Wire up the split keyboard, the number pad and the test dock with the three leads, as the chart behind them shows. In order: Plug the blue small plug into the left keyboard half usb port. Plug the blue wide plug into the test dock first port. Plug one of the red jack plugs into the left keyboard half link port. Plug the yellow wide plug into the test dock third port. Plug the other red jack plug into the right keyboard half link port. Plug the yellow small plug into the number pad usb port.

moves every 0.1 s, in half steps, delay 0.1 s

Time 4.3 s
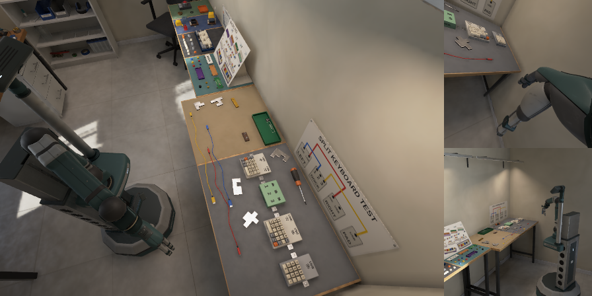C558 R438713282500600500579500439096t515488623i521606624m504606625e343645349

hold
Rm500498500
Ri498500500m500481499
Ri496500500m500456485
Ri495500500m501444462
Rm502458456
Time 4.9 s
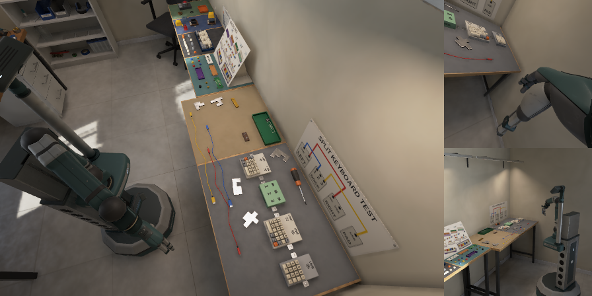C558 R438713282500600500579500439081t515488623i518606624m504563610e343645349

Ri498500500m502481468
hold
Rm501498493
Rm500500495
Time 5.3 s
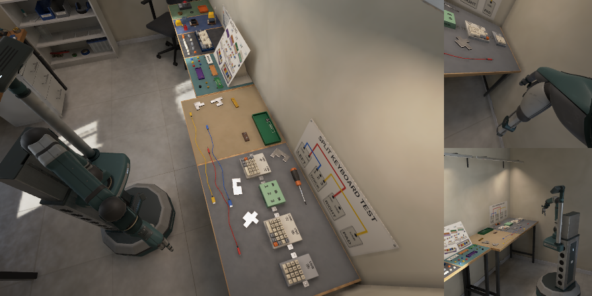C558 R438713282500600500579500439071t515488623i516605624m506543578e343645349

hold
hold
Re501492499
hold
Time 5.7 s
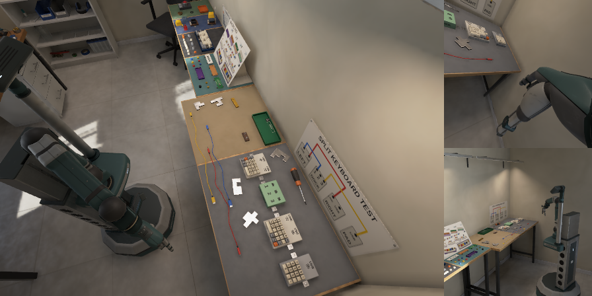C558 R438713282501600500579500439072t515488623i516605624m506544574e343645349

R500502500e503486497
Re503482497
Re505478497
Re505476497
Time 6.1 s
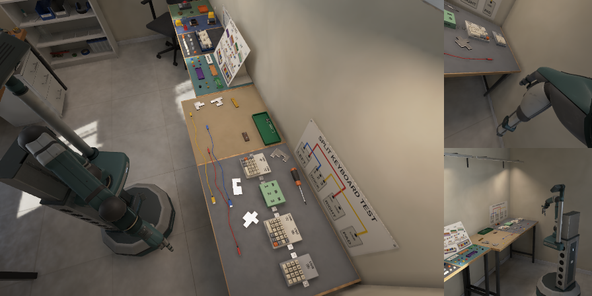C558 R438713282501600500579500439072t515488623i516605624m506544574e344641348

Re505474497
Re507472495
Re507470495
Re508468494
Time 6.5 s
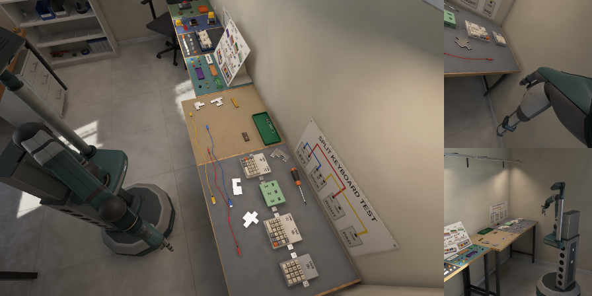C558 R438713282500600501579500439072t515488623i516605624m506544574e345635347

R500502500e509466492
Re511464491
Re511462491
Re514462491
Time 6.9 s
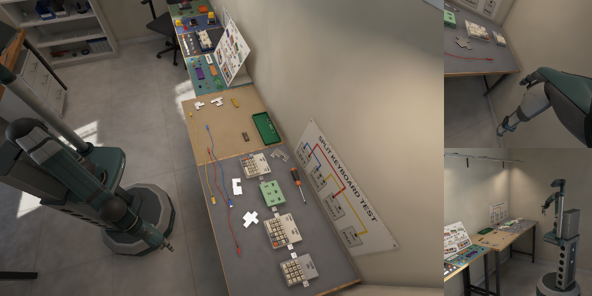C558 R438713282500600501579500439072t515488623i516605624m506544574e347627346

Re514462491
Re515462489
Re515462489
Re516462488
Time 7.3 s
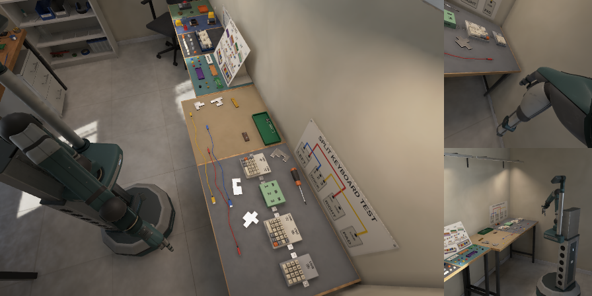C558 R438713282500600501579500439072t515488623i516605624m506544574e350619343

Re516464488
Re516466488
Re518466486
Re518466486
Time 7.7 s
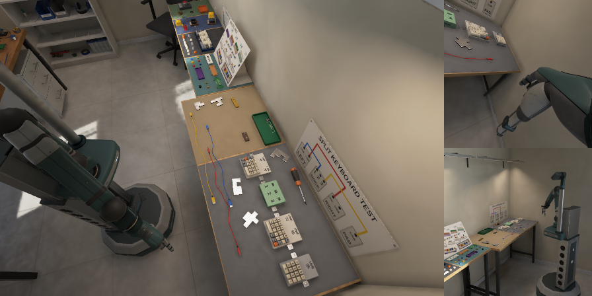C558 R438713282500600501579500439072t515488623i516605624m506544574e354612340

Re519466485
Re519466485
Re520466483
R500498500e522468485
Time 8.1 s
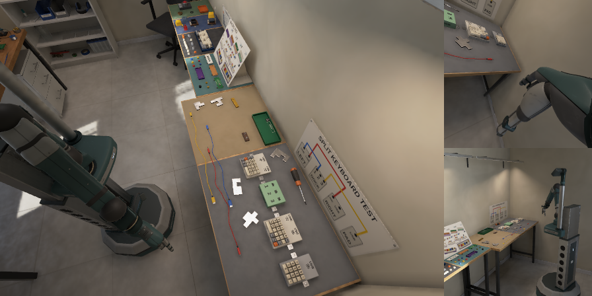C558 R438713282500600500579500439072t515488623i516605624m506544574e358604337

Re522468485
Re523470483
Re523470483
Re523472483
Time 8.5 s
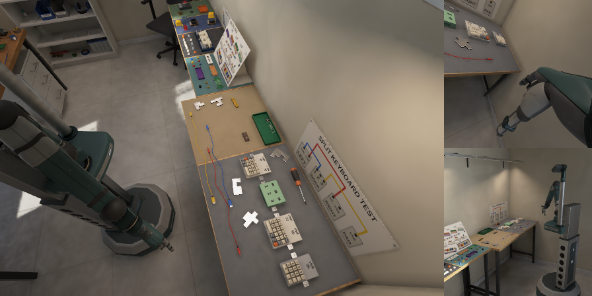C558 R438713282500600501579500439072t515488623i516605624m506544574e363598333

Re523474483
Re522476485
Re518480486
Re515484489
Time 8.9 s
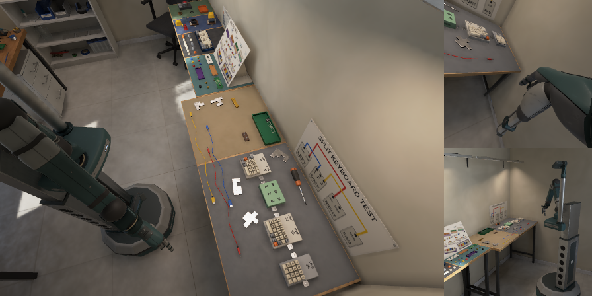C558 R438713282501600500579500439072t515488623i516605624m506544574e368593330

Re511486491
R500498500e509488492
Re508490494
hold
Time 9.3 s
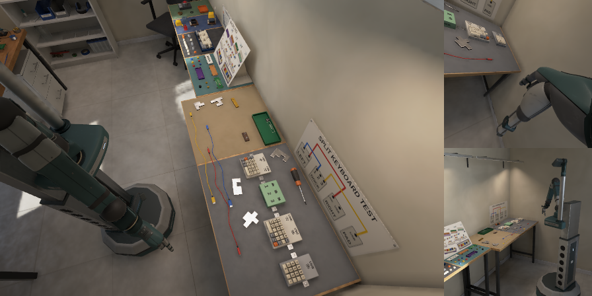C558 R438713282500600501579500439072t515488623i516605624m506544574e370590328

R500498500e504494496
hold
hold
hold
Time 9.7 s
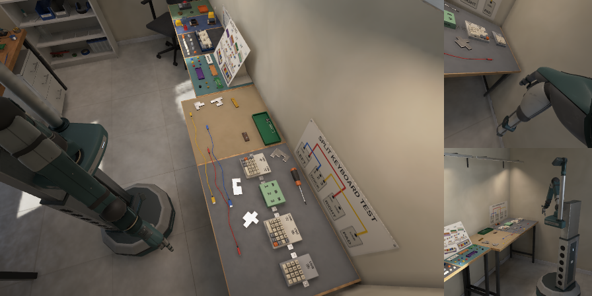C558 R438713282501600500579500439072t515488623i516605624m506544574e371589328

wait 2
B500500504
B501500511
B503500520
B504500528
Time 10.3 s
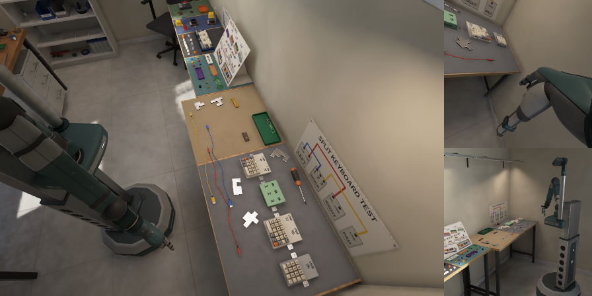C558 R439713284501600501580500440072t515488623i516605624m506544574e372589329

R501500501 B504500535
B505500542
B506500549
B506500555
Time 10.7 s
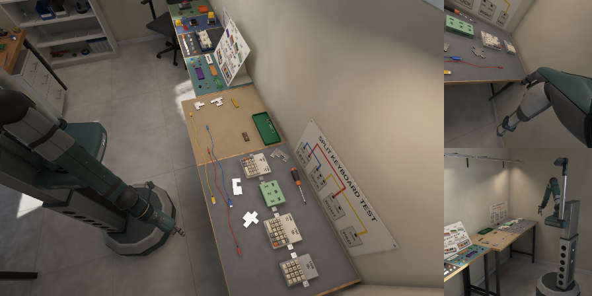C558 R449713298501600501586500450072t515488623i516605624m506544574e377589336

R501500501 B507500561
B508501566
B509501571
B509501575
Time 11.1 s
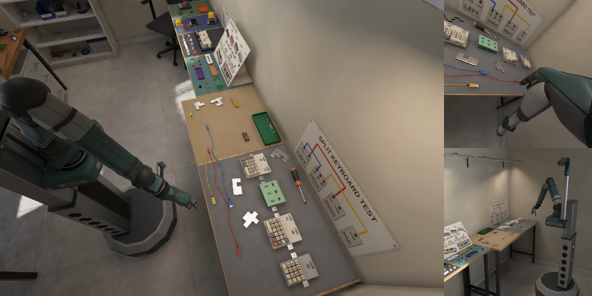C558 R462713327500600501595500470072t515488623i516605624m506544574e383589348

B509501578
R499498501 B509501580
B510501582
B510501583
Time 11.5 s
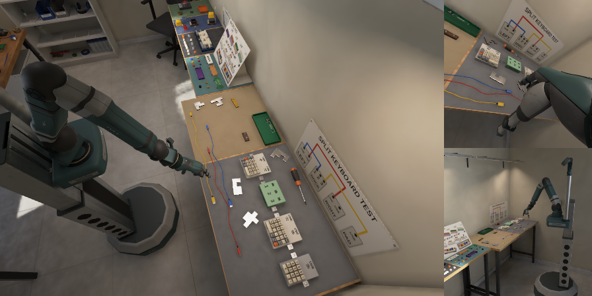C558 R469713363500600501600500493072t515488623i516605624m506544574e387589363

B510501584
B510501583
B510501581
B509501579
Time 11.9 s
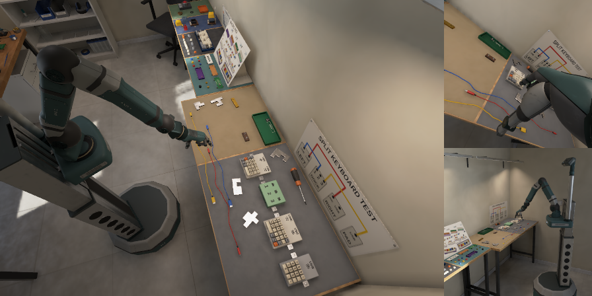C558 R467713400500600501598500519072t515488623i516605624m506544574e388589380

B509501576
B509501573
B508501569
B507501564
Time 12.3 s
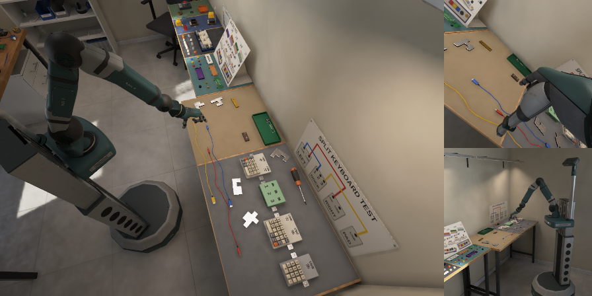C558 R457713432500600501592500540072t515488623i516605624m506544574e385589395

B507501558
R500500500 B506501552
B505501546
B504501539
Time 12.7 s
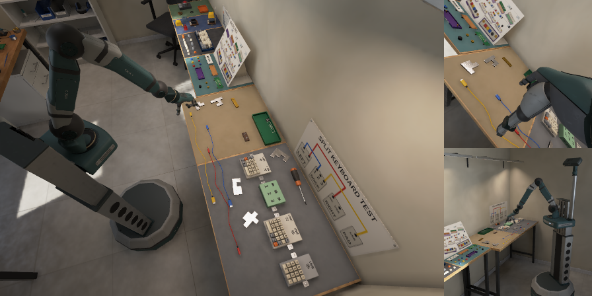C558 R447713451500600501585500553072t515488623i516605624m506544574e380589405

B504501531
R501500499 B503501524
B502501516
R501500499 B501501508
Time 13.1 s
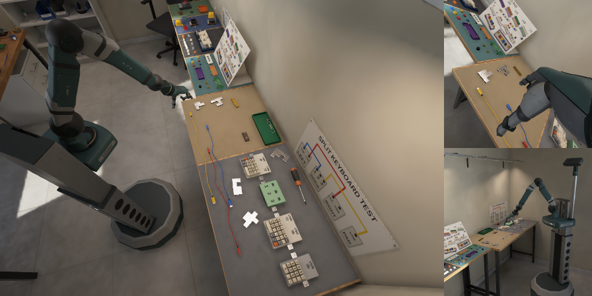C558 R440713461500600501580500560072t515488623i516605624m506544574e378589409

B503501503
B509501501
B519500500
B530500499
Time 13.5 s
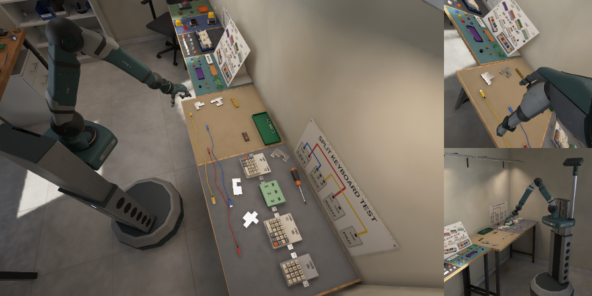C558 R440713467500600501579500561072t515488623i516605624m506544574e379589414

B539500498
B547500499
R500500500 B554500499
B559500501
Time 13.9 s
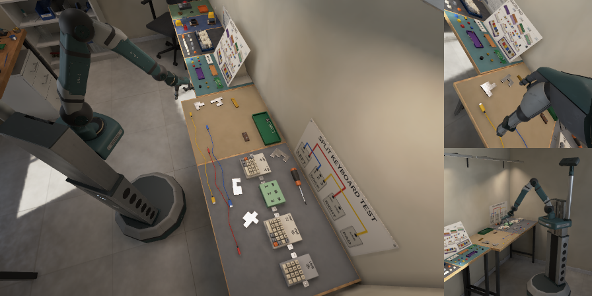C558 R444713483500600501579500562072t515488623i516605624m506544574e384589432

B564500501
B567500502
B569500502
B569500503
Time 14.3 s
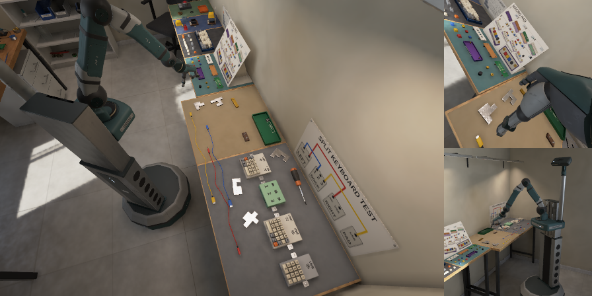C558 R452713511500600501578500563072t515488623i516605624m506544574e392589460

B567500503
B564500503
B560499503
B555499503
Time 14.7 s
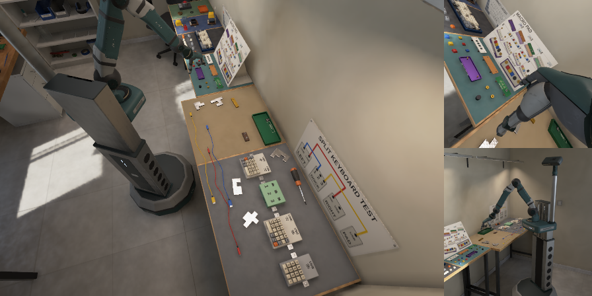C558 R460713542500600500577500563072t515488623i516605624m506544574e400589487

B547500504
B539500504
B531500502
B521499501
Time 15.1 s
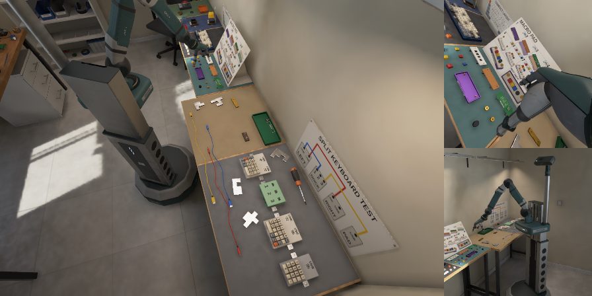C558 R464713559500600500577500564072t515488623i516605624m506544574e405589505

B511499501
hold
hold
hold
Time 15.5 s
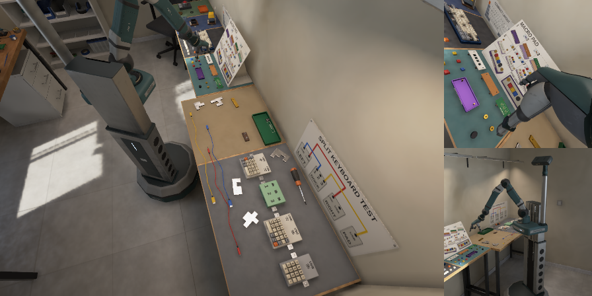C558 R465713563500600501577500564072t515488623i516605624m506544574e406589507

hold
hold
hold
hold
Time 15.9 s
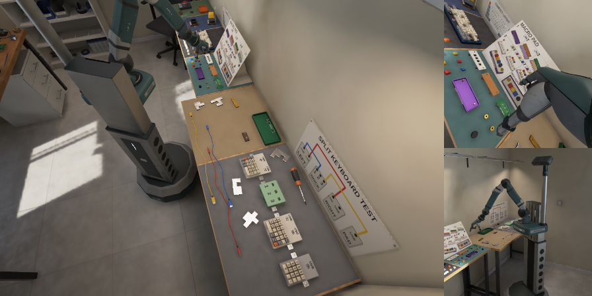C558 R465713563500600501577500564072t515488623i516605624m506544574e406589508

R508504488500510506500t500511501i499489501 B500500500
R515510474499520513500
R521512465501526517500t500513501i500487500
R523514462500530518500t500510497i500487490
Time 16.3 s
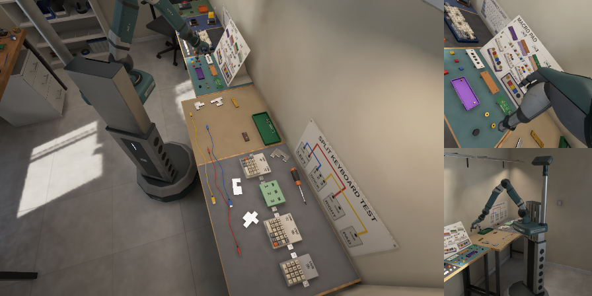C558 R466714560493600501582505557057t515498624i515595625m506544574e408590507

R523516459501530520500t500512490i500486485
R524516458500532518500t501513483i501489484
R524514458500532518500t500509486i501491491
R524514458500532518500t501511491i502490497
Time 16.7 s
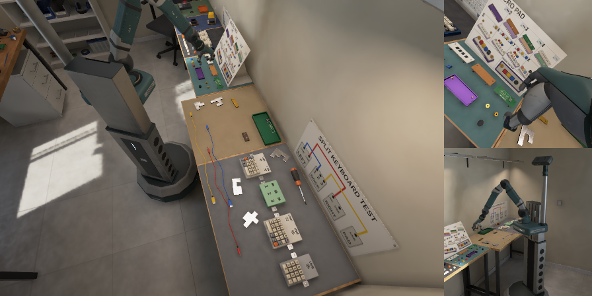C558 R471718551480598505592517536033t516513613i516578609m506544574e412592505

R524514458501532517500t500511496i501490499
R524514458499532516500t501510498i501495499
R523516456499532516500t501505499i500499499
R523516456499532516500t500502499i501495498m500500499
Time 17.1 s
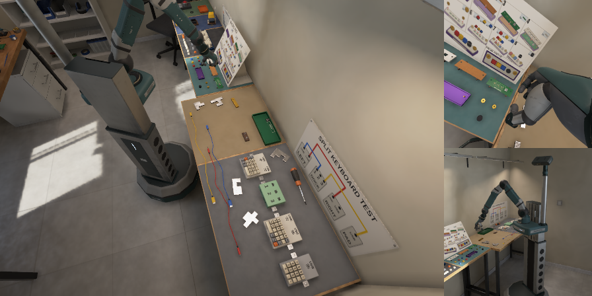C558 R475721543469594512595529514016t517525606i517568607m506544574e417594503

R522516458499532516500t500498500i500497500m500499500
R519516458499532516500t500501500i500498501m500499500
R516514455498532517500t500502499i500498500m500500501
R516514455498534517500t501513496i502488495m500500498
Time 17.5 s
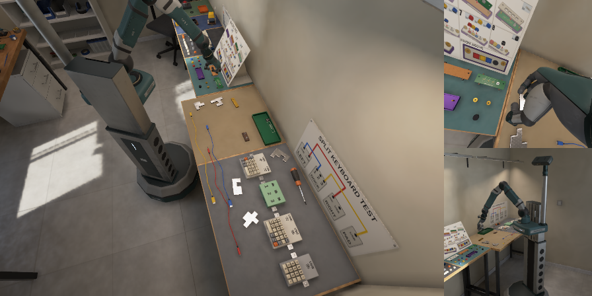C558 R479724533461589521590542488013t517526606i517566607m506543574e422597500

R513516455499534516500t500503499i500497499m500501500
R513516455498532514500t500499501i499503501
R510516455498532514500i499507503
R510514455498532514500
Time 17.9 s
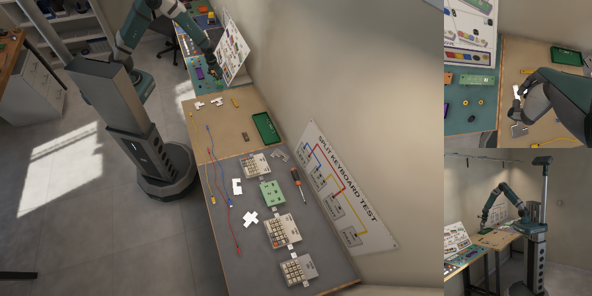C558 R481727525457585530580551469008t517530605i518563607m506544574e427600497

R509516454498534514500
R509514457498534514500
R509514457497532516500
R509516457497532516500
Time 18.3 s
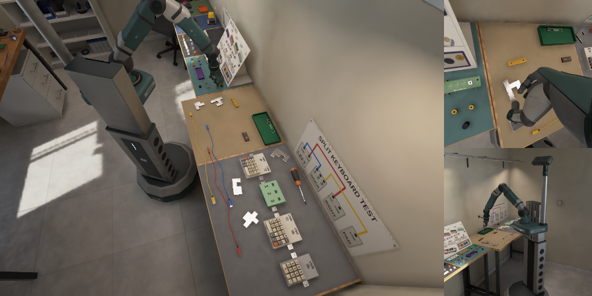C558 R483730516457581539564558449011t517528606i518565608m506544574e431603493

R509516457496534513500
R507516456496534513500
R506514457495532514500
R502516459495532514500
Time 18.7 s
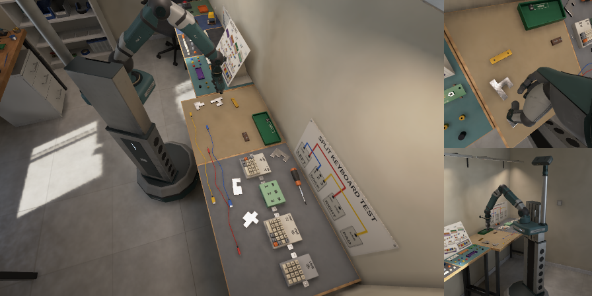C558 R485734507459578548542563434012t517528606i518565608m506544574e436607489

R502516459495532514500
R500516457494534516500
R499514459494534516500
R498514460494532513500
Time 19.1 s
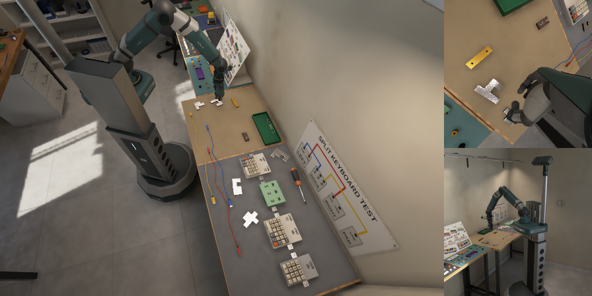C558 R486737498463575555517563424012t517528606i518565608m506544574e440611484

R496514462494532513500
R495516461494532516500
R496516459493532517500
R498516460492532515500
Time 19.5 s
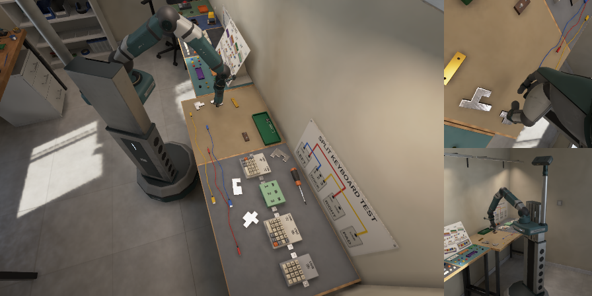C558 R485740489469574559491560420012t517528606i518565608m506544574e443616479

R498514460492532515500
R495514461491532516500
R495516461491530516500
R495516461491530516500
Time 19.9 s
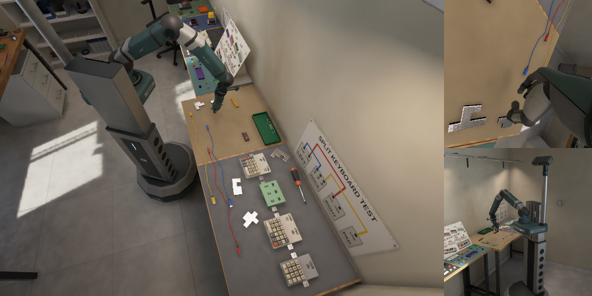C558 R484743480475575562465552422012t517528606i518565608m506544574e446621473

R492514461490530518500
R491514462490530518500
R491516462488530516500
R488516462488530516500
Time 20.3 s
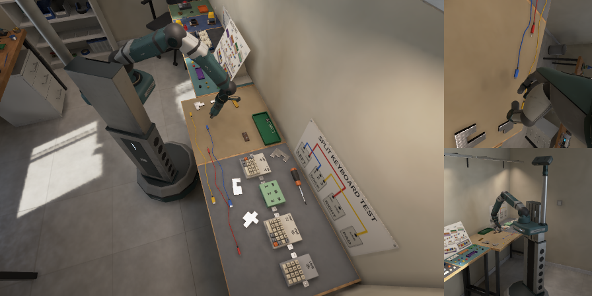C558 R483747471480576561442541430012t517528606i518565608m506544574e449628467

R488516462488530519500
R488516462488530519500
R486516461488528519500
R488514465490526518500
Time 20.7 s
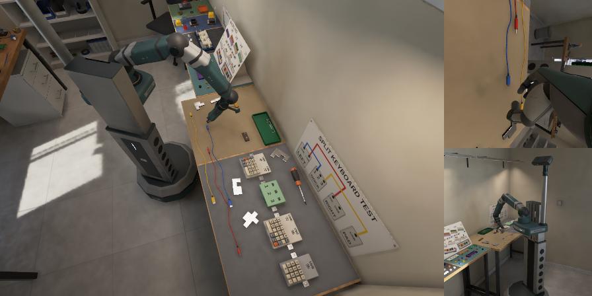C558 R480750462483579559422526443012t517528606i518565608m506544574e450635461

R492508479492516512500
hold
hold
hold
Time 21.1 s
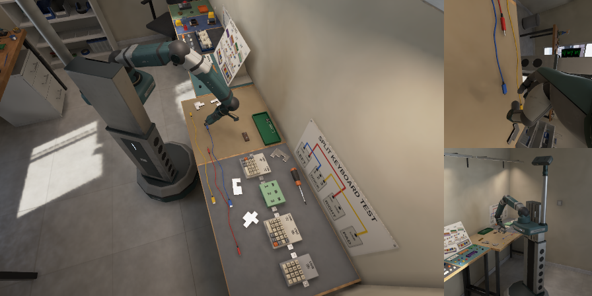C558 R479752458483580557415518450012t517528606i518565608m506544574e451637459

R495506485493512507500
R490512467488524516500
R488516460488526519500
R488516462488524519500
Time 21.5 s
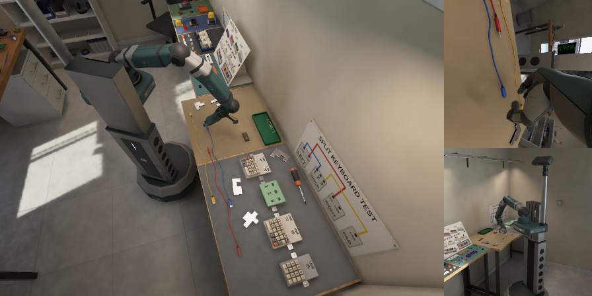C558 R477753453483582555409509459012t517528606i518565608m506544574e451643455

R490512469491520516500
R493508478492514512500
R497506489495508506500
hold
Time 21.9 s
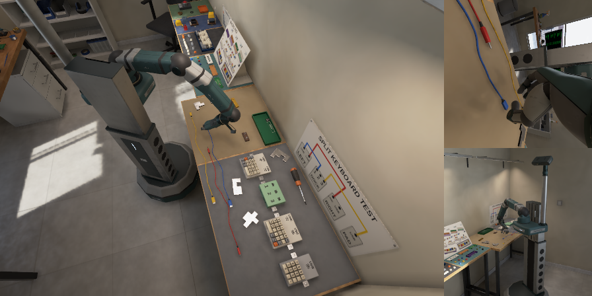C558 R475756447481583552404497471012t517528606i518565608m506544574e451649451

hold
hold
R494514516500496500500
R486528531499494501500
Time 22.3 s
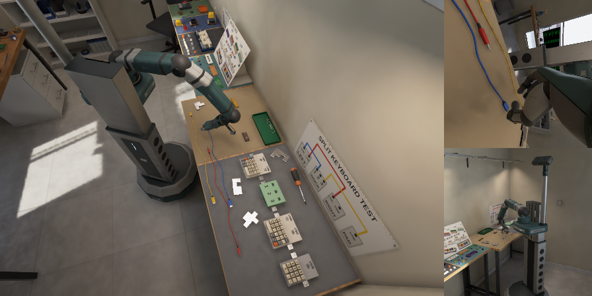C558 R475756447481584552404496471012t517528606i518565608m506544574e452649452

R484538539499492501500
R484538536500492500500
R488534529500494500500
R491526519500496500500
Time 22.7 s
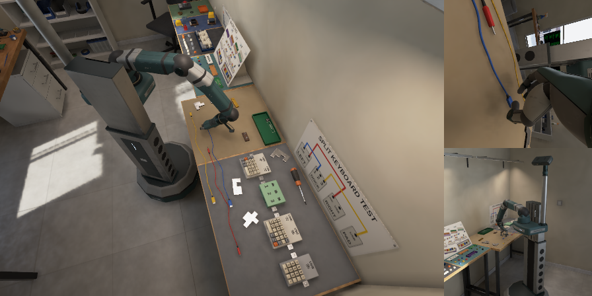C558 R472764455478584550406496466012t517528606i518565608m506544574e453653457

R495514509
R497504503
hold
R500500500
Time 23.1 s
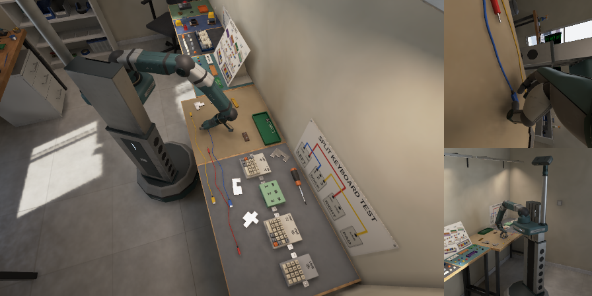C558 R471767457477584550407495465012t517528606i518565608m506544574e454654458

hold
R500504500
R500508500
R500510500
R500508500
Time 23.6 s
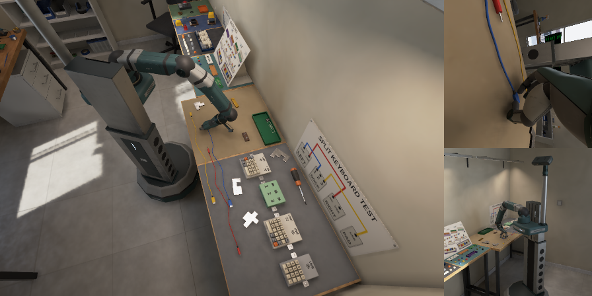C558 R471768457477584550407495465011t517528606i518565608m506544574e454655458

R500508500
R500500500t501500501
hold
Rt502500501
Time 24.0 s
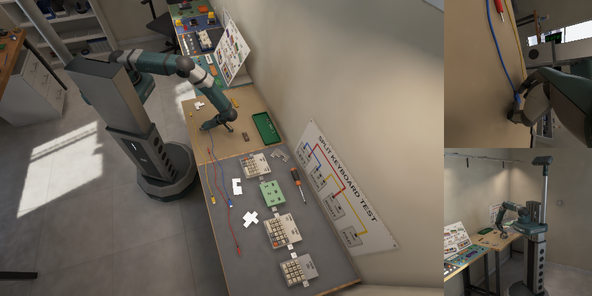C558 R471768457477584550407496465011t517528606i518566608m506544574e454655458

Rt502500501
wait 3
R501500499t502499501
R503500497
hold
Rt501503501i500497500
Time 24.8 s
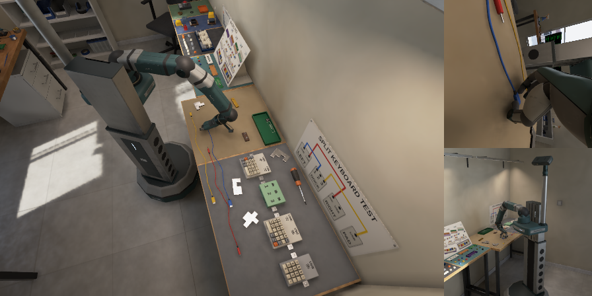C558 R471768457477584550406496465011t517529606i518566608m506544574e454655458

Rt500505500i500495500
hold
Ri500495500
Ri501495500
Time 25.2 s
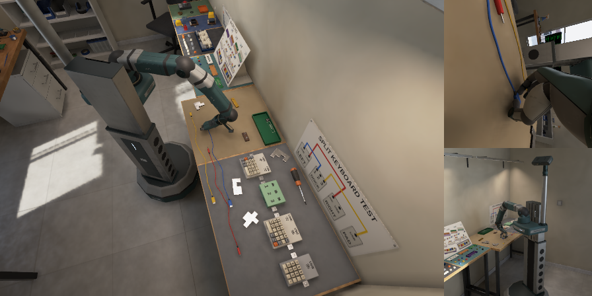C558 R471768457477584550406496465004t517533606i518561608m506544574e454655458

Rt501501500i501495500
Rt501498500i500499500
R501500499499500499500t501502498i501497498m500500498
Rt501505497i501495496m500500497
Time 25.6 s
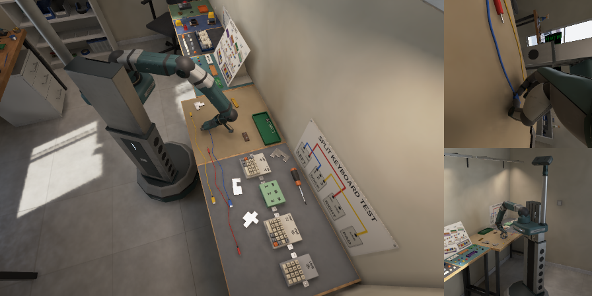C558 R471768456478584550406496465003t518533606i519558607m506544573e454655457

R500502500t501506497i501494496m500500497
Rt500504499i500495499m500500497
Rt500503499i500496499m500500497
R500500500t500504498i501495498m500500497
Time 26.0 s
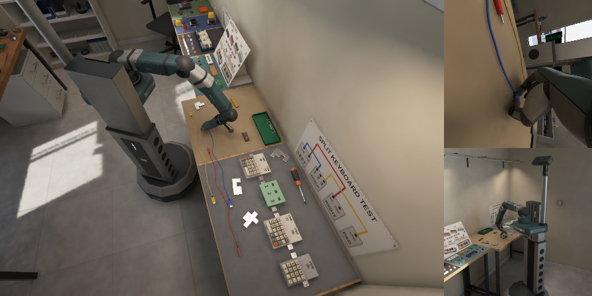C558 R471768456478584550406496465002t518534606i518558608m506544569e454655457

Rt500505498i501494497m500500497
Rm500500497
Rt500502499i500496498m500500497
R500502500m500500497
Ri501496498
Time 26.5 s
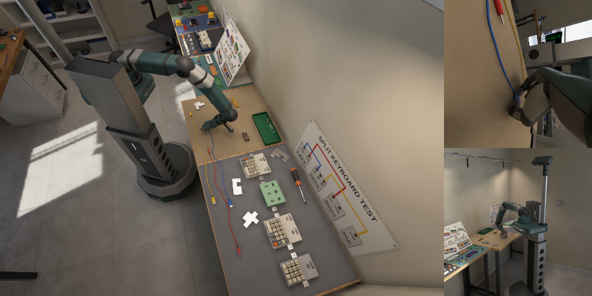C558 R472768456478584550406496465002t517534606i518558608m506544564e454655457

Rt501503499i501495498m500501498
Rt500504498
Rt500505498i501494497
R500500500t501506497i502492496
R499476501t501507497
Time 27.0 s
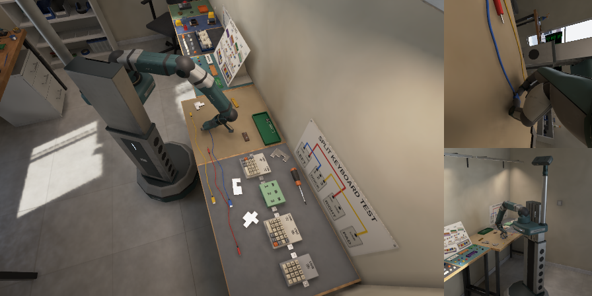C558 R472768456478584550406496465002t517534606i519558608m506545563e454655458

R500442500
R500412500t500504498i500495497m500500499
R499398499t500503498i499497498
R500392500i500496498
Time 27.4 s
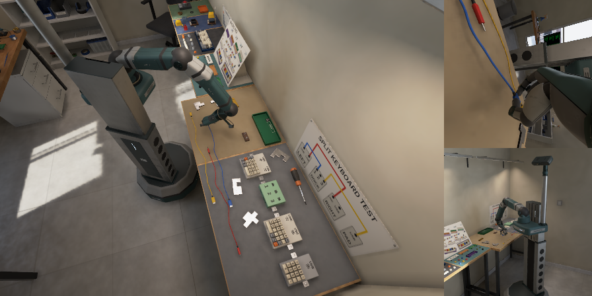C558 R471749456478584549406496465003t518534606i518558608m506545562e451640458

R500394500t500504498i501495498
R509400492502500494500t500505498i501494497
R520410480503498484500t500506497i501493496
R532442470504496474500t500507497i501492496
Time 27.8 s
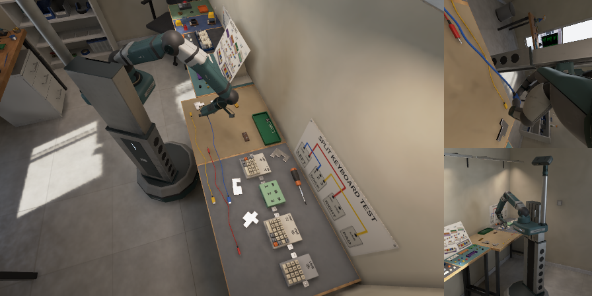C558 R475728454485585550407505464002t518534606i518558608m506545562e445623459

R540482464504494469500
R544504459502492464500t500504498i501495498
R547510459501492463500t501503498i501496498
R544512459499492465500t501504498i501495497
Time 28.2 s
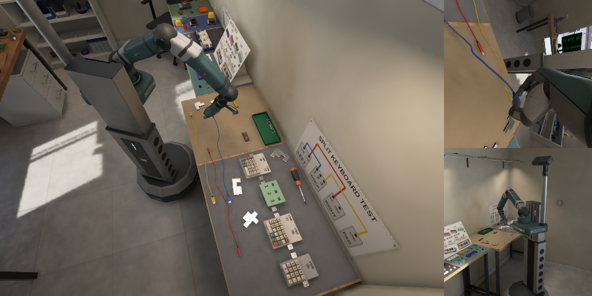C558 R484729446502586551412526460002t518534606i518558608m506545562e441618455

R543514461497490465500t500505498i501494497
R546514461495488463500t500506497i501494496
R546512461495488463500t500507496i501493496
R546510461494488465500t501508496i502492496
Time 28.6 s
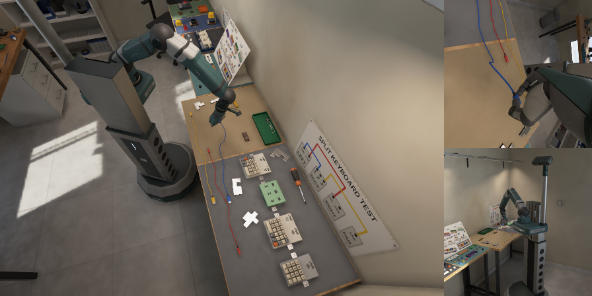C558 R496732436522584550428548451002t518534606i518558608m506545562e439617452

R546512461491488465500
R546514463490486467500
R545514462488486468500
R545514462487486467500
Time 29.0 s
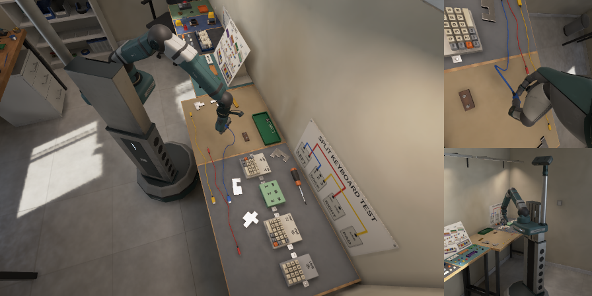C558 R505734428535581547444559441002t518534606i520557608m506545562e438617450

R545512462485486468500
R546512461484484470500
R546512461483484468500
R546514461481486470500
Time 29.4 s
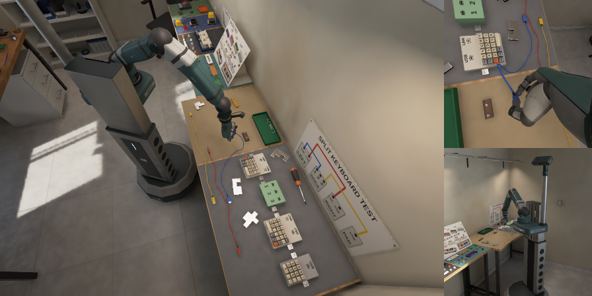C558 R515736419548576543466561429002t518534606i520557608m506545562e438619447

R543514461481486470500
R545514462480486471500
R545514462479486473500
R544514459479486473500
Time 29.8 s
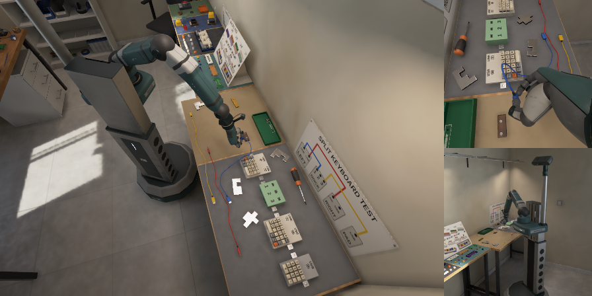C558 R526739411559572538487555417002t518534606i520557608m506545562e440625444

R544514459476488473500
R543516461476488473500
R545514462474488475500
R545514462473488476500
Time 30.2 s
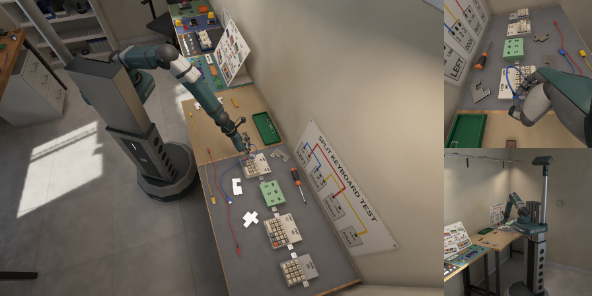C558 R537742401569565531506537407002t518534606i520557608m506545562e443633441

R545516462473488476500
R543516461473490476500
R543514461472492478500
R542514462472492478500
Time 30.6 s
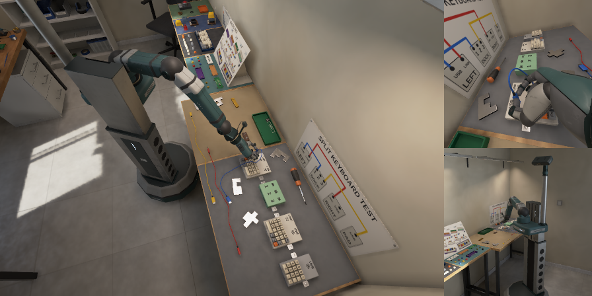C558 R546744394576560525517518403002t518534606i520557608m506545562e445647438

R542514465472492478500
R534514471476494482500t501509496i501491495
R526510477482496487500
R515506486490498491500
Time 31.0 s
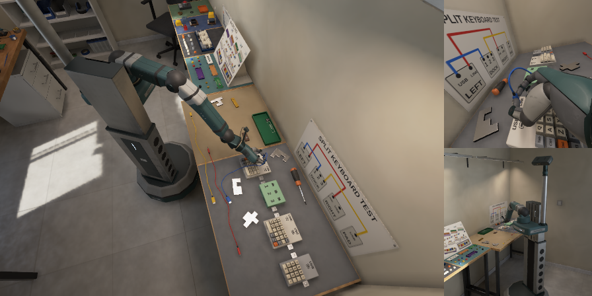C558 R554746387583553518523497403002t518534606i520557608m506545562e446661437

R505502494t500507497i500493497
Rt500504498i499495498
Ri500495498m500500501
R499500499500500500500
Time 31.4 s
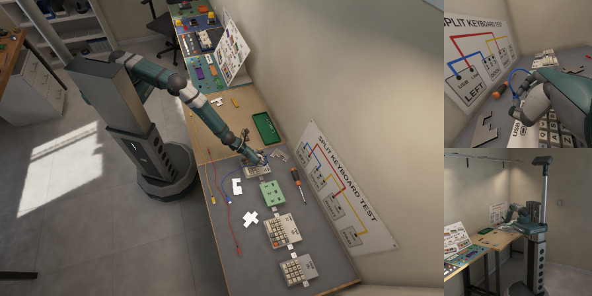C558 R555746386583552517523496403002t518534607i518557608m506545562e446663437

R499502501
R494510513497498500500
R487522526494496500500
R485528532492494500500
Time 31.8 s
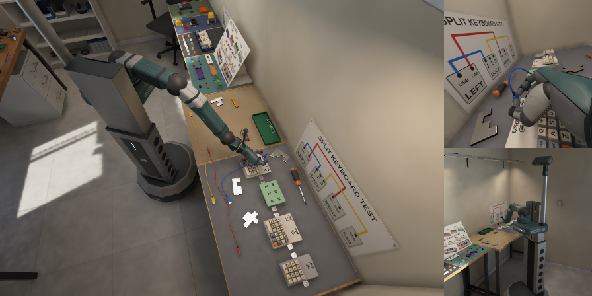C558 R553749389583553517524494403002t518534607i519557609m506545563e446663437

R484532534490494499500
R487532526493496499500
R492530515
R498520506497498500500
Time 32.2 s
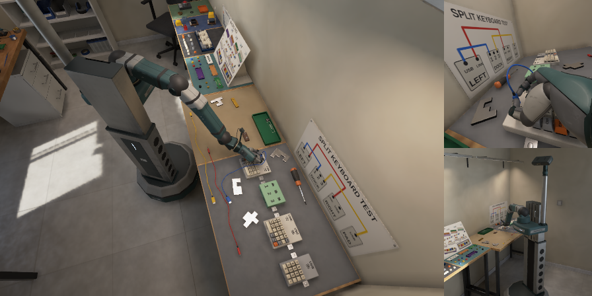C558 R550756394583554517527489404002t518534607i519557609m506545563e447666438

R499512501
R500508500500500500500
R500508500
hold
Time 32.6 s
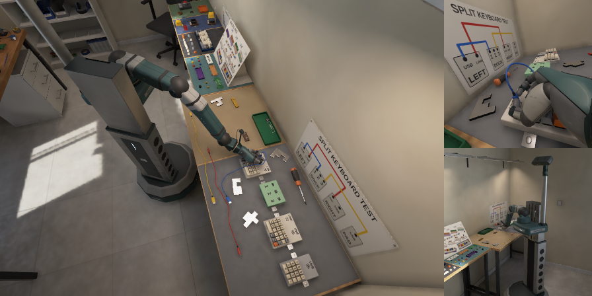C558 R550758394583554517528488405002t518534607i519557609m506545563e447669439

R500504500t500505498
R500504497t500506498i501493497
R501504496t500507497i501493496
Ri501492496
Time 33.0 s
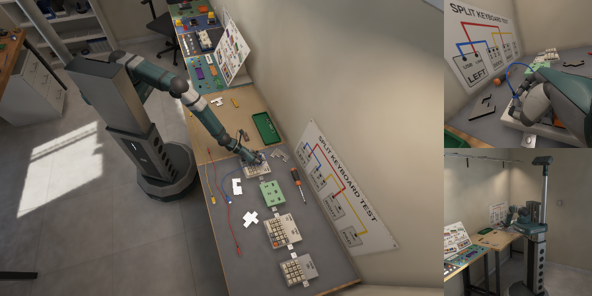C558 R550758394583554517527488405003t518533607i519557609m506545563e446669438

R500504497t500509496i501491495
R500504497t501510495
Rt500510495m500500499
Ri502491495
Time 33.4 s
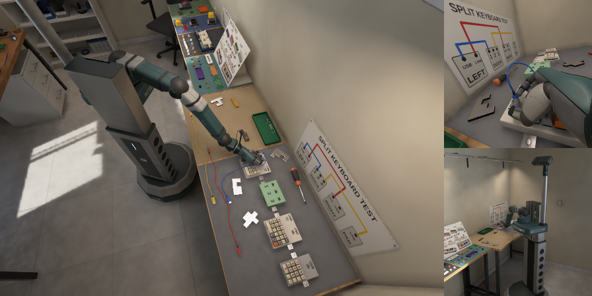C558 R551758393583554517527488405003t519533607i518557608m506545563e446670438

hold
hold
hold
hold
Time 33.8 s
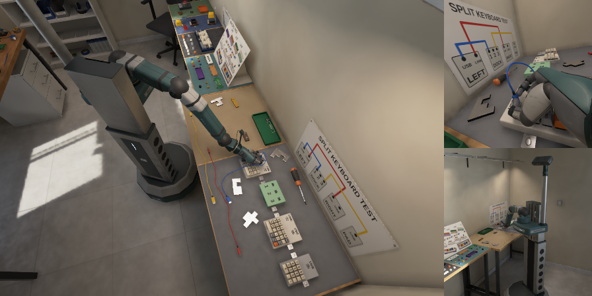C558 R551758393583554517527488405002t518533607i519557608m506545562e446670438

Rt500513493i502488493m500500501
Rt501520488i503482488m500500502
R499506499t502526483i505477482m500500501
Rt502526482
Rm500500499
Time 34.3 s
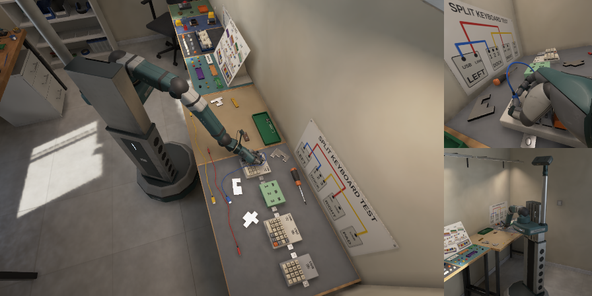C558 R551758393583554517527488405002t518534607i519557608m506545564e446670438

R500508500
R499508501487496496500
R499510504478494494500
R499510501496498499500
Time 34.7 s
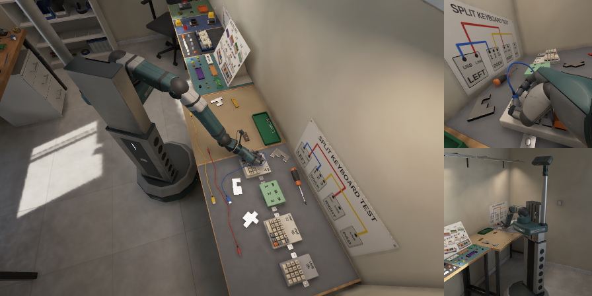C558 R550758394583553515529482406002t519534607i519557608m506545563e446672439

R501512496519506506500
R501512493529508510500
R502510494527510508500
R500510500506502502500
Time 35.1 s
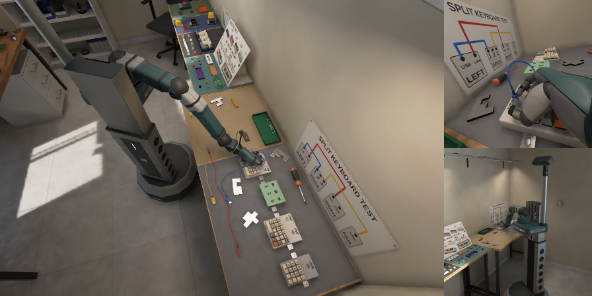C558 R551758393582554518526494403002t519534607i519557608m506545563e446669438

R499510504486494498500
R499510504484494497500
hold
hold
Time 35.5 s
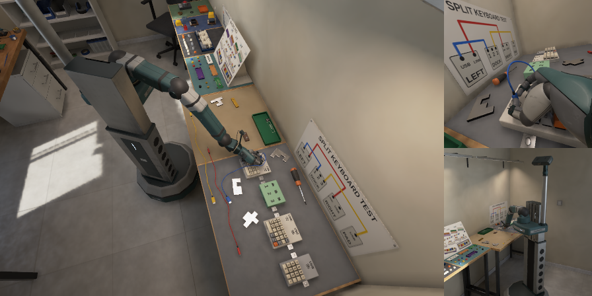C558 R551758393583553517527488404002t519534607i519557608m506545563e446671438

R500510500494498500500
R500512500489496498500
R500512500490496496500
R500514500491498498500
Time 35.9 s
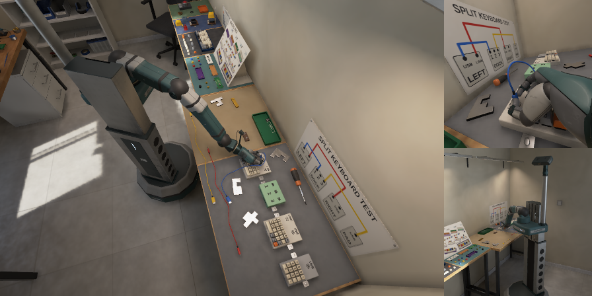C558 R551759393583553515528483406002t519534607i519557608m506545563e446672439

R500514500493498499500
R500516500493498499500
R500516500493498499500
R500518500496498499500
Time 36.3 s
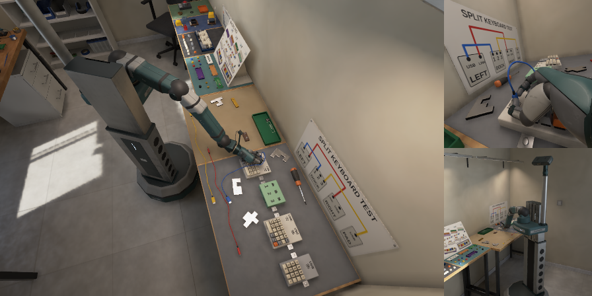C558 R550759393584552513529477407002t519534607i519557608m506545563e446674439

R501518499497500500500
R501520499
hold
R501518499503500503500
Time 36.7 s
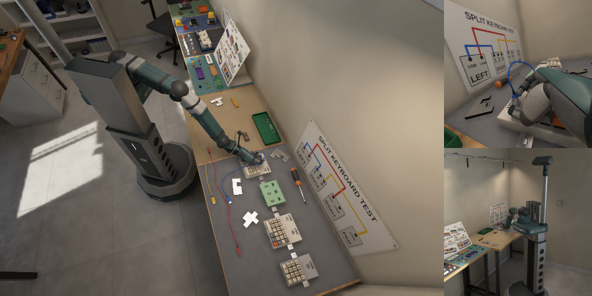C558 R550759393585552513529474408002t519534607i519557608m506545563e446675439

R501518499512502505500
R500518500520504507500
R501514501522506509500
R501512501519504506500
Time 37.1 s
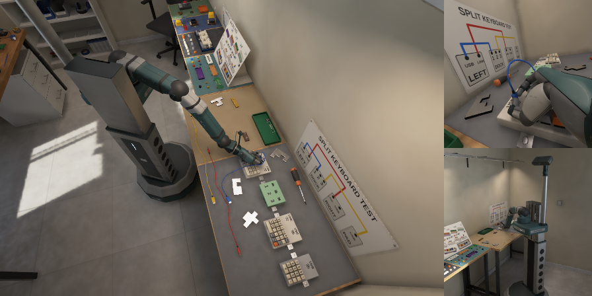C558 R550760393583553516528484405002t520534607i519557608m506545562e446673438

R500512503512504505500
hold
R500512503501500501500
hold
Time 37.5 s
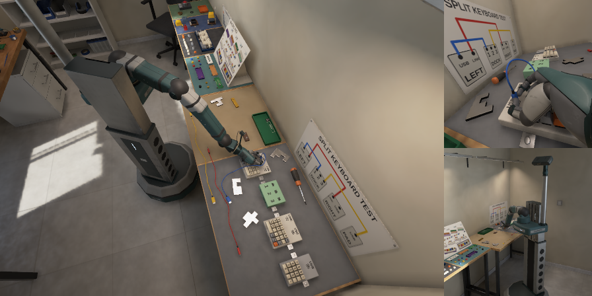C558 R551760393582554518527490404002t519534607i519557608m506545563e446672438

hold
R499506501t499523485i504479485
R499500499500500500500t499516490i503484490
Rt500506497i501494497
Rt501499500i500501500
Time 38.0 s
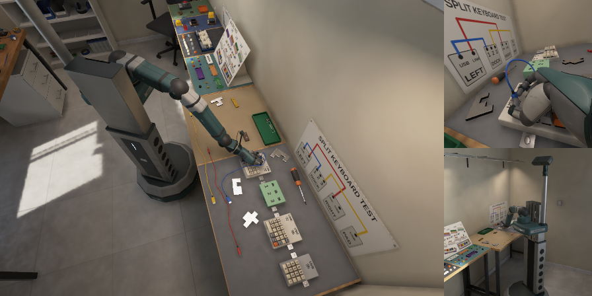C558 R551759393582554517527490404002t519534607i519557609m506545563e446671438

Rt501496500i500503500
Rt500496500i499504500
hold
R500500500t500499500
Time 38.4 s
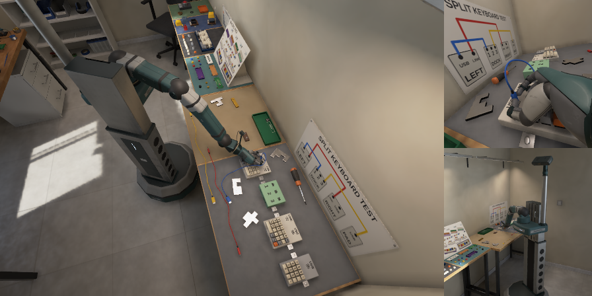C558 R551760393582554517527490404008t519530607i518561609m506545563e446671438

hold
R501498501t500501500
R504494501
R509490502503500500500
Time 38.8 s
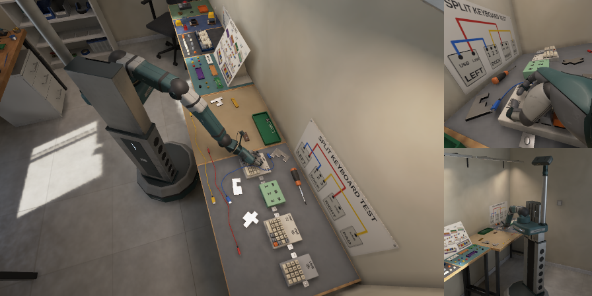C558 R551759393582554518527490404008t519530607i518561609m506545563e446671438

Ri500501500m500499503
Rt499501500i500501499m500499506
R500500500
Rt499506499i501494499m500499509
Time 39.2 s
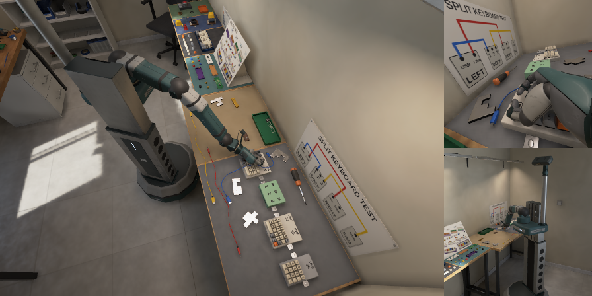C558 R552758393582554518527491404007t519531607i518562608m506544567e446670439

Ri501495500
Ri500495500m500500505
Rt499502500i500495500
Ri500495500
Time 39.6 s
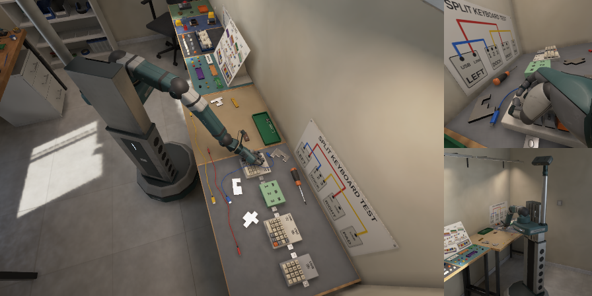C558 R552758393582554518527491404000t518536606i518557608m506543574e446670439

Rt500496500i501495499
Rt500500499i500498499
Rt500503500i500498500
Rt500504500
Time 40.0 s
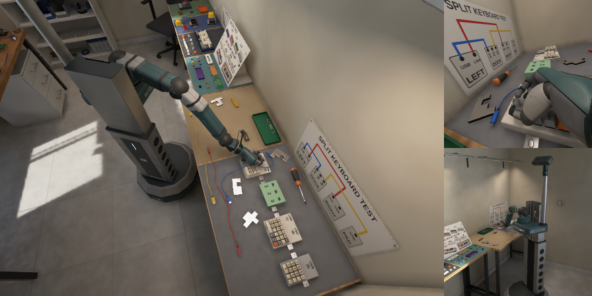C558 R552758393582554518527491404000t518536606i519552608m506543574e446670439

Rt500504500
Rt500504500
Rt500504500
Rt500500499i500498499
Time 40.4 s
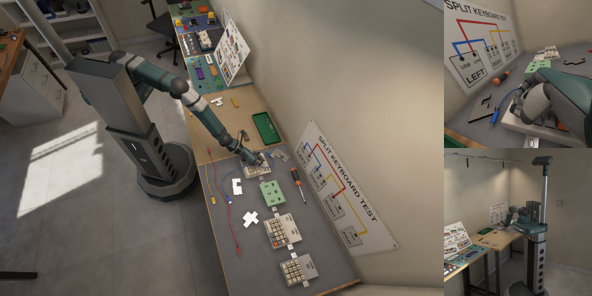C558 R552758393582554518527491404000t518540606i519552608m506543574e446670439

R500486500t500498500i500499499
R500460500t500494500i499505499
R505444491499500507500t500491501i499512499
R513440477498498517500t500490500i498513500
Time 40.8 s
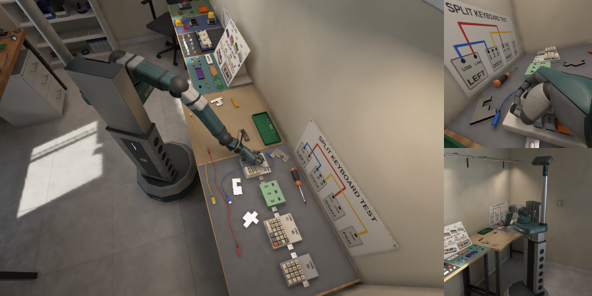C558 R552753393582554518527492404000t518537607i519554608m506543574e447663438

R519452463500498524500t500493500i499509500
R523466456500496530500
R520480459502496528500
R515488465501496523500
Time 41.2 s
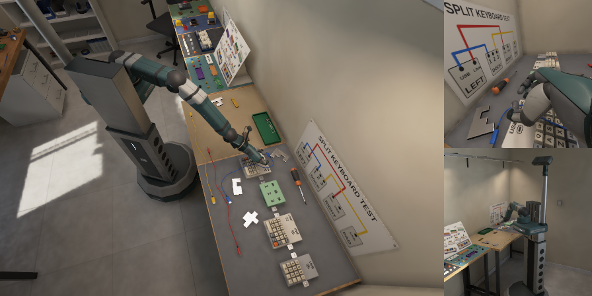C558 R556744385570568520530497405011t517528607i518565608m506544574e446661436

R508492475501498514500
R502496489
hold
hold
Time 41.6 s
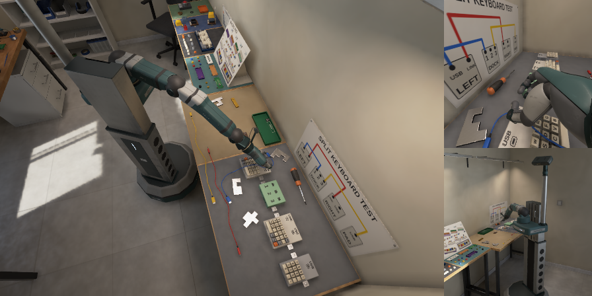C558 R557743381564574521531500405011t518528607i518565608m506544574e445664436

hold
R500504500
R500516500e500516500
R500534500e500534500
R500548500e500548500
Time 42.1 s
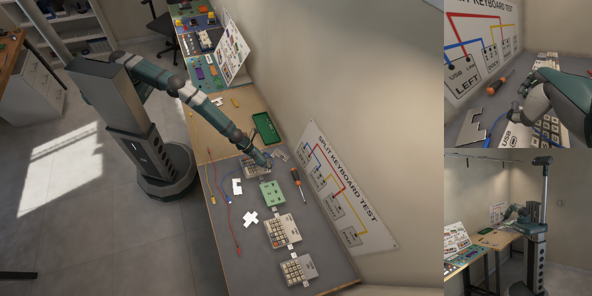C558 R557747381564574521531500405011t518528607i518565608m506544574e445668436

R500552500e500554500
R500550500e500550500
R500544500e500546500
R500538500e500538500
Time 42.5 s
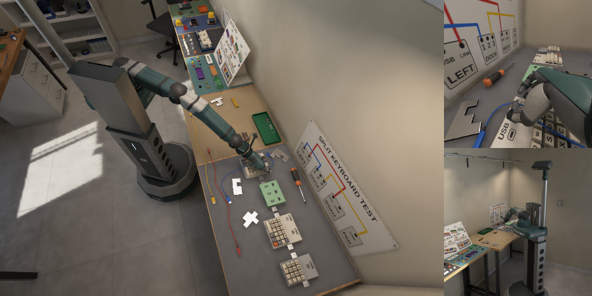C558 R557758381564574521531500405011t518528607i518565608m506544574e445679436

R500524500e501522499
hold
hold
hold
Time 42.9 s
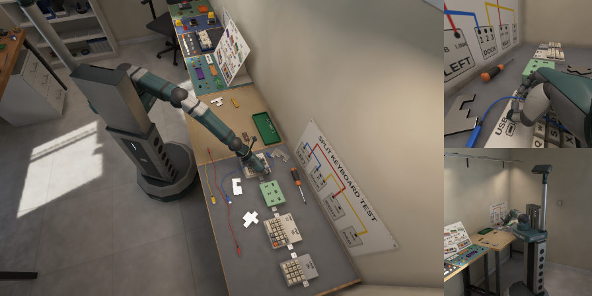C558 R557761381564574521531500405011t518528607i518565608m506544574e445682435

hold
hold
R503508503500498503500
R506516505
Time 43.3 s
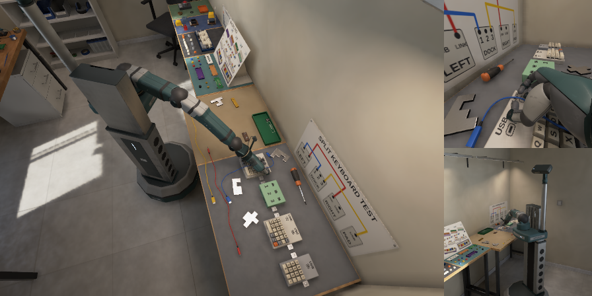C558 R557762381563575521532500405011t518528607i518565608m506544574e445683436

R506514505
hold
hold
Rt500505500i500495501
Ri500495500
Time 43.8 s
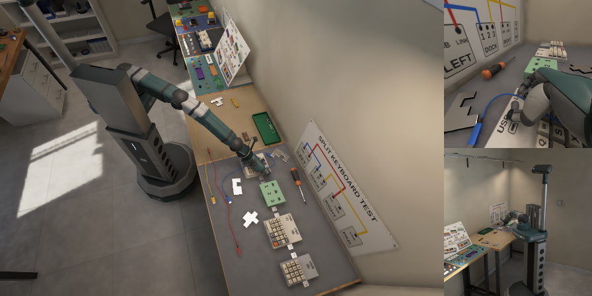C558 R558763382563575522532500405011t518528607i518565608m506544574e445686436

hold
Ri501495500
Rt500502500i501495500
Ri501495500
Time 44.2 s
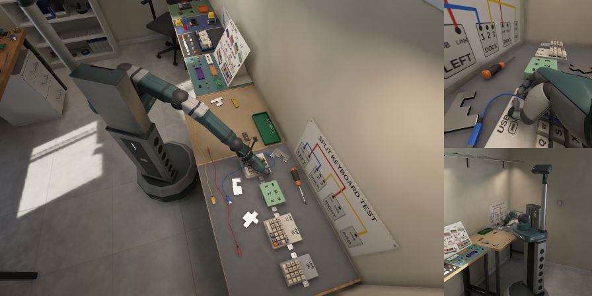C558 R558763382563575522532500405003t518533607i518559608m506544574e445686436

Rt500503500i501495500
Rt500503500i500495500
Rt500503500i500495500
Rt500503500i501495499
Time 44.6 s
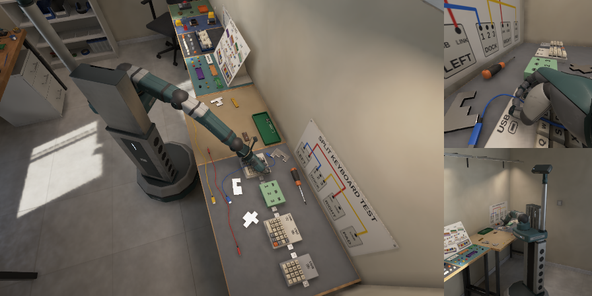C558 R558763382563575522532500405000t518536607i519553608m506544574e445686436

Rt500503500i501495499
Rt500504499
Rt499505499
Rt500501499i500498499
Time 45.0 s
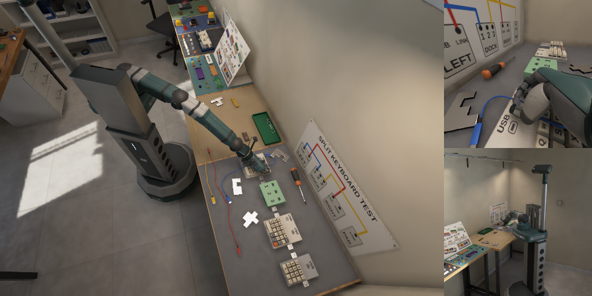C558 R558763382563575522532500405000t518538607i520550608m506544574e445686436

Rt500504497i501496496m500500499
Rt500505497i501495496m500500498
Rt500502498i500500498
Rt499496500i498509499m499500500
Rt499491500i497514500m500500501
Rt499490500i498514500m500500502
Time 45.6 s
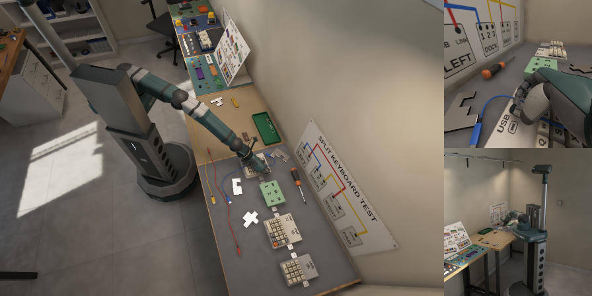C558 R558763382563575522532500405004t518533606i518560607m506544573e445686436

Rt500491501m500500501
Rt500495500
Rt500498500
R499500501499498501500
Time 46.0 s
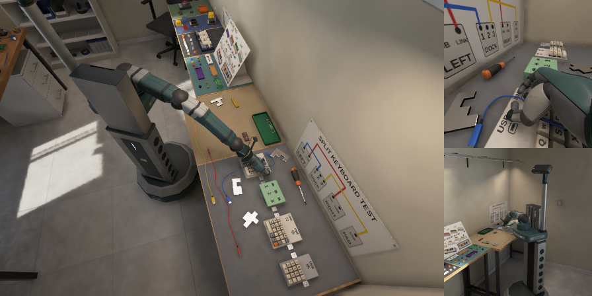C558 R558763382563575522532500405013t518527606i518566607m506543574e445686436

R493498502496494507500t500502499i500498499
R487498502494490516500t500505499i501496499m500500497
R486498501493488520500
R487496502493488517500t500500501i500501501m500500501
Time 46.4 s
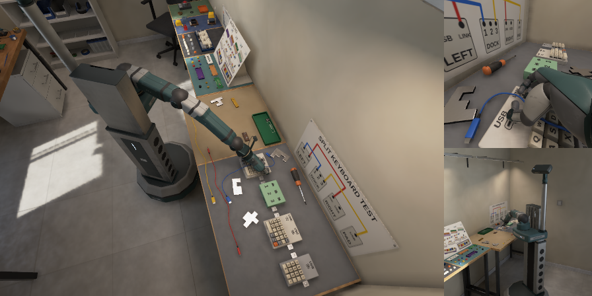C558 R555763382554581522538500408008t518530606i518563606m506543572e445683436

R493498502496492510500m500500502
hold
hold
R499500501500500500500
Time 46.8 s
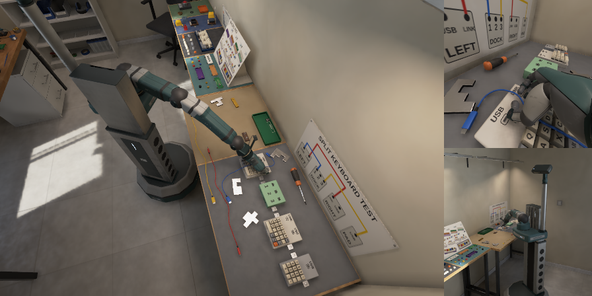C558 R554763383549584522541500409011t518529607i518565608m506543574e445682436

hold
R500498500
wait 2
Rt500505499i500495500
hold
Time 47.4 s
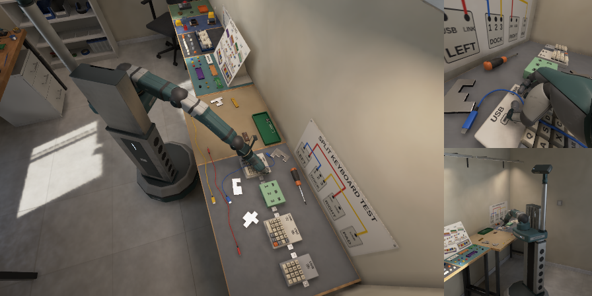C558 R554763383549584522541500409010t518529607i518565608m506543574e445682436

Rt500505500i500495500
Ri501495500
Ri501495500
Rt500498500i501495500
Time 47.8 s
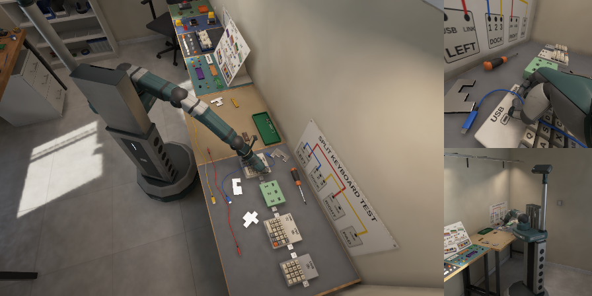C558 R554763383549584522541500409001t518534607i519558608m506543574e445682436

Rt500496500i500495500
Ri500495500
Ri500495500
Ri501495499
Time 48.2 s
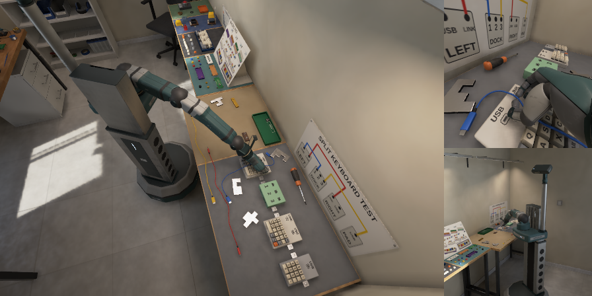C558 R554763383549584522541500409002t518531607i519553608m506543574e445682436

Ri501495499
Rt500502499i500498499
Rt501506498i501496497m500500498
Rt501510496i501494495m500500497
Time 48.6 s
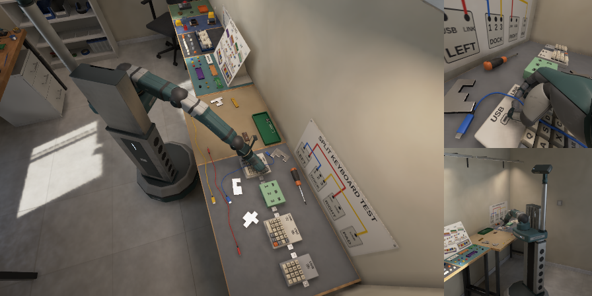C558 R554763383549584522541500409000t518532606i520549607m506543573e445682436

Rt501510496i502493495m500500497
Ri501493496m500500497
Rt501508498i501493496m500500497
Rt501508497m500500497
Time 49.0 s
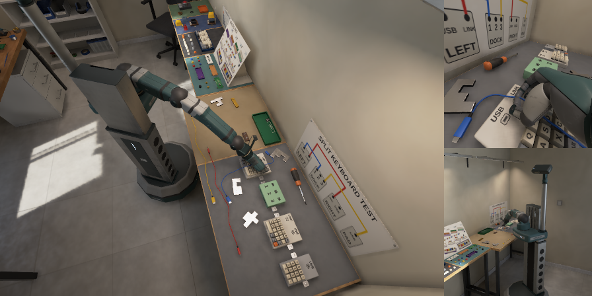C558 R554763383549584522541500409000t518536605i520547606m506544569e445682436

Ri502493496m500500497
R500496500i502492495m500500497
R500484500m500500497e499484501
R500466500t501508497m500500497e500466500
R500452500e500452500
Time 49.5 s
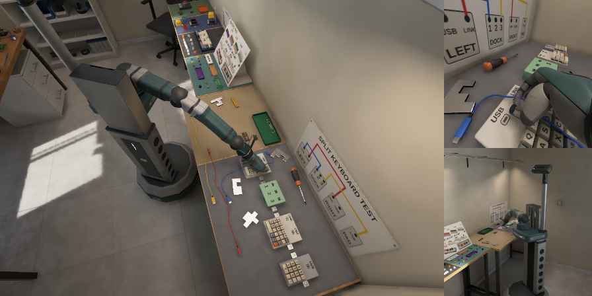C558 R554761383549584522541500409000t518537605i520547606m506544565e445678436

R499448501m500501498e500448500
R500452500e500452500
R500462500m500501499e500464500
R500468500e500468500
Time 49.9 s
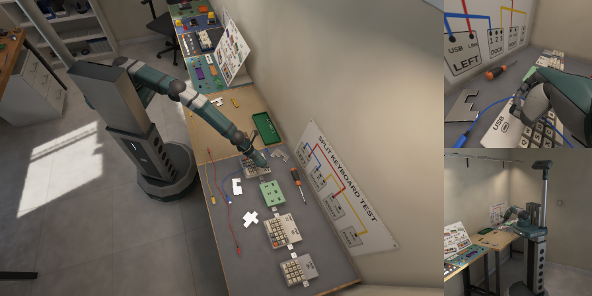C558 R554750383549584522541500409000t518537605i520547606m506545563e445668436

R500470500e501470501
R500482500e501480501
hold
R500500500
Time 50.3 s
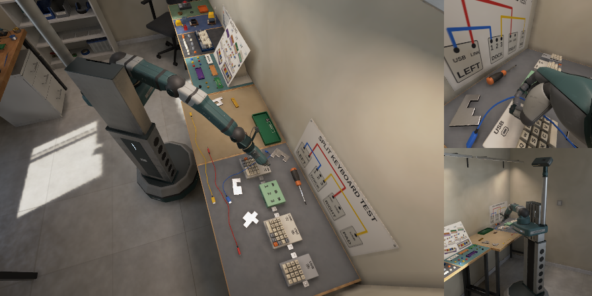C558 R554745383549584522541500409000t518537605i520547607m506545563e445664436

hold
hold
hold
R499494501
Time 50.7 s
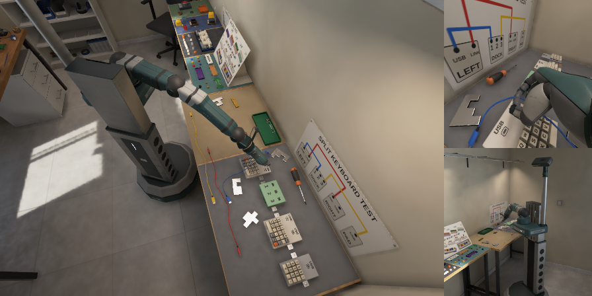C558 R554745383549584522541500409000t518537605i520547607m506545563e445664436

R495470506
R488442511499498501500
R482424514
R474422517497496503500
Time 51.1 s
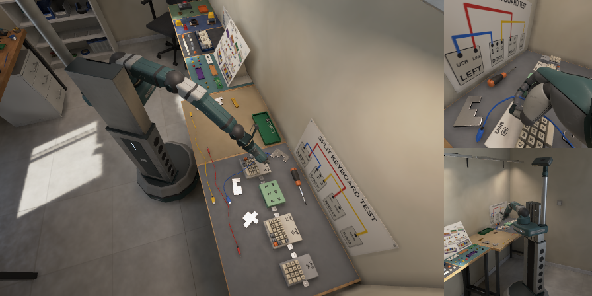C558 R553737384549584522542500409000t518537605i520547607m506545563e444650436

R462430522498496506500
R448440526498494509500
R437454529496492510500
R428468532495490512500
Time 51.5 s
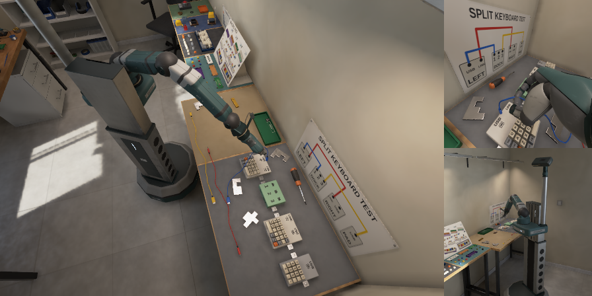C558 R543723389545587522545499411000t518537605i520547607m506545563e439629439

R427480537495490512500
R427486540495488512500
R429492544492488512500
R429496547492486512500
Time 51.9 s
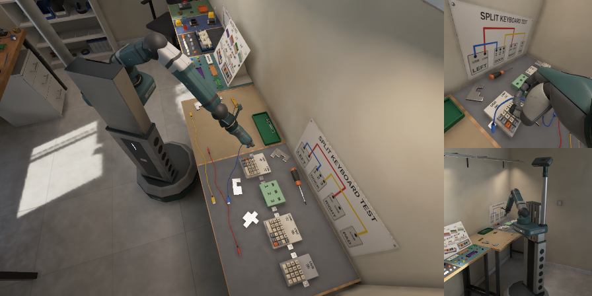C558 R527719396536591521552499414000t518537605i520547607m506545563e431614443

R431500551492486512500
R434504553494484510500
R437506556494484510500
R437508556494484510500
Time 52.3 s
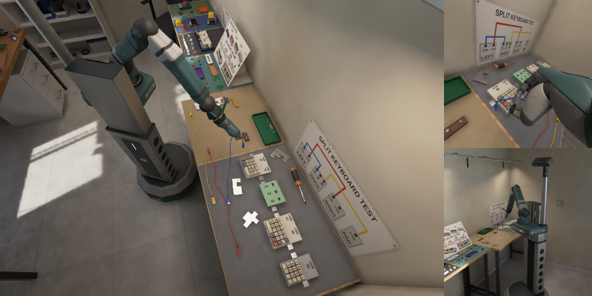C558 R510719409526595518562498421000t518537606i520547607m506545563e425605448

R437508556494484510500t501508496
R435508558494482510500
R438508557494482510500
R438508557494482510500
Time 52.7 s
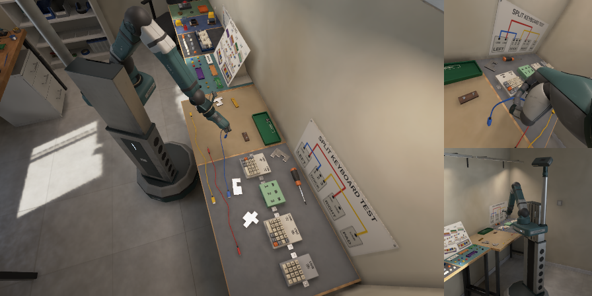C558 R496721421517597516571498430000t518537605i520547607m506545563e419598453

R438508557492482509500
R441508554493482507500
R447506547493484507500
R460504536496488507500
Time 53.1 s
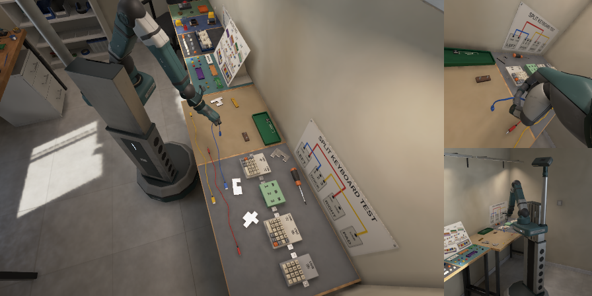C558 R484723431511599512579499439000t518537605i520547607m506545563e415594458

R477502523499492504500
hold
R501500501
hold
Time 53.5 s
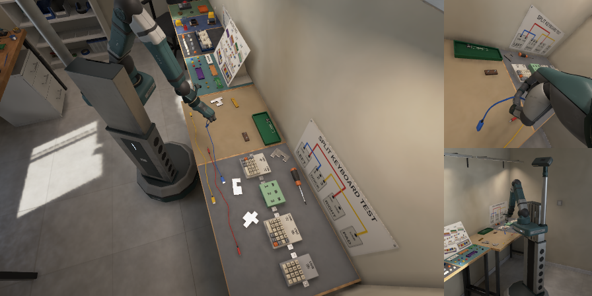C558 R479723434508599511582500443000t518537605i520547607m506545563e414593459

hold
R500500500
hold
hold
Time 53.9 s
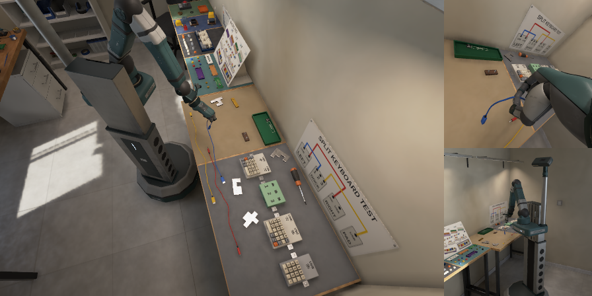C558 R480723435508599511582500443000t518537605i520547607m506545563e414593459

hold
hold
R500500500500500500500
hold
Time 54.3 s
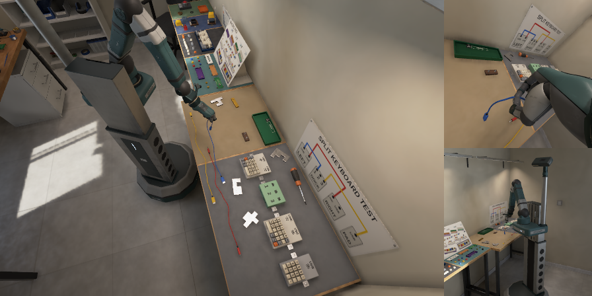C558 R480723435508599511582500443000t518537605i520547607m506545563e414593459

hold
hold
hold
hold
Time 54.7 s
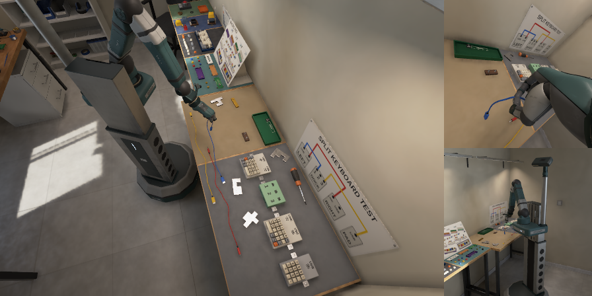C558 R480723435508599511582500443000t518537605i520547607m506545563e414593459

hold
hold
hold
R512510513500496500500
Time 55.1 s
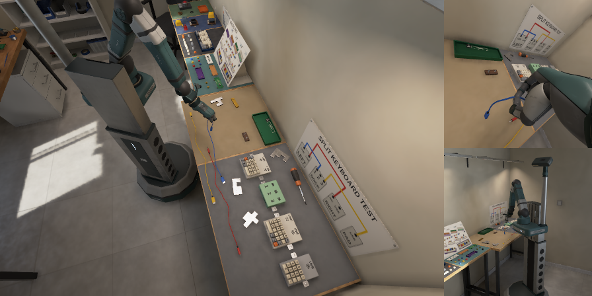C558 R480723435508599511582500443000t518537605i520547607m506545563e414593459

R527520527500492500500
R533526532500490500500
R532528531500490500500
R530534521
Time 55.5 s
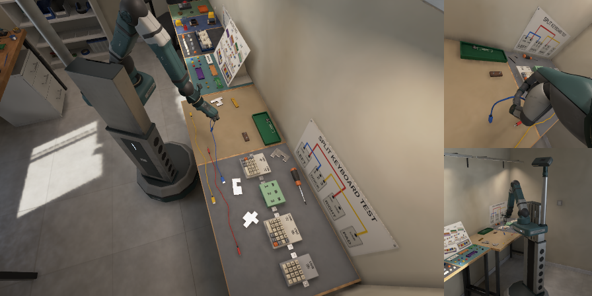C558 R486728440507599512586500448000t518537605i520547607m506545563e420597459

R529538507500496500500
R523540489500500500500
R518538476500504500500
R514536469501506499500
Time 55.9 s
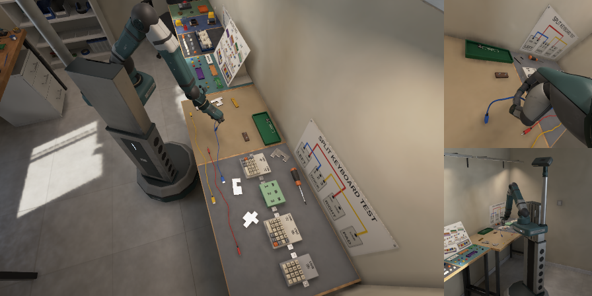C558 R491736439506599512586501449000t518537605i520547607m506545563e428604457

R514536467499506499500
R511538467500506500500
R510540468500506500500
R508542470499506499500
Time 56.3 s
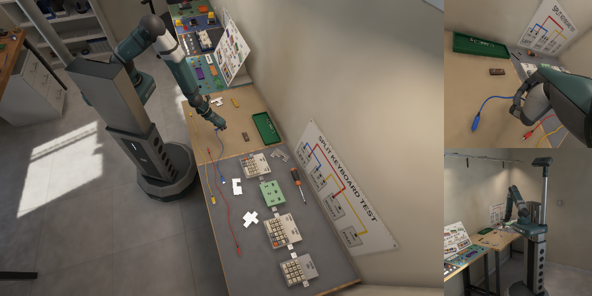C558 R493744433507599512583501445000t518537605i520547607m506545563e433612452

R507544471499504499500
R504544474500504500500
R503544476500504500500
R502542480500504500500
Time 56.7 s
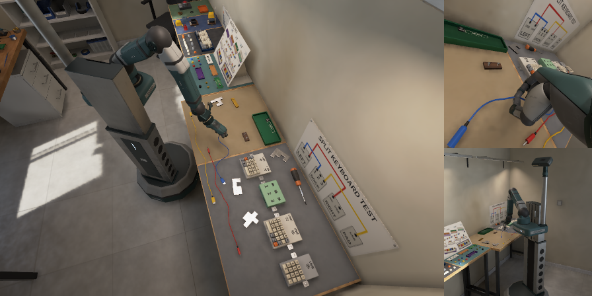C558 R495755426508599511581501442000t518537605i520547607m506545563e438620447

R499538486
R498524493
hold
hold
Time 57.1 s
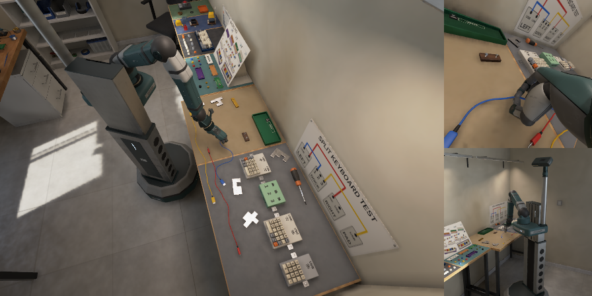C558 R495760425507599511581501441000t518537605i520547607m506545563e440625445

hold
hold
hold
hold
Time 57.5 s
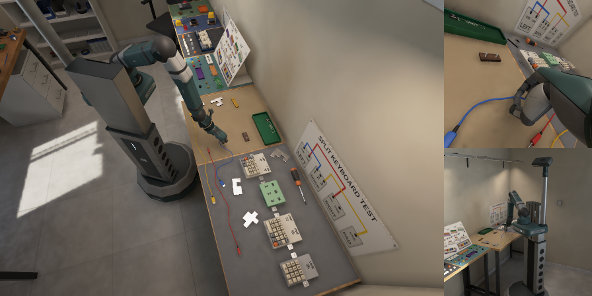C558 R495760425508599511581500441000t518537605i520547607m506545563e440625445

hold
hold
hold
hold
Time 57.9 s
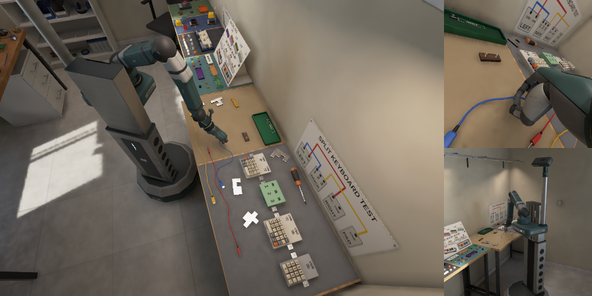C558 R495760425508599511581500441000t518537605i520547607m506545563e440625445

hold
hold
hold
hold
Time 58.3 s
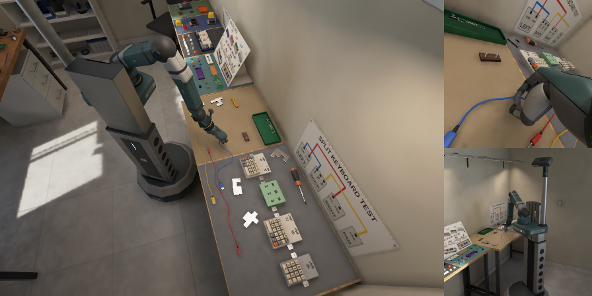C558 R495760425508599511581500441000t518537605i520547607m506545563e440625445

hold
hold
hold
hold
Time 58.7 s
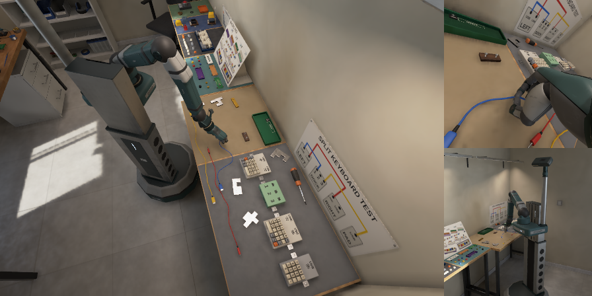C558 R495760425508599511581500441000t518537605i520547607m506545563e440625445

hold
hold
R497500500501502499500
R484504497505512494500
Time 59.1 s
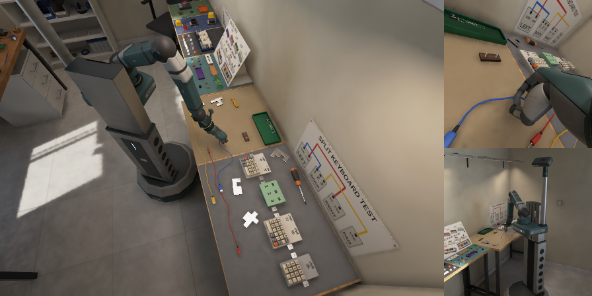C558 R495760425508599511581500441000t518537605i520547607m506545563e440625445

R470506492509522490500
R464508489511526488500
R464508489511526488500
R463508491511526488500
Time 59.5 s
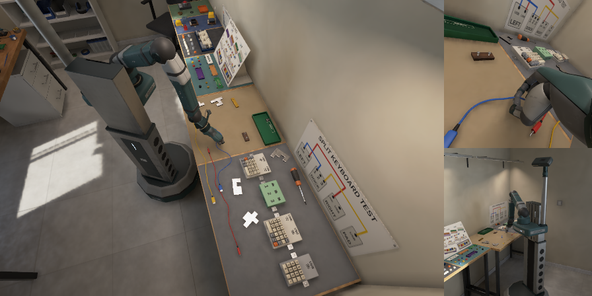C558 R488762423519597517569499427000t518537605i520547607m506545563e438626442

R463508491511526488500
R465508491511524488500
R471506493509520490500
R483504495505512494500t500505498i500498497m500500502
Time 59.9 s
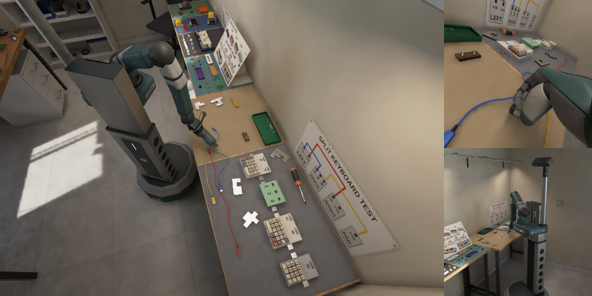C558 R482763422529594520556500417000t518537605i520547607m506545563e438628439

Rt500498500i499509500m500500504
Rt500493501i498516501m500499509
Rt500491503i498517502m500499505
Rt500493502m500500503
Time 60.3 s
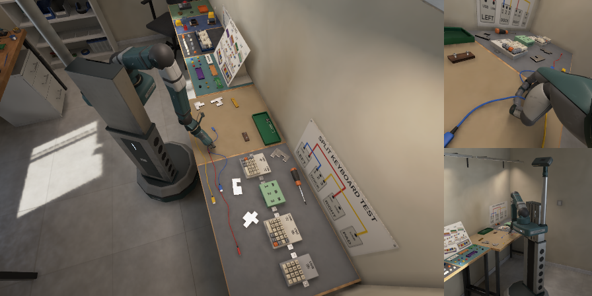C558 R481763421532593520554500416003t518533606i518558607m507544569e437628438

Rt500497500i500504500m500500502
Rm500500504
R499496501t500500499i500499500
R500480506496492504500
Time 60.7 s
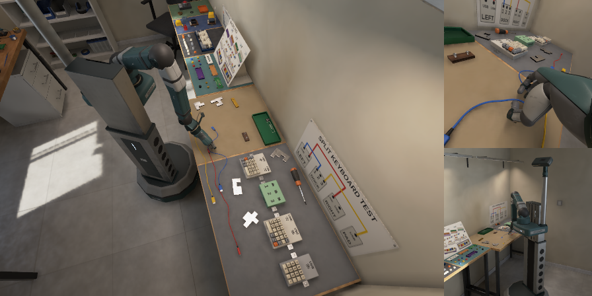C558 R481763421532593520554500416011t518529606i518565608m506544573e437628438

R503464511494486510500
R505454512492482512500
R505456512491482510500
R503472508495488506500
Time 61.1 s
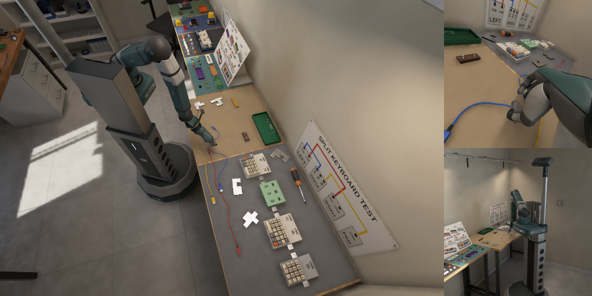C558 R481756423523595518562500422010t518529606i518565608m507544574e434619442

hold
hold
hold
hold
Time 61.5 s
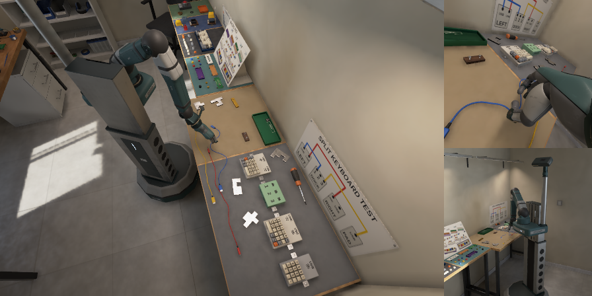C558 R481753424521596518565500424010t518529606i518565608m507544574e433617443

hold
hold
hold
hold
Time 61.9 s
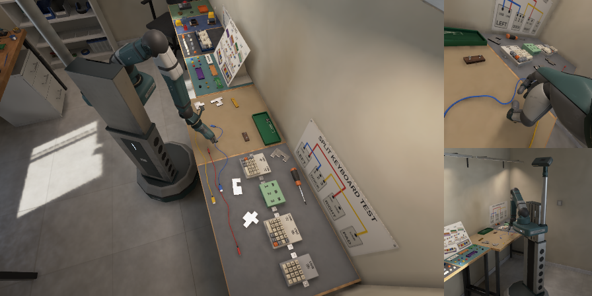C558 R481753424521596518565500424010t518529606i518565608m507544574e433617443

hold
hold
hold
B500500502
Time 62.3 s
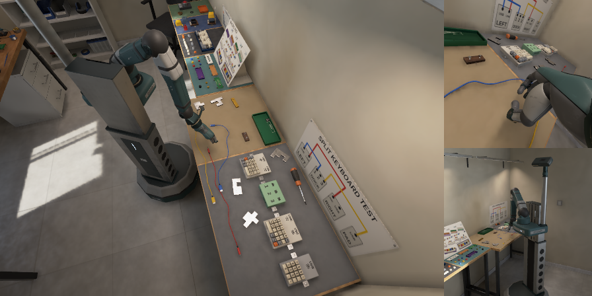C558 R481753424521596518565500424010t518529606i518565608m507544574e433617443

B500500510
B500500518
B500500518
B499500510
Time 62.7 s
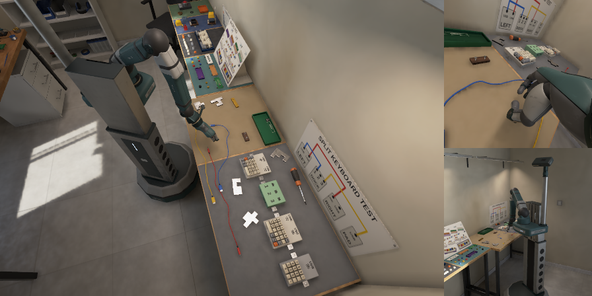C558 R483753428520596518568500426010t518529606i518565608m507544574e434617446

B495500508
B490500515
B484500525
R500500500 B478499534
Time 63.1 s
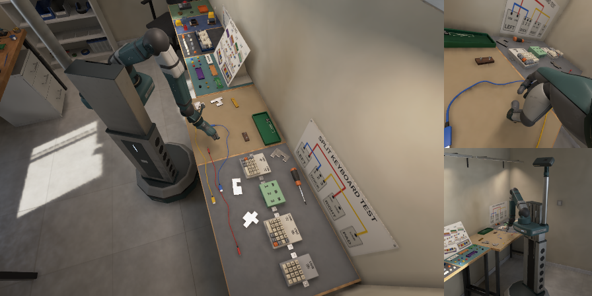C558 R483753430519596519571500430010t518529606i518565608m507544574e434617445

B473499543
R500500500 B469499550
B464498557
B460498564
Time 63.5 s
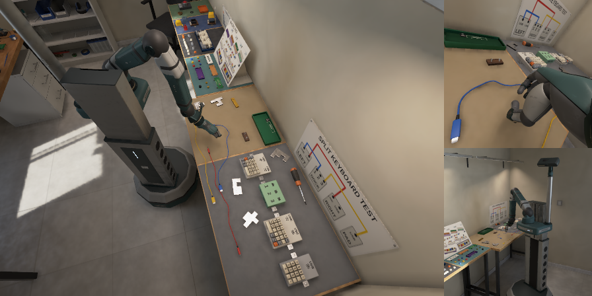C558 R485753435516596522581500441010t518529606i518565608m507544574e434617442

R500500500 B457497569
B454497573
B451496577
R500500500 B450496579
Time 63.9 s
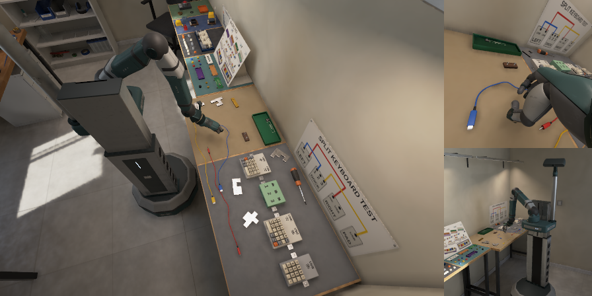C558 R486753442511596525592500460010t518529606i518565608m507544574e434617438

B449496580
B449496580
B448496581
B450496579
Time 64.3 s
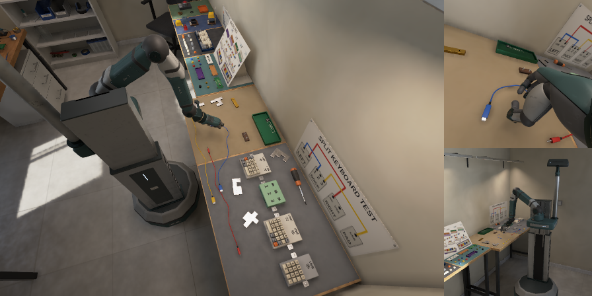C558 R485753449505596527599500484010t518529606i518565608m507544574e436617433

B451496577
B453496574
B456497569
B460497563
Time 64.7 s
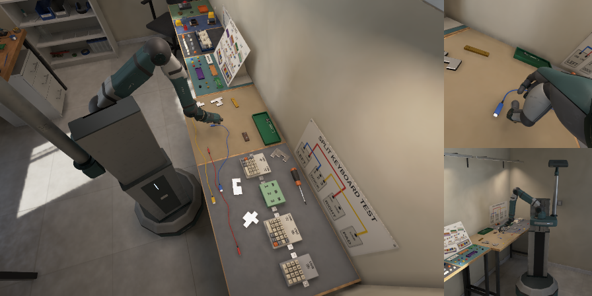C558 R483753456498596528600500507010t518529606i518565608m507544574e439617429

B464497557
B468498550
B472498541
R500500500 B477498535
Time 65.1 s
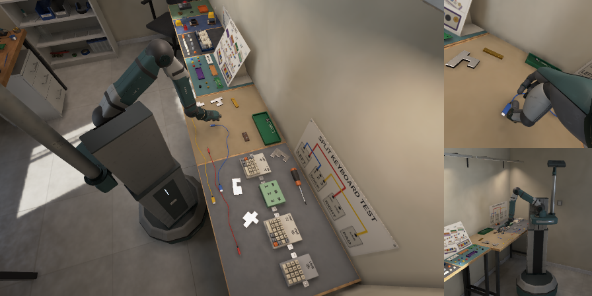C558 R480753460494596527598500522010t518529606i518565608m507544574e441617426

B483499527
R500500500 B489499517
R500498500 B494499510
hold
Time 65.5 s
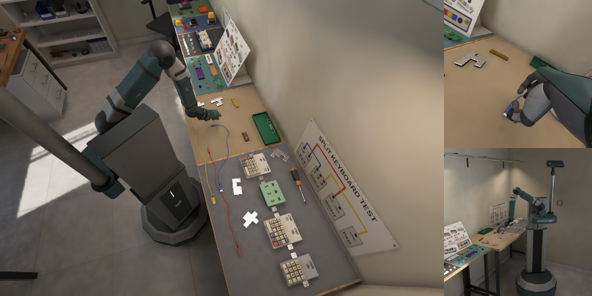C558 R480753461493596527596500528010t518529606i518565608m507544574e443617425

R500500500
hold
hold
hold
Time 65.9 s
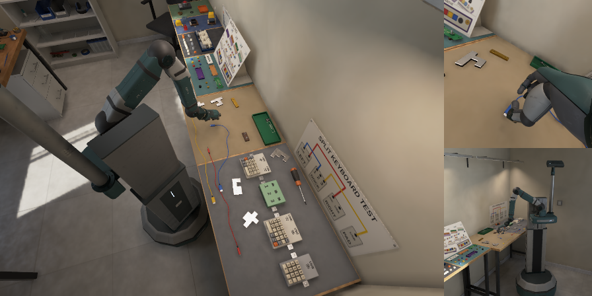C558 R480753461493596526596500528010t518529606i518565608m507544574e443617425

hold
hold
hold
Rt500499500i500501500 B500500500
R503500500500506508500
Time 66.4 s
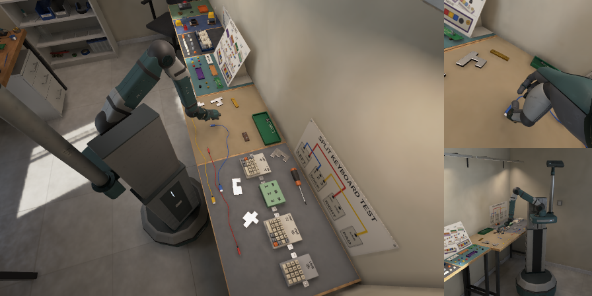C558 R480753461492596526596500528010t518529606i518565608m507544574e443617425

R504500498501514517500
R506500500500520524500
R504502498499524526500
R507502498499524526500
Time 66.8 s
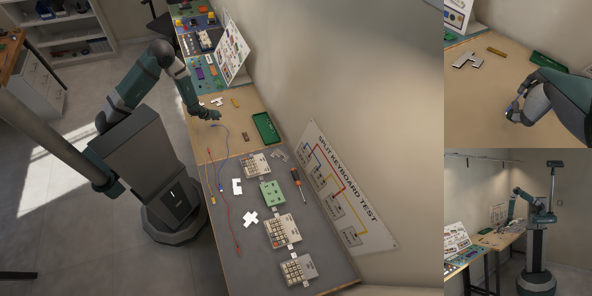C558 R480753461481594528598515515011t518528606i518566608m506544574e442616424

R507500498497526527500
R507500498496526526500
R505502497497526524500
R505502497496526523500
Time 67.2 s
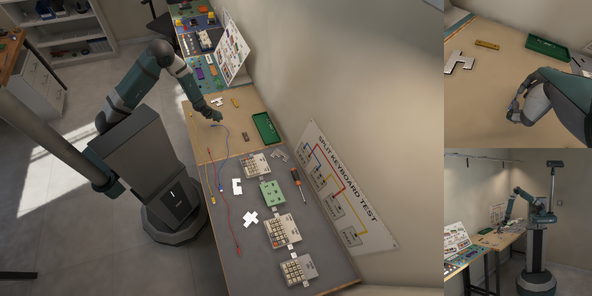C558 R481754461470590531595532498012t518528606i518566608m506544574e443616424

R505502497494526524500
R507500498493526523500
R506500500493526523500
R504502498491528522500
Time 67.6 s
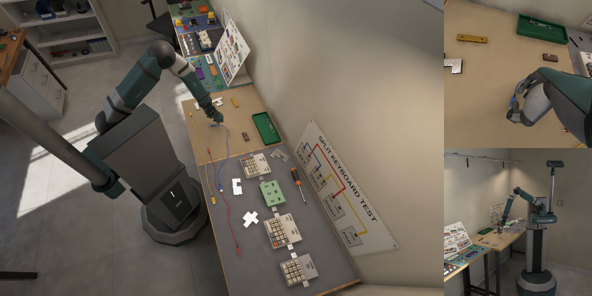C558 R482754461460585535584549475012t518528606i518566608m506544574e444617424

R505502497491528522500
R505502497490528520500
R504502498490528520500
R504502498488526519500
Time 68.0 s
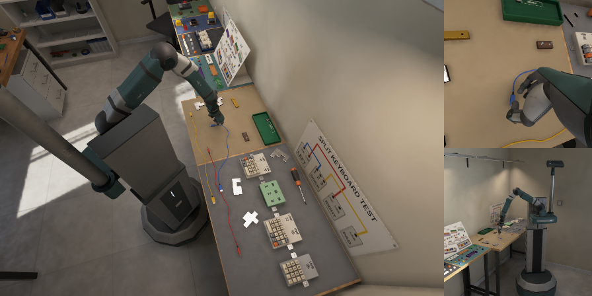C558 R482754460456581538570558458012t518528606i518566608m506544574e445620424

R504500498488526519500
R504500498486528519500
R504500501484528518500
R504502501485528516500
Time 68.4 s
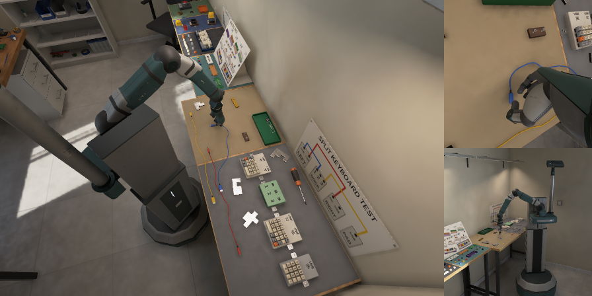C558 R483754460452579539550561439012t518528606i518566608m506544574e448624426

R503502500484526515500
R503502500483526517500
R503500500481526515500
R503500500480526514500
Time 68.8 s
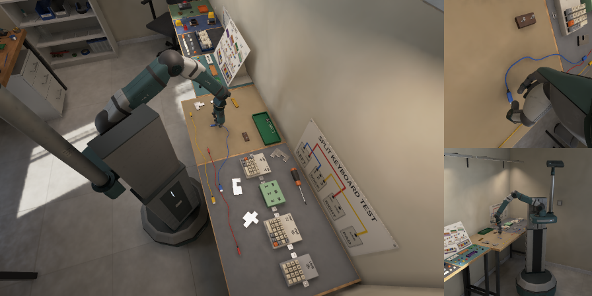C558 R484754460451578539526556422012t518528606i518566608m506544574e450630427

R503500500480526514500
R503502500478526513500
R503502500478524513500
R504500501475524513500
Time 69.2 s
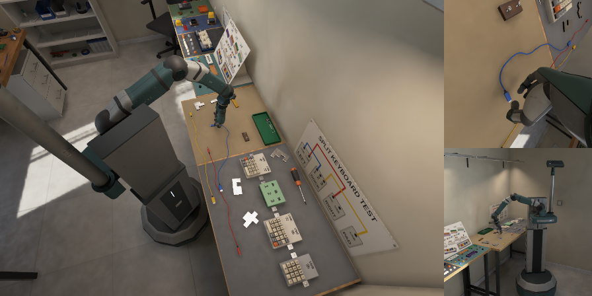C558 R484755460451579537507546411012t518528606i518566608m506544574e452638429

R504500501475524513500
R503502500475522510500
R503502500475522510500
R504500501472520510500
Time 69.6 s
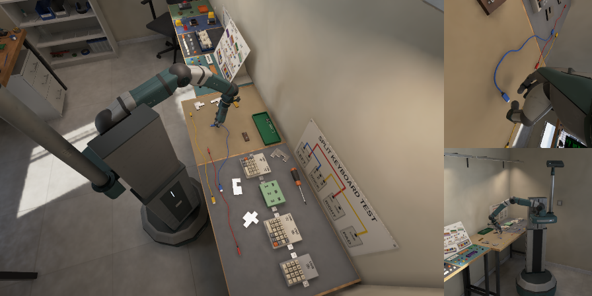C558 R485755460450581530488528405012t518528606i518566608m506544574e454649431

R504500501472520510500
R504502501472518507500
R504502501473516506500
R503502500478514504500
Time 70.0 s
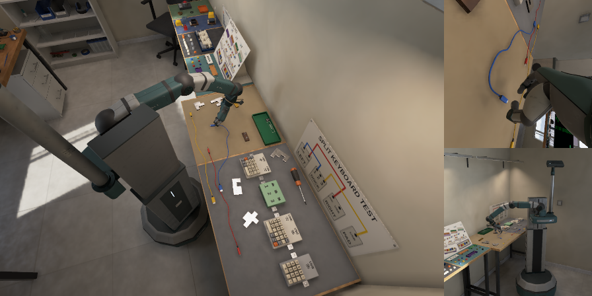C558 R486755460448583521472507404012t518528606i518566608m506544574e455665433

R501502499483510504500
R501500499492504503500
hold
R500500500500500500500
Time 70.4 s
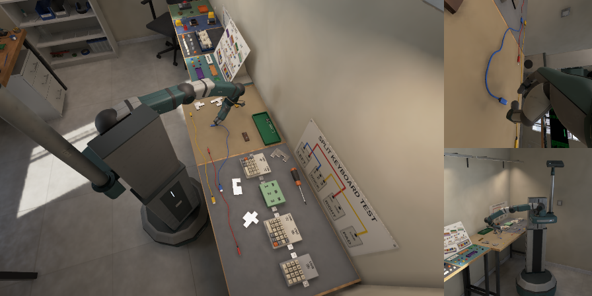C558 R486755460447584515467496406012t518528606i518566608m506544574e454674433

hold
R499502499t499499500i499501500
R492518500
R485534502500498500500
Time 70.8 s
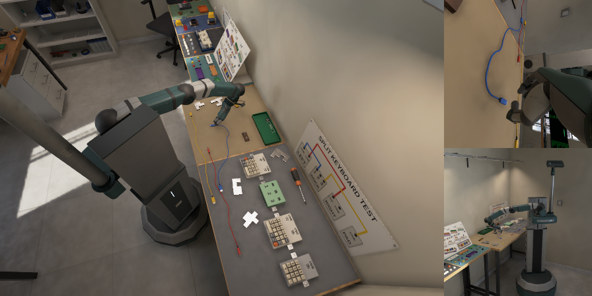C558 R485758460447584515467496406013t517528606i517567608m507544574e454674433

R479546503t500499500
R479546503500498500500
R482538502500498500500
R485528502500498500500
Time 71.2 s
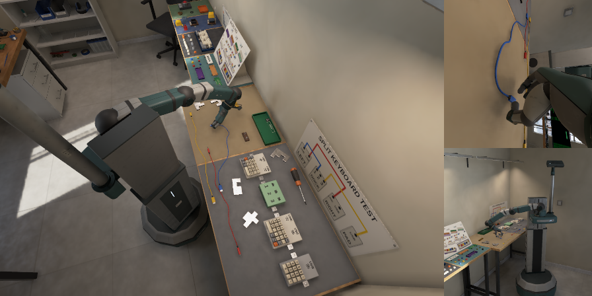C558 R481766460447584514469496405013t517527606i517567608m507544574e452679434

R490514502
hold
hold
hold
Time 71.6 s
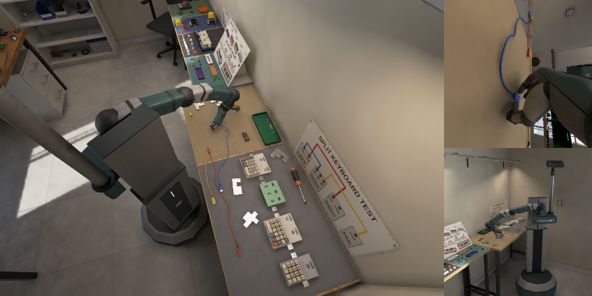C558 R480768461447584513469496405013t517527606i517567608m507544574e452680435

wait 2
R500500500
R500502500
Rt501505500i501495500
R500500500
Ri501495500
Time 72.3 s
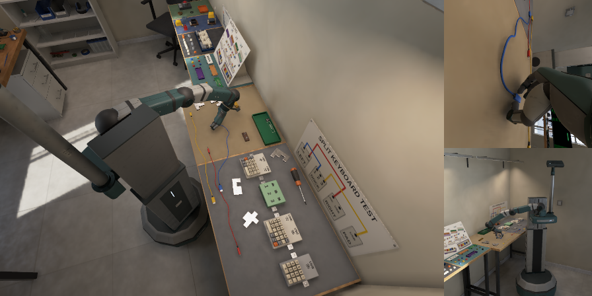C558 R480768461447584513469496405009t518530606i518563608m507544574e451680434

Rt500502500i500495500
Rt500501500i501495500
Rt500498500i501495499
Rt500499500i500498499
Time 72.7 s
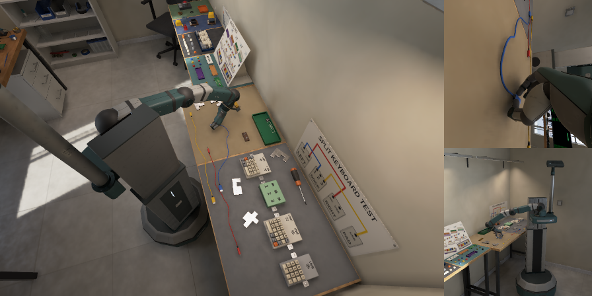C558 R480768461447584513469496405005t518531606i519558608m507544574e451680434

Rt500503498i500497497m500500498
R500502500t501508497i501495497m500500497
Ri501494497m500500497
Rt501508497i501493497m500500497
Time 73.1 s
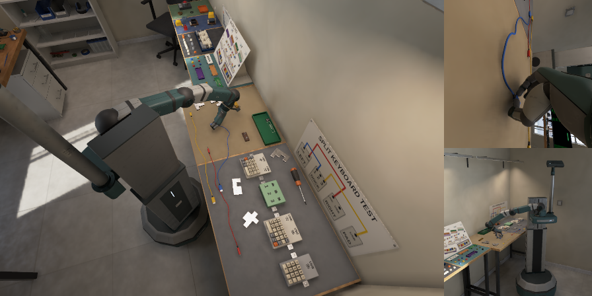C558 R480768461447584513469496405002t518533606i519557607m507544571e451680434

Ri501492497m500500497
Rm500500497
Rm500500497
hold
R499500499t501508496m500500497
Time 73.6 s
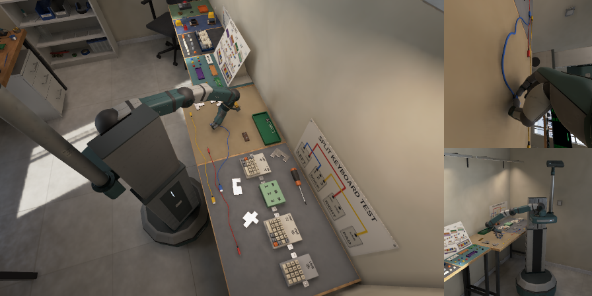C558 R480768461447584513469496405002t518534606i518557608m507544567e451680434

hold
Rm500500497
R500502500
hold
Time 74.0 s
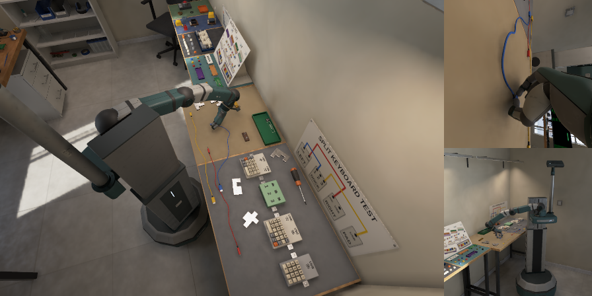C558 R480768461447584513469496405002t518534606i518557608m507544564e451680434

Rm500501499
Rt500504498i501496498
Rt500499500i500499500m500500501
R500500500t500498500i500502500m500499501
Rt500496501i499504500
hold
Rt500498500i500503500
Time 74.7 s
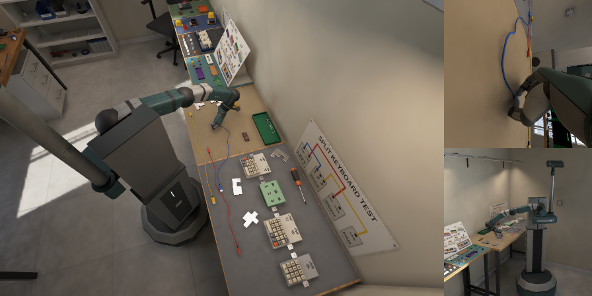C558 R480768461447584513469496405007t518530607i518561608m507544564e451680434

Rt500501500m500499505
R500502500m500500506
Rm500499507
Rm500500505
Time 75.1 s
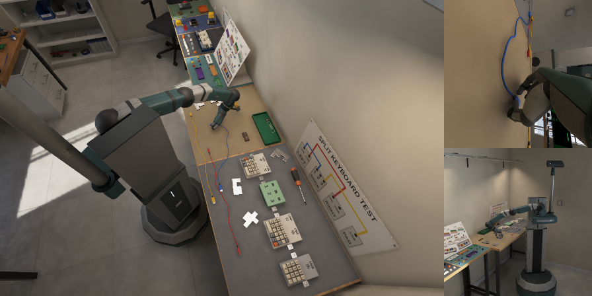C558 R480768461447584513469496405007t518531607i518562608m507543569e451681434

hold
hold
Rt500505500i501494500m499501502
hold
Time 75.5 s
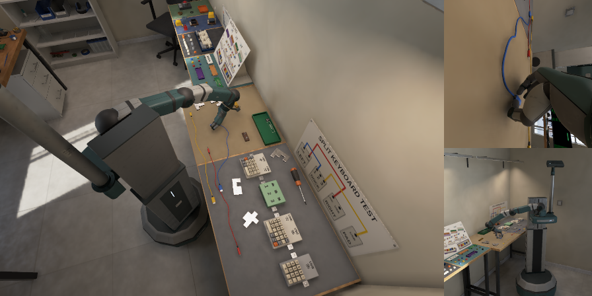C558 R480768461447584513469496405006t518531607i518562608m507543573e451681434

hold
Rt500500498i500498498
R500502500t500503497i500495496m500500498
Rt501507495i501492494m501500497
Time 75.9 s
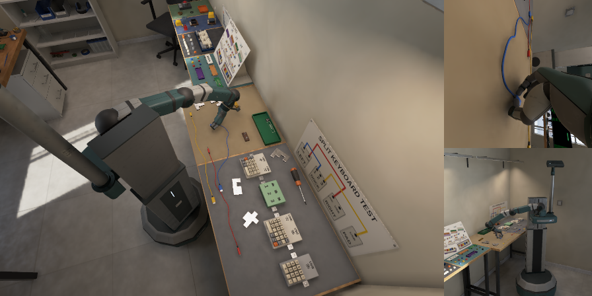C558 R480768461447584513469496405003t518533606i519558608m506544574e451681434

Rt501508496
Rt501508497i502492496m500500497
R500502500m500500497
Rm500500497
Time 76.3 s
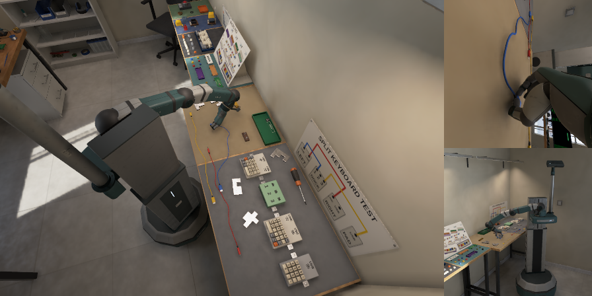C558 R480768461447584513469496405002t518534606i519558608m506544570e451681434

Rm500500497
hold
Rm500500497
R499500499
Rm500500497
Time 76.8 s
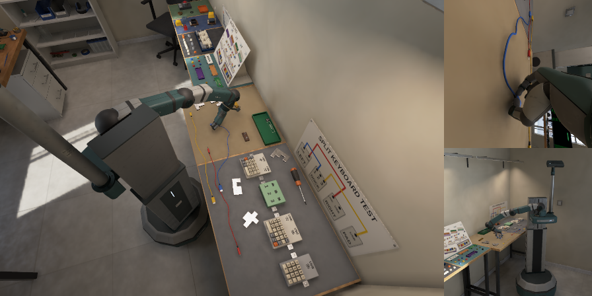C558 R480768461447584513469496405002t518534606i519558608m506544566e451681434

hold
hold
R500470500504500496500m500501498
R500438500509500490500
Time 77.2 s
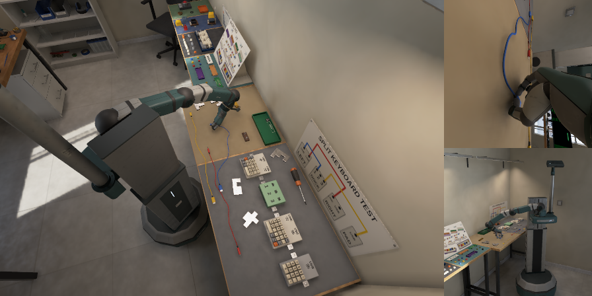C558 R480768461447584514469496405002t518534606i519558608m506544564e452675435

R503422500516496485500
R506426500523494483500
R510442504526490483500
R513460504527488481500
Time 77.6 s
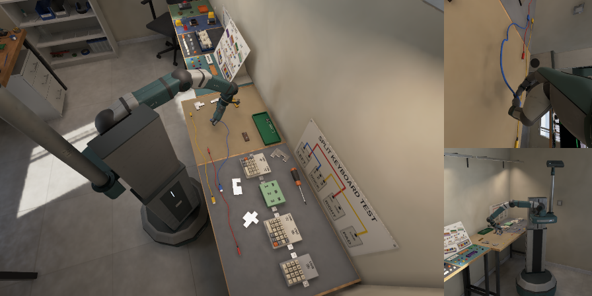C558 R482751461458587526474516405002t518534606i519558608m506545562e452646433

R514472505527488481500
R516474503526488480500
R516474503526486480500
R517474505524484479500
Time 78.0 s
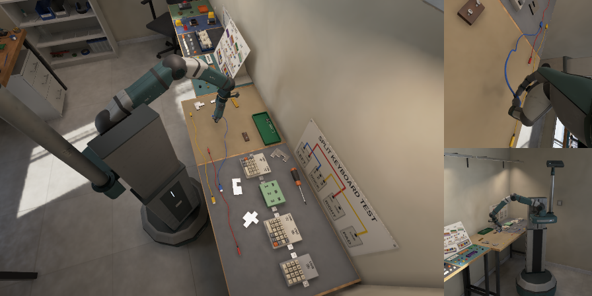C558 R486746462466586538486535407002t518534606i519558608m506545562e448630429

R517476505524484479500
R517476505521484479500
R516476506520484478500
R514476505521484476500
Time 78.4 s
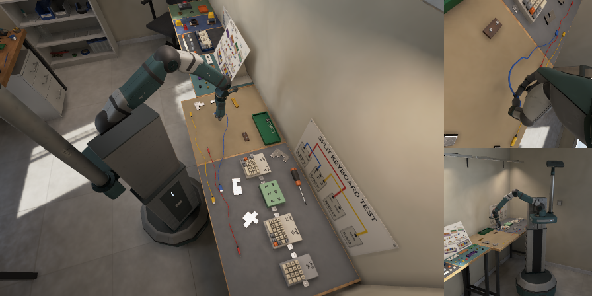C558 R490740464476583550506553415002t518534606i519558608m506545562e445620425

R516476503520484475500
R517476505518484476500
R517476505517484475500
R517476505517484472500
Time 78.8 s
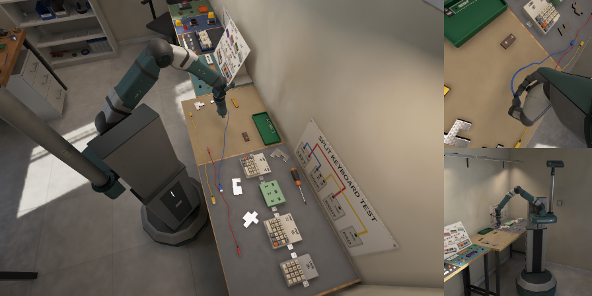C558 R494736465483580558524560424002t518534606i519558608m506545562e441612421

R517476505517484472500
R517476505514482472500
R517478505514482472500
R517478505512484471500
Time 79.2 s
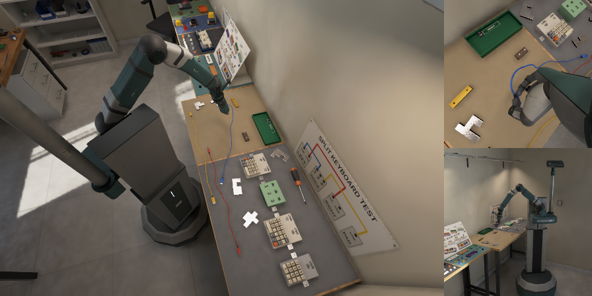C558 R498730466491575565546561436002t518534606i519558608m506545562e438606417

R519478503512484471500
R517478502511484470500
R517476505511486470500
R517478505508486470500
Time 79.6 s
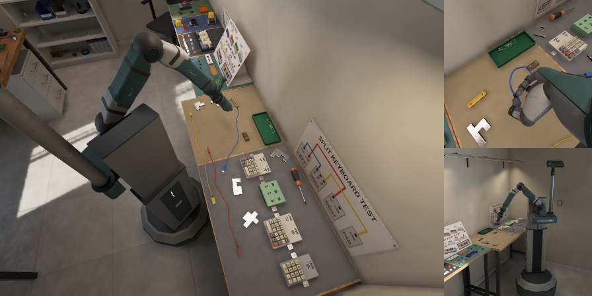C558 R502725467500570571566553448002t518534606i519558608m506545562e436603415

R517478505507486471500
R514480505507488471500
R512484505506490476500
R509488502503494481500
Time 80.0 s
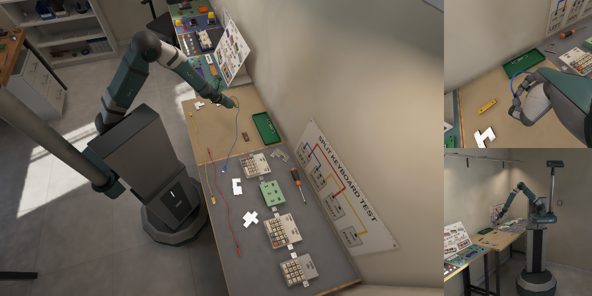C558 R506721469507566575581540457002t518534606i519558608m506545562e435603415

R504492501
R501498501501500496500
R499500501501500499500
hold
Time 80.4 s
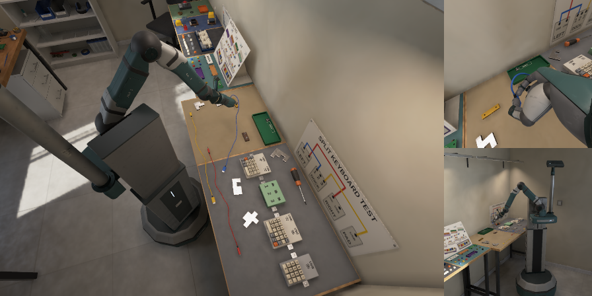C558 R507719469510565576585535460002t518534606i519558608m506545562e436603415

hold
hold
B503500496
B512500484
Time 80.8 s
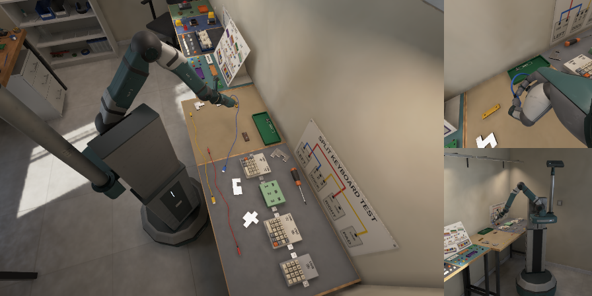C558 R507719469510564576584535459002t518534606i519558608m506545562e435603415

B525499466
R499498501 B537498450
B546498441
R501500499 B550497437
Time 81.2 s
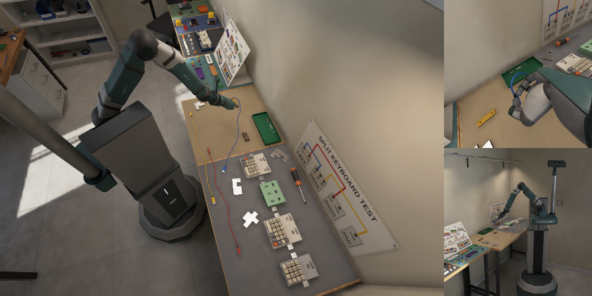C558 R508719463520564574578535448002t518534606i519558608m506545562e430603419

B549497435
B544497440
B537498452
B526499467
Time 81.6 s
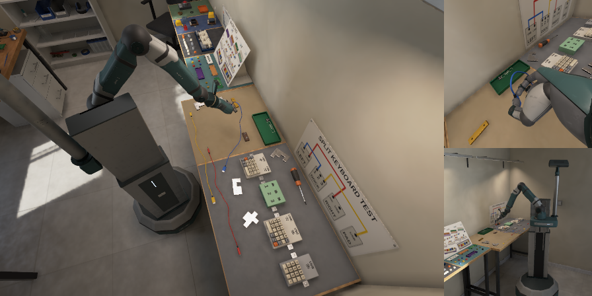C558 R509719455534565568567535434002t518534606i519558608m506545562e424603426

R500500500 B513500484
B505500492
R501500499 B508500487
B516499474
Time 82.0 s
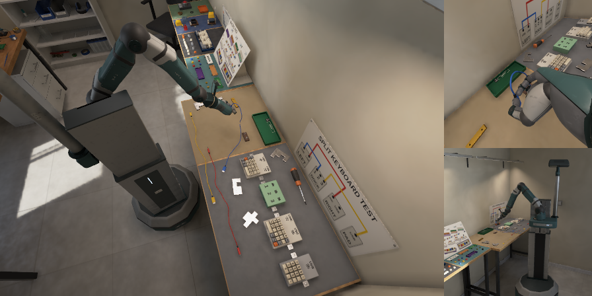C558 R509719453536564568565535432002t518534606i519558608m506545562e423603428

R499500504t501507497i500491495 B525499462
R500500500 B532498453
B538498444
B543497436
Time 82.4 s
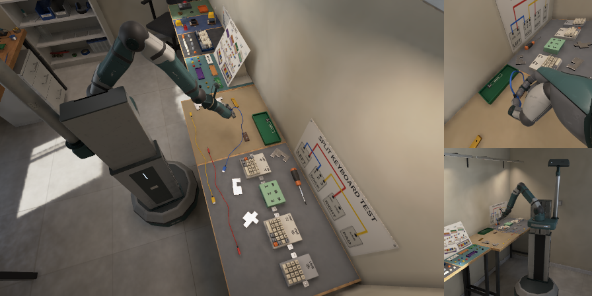C558 R509719445545565562555535424002t519534606i518558608m506545562e420603432

B548497430
R500500500 B550496426
B551496424
R500500497 B551496424
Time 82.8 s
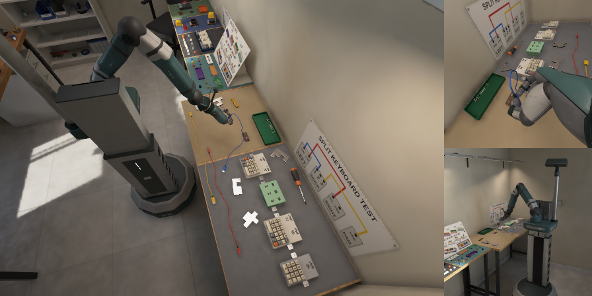C558 R507719433558565550536535413002t519534607i518557608m506545562e417603440

B550496427
B547497430
B544497435
R501500499 B539497441
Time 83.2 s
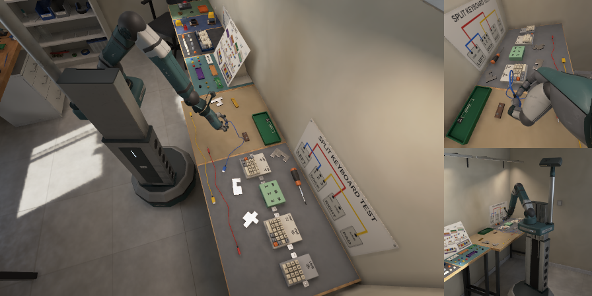C558 R502719423567565537517535408002t519534607i518557608m506545562e416603449

B533498450
R500500500 B526498463
B518499474
R500500500 B510499485
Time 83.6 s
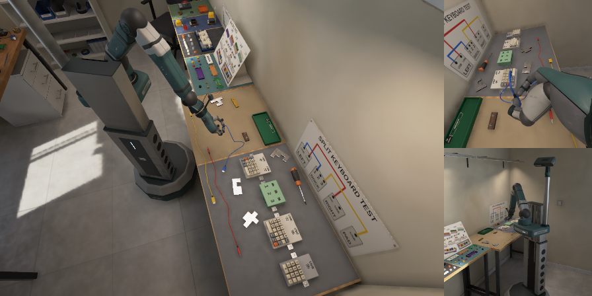C558 R498719418571565528505535406002t519534607i518557608m506545562e416603454

R500500500
hold
hold
hold
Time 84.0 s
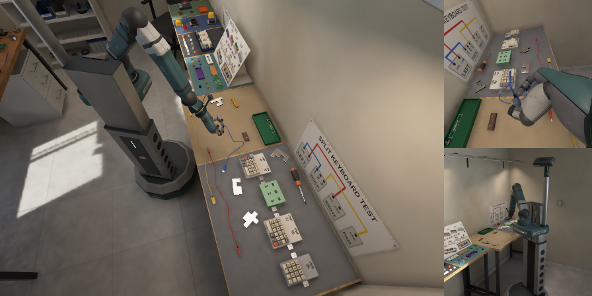C558 R498719418571564528505535406002t519534607i518557608m506545562e416603455

hold
hold
hold
hold
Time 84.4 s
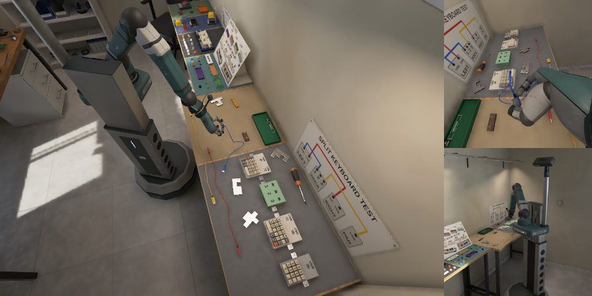C558 R498719417571565528505535406002t519534607i518557608m506545562e416603454

hold
R523512486496498496500 B500500500
R549524472491496492500
R570534461490494491500
R580538456485494490500
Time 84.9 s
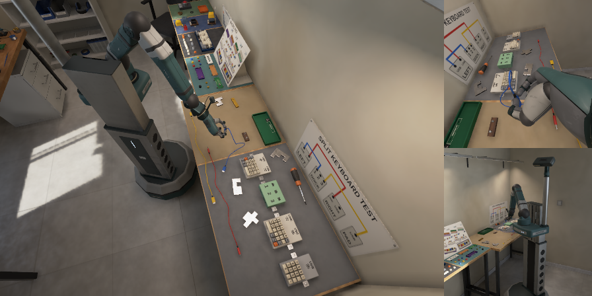C558 R505722413573563526507531405002t519534607i518557608m506545562e422611451

R579540453484494488500t499508496i502492495
R581540451485494487500
R582540450485496487500
R582540450484496488500
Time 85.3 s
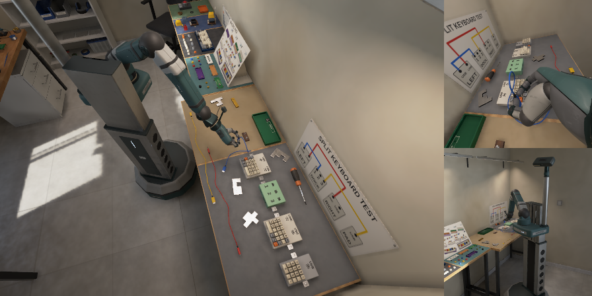C558 R523731403577560523514519403002t518534606i519558608m506545562e432628445

R582540450484496488500
R579540450484496488500
R575538452484496488500
R572536455484496488500
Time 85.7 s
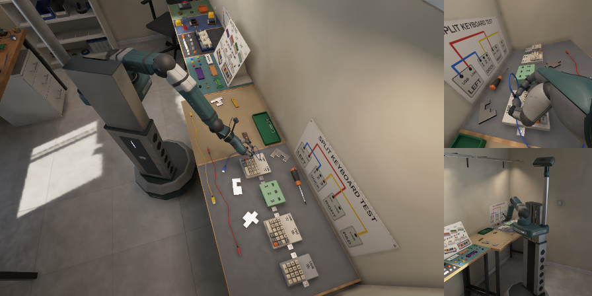C558 R541739393581556519519507402002t518534606i519558608m506545562e438652442

R559530461488498489500
R541522472491500492500
R520510483
hold
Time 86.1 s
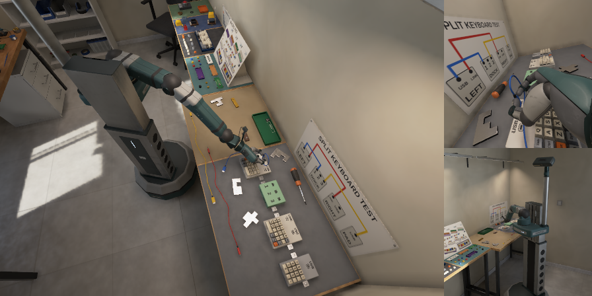C558 R553745386583553517521498402002t518534606i519558608m506545562e438671442

hold
hold
R496512513496498499500
R492524527490494499500
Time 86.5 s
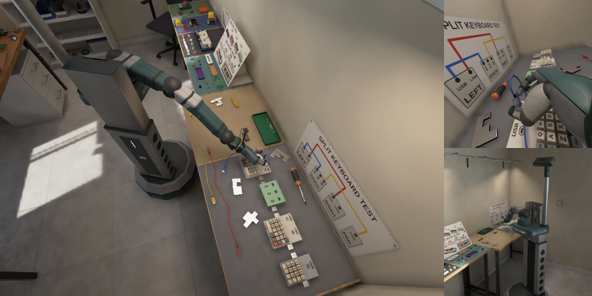C558 R553745386584552516521497402002t518534606i519558608m506545562e439671442

R489530536489492498500
R489532533490494499500
R493530523493496499500
R498526511
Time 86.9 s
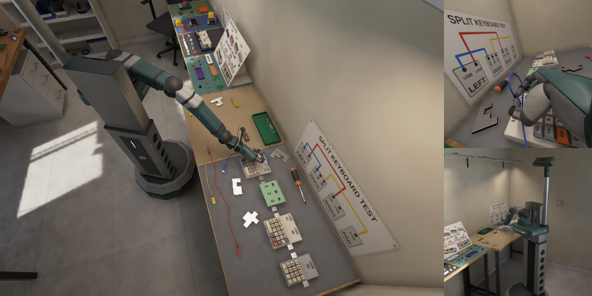C558 R551752393583553516526489404002t518534606i519558608m506545562e439673443

R500518506
R500512503500500500500
R500508500
R500506500
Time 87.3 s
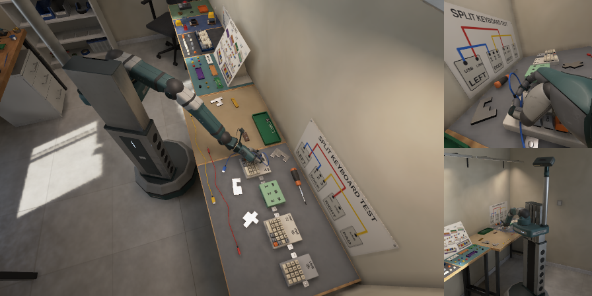C558 R551756394583553516526489404002t518534606i519558608m506545562e439677444

R500504500
R500502500
R500502497
R501502496
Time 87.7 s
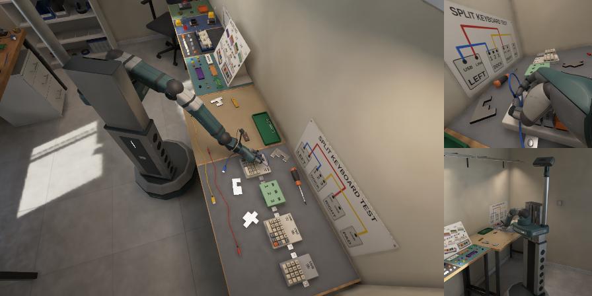C558 R551756394583553516526488404002t518534606i519558608m506545562e439677444

R501502496
hold
R499500499
hold
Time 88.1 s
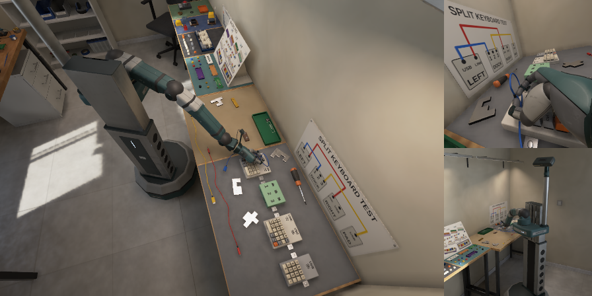C558 R551756393583553516526489404002t518534606i519558608m506545562e439678444

hold
hold
R500502500
hold
R499504501
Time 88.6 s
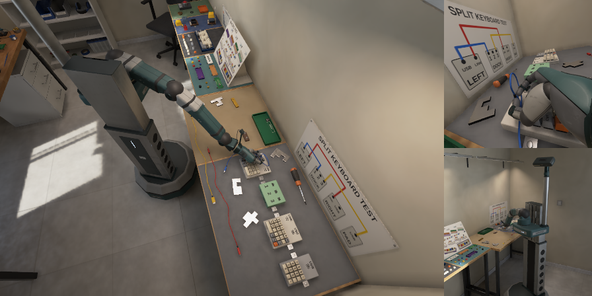C558 R551756393583553516526488404002t518534606i519558608m506545562e439678444

R499506501
R500508503
R501510501
R500510500
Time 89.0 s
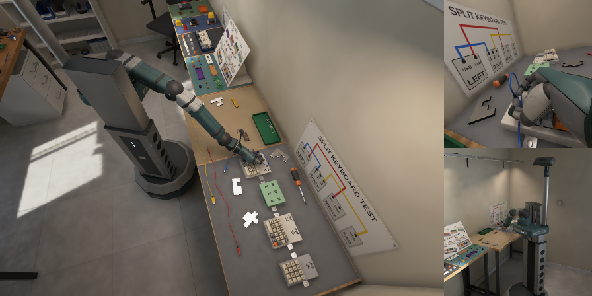C558 R551757393584553516526488404002t518534606i519558608m506545562e439679444

R500510500
hold
R500508500
hold
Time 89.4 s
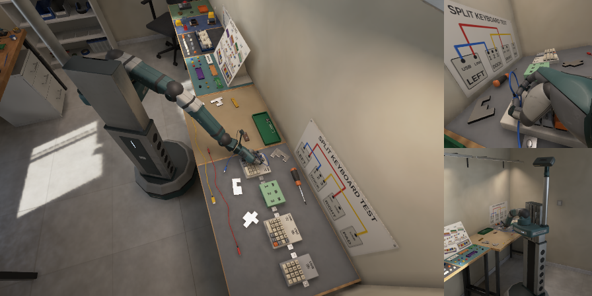C558 R551757393584553516526488404002t518534606i519558608m506545562e438680444

R500508500
hold
R500506500
hold
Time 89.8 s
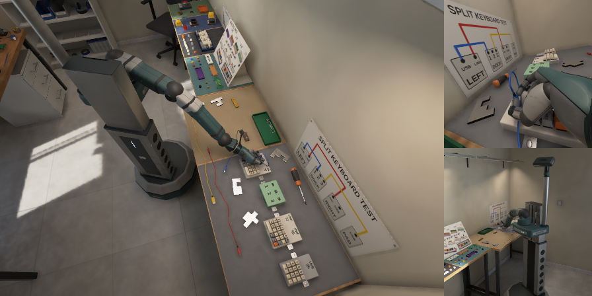C558 R551757393584553516526488404002t518534606i519558608m506545562e438680444

hold
R500502500
R500498500
R500494500
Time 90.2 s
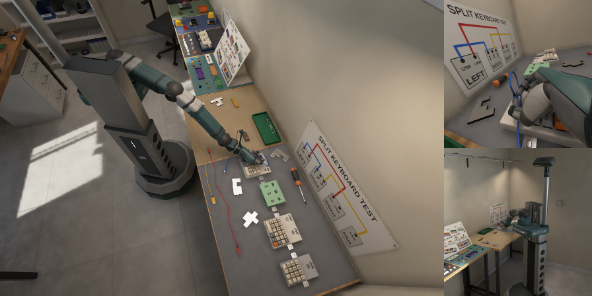C558 R551757393583553516526489404002t518534606i519557608m506545562e438679444

R500492500t500506498i501493496
Rt500503499i500495497
R500496500i500496498
Rm500500501
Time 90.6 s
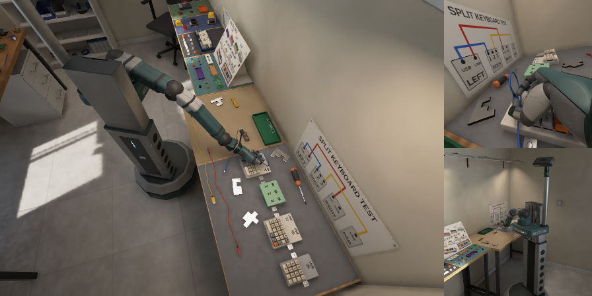C558 R551756393583553516526488404003t518533607i518557608m506545562e439678444

hold
hold
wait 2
R500500503500500497500
R500500506501500496500
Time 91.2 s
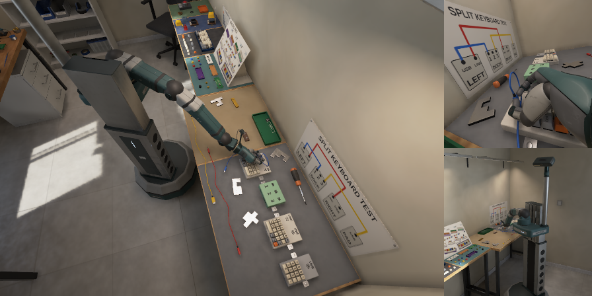C558 R551756393584552516526488404003t518534607i518557608m506545563e439678444

R499502504
R500504500
R500506500
R500506500
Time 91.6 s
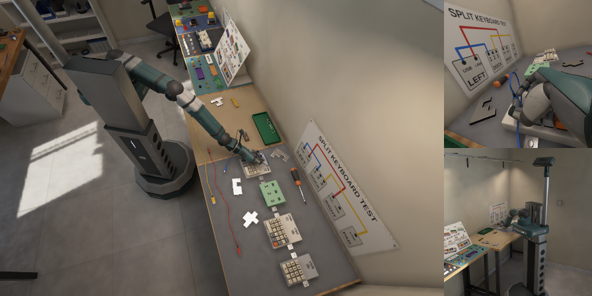C558 R551757393584551516525488404003t518534607i518557608m506545563e439679444

R500506500
Rt500504498
R501502499t500505497i501495497
R501502496t500503498i501497498
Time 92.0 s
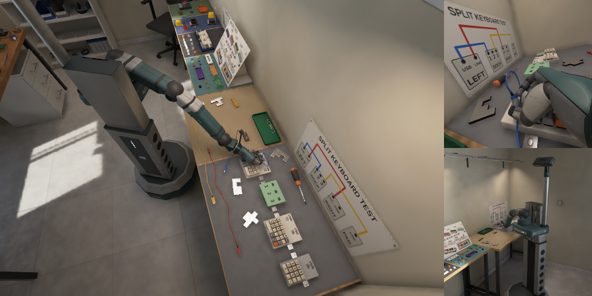C558 R551758393584551516525488404000t518536605i519554606m506545563e438680444

Rt500503498i500497499
R500500497500500500500t500502500
Rt500502502i500499503m500499511
Rt499502502i500498502
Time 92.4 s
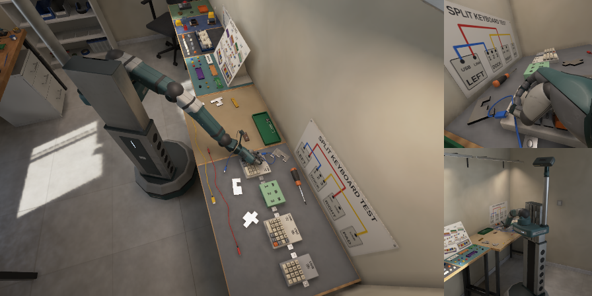C558 R551758393584551516525488404000t518538605i519553606m506544565e438681444

Rt499503501
Rt500504500i500498500
Rt500501499i500499499
R497490500i500498499
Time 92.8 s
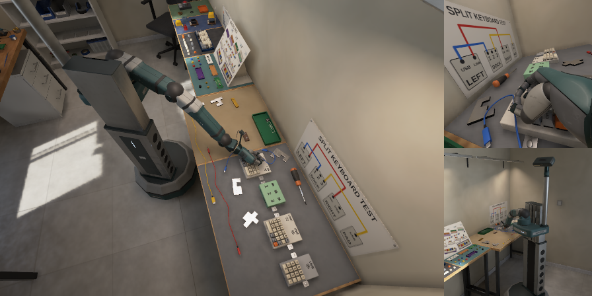C558 R551758393584551516525488404000t518540606i519552608m506544574e438681444

R493462499t500496500i500503500
R486436498497500503500t500490502i499511500
R479424505489496509500t500488502i498515500
R478432513481492515500t500490500
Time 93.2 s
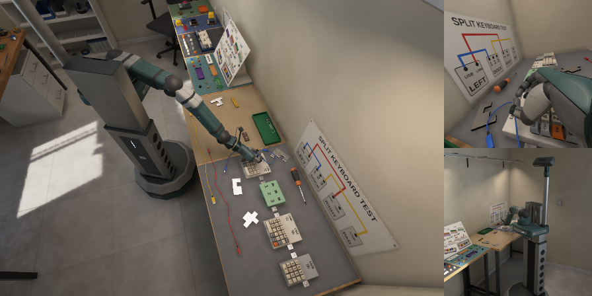C558 R548746393583554515526486405006t517532607i518561608m506544574e439664443

R480458517477488520500
R483480519476486521500
R487490521474484523500
R489490522474484523500
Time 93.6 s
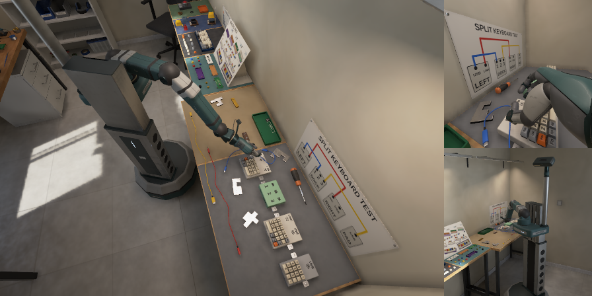C558 R544741396572568511539474412014t517527607i517567608m506544574e439651443

R489490522476484521500
R487492521474482520500
R486492522474482520500
R487492521476482521500
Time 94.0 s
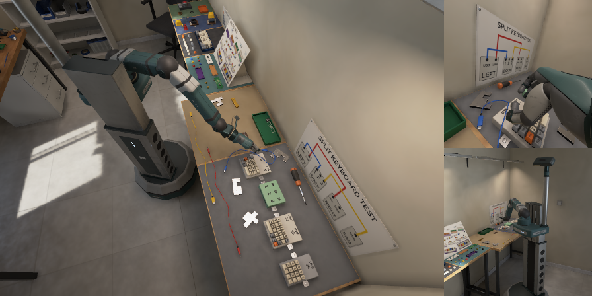C558 R540739400560580505554465423014t518527607i517567608m506544574e438644445

R487492521476482521500
R487492521474482520500
R487492521474480520500
R486494522476480521500
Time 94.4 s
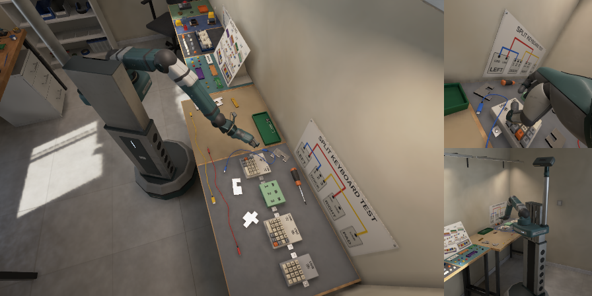C558 R537738404546589496569461439014t518527607i517567608m506544574e437638447

R486492522477480520500
R487492521476480518500
R487494521476480518500
R487494521478480518500
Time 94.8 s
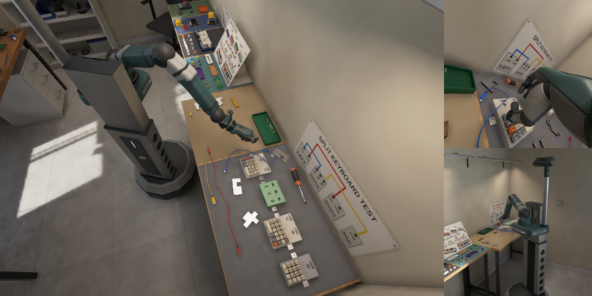C558 R533737408535593486583463458014t518527607i517567608m506544574e436633450

R486494519478480518500
R487494518478480515500
R490496515484484512500
R494498510489490509500
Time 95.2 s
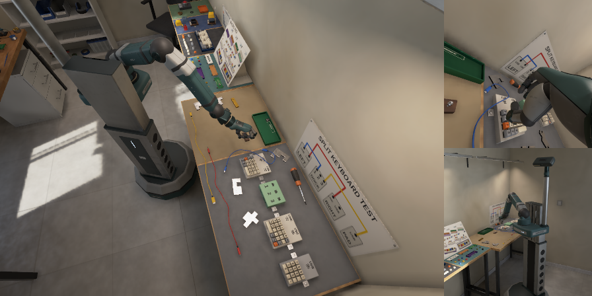C558 R530736411526593476591468475014t518527607i517567608m506544574e436629452

R498498506
R500498503499498501500
R500500500
hold
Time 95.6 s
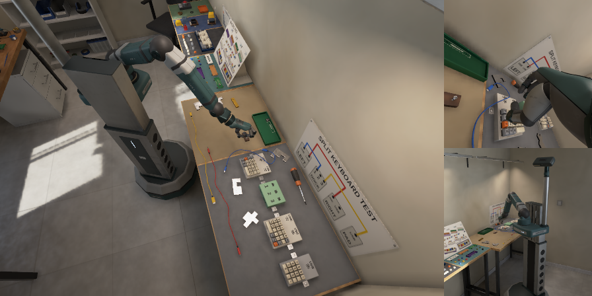C558 R530735412525593474593469478014t518527607i517567608m506544574e436629452

B500500498
B500500487
B500500469
R499500499 B500500452
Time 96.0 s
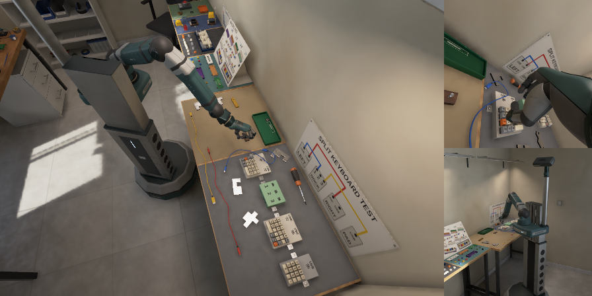C558 R526736402523593472591469473014t518527607i517567608m506544574e435629449

R499500499 B500500442
R499500499 B500500440
B500500446
B500500459
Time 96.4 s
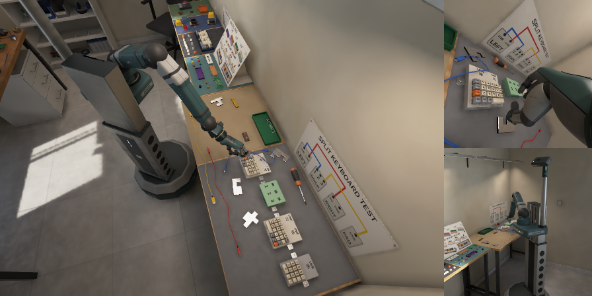C558 R514736377519593469586469459014t518527607i517567608m506544574e430629437

R501498501 B500500477
hold
R501500501
hold
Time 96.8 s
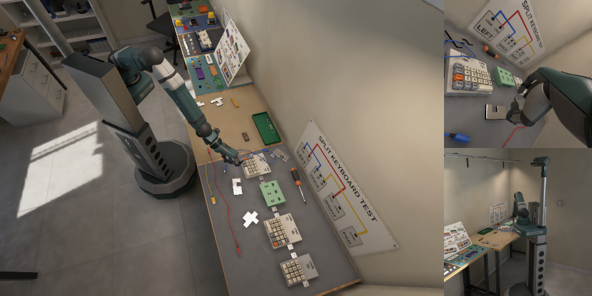C558 R510736372518593469584469456014t518527607i517567608m506544574e429629434

hold
hold
R495510509495494506500
R488522519489488512500
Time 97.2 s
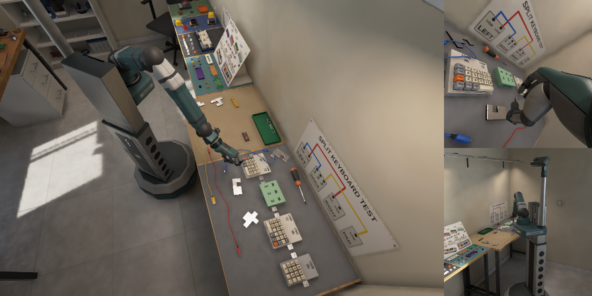C558 R510736372517593468585470458014t518527607i517567608m506544574e429629434

R485530526487484515500
R482534529486480519500
R482536532484478521500
R481536534483478519500
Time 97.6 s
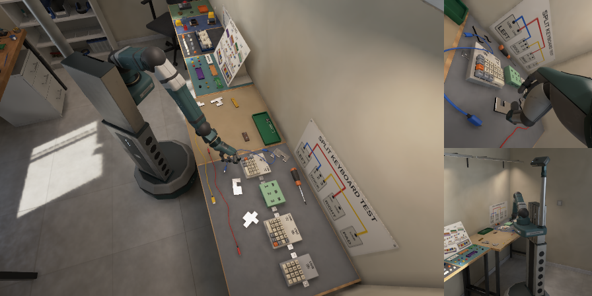C558 R505744379509590458595479476014t518527607i517567608m506544574e431630436

R481536534484478518500
R481536531486478519500
R482534529484478518500
R483532528485480516500
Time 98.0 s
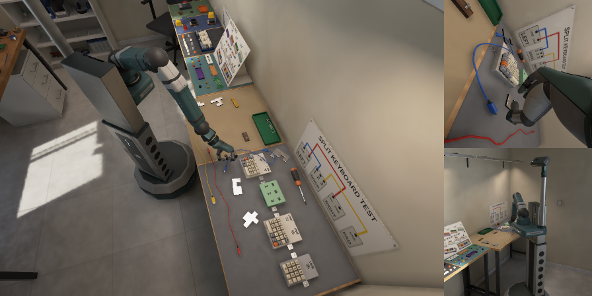C558 R501751384505586450599489491014t518527607i517567608m506544574e432631437

R486526522489484512500
R488518516492488509500
R495510509
hold
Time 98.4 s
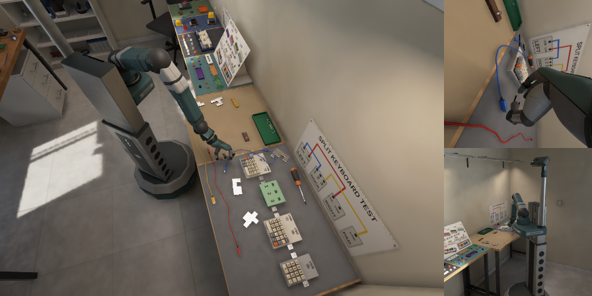C558 R499755388504583445600496501014t518527607i517567608m506544574e434633438

R500500500
hold
R499502499t500502500i500499500
R499518489500502500500t500503499i501497499
R502534477501504501500t500503500i500497500
R504544469503506500500t500502499i500497499m500500499
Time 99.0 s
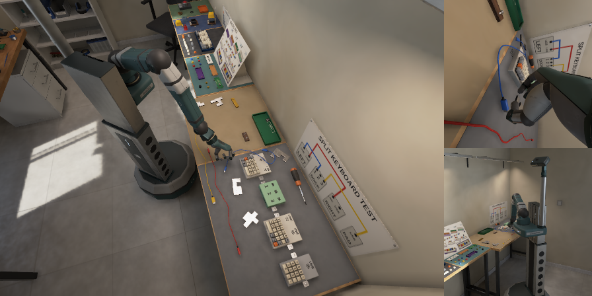C558 R499758386503583445600496500011t518529606i518566608m506544574e434637436

R504544469501506499500t500501500i500499500m500499500
R501538474t500501499i501497499
R500528482500504500500t500499500i500500501m500500501
R500516492t500500501
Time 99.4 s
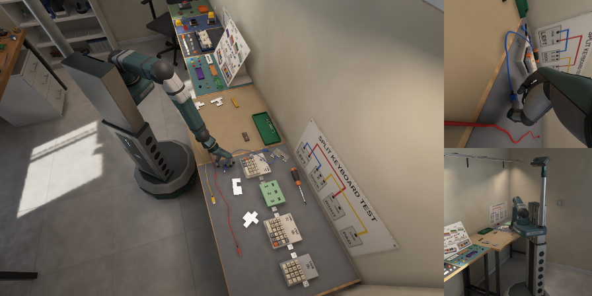C558 R499767380501584446600496496008t518530606i518563607m506543574e435645433

hold
R500500500499500499500
hold
hold
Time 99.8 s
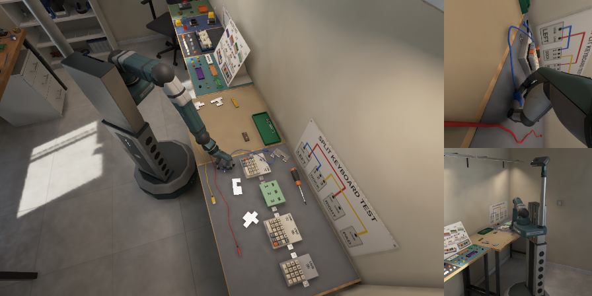C558 R500768379501584446600495495009t517530607i518564608m506544574e435646432

Ri500500499
R499500501
R499502501
R500502500
R500504500t500505499i500495500
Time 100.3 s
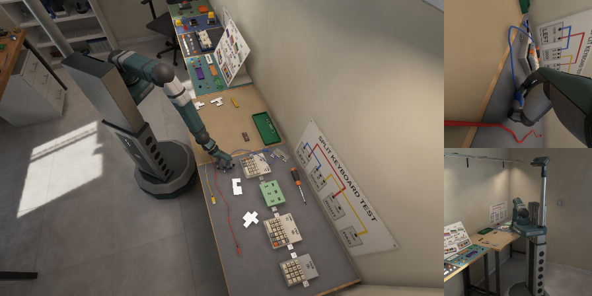C558 R499768380501584445600495496009t517530607i518564607m506544574e435646432

Rt500505500
hold
Ri501495500
hold
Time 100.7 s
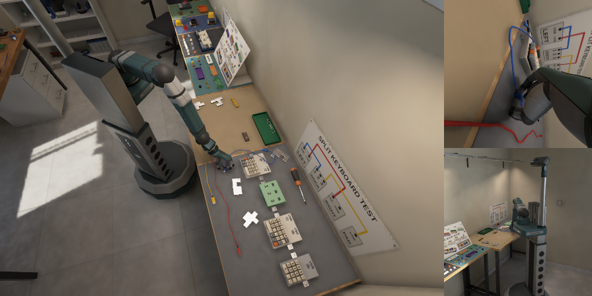C558 R499768380501584446600495496002t517534606i518560608m507544574e435647432

Rt501501500i501495500
Rt501498499i500499499
Rt501502498i500497498m500500498
Rt501506497i501495497m500500497
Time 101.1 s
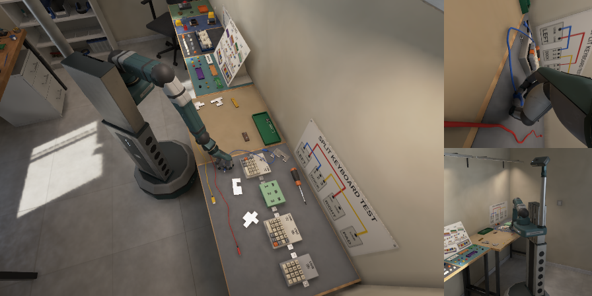C558 R500768380501584446600495496001t517534606i519557607m507544574e435647432

R500502500t501507497i501494497m500500497
Rm500500497
Rt501507497i501494497m500500497
R500504500i501493497m500500497
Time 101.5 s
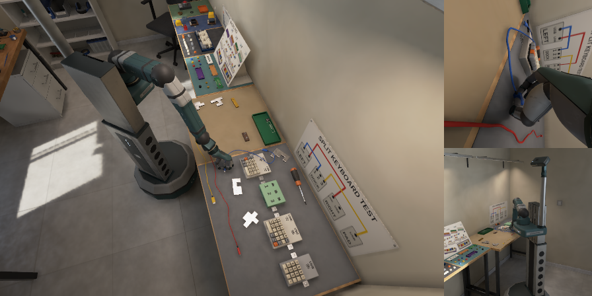C558 R499768380501584446600495496000t517535605i519556607m507544571e435647432

Rt501508497m500500497
Rm500500497
R501502499
Rm500500497
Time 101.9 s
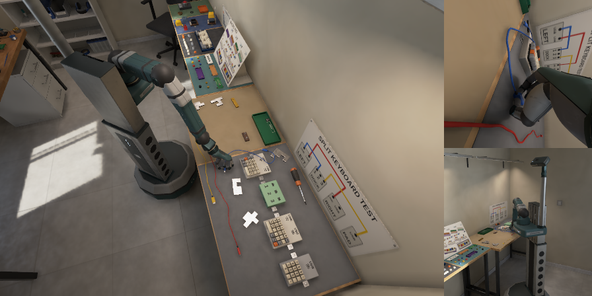C558 R500768380501584446600495496000t517535606i519556607m507544566e435647432

hold
hold
Rm500501498
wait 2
R500472500
R500438500
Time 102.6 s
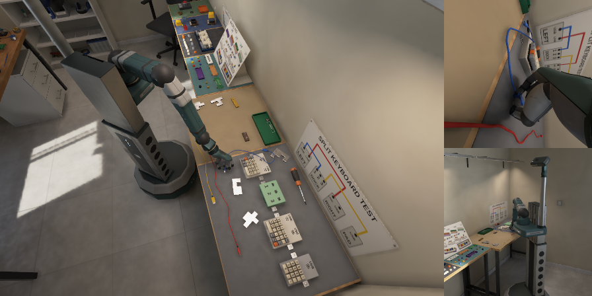C558 R499768380501584446600496496000t517536606i519556607m507545563e435645433

R501410501t501507497
R504398504500498500500t501504498i501496498
R513394509t501503498
R521398516501496501500t501504498
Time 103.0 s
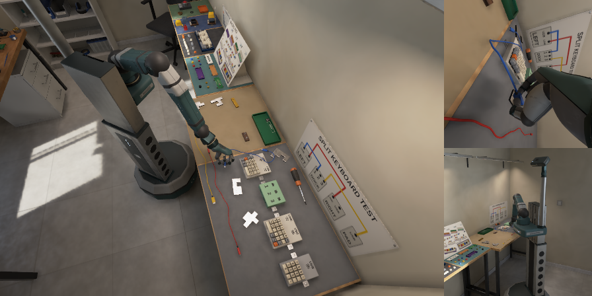C558 R501748380502584445600495496000t517536606i519556607m507545563e431628437

R528400522501494501500t501503498
R534402528500492500500t501503499i500497499
R536404529500492500500
R536404529500492500500
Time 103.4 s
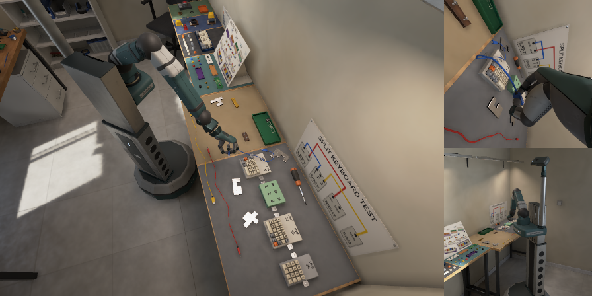C558 R507727386505584446600495501000t517535606i519555608m507545563e426615444

R537404530500492500500t501504498i501496498
R537404530501492501500
R539404532501492501500
R537404530500494500500
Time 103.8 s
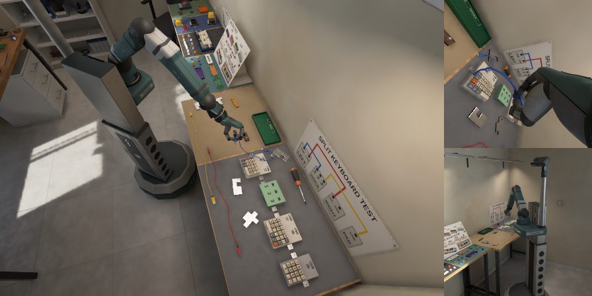C558 R515706392507584446600496507000t518535606i519555608m507545563e422606451

R537404530500494500500
R537404530500492500500
R537406530500492500500
R536412529500494500500
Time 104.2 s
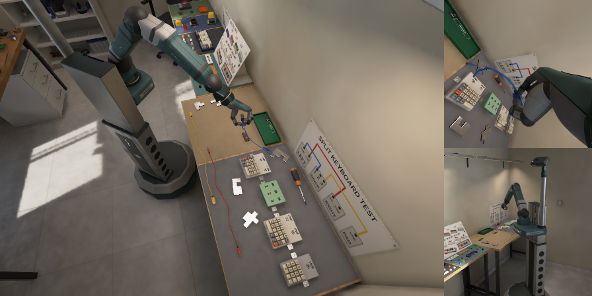C558 R524683399510584447599496513000t518535606i519555608m507545563e419601457

R530426524501496499500
R525446520500496500500
R522454517500496500500
R522454517500496500500
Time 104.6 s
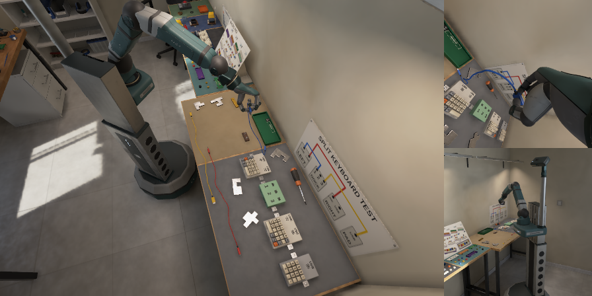C558 R529670403512584447599496516000t518535606i519555608m507545563e419599459

R522452517500496500500
R522454517500496500500
R522454514
R522454514499496499500
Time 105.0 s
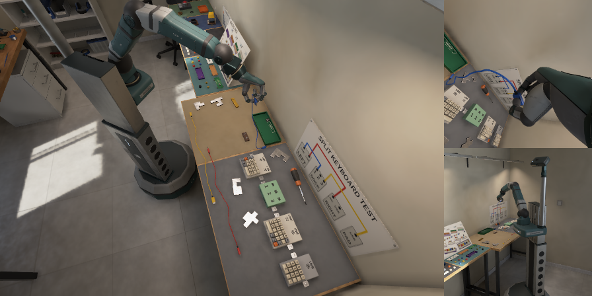C558 R534660407514584448598496519000t518535606i519555608m507545563e420600460

R522454517499496499500
R522454517500496500500
R524454516
R522454514500498500500
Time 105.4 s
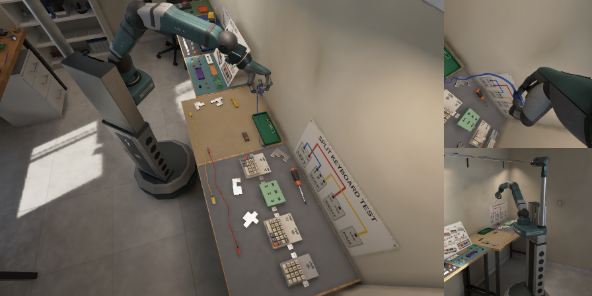C558 R540649410515584448597496522000t518535606i519555608m507545563e422602461

R519458514500496500500
R515468513
R509480508
hold
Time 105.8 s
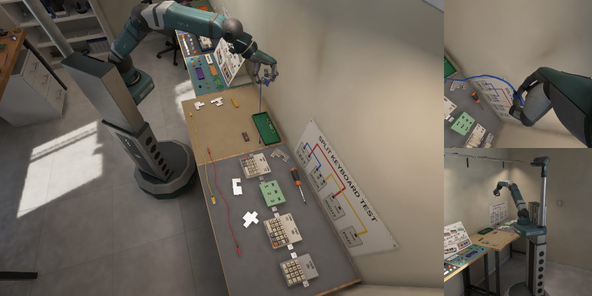C558 R543642413516584448597496524000t518535606i519555608m507545563e425604461

hold
hold
hold
hold
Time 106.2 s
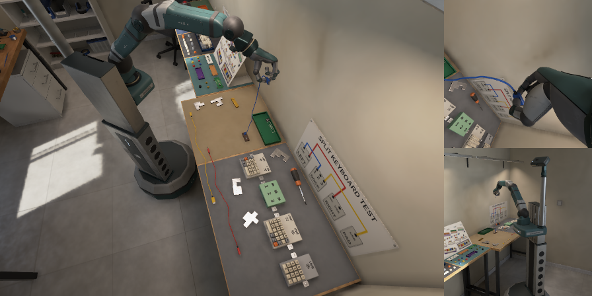C558 R543642413516584448597496524000t518535606i519555608m507545563e425604461

hold
hold
hold
hold
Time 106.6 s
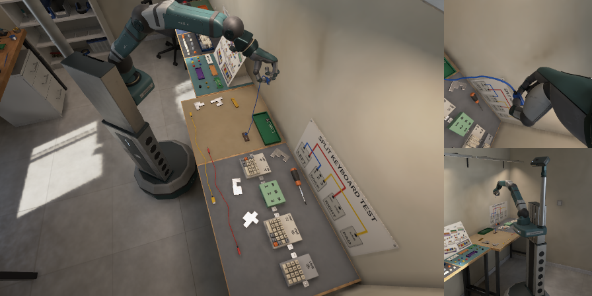C558 R543642413516584448597496524000t518535606i519555608m507545563e425604461

hold
hold
hold
hold
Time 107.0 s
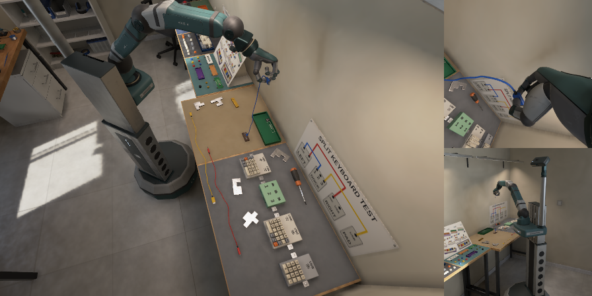C558 R543642413516584448597496524000t518535606i519555608m507545563e425604461

hold
hold
hold
hold
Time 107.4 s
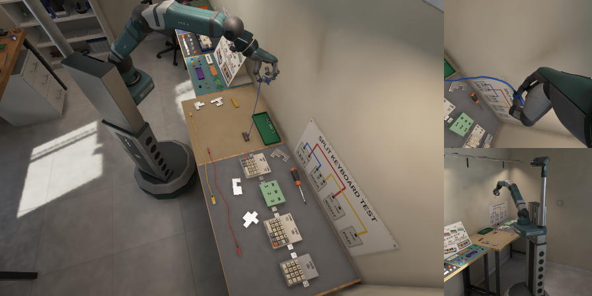C558 R543642413516584448597496524000t518535606i519555608m507545563e425604461

hold
hold
hold
hold
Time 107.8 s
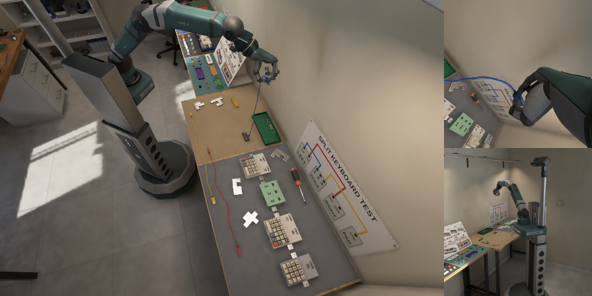C558 R543642413516584448597496524000t518535606i519555608m507545563e425604461

hold
hold
hold
hold
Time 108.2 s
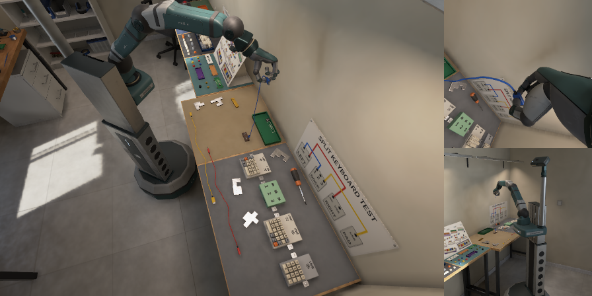C558 R543642413516584448597496524000t518535606i519555608m507545563e425604461

hold
hold
hold
hold
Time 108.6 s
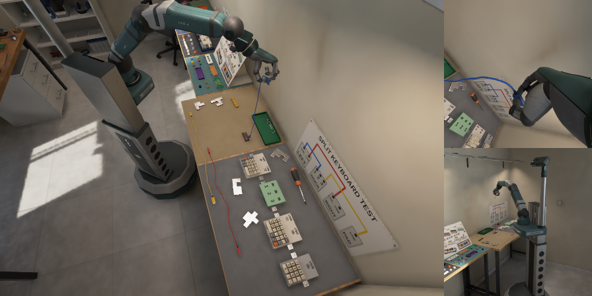C558 R543642413516584448597496524000t518535606i519555608m507545563e425604461

hold
hold
hold
hold
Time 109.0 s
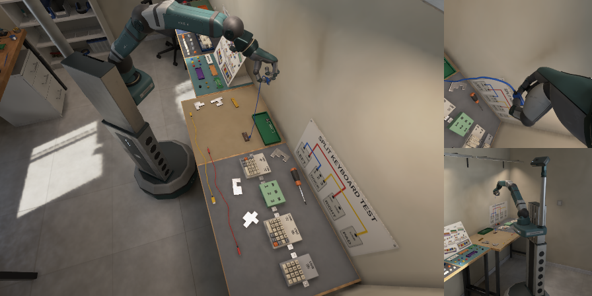C558 R543642413516584448597496524000t518535606i519555608m507545563e425604461

hold
hold
hold
hold
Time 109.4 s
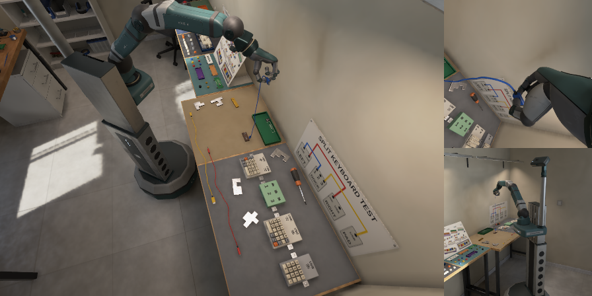C558 R543642413516584448597496524000t518535606i519555608m507545563e425604461

hold
hold
hold
hold
hold
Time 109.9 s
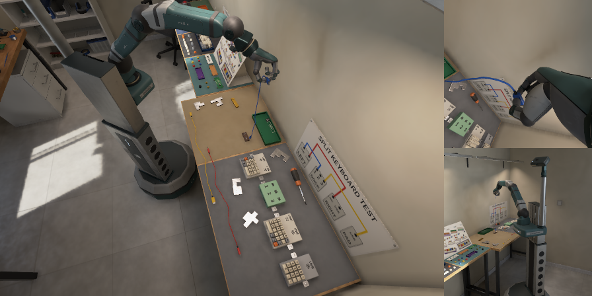C558 R543642413516584448597496524000t518535606i519555608m507545563e425604461

R496476502497498503500
R490454505495494509500
R480444514492488515500
R469448523491482519500
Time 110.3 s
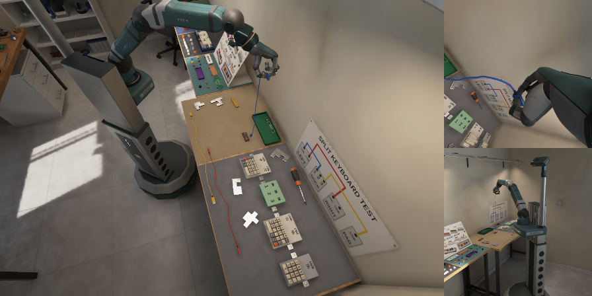C558 R541634414514583446596502529000t518535606i519555608m507545563e425604461

R461464535490478523500t500504499
R456484544489476525500
R455494548490474523500t500505498i501495497
R453498549492474525500t501506498i501494497
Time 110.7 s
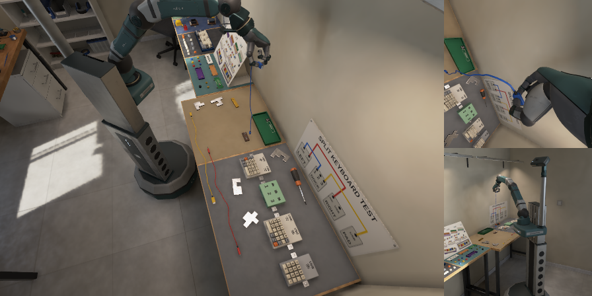C558 R532629422510580441587521544000t517535606i519555608m507545563e421599465

R453502549492474525500t501507497i501493496
R453504549491472522500t501508497i501492496
R454504555493472520500t501509496i501491495
R451504561493472520500
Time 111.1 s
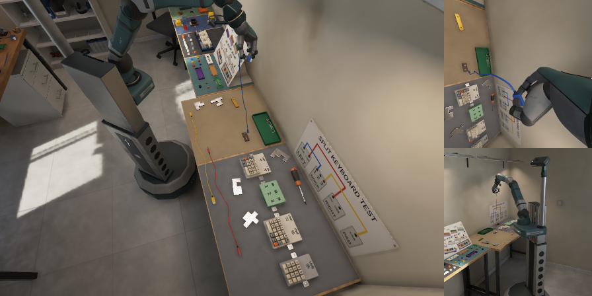C558 R522630433510578438572537559000t517535607i519555608m507545563e414593470

R453508562494474519500
R455510562495476514500
R456512565496476513500
R454512566496476513500
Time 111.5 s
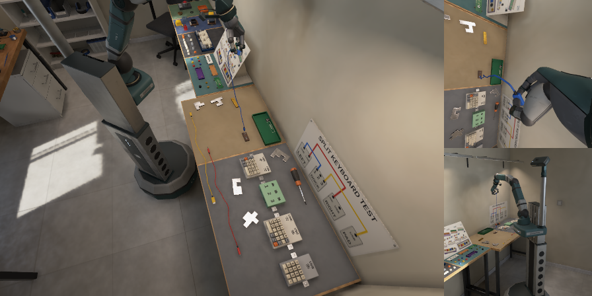C558 R512632446514576437554547569000t517535607i519555608m507545563e405588475

R456512565496476513500
R458512565496476513500
R457512566498476511500
R457512566496476510500
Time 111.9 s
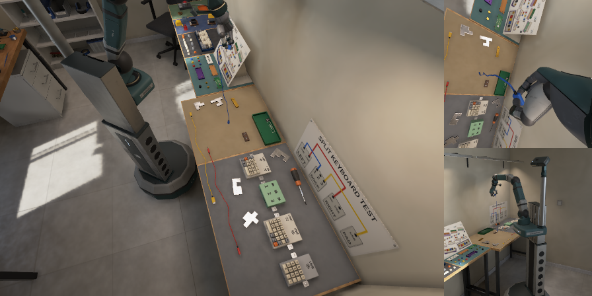C558 R501635462519576438534554577000t517535607i519555608m507545563e397584480

R458512562496476510500
R462510557496476510500
R467510549498480509500
R473508543499484507500
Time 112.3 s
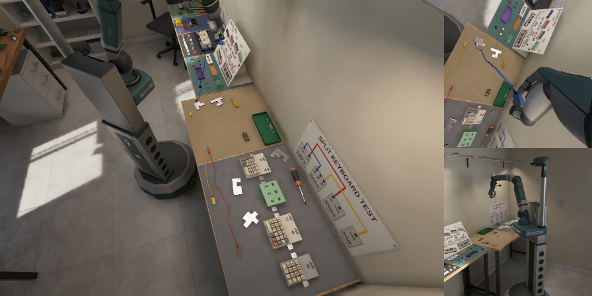C558 R494637473525576440518558580000t517535607i519555608m507545563e391582482

R479506532498486506500t501507496i502493495
R484504524499490504500t501504498i501495497
R492502515500496503500i501496497
hold
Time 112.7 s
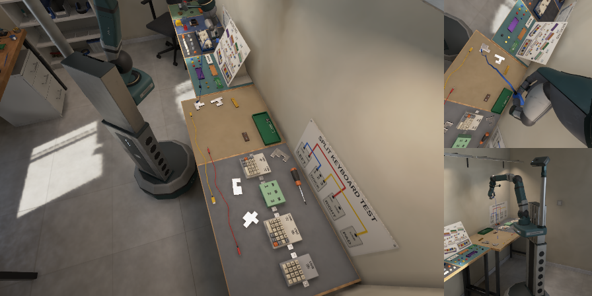C558 R491638477527576440512559580000t517535607i519555608m507545563e388581483

hold
hold
hold
hold
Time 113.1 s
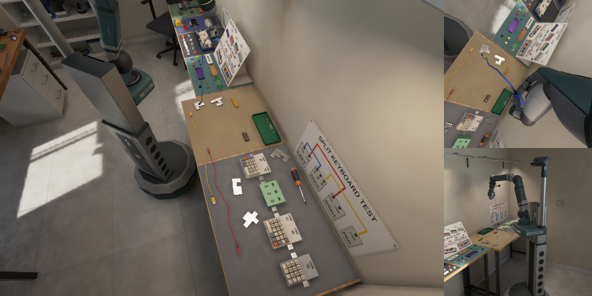C558 R491638477526576440512559580000t517535606i519555608m507545563e389581483

hold
hold
hold
hold
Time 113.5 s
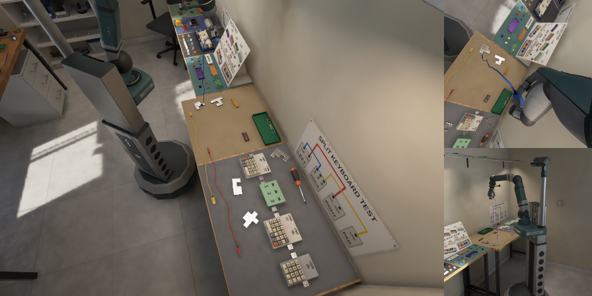C558 R491638477526576440512559580000t517535606i519555608m507545563e389581483

hold
hold
hold
hold
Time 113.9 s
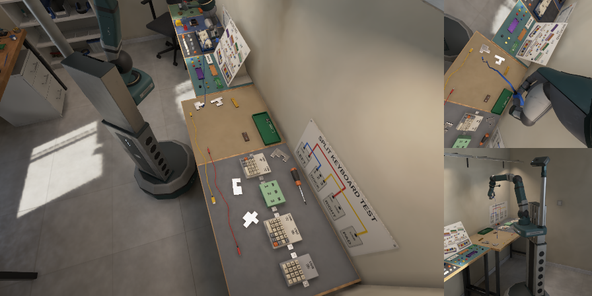C558 R491638477526576440512559580000t517535606i519555608m507545563e389581483

hold
hold
hold
hold
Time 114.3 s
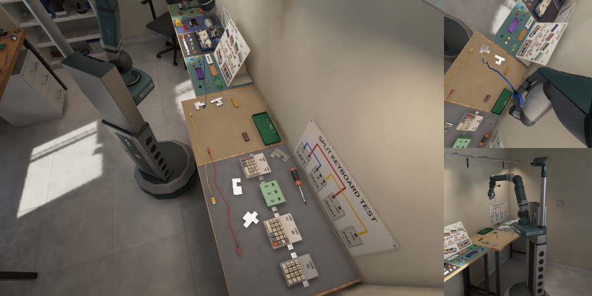C558 R491638477526576440512559580000t517535606i519555608m507545563e389581483

hold
hold
hold
hold
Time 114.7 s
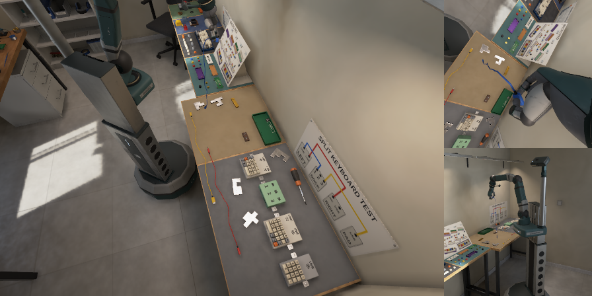C558 R491638477526576440512559580000t517535606i519555608m507545563e389581483

hold
hold
hold
hold
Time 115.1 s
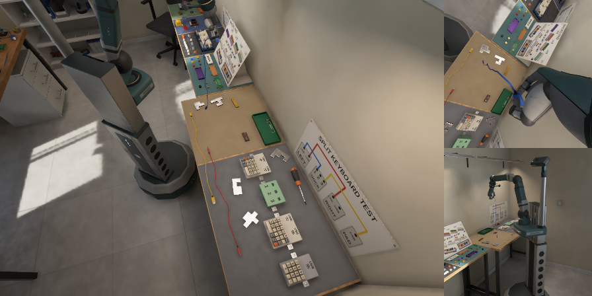C558 R491638477526576440512559580000t517535606i519555608m507545563e389581483

hold
hold
hold
hold
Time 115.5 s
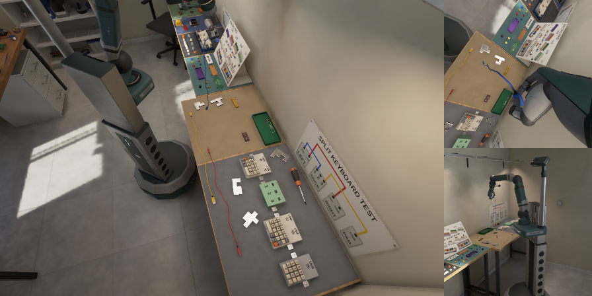C558 R491638477526576440512559580000t517535606i519555608m507545563e389581483

hold
hold
hold
hold
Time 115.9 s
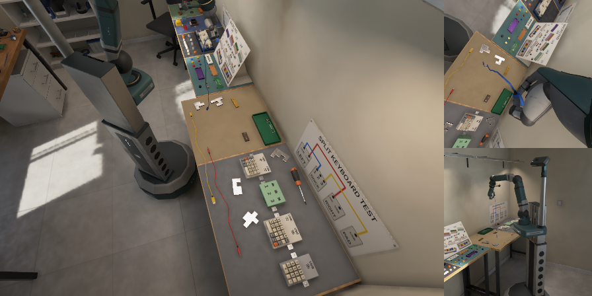C558 R491638477526576440512559580000t517535606i519555608m507545563e389581483

hold
hold
hold
hold
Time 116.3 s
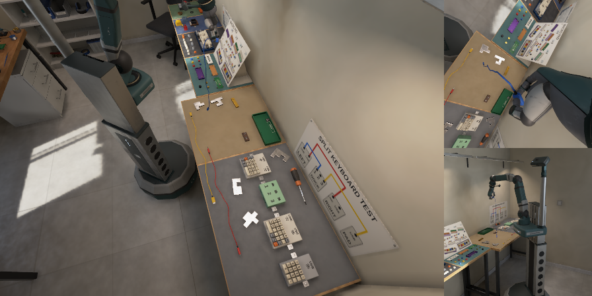C558 R491638477526576440512559580000t517535606i519555608m507545563e389581483

hold
hold
hold
hold
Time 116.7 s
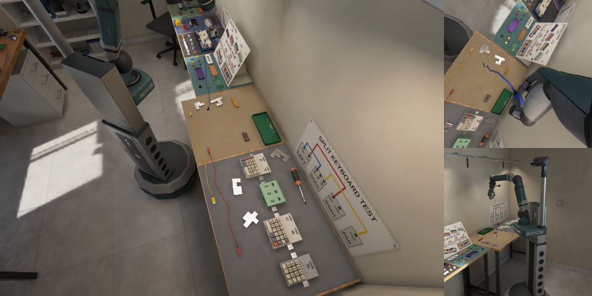C558 R491638477526576440512559580000t517535606i519555608m507545563e389581483

hold
hold
hold
hold
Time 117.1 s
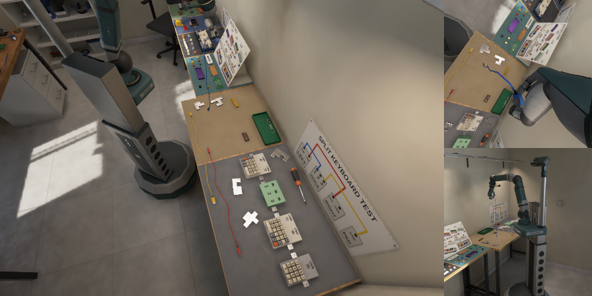C558 R491638477526576440512559580000t517535606i519555608m507545563e389581483

hold
hold
hold
hold
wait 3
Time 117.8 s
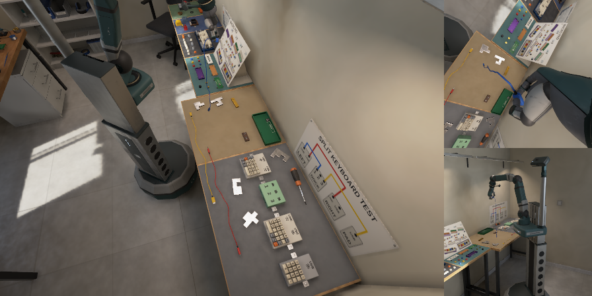C558 R491638477526576440512559580000t517535606i519555608m507545563e389581483

hold
hold
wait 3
R501522490500502500500
R503548476500504500500
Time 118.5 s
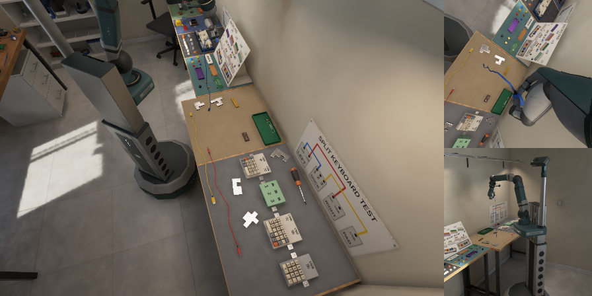C558 R491639476526576440512559580000t517535606i519555608m507545563e389581483

R506562457500510500500
R509566441500514500500
R510564431500516500500t500504498
R511560424500516500500t500505497i501495497
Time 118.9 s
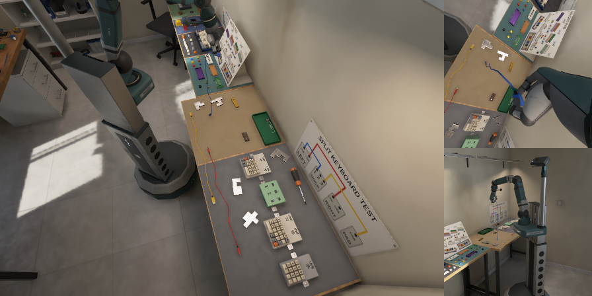C558 R493655463519576438521559578000t517535606i519555608m507545563e392582481

R511560421500516500500t500506497i501494497
R514560421500516500500t500507497i501493497
R514560424500516500500t500508496i501492496
R514564427499516499500t501509496
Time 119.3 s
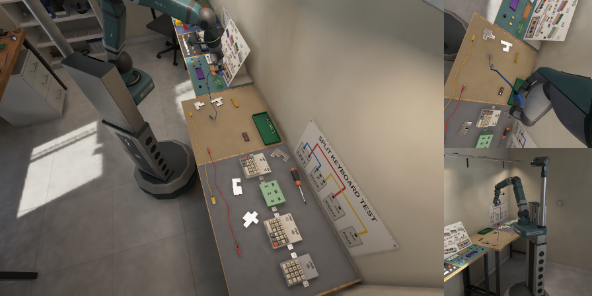C558 R496668446511576436530559575000t516535606i519555608m507545563e400585476

R515568433499514499500i502492495
R515574435499512499500
R516576440500510500500
R518576444500510500500
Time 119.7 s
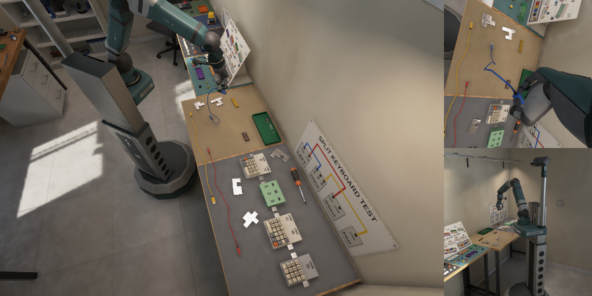C558 R498682434506576435536559573000t517536606i520555608m507545563e410591470

R518578444499508499500
R517578445499508499500
R518578444499510499500
R518578444500510500500
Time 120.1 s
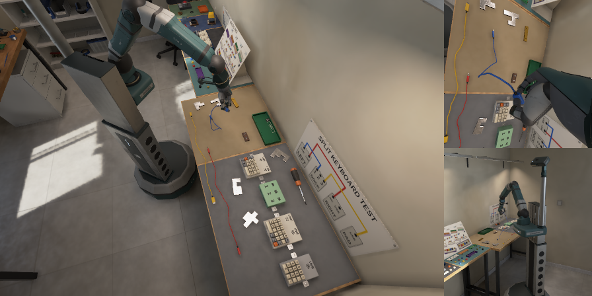C558 R502699422502576435541559570000t517536606i520555608m507545563e420599463

R515578444500508500500
R512576441499508499500
R509576441499508499500
R508574440499510499500
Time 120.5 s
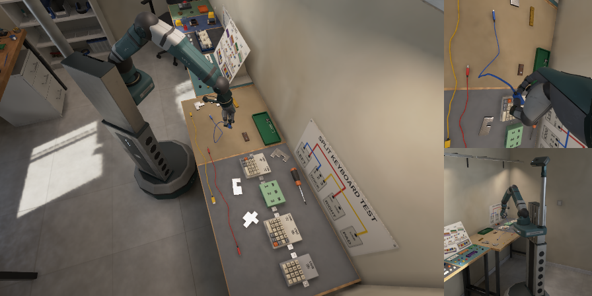C558 R505718408496576435546559566000t517536606i520555608m507545563e429611454

R505576440499510499500
R504574439499510499500
R504574439500508500500
R505574440500508500500
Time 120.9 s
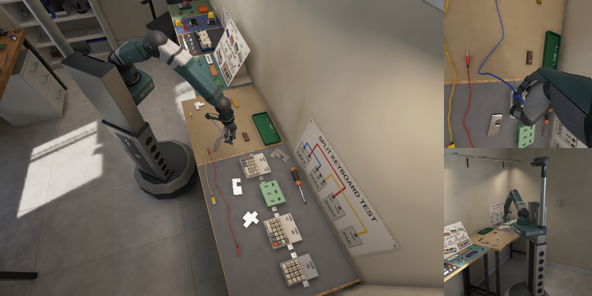C558 R506735394492576436551559563000t517536606i520555608m507545563e434625446

R505576440499508499500
R505576440499508499500
R504576445499508499500
R504574453499506499500
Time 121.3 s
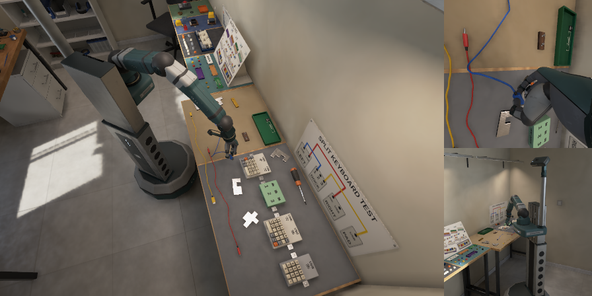C558 R506749383488576436554559560000t517536606i520555608m507545563e438643438

R502568464499504499500
R503558476
R502548486500502500500t502507497
R501536490t502508496
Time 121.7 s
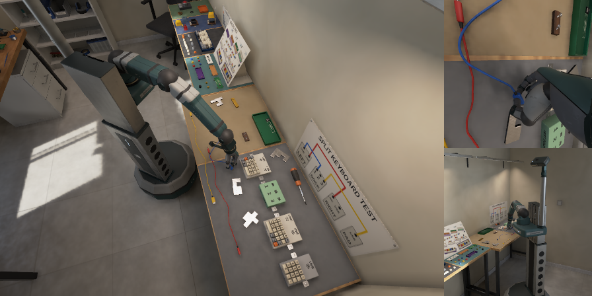C558 R507764377486576437556559558000t517536606i520555608m507545563e439658435

R501518496t502505498i500494497
R501506499t502503499i500496498
hold
hold
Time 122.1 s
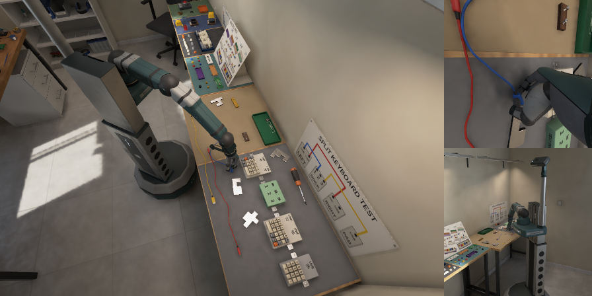C558 R507765377486576436556559558000t518535607i519555608m507545563e439662434

Rt501504498
hold
hold
hold
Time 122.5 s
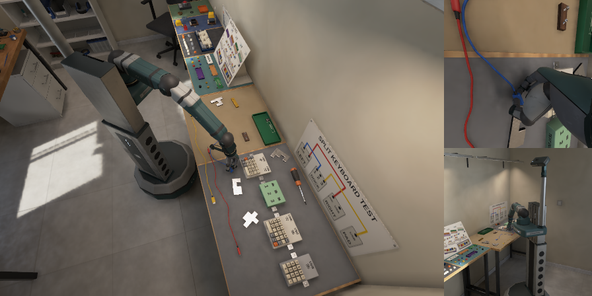C558 R507765377486576436556559558000t518535607i519555608m507545563e439661434

hold
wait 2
Rt500503499i500497498
Rt500501499i500499499
Rt500499500i500501500
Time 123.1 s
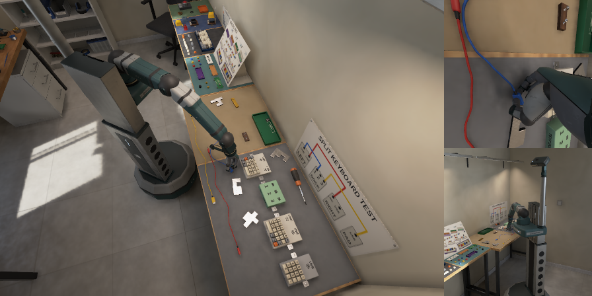C558 R507765377486576436556559558000t518535607i519555608m507545563e439661434

Rt500496500i500503500
Rt501495501i500505500
Rt500490500i499513500m500499505
Rt500494500i498514500m500498507
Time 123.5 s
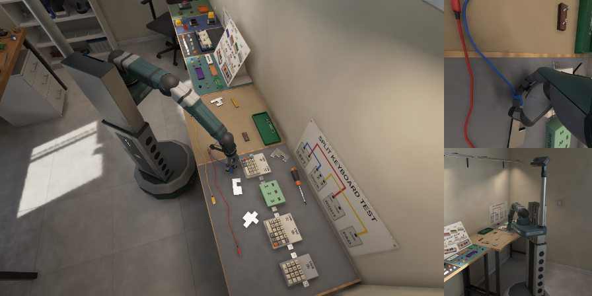C558 R507765377486576436556559558005t518531607i519558607m507545563e439661434

Rt499497499i497514500m500498508
Ri497511501m500500506
Ri498509501m499501504
R497502500t500501500i498508502
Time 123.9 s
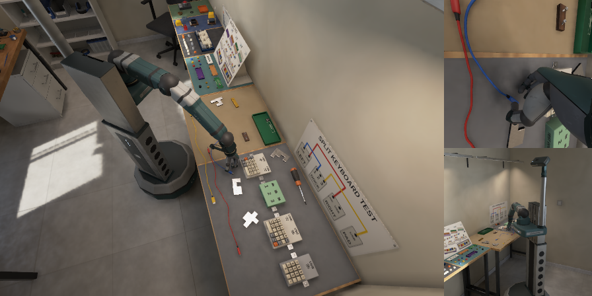C558 R507764377487576436556559558014t517526606i517567606m507543573e439661434

R499488510499500499500m500500502
R500470518500502497500i498506503m500500501
R498458520498510490500i499500501
R495458520498518485500i501494500
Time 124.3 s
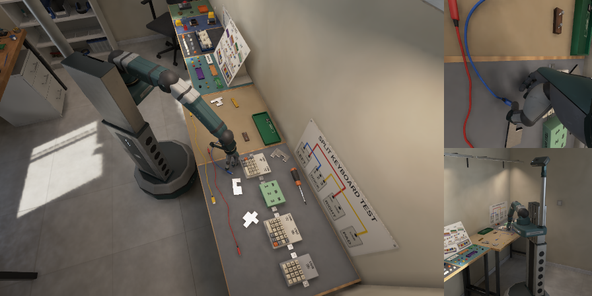C558 R507760380487576436558558557017t517527607i516575608m506543574e439652436

R494464519499524480500i501493499
R494468516499524480500
R494472516500524482500
R492474515502524480500i500499500
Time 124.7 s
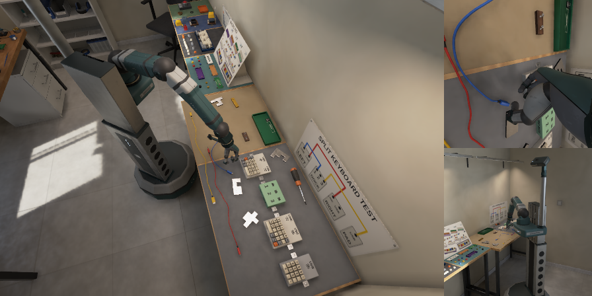C558 R506753384488577437575549545014t517527607i517568608m506544574e437639438

R495476512500522482500
R495480509502518486500
R498490506502510491500
hold
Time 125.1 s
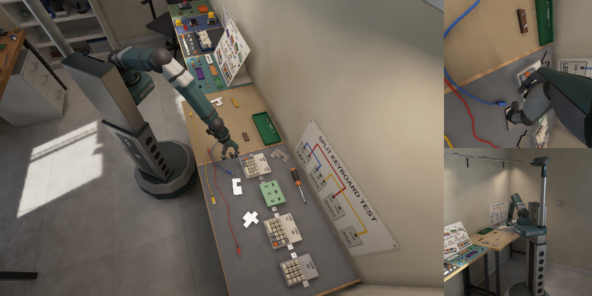C558 R505748386488579440586538534013t517527607i517568608m506544574e435632440

hold
hold
R499492510507508501500
R498482520514518502500t500502499i500497499m500500499
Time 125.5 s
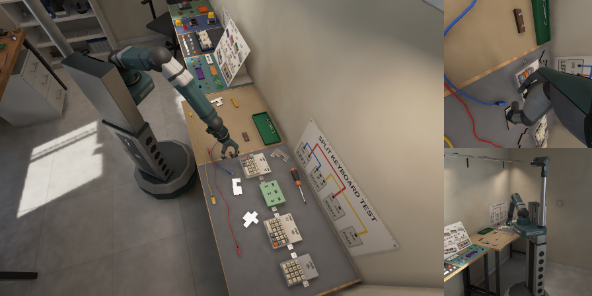C558 R505748387487581442587537532013t517527607i517568608m506544574e435632440

R497476527519524503500t500500499i500499500m500500501
R497474530521528503500t500503499i500497499m500500499
R498476533521530503500t500499500i500500501m500500501
R498474533520530505500t500502500i500497499m500500499
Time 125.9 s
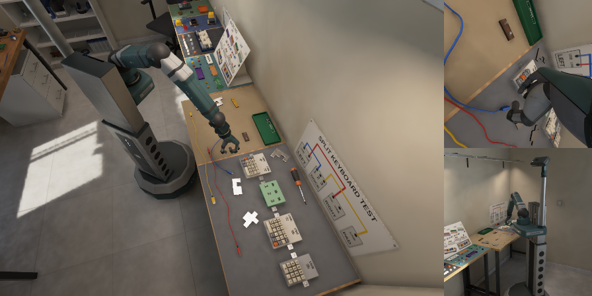C558 R504743394475587459592535519011t517529606i517565607m506543574e434628442

R498474533519530506500t500499501i500500501m500500501
R499476531520532507500t500500501i500500499
R499476531519532506500i500501500
R498476533517532507500
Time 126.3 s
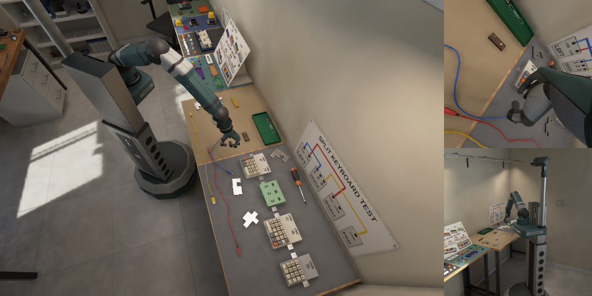C558 R503737401464591479593538503011t517529607i517566607m506543574e434626444

R498476533516532509500
R498476533516532509500
R496476531513532509500
R496476531513534509500
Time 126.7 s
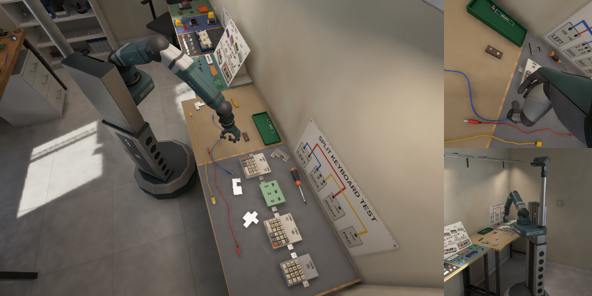C558 R502732409455589499589544485011t517529607i518566607m506543574e434624446

R496476531513534509500
R496476531512534511500
R496478531511532512500
R496482531511532512500
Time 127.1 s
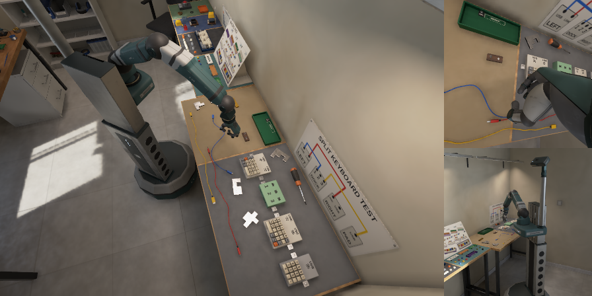C558 R501727417451585519579553468011t517529607i518566607m506543574e435623448

R496488529508534512500
R493492526508534512500
R492498525506534514500
R492502525506534514500
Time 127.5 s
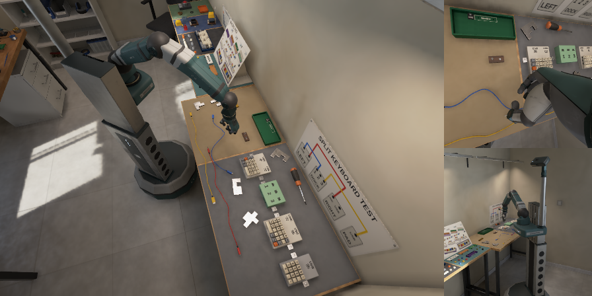C558 R500725423450579536563561453011t517529607i518566607m506543574e435623450

R492504525504534514500
R493504523504534514500
R491502522504532514500
R491502522501532514500
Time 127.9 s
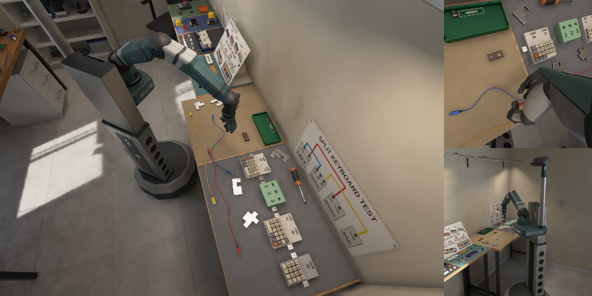C558 R498725429454573551543569441011t517529607i518566607m506543574e437625450

R492504525501534514500
R490504526501532517500
R490504526500532518500
R492504525498532517500
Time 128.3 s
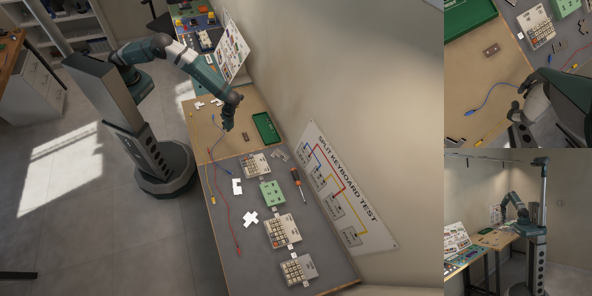C558 R497726435459567562519572434011t517529607i518566607m506543574e438626452

R490504523497532516500
R489504525495532517500
R490504526494532519500
R492504527494530519500
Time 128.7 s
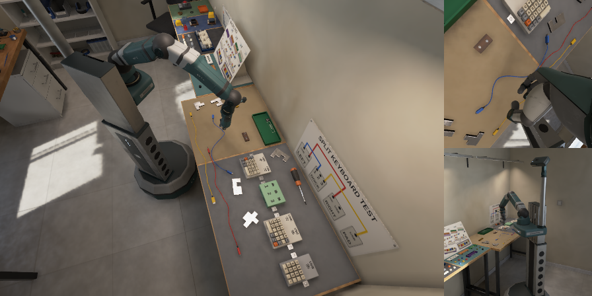C558 R495727441467565569492571430011t517529607i518566607m506543574e439627454

R490502526494530519500
R490502526491530519500
R490502529490528520500
R490504529490528520500
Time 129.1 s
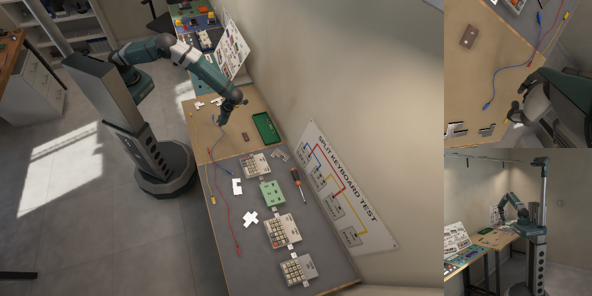C558 R493728448474565571464562430011t517529607i518566607m506543574e441628456

R490504529487528521500
R490504529487526521500
R490506529487526521500
R490510529484526521500
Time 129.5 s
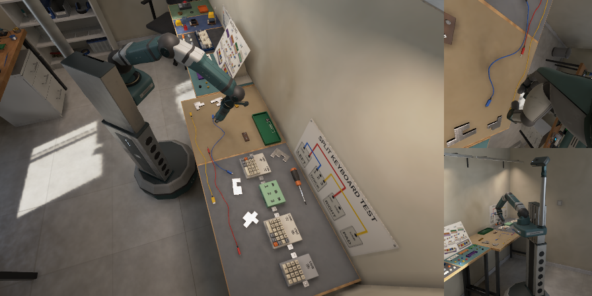C558 R491729453478568570444550434011t517529607i518566607m506543574e443630459

R489518530483524522500
R488522532483524522500
R489524533481522521500
R489526533480522520500
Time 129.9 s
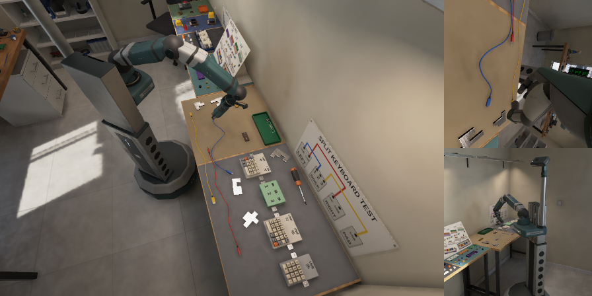C558 R489733460479574564426531440011t517529607i518566607m506543574e446635463

R489526533479520521500
R489524530480518520500
R493516517487512512500
hold
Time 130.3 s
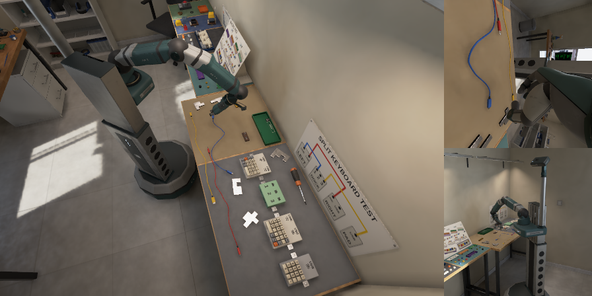C558 R487738466476579556416512448011t517529607i518566607m506543574e449641467

hold
R500500500
R500502503499500501500
R496510513491506508500
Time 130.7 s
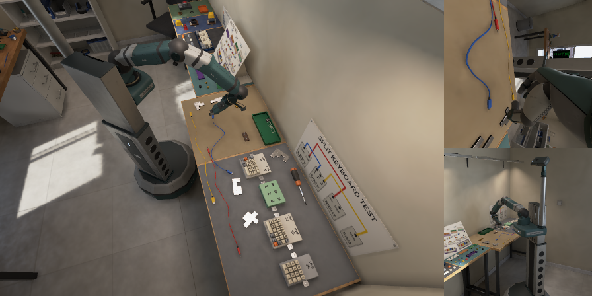C558 R487739466476579556416511448011t517529607i518566607m506543574e449641468

R493518523482512514500
R493520526480512514500
R493516520485510511500
R496508510492504506500
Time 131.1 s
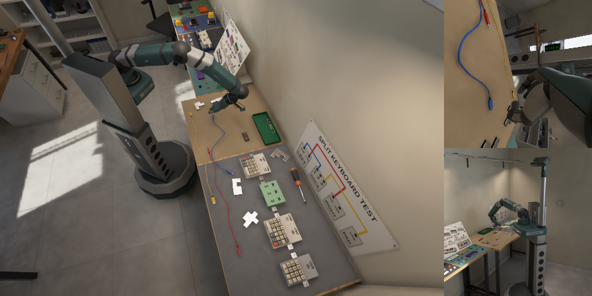C558 R485742470473584547411497454011t517529607i518566607m506543574e451646471

hold
hold
hold
hold
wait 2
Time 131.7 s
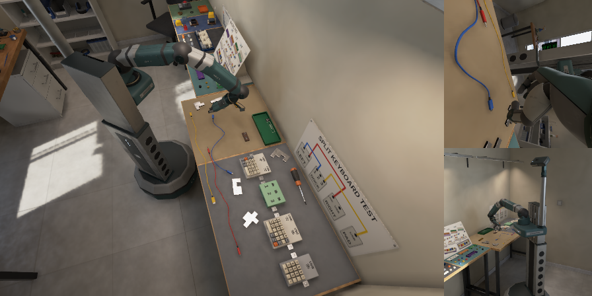C558 R485743470472584547411496455011t517529607i518566607m506543574e451647472

R499498499
hold
hold
hold
R496522507t500497500i500503500
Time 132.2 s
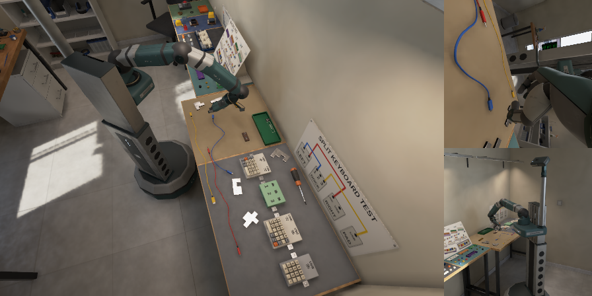C558 R485743470472584547411496455011t517529607i518566607m506543574e451647471

R492546515500498500500
R491558519500496500500
R491558519500496500500
R492552515500496500500
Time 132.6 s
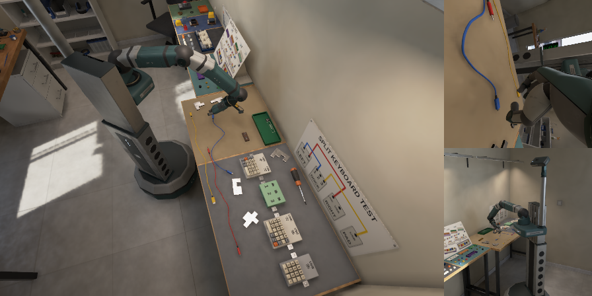C558 R483754474471584546412496452015t517526607i518569608m506543574e452654474

R494540510
R495522506
R499506501
hold
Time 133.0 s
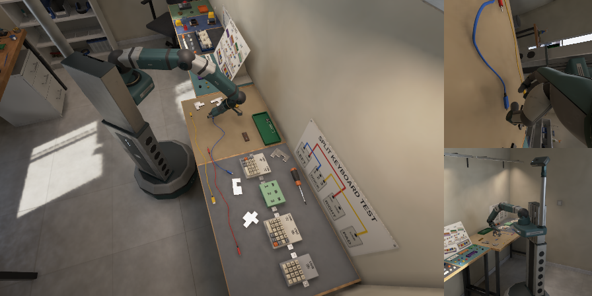C558 R482759475470584546413495451015t517526607i518569608m506543574e453658475

hold
R494520510500498500500
R487540521500496500500
R486542522500494500500
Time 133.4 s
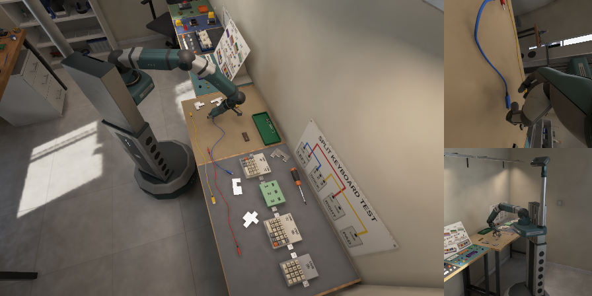C558 R480765478469584545414495450015t517526607i518569608m506543574e453660476

R490534518
R493518507
hold
R500500500501500499500
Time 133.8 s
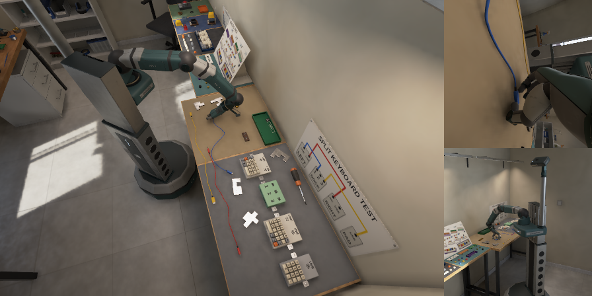C558 R479768479469584545414495448015t517526607i518569608m506543574e453663478

hold
hold
R500500500500500500500
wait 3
Rt500505500i500495500
hold
Ri500495500
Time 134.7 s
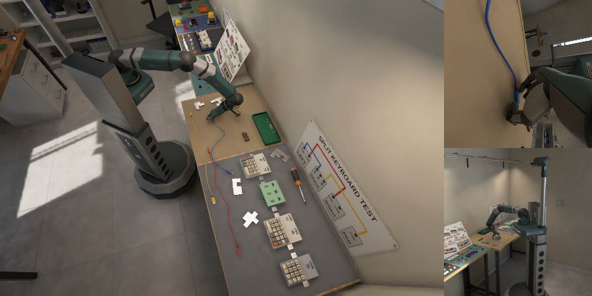C558 R479768479469584545415496448012t517528607i518566608m506543574e453662478

Ri500495500
Ri500495500
Rt501501500i501495500
Rt500503500i500497500
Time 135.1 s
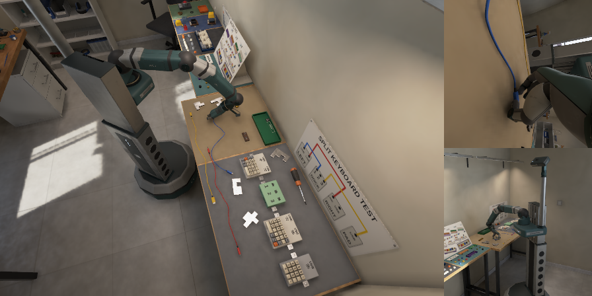C558 R479768479469584545415496448006t517531607i518561608m506543574e453662478

Ri500501500
Rt500501499i500498499m500500499
Rt501502498i501496498m500500497
hold
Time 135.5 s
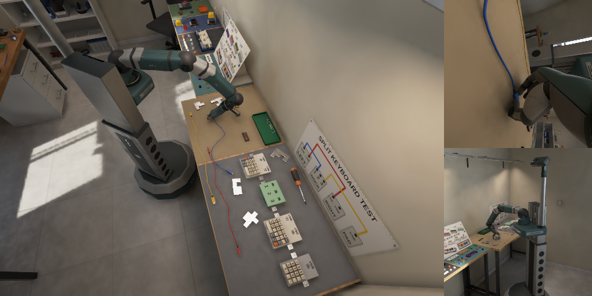C558 R479768479469584545415496448004t517532606i518559607m506543573e453662478

R500502500t501503499i501496499m500500497
Rt500504498m500500497
R500500500t500504499m500500497
Rt500505498i500496498m500500497
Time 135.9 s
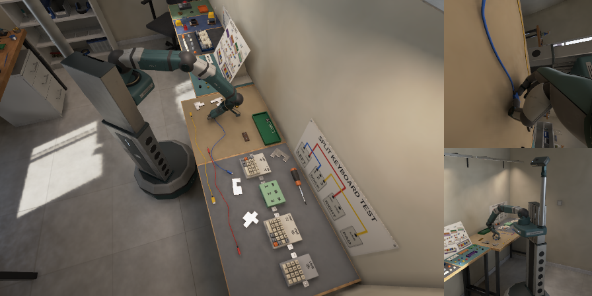C558 R479768479469584545415496448002t518533606i519558607m506543570e453662478

Ri500495498m500500497
Rt501505498m500500497
Ri501494498m500500497
Rm500500497
R499500501t501504498i501496498
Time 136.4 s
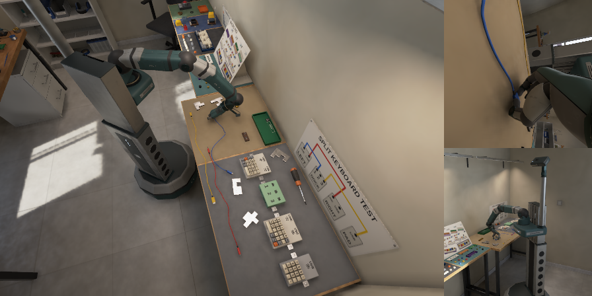C558 R479768479469584545415496448002t517534606i518558608m506543565e453662478

Rt500502499i500499499m500500501
Rt500499500i500501500
Rt500497500i500503500
hold
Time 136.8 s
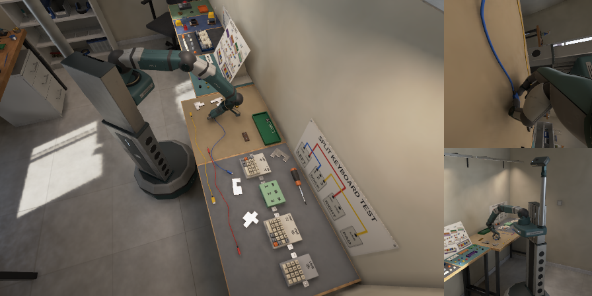C558 R479768480469584545415496448004t517532606i518559608m506543566e453662478

Ri500502500
hold
hold
Rt500499500
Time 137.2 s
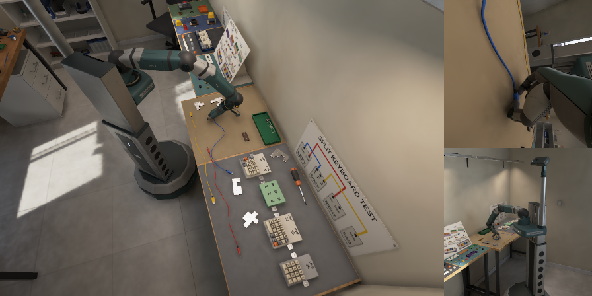C558 R479768480469584545415496448006t517531606i518561608m506544566e453662478

hold
hold
R503500497
R504502496
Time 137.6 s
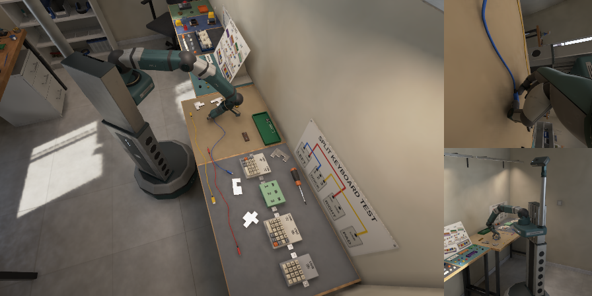C558 R479768479469584545415496448007t517530606i518561608m506544566e453663478

R503500497
R501500499t500505500i500495500m500500509
hold
Ri500495500
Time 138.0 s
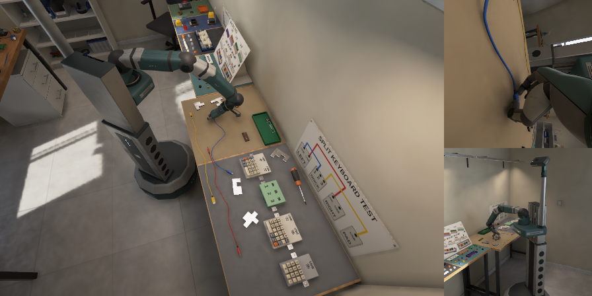C558 R480768479469584545414496448003t517532607i518558608m506543572e453663477

Rt501500499i500499499m500501502
Rt502504497i501496497m500500498
R500500500500500500500t502507496i502494496m500500497
R500500500t501506497i501495497m500500497
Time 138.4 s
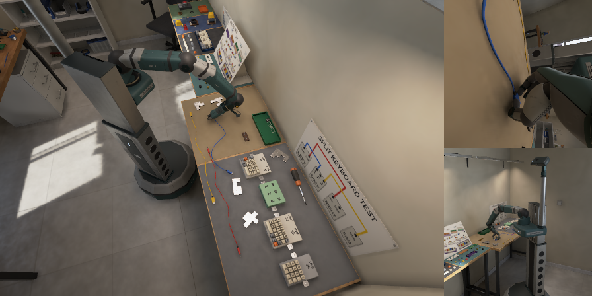C558 R480768479469584545414496448002t518533606i519558607m506543572e453663477

Rt500502499i500498499m500500497
Rt500501499m500500497
Rm500500497
Rm500500497
Rm500500497
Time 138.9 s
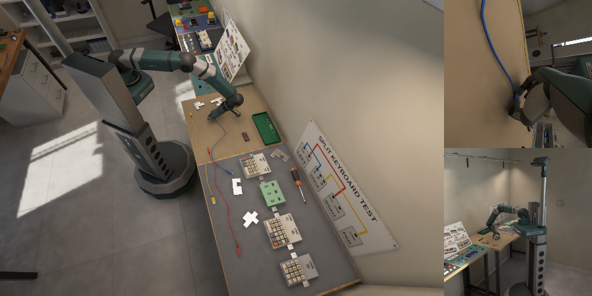C558 R480768479469584545414496448002t518533606i518558607m506544567e453663477

hold
R500496500m500500497
R500468500
R500434500t500503499i500496499m500501498
R500408500
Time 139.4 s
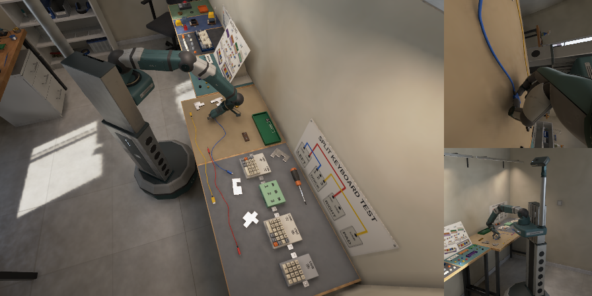C558 R480764479469584545414496448002t518533606i518558607m506544564e453656477

R500396500
R504392496503500497500t500504497i501496498
R512400489504500493500t500505497i501495498
R527428476506498481500t500506496i501494497m500501499
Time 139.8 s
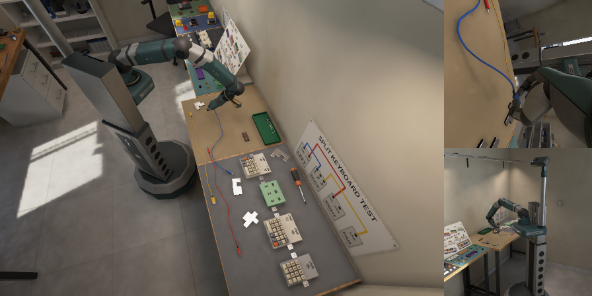C558 R481742478471584546414499448002t518533606i518558608m506544564e449637477

R539460462510498471500t500507497i501493497
R546486455509496465500t501506497i501494497
R548500455508494464500t501503498i501496499
R547506456505492464500i501496498
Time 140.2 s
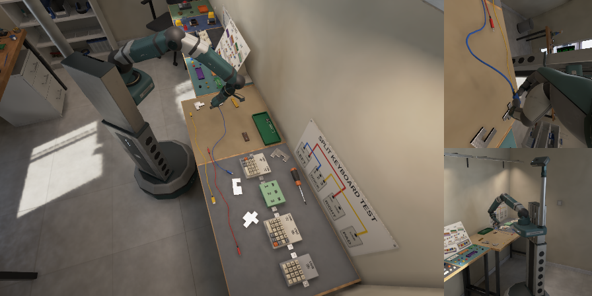C558 R490734470489586550418520447003t517534607i518557608m506545563e445629471

R547506456504492463500t500505497i501495498
R549506458501492463500t500506497
R549508458501490463500t500507496i501494497
R549508458498488463500i501493496
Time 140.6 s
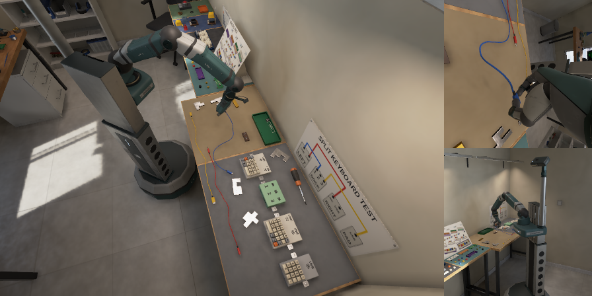C558 R501736460508585553430542443003t517534607i519557608m506545563e443626466

R549506458497488465500t501508496i501492496
R549506458494488465500
R547508459494488465500
R546508458491488465500t501508495
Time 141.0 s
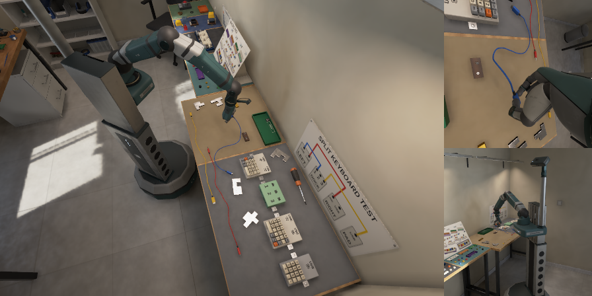C558 R512737451525582552449557436003t517534607i518557608m506545563e441625462

R547508456491488465500
R545506452488488465500
R542508447487488467500
R536510441485490468500
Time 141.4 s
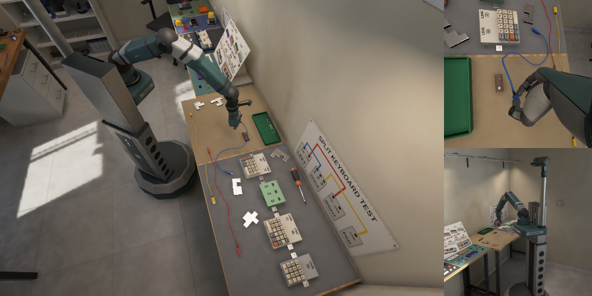C558 R523738440540577549471562427003t518534607i518557608m506545563e441626459

R535510437484490467500
R533508433481490467500
R533508433480492469500
R533508433478492470500
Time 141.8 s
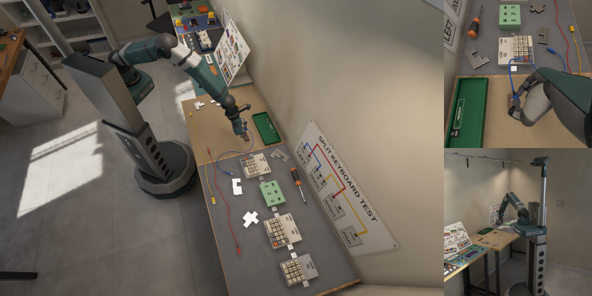C558 R532740425556571542493555417003t518534607i518557608m506545563e441630453

R532508434477492472500
R532510434476492473500
R530510433474492472500
R532510434473494473500
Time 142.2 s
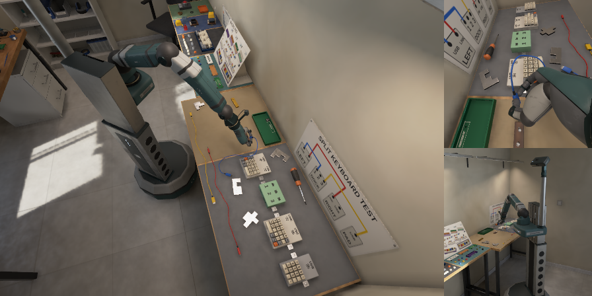C558 R539741412566567535507541409003t518534607i518557608m506545563e441637448

R532508434473494473500
R530508436472494475500
R532510437470494476500
R530510439472496478500
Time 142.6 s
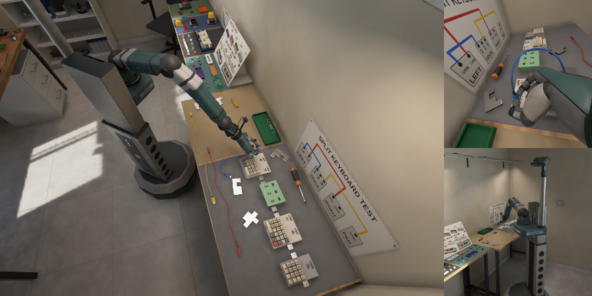C558 R546742398576560526517519403003t518534607i518557608m506545563e442650443

R528510442473498479500
R521508452478498483500
R516506464482498487500
R509504481
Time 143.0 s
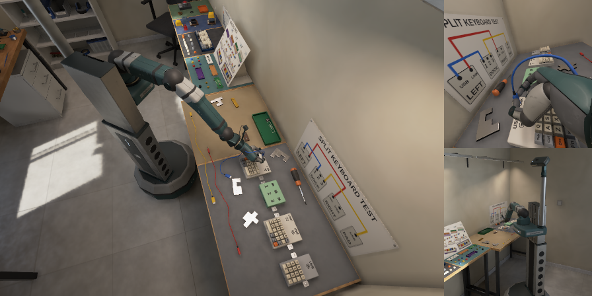C558 R553744386583553516521497402003t518534607i518557608m506545563e442664440

R501502493497500497500t500507496i501493497
Rt500505497i501495498
Rt500503498i501497499
R500504503i501497498
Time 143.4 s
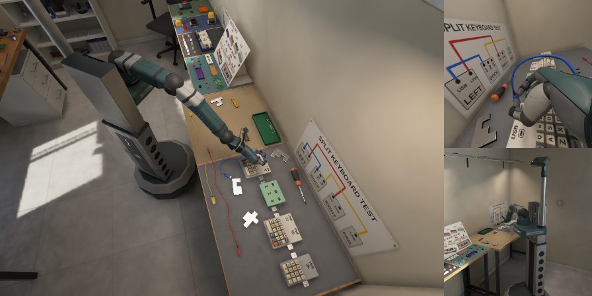C558 R553744385584552515521496402003t517534607i518557608m506545563e442665440

R498518514497498500500m500499501
R494532527492494500500
R491542535492494500500
R491546535492494500500
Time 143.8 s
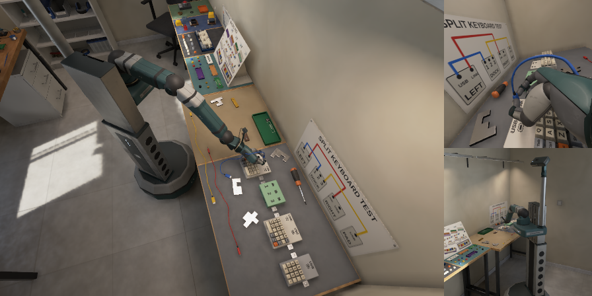C558 R552749389583553516523492403002t517534606i519558608m506545563e443668441

R494540524494494500500
R498532514
R500520506
R500512503
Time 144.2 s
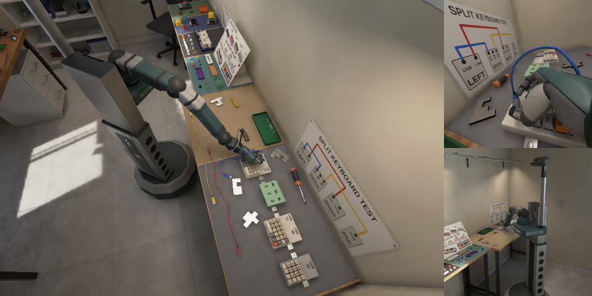C558 R551757394583554516526489404002t517534606i519558608m506544564e443673442

R499508501
R500506500
R500506500499500501500
R499506499t500504498i500496499
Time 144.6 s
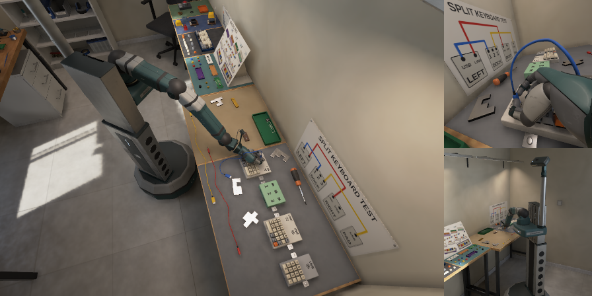C558 R551758394583554516526489404002t518534606i519558608m506544564e443675442

R500506497500500500500t500505497i501495498
Rt500506497i501494498m500501499
R500504497i501493497
R501504496t500508496i501492496
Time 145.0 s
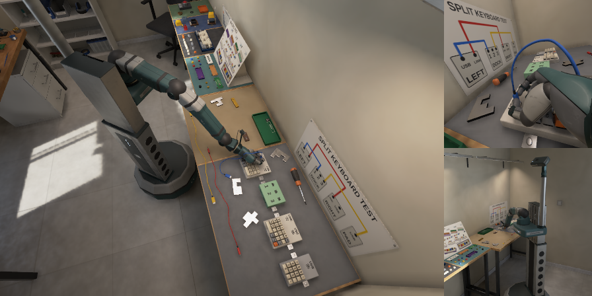C558 R551758393583554516526489404003t518534606i519558608m506545563e443675442

hold
hold
hold
hold
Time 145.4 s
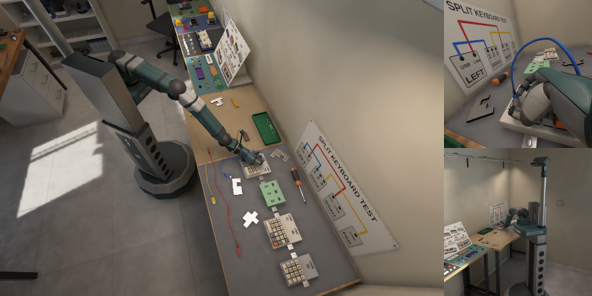C558 R551758393583554516526489404003t518534606i519558608m506545563e442676442

hold
R500504500
hold
hold
hold
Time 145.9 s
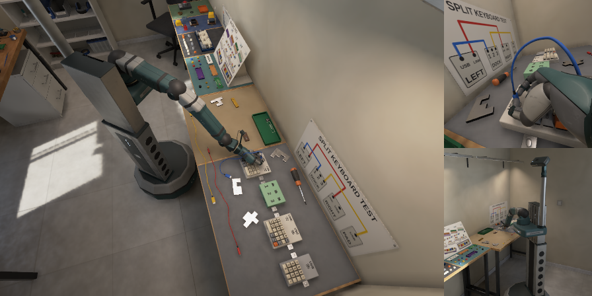C558 R551759393583554516526489404003t518534606i519558608m506545563e442676442

hold
hold
hold
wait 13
R500504500t499511494i502490495
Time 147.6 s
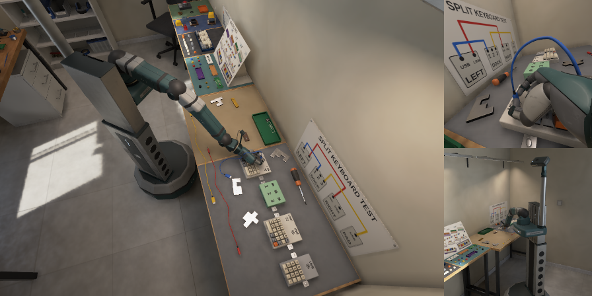C558 R551759393583554516526489404003t518534606i519558608m506545563e442676442

Rt500518489i503483489m500499501
R500506500t502524484i505478484
Ri504478484
R501506499t503522485i504479485m500500499
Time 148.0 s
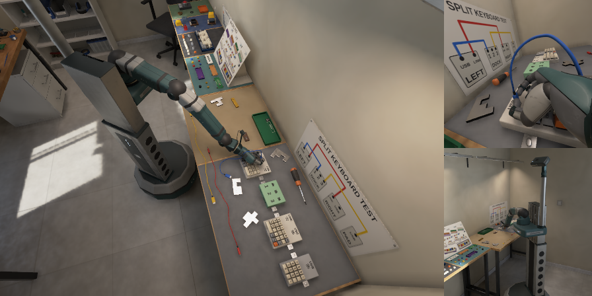C558 R551759393583554516526489404002t517534606i519558608m506544564e442676442

R500508500497500500500t503525483i505477483
R499510501487496496500
R499510504481494494500
R500510500497498500500
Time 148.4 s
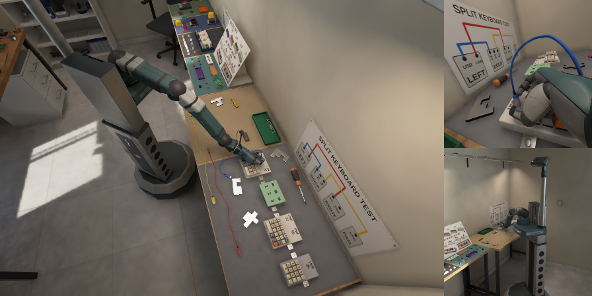C558 R551759393584553513528480406002t517534606i519558608m506545562e442678442

R501510496516504506500
R501512496523506507500
R501514496519506506500
R501514499506502502500
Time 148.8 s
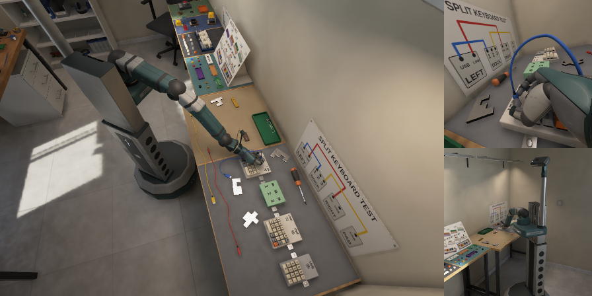C558 R551758393583554517525493403002t517534606i519558608m506545562e442676442

R499516501493498499500
hold
R500516500497498500500
hold
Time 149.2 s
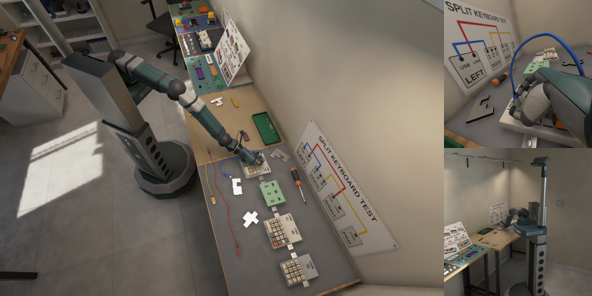C558 R551759393583553516526488404002t517534606i519558608m506545562e442677442

hold
R500514503493498499500
R500516506484494497500
R500516506480494495500
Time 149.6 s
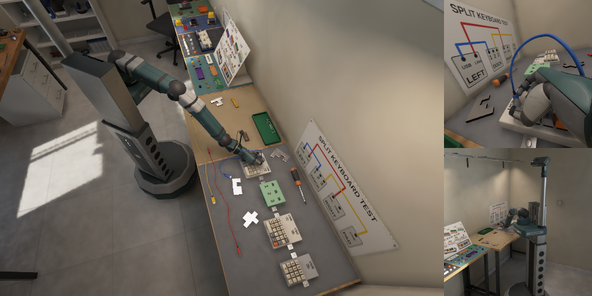C558 R551759393584553514527482406002t517534606i519558608m506545562e442678442

R499516504484496497500
R501514501499500501500
R501514499514504505500
R503514497525506508500
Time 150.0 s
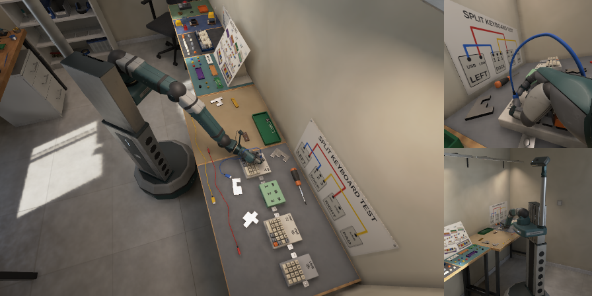C558 R551759393584552513528479406002t517534606i519558608m506545562e442679442

R503516497525506508500
R501512499506502502500
R497508503484496497500
R499502504477494493500t504520487i504481487
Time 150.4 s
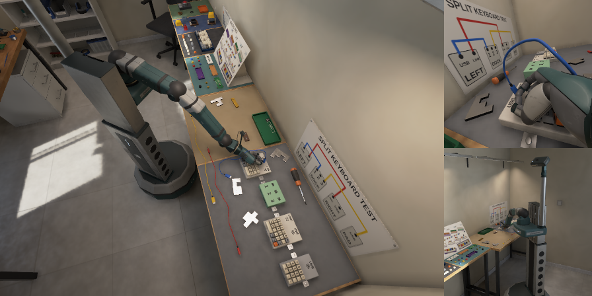C558 R551760393583554514528482406000t517541603i520551605m507545562e442679442

R499502504480494493500
R499502504491498498500t504520486
R499502501t505522484i505480484
Ri505479484
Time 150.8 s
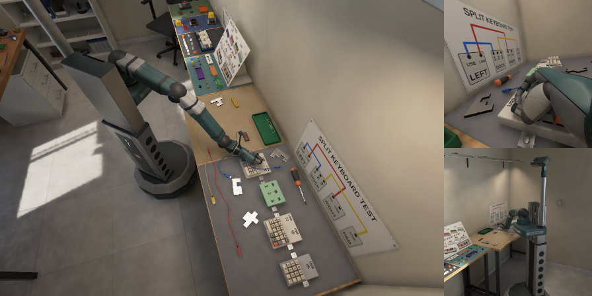C558 R551760394584553512529476407000t517541605i520550606m507545562e442681443

R500498500i505480484
R499484501500500500500t504520487i504482487m500501499
R496464504t503515491i503488491m500501497
R492448509497498503500t502511493i502492494
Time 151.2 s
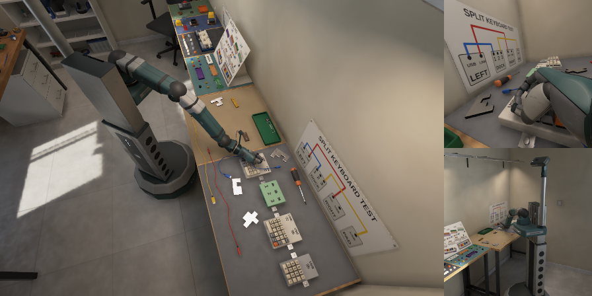C558 R551757394584553512529476407000t517541606i519550607m507546561e443676442

R491444513495496509500t502506496i502496497m500501498
R491442516494494513500t501503497i501499498m500501498
R493442517494494516500t501500499i500501500m500500501
R493448517492494515500t500499499m500498504
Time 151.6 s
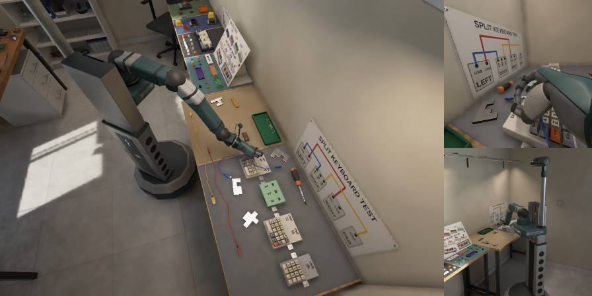C558 R548743397578562513535474410000t517540605i520551607m507546560e443657443

R492458515494494513500i499501500m500498506
R495474509496496510500m500498506
R499490504t500501500m500499504
Rt501505498i501496498m500500503
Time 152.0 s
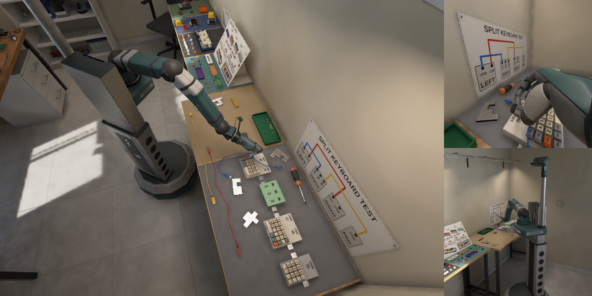C558 R547739399574566513539474411000t517539605i520552607m507544566e443649444

Rt502508496i502493496m500501500
Rm500501498
Rt501502499i499499500m500500497
Rt501500500i495501501m500500497 B499500501
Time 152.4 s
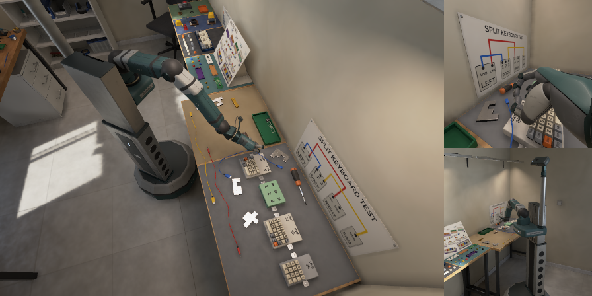C558 R547739399574566513539474411000t517540605i524550606m507545565e443649444

Rt501500500m500499500 B494500509
Rt500501500i498500500m500500502 B486500522
R500498500t500501500m500500503 B477499536
Rm500500503 B470499548
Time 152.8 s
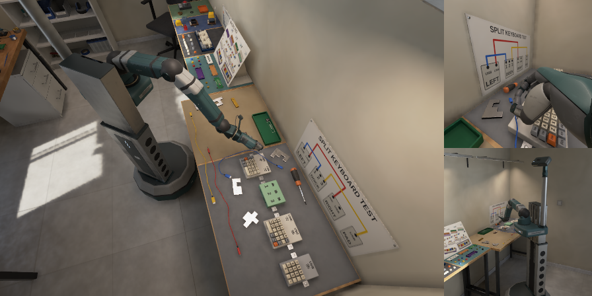C558 R549739408572566519546474415000t517540606i520552607m507544566e442649444

R499500501 B463498557
B458498565
R499500501i500499499 B454497572
R500500500 B452497574
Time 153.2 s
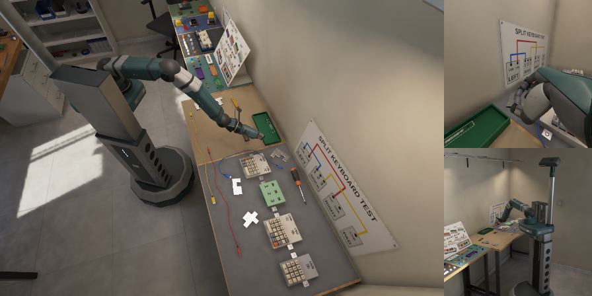C558 R551739429567566533562474426000t517540606i520552607m507544568e439649443

B451497575
B453497572
B457497568
B461497560
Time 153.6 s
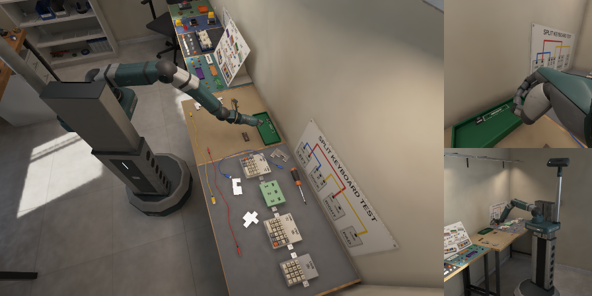C558 R549739449560566545575474439000t517540606i520552607m507544568e436649442

Ri500498500 B467498550
R501500499t500502500 B474498539
Rt500502499 B482499527
B491499513
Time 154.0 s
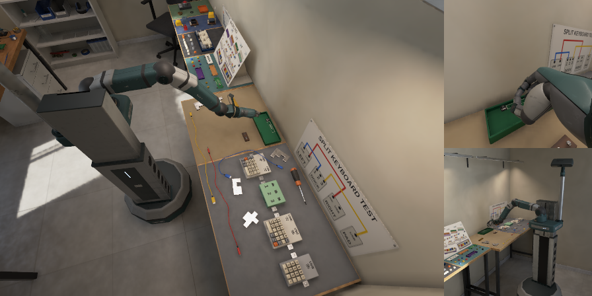C558 R546739462554566552582474449000t517540606i519551608m507544568e434649440

R500500500t501502499 B496499504
B494499504
B487499507
B479499510
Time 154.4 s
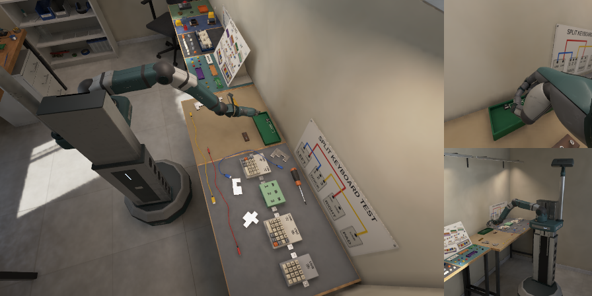C558 R545739463553566553583474450000t517540606i519551608m507544568e434649438

B473499512
B466499515
B460499518
B455499521
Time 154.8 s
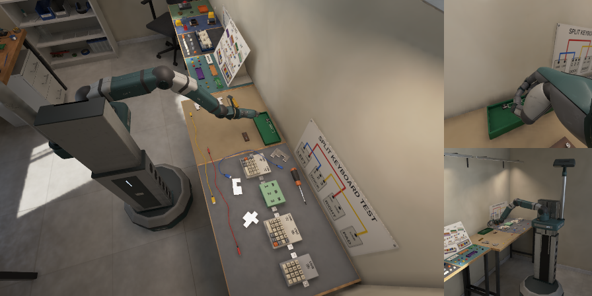C558 R545739459550566556585474455000t517540606i519551608m507544568e435649429

B450499524
B445498527
Ri500499499 B440498530
B437498531
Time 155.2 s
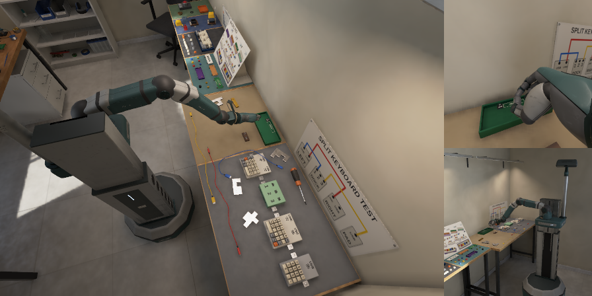C558 R545739452545566560589474462000t517540606i519551608m507544568e438649412

R500500500 B434498532
B431498535
B429497536
R500500500 B427497537
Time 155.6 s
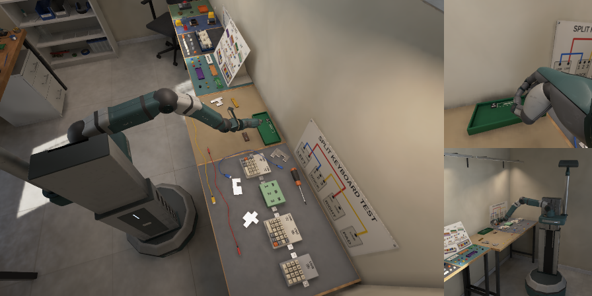C558 R546739442537566565593474473000t517540606i519552608m507544568e444649393

B427498536
B428498535
B428497537
B429497536
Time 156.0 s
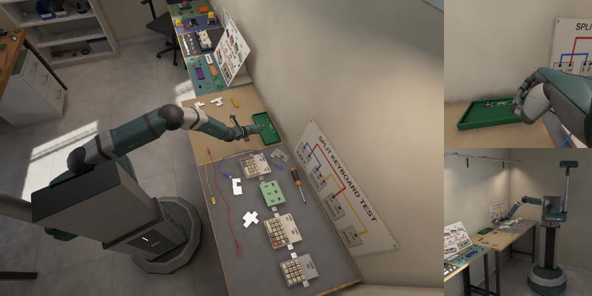C558 R548739434530566568595474483000t517540606i519552608m507544568e452649372

B431498533
Rt501501499 B434498532
B437498532
B440498530
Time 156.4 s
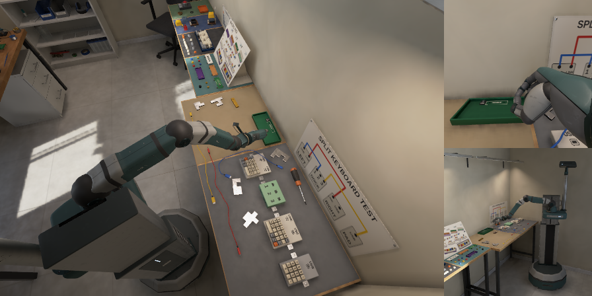C558 R551739425522566571596474494000t517540606i519552607m507544568e462649354

Rt500501499 B445499527
B450499524
R499500501 B455499522
B460499520
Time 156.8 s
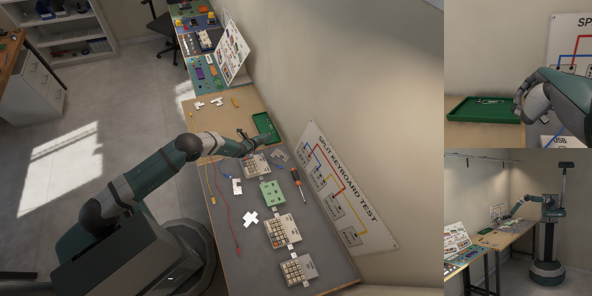C558 R553739419518566573597474500000t517540605i519552607m507544568e471649341

B467499517
R501500499 B473500513
B480500509
B486500506
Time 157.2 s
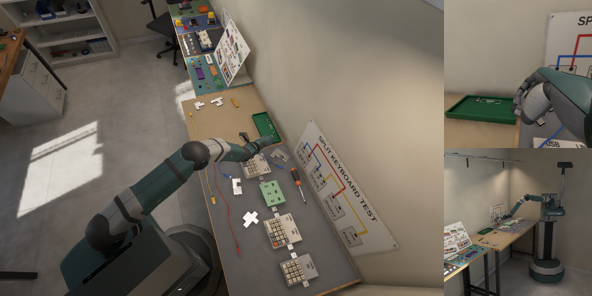C558 R556739415515566573597474504000t517540605i519552607m507544568e476649334

B493500505
Rt501502500
hold
hold
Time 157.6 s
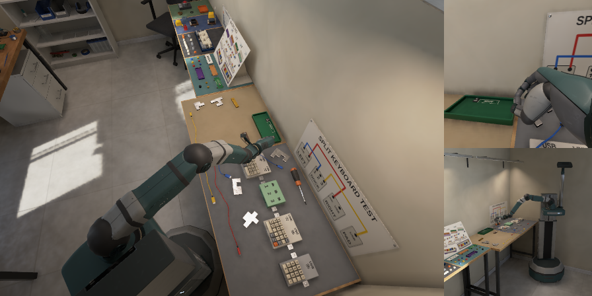C558 R556739415514566573597474505000t517540606i519552607m507544568e477649333

Rt500502499
hold
hold
hold
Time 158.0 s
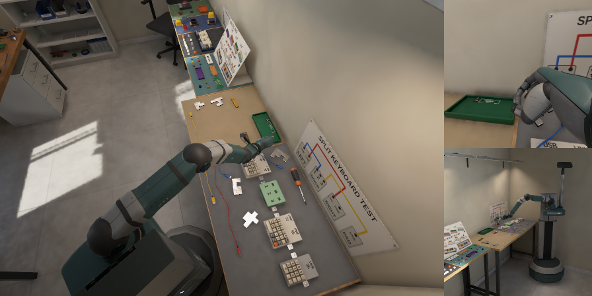C558 R556739415514566573596474505000t517540606i519552607m507544568e477649333

hold
R502502494491496495500t501501499
R506506487481494491500t501497500i500504500m500500502
R510508482474490487500t500491502i499511501m500500505
R512510481471488485500t500488501i499514501m500500505
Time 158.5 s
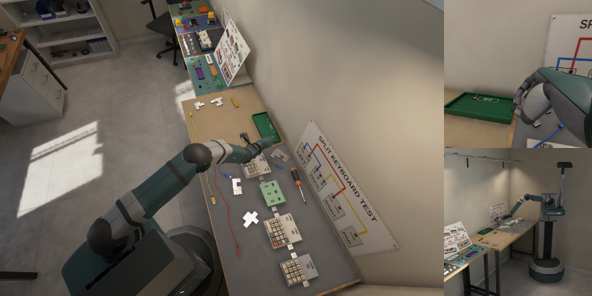C558 R557740413515572568595471510000t518539606i519553607m507544569e477648332

R510510480469488486500i499511500m500500505
R511510478469488486500i499506500
R513508479469486486500i499502500
R513510479469486486500
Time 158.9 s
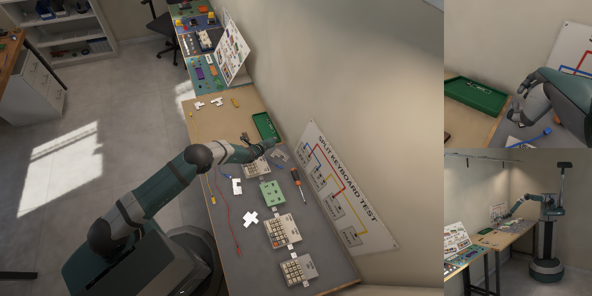C558 R559743408518584551590465527012t517528607i518566608m507544574e478647331

R510510480469484486500t500501500i500499500
R510510480469484486500
R512510481471484488500
R511512478471484488500
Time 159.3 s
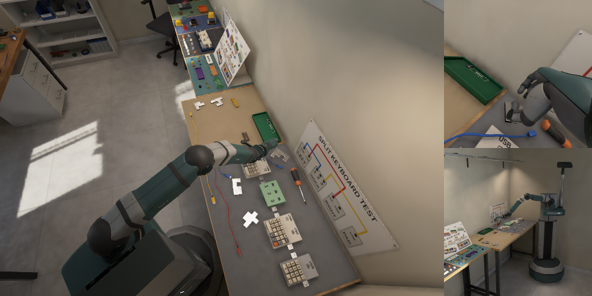C558 R562746403522592533582464545011t517528607i518566608m507544575e479647330

R511512478471482488500
R511512478470482489500
R510512480471482490500
R512512481471482490500
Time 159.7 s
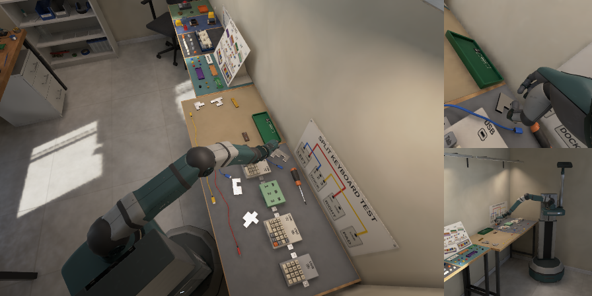C558 R565749397528595513570470565011t517529606i518566608m507544575e480648329

R511514478472480489500
R511514478472480489500
R510512480471480490500
R510512480471478490500
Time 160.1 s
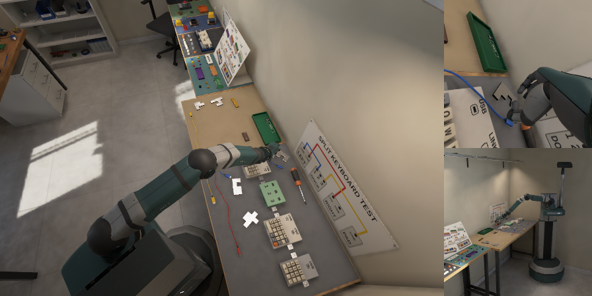C558 R567751393534594500559479578011t517529606i518566608m507544575e481650328

R511512478474480490500
R510512480475482492500
R507510483480484493500
R505506488486488495500
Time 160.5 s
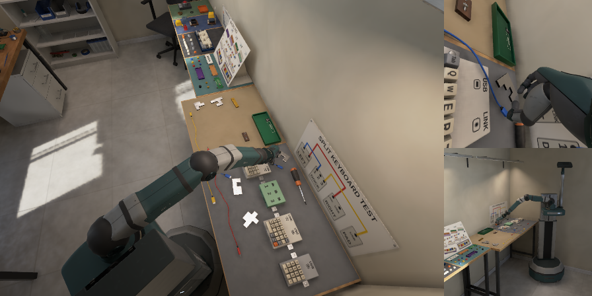C558 R570754388541590487545492589011t517529606i518566608m507544575e482652327

R502504494491494498500
R501500499497498500500
hold
R500498500
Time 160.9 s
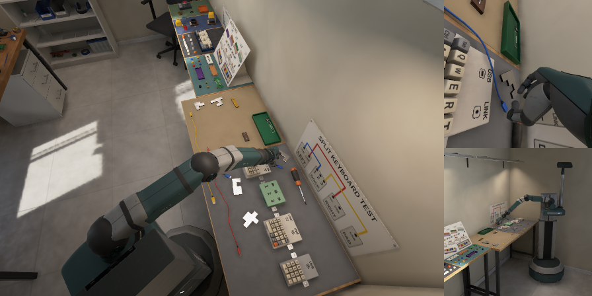C558 R570754387542589484542496591011t517529606i518566608m507544575e483652327

R501504499
R510520495
R518536492499502499500
R522548490
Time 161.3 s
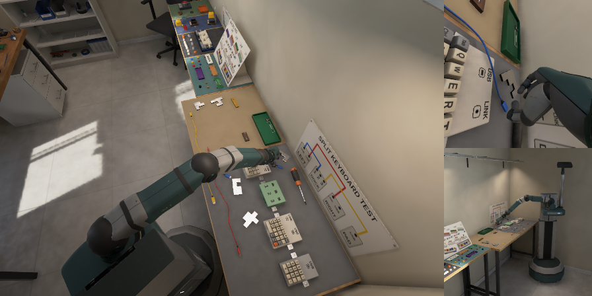C558 R572758386543589484542496591011t517529606i518566608m507544575e484657326

R522548490500502497500
R518542492
R515530495501502499500
R508516497
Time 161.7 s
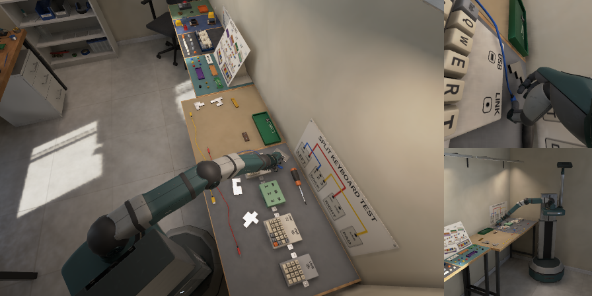C558 R576767384543589483543496590011t517529606i518566608m507544575e485669325

hold
hold
hold
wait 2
R500502500
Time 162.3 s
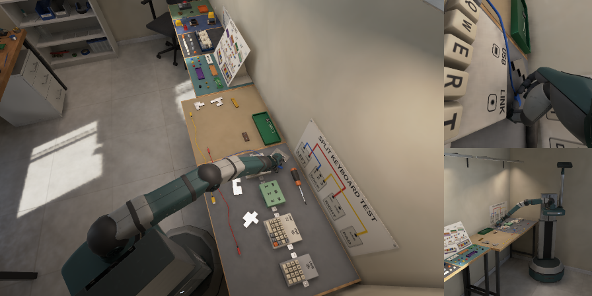C558 R577768384543589483544496590011t517529606i518566608m507544575e485670325

hold
R500504500
Rt500504500i500495500
hold
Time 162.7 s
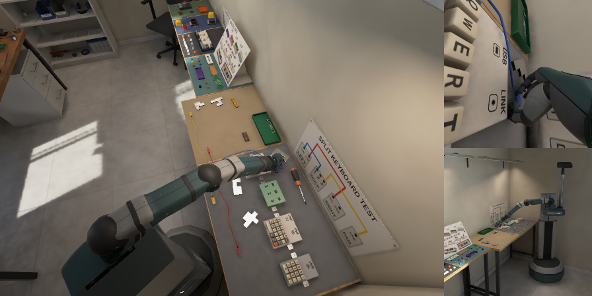C558 R577768384543589483544496590010t517529606i518565608m507544575e485670325

Ri501495500
R500502500t501502500i501495500
Rt501502500i501495500
R500504500t500498500i500495500
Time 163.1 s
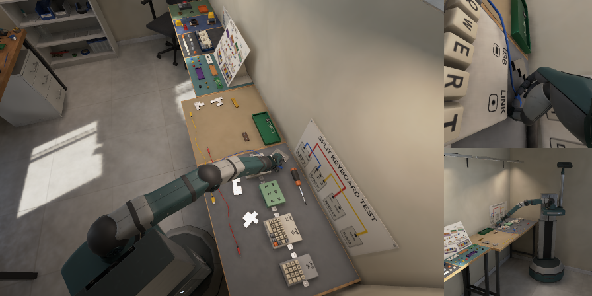C558 R577768384543589483544495590003t517533607i519559608m507544575e485670325

Rt500499499i500499499
Rt501503498i501497498m500500497
Rt501508496i501494496
Rt501508497m500500497
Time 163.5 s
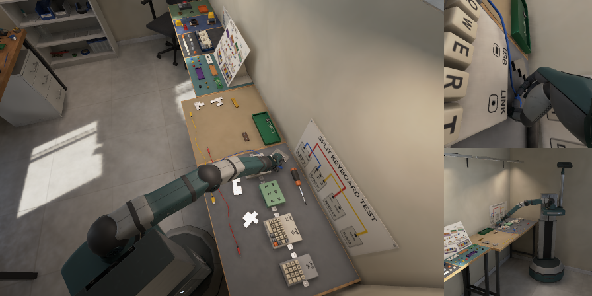C558 R577769384543589484544495590002t518533605i519558607m507544572e485671325

R499504499t501508497i501492497m500500497
Rm500500497
Rm500500497
Ri502492496m500500497
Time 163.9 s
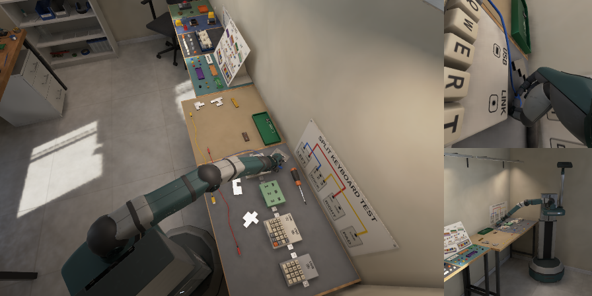C558 R577768384543589484544495590002t517534606i518558608m507544569e485671325

hold
Rm500500497
hold
Rm500500497
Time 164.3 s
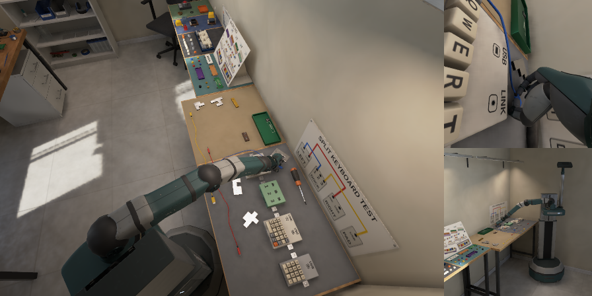C558 R577768384543589484544495590002t518534606i519558608m507544565e485671325

hold
R499488499
R499458499m500501498
R501426501t500506497i500493496
R501404499t500503499i500495498
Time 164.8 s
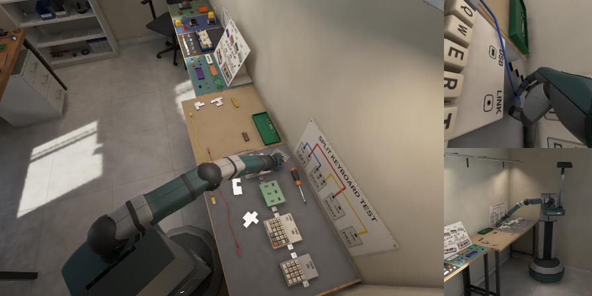C558 R577763384543589483544495590002t518534606i520558608m507544563e485662325

R501396499501504501500t500502499i500496498
R501396499507508504500m500500501
R501414499513514506500
R501442499520520507500
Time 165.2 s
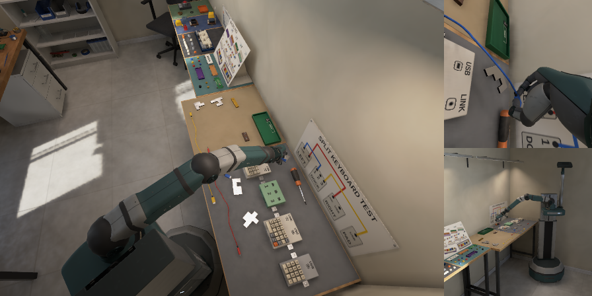C558 R577741384542590485547492588002t518534606i519558608m507545563e483644324

R503468497523524510500
R503482497523524510500
R501488496525522508500
R501490496525522508500
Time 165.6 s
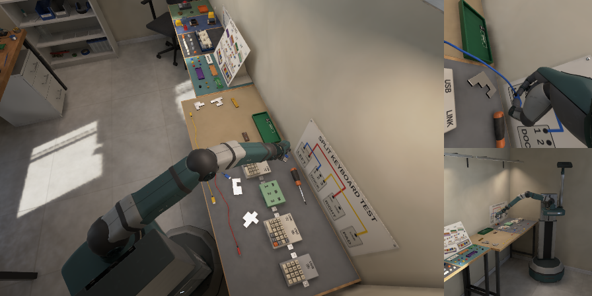C558 R577734384533594496564481575002t518534606i519558608m507545563e482639322

R501490496526524510500
R503488497526522510500
R501490499525522508500
R500492497525520508500
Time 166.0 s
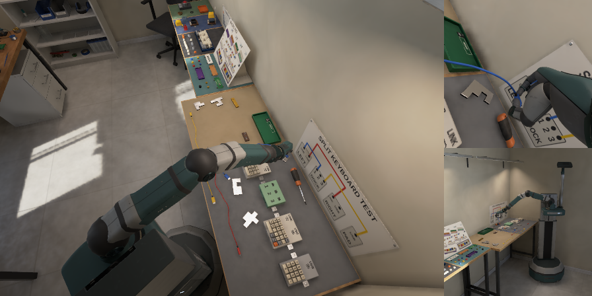C558 R577732384527596508575474560003t518534606i519558608m507545563e482637321

R500494497522518506500
R501494499517514505500
R501496499510508504500
R500498500504504501500
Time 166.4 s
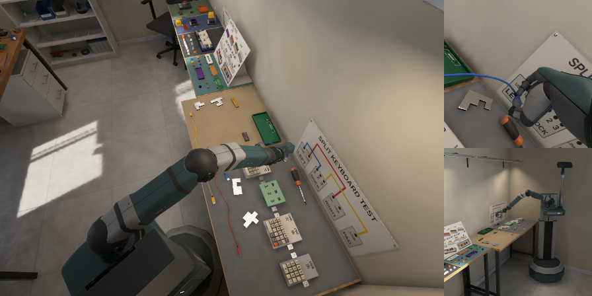C558 R577731384524595519583469546003t518534606i519558608m507545563e482636320

hold
hold
hold
B501500500
B509500496
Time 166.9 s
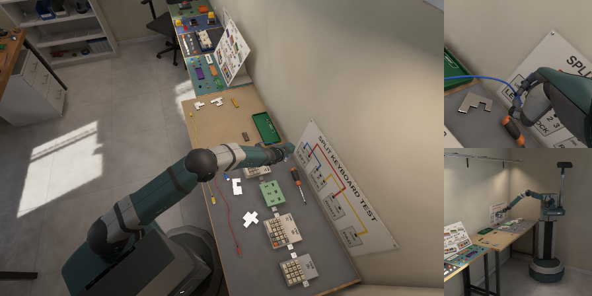C558 R577731384524595520584469545003t518534606i519558608m507545563e482636320

B523500491
B537499485
R495498503 B548499480
B554499479
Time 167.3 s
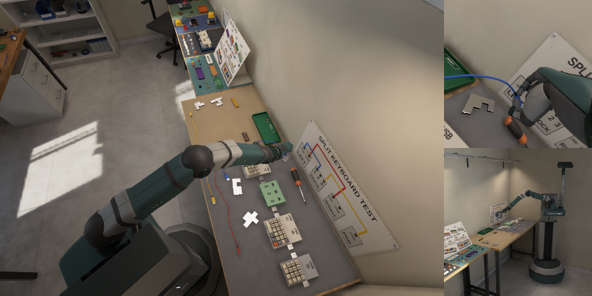C558 R572731388525595519585469542003t518534606i519558608m507545563e475636328

R501500499 B555499480
B549499481
R500500500 B537499485
B522500491
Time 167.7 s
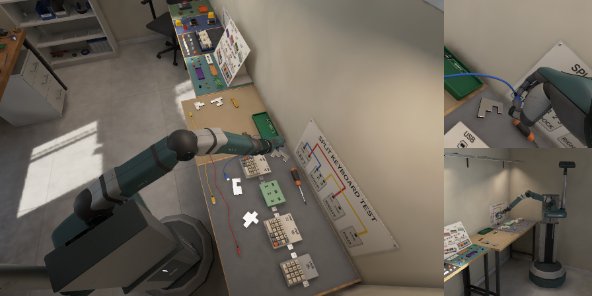C558 R565731395526595517587469538003t518534606i519558608m507545563e465636341

B509500497
B505500497
B509500492
B517500487
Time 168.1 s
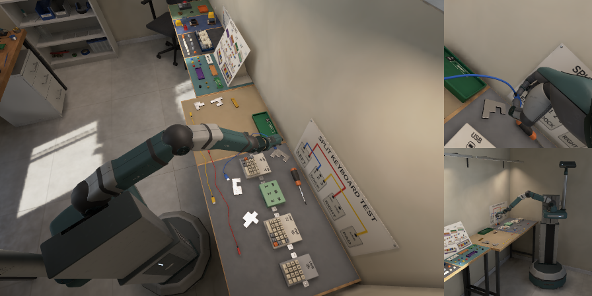C558 R564731396526595517588469536003t518534606i519558608m507545563e463636343

B524500482
B531499478
R501500499 B537499473
B542499471
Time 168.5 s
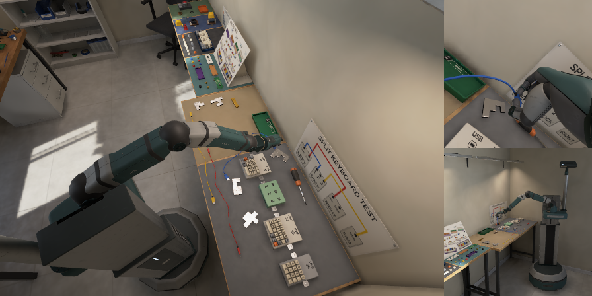C558 R563731395527595516590469531003t518534606i519558608m507545563e459636349

B547499467
B552498462
B556498459
B560498457
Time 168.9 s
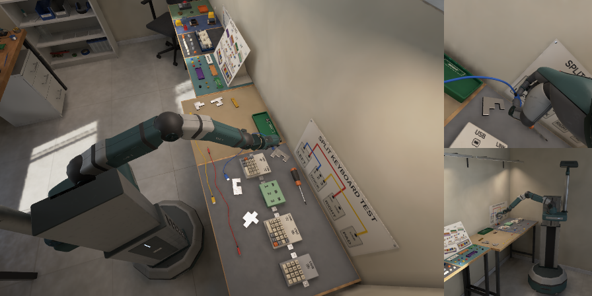C558 R561731394529595513593469521002t518534606i519558608m507545563e452636361

R500500500 B564497455
B566497452
B569497451
B572496449
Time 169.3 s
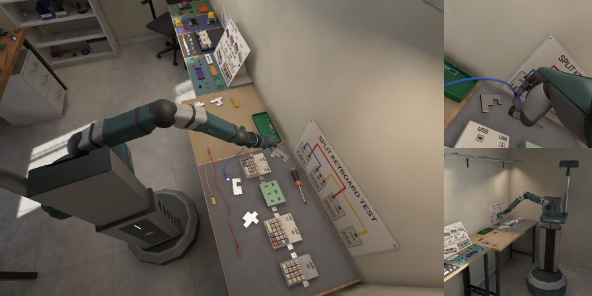C558 R558731394530595508595469508002t518534606i519558608m507545563e445636377

B573496448
B574496448
R500500500 B573496449
B573496448
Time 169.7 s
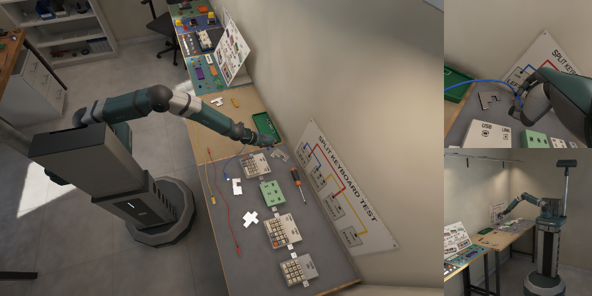C558 R554731394531595503595469491002t518534606i519558608m507545563e441636395

B572496449
B571496450
B568497453
B566497455
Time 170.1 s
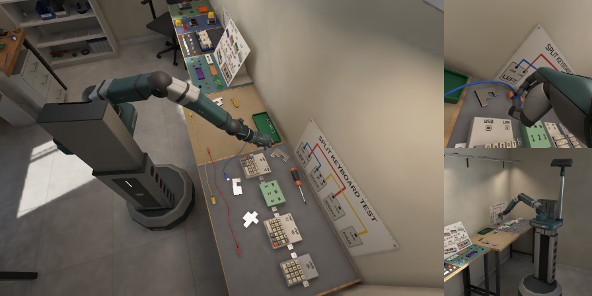C558 R552731395532595498592469478002t518534606i519558608m507545563e439636414

B562497456
B559497457
B554497462
B550498466
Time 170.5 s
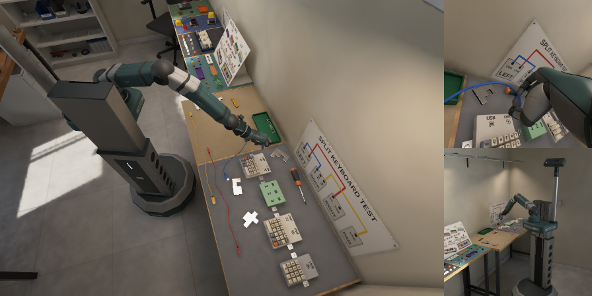C558 R549731396531595494589469466002t518534606i519558608m507545563e440636429

R500500500 B545498470
B539498473
R500500500 B533499477
B528499483
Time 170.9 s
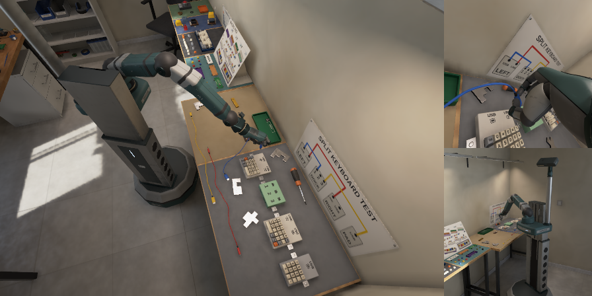C558 R547731397530595491585469457002t518534606i519558608m507545563e441636439

R501500501 B522499487
B515499492
B508499496
hold
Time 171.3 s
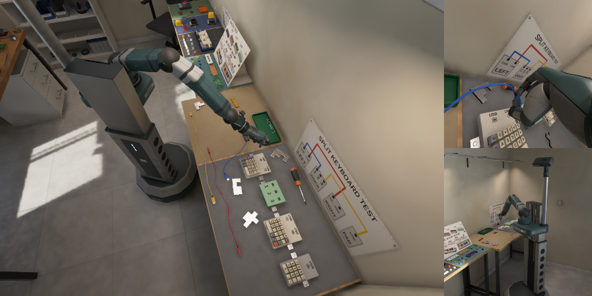C558 R547731399530595490583469454002t518534606i519558608m507545563e443636444

hold
hold
hold
hold
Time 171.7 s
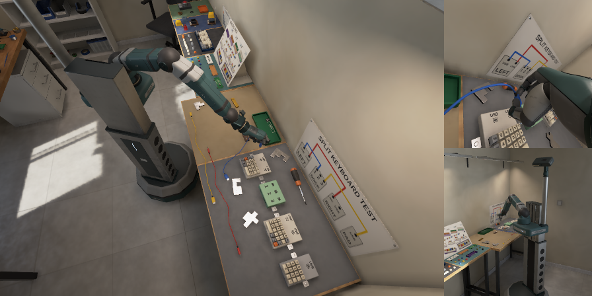C558 R547731399530595490583469454002t518534606i519558608m507545563e443636444

hold
hold
hold
hold
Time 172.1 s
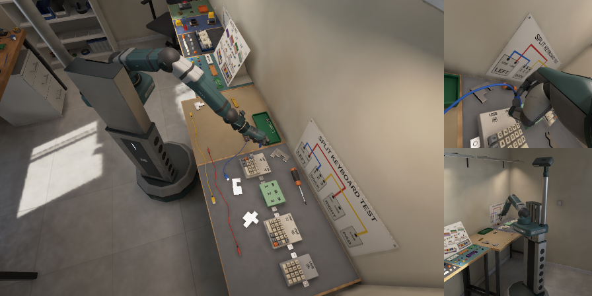C558 R547731399530595490583469454002t518534606i519558608m507545563e443636444

R501504496507506495500 B500500500
R502508491512512489500
R504510487518516486500
R503512484520520483500
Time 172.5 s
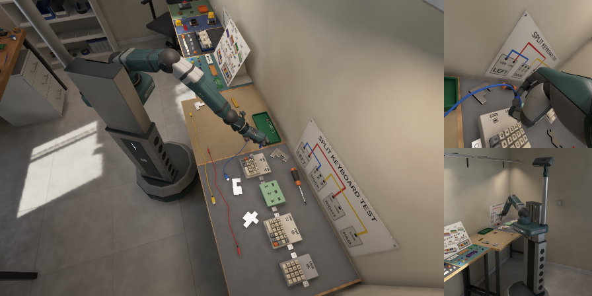C558 R548732398534594494579468448002t518534606i519558608m507545563e443638443

R503514484522520482500
R503514484522520482500
R504514487522520482500
R504514487522518482500
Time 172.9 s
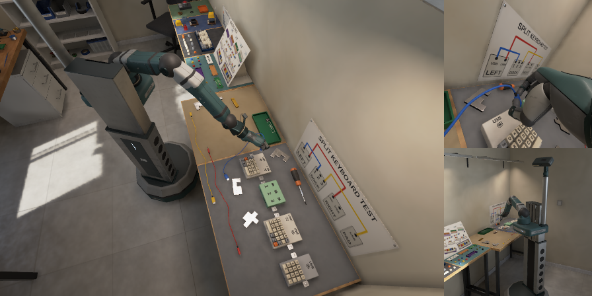C558 R549735395546589503565468431002t518534606i519558608m507545563e443643441

R503514484522518482500
R503514484522518482500
R505514486521518479500
R503516484521518479500
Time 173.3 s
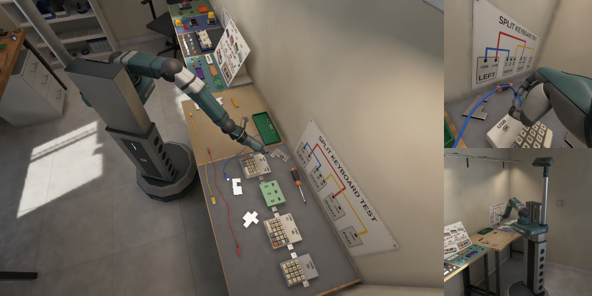C558 R551738392561579511549473417002t518534606i519558608m507545563e444648439

R503514484522516482500
R502514486522516482500
R504516487523516480500
R505514486523516480500
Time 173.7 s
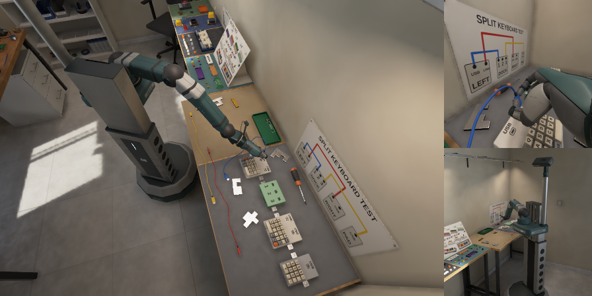C558 R552740389571569514537481409002t518534606i519558608m507545563e444654438

R504516487523514480500
R504514487520514480500
R502512489516510485500
R501508493512508489500
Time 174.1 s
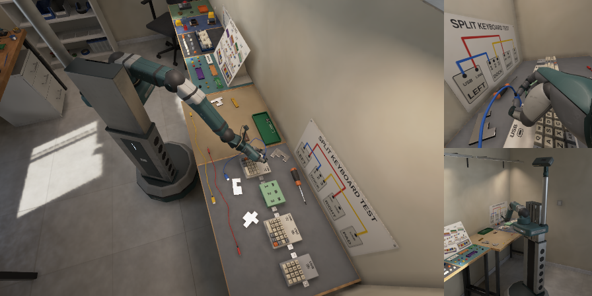C558 R553743387582555516525492404002t518534606i519558608m507545563e444661437

R501502496
hold
hold
hold
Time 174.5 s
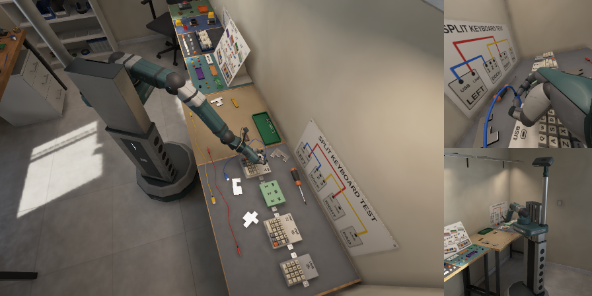C558 R554743386584552517522495403002t518534606i519558608m507545563e444662437

hold
hold
R499500501
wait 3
R501516517497498500500
R499534534494494498500
R499544540493492499500
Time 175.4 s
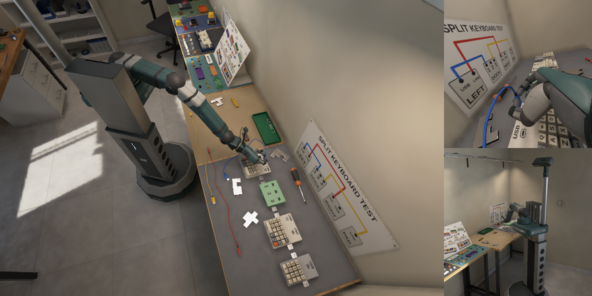C558 R554746388584552517524493403002t518534606i519558608m507545563e445664438

R499544537493494499500
R500538524496496499500
R501532511
R502516504
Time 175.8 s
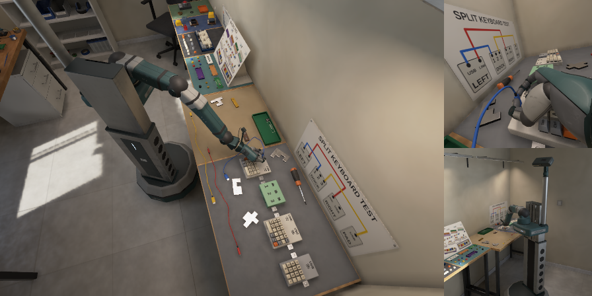C558 R554755395583552518528489405002t518534606i519558608m507545563e446671440

R499506501
hold
hold
hold
R496500499
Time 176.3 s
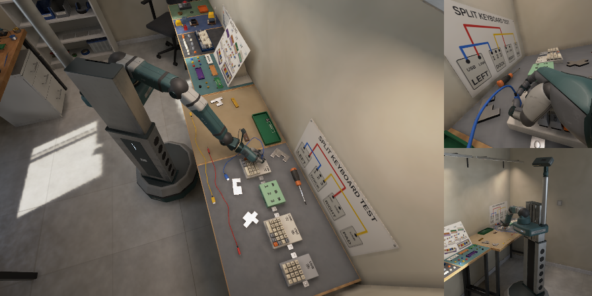C558 R553756395583552518528489405002t518534606i519558608m507545563e446671440

R493500496
R491502495
R491504498
R496504499500500500500
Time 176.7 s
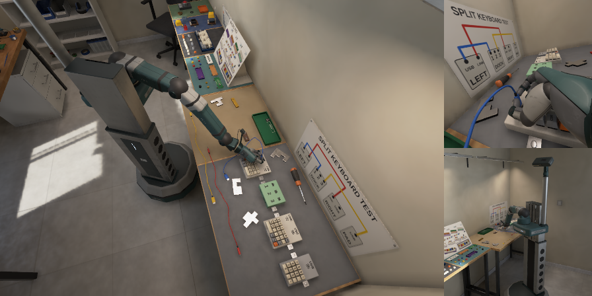C558 R552757394584552518527489404002t518534606i519558608m507545563e445671439

R499504499t499502499
R500506500
R500506500
hold
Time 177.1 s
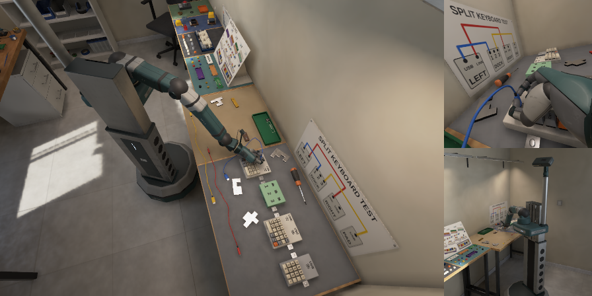C558 R552757394584552518527489404003t517534606i519558608m507545563e445672439

Rt499503498i501495497
R500504497t499504498i501494497
Rt499505497i501493496
R500506497500500500500t500506497
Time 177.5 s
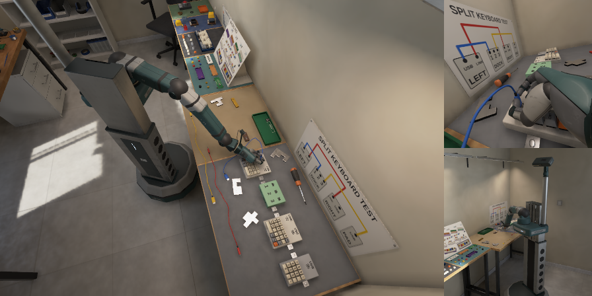C558 R552757394584552518527489404002t517534606i518558608m507545563e445672439

R501506496i502492495
Rt500507496i502491495
Rm500500499
hold
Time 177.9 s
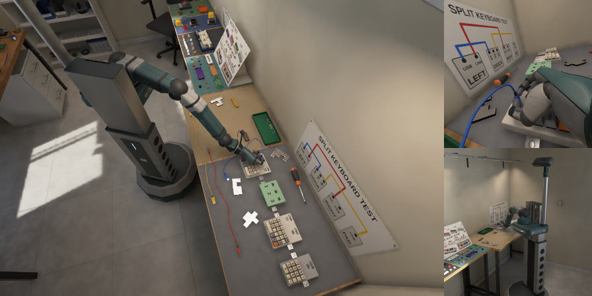C558 R552758393584552517527489404002t518534606i519557608m507545563e445673439

hold
Rt500513493i502487492m500500501
R500504500t501519489i503482488
Rt501519488i503481487
R500506500t502521488i504480487
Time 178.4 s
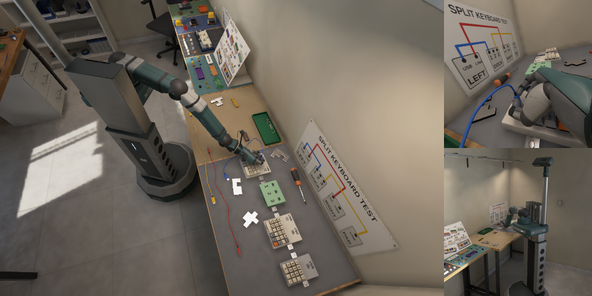C558 R552758393584552517527489404002t518534606i519557608m507545563e445673439

Rm500500499
R500508500499500499500
R497510503490496496500
R498510506483496495500
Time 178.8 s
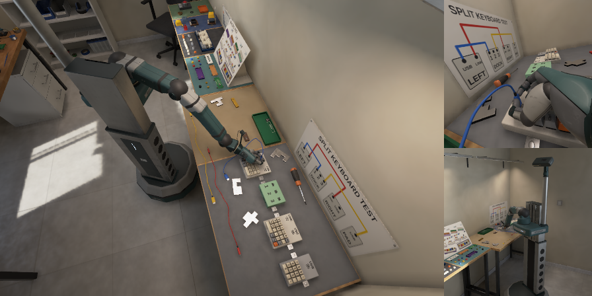C558 R552758393584551517527487405002t518533607i518557608m507545563e445674439

R500510503497498500500
R501510499516504506500
R501512496525506508500
R501512496520506507500
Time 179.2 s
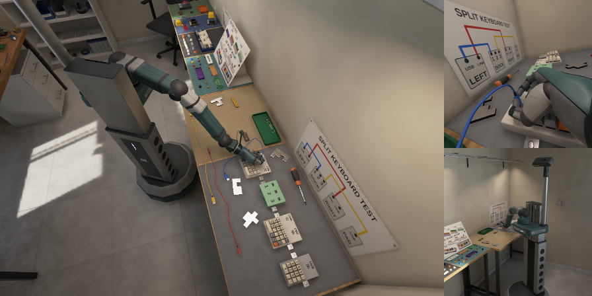C558 R552758393584552517527489404002t518534607i518557608m507545562e445673439

R499512499504502501500
R497512503490496496500
R497512503489496498500
hold
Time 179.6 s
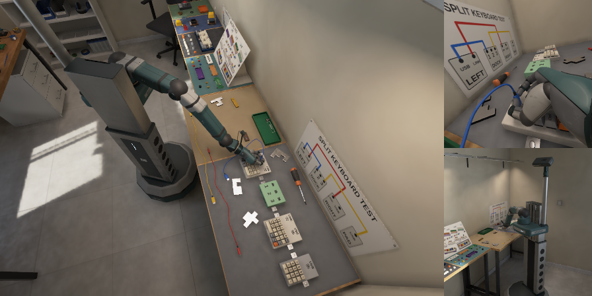C558 R552758393584552517527489404002t519533607i518557608m507545562e445674439

hold
R499512501500500500500t501523485i505479484
R497514503497500500500t501525483i505477482
R499514501496498499500
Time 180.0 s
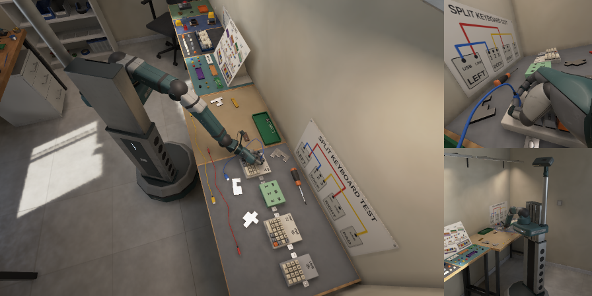C558 R552758393584551517527487405002t519534607i518557608m507545562e445674439

R499516501493498499500i505477482
R497516503489496498500
R499516504484496497500
R499518501496498499500
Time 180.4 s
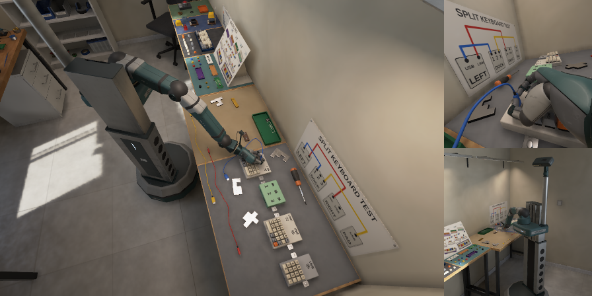C558 R552758393585551514529478407002t519534607i519557608m507545562e445676439

R500518497510502504500
R501518496517504507500
R503516497516504506500
R500512500504502501500
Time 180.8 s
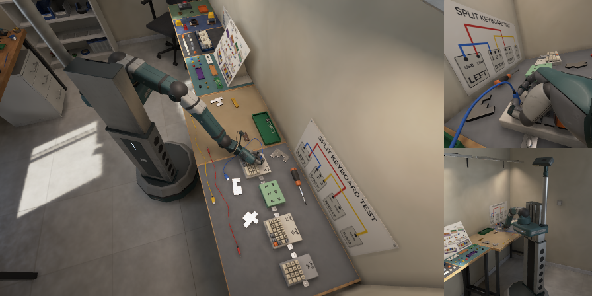C558 R552760393584552517527486405002t519534607i519557608m507545562e445675439

R499512501491498498500
R499512501493498499500
hold
R499510501503500503500
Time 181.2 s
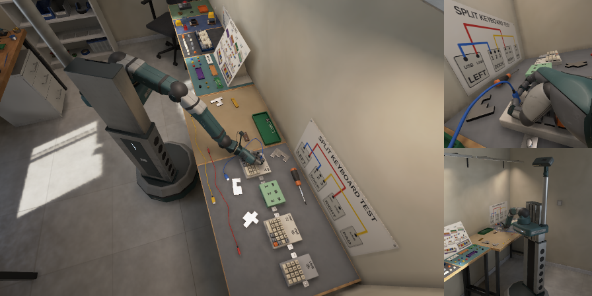C558 R552760393584551516528483405002t520534607i519557608m507545562e445676439

hold
hold
hold
hold
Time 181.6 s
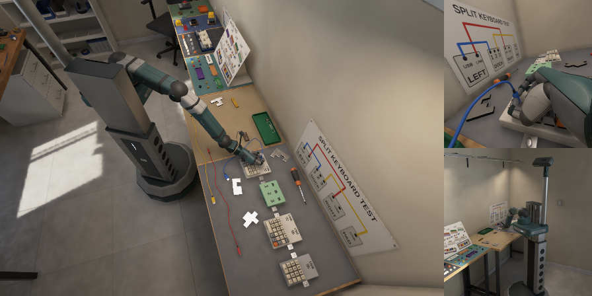C558 R552760393584552516528484405002t519534607i519557608m507545562e445676439

hold
hold
hold
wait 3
R500506500
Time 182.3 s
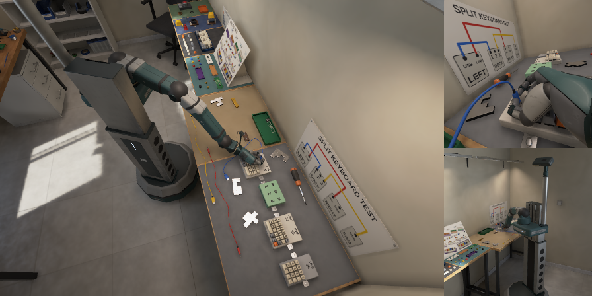C558 R552760393584552516528484405002t519534607i519557608m507545562e445676439

R500502500t500525482
hold
hold
hold
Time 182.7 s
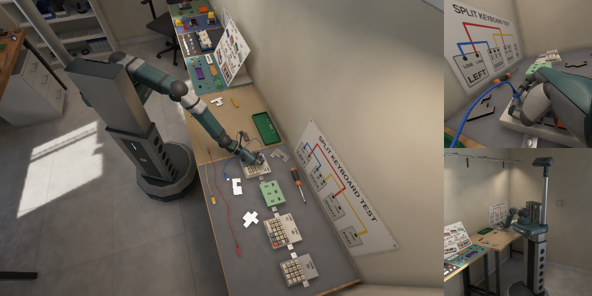C558 R552759393584552516528484405002t518534607i519557608m507545562e445675439

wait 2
Rt501523484i505477482
Rt500519487i504480486
R500502500t499515490i503484489m500501499
R500500500t498511493i502487492
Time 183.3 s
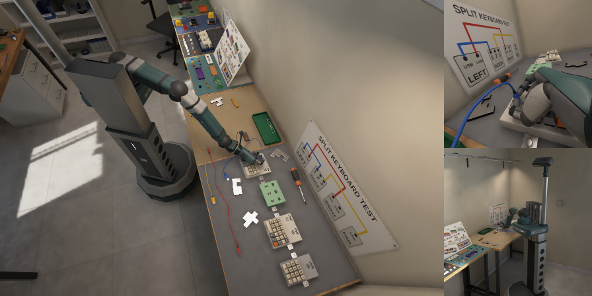C558 R552759393584552516528484405002t517534607i519557609m507545562e445675439

R501498499t498508495i502490494
R500496500t499505497i500493495
R500494500t502502499i498496497m500499501
R500494500t503501499m500499502
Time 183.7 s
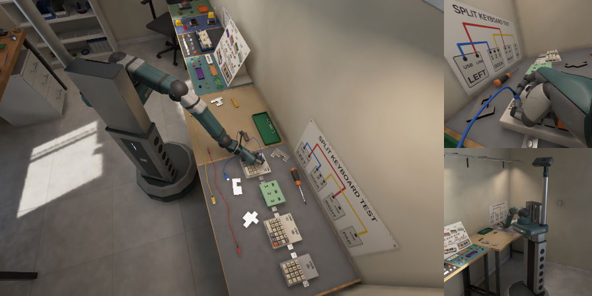C558 R552759393584552516528485405002t514534606i519558609m507546562e445674439

Rm500499504
Rt501501499i500496498m500499504
hold
Rm500499502
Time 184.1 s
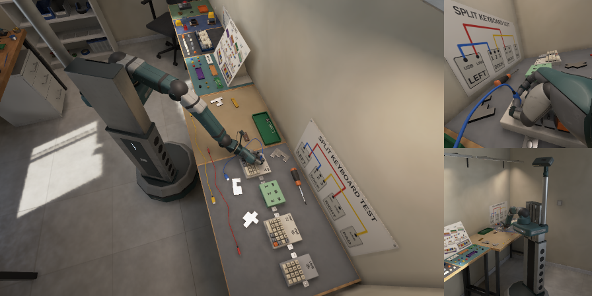C558 R552758393584552516528485405002t517534606i518558609m507544566e445674439

hold
hold
R500468500t500502499m500500501
R496434499t500503498i501495497m500501500
R477414493496500504500t500504498i501494497m500501498
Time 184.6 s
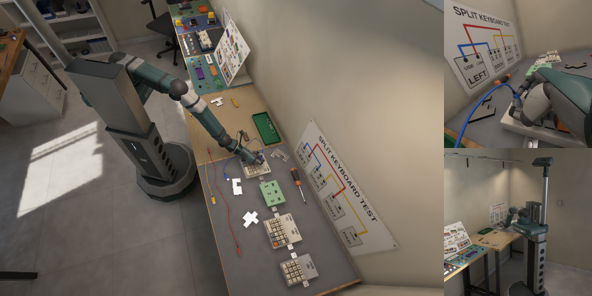C558 R552753393584552516528484405002t517534606i518558609m507543567e445666439

R455412484488500511500t500503498i501495497
R435420477483500517500t500504498i501494496m500500497
R423434475481500521500t501505498i502493496m500500498
R420442472482500524500t501506497
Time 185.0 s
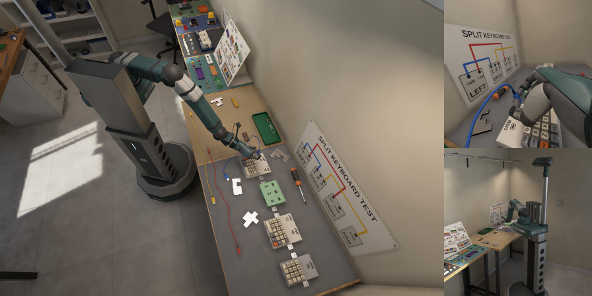C558 R541736389579560511529478407002t517534606i518558608m507544565e440642436

R422448473483498522500t501507497i502491495m500501499
R435458477484500518500
R452468484488500513500t501508496i501490494
R475484492495500509500t501507497i501492495m500500499
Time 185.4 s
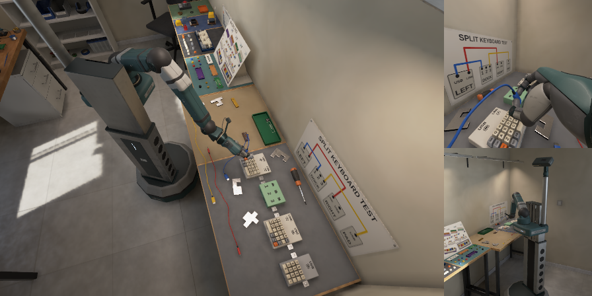C558 R524726383569572503533471410002t517534606i519557608m507545563e433627435

Rt500504498i500494497
Rt500503498i501495497
Rm500500501
Ri501495497
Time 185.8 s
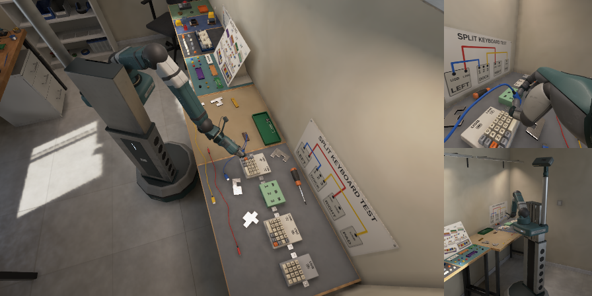C558 R523725383568573502534471410002t517534606i519557608m507545562e433626435

hold
hold
hold
hold
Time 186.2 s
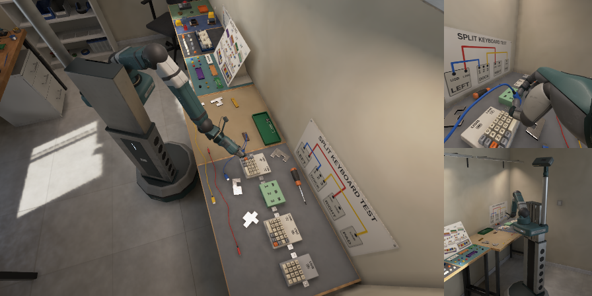C558 R523725383568573503534471410003t517534606i518558608m507545564e433626435

B498500502
B491500511
R499500499 B480500524
R500500497500500500500 B468499539
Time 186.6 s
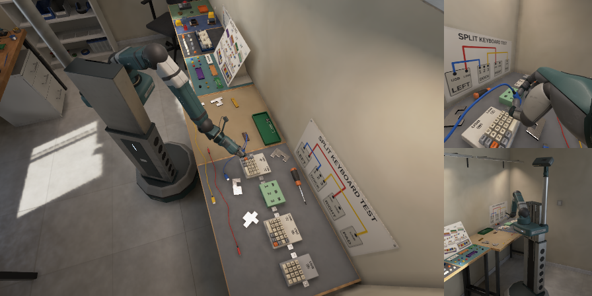C558 R524725384568573504536471411003t517534606i518558608m507545564e433626433

R500500497 B457498551
R501500501 B449497561
B443497567
B439496571
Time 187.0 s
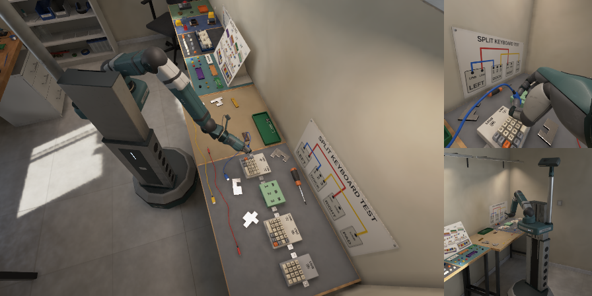C558 R532725392566573515550471418003t517534606i518558608m507545564e433626425

R500500500500500500500 B438496574
B440496572
B443496567
B449497560
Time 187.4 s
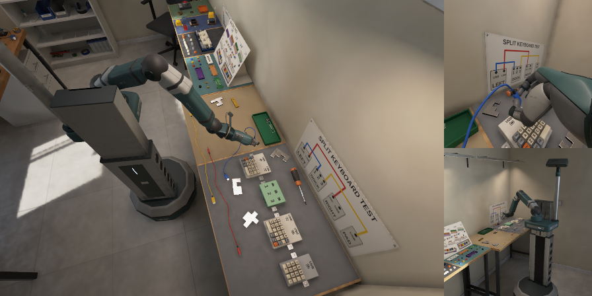C558 R541725405561573531568471433003t517534606i518558608m507545564e436626415

B457498549
B468498537
R500500503 B479499525
B491499510
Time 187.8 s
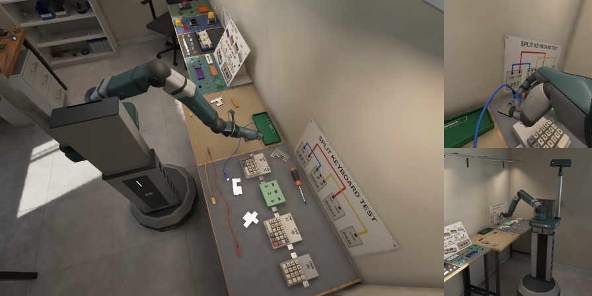C558 R544725411557573538576471441003t517534606i518558608m507545564e439626409

R499500499 B491499503
B481499504
R501500496 B466499505
B453499505
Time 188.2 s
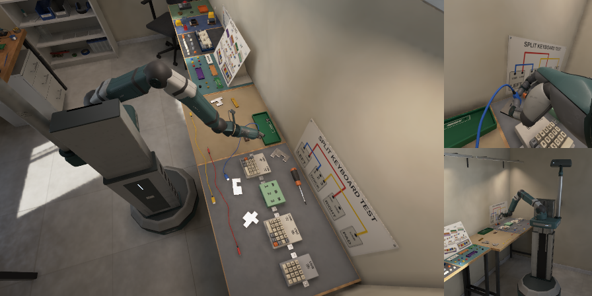C558 R546725407556573538577471443003t517534606i518558608m507545564e442626402

B444499505
B441499506
B443499506
B450499506
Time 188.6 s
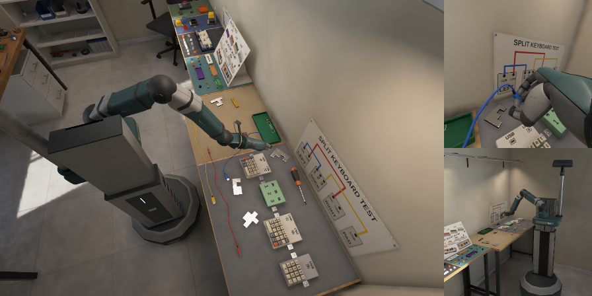C558 R554725387555573540578471444003t517534606i518558608m507545564e449626381

B460500504
B473500502
B488500500
hold
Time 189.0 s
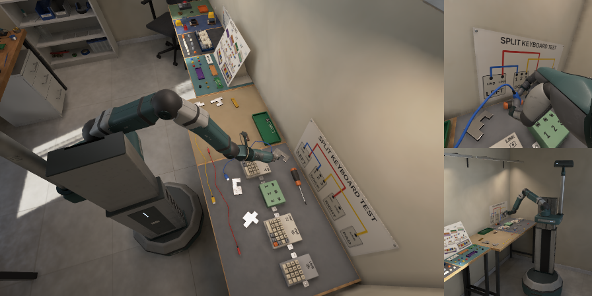C558 R558725376555573540579471445003t517534606i518558608m507545564e453626369

hold
hold
hold
hold
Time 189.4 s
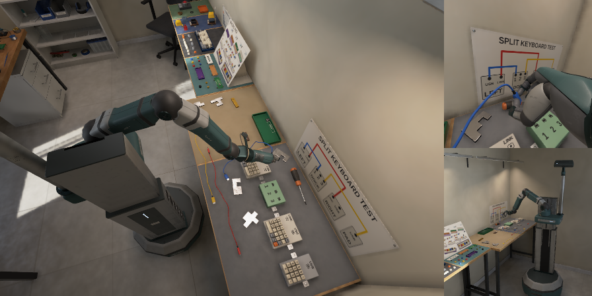C558 R558725377555573540578471445003t517534606i518558608m507545564e453626370

hold
hold
hold
R504506504492496503500
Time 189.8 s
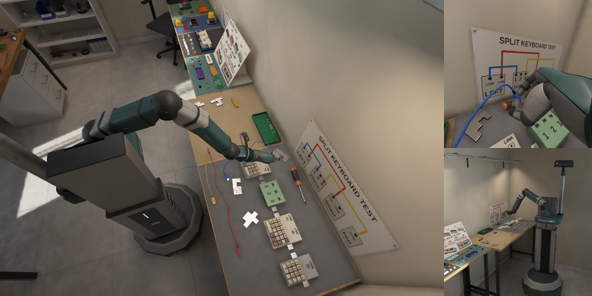C558 R558725377555573540579471445003t517534606i518558608m507545564e453626370

R509514511482490508500
R512520516475484510500
R515522519472482510500
R515524519472482510500
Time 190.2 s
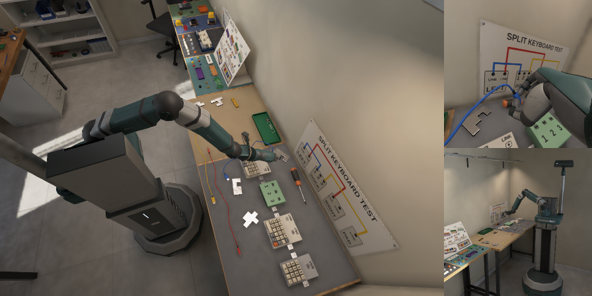C558 R560729380547581534584469456003t517534606i518558608m507545564e454629371

R515524519471480512500
R515524519471480512500
R515526519472480510500
R515524519474478509500
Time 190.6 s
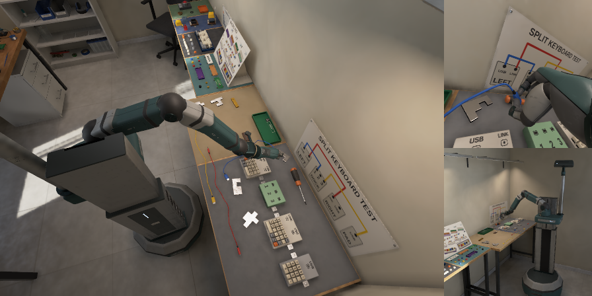C558 R563735383536591521592469476003t517534606i518558608m507545564e456633373

R515524519474478509500
R515524519475478510500
R515526519474478511500
R515524519474476509500
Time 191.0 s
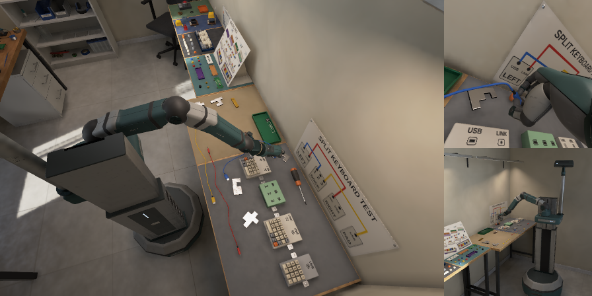C558 R566740387526596508596474498003t517534606i518558608m507545564e459640376

R514524520475476507500
R514524520476476508500
R514526518475476510500
R514526518476474508500
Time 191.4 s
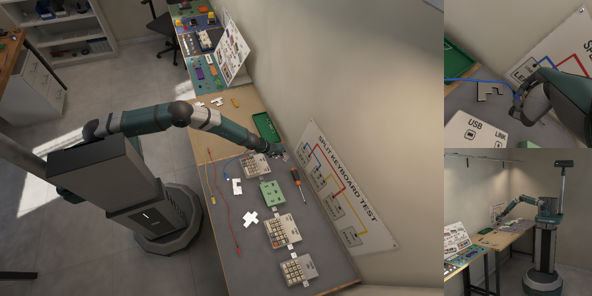C558 R569746390520598493596482520003t517534606i518558608m507545564e461649378

R514530520476474508500
R512542519479476508500t500503499i501494496
R511554515483480507500
R506556508490488502500
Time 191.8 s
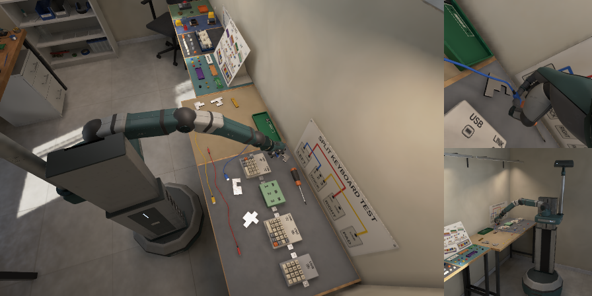C558 R571754393515597480592494539003t517534606i518557608m507545564e462664380

R502548504
R500528503
R499510501500500500500
R500500500
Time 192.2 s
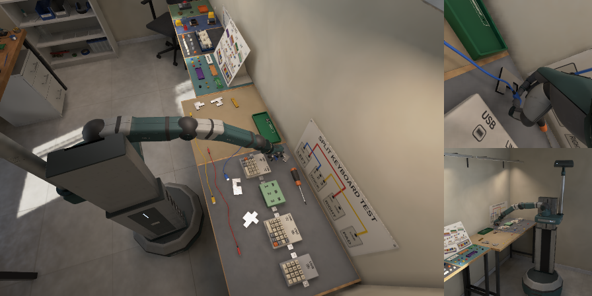C558 R572762394516596478590495543003t517533607i518557608m507545564e461672381

hold
hold
R500514503503504500500t500502499i501495497
R499526507507506501500i501496498m500499501
R498526506506506502500m500499502
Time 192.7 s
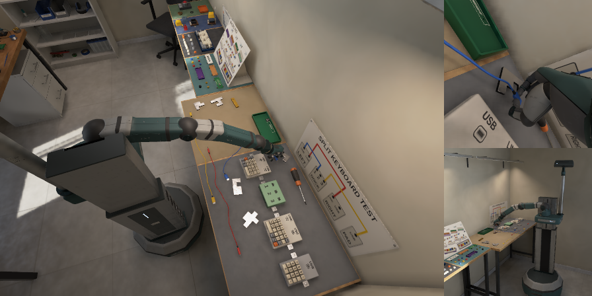C558 R572765394515597479591495541003t517533607i518557608m507545564e461675381

R499518504504504501500t500501499m500499503
R499512504
R497508503m500500502
R500504503i500497498
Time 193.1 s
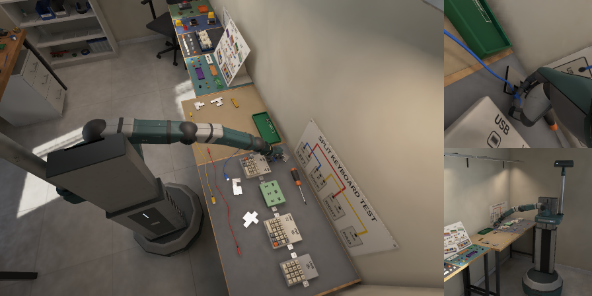C558 R572768395514597481592494539002t517533606i519557608m507544566e460679381

R499506501
R499508501500500500500
R499508501
hold
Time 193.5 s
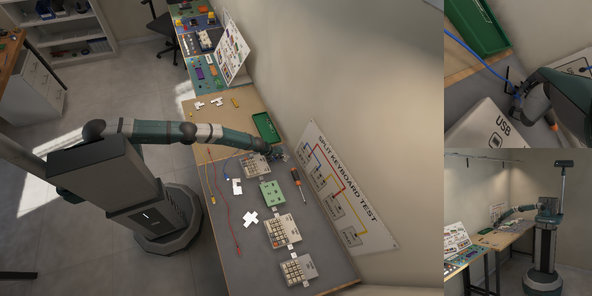C558 R572768396514597482592494538002t517533606i518557608m507544567e460680381

R499508501
Rt500502499
hold
hold
R501502501500500500500
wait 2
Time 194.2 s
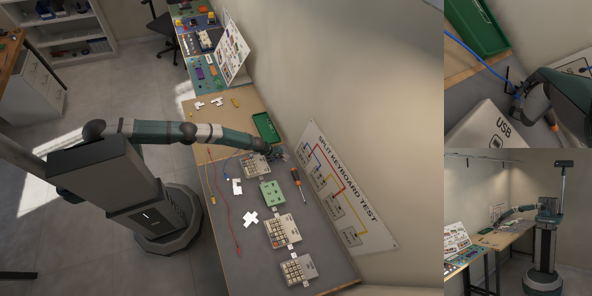C558 R572768396515597482592493538002t517533606i518557608m507544567e460680381

hold
R500500500500500500500
hold
hold
hold
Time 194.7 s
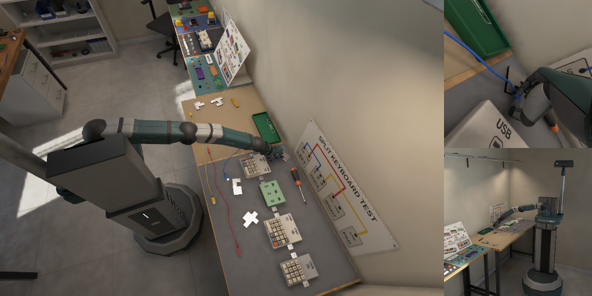C558 R572768396515597482592493538002t517533606i518558608m507544567e460680381

hold
Rt500501499i500498499
Rt500499500i500499500
Rt500498500i500502500
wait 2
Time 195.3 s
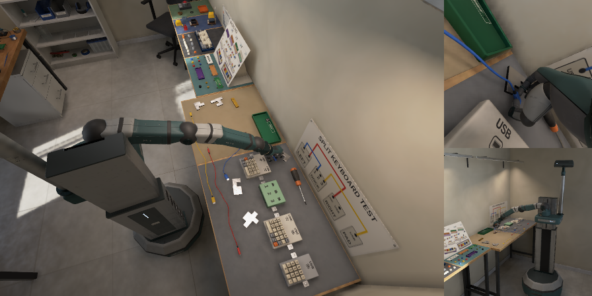C558 R572768396515597482592493538005t517532606i518559608m507544567e460680381

hold
R497502500
R496506502499498501500
R494506500t500501500
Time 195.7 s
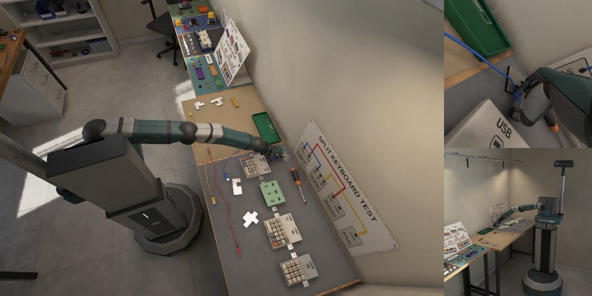C558 R572768396515597482592493539005t517532606i518560608m507544567e460680381

hold
R497506500
hold
Rt500505500i500495500m499499507
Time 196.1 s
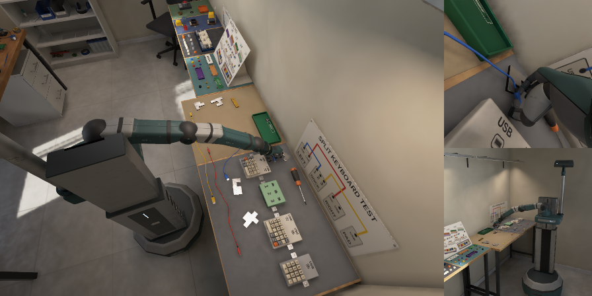C558 R572768396515597482592493539005t517532606i518561608m507544567e460679381

hold
Rt500500499i500499500
R497506500t501501498i501498498m500501501
Rt501504497i501496497m500500497
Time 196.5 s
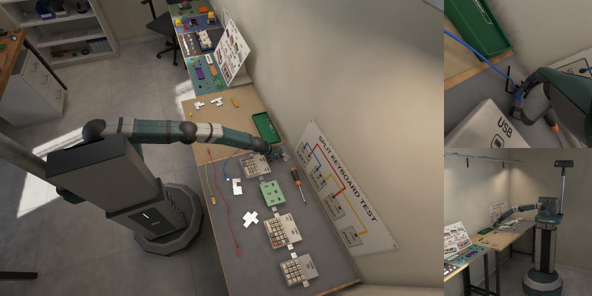C558 R572768396515597482592493539003t517533606i518560608m506543574e460679381

Rt501505498i501495497
Rm500500497
Rt501505498m500500497
Rm500500497
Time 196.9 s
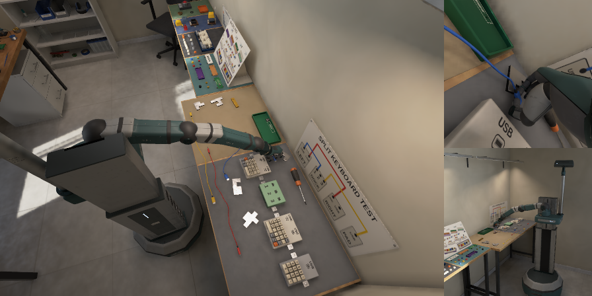C558 R571769396515597482592493539002t518534606i518559607m506543570e460679381

Rm500500497
Rt500505498m500500497
hold
Ri501495499m500500497
R497500500t501508496i501493497m500501498
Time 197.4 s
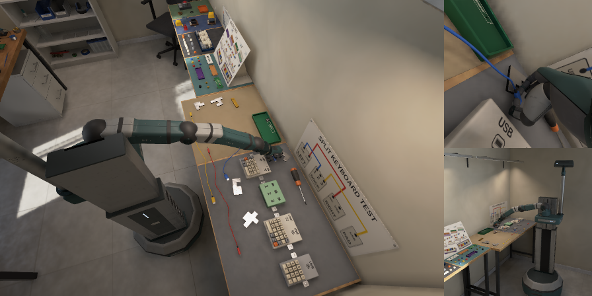C558 R571769396515597482592493539001t518535606i518559607m506543566e460679381

R497492500t501509495i501491496m500501498
R500484500t501510495i502491496
R500478500t501507497i501494497m500501498
R500478500t501504498i501496498
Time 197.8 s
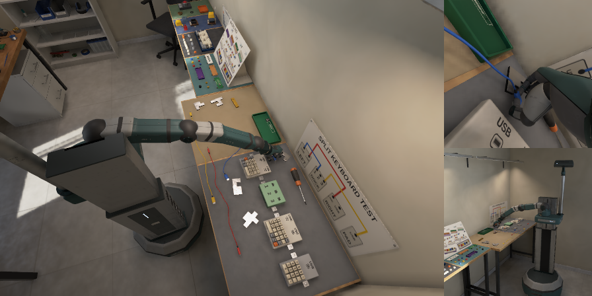C558 R571766397514597482592494539002t517534606i519558607m506544563e461675381

R500482500
R501486499
hold
hold
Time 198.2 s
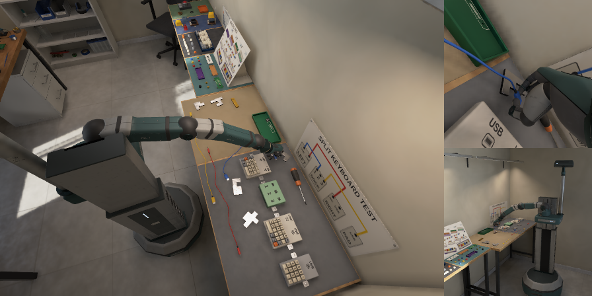C558 R571763396514597481592494539002t518534606i519558607m506545562e461672381

hold
R500510500t501508496i501494497m500500501
R501518501t501512494i502490495
R501522501
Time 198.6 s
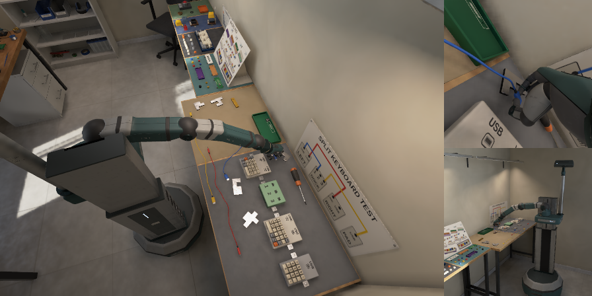C558 R572766396514597481592494539002t518535606i519558607m506545563e461675381

R501516501
R500508500i501489494
R500502500
hold
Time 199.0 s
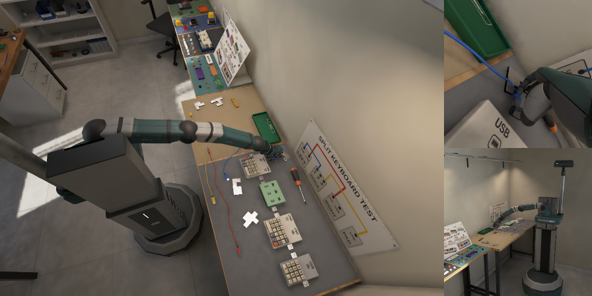C558 R572767396514597481592494539002t517535606i519558608m506545563e460678381

hold
hold
R496470499t502510495i501491496
R491442498t502508496i501493497m500500499
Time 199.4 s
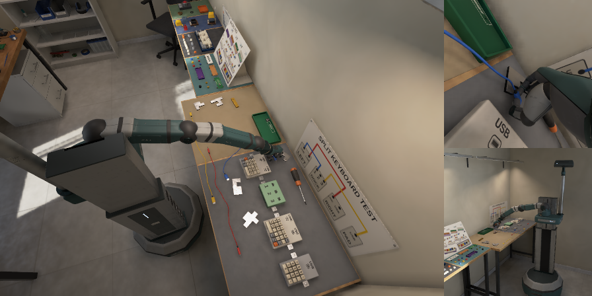C558 R571765396514597481592494539002t517535606i518558608m506545563e461674381

R491430498
R491438498t501506496i501495497
R496462499t501506497
Rt501505497i501496498
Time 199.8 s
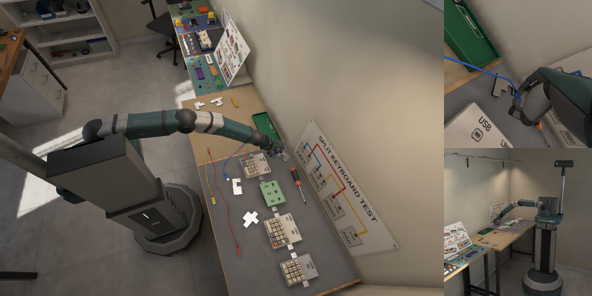C558 R570753396514597481592494539002t518534606i518558608m506545562e461658381

R499500499
hold
Rt500505498
B499500500
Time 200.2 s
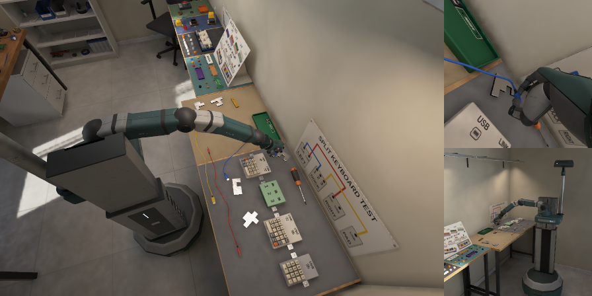C558 R570753396514597481592494539002t518534606i519558608m506545562e461658381

Rt500504498m500500501 B492500501
Ri500497499 B479500503
B464500506
B452500508
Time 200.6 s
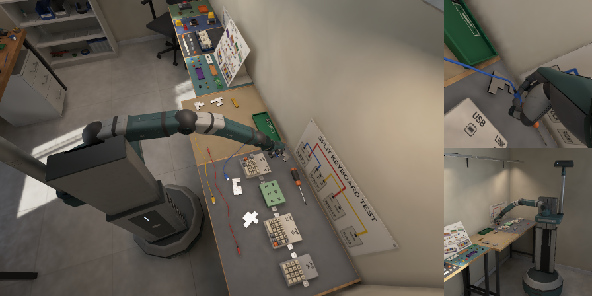C558 R572753390514597481592494540002t518534606i518559608m506545563e464658374

R501500499 B444499509
B441499510
B443500508
B448500506
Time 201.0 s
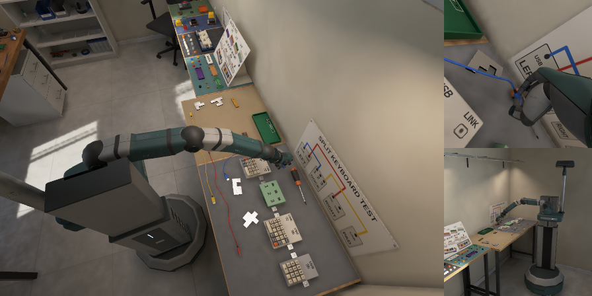C558 R581753369515597482590494542002t518534606i518559608m506545563e472658353

B457500507
B470500506
B485500503
hold
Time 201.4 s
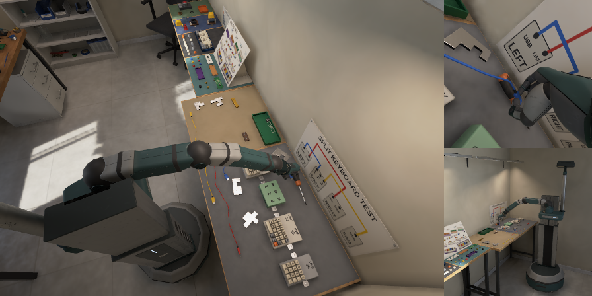C558 R585753362515597482590494544002t518534606i518559608m506545563e477658342

hold
hold
hold
hold
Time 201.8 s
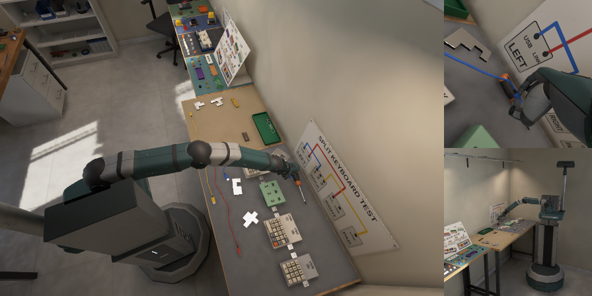C558 R585753362515597482590494544002t518534606i518559608m506545563e477658342

hold
R476502503507508504500
R451506507515516508500
R434506511519520509500
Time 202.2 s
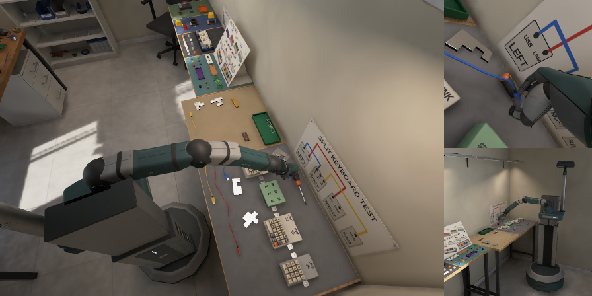C558 R578754363511599488593494536002t518534606i518559608m506545563e476653342

R424510513520524510500
R423514512522526511500t501505498i501496498
R430520510519524512500
R454532507513516509500t501504498
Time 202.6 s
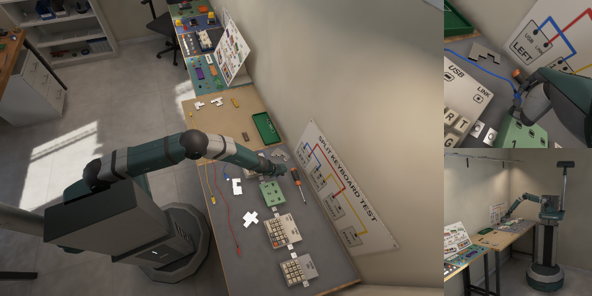C558 R562758366503600502598497519002t518535606i519558608m506545563e474642343

R479540505
R493530502
hold
R500500500
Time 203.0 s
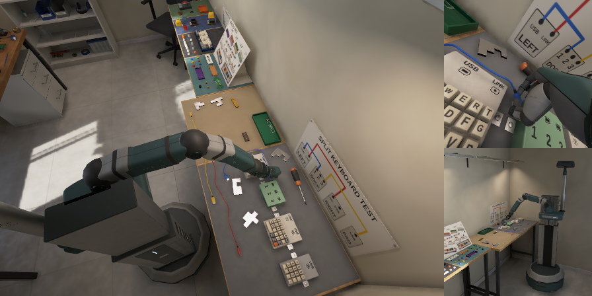C558 R560763366501600503598498517002t518534606i519558608m506545563e474645344

hold
R499502501
R499512501
R497524503499498501500
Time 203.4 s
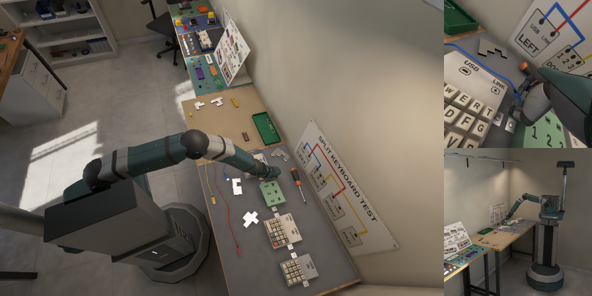C558 R560764367501600503598498517002t518534606i519558608m506545563e475646344

R497526503
R500518503499498499500
R500510500
Rt501503499i500497499
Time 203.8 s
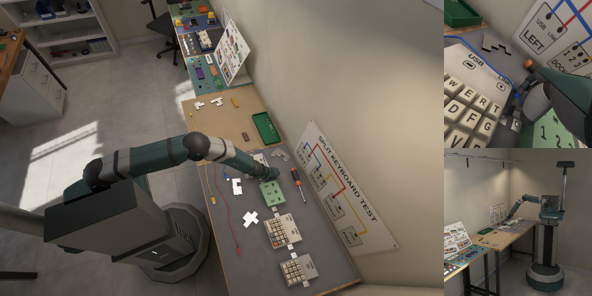C558 R560768367501600502598498519002t518534606i519558608m506545563e475649345

Rt500501500i500499500
Rt500499500i500501500
Rt500497500i500503500
hold
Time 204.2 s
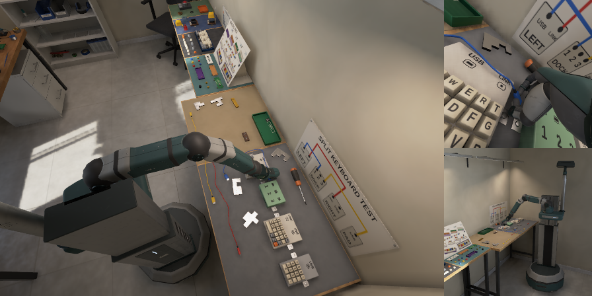C558 R560768367501600502598498519005t518532607i518561608m506545563e475649345

hold
hold
Rt500501500
hold
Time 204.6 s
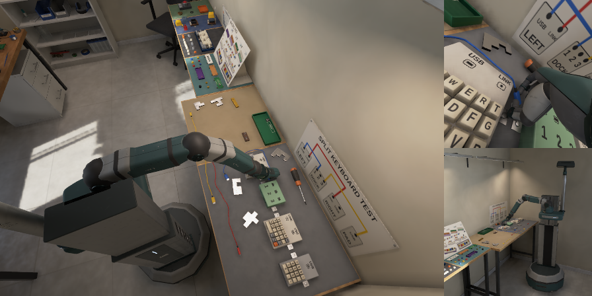C558 R560768367501600502598498519007t518531607i518562608m506545563e475649345

hold
hold
R499498507500498500500
R499498513
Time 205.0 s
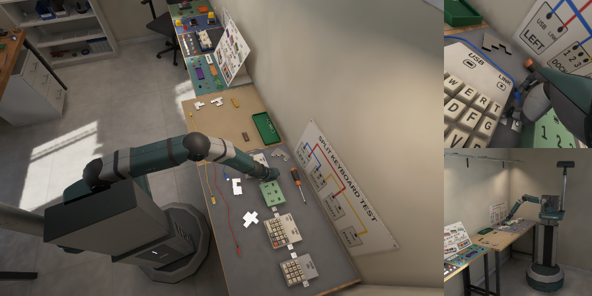C558 R560768368501600502598498519006t518532607i518562608m506545563e475649345

R501498511500498500500
hold
hold
hold
R497502500
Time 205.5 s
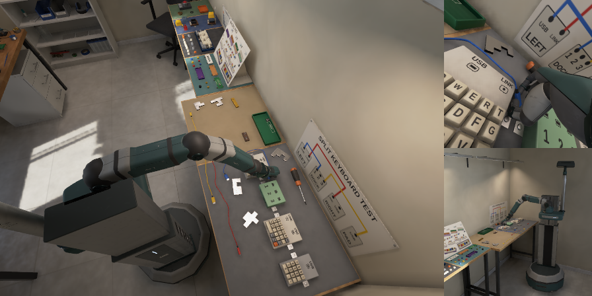C558 R560768369501600502598498520006t518532607i518562608m506545563e475649345

R493502502
hold
R497500500
hold
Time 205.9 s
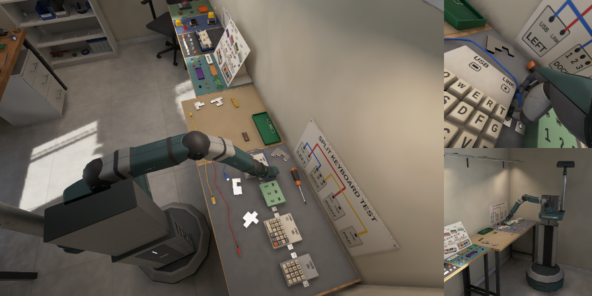C558 R559768369501600502598498520006t518532607i518562608m506545563e475649346

Ri500499499
hold
hold
hold
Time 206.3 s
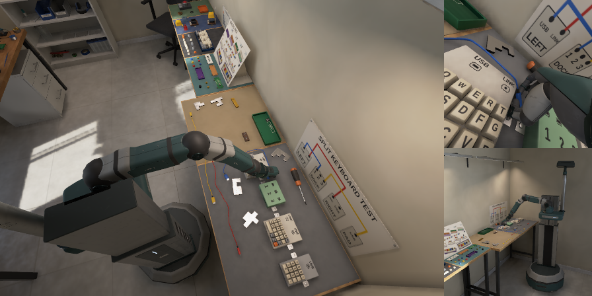C558 R559768369501600502598498520006t518532607i518561607m506545563e475649346

hold
R500502500t500500499
Rt500505499m500499511
Rt500501499i500499500
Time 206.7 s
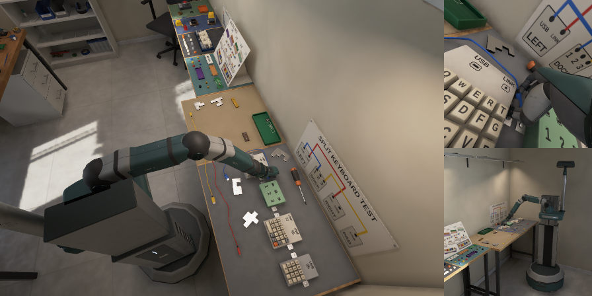C558 R559768369501600502598498520004t518534606i518561607m506544568e475649346

Rt500503499i500497499m500499507
Rt500504498i501494498m500500498
Rt500505498m500500497
Rt500506498i501495498m500500497
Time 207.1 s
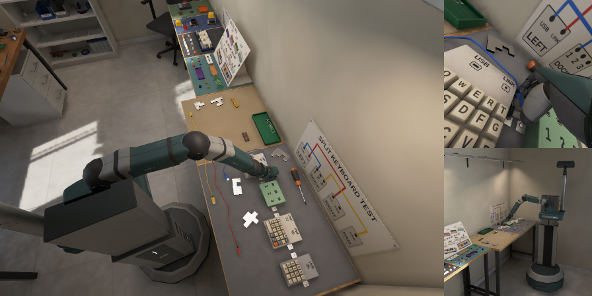C558 R559768369501600502598498520002t518534606i519559607m506543570e475649346

Rm500500497
Ri500495498m500500497
Rm500500497
Ri501495498m500500497
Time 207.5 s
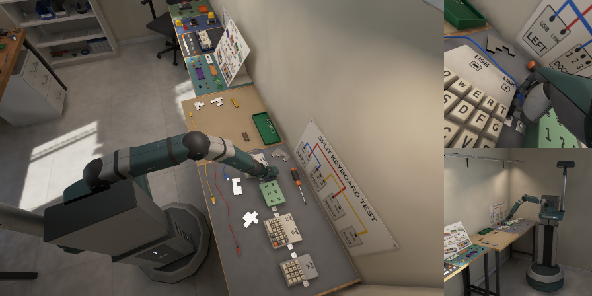C558 R559768369501600502598498520001t517535606i518559607m506543567e475649346

hold
Rt502508496i502492497m500501498
Rt503516491i503486492
Rt504523485i504479486
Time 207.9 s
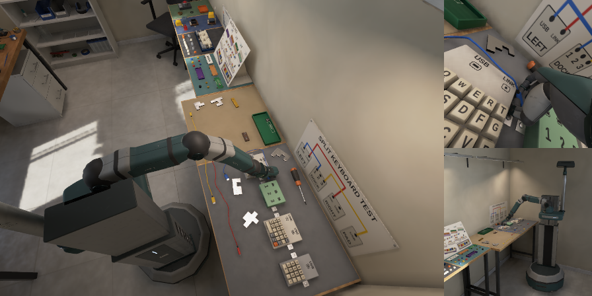C558 R559768369501600502598498520001t518536606i519558607m506544564e475649346

R500498500t504523484
Rt504523485i505479486m500501499
hold
hold
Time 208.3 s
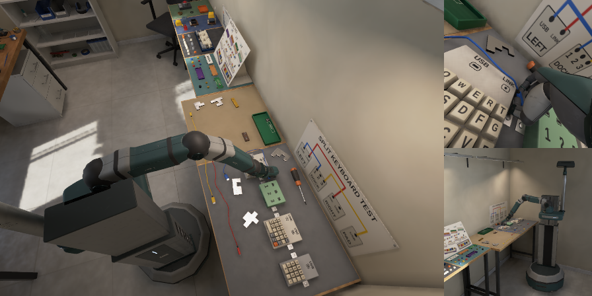C558 R559768369501600502598498520000t518537605i518558607m506545563e475649346

R500498500
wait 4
Rt503519488i504482488m500500499
R500502500t502516491i503485491
R500504500t502512494i502488494
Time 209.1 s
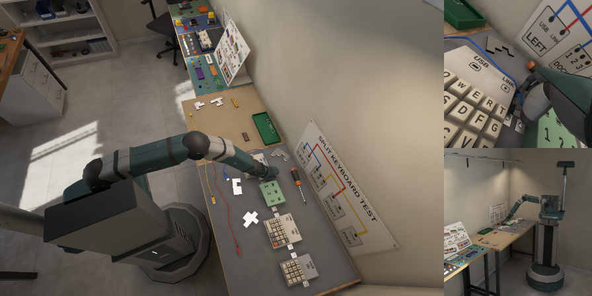C558 R559768369501600502598498520000t518537605i519558607m506545563e475649346

R500504500499498499500t502509496i502491496
R500502500491488498500t502507496i502492496
R499502501484478497500t501507497i501493497
R499502501481474494500t501506498i500494497
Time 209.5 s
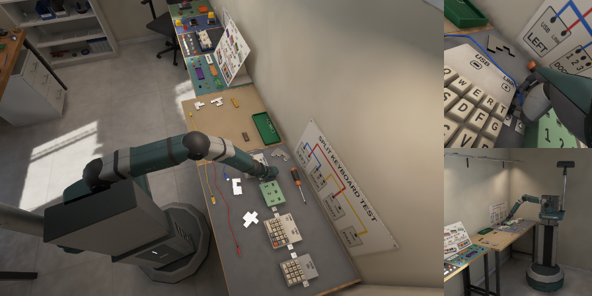C558 R559768369502600498597498526001t518536606i519558607m506545562e475649346

R499502501481474494500
R499502501491490498500t501505498i501495497
R500504500504506501500
R500504500510514504500
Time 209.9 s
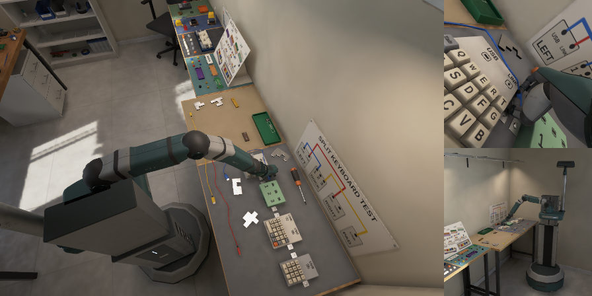C558 R560768369506599491593498536002t518535606i518559607m506545562e475649346

R499502501510514504500i501495498
R500502500506510502500t501505498
R500498500
R500478500
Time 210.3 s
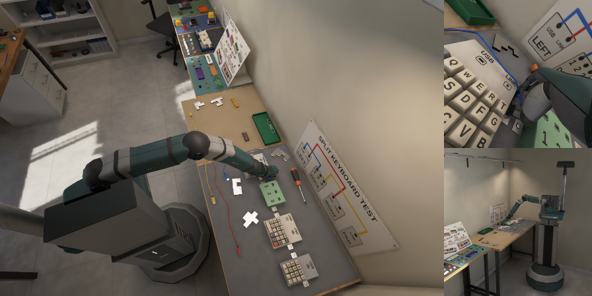C558 R559768369503600496596498529002t518535606i518559607m506545562e475649346

R500456500500500500500
R500448500
R500452500
R500472500
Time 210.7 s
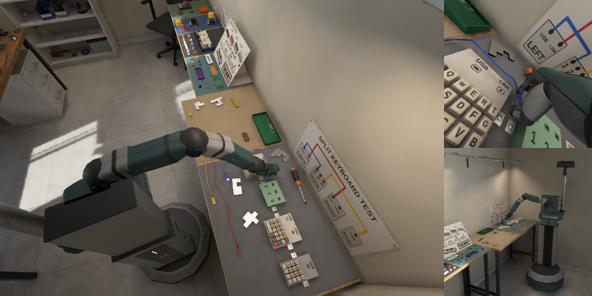C558 R559760369503600496596498529002t518535606i518559607m506545562e473641346

R500490500
hold
hold
R500468500t501507497i501493496m500500501
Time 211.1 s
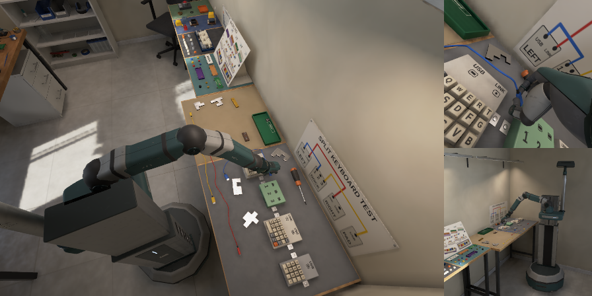C558 R559757369503600496596498529002t518535606i518559607m506545562e473640345

R500436500t501509496i502491495
R503414500505506497500
R507414498511512494500
R514436496516518491500
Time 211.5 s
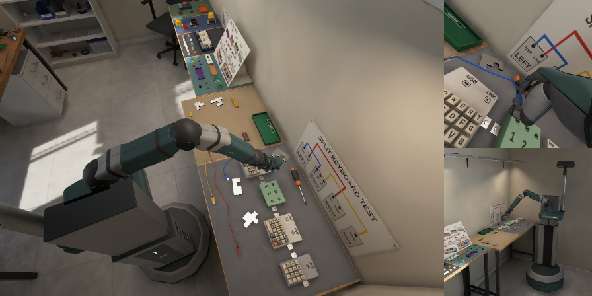C558 R560741369506600499597495525001t518535606i519558607m506545563e469629344

R517466496521522489500
R518484498523524489500
R518490498525524487500
R518492498525522487500
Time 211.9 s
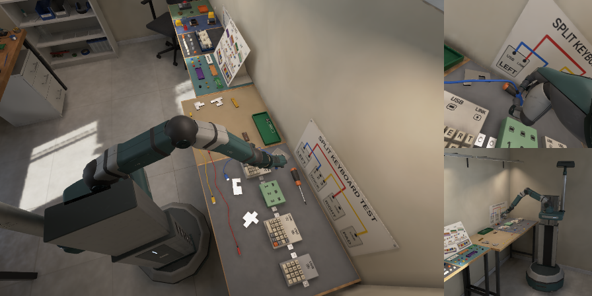C558 R565736369517597516598482504001t518535606i519558607m506545563e468626343

R518494498525522487500
R517494496528522487500
R517494496528520487500
R517494496528520487500
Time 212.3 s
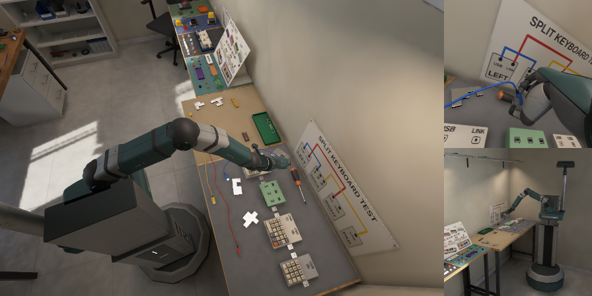C558 R569734369528591530596475487001t518535606i519558607m506545563e469628342

R518496498528518487500
R518494498528516487500
R517494496526516489500
R514496496522512490500
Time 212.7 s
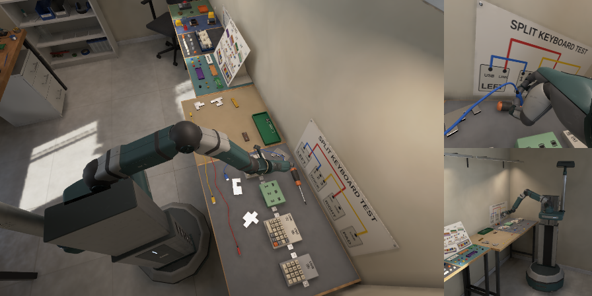C558 R573732369540581544591471469001t518535606i519558607m506545563e471632341

R510498498518508492500
R504498498t502510495m500500499
hold
R500500500500500500500
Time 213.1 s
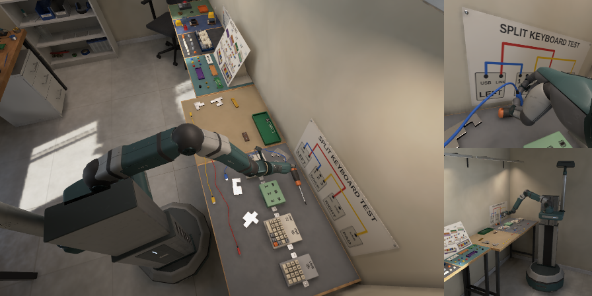C558 R575732369545575548588471464001t518536606i519558607m506545562e471633341

hold
R500500500 B501500500
B507500499
B519500498
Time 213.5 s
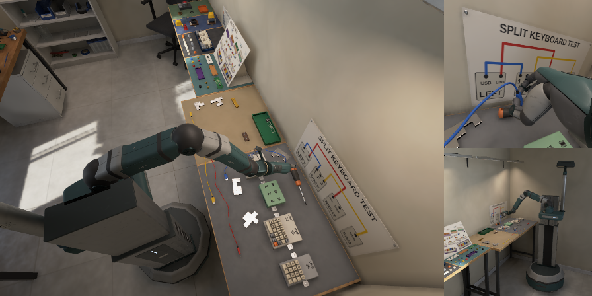C558 R574732370545575548588471463001t518536606i519558607m506545562e471633342

B534500497
B546500495
B554500493
B559499493
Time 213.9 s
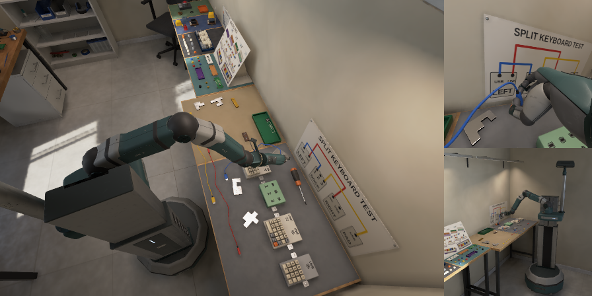C558 R567732387545575547588471462001t518536606i519558607m506545562e464633358

B561499493
B561500494
B556500496
B547500495
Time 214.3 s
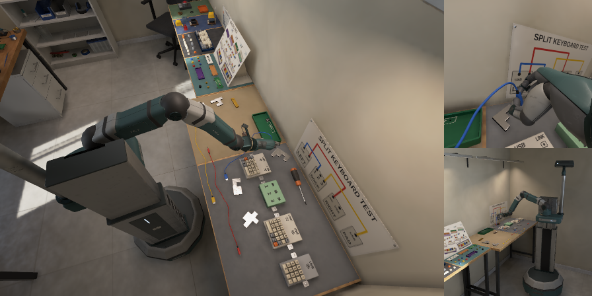C558 R558732408546576546587471461001t518536606i519558607m506545562e455633381

B536500495
B523500497
B510500498
B507500495
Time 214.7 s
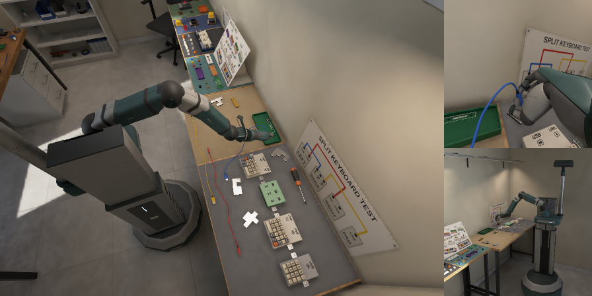C558 R556732414547576546587470460001t518536606i519558607m506545562e452633390

B514500487
B525499477
R498500506 B535499467
B545498459
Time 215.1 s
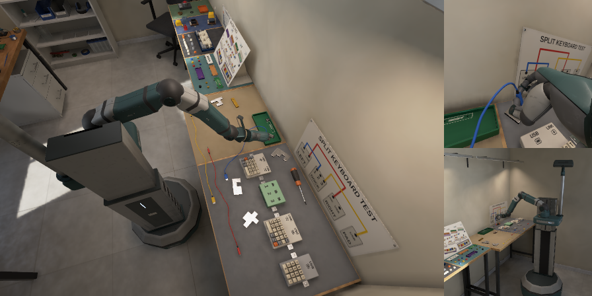C558 R555732411550575542583471453001t518536606i519558607m506545562e450633395

B552498452
R500498500 B558497446
B564497442
B567496439
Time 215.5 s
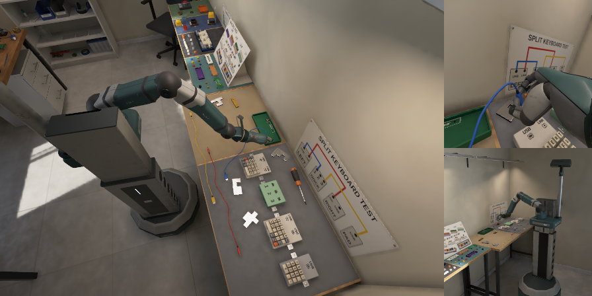C558 R554732406556575534576471442001t518536606i519558607m506545562e447633406

B568496438
B567496438
B564496441
Rt503510495i500492497 B560496444
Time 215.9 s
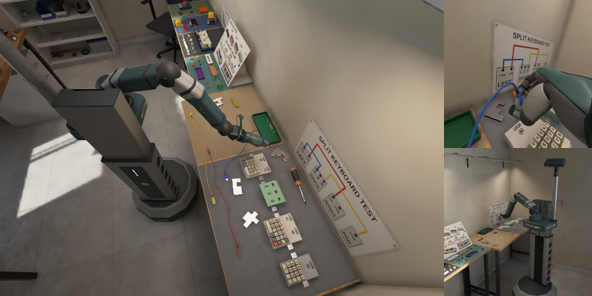C558 R550732399562576522562471427001t518536606i519558607m506545562e446633421

B556497450
B549498458
B540498464
B530499472
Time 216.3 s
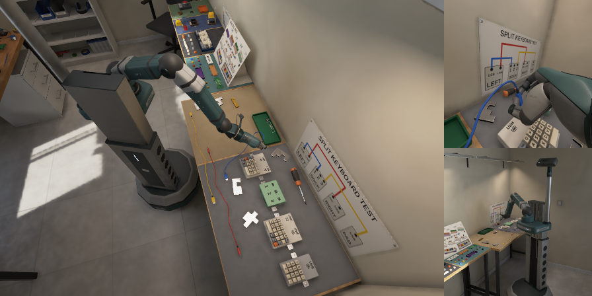C558 R548732396564576514552470420001t520536606i518558608m506545562e447633432

R500502497 B520499482
R500500503 B510499492
hold
hold
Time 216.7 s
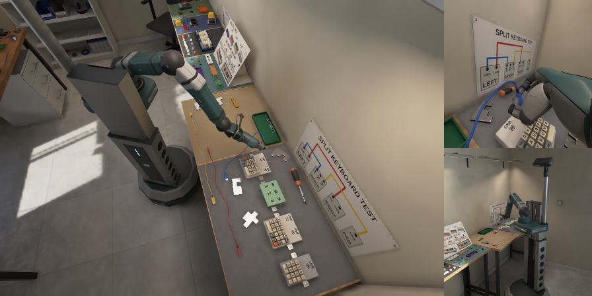C558 R547732397564575513551471419001t520536606i518558608m506545562e448633435

hold
hold
B500500500
hold
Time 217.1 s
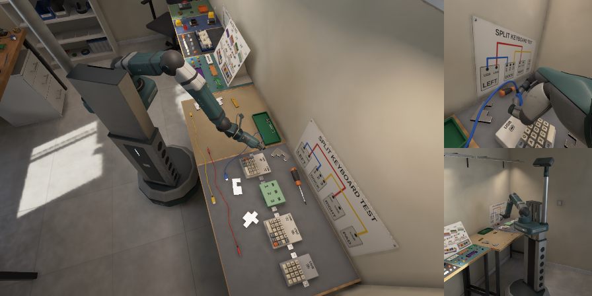C558 R547732397564575513551471419001t520536606i518558608m506545562e448633435

R504512493502504494500
R510528485506508487500
R517544478512510481500
R520556472514512475500
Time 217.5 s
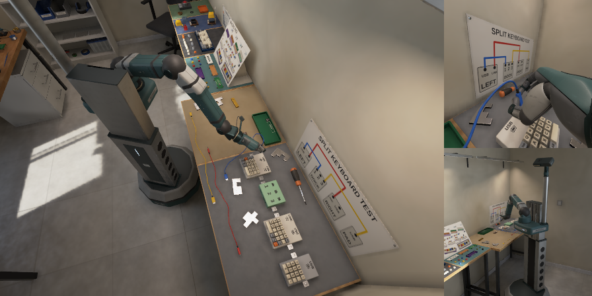C558 R550737394571569513544471415001t520536606i518558608m506545562e450641433

R519558469514512472500
R519556469513510474500
R515546474511508478500
R510536480510506482500
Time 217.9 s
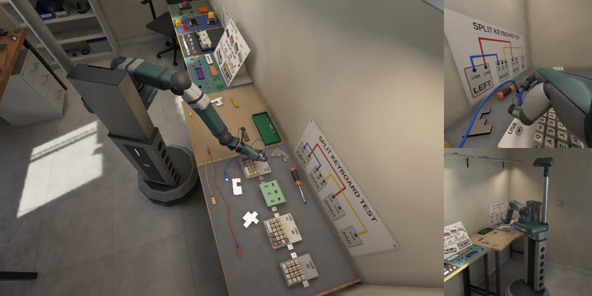C558 R555748388583554514533472410001t520536606i518558608m506545562e452661430

R506520487505504488500t500509496i502491495
hold
R500500497
hold
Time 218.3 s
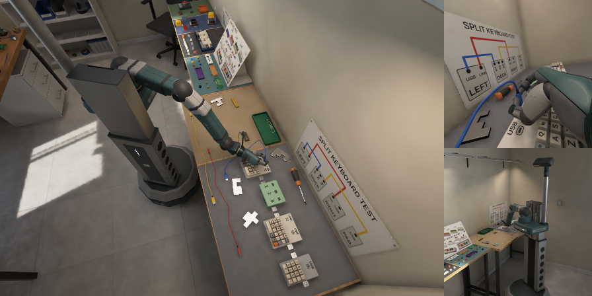C558 R556751387586549513530473408001t519536606i519558607m506545562e452666430

Rt501510495
R498508517503498500500t502517490i503484490m500499501
R495520539504496501500t504524484i505479484
R495528541504496501500m500500501
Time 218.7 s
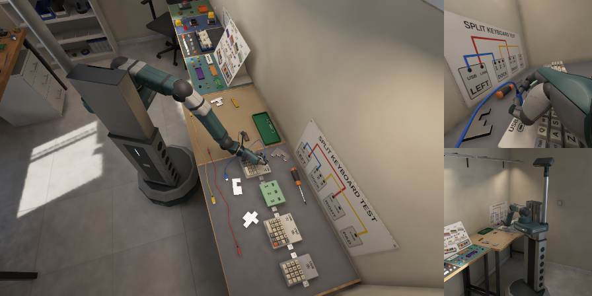C558 R555753391586549515531474408000t518537606i519558607m506545563e452667431

R496530531503496500500i505479485
R498522517
Ri505479486m500500499
hold
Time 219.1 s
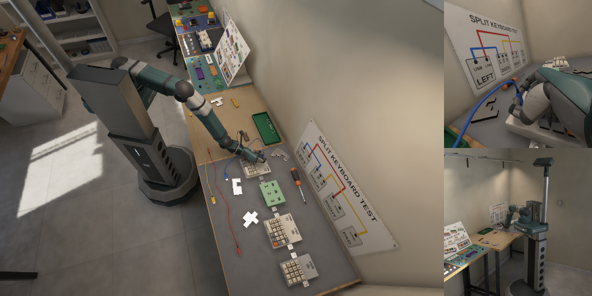C558 R555757395586549517532475409000t519537606i519558607m506545562e453669432

R500500500
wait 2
R496502499499500501500
R491506498
R490506496497500500500
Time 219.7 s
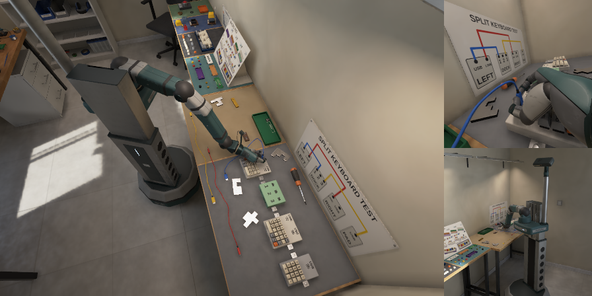C558 R554758394585550517533475409000t519537606i519558607m506545562e453669432

R494506498
R497506500500500500500
R500506500
R500506497
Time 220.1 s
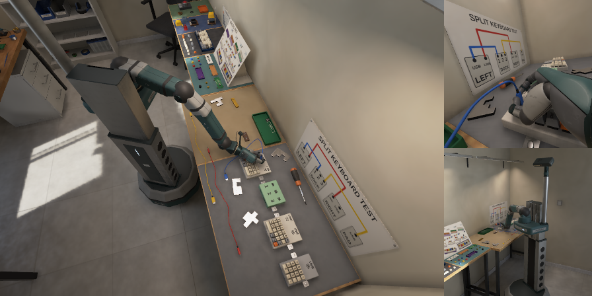C558 R553759394585550516532474409000t519537606i519558607m506545562e452670432

R500506497
R500506497
R503506497
R501506499
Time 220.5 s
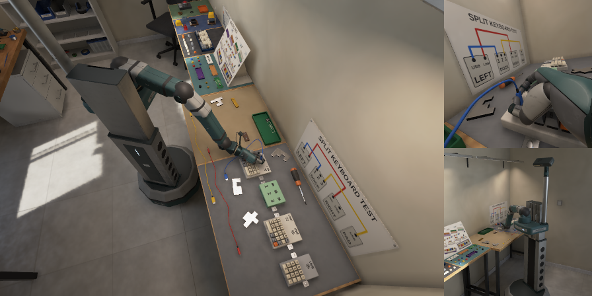C558 R553759394585550516532474409000t521537605i519558607m506545562e452671432

R500506500
hold
hold
Rt500522485i505478485
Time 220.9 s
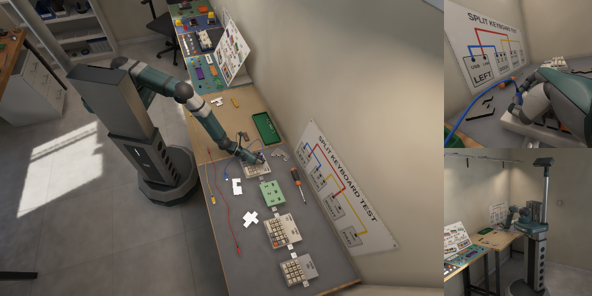C558 R553759393585550516532474409000t521537605i519558607m506545562e452671432

hold
hold
hold
R501506499
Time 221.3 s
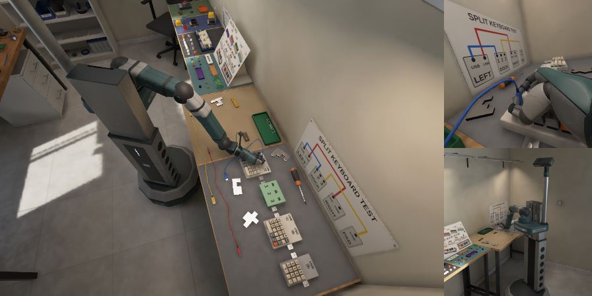C558 R553759393585550516532474409000t520537605i519558607m506545562e452671432

hold
hold
R500508500
R500510503500500500500
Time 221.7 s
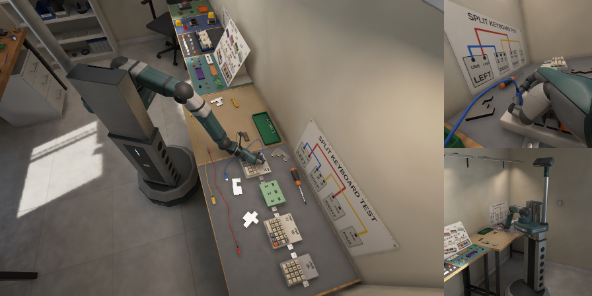C558 R553759393585550516532474409000t520537605i519558607m506545562e452671432

R500510503496498499500
R500512503491498498500
R500512503500500500500
R500514500512502505500
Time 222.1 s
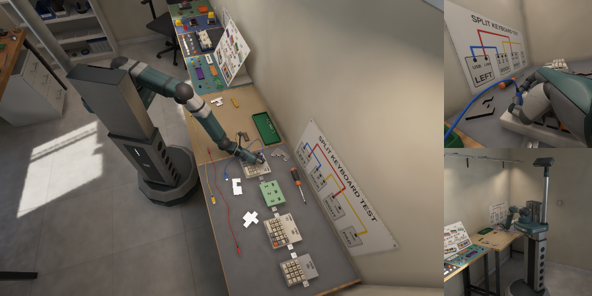C558 R553759394586549515532471410000t520537605i519558607m506545562e452672432

R501514499516504506500
R501514499513502506500
R500516500503500503500
R499516501494498498500
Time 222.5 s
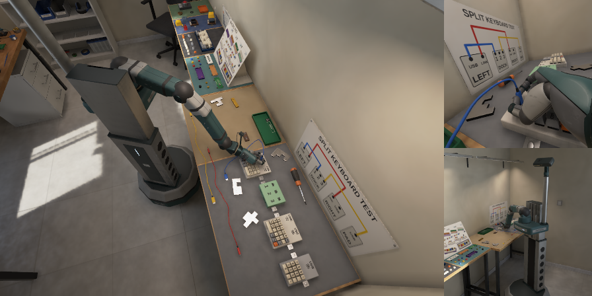C558 R553759393585550517532479408000t521537605i519558606m506545562e452670432

R499516504490498496500
R499516504490498496500
R500516503496498499500t499521486i505478484
R499514501503500503500
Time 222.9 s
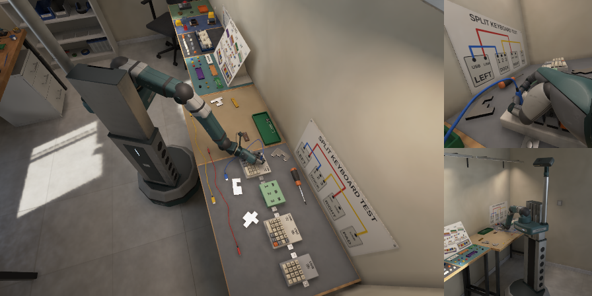C558 R553760394586549515532472410000t521538605i519558606m506545562e452673432

R499514501506500502500
hold
R500514500501500501500
hold
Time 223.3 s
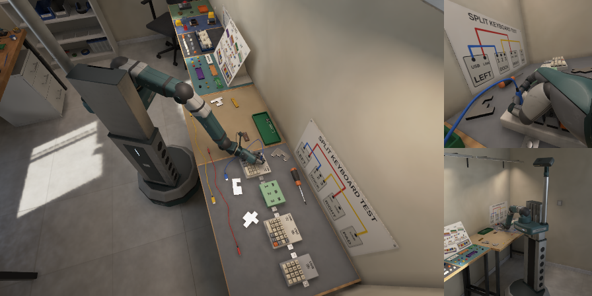C558 R553760393585550516532474409000t521537605i519558606m506545562e452672432

hold
R499516504
hold
R499518504506500502500
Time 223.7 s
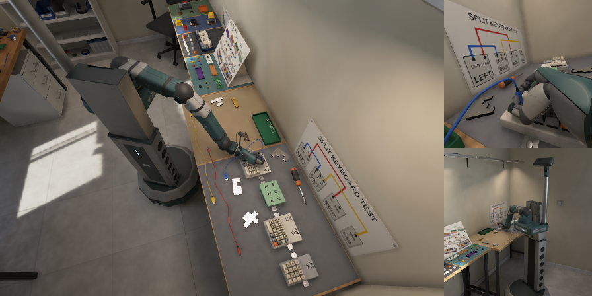C558 R553760394585549516532474409000t521538605i519558606m506545562e452672432

R497520503507502504500
R497520503506500502500
R499522501t498521487
R499522501499500501500t500522485i504479486
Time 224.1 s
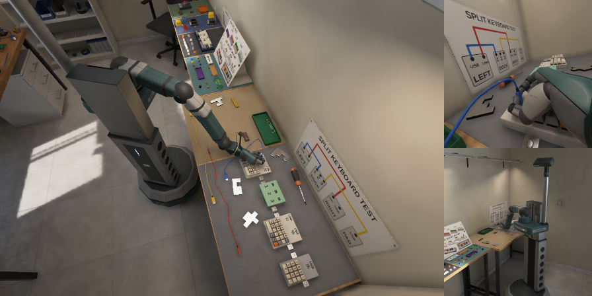C558 R553760394585550517532477408000t521538605i519558606m506545562e452672432

R499522501497498500500
R500524503
R500524503503500503500
R499522504507500504500
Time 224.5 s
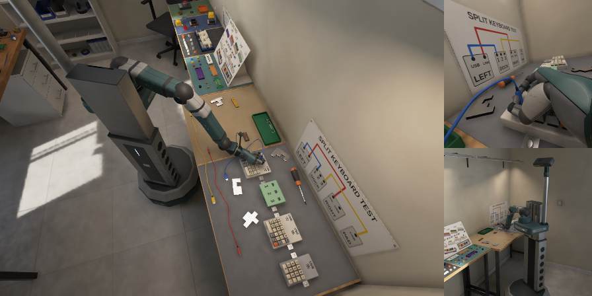C558 R553760394585550517532476409000t522538604i519558606m506545562e452672432

R497522503509502502500
hold
R499522501500500503500
hold
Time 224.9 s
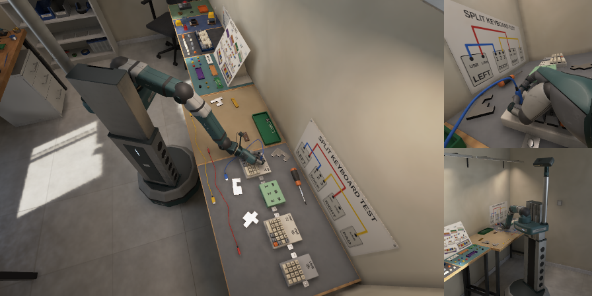C558 R553760394585550517532477408000t522538604i519558606m506545562e452672432

hold
hold
R499518501
R499514501
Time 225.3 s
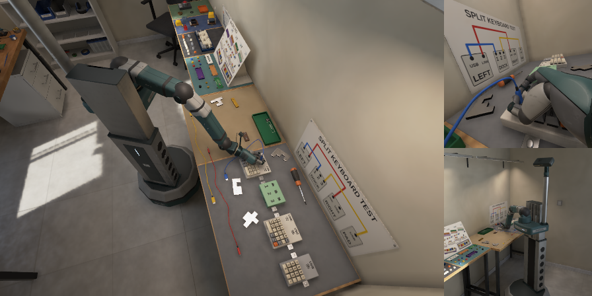C558 R553760394585550517532477408000t522538604i519558606m506545562e452672432

R499510501500500500500
R500506503499500499500
R500504503496498499500
R500504503
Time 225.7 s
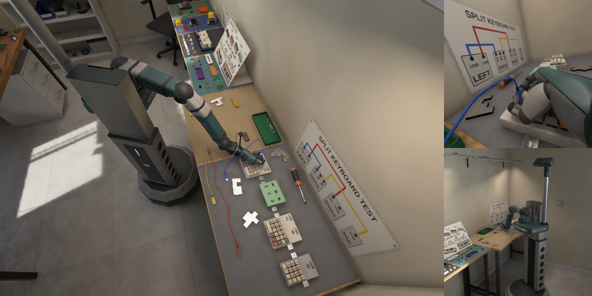C558 R553760394585550516532475409000t522538604i519558607m506545562e452671432

R501504501499500499500
R501504501
hold
hold
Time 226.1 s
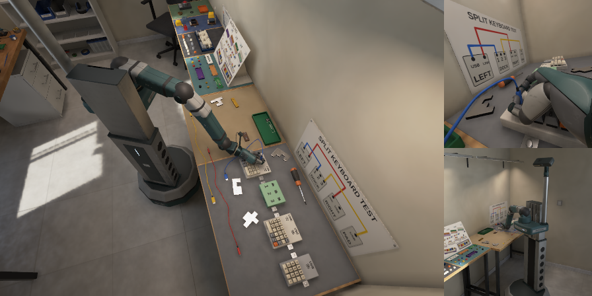C558 R553760394585550516532475409000t521538604i519558607m506545562e452671432

R500502500
R500498500
R501496499t500521486
R501496499i505478484
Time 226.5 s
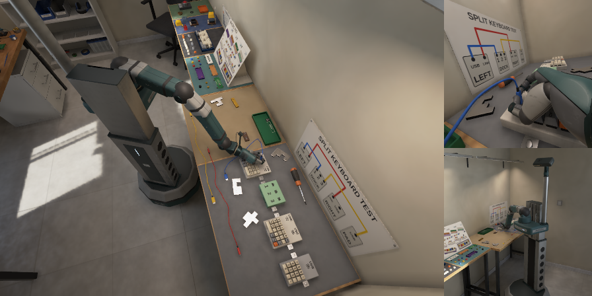C558 R553759394585550516532475409000t520538604i519559608m506545562e452671432

R503496497
R504498496
hold
hold
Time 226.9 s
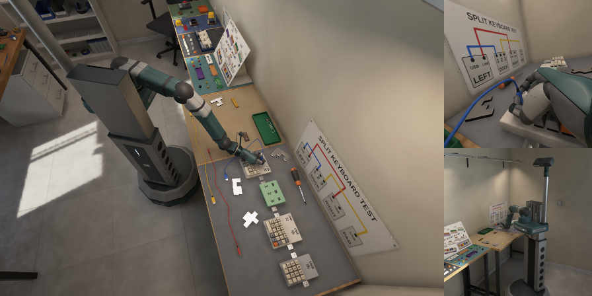C558 R554759393585550516532475409000t520538604i518559608m506545562e452671432

R500498500
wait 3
R500502500
R500504500
R499504501
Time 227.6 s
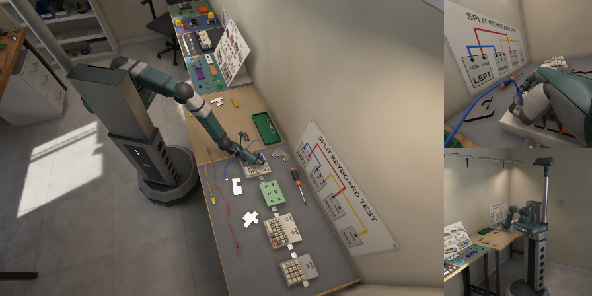C558 R554759393585550516532475409000t520538604i518559608m506545562e452671432

hold
R500504503
R500504503
R497504503t502521487
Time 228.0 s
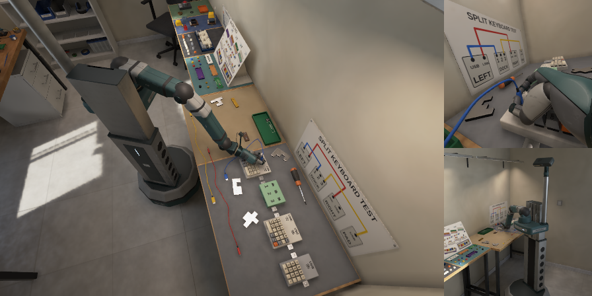C558 R554759393585550516532474409000t520538604i518559608m506545562e452671432

R496504504
hold
R500504503
R500504503
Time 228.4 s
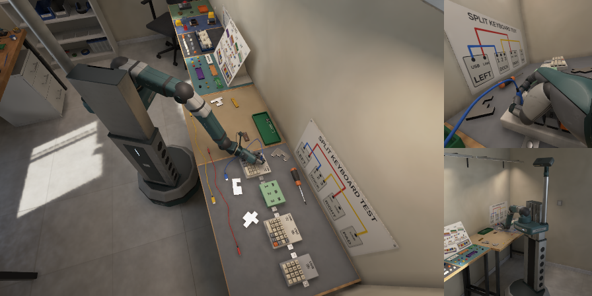C558 R553759394585550516532474409000t520538604i518559608m506545562e452671432

R499504504
hold
hold
hold
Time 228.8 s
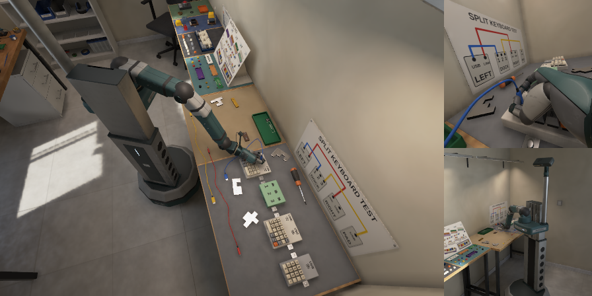C558 R553759394585550516532474409000t520538604i518559608m506545562e452671432

hold
hold
R500500500
R500496500
R501494499
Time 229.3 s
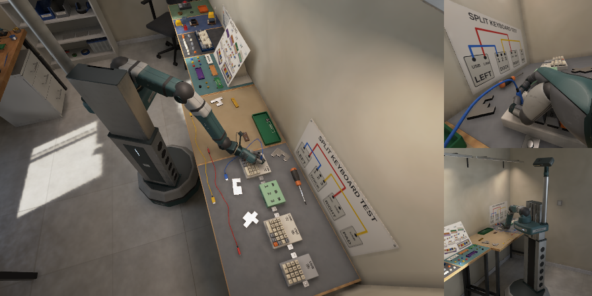C558 R553759394585550516532475409000t520538604i518559608m506545562e452670432

R503496497
hold
hold
R500498500
Rt503521488i505478483
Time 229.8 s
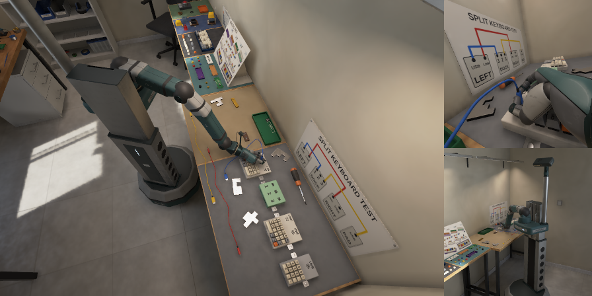C558 R554759394585550516532475409000t520538604i518559608m506545562e452670432

hold
R497500500
R496502499
R497504500
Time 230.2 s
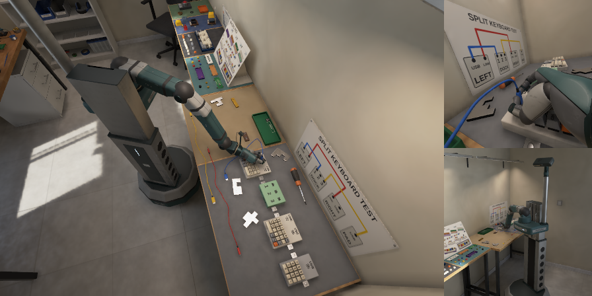C558 R553758394585550516532475409000t520538605i519558608m506545562e452670432

R500506500
R500506500
R500506500
hold
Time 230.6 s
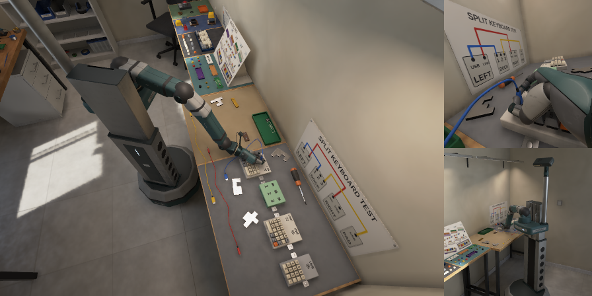C558 R553759393585550516532474409000t521538605i519559608m506545562e452671432

hold
hold
R500504497
hold
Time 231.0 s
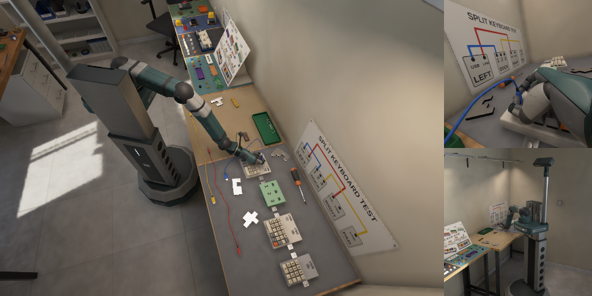C558 R553759393585550516532474409000t521538605i519558607m506545562e452671432

R500506497
hold
hold
R500506500
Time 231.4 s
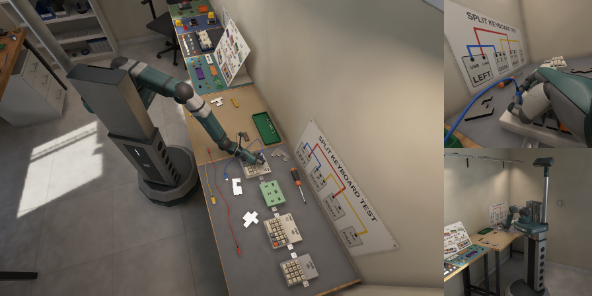C558 R553759393585550516532474409000t522538605i519558607m506545562e452671432

hold
hold
R500508500
R500510500
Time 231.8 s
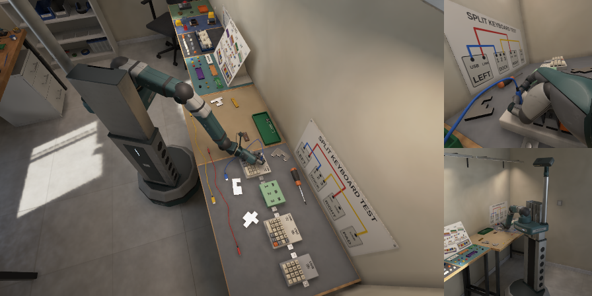C558 R553759393585550516532474409000t522538605i519558607m506545562e452672432

R499512501
hold
R499514501
R497514503
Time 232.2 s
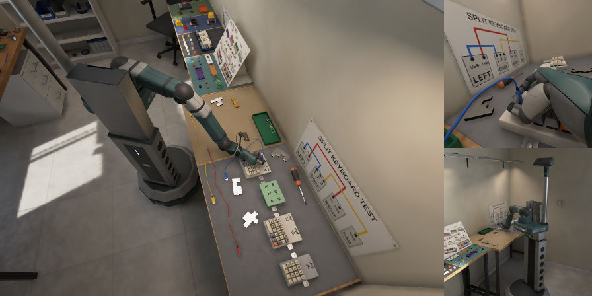C558 R553760393585549516532474409000t522538604i519559607m506545562e452672432

hold
hold
R499508501
R497502503
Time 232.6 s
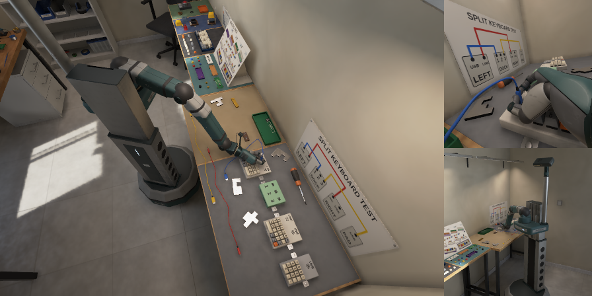C558 R553760393585549516532474409000t522538604i519559607m506545562e452672432

R499496501
R499488501
R499470501
R500454500
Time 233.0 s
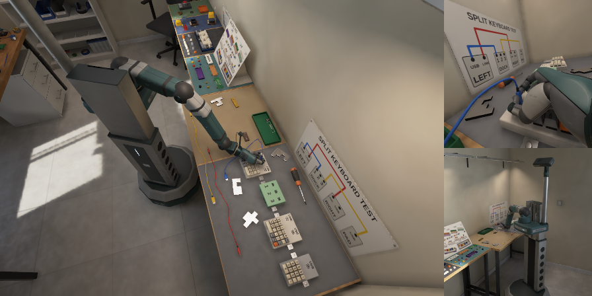C558 R553757393585550516532475409000t522538605i519558607m506545562e452668432

R500448500
R500450500
R501460501
R501474501
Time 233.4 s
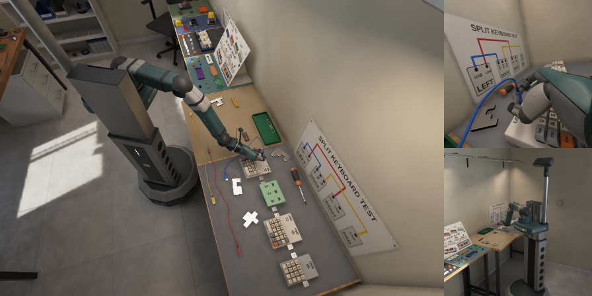C558 R553747393585550516532475409000t522538605i519558607m506545562e452658432

R501488501
hold
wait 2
R500498500
Re499500499
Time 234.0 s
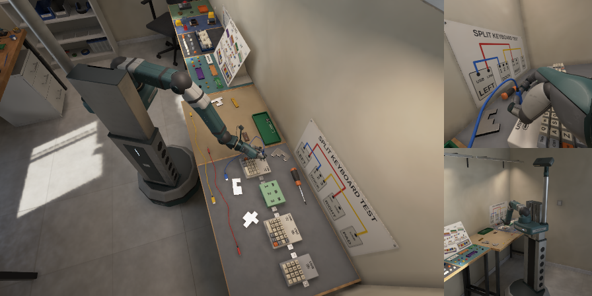C558 R553745393585550516532475409000t522538605i519558607m506545562e452656432

Re499500501
Re497500500
Re496500502
Re496502502
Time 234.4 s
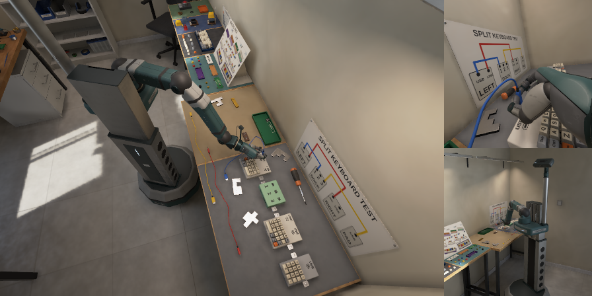C558 R553745393585550516532475409000t522538605i519558607m506545562e452657432

R499498501e495502503
Re495502503
Re495504503
Re495504503
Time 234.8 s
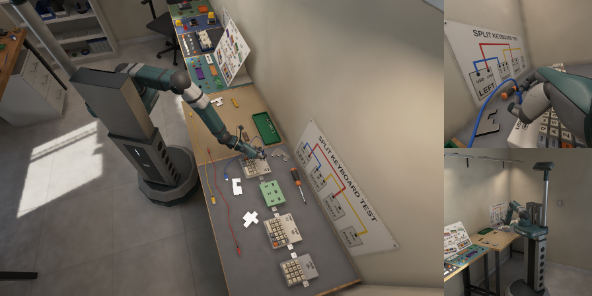C558 R553745393585550516532475409000t522538605i519558607m506545562e451657432

Re493506505
Re492508503
Re490508505
Re490508505
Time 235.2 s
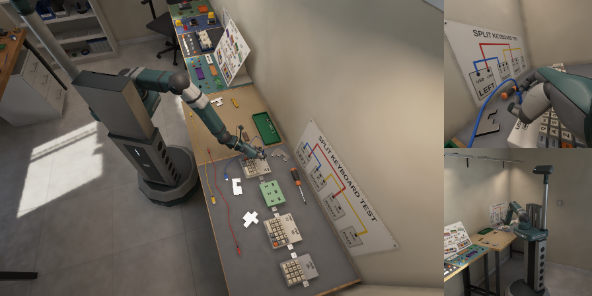C558 R553745393585550516532475409000t522538605i519558607m506545562e449659433

Re490510505
R500500500e490510505
Re492510503
R500500500e495506503
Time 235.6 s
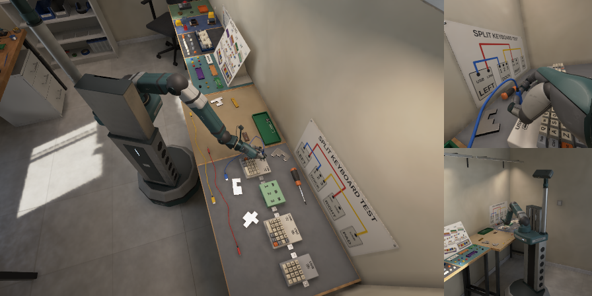C558 R553745393585550516532475409000t522538605i519558607m506545562e447661434

Re496506502
hold
hold
hold
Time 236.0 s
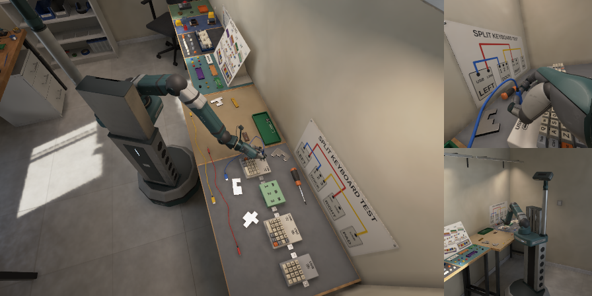C558 R553745393585550516532475409000t522538605i519558607m506545562e446661435

hold
hold
R500500503
R503500511500498500500 B499500497
R505500515 B496500493
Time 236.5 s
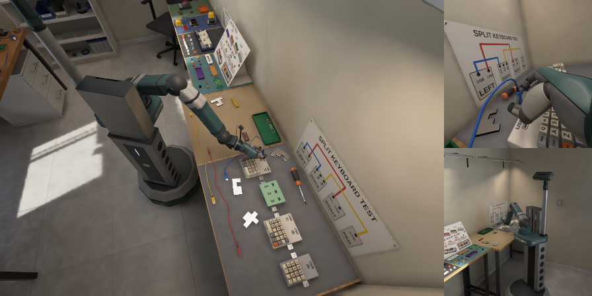C558 R553745394585550516532475409000t522538605i519558607m506545562e446661435

R504500514500498500500 B495500490
R502500510 B495500490
R503500511500498500500
R504500514500498500500
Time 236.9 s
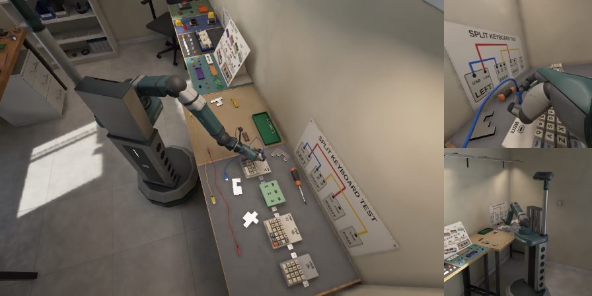C558 R552745390585550515531475408000t522538605i519558607m506545562e446661432

R505500515500498500500
R505500515500498500500
hold
Rt502521488i506478482
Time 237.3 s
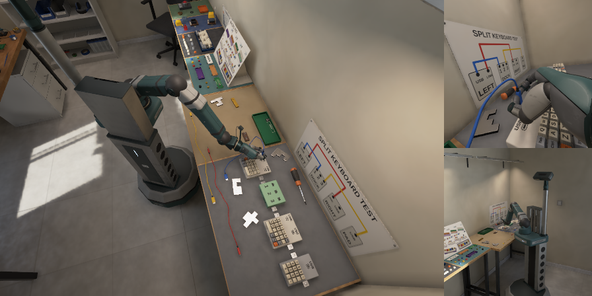C558 R553745393585550517533475409000t522538605i519558607m506545562e446661433

hold
hold
hold
Rt500522486i505479484
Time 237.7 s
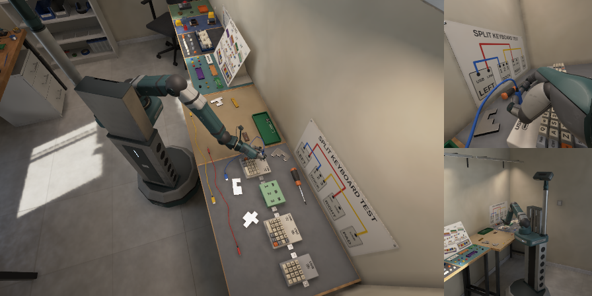C558 R553745393585550517533475409000t523537606i519558606m506545562e446661433

hold
hold
R500518500
R500538500
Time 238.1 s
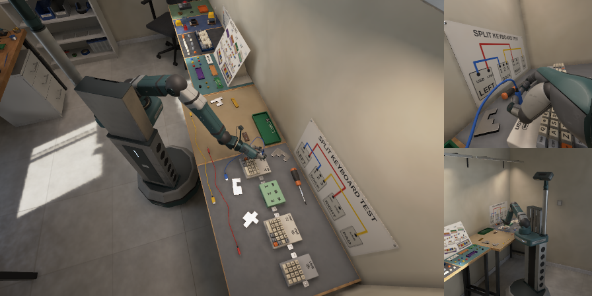C558 R553747393585550517533475409000t523537606i519558606m506545562e447662433

R500548500
R500546500
R500538500
R500528500
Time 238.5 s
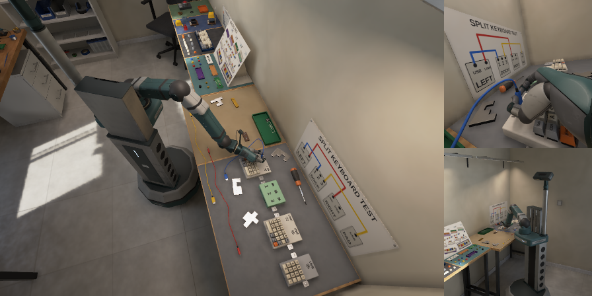C558 R553756393585550517533475409000t523537606i519558606m506545562e449669432

R499518499
R499510499
R500506500t500523485i505479486
hold
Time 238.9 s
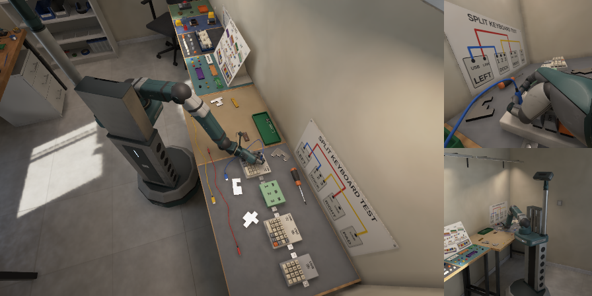C558 R553759393585550517533475409000t523537606i519558606m506545562e450672432

hold
hold
R499502499
R499504499
R500506500
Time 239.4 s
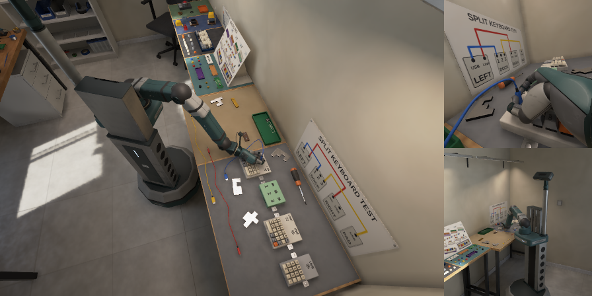C558 R553759393585550517533475409000t523538606i519558607m506545562e450672432

R500504500
R500504500
R500506500
R499508501
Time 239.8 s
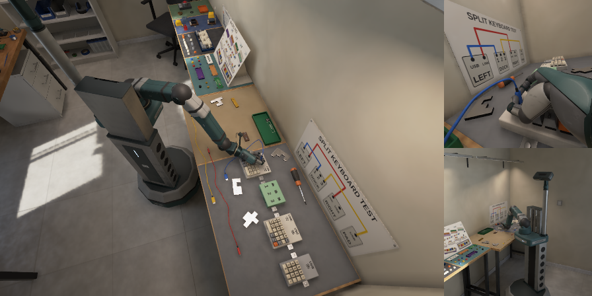C558 R553760393585550517533474409000t523538606i519558606m506545562e450673431

R499510501
hold
hold
R500506500
R500504500
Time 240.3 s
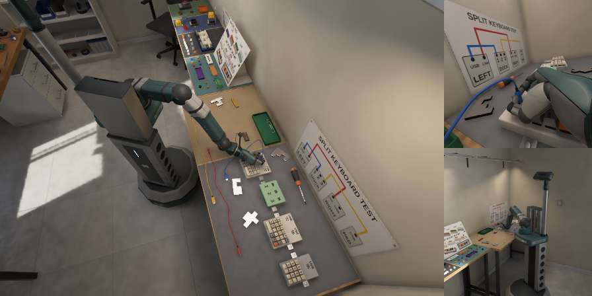C558 R553760393585550517533474409000t523538606i519558606m506545562e450673431

R500502500t500522484
hold
R501502501
hold
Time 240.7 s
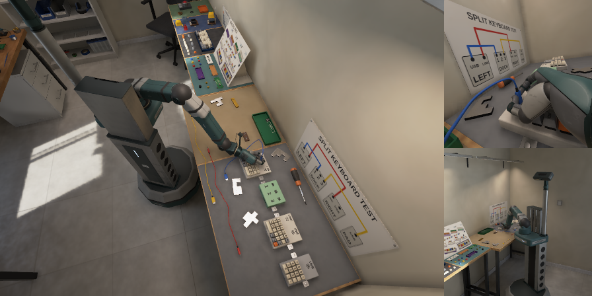C558 R553760393585550517533475409000t523538606i519558607m506545562e450673432

hold
hold
R503500500
hold
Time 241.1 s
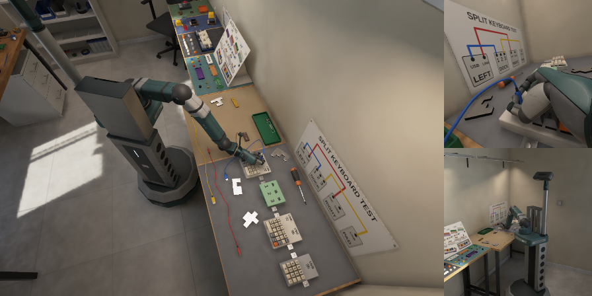C558 R553760393585550517533475409000t523538606i518558607m506545562e450673432

R504500501
hold
hold
R500502500
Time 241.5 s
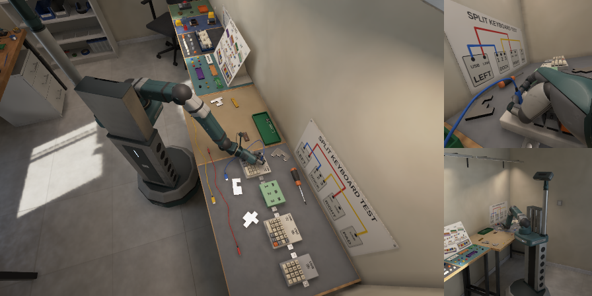C558 R554760393585550517533475409000t523538606i518558607m506545562e450673432

hold
hold
hold
R497502500t499522483
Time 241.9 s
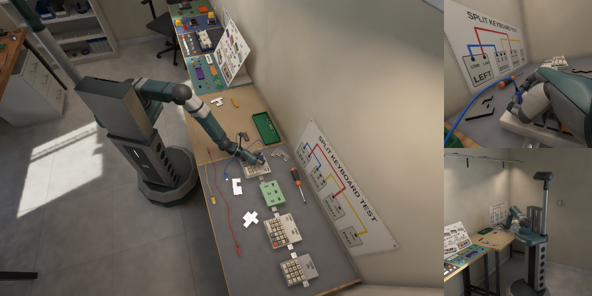C558 R554760393585550517533475409000t523538606i518558607m506545562e450673432

R497504500
R500506500
R500508500
R499510501
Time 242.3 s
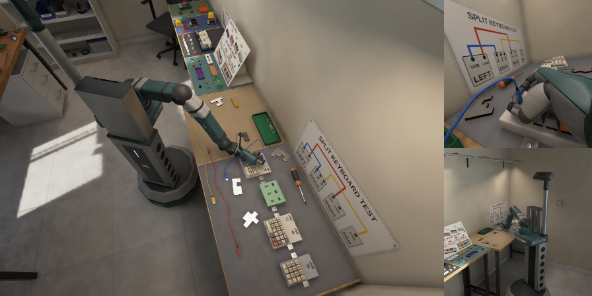C558 R553760393585550517533474409000t523538605i518558607m506545562e450673432

R499514501
hold
R499514501
hold
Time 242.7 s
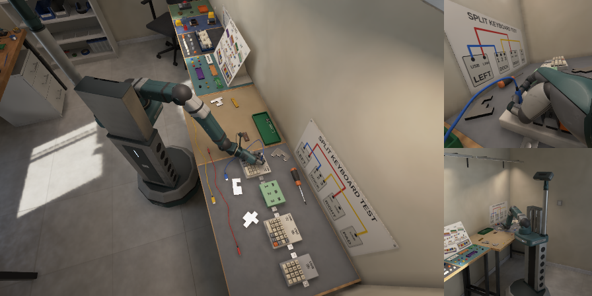C558 R553760393585549517533474409000t524539605i518558607m506545562e450674431

hold
R499516501
R499518501
R499520504
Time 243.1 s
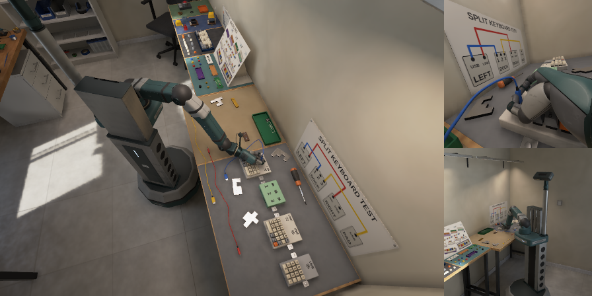C558 R553760393585549517533474409000t524539605i518558607m506545562e450674431

R499522504
R498522506
R496524504t497521486
hold
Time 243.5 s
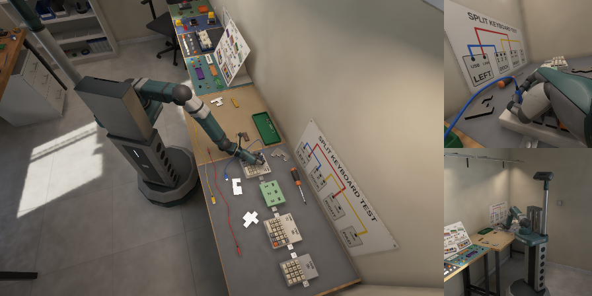C558 R553760393586549517533474409000t524539604i518559607m506545562e450674431

hold
R500518503
R499514501
R499508501
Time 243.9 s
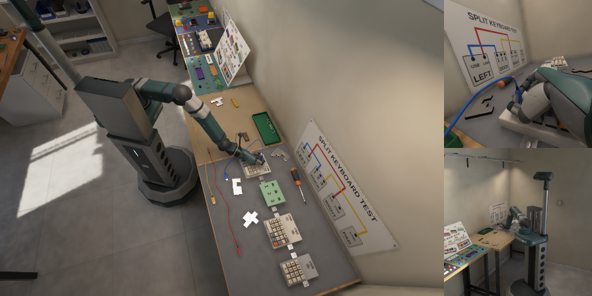C558 R553760393585549517533474409000t524539605i518559607m506545562e450674432

R499502501
R501500501
R500496500
hold
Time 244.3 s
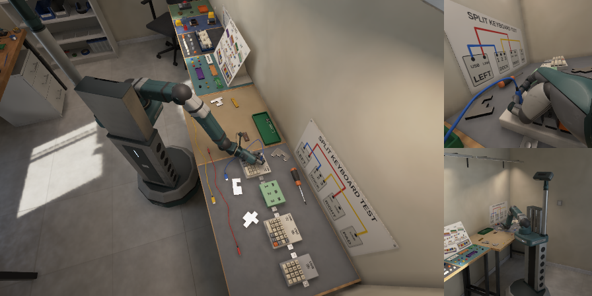C558 R553759393585550517533475409000t521539605i518559608m506545562e450672432

hold
R499500501
hold
Rt502521486i506477482
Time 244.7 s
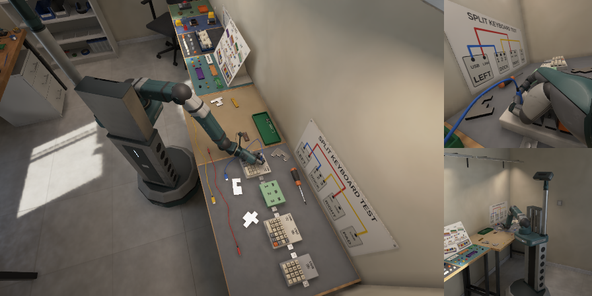C558 R553759393585550517533475409000t520539604i518559608m506545562e450672432

hold
hold
R501498501
R502498504
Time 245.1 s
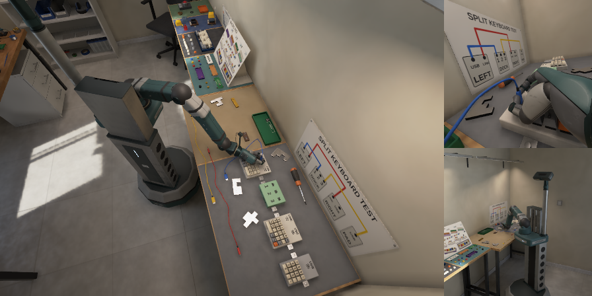C558 R553759393585550517533475409000t521539604i518559608m506545562e450672432

hold
R500500503500500500500
R501502501
R501506501
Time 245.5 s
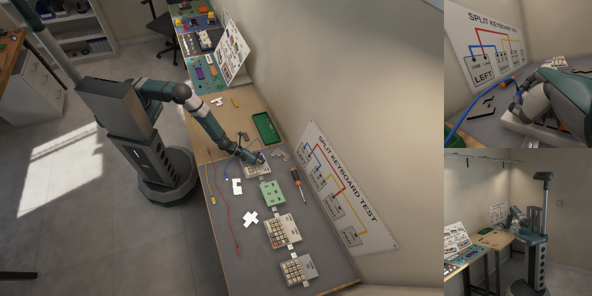C558 R553759394585550517533475409000t521539604i518559608m506545562e450672432

R500508500
R499506499
hold
R500506500
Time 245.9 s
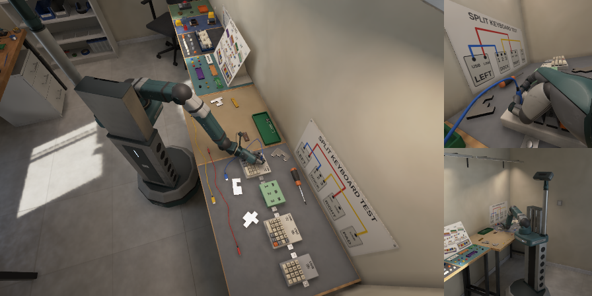C558 R553760394585550517533474409000t521539604i518559608m506545562e450673432

Rt502520488
hold
hold
R499502501
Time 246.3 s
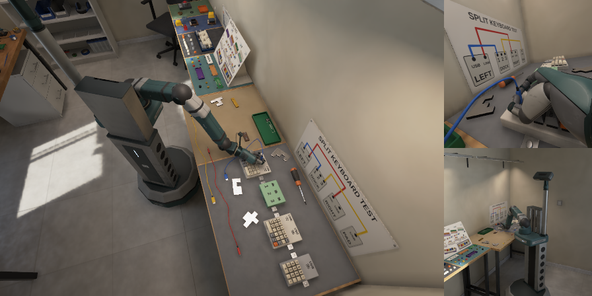C558 R553760394585550517533474409000t522539604i518559608m506545562e450673432

R499500501
R499500501
R497500500
R497502500
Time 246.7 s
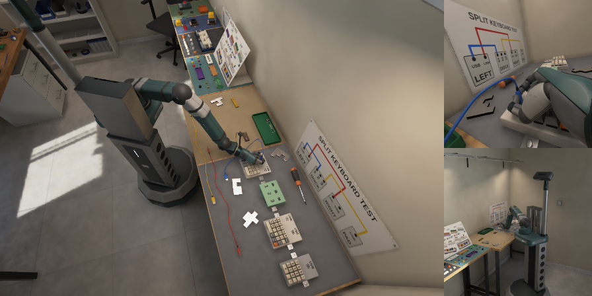C558 R553760394585550517533475409000t522539604i518559608m506545562e450672432

R499504501
R499508501
R500510500
R500510500
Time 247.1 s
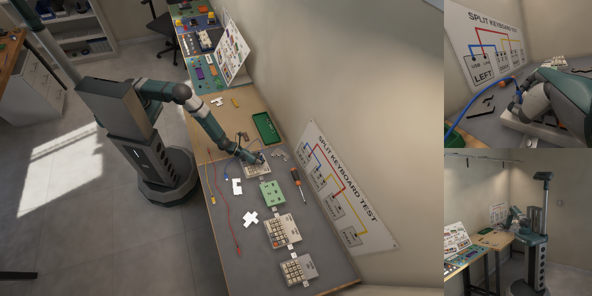C558 R553760394585549517533474409000t523539604i518559608m506545562e450673432

hold
hold
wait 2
R500506500
R501506499
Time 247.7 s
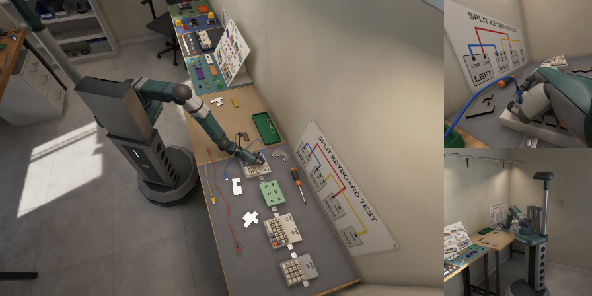C558 R553760394585550517533474409000t523539604i518559608m506545562e450673432

R501508499
R501510499
R500510500
R499512501t499519489
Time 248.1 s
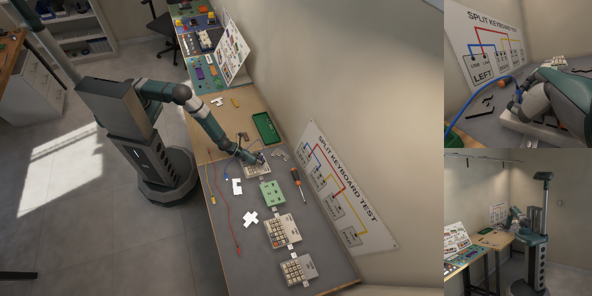C558 R553760393585550517533474409000t525540604i518559608m506545562e450674432

R499514501
hold
hold
hold
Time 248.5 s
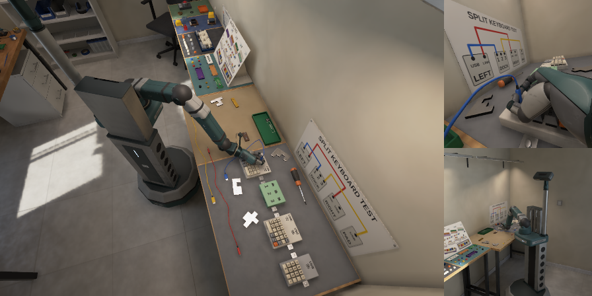C558 R553760393585549517533474409000t525540604i518559608m506545562e450674432

R500508500499500501500
R500502500497500500500
R500500500496500499500
R500500500494498498500
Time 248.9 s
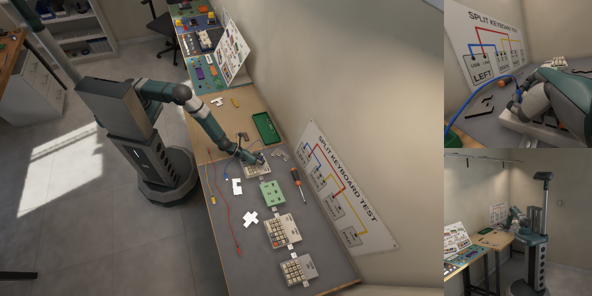C558 R553760393585550516533472410000t525540604i518559608m506545562e450674432

R500500500493498496500
R500500503494498498500
hold
R501502501499500499500t498518490i506477481
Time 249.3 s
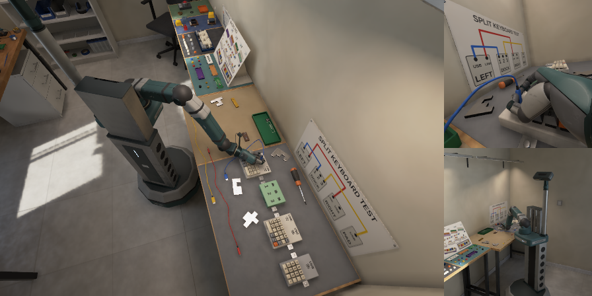C558 R553760393586549515533469411000t525540604i518559608m506545562e450674432

hold
hold
hold
hold
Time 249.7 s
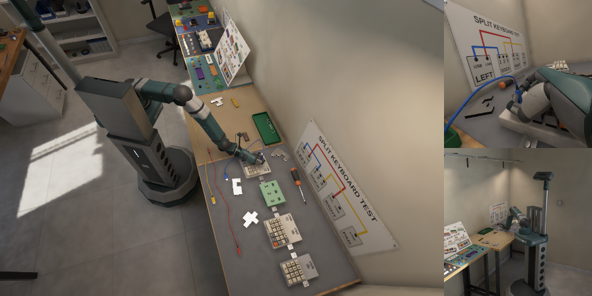C558 R553760393586549515533468411000t525539604i518559608m506545562e450675432

R500500500t497518491i505478483
R500498500501500501500t497515492i505480484
R500496500503500503500t497514493i505481486
R500494500504500501500t497514493i504482487
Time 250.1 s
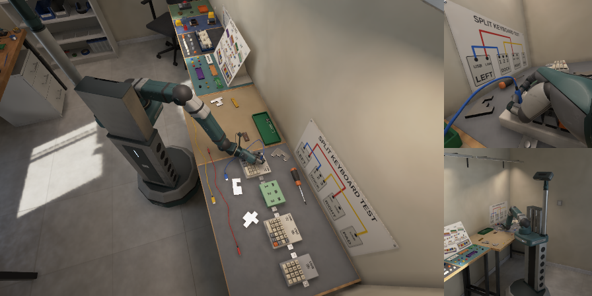C558 R553760394585550515534469411000t524538606i518558607m506545562e450674432

Rt497513493i504483488
R500498500503500500500i504484489
Rt499514492
Ri503485491
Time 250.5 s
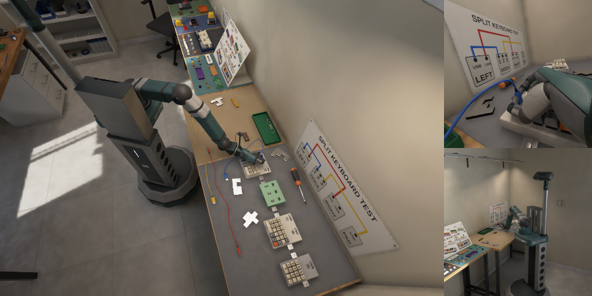C558 R553759394585549516533471410000t522537607i519558606m506545562e450673432

Ri503486491
hold
hold
R499500501504500498500
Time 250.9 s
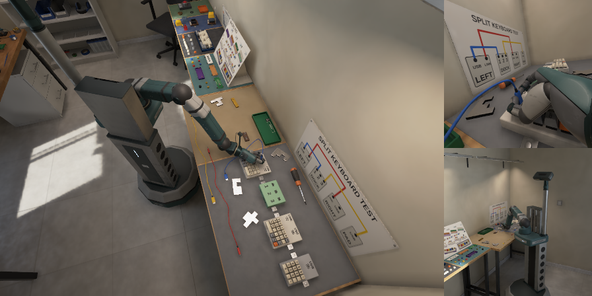C558 R553759394585549516533471410000t522537607i519558606m506545562e450673432

R499500501507502498500
R499502501506502500500
R500504500
R500504500
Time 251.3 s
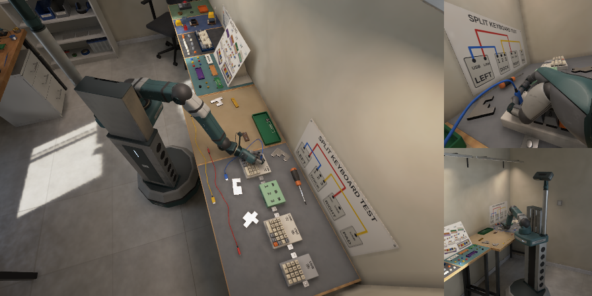C558 R553760394586548517532475409000t522537607i519558606m506545562e450673432

R500504500500500500500
R500504500i503486492
R500506500
Ri503487492
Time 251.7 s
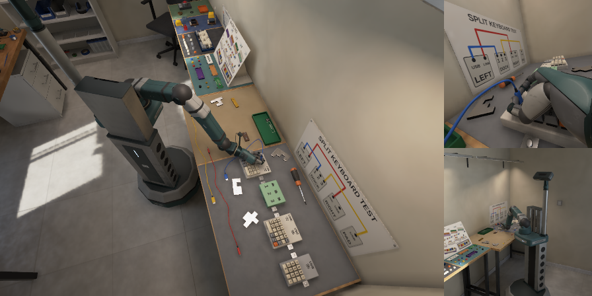C558 R553760394586548517532474409000t522537607i518558606m506545562e450673432

Rt500514491
hold
hold
R499504501504500501500
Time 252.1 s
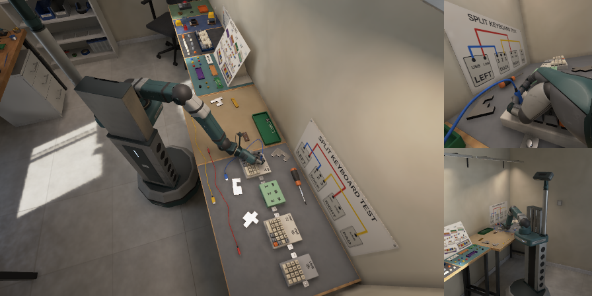C558 R553760394586548517532474409000t523537606i519558606m506545562e450673432

R499504501510502504500
R499504501513502504500
R499504501513502504500
R499506501509502502500
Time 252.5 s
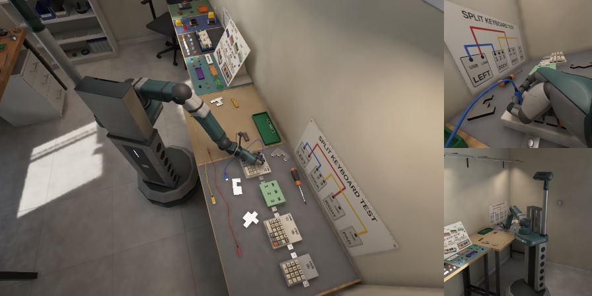C558 R553760394585548519531482407000t523537606i518558606m506545562e450672432

R500508500
Rt500514492i503487493
R499508501
hold
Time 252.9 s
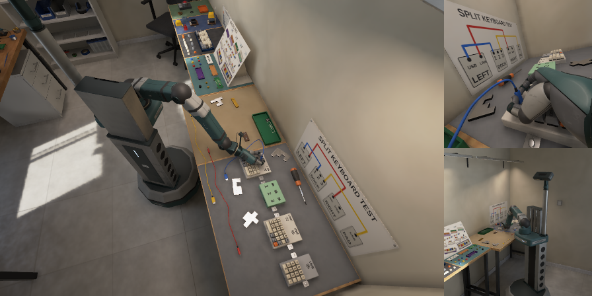C558 R553760394585548520531483406000t523537606i518558606m506545562e450672432

hold
R497508503496498499500t500517490i503484492
R497510503491498498500t500518489i503484491
R497510503497498500500
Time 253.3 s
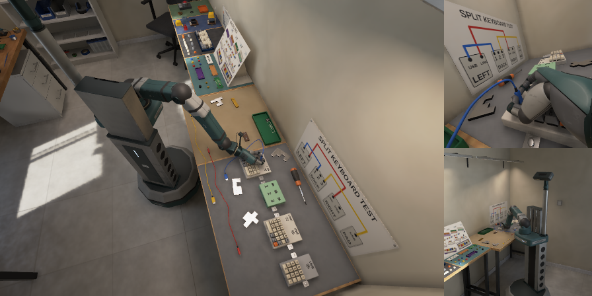C558 R553760394586548519532480407000t523538606i519559607m506545562e450673432

R497510500503500503500i503483490
R499512499510502504500
R500512500513504504500
hold
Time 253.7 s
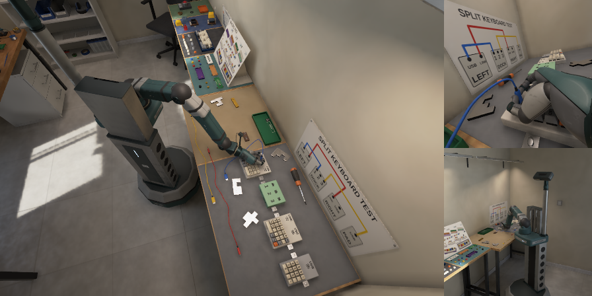C558 R553760394585548520531485406000t524538606i519558607m506545562e450672432

R500514503
R500514503496498502500
R499516504492498500500
hold
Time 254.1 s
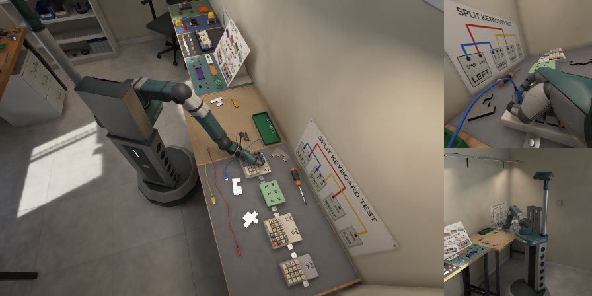C558 R553760394585549519531482407000t524538606i519559607m506545562e450672432

R497516503501500501500
hold
hold
R496516502499500501500t500519487i504481489
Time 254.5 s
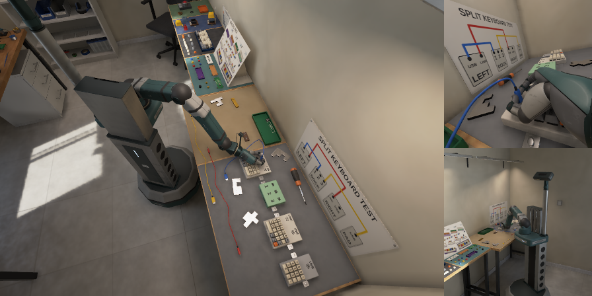C558 R553760394585549519531482407000t524538605i519559607m506545562e450673432

R496518502496498504500t499520487
R496518502493498505500t499520487
R497518503492498503500
R496518502496498504500
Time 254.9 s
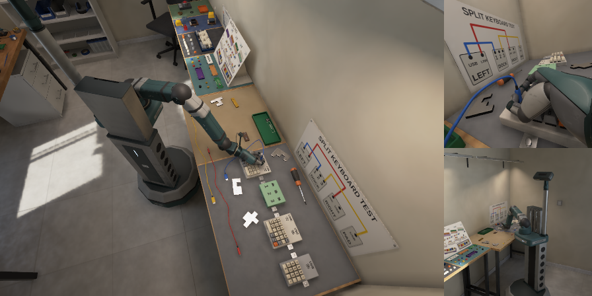C558 R553761393584551518533478408000t525540604i518560607m506545562e450673432

R496520502502500504500t498517489i505479487
R497520503506502502500
R497518503507502504500t497514492i505477484
R497518503t497512494i506477483
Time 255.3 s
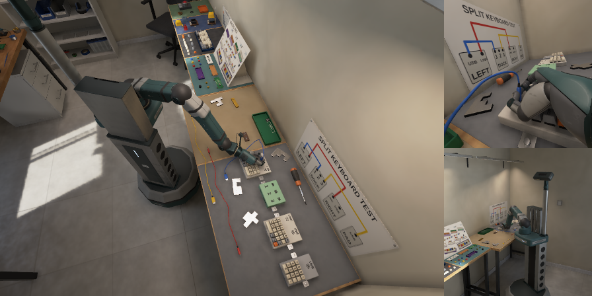C558 R553761393583552519533481408000t526543602i518561609m506545562e450672432

R499520504
R499520507500500500500
R499520507499498499500
R499522507t494514492i505477484
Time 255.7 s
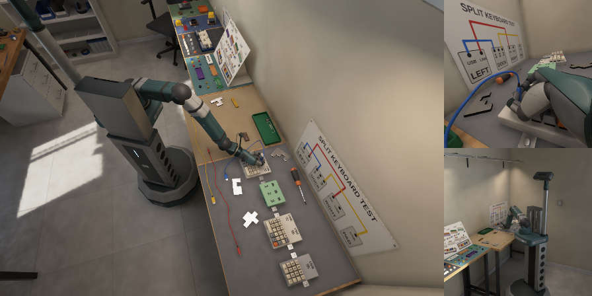C558 R553762393583552518533479408000t527543602i518561609m507545562e450673432

hold
R498522506501500501500
hold
hold
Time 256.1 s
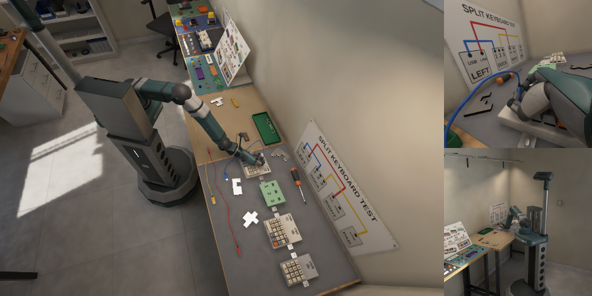C558 R553762393583552518533479408000t526544601i518561609m507545562e450673432

hold
R498518509503500500500
R499514510
R499508510503500497500
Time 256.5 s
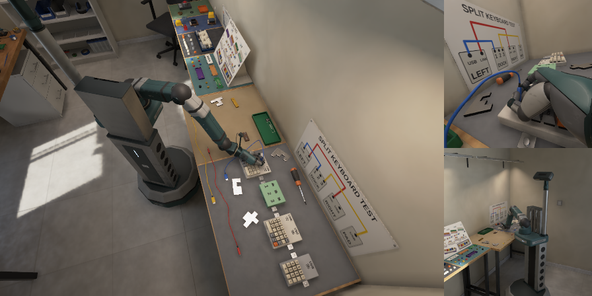C558 R553761393583552518533480408000t526544601i518561609m507545562e450672432

R499504510502500494500
hold
hold
hold
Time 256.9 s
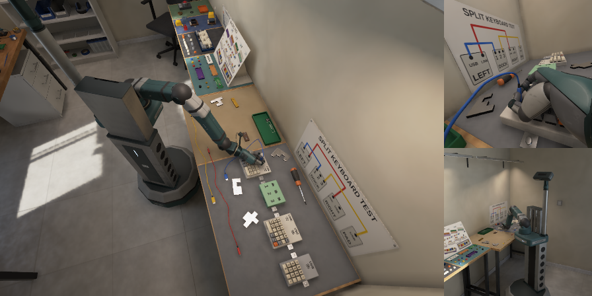C558 R553761394585550519532479408000t524544601i518562610m506545562e450672432

hold
hold
hold
R500504503t497511494i505477483
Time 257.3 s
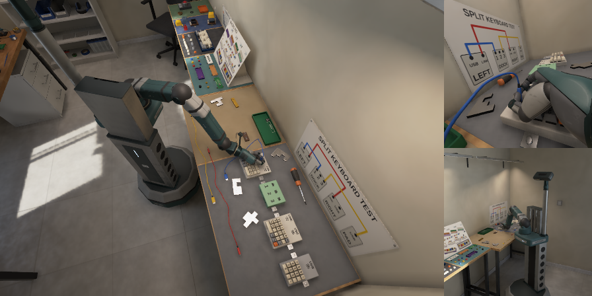C558 R553761394585550519532479408000t523544601i518562610m506545562e450673432

R500500503t498510496i505479485
R501498501t498509496
R500494500t498509497i505480486
R501492499t498509497i504481487
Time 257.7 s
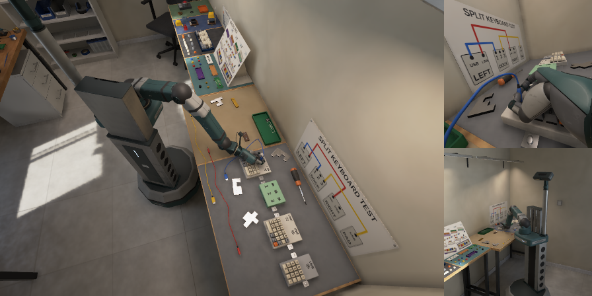C558 R553760394585550519533480408000t523542602i518561610m506545562e450672432

R500492497t498509497
R500494497i504482487
hold
hold
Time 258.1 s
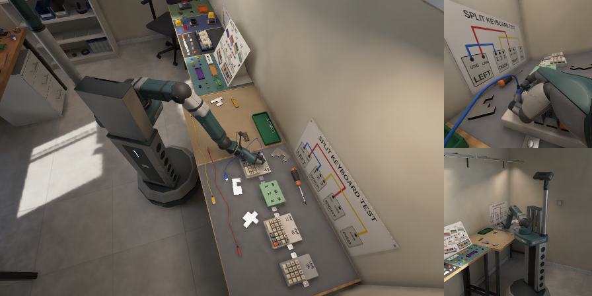C558 R553759394585550519532480408000t522542603i518561610m506545562e450671432

hold
Rt499507497i502485490
Rt499505498i502487491
Rt499504499i502489493
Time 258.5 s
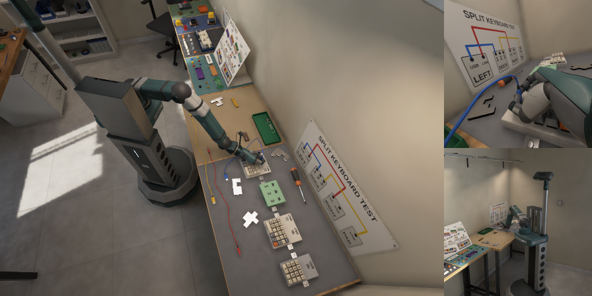C558 R553759394585550519532480408000t522541603i518561610m506545562e450671432

Rt499504500i502490494
Rt500504499i502492495
hold
Ri501493496
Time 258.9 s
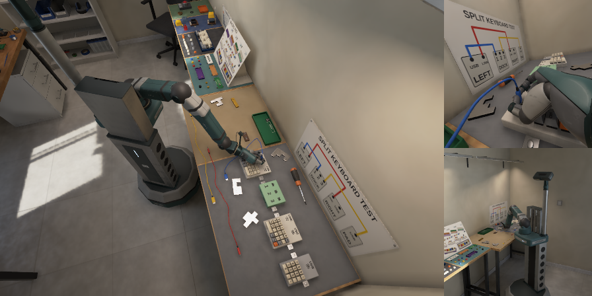C558 R553759394585550519532480408000t522538605i518560609m506545562e450671432

Rt499504498
Ri501494497
R500500500497498503500t499503499i501495497
R500500500495498506500t499503499
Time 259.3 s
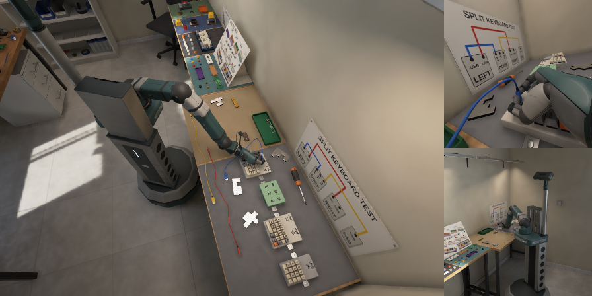C558 R553759394584551518533479408000t521538605i518561609m506545562e450671432

R500500500493498507500t499502499
R500500500495498506500i501496498m500500501
R500500500496498504500t499502499
hold
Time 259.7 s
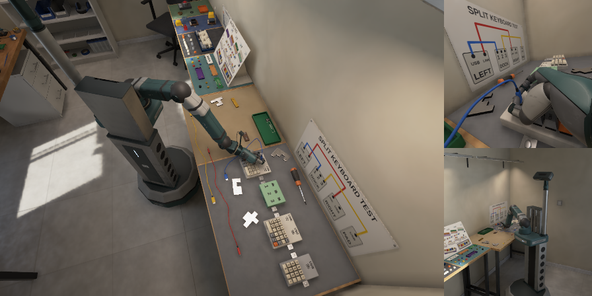C558 R553759394581555518536477409001t520537605i518560609m506545563e449670432

Rm500500501
hold
R499500501501500499500t500504498i501495498m500499502
R499500501504502498500t501509495i501492496
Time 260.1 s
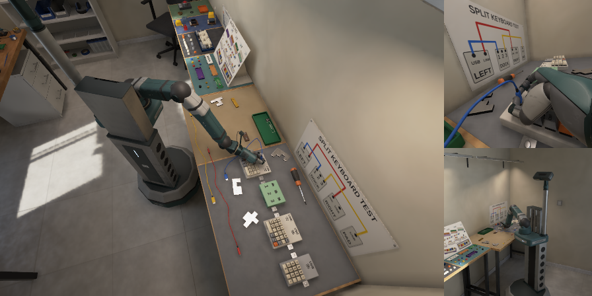C558 R553759394582555518535477409000t520537605i518560609m506544565e449670432

R499498501506502500500t502513493i502488494m500500501
R500498500504502501500t502513493m500501499
Rm500501498
hold
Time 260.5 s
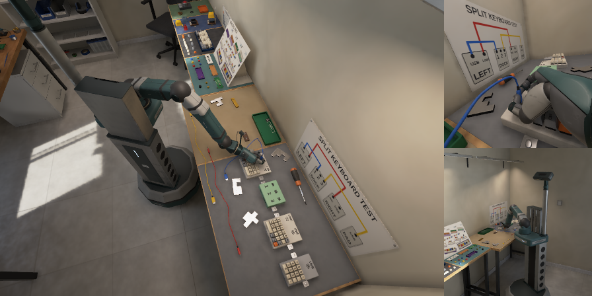C558 R553759394582555519535480408000t522541603i518561610m506545564e449669432

R500500500500500500500t500509496i503487493
hold
hold
hold
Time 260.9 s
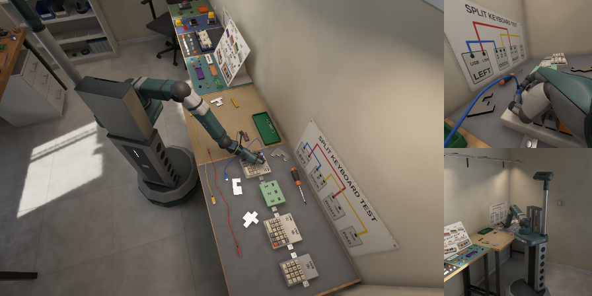C558 R553759394582555519535480408000t522541602i519561610m506545563e449669432

hold
hold
R500478503495498503500t501507497i501488493
R500460503489494509500t500505498i500489494
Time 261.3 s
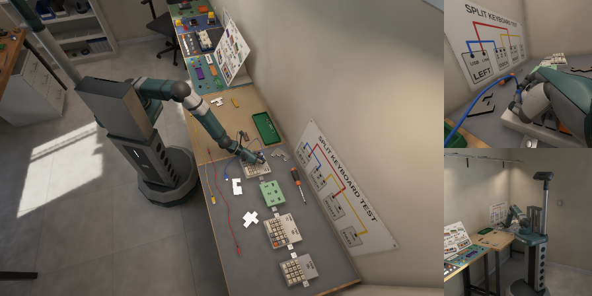C558 R553758394581556519535479409000t522541603i520561610m506545563e449668433

R500468503481492515500t500504499
R500488503474488520500t499504499i500491494
R503498503473486521500t499504499i502492495
R502498504471486520500t499504499
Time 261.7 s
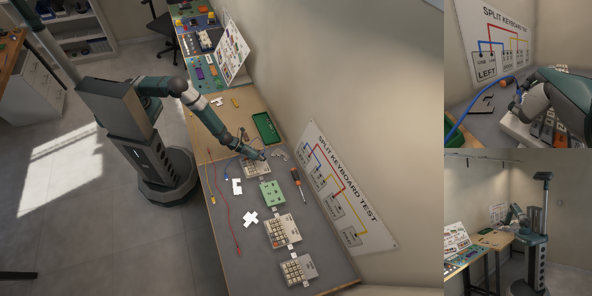C558 R553754394570570513548468418000t522540604i518561610m506545563e447663434

R502498504471484520500i501493496
R502500504473484521500
R502500504473484521500t499504498
R502500504474484520500
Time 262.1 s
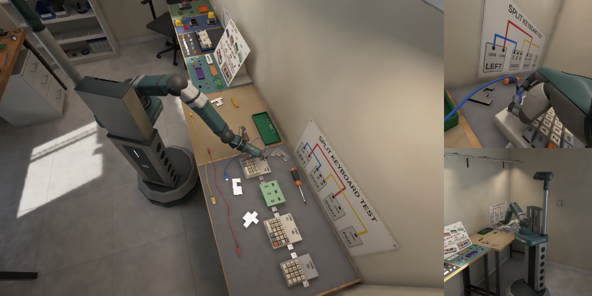C558 R552754395558581506560462430000t522539604i518561610m506545563e447661435

R503500505474482520500
R502500507474482520500
R500500506474482520500
R502500504473482519500
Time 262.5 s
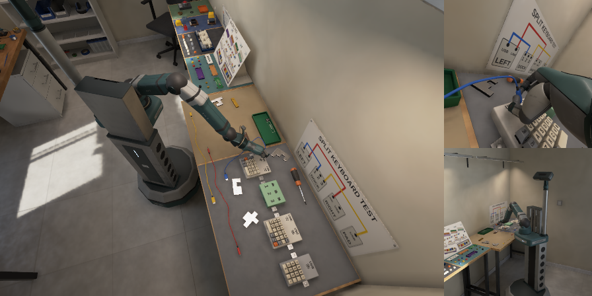C558 R552755396545589496574460447000t521539604i518561609m506545563e447660436

R502500504473480519500
R502500507474480520500
R502500507476480518500
R500502506476480518500
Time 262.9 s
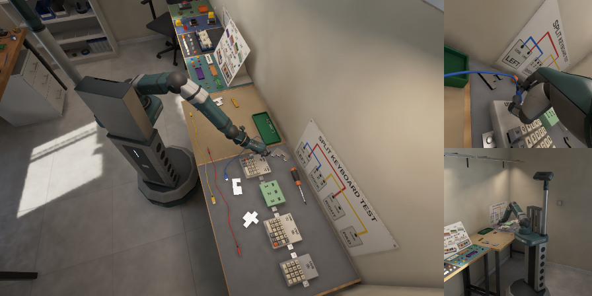C558 R552755396534593484587463467000t521539604i518561609m506545563e447659437

R500502506476480518500
R500502506476478518500
R500502506476478518500
R500502506476478518500
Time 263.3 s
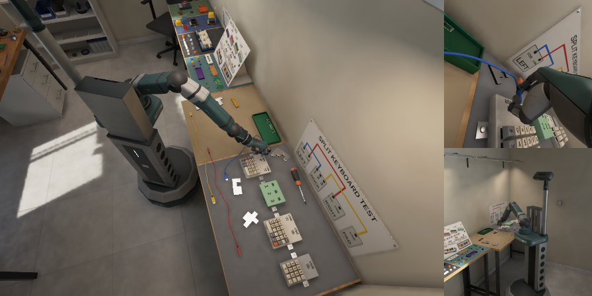C558 R552756397524592471595471488000t521539604i518561609m506545563e447659438

R500502506476478518500
R500504506476476518500
R500504506475476516500
R499502504475476516500
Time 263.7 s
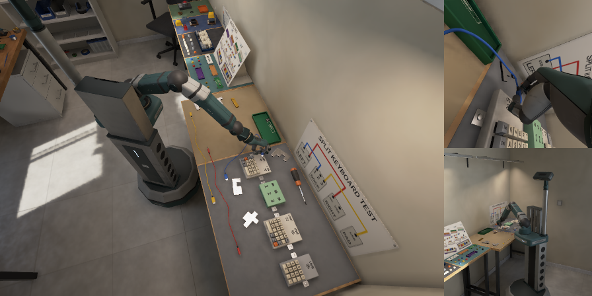C558 R552756397519589457598484509000t521539604i518561609m506545563e448660439

R499504504477476517500
R499506504478478515500
R500520503485484511500
R500530503492492506500
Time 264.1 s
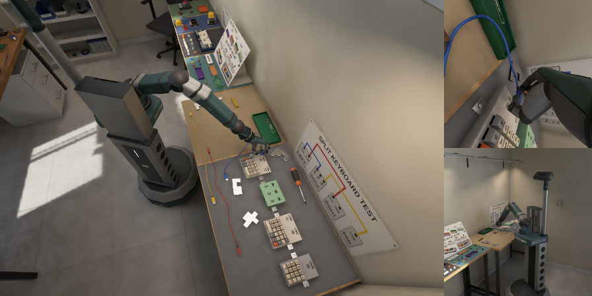C558 R552758398517583447597497526000t521539604i518561609m506545563e449661439

R499524501
hold
R500500500
R500500500500500500500
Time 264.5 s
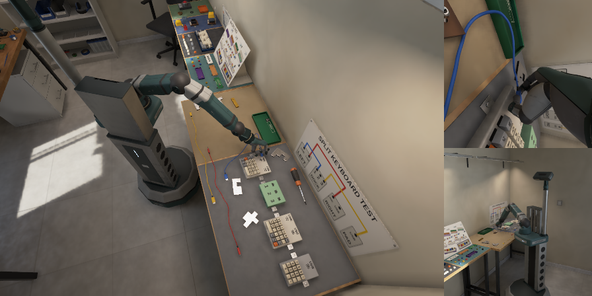C558 R551761398517583446596498527000t521539604i518561609m506545563e450663439

hold
R500502497
R500504497
R500506497
hold
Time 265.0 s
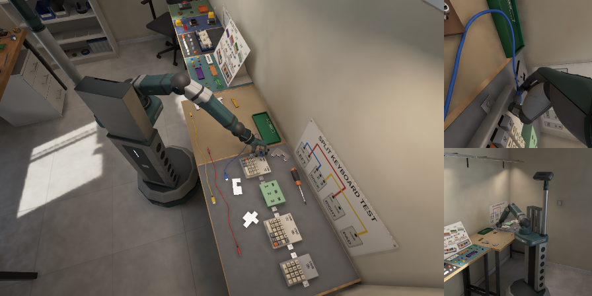C558 R551762397517583446596498527000t521539604i518561609m506545563e450664439

R499502499
Rt500503499i501495498
R500502500t500501499i500498499
Rt500499500i500501500
Rt500497502i500503500
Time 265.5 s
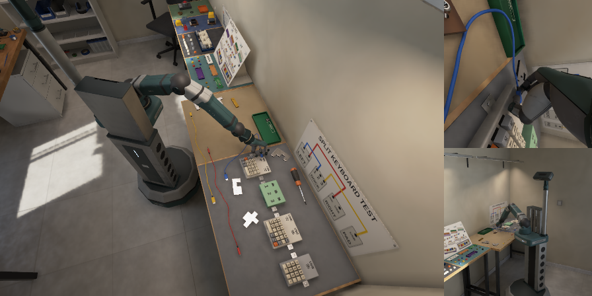C558 R551762397517583446596498527000t522538604i518561609m506545563e450664439

Rt500497501
Rt500498501
hold
hold
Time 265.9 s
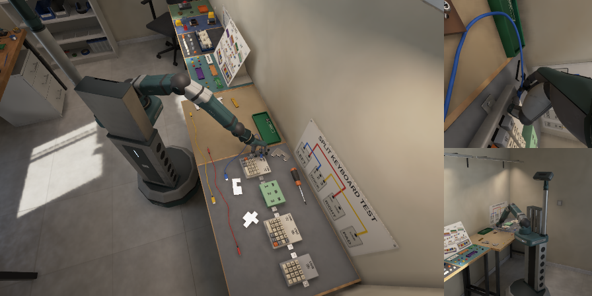C558 R551762397517583446596498527003t521536605i518563609m506545563e450664439

Rt500500499i499501500
Ri499502500
hold
hold
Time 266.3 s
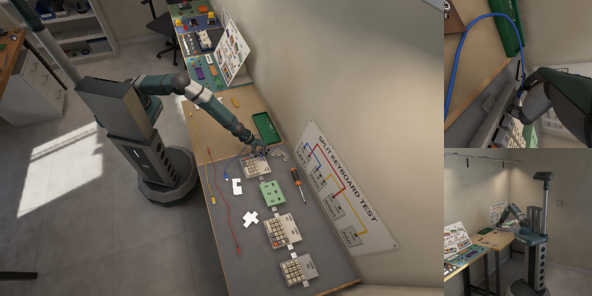C558 R551763397517583446596498527004t521536604i517564609m506545563e450664439

hold
Ri500501501
hold
R500500500506504502500
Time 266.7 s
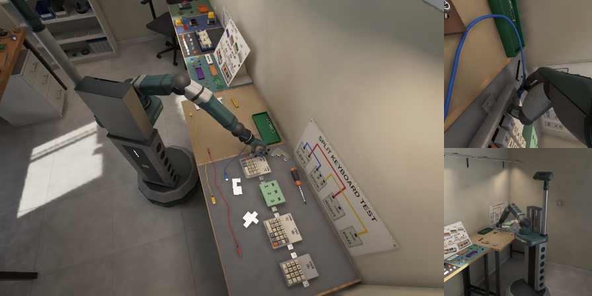C558 R551763397517583446596498527004t521536604i517564609m506545563e450664439

R501498501515510508500
R501498501519514512500i499500501
R501498501522516511500
R501500501522518511500
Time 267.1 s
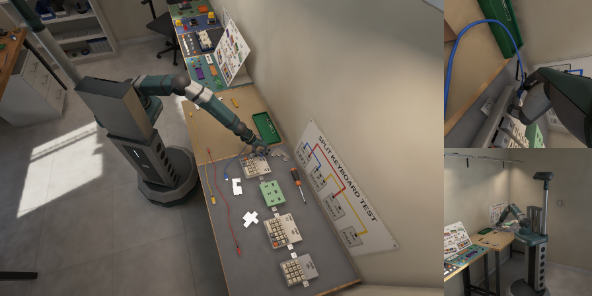C558 R551762398508589455598502520004t522535604i517565610m506545563e450666439

R502500504522518514500
R502500504522518514500i500499500
R502500504521520513500
R501500501519520514500
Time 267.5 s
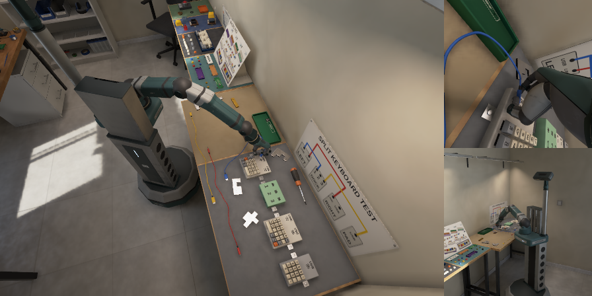C558 R551762399491596472599510504004t522535604i517564610m506545563e452671438

R503500503518520513500
R501500501513516509500
R500500500506508505500i500501500
hold
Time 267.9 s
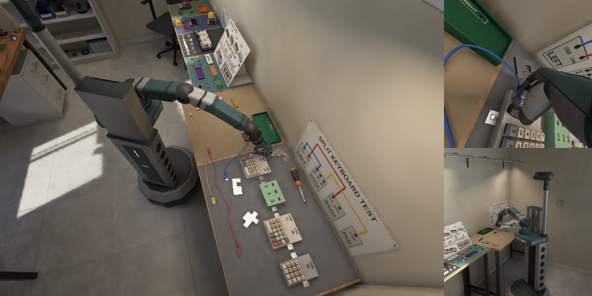C558 R551762400482597482598517495004t522535604i517564610m506545563e454678437

R500502500
hold
hold
R500500500
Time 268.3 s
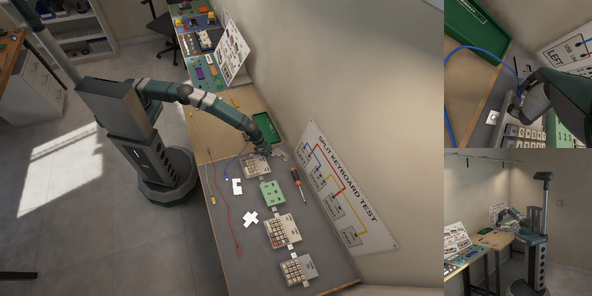C558 R551762400482597483598518495004t522536604i517564609m506545563e454678437

hold
R500498500
Rt496502503i501493499m500498511
Rt496502502
Rt497500502i501498498
Rt500500499i501498498
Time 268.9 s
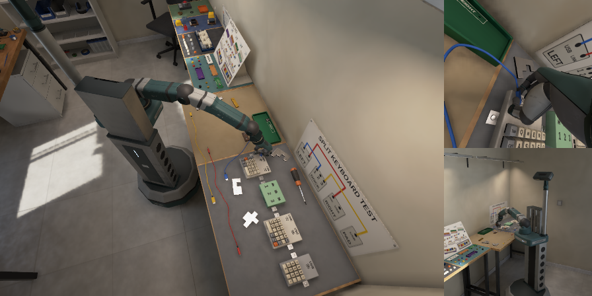C558 R551762400482597483598518495001t518535607i518560609m506543573e454678437

Rt501503497i501496497m500501498
Rt501506496i500494497m500500497
Rm500500497
Ri501495498m500500497
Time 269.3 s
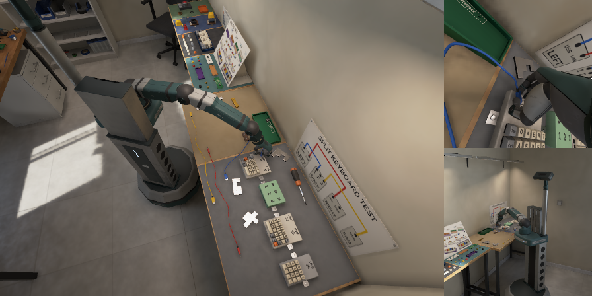C558 R551762400482597483598518495000t518536605i518560608m506543571e454678437

Rm500500497
Rt501505498m500500497
Rm500500497
hold
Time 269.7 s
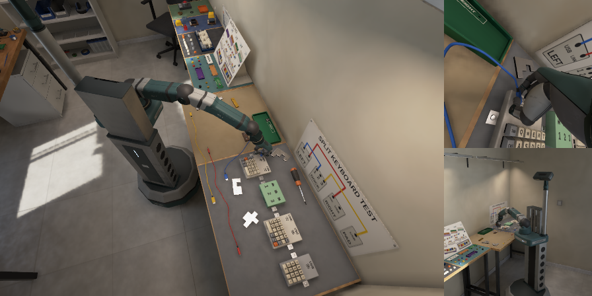C558 R551762400482597483598518495000t519536605i519560608m506543568e454678437

Rt501506497m500500497
R500486500501502499500t502508496i501492497m500500497
R499464499501506496500t502509495
R498460496504514490500i501491496m500501498
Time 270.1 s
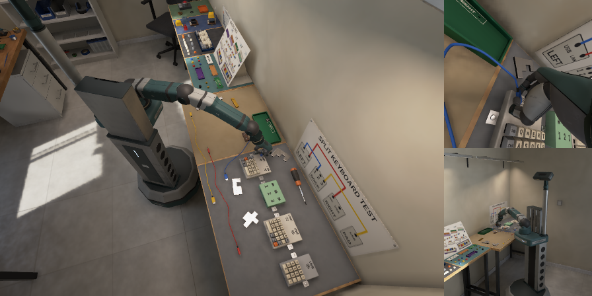C558 R551760400482597483598517494000t519537605i518560608m506543564e453675437

R498476496506522481500t501509496
R500492494509526478500
R498496493510526477500
R498496493510526477500
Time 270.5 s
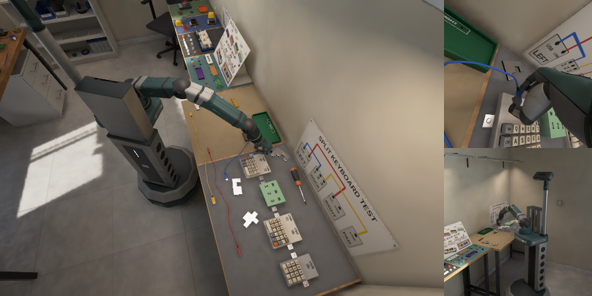C558 R551756399495599491597502476000t520538605i518560608m506544563e450666437

R497496495511526475500
R498498493511526475500
R498498493511524475500
R498498493511524475500
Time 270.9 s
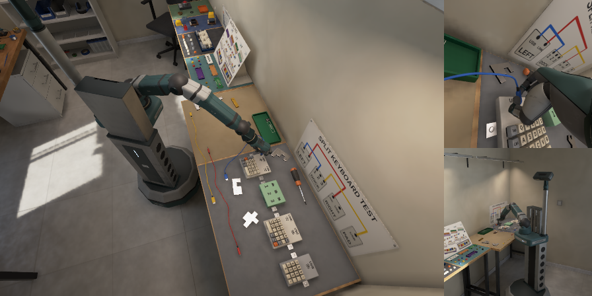C558 R552755398510599498591490459000t520538605i518560608m506544563e448661437

R497498495513522474500
R497498495513522474500
R498498493515522474500
R498500493515520474500
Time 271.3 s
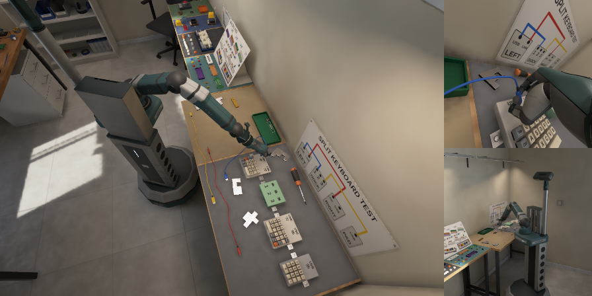C558 R552754397530595504579478443000t520538605i518560608m506544563e446659436

R497500495515520474500
R497500495517518472500
R497500495517518472500
R498500493517516472500
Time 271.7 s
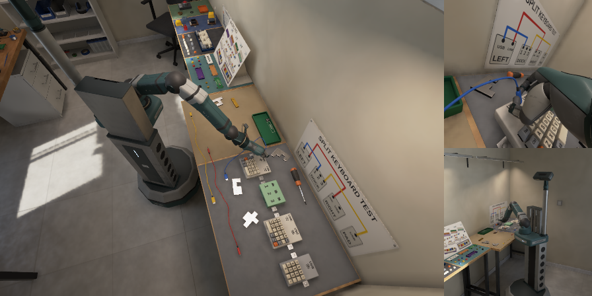C558 R552754396550586509564471429000t520538605i518560608m506544563e446659435

R500500494517516472500t502509495i502492496m500501500
R497502495518514471500
R498502493518514471500
R498502493518512471500
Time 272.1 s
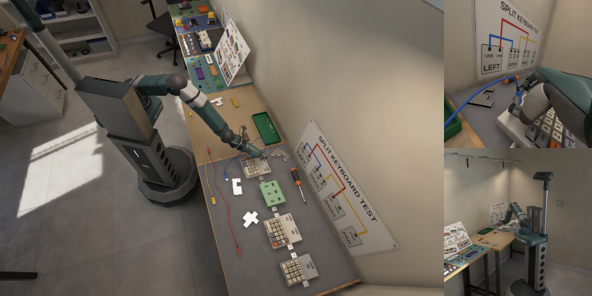C558 R552753395568572513549468419000t520538604i519560608m506545563e447662434

R500504494518510471500
R498512496516508476500
R500530497510504485500
R501530499504502493500
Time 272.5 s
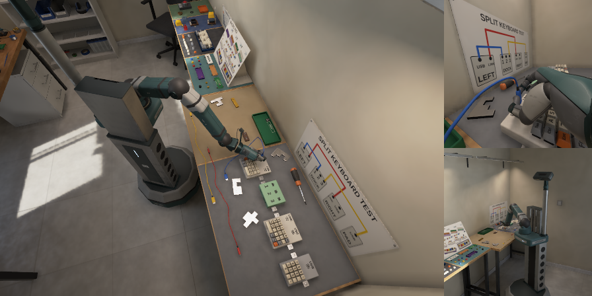C558 R553755394581556515537471412000t521538604i519560608m506545563e449668432

R500516500
hold
hold
hold
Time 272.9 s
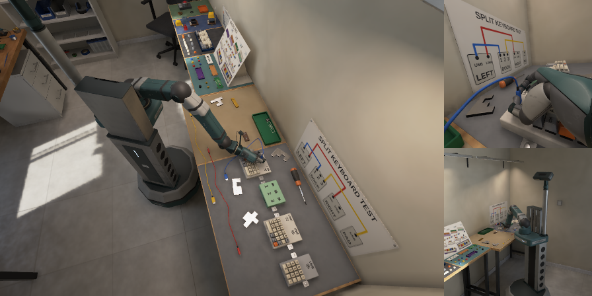C558 R553758394582555516536471411000t521538604i519560608m506545563e449670432

R500500500
hold
hold
hold
R499504499501500499500t501508497i500492497
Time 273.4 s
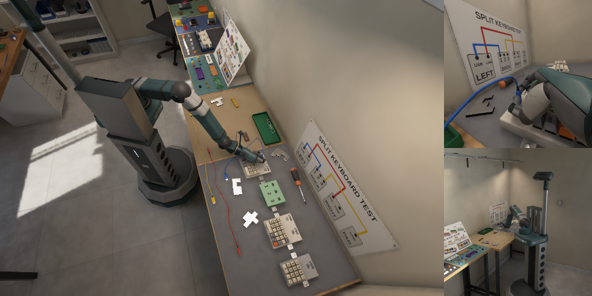C558 R553758394582555516536471411000t521538604i519560608m506545563e449670432

R499506499
R500504497500500497500t501506497i501493497
hold
Rt500505497
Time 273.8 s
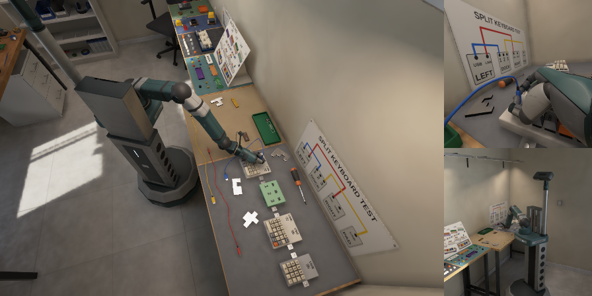C558 R553759393583553515535470411000t521538604i518560609m506545563e450671432

hold
Rt500505498i501493497
hold
R500500500503500500500t500504498i501494497
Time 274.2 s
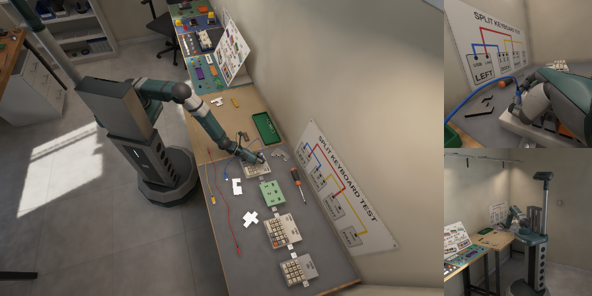C558 R553759393583553515535470411000t521538605i518560609m506545563e450671432

R503500500509502502500t500503499i501495497
R507500498514504502500t499503499
R510502498516504503500t499503499
R510504501514502505500t499503499i500496498
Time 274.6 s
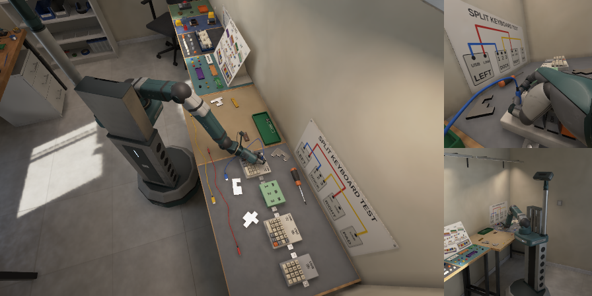C558 R554759393583553518534479408001t520537605i519560609m506545563e450671432

R506504500t500502499i500497498
Rm500499501
R499504499
Rm500499502
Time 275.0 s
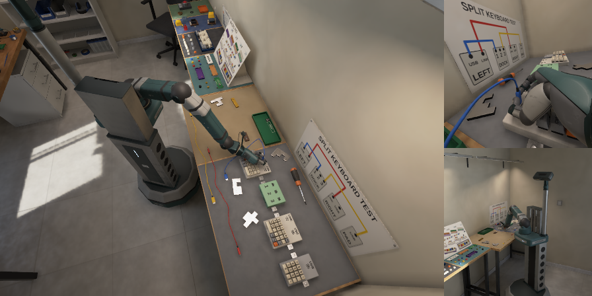C558 R555760393582553520534482407001t520536605i518560608m506544564e450671432

Ri500497499
hold
hold
R500504503
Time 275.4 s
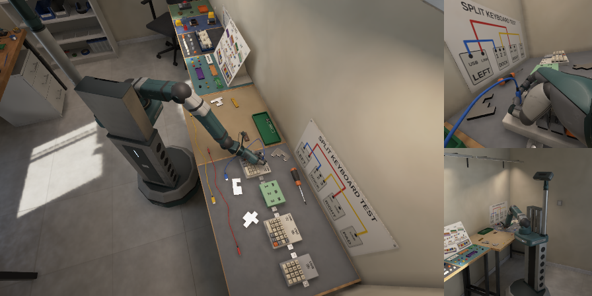C558 R555760393582554520534482408001t520536605i518560608m506544565e450671432

R499504504
R498504506
R498504506
R498504506
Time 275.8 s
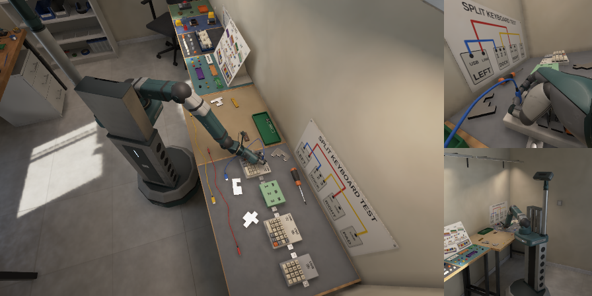C558 R555760394582553520534482408001t520536605i518560608m506544565e450671432

R499504504
Rm500500501
hold
hold
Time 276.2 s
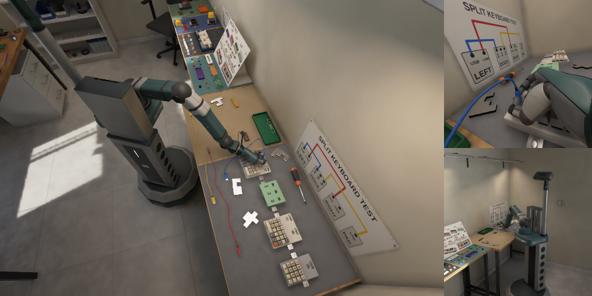C558 R555760395582553520534482408001t520536605i518560608m506544566e450671433

Rt500506498i501495498m500500501
Rt500510495i502491495
R499498501t500512494i502488494m500500499
R499494501499500499500m500501498
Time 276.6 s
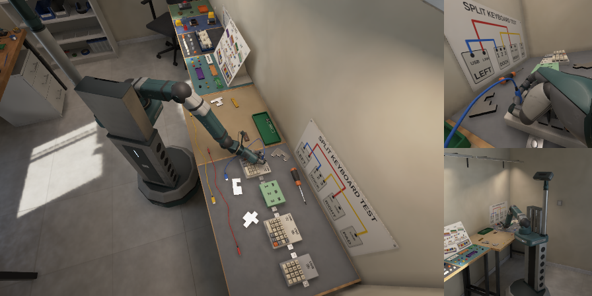C558 R554760395582554520534483408000t520538604i518560608m506544566e450671433

R493494496488498489500t501511494m500500497
R487494494478498480500m500501498
R490500496484500485500
hold
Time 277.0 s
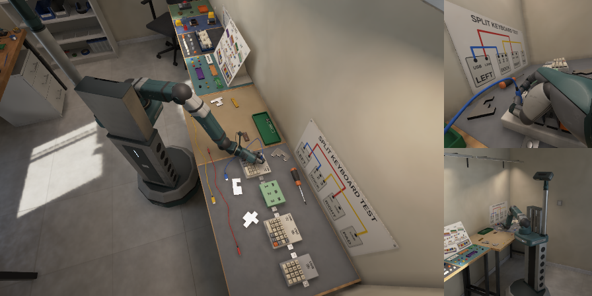C558 R553759394587548515533470411000t519538604i518560609m506545563e450673432

R500500500500500497500
hold
hold
hold
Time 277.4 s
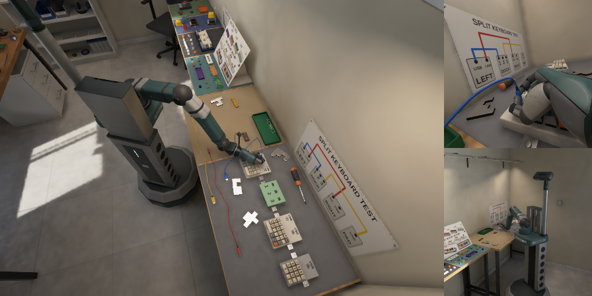C558 R553759394587547515532469410000t519538604i518560609m506545563e450674432

R501500501497500500500t501509495i502489494m500500499
R501502501493498499500t501508496i502490495
Rt501507497i501491496
Rt501506497i501492496
Ri501493496
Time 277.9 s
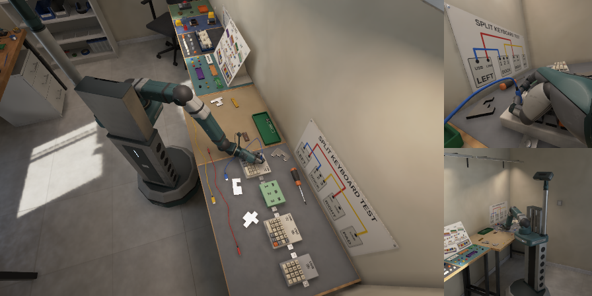C558 R553759394587547514533466412000t520538604i518560609m506545562e451675432

Rt501505498
Ri501493497
hold
hold
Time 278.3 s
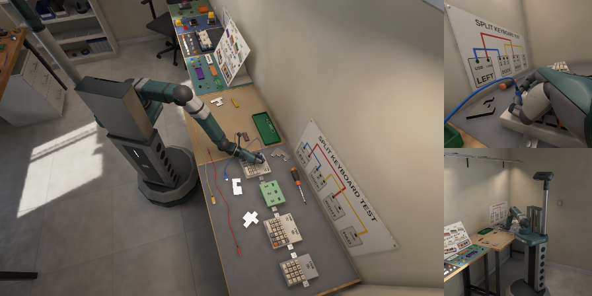C558 R553759394587547514533466412000t520538605i518560609m506545562e451675432

R501502501499500499500i501493496
R500504503t500506497
R499506501497500500500
R500504500496500499500
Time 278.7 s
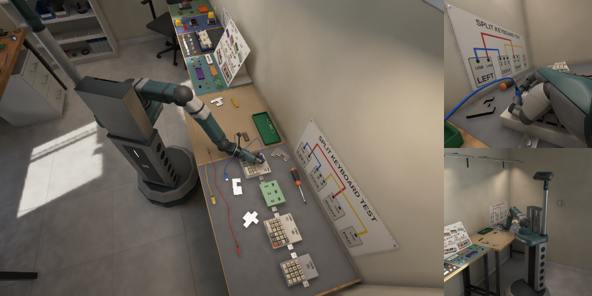C558 R553760394587547514533466412000t520538604i518560609m506545562e451676432

R500504500
R501506501500500500500
hold
hold
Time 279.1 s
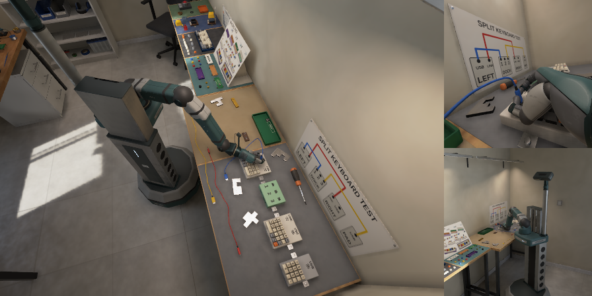C558 R553760394587547514533464413000t520538604i518560609m506545562e451676432

hold
R500498500
R500490500
R500476500
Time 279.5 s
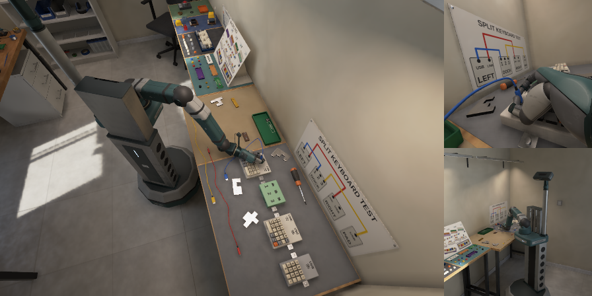C558 R553759394587547514533464413000t520538604i518560609m506545562e451675432

R500462500
R499452501
R500450500
R500462500
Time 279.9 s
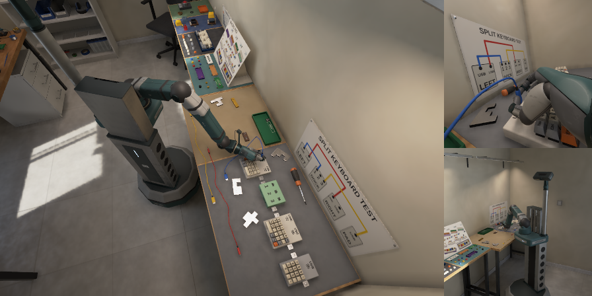C558 R553750394587547514533464413000t520538604i518560609m506545562e449668433

R500476500
hold
hold
hold
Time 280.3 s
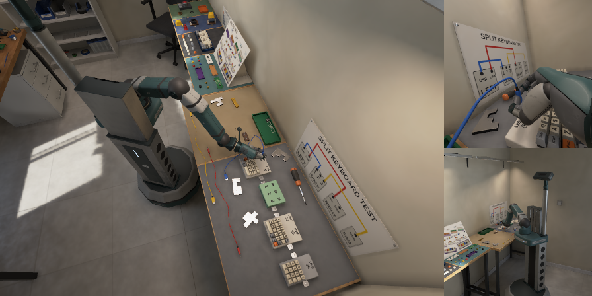C558 R553747394587547514533464413000t520538604i518560609m506545562e448665433

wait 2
B498500501
B493500506
B484500512
B476500519
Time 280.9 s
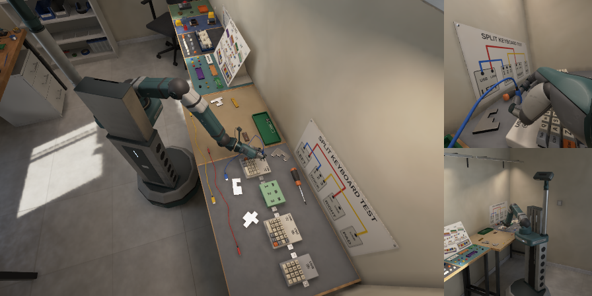C558 R553747395587547515534464413000t520538604i518560609m506545562e448665431

B468499525
R500498503 B460499531
B453499535
B448498540
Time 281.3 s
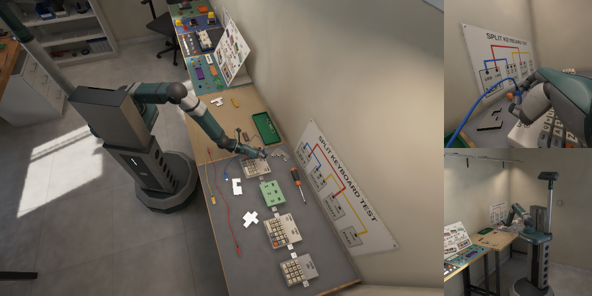C558 R554747395585547523542464417000t520538604i518560609m506545562e446665422

B443498546
B437497549
B434497551
R501500501 B431496554
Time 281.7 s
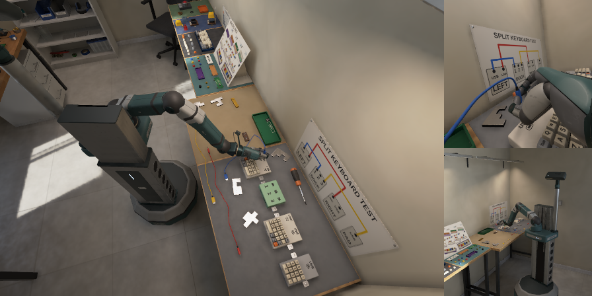C558 R556747396581547535554464424000t520538604i518560609m506545562e444665407

R501502501500500500500 B430496554
B429496554
B430496553
B431496553
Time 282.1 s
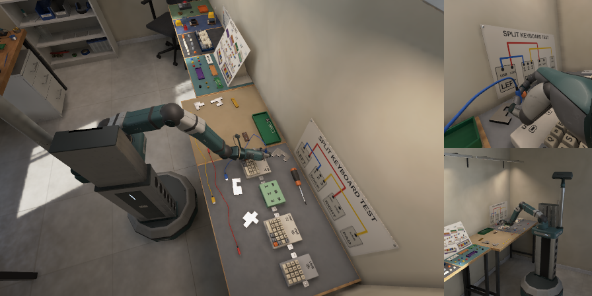C558 R557747398574547549566464434000t520538604i518560609m506545562e446665390

B433496551
B436497548
B441497545
B445497542
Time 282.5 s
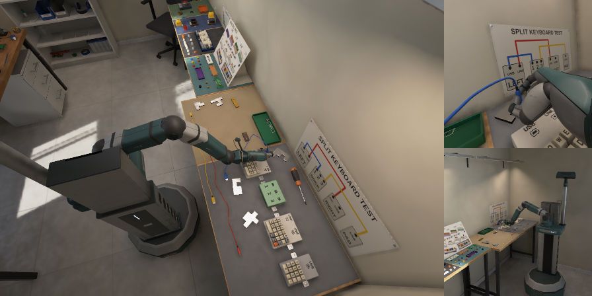C558 R559747399566547559575464445000t520538604i518560609m506545562e450665374

B452498537
B458498531
B465498527
R500498500 B472499521
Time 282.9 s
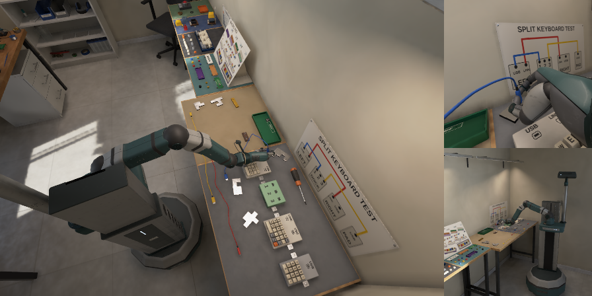C558 R559747401559547566581464453000t520538604i518560609m506545562e453665365

B481499512
R499500499 B490499507
R499500501
hold
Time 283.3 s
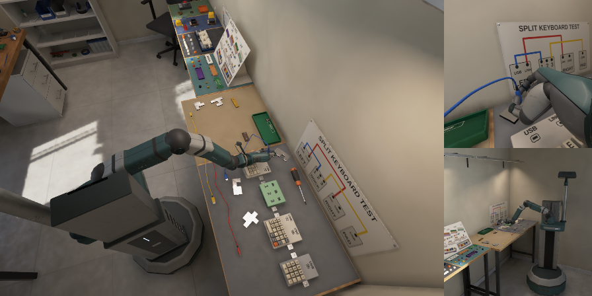C558 R560747399558547567582464455000t520538604i518560609m506545562e455665361

hold
hold
hold
hold
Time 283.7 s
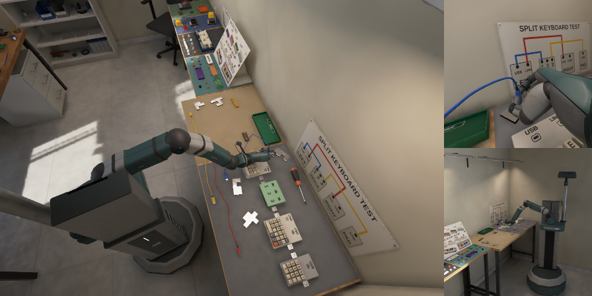C558 R560747400558547567582464455000t520538604i518560609m506545562e455665361

hold
hold
R500500492487500502500 B500500500
R500500482476498506500
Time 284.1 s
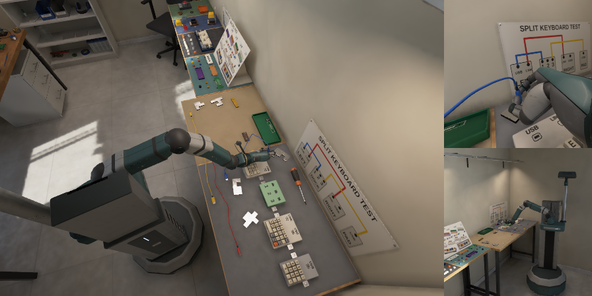C558 R560747399557549566582463456000t520538604i518560609m506545562e455664361

R499500475471498506500
R500502473466496508500
R501502472464496508500
R500502470464494508500
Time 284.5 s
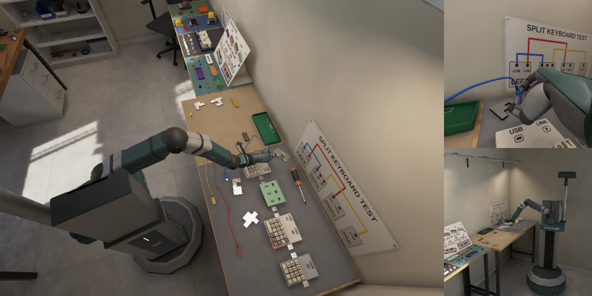C558 R560748393553567553585458468000t520538604i518560609m506545562e453659358

R500502470465494509500
R501502472465492509500
R503502473465490509500
R501504472465490509500
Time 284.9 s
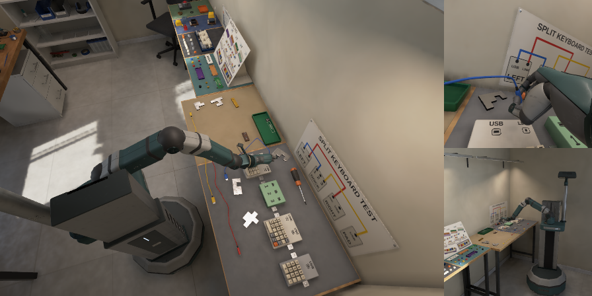C558 R560750386544583534590458487000t520538604i518560609m506545562e452656356

R503502470467490510500
R503502470467488510500
R501504472467486510500
R501504472468486512500
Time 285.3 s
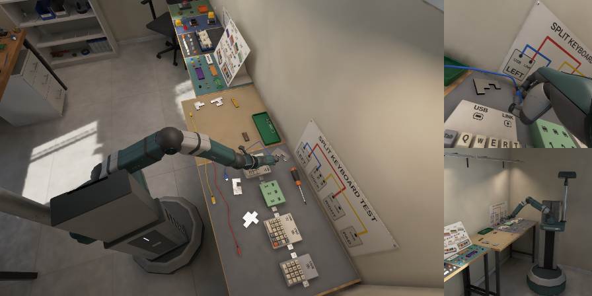C558 R560751379535592515593464505000t520538604i518560609m506545562e451654354

R501504472468486512500
R503504470468484512500
R501510469470484513500
R501520469474484511500
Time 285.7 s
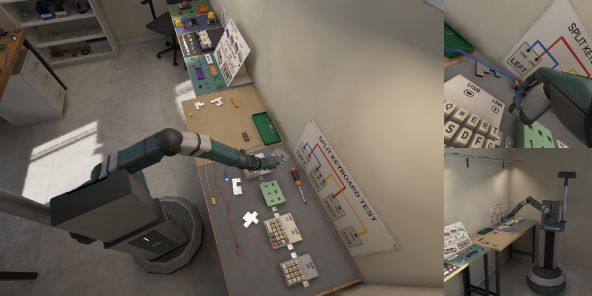C558 R560752372526596500594474521000t520538604i518560609m506545562e451654352

R504548471481490507500
R506572473489496503500
R506568481496500502500
R502550489
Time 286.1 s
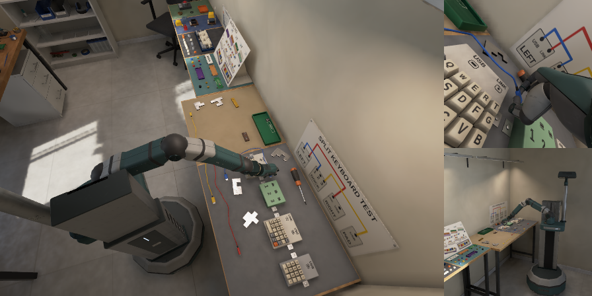C558 R561765367523597491594481528000t520538604i518560609m506545562e456662350

R500524494
hold
R500500500
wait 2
R500502500
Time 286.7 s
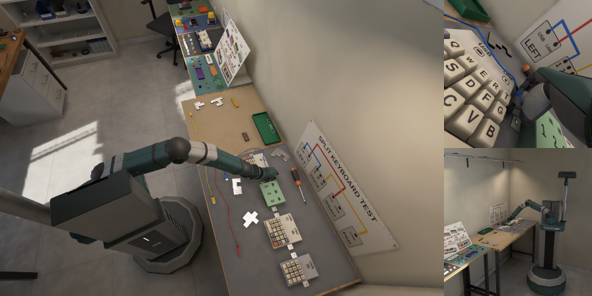C558 R561768366523597491594480528000t520538604i518560609m506545562e457664350

R499502501
hold
Rt501504498i501494497
R500502500t500501499i500498499
Rt500499500i500501500
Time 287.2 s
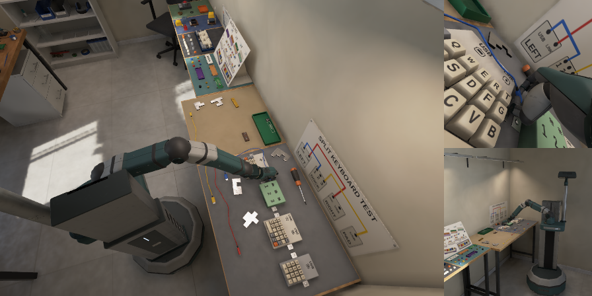C558 R561768366523597491594480528000t520538604i518560609m506545562e457664350

Rt500497501i499503500
hold
Ri500501499
hold
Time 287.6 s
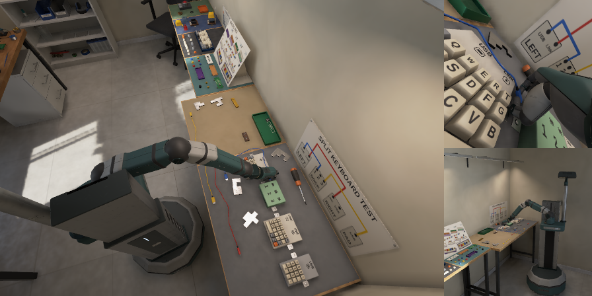C558 R561768366523597491594480528003t519536604i518563609m506545562e457664350

Rt501498501
hold
Rt501498500
hold
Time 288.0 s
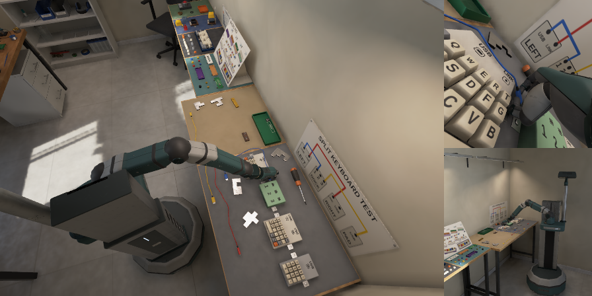C558 R561768366523597491594480528004t519536605i518563608m506545562e457664350

Rt501498500
hold
Rt501498500
hold
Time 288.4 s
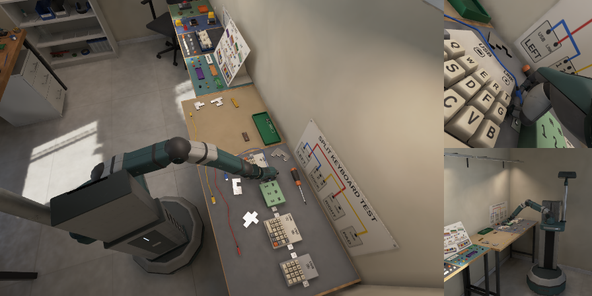C558 R561768366523597491594480528004t519535604i518563608m506545562e457664350

Rt502497501
hold
hold
hold
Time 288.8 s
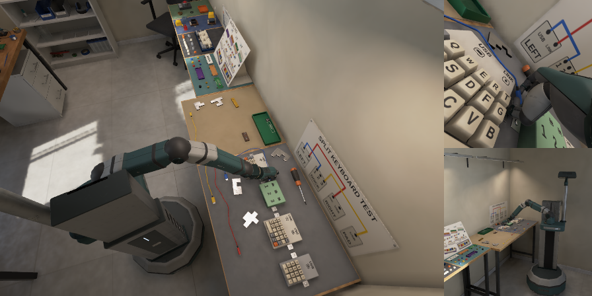C558 R561768366523597491594480528005t520534604i518563608m506545562e457664350

hold
R500504500501500501500
R500502500505504507500
R499502501508510515500t502499501
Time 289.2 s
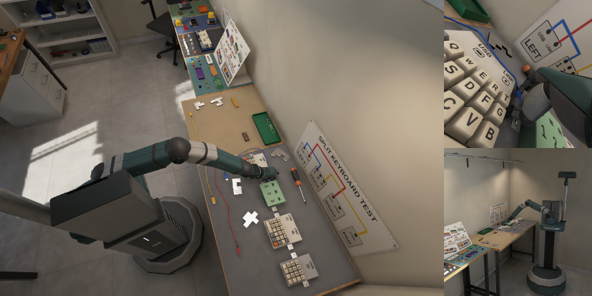C558 R561768366520598492595482526006t520533604i518563608m506545562e457664350

R499502501510512519500
R500500503508512518500
R501498501508512518500t501500500
R501496501508514518500
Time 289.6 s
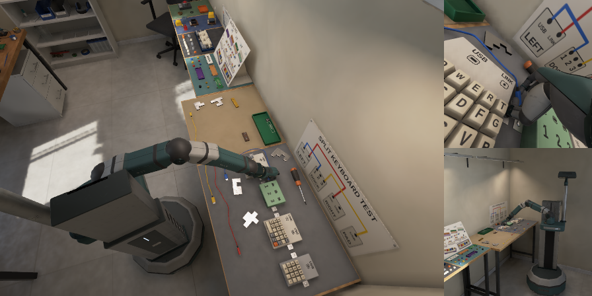C558 R560768367504600498599496516006t521533605i518563608m506545562e458666350

R501496501508514518500t499501500
R501496501508514518500
R501498501507514519500
R501498501505512518500
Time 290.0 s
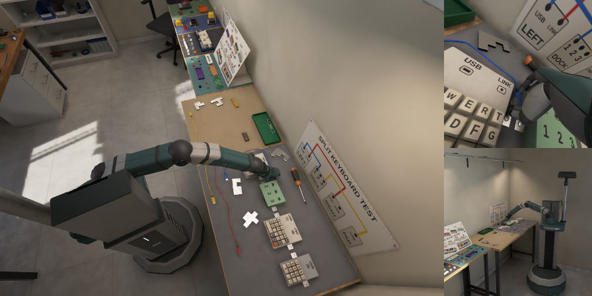C558 R560768368492600504599508507005t520534605i518563608m506545562e459670350

R501498501503508511500
hold
hold
R500500500497496500500
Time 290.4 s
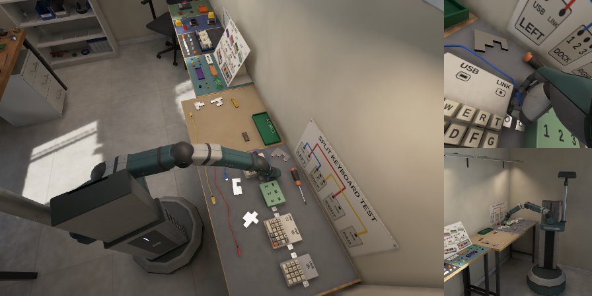C558 R560768368487599506599513503005t520534605i518563608m506545562e459673350

R500500500496492502500
R499500501495490503500
R499500501495490503500
R500500500496492502500
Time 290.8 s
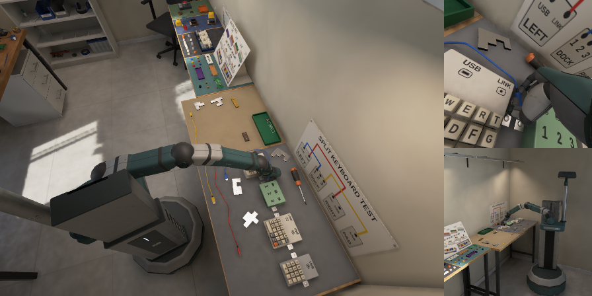C558 R560768368485599501598515509005t520534605i518563608m506545562e460674351

hold
hold
Rt497503502i501494500m500498512
hold
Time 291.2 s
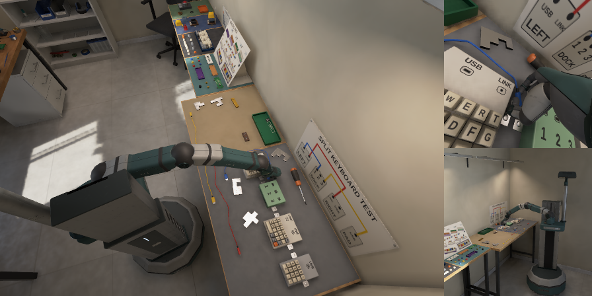C558 R559768368485599500598515511004t520534605i518563608m506544565e460674351

Rt498499501i500499499
Rt499500498i500498497m500501502
Rt500503497i501496496m500500498
Rt500505497i501494497m500500497
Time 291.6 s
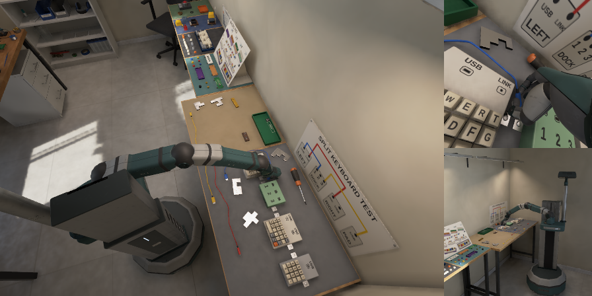C558 R559768368485599500598515511002t518535605i518561607m506543573e460674351

Rt501505498m500500497
Rt501505498m500500497
Rm500500497
Rt501505498i501496499m500500497
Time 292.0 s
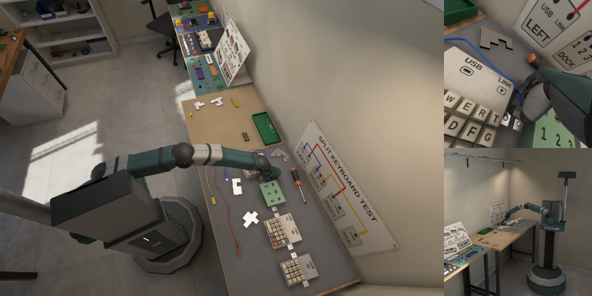C558 R559768368485599500598515511001t518536605i518560607m507543569e460674351

Rt501505498m500500497
Ri501495499m500500497
hold
R500498500499498499500t501506498m500500497
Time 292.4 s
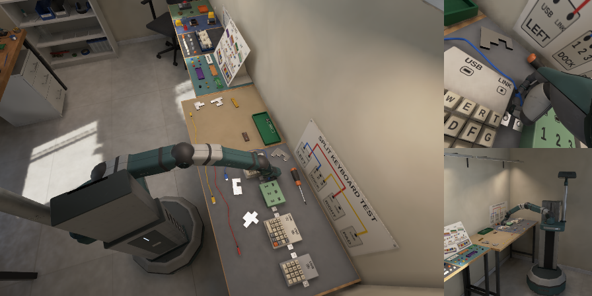C558 R559768368485599500598515511001t518536605i519560608m507543566e460674351

R503494503495490493500
R506490502492482485500
R509488502489478482500t501506497i500494497m500501499
R509488502489476482500
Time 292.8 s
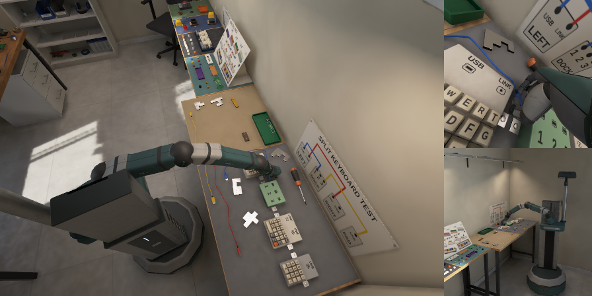C558 R561766368494600493597507521000t519536606i518560608m507544563e459671351

R510490504486478482500
R516488503488478481500
R523490502488478481500
R528494498486482482500
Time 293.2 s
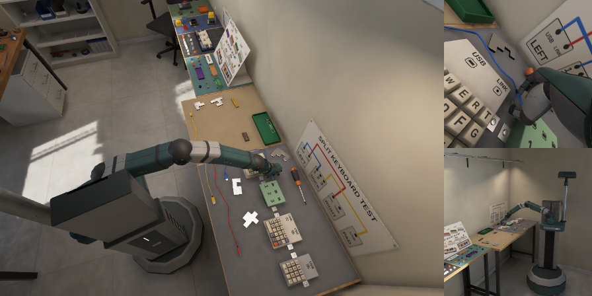C558 R565764368510598484593497537001t519536606i518560608m507544563e458669352

R525496487491488486500
R519496479494496492500
R509498484
hold
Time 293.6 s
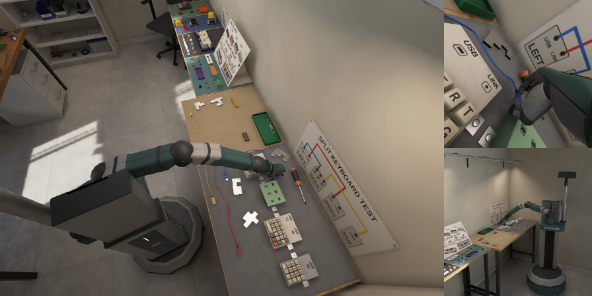C558 R570763365517596479590493542001t519536606i518560608m507544563e459671350

hold
R500500500
hold
R497500497
R496500496t502506497i501495498m500501500
R493498496
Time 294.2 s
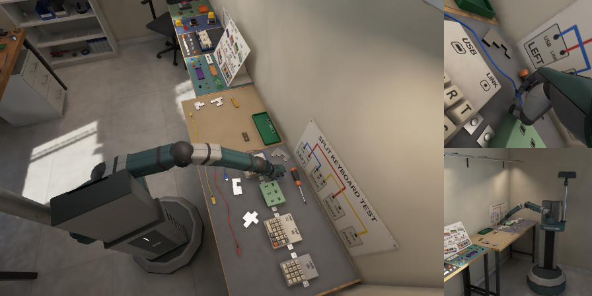C558 R569763365517596479591493542001t519536606i518560608m507545563e459671350

R493498496
R493498496
R491500498
hold
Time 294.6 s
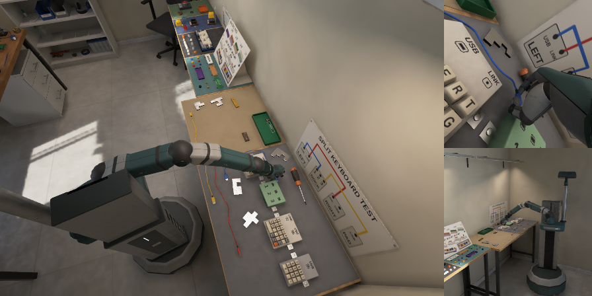C558 R568763364517596479591493542001t520537605i518560608m507545563e458669350

hold
hold
hold
R496500499
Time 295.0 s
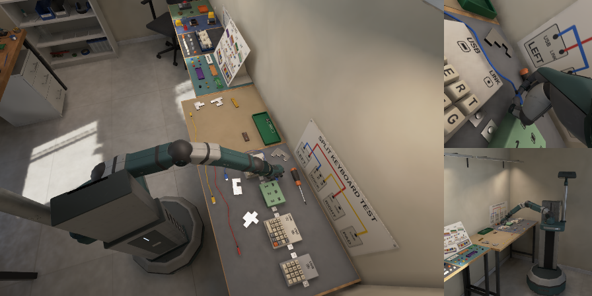C558 R568763364517596479591493542001t520537605i518560608m507545563e458669350

R494500498
R494500498
hold
R503498500
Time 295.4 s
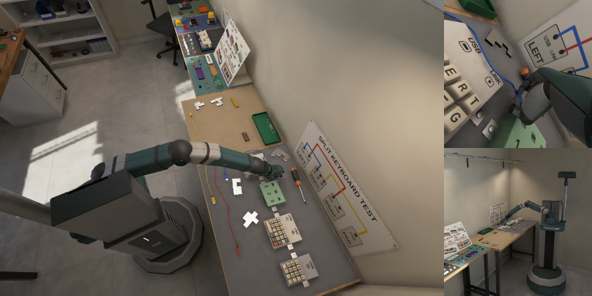C558 R567763364517596479591493542001t520537605i518561609m507545563e458668350

R509494505501502501500
R509484508507508504500
R509472511513514509500
R506464514519522512500
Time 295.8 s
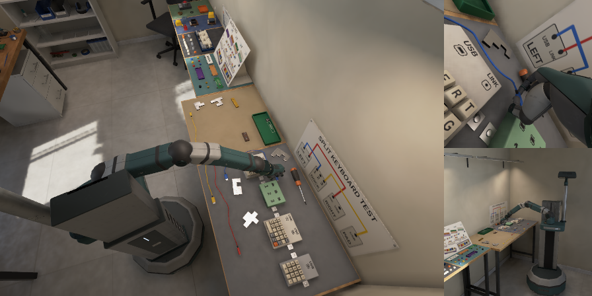C558 R568761365514597482592494538000t520537605i518560608m507545563e458669350

R507460517522526511500
R507458517523526507500
R506460514523526502500
R505462512524526494500
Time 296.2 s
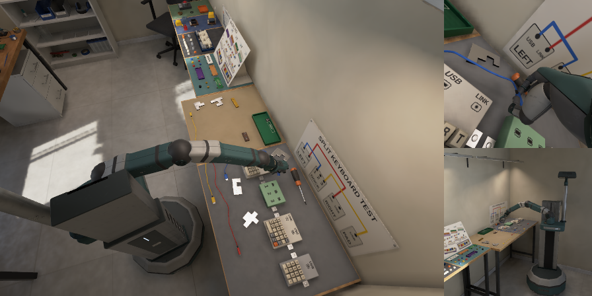C558 R570752369505600496598496519000t520538605i518560608m507545563e458667351

R502464513525526490500
R501468511525524487500
R502470510525522487500
R501470511528522487500
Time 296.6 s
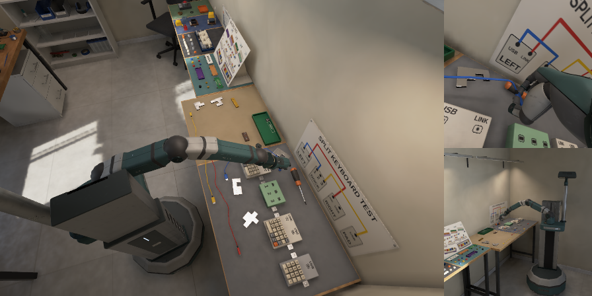C558 R571745372514598513599486499000t520538605i518560608m507545563e455660351

R501470511528522487500
R499470510528520487500
R500470508528520487500
R502470510530520487500
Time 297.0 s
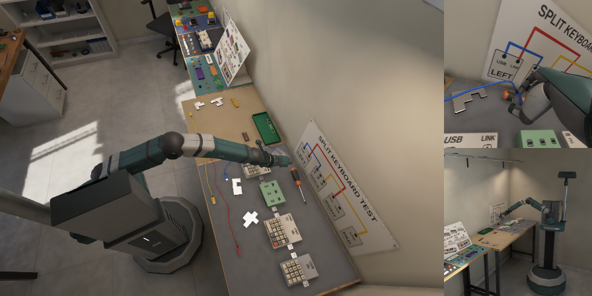C558 R571738375526592530596479480000t520538605i518560608m507545563e452655351

R502470510530518487500
R501472511530516487500
R501472511532516488500
R501474511532516488500
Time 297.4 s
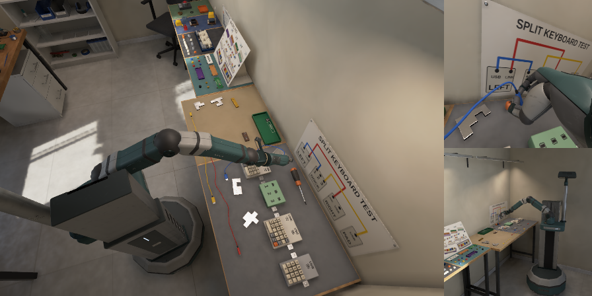C558 R572731378540580545589477462000t520538605i518560608m507545563e450651351

R502472510532514488500
R502472510532512488500
R502472513533512490500
R502474513533510490500
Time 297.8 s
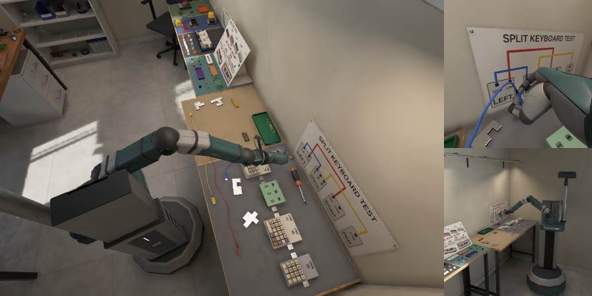C558 R573724381552563558583481448000t520538605i518560608m507545563e449650352

R501476511531508490500
R500480508525506490500
R502486507519504493500
R502494504511502497500
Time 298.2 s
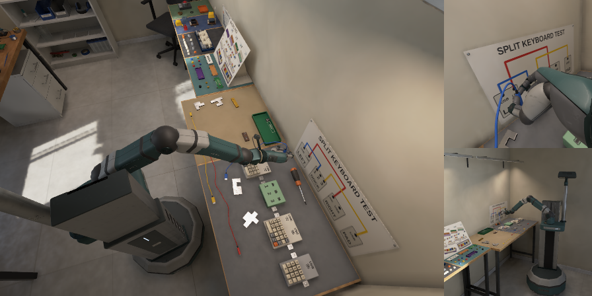C558 R574719383559546566578487439000t520538605i518560608m507545563e449650352

hold
hold
hold
B501500500
B510500504
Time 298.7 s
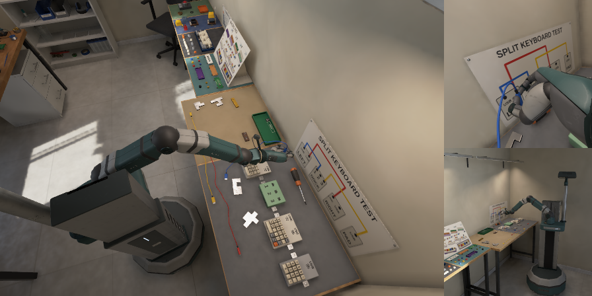C558 R574718384560543567578488438000t520538605i518560608m507545563e449650352

B525500510
B539501516
B547501520
R499498499 B546501519
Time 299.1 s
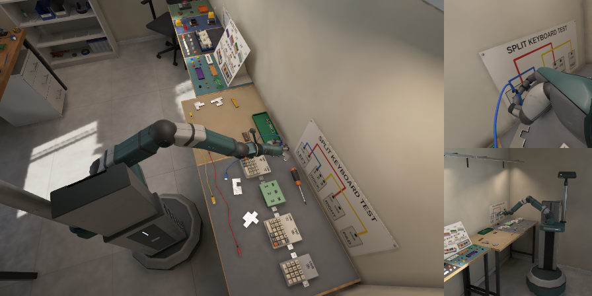C558 R566718401558543569580488441000t520538605i518560608m507545563e441650368

B537501514
B522500508
B508500501
B505500495
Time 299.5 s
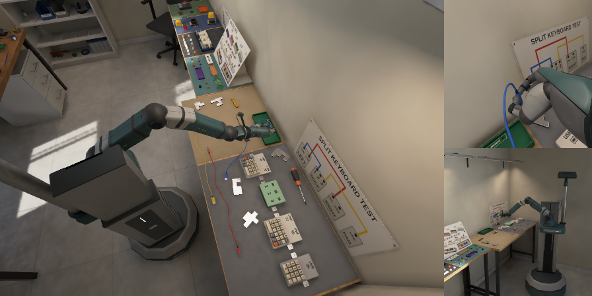C558 R557718420555543571582488444000t520538605i518560608m507545563e435650379

B512500489
B521500483
B529500478
R501500499 B535499473
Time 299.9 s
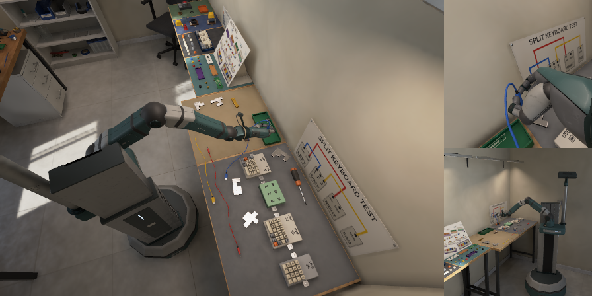C558 R556718418558543569580488441000t520538605i518560608m507545563e432650384

B541499467
B546499464
R499500501500500500500 B552498461
R500500497 B557498456
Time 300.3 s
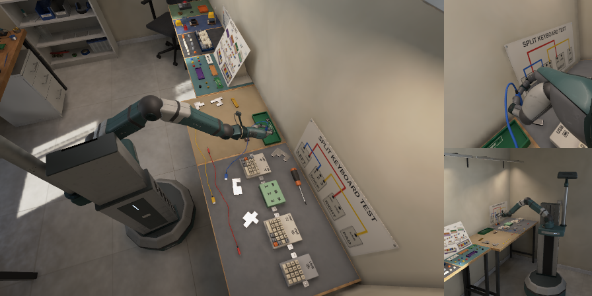C558 R554718416564543563574488434000t520538605i518560608m507545563e427650395

B561497453
B564497451
B567497449
B570497448
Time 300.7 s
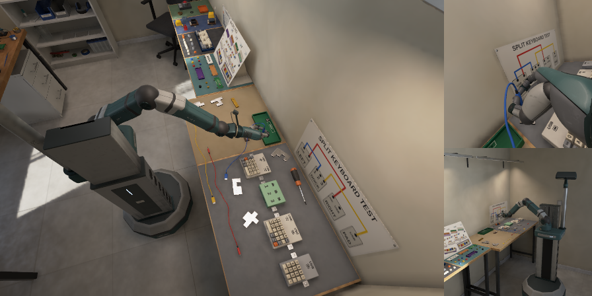C558 R550718412573543553563488423000t520538605i518560608m507545563e421650411

B572496445
B572496445
B573496445
B572496447
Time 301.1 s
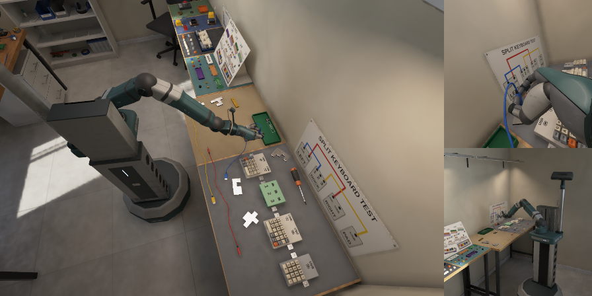C558 R545718410581543540549488414000t520538605i518560608m507545563e417650430

B571496447
B568496449
B566497451
B562497454
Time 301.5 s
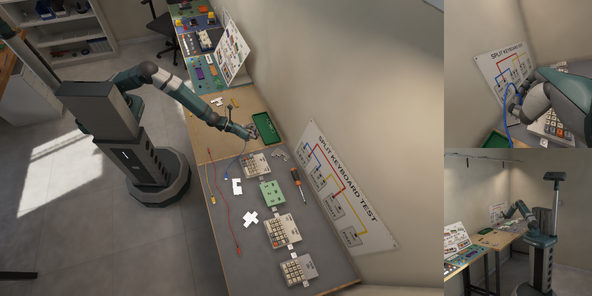C558 R539718409587543525533488406000t520538605i518560608m507545563e417650449

B558497456
B553497459
B548498465
B542498470
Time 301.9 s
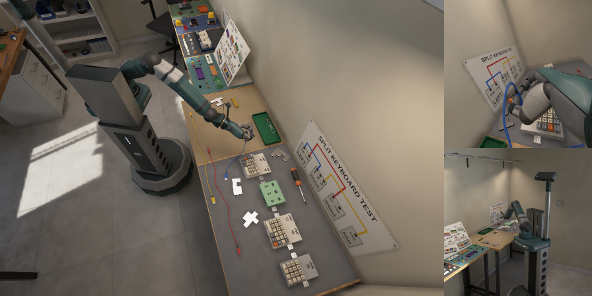C558 R535718408589543515522488403000t520538605i518560608m507545563e418650463

R500500500 B537499474
B530499478
B523499483
R500500500 B516499487
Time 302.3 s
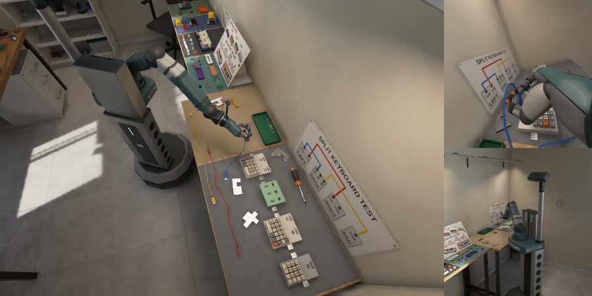C558 R533718409590543508515488402000t520538605i518560608m507545563e420650472

B509499494
hold
hold
hold
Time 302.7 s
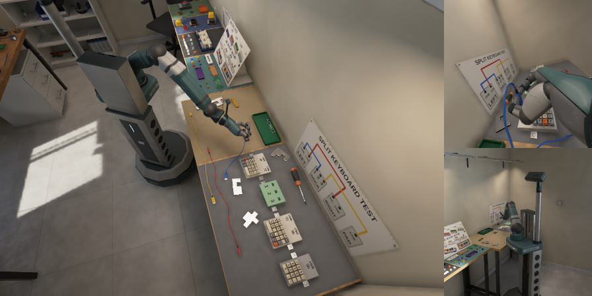C558 R533718411590543507514488402000t520538605i518560608m507545563e421650474

hold
hold
hold
hold
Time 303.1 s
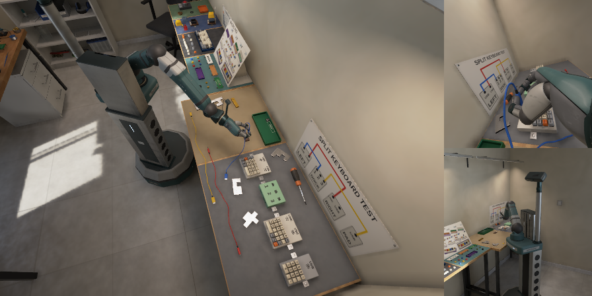C558 R532718410590543507513488402000t520538605i518560608m507545563e421650474

hold
B500500500
R500506500e500508500
R500520500e500520500
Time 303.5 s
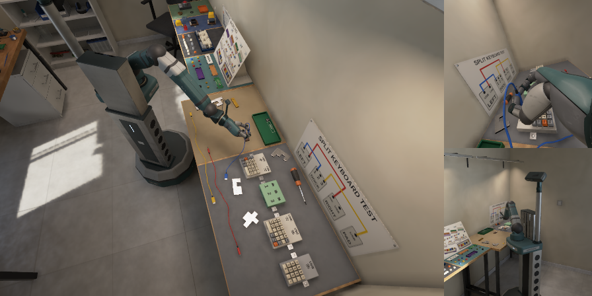C558 R532719410590543507513488402000t520538605i518560608m507545563e421650474

R500536500e500534500
R500546500e501544499
R500552500e501548499
R500548500e501546499
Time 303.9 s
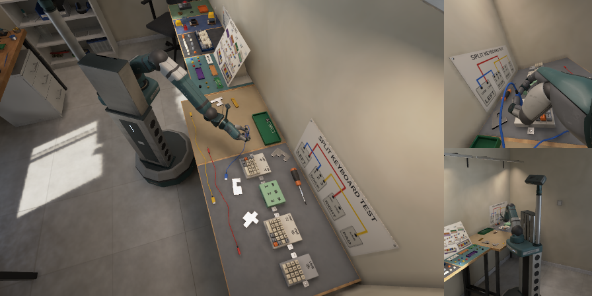C558 R532729410590543507513488402000t520538605i518560608m507545563e421659473

R500542500e500542500
R500540500e500540500
R500538500e500538500
R500534500e499536501
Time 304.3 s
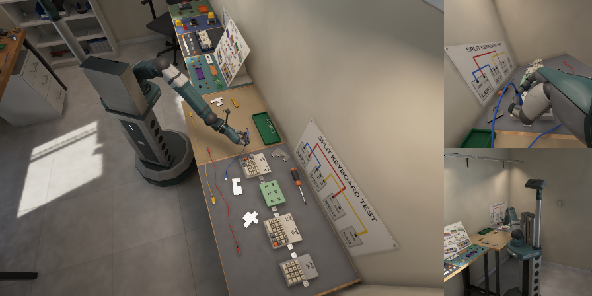C558 R532738410590543507513488402000t520538605i518560608m507545563e421668473

R499538501e499538501
R499538501e499540501
R500530500e496536502
R500514500e496520502
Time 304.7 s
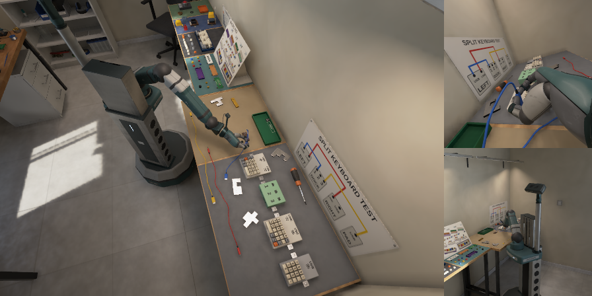C558 R532745410590543507513488402000t520538605i518560608m507545563e421677474

Rt501504499i501493497
hold
hold
hold
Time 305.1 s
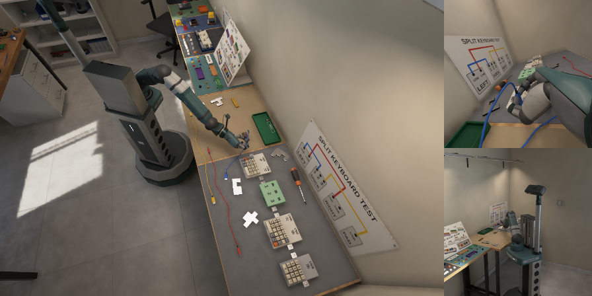C558 R532746410590543507513488402001t521537606i518560608m507545563e421677474

hold
hold
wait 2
R520504478496500499500
R541508454490500499500
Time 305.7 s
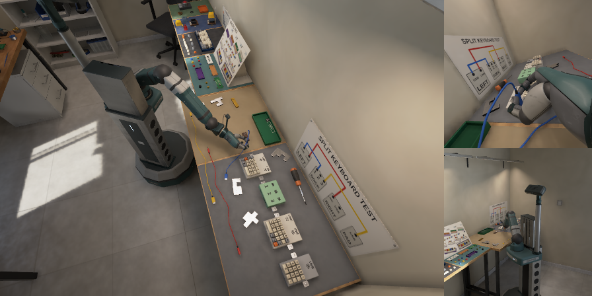C558 R535746407590543506513486402001t521537606i518559608m507545563e422679473

R552514439487500499500
R553512435484500497500
R556510432484502497500
R554512433487502496500
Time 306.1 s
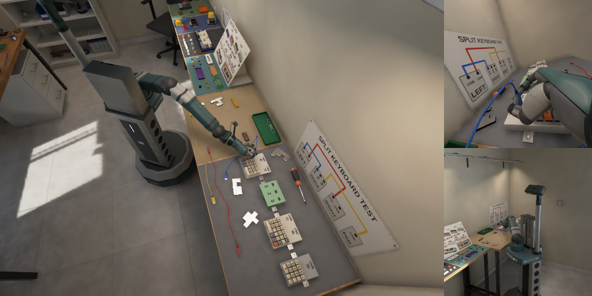C558 R546748395590543502513476404001t521537606i518559608m507545563e428699467

R539510447489502498500
R526506462491502498500
R518502473494500498500t500505497i501495497
R508502485e499598499
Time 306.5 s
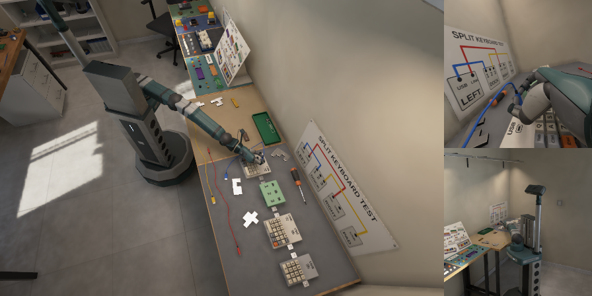C558 R553750386591542499512470405001t521537606i518560608m507545563e430726464

R500500494499500499500
hold
R499500499499500499500
hold
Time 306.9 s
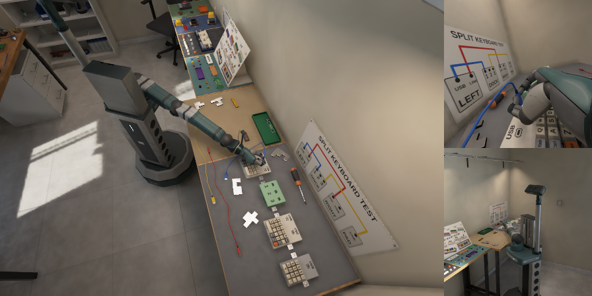C558 R553750385591542498512470406001t521537605i518560608m507545563e430731464

hold
hold
hold
R502510513t500507497i501493497
R501518525501498499500t500512494i502489494m500500501
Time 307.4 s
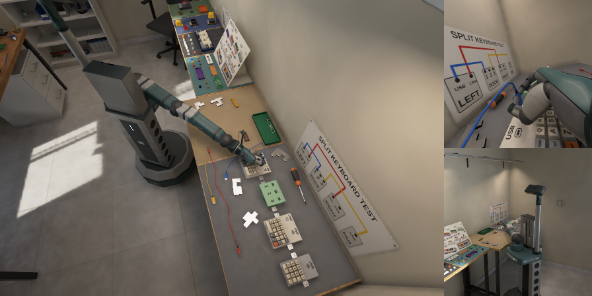C558 R553751386591541499512469406000t521537605i518560608m507545563e430728464

R498520533500498497500t501514492i503486492
R495522530500498500500m500499500
R496522523500498500500m500500499
R499520516
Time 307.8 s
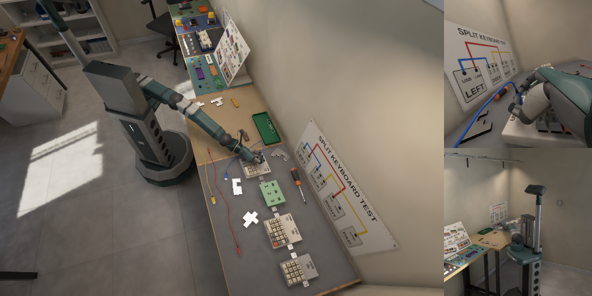C558 R553755392592540500514469406000t521538604i518560608m507545563e431717465

R500514508
hold
hold
hold
R500500503497500500500
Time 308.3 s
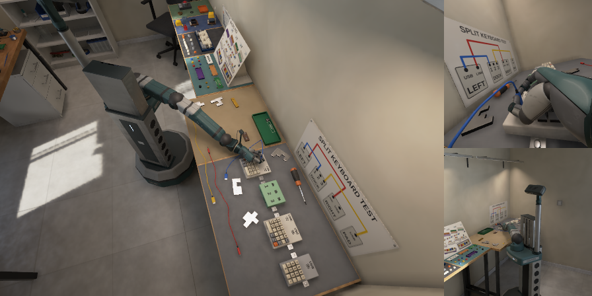C558 R553757393592540501514469406000t521539604i518560608m507545563e431717466

R499500504494498500500
R500502503496500499500
R500502500
R500504500
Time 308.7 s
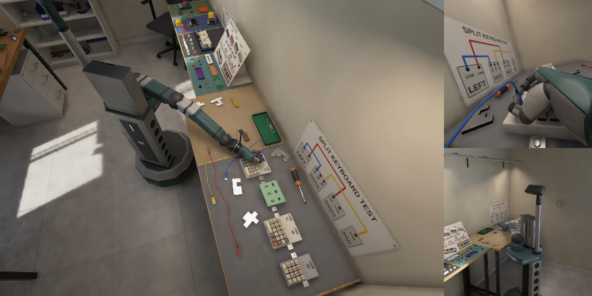C558 R553758394592540500514467407000t521539604i518560608m507545563e431718466

R500504500
R500504500
R500504500
R499506501
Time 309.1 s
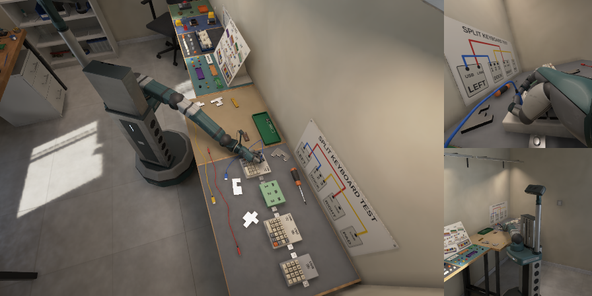C558 R553758394592540500514467407000t521539604i518560608m507545563e431718466

hold
R500508500
hold
R501508501t499512494i503485492
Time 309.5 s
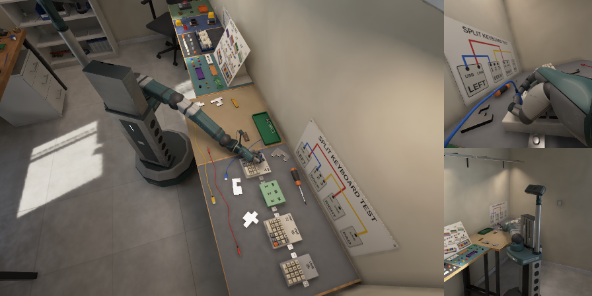C558 R553758394592539500514466407000t522539604i518560608m507545563e431719466

hold
hold
R500508500
hold
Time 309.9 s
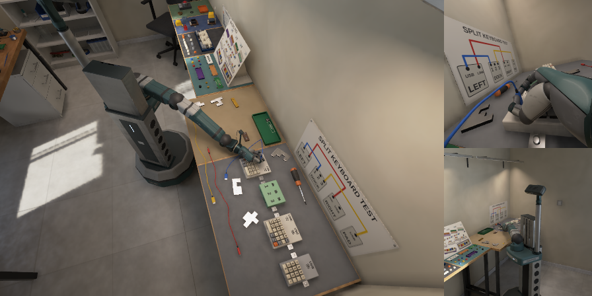C558 R553758394592539500514466407000t521539604i518560608m507545563e431719466

hold
Rt501517490i505480487
R500508500501500501500t501519489i505479486
R501508499507500504500t501519488
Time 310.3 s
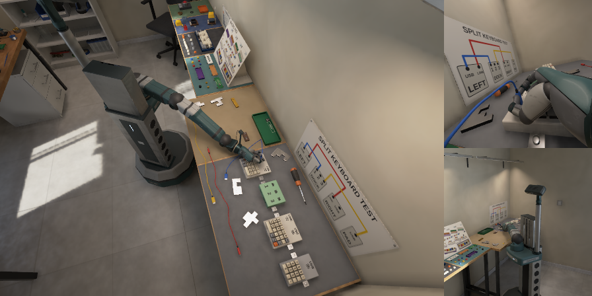C558 R553758394592540500514466407000t521539604i518560608m507545563e431718466

R501510499513502504500i505478485
R500510500508502500500
R499512501501500496500
R499512501493500496500
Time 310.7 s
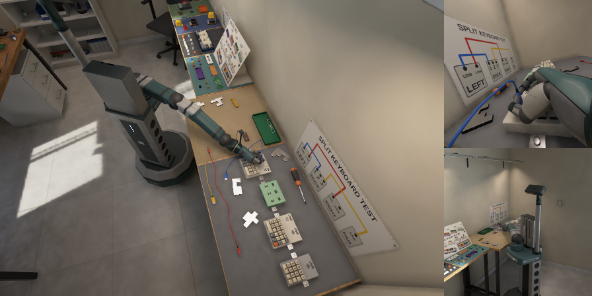C558 R553758393592540501514471405000t521540604i518560608m507545563e431718466

R500512503490498499500
R500512503492498503500
R501512501498498506500
R503512500505500507500t500518490
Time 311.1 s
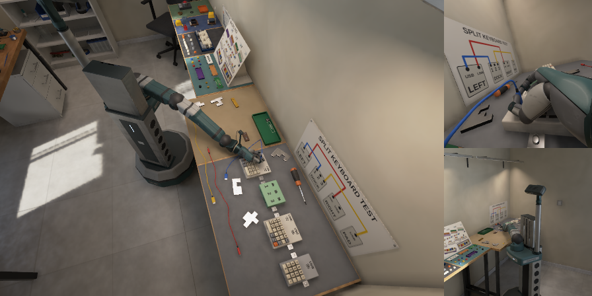C558 R552759394592540499515465407000t522540603i518560608m507545563e431719466

R503514500510500506500
R500514500507500501500
R499514501503500497500
hold
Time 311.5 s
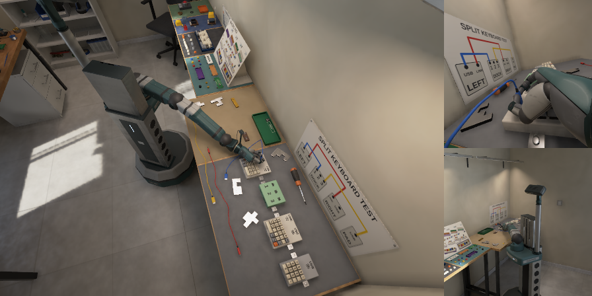C558 R552759393591541500515469406000t522540603i518560608m507545563e431718466

hold
hold
R501514501t500518489i506477483
Rt500519489i506476483
R501516501503500503500
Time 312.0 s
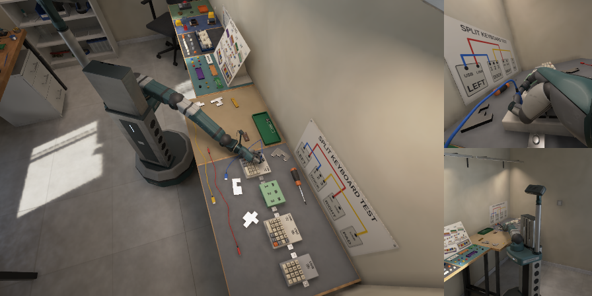C558 R553759394592540500514468406000t522540603i518560608m507545563e431718466

hold
R501518501500500500500
R501518501499500499500
R500518503496500499500
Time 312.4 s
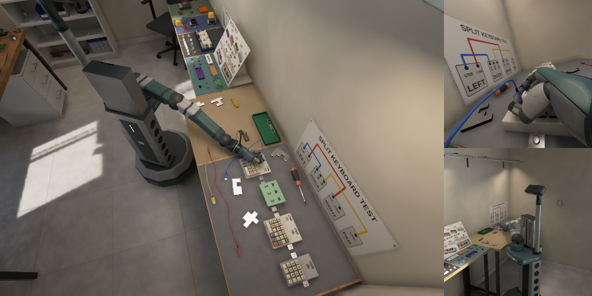C558 R553759394592540500514468406000t522540603i518560608m507545563e431719466

R502520504496500502500
R503520503499500504500
R501520501503500505500
R501520501506500502500
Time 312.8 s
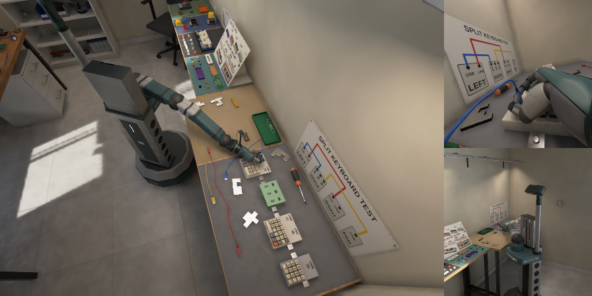C558 R553759394591541500515466407000t522540603i518560608m507545563e431719466

R501522501
hold
hold
Rt499518490i506476482
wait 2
R500522500509500502500
R501520499514502502500
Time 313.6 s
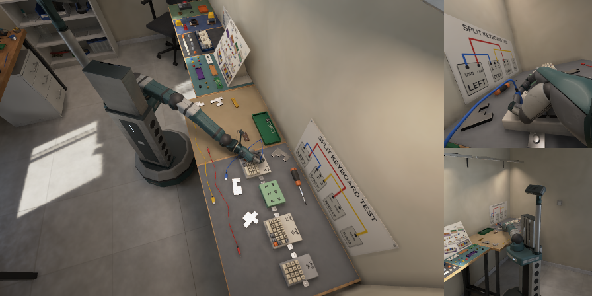C558 R553759394591541500515467407000t522540603i518560608m507545563e431719466

R501520499516502503500
R501520499514502505500
R501520501509500505500
R501520501499500504500
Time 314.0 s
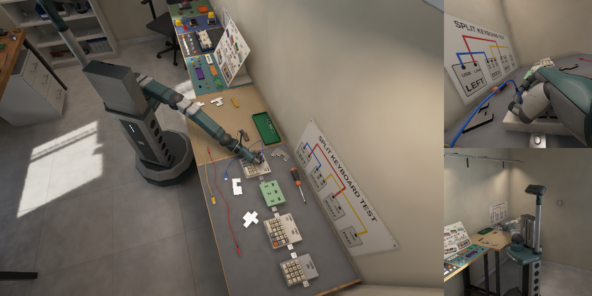C558 R553759393591542503514476404000t522540603i518560608m507545563e431718466

R502522504490498502500
R500522506483498498500
R499522507481498494500
R498522506484498491500
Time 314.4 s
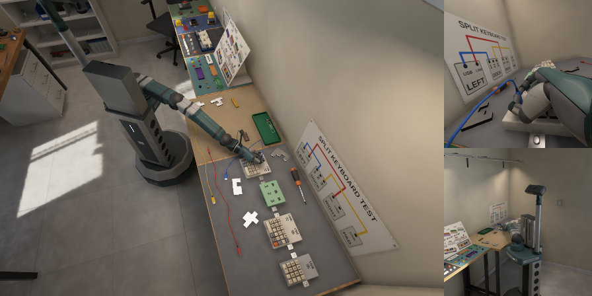C558 R553759394591541499515465408000t522540603i518560608m507545563e431719466

R500522503491500492500
R501522501501500496500
R501520499513500501500
R503520497522502506500
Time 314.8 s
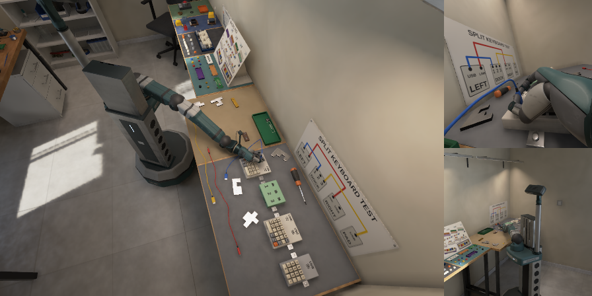C558 R553759394593537498513462409000t522540603i518560608m507545563e431721466

R503520497522502509500t499517491i506476481
R501520499518502510500
R501520501503500505500
R500522503492498500500
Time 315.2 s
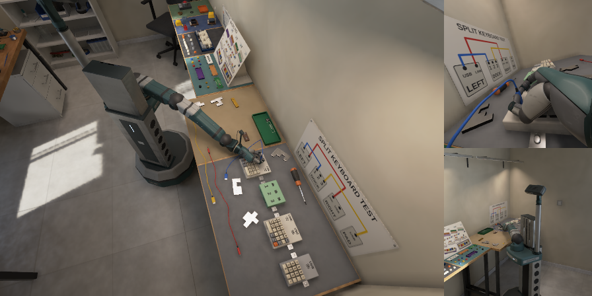C558 R553759393591541502514473405000t522540603i518560608m507545563e431719466

R500522503491498498500
R500522503
R501522501501500501500
hold
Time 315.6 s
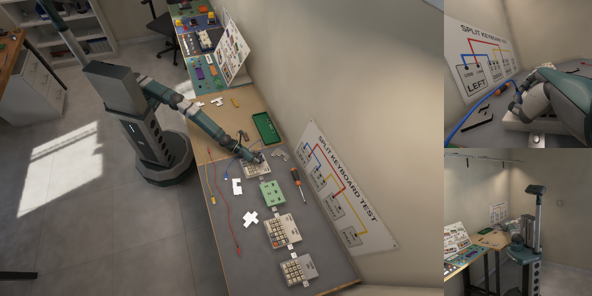C558 R553759394592540500514468406000t522540603i518560608m507545563e431719466

hold
R501522501506500502500
R501522501512500505500
R501522499514502505500
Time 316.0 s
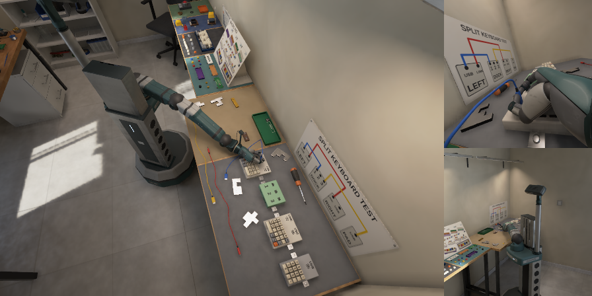C558 R553759394591540501514470406000t522540603i518560608m507545563e431719466

R501524499514502505500
R501524501506500505500
R502524504497498503500
R502524504489498501500t499519488i505477484
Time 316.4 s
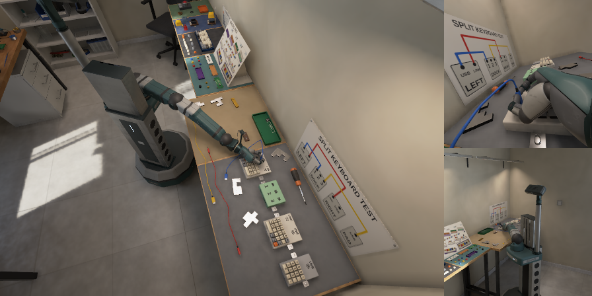C558 R553759393590543503514475404000t522540603i518560608m507545563e431719466

R500524506484498497500
R500524506484498494500
R499524504487498494500
R500524503498500496500
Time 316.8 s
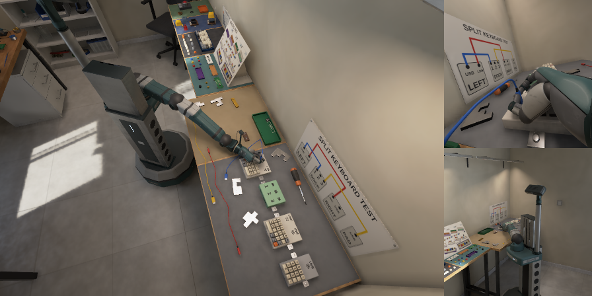C558 R553759394592539499514462409000t522541603i518560608m507545563e431721466

R500524500511500499500
R501524499517502505500
R503524497519502509500
R503524497516502509500
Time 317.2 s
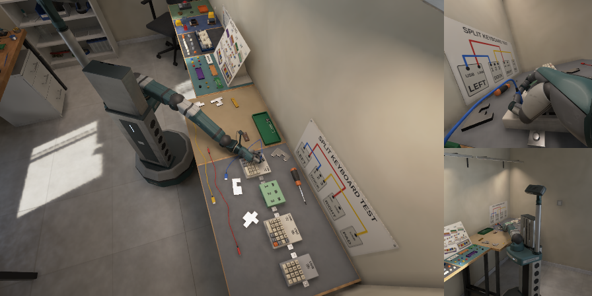C558 R553759394592539501514469406000t522541603i519560608m507545563e431720466

hold
R500524503499500501500
R499524504489498498500
hold
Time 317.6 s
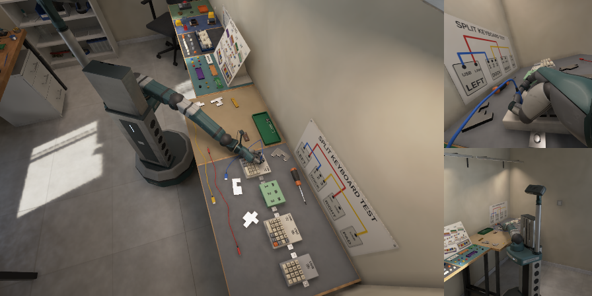C558 R553759394591541501514471405000t522541603i518560608m507545563e431719466

R500524503497500500500
hold
R501524501
hold
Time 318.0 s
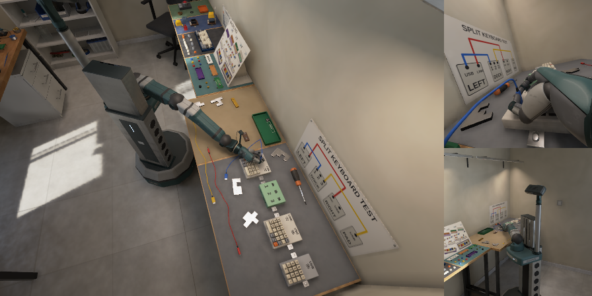C558 R553759394592540500514467407000t522541603i518560608m507545563e431720466

hold
R503524500507500504500
R503524500513500506500
R503526500513502506500
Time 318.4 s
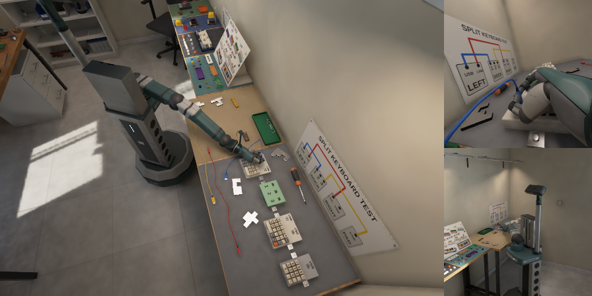C558 R553759394591541501515470406000t522541603i518560608m507545563e431719466

R501526499512502505500
R501526501506500505500
R501528501499500504500
R502528504492498500500
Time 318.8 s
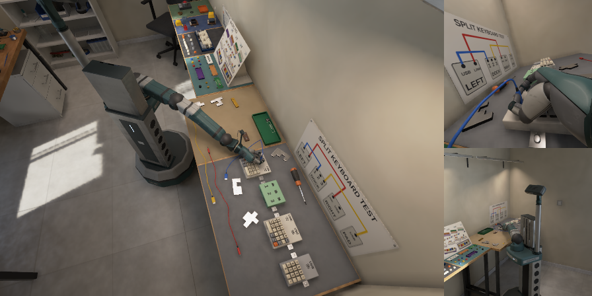C558 R553760394590543502515474405000t522541602i518560608m507545563e431719466

R500528506486498498500
R500528506486498495500
R499530504490498494500
R500530503500500497500
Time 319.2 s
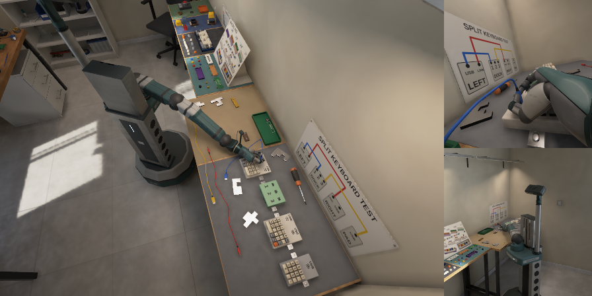C558 R553760394592539499515463408000t522541602i518560608m507545563e431721466

R500530500510500501500
R501530499516502503500
R501530499517502507500
R503530500516502509500
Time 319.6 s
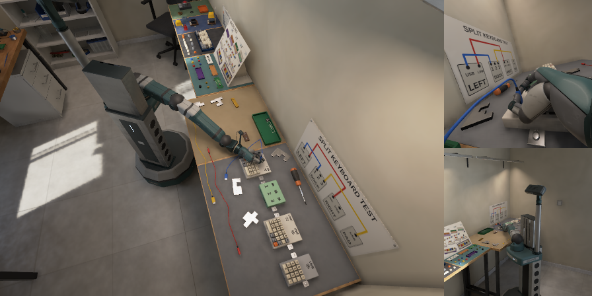C558 R553760394591540501514470406000t522541602i518561608m507545563e431720466

R503530500
R500530503499500501500
R499530504490498499500
R502530504493498499500
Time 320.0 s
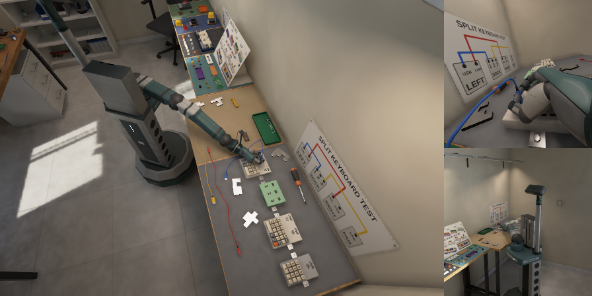C558 R553760394591541501515470406000t523541602i518560608m507545563e431720466

hold
R500528503501500501500
hold
hold
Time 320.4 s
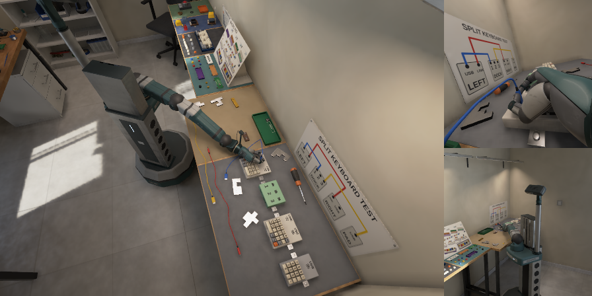C558 R553760394591540500515467407000t523541602i518561608m507545563e431720466

R500522500501500501500
R500516500
R500510500500500500500
R500506500
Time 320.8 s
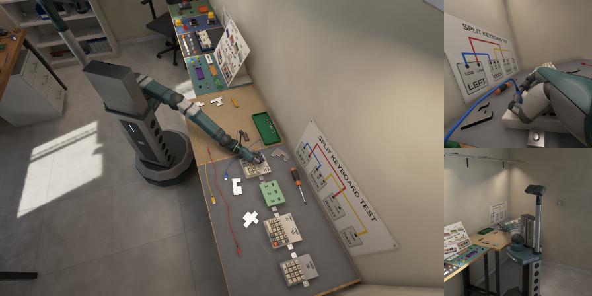C558 R553760394591541500515466407000t522541602i518560608m507545563e431719466

R500506500
hold
hold
R500504500t499515491i505478485
R500502500500500500500t499510495i503484491
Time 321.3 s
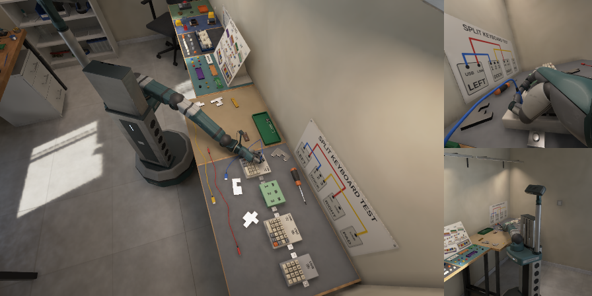C558 R553759394591541500515467407000t522541603i518560608m507545563e431719466

R501502499t499504498i501494497
R501502499t500499500i500501500
Rt500498501i500503499
R499500499501500501500t500498501
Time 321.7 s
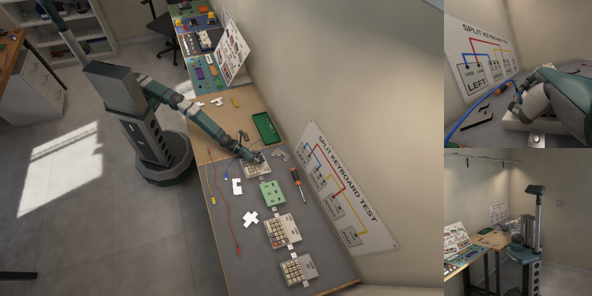C558 R553759394591541500515466407000t522539603i518563609m507545563e431719466

R499494499510502504500i500500499
R499486499519502509500
R499484499522502511500i500499500
R499484499522502514500
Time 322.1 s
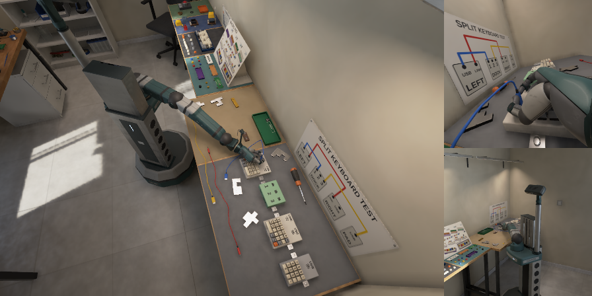C558 R552757393589545504515478404002t522537604i518563608m507545563e431715466

R497486497521502513500t500500499
R497486497518502510500t500500498
R499490499510502506500
Rt498498501m500499505
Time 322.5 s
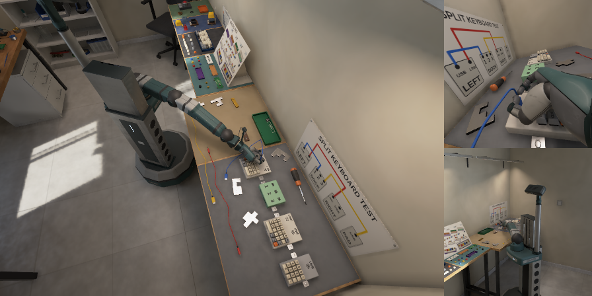C558 R552755393586551508514491401002t522537603i518563608m507545563e431713466

Rt497496503m500499506
Rt497496503m500500506
Rt497496502m500500506
Rm500499505
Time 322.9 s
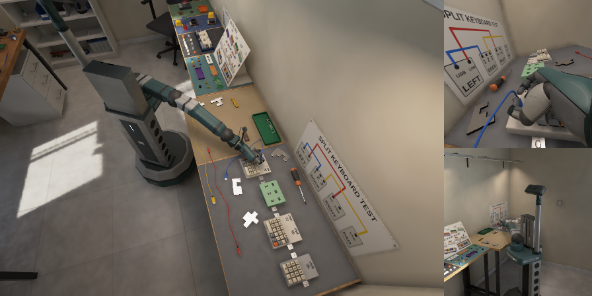C558 R552755393585551508514491401005t519533605i518563608m507544570e431713466

Rm500499504
hold
hold
hold
R503504500
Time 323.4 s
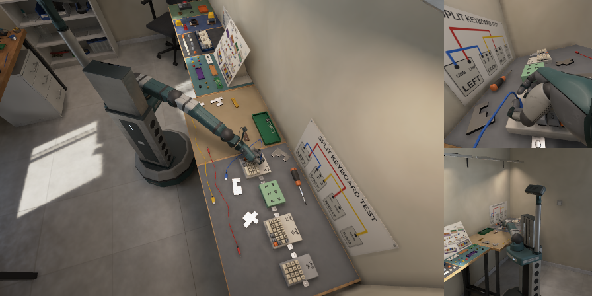C558 R552755393585551508514491401006t518532606i518563608m507543573e431713466

hold
R501504501
R501500501m500500501
Rt500504501i501494500
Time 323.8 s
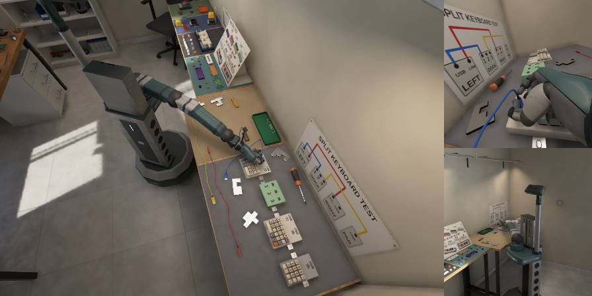C558 R552756393585551508514491401006t518532606i518563608m507543574e431714466

hold
hold
Rt500500499i500499499
Rt501503497i501496497m500500498
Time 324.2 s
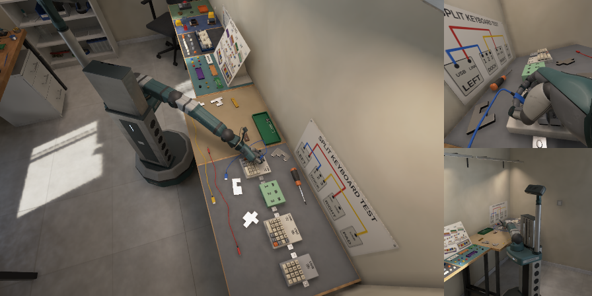C558 R553756393585551508514491401002t518534607i518559609m507543574e431715466

Rt501506495i501493495m500500497
Rt501508496i501492496m500500497
Rm500500497
Rm500500497
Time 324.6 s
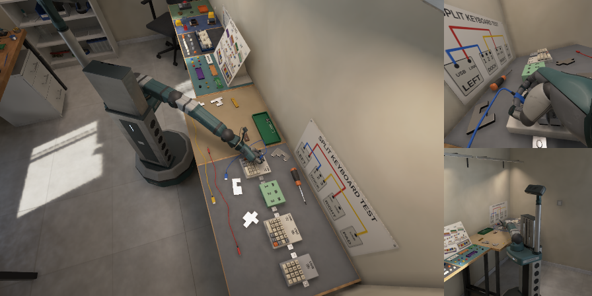C558 R553756393585551508514491401001t518535605i518558607m507543571e431715466

Ri501492497m500500497
Rm500500497
R506500508499498499500
R517502520496496496500m500500497
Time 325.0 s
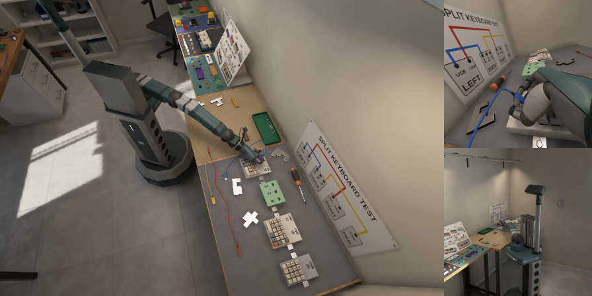C558 R553756394586551508515491402001t518535606i518557608m507543567e431715466

R526504531494494495500
R529502534494494495500t501508496m500500497
R526504534493494493500
R523510537493494493500
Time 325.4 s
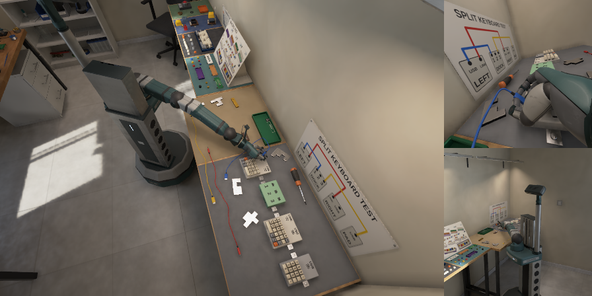C558 R559757401587548510519486403001t518535606i518557608m507544564e433719469

R520516531494494495500i502492495m500501499
R512522519
R503520508
R496508502
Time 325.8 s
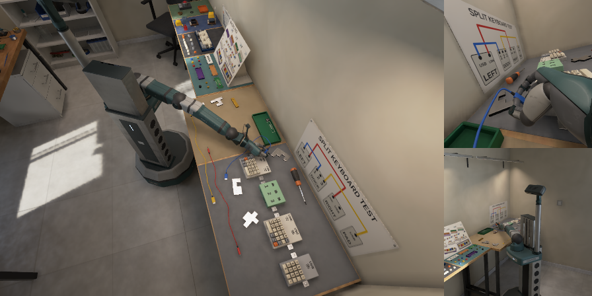C558 R562761405588546511521483404001t518535606i519557608m507544563e434723470

R489500498
R487498496
R490494496500500500500
R490496496
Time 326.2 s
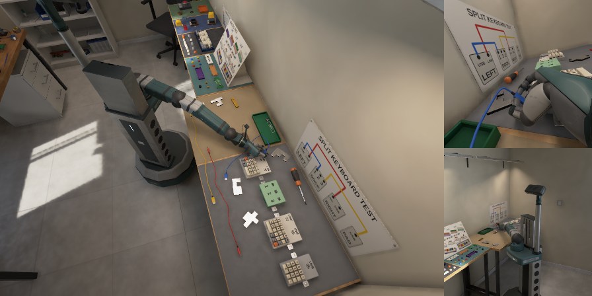C558 R559760405588546510520482404001t518535606i519557608m507544563e434718470

R490496496500502500500
R490496496
R490498496
R490498496
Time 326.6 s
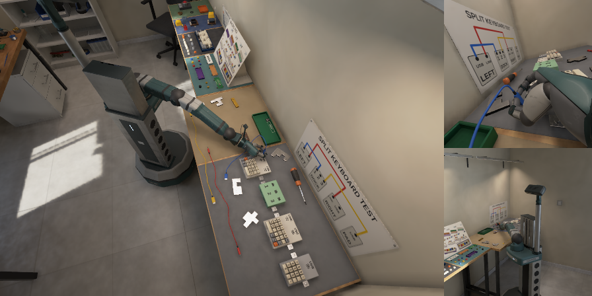C558 R558760404588546509520482404001t518535606i519557608m507544563e433714470

hold
R496500499
R497498500
R501492501
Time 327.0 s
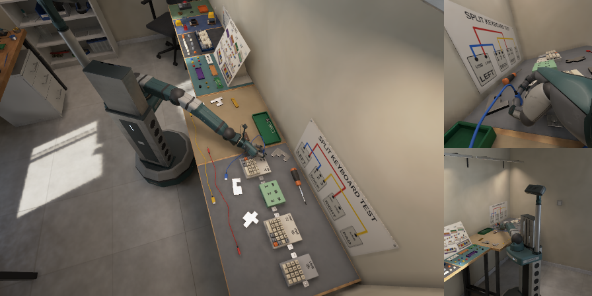C558 R557759404588546509519482403001t518535606i519557608m507544563e433713470

R504490501
hold
hold
hold
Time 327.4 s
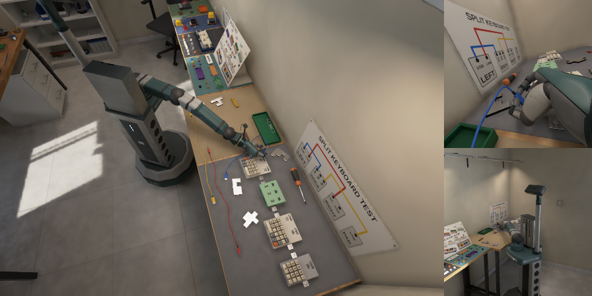C558 R558758404588546509520483403001t518535606i519557608m507544563e433713470

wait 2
R509500502
R517502505500498500500
R514508505
R506514502
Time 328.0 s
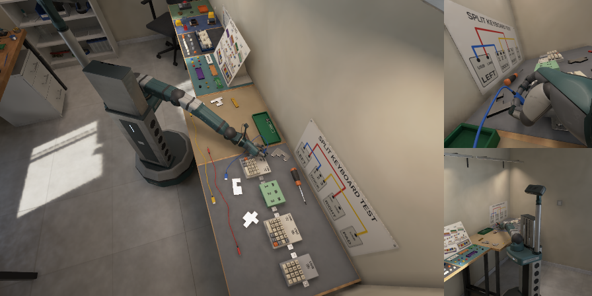C558 R560759405588546510520483404001t518535606i519557608m507544563e434718470

R497510497
R493502496
R490498496
R490498496500502500500
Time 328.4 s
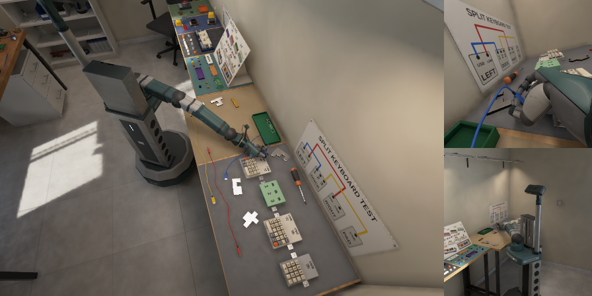C558 R559760404588546510520482404001t518535606i519557608m507544563e434717470

R490498496
R491498498
R491498498
R490498496
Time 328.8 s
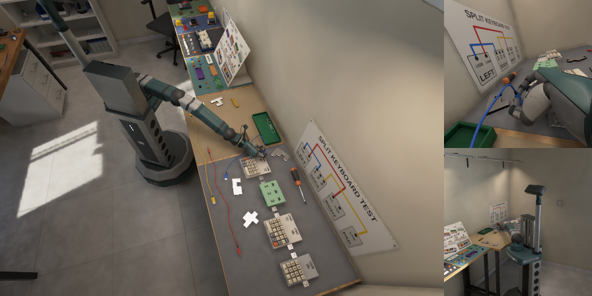C558 R558760404588546509520483404001t518535606i519557608m507544563e433714470

hold
hold
hold
R499500499
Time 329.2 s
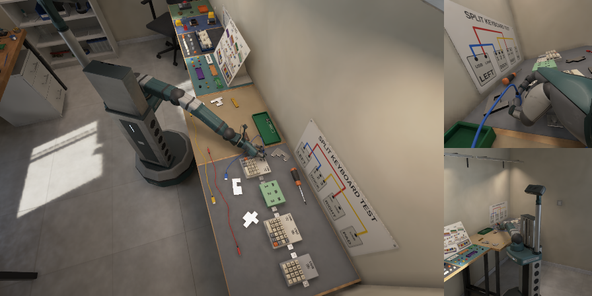C558 R557760404588546509519482403001t518535606i519557608m507544563e433713470

R503500500
R507500501
R509498502
R510498504500498500500
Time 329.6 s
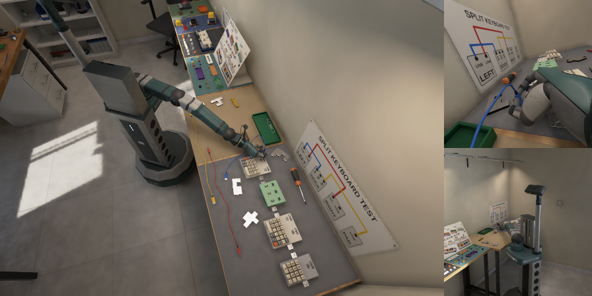C558 R559760404588546510520483404001t518535606i519557608m507544563e434716470

R510496504
R506498502
hold
hold
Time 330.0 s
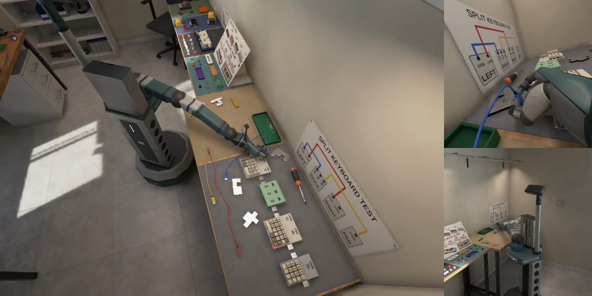C558 R560760404588546510520483404001t518535606i519557608m507544563e434719470

hold
R496502499
R490504496
R487502496500502500500
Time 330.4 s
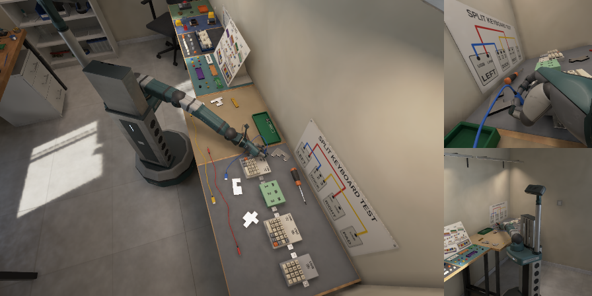C558 R559760404588546510520482404001t518535606i519557608m507544563e434717470

R487500496
R487500496
R490500496
R490502496
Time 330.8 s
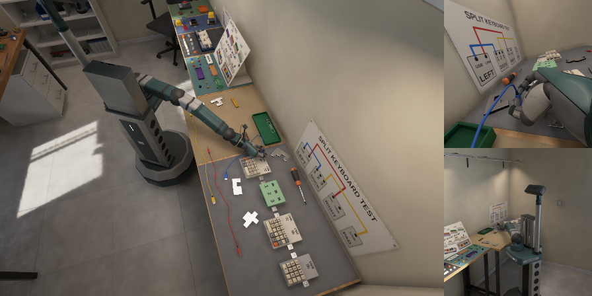C558 R557760404588546509519482404001t518535606i519557608m507544563e433713470

R490502496
hold
hold
R500504500
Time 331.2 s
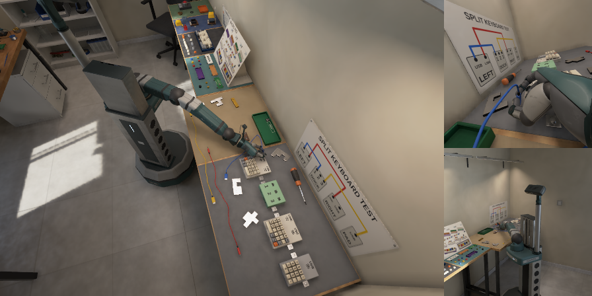C558 R557760404588546509519482403001t519535606i519557608m507544563e433713469

R507504501
R513502504
R514498505500498500500
Rt501506497i501494496m500501499
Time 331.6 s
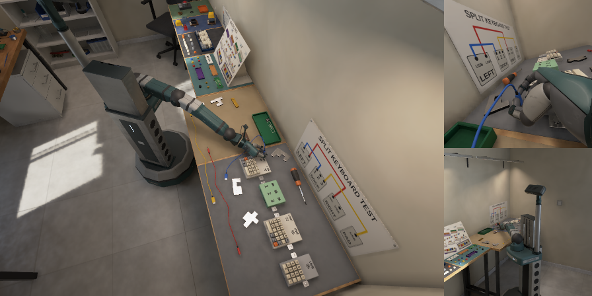C558 R559760404588546510520483404001t518535606i519557608m507544563e434717470

R504498501
hold
Ri500493496
Rt500507497
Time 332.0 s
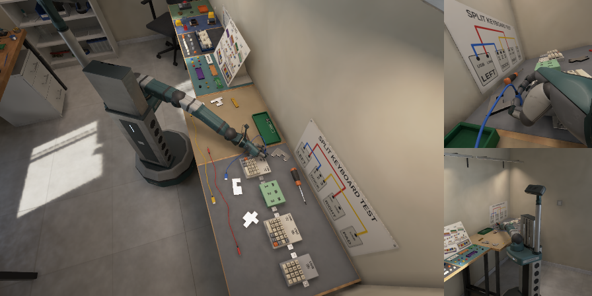C558 R560760404588546510520482404002t519535606i519557607m507545562e434718470

R497498497501500501500t501509496i501491495m500500501
R492488488506502505500t502514493i503487493
R487478475509504508500i503487492
R479480463509506508500t502515493i503486492
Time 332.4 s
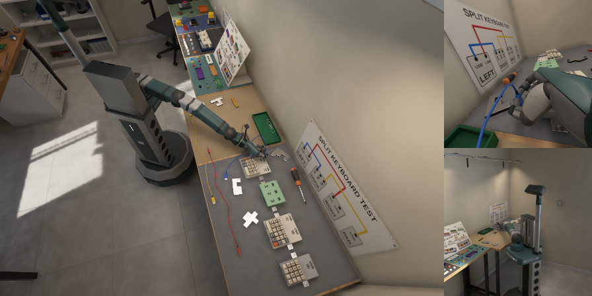C558 R558757401587549510518488402001t519536605i518557607m507545563e433716469

R475490459507508507500
R475502465504506504500
R480508471503504503500
R489508482
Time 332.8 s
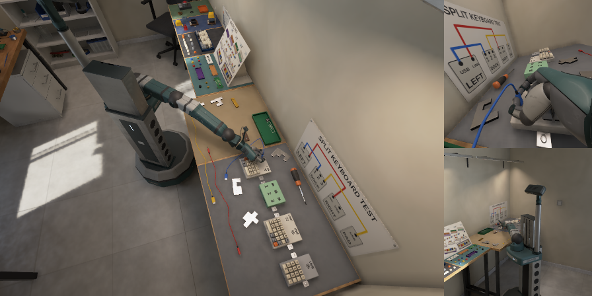C558 R553758394585551508515492401001t519536606i518557608m507545563e431716466

hold
R500500500500500500500
hold
hold
R499500501495500493500
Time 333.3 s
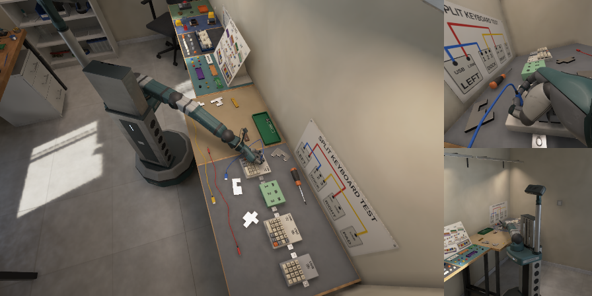C558 R553758393586551508514491401001t519536606i518557608m507545563e431717466

R497500503491500489500
R499498501492500491500
R500500500
R500504500
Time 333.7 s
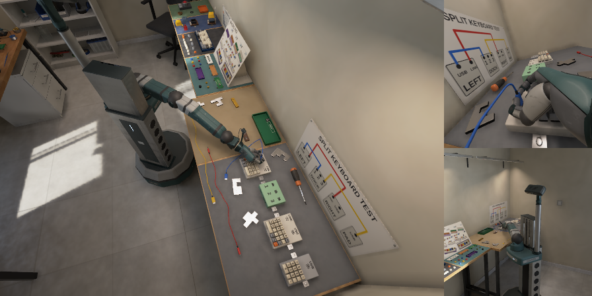C558 R553758393588547506514486402001t519536606i518557608m507545563e431715466

R500504500
R500504500
R501506501
R501506501
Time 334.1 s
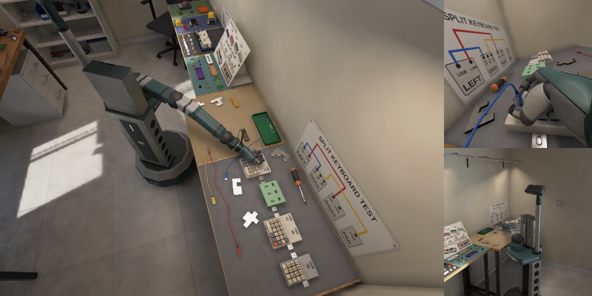C558 R553758393588547506514486402000t519536606i518557608m507545563e431716466

R500508503
hold
R500508500
hold
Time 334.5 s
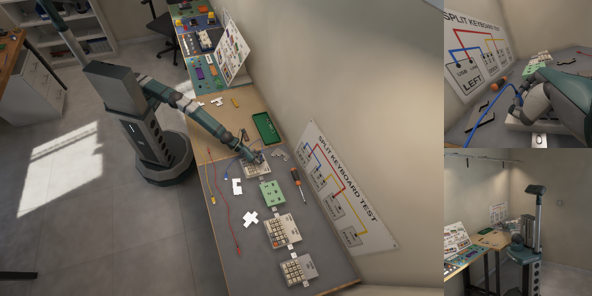C558 R553758394588546506514486402000t519536606i518557608m507545563e431716466

Rt500514492m500500499
hold
hold
Rt502520488i505480486
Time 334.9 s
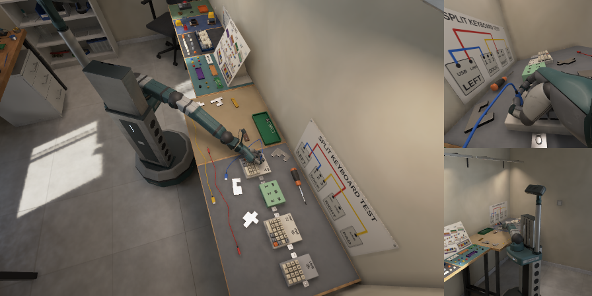C558 R553758394588546506514486402000t519536605i518557608m507545562e431716466

Rt502522486i505478484
R501510501501500501500t502523485
R501510501503500503500i505478484
R501512501507502504500t502522486
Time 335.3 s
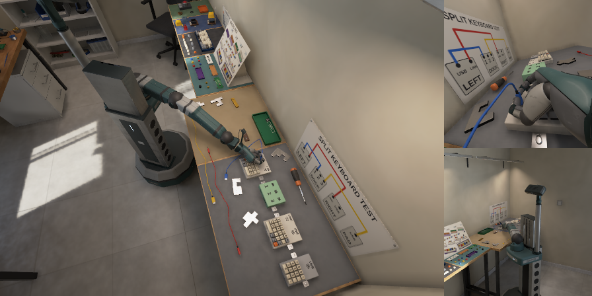C558 R553759394588547506514487402000t519537605i519557607m507545562e431717466

R500514500512502505500
R501514499512502505500
R503516500509502505500
R500516503499498504500
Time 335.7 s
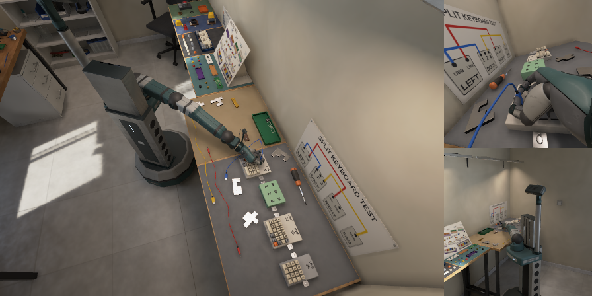C558 R553759393587549508513494401000t519537605i519557607m507545562e431719466

R499518504487496499500
R500520506484496494500
R500520506485498492500
R499520504496500496500
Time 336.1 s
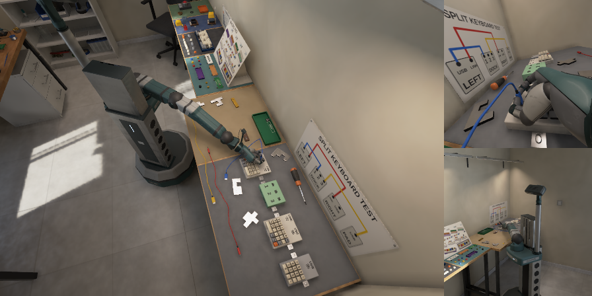C558 R553759394588546505515483403000t519537604i519557607m507545562e431717466

R500520500507502498500
R501520499516504503500
R503520500519504509500
R503522500515502508500
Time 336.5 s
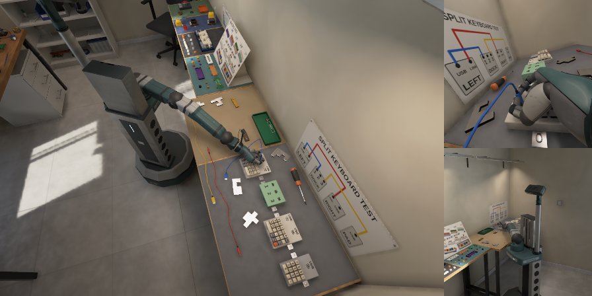C558 R553759394588547507513490401000t519537604i519557607m507545562e431717466

hold
R500522503499498501500
R500522503490498499500
R500522503493498499500
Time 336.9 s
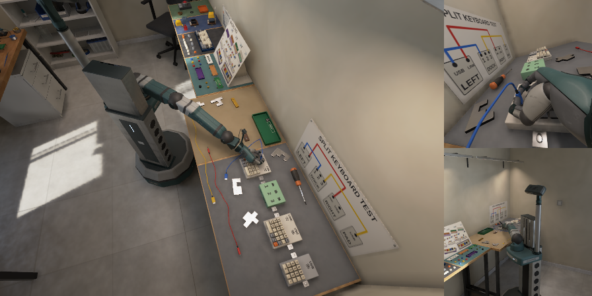C558 R553759394588547507514489402000t519537604i519557607m507545562e431717466

hold
hold
R501522501507500504500
R503524500510502506500
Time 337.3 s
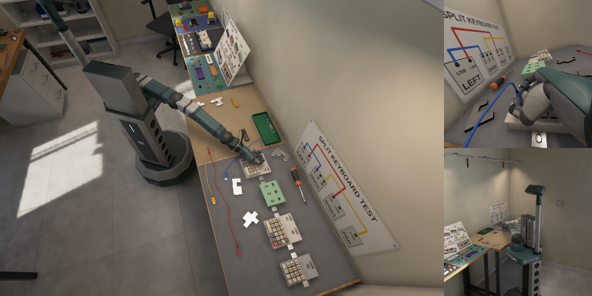C558 R553759394588547507514489402000t519537604i519557607m507545562e431717466

R503524500513502506500
R501526501512502505500
R503526503503500505500
R502528504495498503500
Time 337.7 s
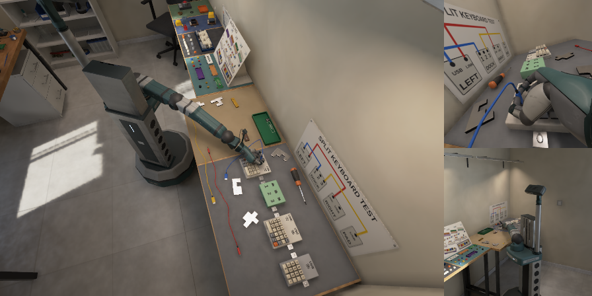C558 R553759393587549508513494401000t519537604i519557607m507545562e431720466

R500528506489496501500
R500528506486496498500
R500528506488496495500
R500528506493498496500
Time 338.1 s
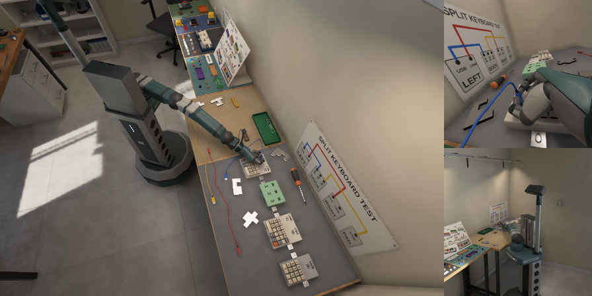C558 R553760394588548506515483403000t519537604i519557607m507545562e431718466

R499530504503500497500
R501530501511502499500
R503530500514504505500
R503530500516502509500
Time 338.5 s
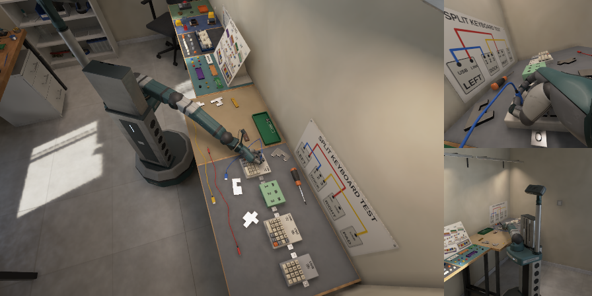C558 R553760394588546506514487402000t519537604i519557607m507545562e431718466

R503530500515502508500
hold
R500532503499500501500
R500530506492498500500
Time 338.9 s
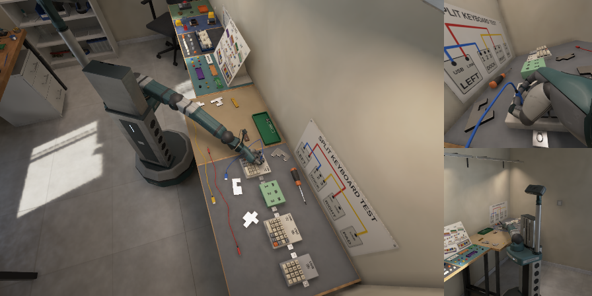C558 R553760394588548507514489402000t520537604i519557607m507545562e431719466

R500530506493498499500
hold
hold
R501532501509502505500
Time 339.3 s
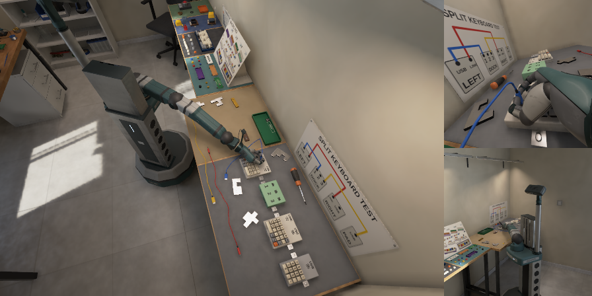C558 R553760394588547506514486402000t519537604i519557607m507545562e431718466

R501532501513502506500
R501534501516504506500
R501534501514504505500
R501536501506500505500
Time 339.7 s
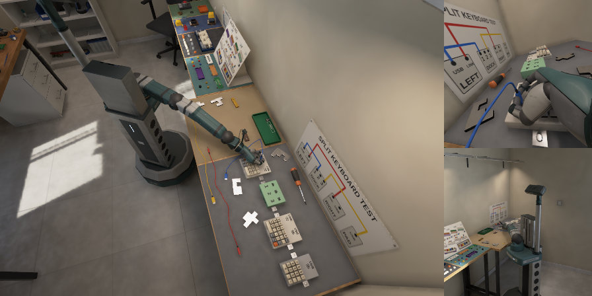C558 R553760394587549509513495401000t519537604i519557607m507545562e431720466

R502536504499498504500
R502538504495498503500
R502538507492496500500
R502538507491498498500
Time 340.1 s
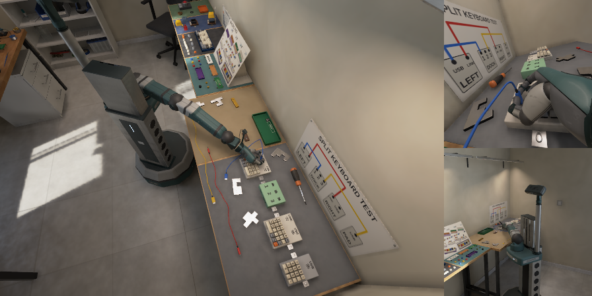C558 R553760394587549507515489402000t520537604i519557607m507545562e431720466

R500538506494498495500
R500534506501500496500
R499534504508502500500
R500536503514502505500
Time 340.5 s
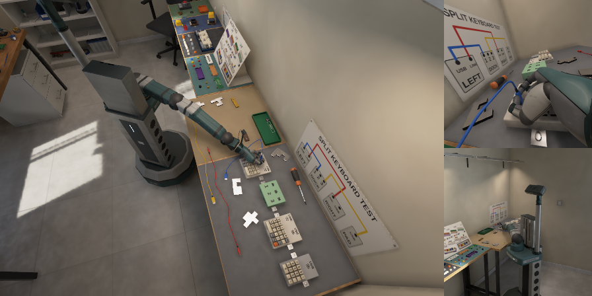C558 R553761394588547506514486402000t520538604i519558607m506545562e431719466

R501536501517504507500
hold
R500538503509502502500
R502536504503500500500
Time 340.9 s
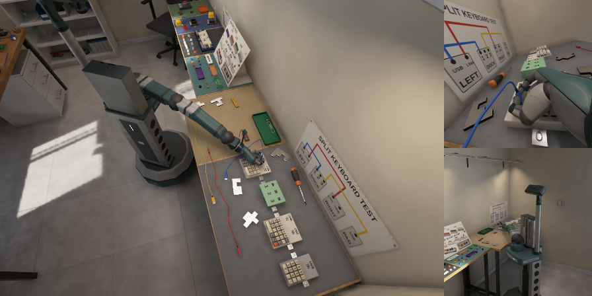C558 R553761394587549508514492401000t520538604i519558607m506545562e431721466

R500536506499500499500
hold
R502536507503500500500
hold
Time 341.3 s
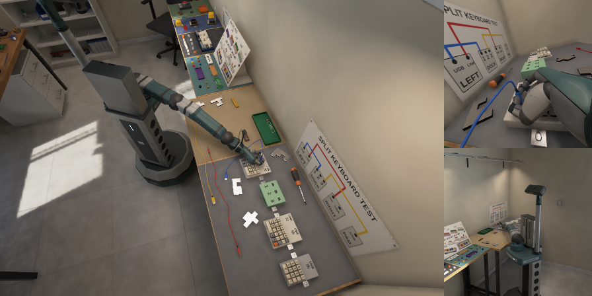C558 R553761394587548507514490402000t520538603i519558607m506545562e431720466

hold
R500526503t501519489i505478485
R500518503501500501500t500518491i504479487
R499510501500500500500t500517491i504480488
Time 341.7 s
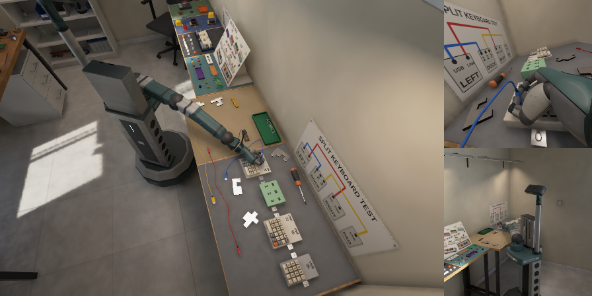C558 R553761394587549507514489402000t520538604i519558608m507545562e431719466

R500504500t500516491i504481488
R501500501t500516491
R501496501i504482488
R500494500
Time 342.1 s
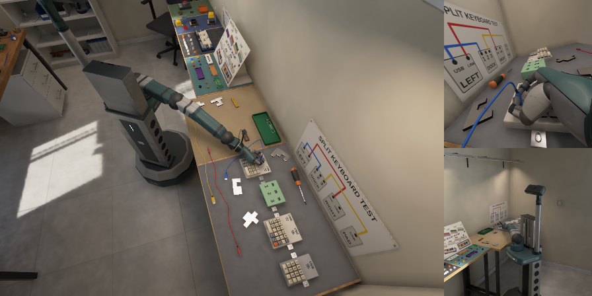C558 R553760393587549507514490402000t519537604i518558608m507545562e431718466

R500492500
Rt501516491
R500494500499500499500
Ri504483489
hold
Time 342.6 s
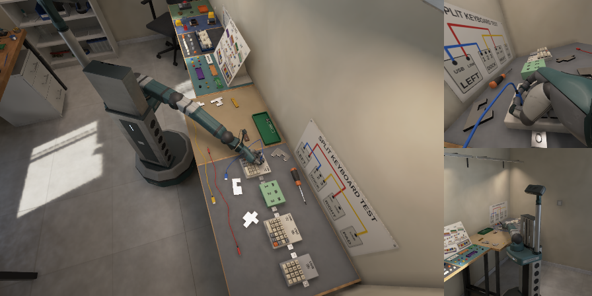C558 R553760393587549507514490402000t518537605i518558608m507545562e431717466

hold
R500498500
R500500500t502512494i503486492
Rt500504498i501495497
R500500500t500499500i500501500
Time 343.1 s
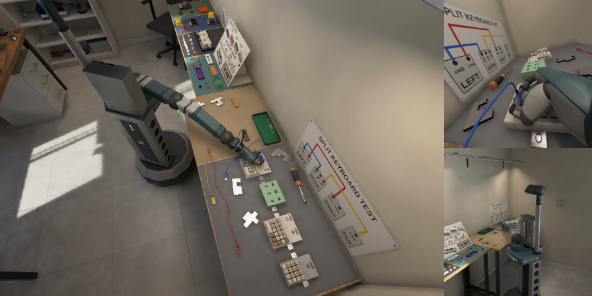C558 R553760393587548507514489402001t519536605i518558609m507545562e431718466

Rt500497500i500503500
Rt500496500i500505499
Rt499492502i499507499m500499505
Rt499492502i499505499m500499506
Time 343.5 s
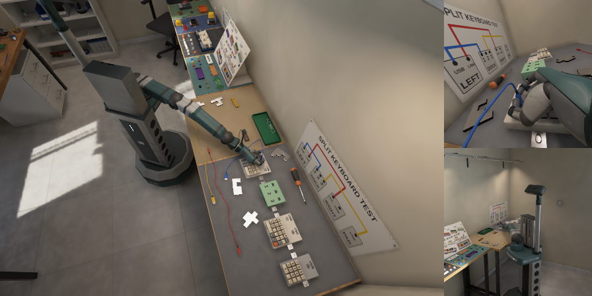C558 R553760393587548507514489402008t518531605i518563608m507545563e431718466

Rt499497501m500500506
R497500500i500500499m500500503
R477486498500502500500t500502500i500499500m500500503
R453470496500504500500m499500504
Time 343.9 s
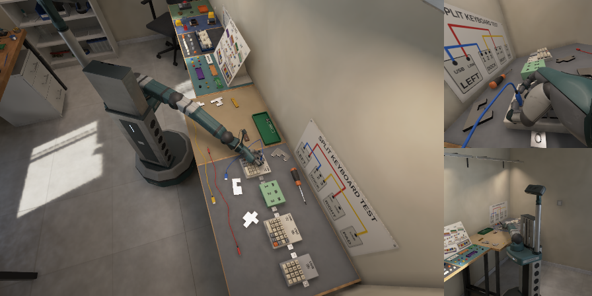C558 R551759393587548507513489402012t518528606i517566607m507544569e431713466

R438456498500506500500m499500505
R435452501m500499505
R446456503501504501500m500500502
R462464504m500500501
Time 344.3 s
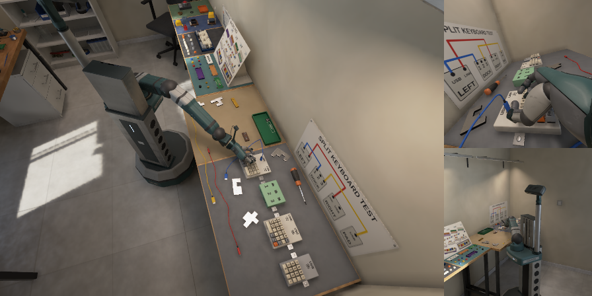C558 R538750393588548503510489401010t518529607i517565608m506543574e424691467

R482480502
R494494500500500500500
R500500500
hold
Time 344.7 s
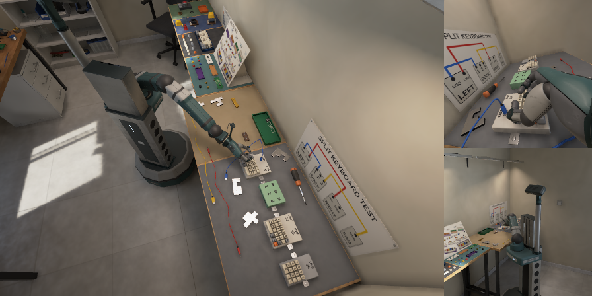C558 R536747393587548503509490401010t518529607i517565608m506544574e423687467

hold
R500494500
R500484500e500486500
R500474500e500474500
R500466500e500464500
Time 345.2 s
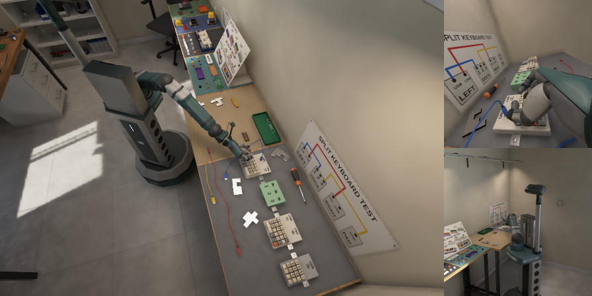C558 R536744393587548503509490401010t518529607i517565608m506544574e423684467

R500458500e500458500
R500448500e499452501
R499446501e499452501
R499454501e499456501
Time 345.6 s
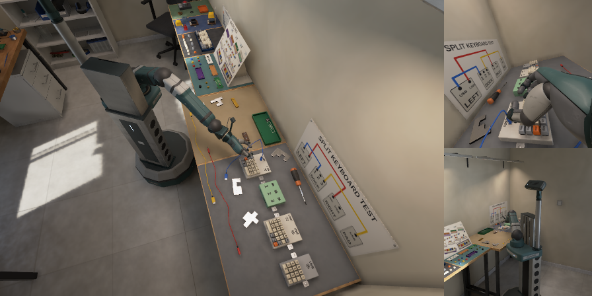C558 R536733393587548503509490401010t518529607i517565608m506544574e422674467

R500462500e500462500
R500462500e500462500
R500462500e500462500
R500462500e500462500
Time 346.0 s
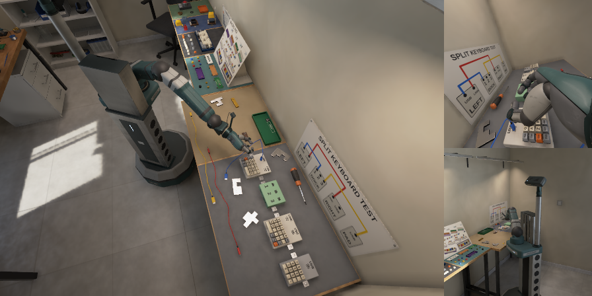C558 R536723393587548503509490401010t518529607i517565608m506544574e422666468

R500464500e501462499
R500458500e500458500
R500458500e500458500
R500458500e500458500
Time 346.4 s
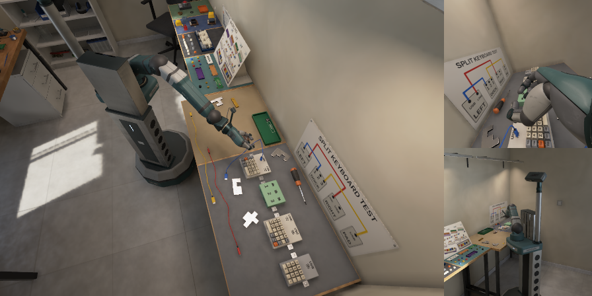C558 R536716393587548503509490401010t518529607i517565608m506544574e422657467

R500458500e500458500
R500458500e500458500
R500458500e500458500
R500458500e500458500
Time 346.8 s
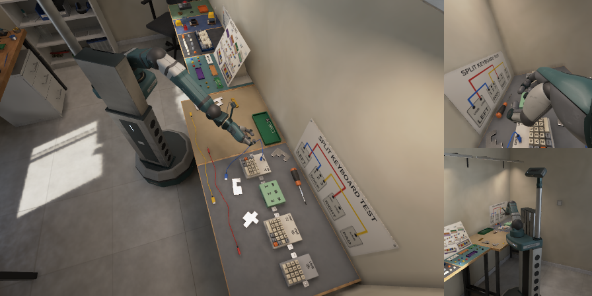C558 R536706393587548503509490401010t518529607i517565608m506544574e423648467

R500458500e500458500
R500456500e500456500
R500456500e500456500
R500460500e500458500
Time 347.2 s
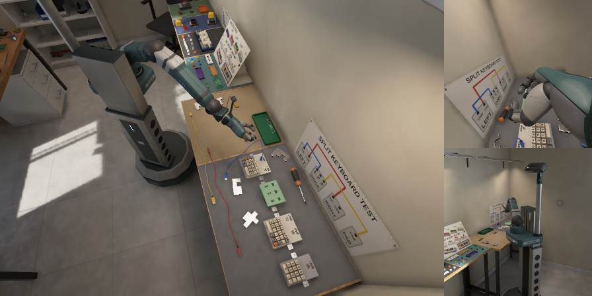C558 R536697393587548503509490401010t518529607i517565608m506544574e423639467

R499468501e501462499
R499476501e501470499
R500486500
hold
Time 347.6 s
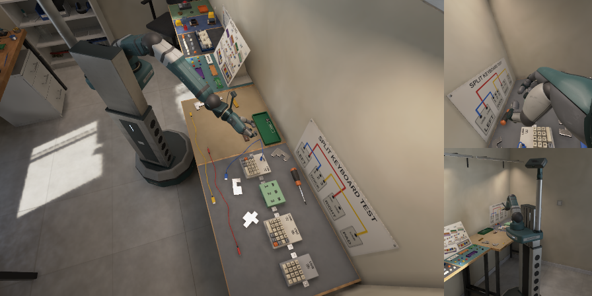C558 R536692393587548503509490401010t518529607i517565608m506544574e423632467

hold
hold
hold
hold
B496500495
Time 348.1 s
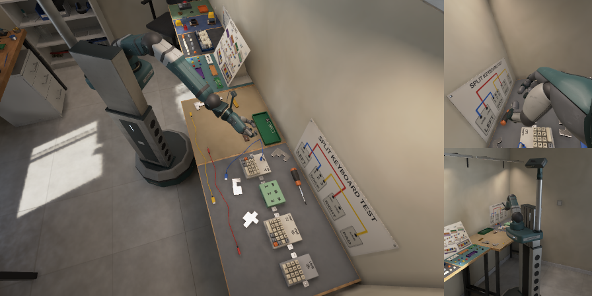C558 R536692393587548503509490401010t518529607i517565608m506544574e423633467

B483500482
R497500495 B468501465
B457502453
R497500495500500500500 B455502452
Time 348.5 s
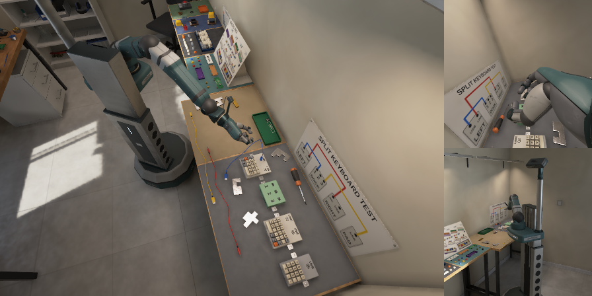C558 R521692365587548495500490401011t518529607i517565608m506544574e415633450

B463501462
B478501477
hold
R505498507
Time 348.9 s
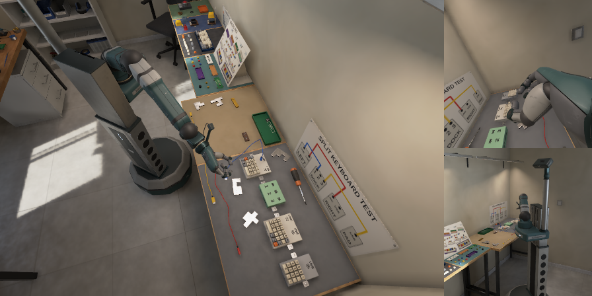C558 R506692343587548488492489401011t518529607i517565608m506544574e408633435

hold
hold
hold
R500510508495496509500t500497500i500502500
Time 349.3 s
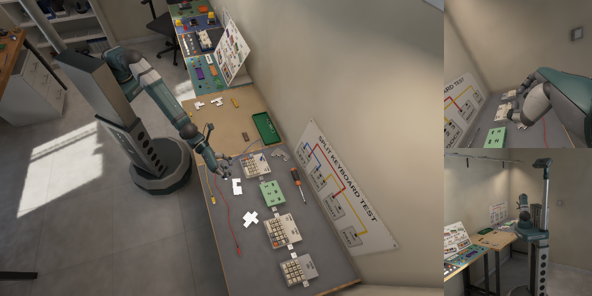C558 R507692344587548488493489401011t518529607i517565608m506544574e408633436

R501522517490492518500
R498530517484488524500
R497534519482486527500
R498536523483486528500
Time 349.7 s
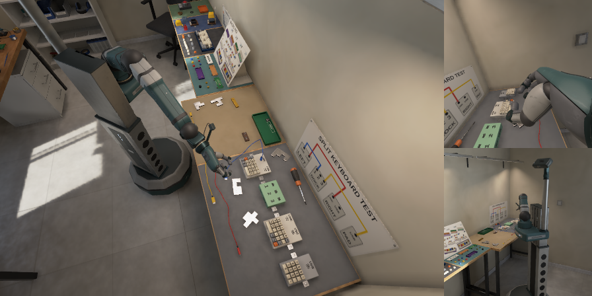C558 R506699348579561489503478402014t518526607i517567608m506544574e408633437

R498534523483484528500
R498536523480484528500
R500536521482484527500
R500536521483484528500
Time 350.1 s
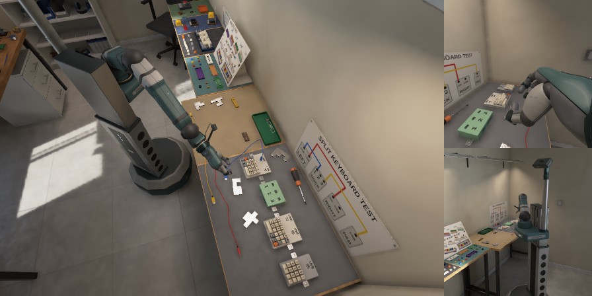C558 R505707352566574488520468407014t518526607i517567608m506544574e410633437

R498536523483482528500
R498536523482482527500
R500536521483482525500
R500538521483482525500
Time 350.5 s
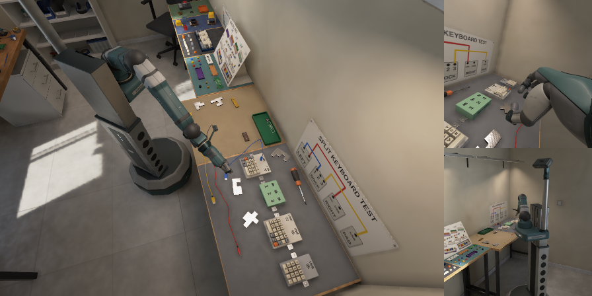C558 R505715357551585485539462416014t518526607i517567608m506544574e411634438

R498538523482482527500
R498536523482480527500
R500536524483480525500
R498536523483480525500
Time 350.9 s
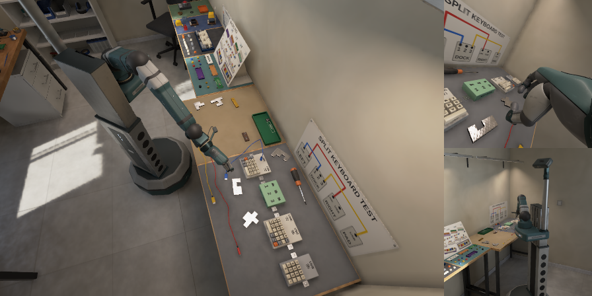C558 R504723361538590481556461427014t518526607i517567608m506544574e413636439

R498536523483480525500
R498538523483480525500
R498538523484480524500
R498538523483478522500
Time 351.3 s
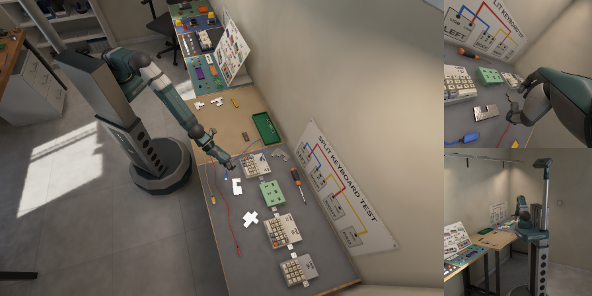C558 R503731365524593474573464442014t518526607i517567608m506544574e415638440

R498538523483478522500
R498538523483478522500
R498536523483478522500
R498536523483476522500
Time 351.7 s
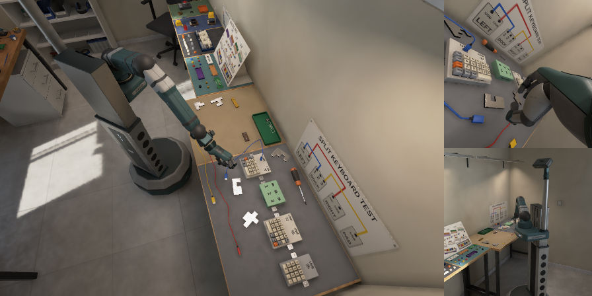C558 R502739370514592464587471459014t518526607i517567608m506544574e417641440

R498538523483476522500
R498538523483476522500
R498538523484476521500
R497538521484478521500
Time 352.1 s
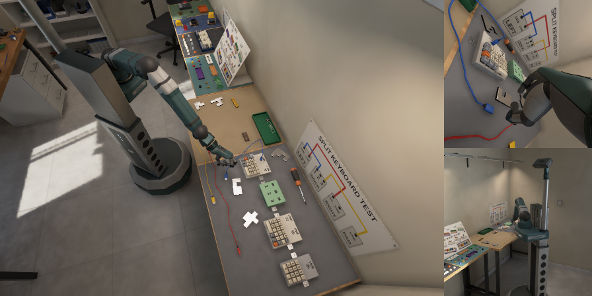C558 R501747374506589454596483479014t518526607i517567608m506544574e419645442

R497536521486478519500
R498526517488482516500
R496520513492486512500
R499512507495492506500
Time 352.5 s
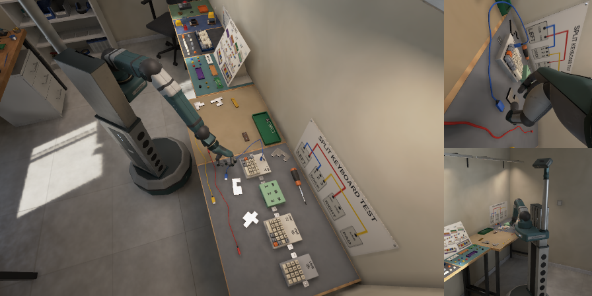C558 R501754378502584446600494494014t518526607i517567608m506544574e421648442

R500504503
hold
hold
R499518489500502500500
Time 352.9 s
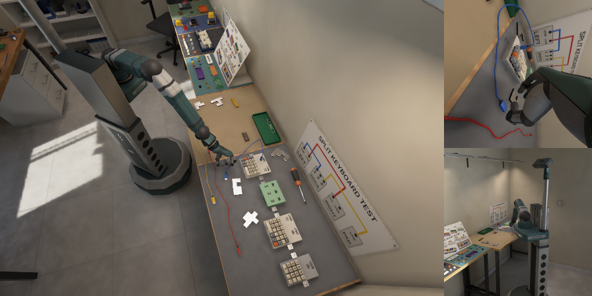C558 R501755378501583445600496497014t518526607i517567608m506544574e421648443

R499536477501504499500
R498546472501504499500
R500544470500504500500
R500538476500504500500
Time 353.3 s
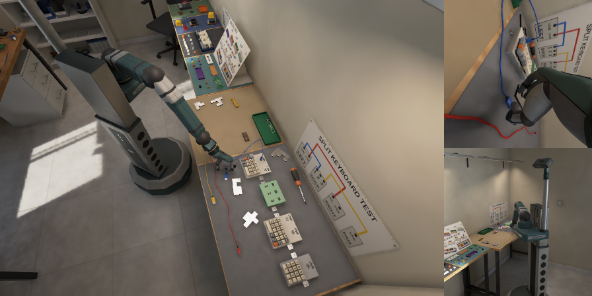C558 R500765372500584445600496493014t518526607i517567608m506544574e421658440

R499528483
R500514492
R500504497
hold
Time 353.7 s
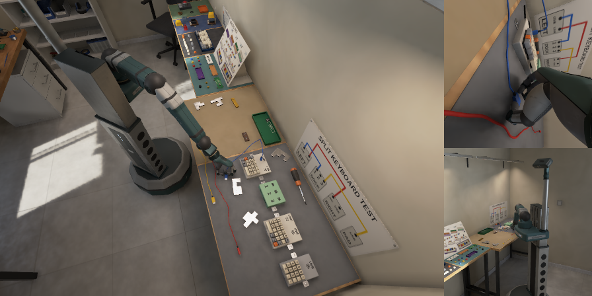C558 R500768370499584445600496493014t518526607i517567608m506544574e421663439

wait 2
R500500500
hold
R500502500
Rt500505500i500495500
hold
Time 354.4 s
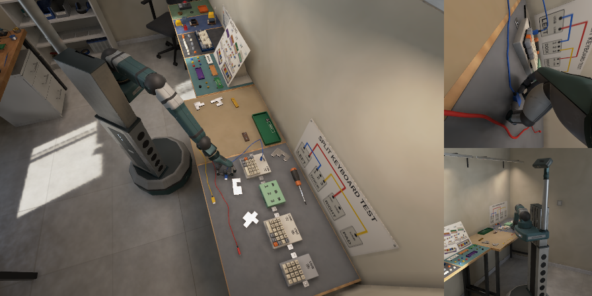C558 R500768370499584445600496493013t518527607i517566608m506544574e421664439

Ri501495500
Rt500503500i501495500
Ri501495500
Rt500502500i500497500
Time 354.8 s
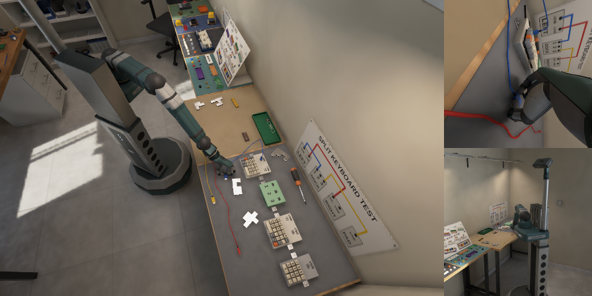C558 R500768370500584445600496493006t518531607i518560609m506544574e421663439

Rt500499499i500498499
R500502500t500503497i500495497m500500497
Rt501506496i502492495
Rt501507497m500500497
Rt501508497i502491496m500500497
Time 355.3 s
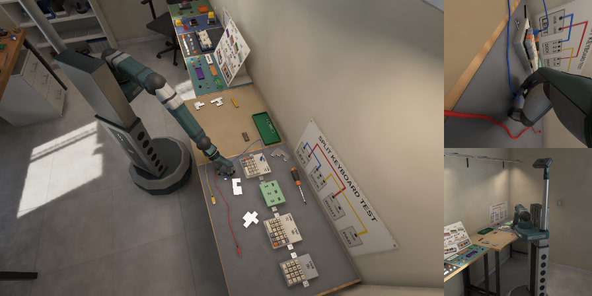C558 R500768370500584445600496493005t518532606i519560608m506544571e421664439

Rm500500497
Rm500500497
Rm500500497
hold
Rm500500497
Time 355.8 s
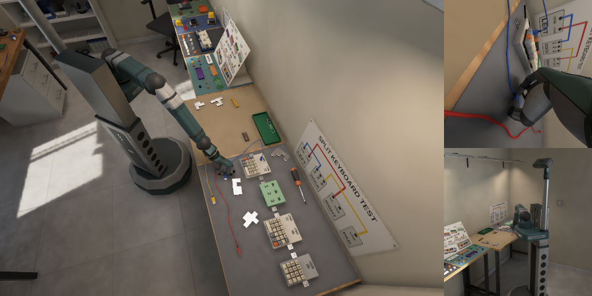C558 R500768370500584445600496493004t518532606i519560608m506544566e421664439

hold
Rm500500497
hold
R500496500
R500472500m500501499
R500440500
R500414500501502499500
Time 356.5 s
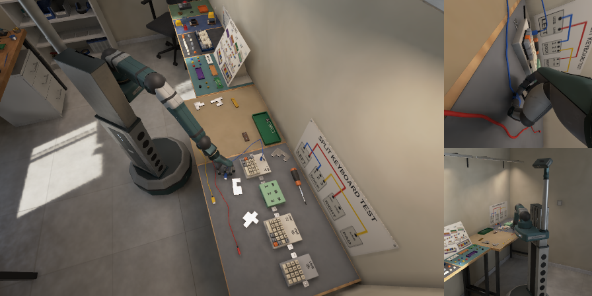C558 R500764370500584445600496493005t518532606i519560609m506544563e421658439

R500402503503504497500
R505406507508508491500
R508416515515514486500
R511440518517518483500
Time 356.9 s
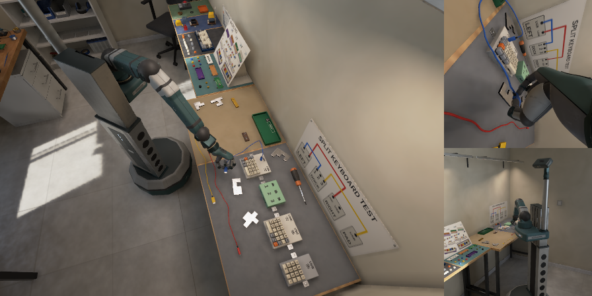C558 R501742372502587450598490486005t518532606i519560609m506545563e418642442

R512460519519520479500
R513472522519520479500
R513472522519520479500
R511472521519520479500
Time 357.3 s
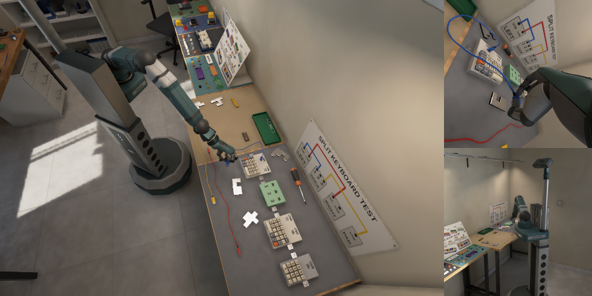C558 R504736377508591460594479472005t518532606i519560609m506545563e417636444

R511474521521518479500
R513474522521518479500
R511474523521518479500
R513474522520518478500
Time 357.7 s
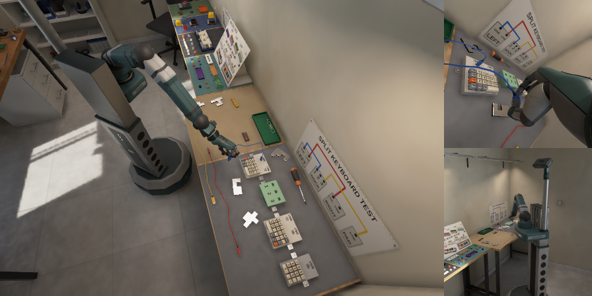C558 R507729382520595474583470453005t518532606i519560609m506545563e417631447

R510476522521518479500
R511474521521516479500
R511474521521516479500
R510476522521516479500
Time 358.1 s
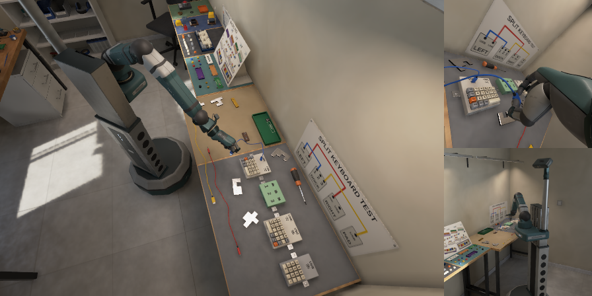C558 R510725387531594484572466440005t518532606i519560609m506545563e416628449

R511476523521516479500
R511476523521516479500i501490494
R513474522523516477500
R511476521523514480500
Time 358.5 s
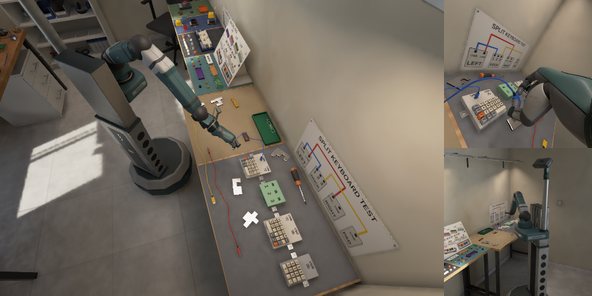C558 R513719392545589495558467426005t518532607i519560608m506545563e415624451

R510480519522512482500
R507482517516510485500
R505486512512508489500
R503494508508504494500
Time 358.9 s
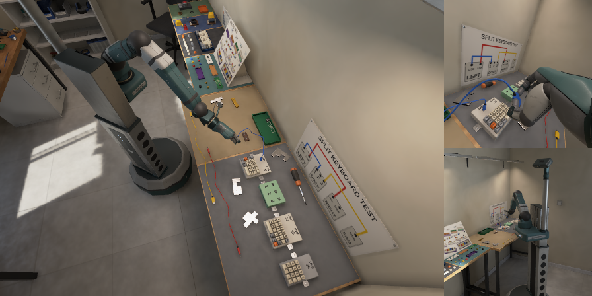C558 R515714396556583503547471417005t518532607i518560608m506545563e415622453

hold
R500500500
hold
hold
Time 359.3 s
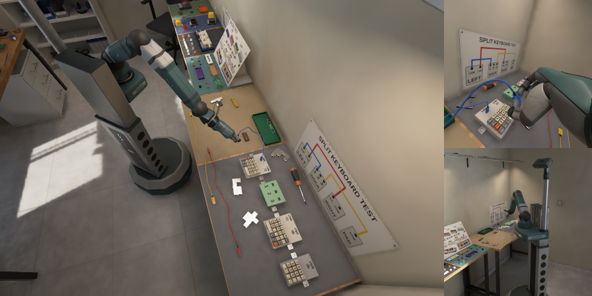C558 R515714397557582504546472416005t518532607i518560608m506545563e415622453

hold
hold
hold
R500500500 B498500502
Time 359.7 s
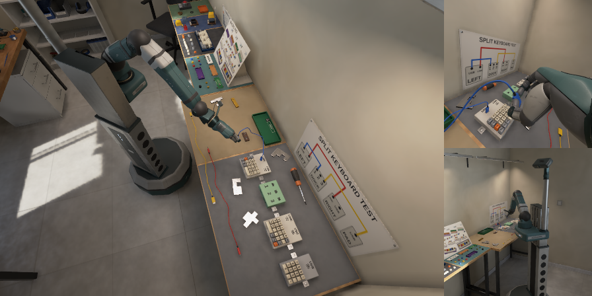C558 R515714397557582504546472416005t518532607i518560608m506545563e415622453

B492500507
B482500516
B472499529
R499500499 B463498543
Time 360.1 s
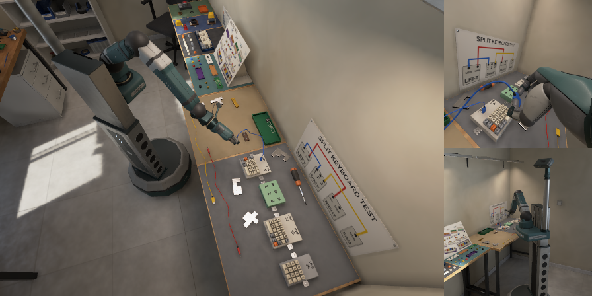C558 R514714394557582505548472417005t518532607i518560608m506545563e412622448

R500500503 B455497551
B448496554
R500500500 B441495558
B437494560
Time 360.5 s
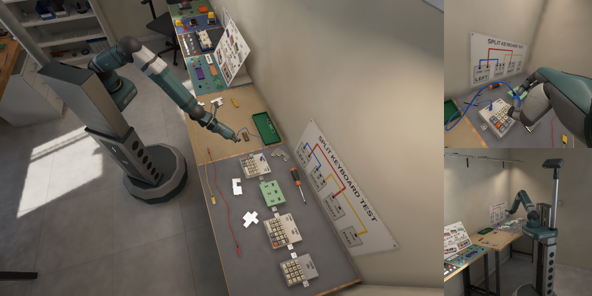C558 R515714398556582513558472424005t518532607i518560608m506545563e406622438

B433494561
R501500501 B431494560
B430494559
B431494557
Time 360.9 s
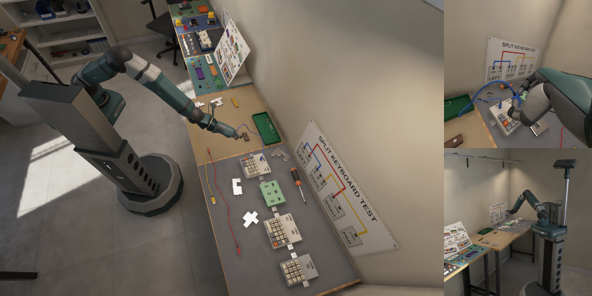C558 R515714402553582523571472436005t518532607i518560608m506545563e401622422

B433494553
B437495549
B442495544
R500500500 B447496539
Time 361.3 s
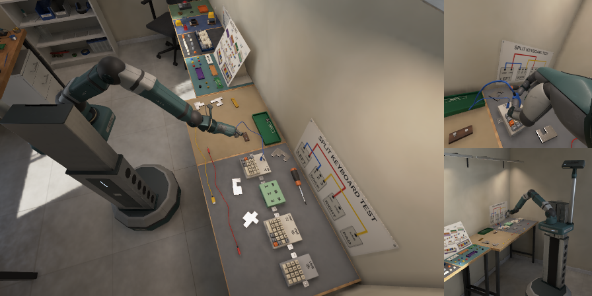C558 R514714405548582531581472448005t519532607i518560608m506545563e399622406

Rt499507497 B454496533
R501500499 B463497526
B471497519
B481498510
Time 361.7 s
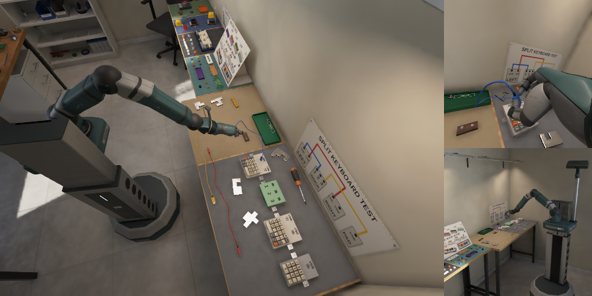C558 R514714406545582535585472456005t518532607i518560608m506545563e399622396

R499500499 B490498502
B494498493
B489498481
R501500499 B479499463
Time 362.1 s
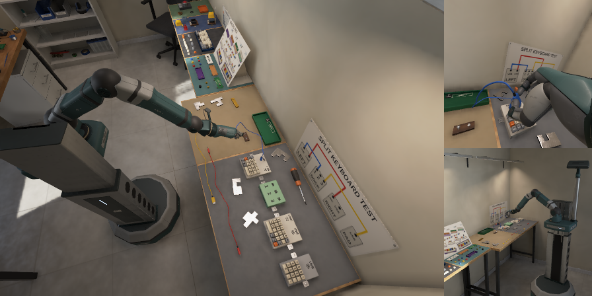C558 R515714398546582534585472455005t518532607i518560608m506545563e400622391

R501500493 B469500443
R501500493 B463501427
R500498497 B461502423
B464502426
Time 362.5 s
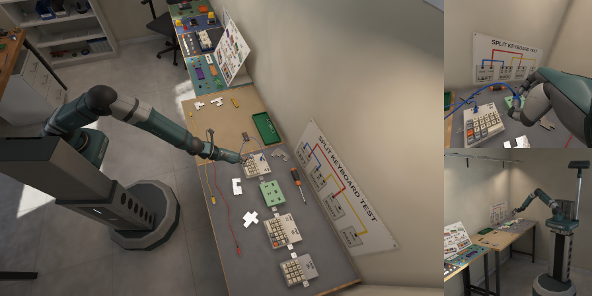C558 R517714355550582527577472442005t518532607i518560608m506545563e402622365

B469502436
B478501452
B489500471
R499500504 B501500486
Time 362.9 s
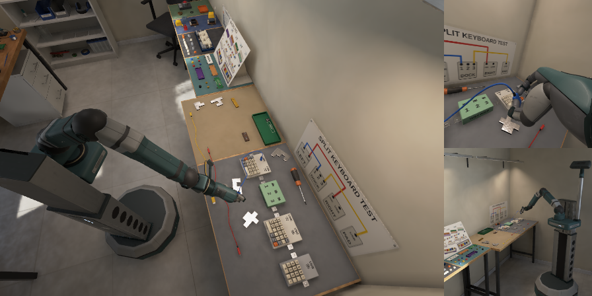C558 R514714321553582520569472433005t518532607i518560608m506545563e401622346

R500500506499500499500 B513500490
R500500506 B524500487
R500500503 B534500482
B542500477
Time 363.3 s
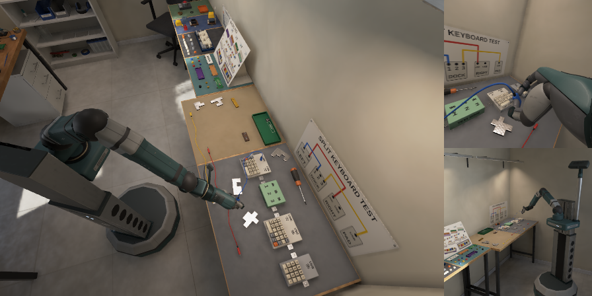C558 R513714319555582517564472429005t518532607i518560608m506545563e402622351

R500500500 B550500468
R500500497 B557499460
B562499454
B566498451
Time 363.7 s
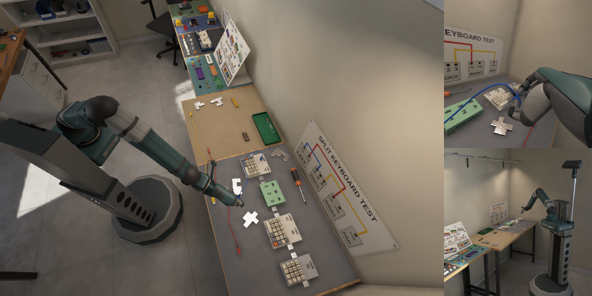C558 R514714321557582509554471421005t518532607i518560608m506545563e408622365

B567498449
B567498447
B564498449
B561498451
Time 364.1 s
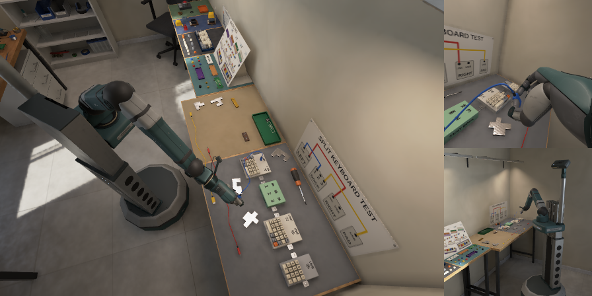C558 R515714321557582501542471414005t518532607i518560608m506545563e416622381

B556498455
B549499460
B541499467
B531499475
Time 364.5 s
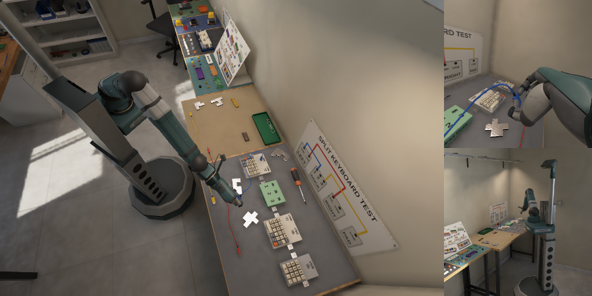C558 R515714320557582494531471409005t518532607i518560608m506545563e424622391

R499500499 B521500482
R500500500 B511500492
hold
hold
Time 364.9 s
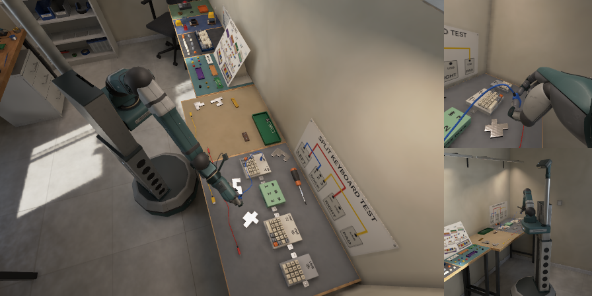C558 R515714320557582493529471409005t518532607i518560608m506545563e427622394

R504502501501500499500 B500500500
R526514515505500494500
R551528530511500488500
R570538536513502482500
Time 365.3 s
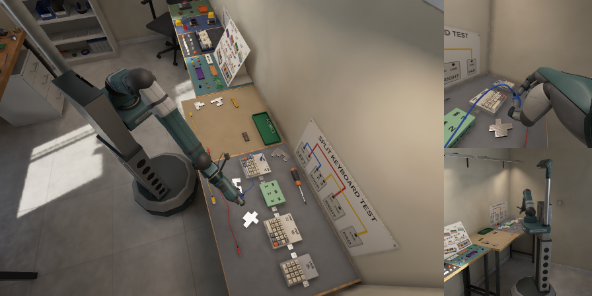C558 R521717324560580496528474408005t518532607i518560608m506545563e430626395

R580544542517502478500
R586548547519502479500
R588548549520502480500
R586548547521502479500
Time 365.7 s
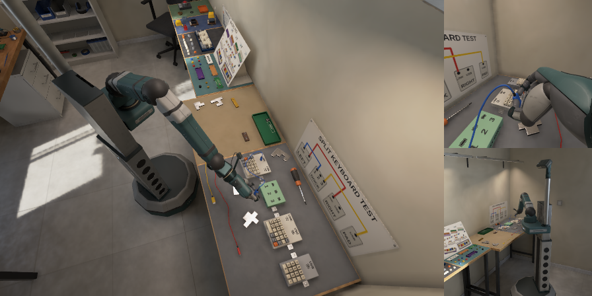C558 R540727333572569506524483404005t518532607i518560608m506545563e439639396

R585546546521502479500
R583544545520502480500
R578542542519500482500
R563536535515500486500
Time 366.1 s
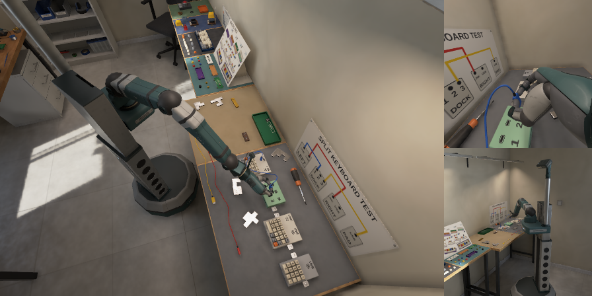C558 R560737344581556515521496402005t518532607i518560608m506545563e447658400

R545526524512500489500
R523512513507500493500
hold
R500498500
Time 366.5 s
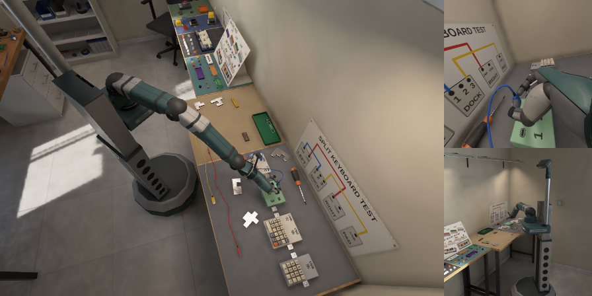C558 R564739347584552517520499402005t518532607i518560608m506545563e449666402

R500500500500500500500
R500500500
R499502501
R496514513494496500500
R494532527489494501500
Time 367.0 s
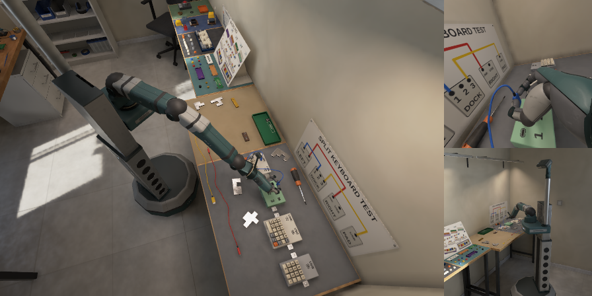C558 R564740347584552517521499402005t518532607i518560608m506545563e449667402

R492542536486492501500
R492544536487492499500
R494540524492494500500
R496532513
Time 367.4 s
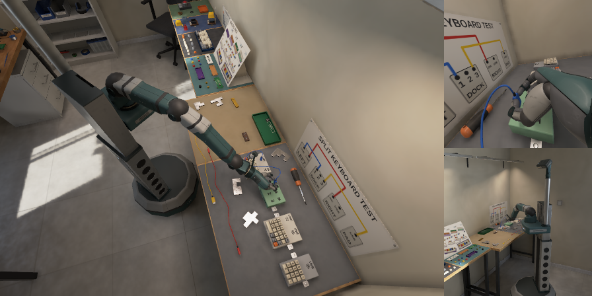C558 R563750354582554517527489404005t518532607i518560608m506545563e450671404

R499522504
R500512503
R500508500
R500508500
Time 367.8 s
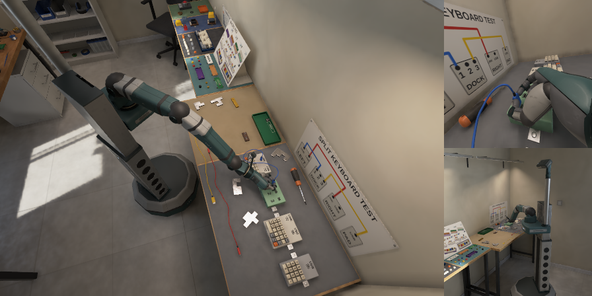C558 R562753355582554517527489404005t518532607i518560608m506545563e450674404

hold
R500504500
R500504497
R501504496
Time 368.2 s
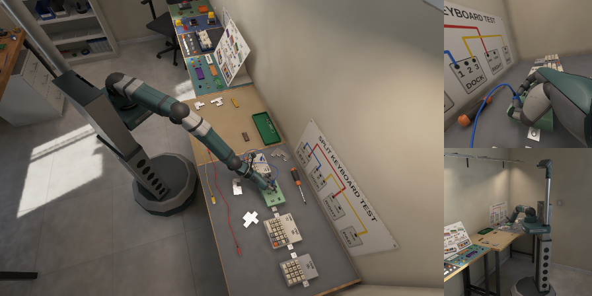C558 R562754355582554517527489404005t518532607i518560608m506545563e450675404

R501504496
hold
R500504497
hold
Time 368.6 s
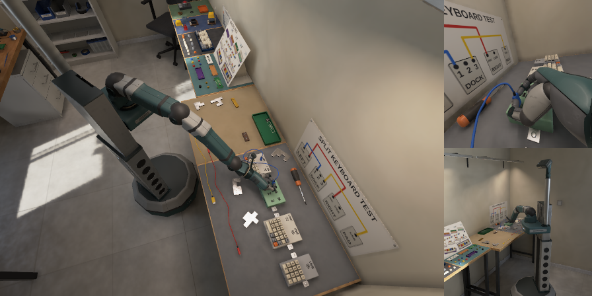C558 R563754354582554517527489404005t518532607i518559608m506545563e450676404

hold
hold
hold
hold
Rt499510495i503488492
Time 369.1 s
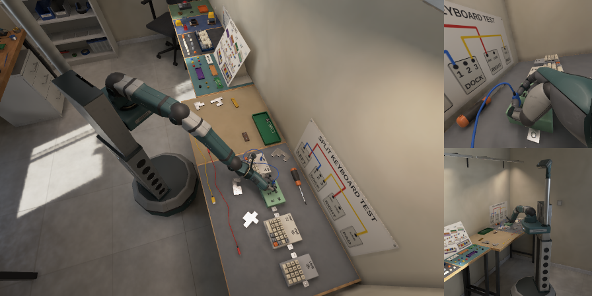C558 R563754354582554517527489404005t519532607i518559608m506545563e450676404

R499506499t500518490i504481487m500500501
Rt501524486i505477482
Rt501524485i503477482
R501508499t501525485i504476482m500500499
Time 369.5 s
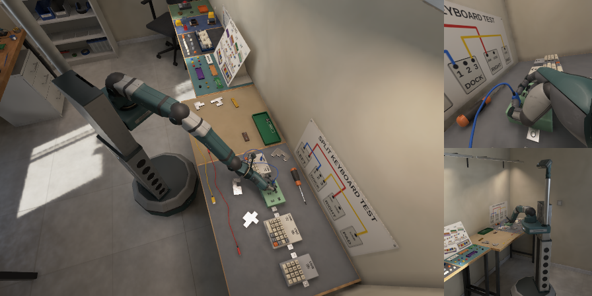C558 R563754354582554517527489404005t518532607i519559608m506545564e450676404

R500508500497500500500t501525484i505476482
R499508501487496496500
R499510504478494494500
R499510501496498499500
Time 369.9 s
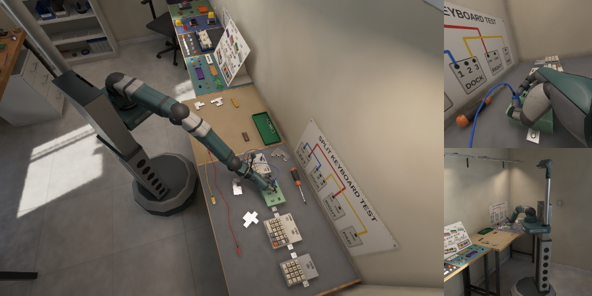C558 R562754355583553514529480406005t518532607i519559608m506545563e450677404

R501510496519506506500
R502510491530510508500
R502512491527510508500
R500512497506502502500
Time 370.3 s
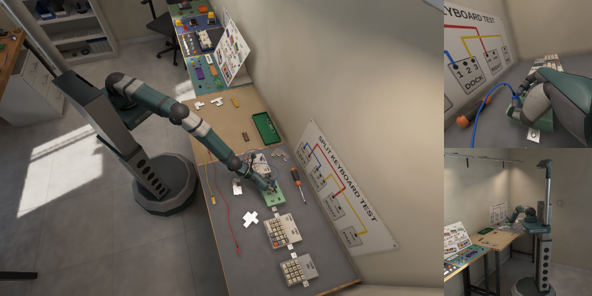C558 R563754354582554518525495403005t519532607i519559608m506545563e450676404

R499512501484494497500
R499512501484494497500
hold
hold
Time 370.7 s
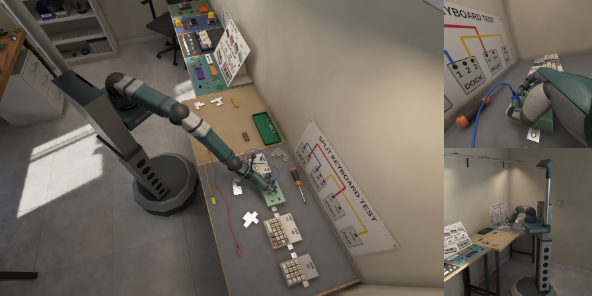C558 R563754354583554517527489404005t519532607i519559608m506545563e450677404

R500512500493498499500
R500512500489496498500
R499514499489496498500
R500516497491498498500
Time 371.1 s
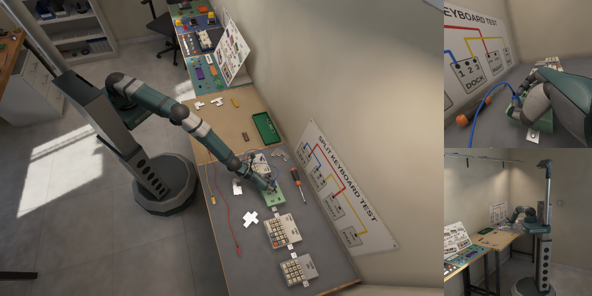C558 R562754354583553515528483406005t519532607i519559608m506545563e450678404

R500518497493498499500
R501518499493498499500
R501520496493498499500
R501520496493498499500
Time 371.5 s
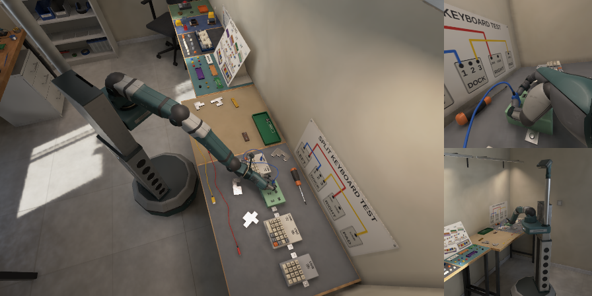C558 R563755355584553513529477407005t519532608i519559608m506545563e449680405

R500516497
hold
R501512499
R503512497504500501500
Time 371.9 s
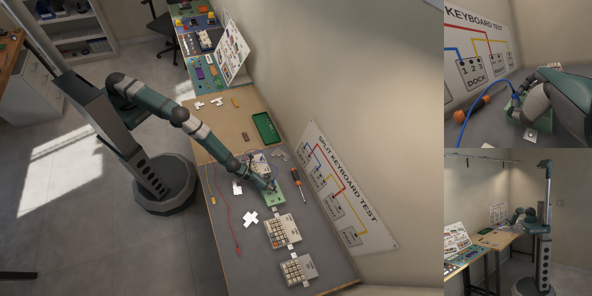C558 R562756354584553512530475408005t519532608i519559608m506545563e449682405

R501512496512502505500
R500512497519504506500
R501512499522506506500
R501510499519504506500t500526482i505476483
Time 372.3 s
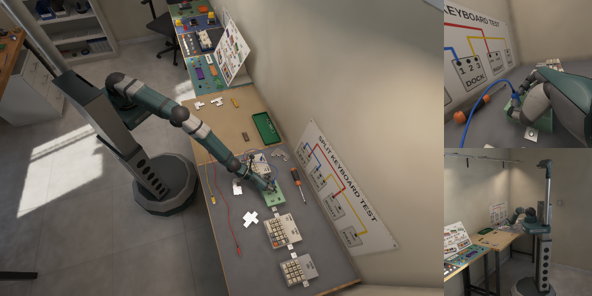C558 R562756354583553516528484405005t519532608i519559608m506545563e449679404

R500510500512502505500
hold
R500510500501500501500
hold
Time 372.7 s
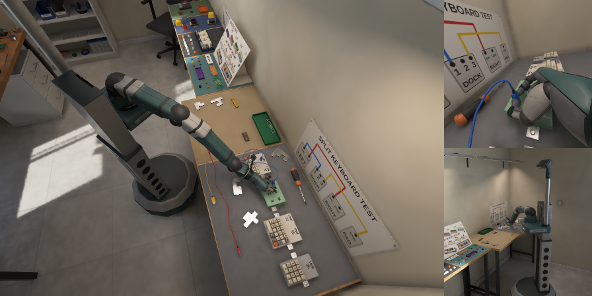C558 R563756354582554518526491404005t519532608i519559608m506545563e450678404

hold
R500504500t499522486i504478485
R500500500500500500500t499516491i503484490
Rt500506497i501494497
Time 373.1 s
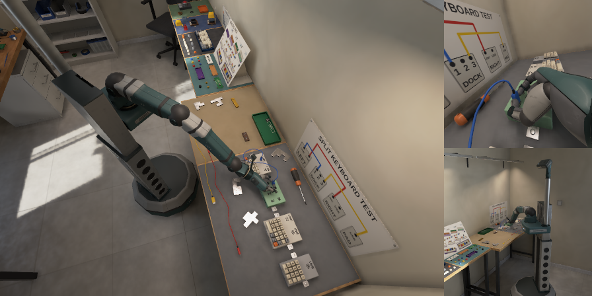C558 R563756354582554518526491404005t519532608i519559608m506545563e450678404

Rt501499500i500501500
R500500500t501496501i500503500
Rt500495500i499504500
hold
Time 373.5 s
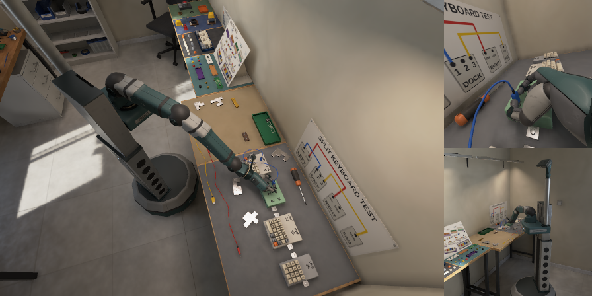C558 R563756354582554518526491404009t519529608i518562608m506545563e450678404

Rt499500499i499503500m500500502
Rm500499506
R501498499t499502499i500501499m500498507
R506492502m500499507
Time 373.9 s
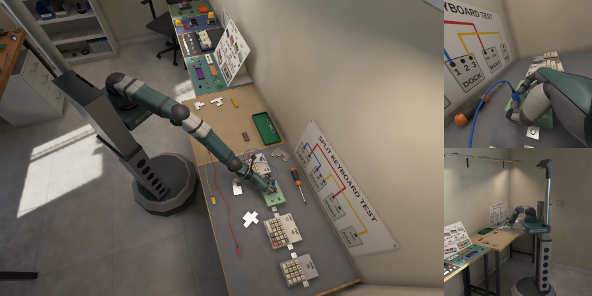C558 R563756354582554518526491404010t518529607i518564608m506543569e450678404

R510488504m500500506
R507490504
hold
R501500501500500500500m500500501
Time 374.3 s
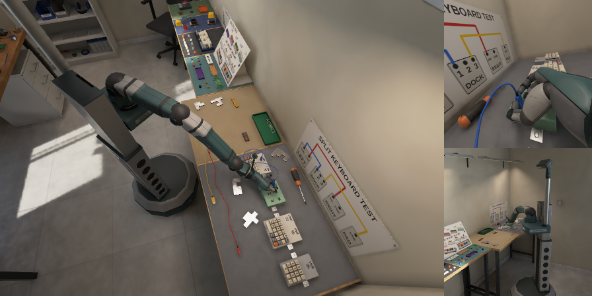C558 R564754355582554518527491404010t518529607i518565608m506543573e450677405

hold
R500500500
Rt499505500i500495500
hold
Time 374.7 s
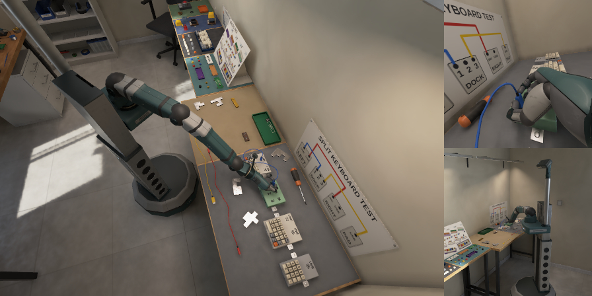C558 R564754355582554518527491404009t518530607i518564608m506543574e450677405

hold
Rt500498500i500499500
Rt501501498i501497498m500500499
Rt501505497i501494497m500500497
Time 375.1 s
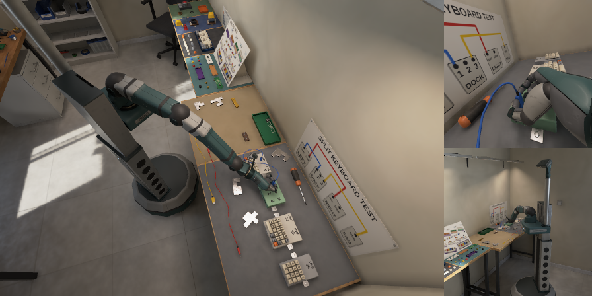C558 R564754355582554518527491404006t518531607i518561608m506543573e450677405

Rt501508496i502492496
Ri501493497m500500497
Rt500508497i501492497m500500497
Rm500500497
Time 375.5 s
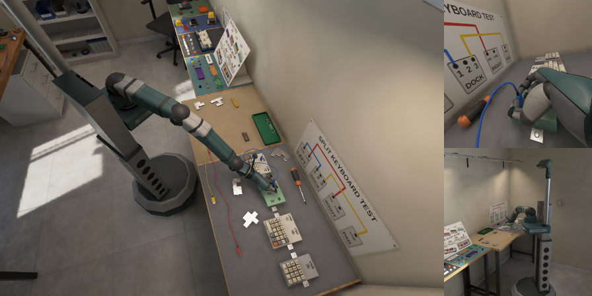C558 R564754355582554518527491404003t518533606i518560607m506543570e450677405

Rm500500497
Rt501510495i502490494m500500497
R500502500494498500500t502518490i504483489
R500506500490496499500t503524485i505478484m500501498
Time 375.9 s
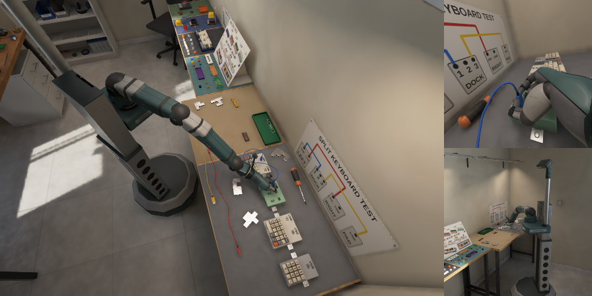C558 R564755355582554518527490404003t518534605i518559607m506543566e450678405

R500508500490496496500m500501498
R500510500488498495500i505478485m500501498
R501512499487498496500m500501498
R501514499487496496500t502523487
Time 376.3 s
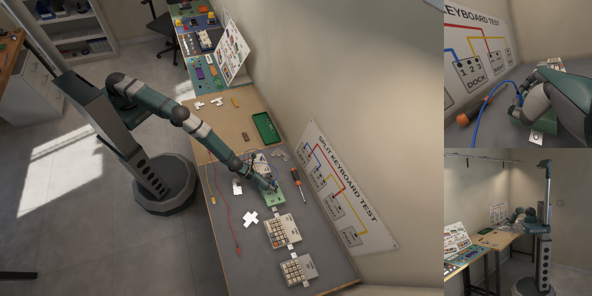C558 R564755354583553515529480406002t520535604i518559607m506545564e449681405

R500516500486496495500
R500516500483496495500
R500516500497500500500
R501518501514502505500
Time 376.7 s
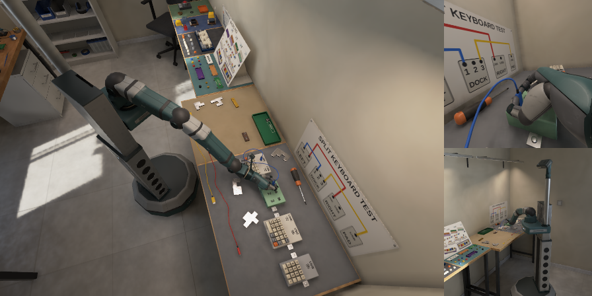C558 R565755354584552512530472409002t522535604i518560607m506545563e449684405

R501520501520504507500t498522488i506477484
R497520503520504507500
R496522502506502502500
R496522502490498499500
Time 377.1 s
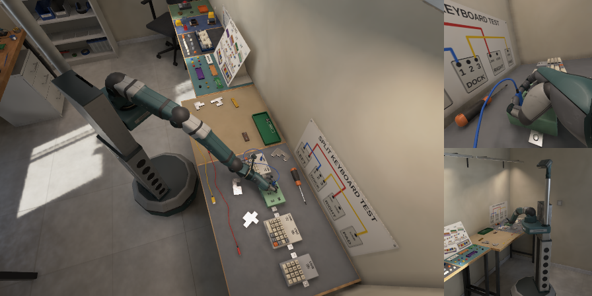C558 R565756354583553515529482406002t522536604i518560607m506545563e449683405

R497524503490498499500
R500526503
hold
R497524503501500501500
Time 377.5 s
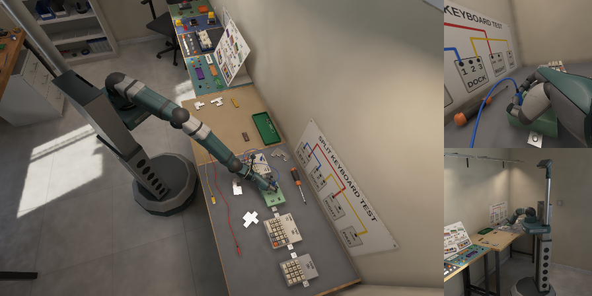C558 R565756354584553514530477407002t523536604i518560607m506545563e449684405

R497524503
hold
R497524503500500500500
R499524504496500496500
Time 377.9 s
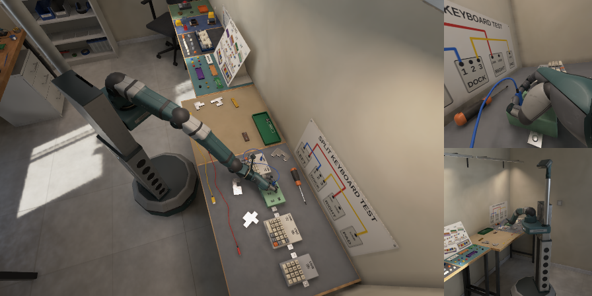C558 R565756354584552513529477407002t523536604i518560607m506545563e449684405

R498524506492498491500
R495524506491498489500
R495524506491498489500
R496526504490498491500
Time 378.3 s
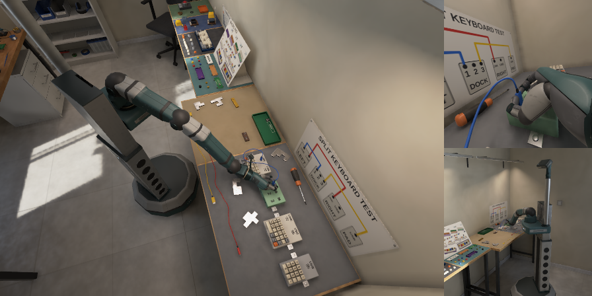C558 R564756355588546510528466410001t523536604i518560607m506545563e448689406

R498526506490498494500
R497524503500500497500
R499522501511502499500
R500522500513502504500
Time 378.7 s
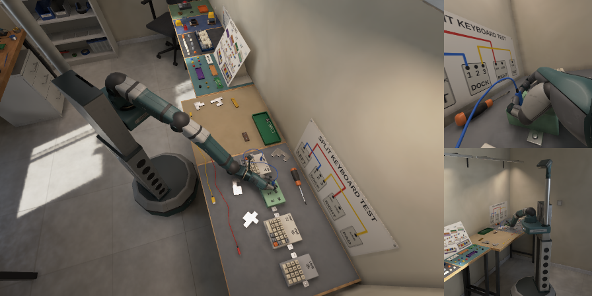C558 R564756355589544510527466410001t523536604i518560608m506545563e447692406

R500522500512502508500
R500522503502500507500
R499524504493498505500
R499524504492498500500
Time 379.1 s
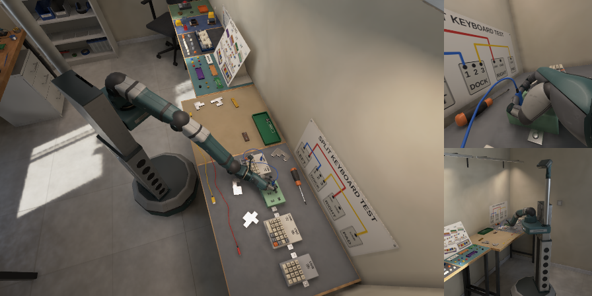C558 R564757354588546510528467410001t523536604i518560608m506545563e448690406

R498526506494498498500
R498526506499500499500
R499524504504500501500
R499524504506500502500
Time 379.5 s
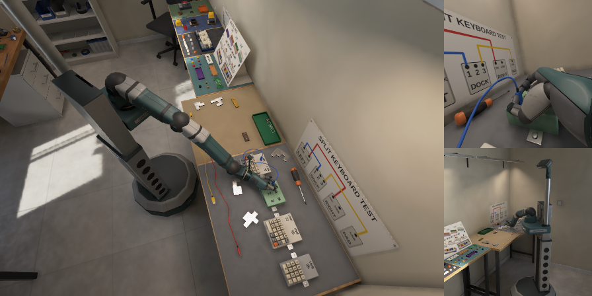C558 R564757355589545510527465410001t523537604i518561608m506545563e447692406

hold
hold
R499518501t498519489i505477485
R499514501t498517491i505479487
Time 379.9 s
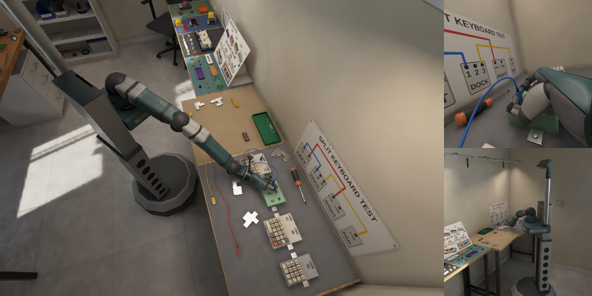C558 R564757355589545510528466410001t523537604i518561608m506545563e448691406

R500508500t497516491
R500502500t497516492i504480488
R500498500t497515492i504481488
R500496500
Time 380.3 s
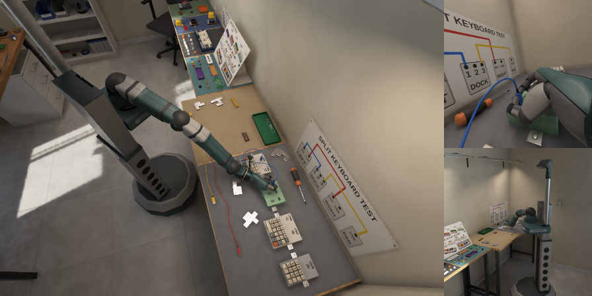C558 R564756354588546510528467410002t522536605i518560608m506545563e448689406

R500496500i504481489
Ri504482489
hold
hold
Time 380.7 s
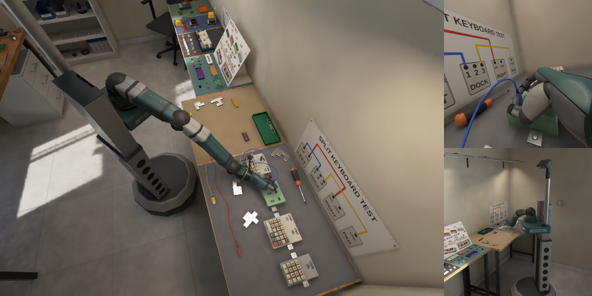C558 R564756354588546510528467410002t521535605i518560609m506545563e448688406

R500498500500500500500
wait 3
R500500500t499512494i503486492
Rt500504498i501495498
Rt500499500i500501500
Rt500497501i499503499
Rt499496501i499505499
Rt497492501i499507499m500499505
Rt495492501i499505500m500500506
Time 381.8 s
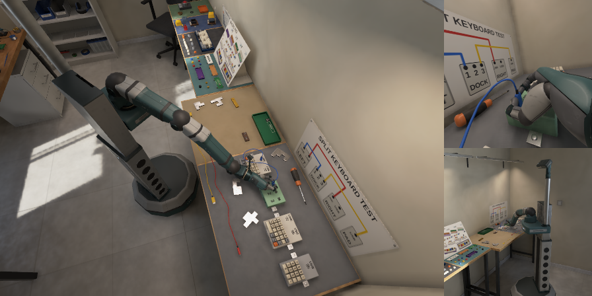C558 R564756354588546510527467410009t522531606i517564608m506545563e448688405

Rt496496500i500502499m500500506
R496498502t498500500m500500506
R472484499501502501500m500499505
R446468497503504503500i500499500m500499504
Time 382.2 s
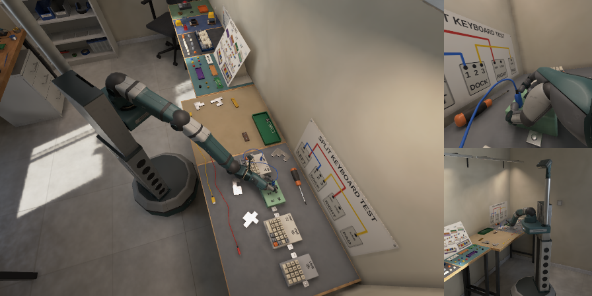C558 R562755354588546510527467409015t517526606i517568607m506544572e449683404

R434468505513506509500
R436478515525506514500
R447488523529506518500
R459498525532506521500t500503500i500497500
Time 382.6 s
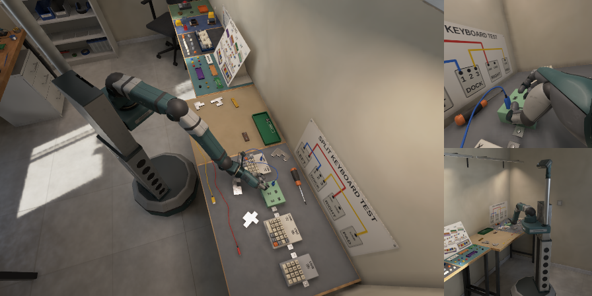C558 R550750356585551512525480405014t517526606i517567608m506543574e449660402

R463500526532506521500t500504499i501496499
R463502526531508522500t500503500i500498500
R463502526531508522500t500505498i501495498m500500499
R465500525530510521500t500500501i500500501m500500501
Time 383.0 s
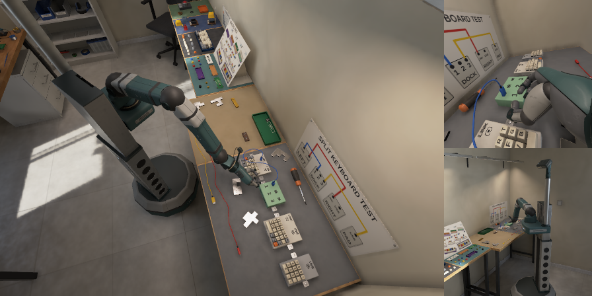C558 R541750362578559521521507402009t517530606i518564607m506543574e447647404

R465500525530510521500t500504498i501495498m500500499
R465502525528510522500t500498501i499502501m500500501
R465502525528512522500
R465500525527512524500
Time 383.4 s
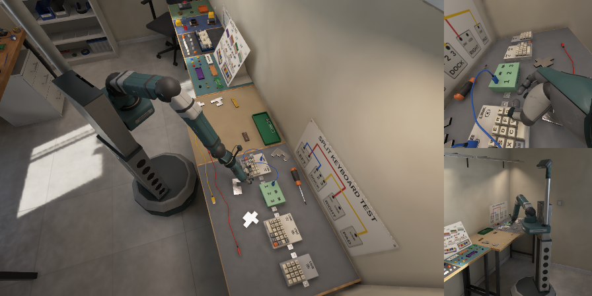C558 R532751368570566529508533406007t517531606i518563607m506543574e445638406

R465500525527514524500
R466502523524514524500
R465502525524514524500
R465502525523514526500
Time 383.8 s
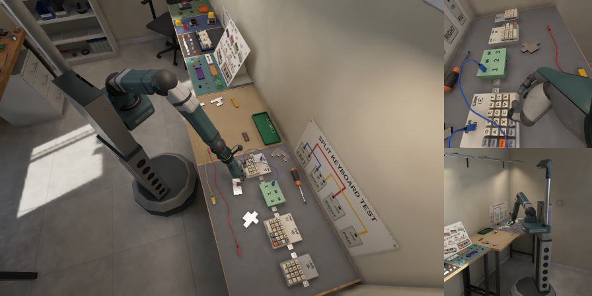C558 R524752373561571535491550414009t517530606i518564608m506543574e443633407

R465500525523516526500
R465502525521516527500
R465502525521516527500
R465502525520518529500
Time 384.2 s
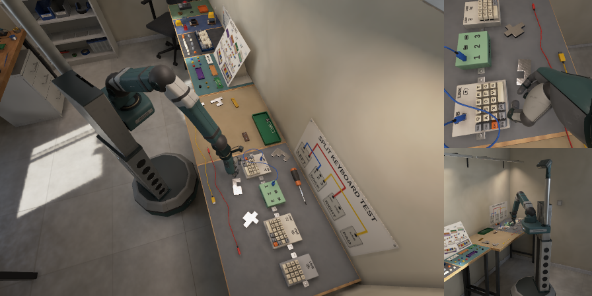C558 R517752378553575540473559424009t517530606i518564608m506543574e442630409

R465502525519518527500
R465502525517516529500
R465502525516516530500
R465502525516516530500
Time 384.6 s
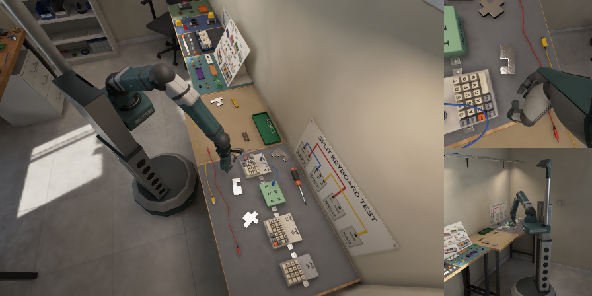C558 R507753385541580545449561439009t517530606i518564608m506543574e443630410

R465502525513516530500
R465502525513516530500
R465504525512516532500
R465504525510516533500
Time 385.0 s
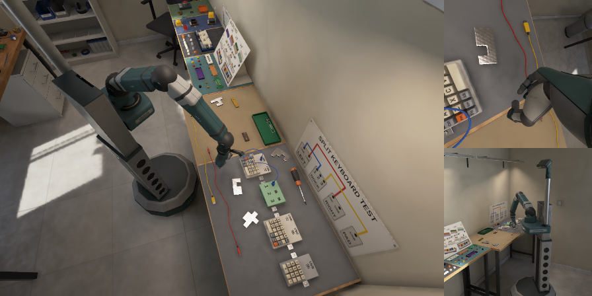C558 R500753390530583548431553451009t517530606i518564608m506543574e445633410

R466502526509516532500
R465502528508516534500
R465502525508514534500
R465504525506514535500
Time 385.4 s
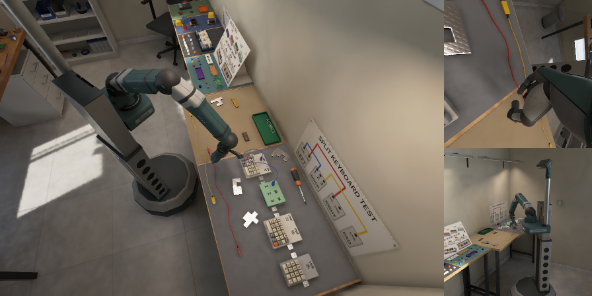C558 R492754395515585550414537464009t517530606i518564608m506543574e447638411

R465504525505514534500
R465504525503512535500
R467502525503510535500
R469502523502510534500
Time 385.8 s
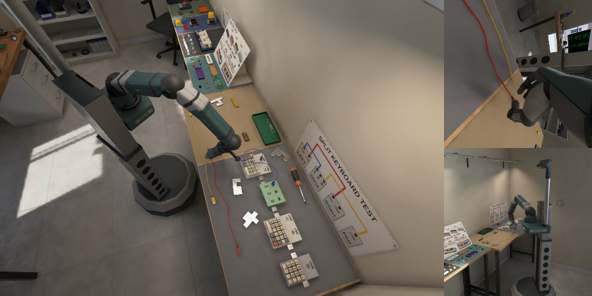C558 R484755401498585552405514474009t517530606i518564608m506543574e450646411

R474504520500508527500
R480504514501504520500
R488502508501502511500
hold
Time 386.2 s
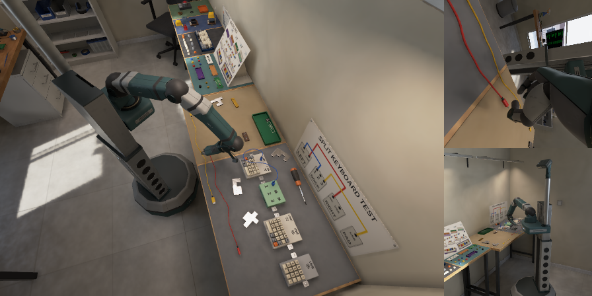C558 R478755405485583553402496478009t517530606i518564608m506543574e452651412

R500498500
hold
hold
hold
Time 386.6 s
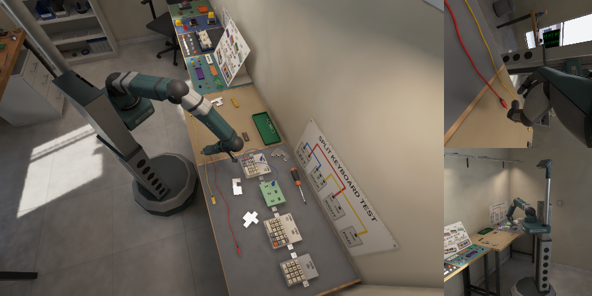C558 R478755405485583553402496478009t517530606i518564608m506543574e452651412

R495518509
R491538519499498501500
R490546523499496501500
R490546523499496499500
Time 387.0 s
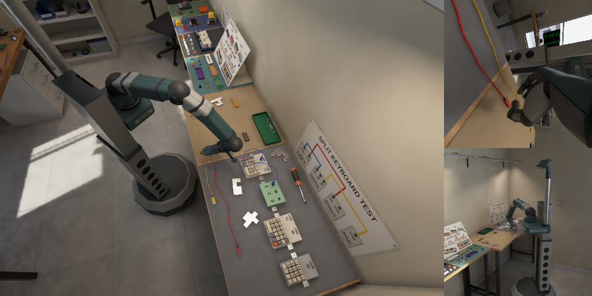C558 R476763409483584552403495477009t517530606i518564608m506543574e453654414

R490538520499496499500
R494528516
R498514509500498500500
hold
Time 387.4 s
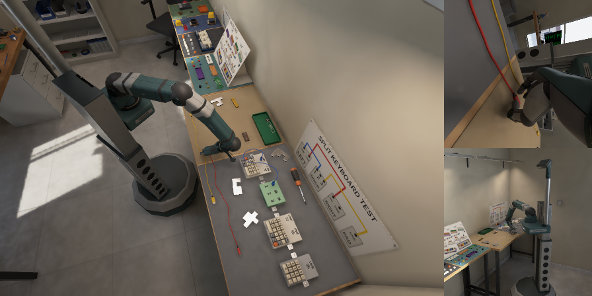C558 R475768411483584552403496475009t517530606i518564608m506543574e454657415

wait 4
R500500500
hold
Rt500505500i500495500
hold
Ri501495500
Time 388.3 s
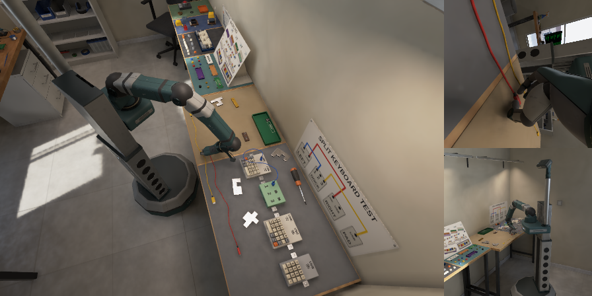C558 R475768411483584552403496475006t517532606i518562608m506543574e454657415

Ri501495500
Rt500501500i501495500
Rt500501500i500495500
R500502500t500499499i500499499
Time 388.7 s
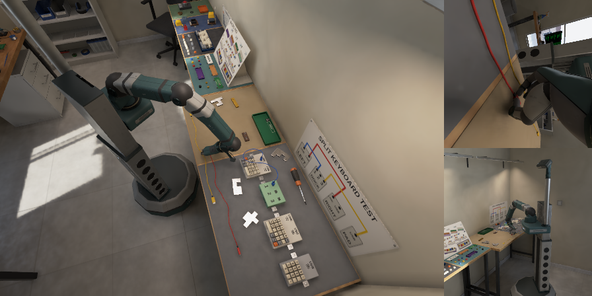C558 R475768411483584552403496475001t517535607i519557608m506543574e454657415

Rt501503497i501497497m500500498
R500500500t501506496i501494495m500500497
Rt501507496i501493496m500500497
Rt500508497i501492496m500500497
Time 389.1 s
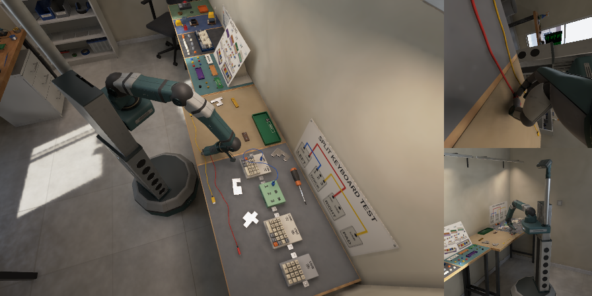C558 R475768411483584552403496475000t518535605i519556607m506543572e454658415

Rt501508497m500500497
Rm500500497
R500502500m500500497
hold
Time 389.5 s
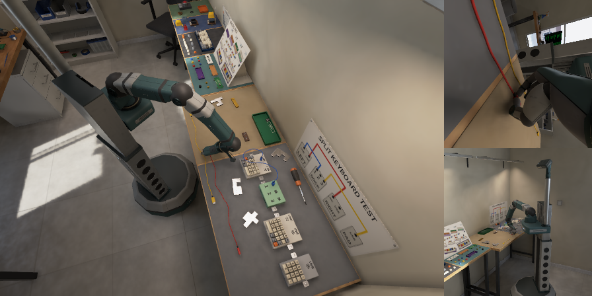C558 R475768411483584552403496475000t518535606i519556608m506543569e454658415

R500500500m500500497
hold
Rm500500497
hold
R500494500
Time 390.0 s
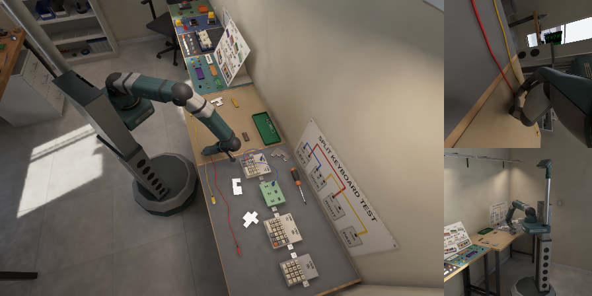C558 R475768411483584552403496475000t518535606i519556608m507543564e454658415

R500466500m500501499
R501436499500500497500
R511418494501496484500
R521416489501492474500
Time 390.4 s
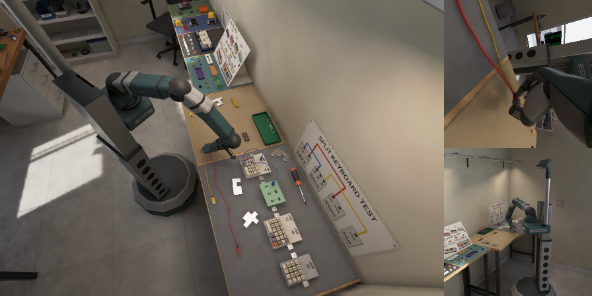C558 R476756411486585552404501474000t518535606i519556608m506544563e452646416

R526428486501490469500
R529442483501488466500
R529450483501488466500
R529452483498486466500
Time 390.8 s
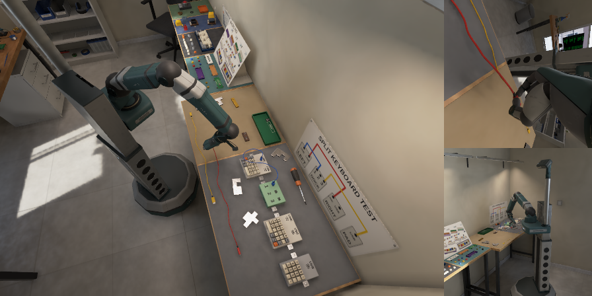C558 R483743407503586551409524466000t518535606i519556608m506544563e445629417

R529454483495486466500
R529454483495486466500
R530454484494486468500
R530454484494484468500
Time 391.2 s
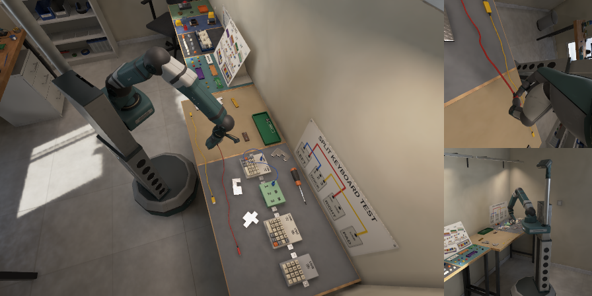C558 R490733403519585550422544455000t518535606i519556608m506544563e438617418

R530456484491484468500
R532458483491484468500
R536460481490484469500
R540464479488484468500
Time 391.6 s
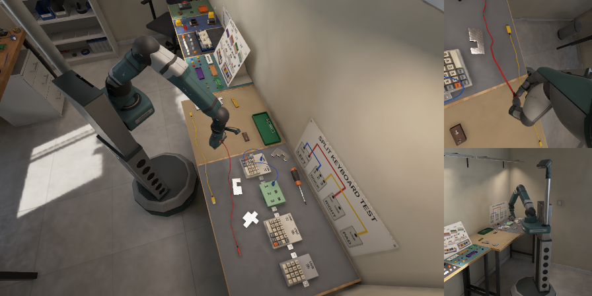C558 R498723399533581548441557443000t518535606i519556608m506544563e431608420

R540470479487482470500
R543472479487482470500
R547476477484484470500
R548478476484484470500
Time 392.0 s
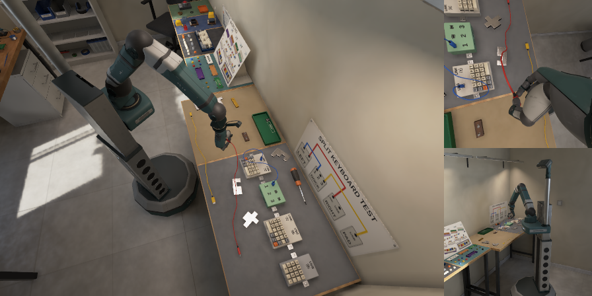C558 R509717394547577544465562429000t518535606i519556608m506544563e428605421

R548478476483484471500
R548478476481484473500
R550480477480484471500
R548480479480484471500
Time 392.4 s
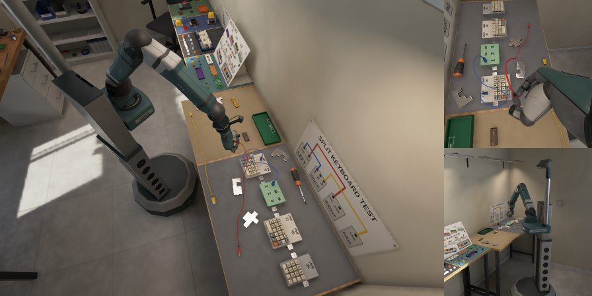C558 R520712389557572541488556418000t518535606i519556608m506544563e427605421

R547478477479484473500
R548480476479486473500
R548484476477486474500
R550492477477486474500
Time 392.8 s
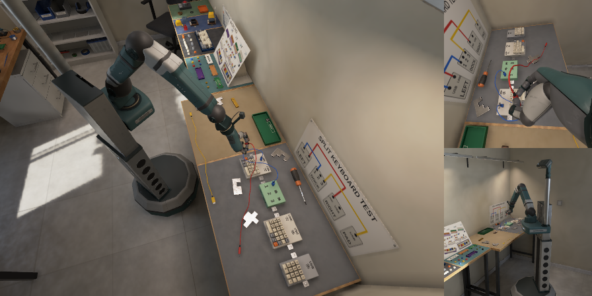C558 R529708384564567537505544411000t518535606i519556608m506544563e429607420

R552506474474488475500
R555526474474488475500
R555554474476490476500
R555576474477490477500
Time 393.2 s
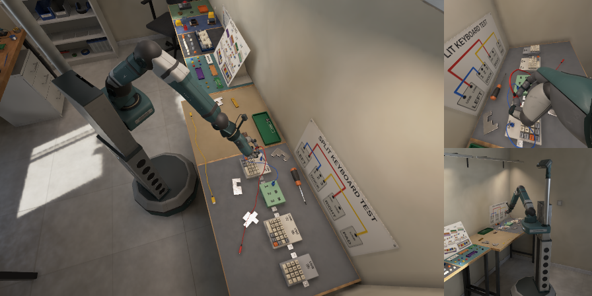C558 R542713378573561532520525405000t518535606i519556608m506544563e437616416

R552588474479492481500
R548594476481494483500t500507497i502491495m500501499
R543596479482496484500
R539592481484496485500
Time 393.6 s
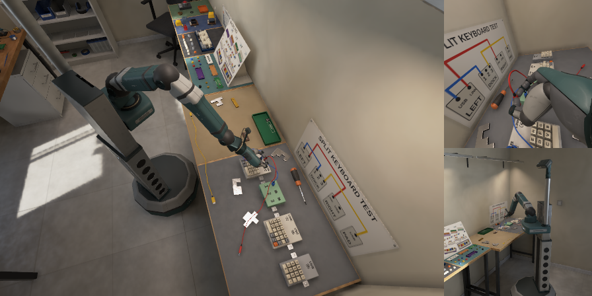C558 R554735373579556527528506404001t518535606i519556608m506545562e448638411

R533576484487496488500
R523556486491498492500
R511530491496500496500
hold
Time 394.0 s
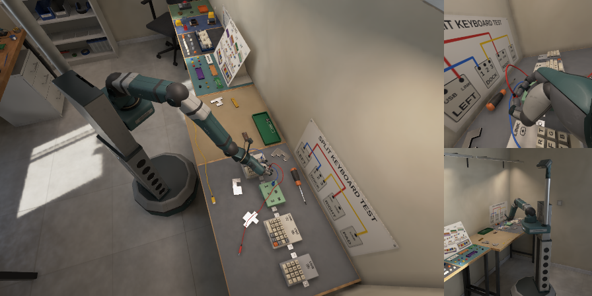C558 R559744371581553525530499405001t518535606i519556608m506545562e452654409

R499502499
hold
hold
hold
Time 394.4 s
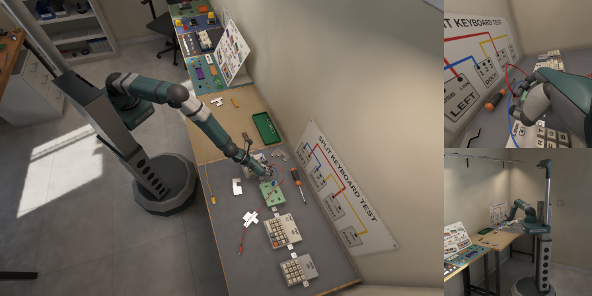C558 R558744371581553525530499405001t518535606i519556608m506545562e452654409

R495512512501500499500
R492526525501498499500
R489534530
R489534528501498499500
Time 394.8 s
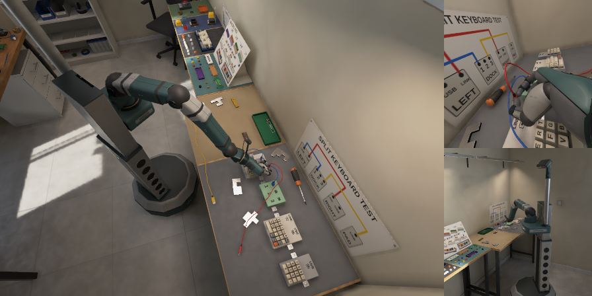C558 R557749375581552526531499405001t518535606i519556608m506545562e452656410

R493530517
R496526510
R499518504
R499510501
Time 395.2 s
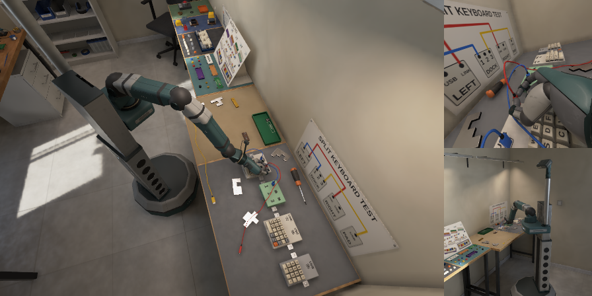C558 R556755377581552527532500405001t518535606i519556608m506545562e453660411

R500508500
R500506500
R500506500
R500506500
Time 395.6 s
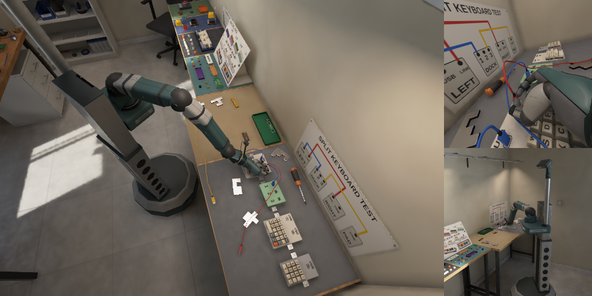C558 R556756377581552527532500405001t518535606i519556608m506545562e453662411

hold
hold
R500504500
hold
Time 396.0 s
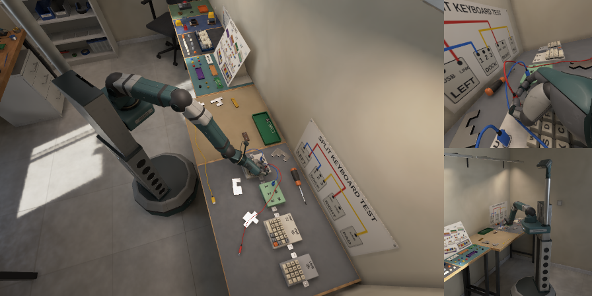C558 R556756377581552527532499405001t518535606i519556608m506545562e453662411

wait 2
R500498500
R500492500
R501492501499500501500
R503496503
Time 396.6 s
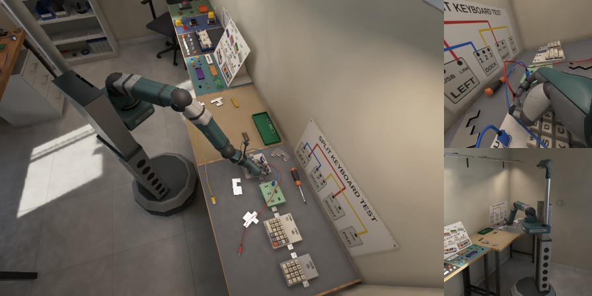C558 R556755377581552527532500405001t518535606i519556608m506545562e453661411

R503498503500500500500
R501500501
R500502500
R500506500
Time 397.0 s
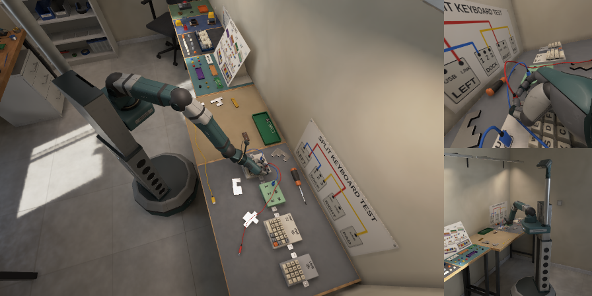C558 R556755378581552527532500405001t518535606i519556608m506545562e453661411

R500506500
R500506500
R500508500
R500508500
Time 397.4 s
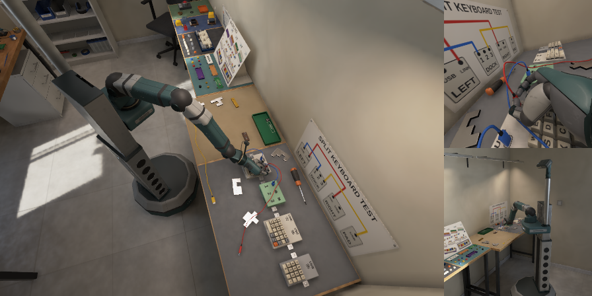C558 R556756378581552527532499405001t518535606i519556608m506545562e453662411

R499508501
hold
hold
hold
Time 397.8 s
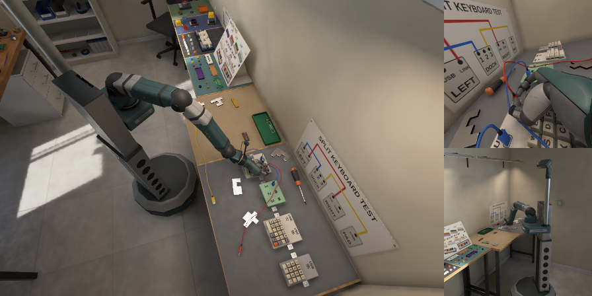C558 R556757378581552527532499405001t518535606i519556608m506545562e453662411

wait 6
R497506503
hold
hold
hold
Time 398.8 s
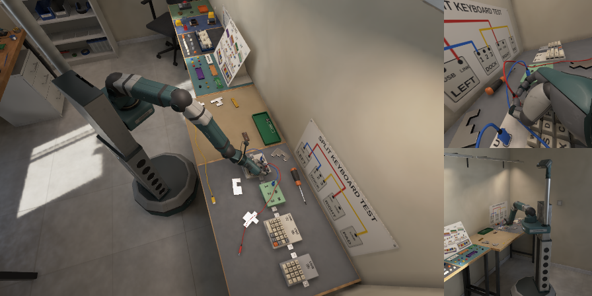C558 R556757378581552527532499405001t518535606i519556608m506545562e453662411

hold
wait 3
Rt500514493i502486491m500499501
R500506500500500500500t502522486i504480484
R499506501491496498500t503524484i505478482
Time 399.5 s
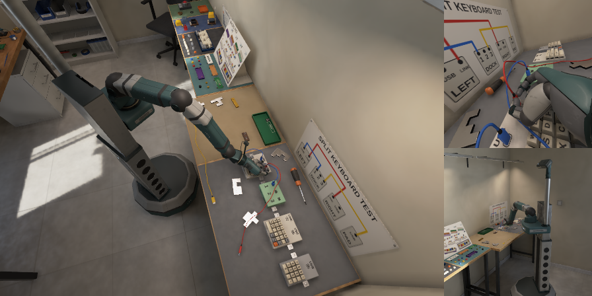C558 R556757378581552527532499405000t518535606i519556608m506545563e453662411

R498508506486494495500i505477482
R499508501497498500500m500501500
R500508497513504506500t503525483i505477483
R501506496520508507500
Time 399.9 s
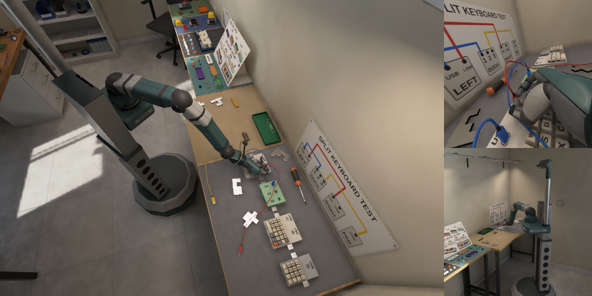C558 R556757378581552526533496406000t518535607i519555608m506545563e453663411

R500506497519508506500
R500506500504502501500t503526482i505476481
R499506504490496496500
R499506504489496498500
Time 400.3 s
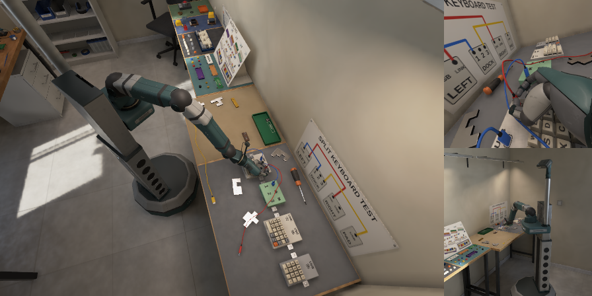C558 R556757377581552528530503405000t518535607i519555609m506545563e453663411

R500508503
hold
R500506503500500500500
hold
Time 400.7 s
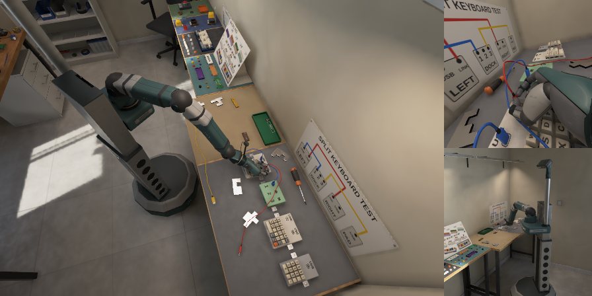C558 R556757378581552527532500405000t518536607i519556609m506545563e453663411

hold
hold
hold
hold
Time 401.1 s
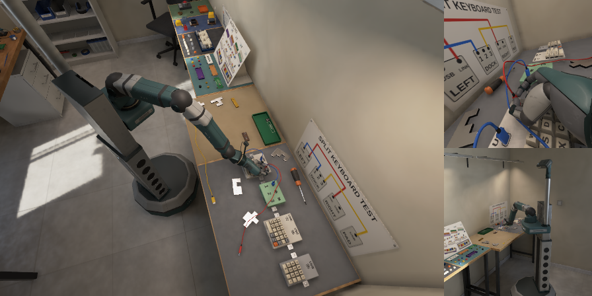C558 R556757378581552527532500405000t518536607i519556609m506545563e453663411

hold
hold
R499508504487496496500
R496508507480492493500
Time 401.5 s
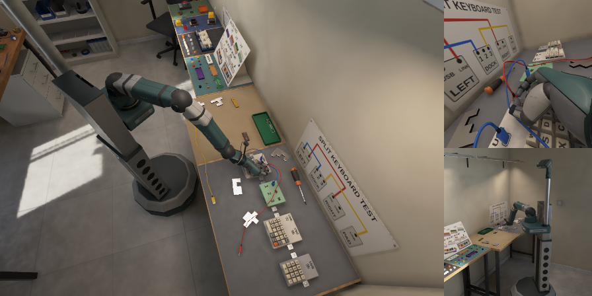C558 R556757378581552527532498405000t518536607i519556609m506545563e453664411

R497510503496498499500
R501510496517506507500
R501512493528510511500
R502514494526510510500
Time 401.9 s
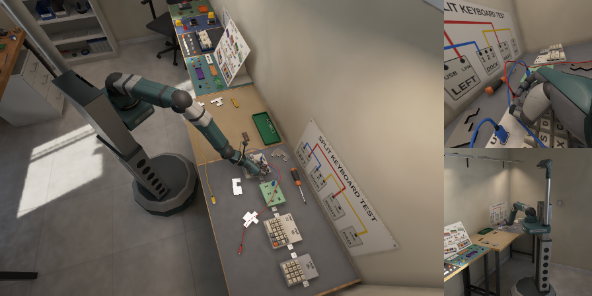C558 R556758377581552527532500405000t518536607i519556609m506545563e453663411

R500514500506502502500
R499514504487494496500
R499518504484494497500
R499520504
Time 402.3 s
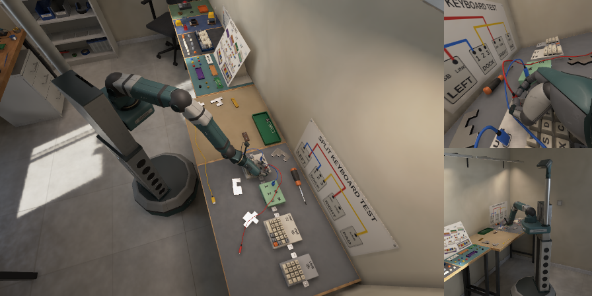C558 R556758377581552527531501405000t518536607i519556609m506545563e453664411

R499522504
R502518504501500501500
R500514503
hold
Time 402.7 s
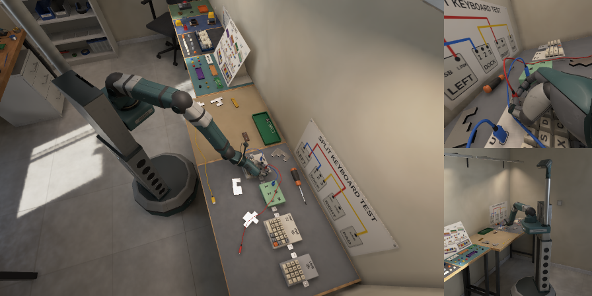C558 R556759377581552527532499405000t519536607i519556609m506545563e453665411

hold
hold
hold
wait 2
R500504500500500500500
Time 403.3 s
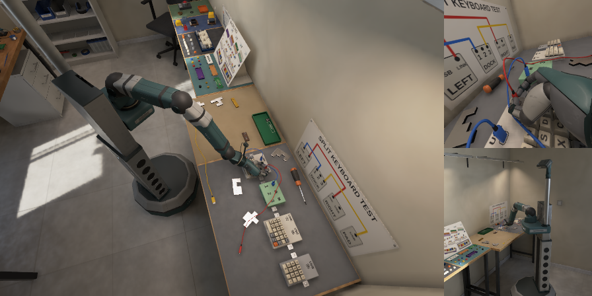C558 R556759377581552527532499405000t520536607i519556609m506545563e453665411

R500500500t501522485i504478483m500500499
R500498500t500517489i503484488m500499502
Rt499506496i501495495m500500506
Rt498498499i499504498m500497509
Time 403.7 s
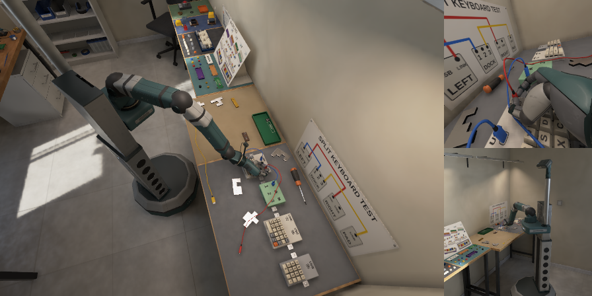C558 R556759377581552527532499405000t519536607i519556609m506545564e453664411

Rt499497500i499506499m500499508
Rt499496501i499506500m500500502
Rt499497500m500500502
Rt500499500i500501500m500500502
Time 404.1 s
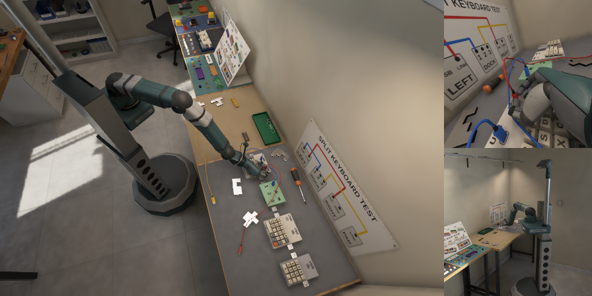C558 R555759377581552527532499405005t518533607i518562608m507544572e453664411

Ri500499500m500500502
R503494500t500501500m500500502
R504490501
R506490502
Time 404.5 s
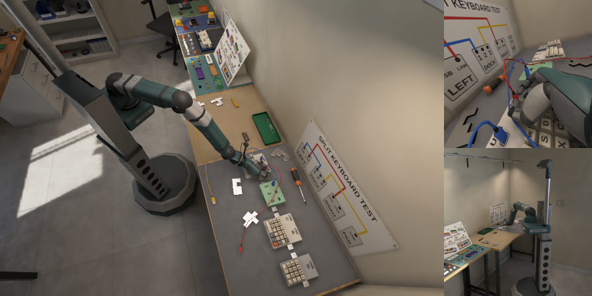C558 R556758378581552527532499405004t518533606i518561608m507543574e453664411

R507492501
hold
hold
hold
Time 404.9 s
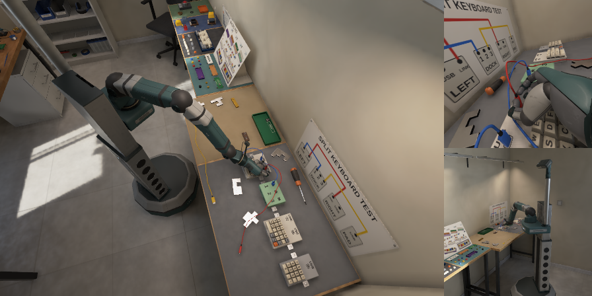C558 R557757378581552527532500405004t518533606i518561608m507543575e453663411

R500500503
hold
R500500503
Rt500504500i501495500
R500498503500500500500
Ri500495500
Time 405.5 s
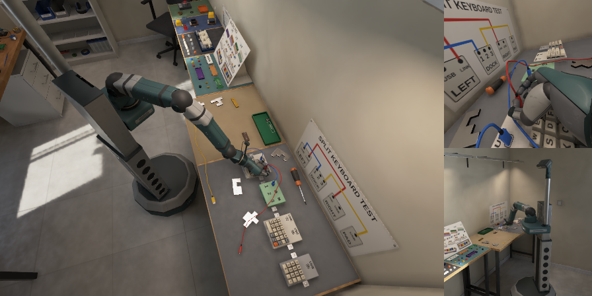C558 R557757378581552527532500405001t518535607i519558608m507543575e454663411

R500500500t500498500i500499500
Rt500502498i500496498m500500499
Rt501506496i502493496m500500497
Rt501509495i502491495
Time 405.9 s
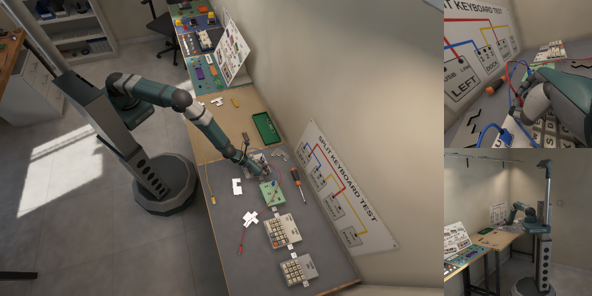C558 R557757378581552527532500405000t517535606i518557608m507543574e454663411

Rt501508496m500500497
Rm500500497
Rm500500497
Rt501508496m500500497
Rm500500497
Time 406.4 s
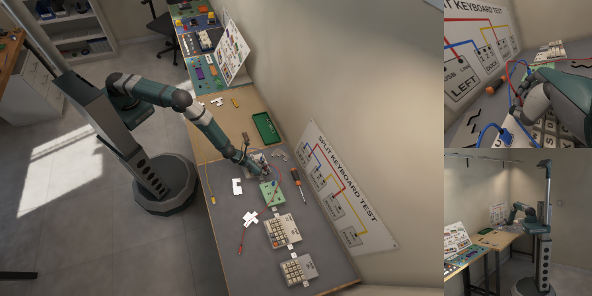C558 R557757378581552527532500405000t518536606i519556608m507543567e454663411

hold
Rm500500498
Rt500505498i500495497m500500501
Rt500500499i500501499m500500505
Rt500497501i499505500m500500506
Rt500496501i499505500m500500506
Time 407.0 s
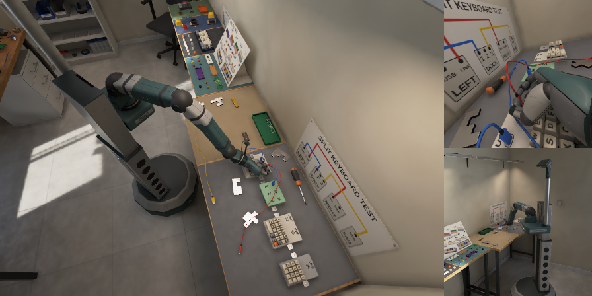C558 R557757378581552527532500405001t518535606i519558608m507543571e454663411

Ri499505500
Ri499502500
hold
Ri500499500
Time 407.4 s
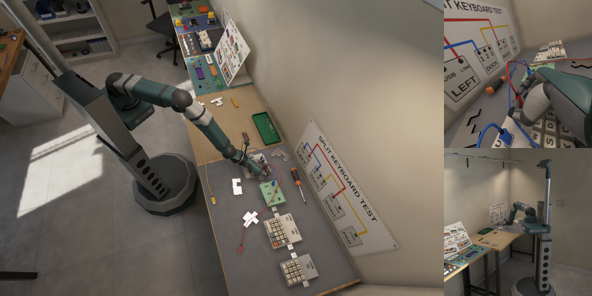C558 R557757378581552527532500405005t518532607i518562608m507543574e454663411

hold
Rt500501500
hold
R501500501
R504500501
R504500501
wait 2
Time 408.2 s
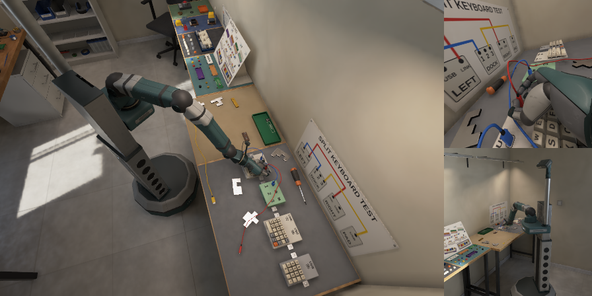C558 R558757378581552528532500405005t518533607i518562608m507543574e454664412

Rt500504499i501495500
hold
Rt500504500i501495500
Rt500497500
Rt500501499i500497499
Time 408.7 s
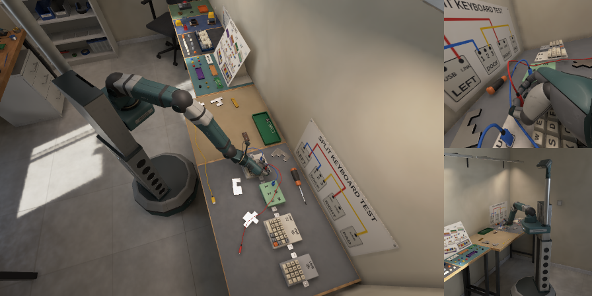C558 R558757378581552527532500405000t518535607i519557608m507543574e454664412

Rt501505497i501494497m500500497
Rt501509495i501492495
Rm500500497
Rt501508496m500500497
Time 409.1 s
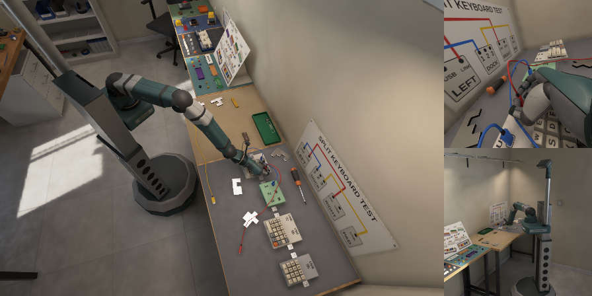C558 R558757378581552528532500405000t518536605i519556607m507543571e454664412

Rm500500497
Rm500500497
Rt501510495i502490495m500500497
R500502500497498500500t502518490i503484490m500500497
R500506503496498499500t503523485i505479484m500500497
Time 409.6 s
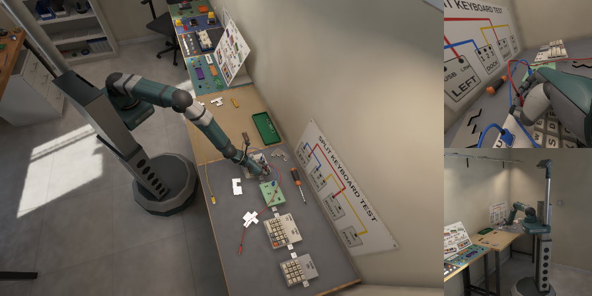C558 R558757378581552527532499405000t518536605i519555607m507543567e454664412

R500510503i505479484m500501498
R500512503t503523485m500501498
R499516504494498498500
R498518506490496496500t503522486i505478484m500501498
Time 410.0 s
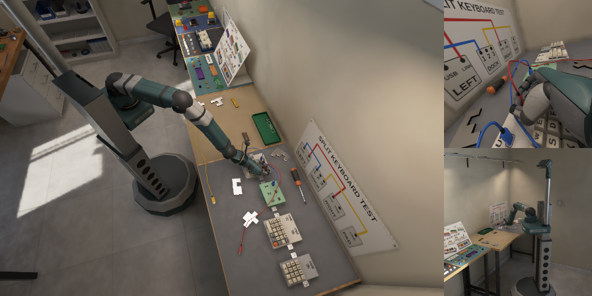C558 R558758379581551527533497406000t518538604i519555607m507544564e454666412

R497518503499500499500
R499520499511504499500
R499520499514506505500
R500522500513504509500
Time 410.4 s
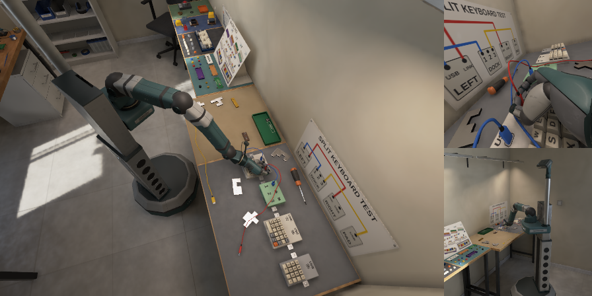C558 R558758378583549527532497405000t519538604i519555607m507545563e454666412

R500522503502500510500
R500524506492494506500
R498526509489494501500
R496526510491496495500
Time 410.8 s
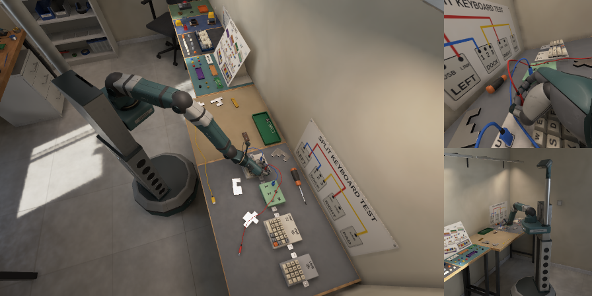C558 R558759379581553527534495406000t519538604i519555607m507545563e454666412

R498528506500500497500
R500522503509502502500
R499522501
R499522501506502502500
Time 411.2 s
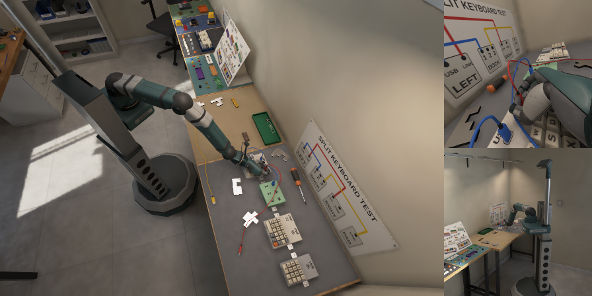C558 R558759379581551527534496406000t519538604i519555607m507545563e454667412

hold
R500522503501500501500
hold
hold
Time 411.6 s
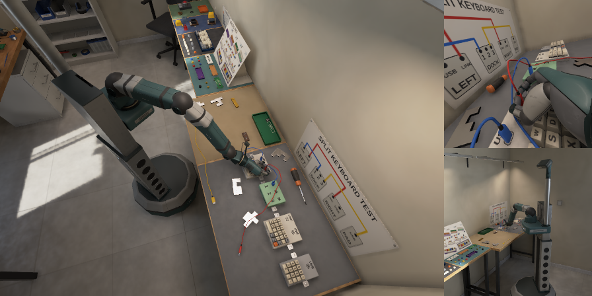C558 R558759379582551527533496406000t519538604i519555607m507545563e454668412

R500516503t502520488i504480486
R499510501t502518490i504481488
R500504500i504482488
R500500500t501517491i503483489
R500496500
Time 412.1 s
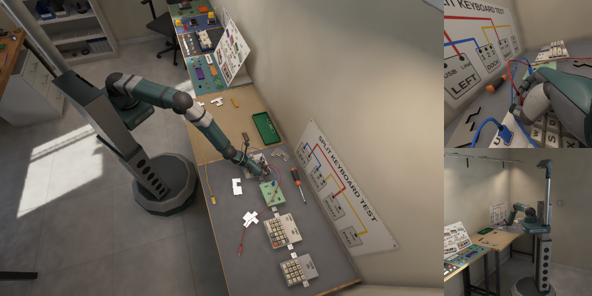C558 R558759379581552527533497406000t518538604i519555607m507545563e454666412

R500494500t502516491
R500494500
Ri503483489
hold
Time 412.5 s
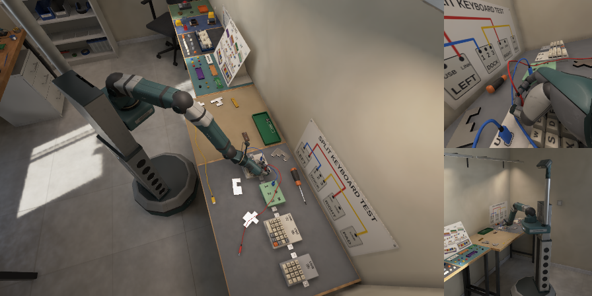C558 R558759379581552527533498406000t517538605i519555608m507545563e454665412

R500494500500500500500
hold
hold
R500498500
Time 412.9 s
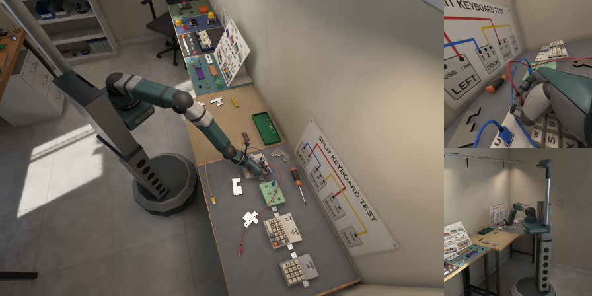C558 R558758379581552527533498406000t517538605i519556608m507545563e454665412

R500500500t503516491
Rt502511494i502489492m500499503
R500500500500500500500t501501500i500499497m500499506
Rt501494501i499507499m499499510
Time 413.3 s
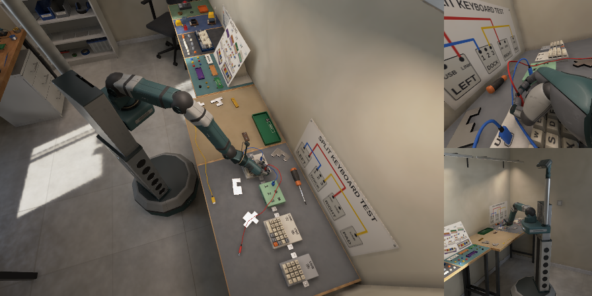C558 R558759379581551527533498406000t517537605i520556608m507544564e454666412

Rt500493502i497508500m499500509
R500500500t500493502i498508500
Rt500496501i499503500
Rt500499500
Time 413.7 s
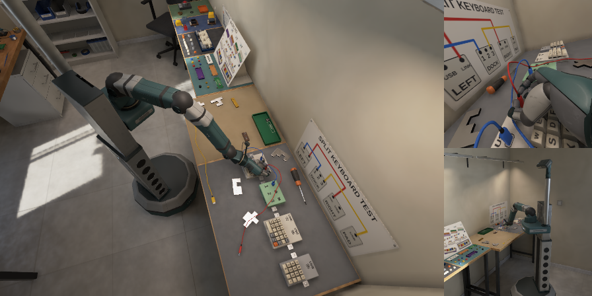C558 R558758378581551527533498406009t517530607i518564608m506544574e454666412

R494498500i500499500
R474482493500502500500
R453466487499504501500
R446456495489498506500
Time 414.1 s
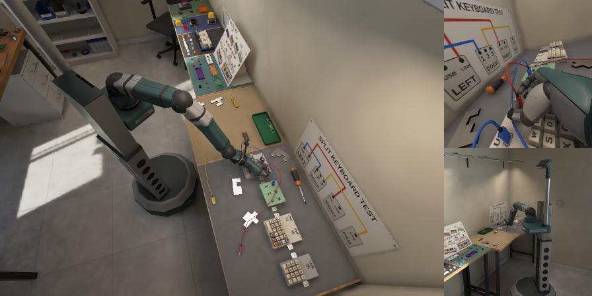C558 R554756377582551526532497405009t517530607i518564608m506544574e453659410

R451458507478490513500
R464466516474486517500
R474476523473484519500t500496500i500504500
R482480527473482519500
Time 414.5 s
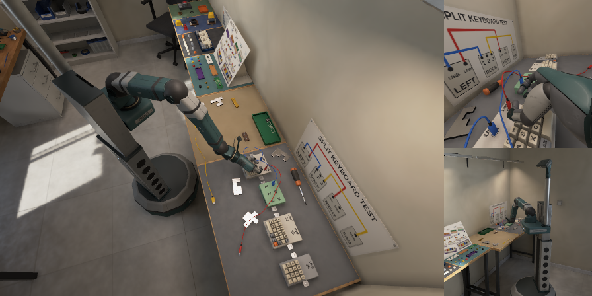C558 R544748378575563522539486409009t517530607i518564608m506544574e450645411

R483480525473482519500t500497500
R483480525474482517500
R482480527474482517500
R483480525474480517500
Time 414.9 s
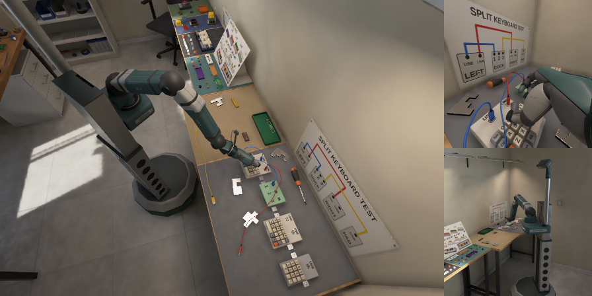C558 R539744384561577517555474421014t518526607i518568608m506544574e448637414

R483480525474480517500
R483482525475480516500
R483482525475480516500
R483482525474480514500
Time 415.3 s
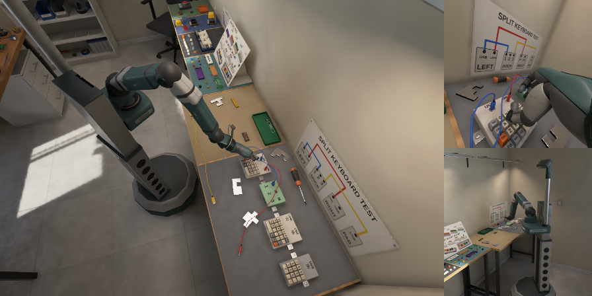C558 R535741388551586510567468433015t518526607i518568608m506544574e446629416

R483480525474480514500
R482482524475480516500
R480482525475480516500
R483484525477480514500
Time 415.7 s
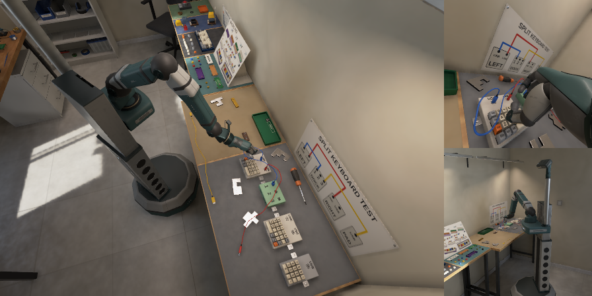C558 R531737393540592500580465451015t518526607i518568608m506544574e443623420

R486484522478480513500
R488488519482484511500
R490490515488488508500
R495494509493494505500
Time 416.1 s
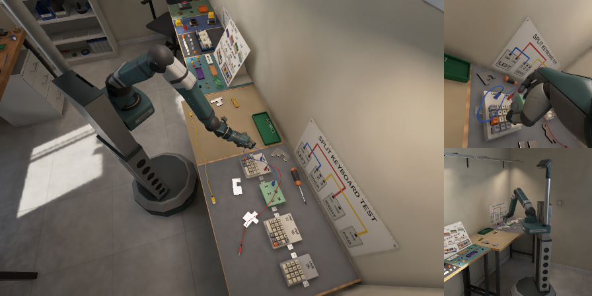C558 R528734397533594491588466468015t518526607i518568608m506544574e441618422

hold
R501500501500500500500
R500502500
hold
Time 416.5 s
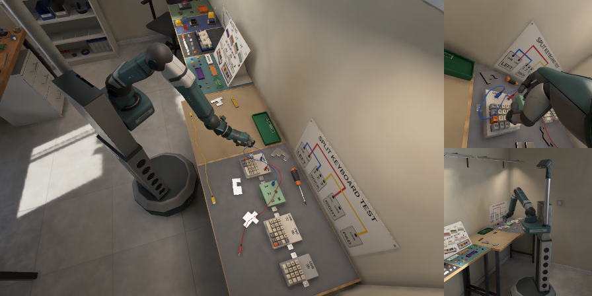C558 R527734397532594489589467470015t518526607i518568608m506544574e440618422

R500500500 B493500504
B481500510
B468500517
B457499523
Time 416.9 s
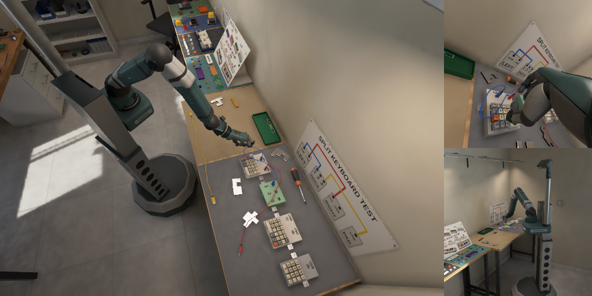C558 R525734397532594490590467472015t518526607i518568608m506544574e436618418

B448499528
R500500503 B441498531
B437498533
B437498533
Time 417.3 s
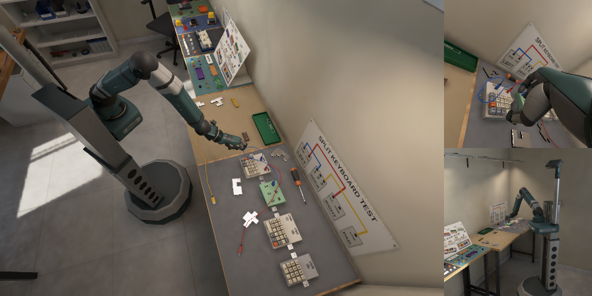C558 R514734392533594493592467480015t518526607i518568608m506544574e423618405

B440498530
B446498528
B454499524
R500500500 B465499517
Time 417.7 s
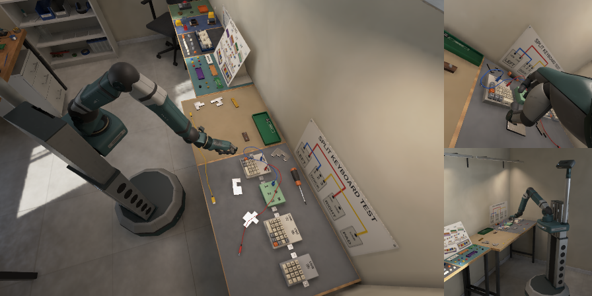C558 R502734385533594496594467488015t518526607i518568608m506544574e411618391

B477500512
R501502501 B489500505
B497500494
B497500479
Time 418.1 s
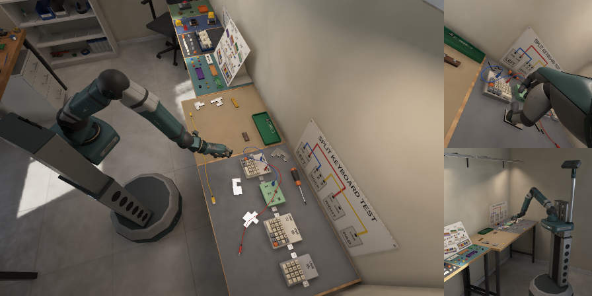C558 R498734381533594497594467490015t518526607i518568608m506544574e409618386

B493500462
R500498494 B489500449
B487500439
R500500500 B485501431
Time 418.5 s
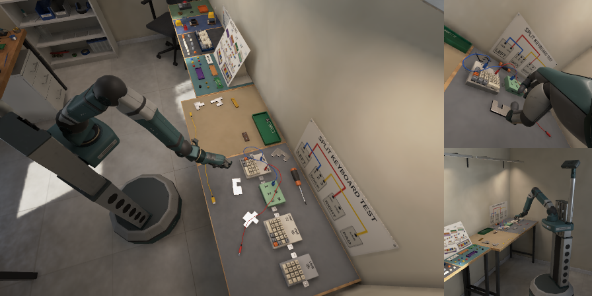C558 R496734358533594493592467480015t518526607i518568608m506544574e407618372

B485501429
R499500499 B486501432
B487501439
B489500449
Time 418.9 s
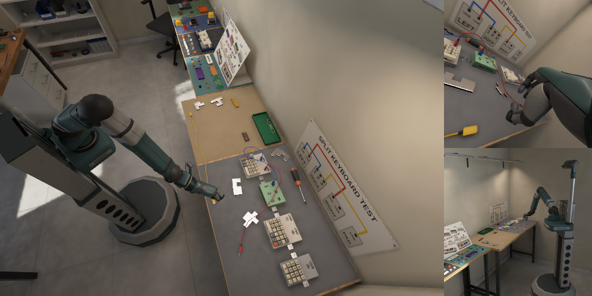C558 R485734320530594486586467461015t518526607i518568608m506544574e400618352

B492500462
R500500500 B496500478
R502500504
hold
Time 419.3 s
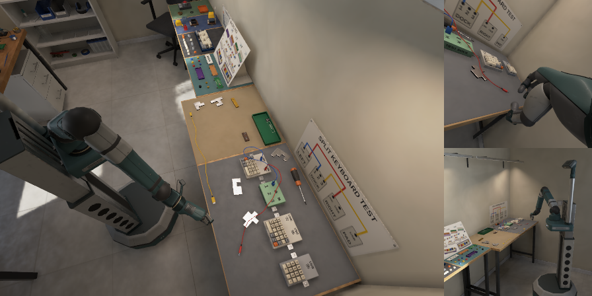C558 R477734303529594483582467453015t518526607i518568608m506544574e397618345

hold
hold
hold
R502506515495492503500
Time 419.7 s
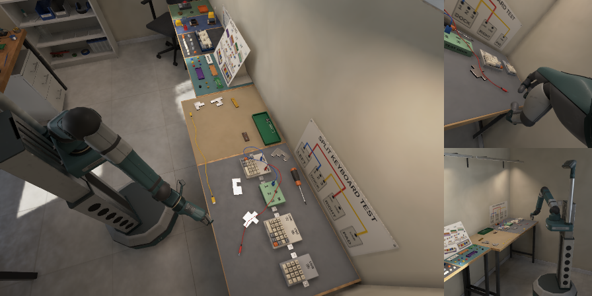C558 R477734304529594483582467453015t518526607i518568608m506544574e397618345

R503514530489486509500
R504520541487480512500
R505524545484476512500
R506524548481474512500
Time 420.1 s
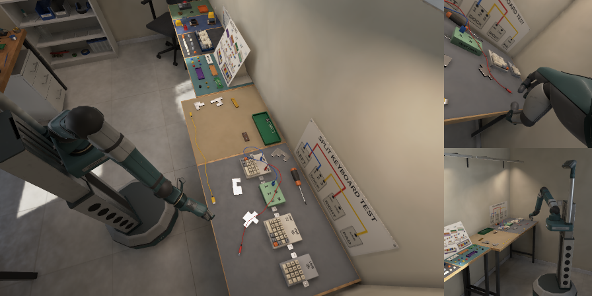C558 R478737310525595479589469465015t518526607i518568608m506544574e400619348

R504524549481474512500
R504524549482474514500
R504526549484474512500
R506526551482474511500
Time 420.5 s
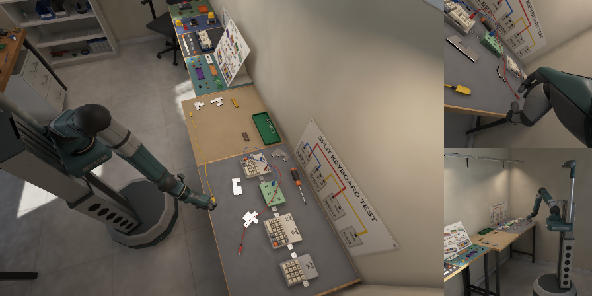C558 R479742320520593469596475488015t518526607i518568608m506544574e403621352

R506524551482474511500
R504524549482474511500
R504524549482474511500
R504524549482474508500
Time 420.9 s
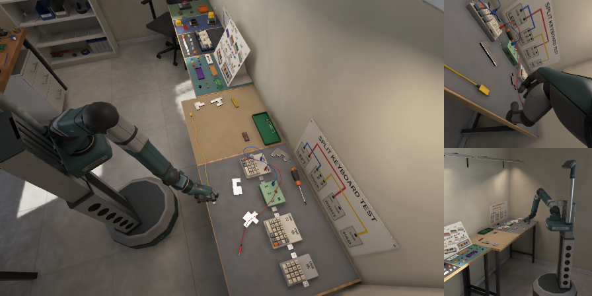C558 R479748330520590461598483509015t518526607i518568608m506544574e407624357

R504524549482474508500
R504524547484474509500
R504520541485476508500
R503516535488480505500
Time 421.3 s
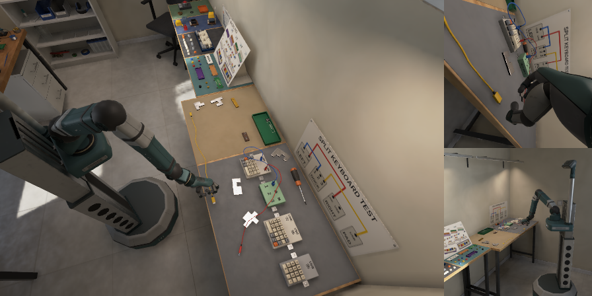C558 R481753340523585452594493532015t518526607i518568608m506544574e410627361

R500514527490486505500
R499508516
R500502506
R501498501500500500500
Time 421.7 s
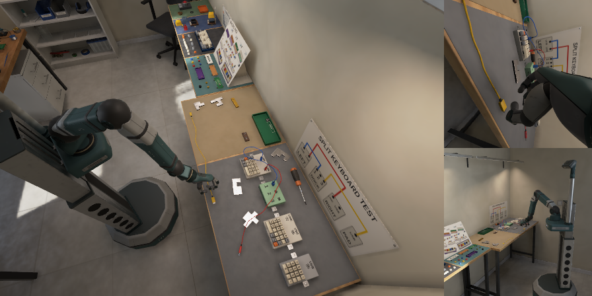C558 R481755344524583450592497538015t518526607i518568608m506544574e411628363

hold
R501502499
R504518490500502500500
R506536481501504499500
R510546477503506500500
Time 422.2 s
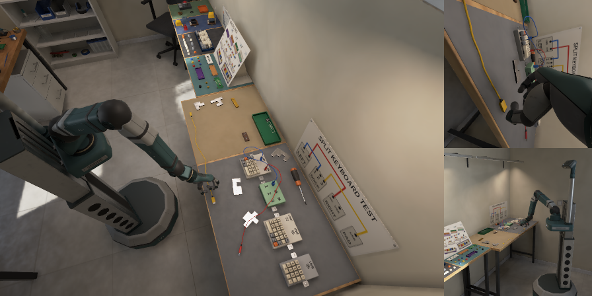C558 R481757342524583450593496538015t518526607i518568608m506544574e412632362

R510546477503506500500
R509536478501504499500
R506526484
R505514491500502500500
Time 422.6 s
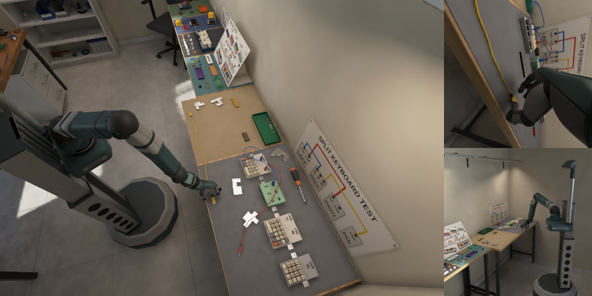C558 R483766338522584450594496534015t518526607i518568608m506544574e415640359

hold
R500500500
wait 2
R500502500
R500504500
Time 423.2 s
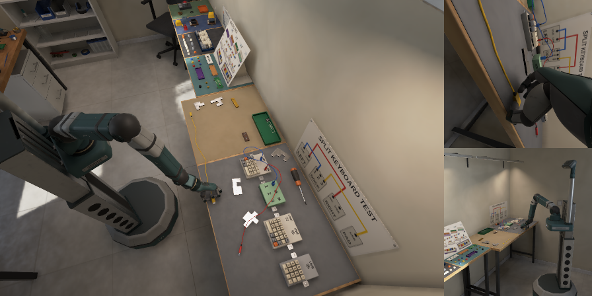C558 R484768337522584450594496533015t518526607i518568608m506544574e415641359

R500504500
R500506500t500505500i500495500
hold
Ri500495500
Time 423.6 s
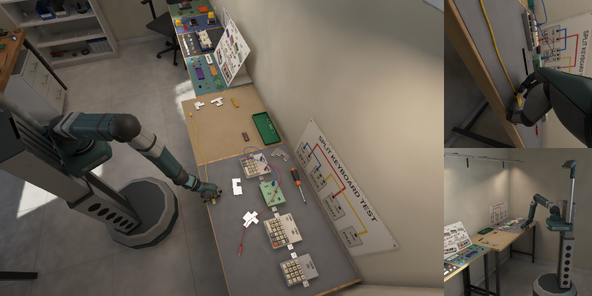C558 R484768337522584450594496533012t516528606i518566608m506544574e415641359

Ri500495500
Ri500495500
Rt501502500i501495500
Ri500497500
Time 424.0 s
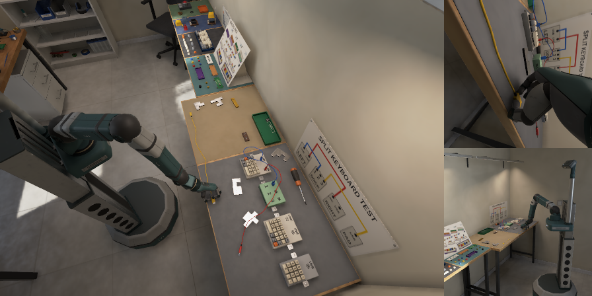C558 R484768337522584450594495533006t517531606i518561608m506544574e415641359

R497506500t501501499i501497498m500500499
Rt501504498i501495497m500500497
Rt502507497i502492496
Rm500500497
Rt501508497i501491497m500500497
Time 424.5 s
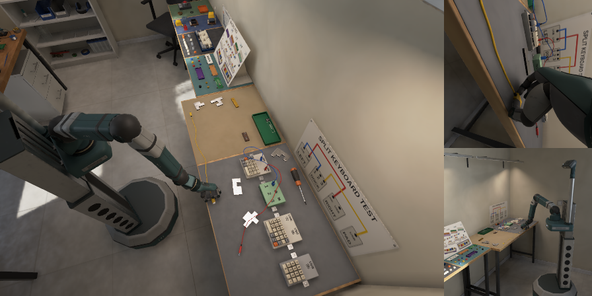C558 R484768337522584450594495533005t517532606i519560608m506544570e415641359

Rt501508497i501491496m500500497
R499506501m500500497
hold
Rm500500497
hold
Rm500500497
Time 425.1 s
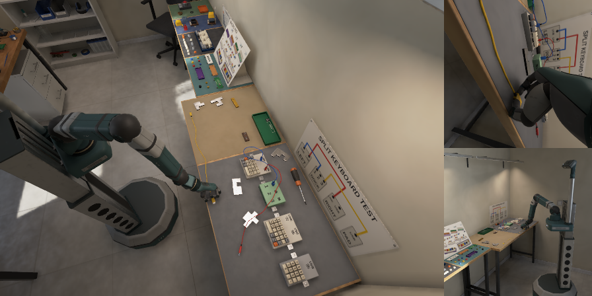C558 R484768337522584450594495533005t516532606i518560608m506544565e415641359

hold
R500500500m500501498
R500472500
R500438500t502506497i501492497
R504408493505506497500t501504498i501495498
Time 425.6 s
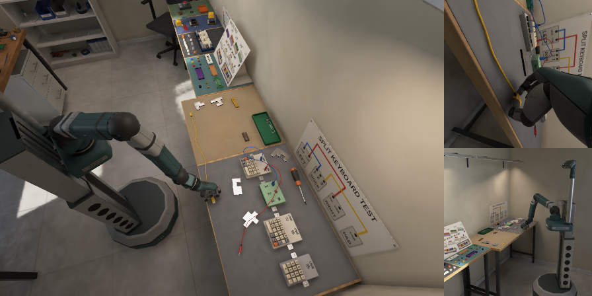C558 R484762337522584450594496533005t517532607i518560608m506545563e413635359

R508394485511514494500t501503498i501496498
R513392479518520492500
R514398475522524490500
R517402472523526489500
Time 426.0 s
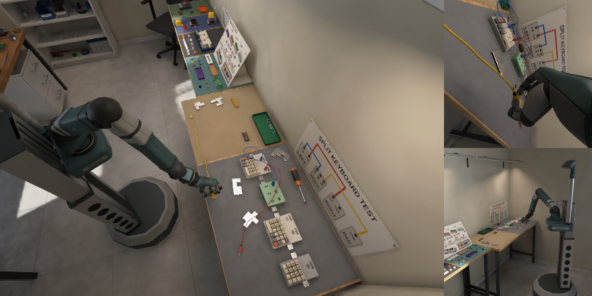C558 R486739334521588458597486519005t518532606i518560608m506545563e404619360

R517410472523526489500
R517412472523526489500
R517412472523526486500
R518412471523526486500
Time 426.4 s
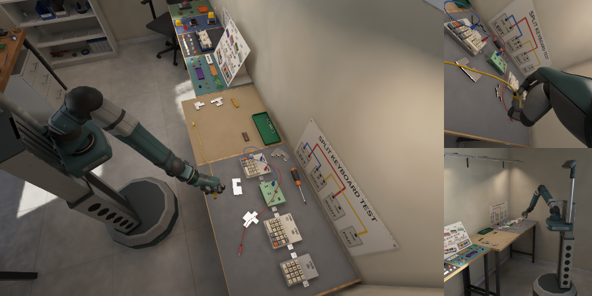C558 R490720328522593470597476497005t518532606i518560608m506545563e396610360

R517416469523524486500
R516420466523524486500
R518422462523526486500
R519424458523526486500
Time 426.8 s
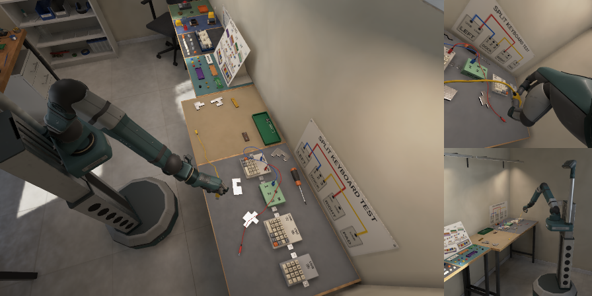C558 R494703322528594482591468474005t518532606i518560608m506545563e390604359

R517426457523526486500
R517430451522526485500
R518432449522526485500
R518434447522526485500
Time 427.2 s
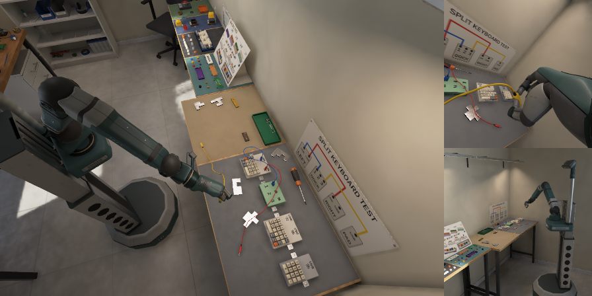C558 R498687312536593493580465451005t518532606i518560608m506545563e386602358

R518436447523524483500
R519434445523524483500
R518434444522524482500
R517436445522524482500
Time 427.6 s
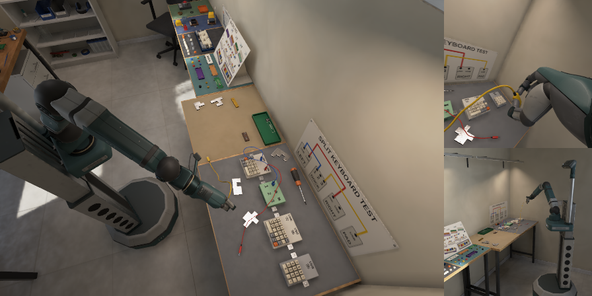C558 R503672301547588501565466432005t518532606i518560608m506545563e385602355

R517442448520522483500
R515452459518518486500
R510464468512512489500
R505478483505506494500
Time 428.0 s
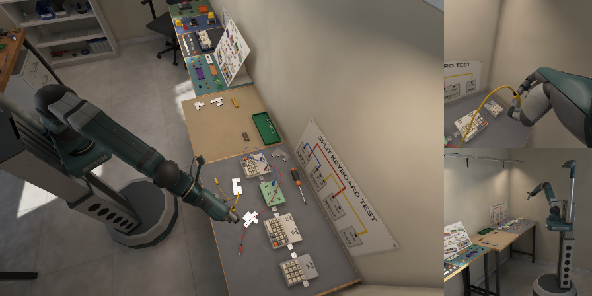C558 R506662292556583506552470420005t518532606i518560608m506545563e386604352

R501492493
hold
hold
hold
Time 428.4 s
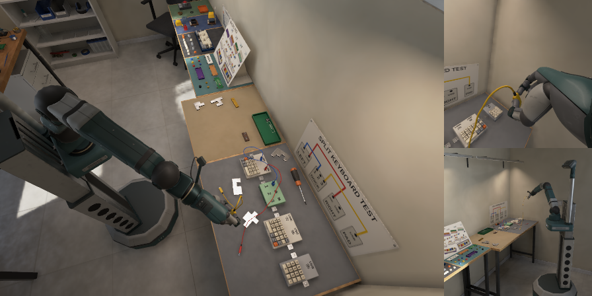C558 R506661291557582506551470419005t518532606i518560608m506545563e386604352

hold
Rt499503498
hold
hold
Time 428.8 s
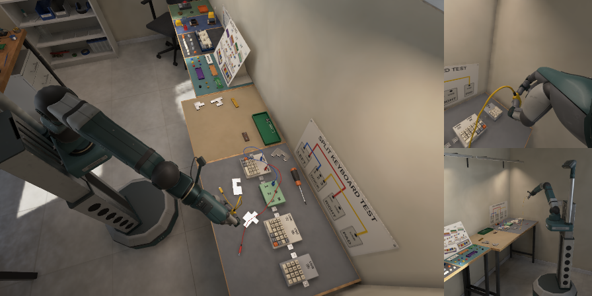C558 R506661291557582506551470419005t517532606i518560608m506545563e386604352

hold
hold
hold
hold
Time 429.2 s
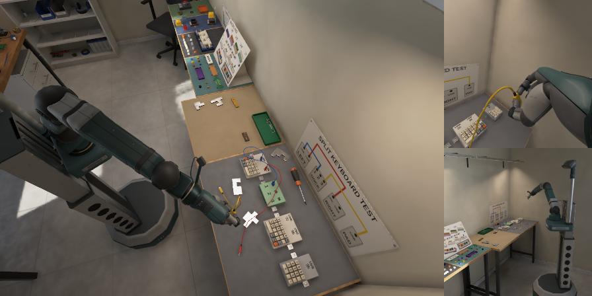C558 R506661291557582506551470419005t517532606i518560608m506545563e386604352

R509518516507502495500
R520538531511502491500
R528554544513502488500
R533562551518502486500
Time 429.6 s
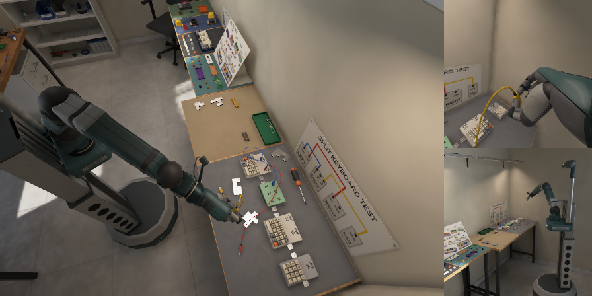C558 R510668297562578510548473417005t517532606i518560608m506545563e389606352

R533566556520504483500
R534564555520502483500
R533562553518502486500
R530556548516502488500
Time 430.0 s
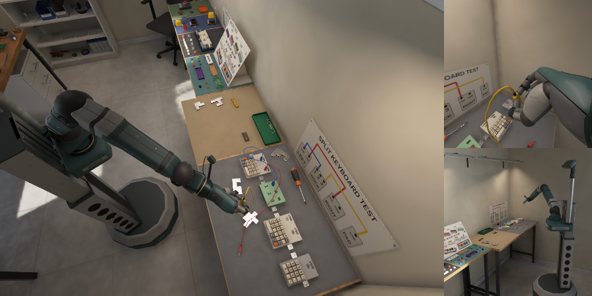C558 R519683310571567521544481412005t517532606i518560608m506545563e396611354

R524544540515502489500
R517534529511502494500
R509518516505500497500
hold
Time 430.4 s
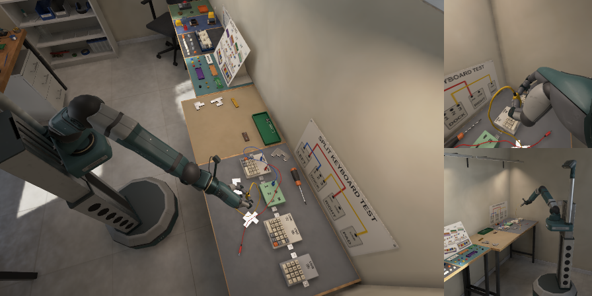C558 R522689315574563525543485411005t517532606i518560608m506545563e400616355

hold
hold
hold
hold
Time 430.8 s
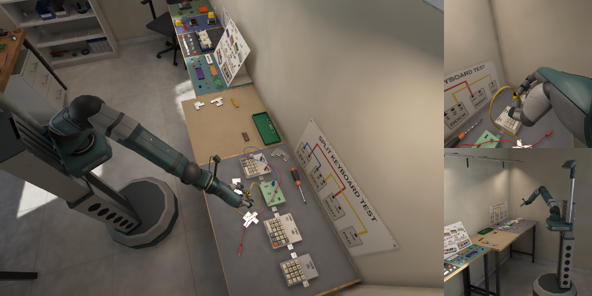C558 R522688315574563525543485411005t517532606i518560608m506545563e400616355

hold
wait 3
B504500497
B513500492
B525500485
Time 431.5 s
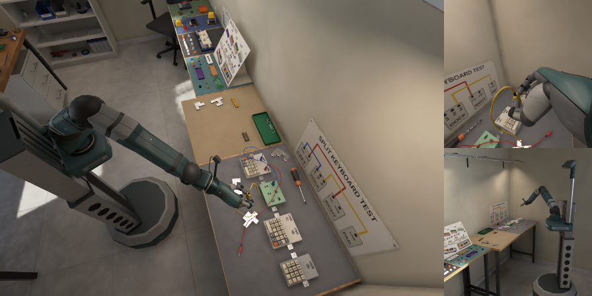C558 R523688314574562524541485410005t517532606i518560608m506545563e401616355

B536499480
B546499474
B554499470
B561498466
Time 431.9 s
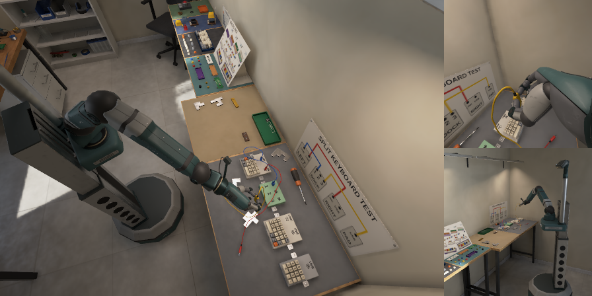C558 R533688311576563518535485407005t517532606i518560608m506545563e415616361

B565498462
R501502499 B566498463
B565498463
B562498464
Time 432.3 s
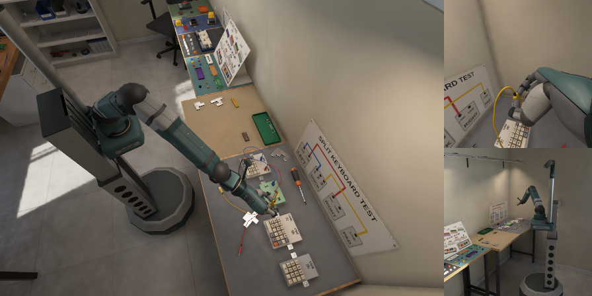C558 R548689306577563509524485404005t517532606i518560608m506545563e436616368

B557498467
B550498471
B541499476
B531499483
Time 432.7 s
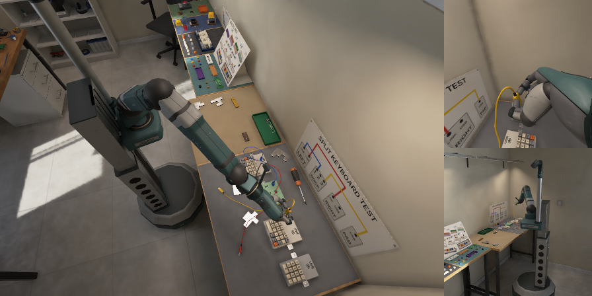C558 R559689299578563502515485402005t517532606i518560608m506545563e452616372

R499498501 B520500489
R499498501
hold
hold
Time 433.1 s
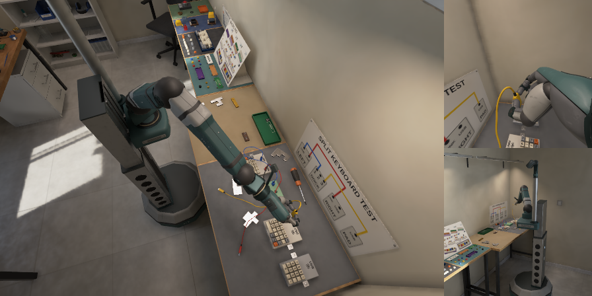C558 R561688298578563501513485402005t517532606i518560608m506545563e457616373

hold
hold
hold
hold
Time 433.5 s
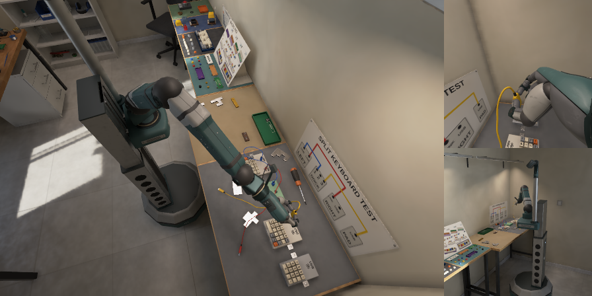C558 R561688298578563501513485402005t517532606i518560608m506545563e456616373

hold
hold
hold
hold
R505520518501498499500
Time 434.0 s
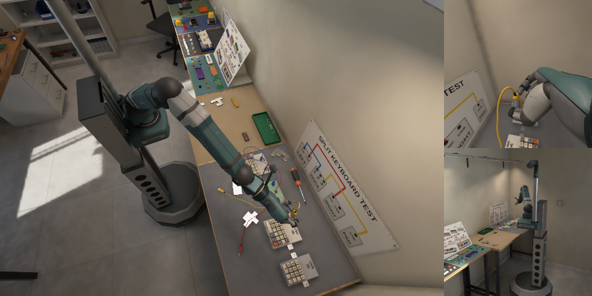C558 R561688298578563501513485402005t517532606i518560608m506545563e456616373

R514540539504498496500
R519558554507496493500
R521566561507494493500
R521572564507494493500
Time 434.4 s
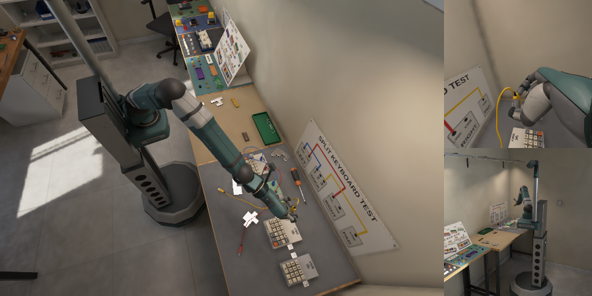C558 R564700308580559505515488402005t517532606i518560608m506545563e461619374

R521572564507494493500
R518580558507494493500
R516582549507496493500
R511588539505496494500
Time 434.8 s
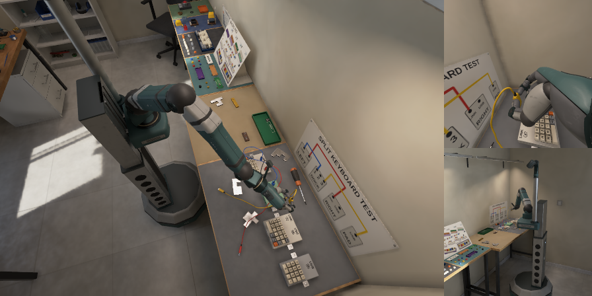C558 R568714320583555510518491402005t517532606i518560608m506545563e468628375

R508590534504498496500
R504588525504498496500
R502582518
R501568514503498500500
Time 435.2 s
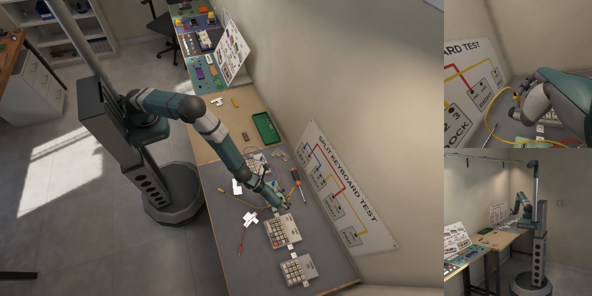C558 R569733326585552513519493402005t517532606i518560608m506545563e474641374

R502550510503500500500
R502526504501500499500
R499508501
hold
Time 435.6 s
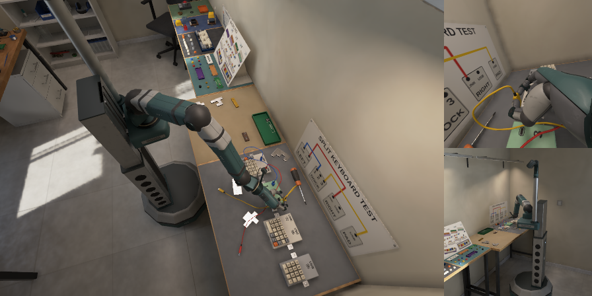C558 R570742328585551514520494402005t517532606i518560608m506545563e476647374

hold
R498516509496498502500
R495532520492494503500
R496538529492492503500
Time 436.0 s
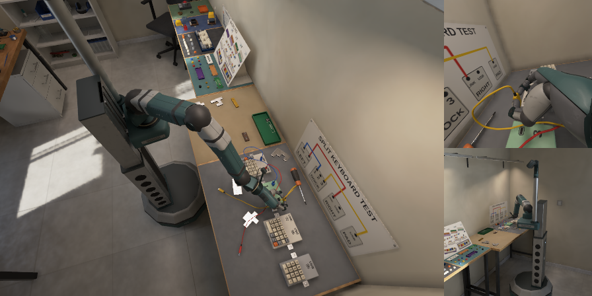C558 R569744329584552514521493403005t517532606i518560608m506545563e476649374

R495534530493494502500
R493530526496496502500
R495520520497496500500
R498510511
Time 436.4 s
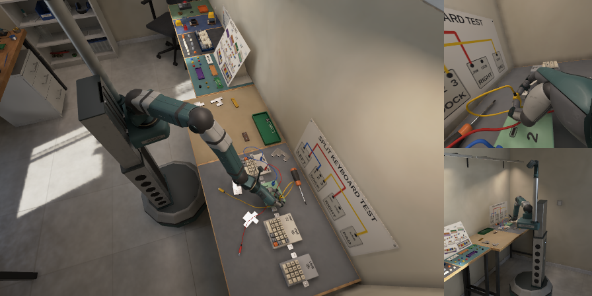C558 R568751335583554515525489404005t517532606i518560608m506545563e478653375

R499504504
hold
hold
hold
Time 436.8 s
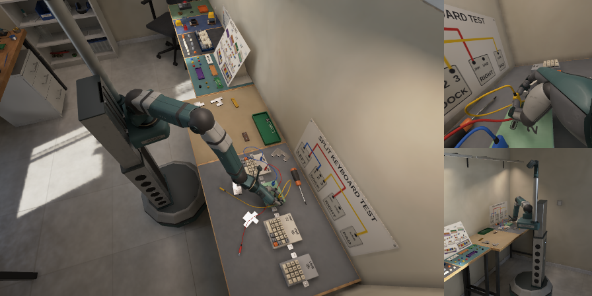C558 R568752336583554516526488404005t517532606i518560608m506545563e478653375

hold
hold
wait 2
R500502500
R500506500
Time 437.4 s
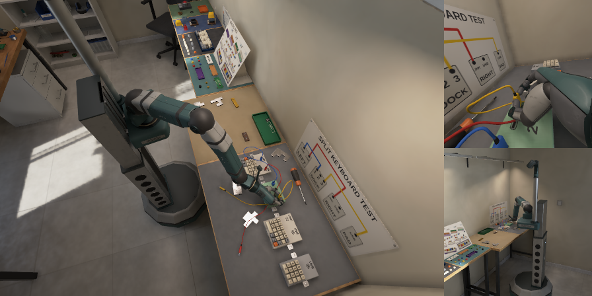C558 R568752336583554516526488404005t517532606i518560608m506545563e478653375

R500508500
R499506499
R499504499
hold
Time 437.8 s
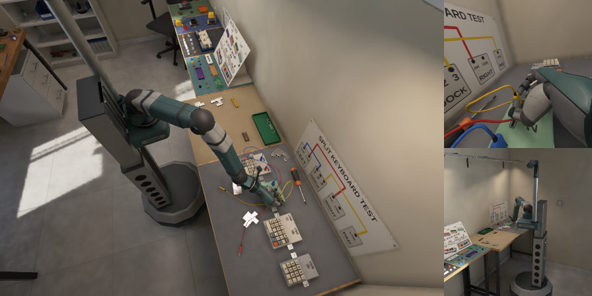C558 R568754336583554515526488404005t517532606i518560608m506545563e478654375

R501504499
R501504496
hold
R501502496t500504498i501494497
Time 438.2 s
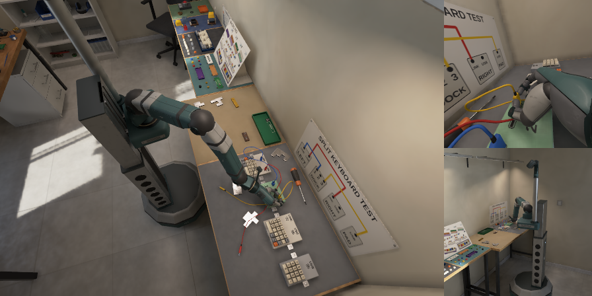C558 R568754335583554515525488404005t518532606i518560608m506545563e478655375

R501502499500500500500i501493497
R501502499t500506497i501492496
Ri501491496
Rt500508496i502491495
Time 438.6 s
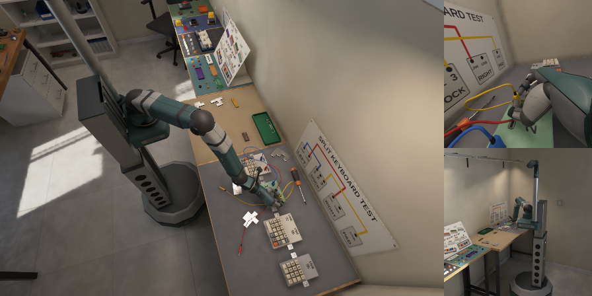C558 R568754335583554515525488404005t518532606i518560608m506545563e478655375

Ri502490495
hold
Rt499508496
Rt499511494i502488493
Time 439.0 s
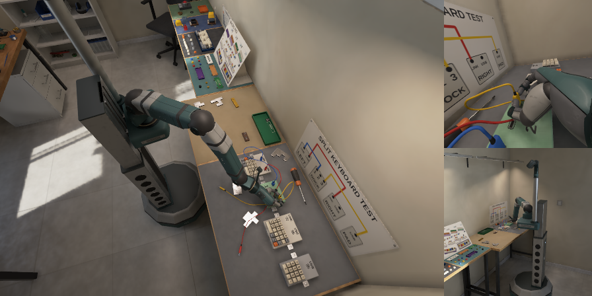C558 R568754335583554515525488404005t518532606i518560608m506545563e478655375

Rt501519489i504481488m500500501
R500504500t502524485i505477484
Rm501500500
Rt502525484i506476483
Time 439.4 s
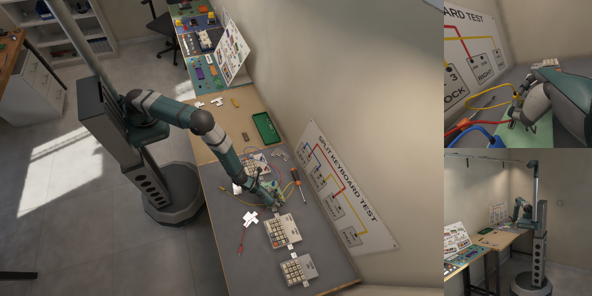C558 R568754335583554515525488404005t518532607i518560608m506545564e478655375

R501506499i505476483m500500499
hold
R500508503489496498500
R500508506478494494500
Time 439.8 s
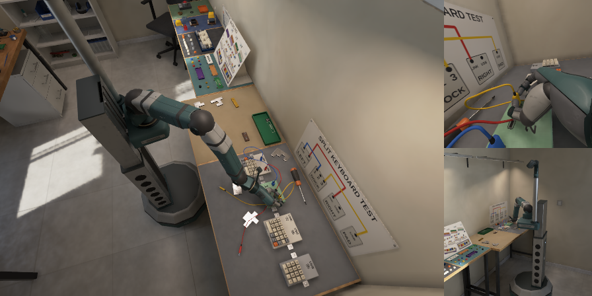C558 R568754335583554514526485405005t519532607i518559608m506545563e478656375

R501508501496498499500
R504508496517506505500
R502508491530510508500t502526482i505476482
R502510491529510507500
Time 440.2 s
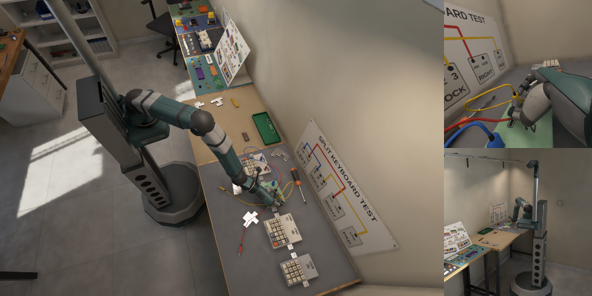C558 R568754335582554517523495403005t518532607i519559609m506545563e478655375

R503510497507502501500
R500510503484494497500
R500510503484494497500
R500510500
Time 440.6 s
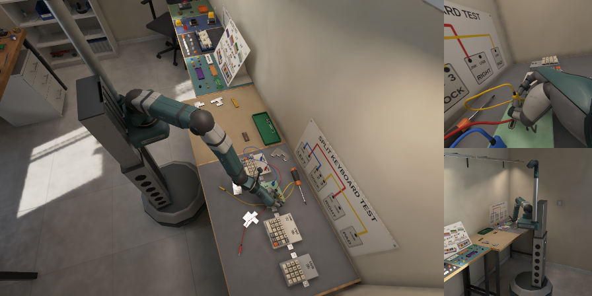C558 R568755335583554515525489404005t519532607i519560609m506545563e478655375

hold
hold
R501510501
R501510499496498499500
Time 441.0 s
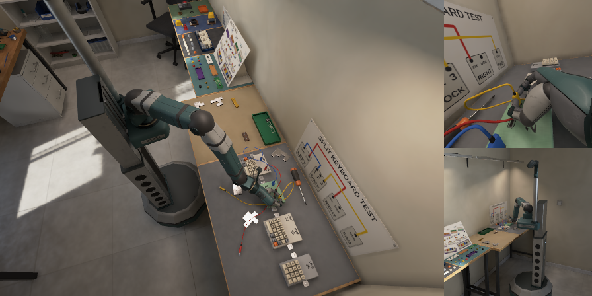C558 R568755335583554515525489404005t518533607i519560609m506545563e478656375

R501510499490498499500
R501512501489496498500
R501512499490498496500
R501514499491498498500
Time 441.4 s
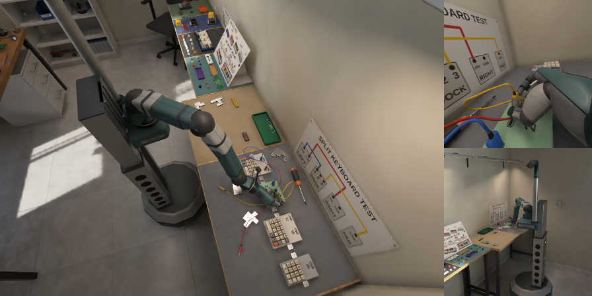C558 R568755335584553513527480406005t519532607i518560609m506545563e479658375

R503516497493498499500
R503516497493498499500
R503516497494498498500
R503514497496500499500
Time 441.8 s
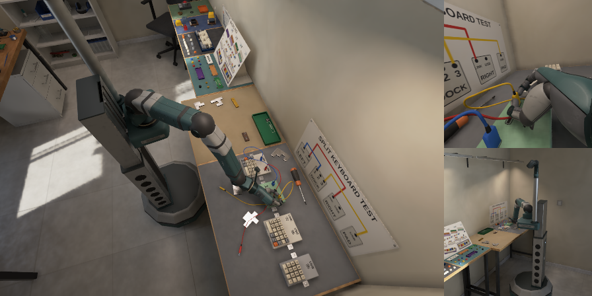C558 R568756335584552511528476407005t520533607i518560609m506545563e479660374

R503514497496500499500
hold
R503514497501500501500
R503514497507502504500
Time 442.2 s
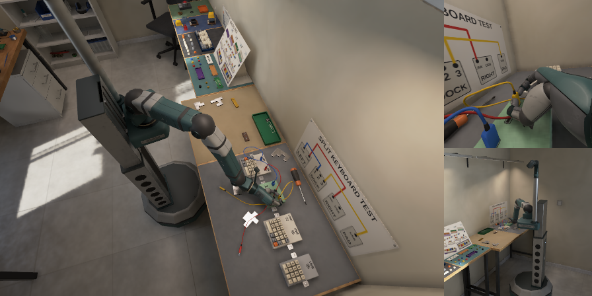C558 R568756335585552511528475407005t521533607i518560609m506545563e479660374

R503514497516504506500
R503514497520504507500
R501514499519506506500
R501512501516504503500
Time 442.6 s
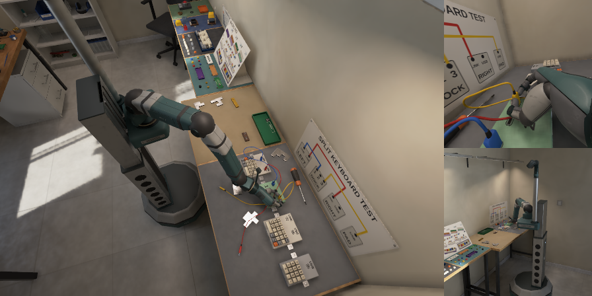C558 R568756335583554515525489404005t520533607i518560609m506545563e478657375

hold
hold
hold
R501508501t501524485i505476484
R501504501t501523486i505478485
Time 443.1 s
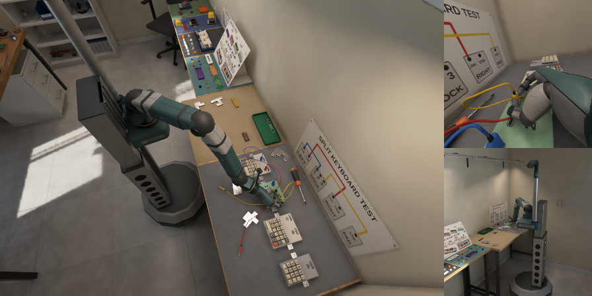C558 R568756335583554516525491403005t520533607i518560609m506545563e478657375

R501500501t500522487i504479486
R501496501t501521487
R501494501i505480487
R501492501t501520488i504480487
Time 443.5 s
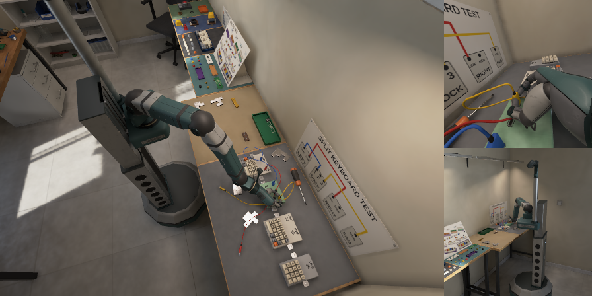C558 R568756335583554516525492403005t519533607i518560609m506545563e478656375

R501492501
hold
R500494500
R500496497
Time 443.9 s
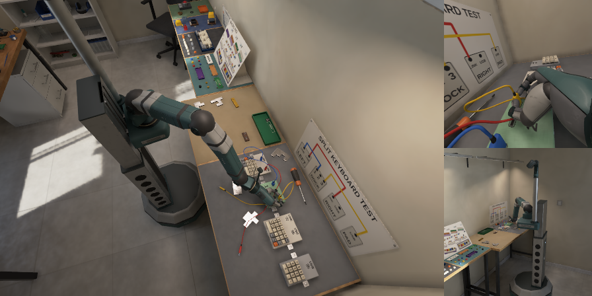C558 R568755335583554516525491403005t518532607i518560609m506545563e478655375

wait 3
R500500500t502519489i504481488
Rt501514492i502487491m500499502
Rt500504498i500498496m500500506
Rt500496499i499507498m500499510
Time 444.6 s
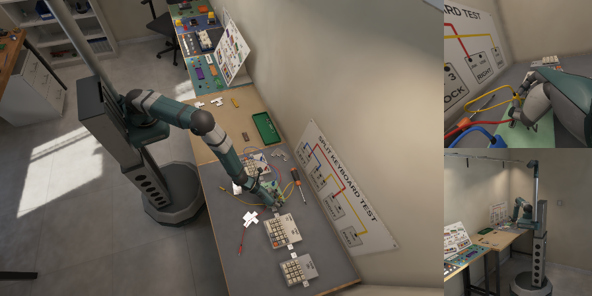C558 R568755335583554516525491403005t517532607i518560609m506544565e478655375

Rt500494501i499508499m500499509
Rt500493501i499508500m500499504
Rt500497500i500503501m500500502
hold
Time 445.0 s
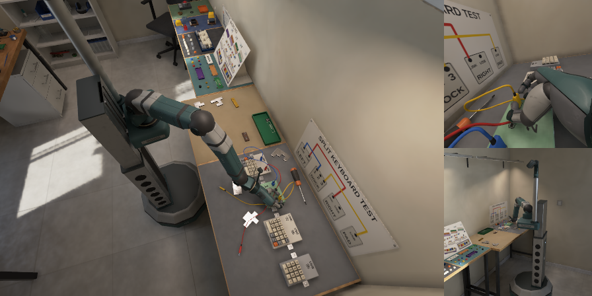C558 R568755335583554516525491403015t517526607i517568608m506543573e478655375

R496498502t500501499i500499500
R476482497500502500500
R453464490497504503500
R445458481489502509500
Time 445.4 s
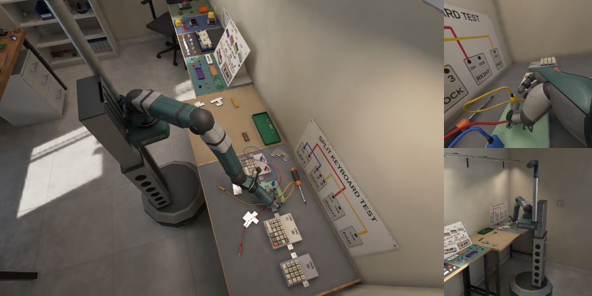C558 R563751334583555515523491403014t517527606i517567608m506543574e477650374

R450464472480498517500
R464476468474494523500
R476484470475490526500t500502500i500499500
R481488473476490524500t500504498i501496498m500500499
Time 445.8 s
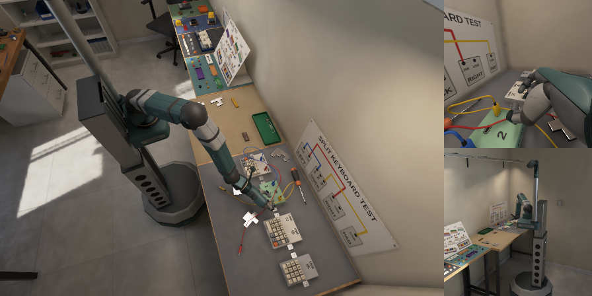C558 R554746327571570506531477408012t517528606i517567608m506543574e472640371

R481488473476490524500t500503500i500497500m500500501
R481490470476490524500t500505498i501494498m500500499
R481488470476488524500t500500501i500499501m500500501
R483488471476488524500t501504498i501495498m500500499
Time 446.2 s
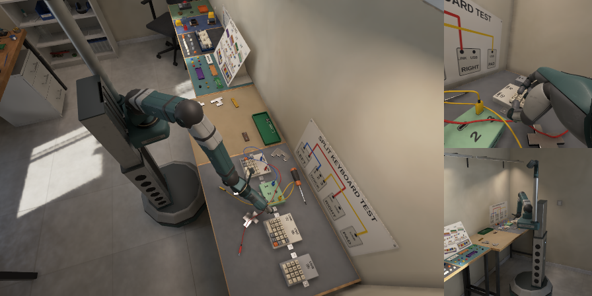C558 R550744321559581499542469415006t517532605i518562607m506543573e469636370

R481490470477488525500t500498501i499502501m500500501
R481490470477486525500
R480490471477486525500
R480494471477486525500i500501501
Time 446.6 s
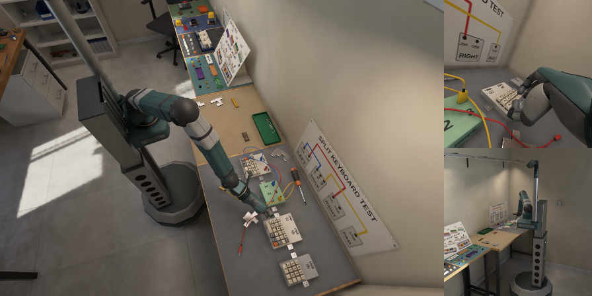C558 R545742314543589489556464425008t518530606i518564607m506543574e466632368

R477498469477486525500
R474506469477486525500
R471512469480486525500
R470516468480486525500
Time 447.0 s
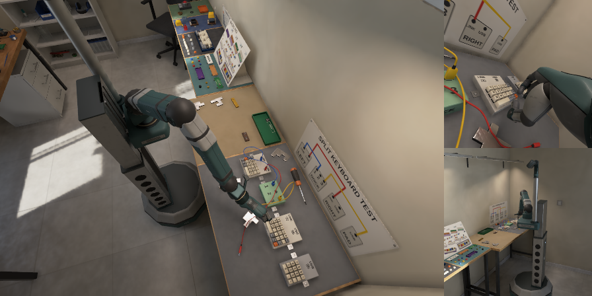C558 R539744307528594478570465438009t517530606i518564608m506543574e464632366

R468516466480486525500
R467518465479484527500
R467520465479484527500
R468518466482484527500
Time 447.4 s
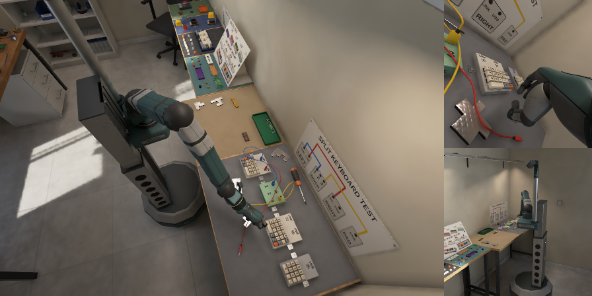C558 R532748300512593466583472452009t517530606i518564608m506543574e462634363

R468520466482484527500
R465520467482484527500
R465520467482482527500
R468518466483484525500
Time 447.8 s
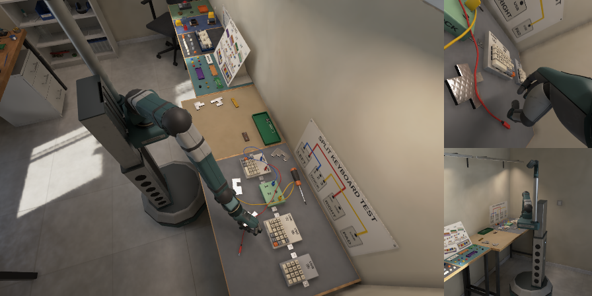C558 R524752292499589454593484467009t517530606i518564608m506543574e460636359

R468518469484484524500
R474514475488486519500
R480510480492490515500
R488506489
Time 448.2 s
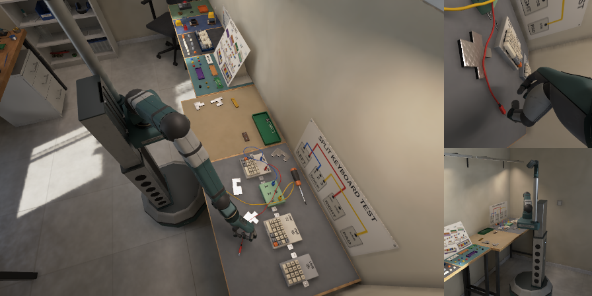C558 R518755286491584446597496478009t517530606i518564608m506543574e459639357

R497502497499498501500
R500500500
R500500500500500500500
R499502499
R498518490500502500500
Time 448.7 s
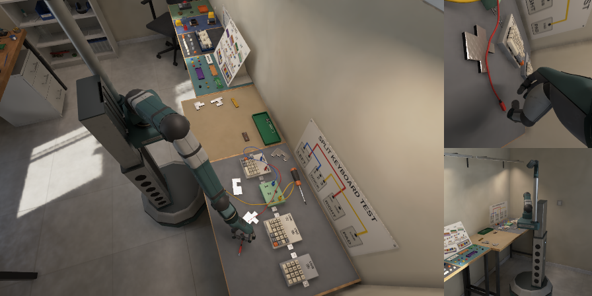C558 R518755285491583446597496478009t517530606i518564608m506543574e458639356

R496534480501504499500
R494544473501504499500
R493546472500504500500
R493538478500504500500
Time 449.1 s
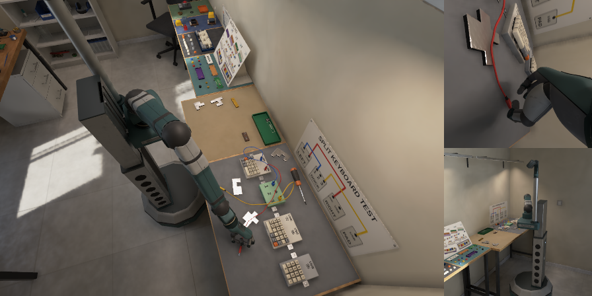C558 R517764280489584446597496475009t517530606i518564608m506543574e459648353

R495528485
R498516493
hold
hold
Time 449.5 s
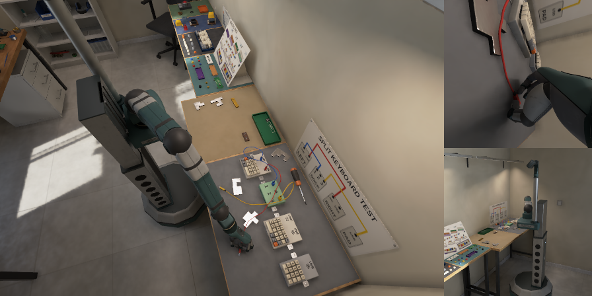C558 R516768278489584447596496474009t517530606i518564608m506543574e459653352

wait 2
R500502500
hold
R500502500
R500502500t500505501i500495500
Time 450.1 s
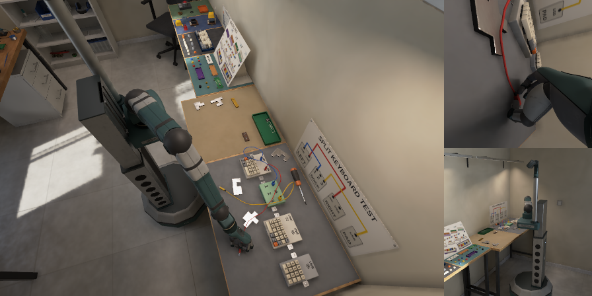C558 R516768278489584447596496474009t517530606i518564608m506543574e459653352

hold
Rt500504500i500495500
Ri501494500
R500502500
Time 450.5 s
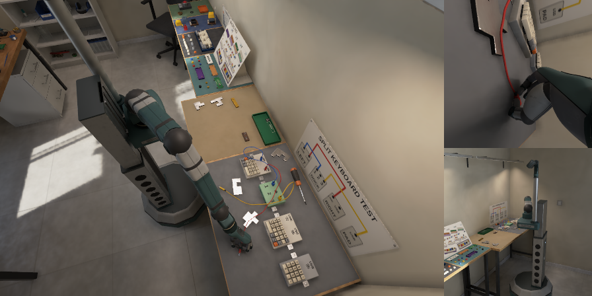C558 R516768278489584446596496474001t517535606i518559608m506543574e459653352

Rt501497500i501494500
Rt500499499i500498499
Rt501504498i501496497m500500498
Rt501508496i501495496m500500497
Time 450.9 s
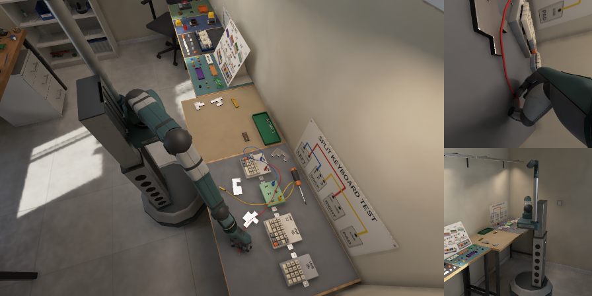C558 R516768278489584447596496474001t518533606i519555608m506543574e459653352

R500502500t501508496i501494496m500500497
R500502500t501509496i501493496m500500497
Rm500500497
R501502501t501508497m500500497
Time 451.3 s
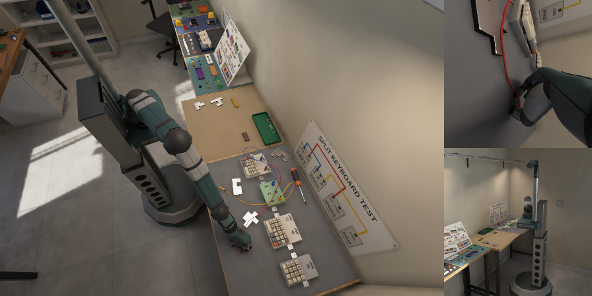C558 R516768278489584447596496474000t518535606i519556607m506543570e459653352

Rm500500497
hold
Rt501508496m500500497
hold
Rm500500497
hold
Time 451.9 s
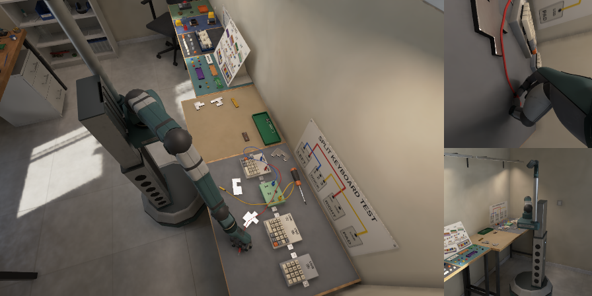C558 R516768279489584447596496474000t518535606i519556607m507543565e459653352

R500484500
R503452500501502499500m500501499
R509430502505508491500t500507497i501493497
R519424509510514482500t500504498i501496498m500501499
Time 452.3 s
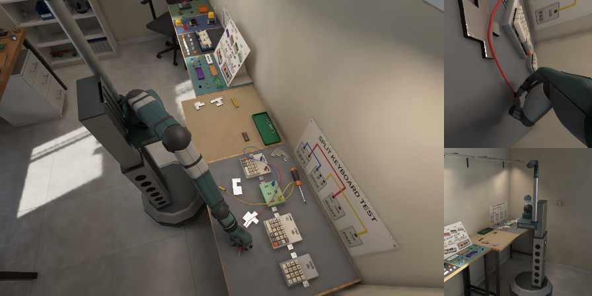C558 R517760279490585448596494472000t518535606i519556608m507544563e458646353

R528434511514520475500t500503499
R532448512515520474500
R531456514515520474500
R531458514517520472500m500500501
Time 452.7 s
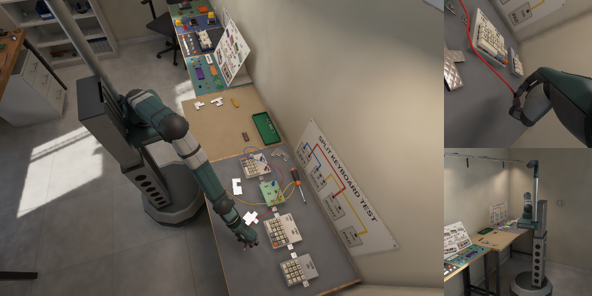C558 R524748282500591459588480457000t517535606i519556608m507545563e458638357

R531460514518520473500
R531462514518518473500
R533466514518518473500
R533470514518518473500
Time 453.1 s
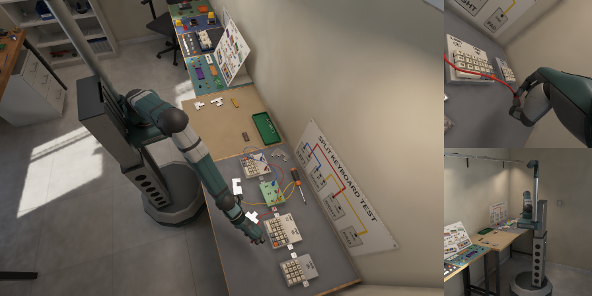C558 R532739286515595472573470439000t517535606i519556608m506545564e458634359

R533476514518518473500
R536480513518518473500
R538486512518516473500
R538490512518516473500
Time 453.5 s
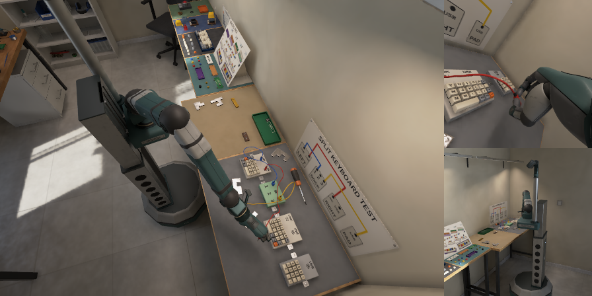C558 R539735289529594481560466428000t517535606i519556608m506545564e460634361

R539492513520516472500t501504498
R539494513520516472500t501503498i500497498
R539494513520516472500t501504498i501496498m500500499
R538492512521514473500t500503499
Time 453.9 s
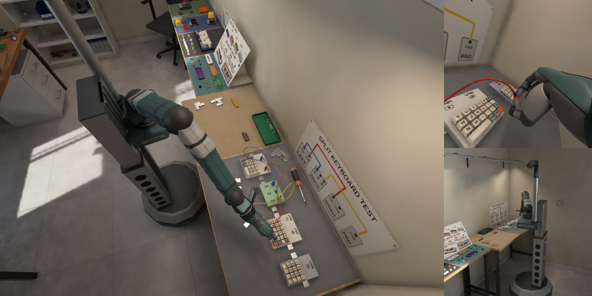C558 R548734292546588490543467416000t518535606i519556608m507545564e463636362

R538492512521514473500t501504498
R539494513521514473500t500503499
R541498515521514473500t501504498i500496498
R541502515521512473500t501503499
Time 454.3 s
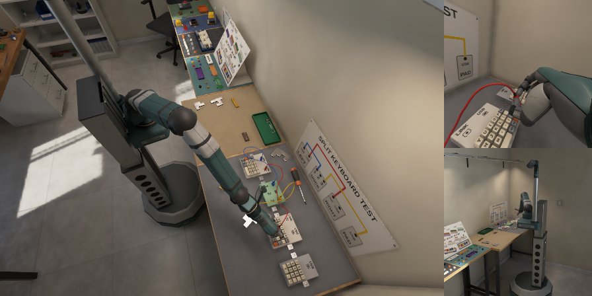C558 R558732294562578497528474408000t518535606i519556608m507545563e465640363

R542510516524512473500t500504498
R544520520524512473500t500503499
R547534523523510475500t500504498
R550548525523508475500t501505498i501495497
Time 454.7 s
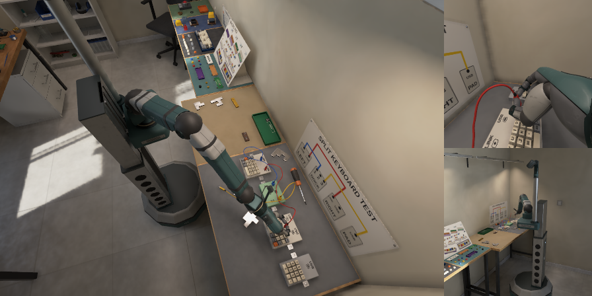C558 R568736299577564504516487402000t518535606i519556608m507545563e470649364

R544550526520508478500t501506497i501494497
R534544519516506482500t501505498i501495497
R521528513511504488500t501504498i501496498
R509512505t500503498
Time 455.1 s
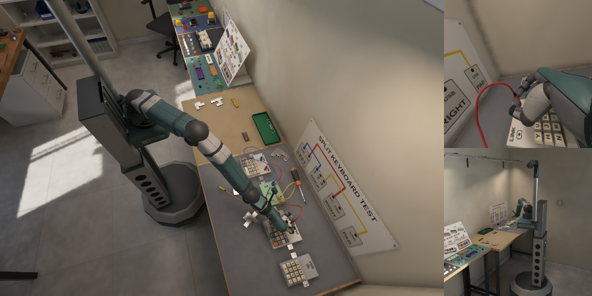C558 R576744303585553508511498401000t518535606i519556608m507545563e474661366

hold
Rt500503499
Rm500500501
hold
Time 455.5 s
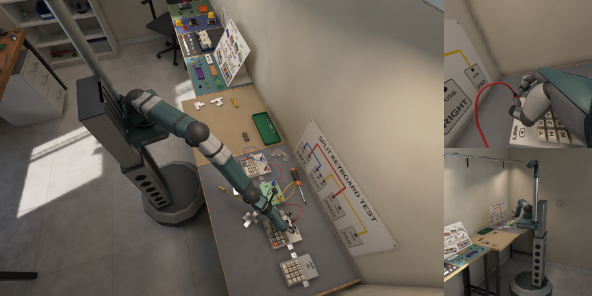C558 R576745303585552508511498401000t518535606i519556608m507545563e474662366

hold
hold
hold
hold
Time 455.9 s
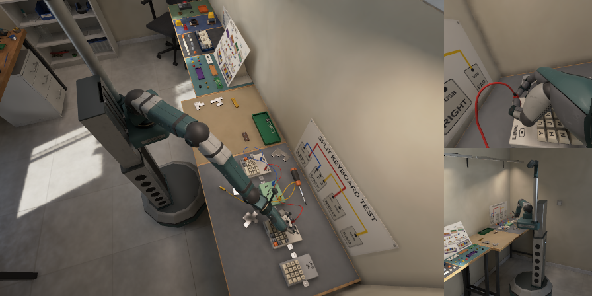C558 R576745303585552508511498401000t518535606i519556608m506545564e474662366

hold
hold
hold
hold
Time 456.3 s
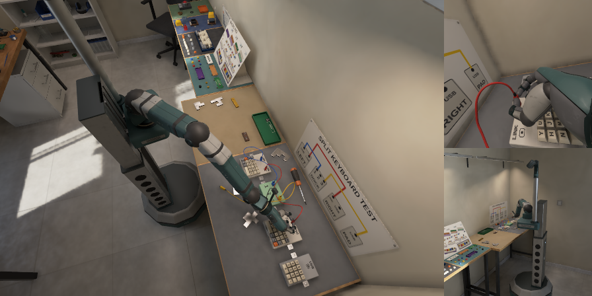C558 R576745303585552508511498401000t518535606i519556608m506545564e474662366

hold
hold
hold
hold
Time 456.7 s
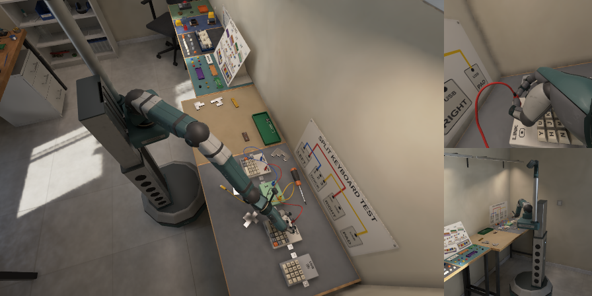C558 R576745303585552508511498401000t518535606i519556608m506545564e474662366

hold
R498512514499498501500
R496526529499496501500
R496534534500496500500
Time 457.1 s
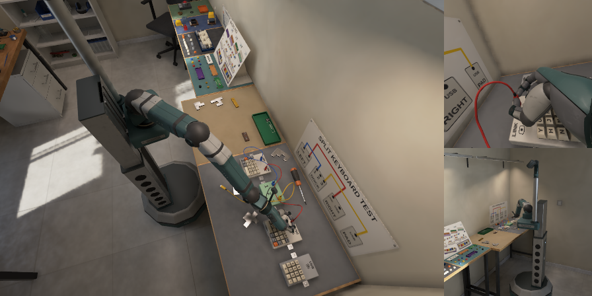C558 R576748307584553509512497401000t518535606i519556608m506545564e474662367

R498534533500496500500
R498530523
R499526513
R499518504
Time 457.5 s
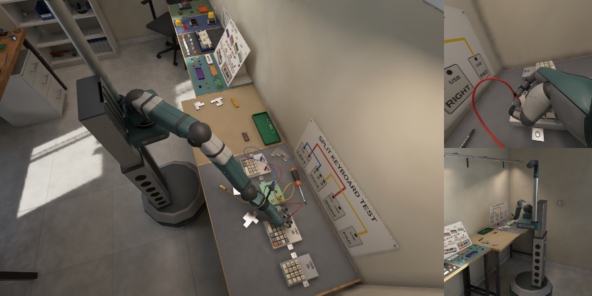C558 R575754311584553510514497401000t518535606i519556608m506545564e475666368

R499512501
R500506500
R500506500
R500508500
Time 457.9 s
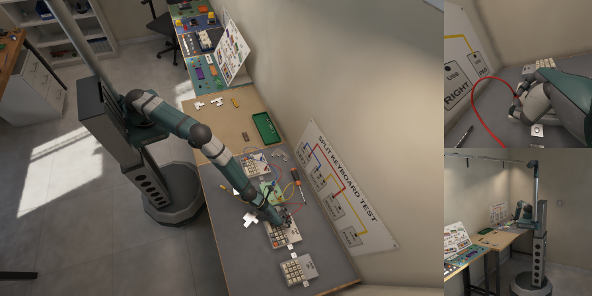C558 R575756311584553510514497401000t518535606i519556608m506545564e475668368

R500508500
hold
Rt500504498m500500499
Rt501505498i501495497
Rt501506498i501494497
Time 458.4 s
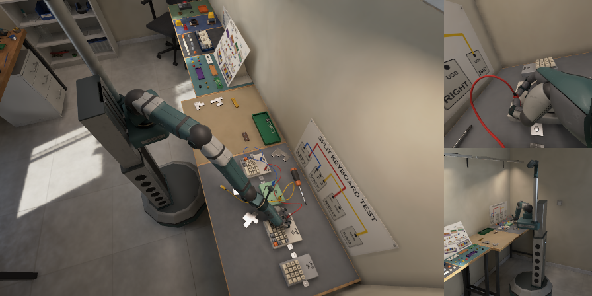C558 R575757311584553510514497401000t518535606i519556608m506545563e475668368

Rt501509496i501491495
Rt502516491i503485490m500500501
R499504501499500501500t503524484i505478483
R500504506490496499500
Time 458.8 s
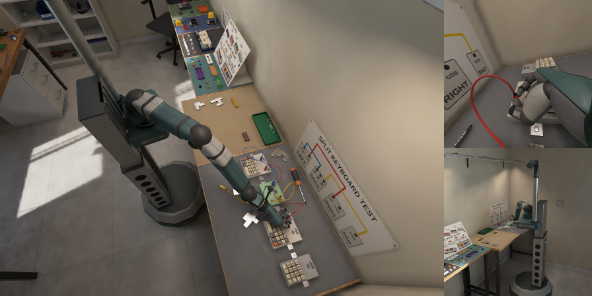C558 R575757311584553510514497401000t518535606i519556608m507545564e475668368

R502504507486494498500t503525483i506477482
R500504503497498500500m500500499
R500504497513504501500
R501506496521508503500
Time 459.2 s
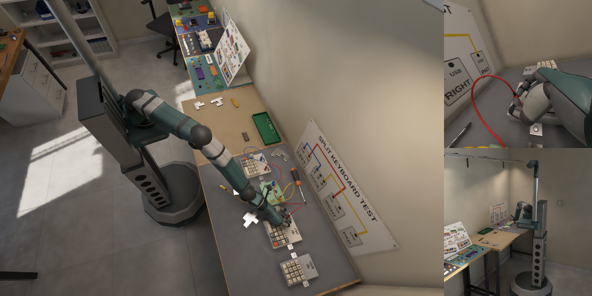C558 R575757312584553509515493401000t519536606i519556608m507545563e475669368

R501506496520508505500
R500504500504502501500
R499502504489496498500
R500504506489496498500
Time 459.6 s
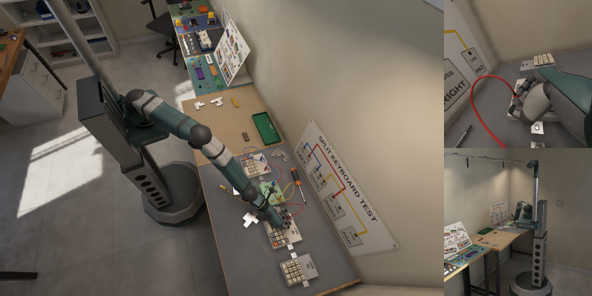C558 R575758311584553511513501401000t518536606i518556609m507545563e475669368

R500504503494498500500
hold
hold
hold
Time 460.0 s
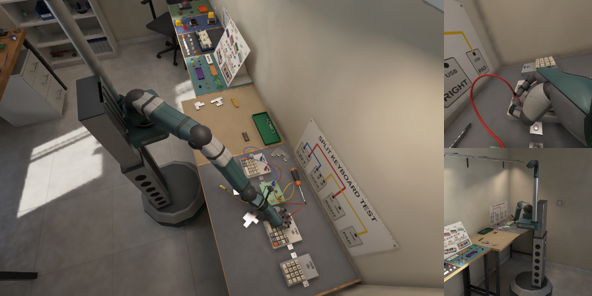C558 R575758311584553510514497401000t518536606i518556609m507545563e475669368

hold
R499504501499500499500
R497506503487496496500
R498506506479494497500
R500506503496498502500
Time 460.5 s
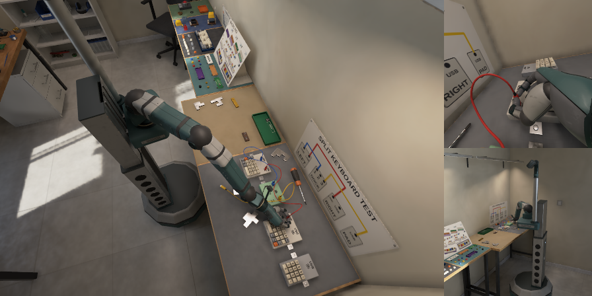C558 R575758312585553509516490402000t519536606i518556609m507545563e475671368

R500508497519506503500
R500510494531510504500
R500510494529510504500
R501510501506502502500
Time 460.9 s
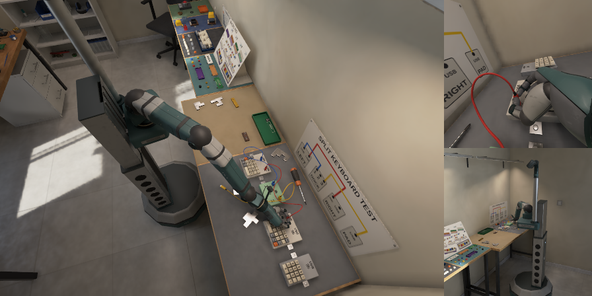C558 R575758311584553512512503401000t519536606i518556608m507545563e475669368

R499512507484494499500
R498514506484494499500
R499516504
R500520503
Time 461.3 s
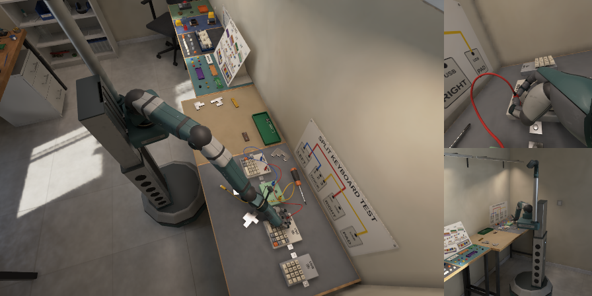C558 R575758311584553510514497401000t519536606i518556608m507545563e475670368

R500522506
hold
Rt500523483i506476480
hold
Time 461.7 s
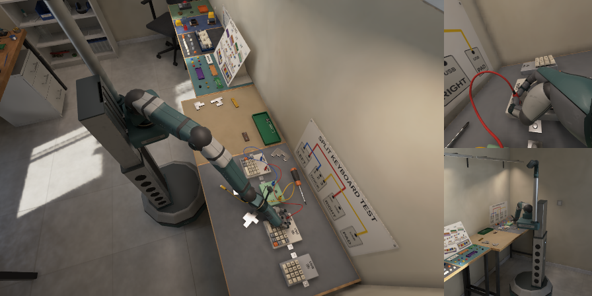C558 R575760311584553510514496401000t520536606i518556609m506544563e475671368

hold
hold
R500510503
hold
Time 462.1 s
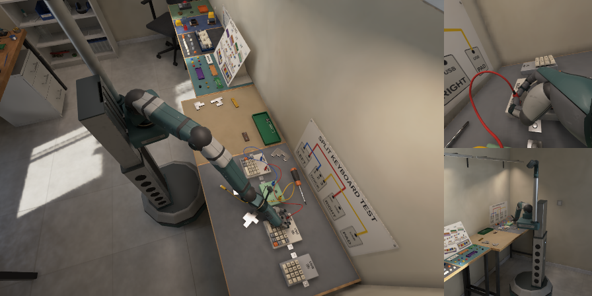C558 R575760311584554510514496401000t519536606i519556609m506544562e475671368

hold
R500510503
hold
Rt501522484m500501500
R500504503500498506500t500519488i505479484
R501500501496494513500t499515491i504482487
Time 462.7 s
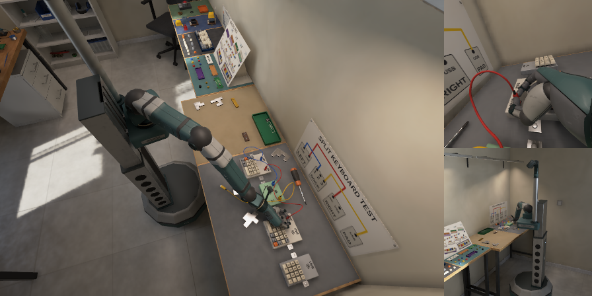C558 R575760311583554510515496401000t519536606i519556609m506545562e475671368

R501496501493492517500t498513493i503484489
R501494501493492517500t499510494i503487491
R500494500495494512500t499504498i501494497
R500496500t501500500i500501500
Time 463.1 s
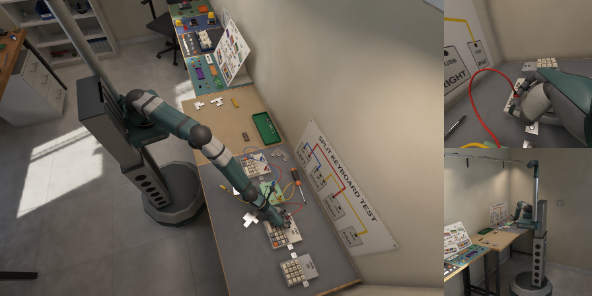C558 R575760311575565512521494402000t518535606i518556609m506545562e475668368

R501498501499498501500t501498500i500503500
R501498501t501496500i500505500
Ri499504500
Rt500498500i499504500m500499501
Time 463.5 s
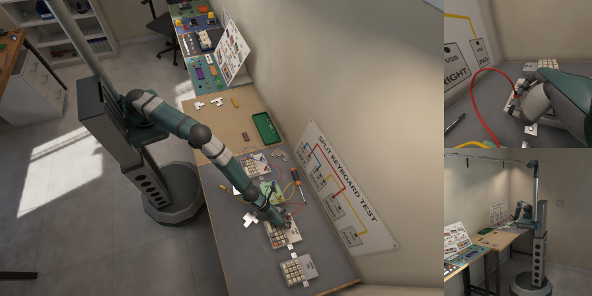C558 R575759311574566512522493403004t519533606i518560609m506545562e475668368

Rt499500500i499501499m500499505
Ri500500499m500498507
R501498501m500498508
R504494501t499501500m500500506
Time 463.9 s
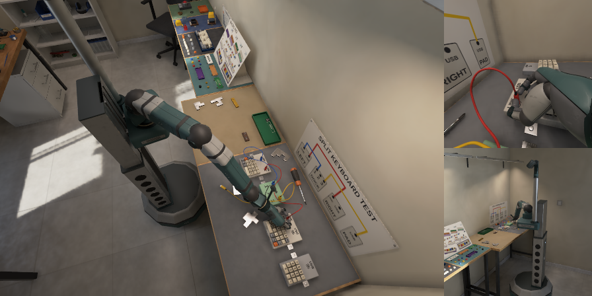C558 R575759311574566512522493403005t519532606i518562608m506543568e475668368

R504492501m500501505
R507494501m500500502
Rm500500502
hold
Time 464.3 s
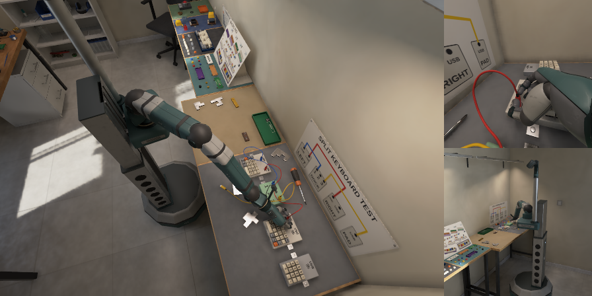C558 R576758312574566512522494403004t518533606i518562608m506543573e475668368

R499500499
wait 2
R499500501
R499502501
hold
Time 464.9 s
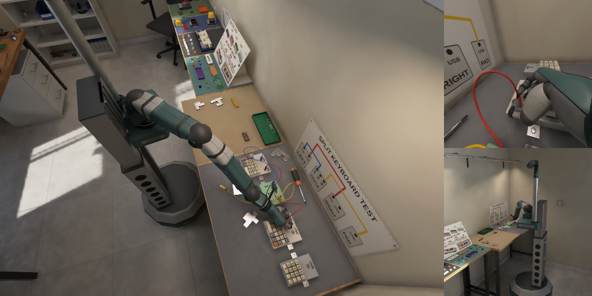C558 R576758312574566512522494403004t518533606i518562608m506543574e475667368

hold
Rt500503500i501496500
Rt500504500i501495500
Ri501495500
Rt500498500i501495500
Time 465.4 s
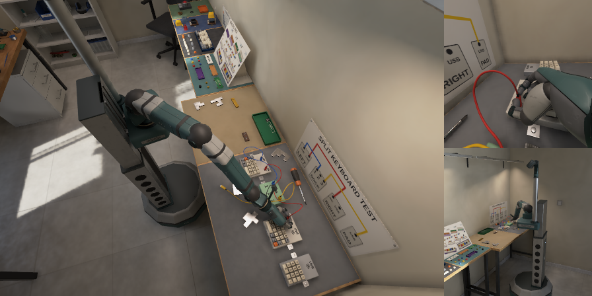C558 R576758312574566512522494403000t518535607i519558608m506543574e475668368

Rt500500499i500498499
Rt500504497i500495496m500500498
Rt501508495i501493495m500500497
Rm500500497
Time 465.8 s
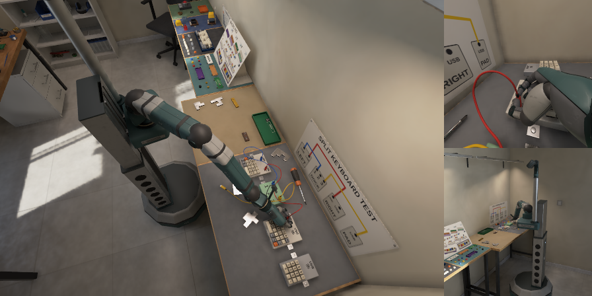C558 R576758312574566512522494403000t518535606i519556608m506543572e475668368

Rt501509496i502492496m500500497
Rm500500497
Ri501492496m500500497
Rt500507497i500493496m500500497
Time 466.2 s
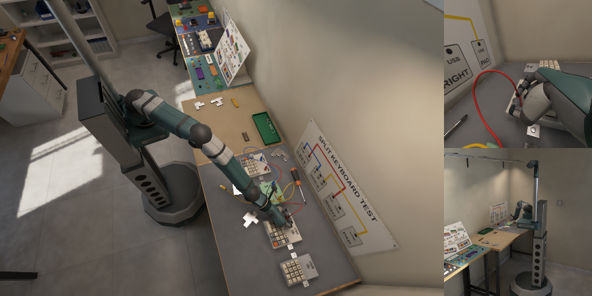C558 R576758312574566512522494403000t518535606i520556608m506543569e475668368

Rt500506498i500494497m500500497
Rt501505498i501495497m500500497
Rt501504498m500500497
R501500501i501496498
R503500500t501503498m500501498
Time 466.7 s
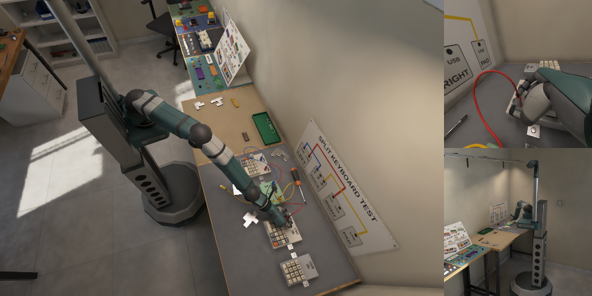C558 R576758312574566512522494403000t518535606i519556608m506543564e475668368

R504500501t500503499
Ri500497498m500501500
hold
Rt501503499m500500501
R501500501m500500502
Rt501502499
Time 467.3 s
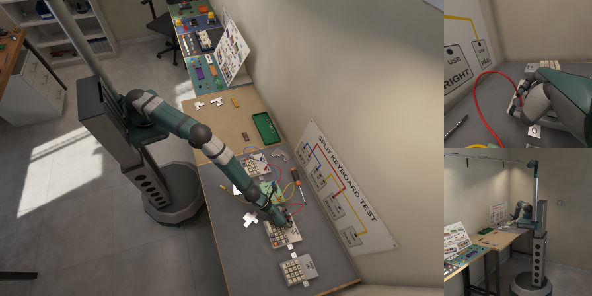C558 R577758312574566513522494403000t517535606i519556608m506544565e476668368

hold
R501500501500500500500t501504498i501496498m500500501
R500502500503502497500t502511495i502489494m500500502
R497504500505504494500t503519489i504482488m500500501
R497506500504504496500t504524484i505478483m500500499
R499510501m500500497
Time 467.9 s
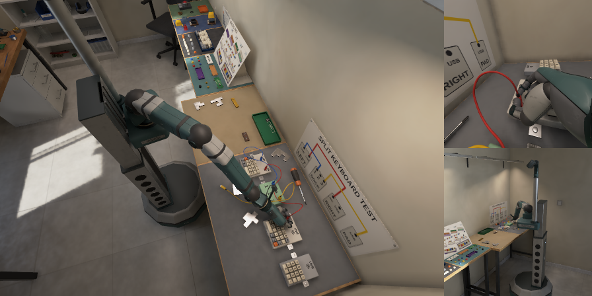C558 R577758312577563512520495402000t517536606i519557608m506544566e476668368

R497512503496498499500t504524484i505477483
R496516504490496496500m500501498
R497518503497500497500
R500516500508504500500
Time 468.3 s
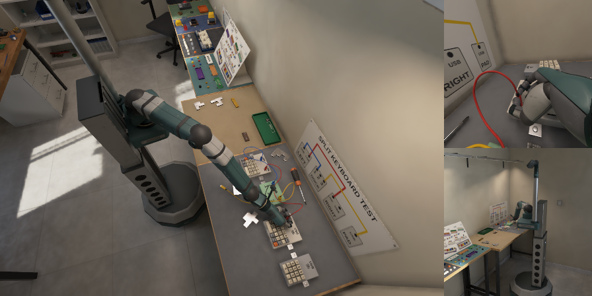C558 R576759312578562511521491403000t519539604i519557608m506545563e476670368

R497516500514506505500t502520487i505476481
R499516499512504508500
R499518501505500507500
R499520504498496506500
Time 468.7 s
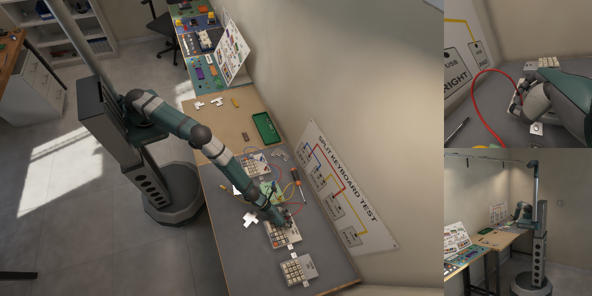C558 R577759312577562513519497402000t519538604i519556608m506545563e475670368

R498522506493496502500
R496522507491496498500
R498522506500500500500
R497522503509502502500
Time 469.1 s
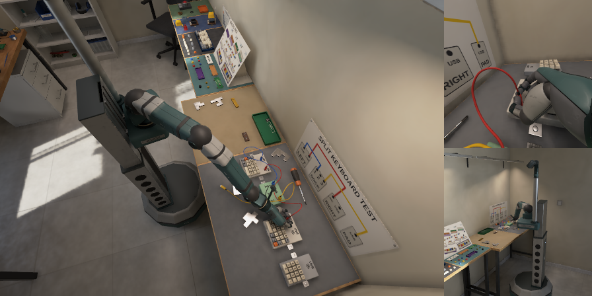C558 R577759312578562511521491403000t519539604i519557608m506545563e475671368

hold
R497522503506502502500
R499522504504500504500
hold
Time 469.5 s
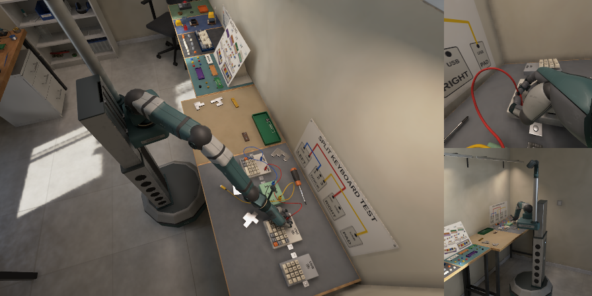C558 R577759312578562512520494402000t519539604i519557608m506545563e475670368

hold
R498522506497498500500
R498524509493498499500
R496524507500500497500
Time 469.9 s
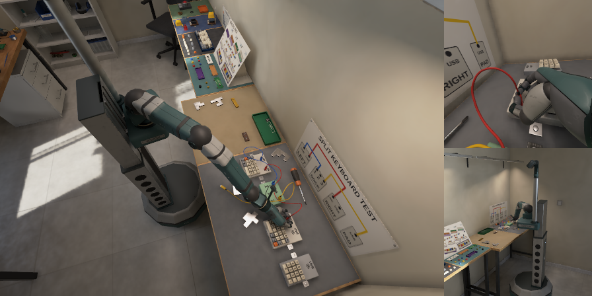C558 R577759312578561511521490403000t520539604i519557608m506545563e475671368

R496526504511504497500
R497526503514506505500
R500526503515502513500
R502528504505498515500
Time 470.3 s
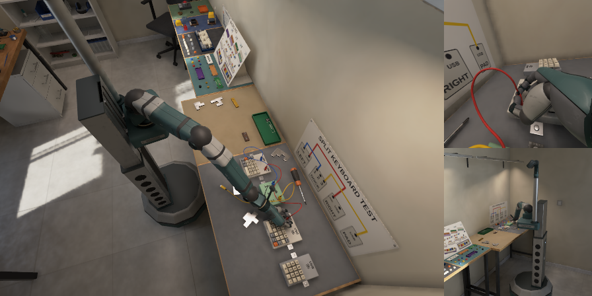C558 R577759312579561512518496402000t519539604i519557608m506545563e475671368

R502528507495494512500
R499530507492494503500
R496530507494498495500
R496528507501502496500
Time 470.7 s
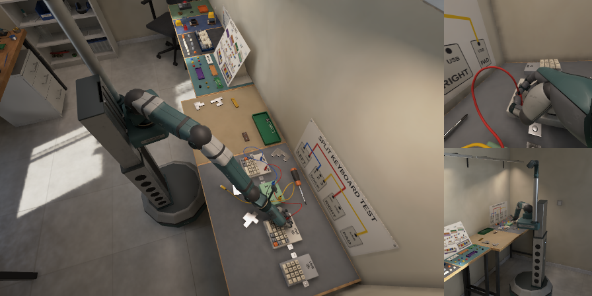C558 R577760312577563511522491403000t520539603i519557608m506545563e475671368

R498528506507502501500
R498528506507502504500
hold
hold
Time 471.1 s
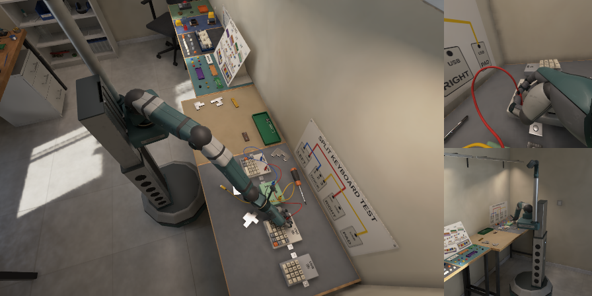C558 R577760312578562511520492402000t520539603i519557608m506545563e475671369

R497520503504500504500t501518490i505478484
R499514501507502504500t501517491i504480486
R499506501t501516492
R497500500t501515492i504481487
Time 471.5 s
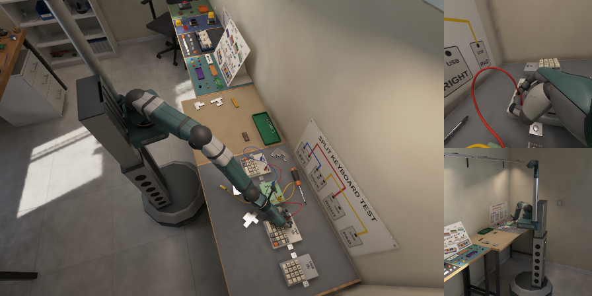C558 R577759312577562512520494402000t519539604i519557609m506545563e475670368

R499494499
R499490499t501515492i504482487
R499490499501500501500
hold
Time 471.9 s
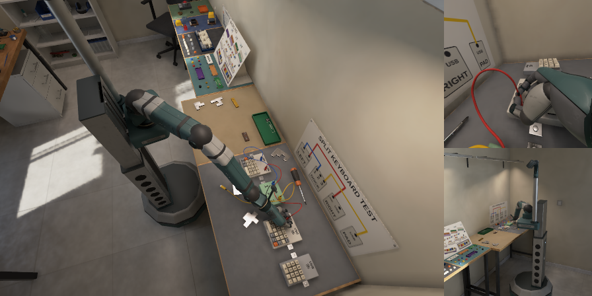C558 R576759312577563512520496402000t518538605i518556609m506545563e475668368

Rt502515491
Ri504483487
Ri504483488
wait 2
R500496500
R500498500t502511493i503487491
Rt501504498i501495497
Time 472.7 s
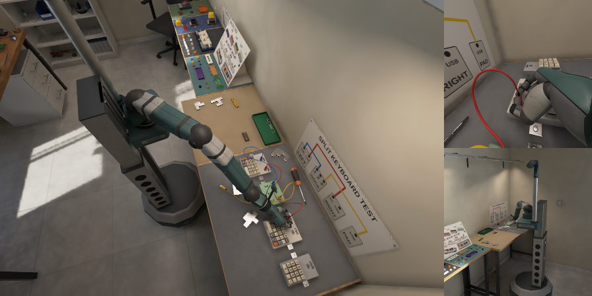C558 R576759312577563512519496402000t518538605i518556609m506545563e475669368

R500500503t500499500i500501500
Rt500497501i500503500
R499500501500500503500t500495501i499505500
R500500500t500492501i499507499m500499505
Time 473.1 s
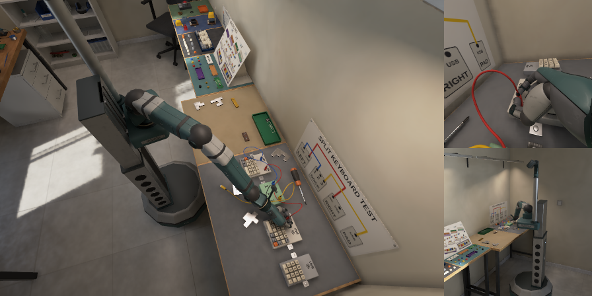C558 R576759312577563513520496402002t518535605i518560609m506545563e476668368

Rt500494502m500500506
R500502500500500500500t500498501i500502499m500500506
R494498500m500500506
R477480498500502500500m500499505
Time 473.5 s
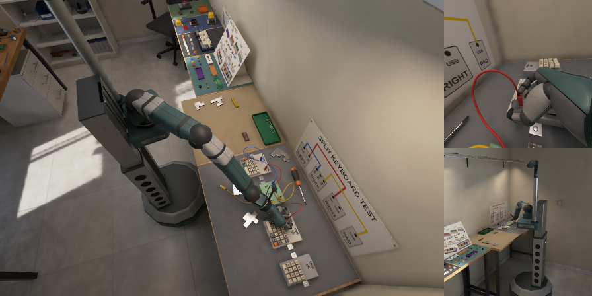C558 R576758312576563513520496402009t518530607i518564608m506544571e475668368

R456460495500504500500
R439450499500506500500
R431452508m500500501
R439462515500504500500
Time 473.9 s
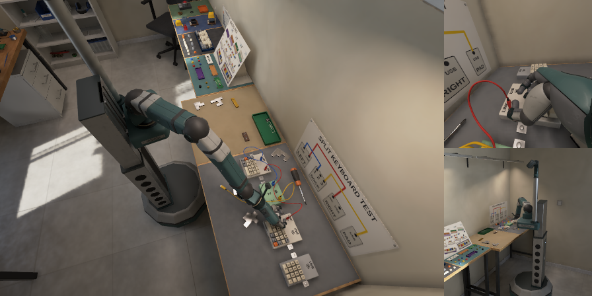C558 R564749312577563510516496401008t518530607i518564608m506544574e472651367

R453474514
R474488509
hold
hold
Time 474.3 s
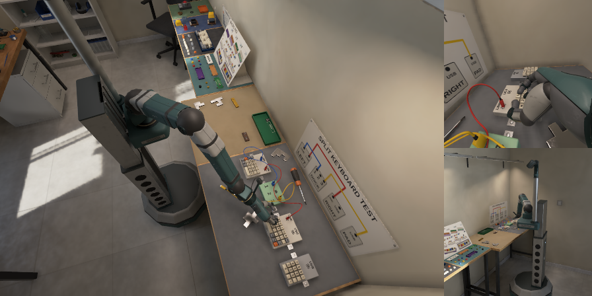C558 R558746314577563509515496401008t518531607i518564608m507544574e470644367

hold
hold
hold
R491498508507502507500
R480494514516504512500
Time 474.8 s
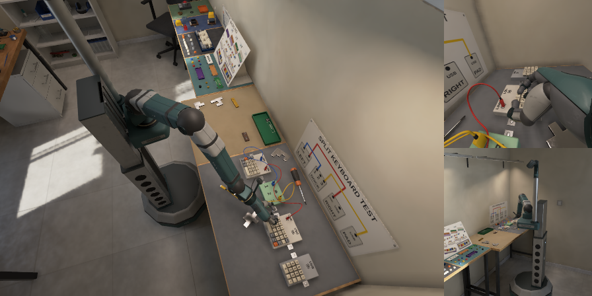C558 R557746314576564510515498401008t518531607i518564608m507544574e470643367

R473490519521506516500
R469490523525506520500
R467490525527508521500
R467490525527508521500
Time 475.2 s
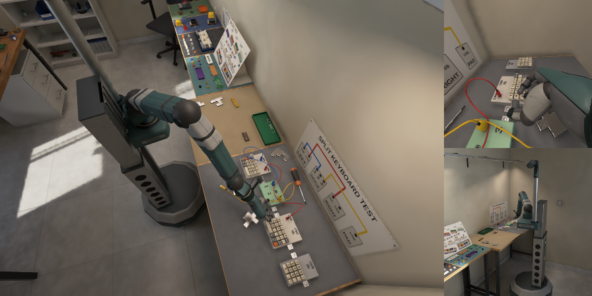C558 R549744320567572520508520402008t518531607i518564608m507544574e467633370

R467490525524508521500
R466490526524508521500
R467490525525508523500
R467490525525510523500
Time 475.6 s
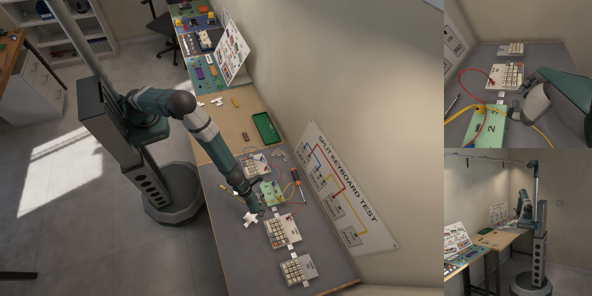C558 R542742325558576528498536407008t518531607i518564608m507544574e464626372

R467490525523510523500
R467490525523510523500
R469490523523510523500
R469492523521510524500
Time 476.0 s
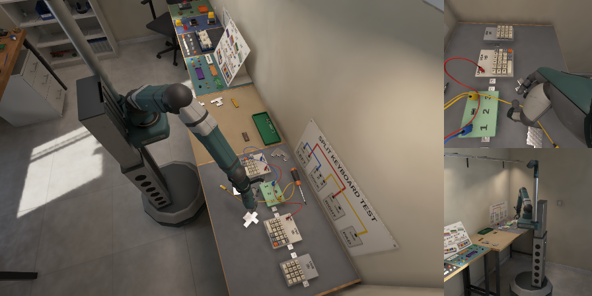C558 R535740331548579538484550415008t518531607i518564608m507544574e462622373

R467492525523510526500
R469490523521510524500
R469492523520510523500
R470494522518510522500
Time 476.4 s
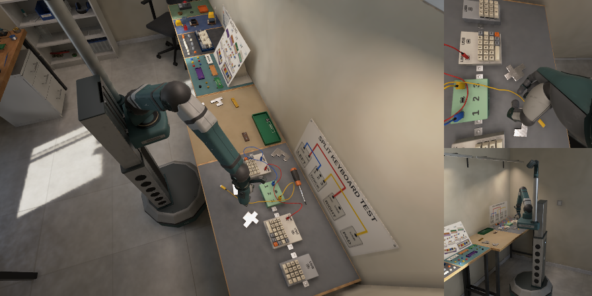C558 R528739336537580547468558425008t518531607i518564608m507544574e462620374

R477494517514508518500
R484496512511504515500
R492498506506502508500
hold
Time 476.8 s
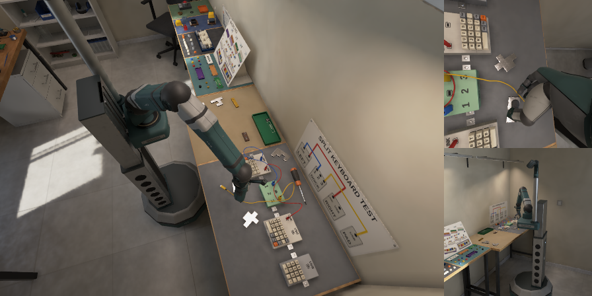C558 R524738339531580552459560432008t518531607i518564608m507544574e462621374

hold
R501500501
R502500504
R503500505 B499500498
B499500497
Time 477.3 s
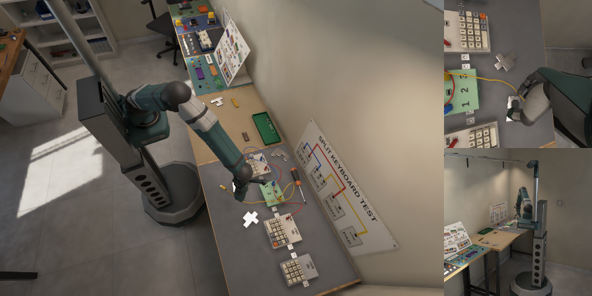C558 R524738340531580552458560432008t518531607i518564608m507544574e462621374

R503500503500498500500 B499500495
R506500505 B499500494
R508500509 B498500493
R509500511500498500500 B498500493
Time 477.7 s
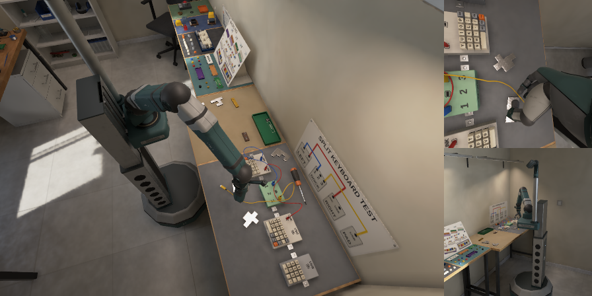C558 R523738338531580551458560432008t518531607i518564608m507544574e461621373

R511500515 B497500492
R514500518500496500500 B497500490
R514500518500496500500 B497500489
R515498519500496500500 B497500488
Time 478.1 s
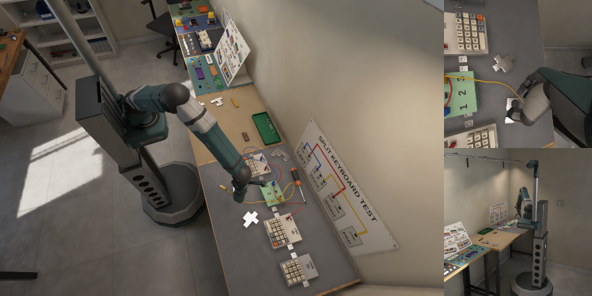C558 R523738338531580551458560432008t518531607i518564608m507544574e461621372

R518500522500496500500 B497500487
R518500524500496500500 B496500487
R520500526500496500500 B496500486
R523498528500494500500 B496500485
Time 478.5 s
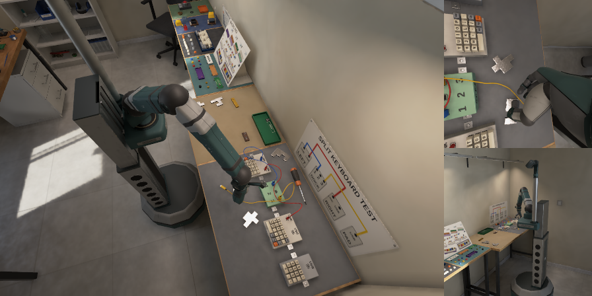C558 R522738337532580551457560433008t518531607i518564608m507544574e460622372

R523500531500494500500 B496500483
R523500531500494500500 B495500483
R525500533500494500500 B495500482
R528500535500492500500 B495500481
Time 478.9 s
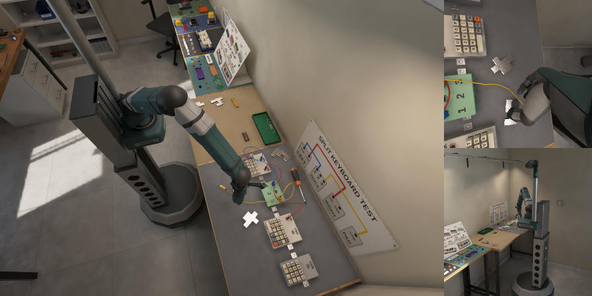C558 R522737336532580551457560433008t518531607i518564608m507544574e459622371

R528500538500492500500 B495500480
R529500539500492500500 B494500480
R531500541500492500500 B494500480
R531500541500492500500 B494500479
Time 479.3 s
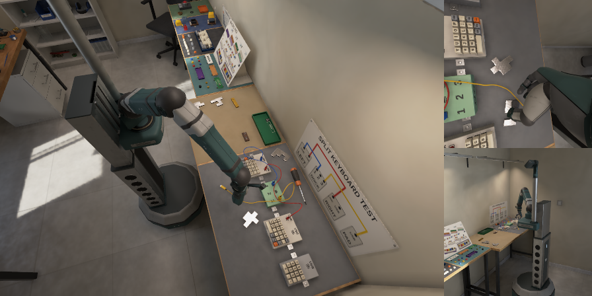C558 R522738336532580551457560433008t518531607i518564608m507544574e457623370

R532500542500492500500 B494500478
R534500543500492500500 B494500477
R534498543500492500500 B494500477
R535498545500490500500 B494500477
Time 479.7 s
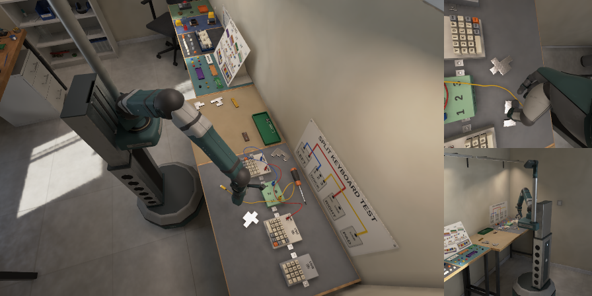C558 R521738335532580551456560433008t518531607i518564608m507544574e456624369

R535500548500490500500 B493500476
R537500549500490500500 B493500475
R535500548500492500500 B493500475
R538500550500490500500 B493500476
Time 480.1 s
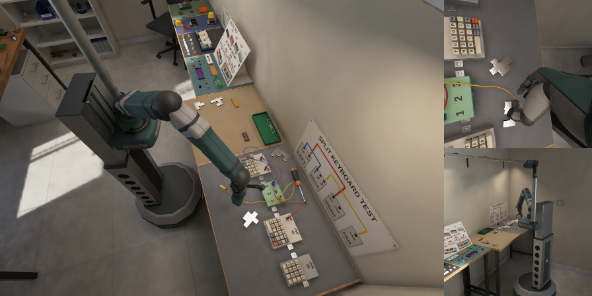C558 R521738334532580551456560433008t518531607i518564608m507544574e454625368

R540500552500490500500 B493500475
R537500552500490500500 B494500475
R538500550499490499500 B494500474
R538500550499490499500 B493500475
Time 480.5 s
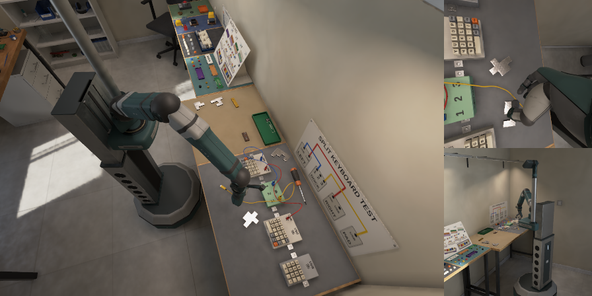C558 R522738334533580551456560433008t518531607i518564608m507544574e453626367

R537500552500490500500 B493500475
R537498552500490500500 B493500475
R540500552500490500500 B493500475
R540500552500490500500 B493500475
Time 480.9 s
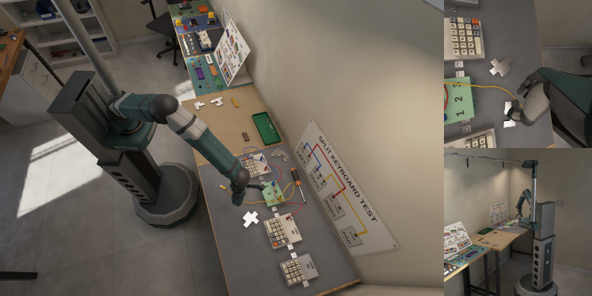C558 R521738335532580551456560433008t518531607i518564608m507544574e451628367

R537500552500490500500 B493500475
R537500549500490500500 B493500475
R537500549500490500500 B493500476
R537500552500490500500 B494500476
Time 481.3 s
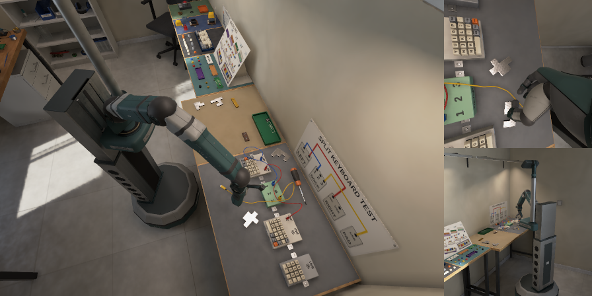C558 R521738334532580551456560433008t518531607i518564608m507544574e449630367

R537500552500490500500 B494500477
R537500549500490500500 B494500477
R535498548500490500500 B494500478
R534500546500492500500 B494500478
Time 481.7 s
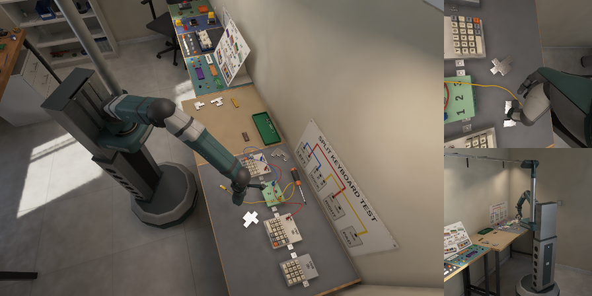C558 R522738335532580551457560433008t518531607i518564608m507544574e448632367

R534500546500492500500 B494500478
R532500545500490500500 B494500479
R531498544500490500500 B494500480
R531500544500492500500 B494500480
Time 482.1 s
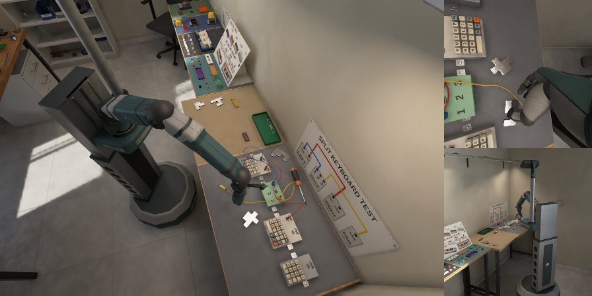C558 R522738336532580551457560433008t518531607i518564608m507544574e447634367

R531500544500492500500 B495500481
R529500539500492500500 B495500482
R529500539500492500500 B495500483
R526500540500492500500 B496500483
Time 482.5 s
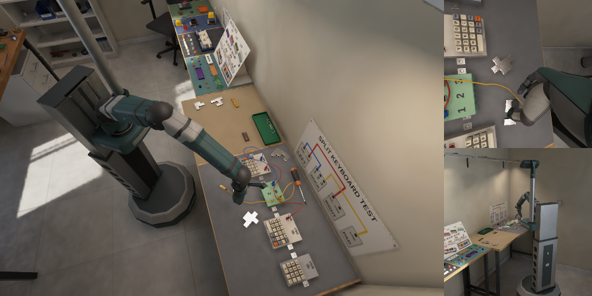C558 R522738336531580551457560433008t518531607i518564608m507544574e446636367

R523500537499494499500 B496500484
R525500533499494499500 B496500485
R523500534500494500500 B496500487
R520500531500494500500 B496500488
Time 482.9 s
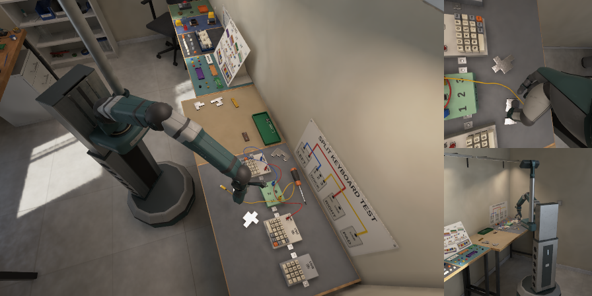C558 R523738338531580551458560432008t518531607i518564608m507544574e445638368

R522500530500494500500 B497500488
R517498526500494500500 B497500489
R517500523500496500500 B497500490
R514500523500496500500 B497500491
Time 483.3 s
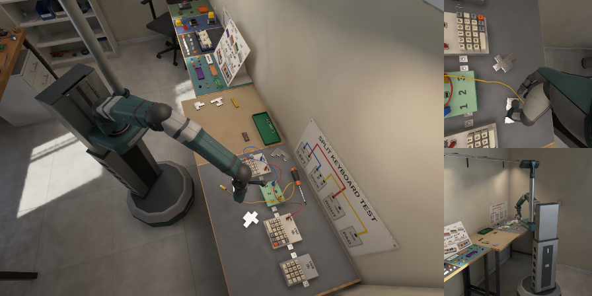C558 R523738339531580552458560432008t518531607i518564608m507544574e444639369

R513500522500496500500 B498500492
R512500519500496500500 B499500494
R512500516 B499500495
R511500515500498500500 B499500496
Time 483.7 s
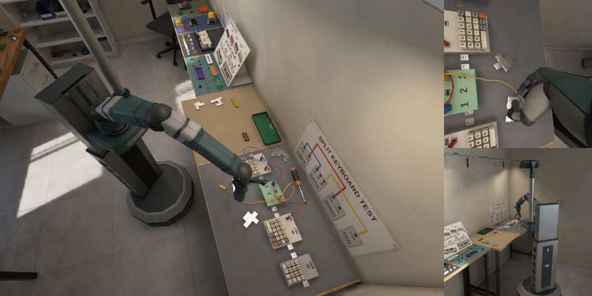C558 R524738340531580552458560432008t518531607i518564608m507544574e444640369

R506500511500498500500 B499500496
R505500510500498500500
R503500505500498500500
R500498500
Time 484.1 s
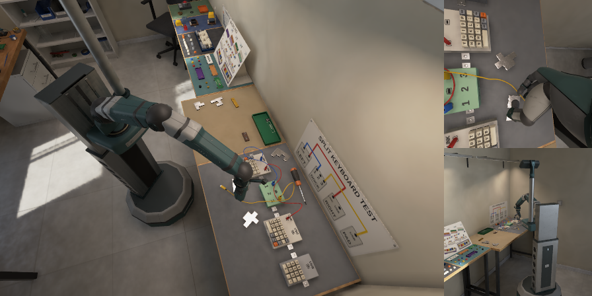C558 R524738341530580552459560431008t518531607i518564608m507544574e444641370

R495498493500502500500 B500500499
R494500495 B501500499
R496500502500500500500 B502500498
R498500506 B504500497
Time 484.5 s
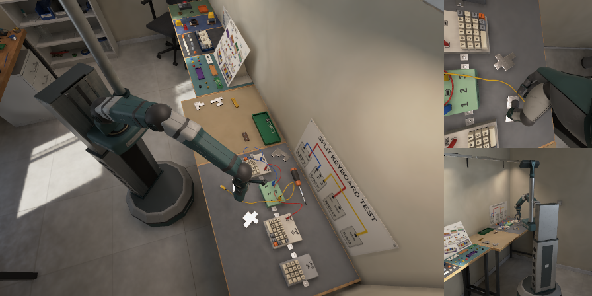C558 R523738339531580552458560432008t518531607i518564608m507544574e444640369

R495500509 B504500496
R494500510 B505500495
R494500513500498500500 B505500495
R494500516 B506500494
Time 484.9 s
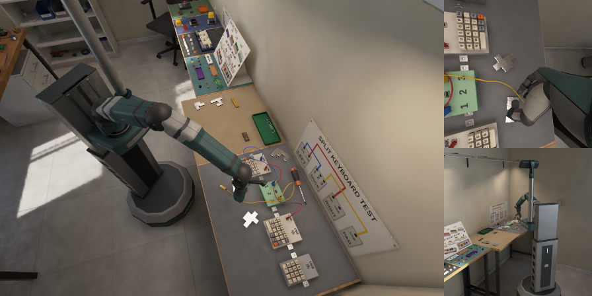C558 R523738339531580551458560432008t518531607i518564608m507544574e445638368

R494500519500498500500 B506500494
R493500520500498500500 B507500493
R491500522500496500500 B508500493
R491500522 B509500492
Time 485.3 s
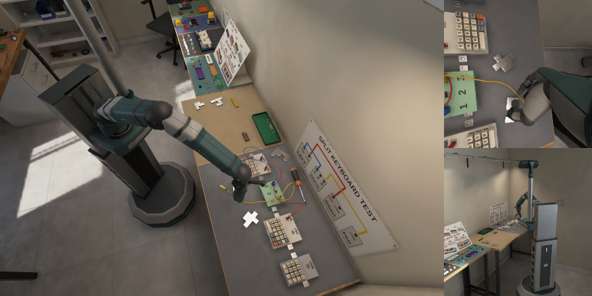C558 R523738338531580551458560432008t518531607i518564608m507544574e446634367

R492500525500498500500 B509500491
R489500528500496500500 B510500490
R489498530 B511500490
R490500532501496501500 B511500489
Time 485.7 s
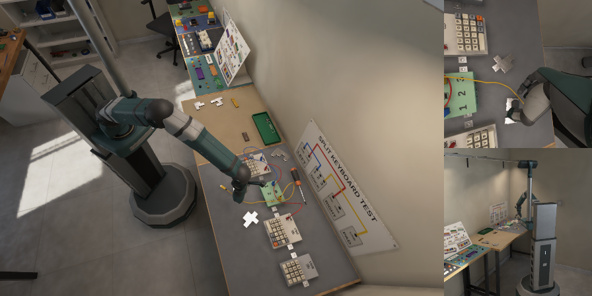C558 R523738338532580551458560432008t518531607i518564608m507544574e448630365

R490500532500496500500 B511500489
R488500535500496500500 B512500488
R488500538500494500500 B513500488
R488500540 B513500487
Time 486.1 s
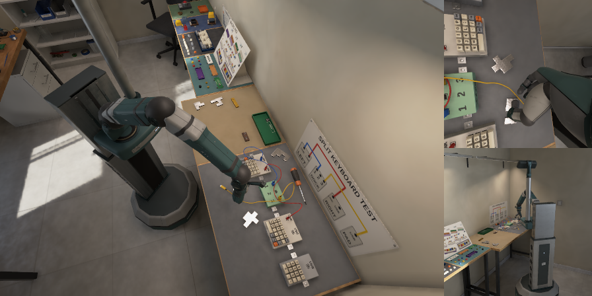C558 R522738337532580551458560432008t518531607i518564608m507544574e450626363

R488500540500496500500 B514500487
R487498542500494500500 B514500486
R488500543501494501500 B515500486
R487500545501494501500 B515500485
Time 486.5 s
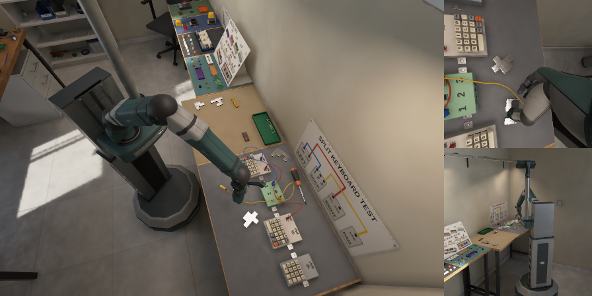C558 R522738337532580551457560432008t518531607i518564608m507544574e453622361

R486500546500494500500 B515500485
R486500549500494500500 B516500484
R486500549500494500500 B516500485
R487500550500494500500 B516500484
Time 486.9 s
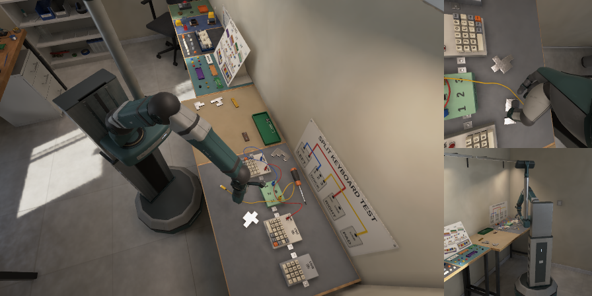C558 R522738337532580551457560432008t518531607i518564608m507544574e456618359

R486500552500494500500 B516500484
R484498550501494501500 B517500483
R486500552501494501500 B517500483
R486500552500492500500 B518500483
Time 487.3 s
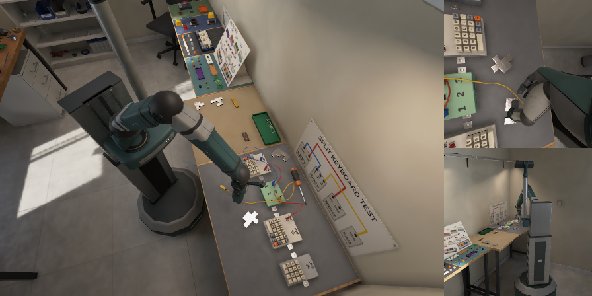C558 R522738337532580551457560433008t518531607i518564608m507544574e459614356

R485500553500492500500 B518500483
R486500555500494500500 B518500483
R486500555500494500500 B517500483
R486500555500492500500 B517500483
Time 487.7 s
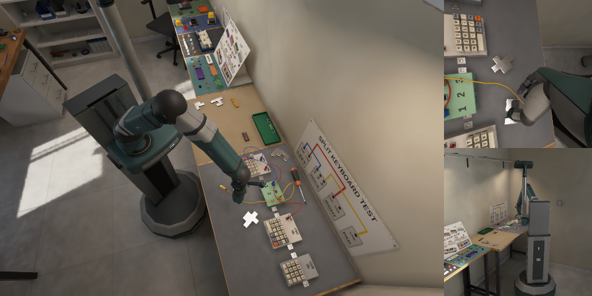C558 R522738338532580551457560433008t518531607i518564608m507544574e462610353

R486498555500492500500 B517500483
R485500553501494501500 B518500483
R485500553501494501500 B518500482
R486500555500492500500 B518500482
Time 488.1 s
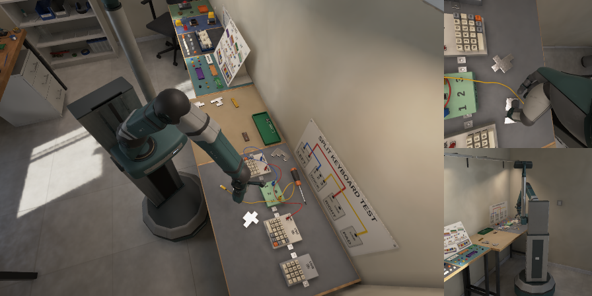C558 R522738337532580551457560433008t518531607i518564608m507544574e465607350

R485500556500492500500 B518500483
R486498555500494500500 B517500483
R486500555500494500500 B517500483
R485500553500492500500 B517500483
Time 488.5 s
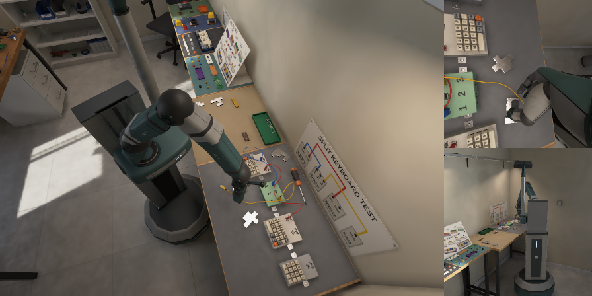C558 R522738338532580551457560433008t518531607i518564608m507544574e468605348

R487500553500492500500 B517500484
R487500553501494501500 B516500484
R486500552500494500500 B516500485
R487498550500494500500 B516500485
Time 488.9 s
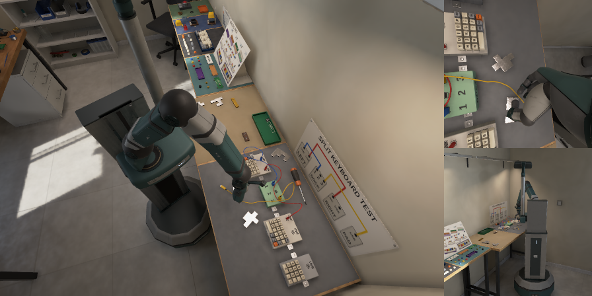C558 R523738339532580551457560432008t518531607i518564608m507544574e470603345

R487498547500492500500 B516500485
R488500546500492500500 B515500485
R487500547500494500500 B515500485
R488500546500494500500 B515500486
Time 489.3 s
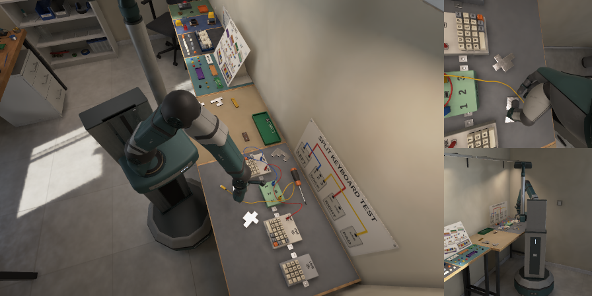C558 R523738339532580551458560432008t518531607i518564608m507544574e473601342

R488500543500494500500 B514500487
R490500542500494500500 B513500487
R488500543 B513500487
R490500542500496500500 B513500488
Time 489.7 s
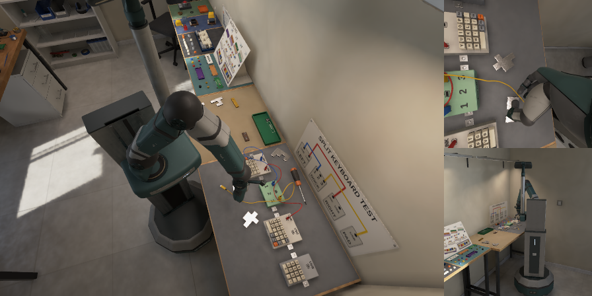C558 R523738339532580551458560432008t518531607i518564608m507544574e474600340

R491500537501494501500 B512500489
R491498537501494501500 B511500489
R491498537500494500500 B511500490
R492500533 B510500490
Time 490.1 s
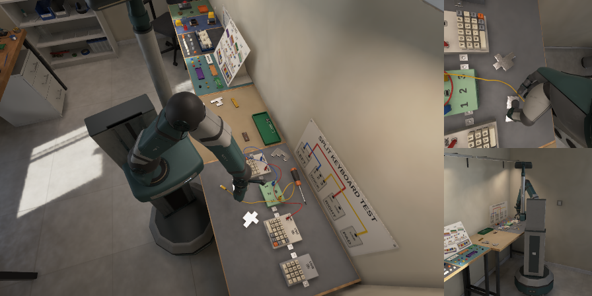C558 R523738340531580551458560432008t518531607i518564608m507544574e476599338

R492500530500496500500 B509500491
R492500530500496500500 B509500491
R493500529500496500500 B509500493
R494500524500496500500 B508500493
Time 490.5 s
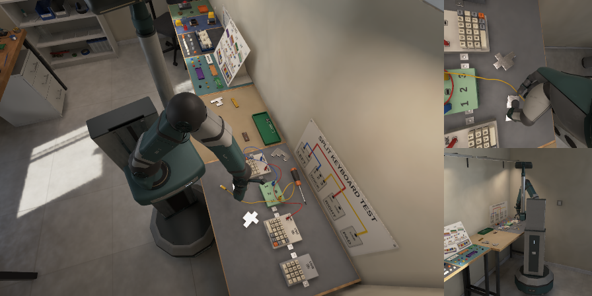C558 R523738340531580551458560432008t518531607i518564608m507544574e477599337

R494500522500496500500 B507500493
R494500522 B506500494
R494500519500498500500 B505500495
R495500517500496500500 B505500496
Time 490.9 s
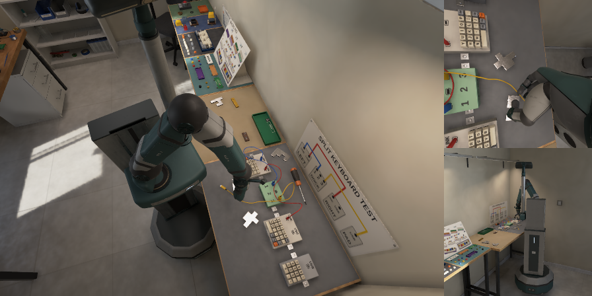C558 R523738341531580551459560432008t518531607i518564608m507544574e478599336

R497498516 B504500496
R498498511500498500500 B504500497
R498500511 B503500498
R499500507500498500500 B502500499
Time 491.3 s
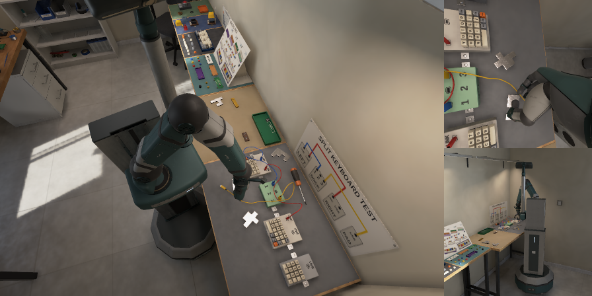C558 R523738341531580552459560431008t518531607i518564608m507544574e478598336

R499500504
R499500504
R499500504
hold
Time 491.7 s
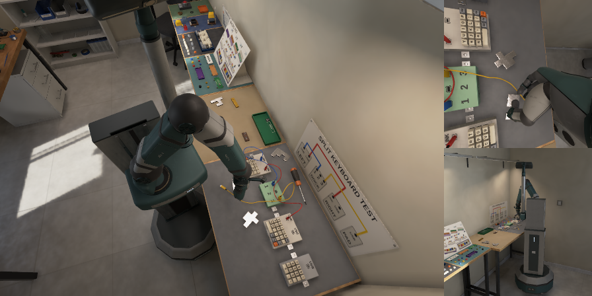C558 R523738342531580552459560431008t518531607i518564608m507544574e478598336

hold
hold
R493506502499502510500
R485514505500502521500
R481522507497502530500
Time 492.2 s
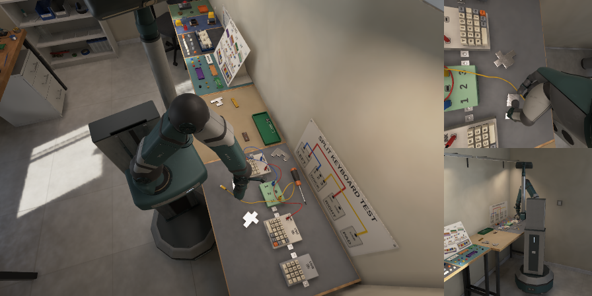C558 R522739342527581552456558431008t518531607i518564608m507544574e480600337

R479524508499502534500
R476524508498504536500
R476526508495504536500
R478526507495502536500
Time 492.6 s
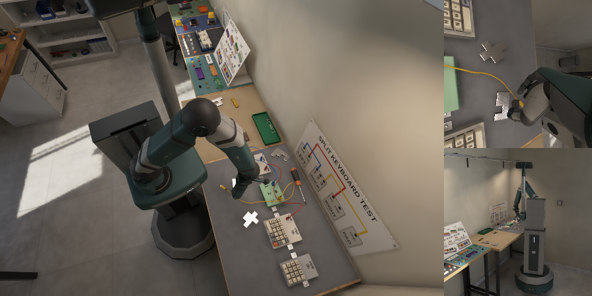C558 R516744344507587550441544432008t518531607i518564608m507544574e489607338

R478526507495502536500
R478526507495502536500
R476526508493502534500
R479526508495500533500
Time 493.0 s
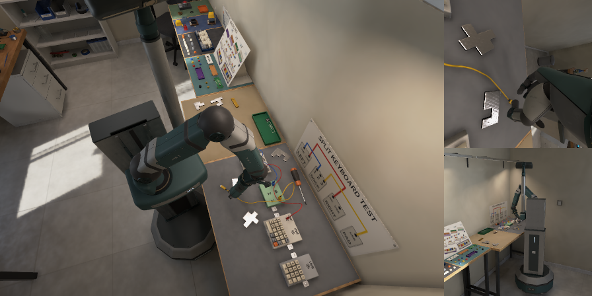C558 R511750346484587546431524432008t518531607i518564608m507544574e498617341

R481524507493500532500
R483520507493500526500
R488516505497500519500
R493508502499500510500
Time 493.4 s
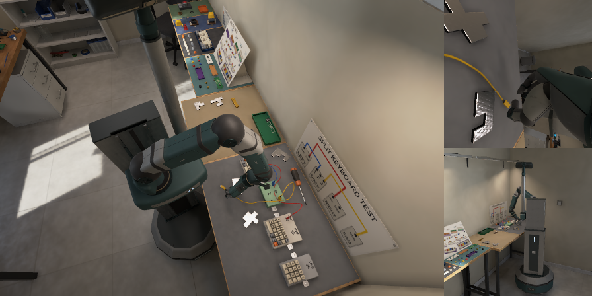C558 R506754348466584543428506431008t518531607i518564608m507544574e504628343

hold
hold
R486516509500496506500t500499500i500501500
R476534518501490511500
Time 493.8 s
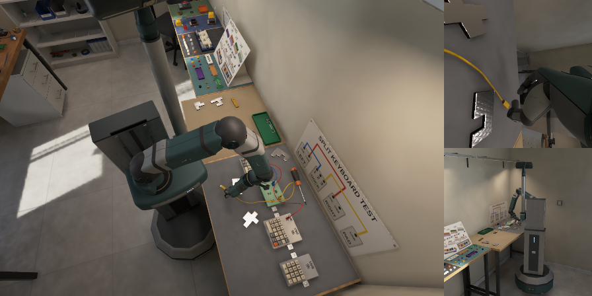C558 R505755348463583542428503431008t518531607i518564608m507544574e505630344

R469546526501486514500
R469546526501486514500
R473538521502488510500
R480528514502492504500
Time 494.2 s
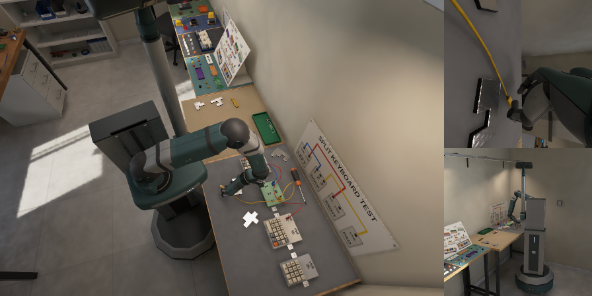C558 R498765353451578538435496424010t518530607i518565608m506544574e508640351

R489516506
R496506502500500500500
R500500500
hold
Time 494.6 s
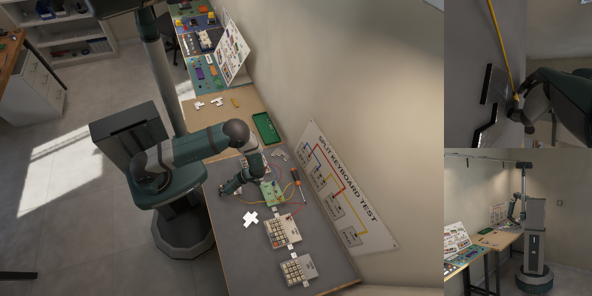C558 R496767354449578537437496422010t518530607i518565608m506544574e509642353

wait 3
R500502500
Rt500505500i501495500
hold
Ri501495500
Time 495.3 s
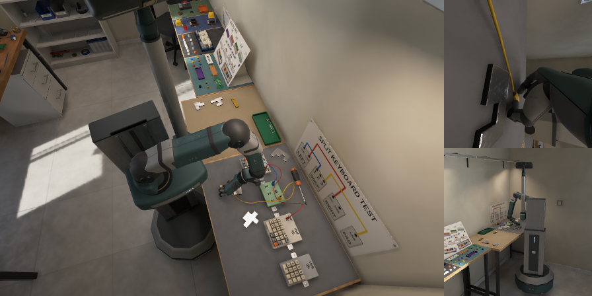C558 R496768354449578537437496422006t518532607i518563608m506544574e509642353

Ri500495500
Ri500497500
Rt500498499i500498499
Rt500502497i501496496m500500497
Rt500506496i501493495
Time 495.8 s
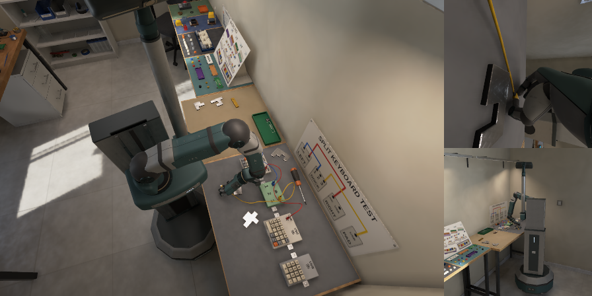C558 R496768354449578537437496422003t518533606i519558608m507544574e509642353

R500502500t501507496m500500497
Rt501508497i501492497m500500497
Rm500500497
Rm500500497
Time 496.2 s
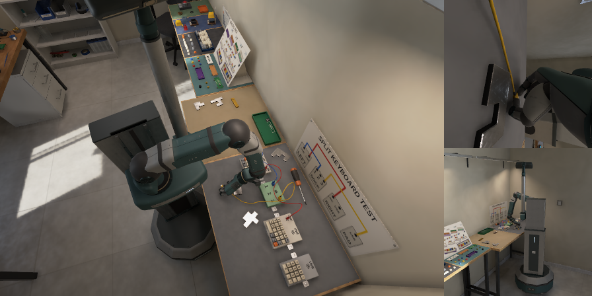C558 R496768354449578537437496422002t518534606i518558608m507544568e509643353

Rm500500497
hold
Rm500500497
hold
Rm500500497
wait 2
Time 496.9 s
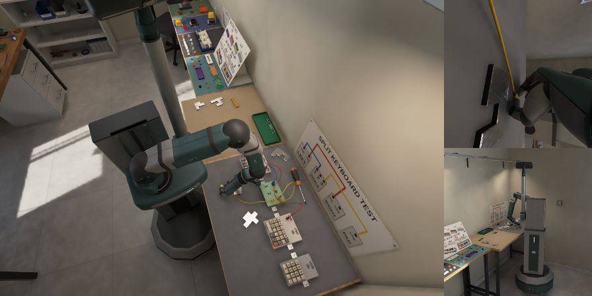C558 R496768354449578537437496422002t518534606i518558608m507544564e509643353

R502478504496502496500
R506458514490504491500
R516466530486502485500
R528484544485500484500
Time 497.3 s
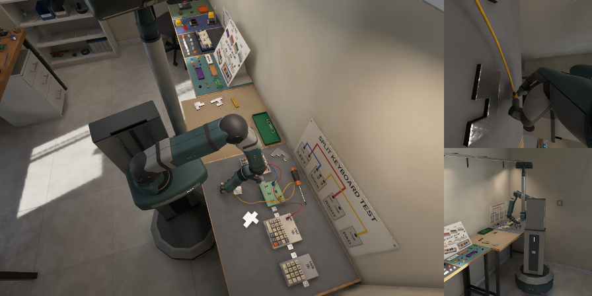C558 R499762359456584531436495424002t518534606i518558608m507544563e506636356

R534498552485500484500
R534504549486502482500
R523516534489504485500
R512524519494504489500
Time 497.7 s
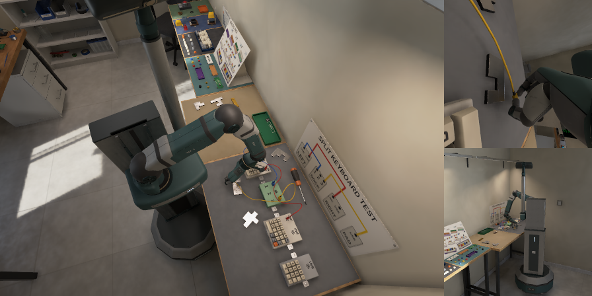C558 R505764367466591524434495425002t518534606i518558608m507544563e503636364

R506520508497502495500
hold
hold
hold
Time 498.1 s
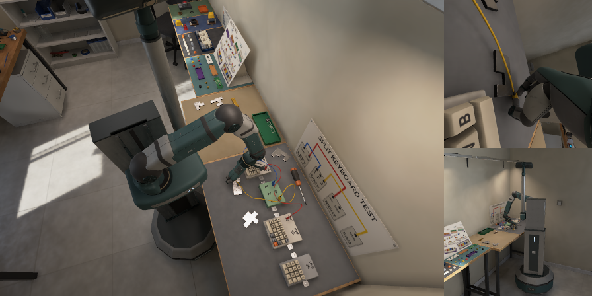C558 R506766368468592523433495426002t518534606i518558608m507544563e503638365

hold
R499502499501498501500t500506497i501493496m500501499
R499506499503498503500t500505498i501495497
R500508497t500503498
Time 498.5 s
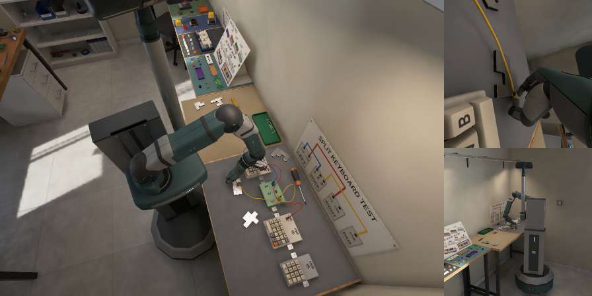C558 R506767368467591523434495425002t518534606i518558608m507545563e504639365

R501506499t500502499i501496498
R500506500i501497498m500500501
R500508500t501501500m500500502
R501510499i500497499m500499503
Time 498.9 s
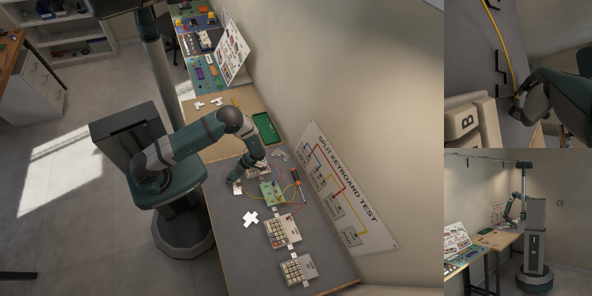C558 R506767368467591524434495425002t517534606i519558607m507545563e504639365

Ri500498499m500499503
R501508499
R501508499m500500502
Rt501500500m500500502
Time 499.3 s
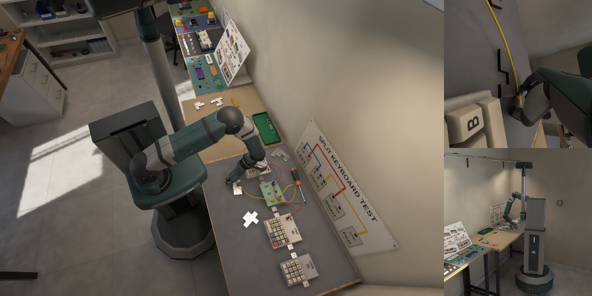C558 R506769368467591524434496425002t517534606i518558607m507544566e504641365

hold
Ri500498500
Rm500500501
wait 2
R501502499t501502499i501496499
R501500499t501505498i501494497m500500499
Rt501506498i501493497m500500497
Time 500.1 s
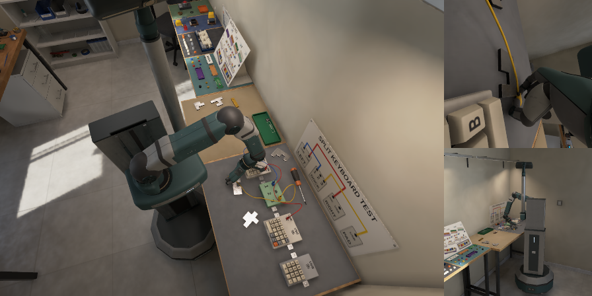C558 R506769368467591524434496425002t518534606i518558608m507544568e504640365

Rt501507498i501493497
Rt501506498m500500497
R500498500m500501498
R500494500m500501498
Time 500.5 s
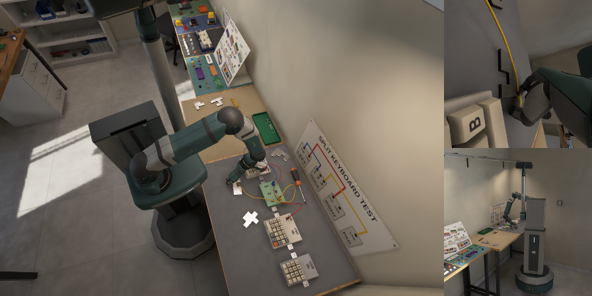C558 R507769368467591524434496425001t518534606i518558608m507544565e504640365

R499488499i501494497
R499478499t500503499i501496498
R500470500t500502499i501497498
R500466500m500500501
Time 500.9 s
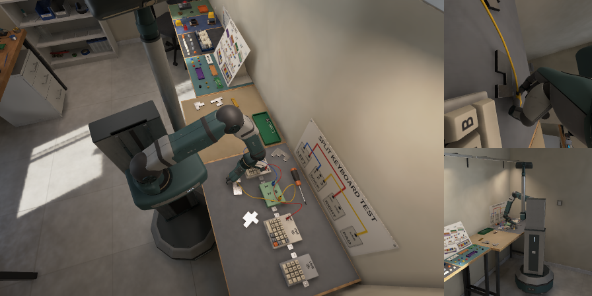C558 R506765368467591524434496425002t518534606i518558608m507545563e503637364

R500466500
R500476500
R499486499
hold
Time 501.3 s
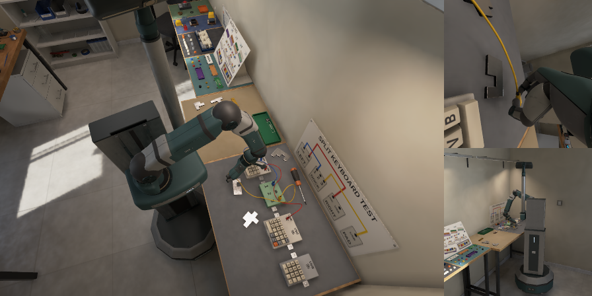C558 R506759368467591524434496425002t518534606i519558608m507545564e501632364

hold
R500500500
hold
R500496500501500499500t500503499i500496498m500500501
R500472497508496494500i500495498m499500500
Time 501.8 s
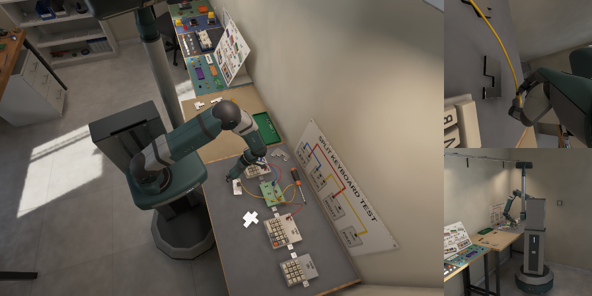C558 R507758368467591524434496425002t518534606i519558608m507545564e501632364

R500446492516494485500m500500499
R502430486521490479500t501504498
R506426481524490476500
R514436475524490476500t500505498i501495497m500500499
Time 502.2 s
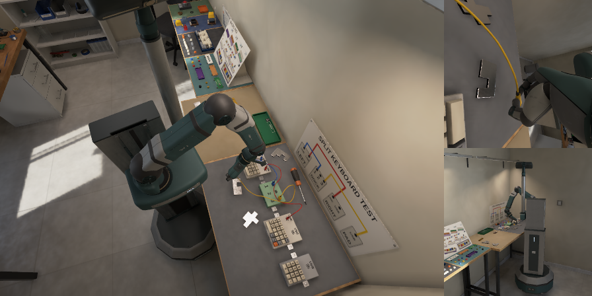C558 R507747366476591534439513422002t518534606i518557608m507545564e492614357

R521450468522490472500t500504498
R529464461521492470500
R533470460518492468500
R534476458515492468500
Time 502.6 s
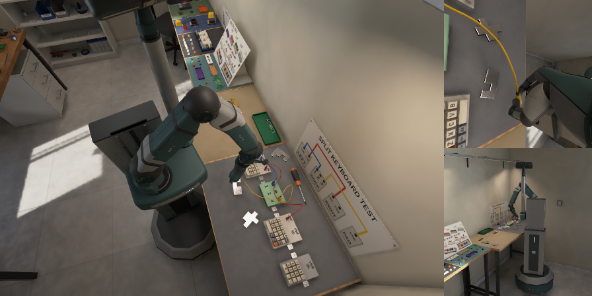C558 R513737359493587548449539423002t518534606i518557608m506545563e482602346

R534478456512492465500
R534478453509492465500
R534476453507492466500t500505498i501494497
R533478451504490463500t501506497i502493496
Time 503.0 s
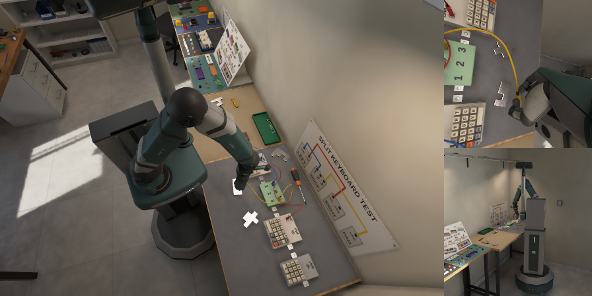C558 R522731348511582556467556424002t518534606i518557608m506545563e474596338

R531478447501490463500t500505498i501494497
R535480443498490463500t500506497i501493496
R539484441495490463500t501507497i501492495
R545490441491490465500t501508497i502491495
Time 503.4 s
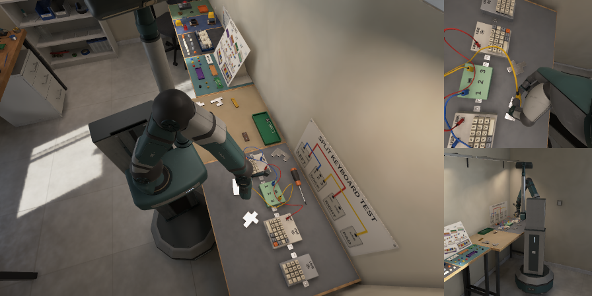C558 R530727337529577557489562422002t518534606i518557608m506545563e469593332

R550494438488490465500t501509496i502490494
R554498436485490465500
R557502436484490467500
R559502434481490467500
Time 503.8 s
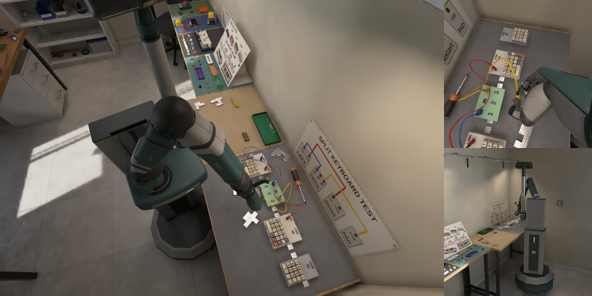C558 R541725324543573554511555417001t518535606i518557608m506545563e473595327

R556504432478490470500
R553504429477492472500
R554504427476494470500
R551504425474494472500
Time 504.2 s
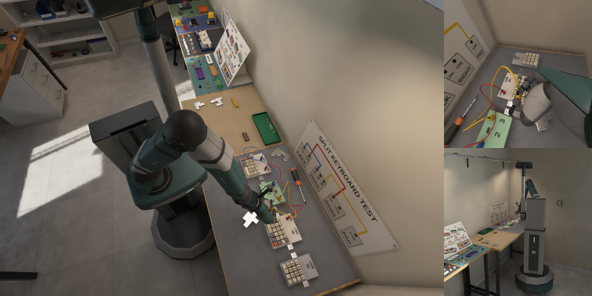C558 R554726310555570546527537411001t518535606i518557608m506545563e480601321

R547506424473494473500
R544506427472496475500
R541504430472496478500
R533504441478498483500
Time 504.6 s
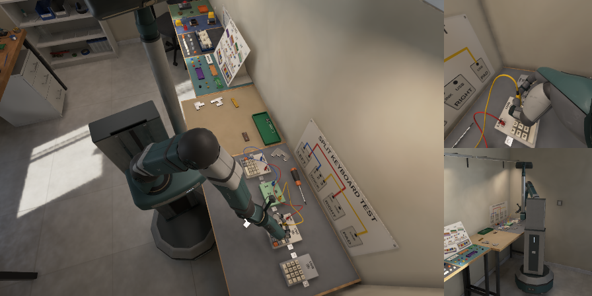C558 R566726292567566533537508407001t518535606i518557608m506545563e487610313

R523504456484500488500
R511502475491500492500t501507498i502492495
Rt500504499i501494497
Rt500503499i501495497
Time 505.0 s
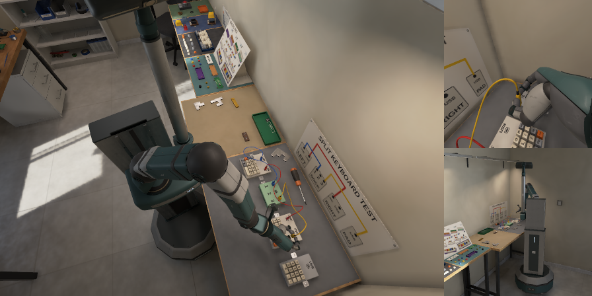C558 R569727286571565528537499407002t518534606i519557608m506545563e490613310

hold
hold
hold
B496500496
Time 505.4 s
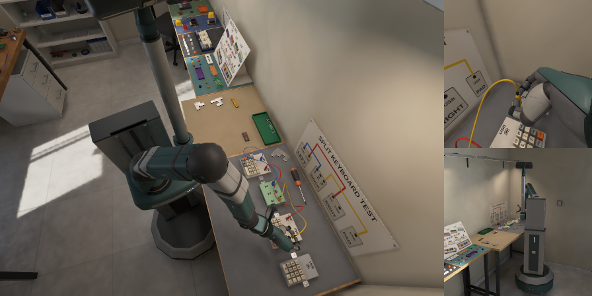C558 R569727286571565528537499407002t518534606i518557608m506545563e490613310

B483500488
B468501476
R496496504 B456501468
R496496502 B454501467
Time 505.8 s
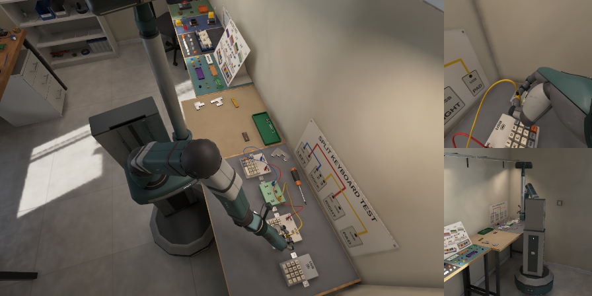C558 R560727288573565523531499405002t518534606i518557608m506545563e482613316

B459501471
R501502499500500500500 B473501480
R501502499
hold
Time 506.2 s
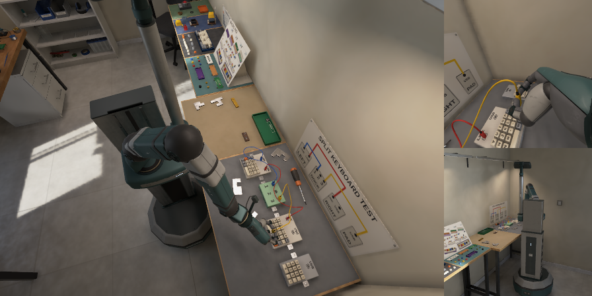C558 R550726291574564519526499403002t518534606i518557608m506545563e474613324

hold
hold
hold
hold
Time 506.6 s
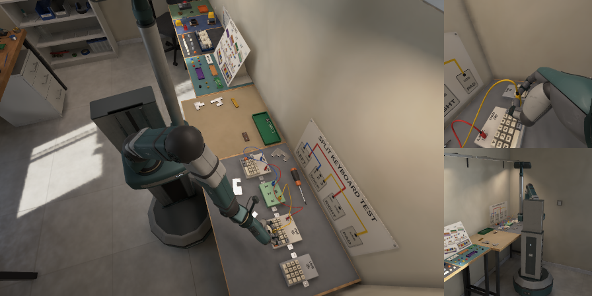C558 R551727291574565519526499403002t518534606i518557608m506545563e474613324

hold
hold
R523500480499500499500
R550504456497502497500
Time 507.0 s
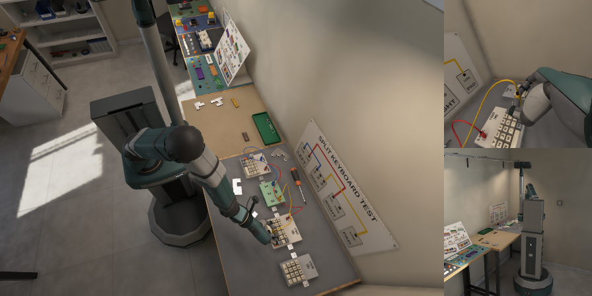C558 R552727289574564519526498403002t518534606i518557608m506545563e475614323

R570508439496502496500
R577510432494502495500t500504498i501494496
R578518430493502496500t500505498i501493496
R577530429493502496500t500507497i501492495
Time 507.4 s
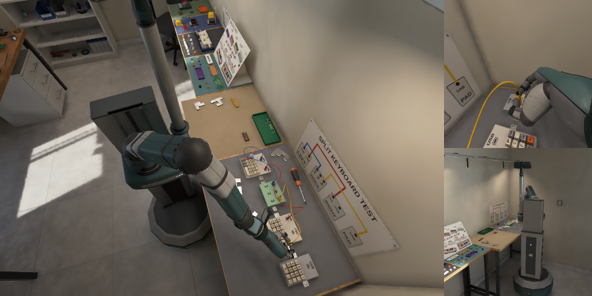C558 R571730274576563515525493403002t518534606i518557608m506545563e481625318

R574542432494502495500i502491495
R570550434494502495500t501508496i502490494
R564554437494502495500t501509496
R558554441494502495500
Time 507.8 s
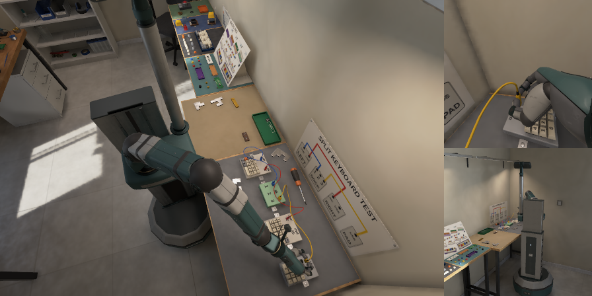C558 R585740262578561512524489403001t518534606i518557608m506545563e487645312

R547546453
R535534464497500497500
R517516478
R504506490499500499500
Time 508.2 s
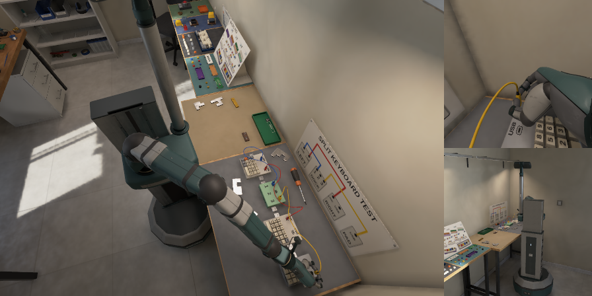C558 R593747254579560511523487404001t518534606i518557608m506545563e489661310

Rt501507498i502491495
Rt500504499i501494496
Rt500503500i501495497
Rt500503499
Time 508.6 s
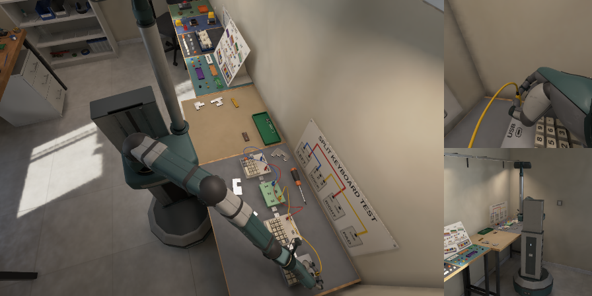C558 R593747254579560510523487404002t518534606i518557608m506545563e489661310

hold
hold
R495512514t500505498i501494496
R492524527500498500500t500506498
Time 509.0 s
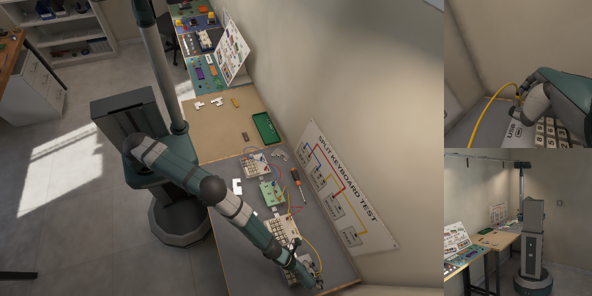C558 R592749256579560511523487404002t518534607i518557608m506545563e489661310

R490532532500498500500i501493496
R493534529501498499500
R495532520500498500500
R498526511
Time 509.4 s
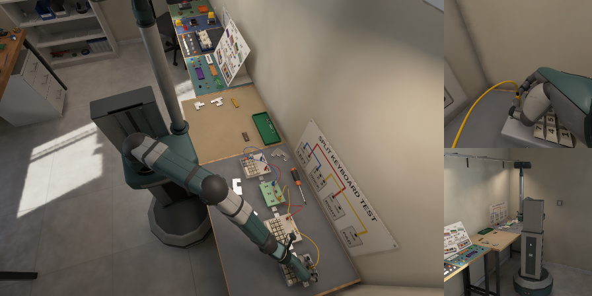C558 R591755261579560512525487404002t517534607i518557608m506545563e490664312

R499514504
hold
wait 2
R500502500t501506497
R500504500503500500500
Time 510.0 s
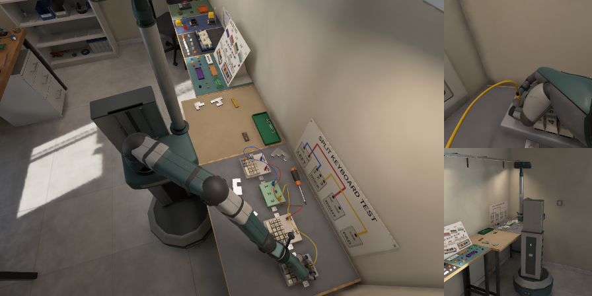C558 R591757261579560512525487404002t517534607i518557608m506545563e490666312

R500506500
R500504500
R499504501
R499504501
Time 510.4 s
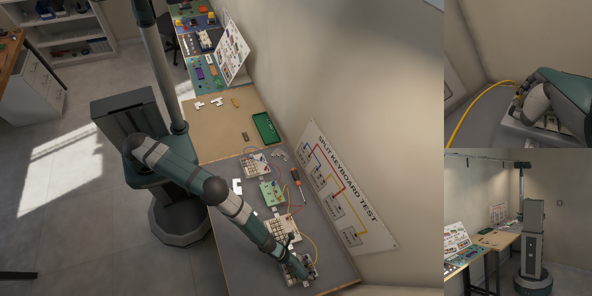C558 R591758261579560513525488404002t518534606i518557608m506545563e490667312

R500504500
Rt501508497i502491495
Rt501509496i502490494
Rt501511496i503489493
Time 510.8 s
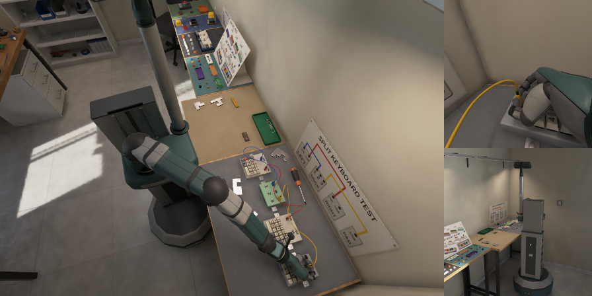C558 R591758261579560513525488404002t518534606i519557608m506545563e490667312

Rt501512495i503487492
Rt501511495i501488492
R500500500t502509496i498491494
Rt502507497i501492496
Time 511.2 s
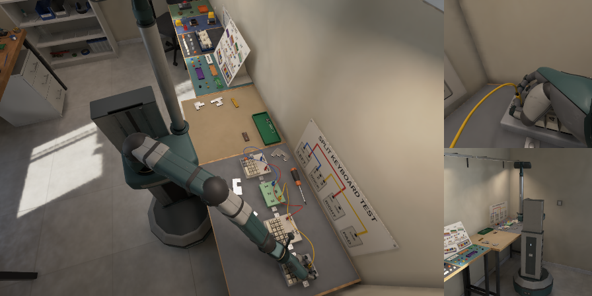C558 R591758261579560513525488404001t517535606i519556607m506545563e490667312

Rt502509496i501491495
Rt501506498i499494497
Rt501507497i501493496
Rt502509496i502492496
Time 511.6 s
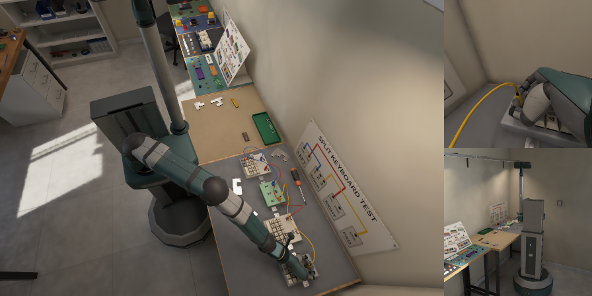C558 R591759262579560513525488404002t517534607i519556607m506545563e490667312

R500498500t502511495i502491495
R500496500t502512494i502490494
Rt501507497i500494497
R501498501500500497500t501506497
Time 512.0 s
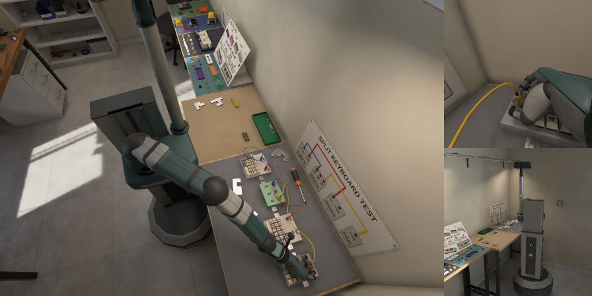C558 R591758262579560513525488404001t518534606i521556607m506545563e490667312

R501500501
R500504500i501494497
R500504500i501495497
R499504501
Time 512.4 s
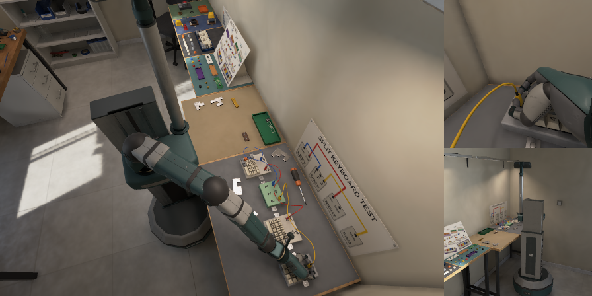C558 R591759262580559513525487404002t518534607i519556607m506545563e491668312

R499504501501500501500
R499504501t501507497i501494497
R497504503504502501500t501508496i501493496
Rt502510495i502491495
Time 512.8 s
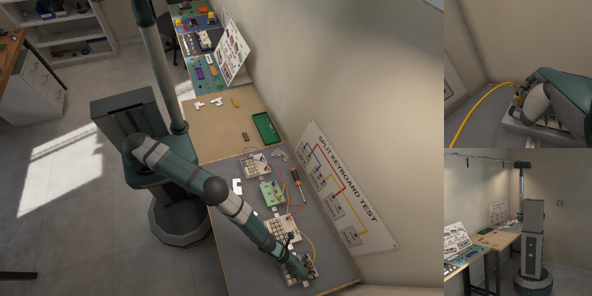C558 R591759262580559513525488404002t518534606i519557607m506545563e491667312

R500504503504500501500t502511495i502490495
R500504503501500501500t502512494i502489494
Rt502514493i502488493
hold
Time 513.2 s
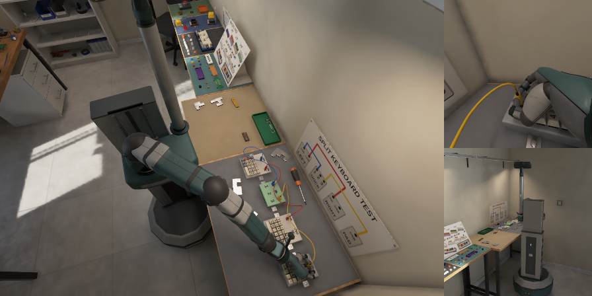C558 R591759262580559514524490403001t518534606i519557607m506545563e491667312

Ri502488494
hold
R500504500503500500500
R501502499506502500500
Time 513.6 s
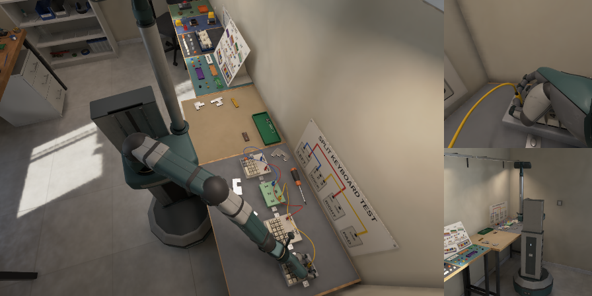C558 R591759263579559514524490403000t518535606i524556607m506545563e491667312

R500500500510504501500i497488492
R501502499511504502500
R501502499511504502500
R501504499513504504500t503511495i499488493
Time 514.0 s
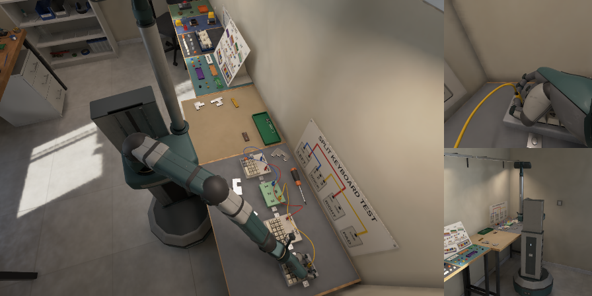C558 R591759262579559516522497402000t517536605i521557607m506545563e491666312

R500506497513504504500t504512494i500487492
R500506497510504504500
hold
R499506501504502501500
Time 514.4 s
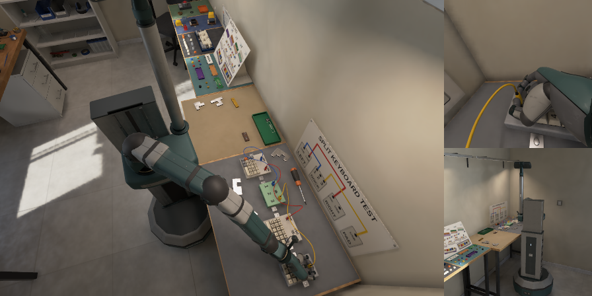C558 R591759262579559518518505402001t518535605i520557607m506545563e491665312

hold
hold
R499508501499500499500t503515492i502485491
R497508503496498496500t504522486i504480485
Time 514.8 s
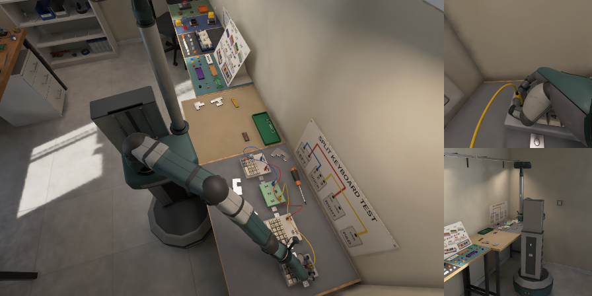C558 R591759262579559518518506402001t518535606i519557607m506545563e491666312

R497508503494498500500t504523486i504479485
R497510503495496503500t504524485i505478484
R497512503495496506500i505478485
R497512503493494507500
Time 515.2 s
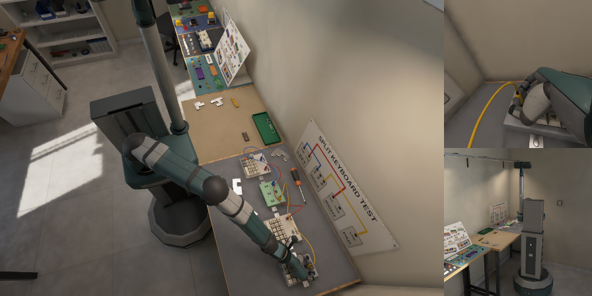C558 R591759262578560517520501402000t519536605i519556607m506545563e491666312

R497514503492494506500
R496516504489494503500
R496516504486492501500
R498516506487494499500
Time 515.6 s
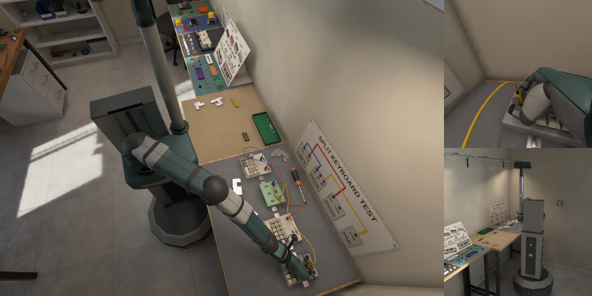C558 R591760262576563515525493403000t520536605i519556607m506545563e491667312

R497516503497498503500
R497518500509502508500
R497518500517506507500
R496518502517508502500
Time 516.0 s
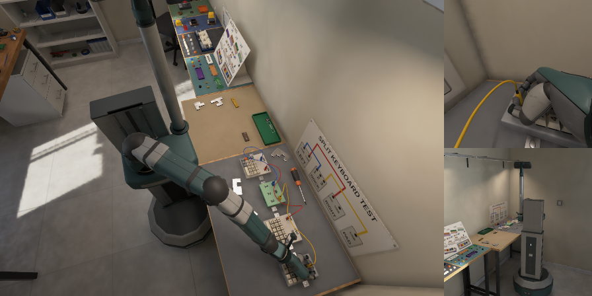C558 R591760262575564516525495403000t520536605i519557607m506545563e491667312

R495518503505502497500
R493518505493498496500
R495518506491496498500
R496518504496496502500
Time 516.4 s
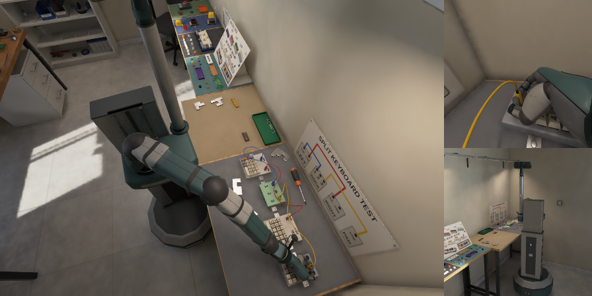C558 R591760262577562515524494403000t521536605i519557607m506545563e491667312

hold
R496518504500500503500t501523486
hold
hold
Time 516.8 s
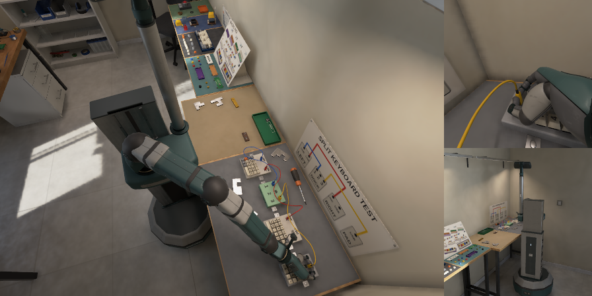C558 R591760262576563515525493403000t520536605i519557607m506545563e491667312

R495518503500500500500
R492520503
R492522503496498499500
R493524505493498499500
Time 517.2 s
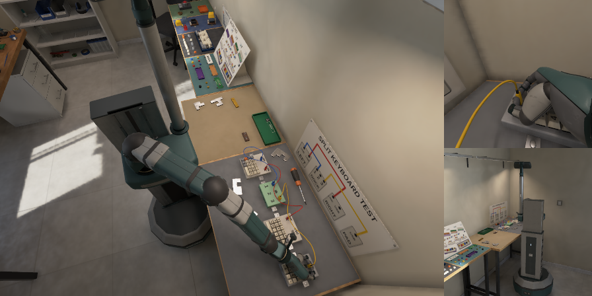C558 R591760262577562515525492404000t520536605i519557607m506545563e491668312

R493524505500500500500
R495526503510504504500
R496524502516506506500
R493522502513504506500
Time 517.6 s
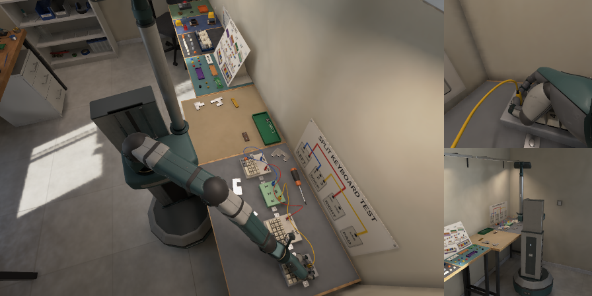C558 R591761262577562515525493403000t520536605i519557607m506545563e491668312

R493524502503502503500
R493526505494498500500
R492526506490496499500
R492528506490496499500
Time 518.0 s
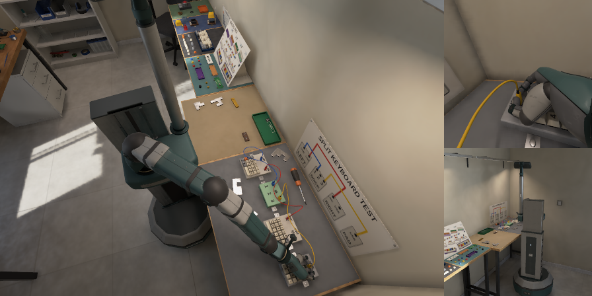C558 R591761262577562515525492403000t520537605i519557607m506545563e491669312

R492528506500500503500
R493528505509502505500
R493530505512504505500
R495530503512504505500
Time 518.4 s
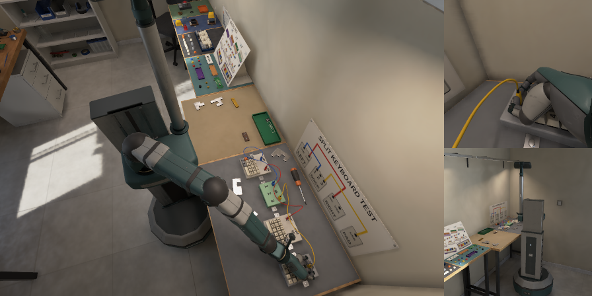C558 R591761262577562515525492403000t521537604i519557607m506545563e491669312

R493530505504502504500
R493528505499498501500
R493528505497498500500
hold
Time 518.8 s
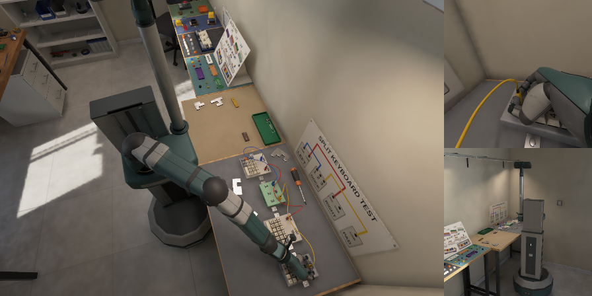C558 R591761262577562515525492403000t521537604i519557607m506545563e491669312

hold
R495522503501500501500t500521487i505478485
R495514503500500500500t500519489i505479487
R496508502t500518490i505480488
R499502501t500517490i504481488
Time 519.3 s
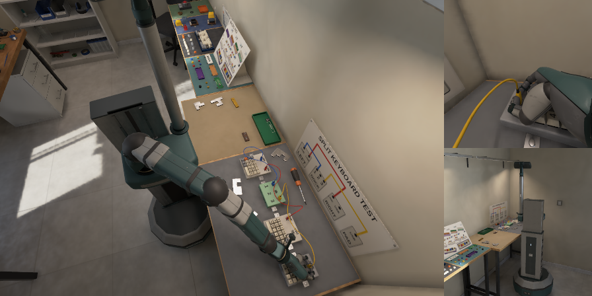C558 R591761262577562514525491404000t521537605i518557608m506545563e491668312

R499498501t500517490
R499496501
R499494501t500516490i504482488
R499494501
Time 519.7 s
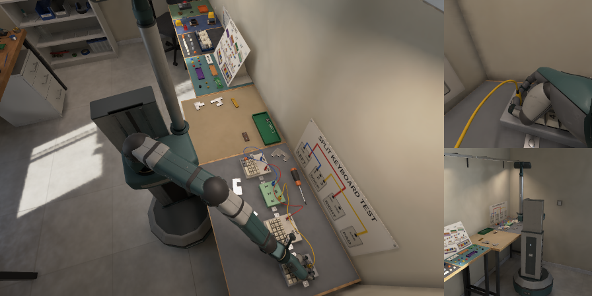C558 R591761262577562515525492403000t520537605i519557608m506545563e490667312

R500494500
hold
hold
R499496501
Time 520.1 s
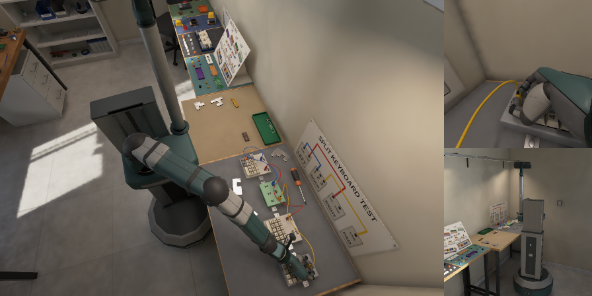C558 R591760262577562515525492403000t519536605i518557608m506545563e491667312

R497498500t501512493i503486492
Rt501504498i501495498
Rt500499500i500501500
R500500500t500497501i500503499
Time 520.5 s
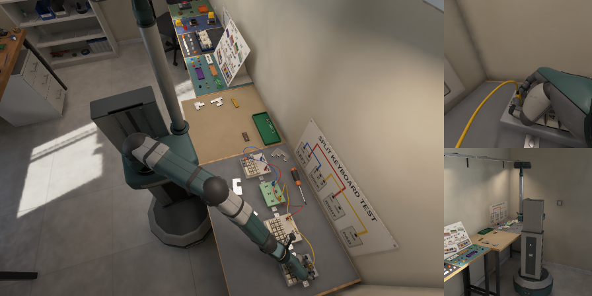C558 R591760262577562514525492403002t519535606i518558609m506545563e490667312

R500500500t500495501i500504499
Rt499492501i499507499m500499505
Rt499494500m500498507
Rt499498500i499503500m500499509
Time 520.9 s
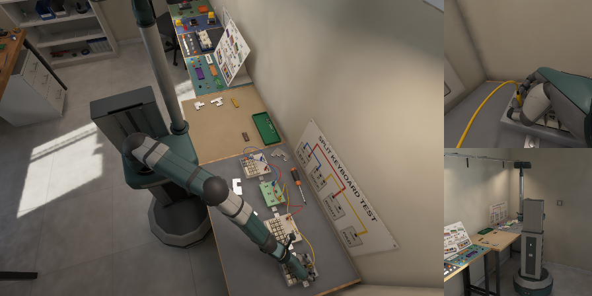C558 R591760262577562514525492403012t518528607i517565608m506543567e490667312

R496498499t500501500
R479482497500502500500i500499500m500501504
R459462495501504501500t500501500
R445446502501504501500m500500502
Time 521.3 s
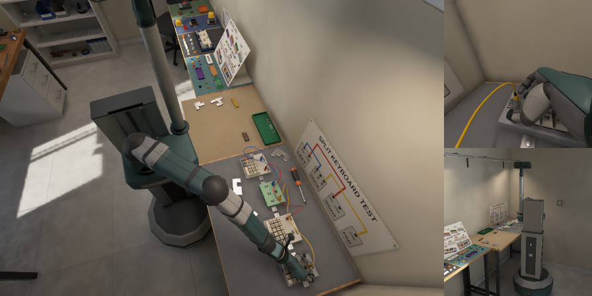C558 R585755261577562513523492403011t518529607i517565608m507544573e490660311

R437438511502504504500
R435434522503502505500
R437432532505502507500t499494500i499506500
R438432536505500507500t498488500i499512499
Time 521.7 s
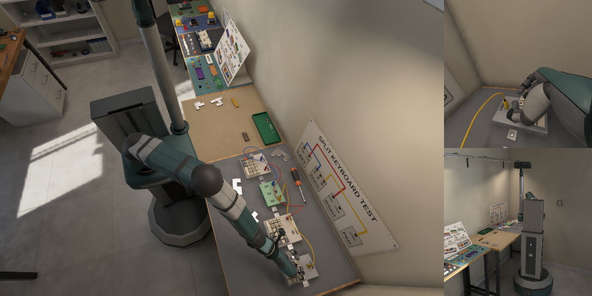C558 R572742265576564513521495402012t518528607i517566608m507543574e484639312

R440434537506500508500t498489501
R443438537506500508500t499493500
R448442534505500507500
R458454527503500505500
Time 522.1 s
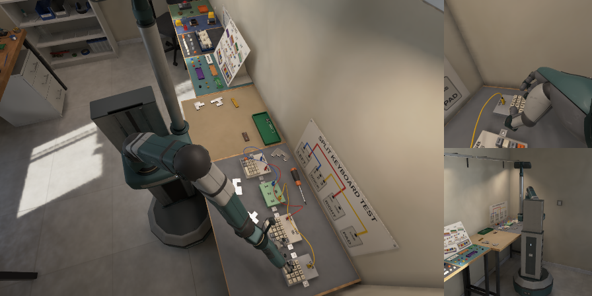C558 R558727273572567515521499402028t516517607i516577607m506543574e476620317

R469466520
R484482512
R496494504501500501500
hold
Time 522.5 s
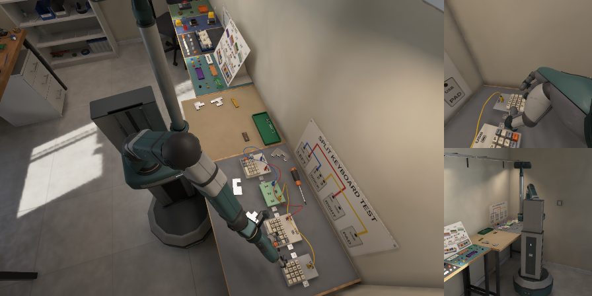C558 R555724275571568515521501402028t516517607i516577607m506543574e473614319

hold
hold
hold
hold
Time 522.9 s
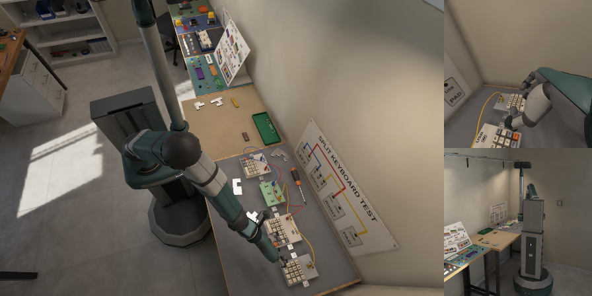C558 R555724275571568516521501402028t516517607i516577607m506543574e473614319

hold
hold
R500500500
hold
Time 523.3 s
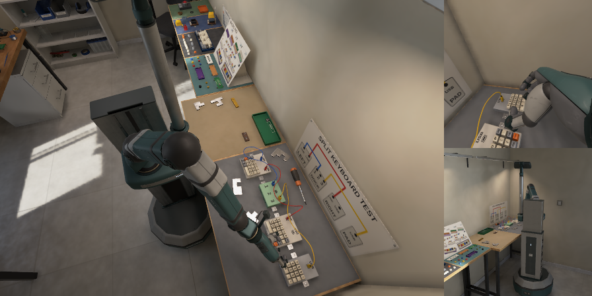C558 R555724275571568516521501402028t516517607i516577607m506543574e473614319

done
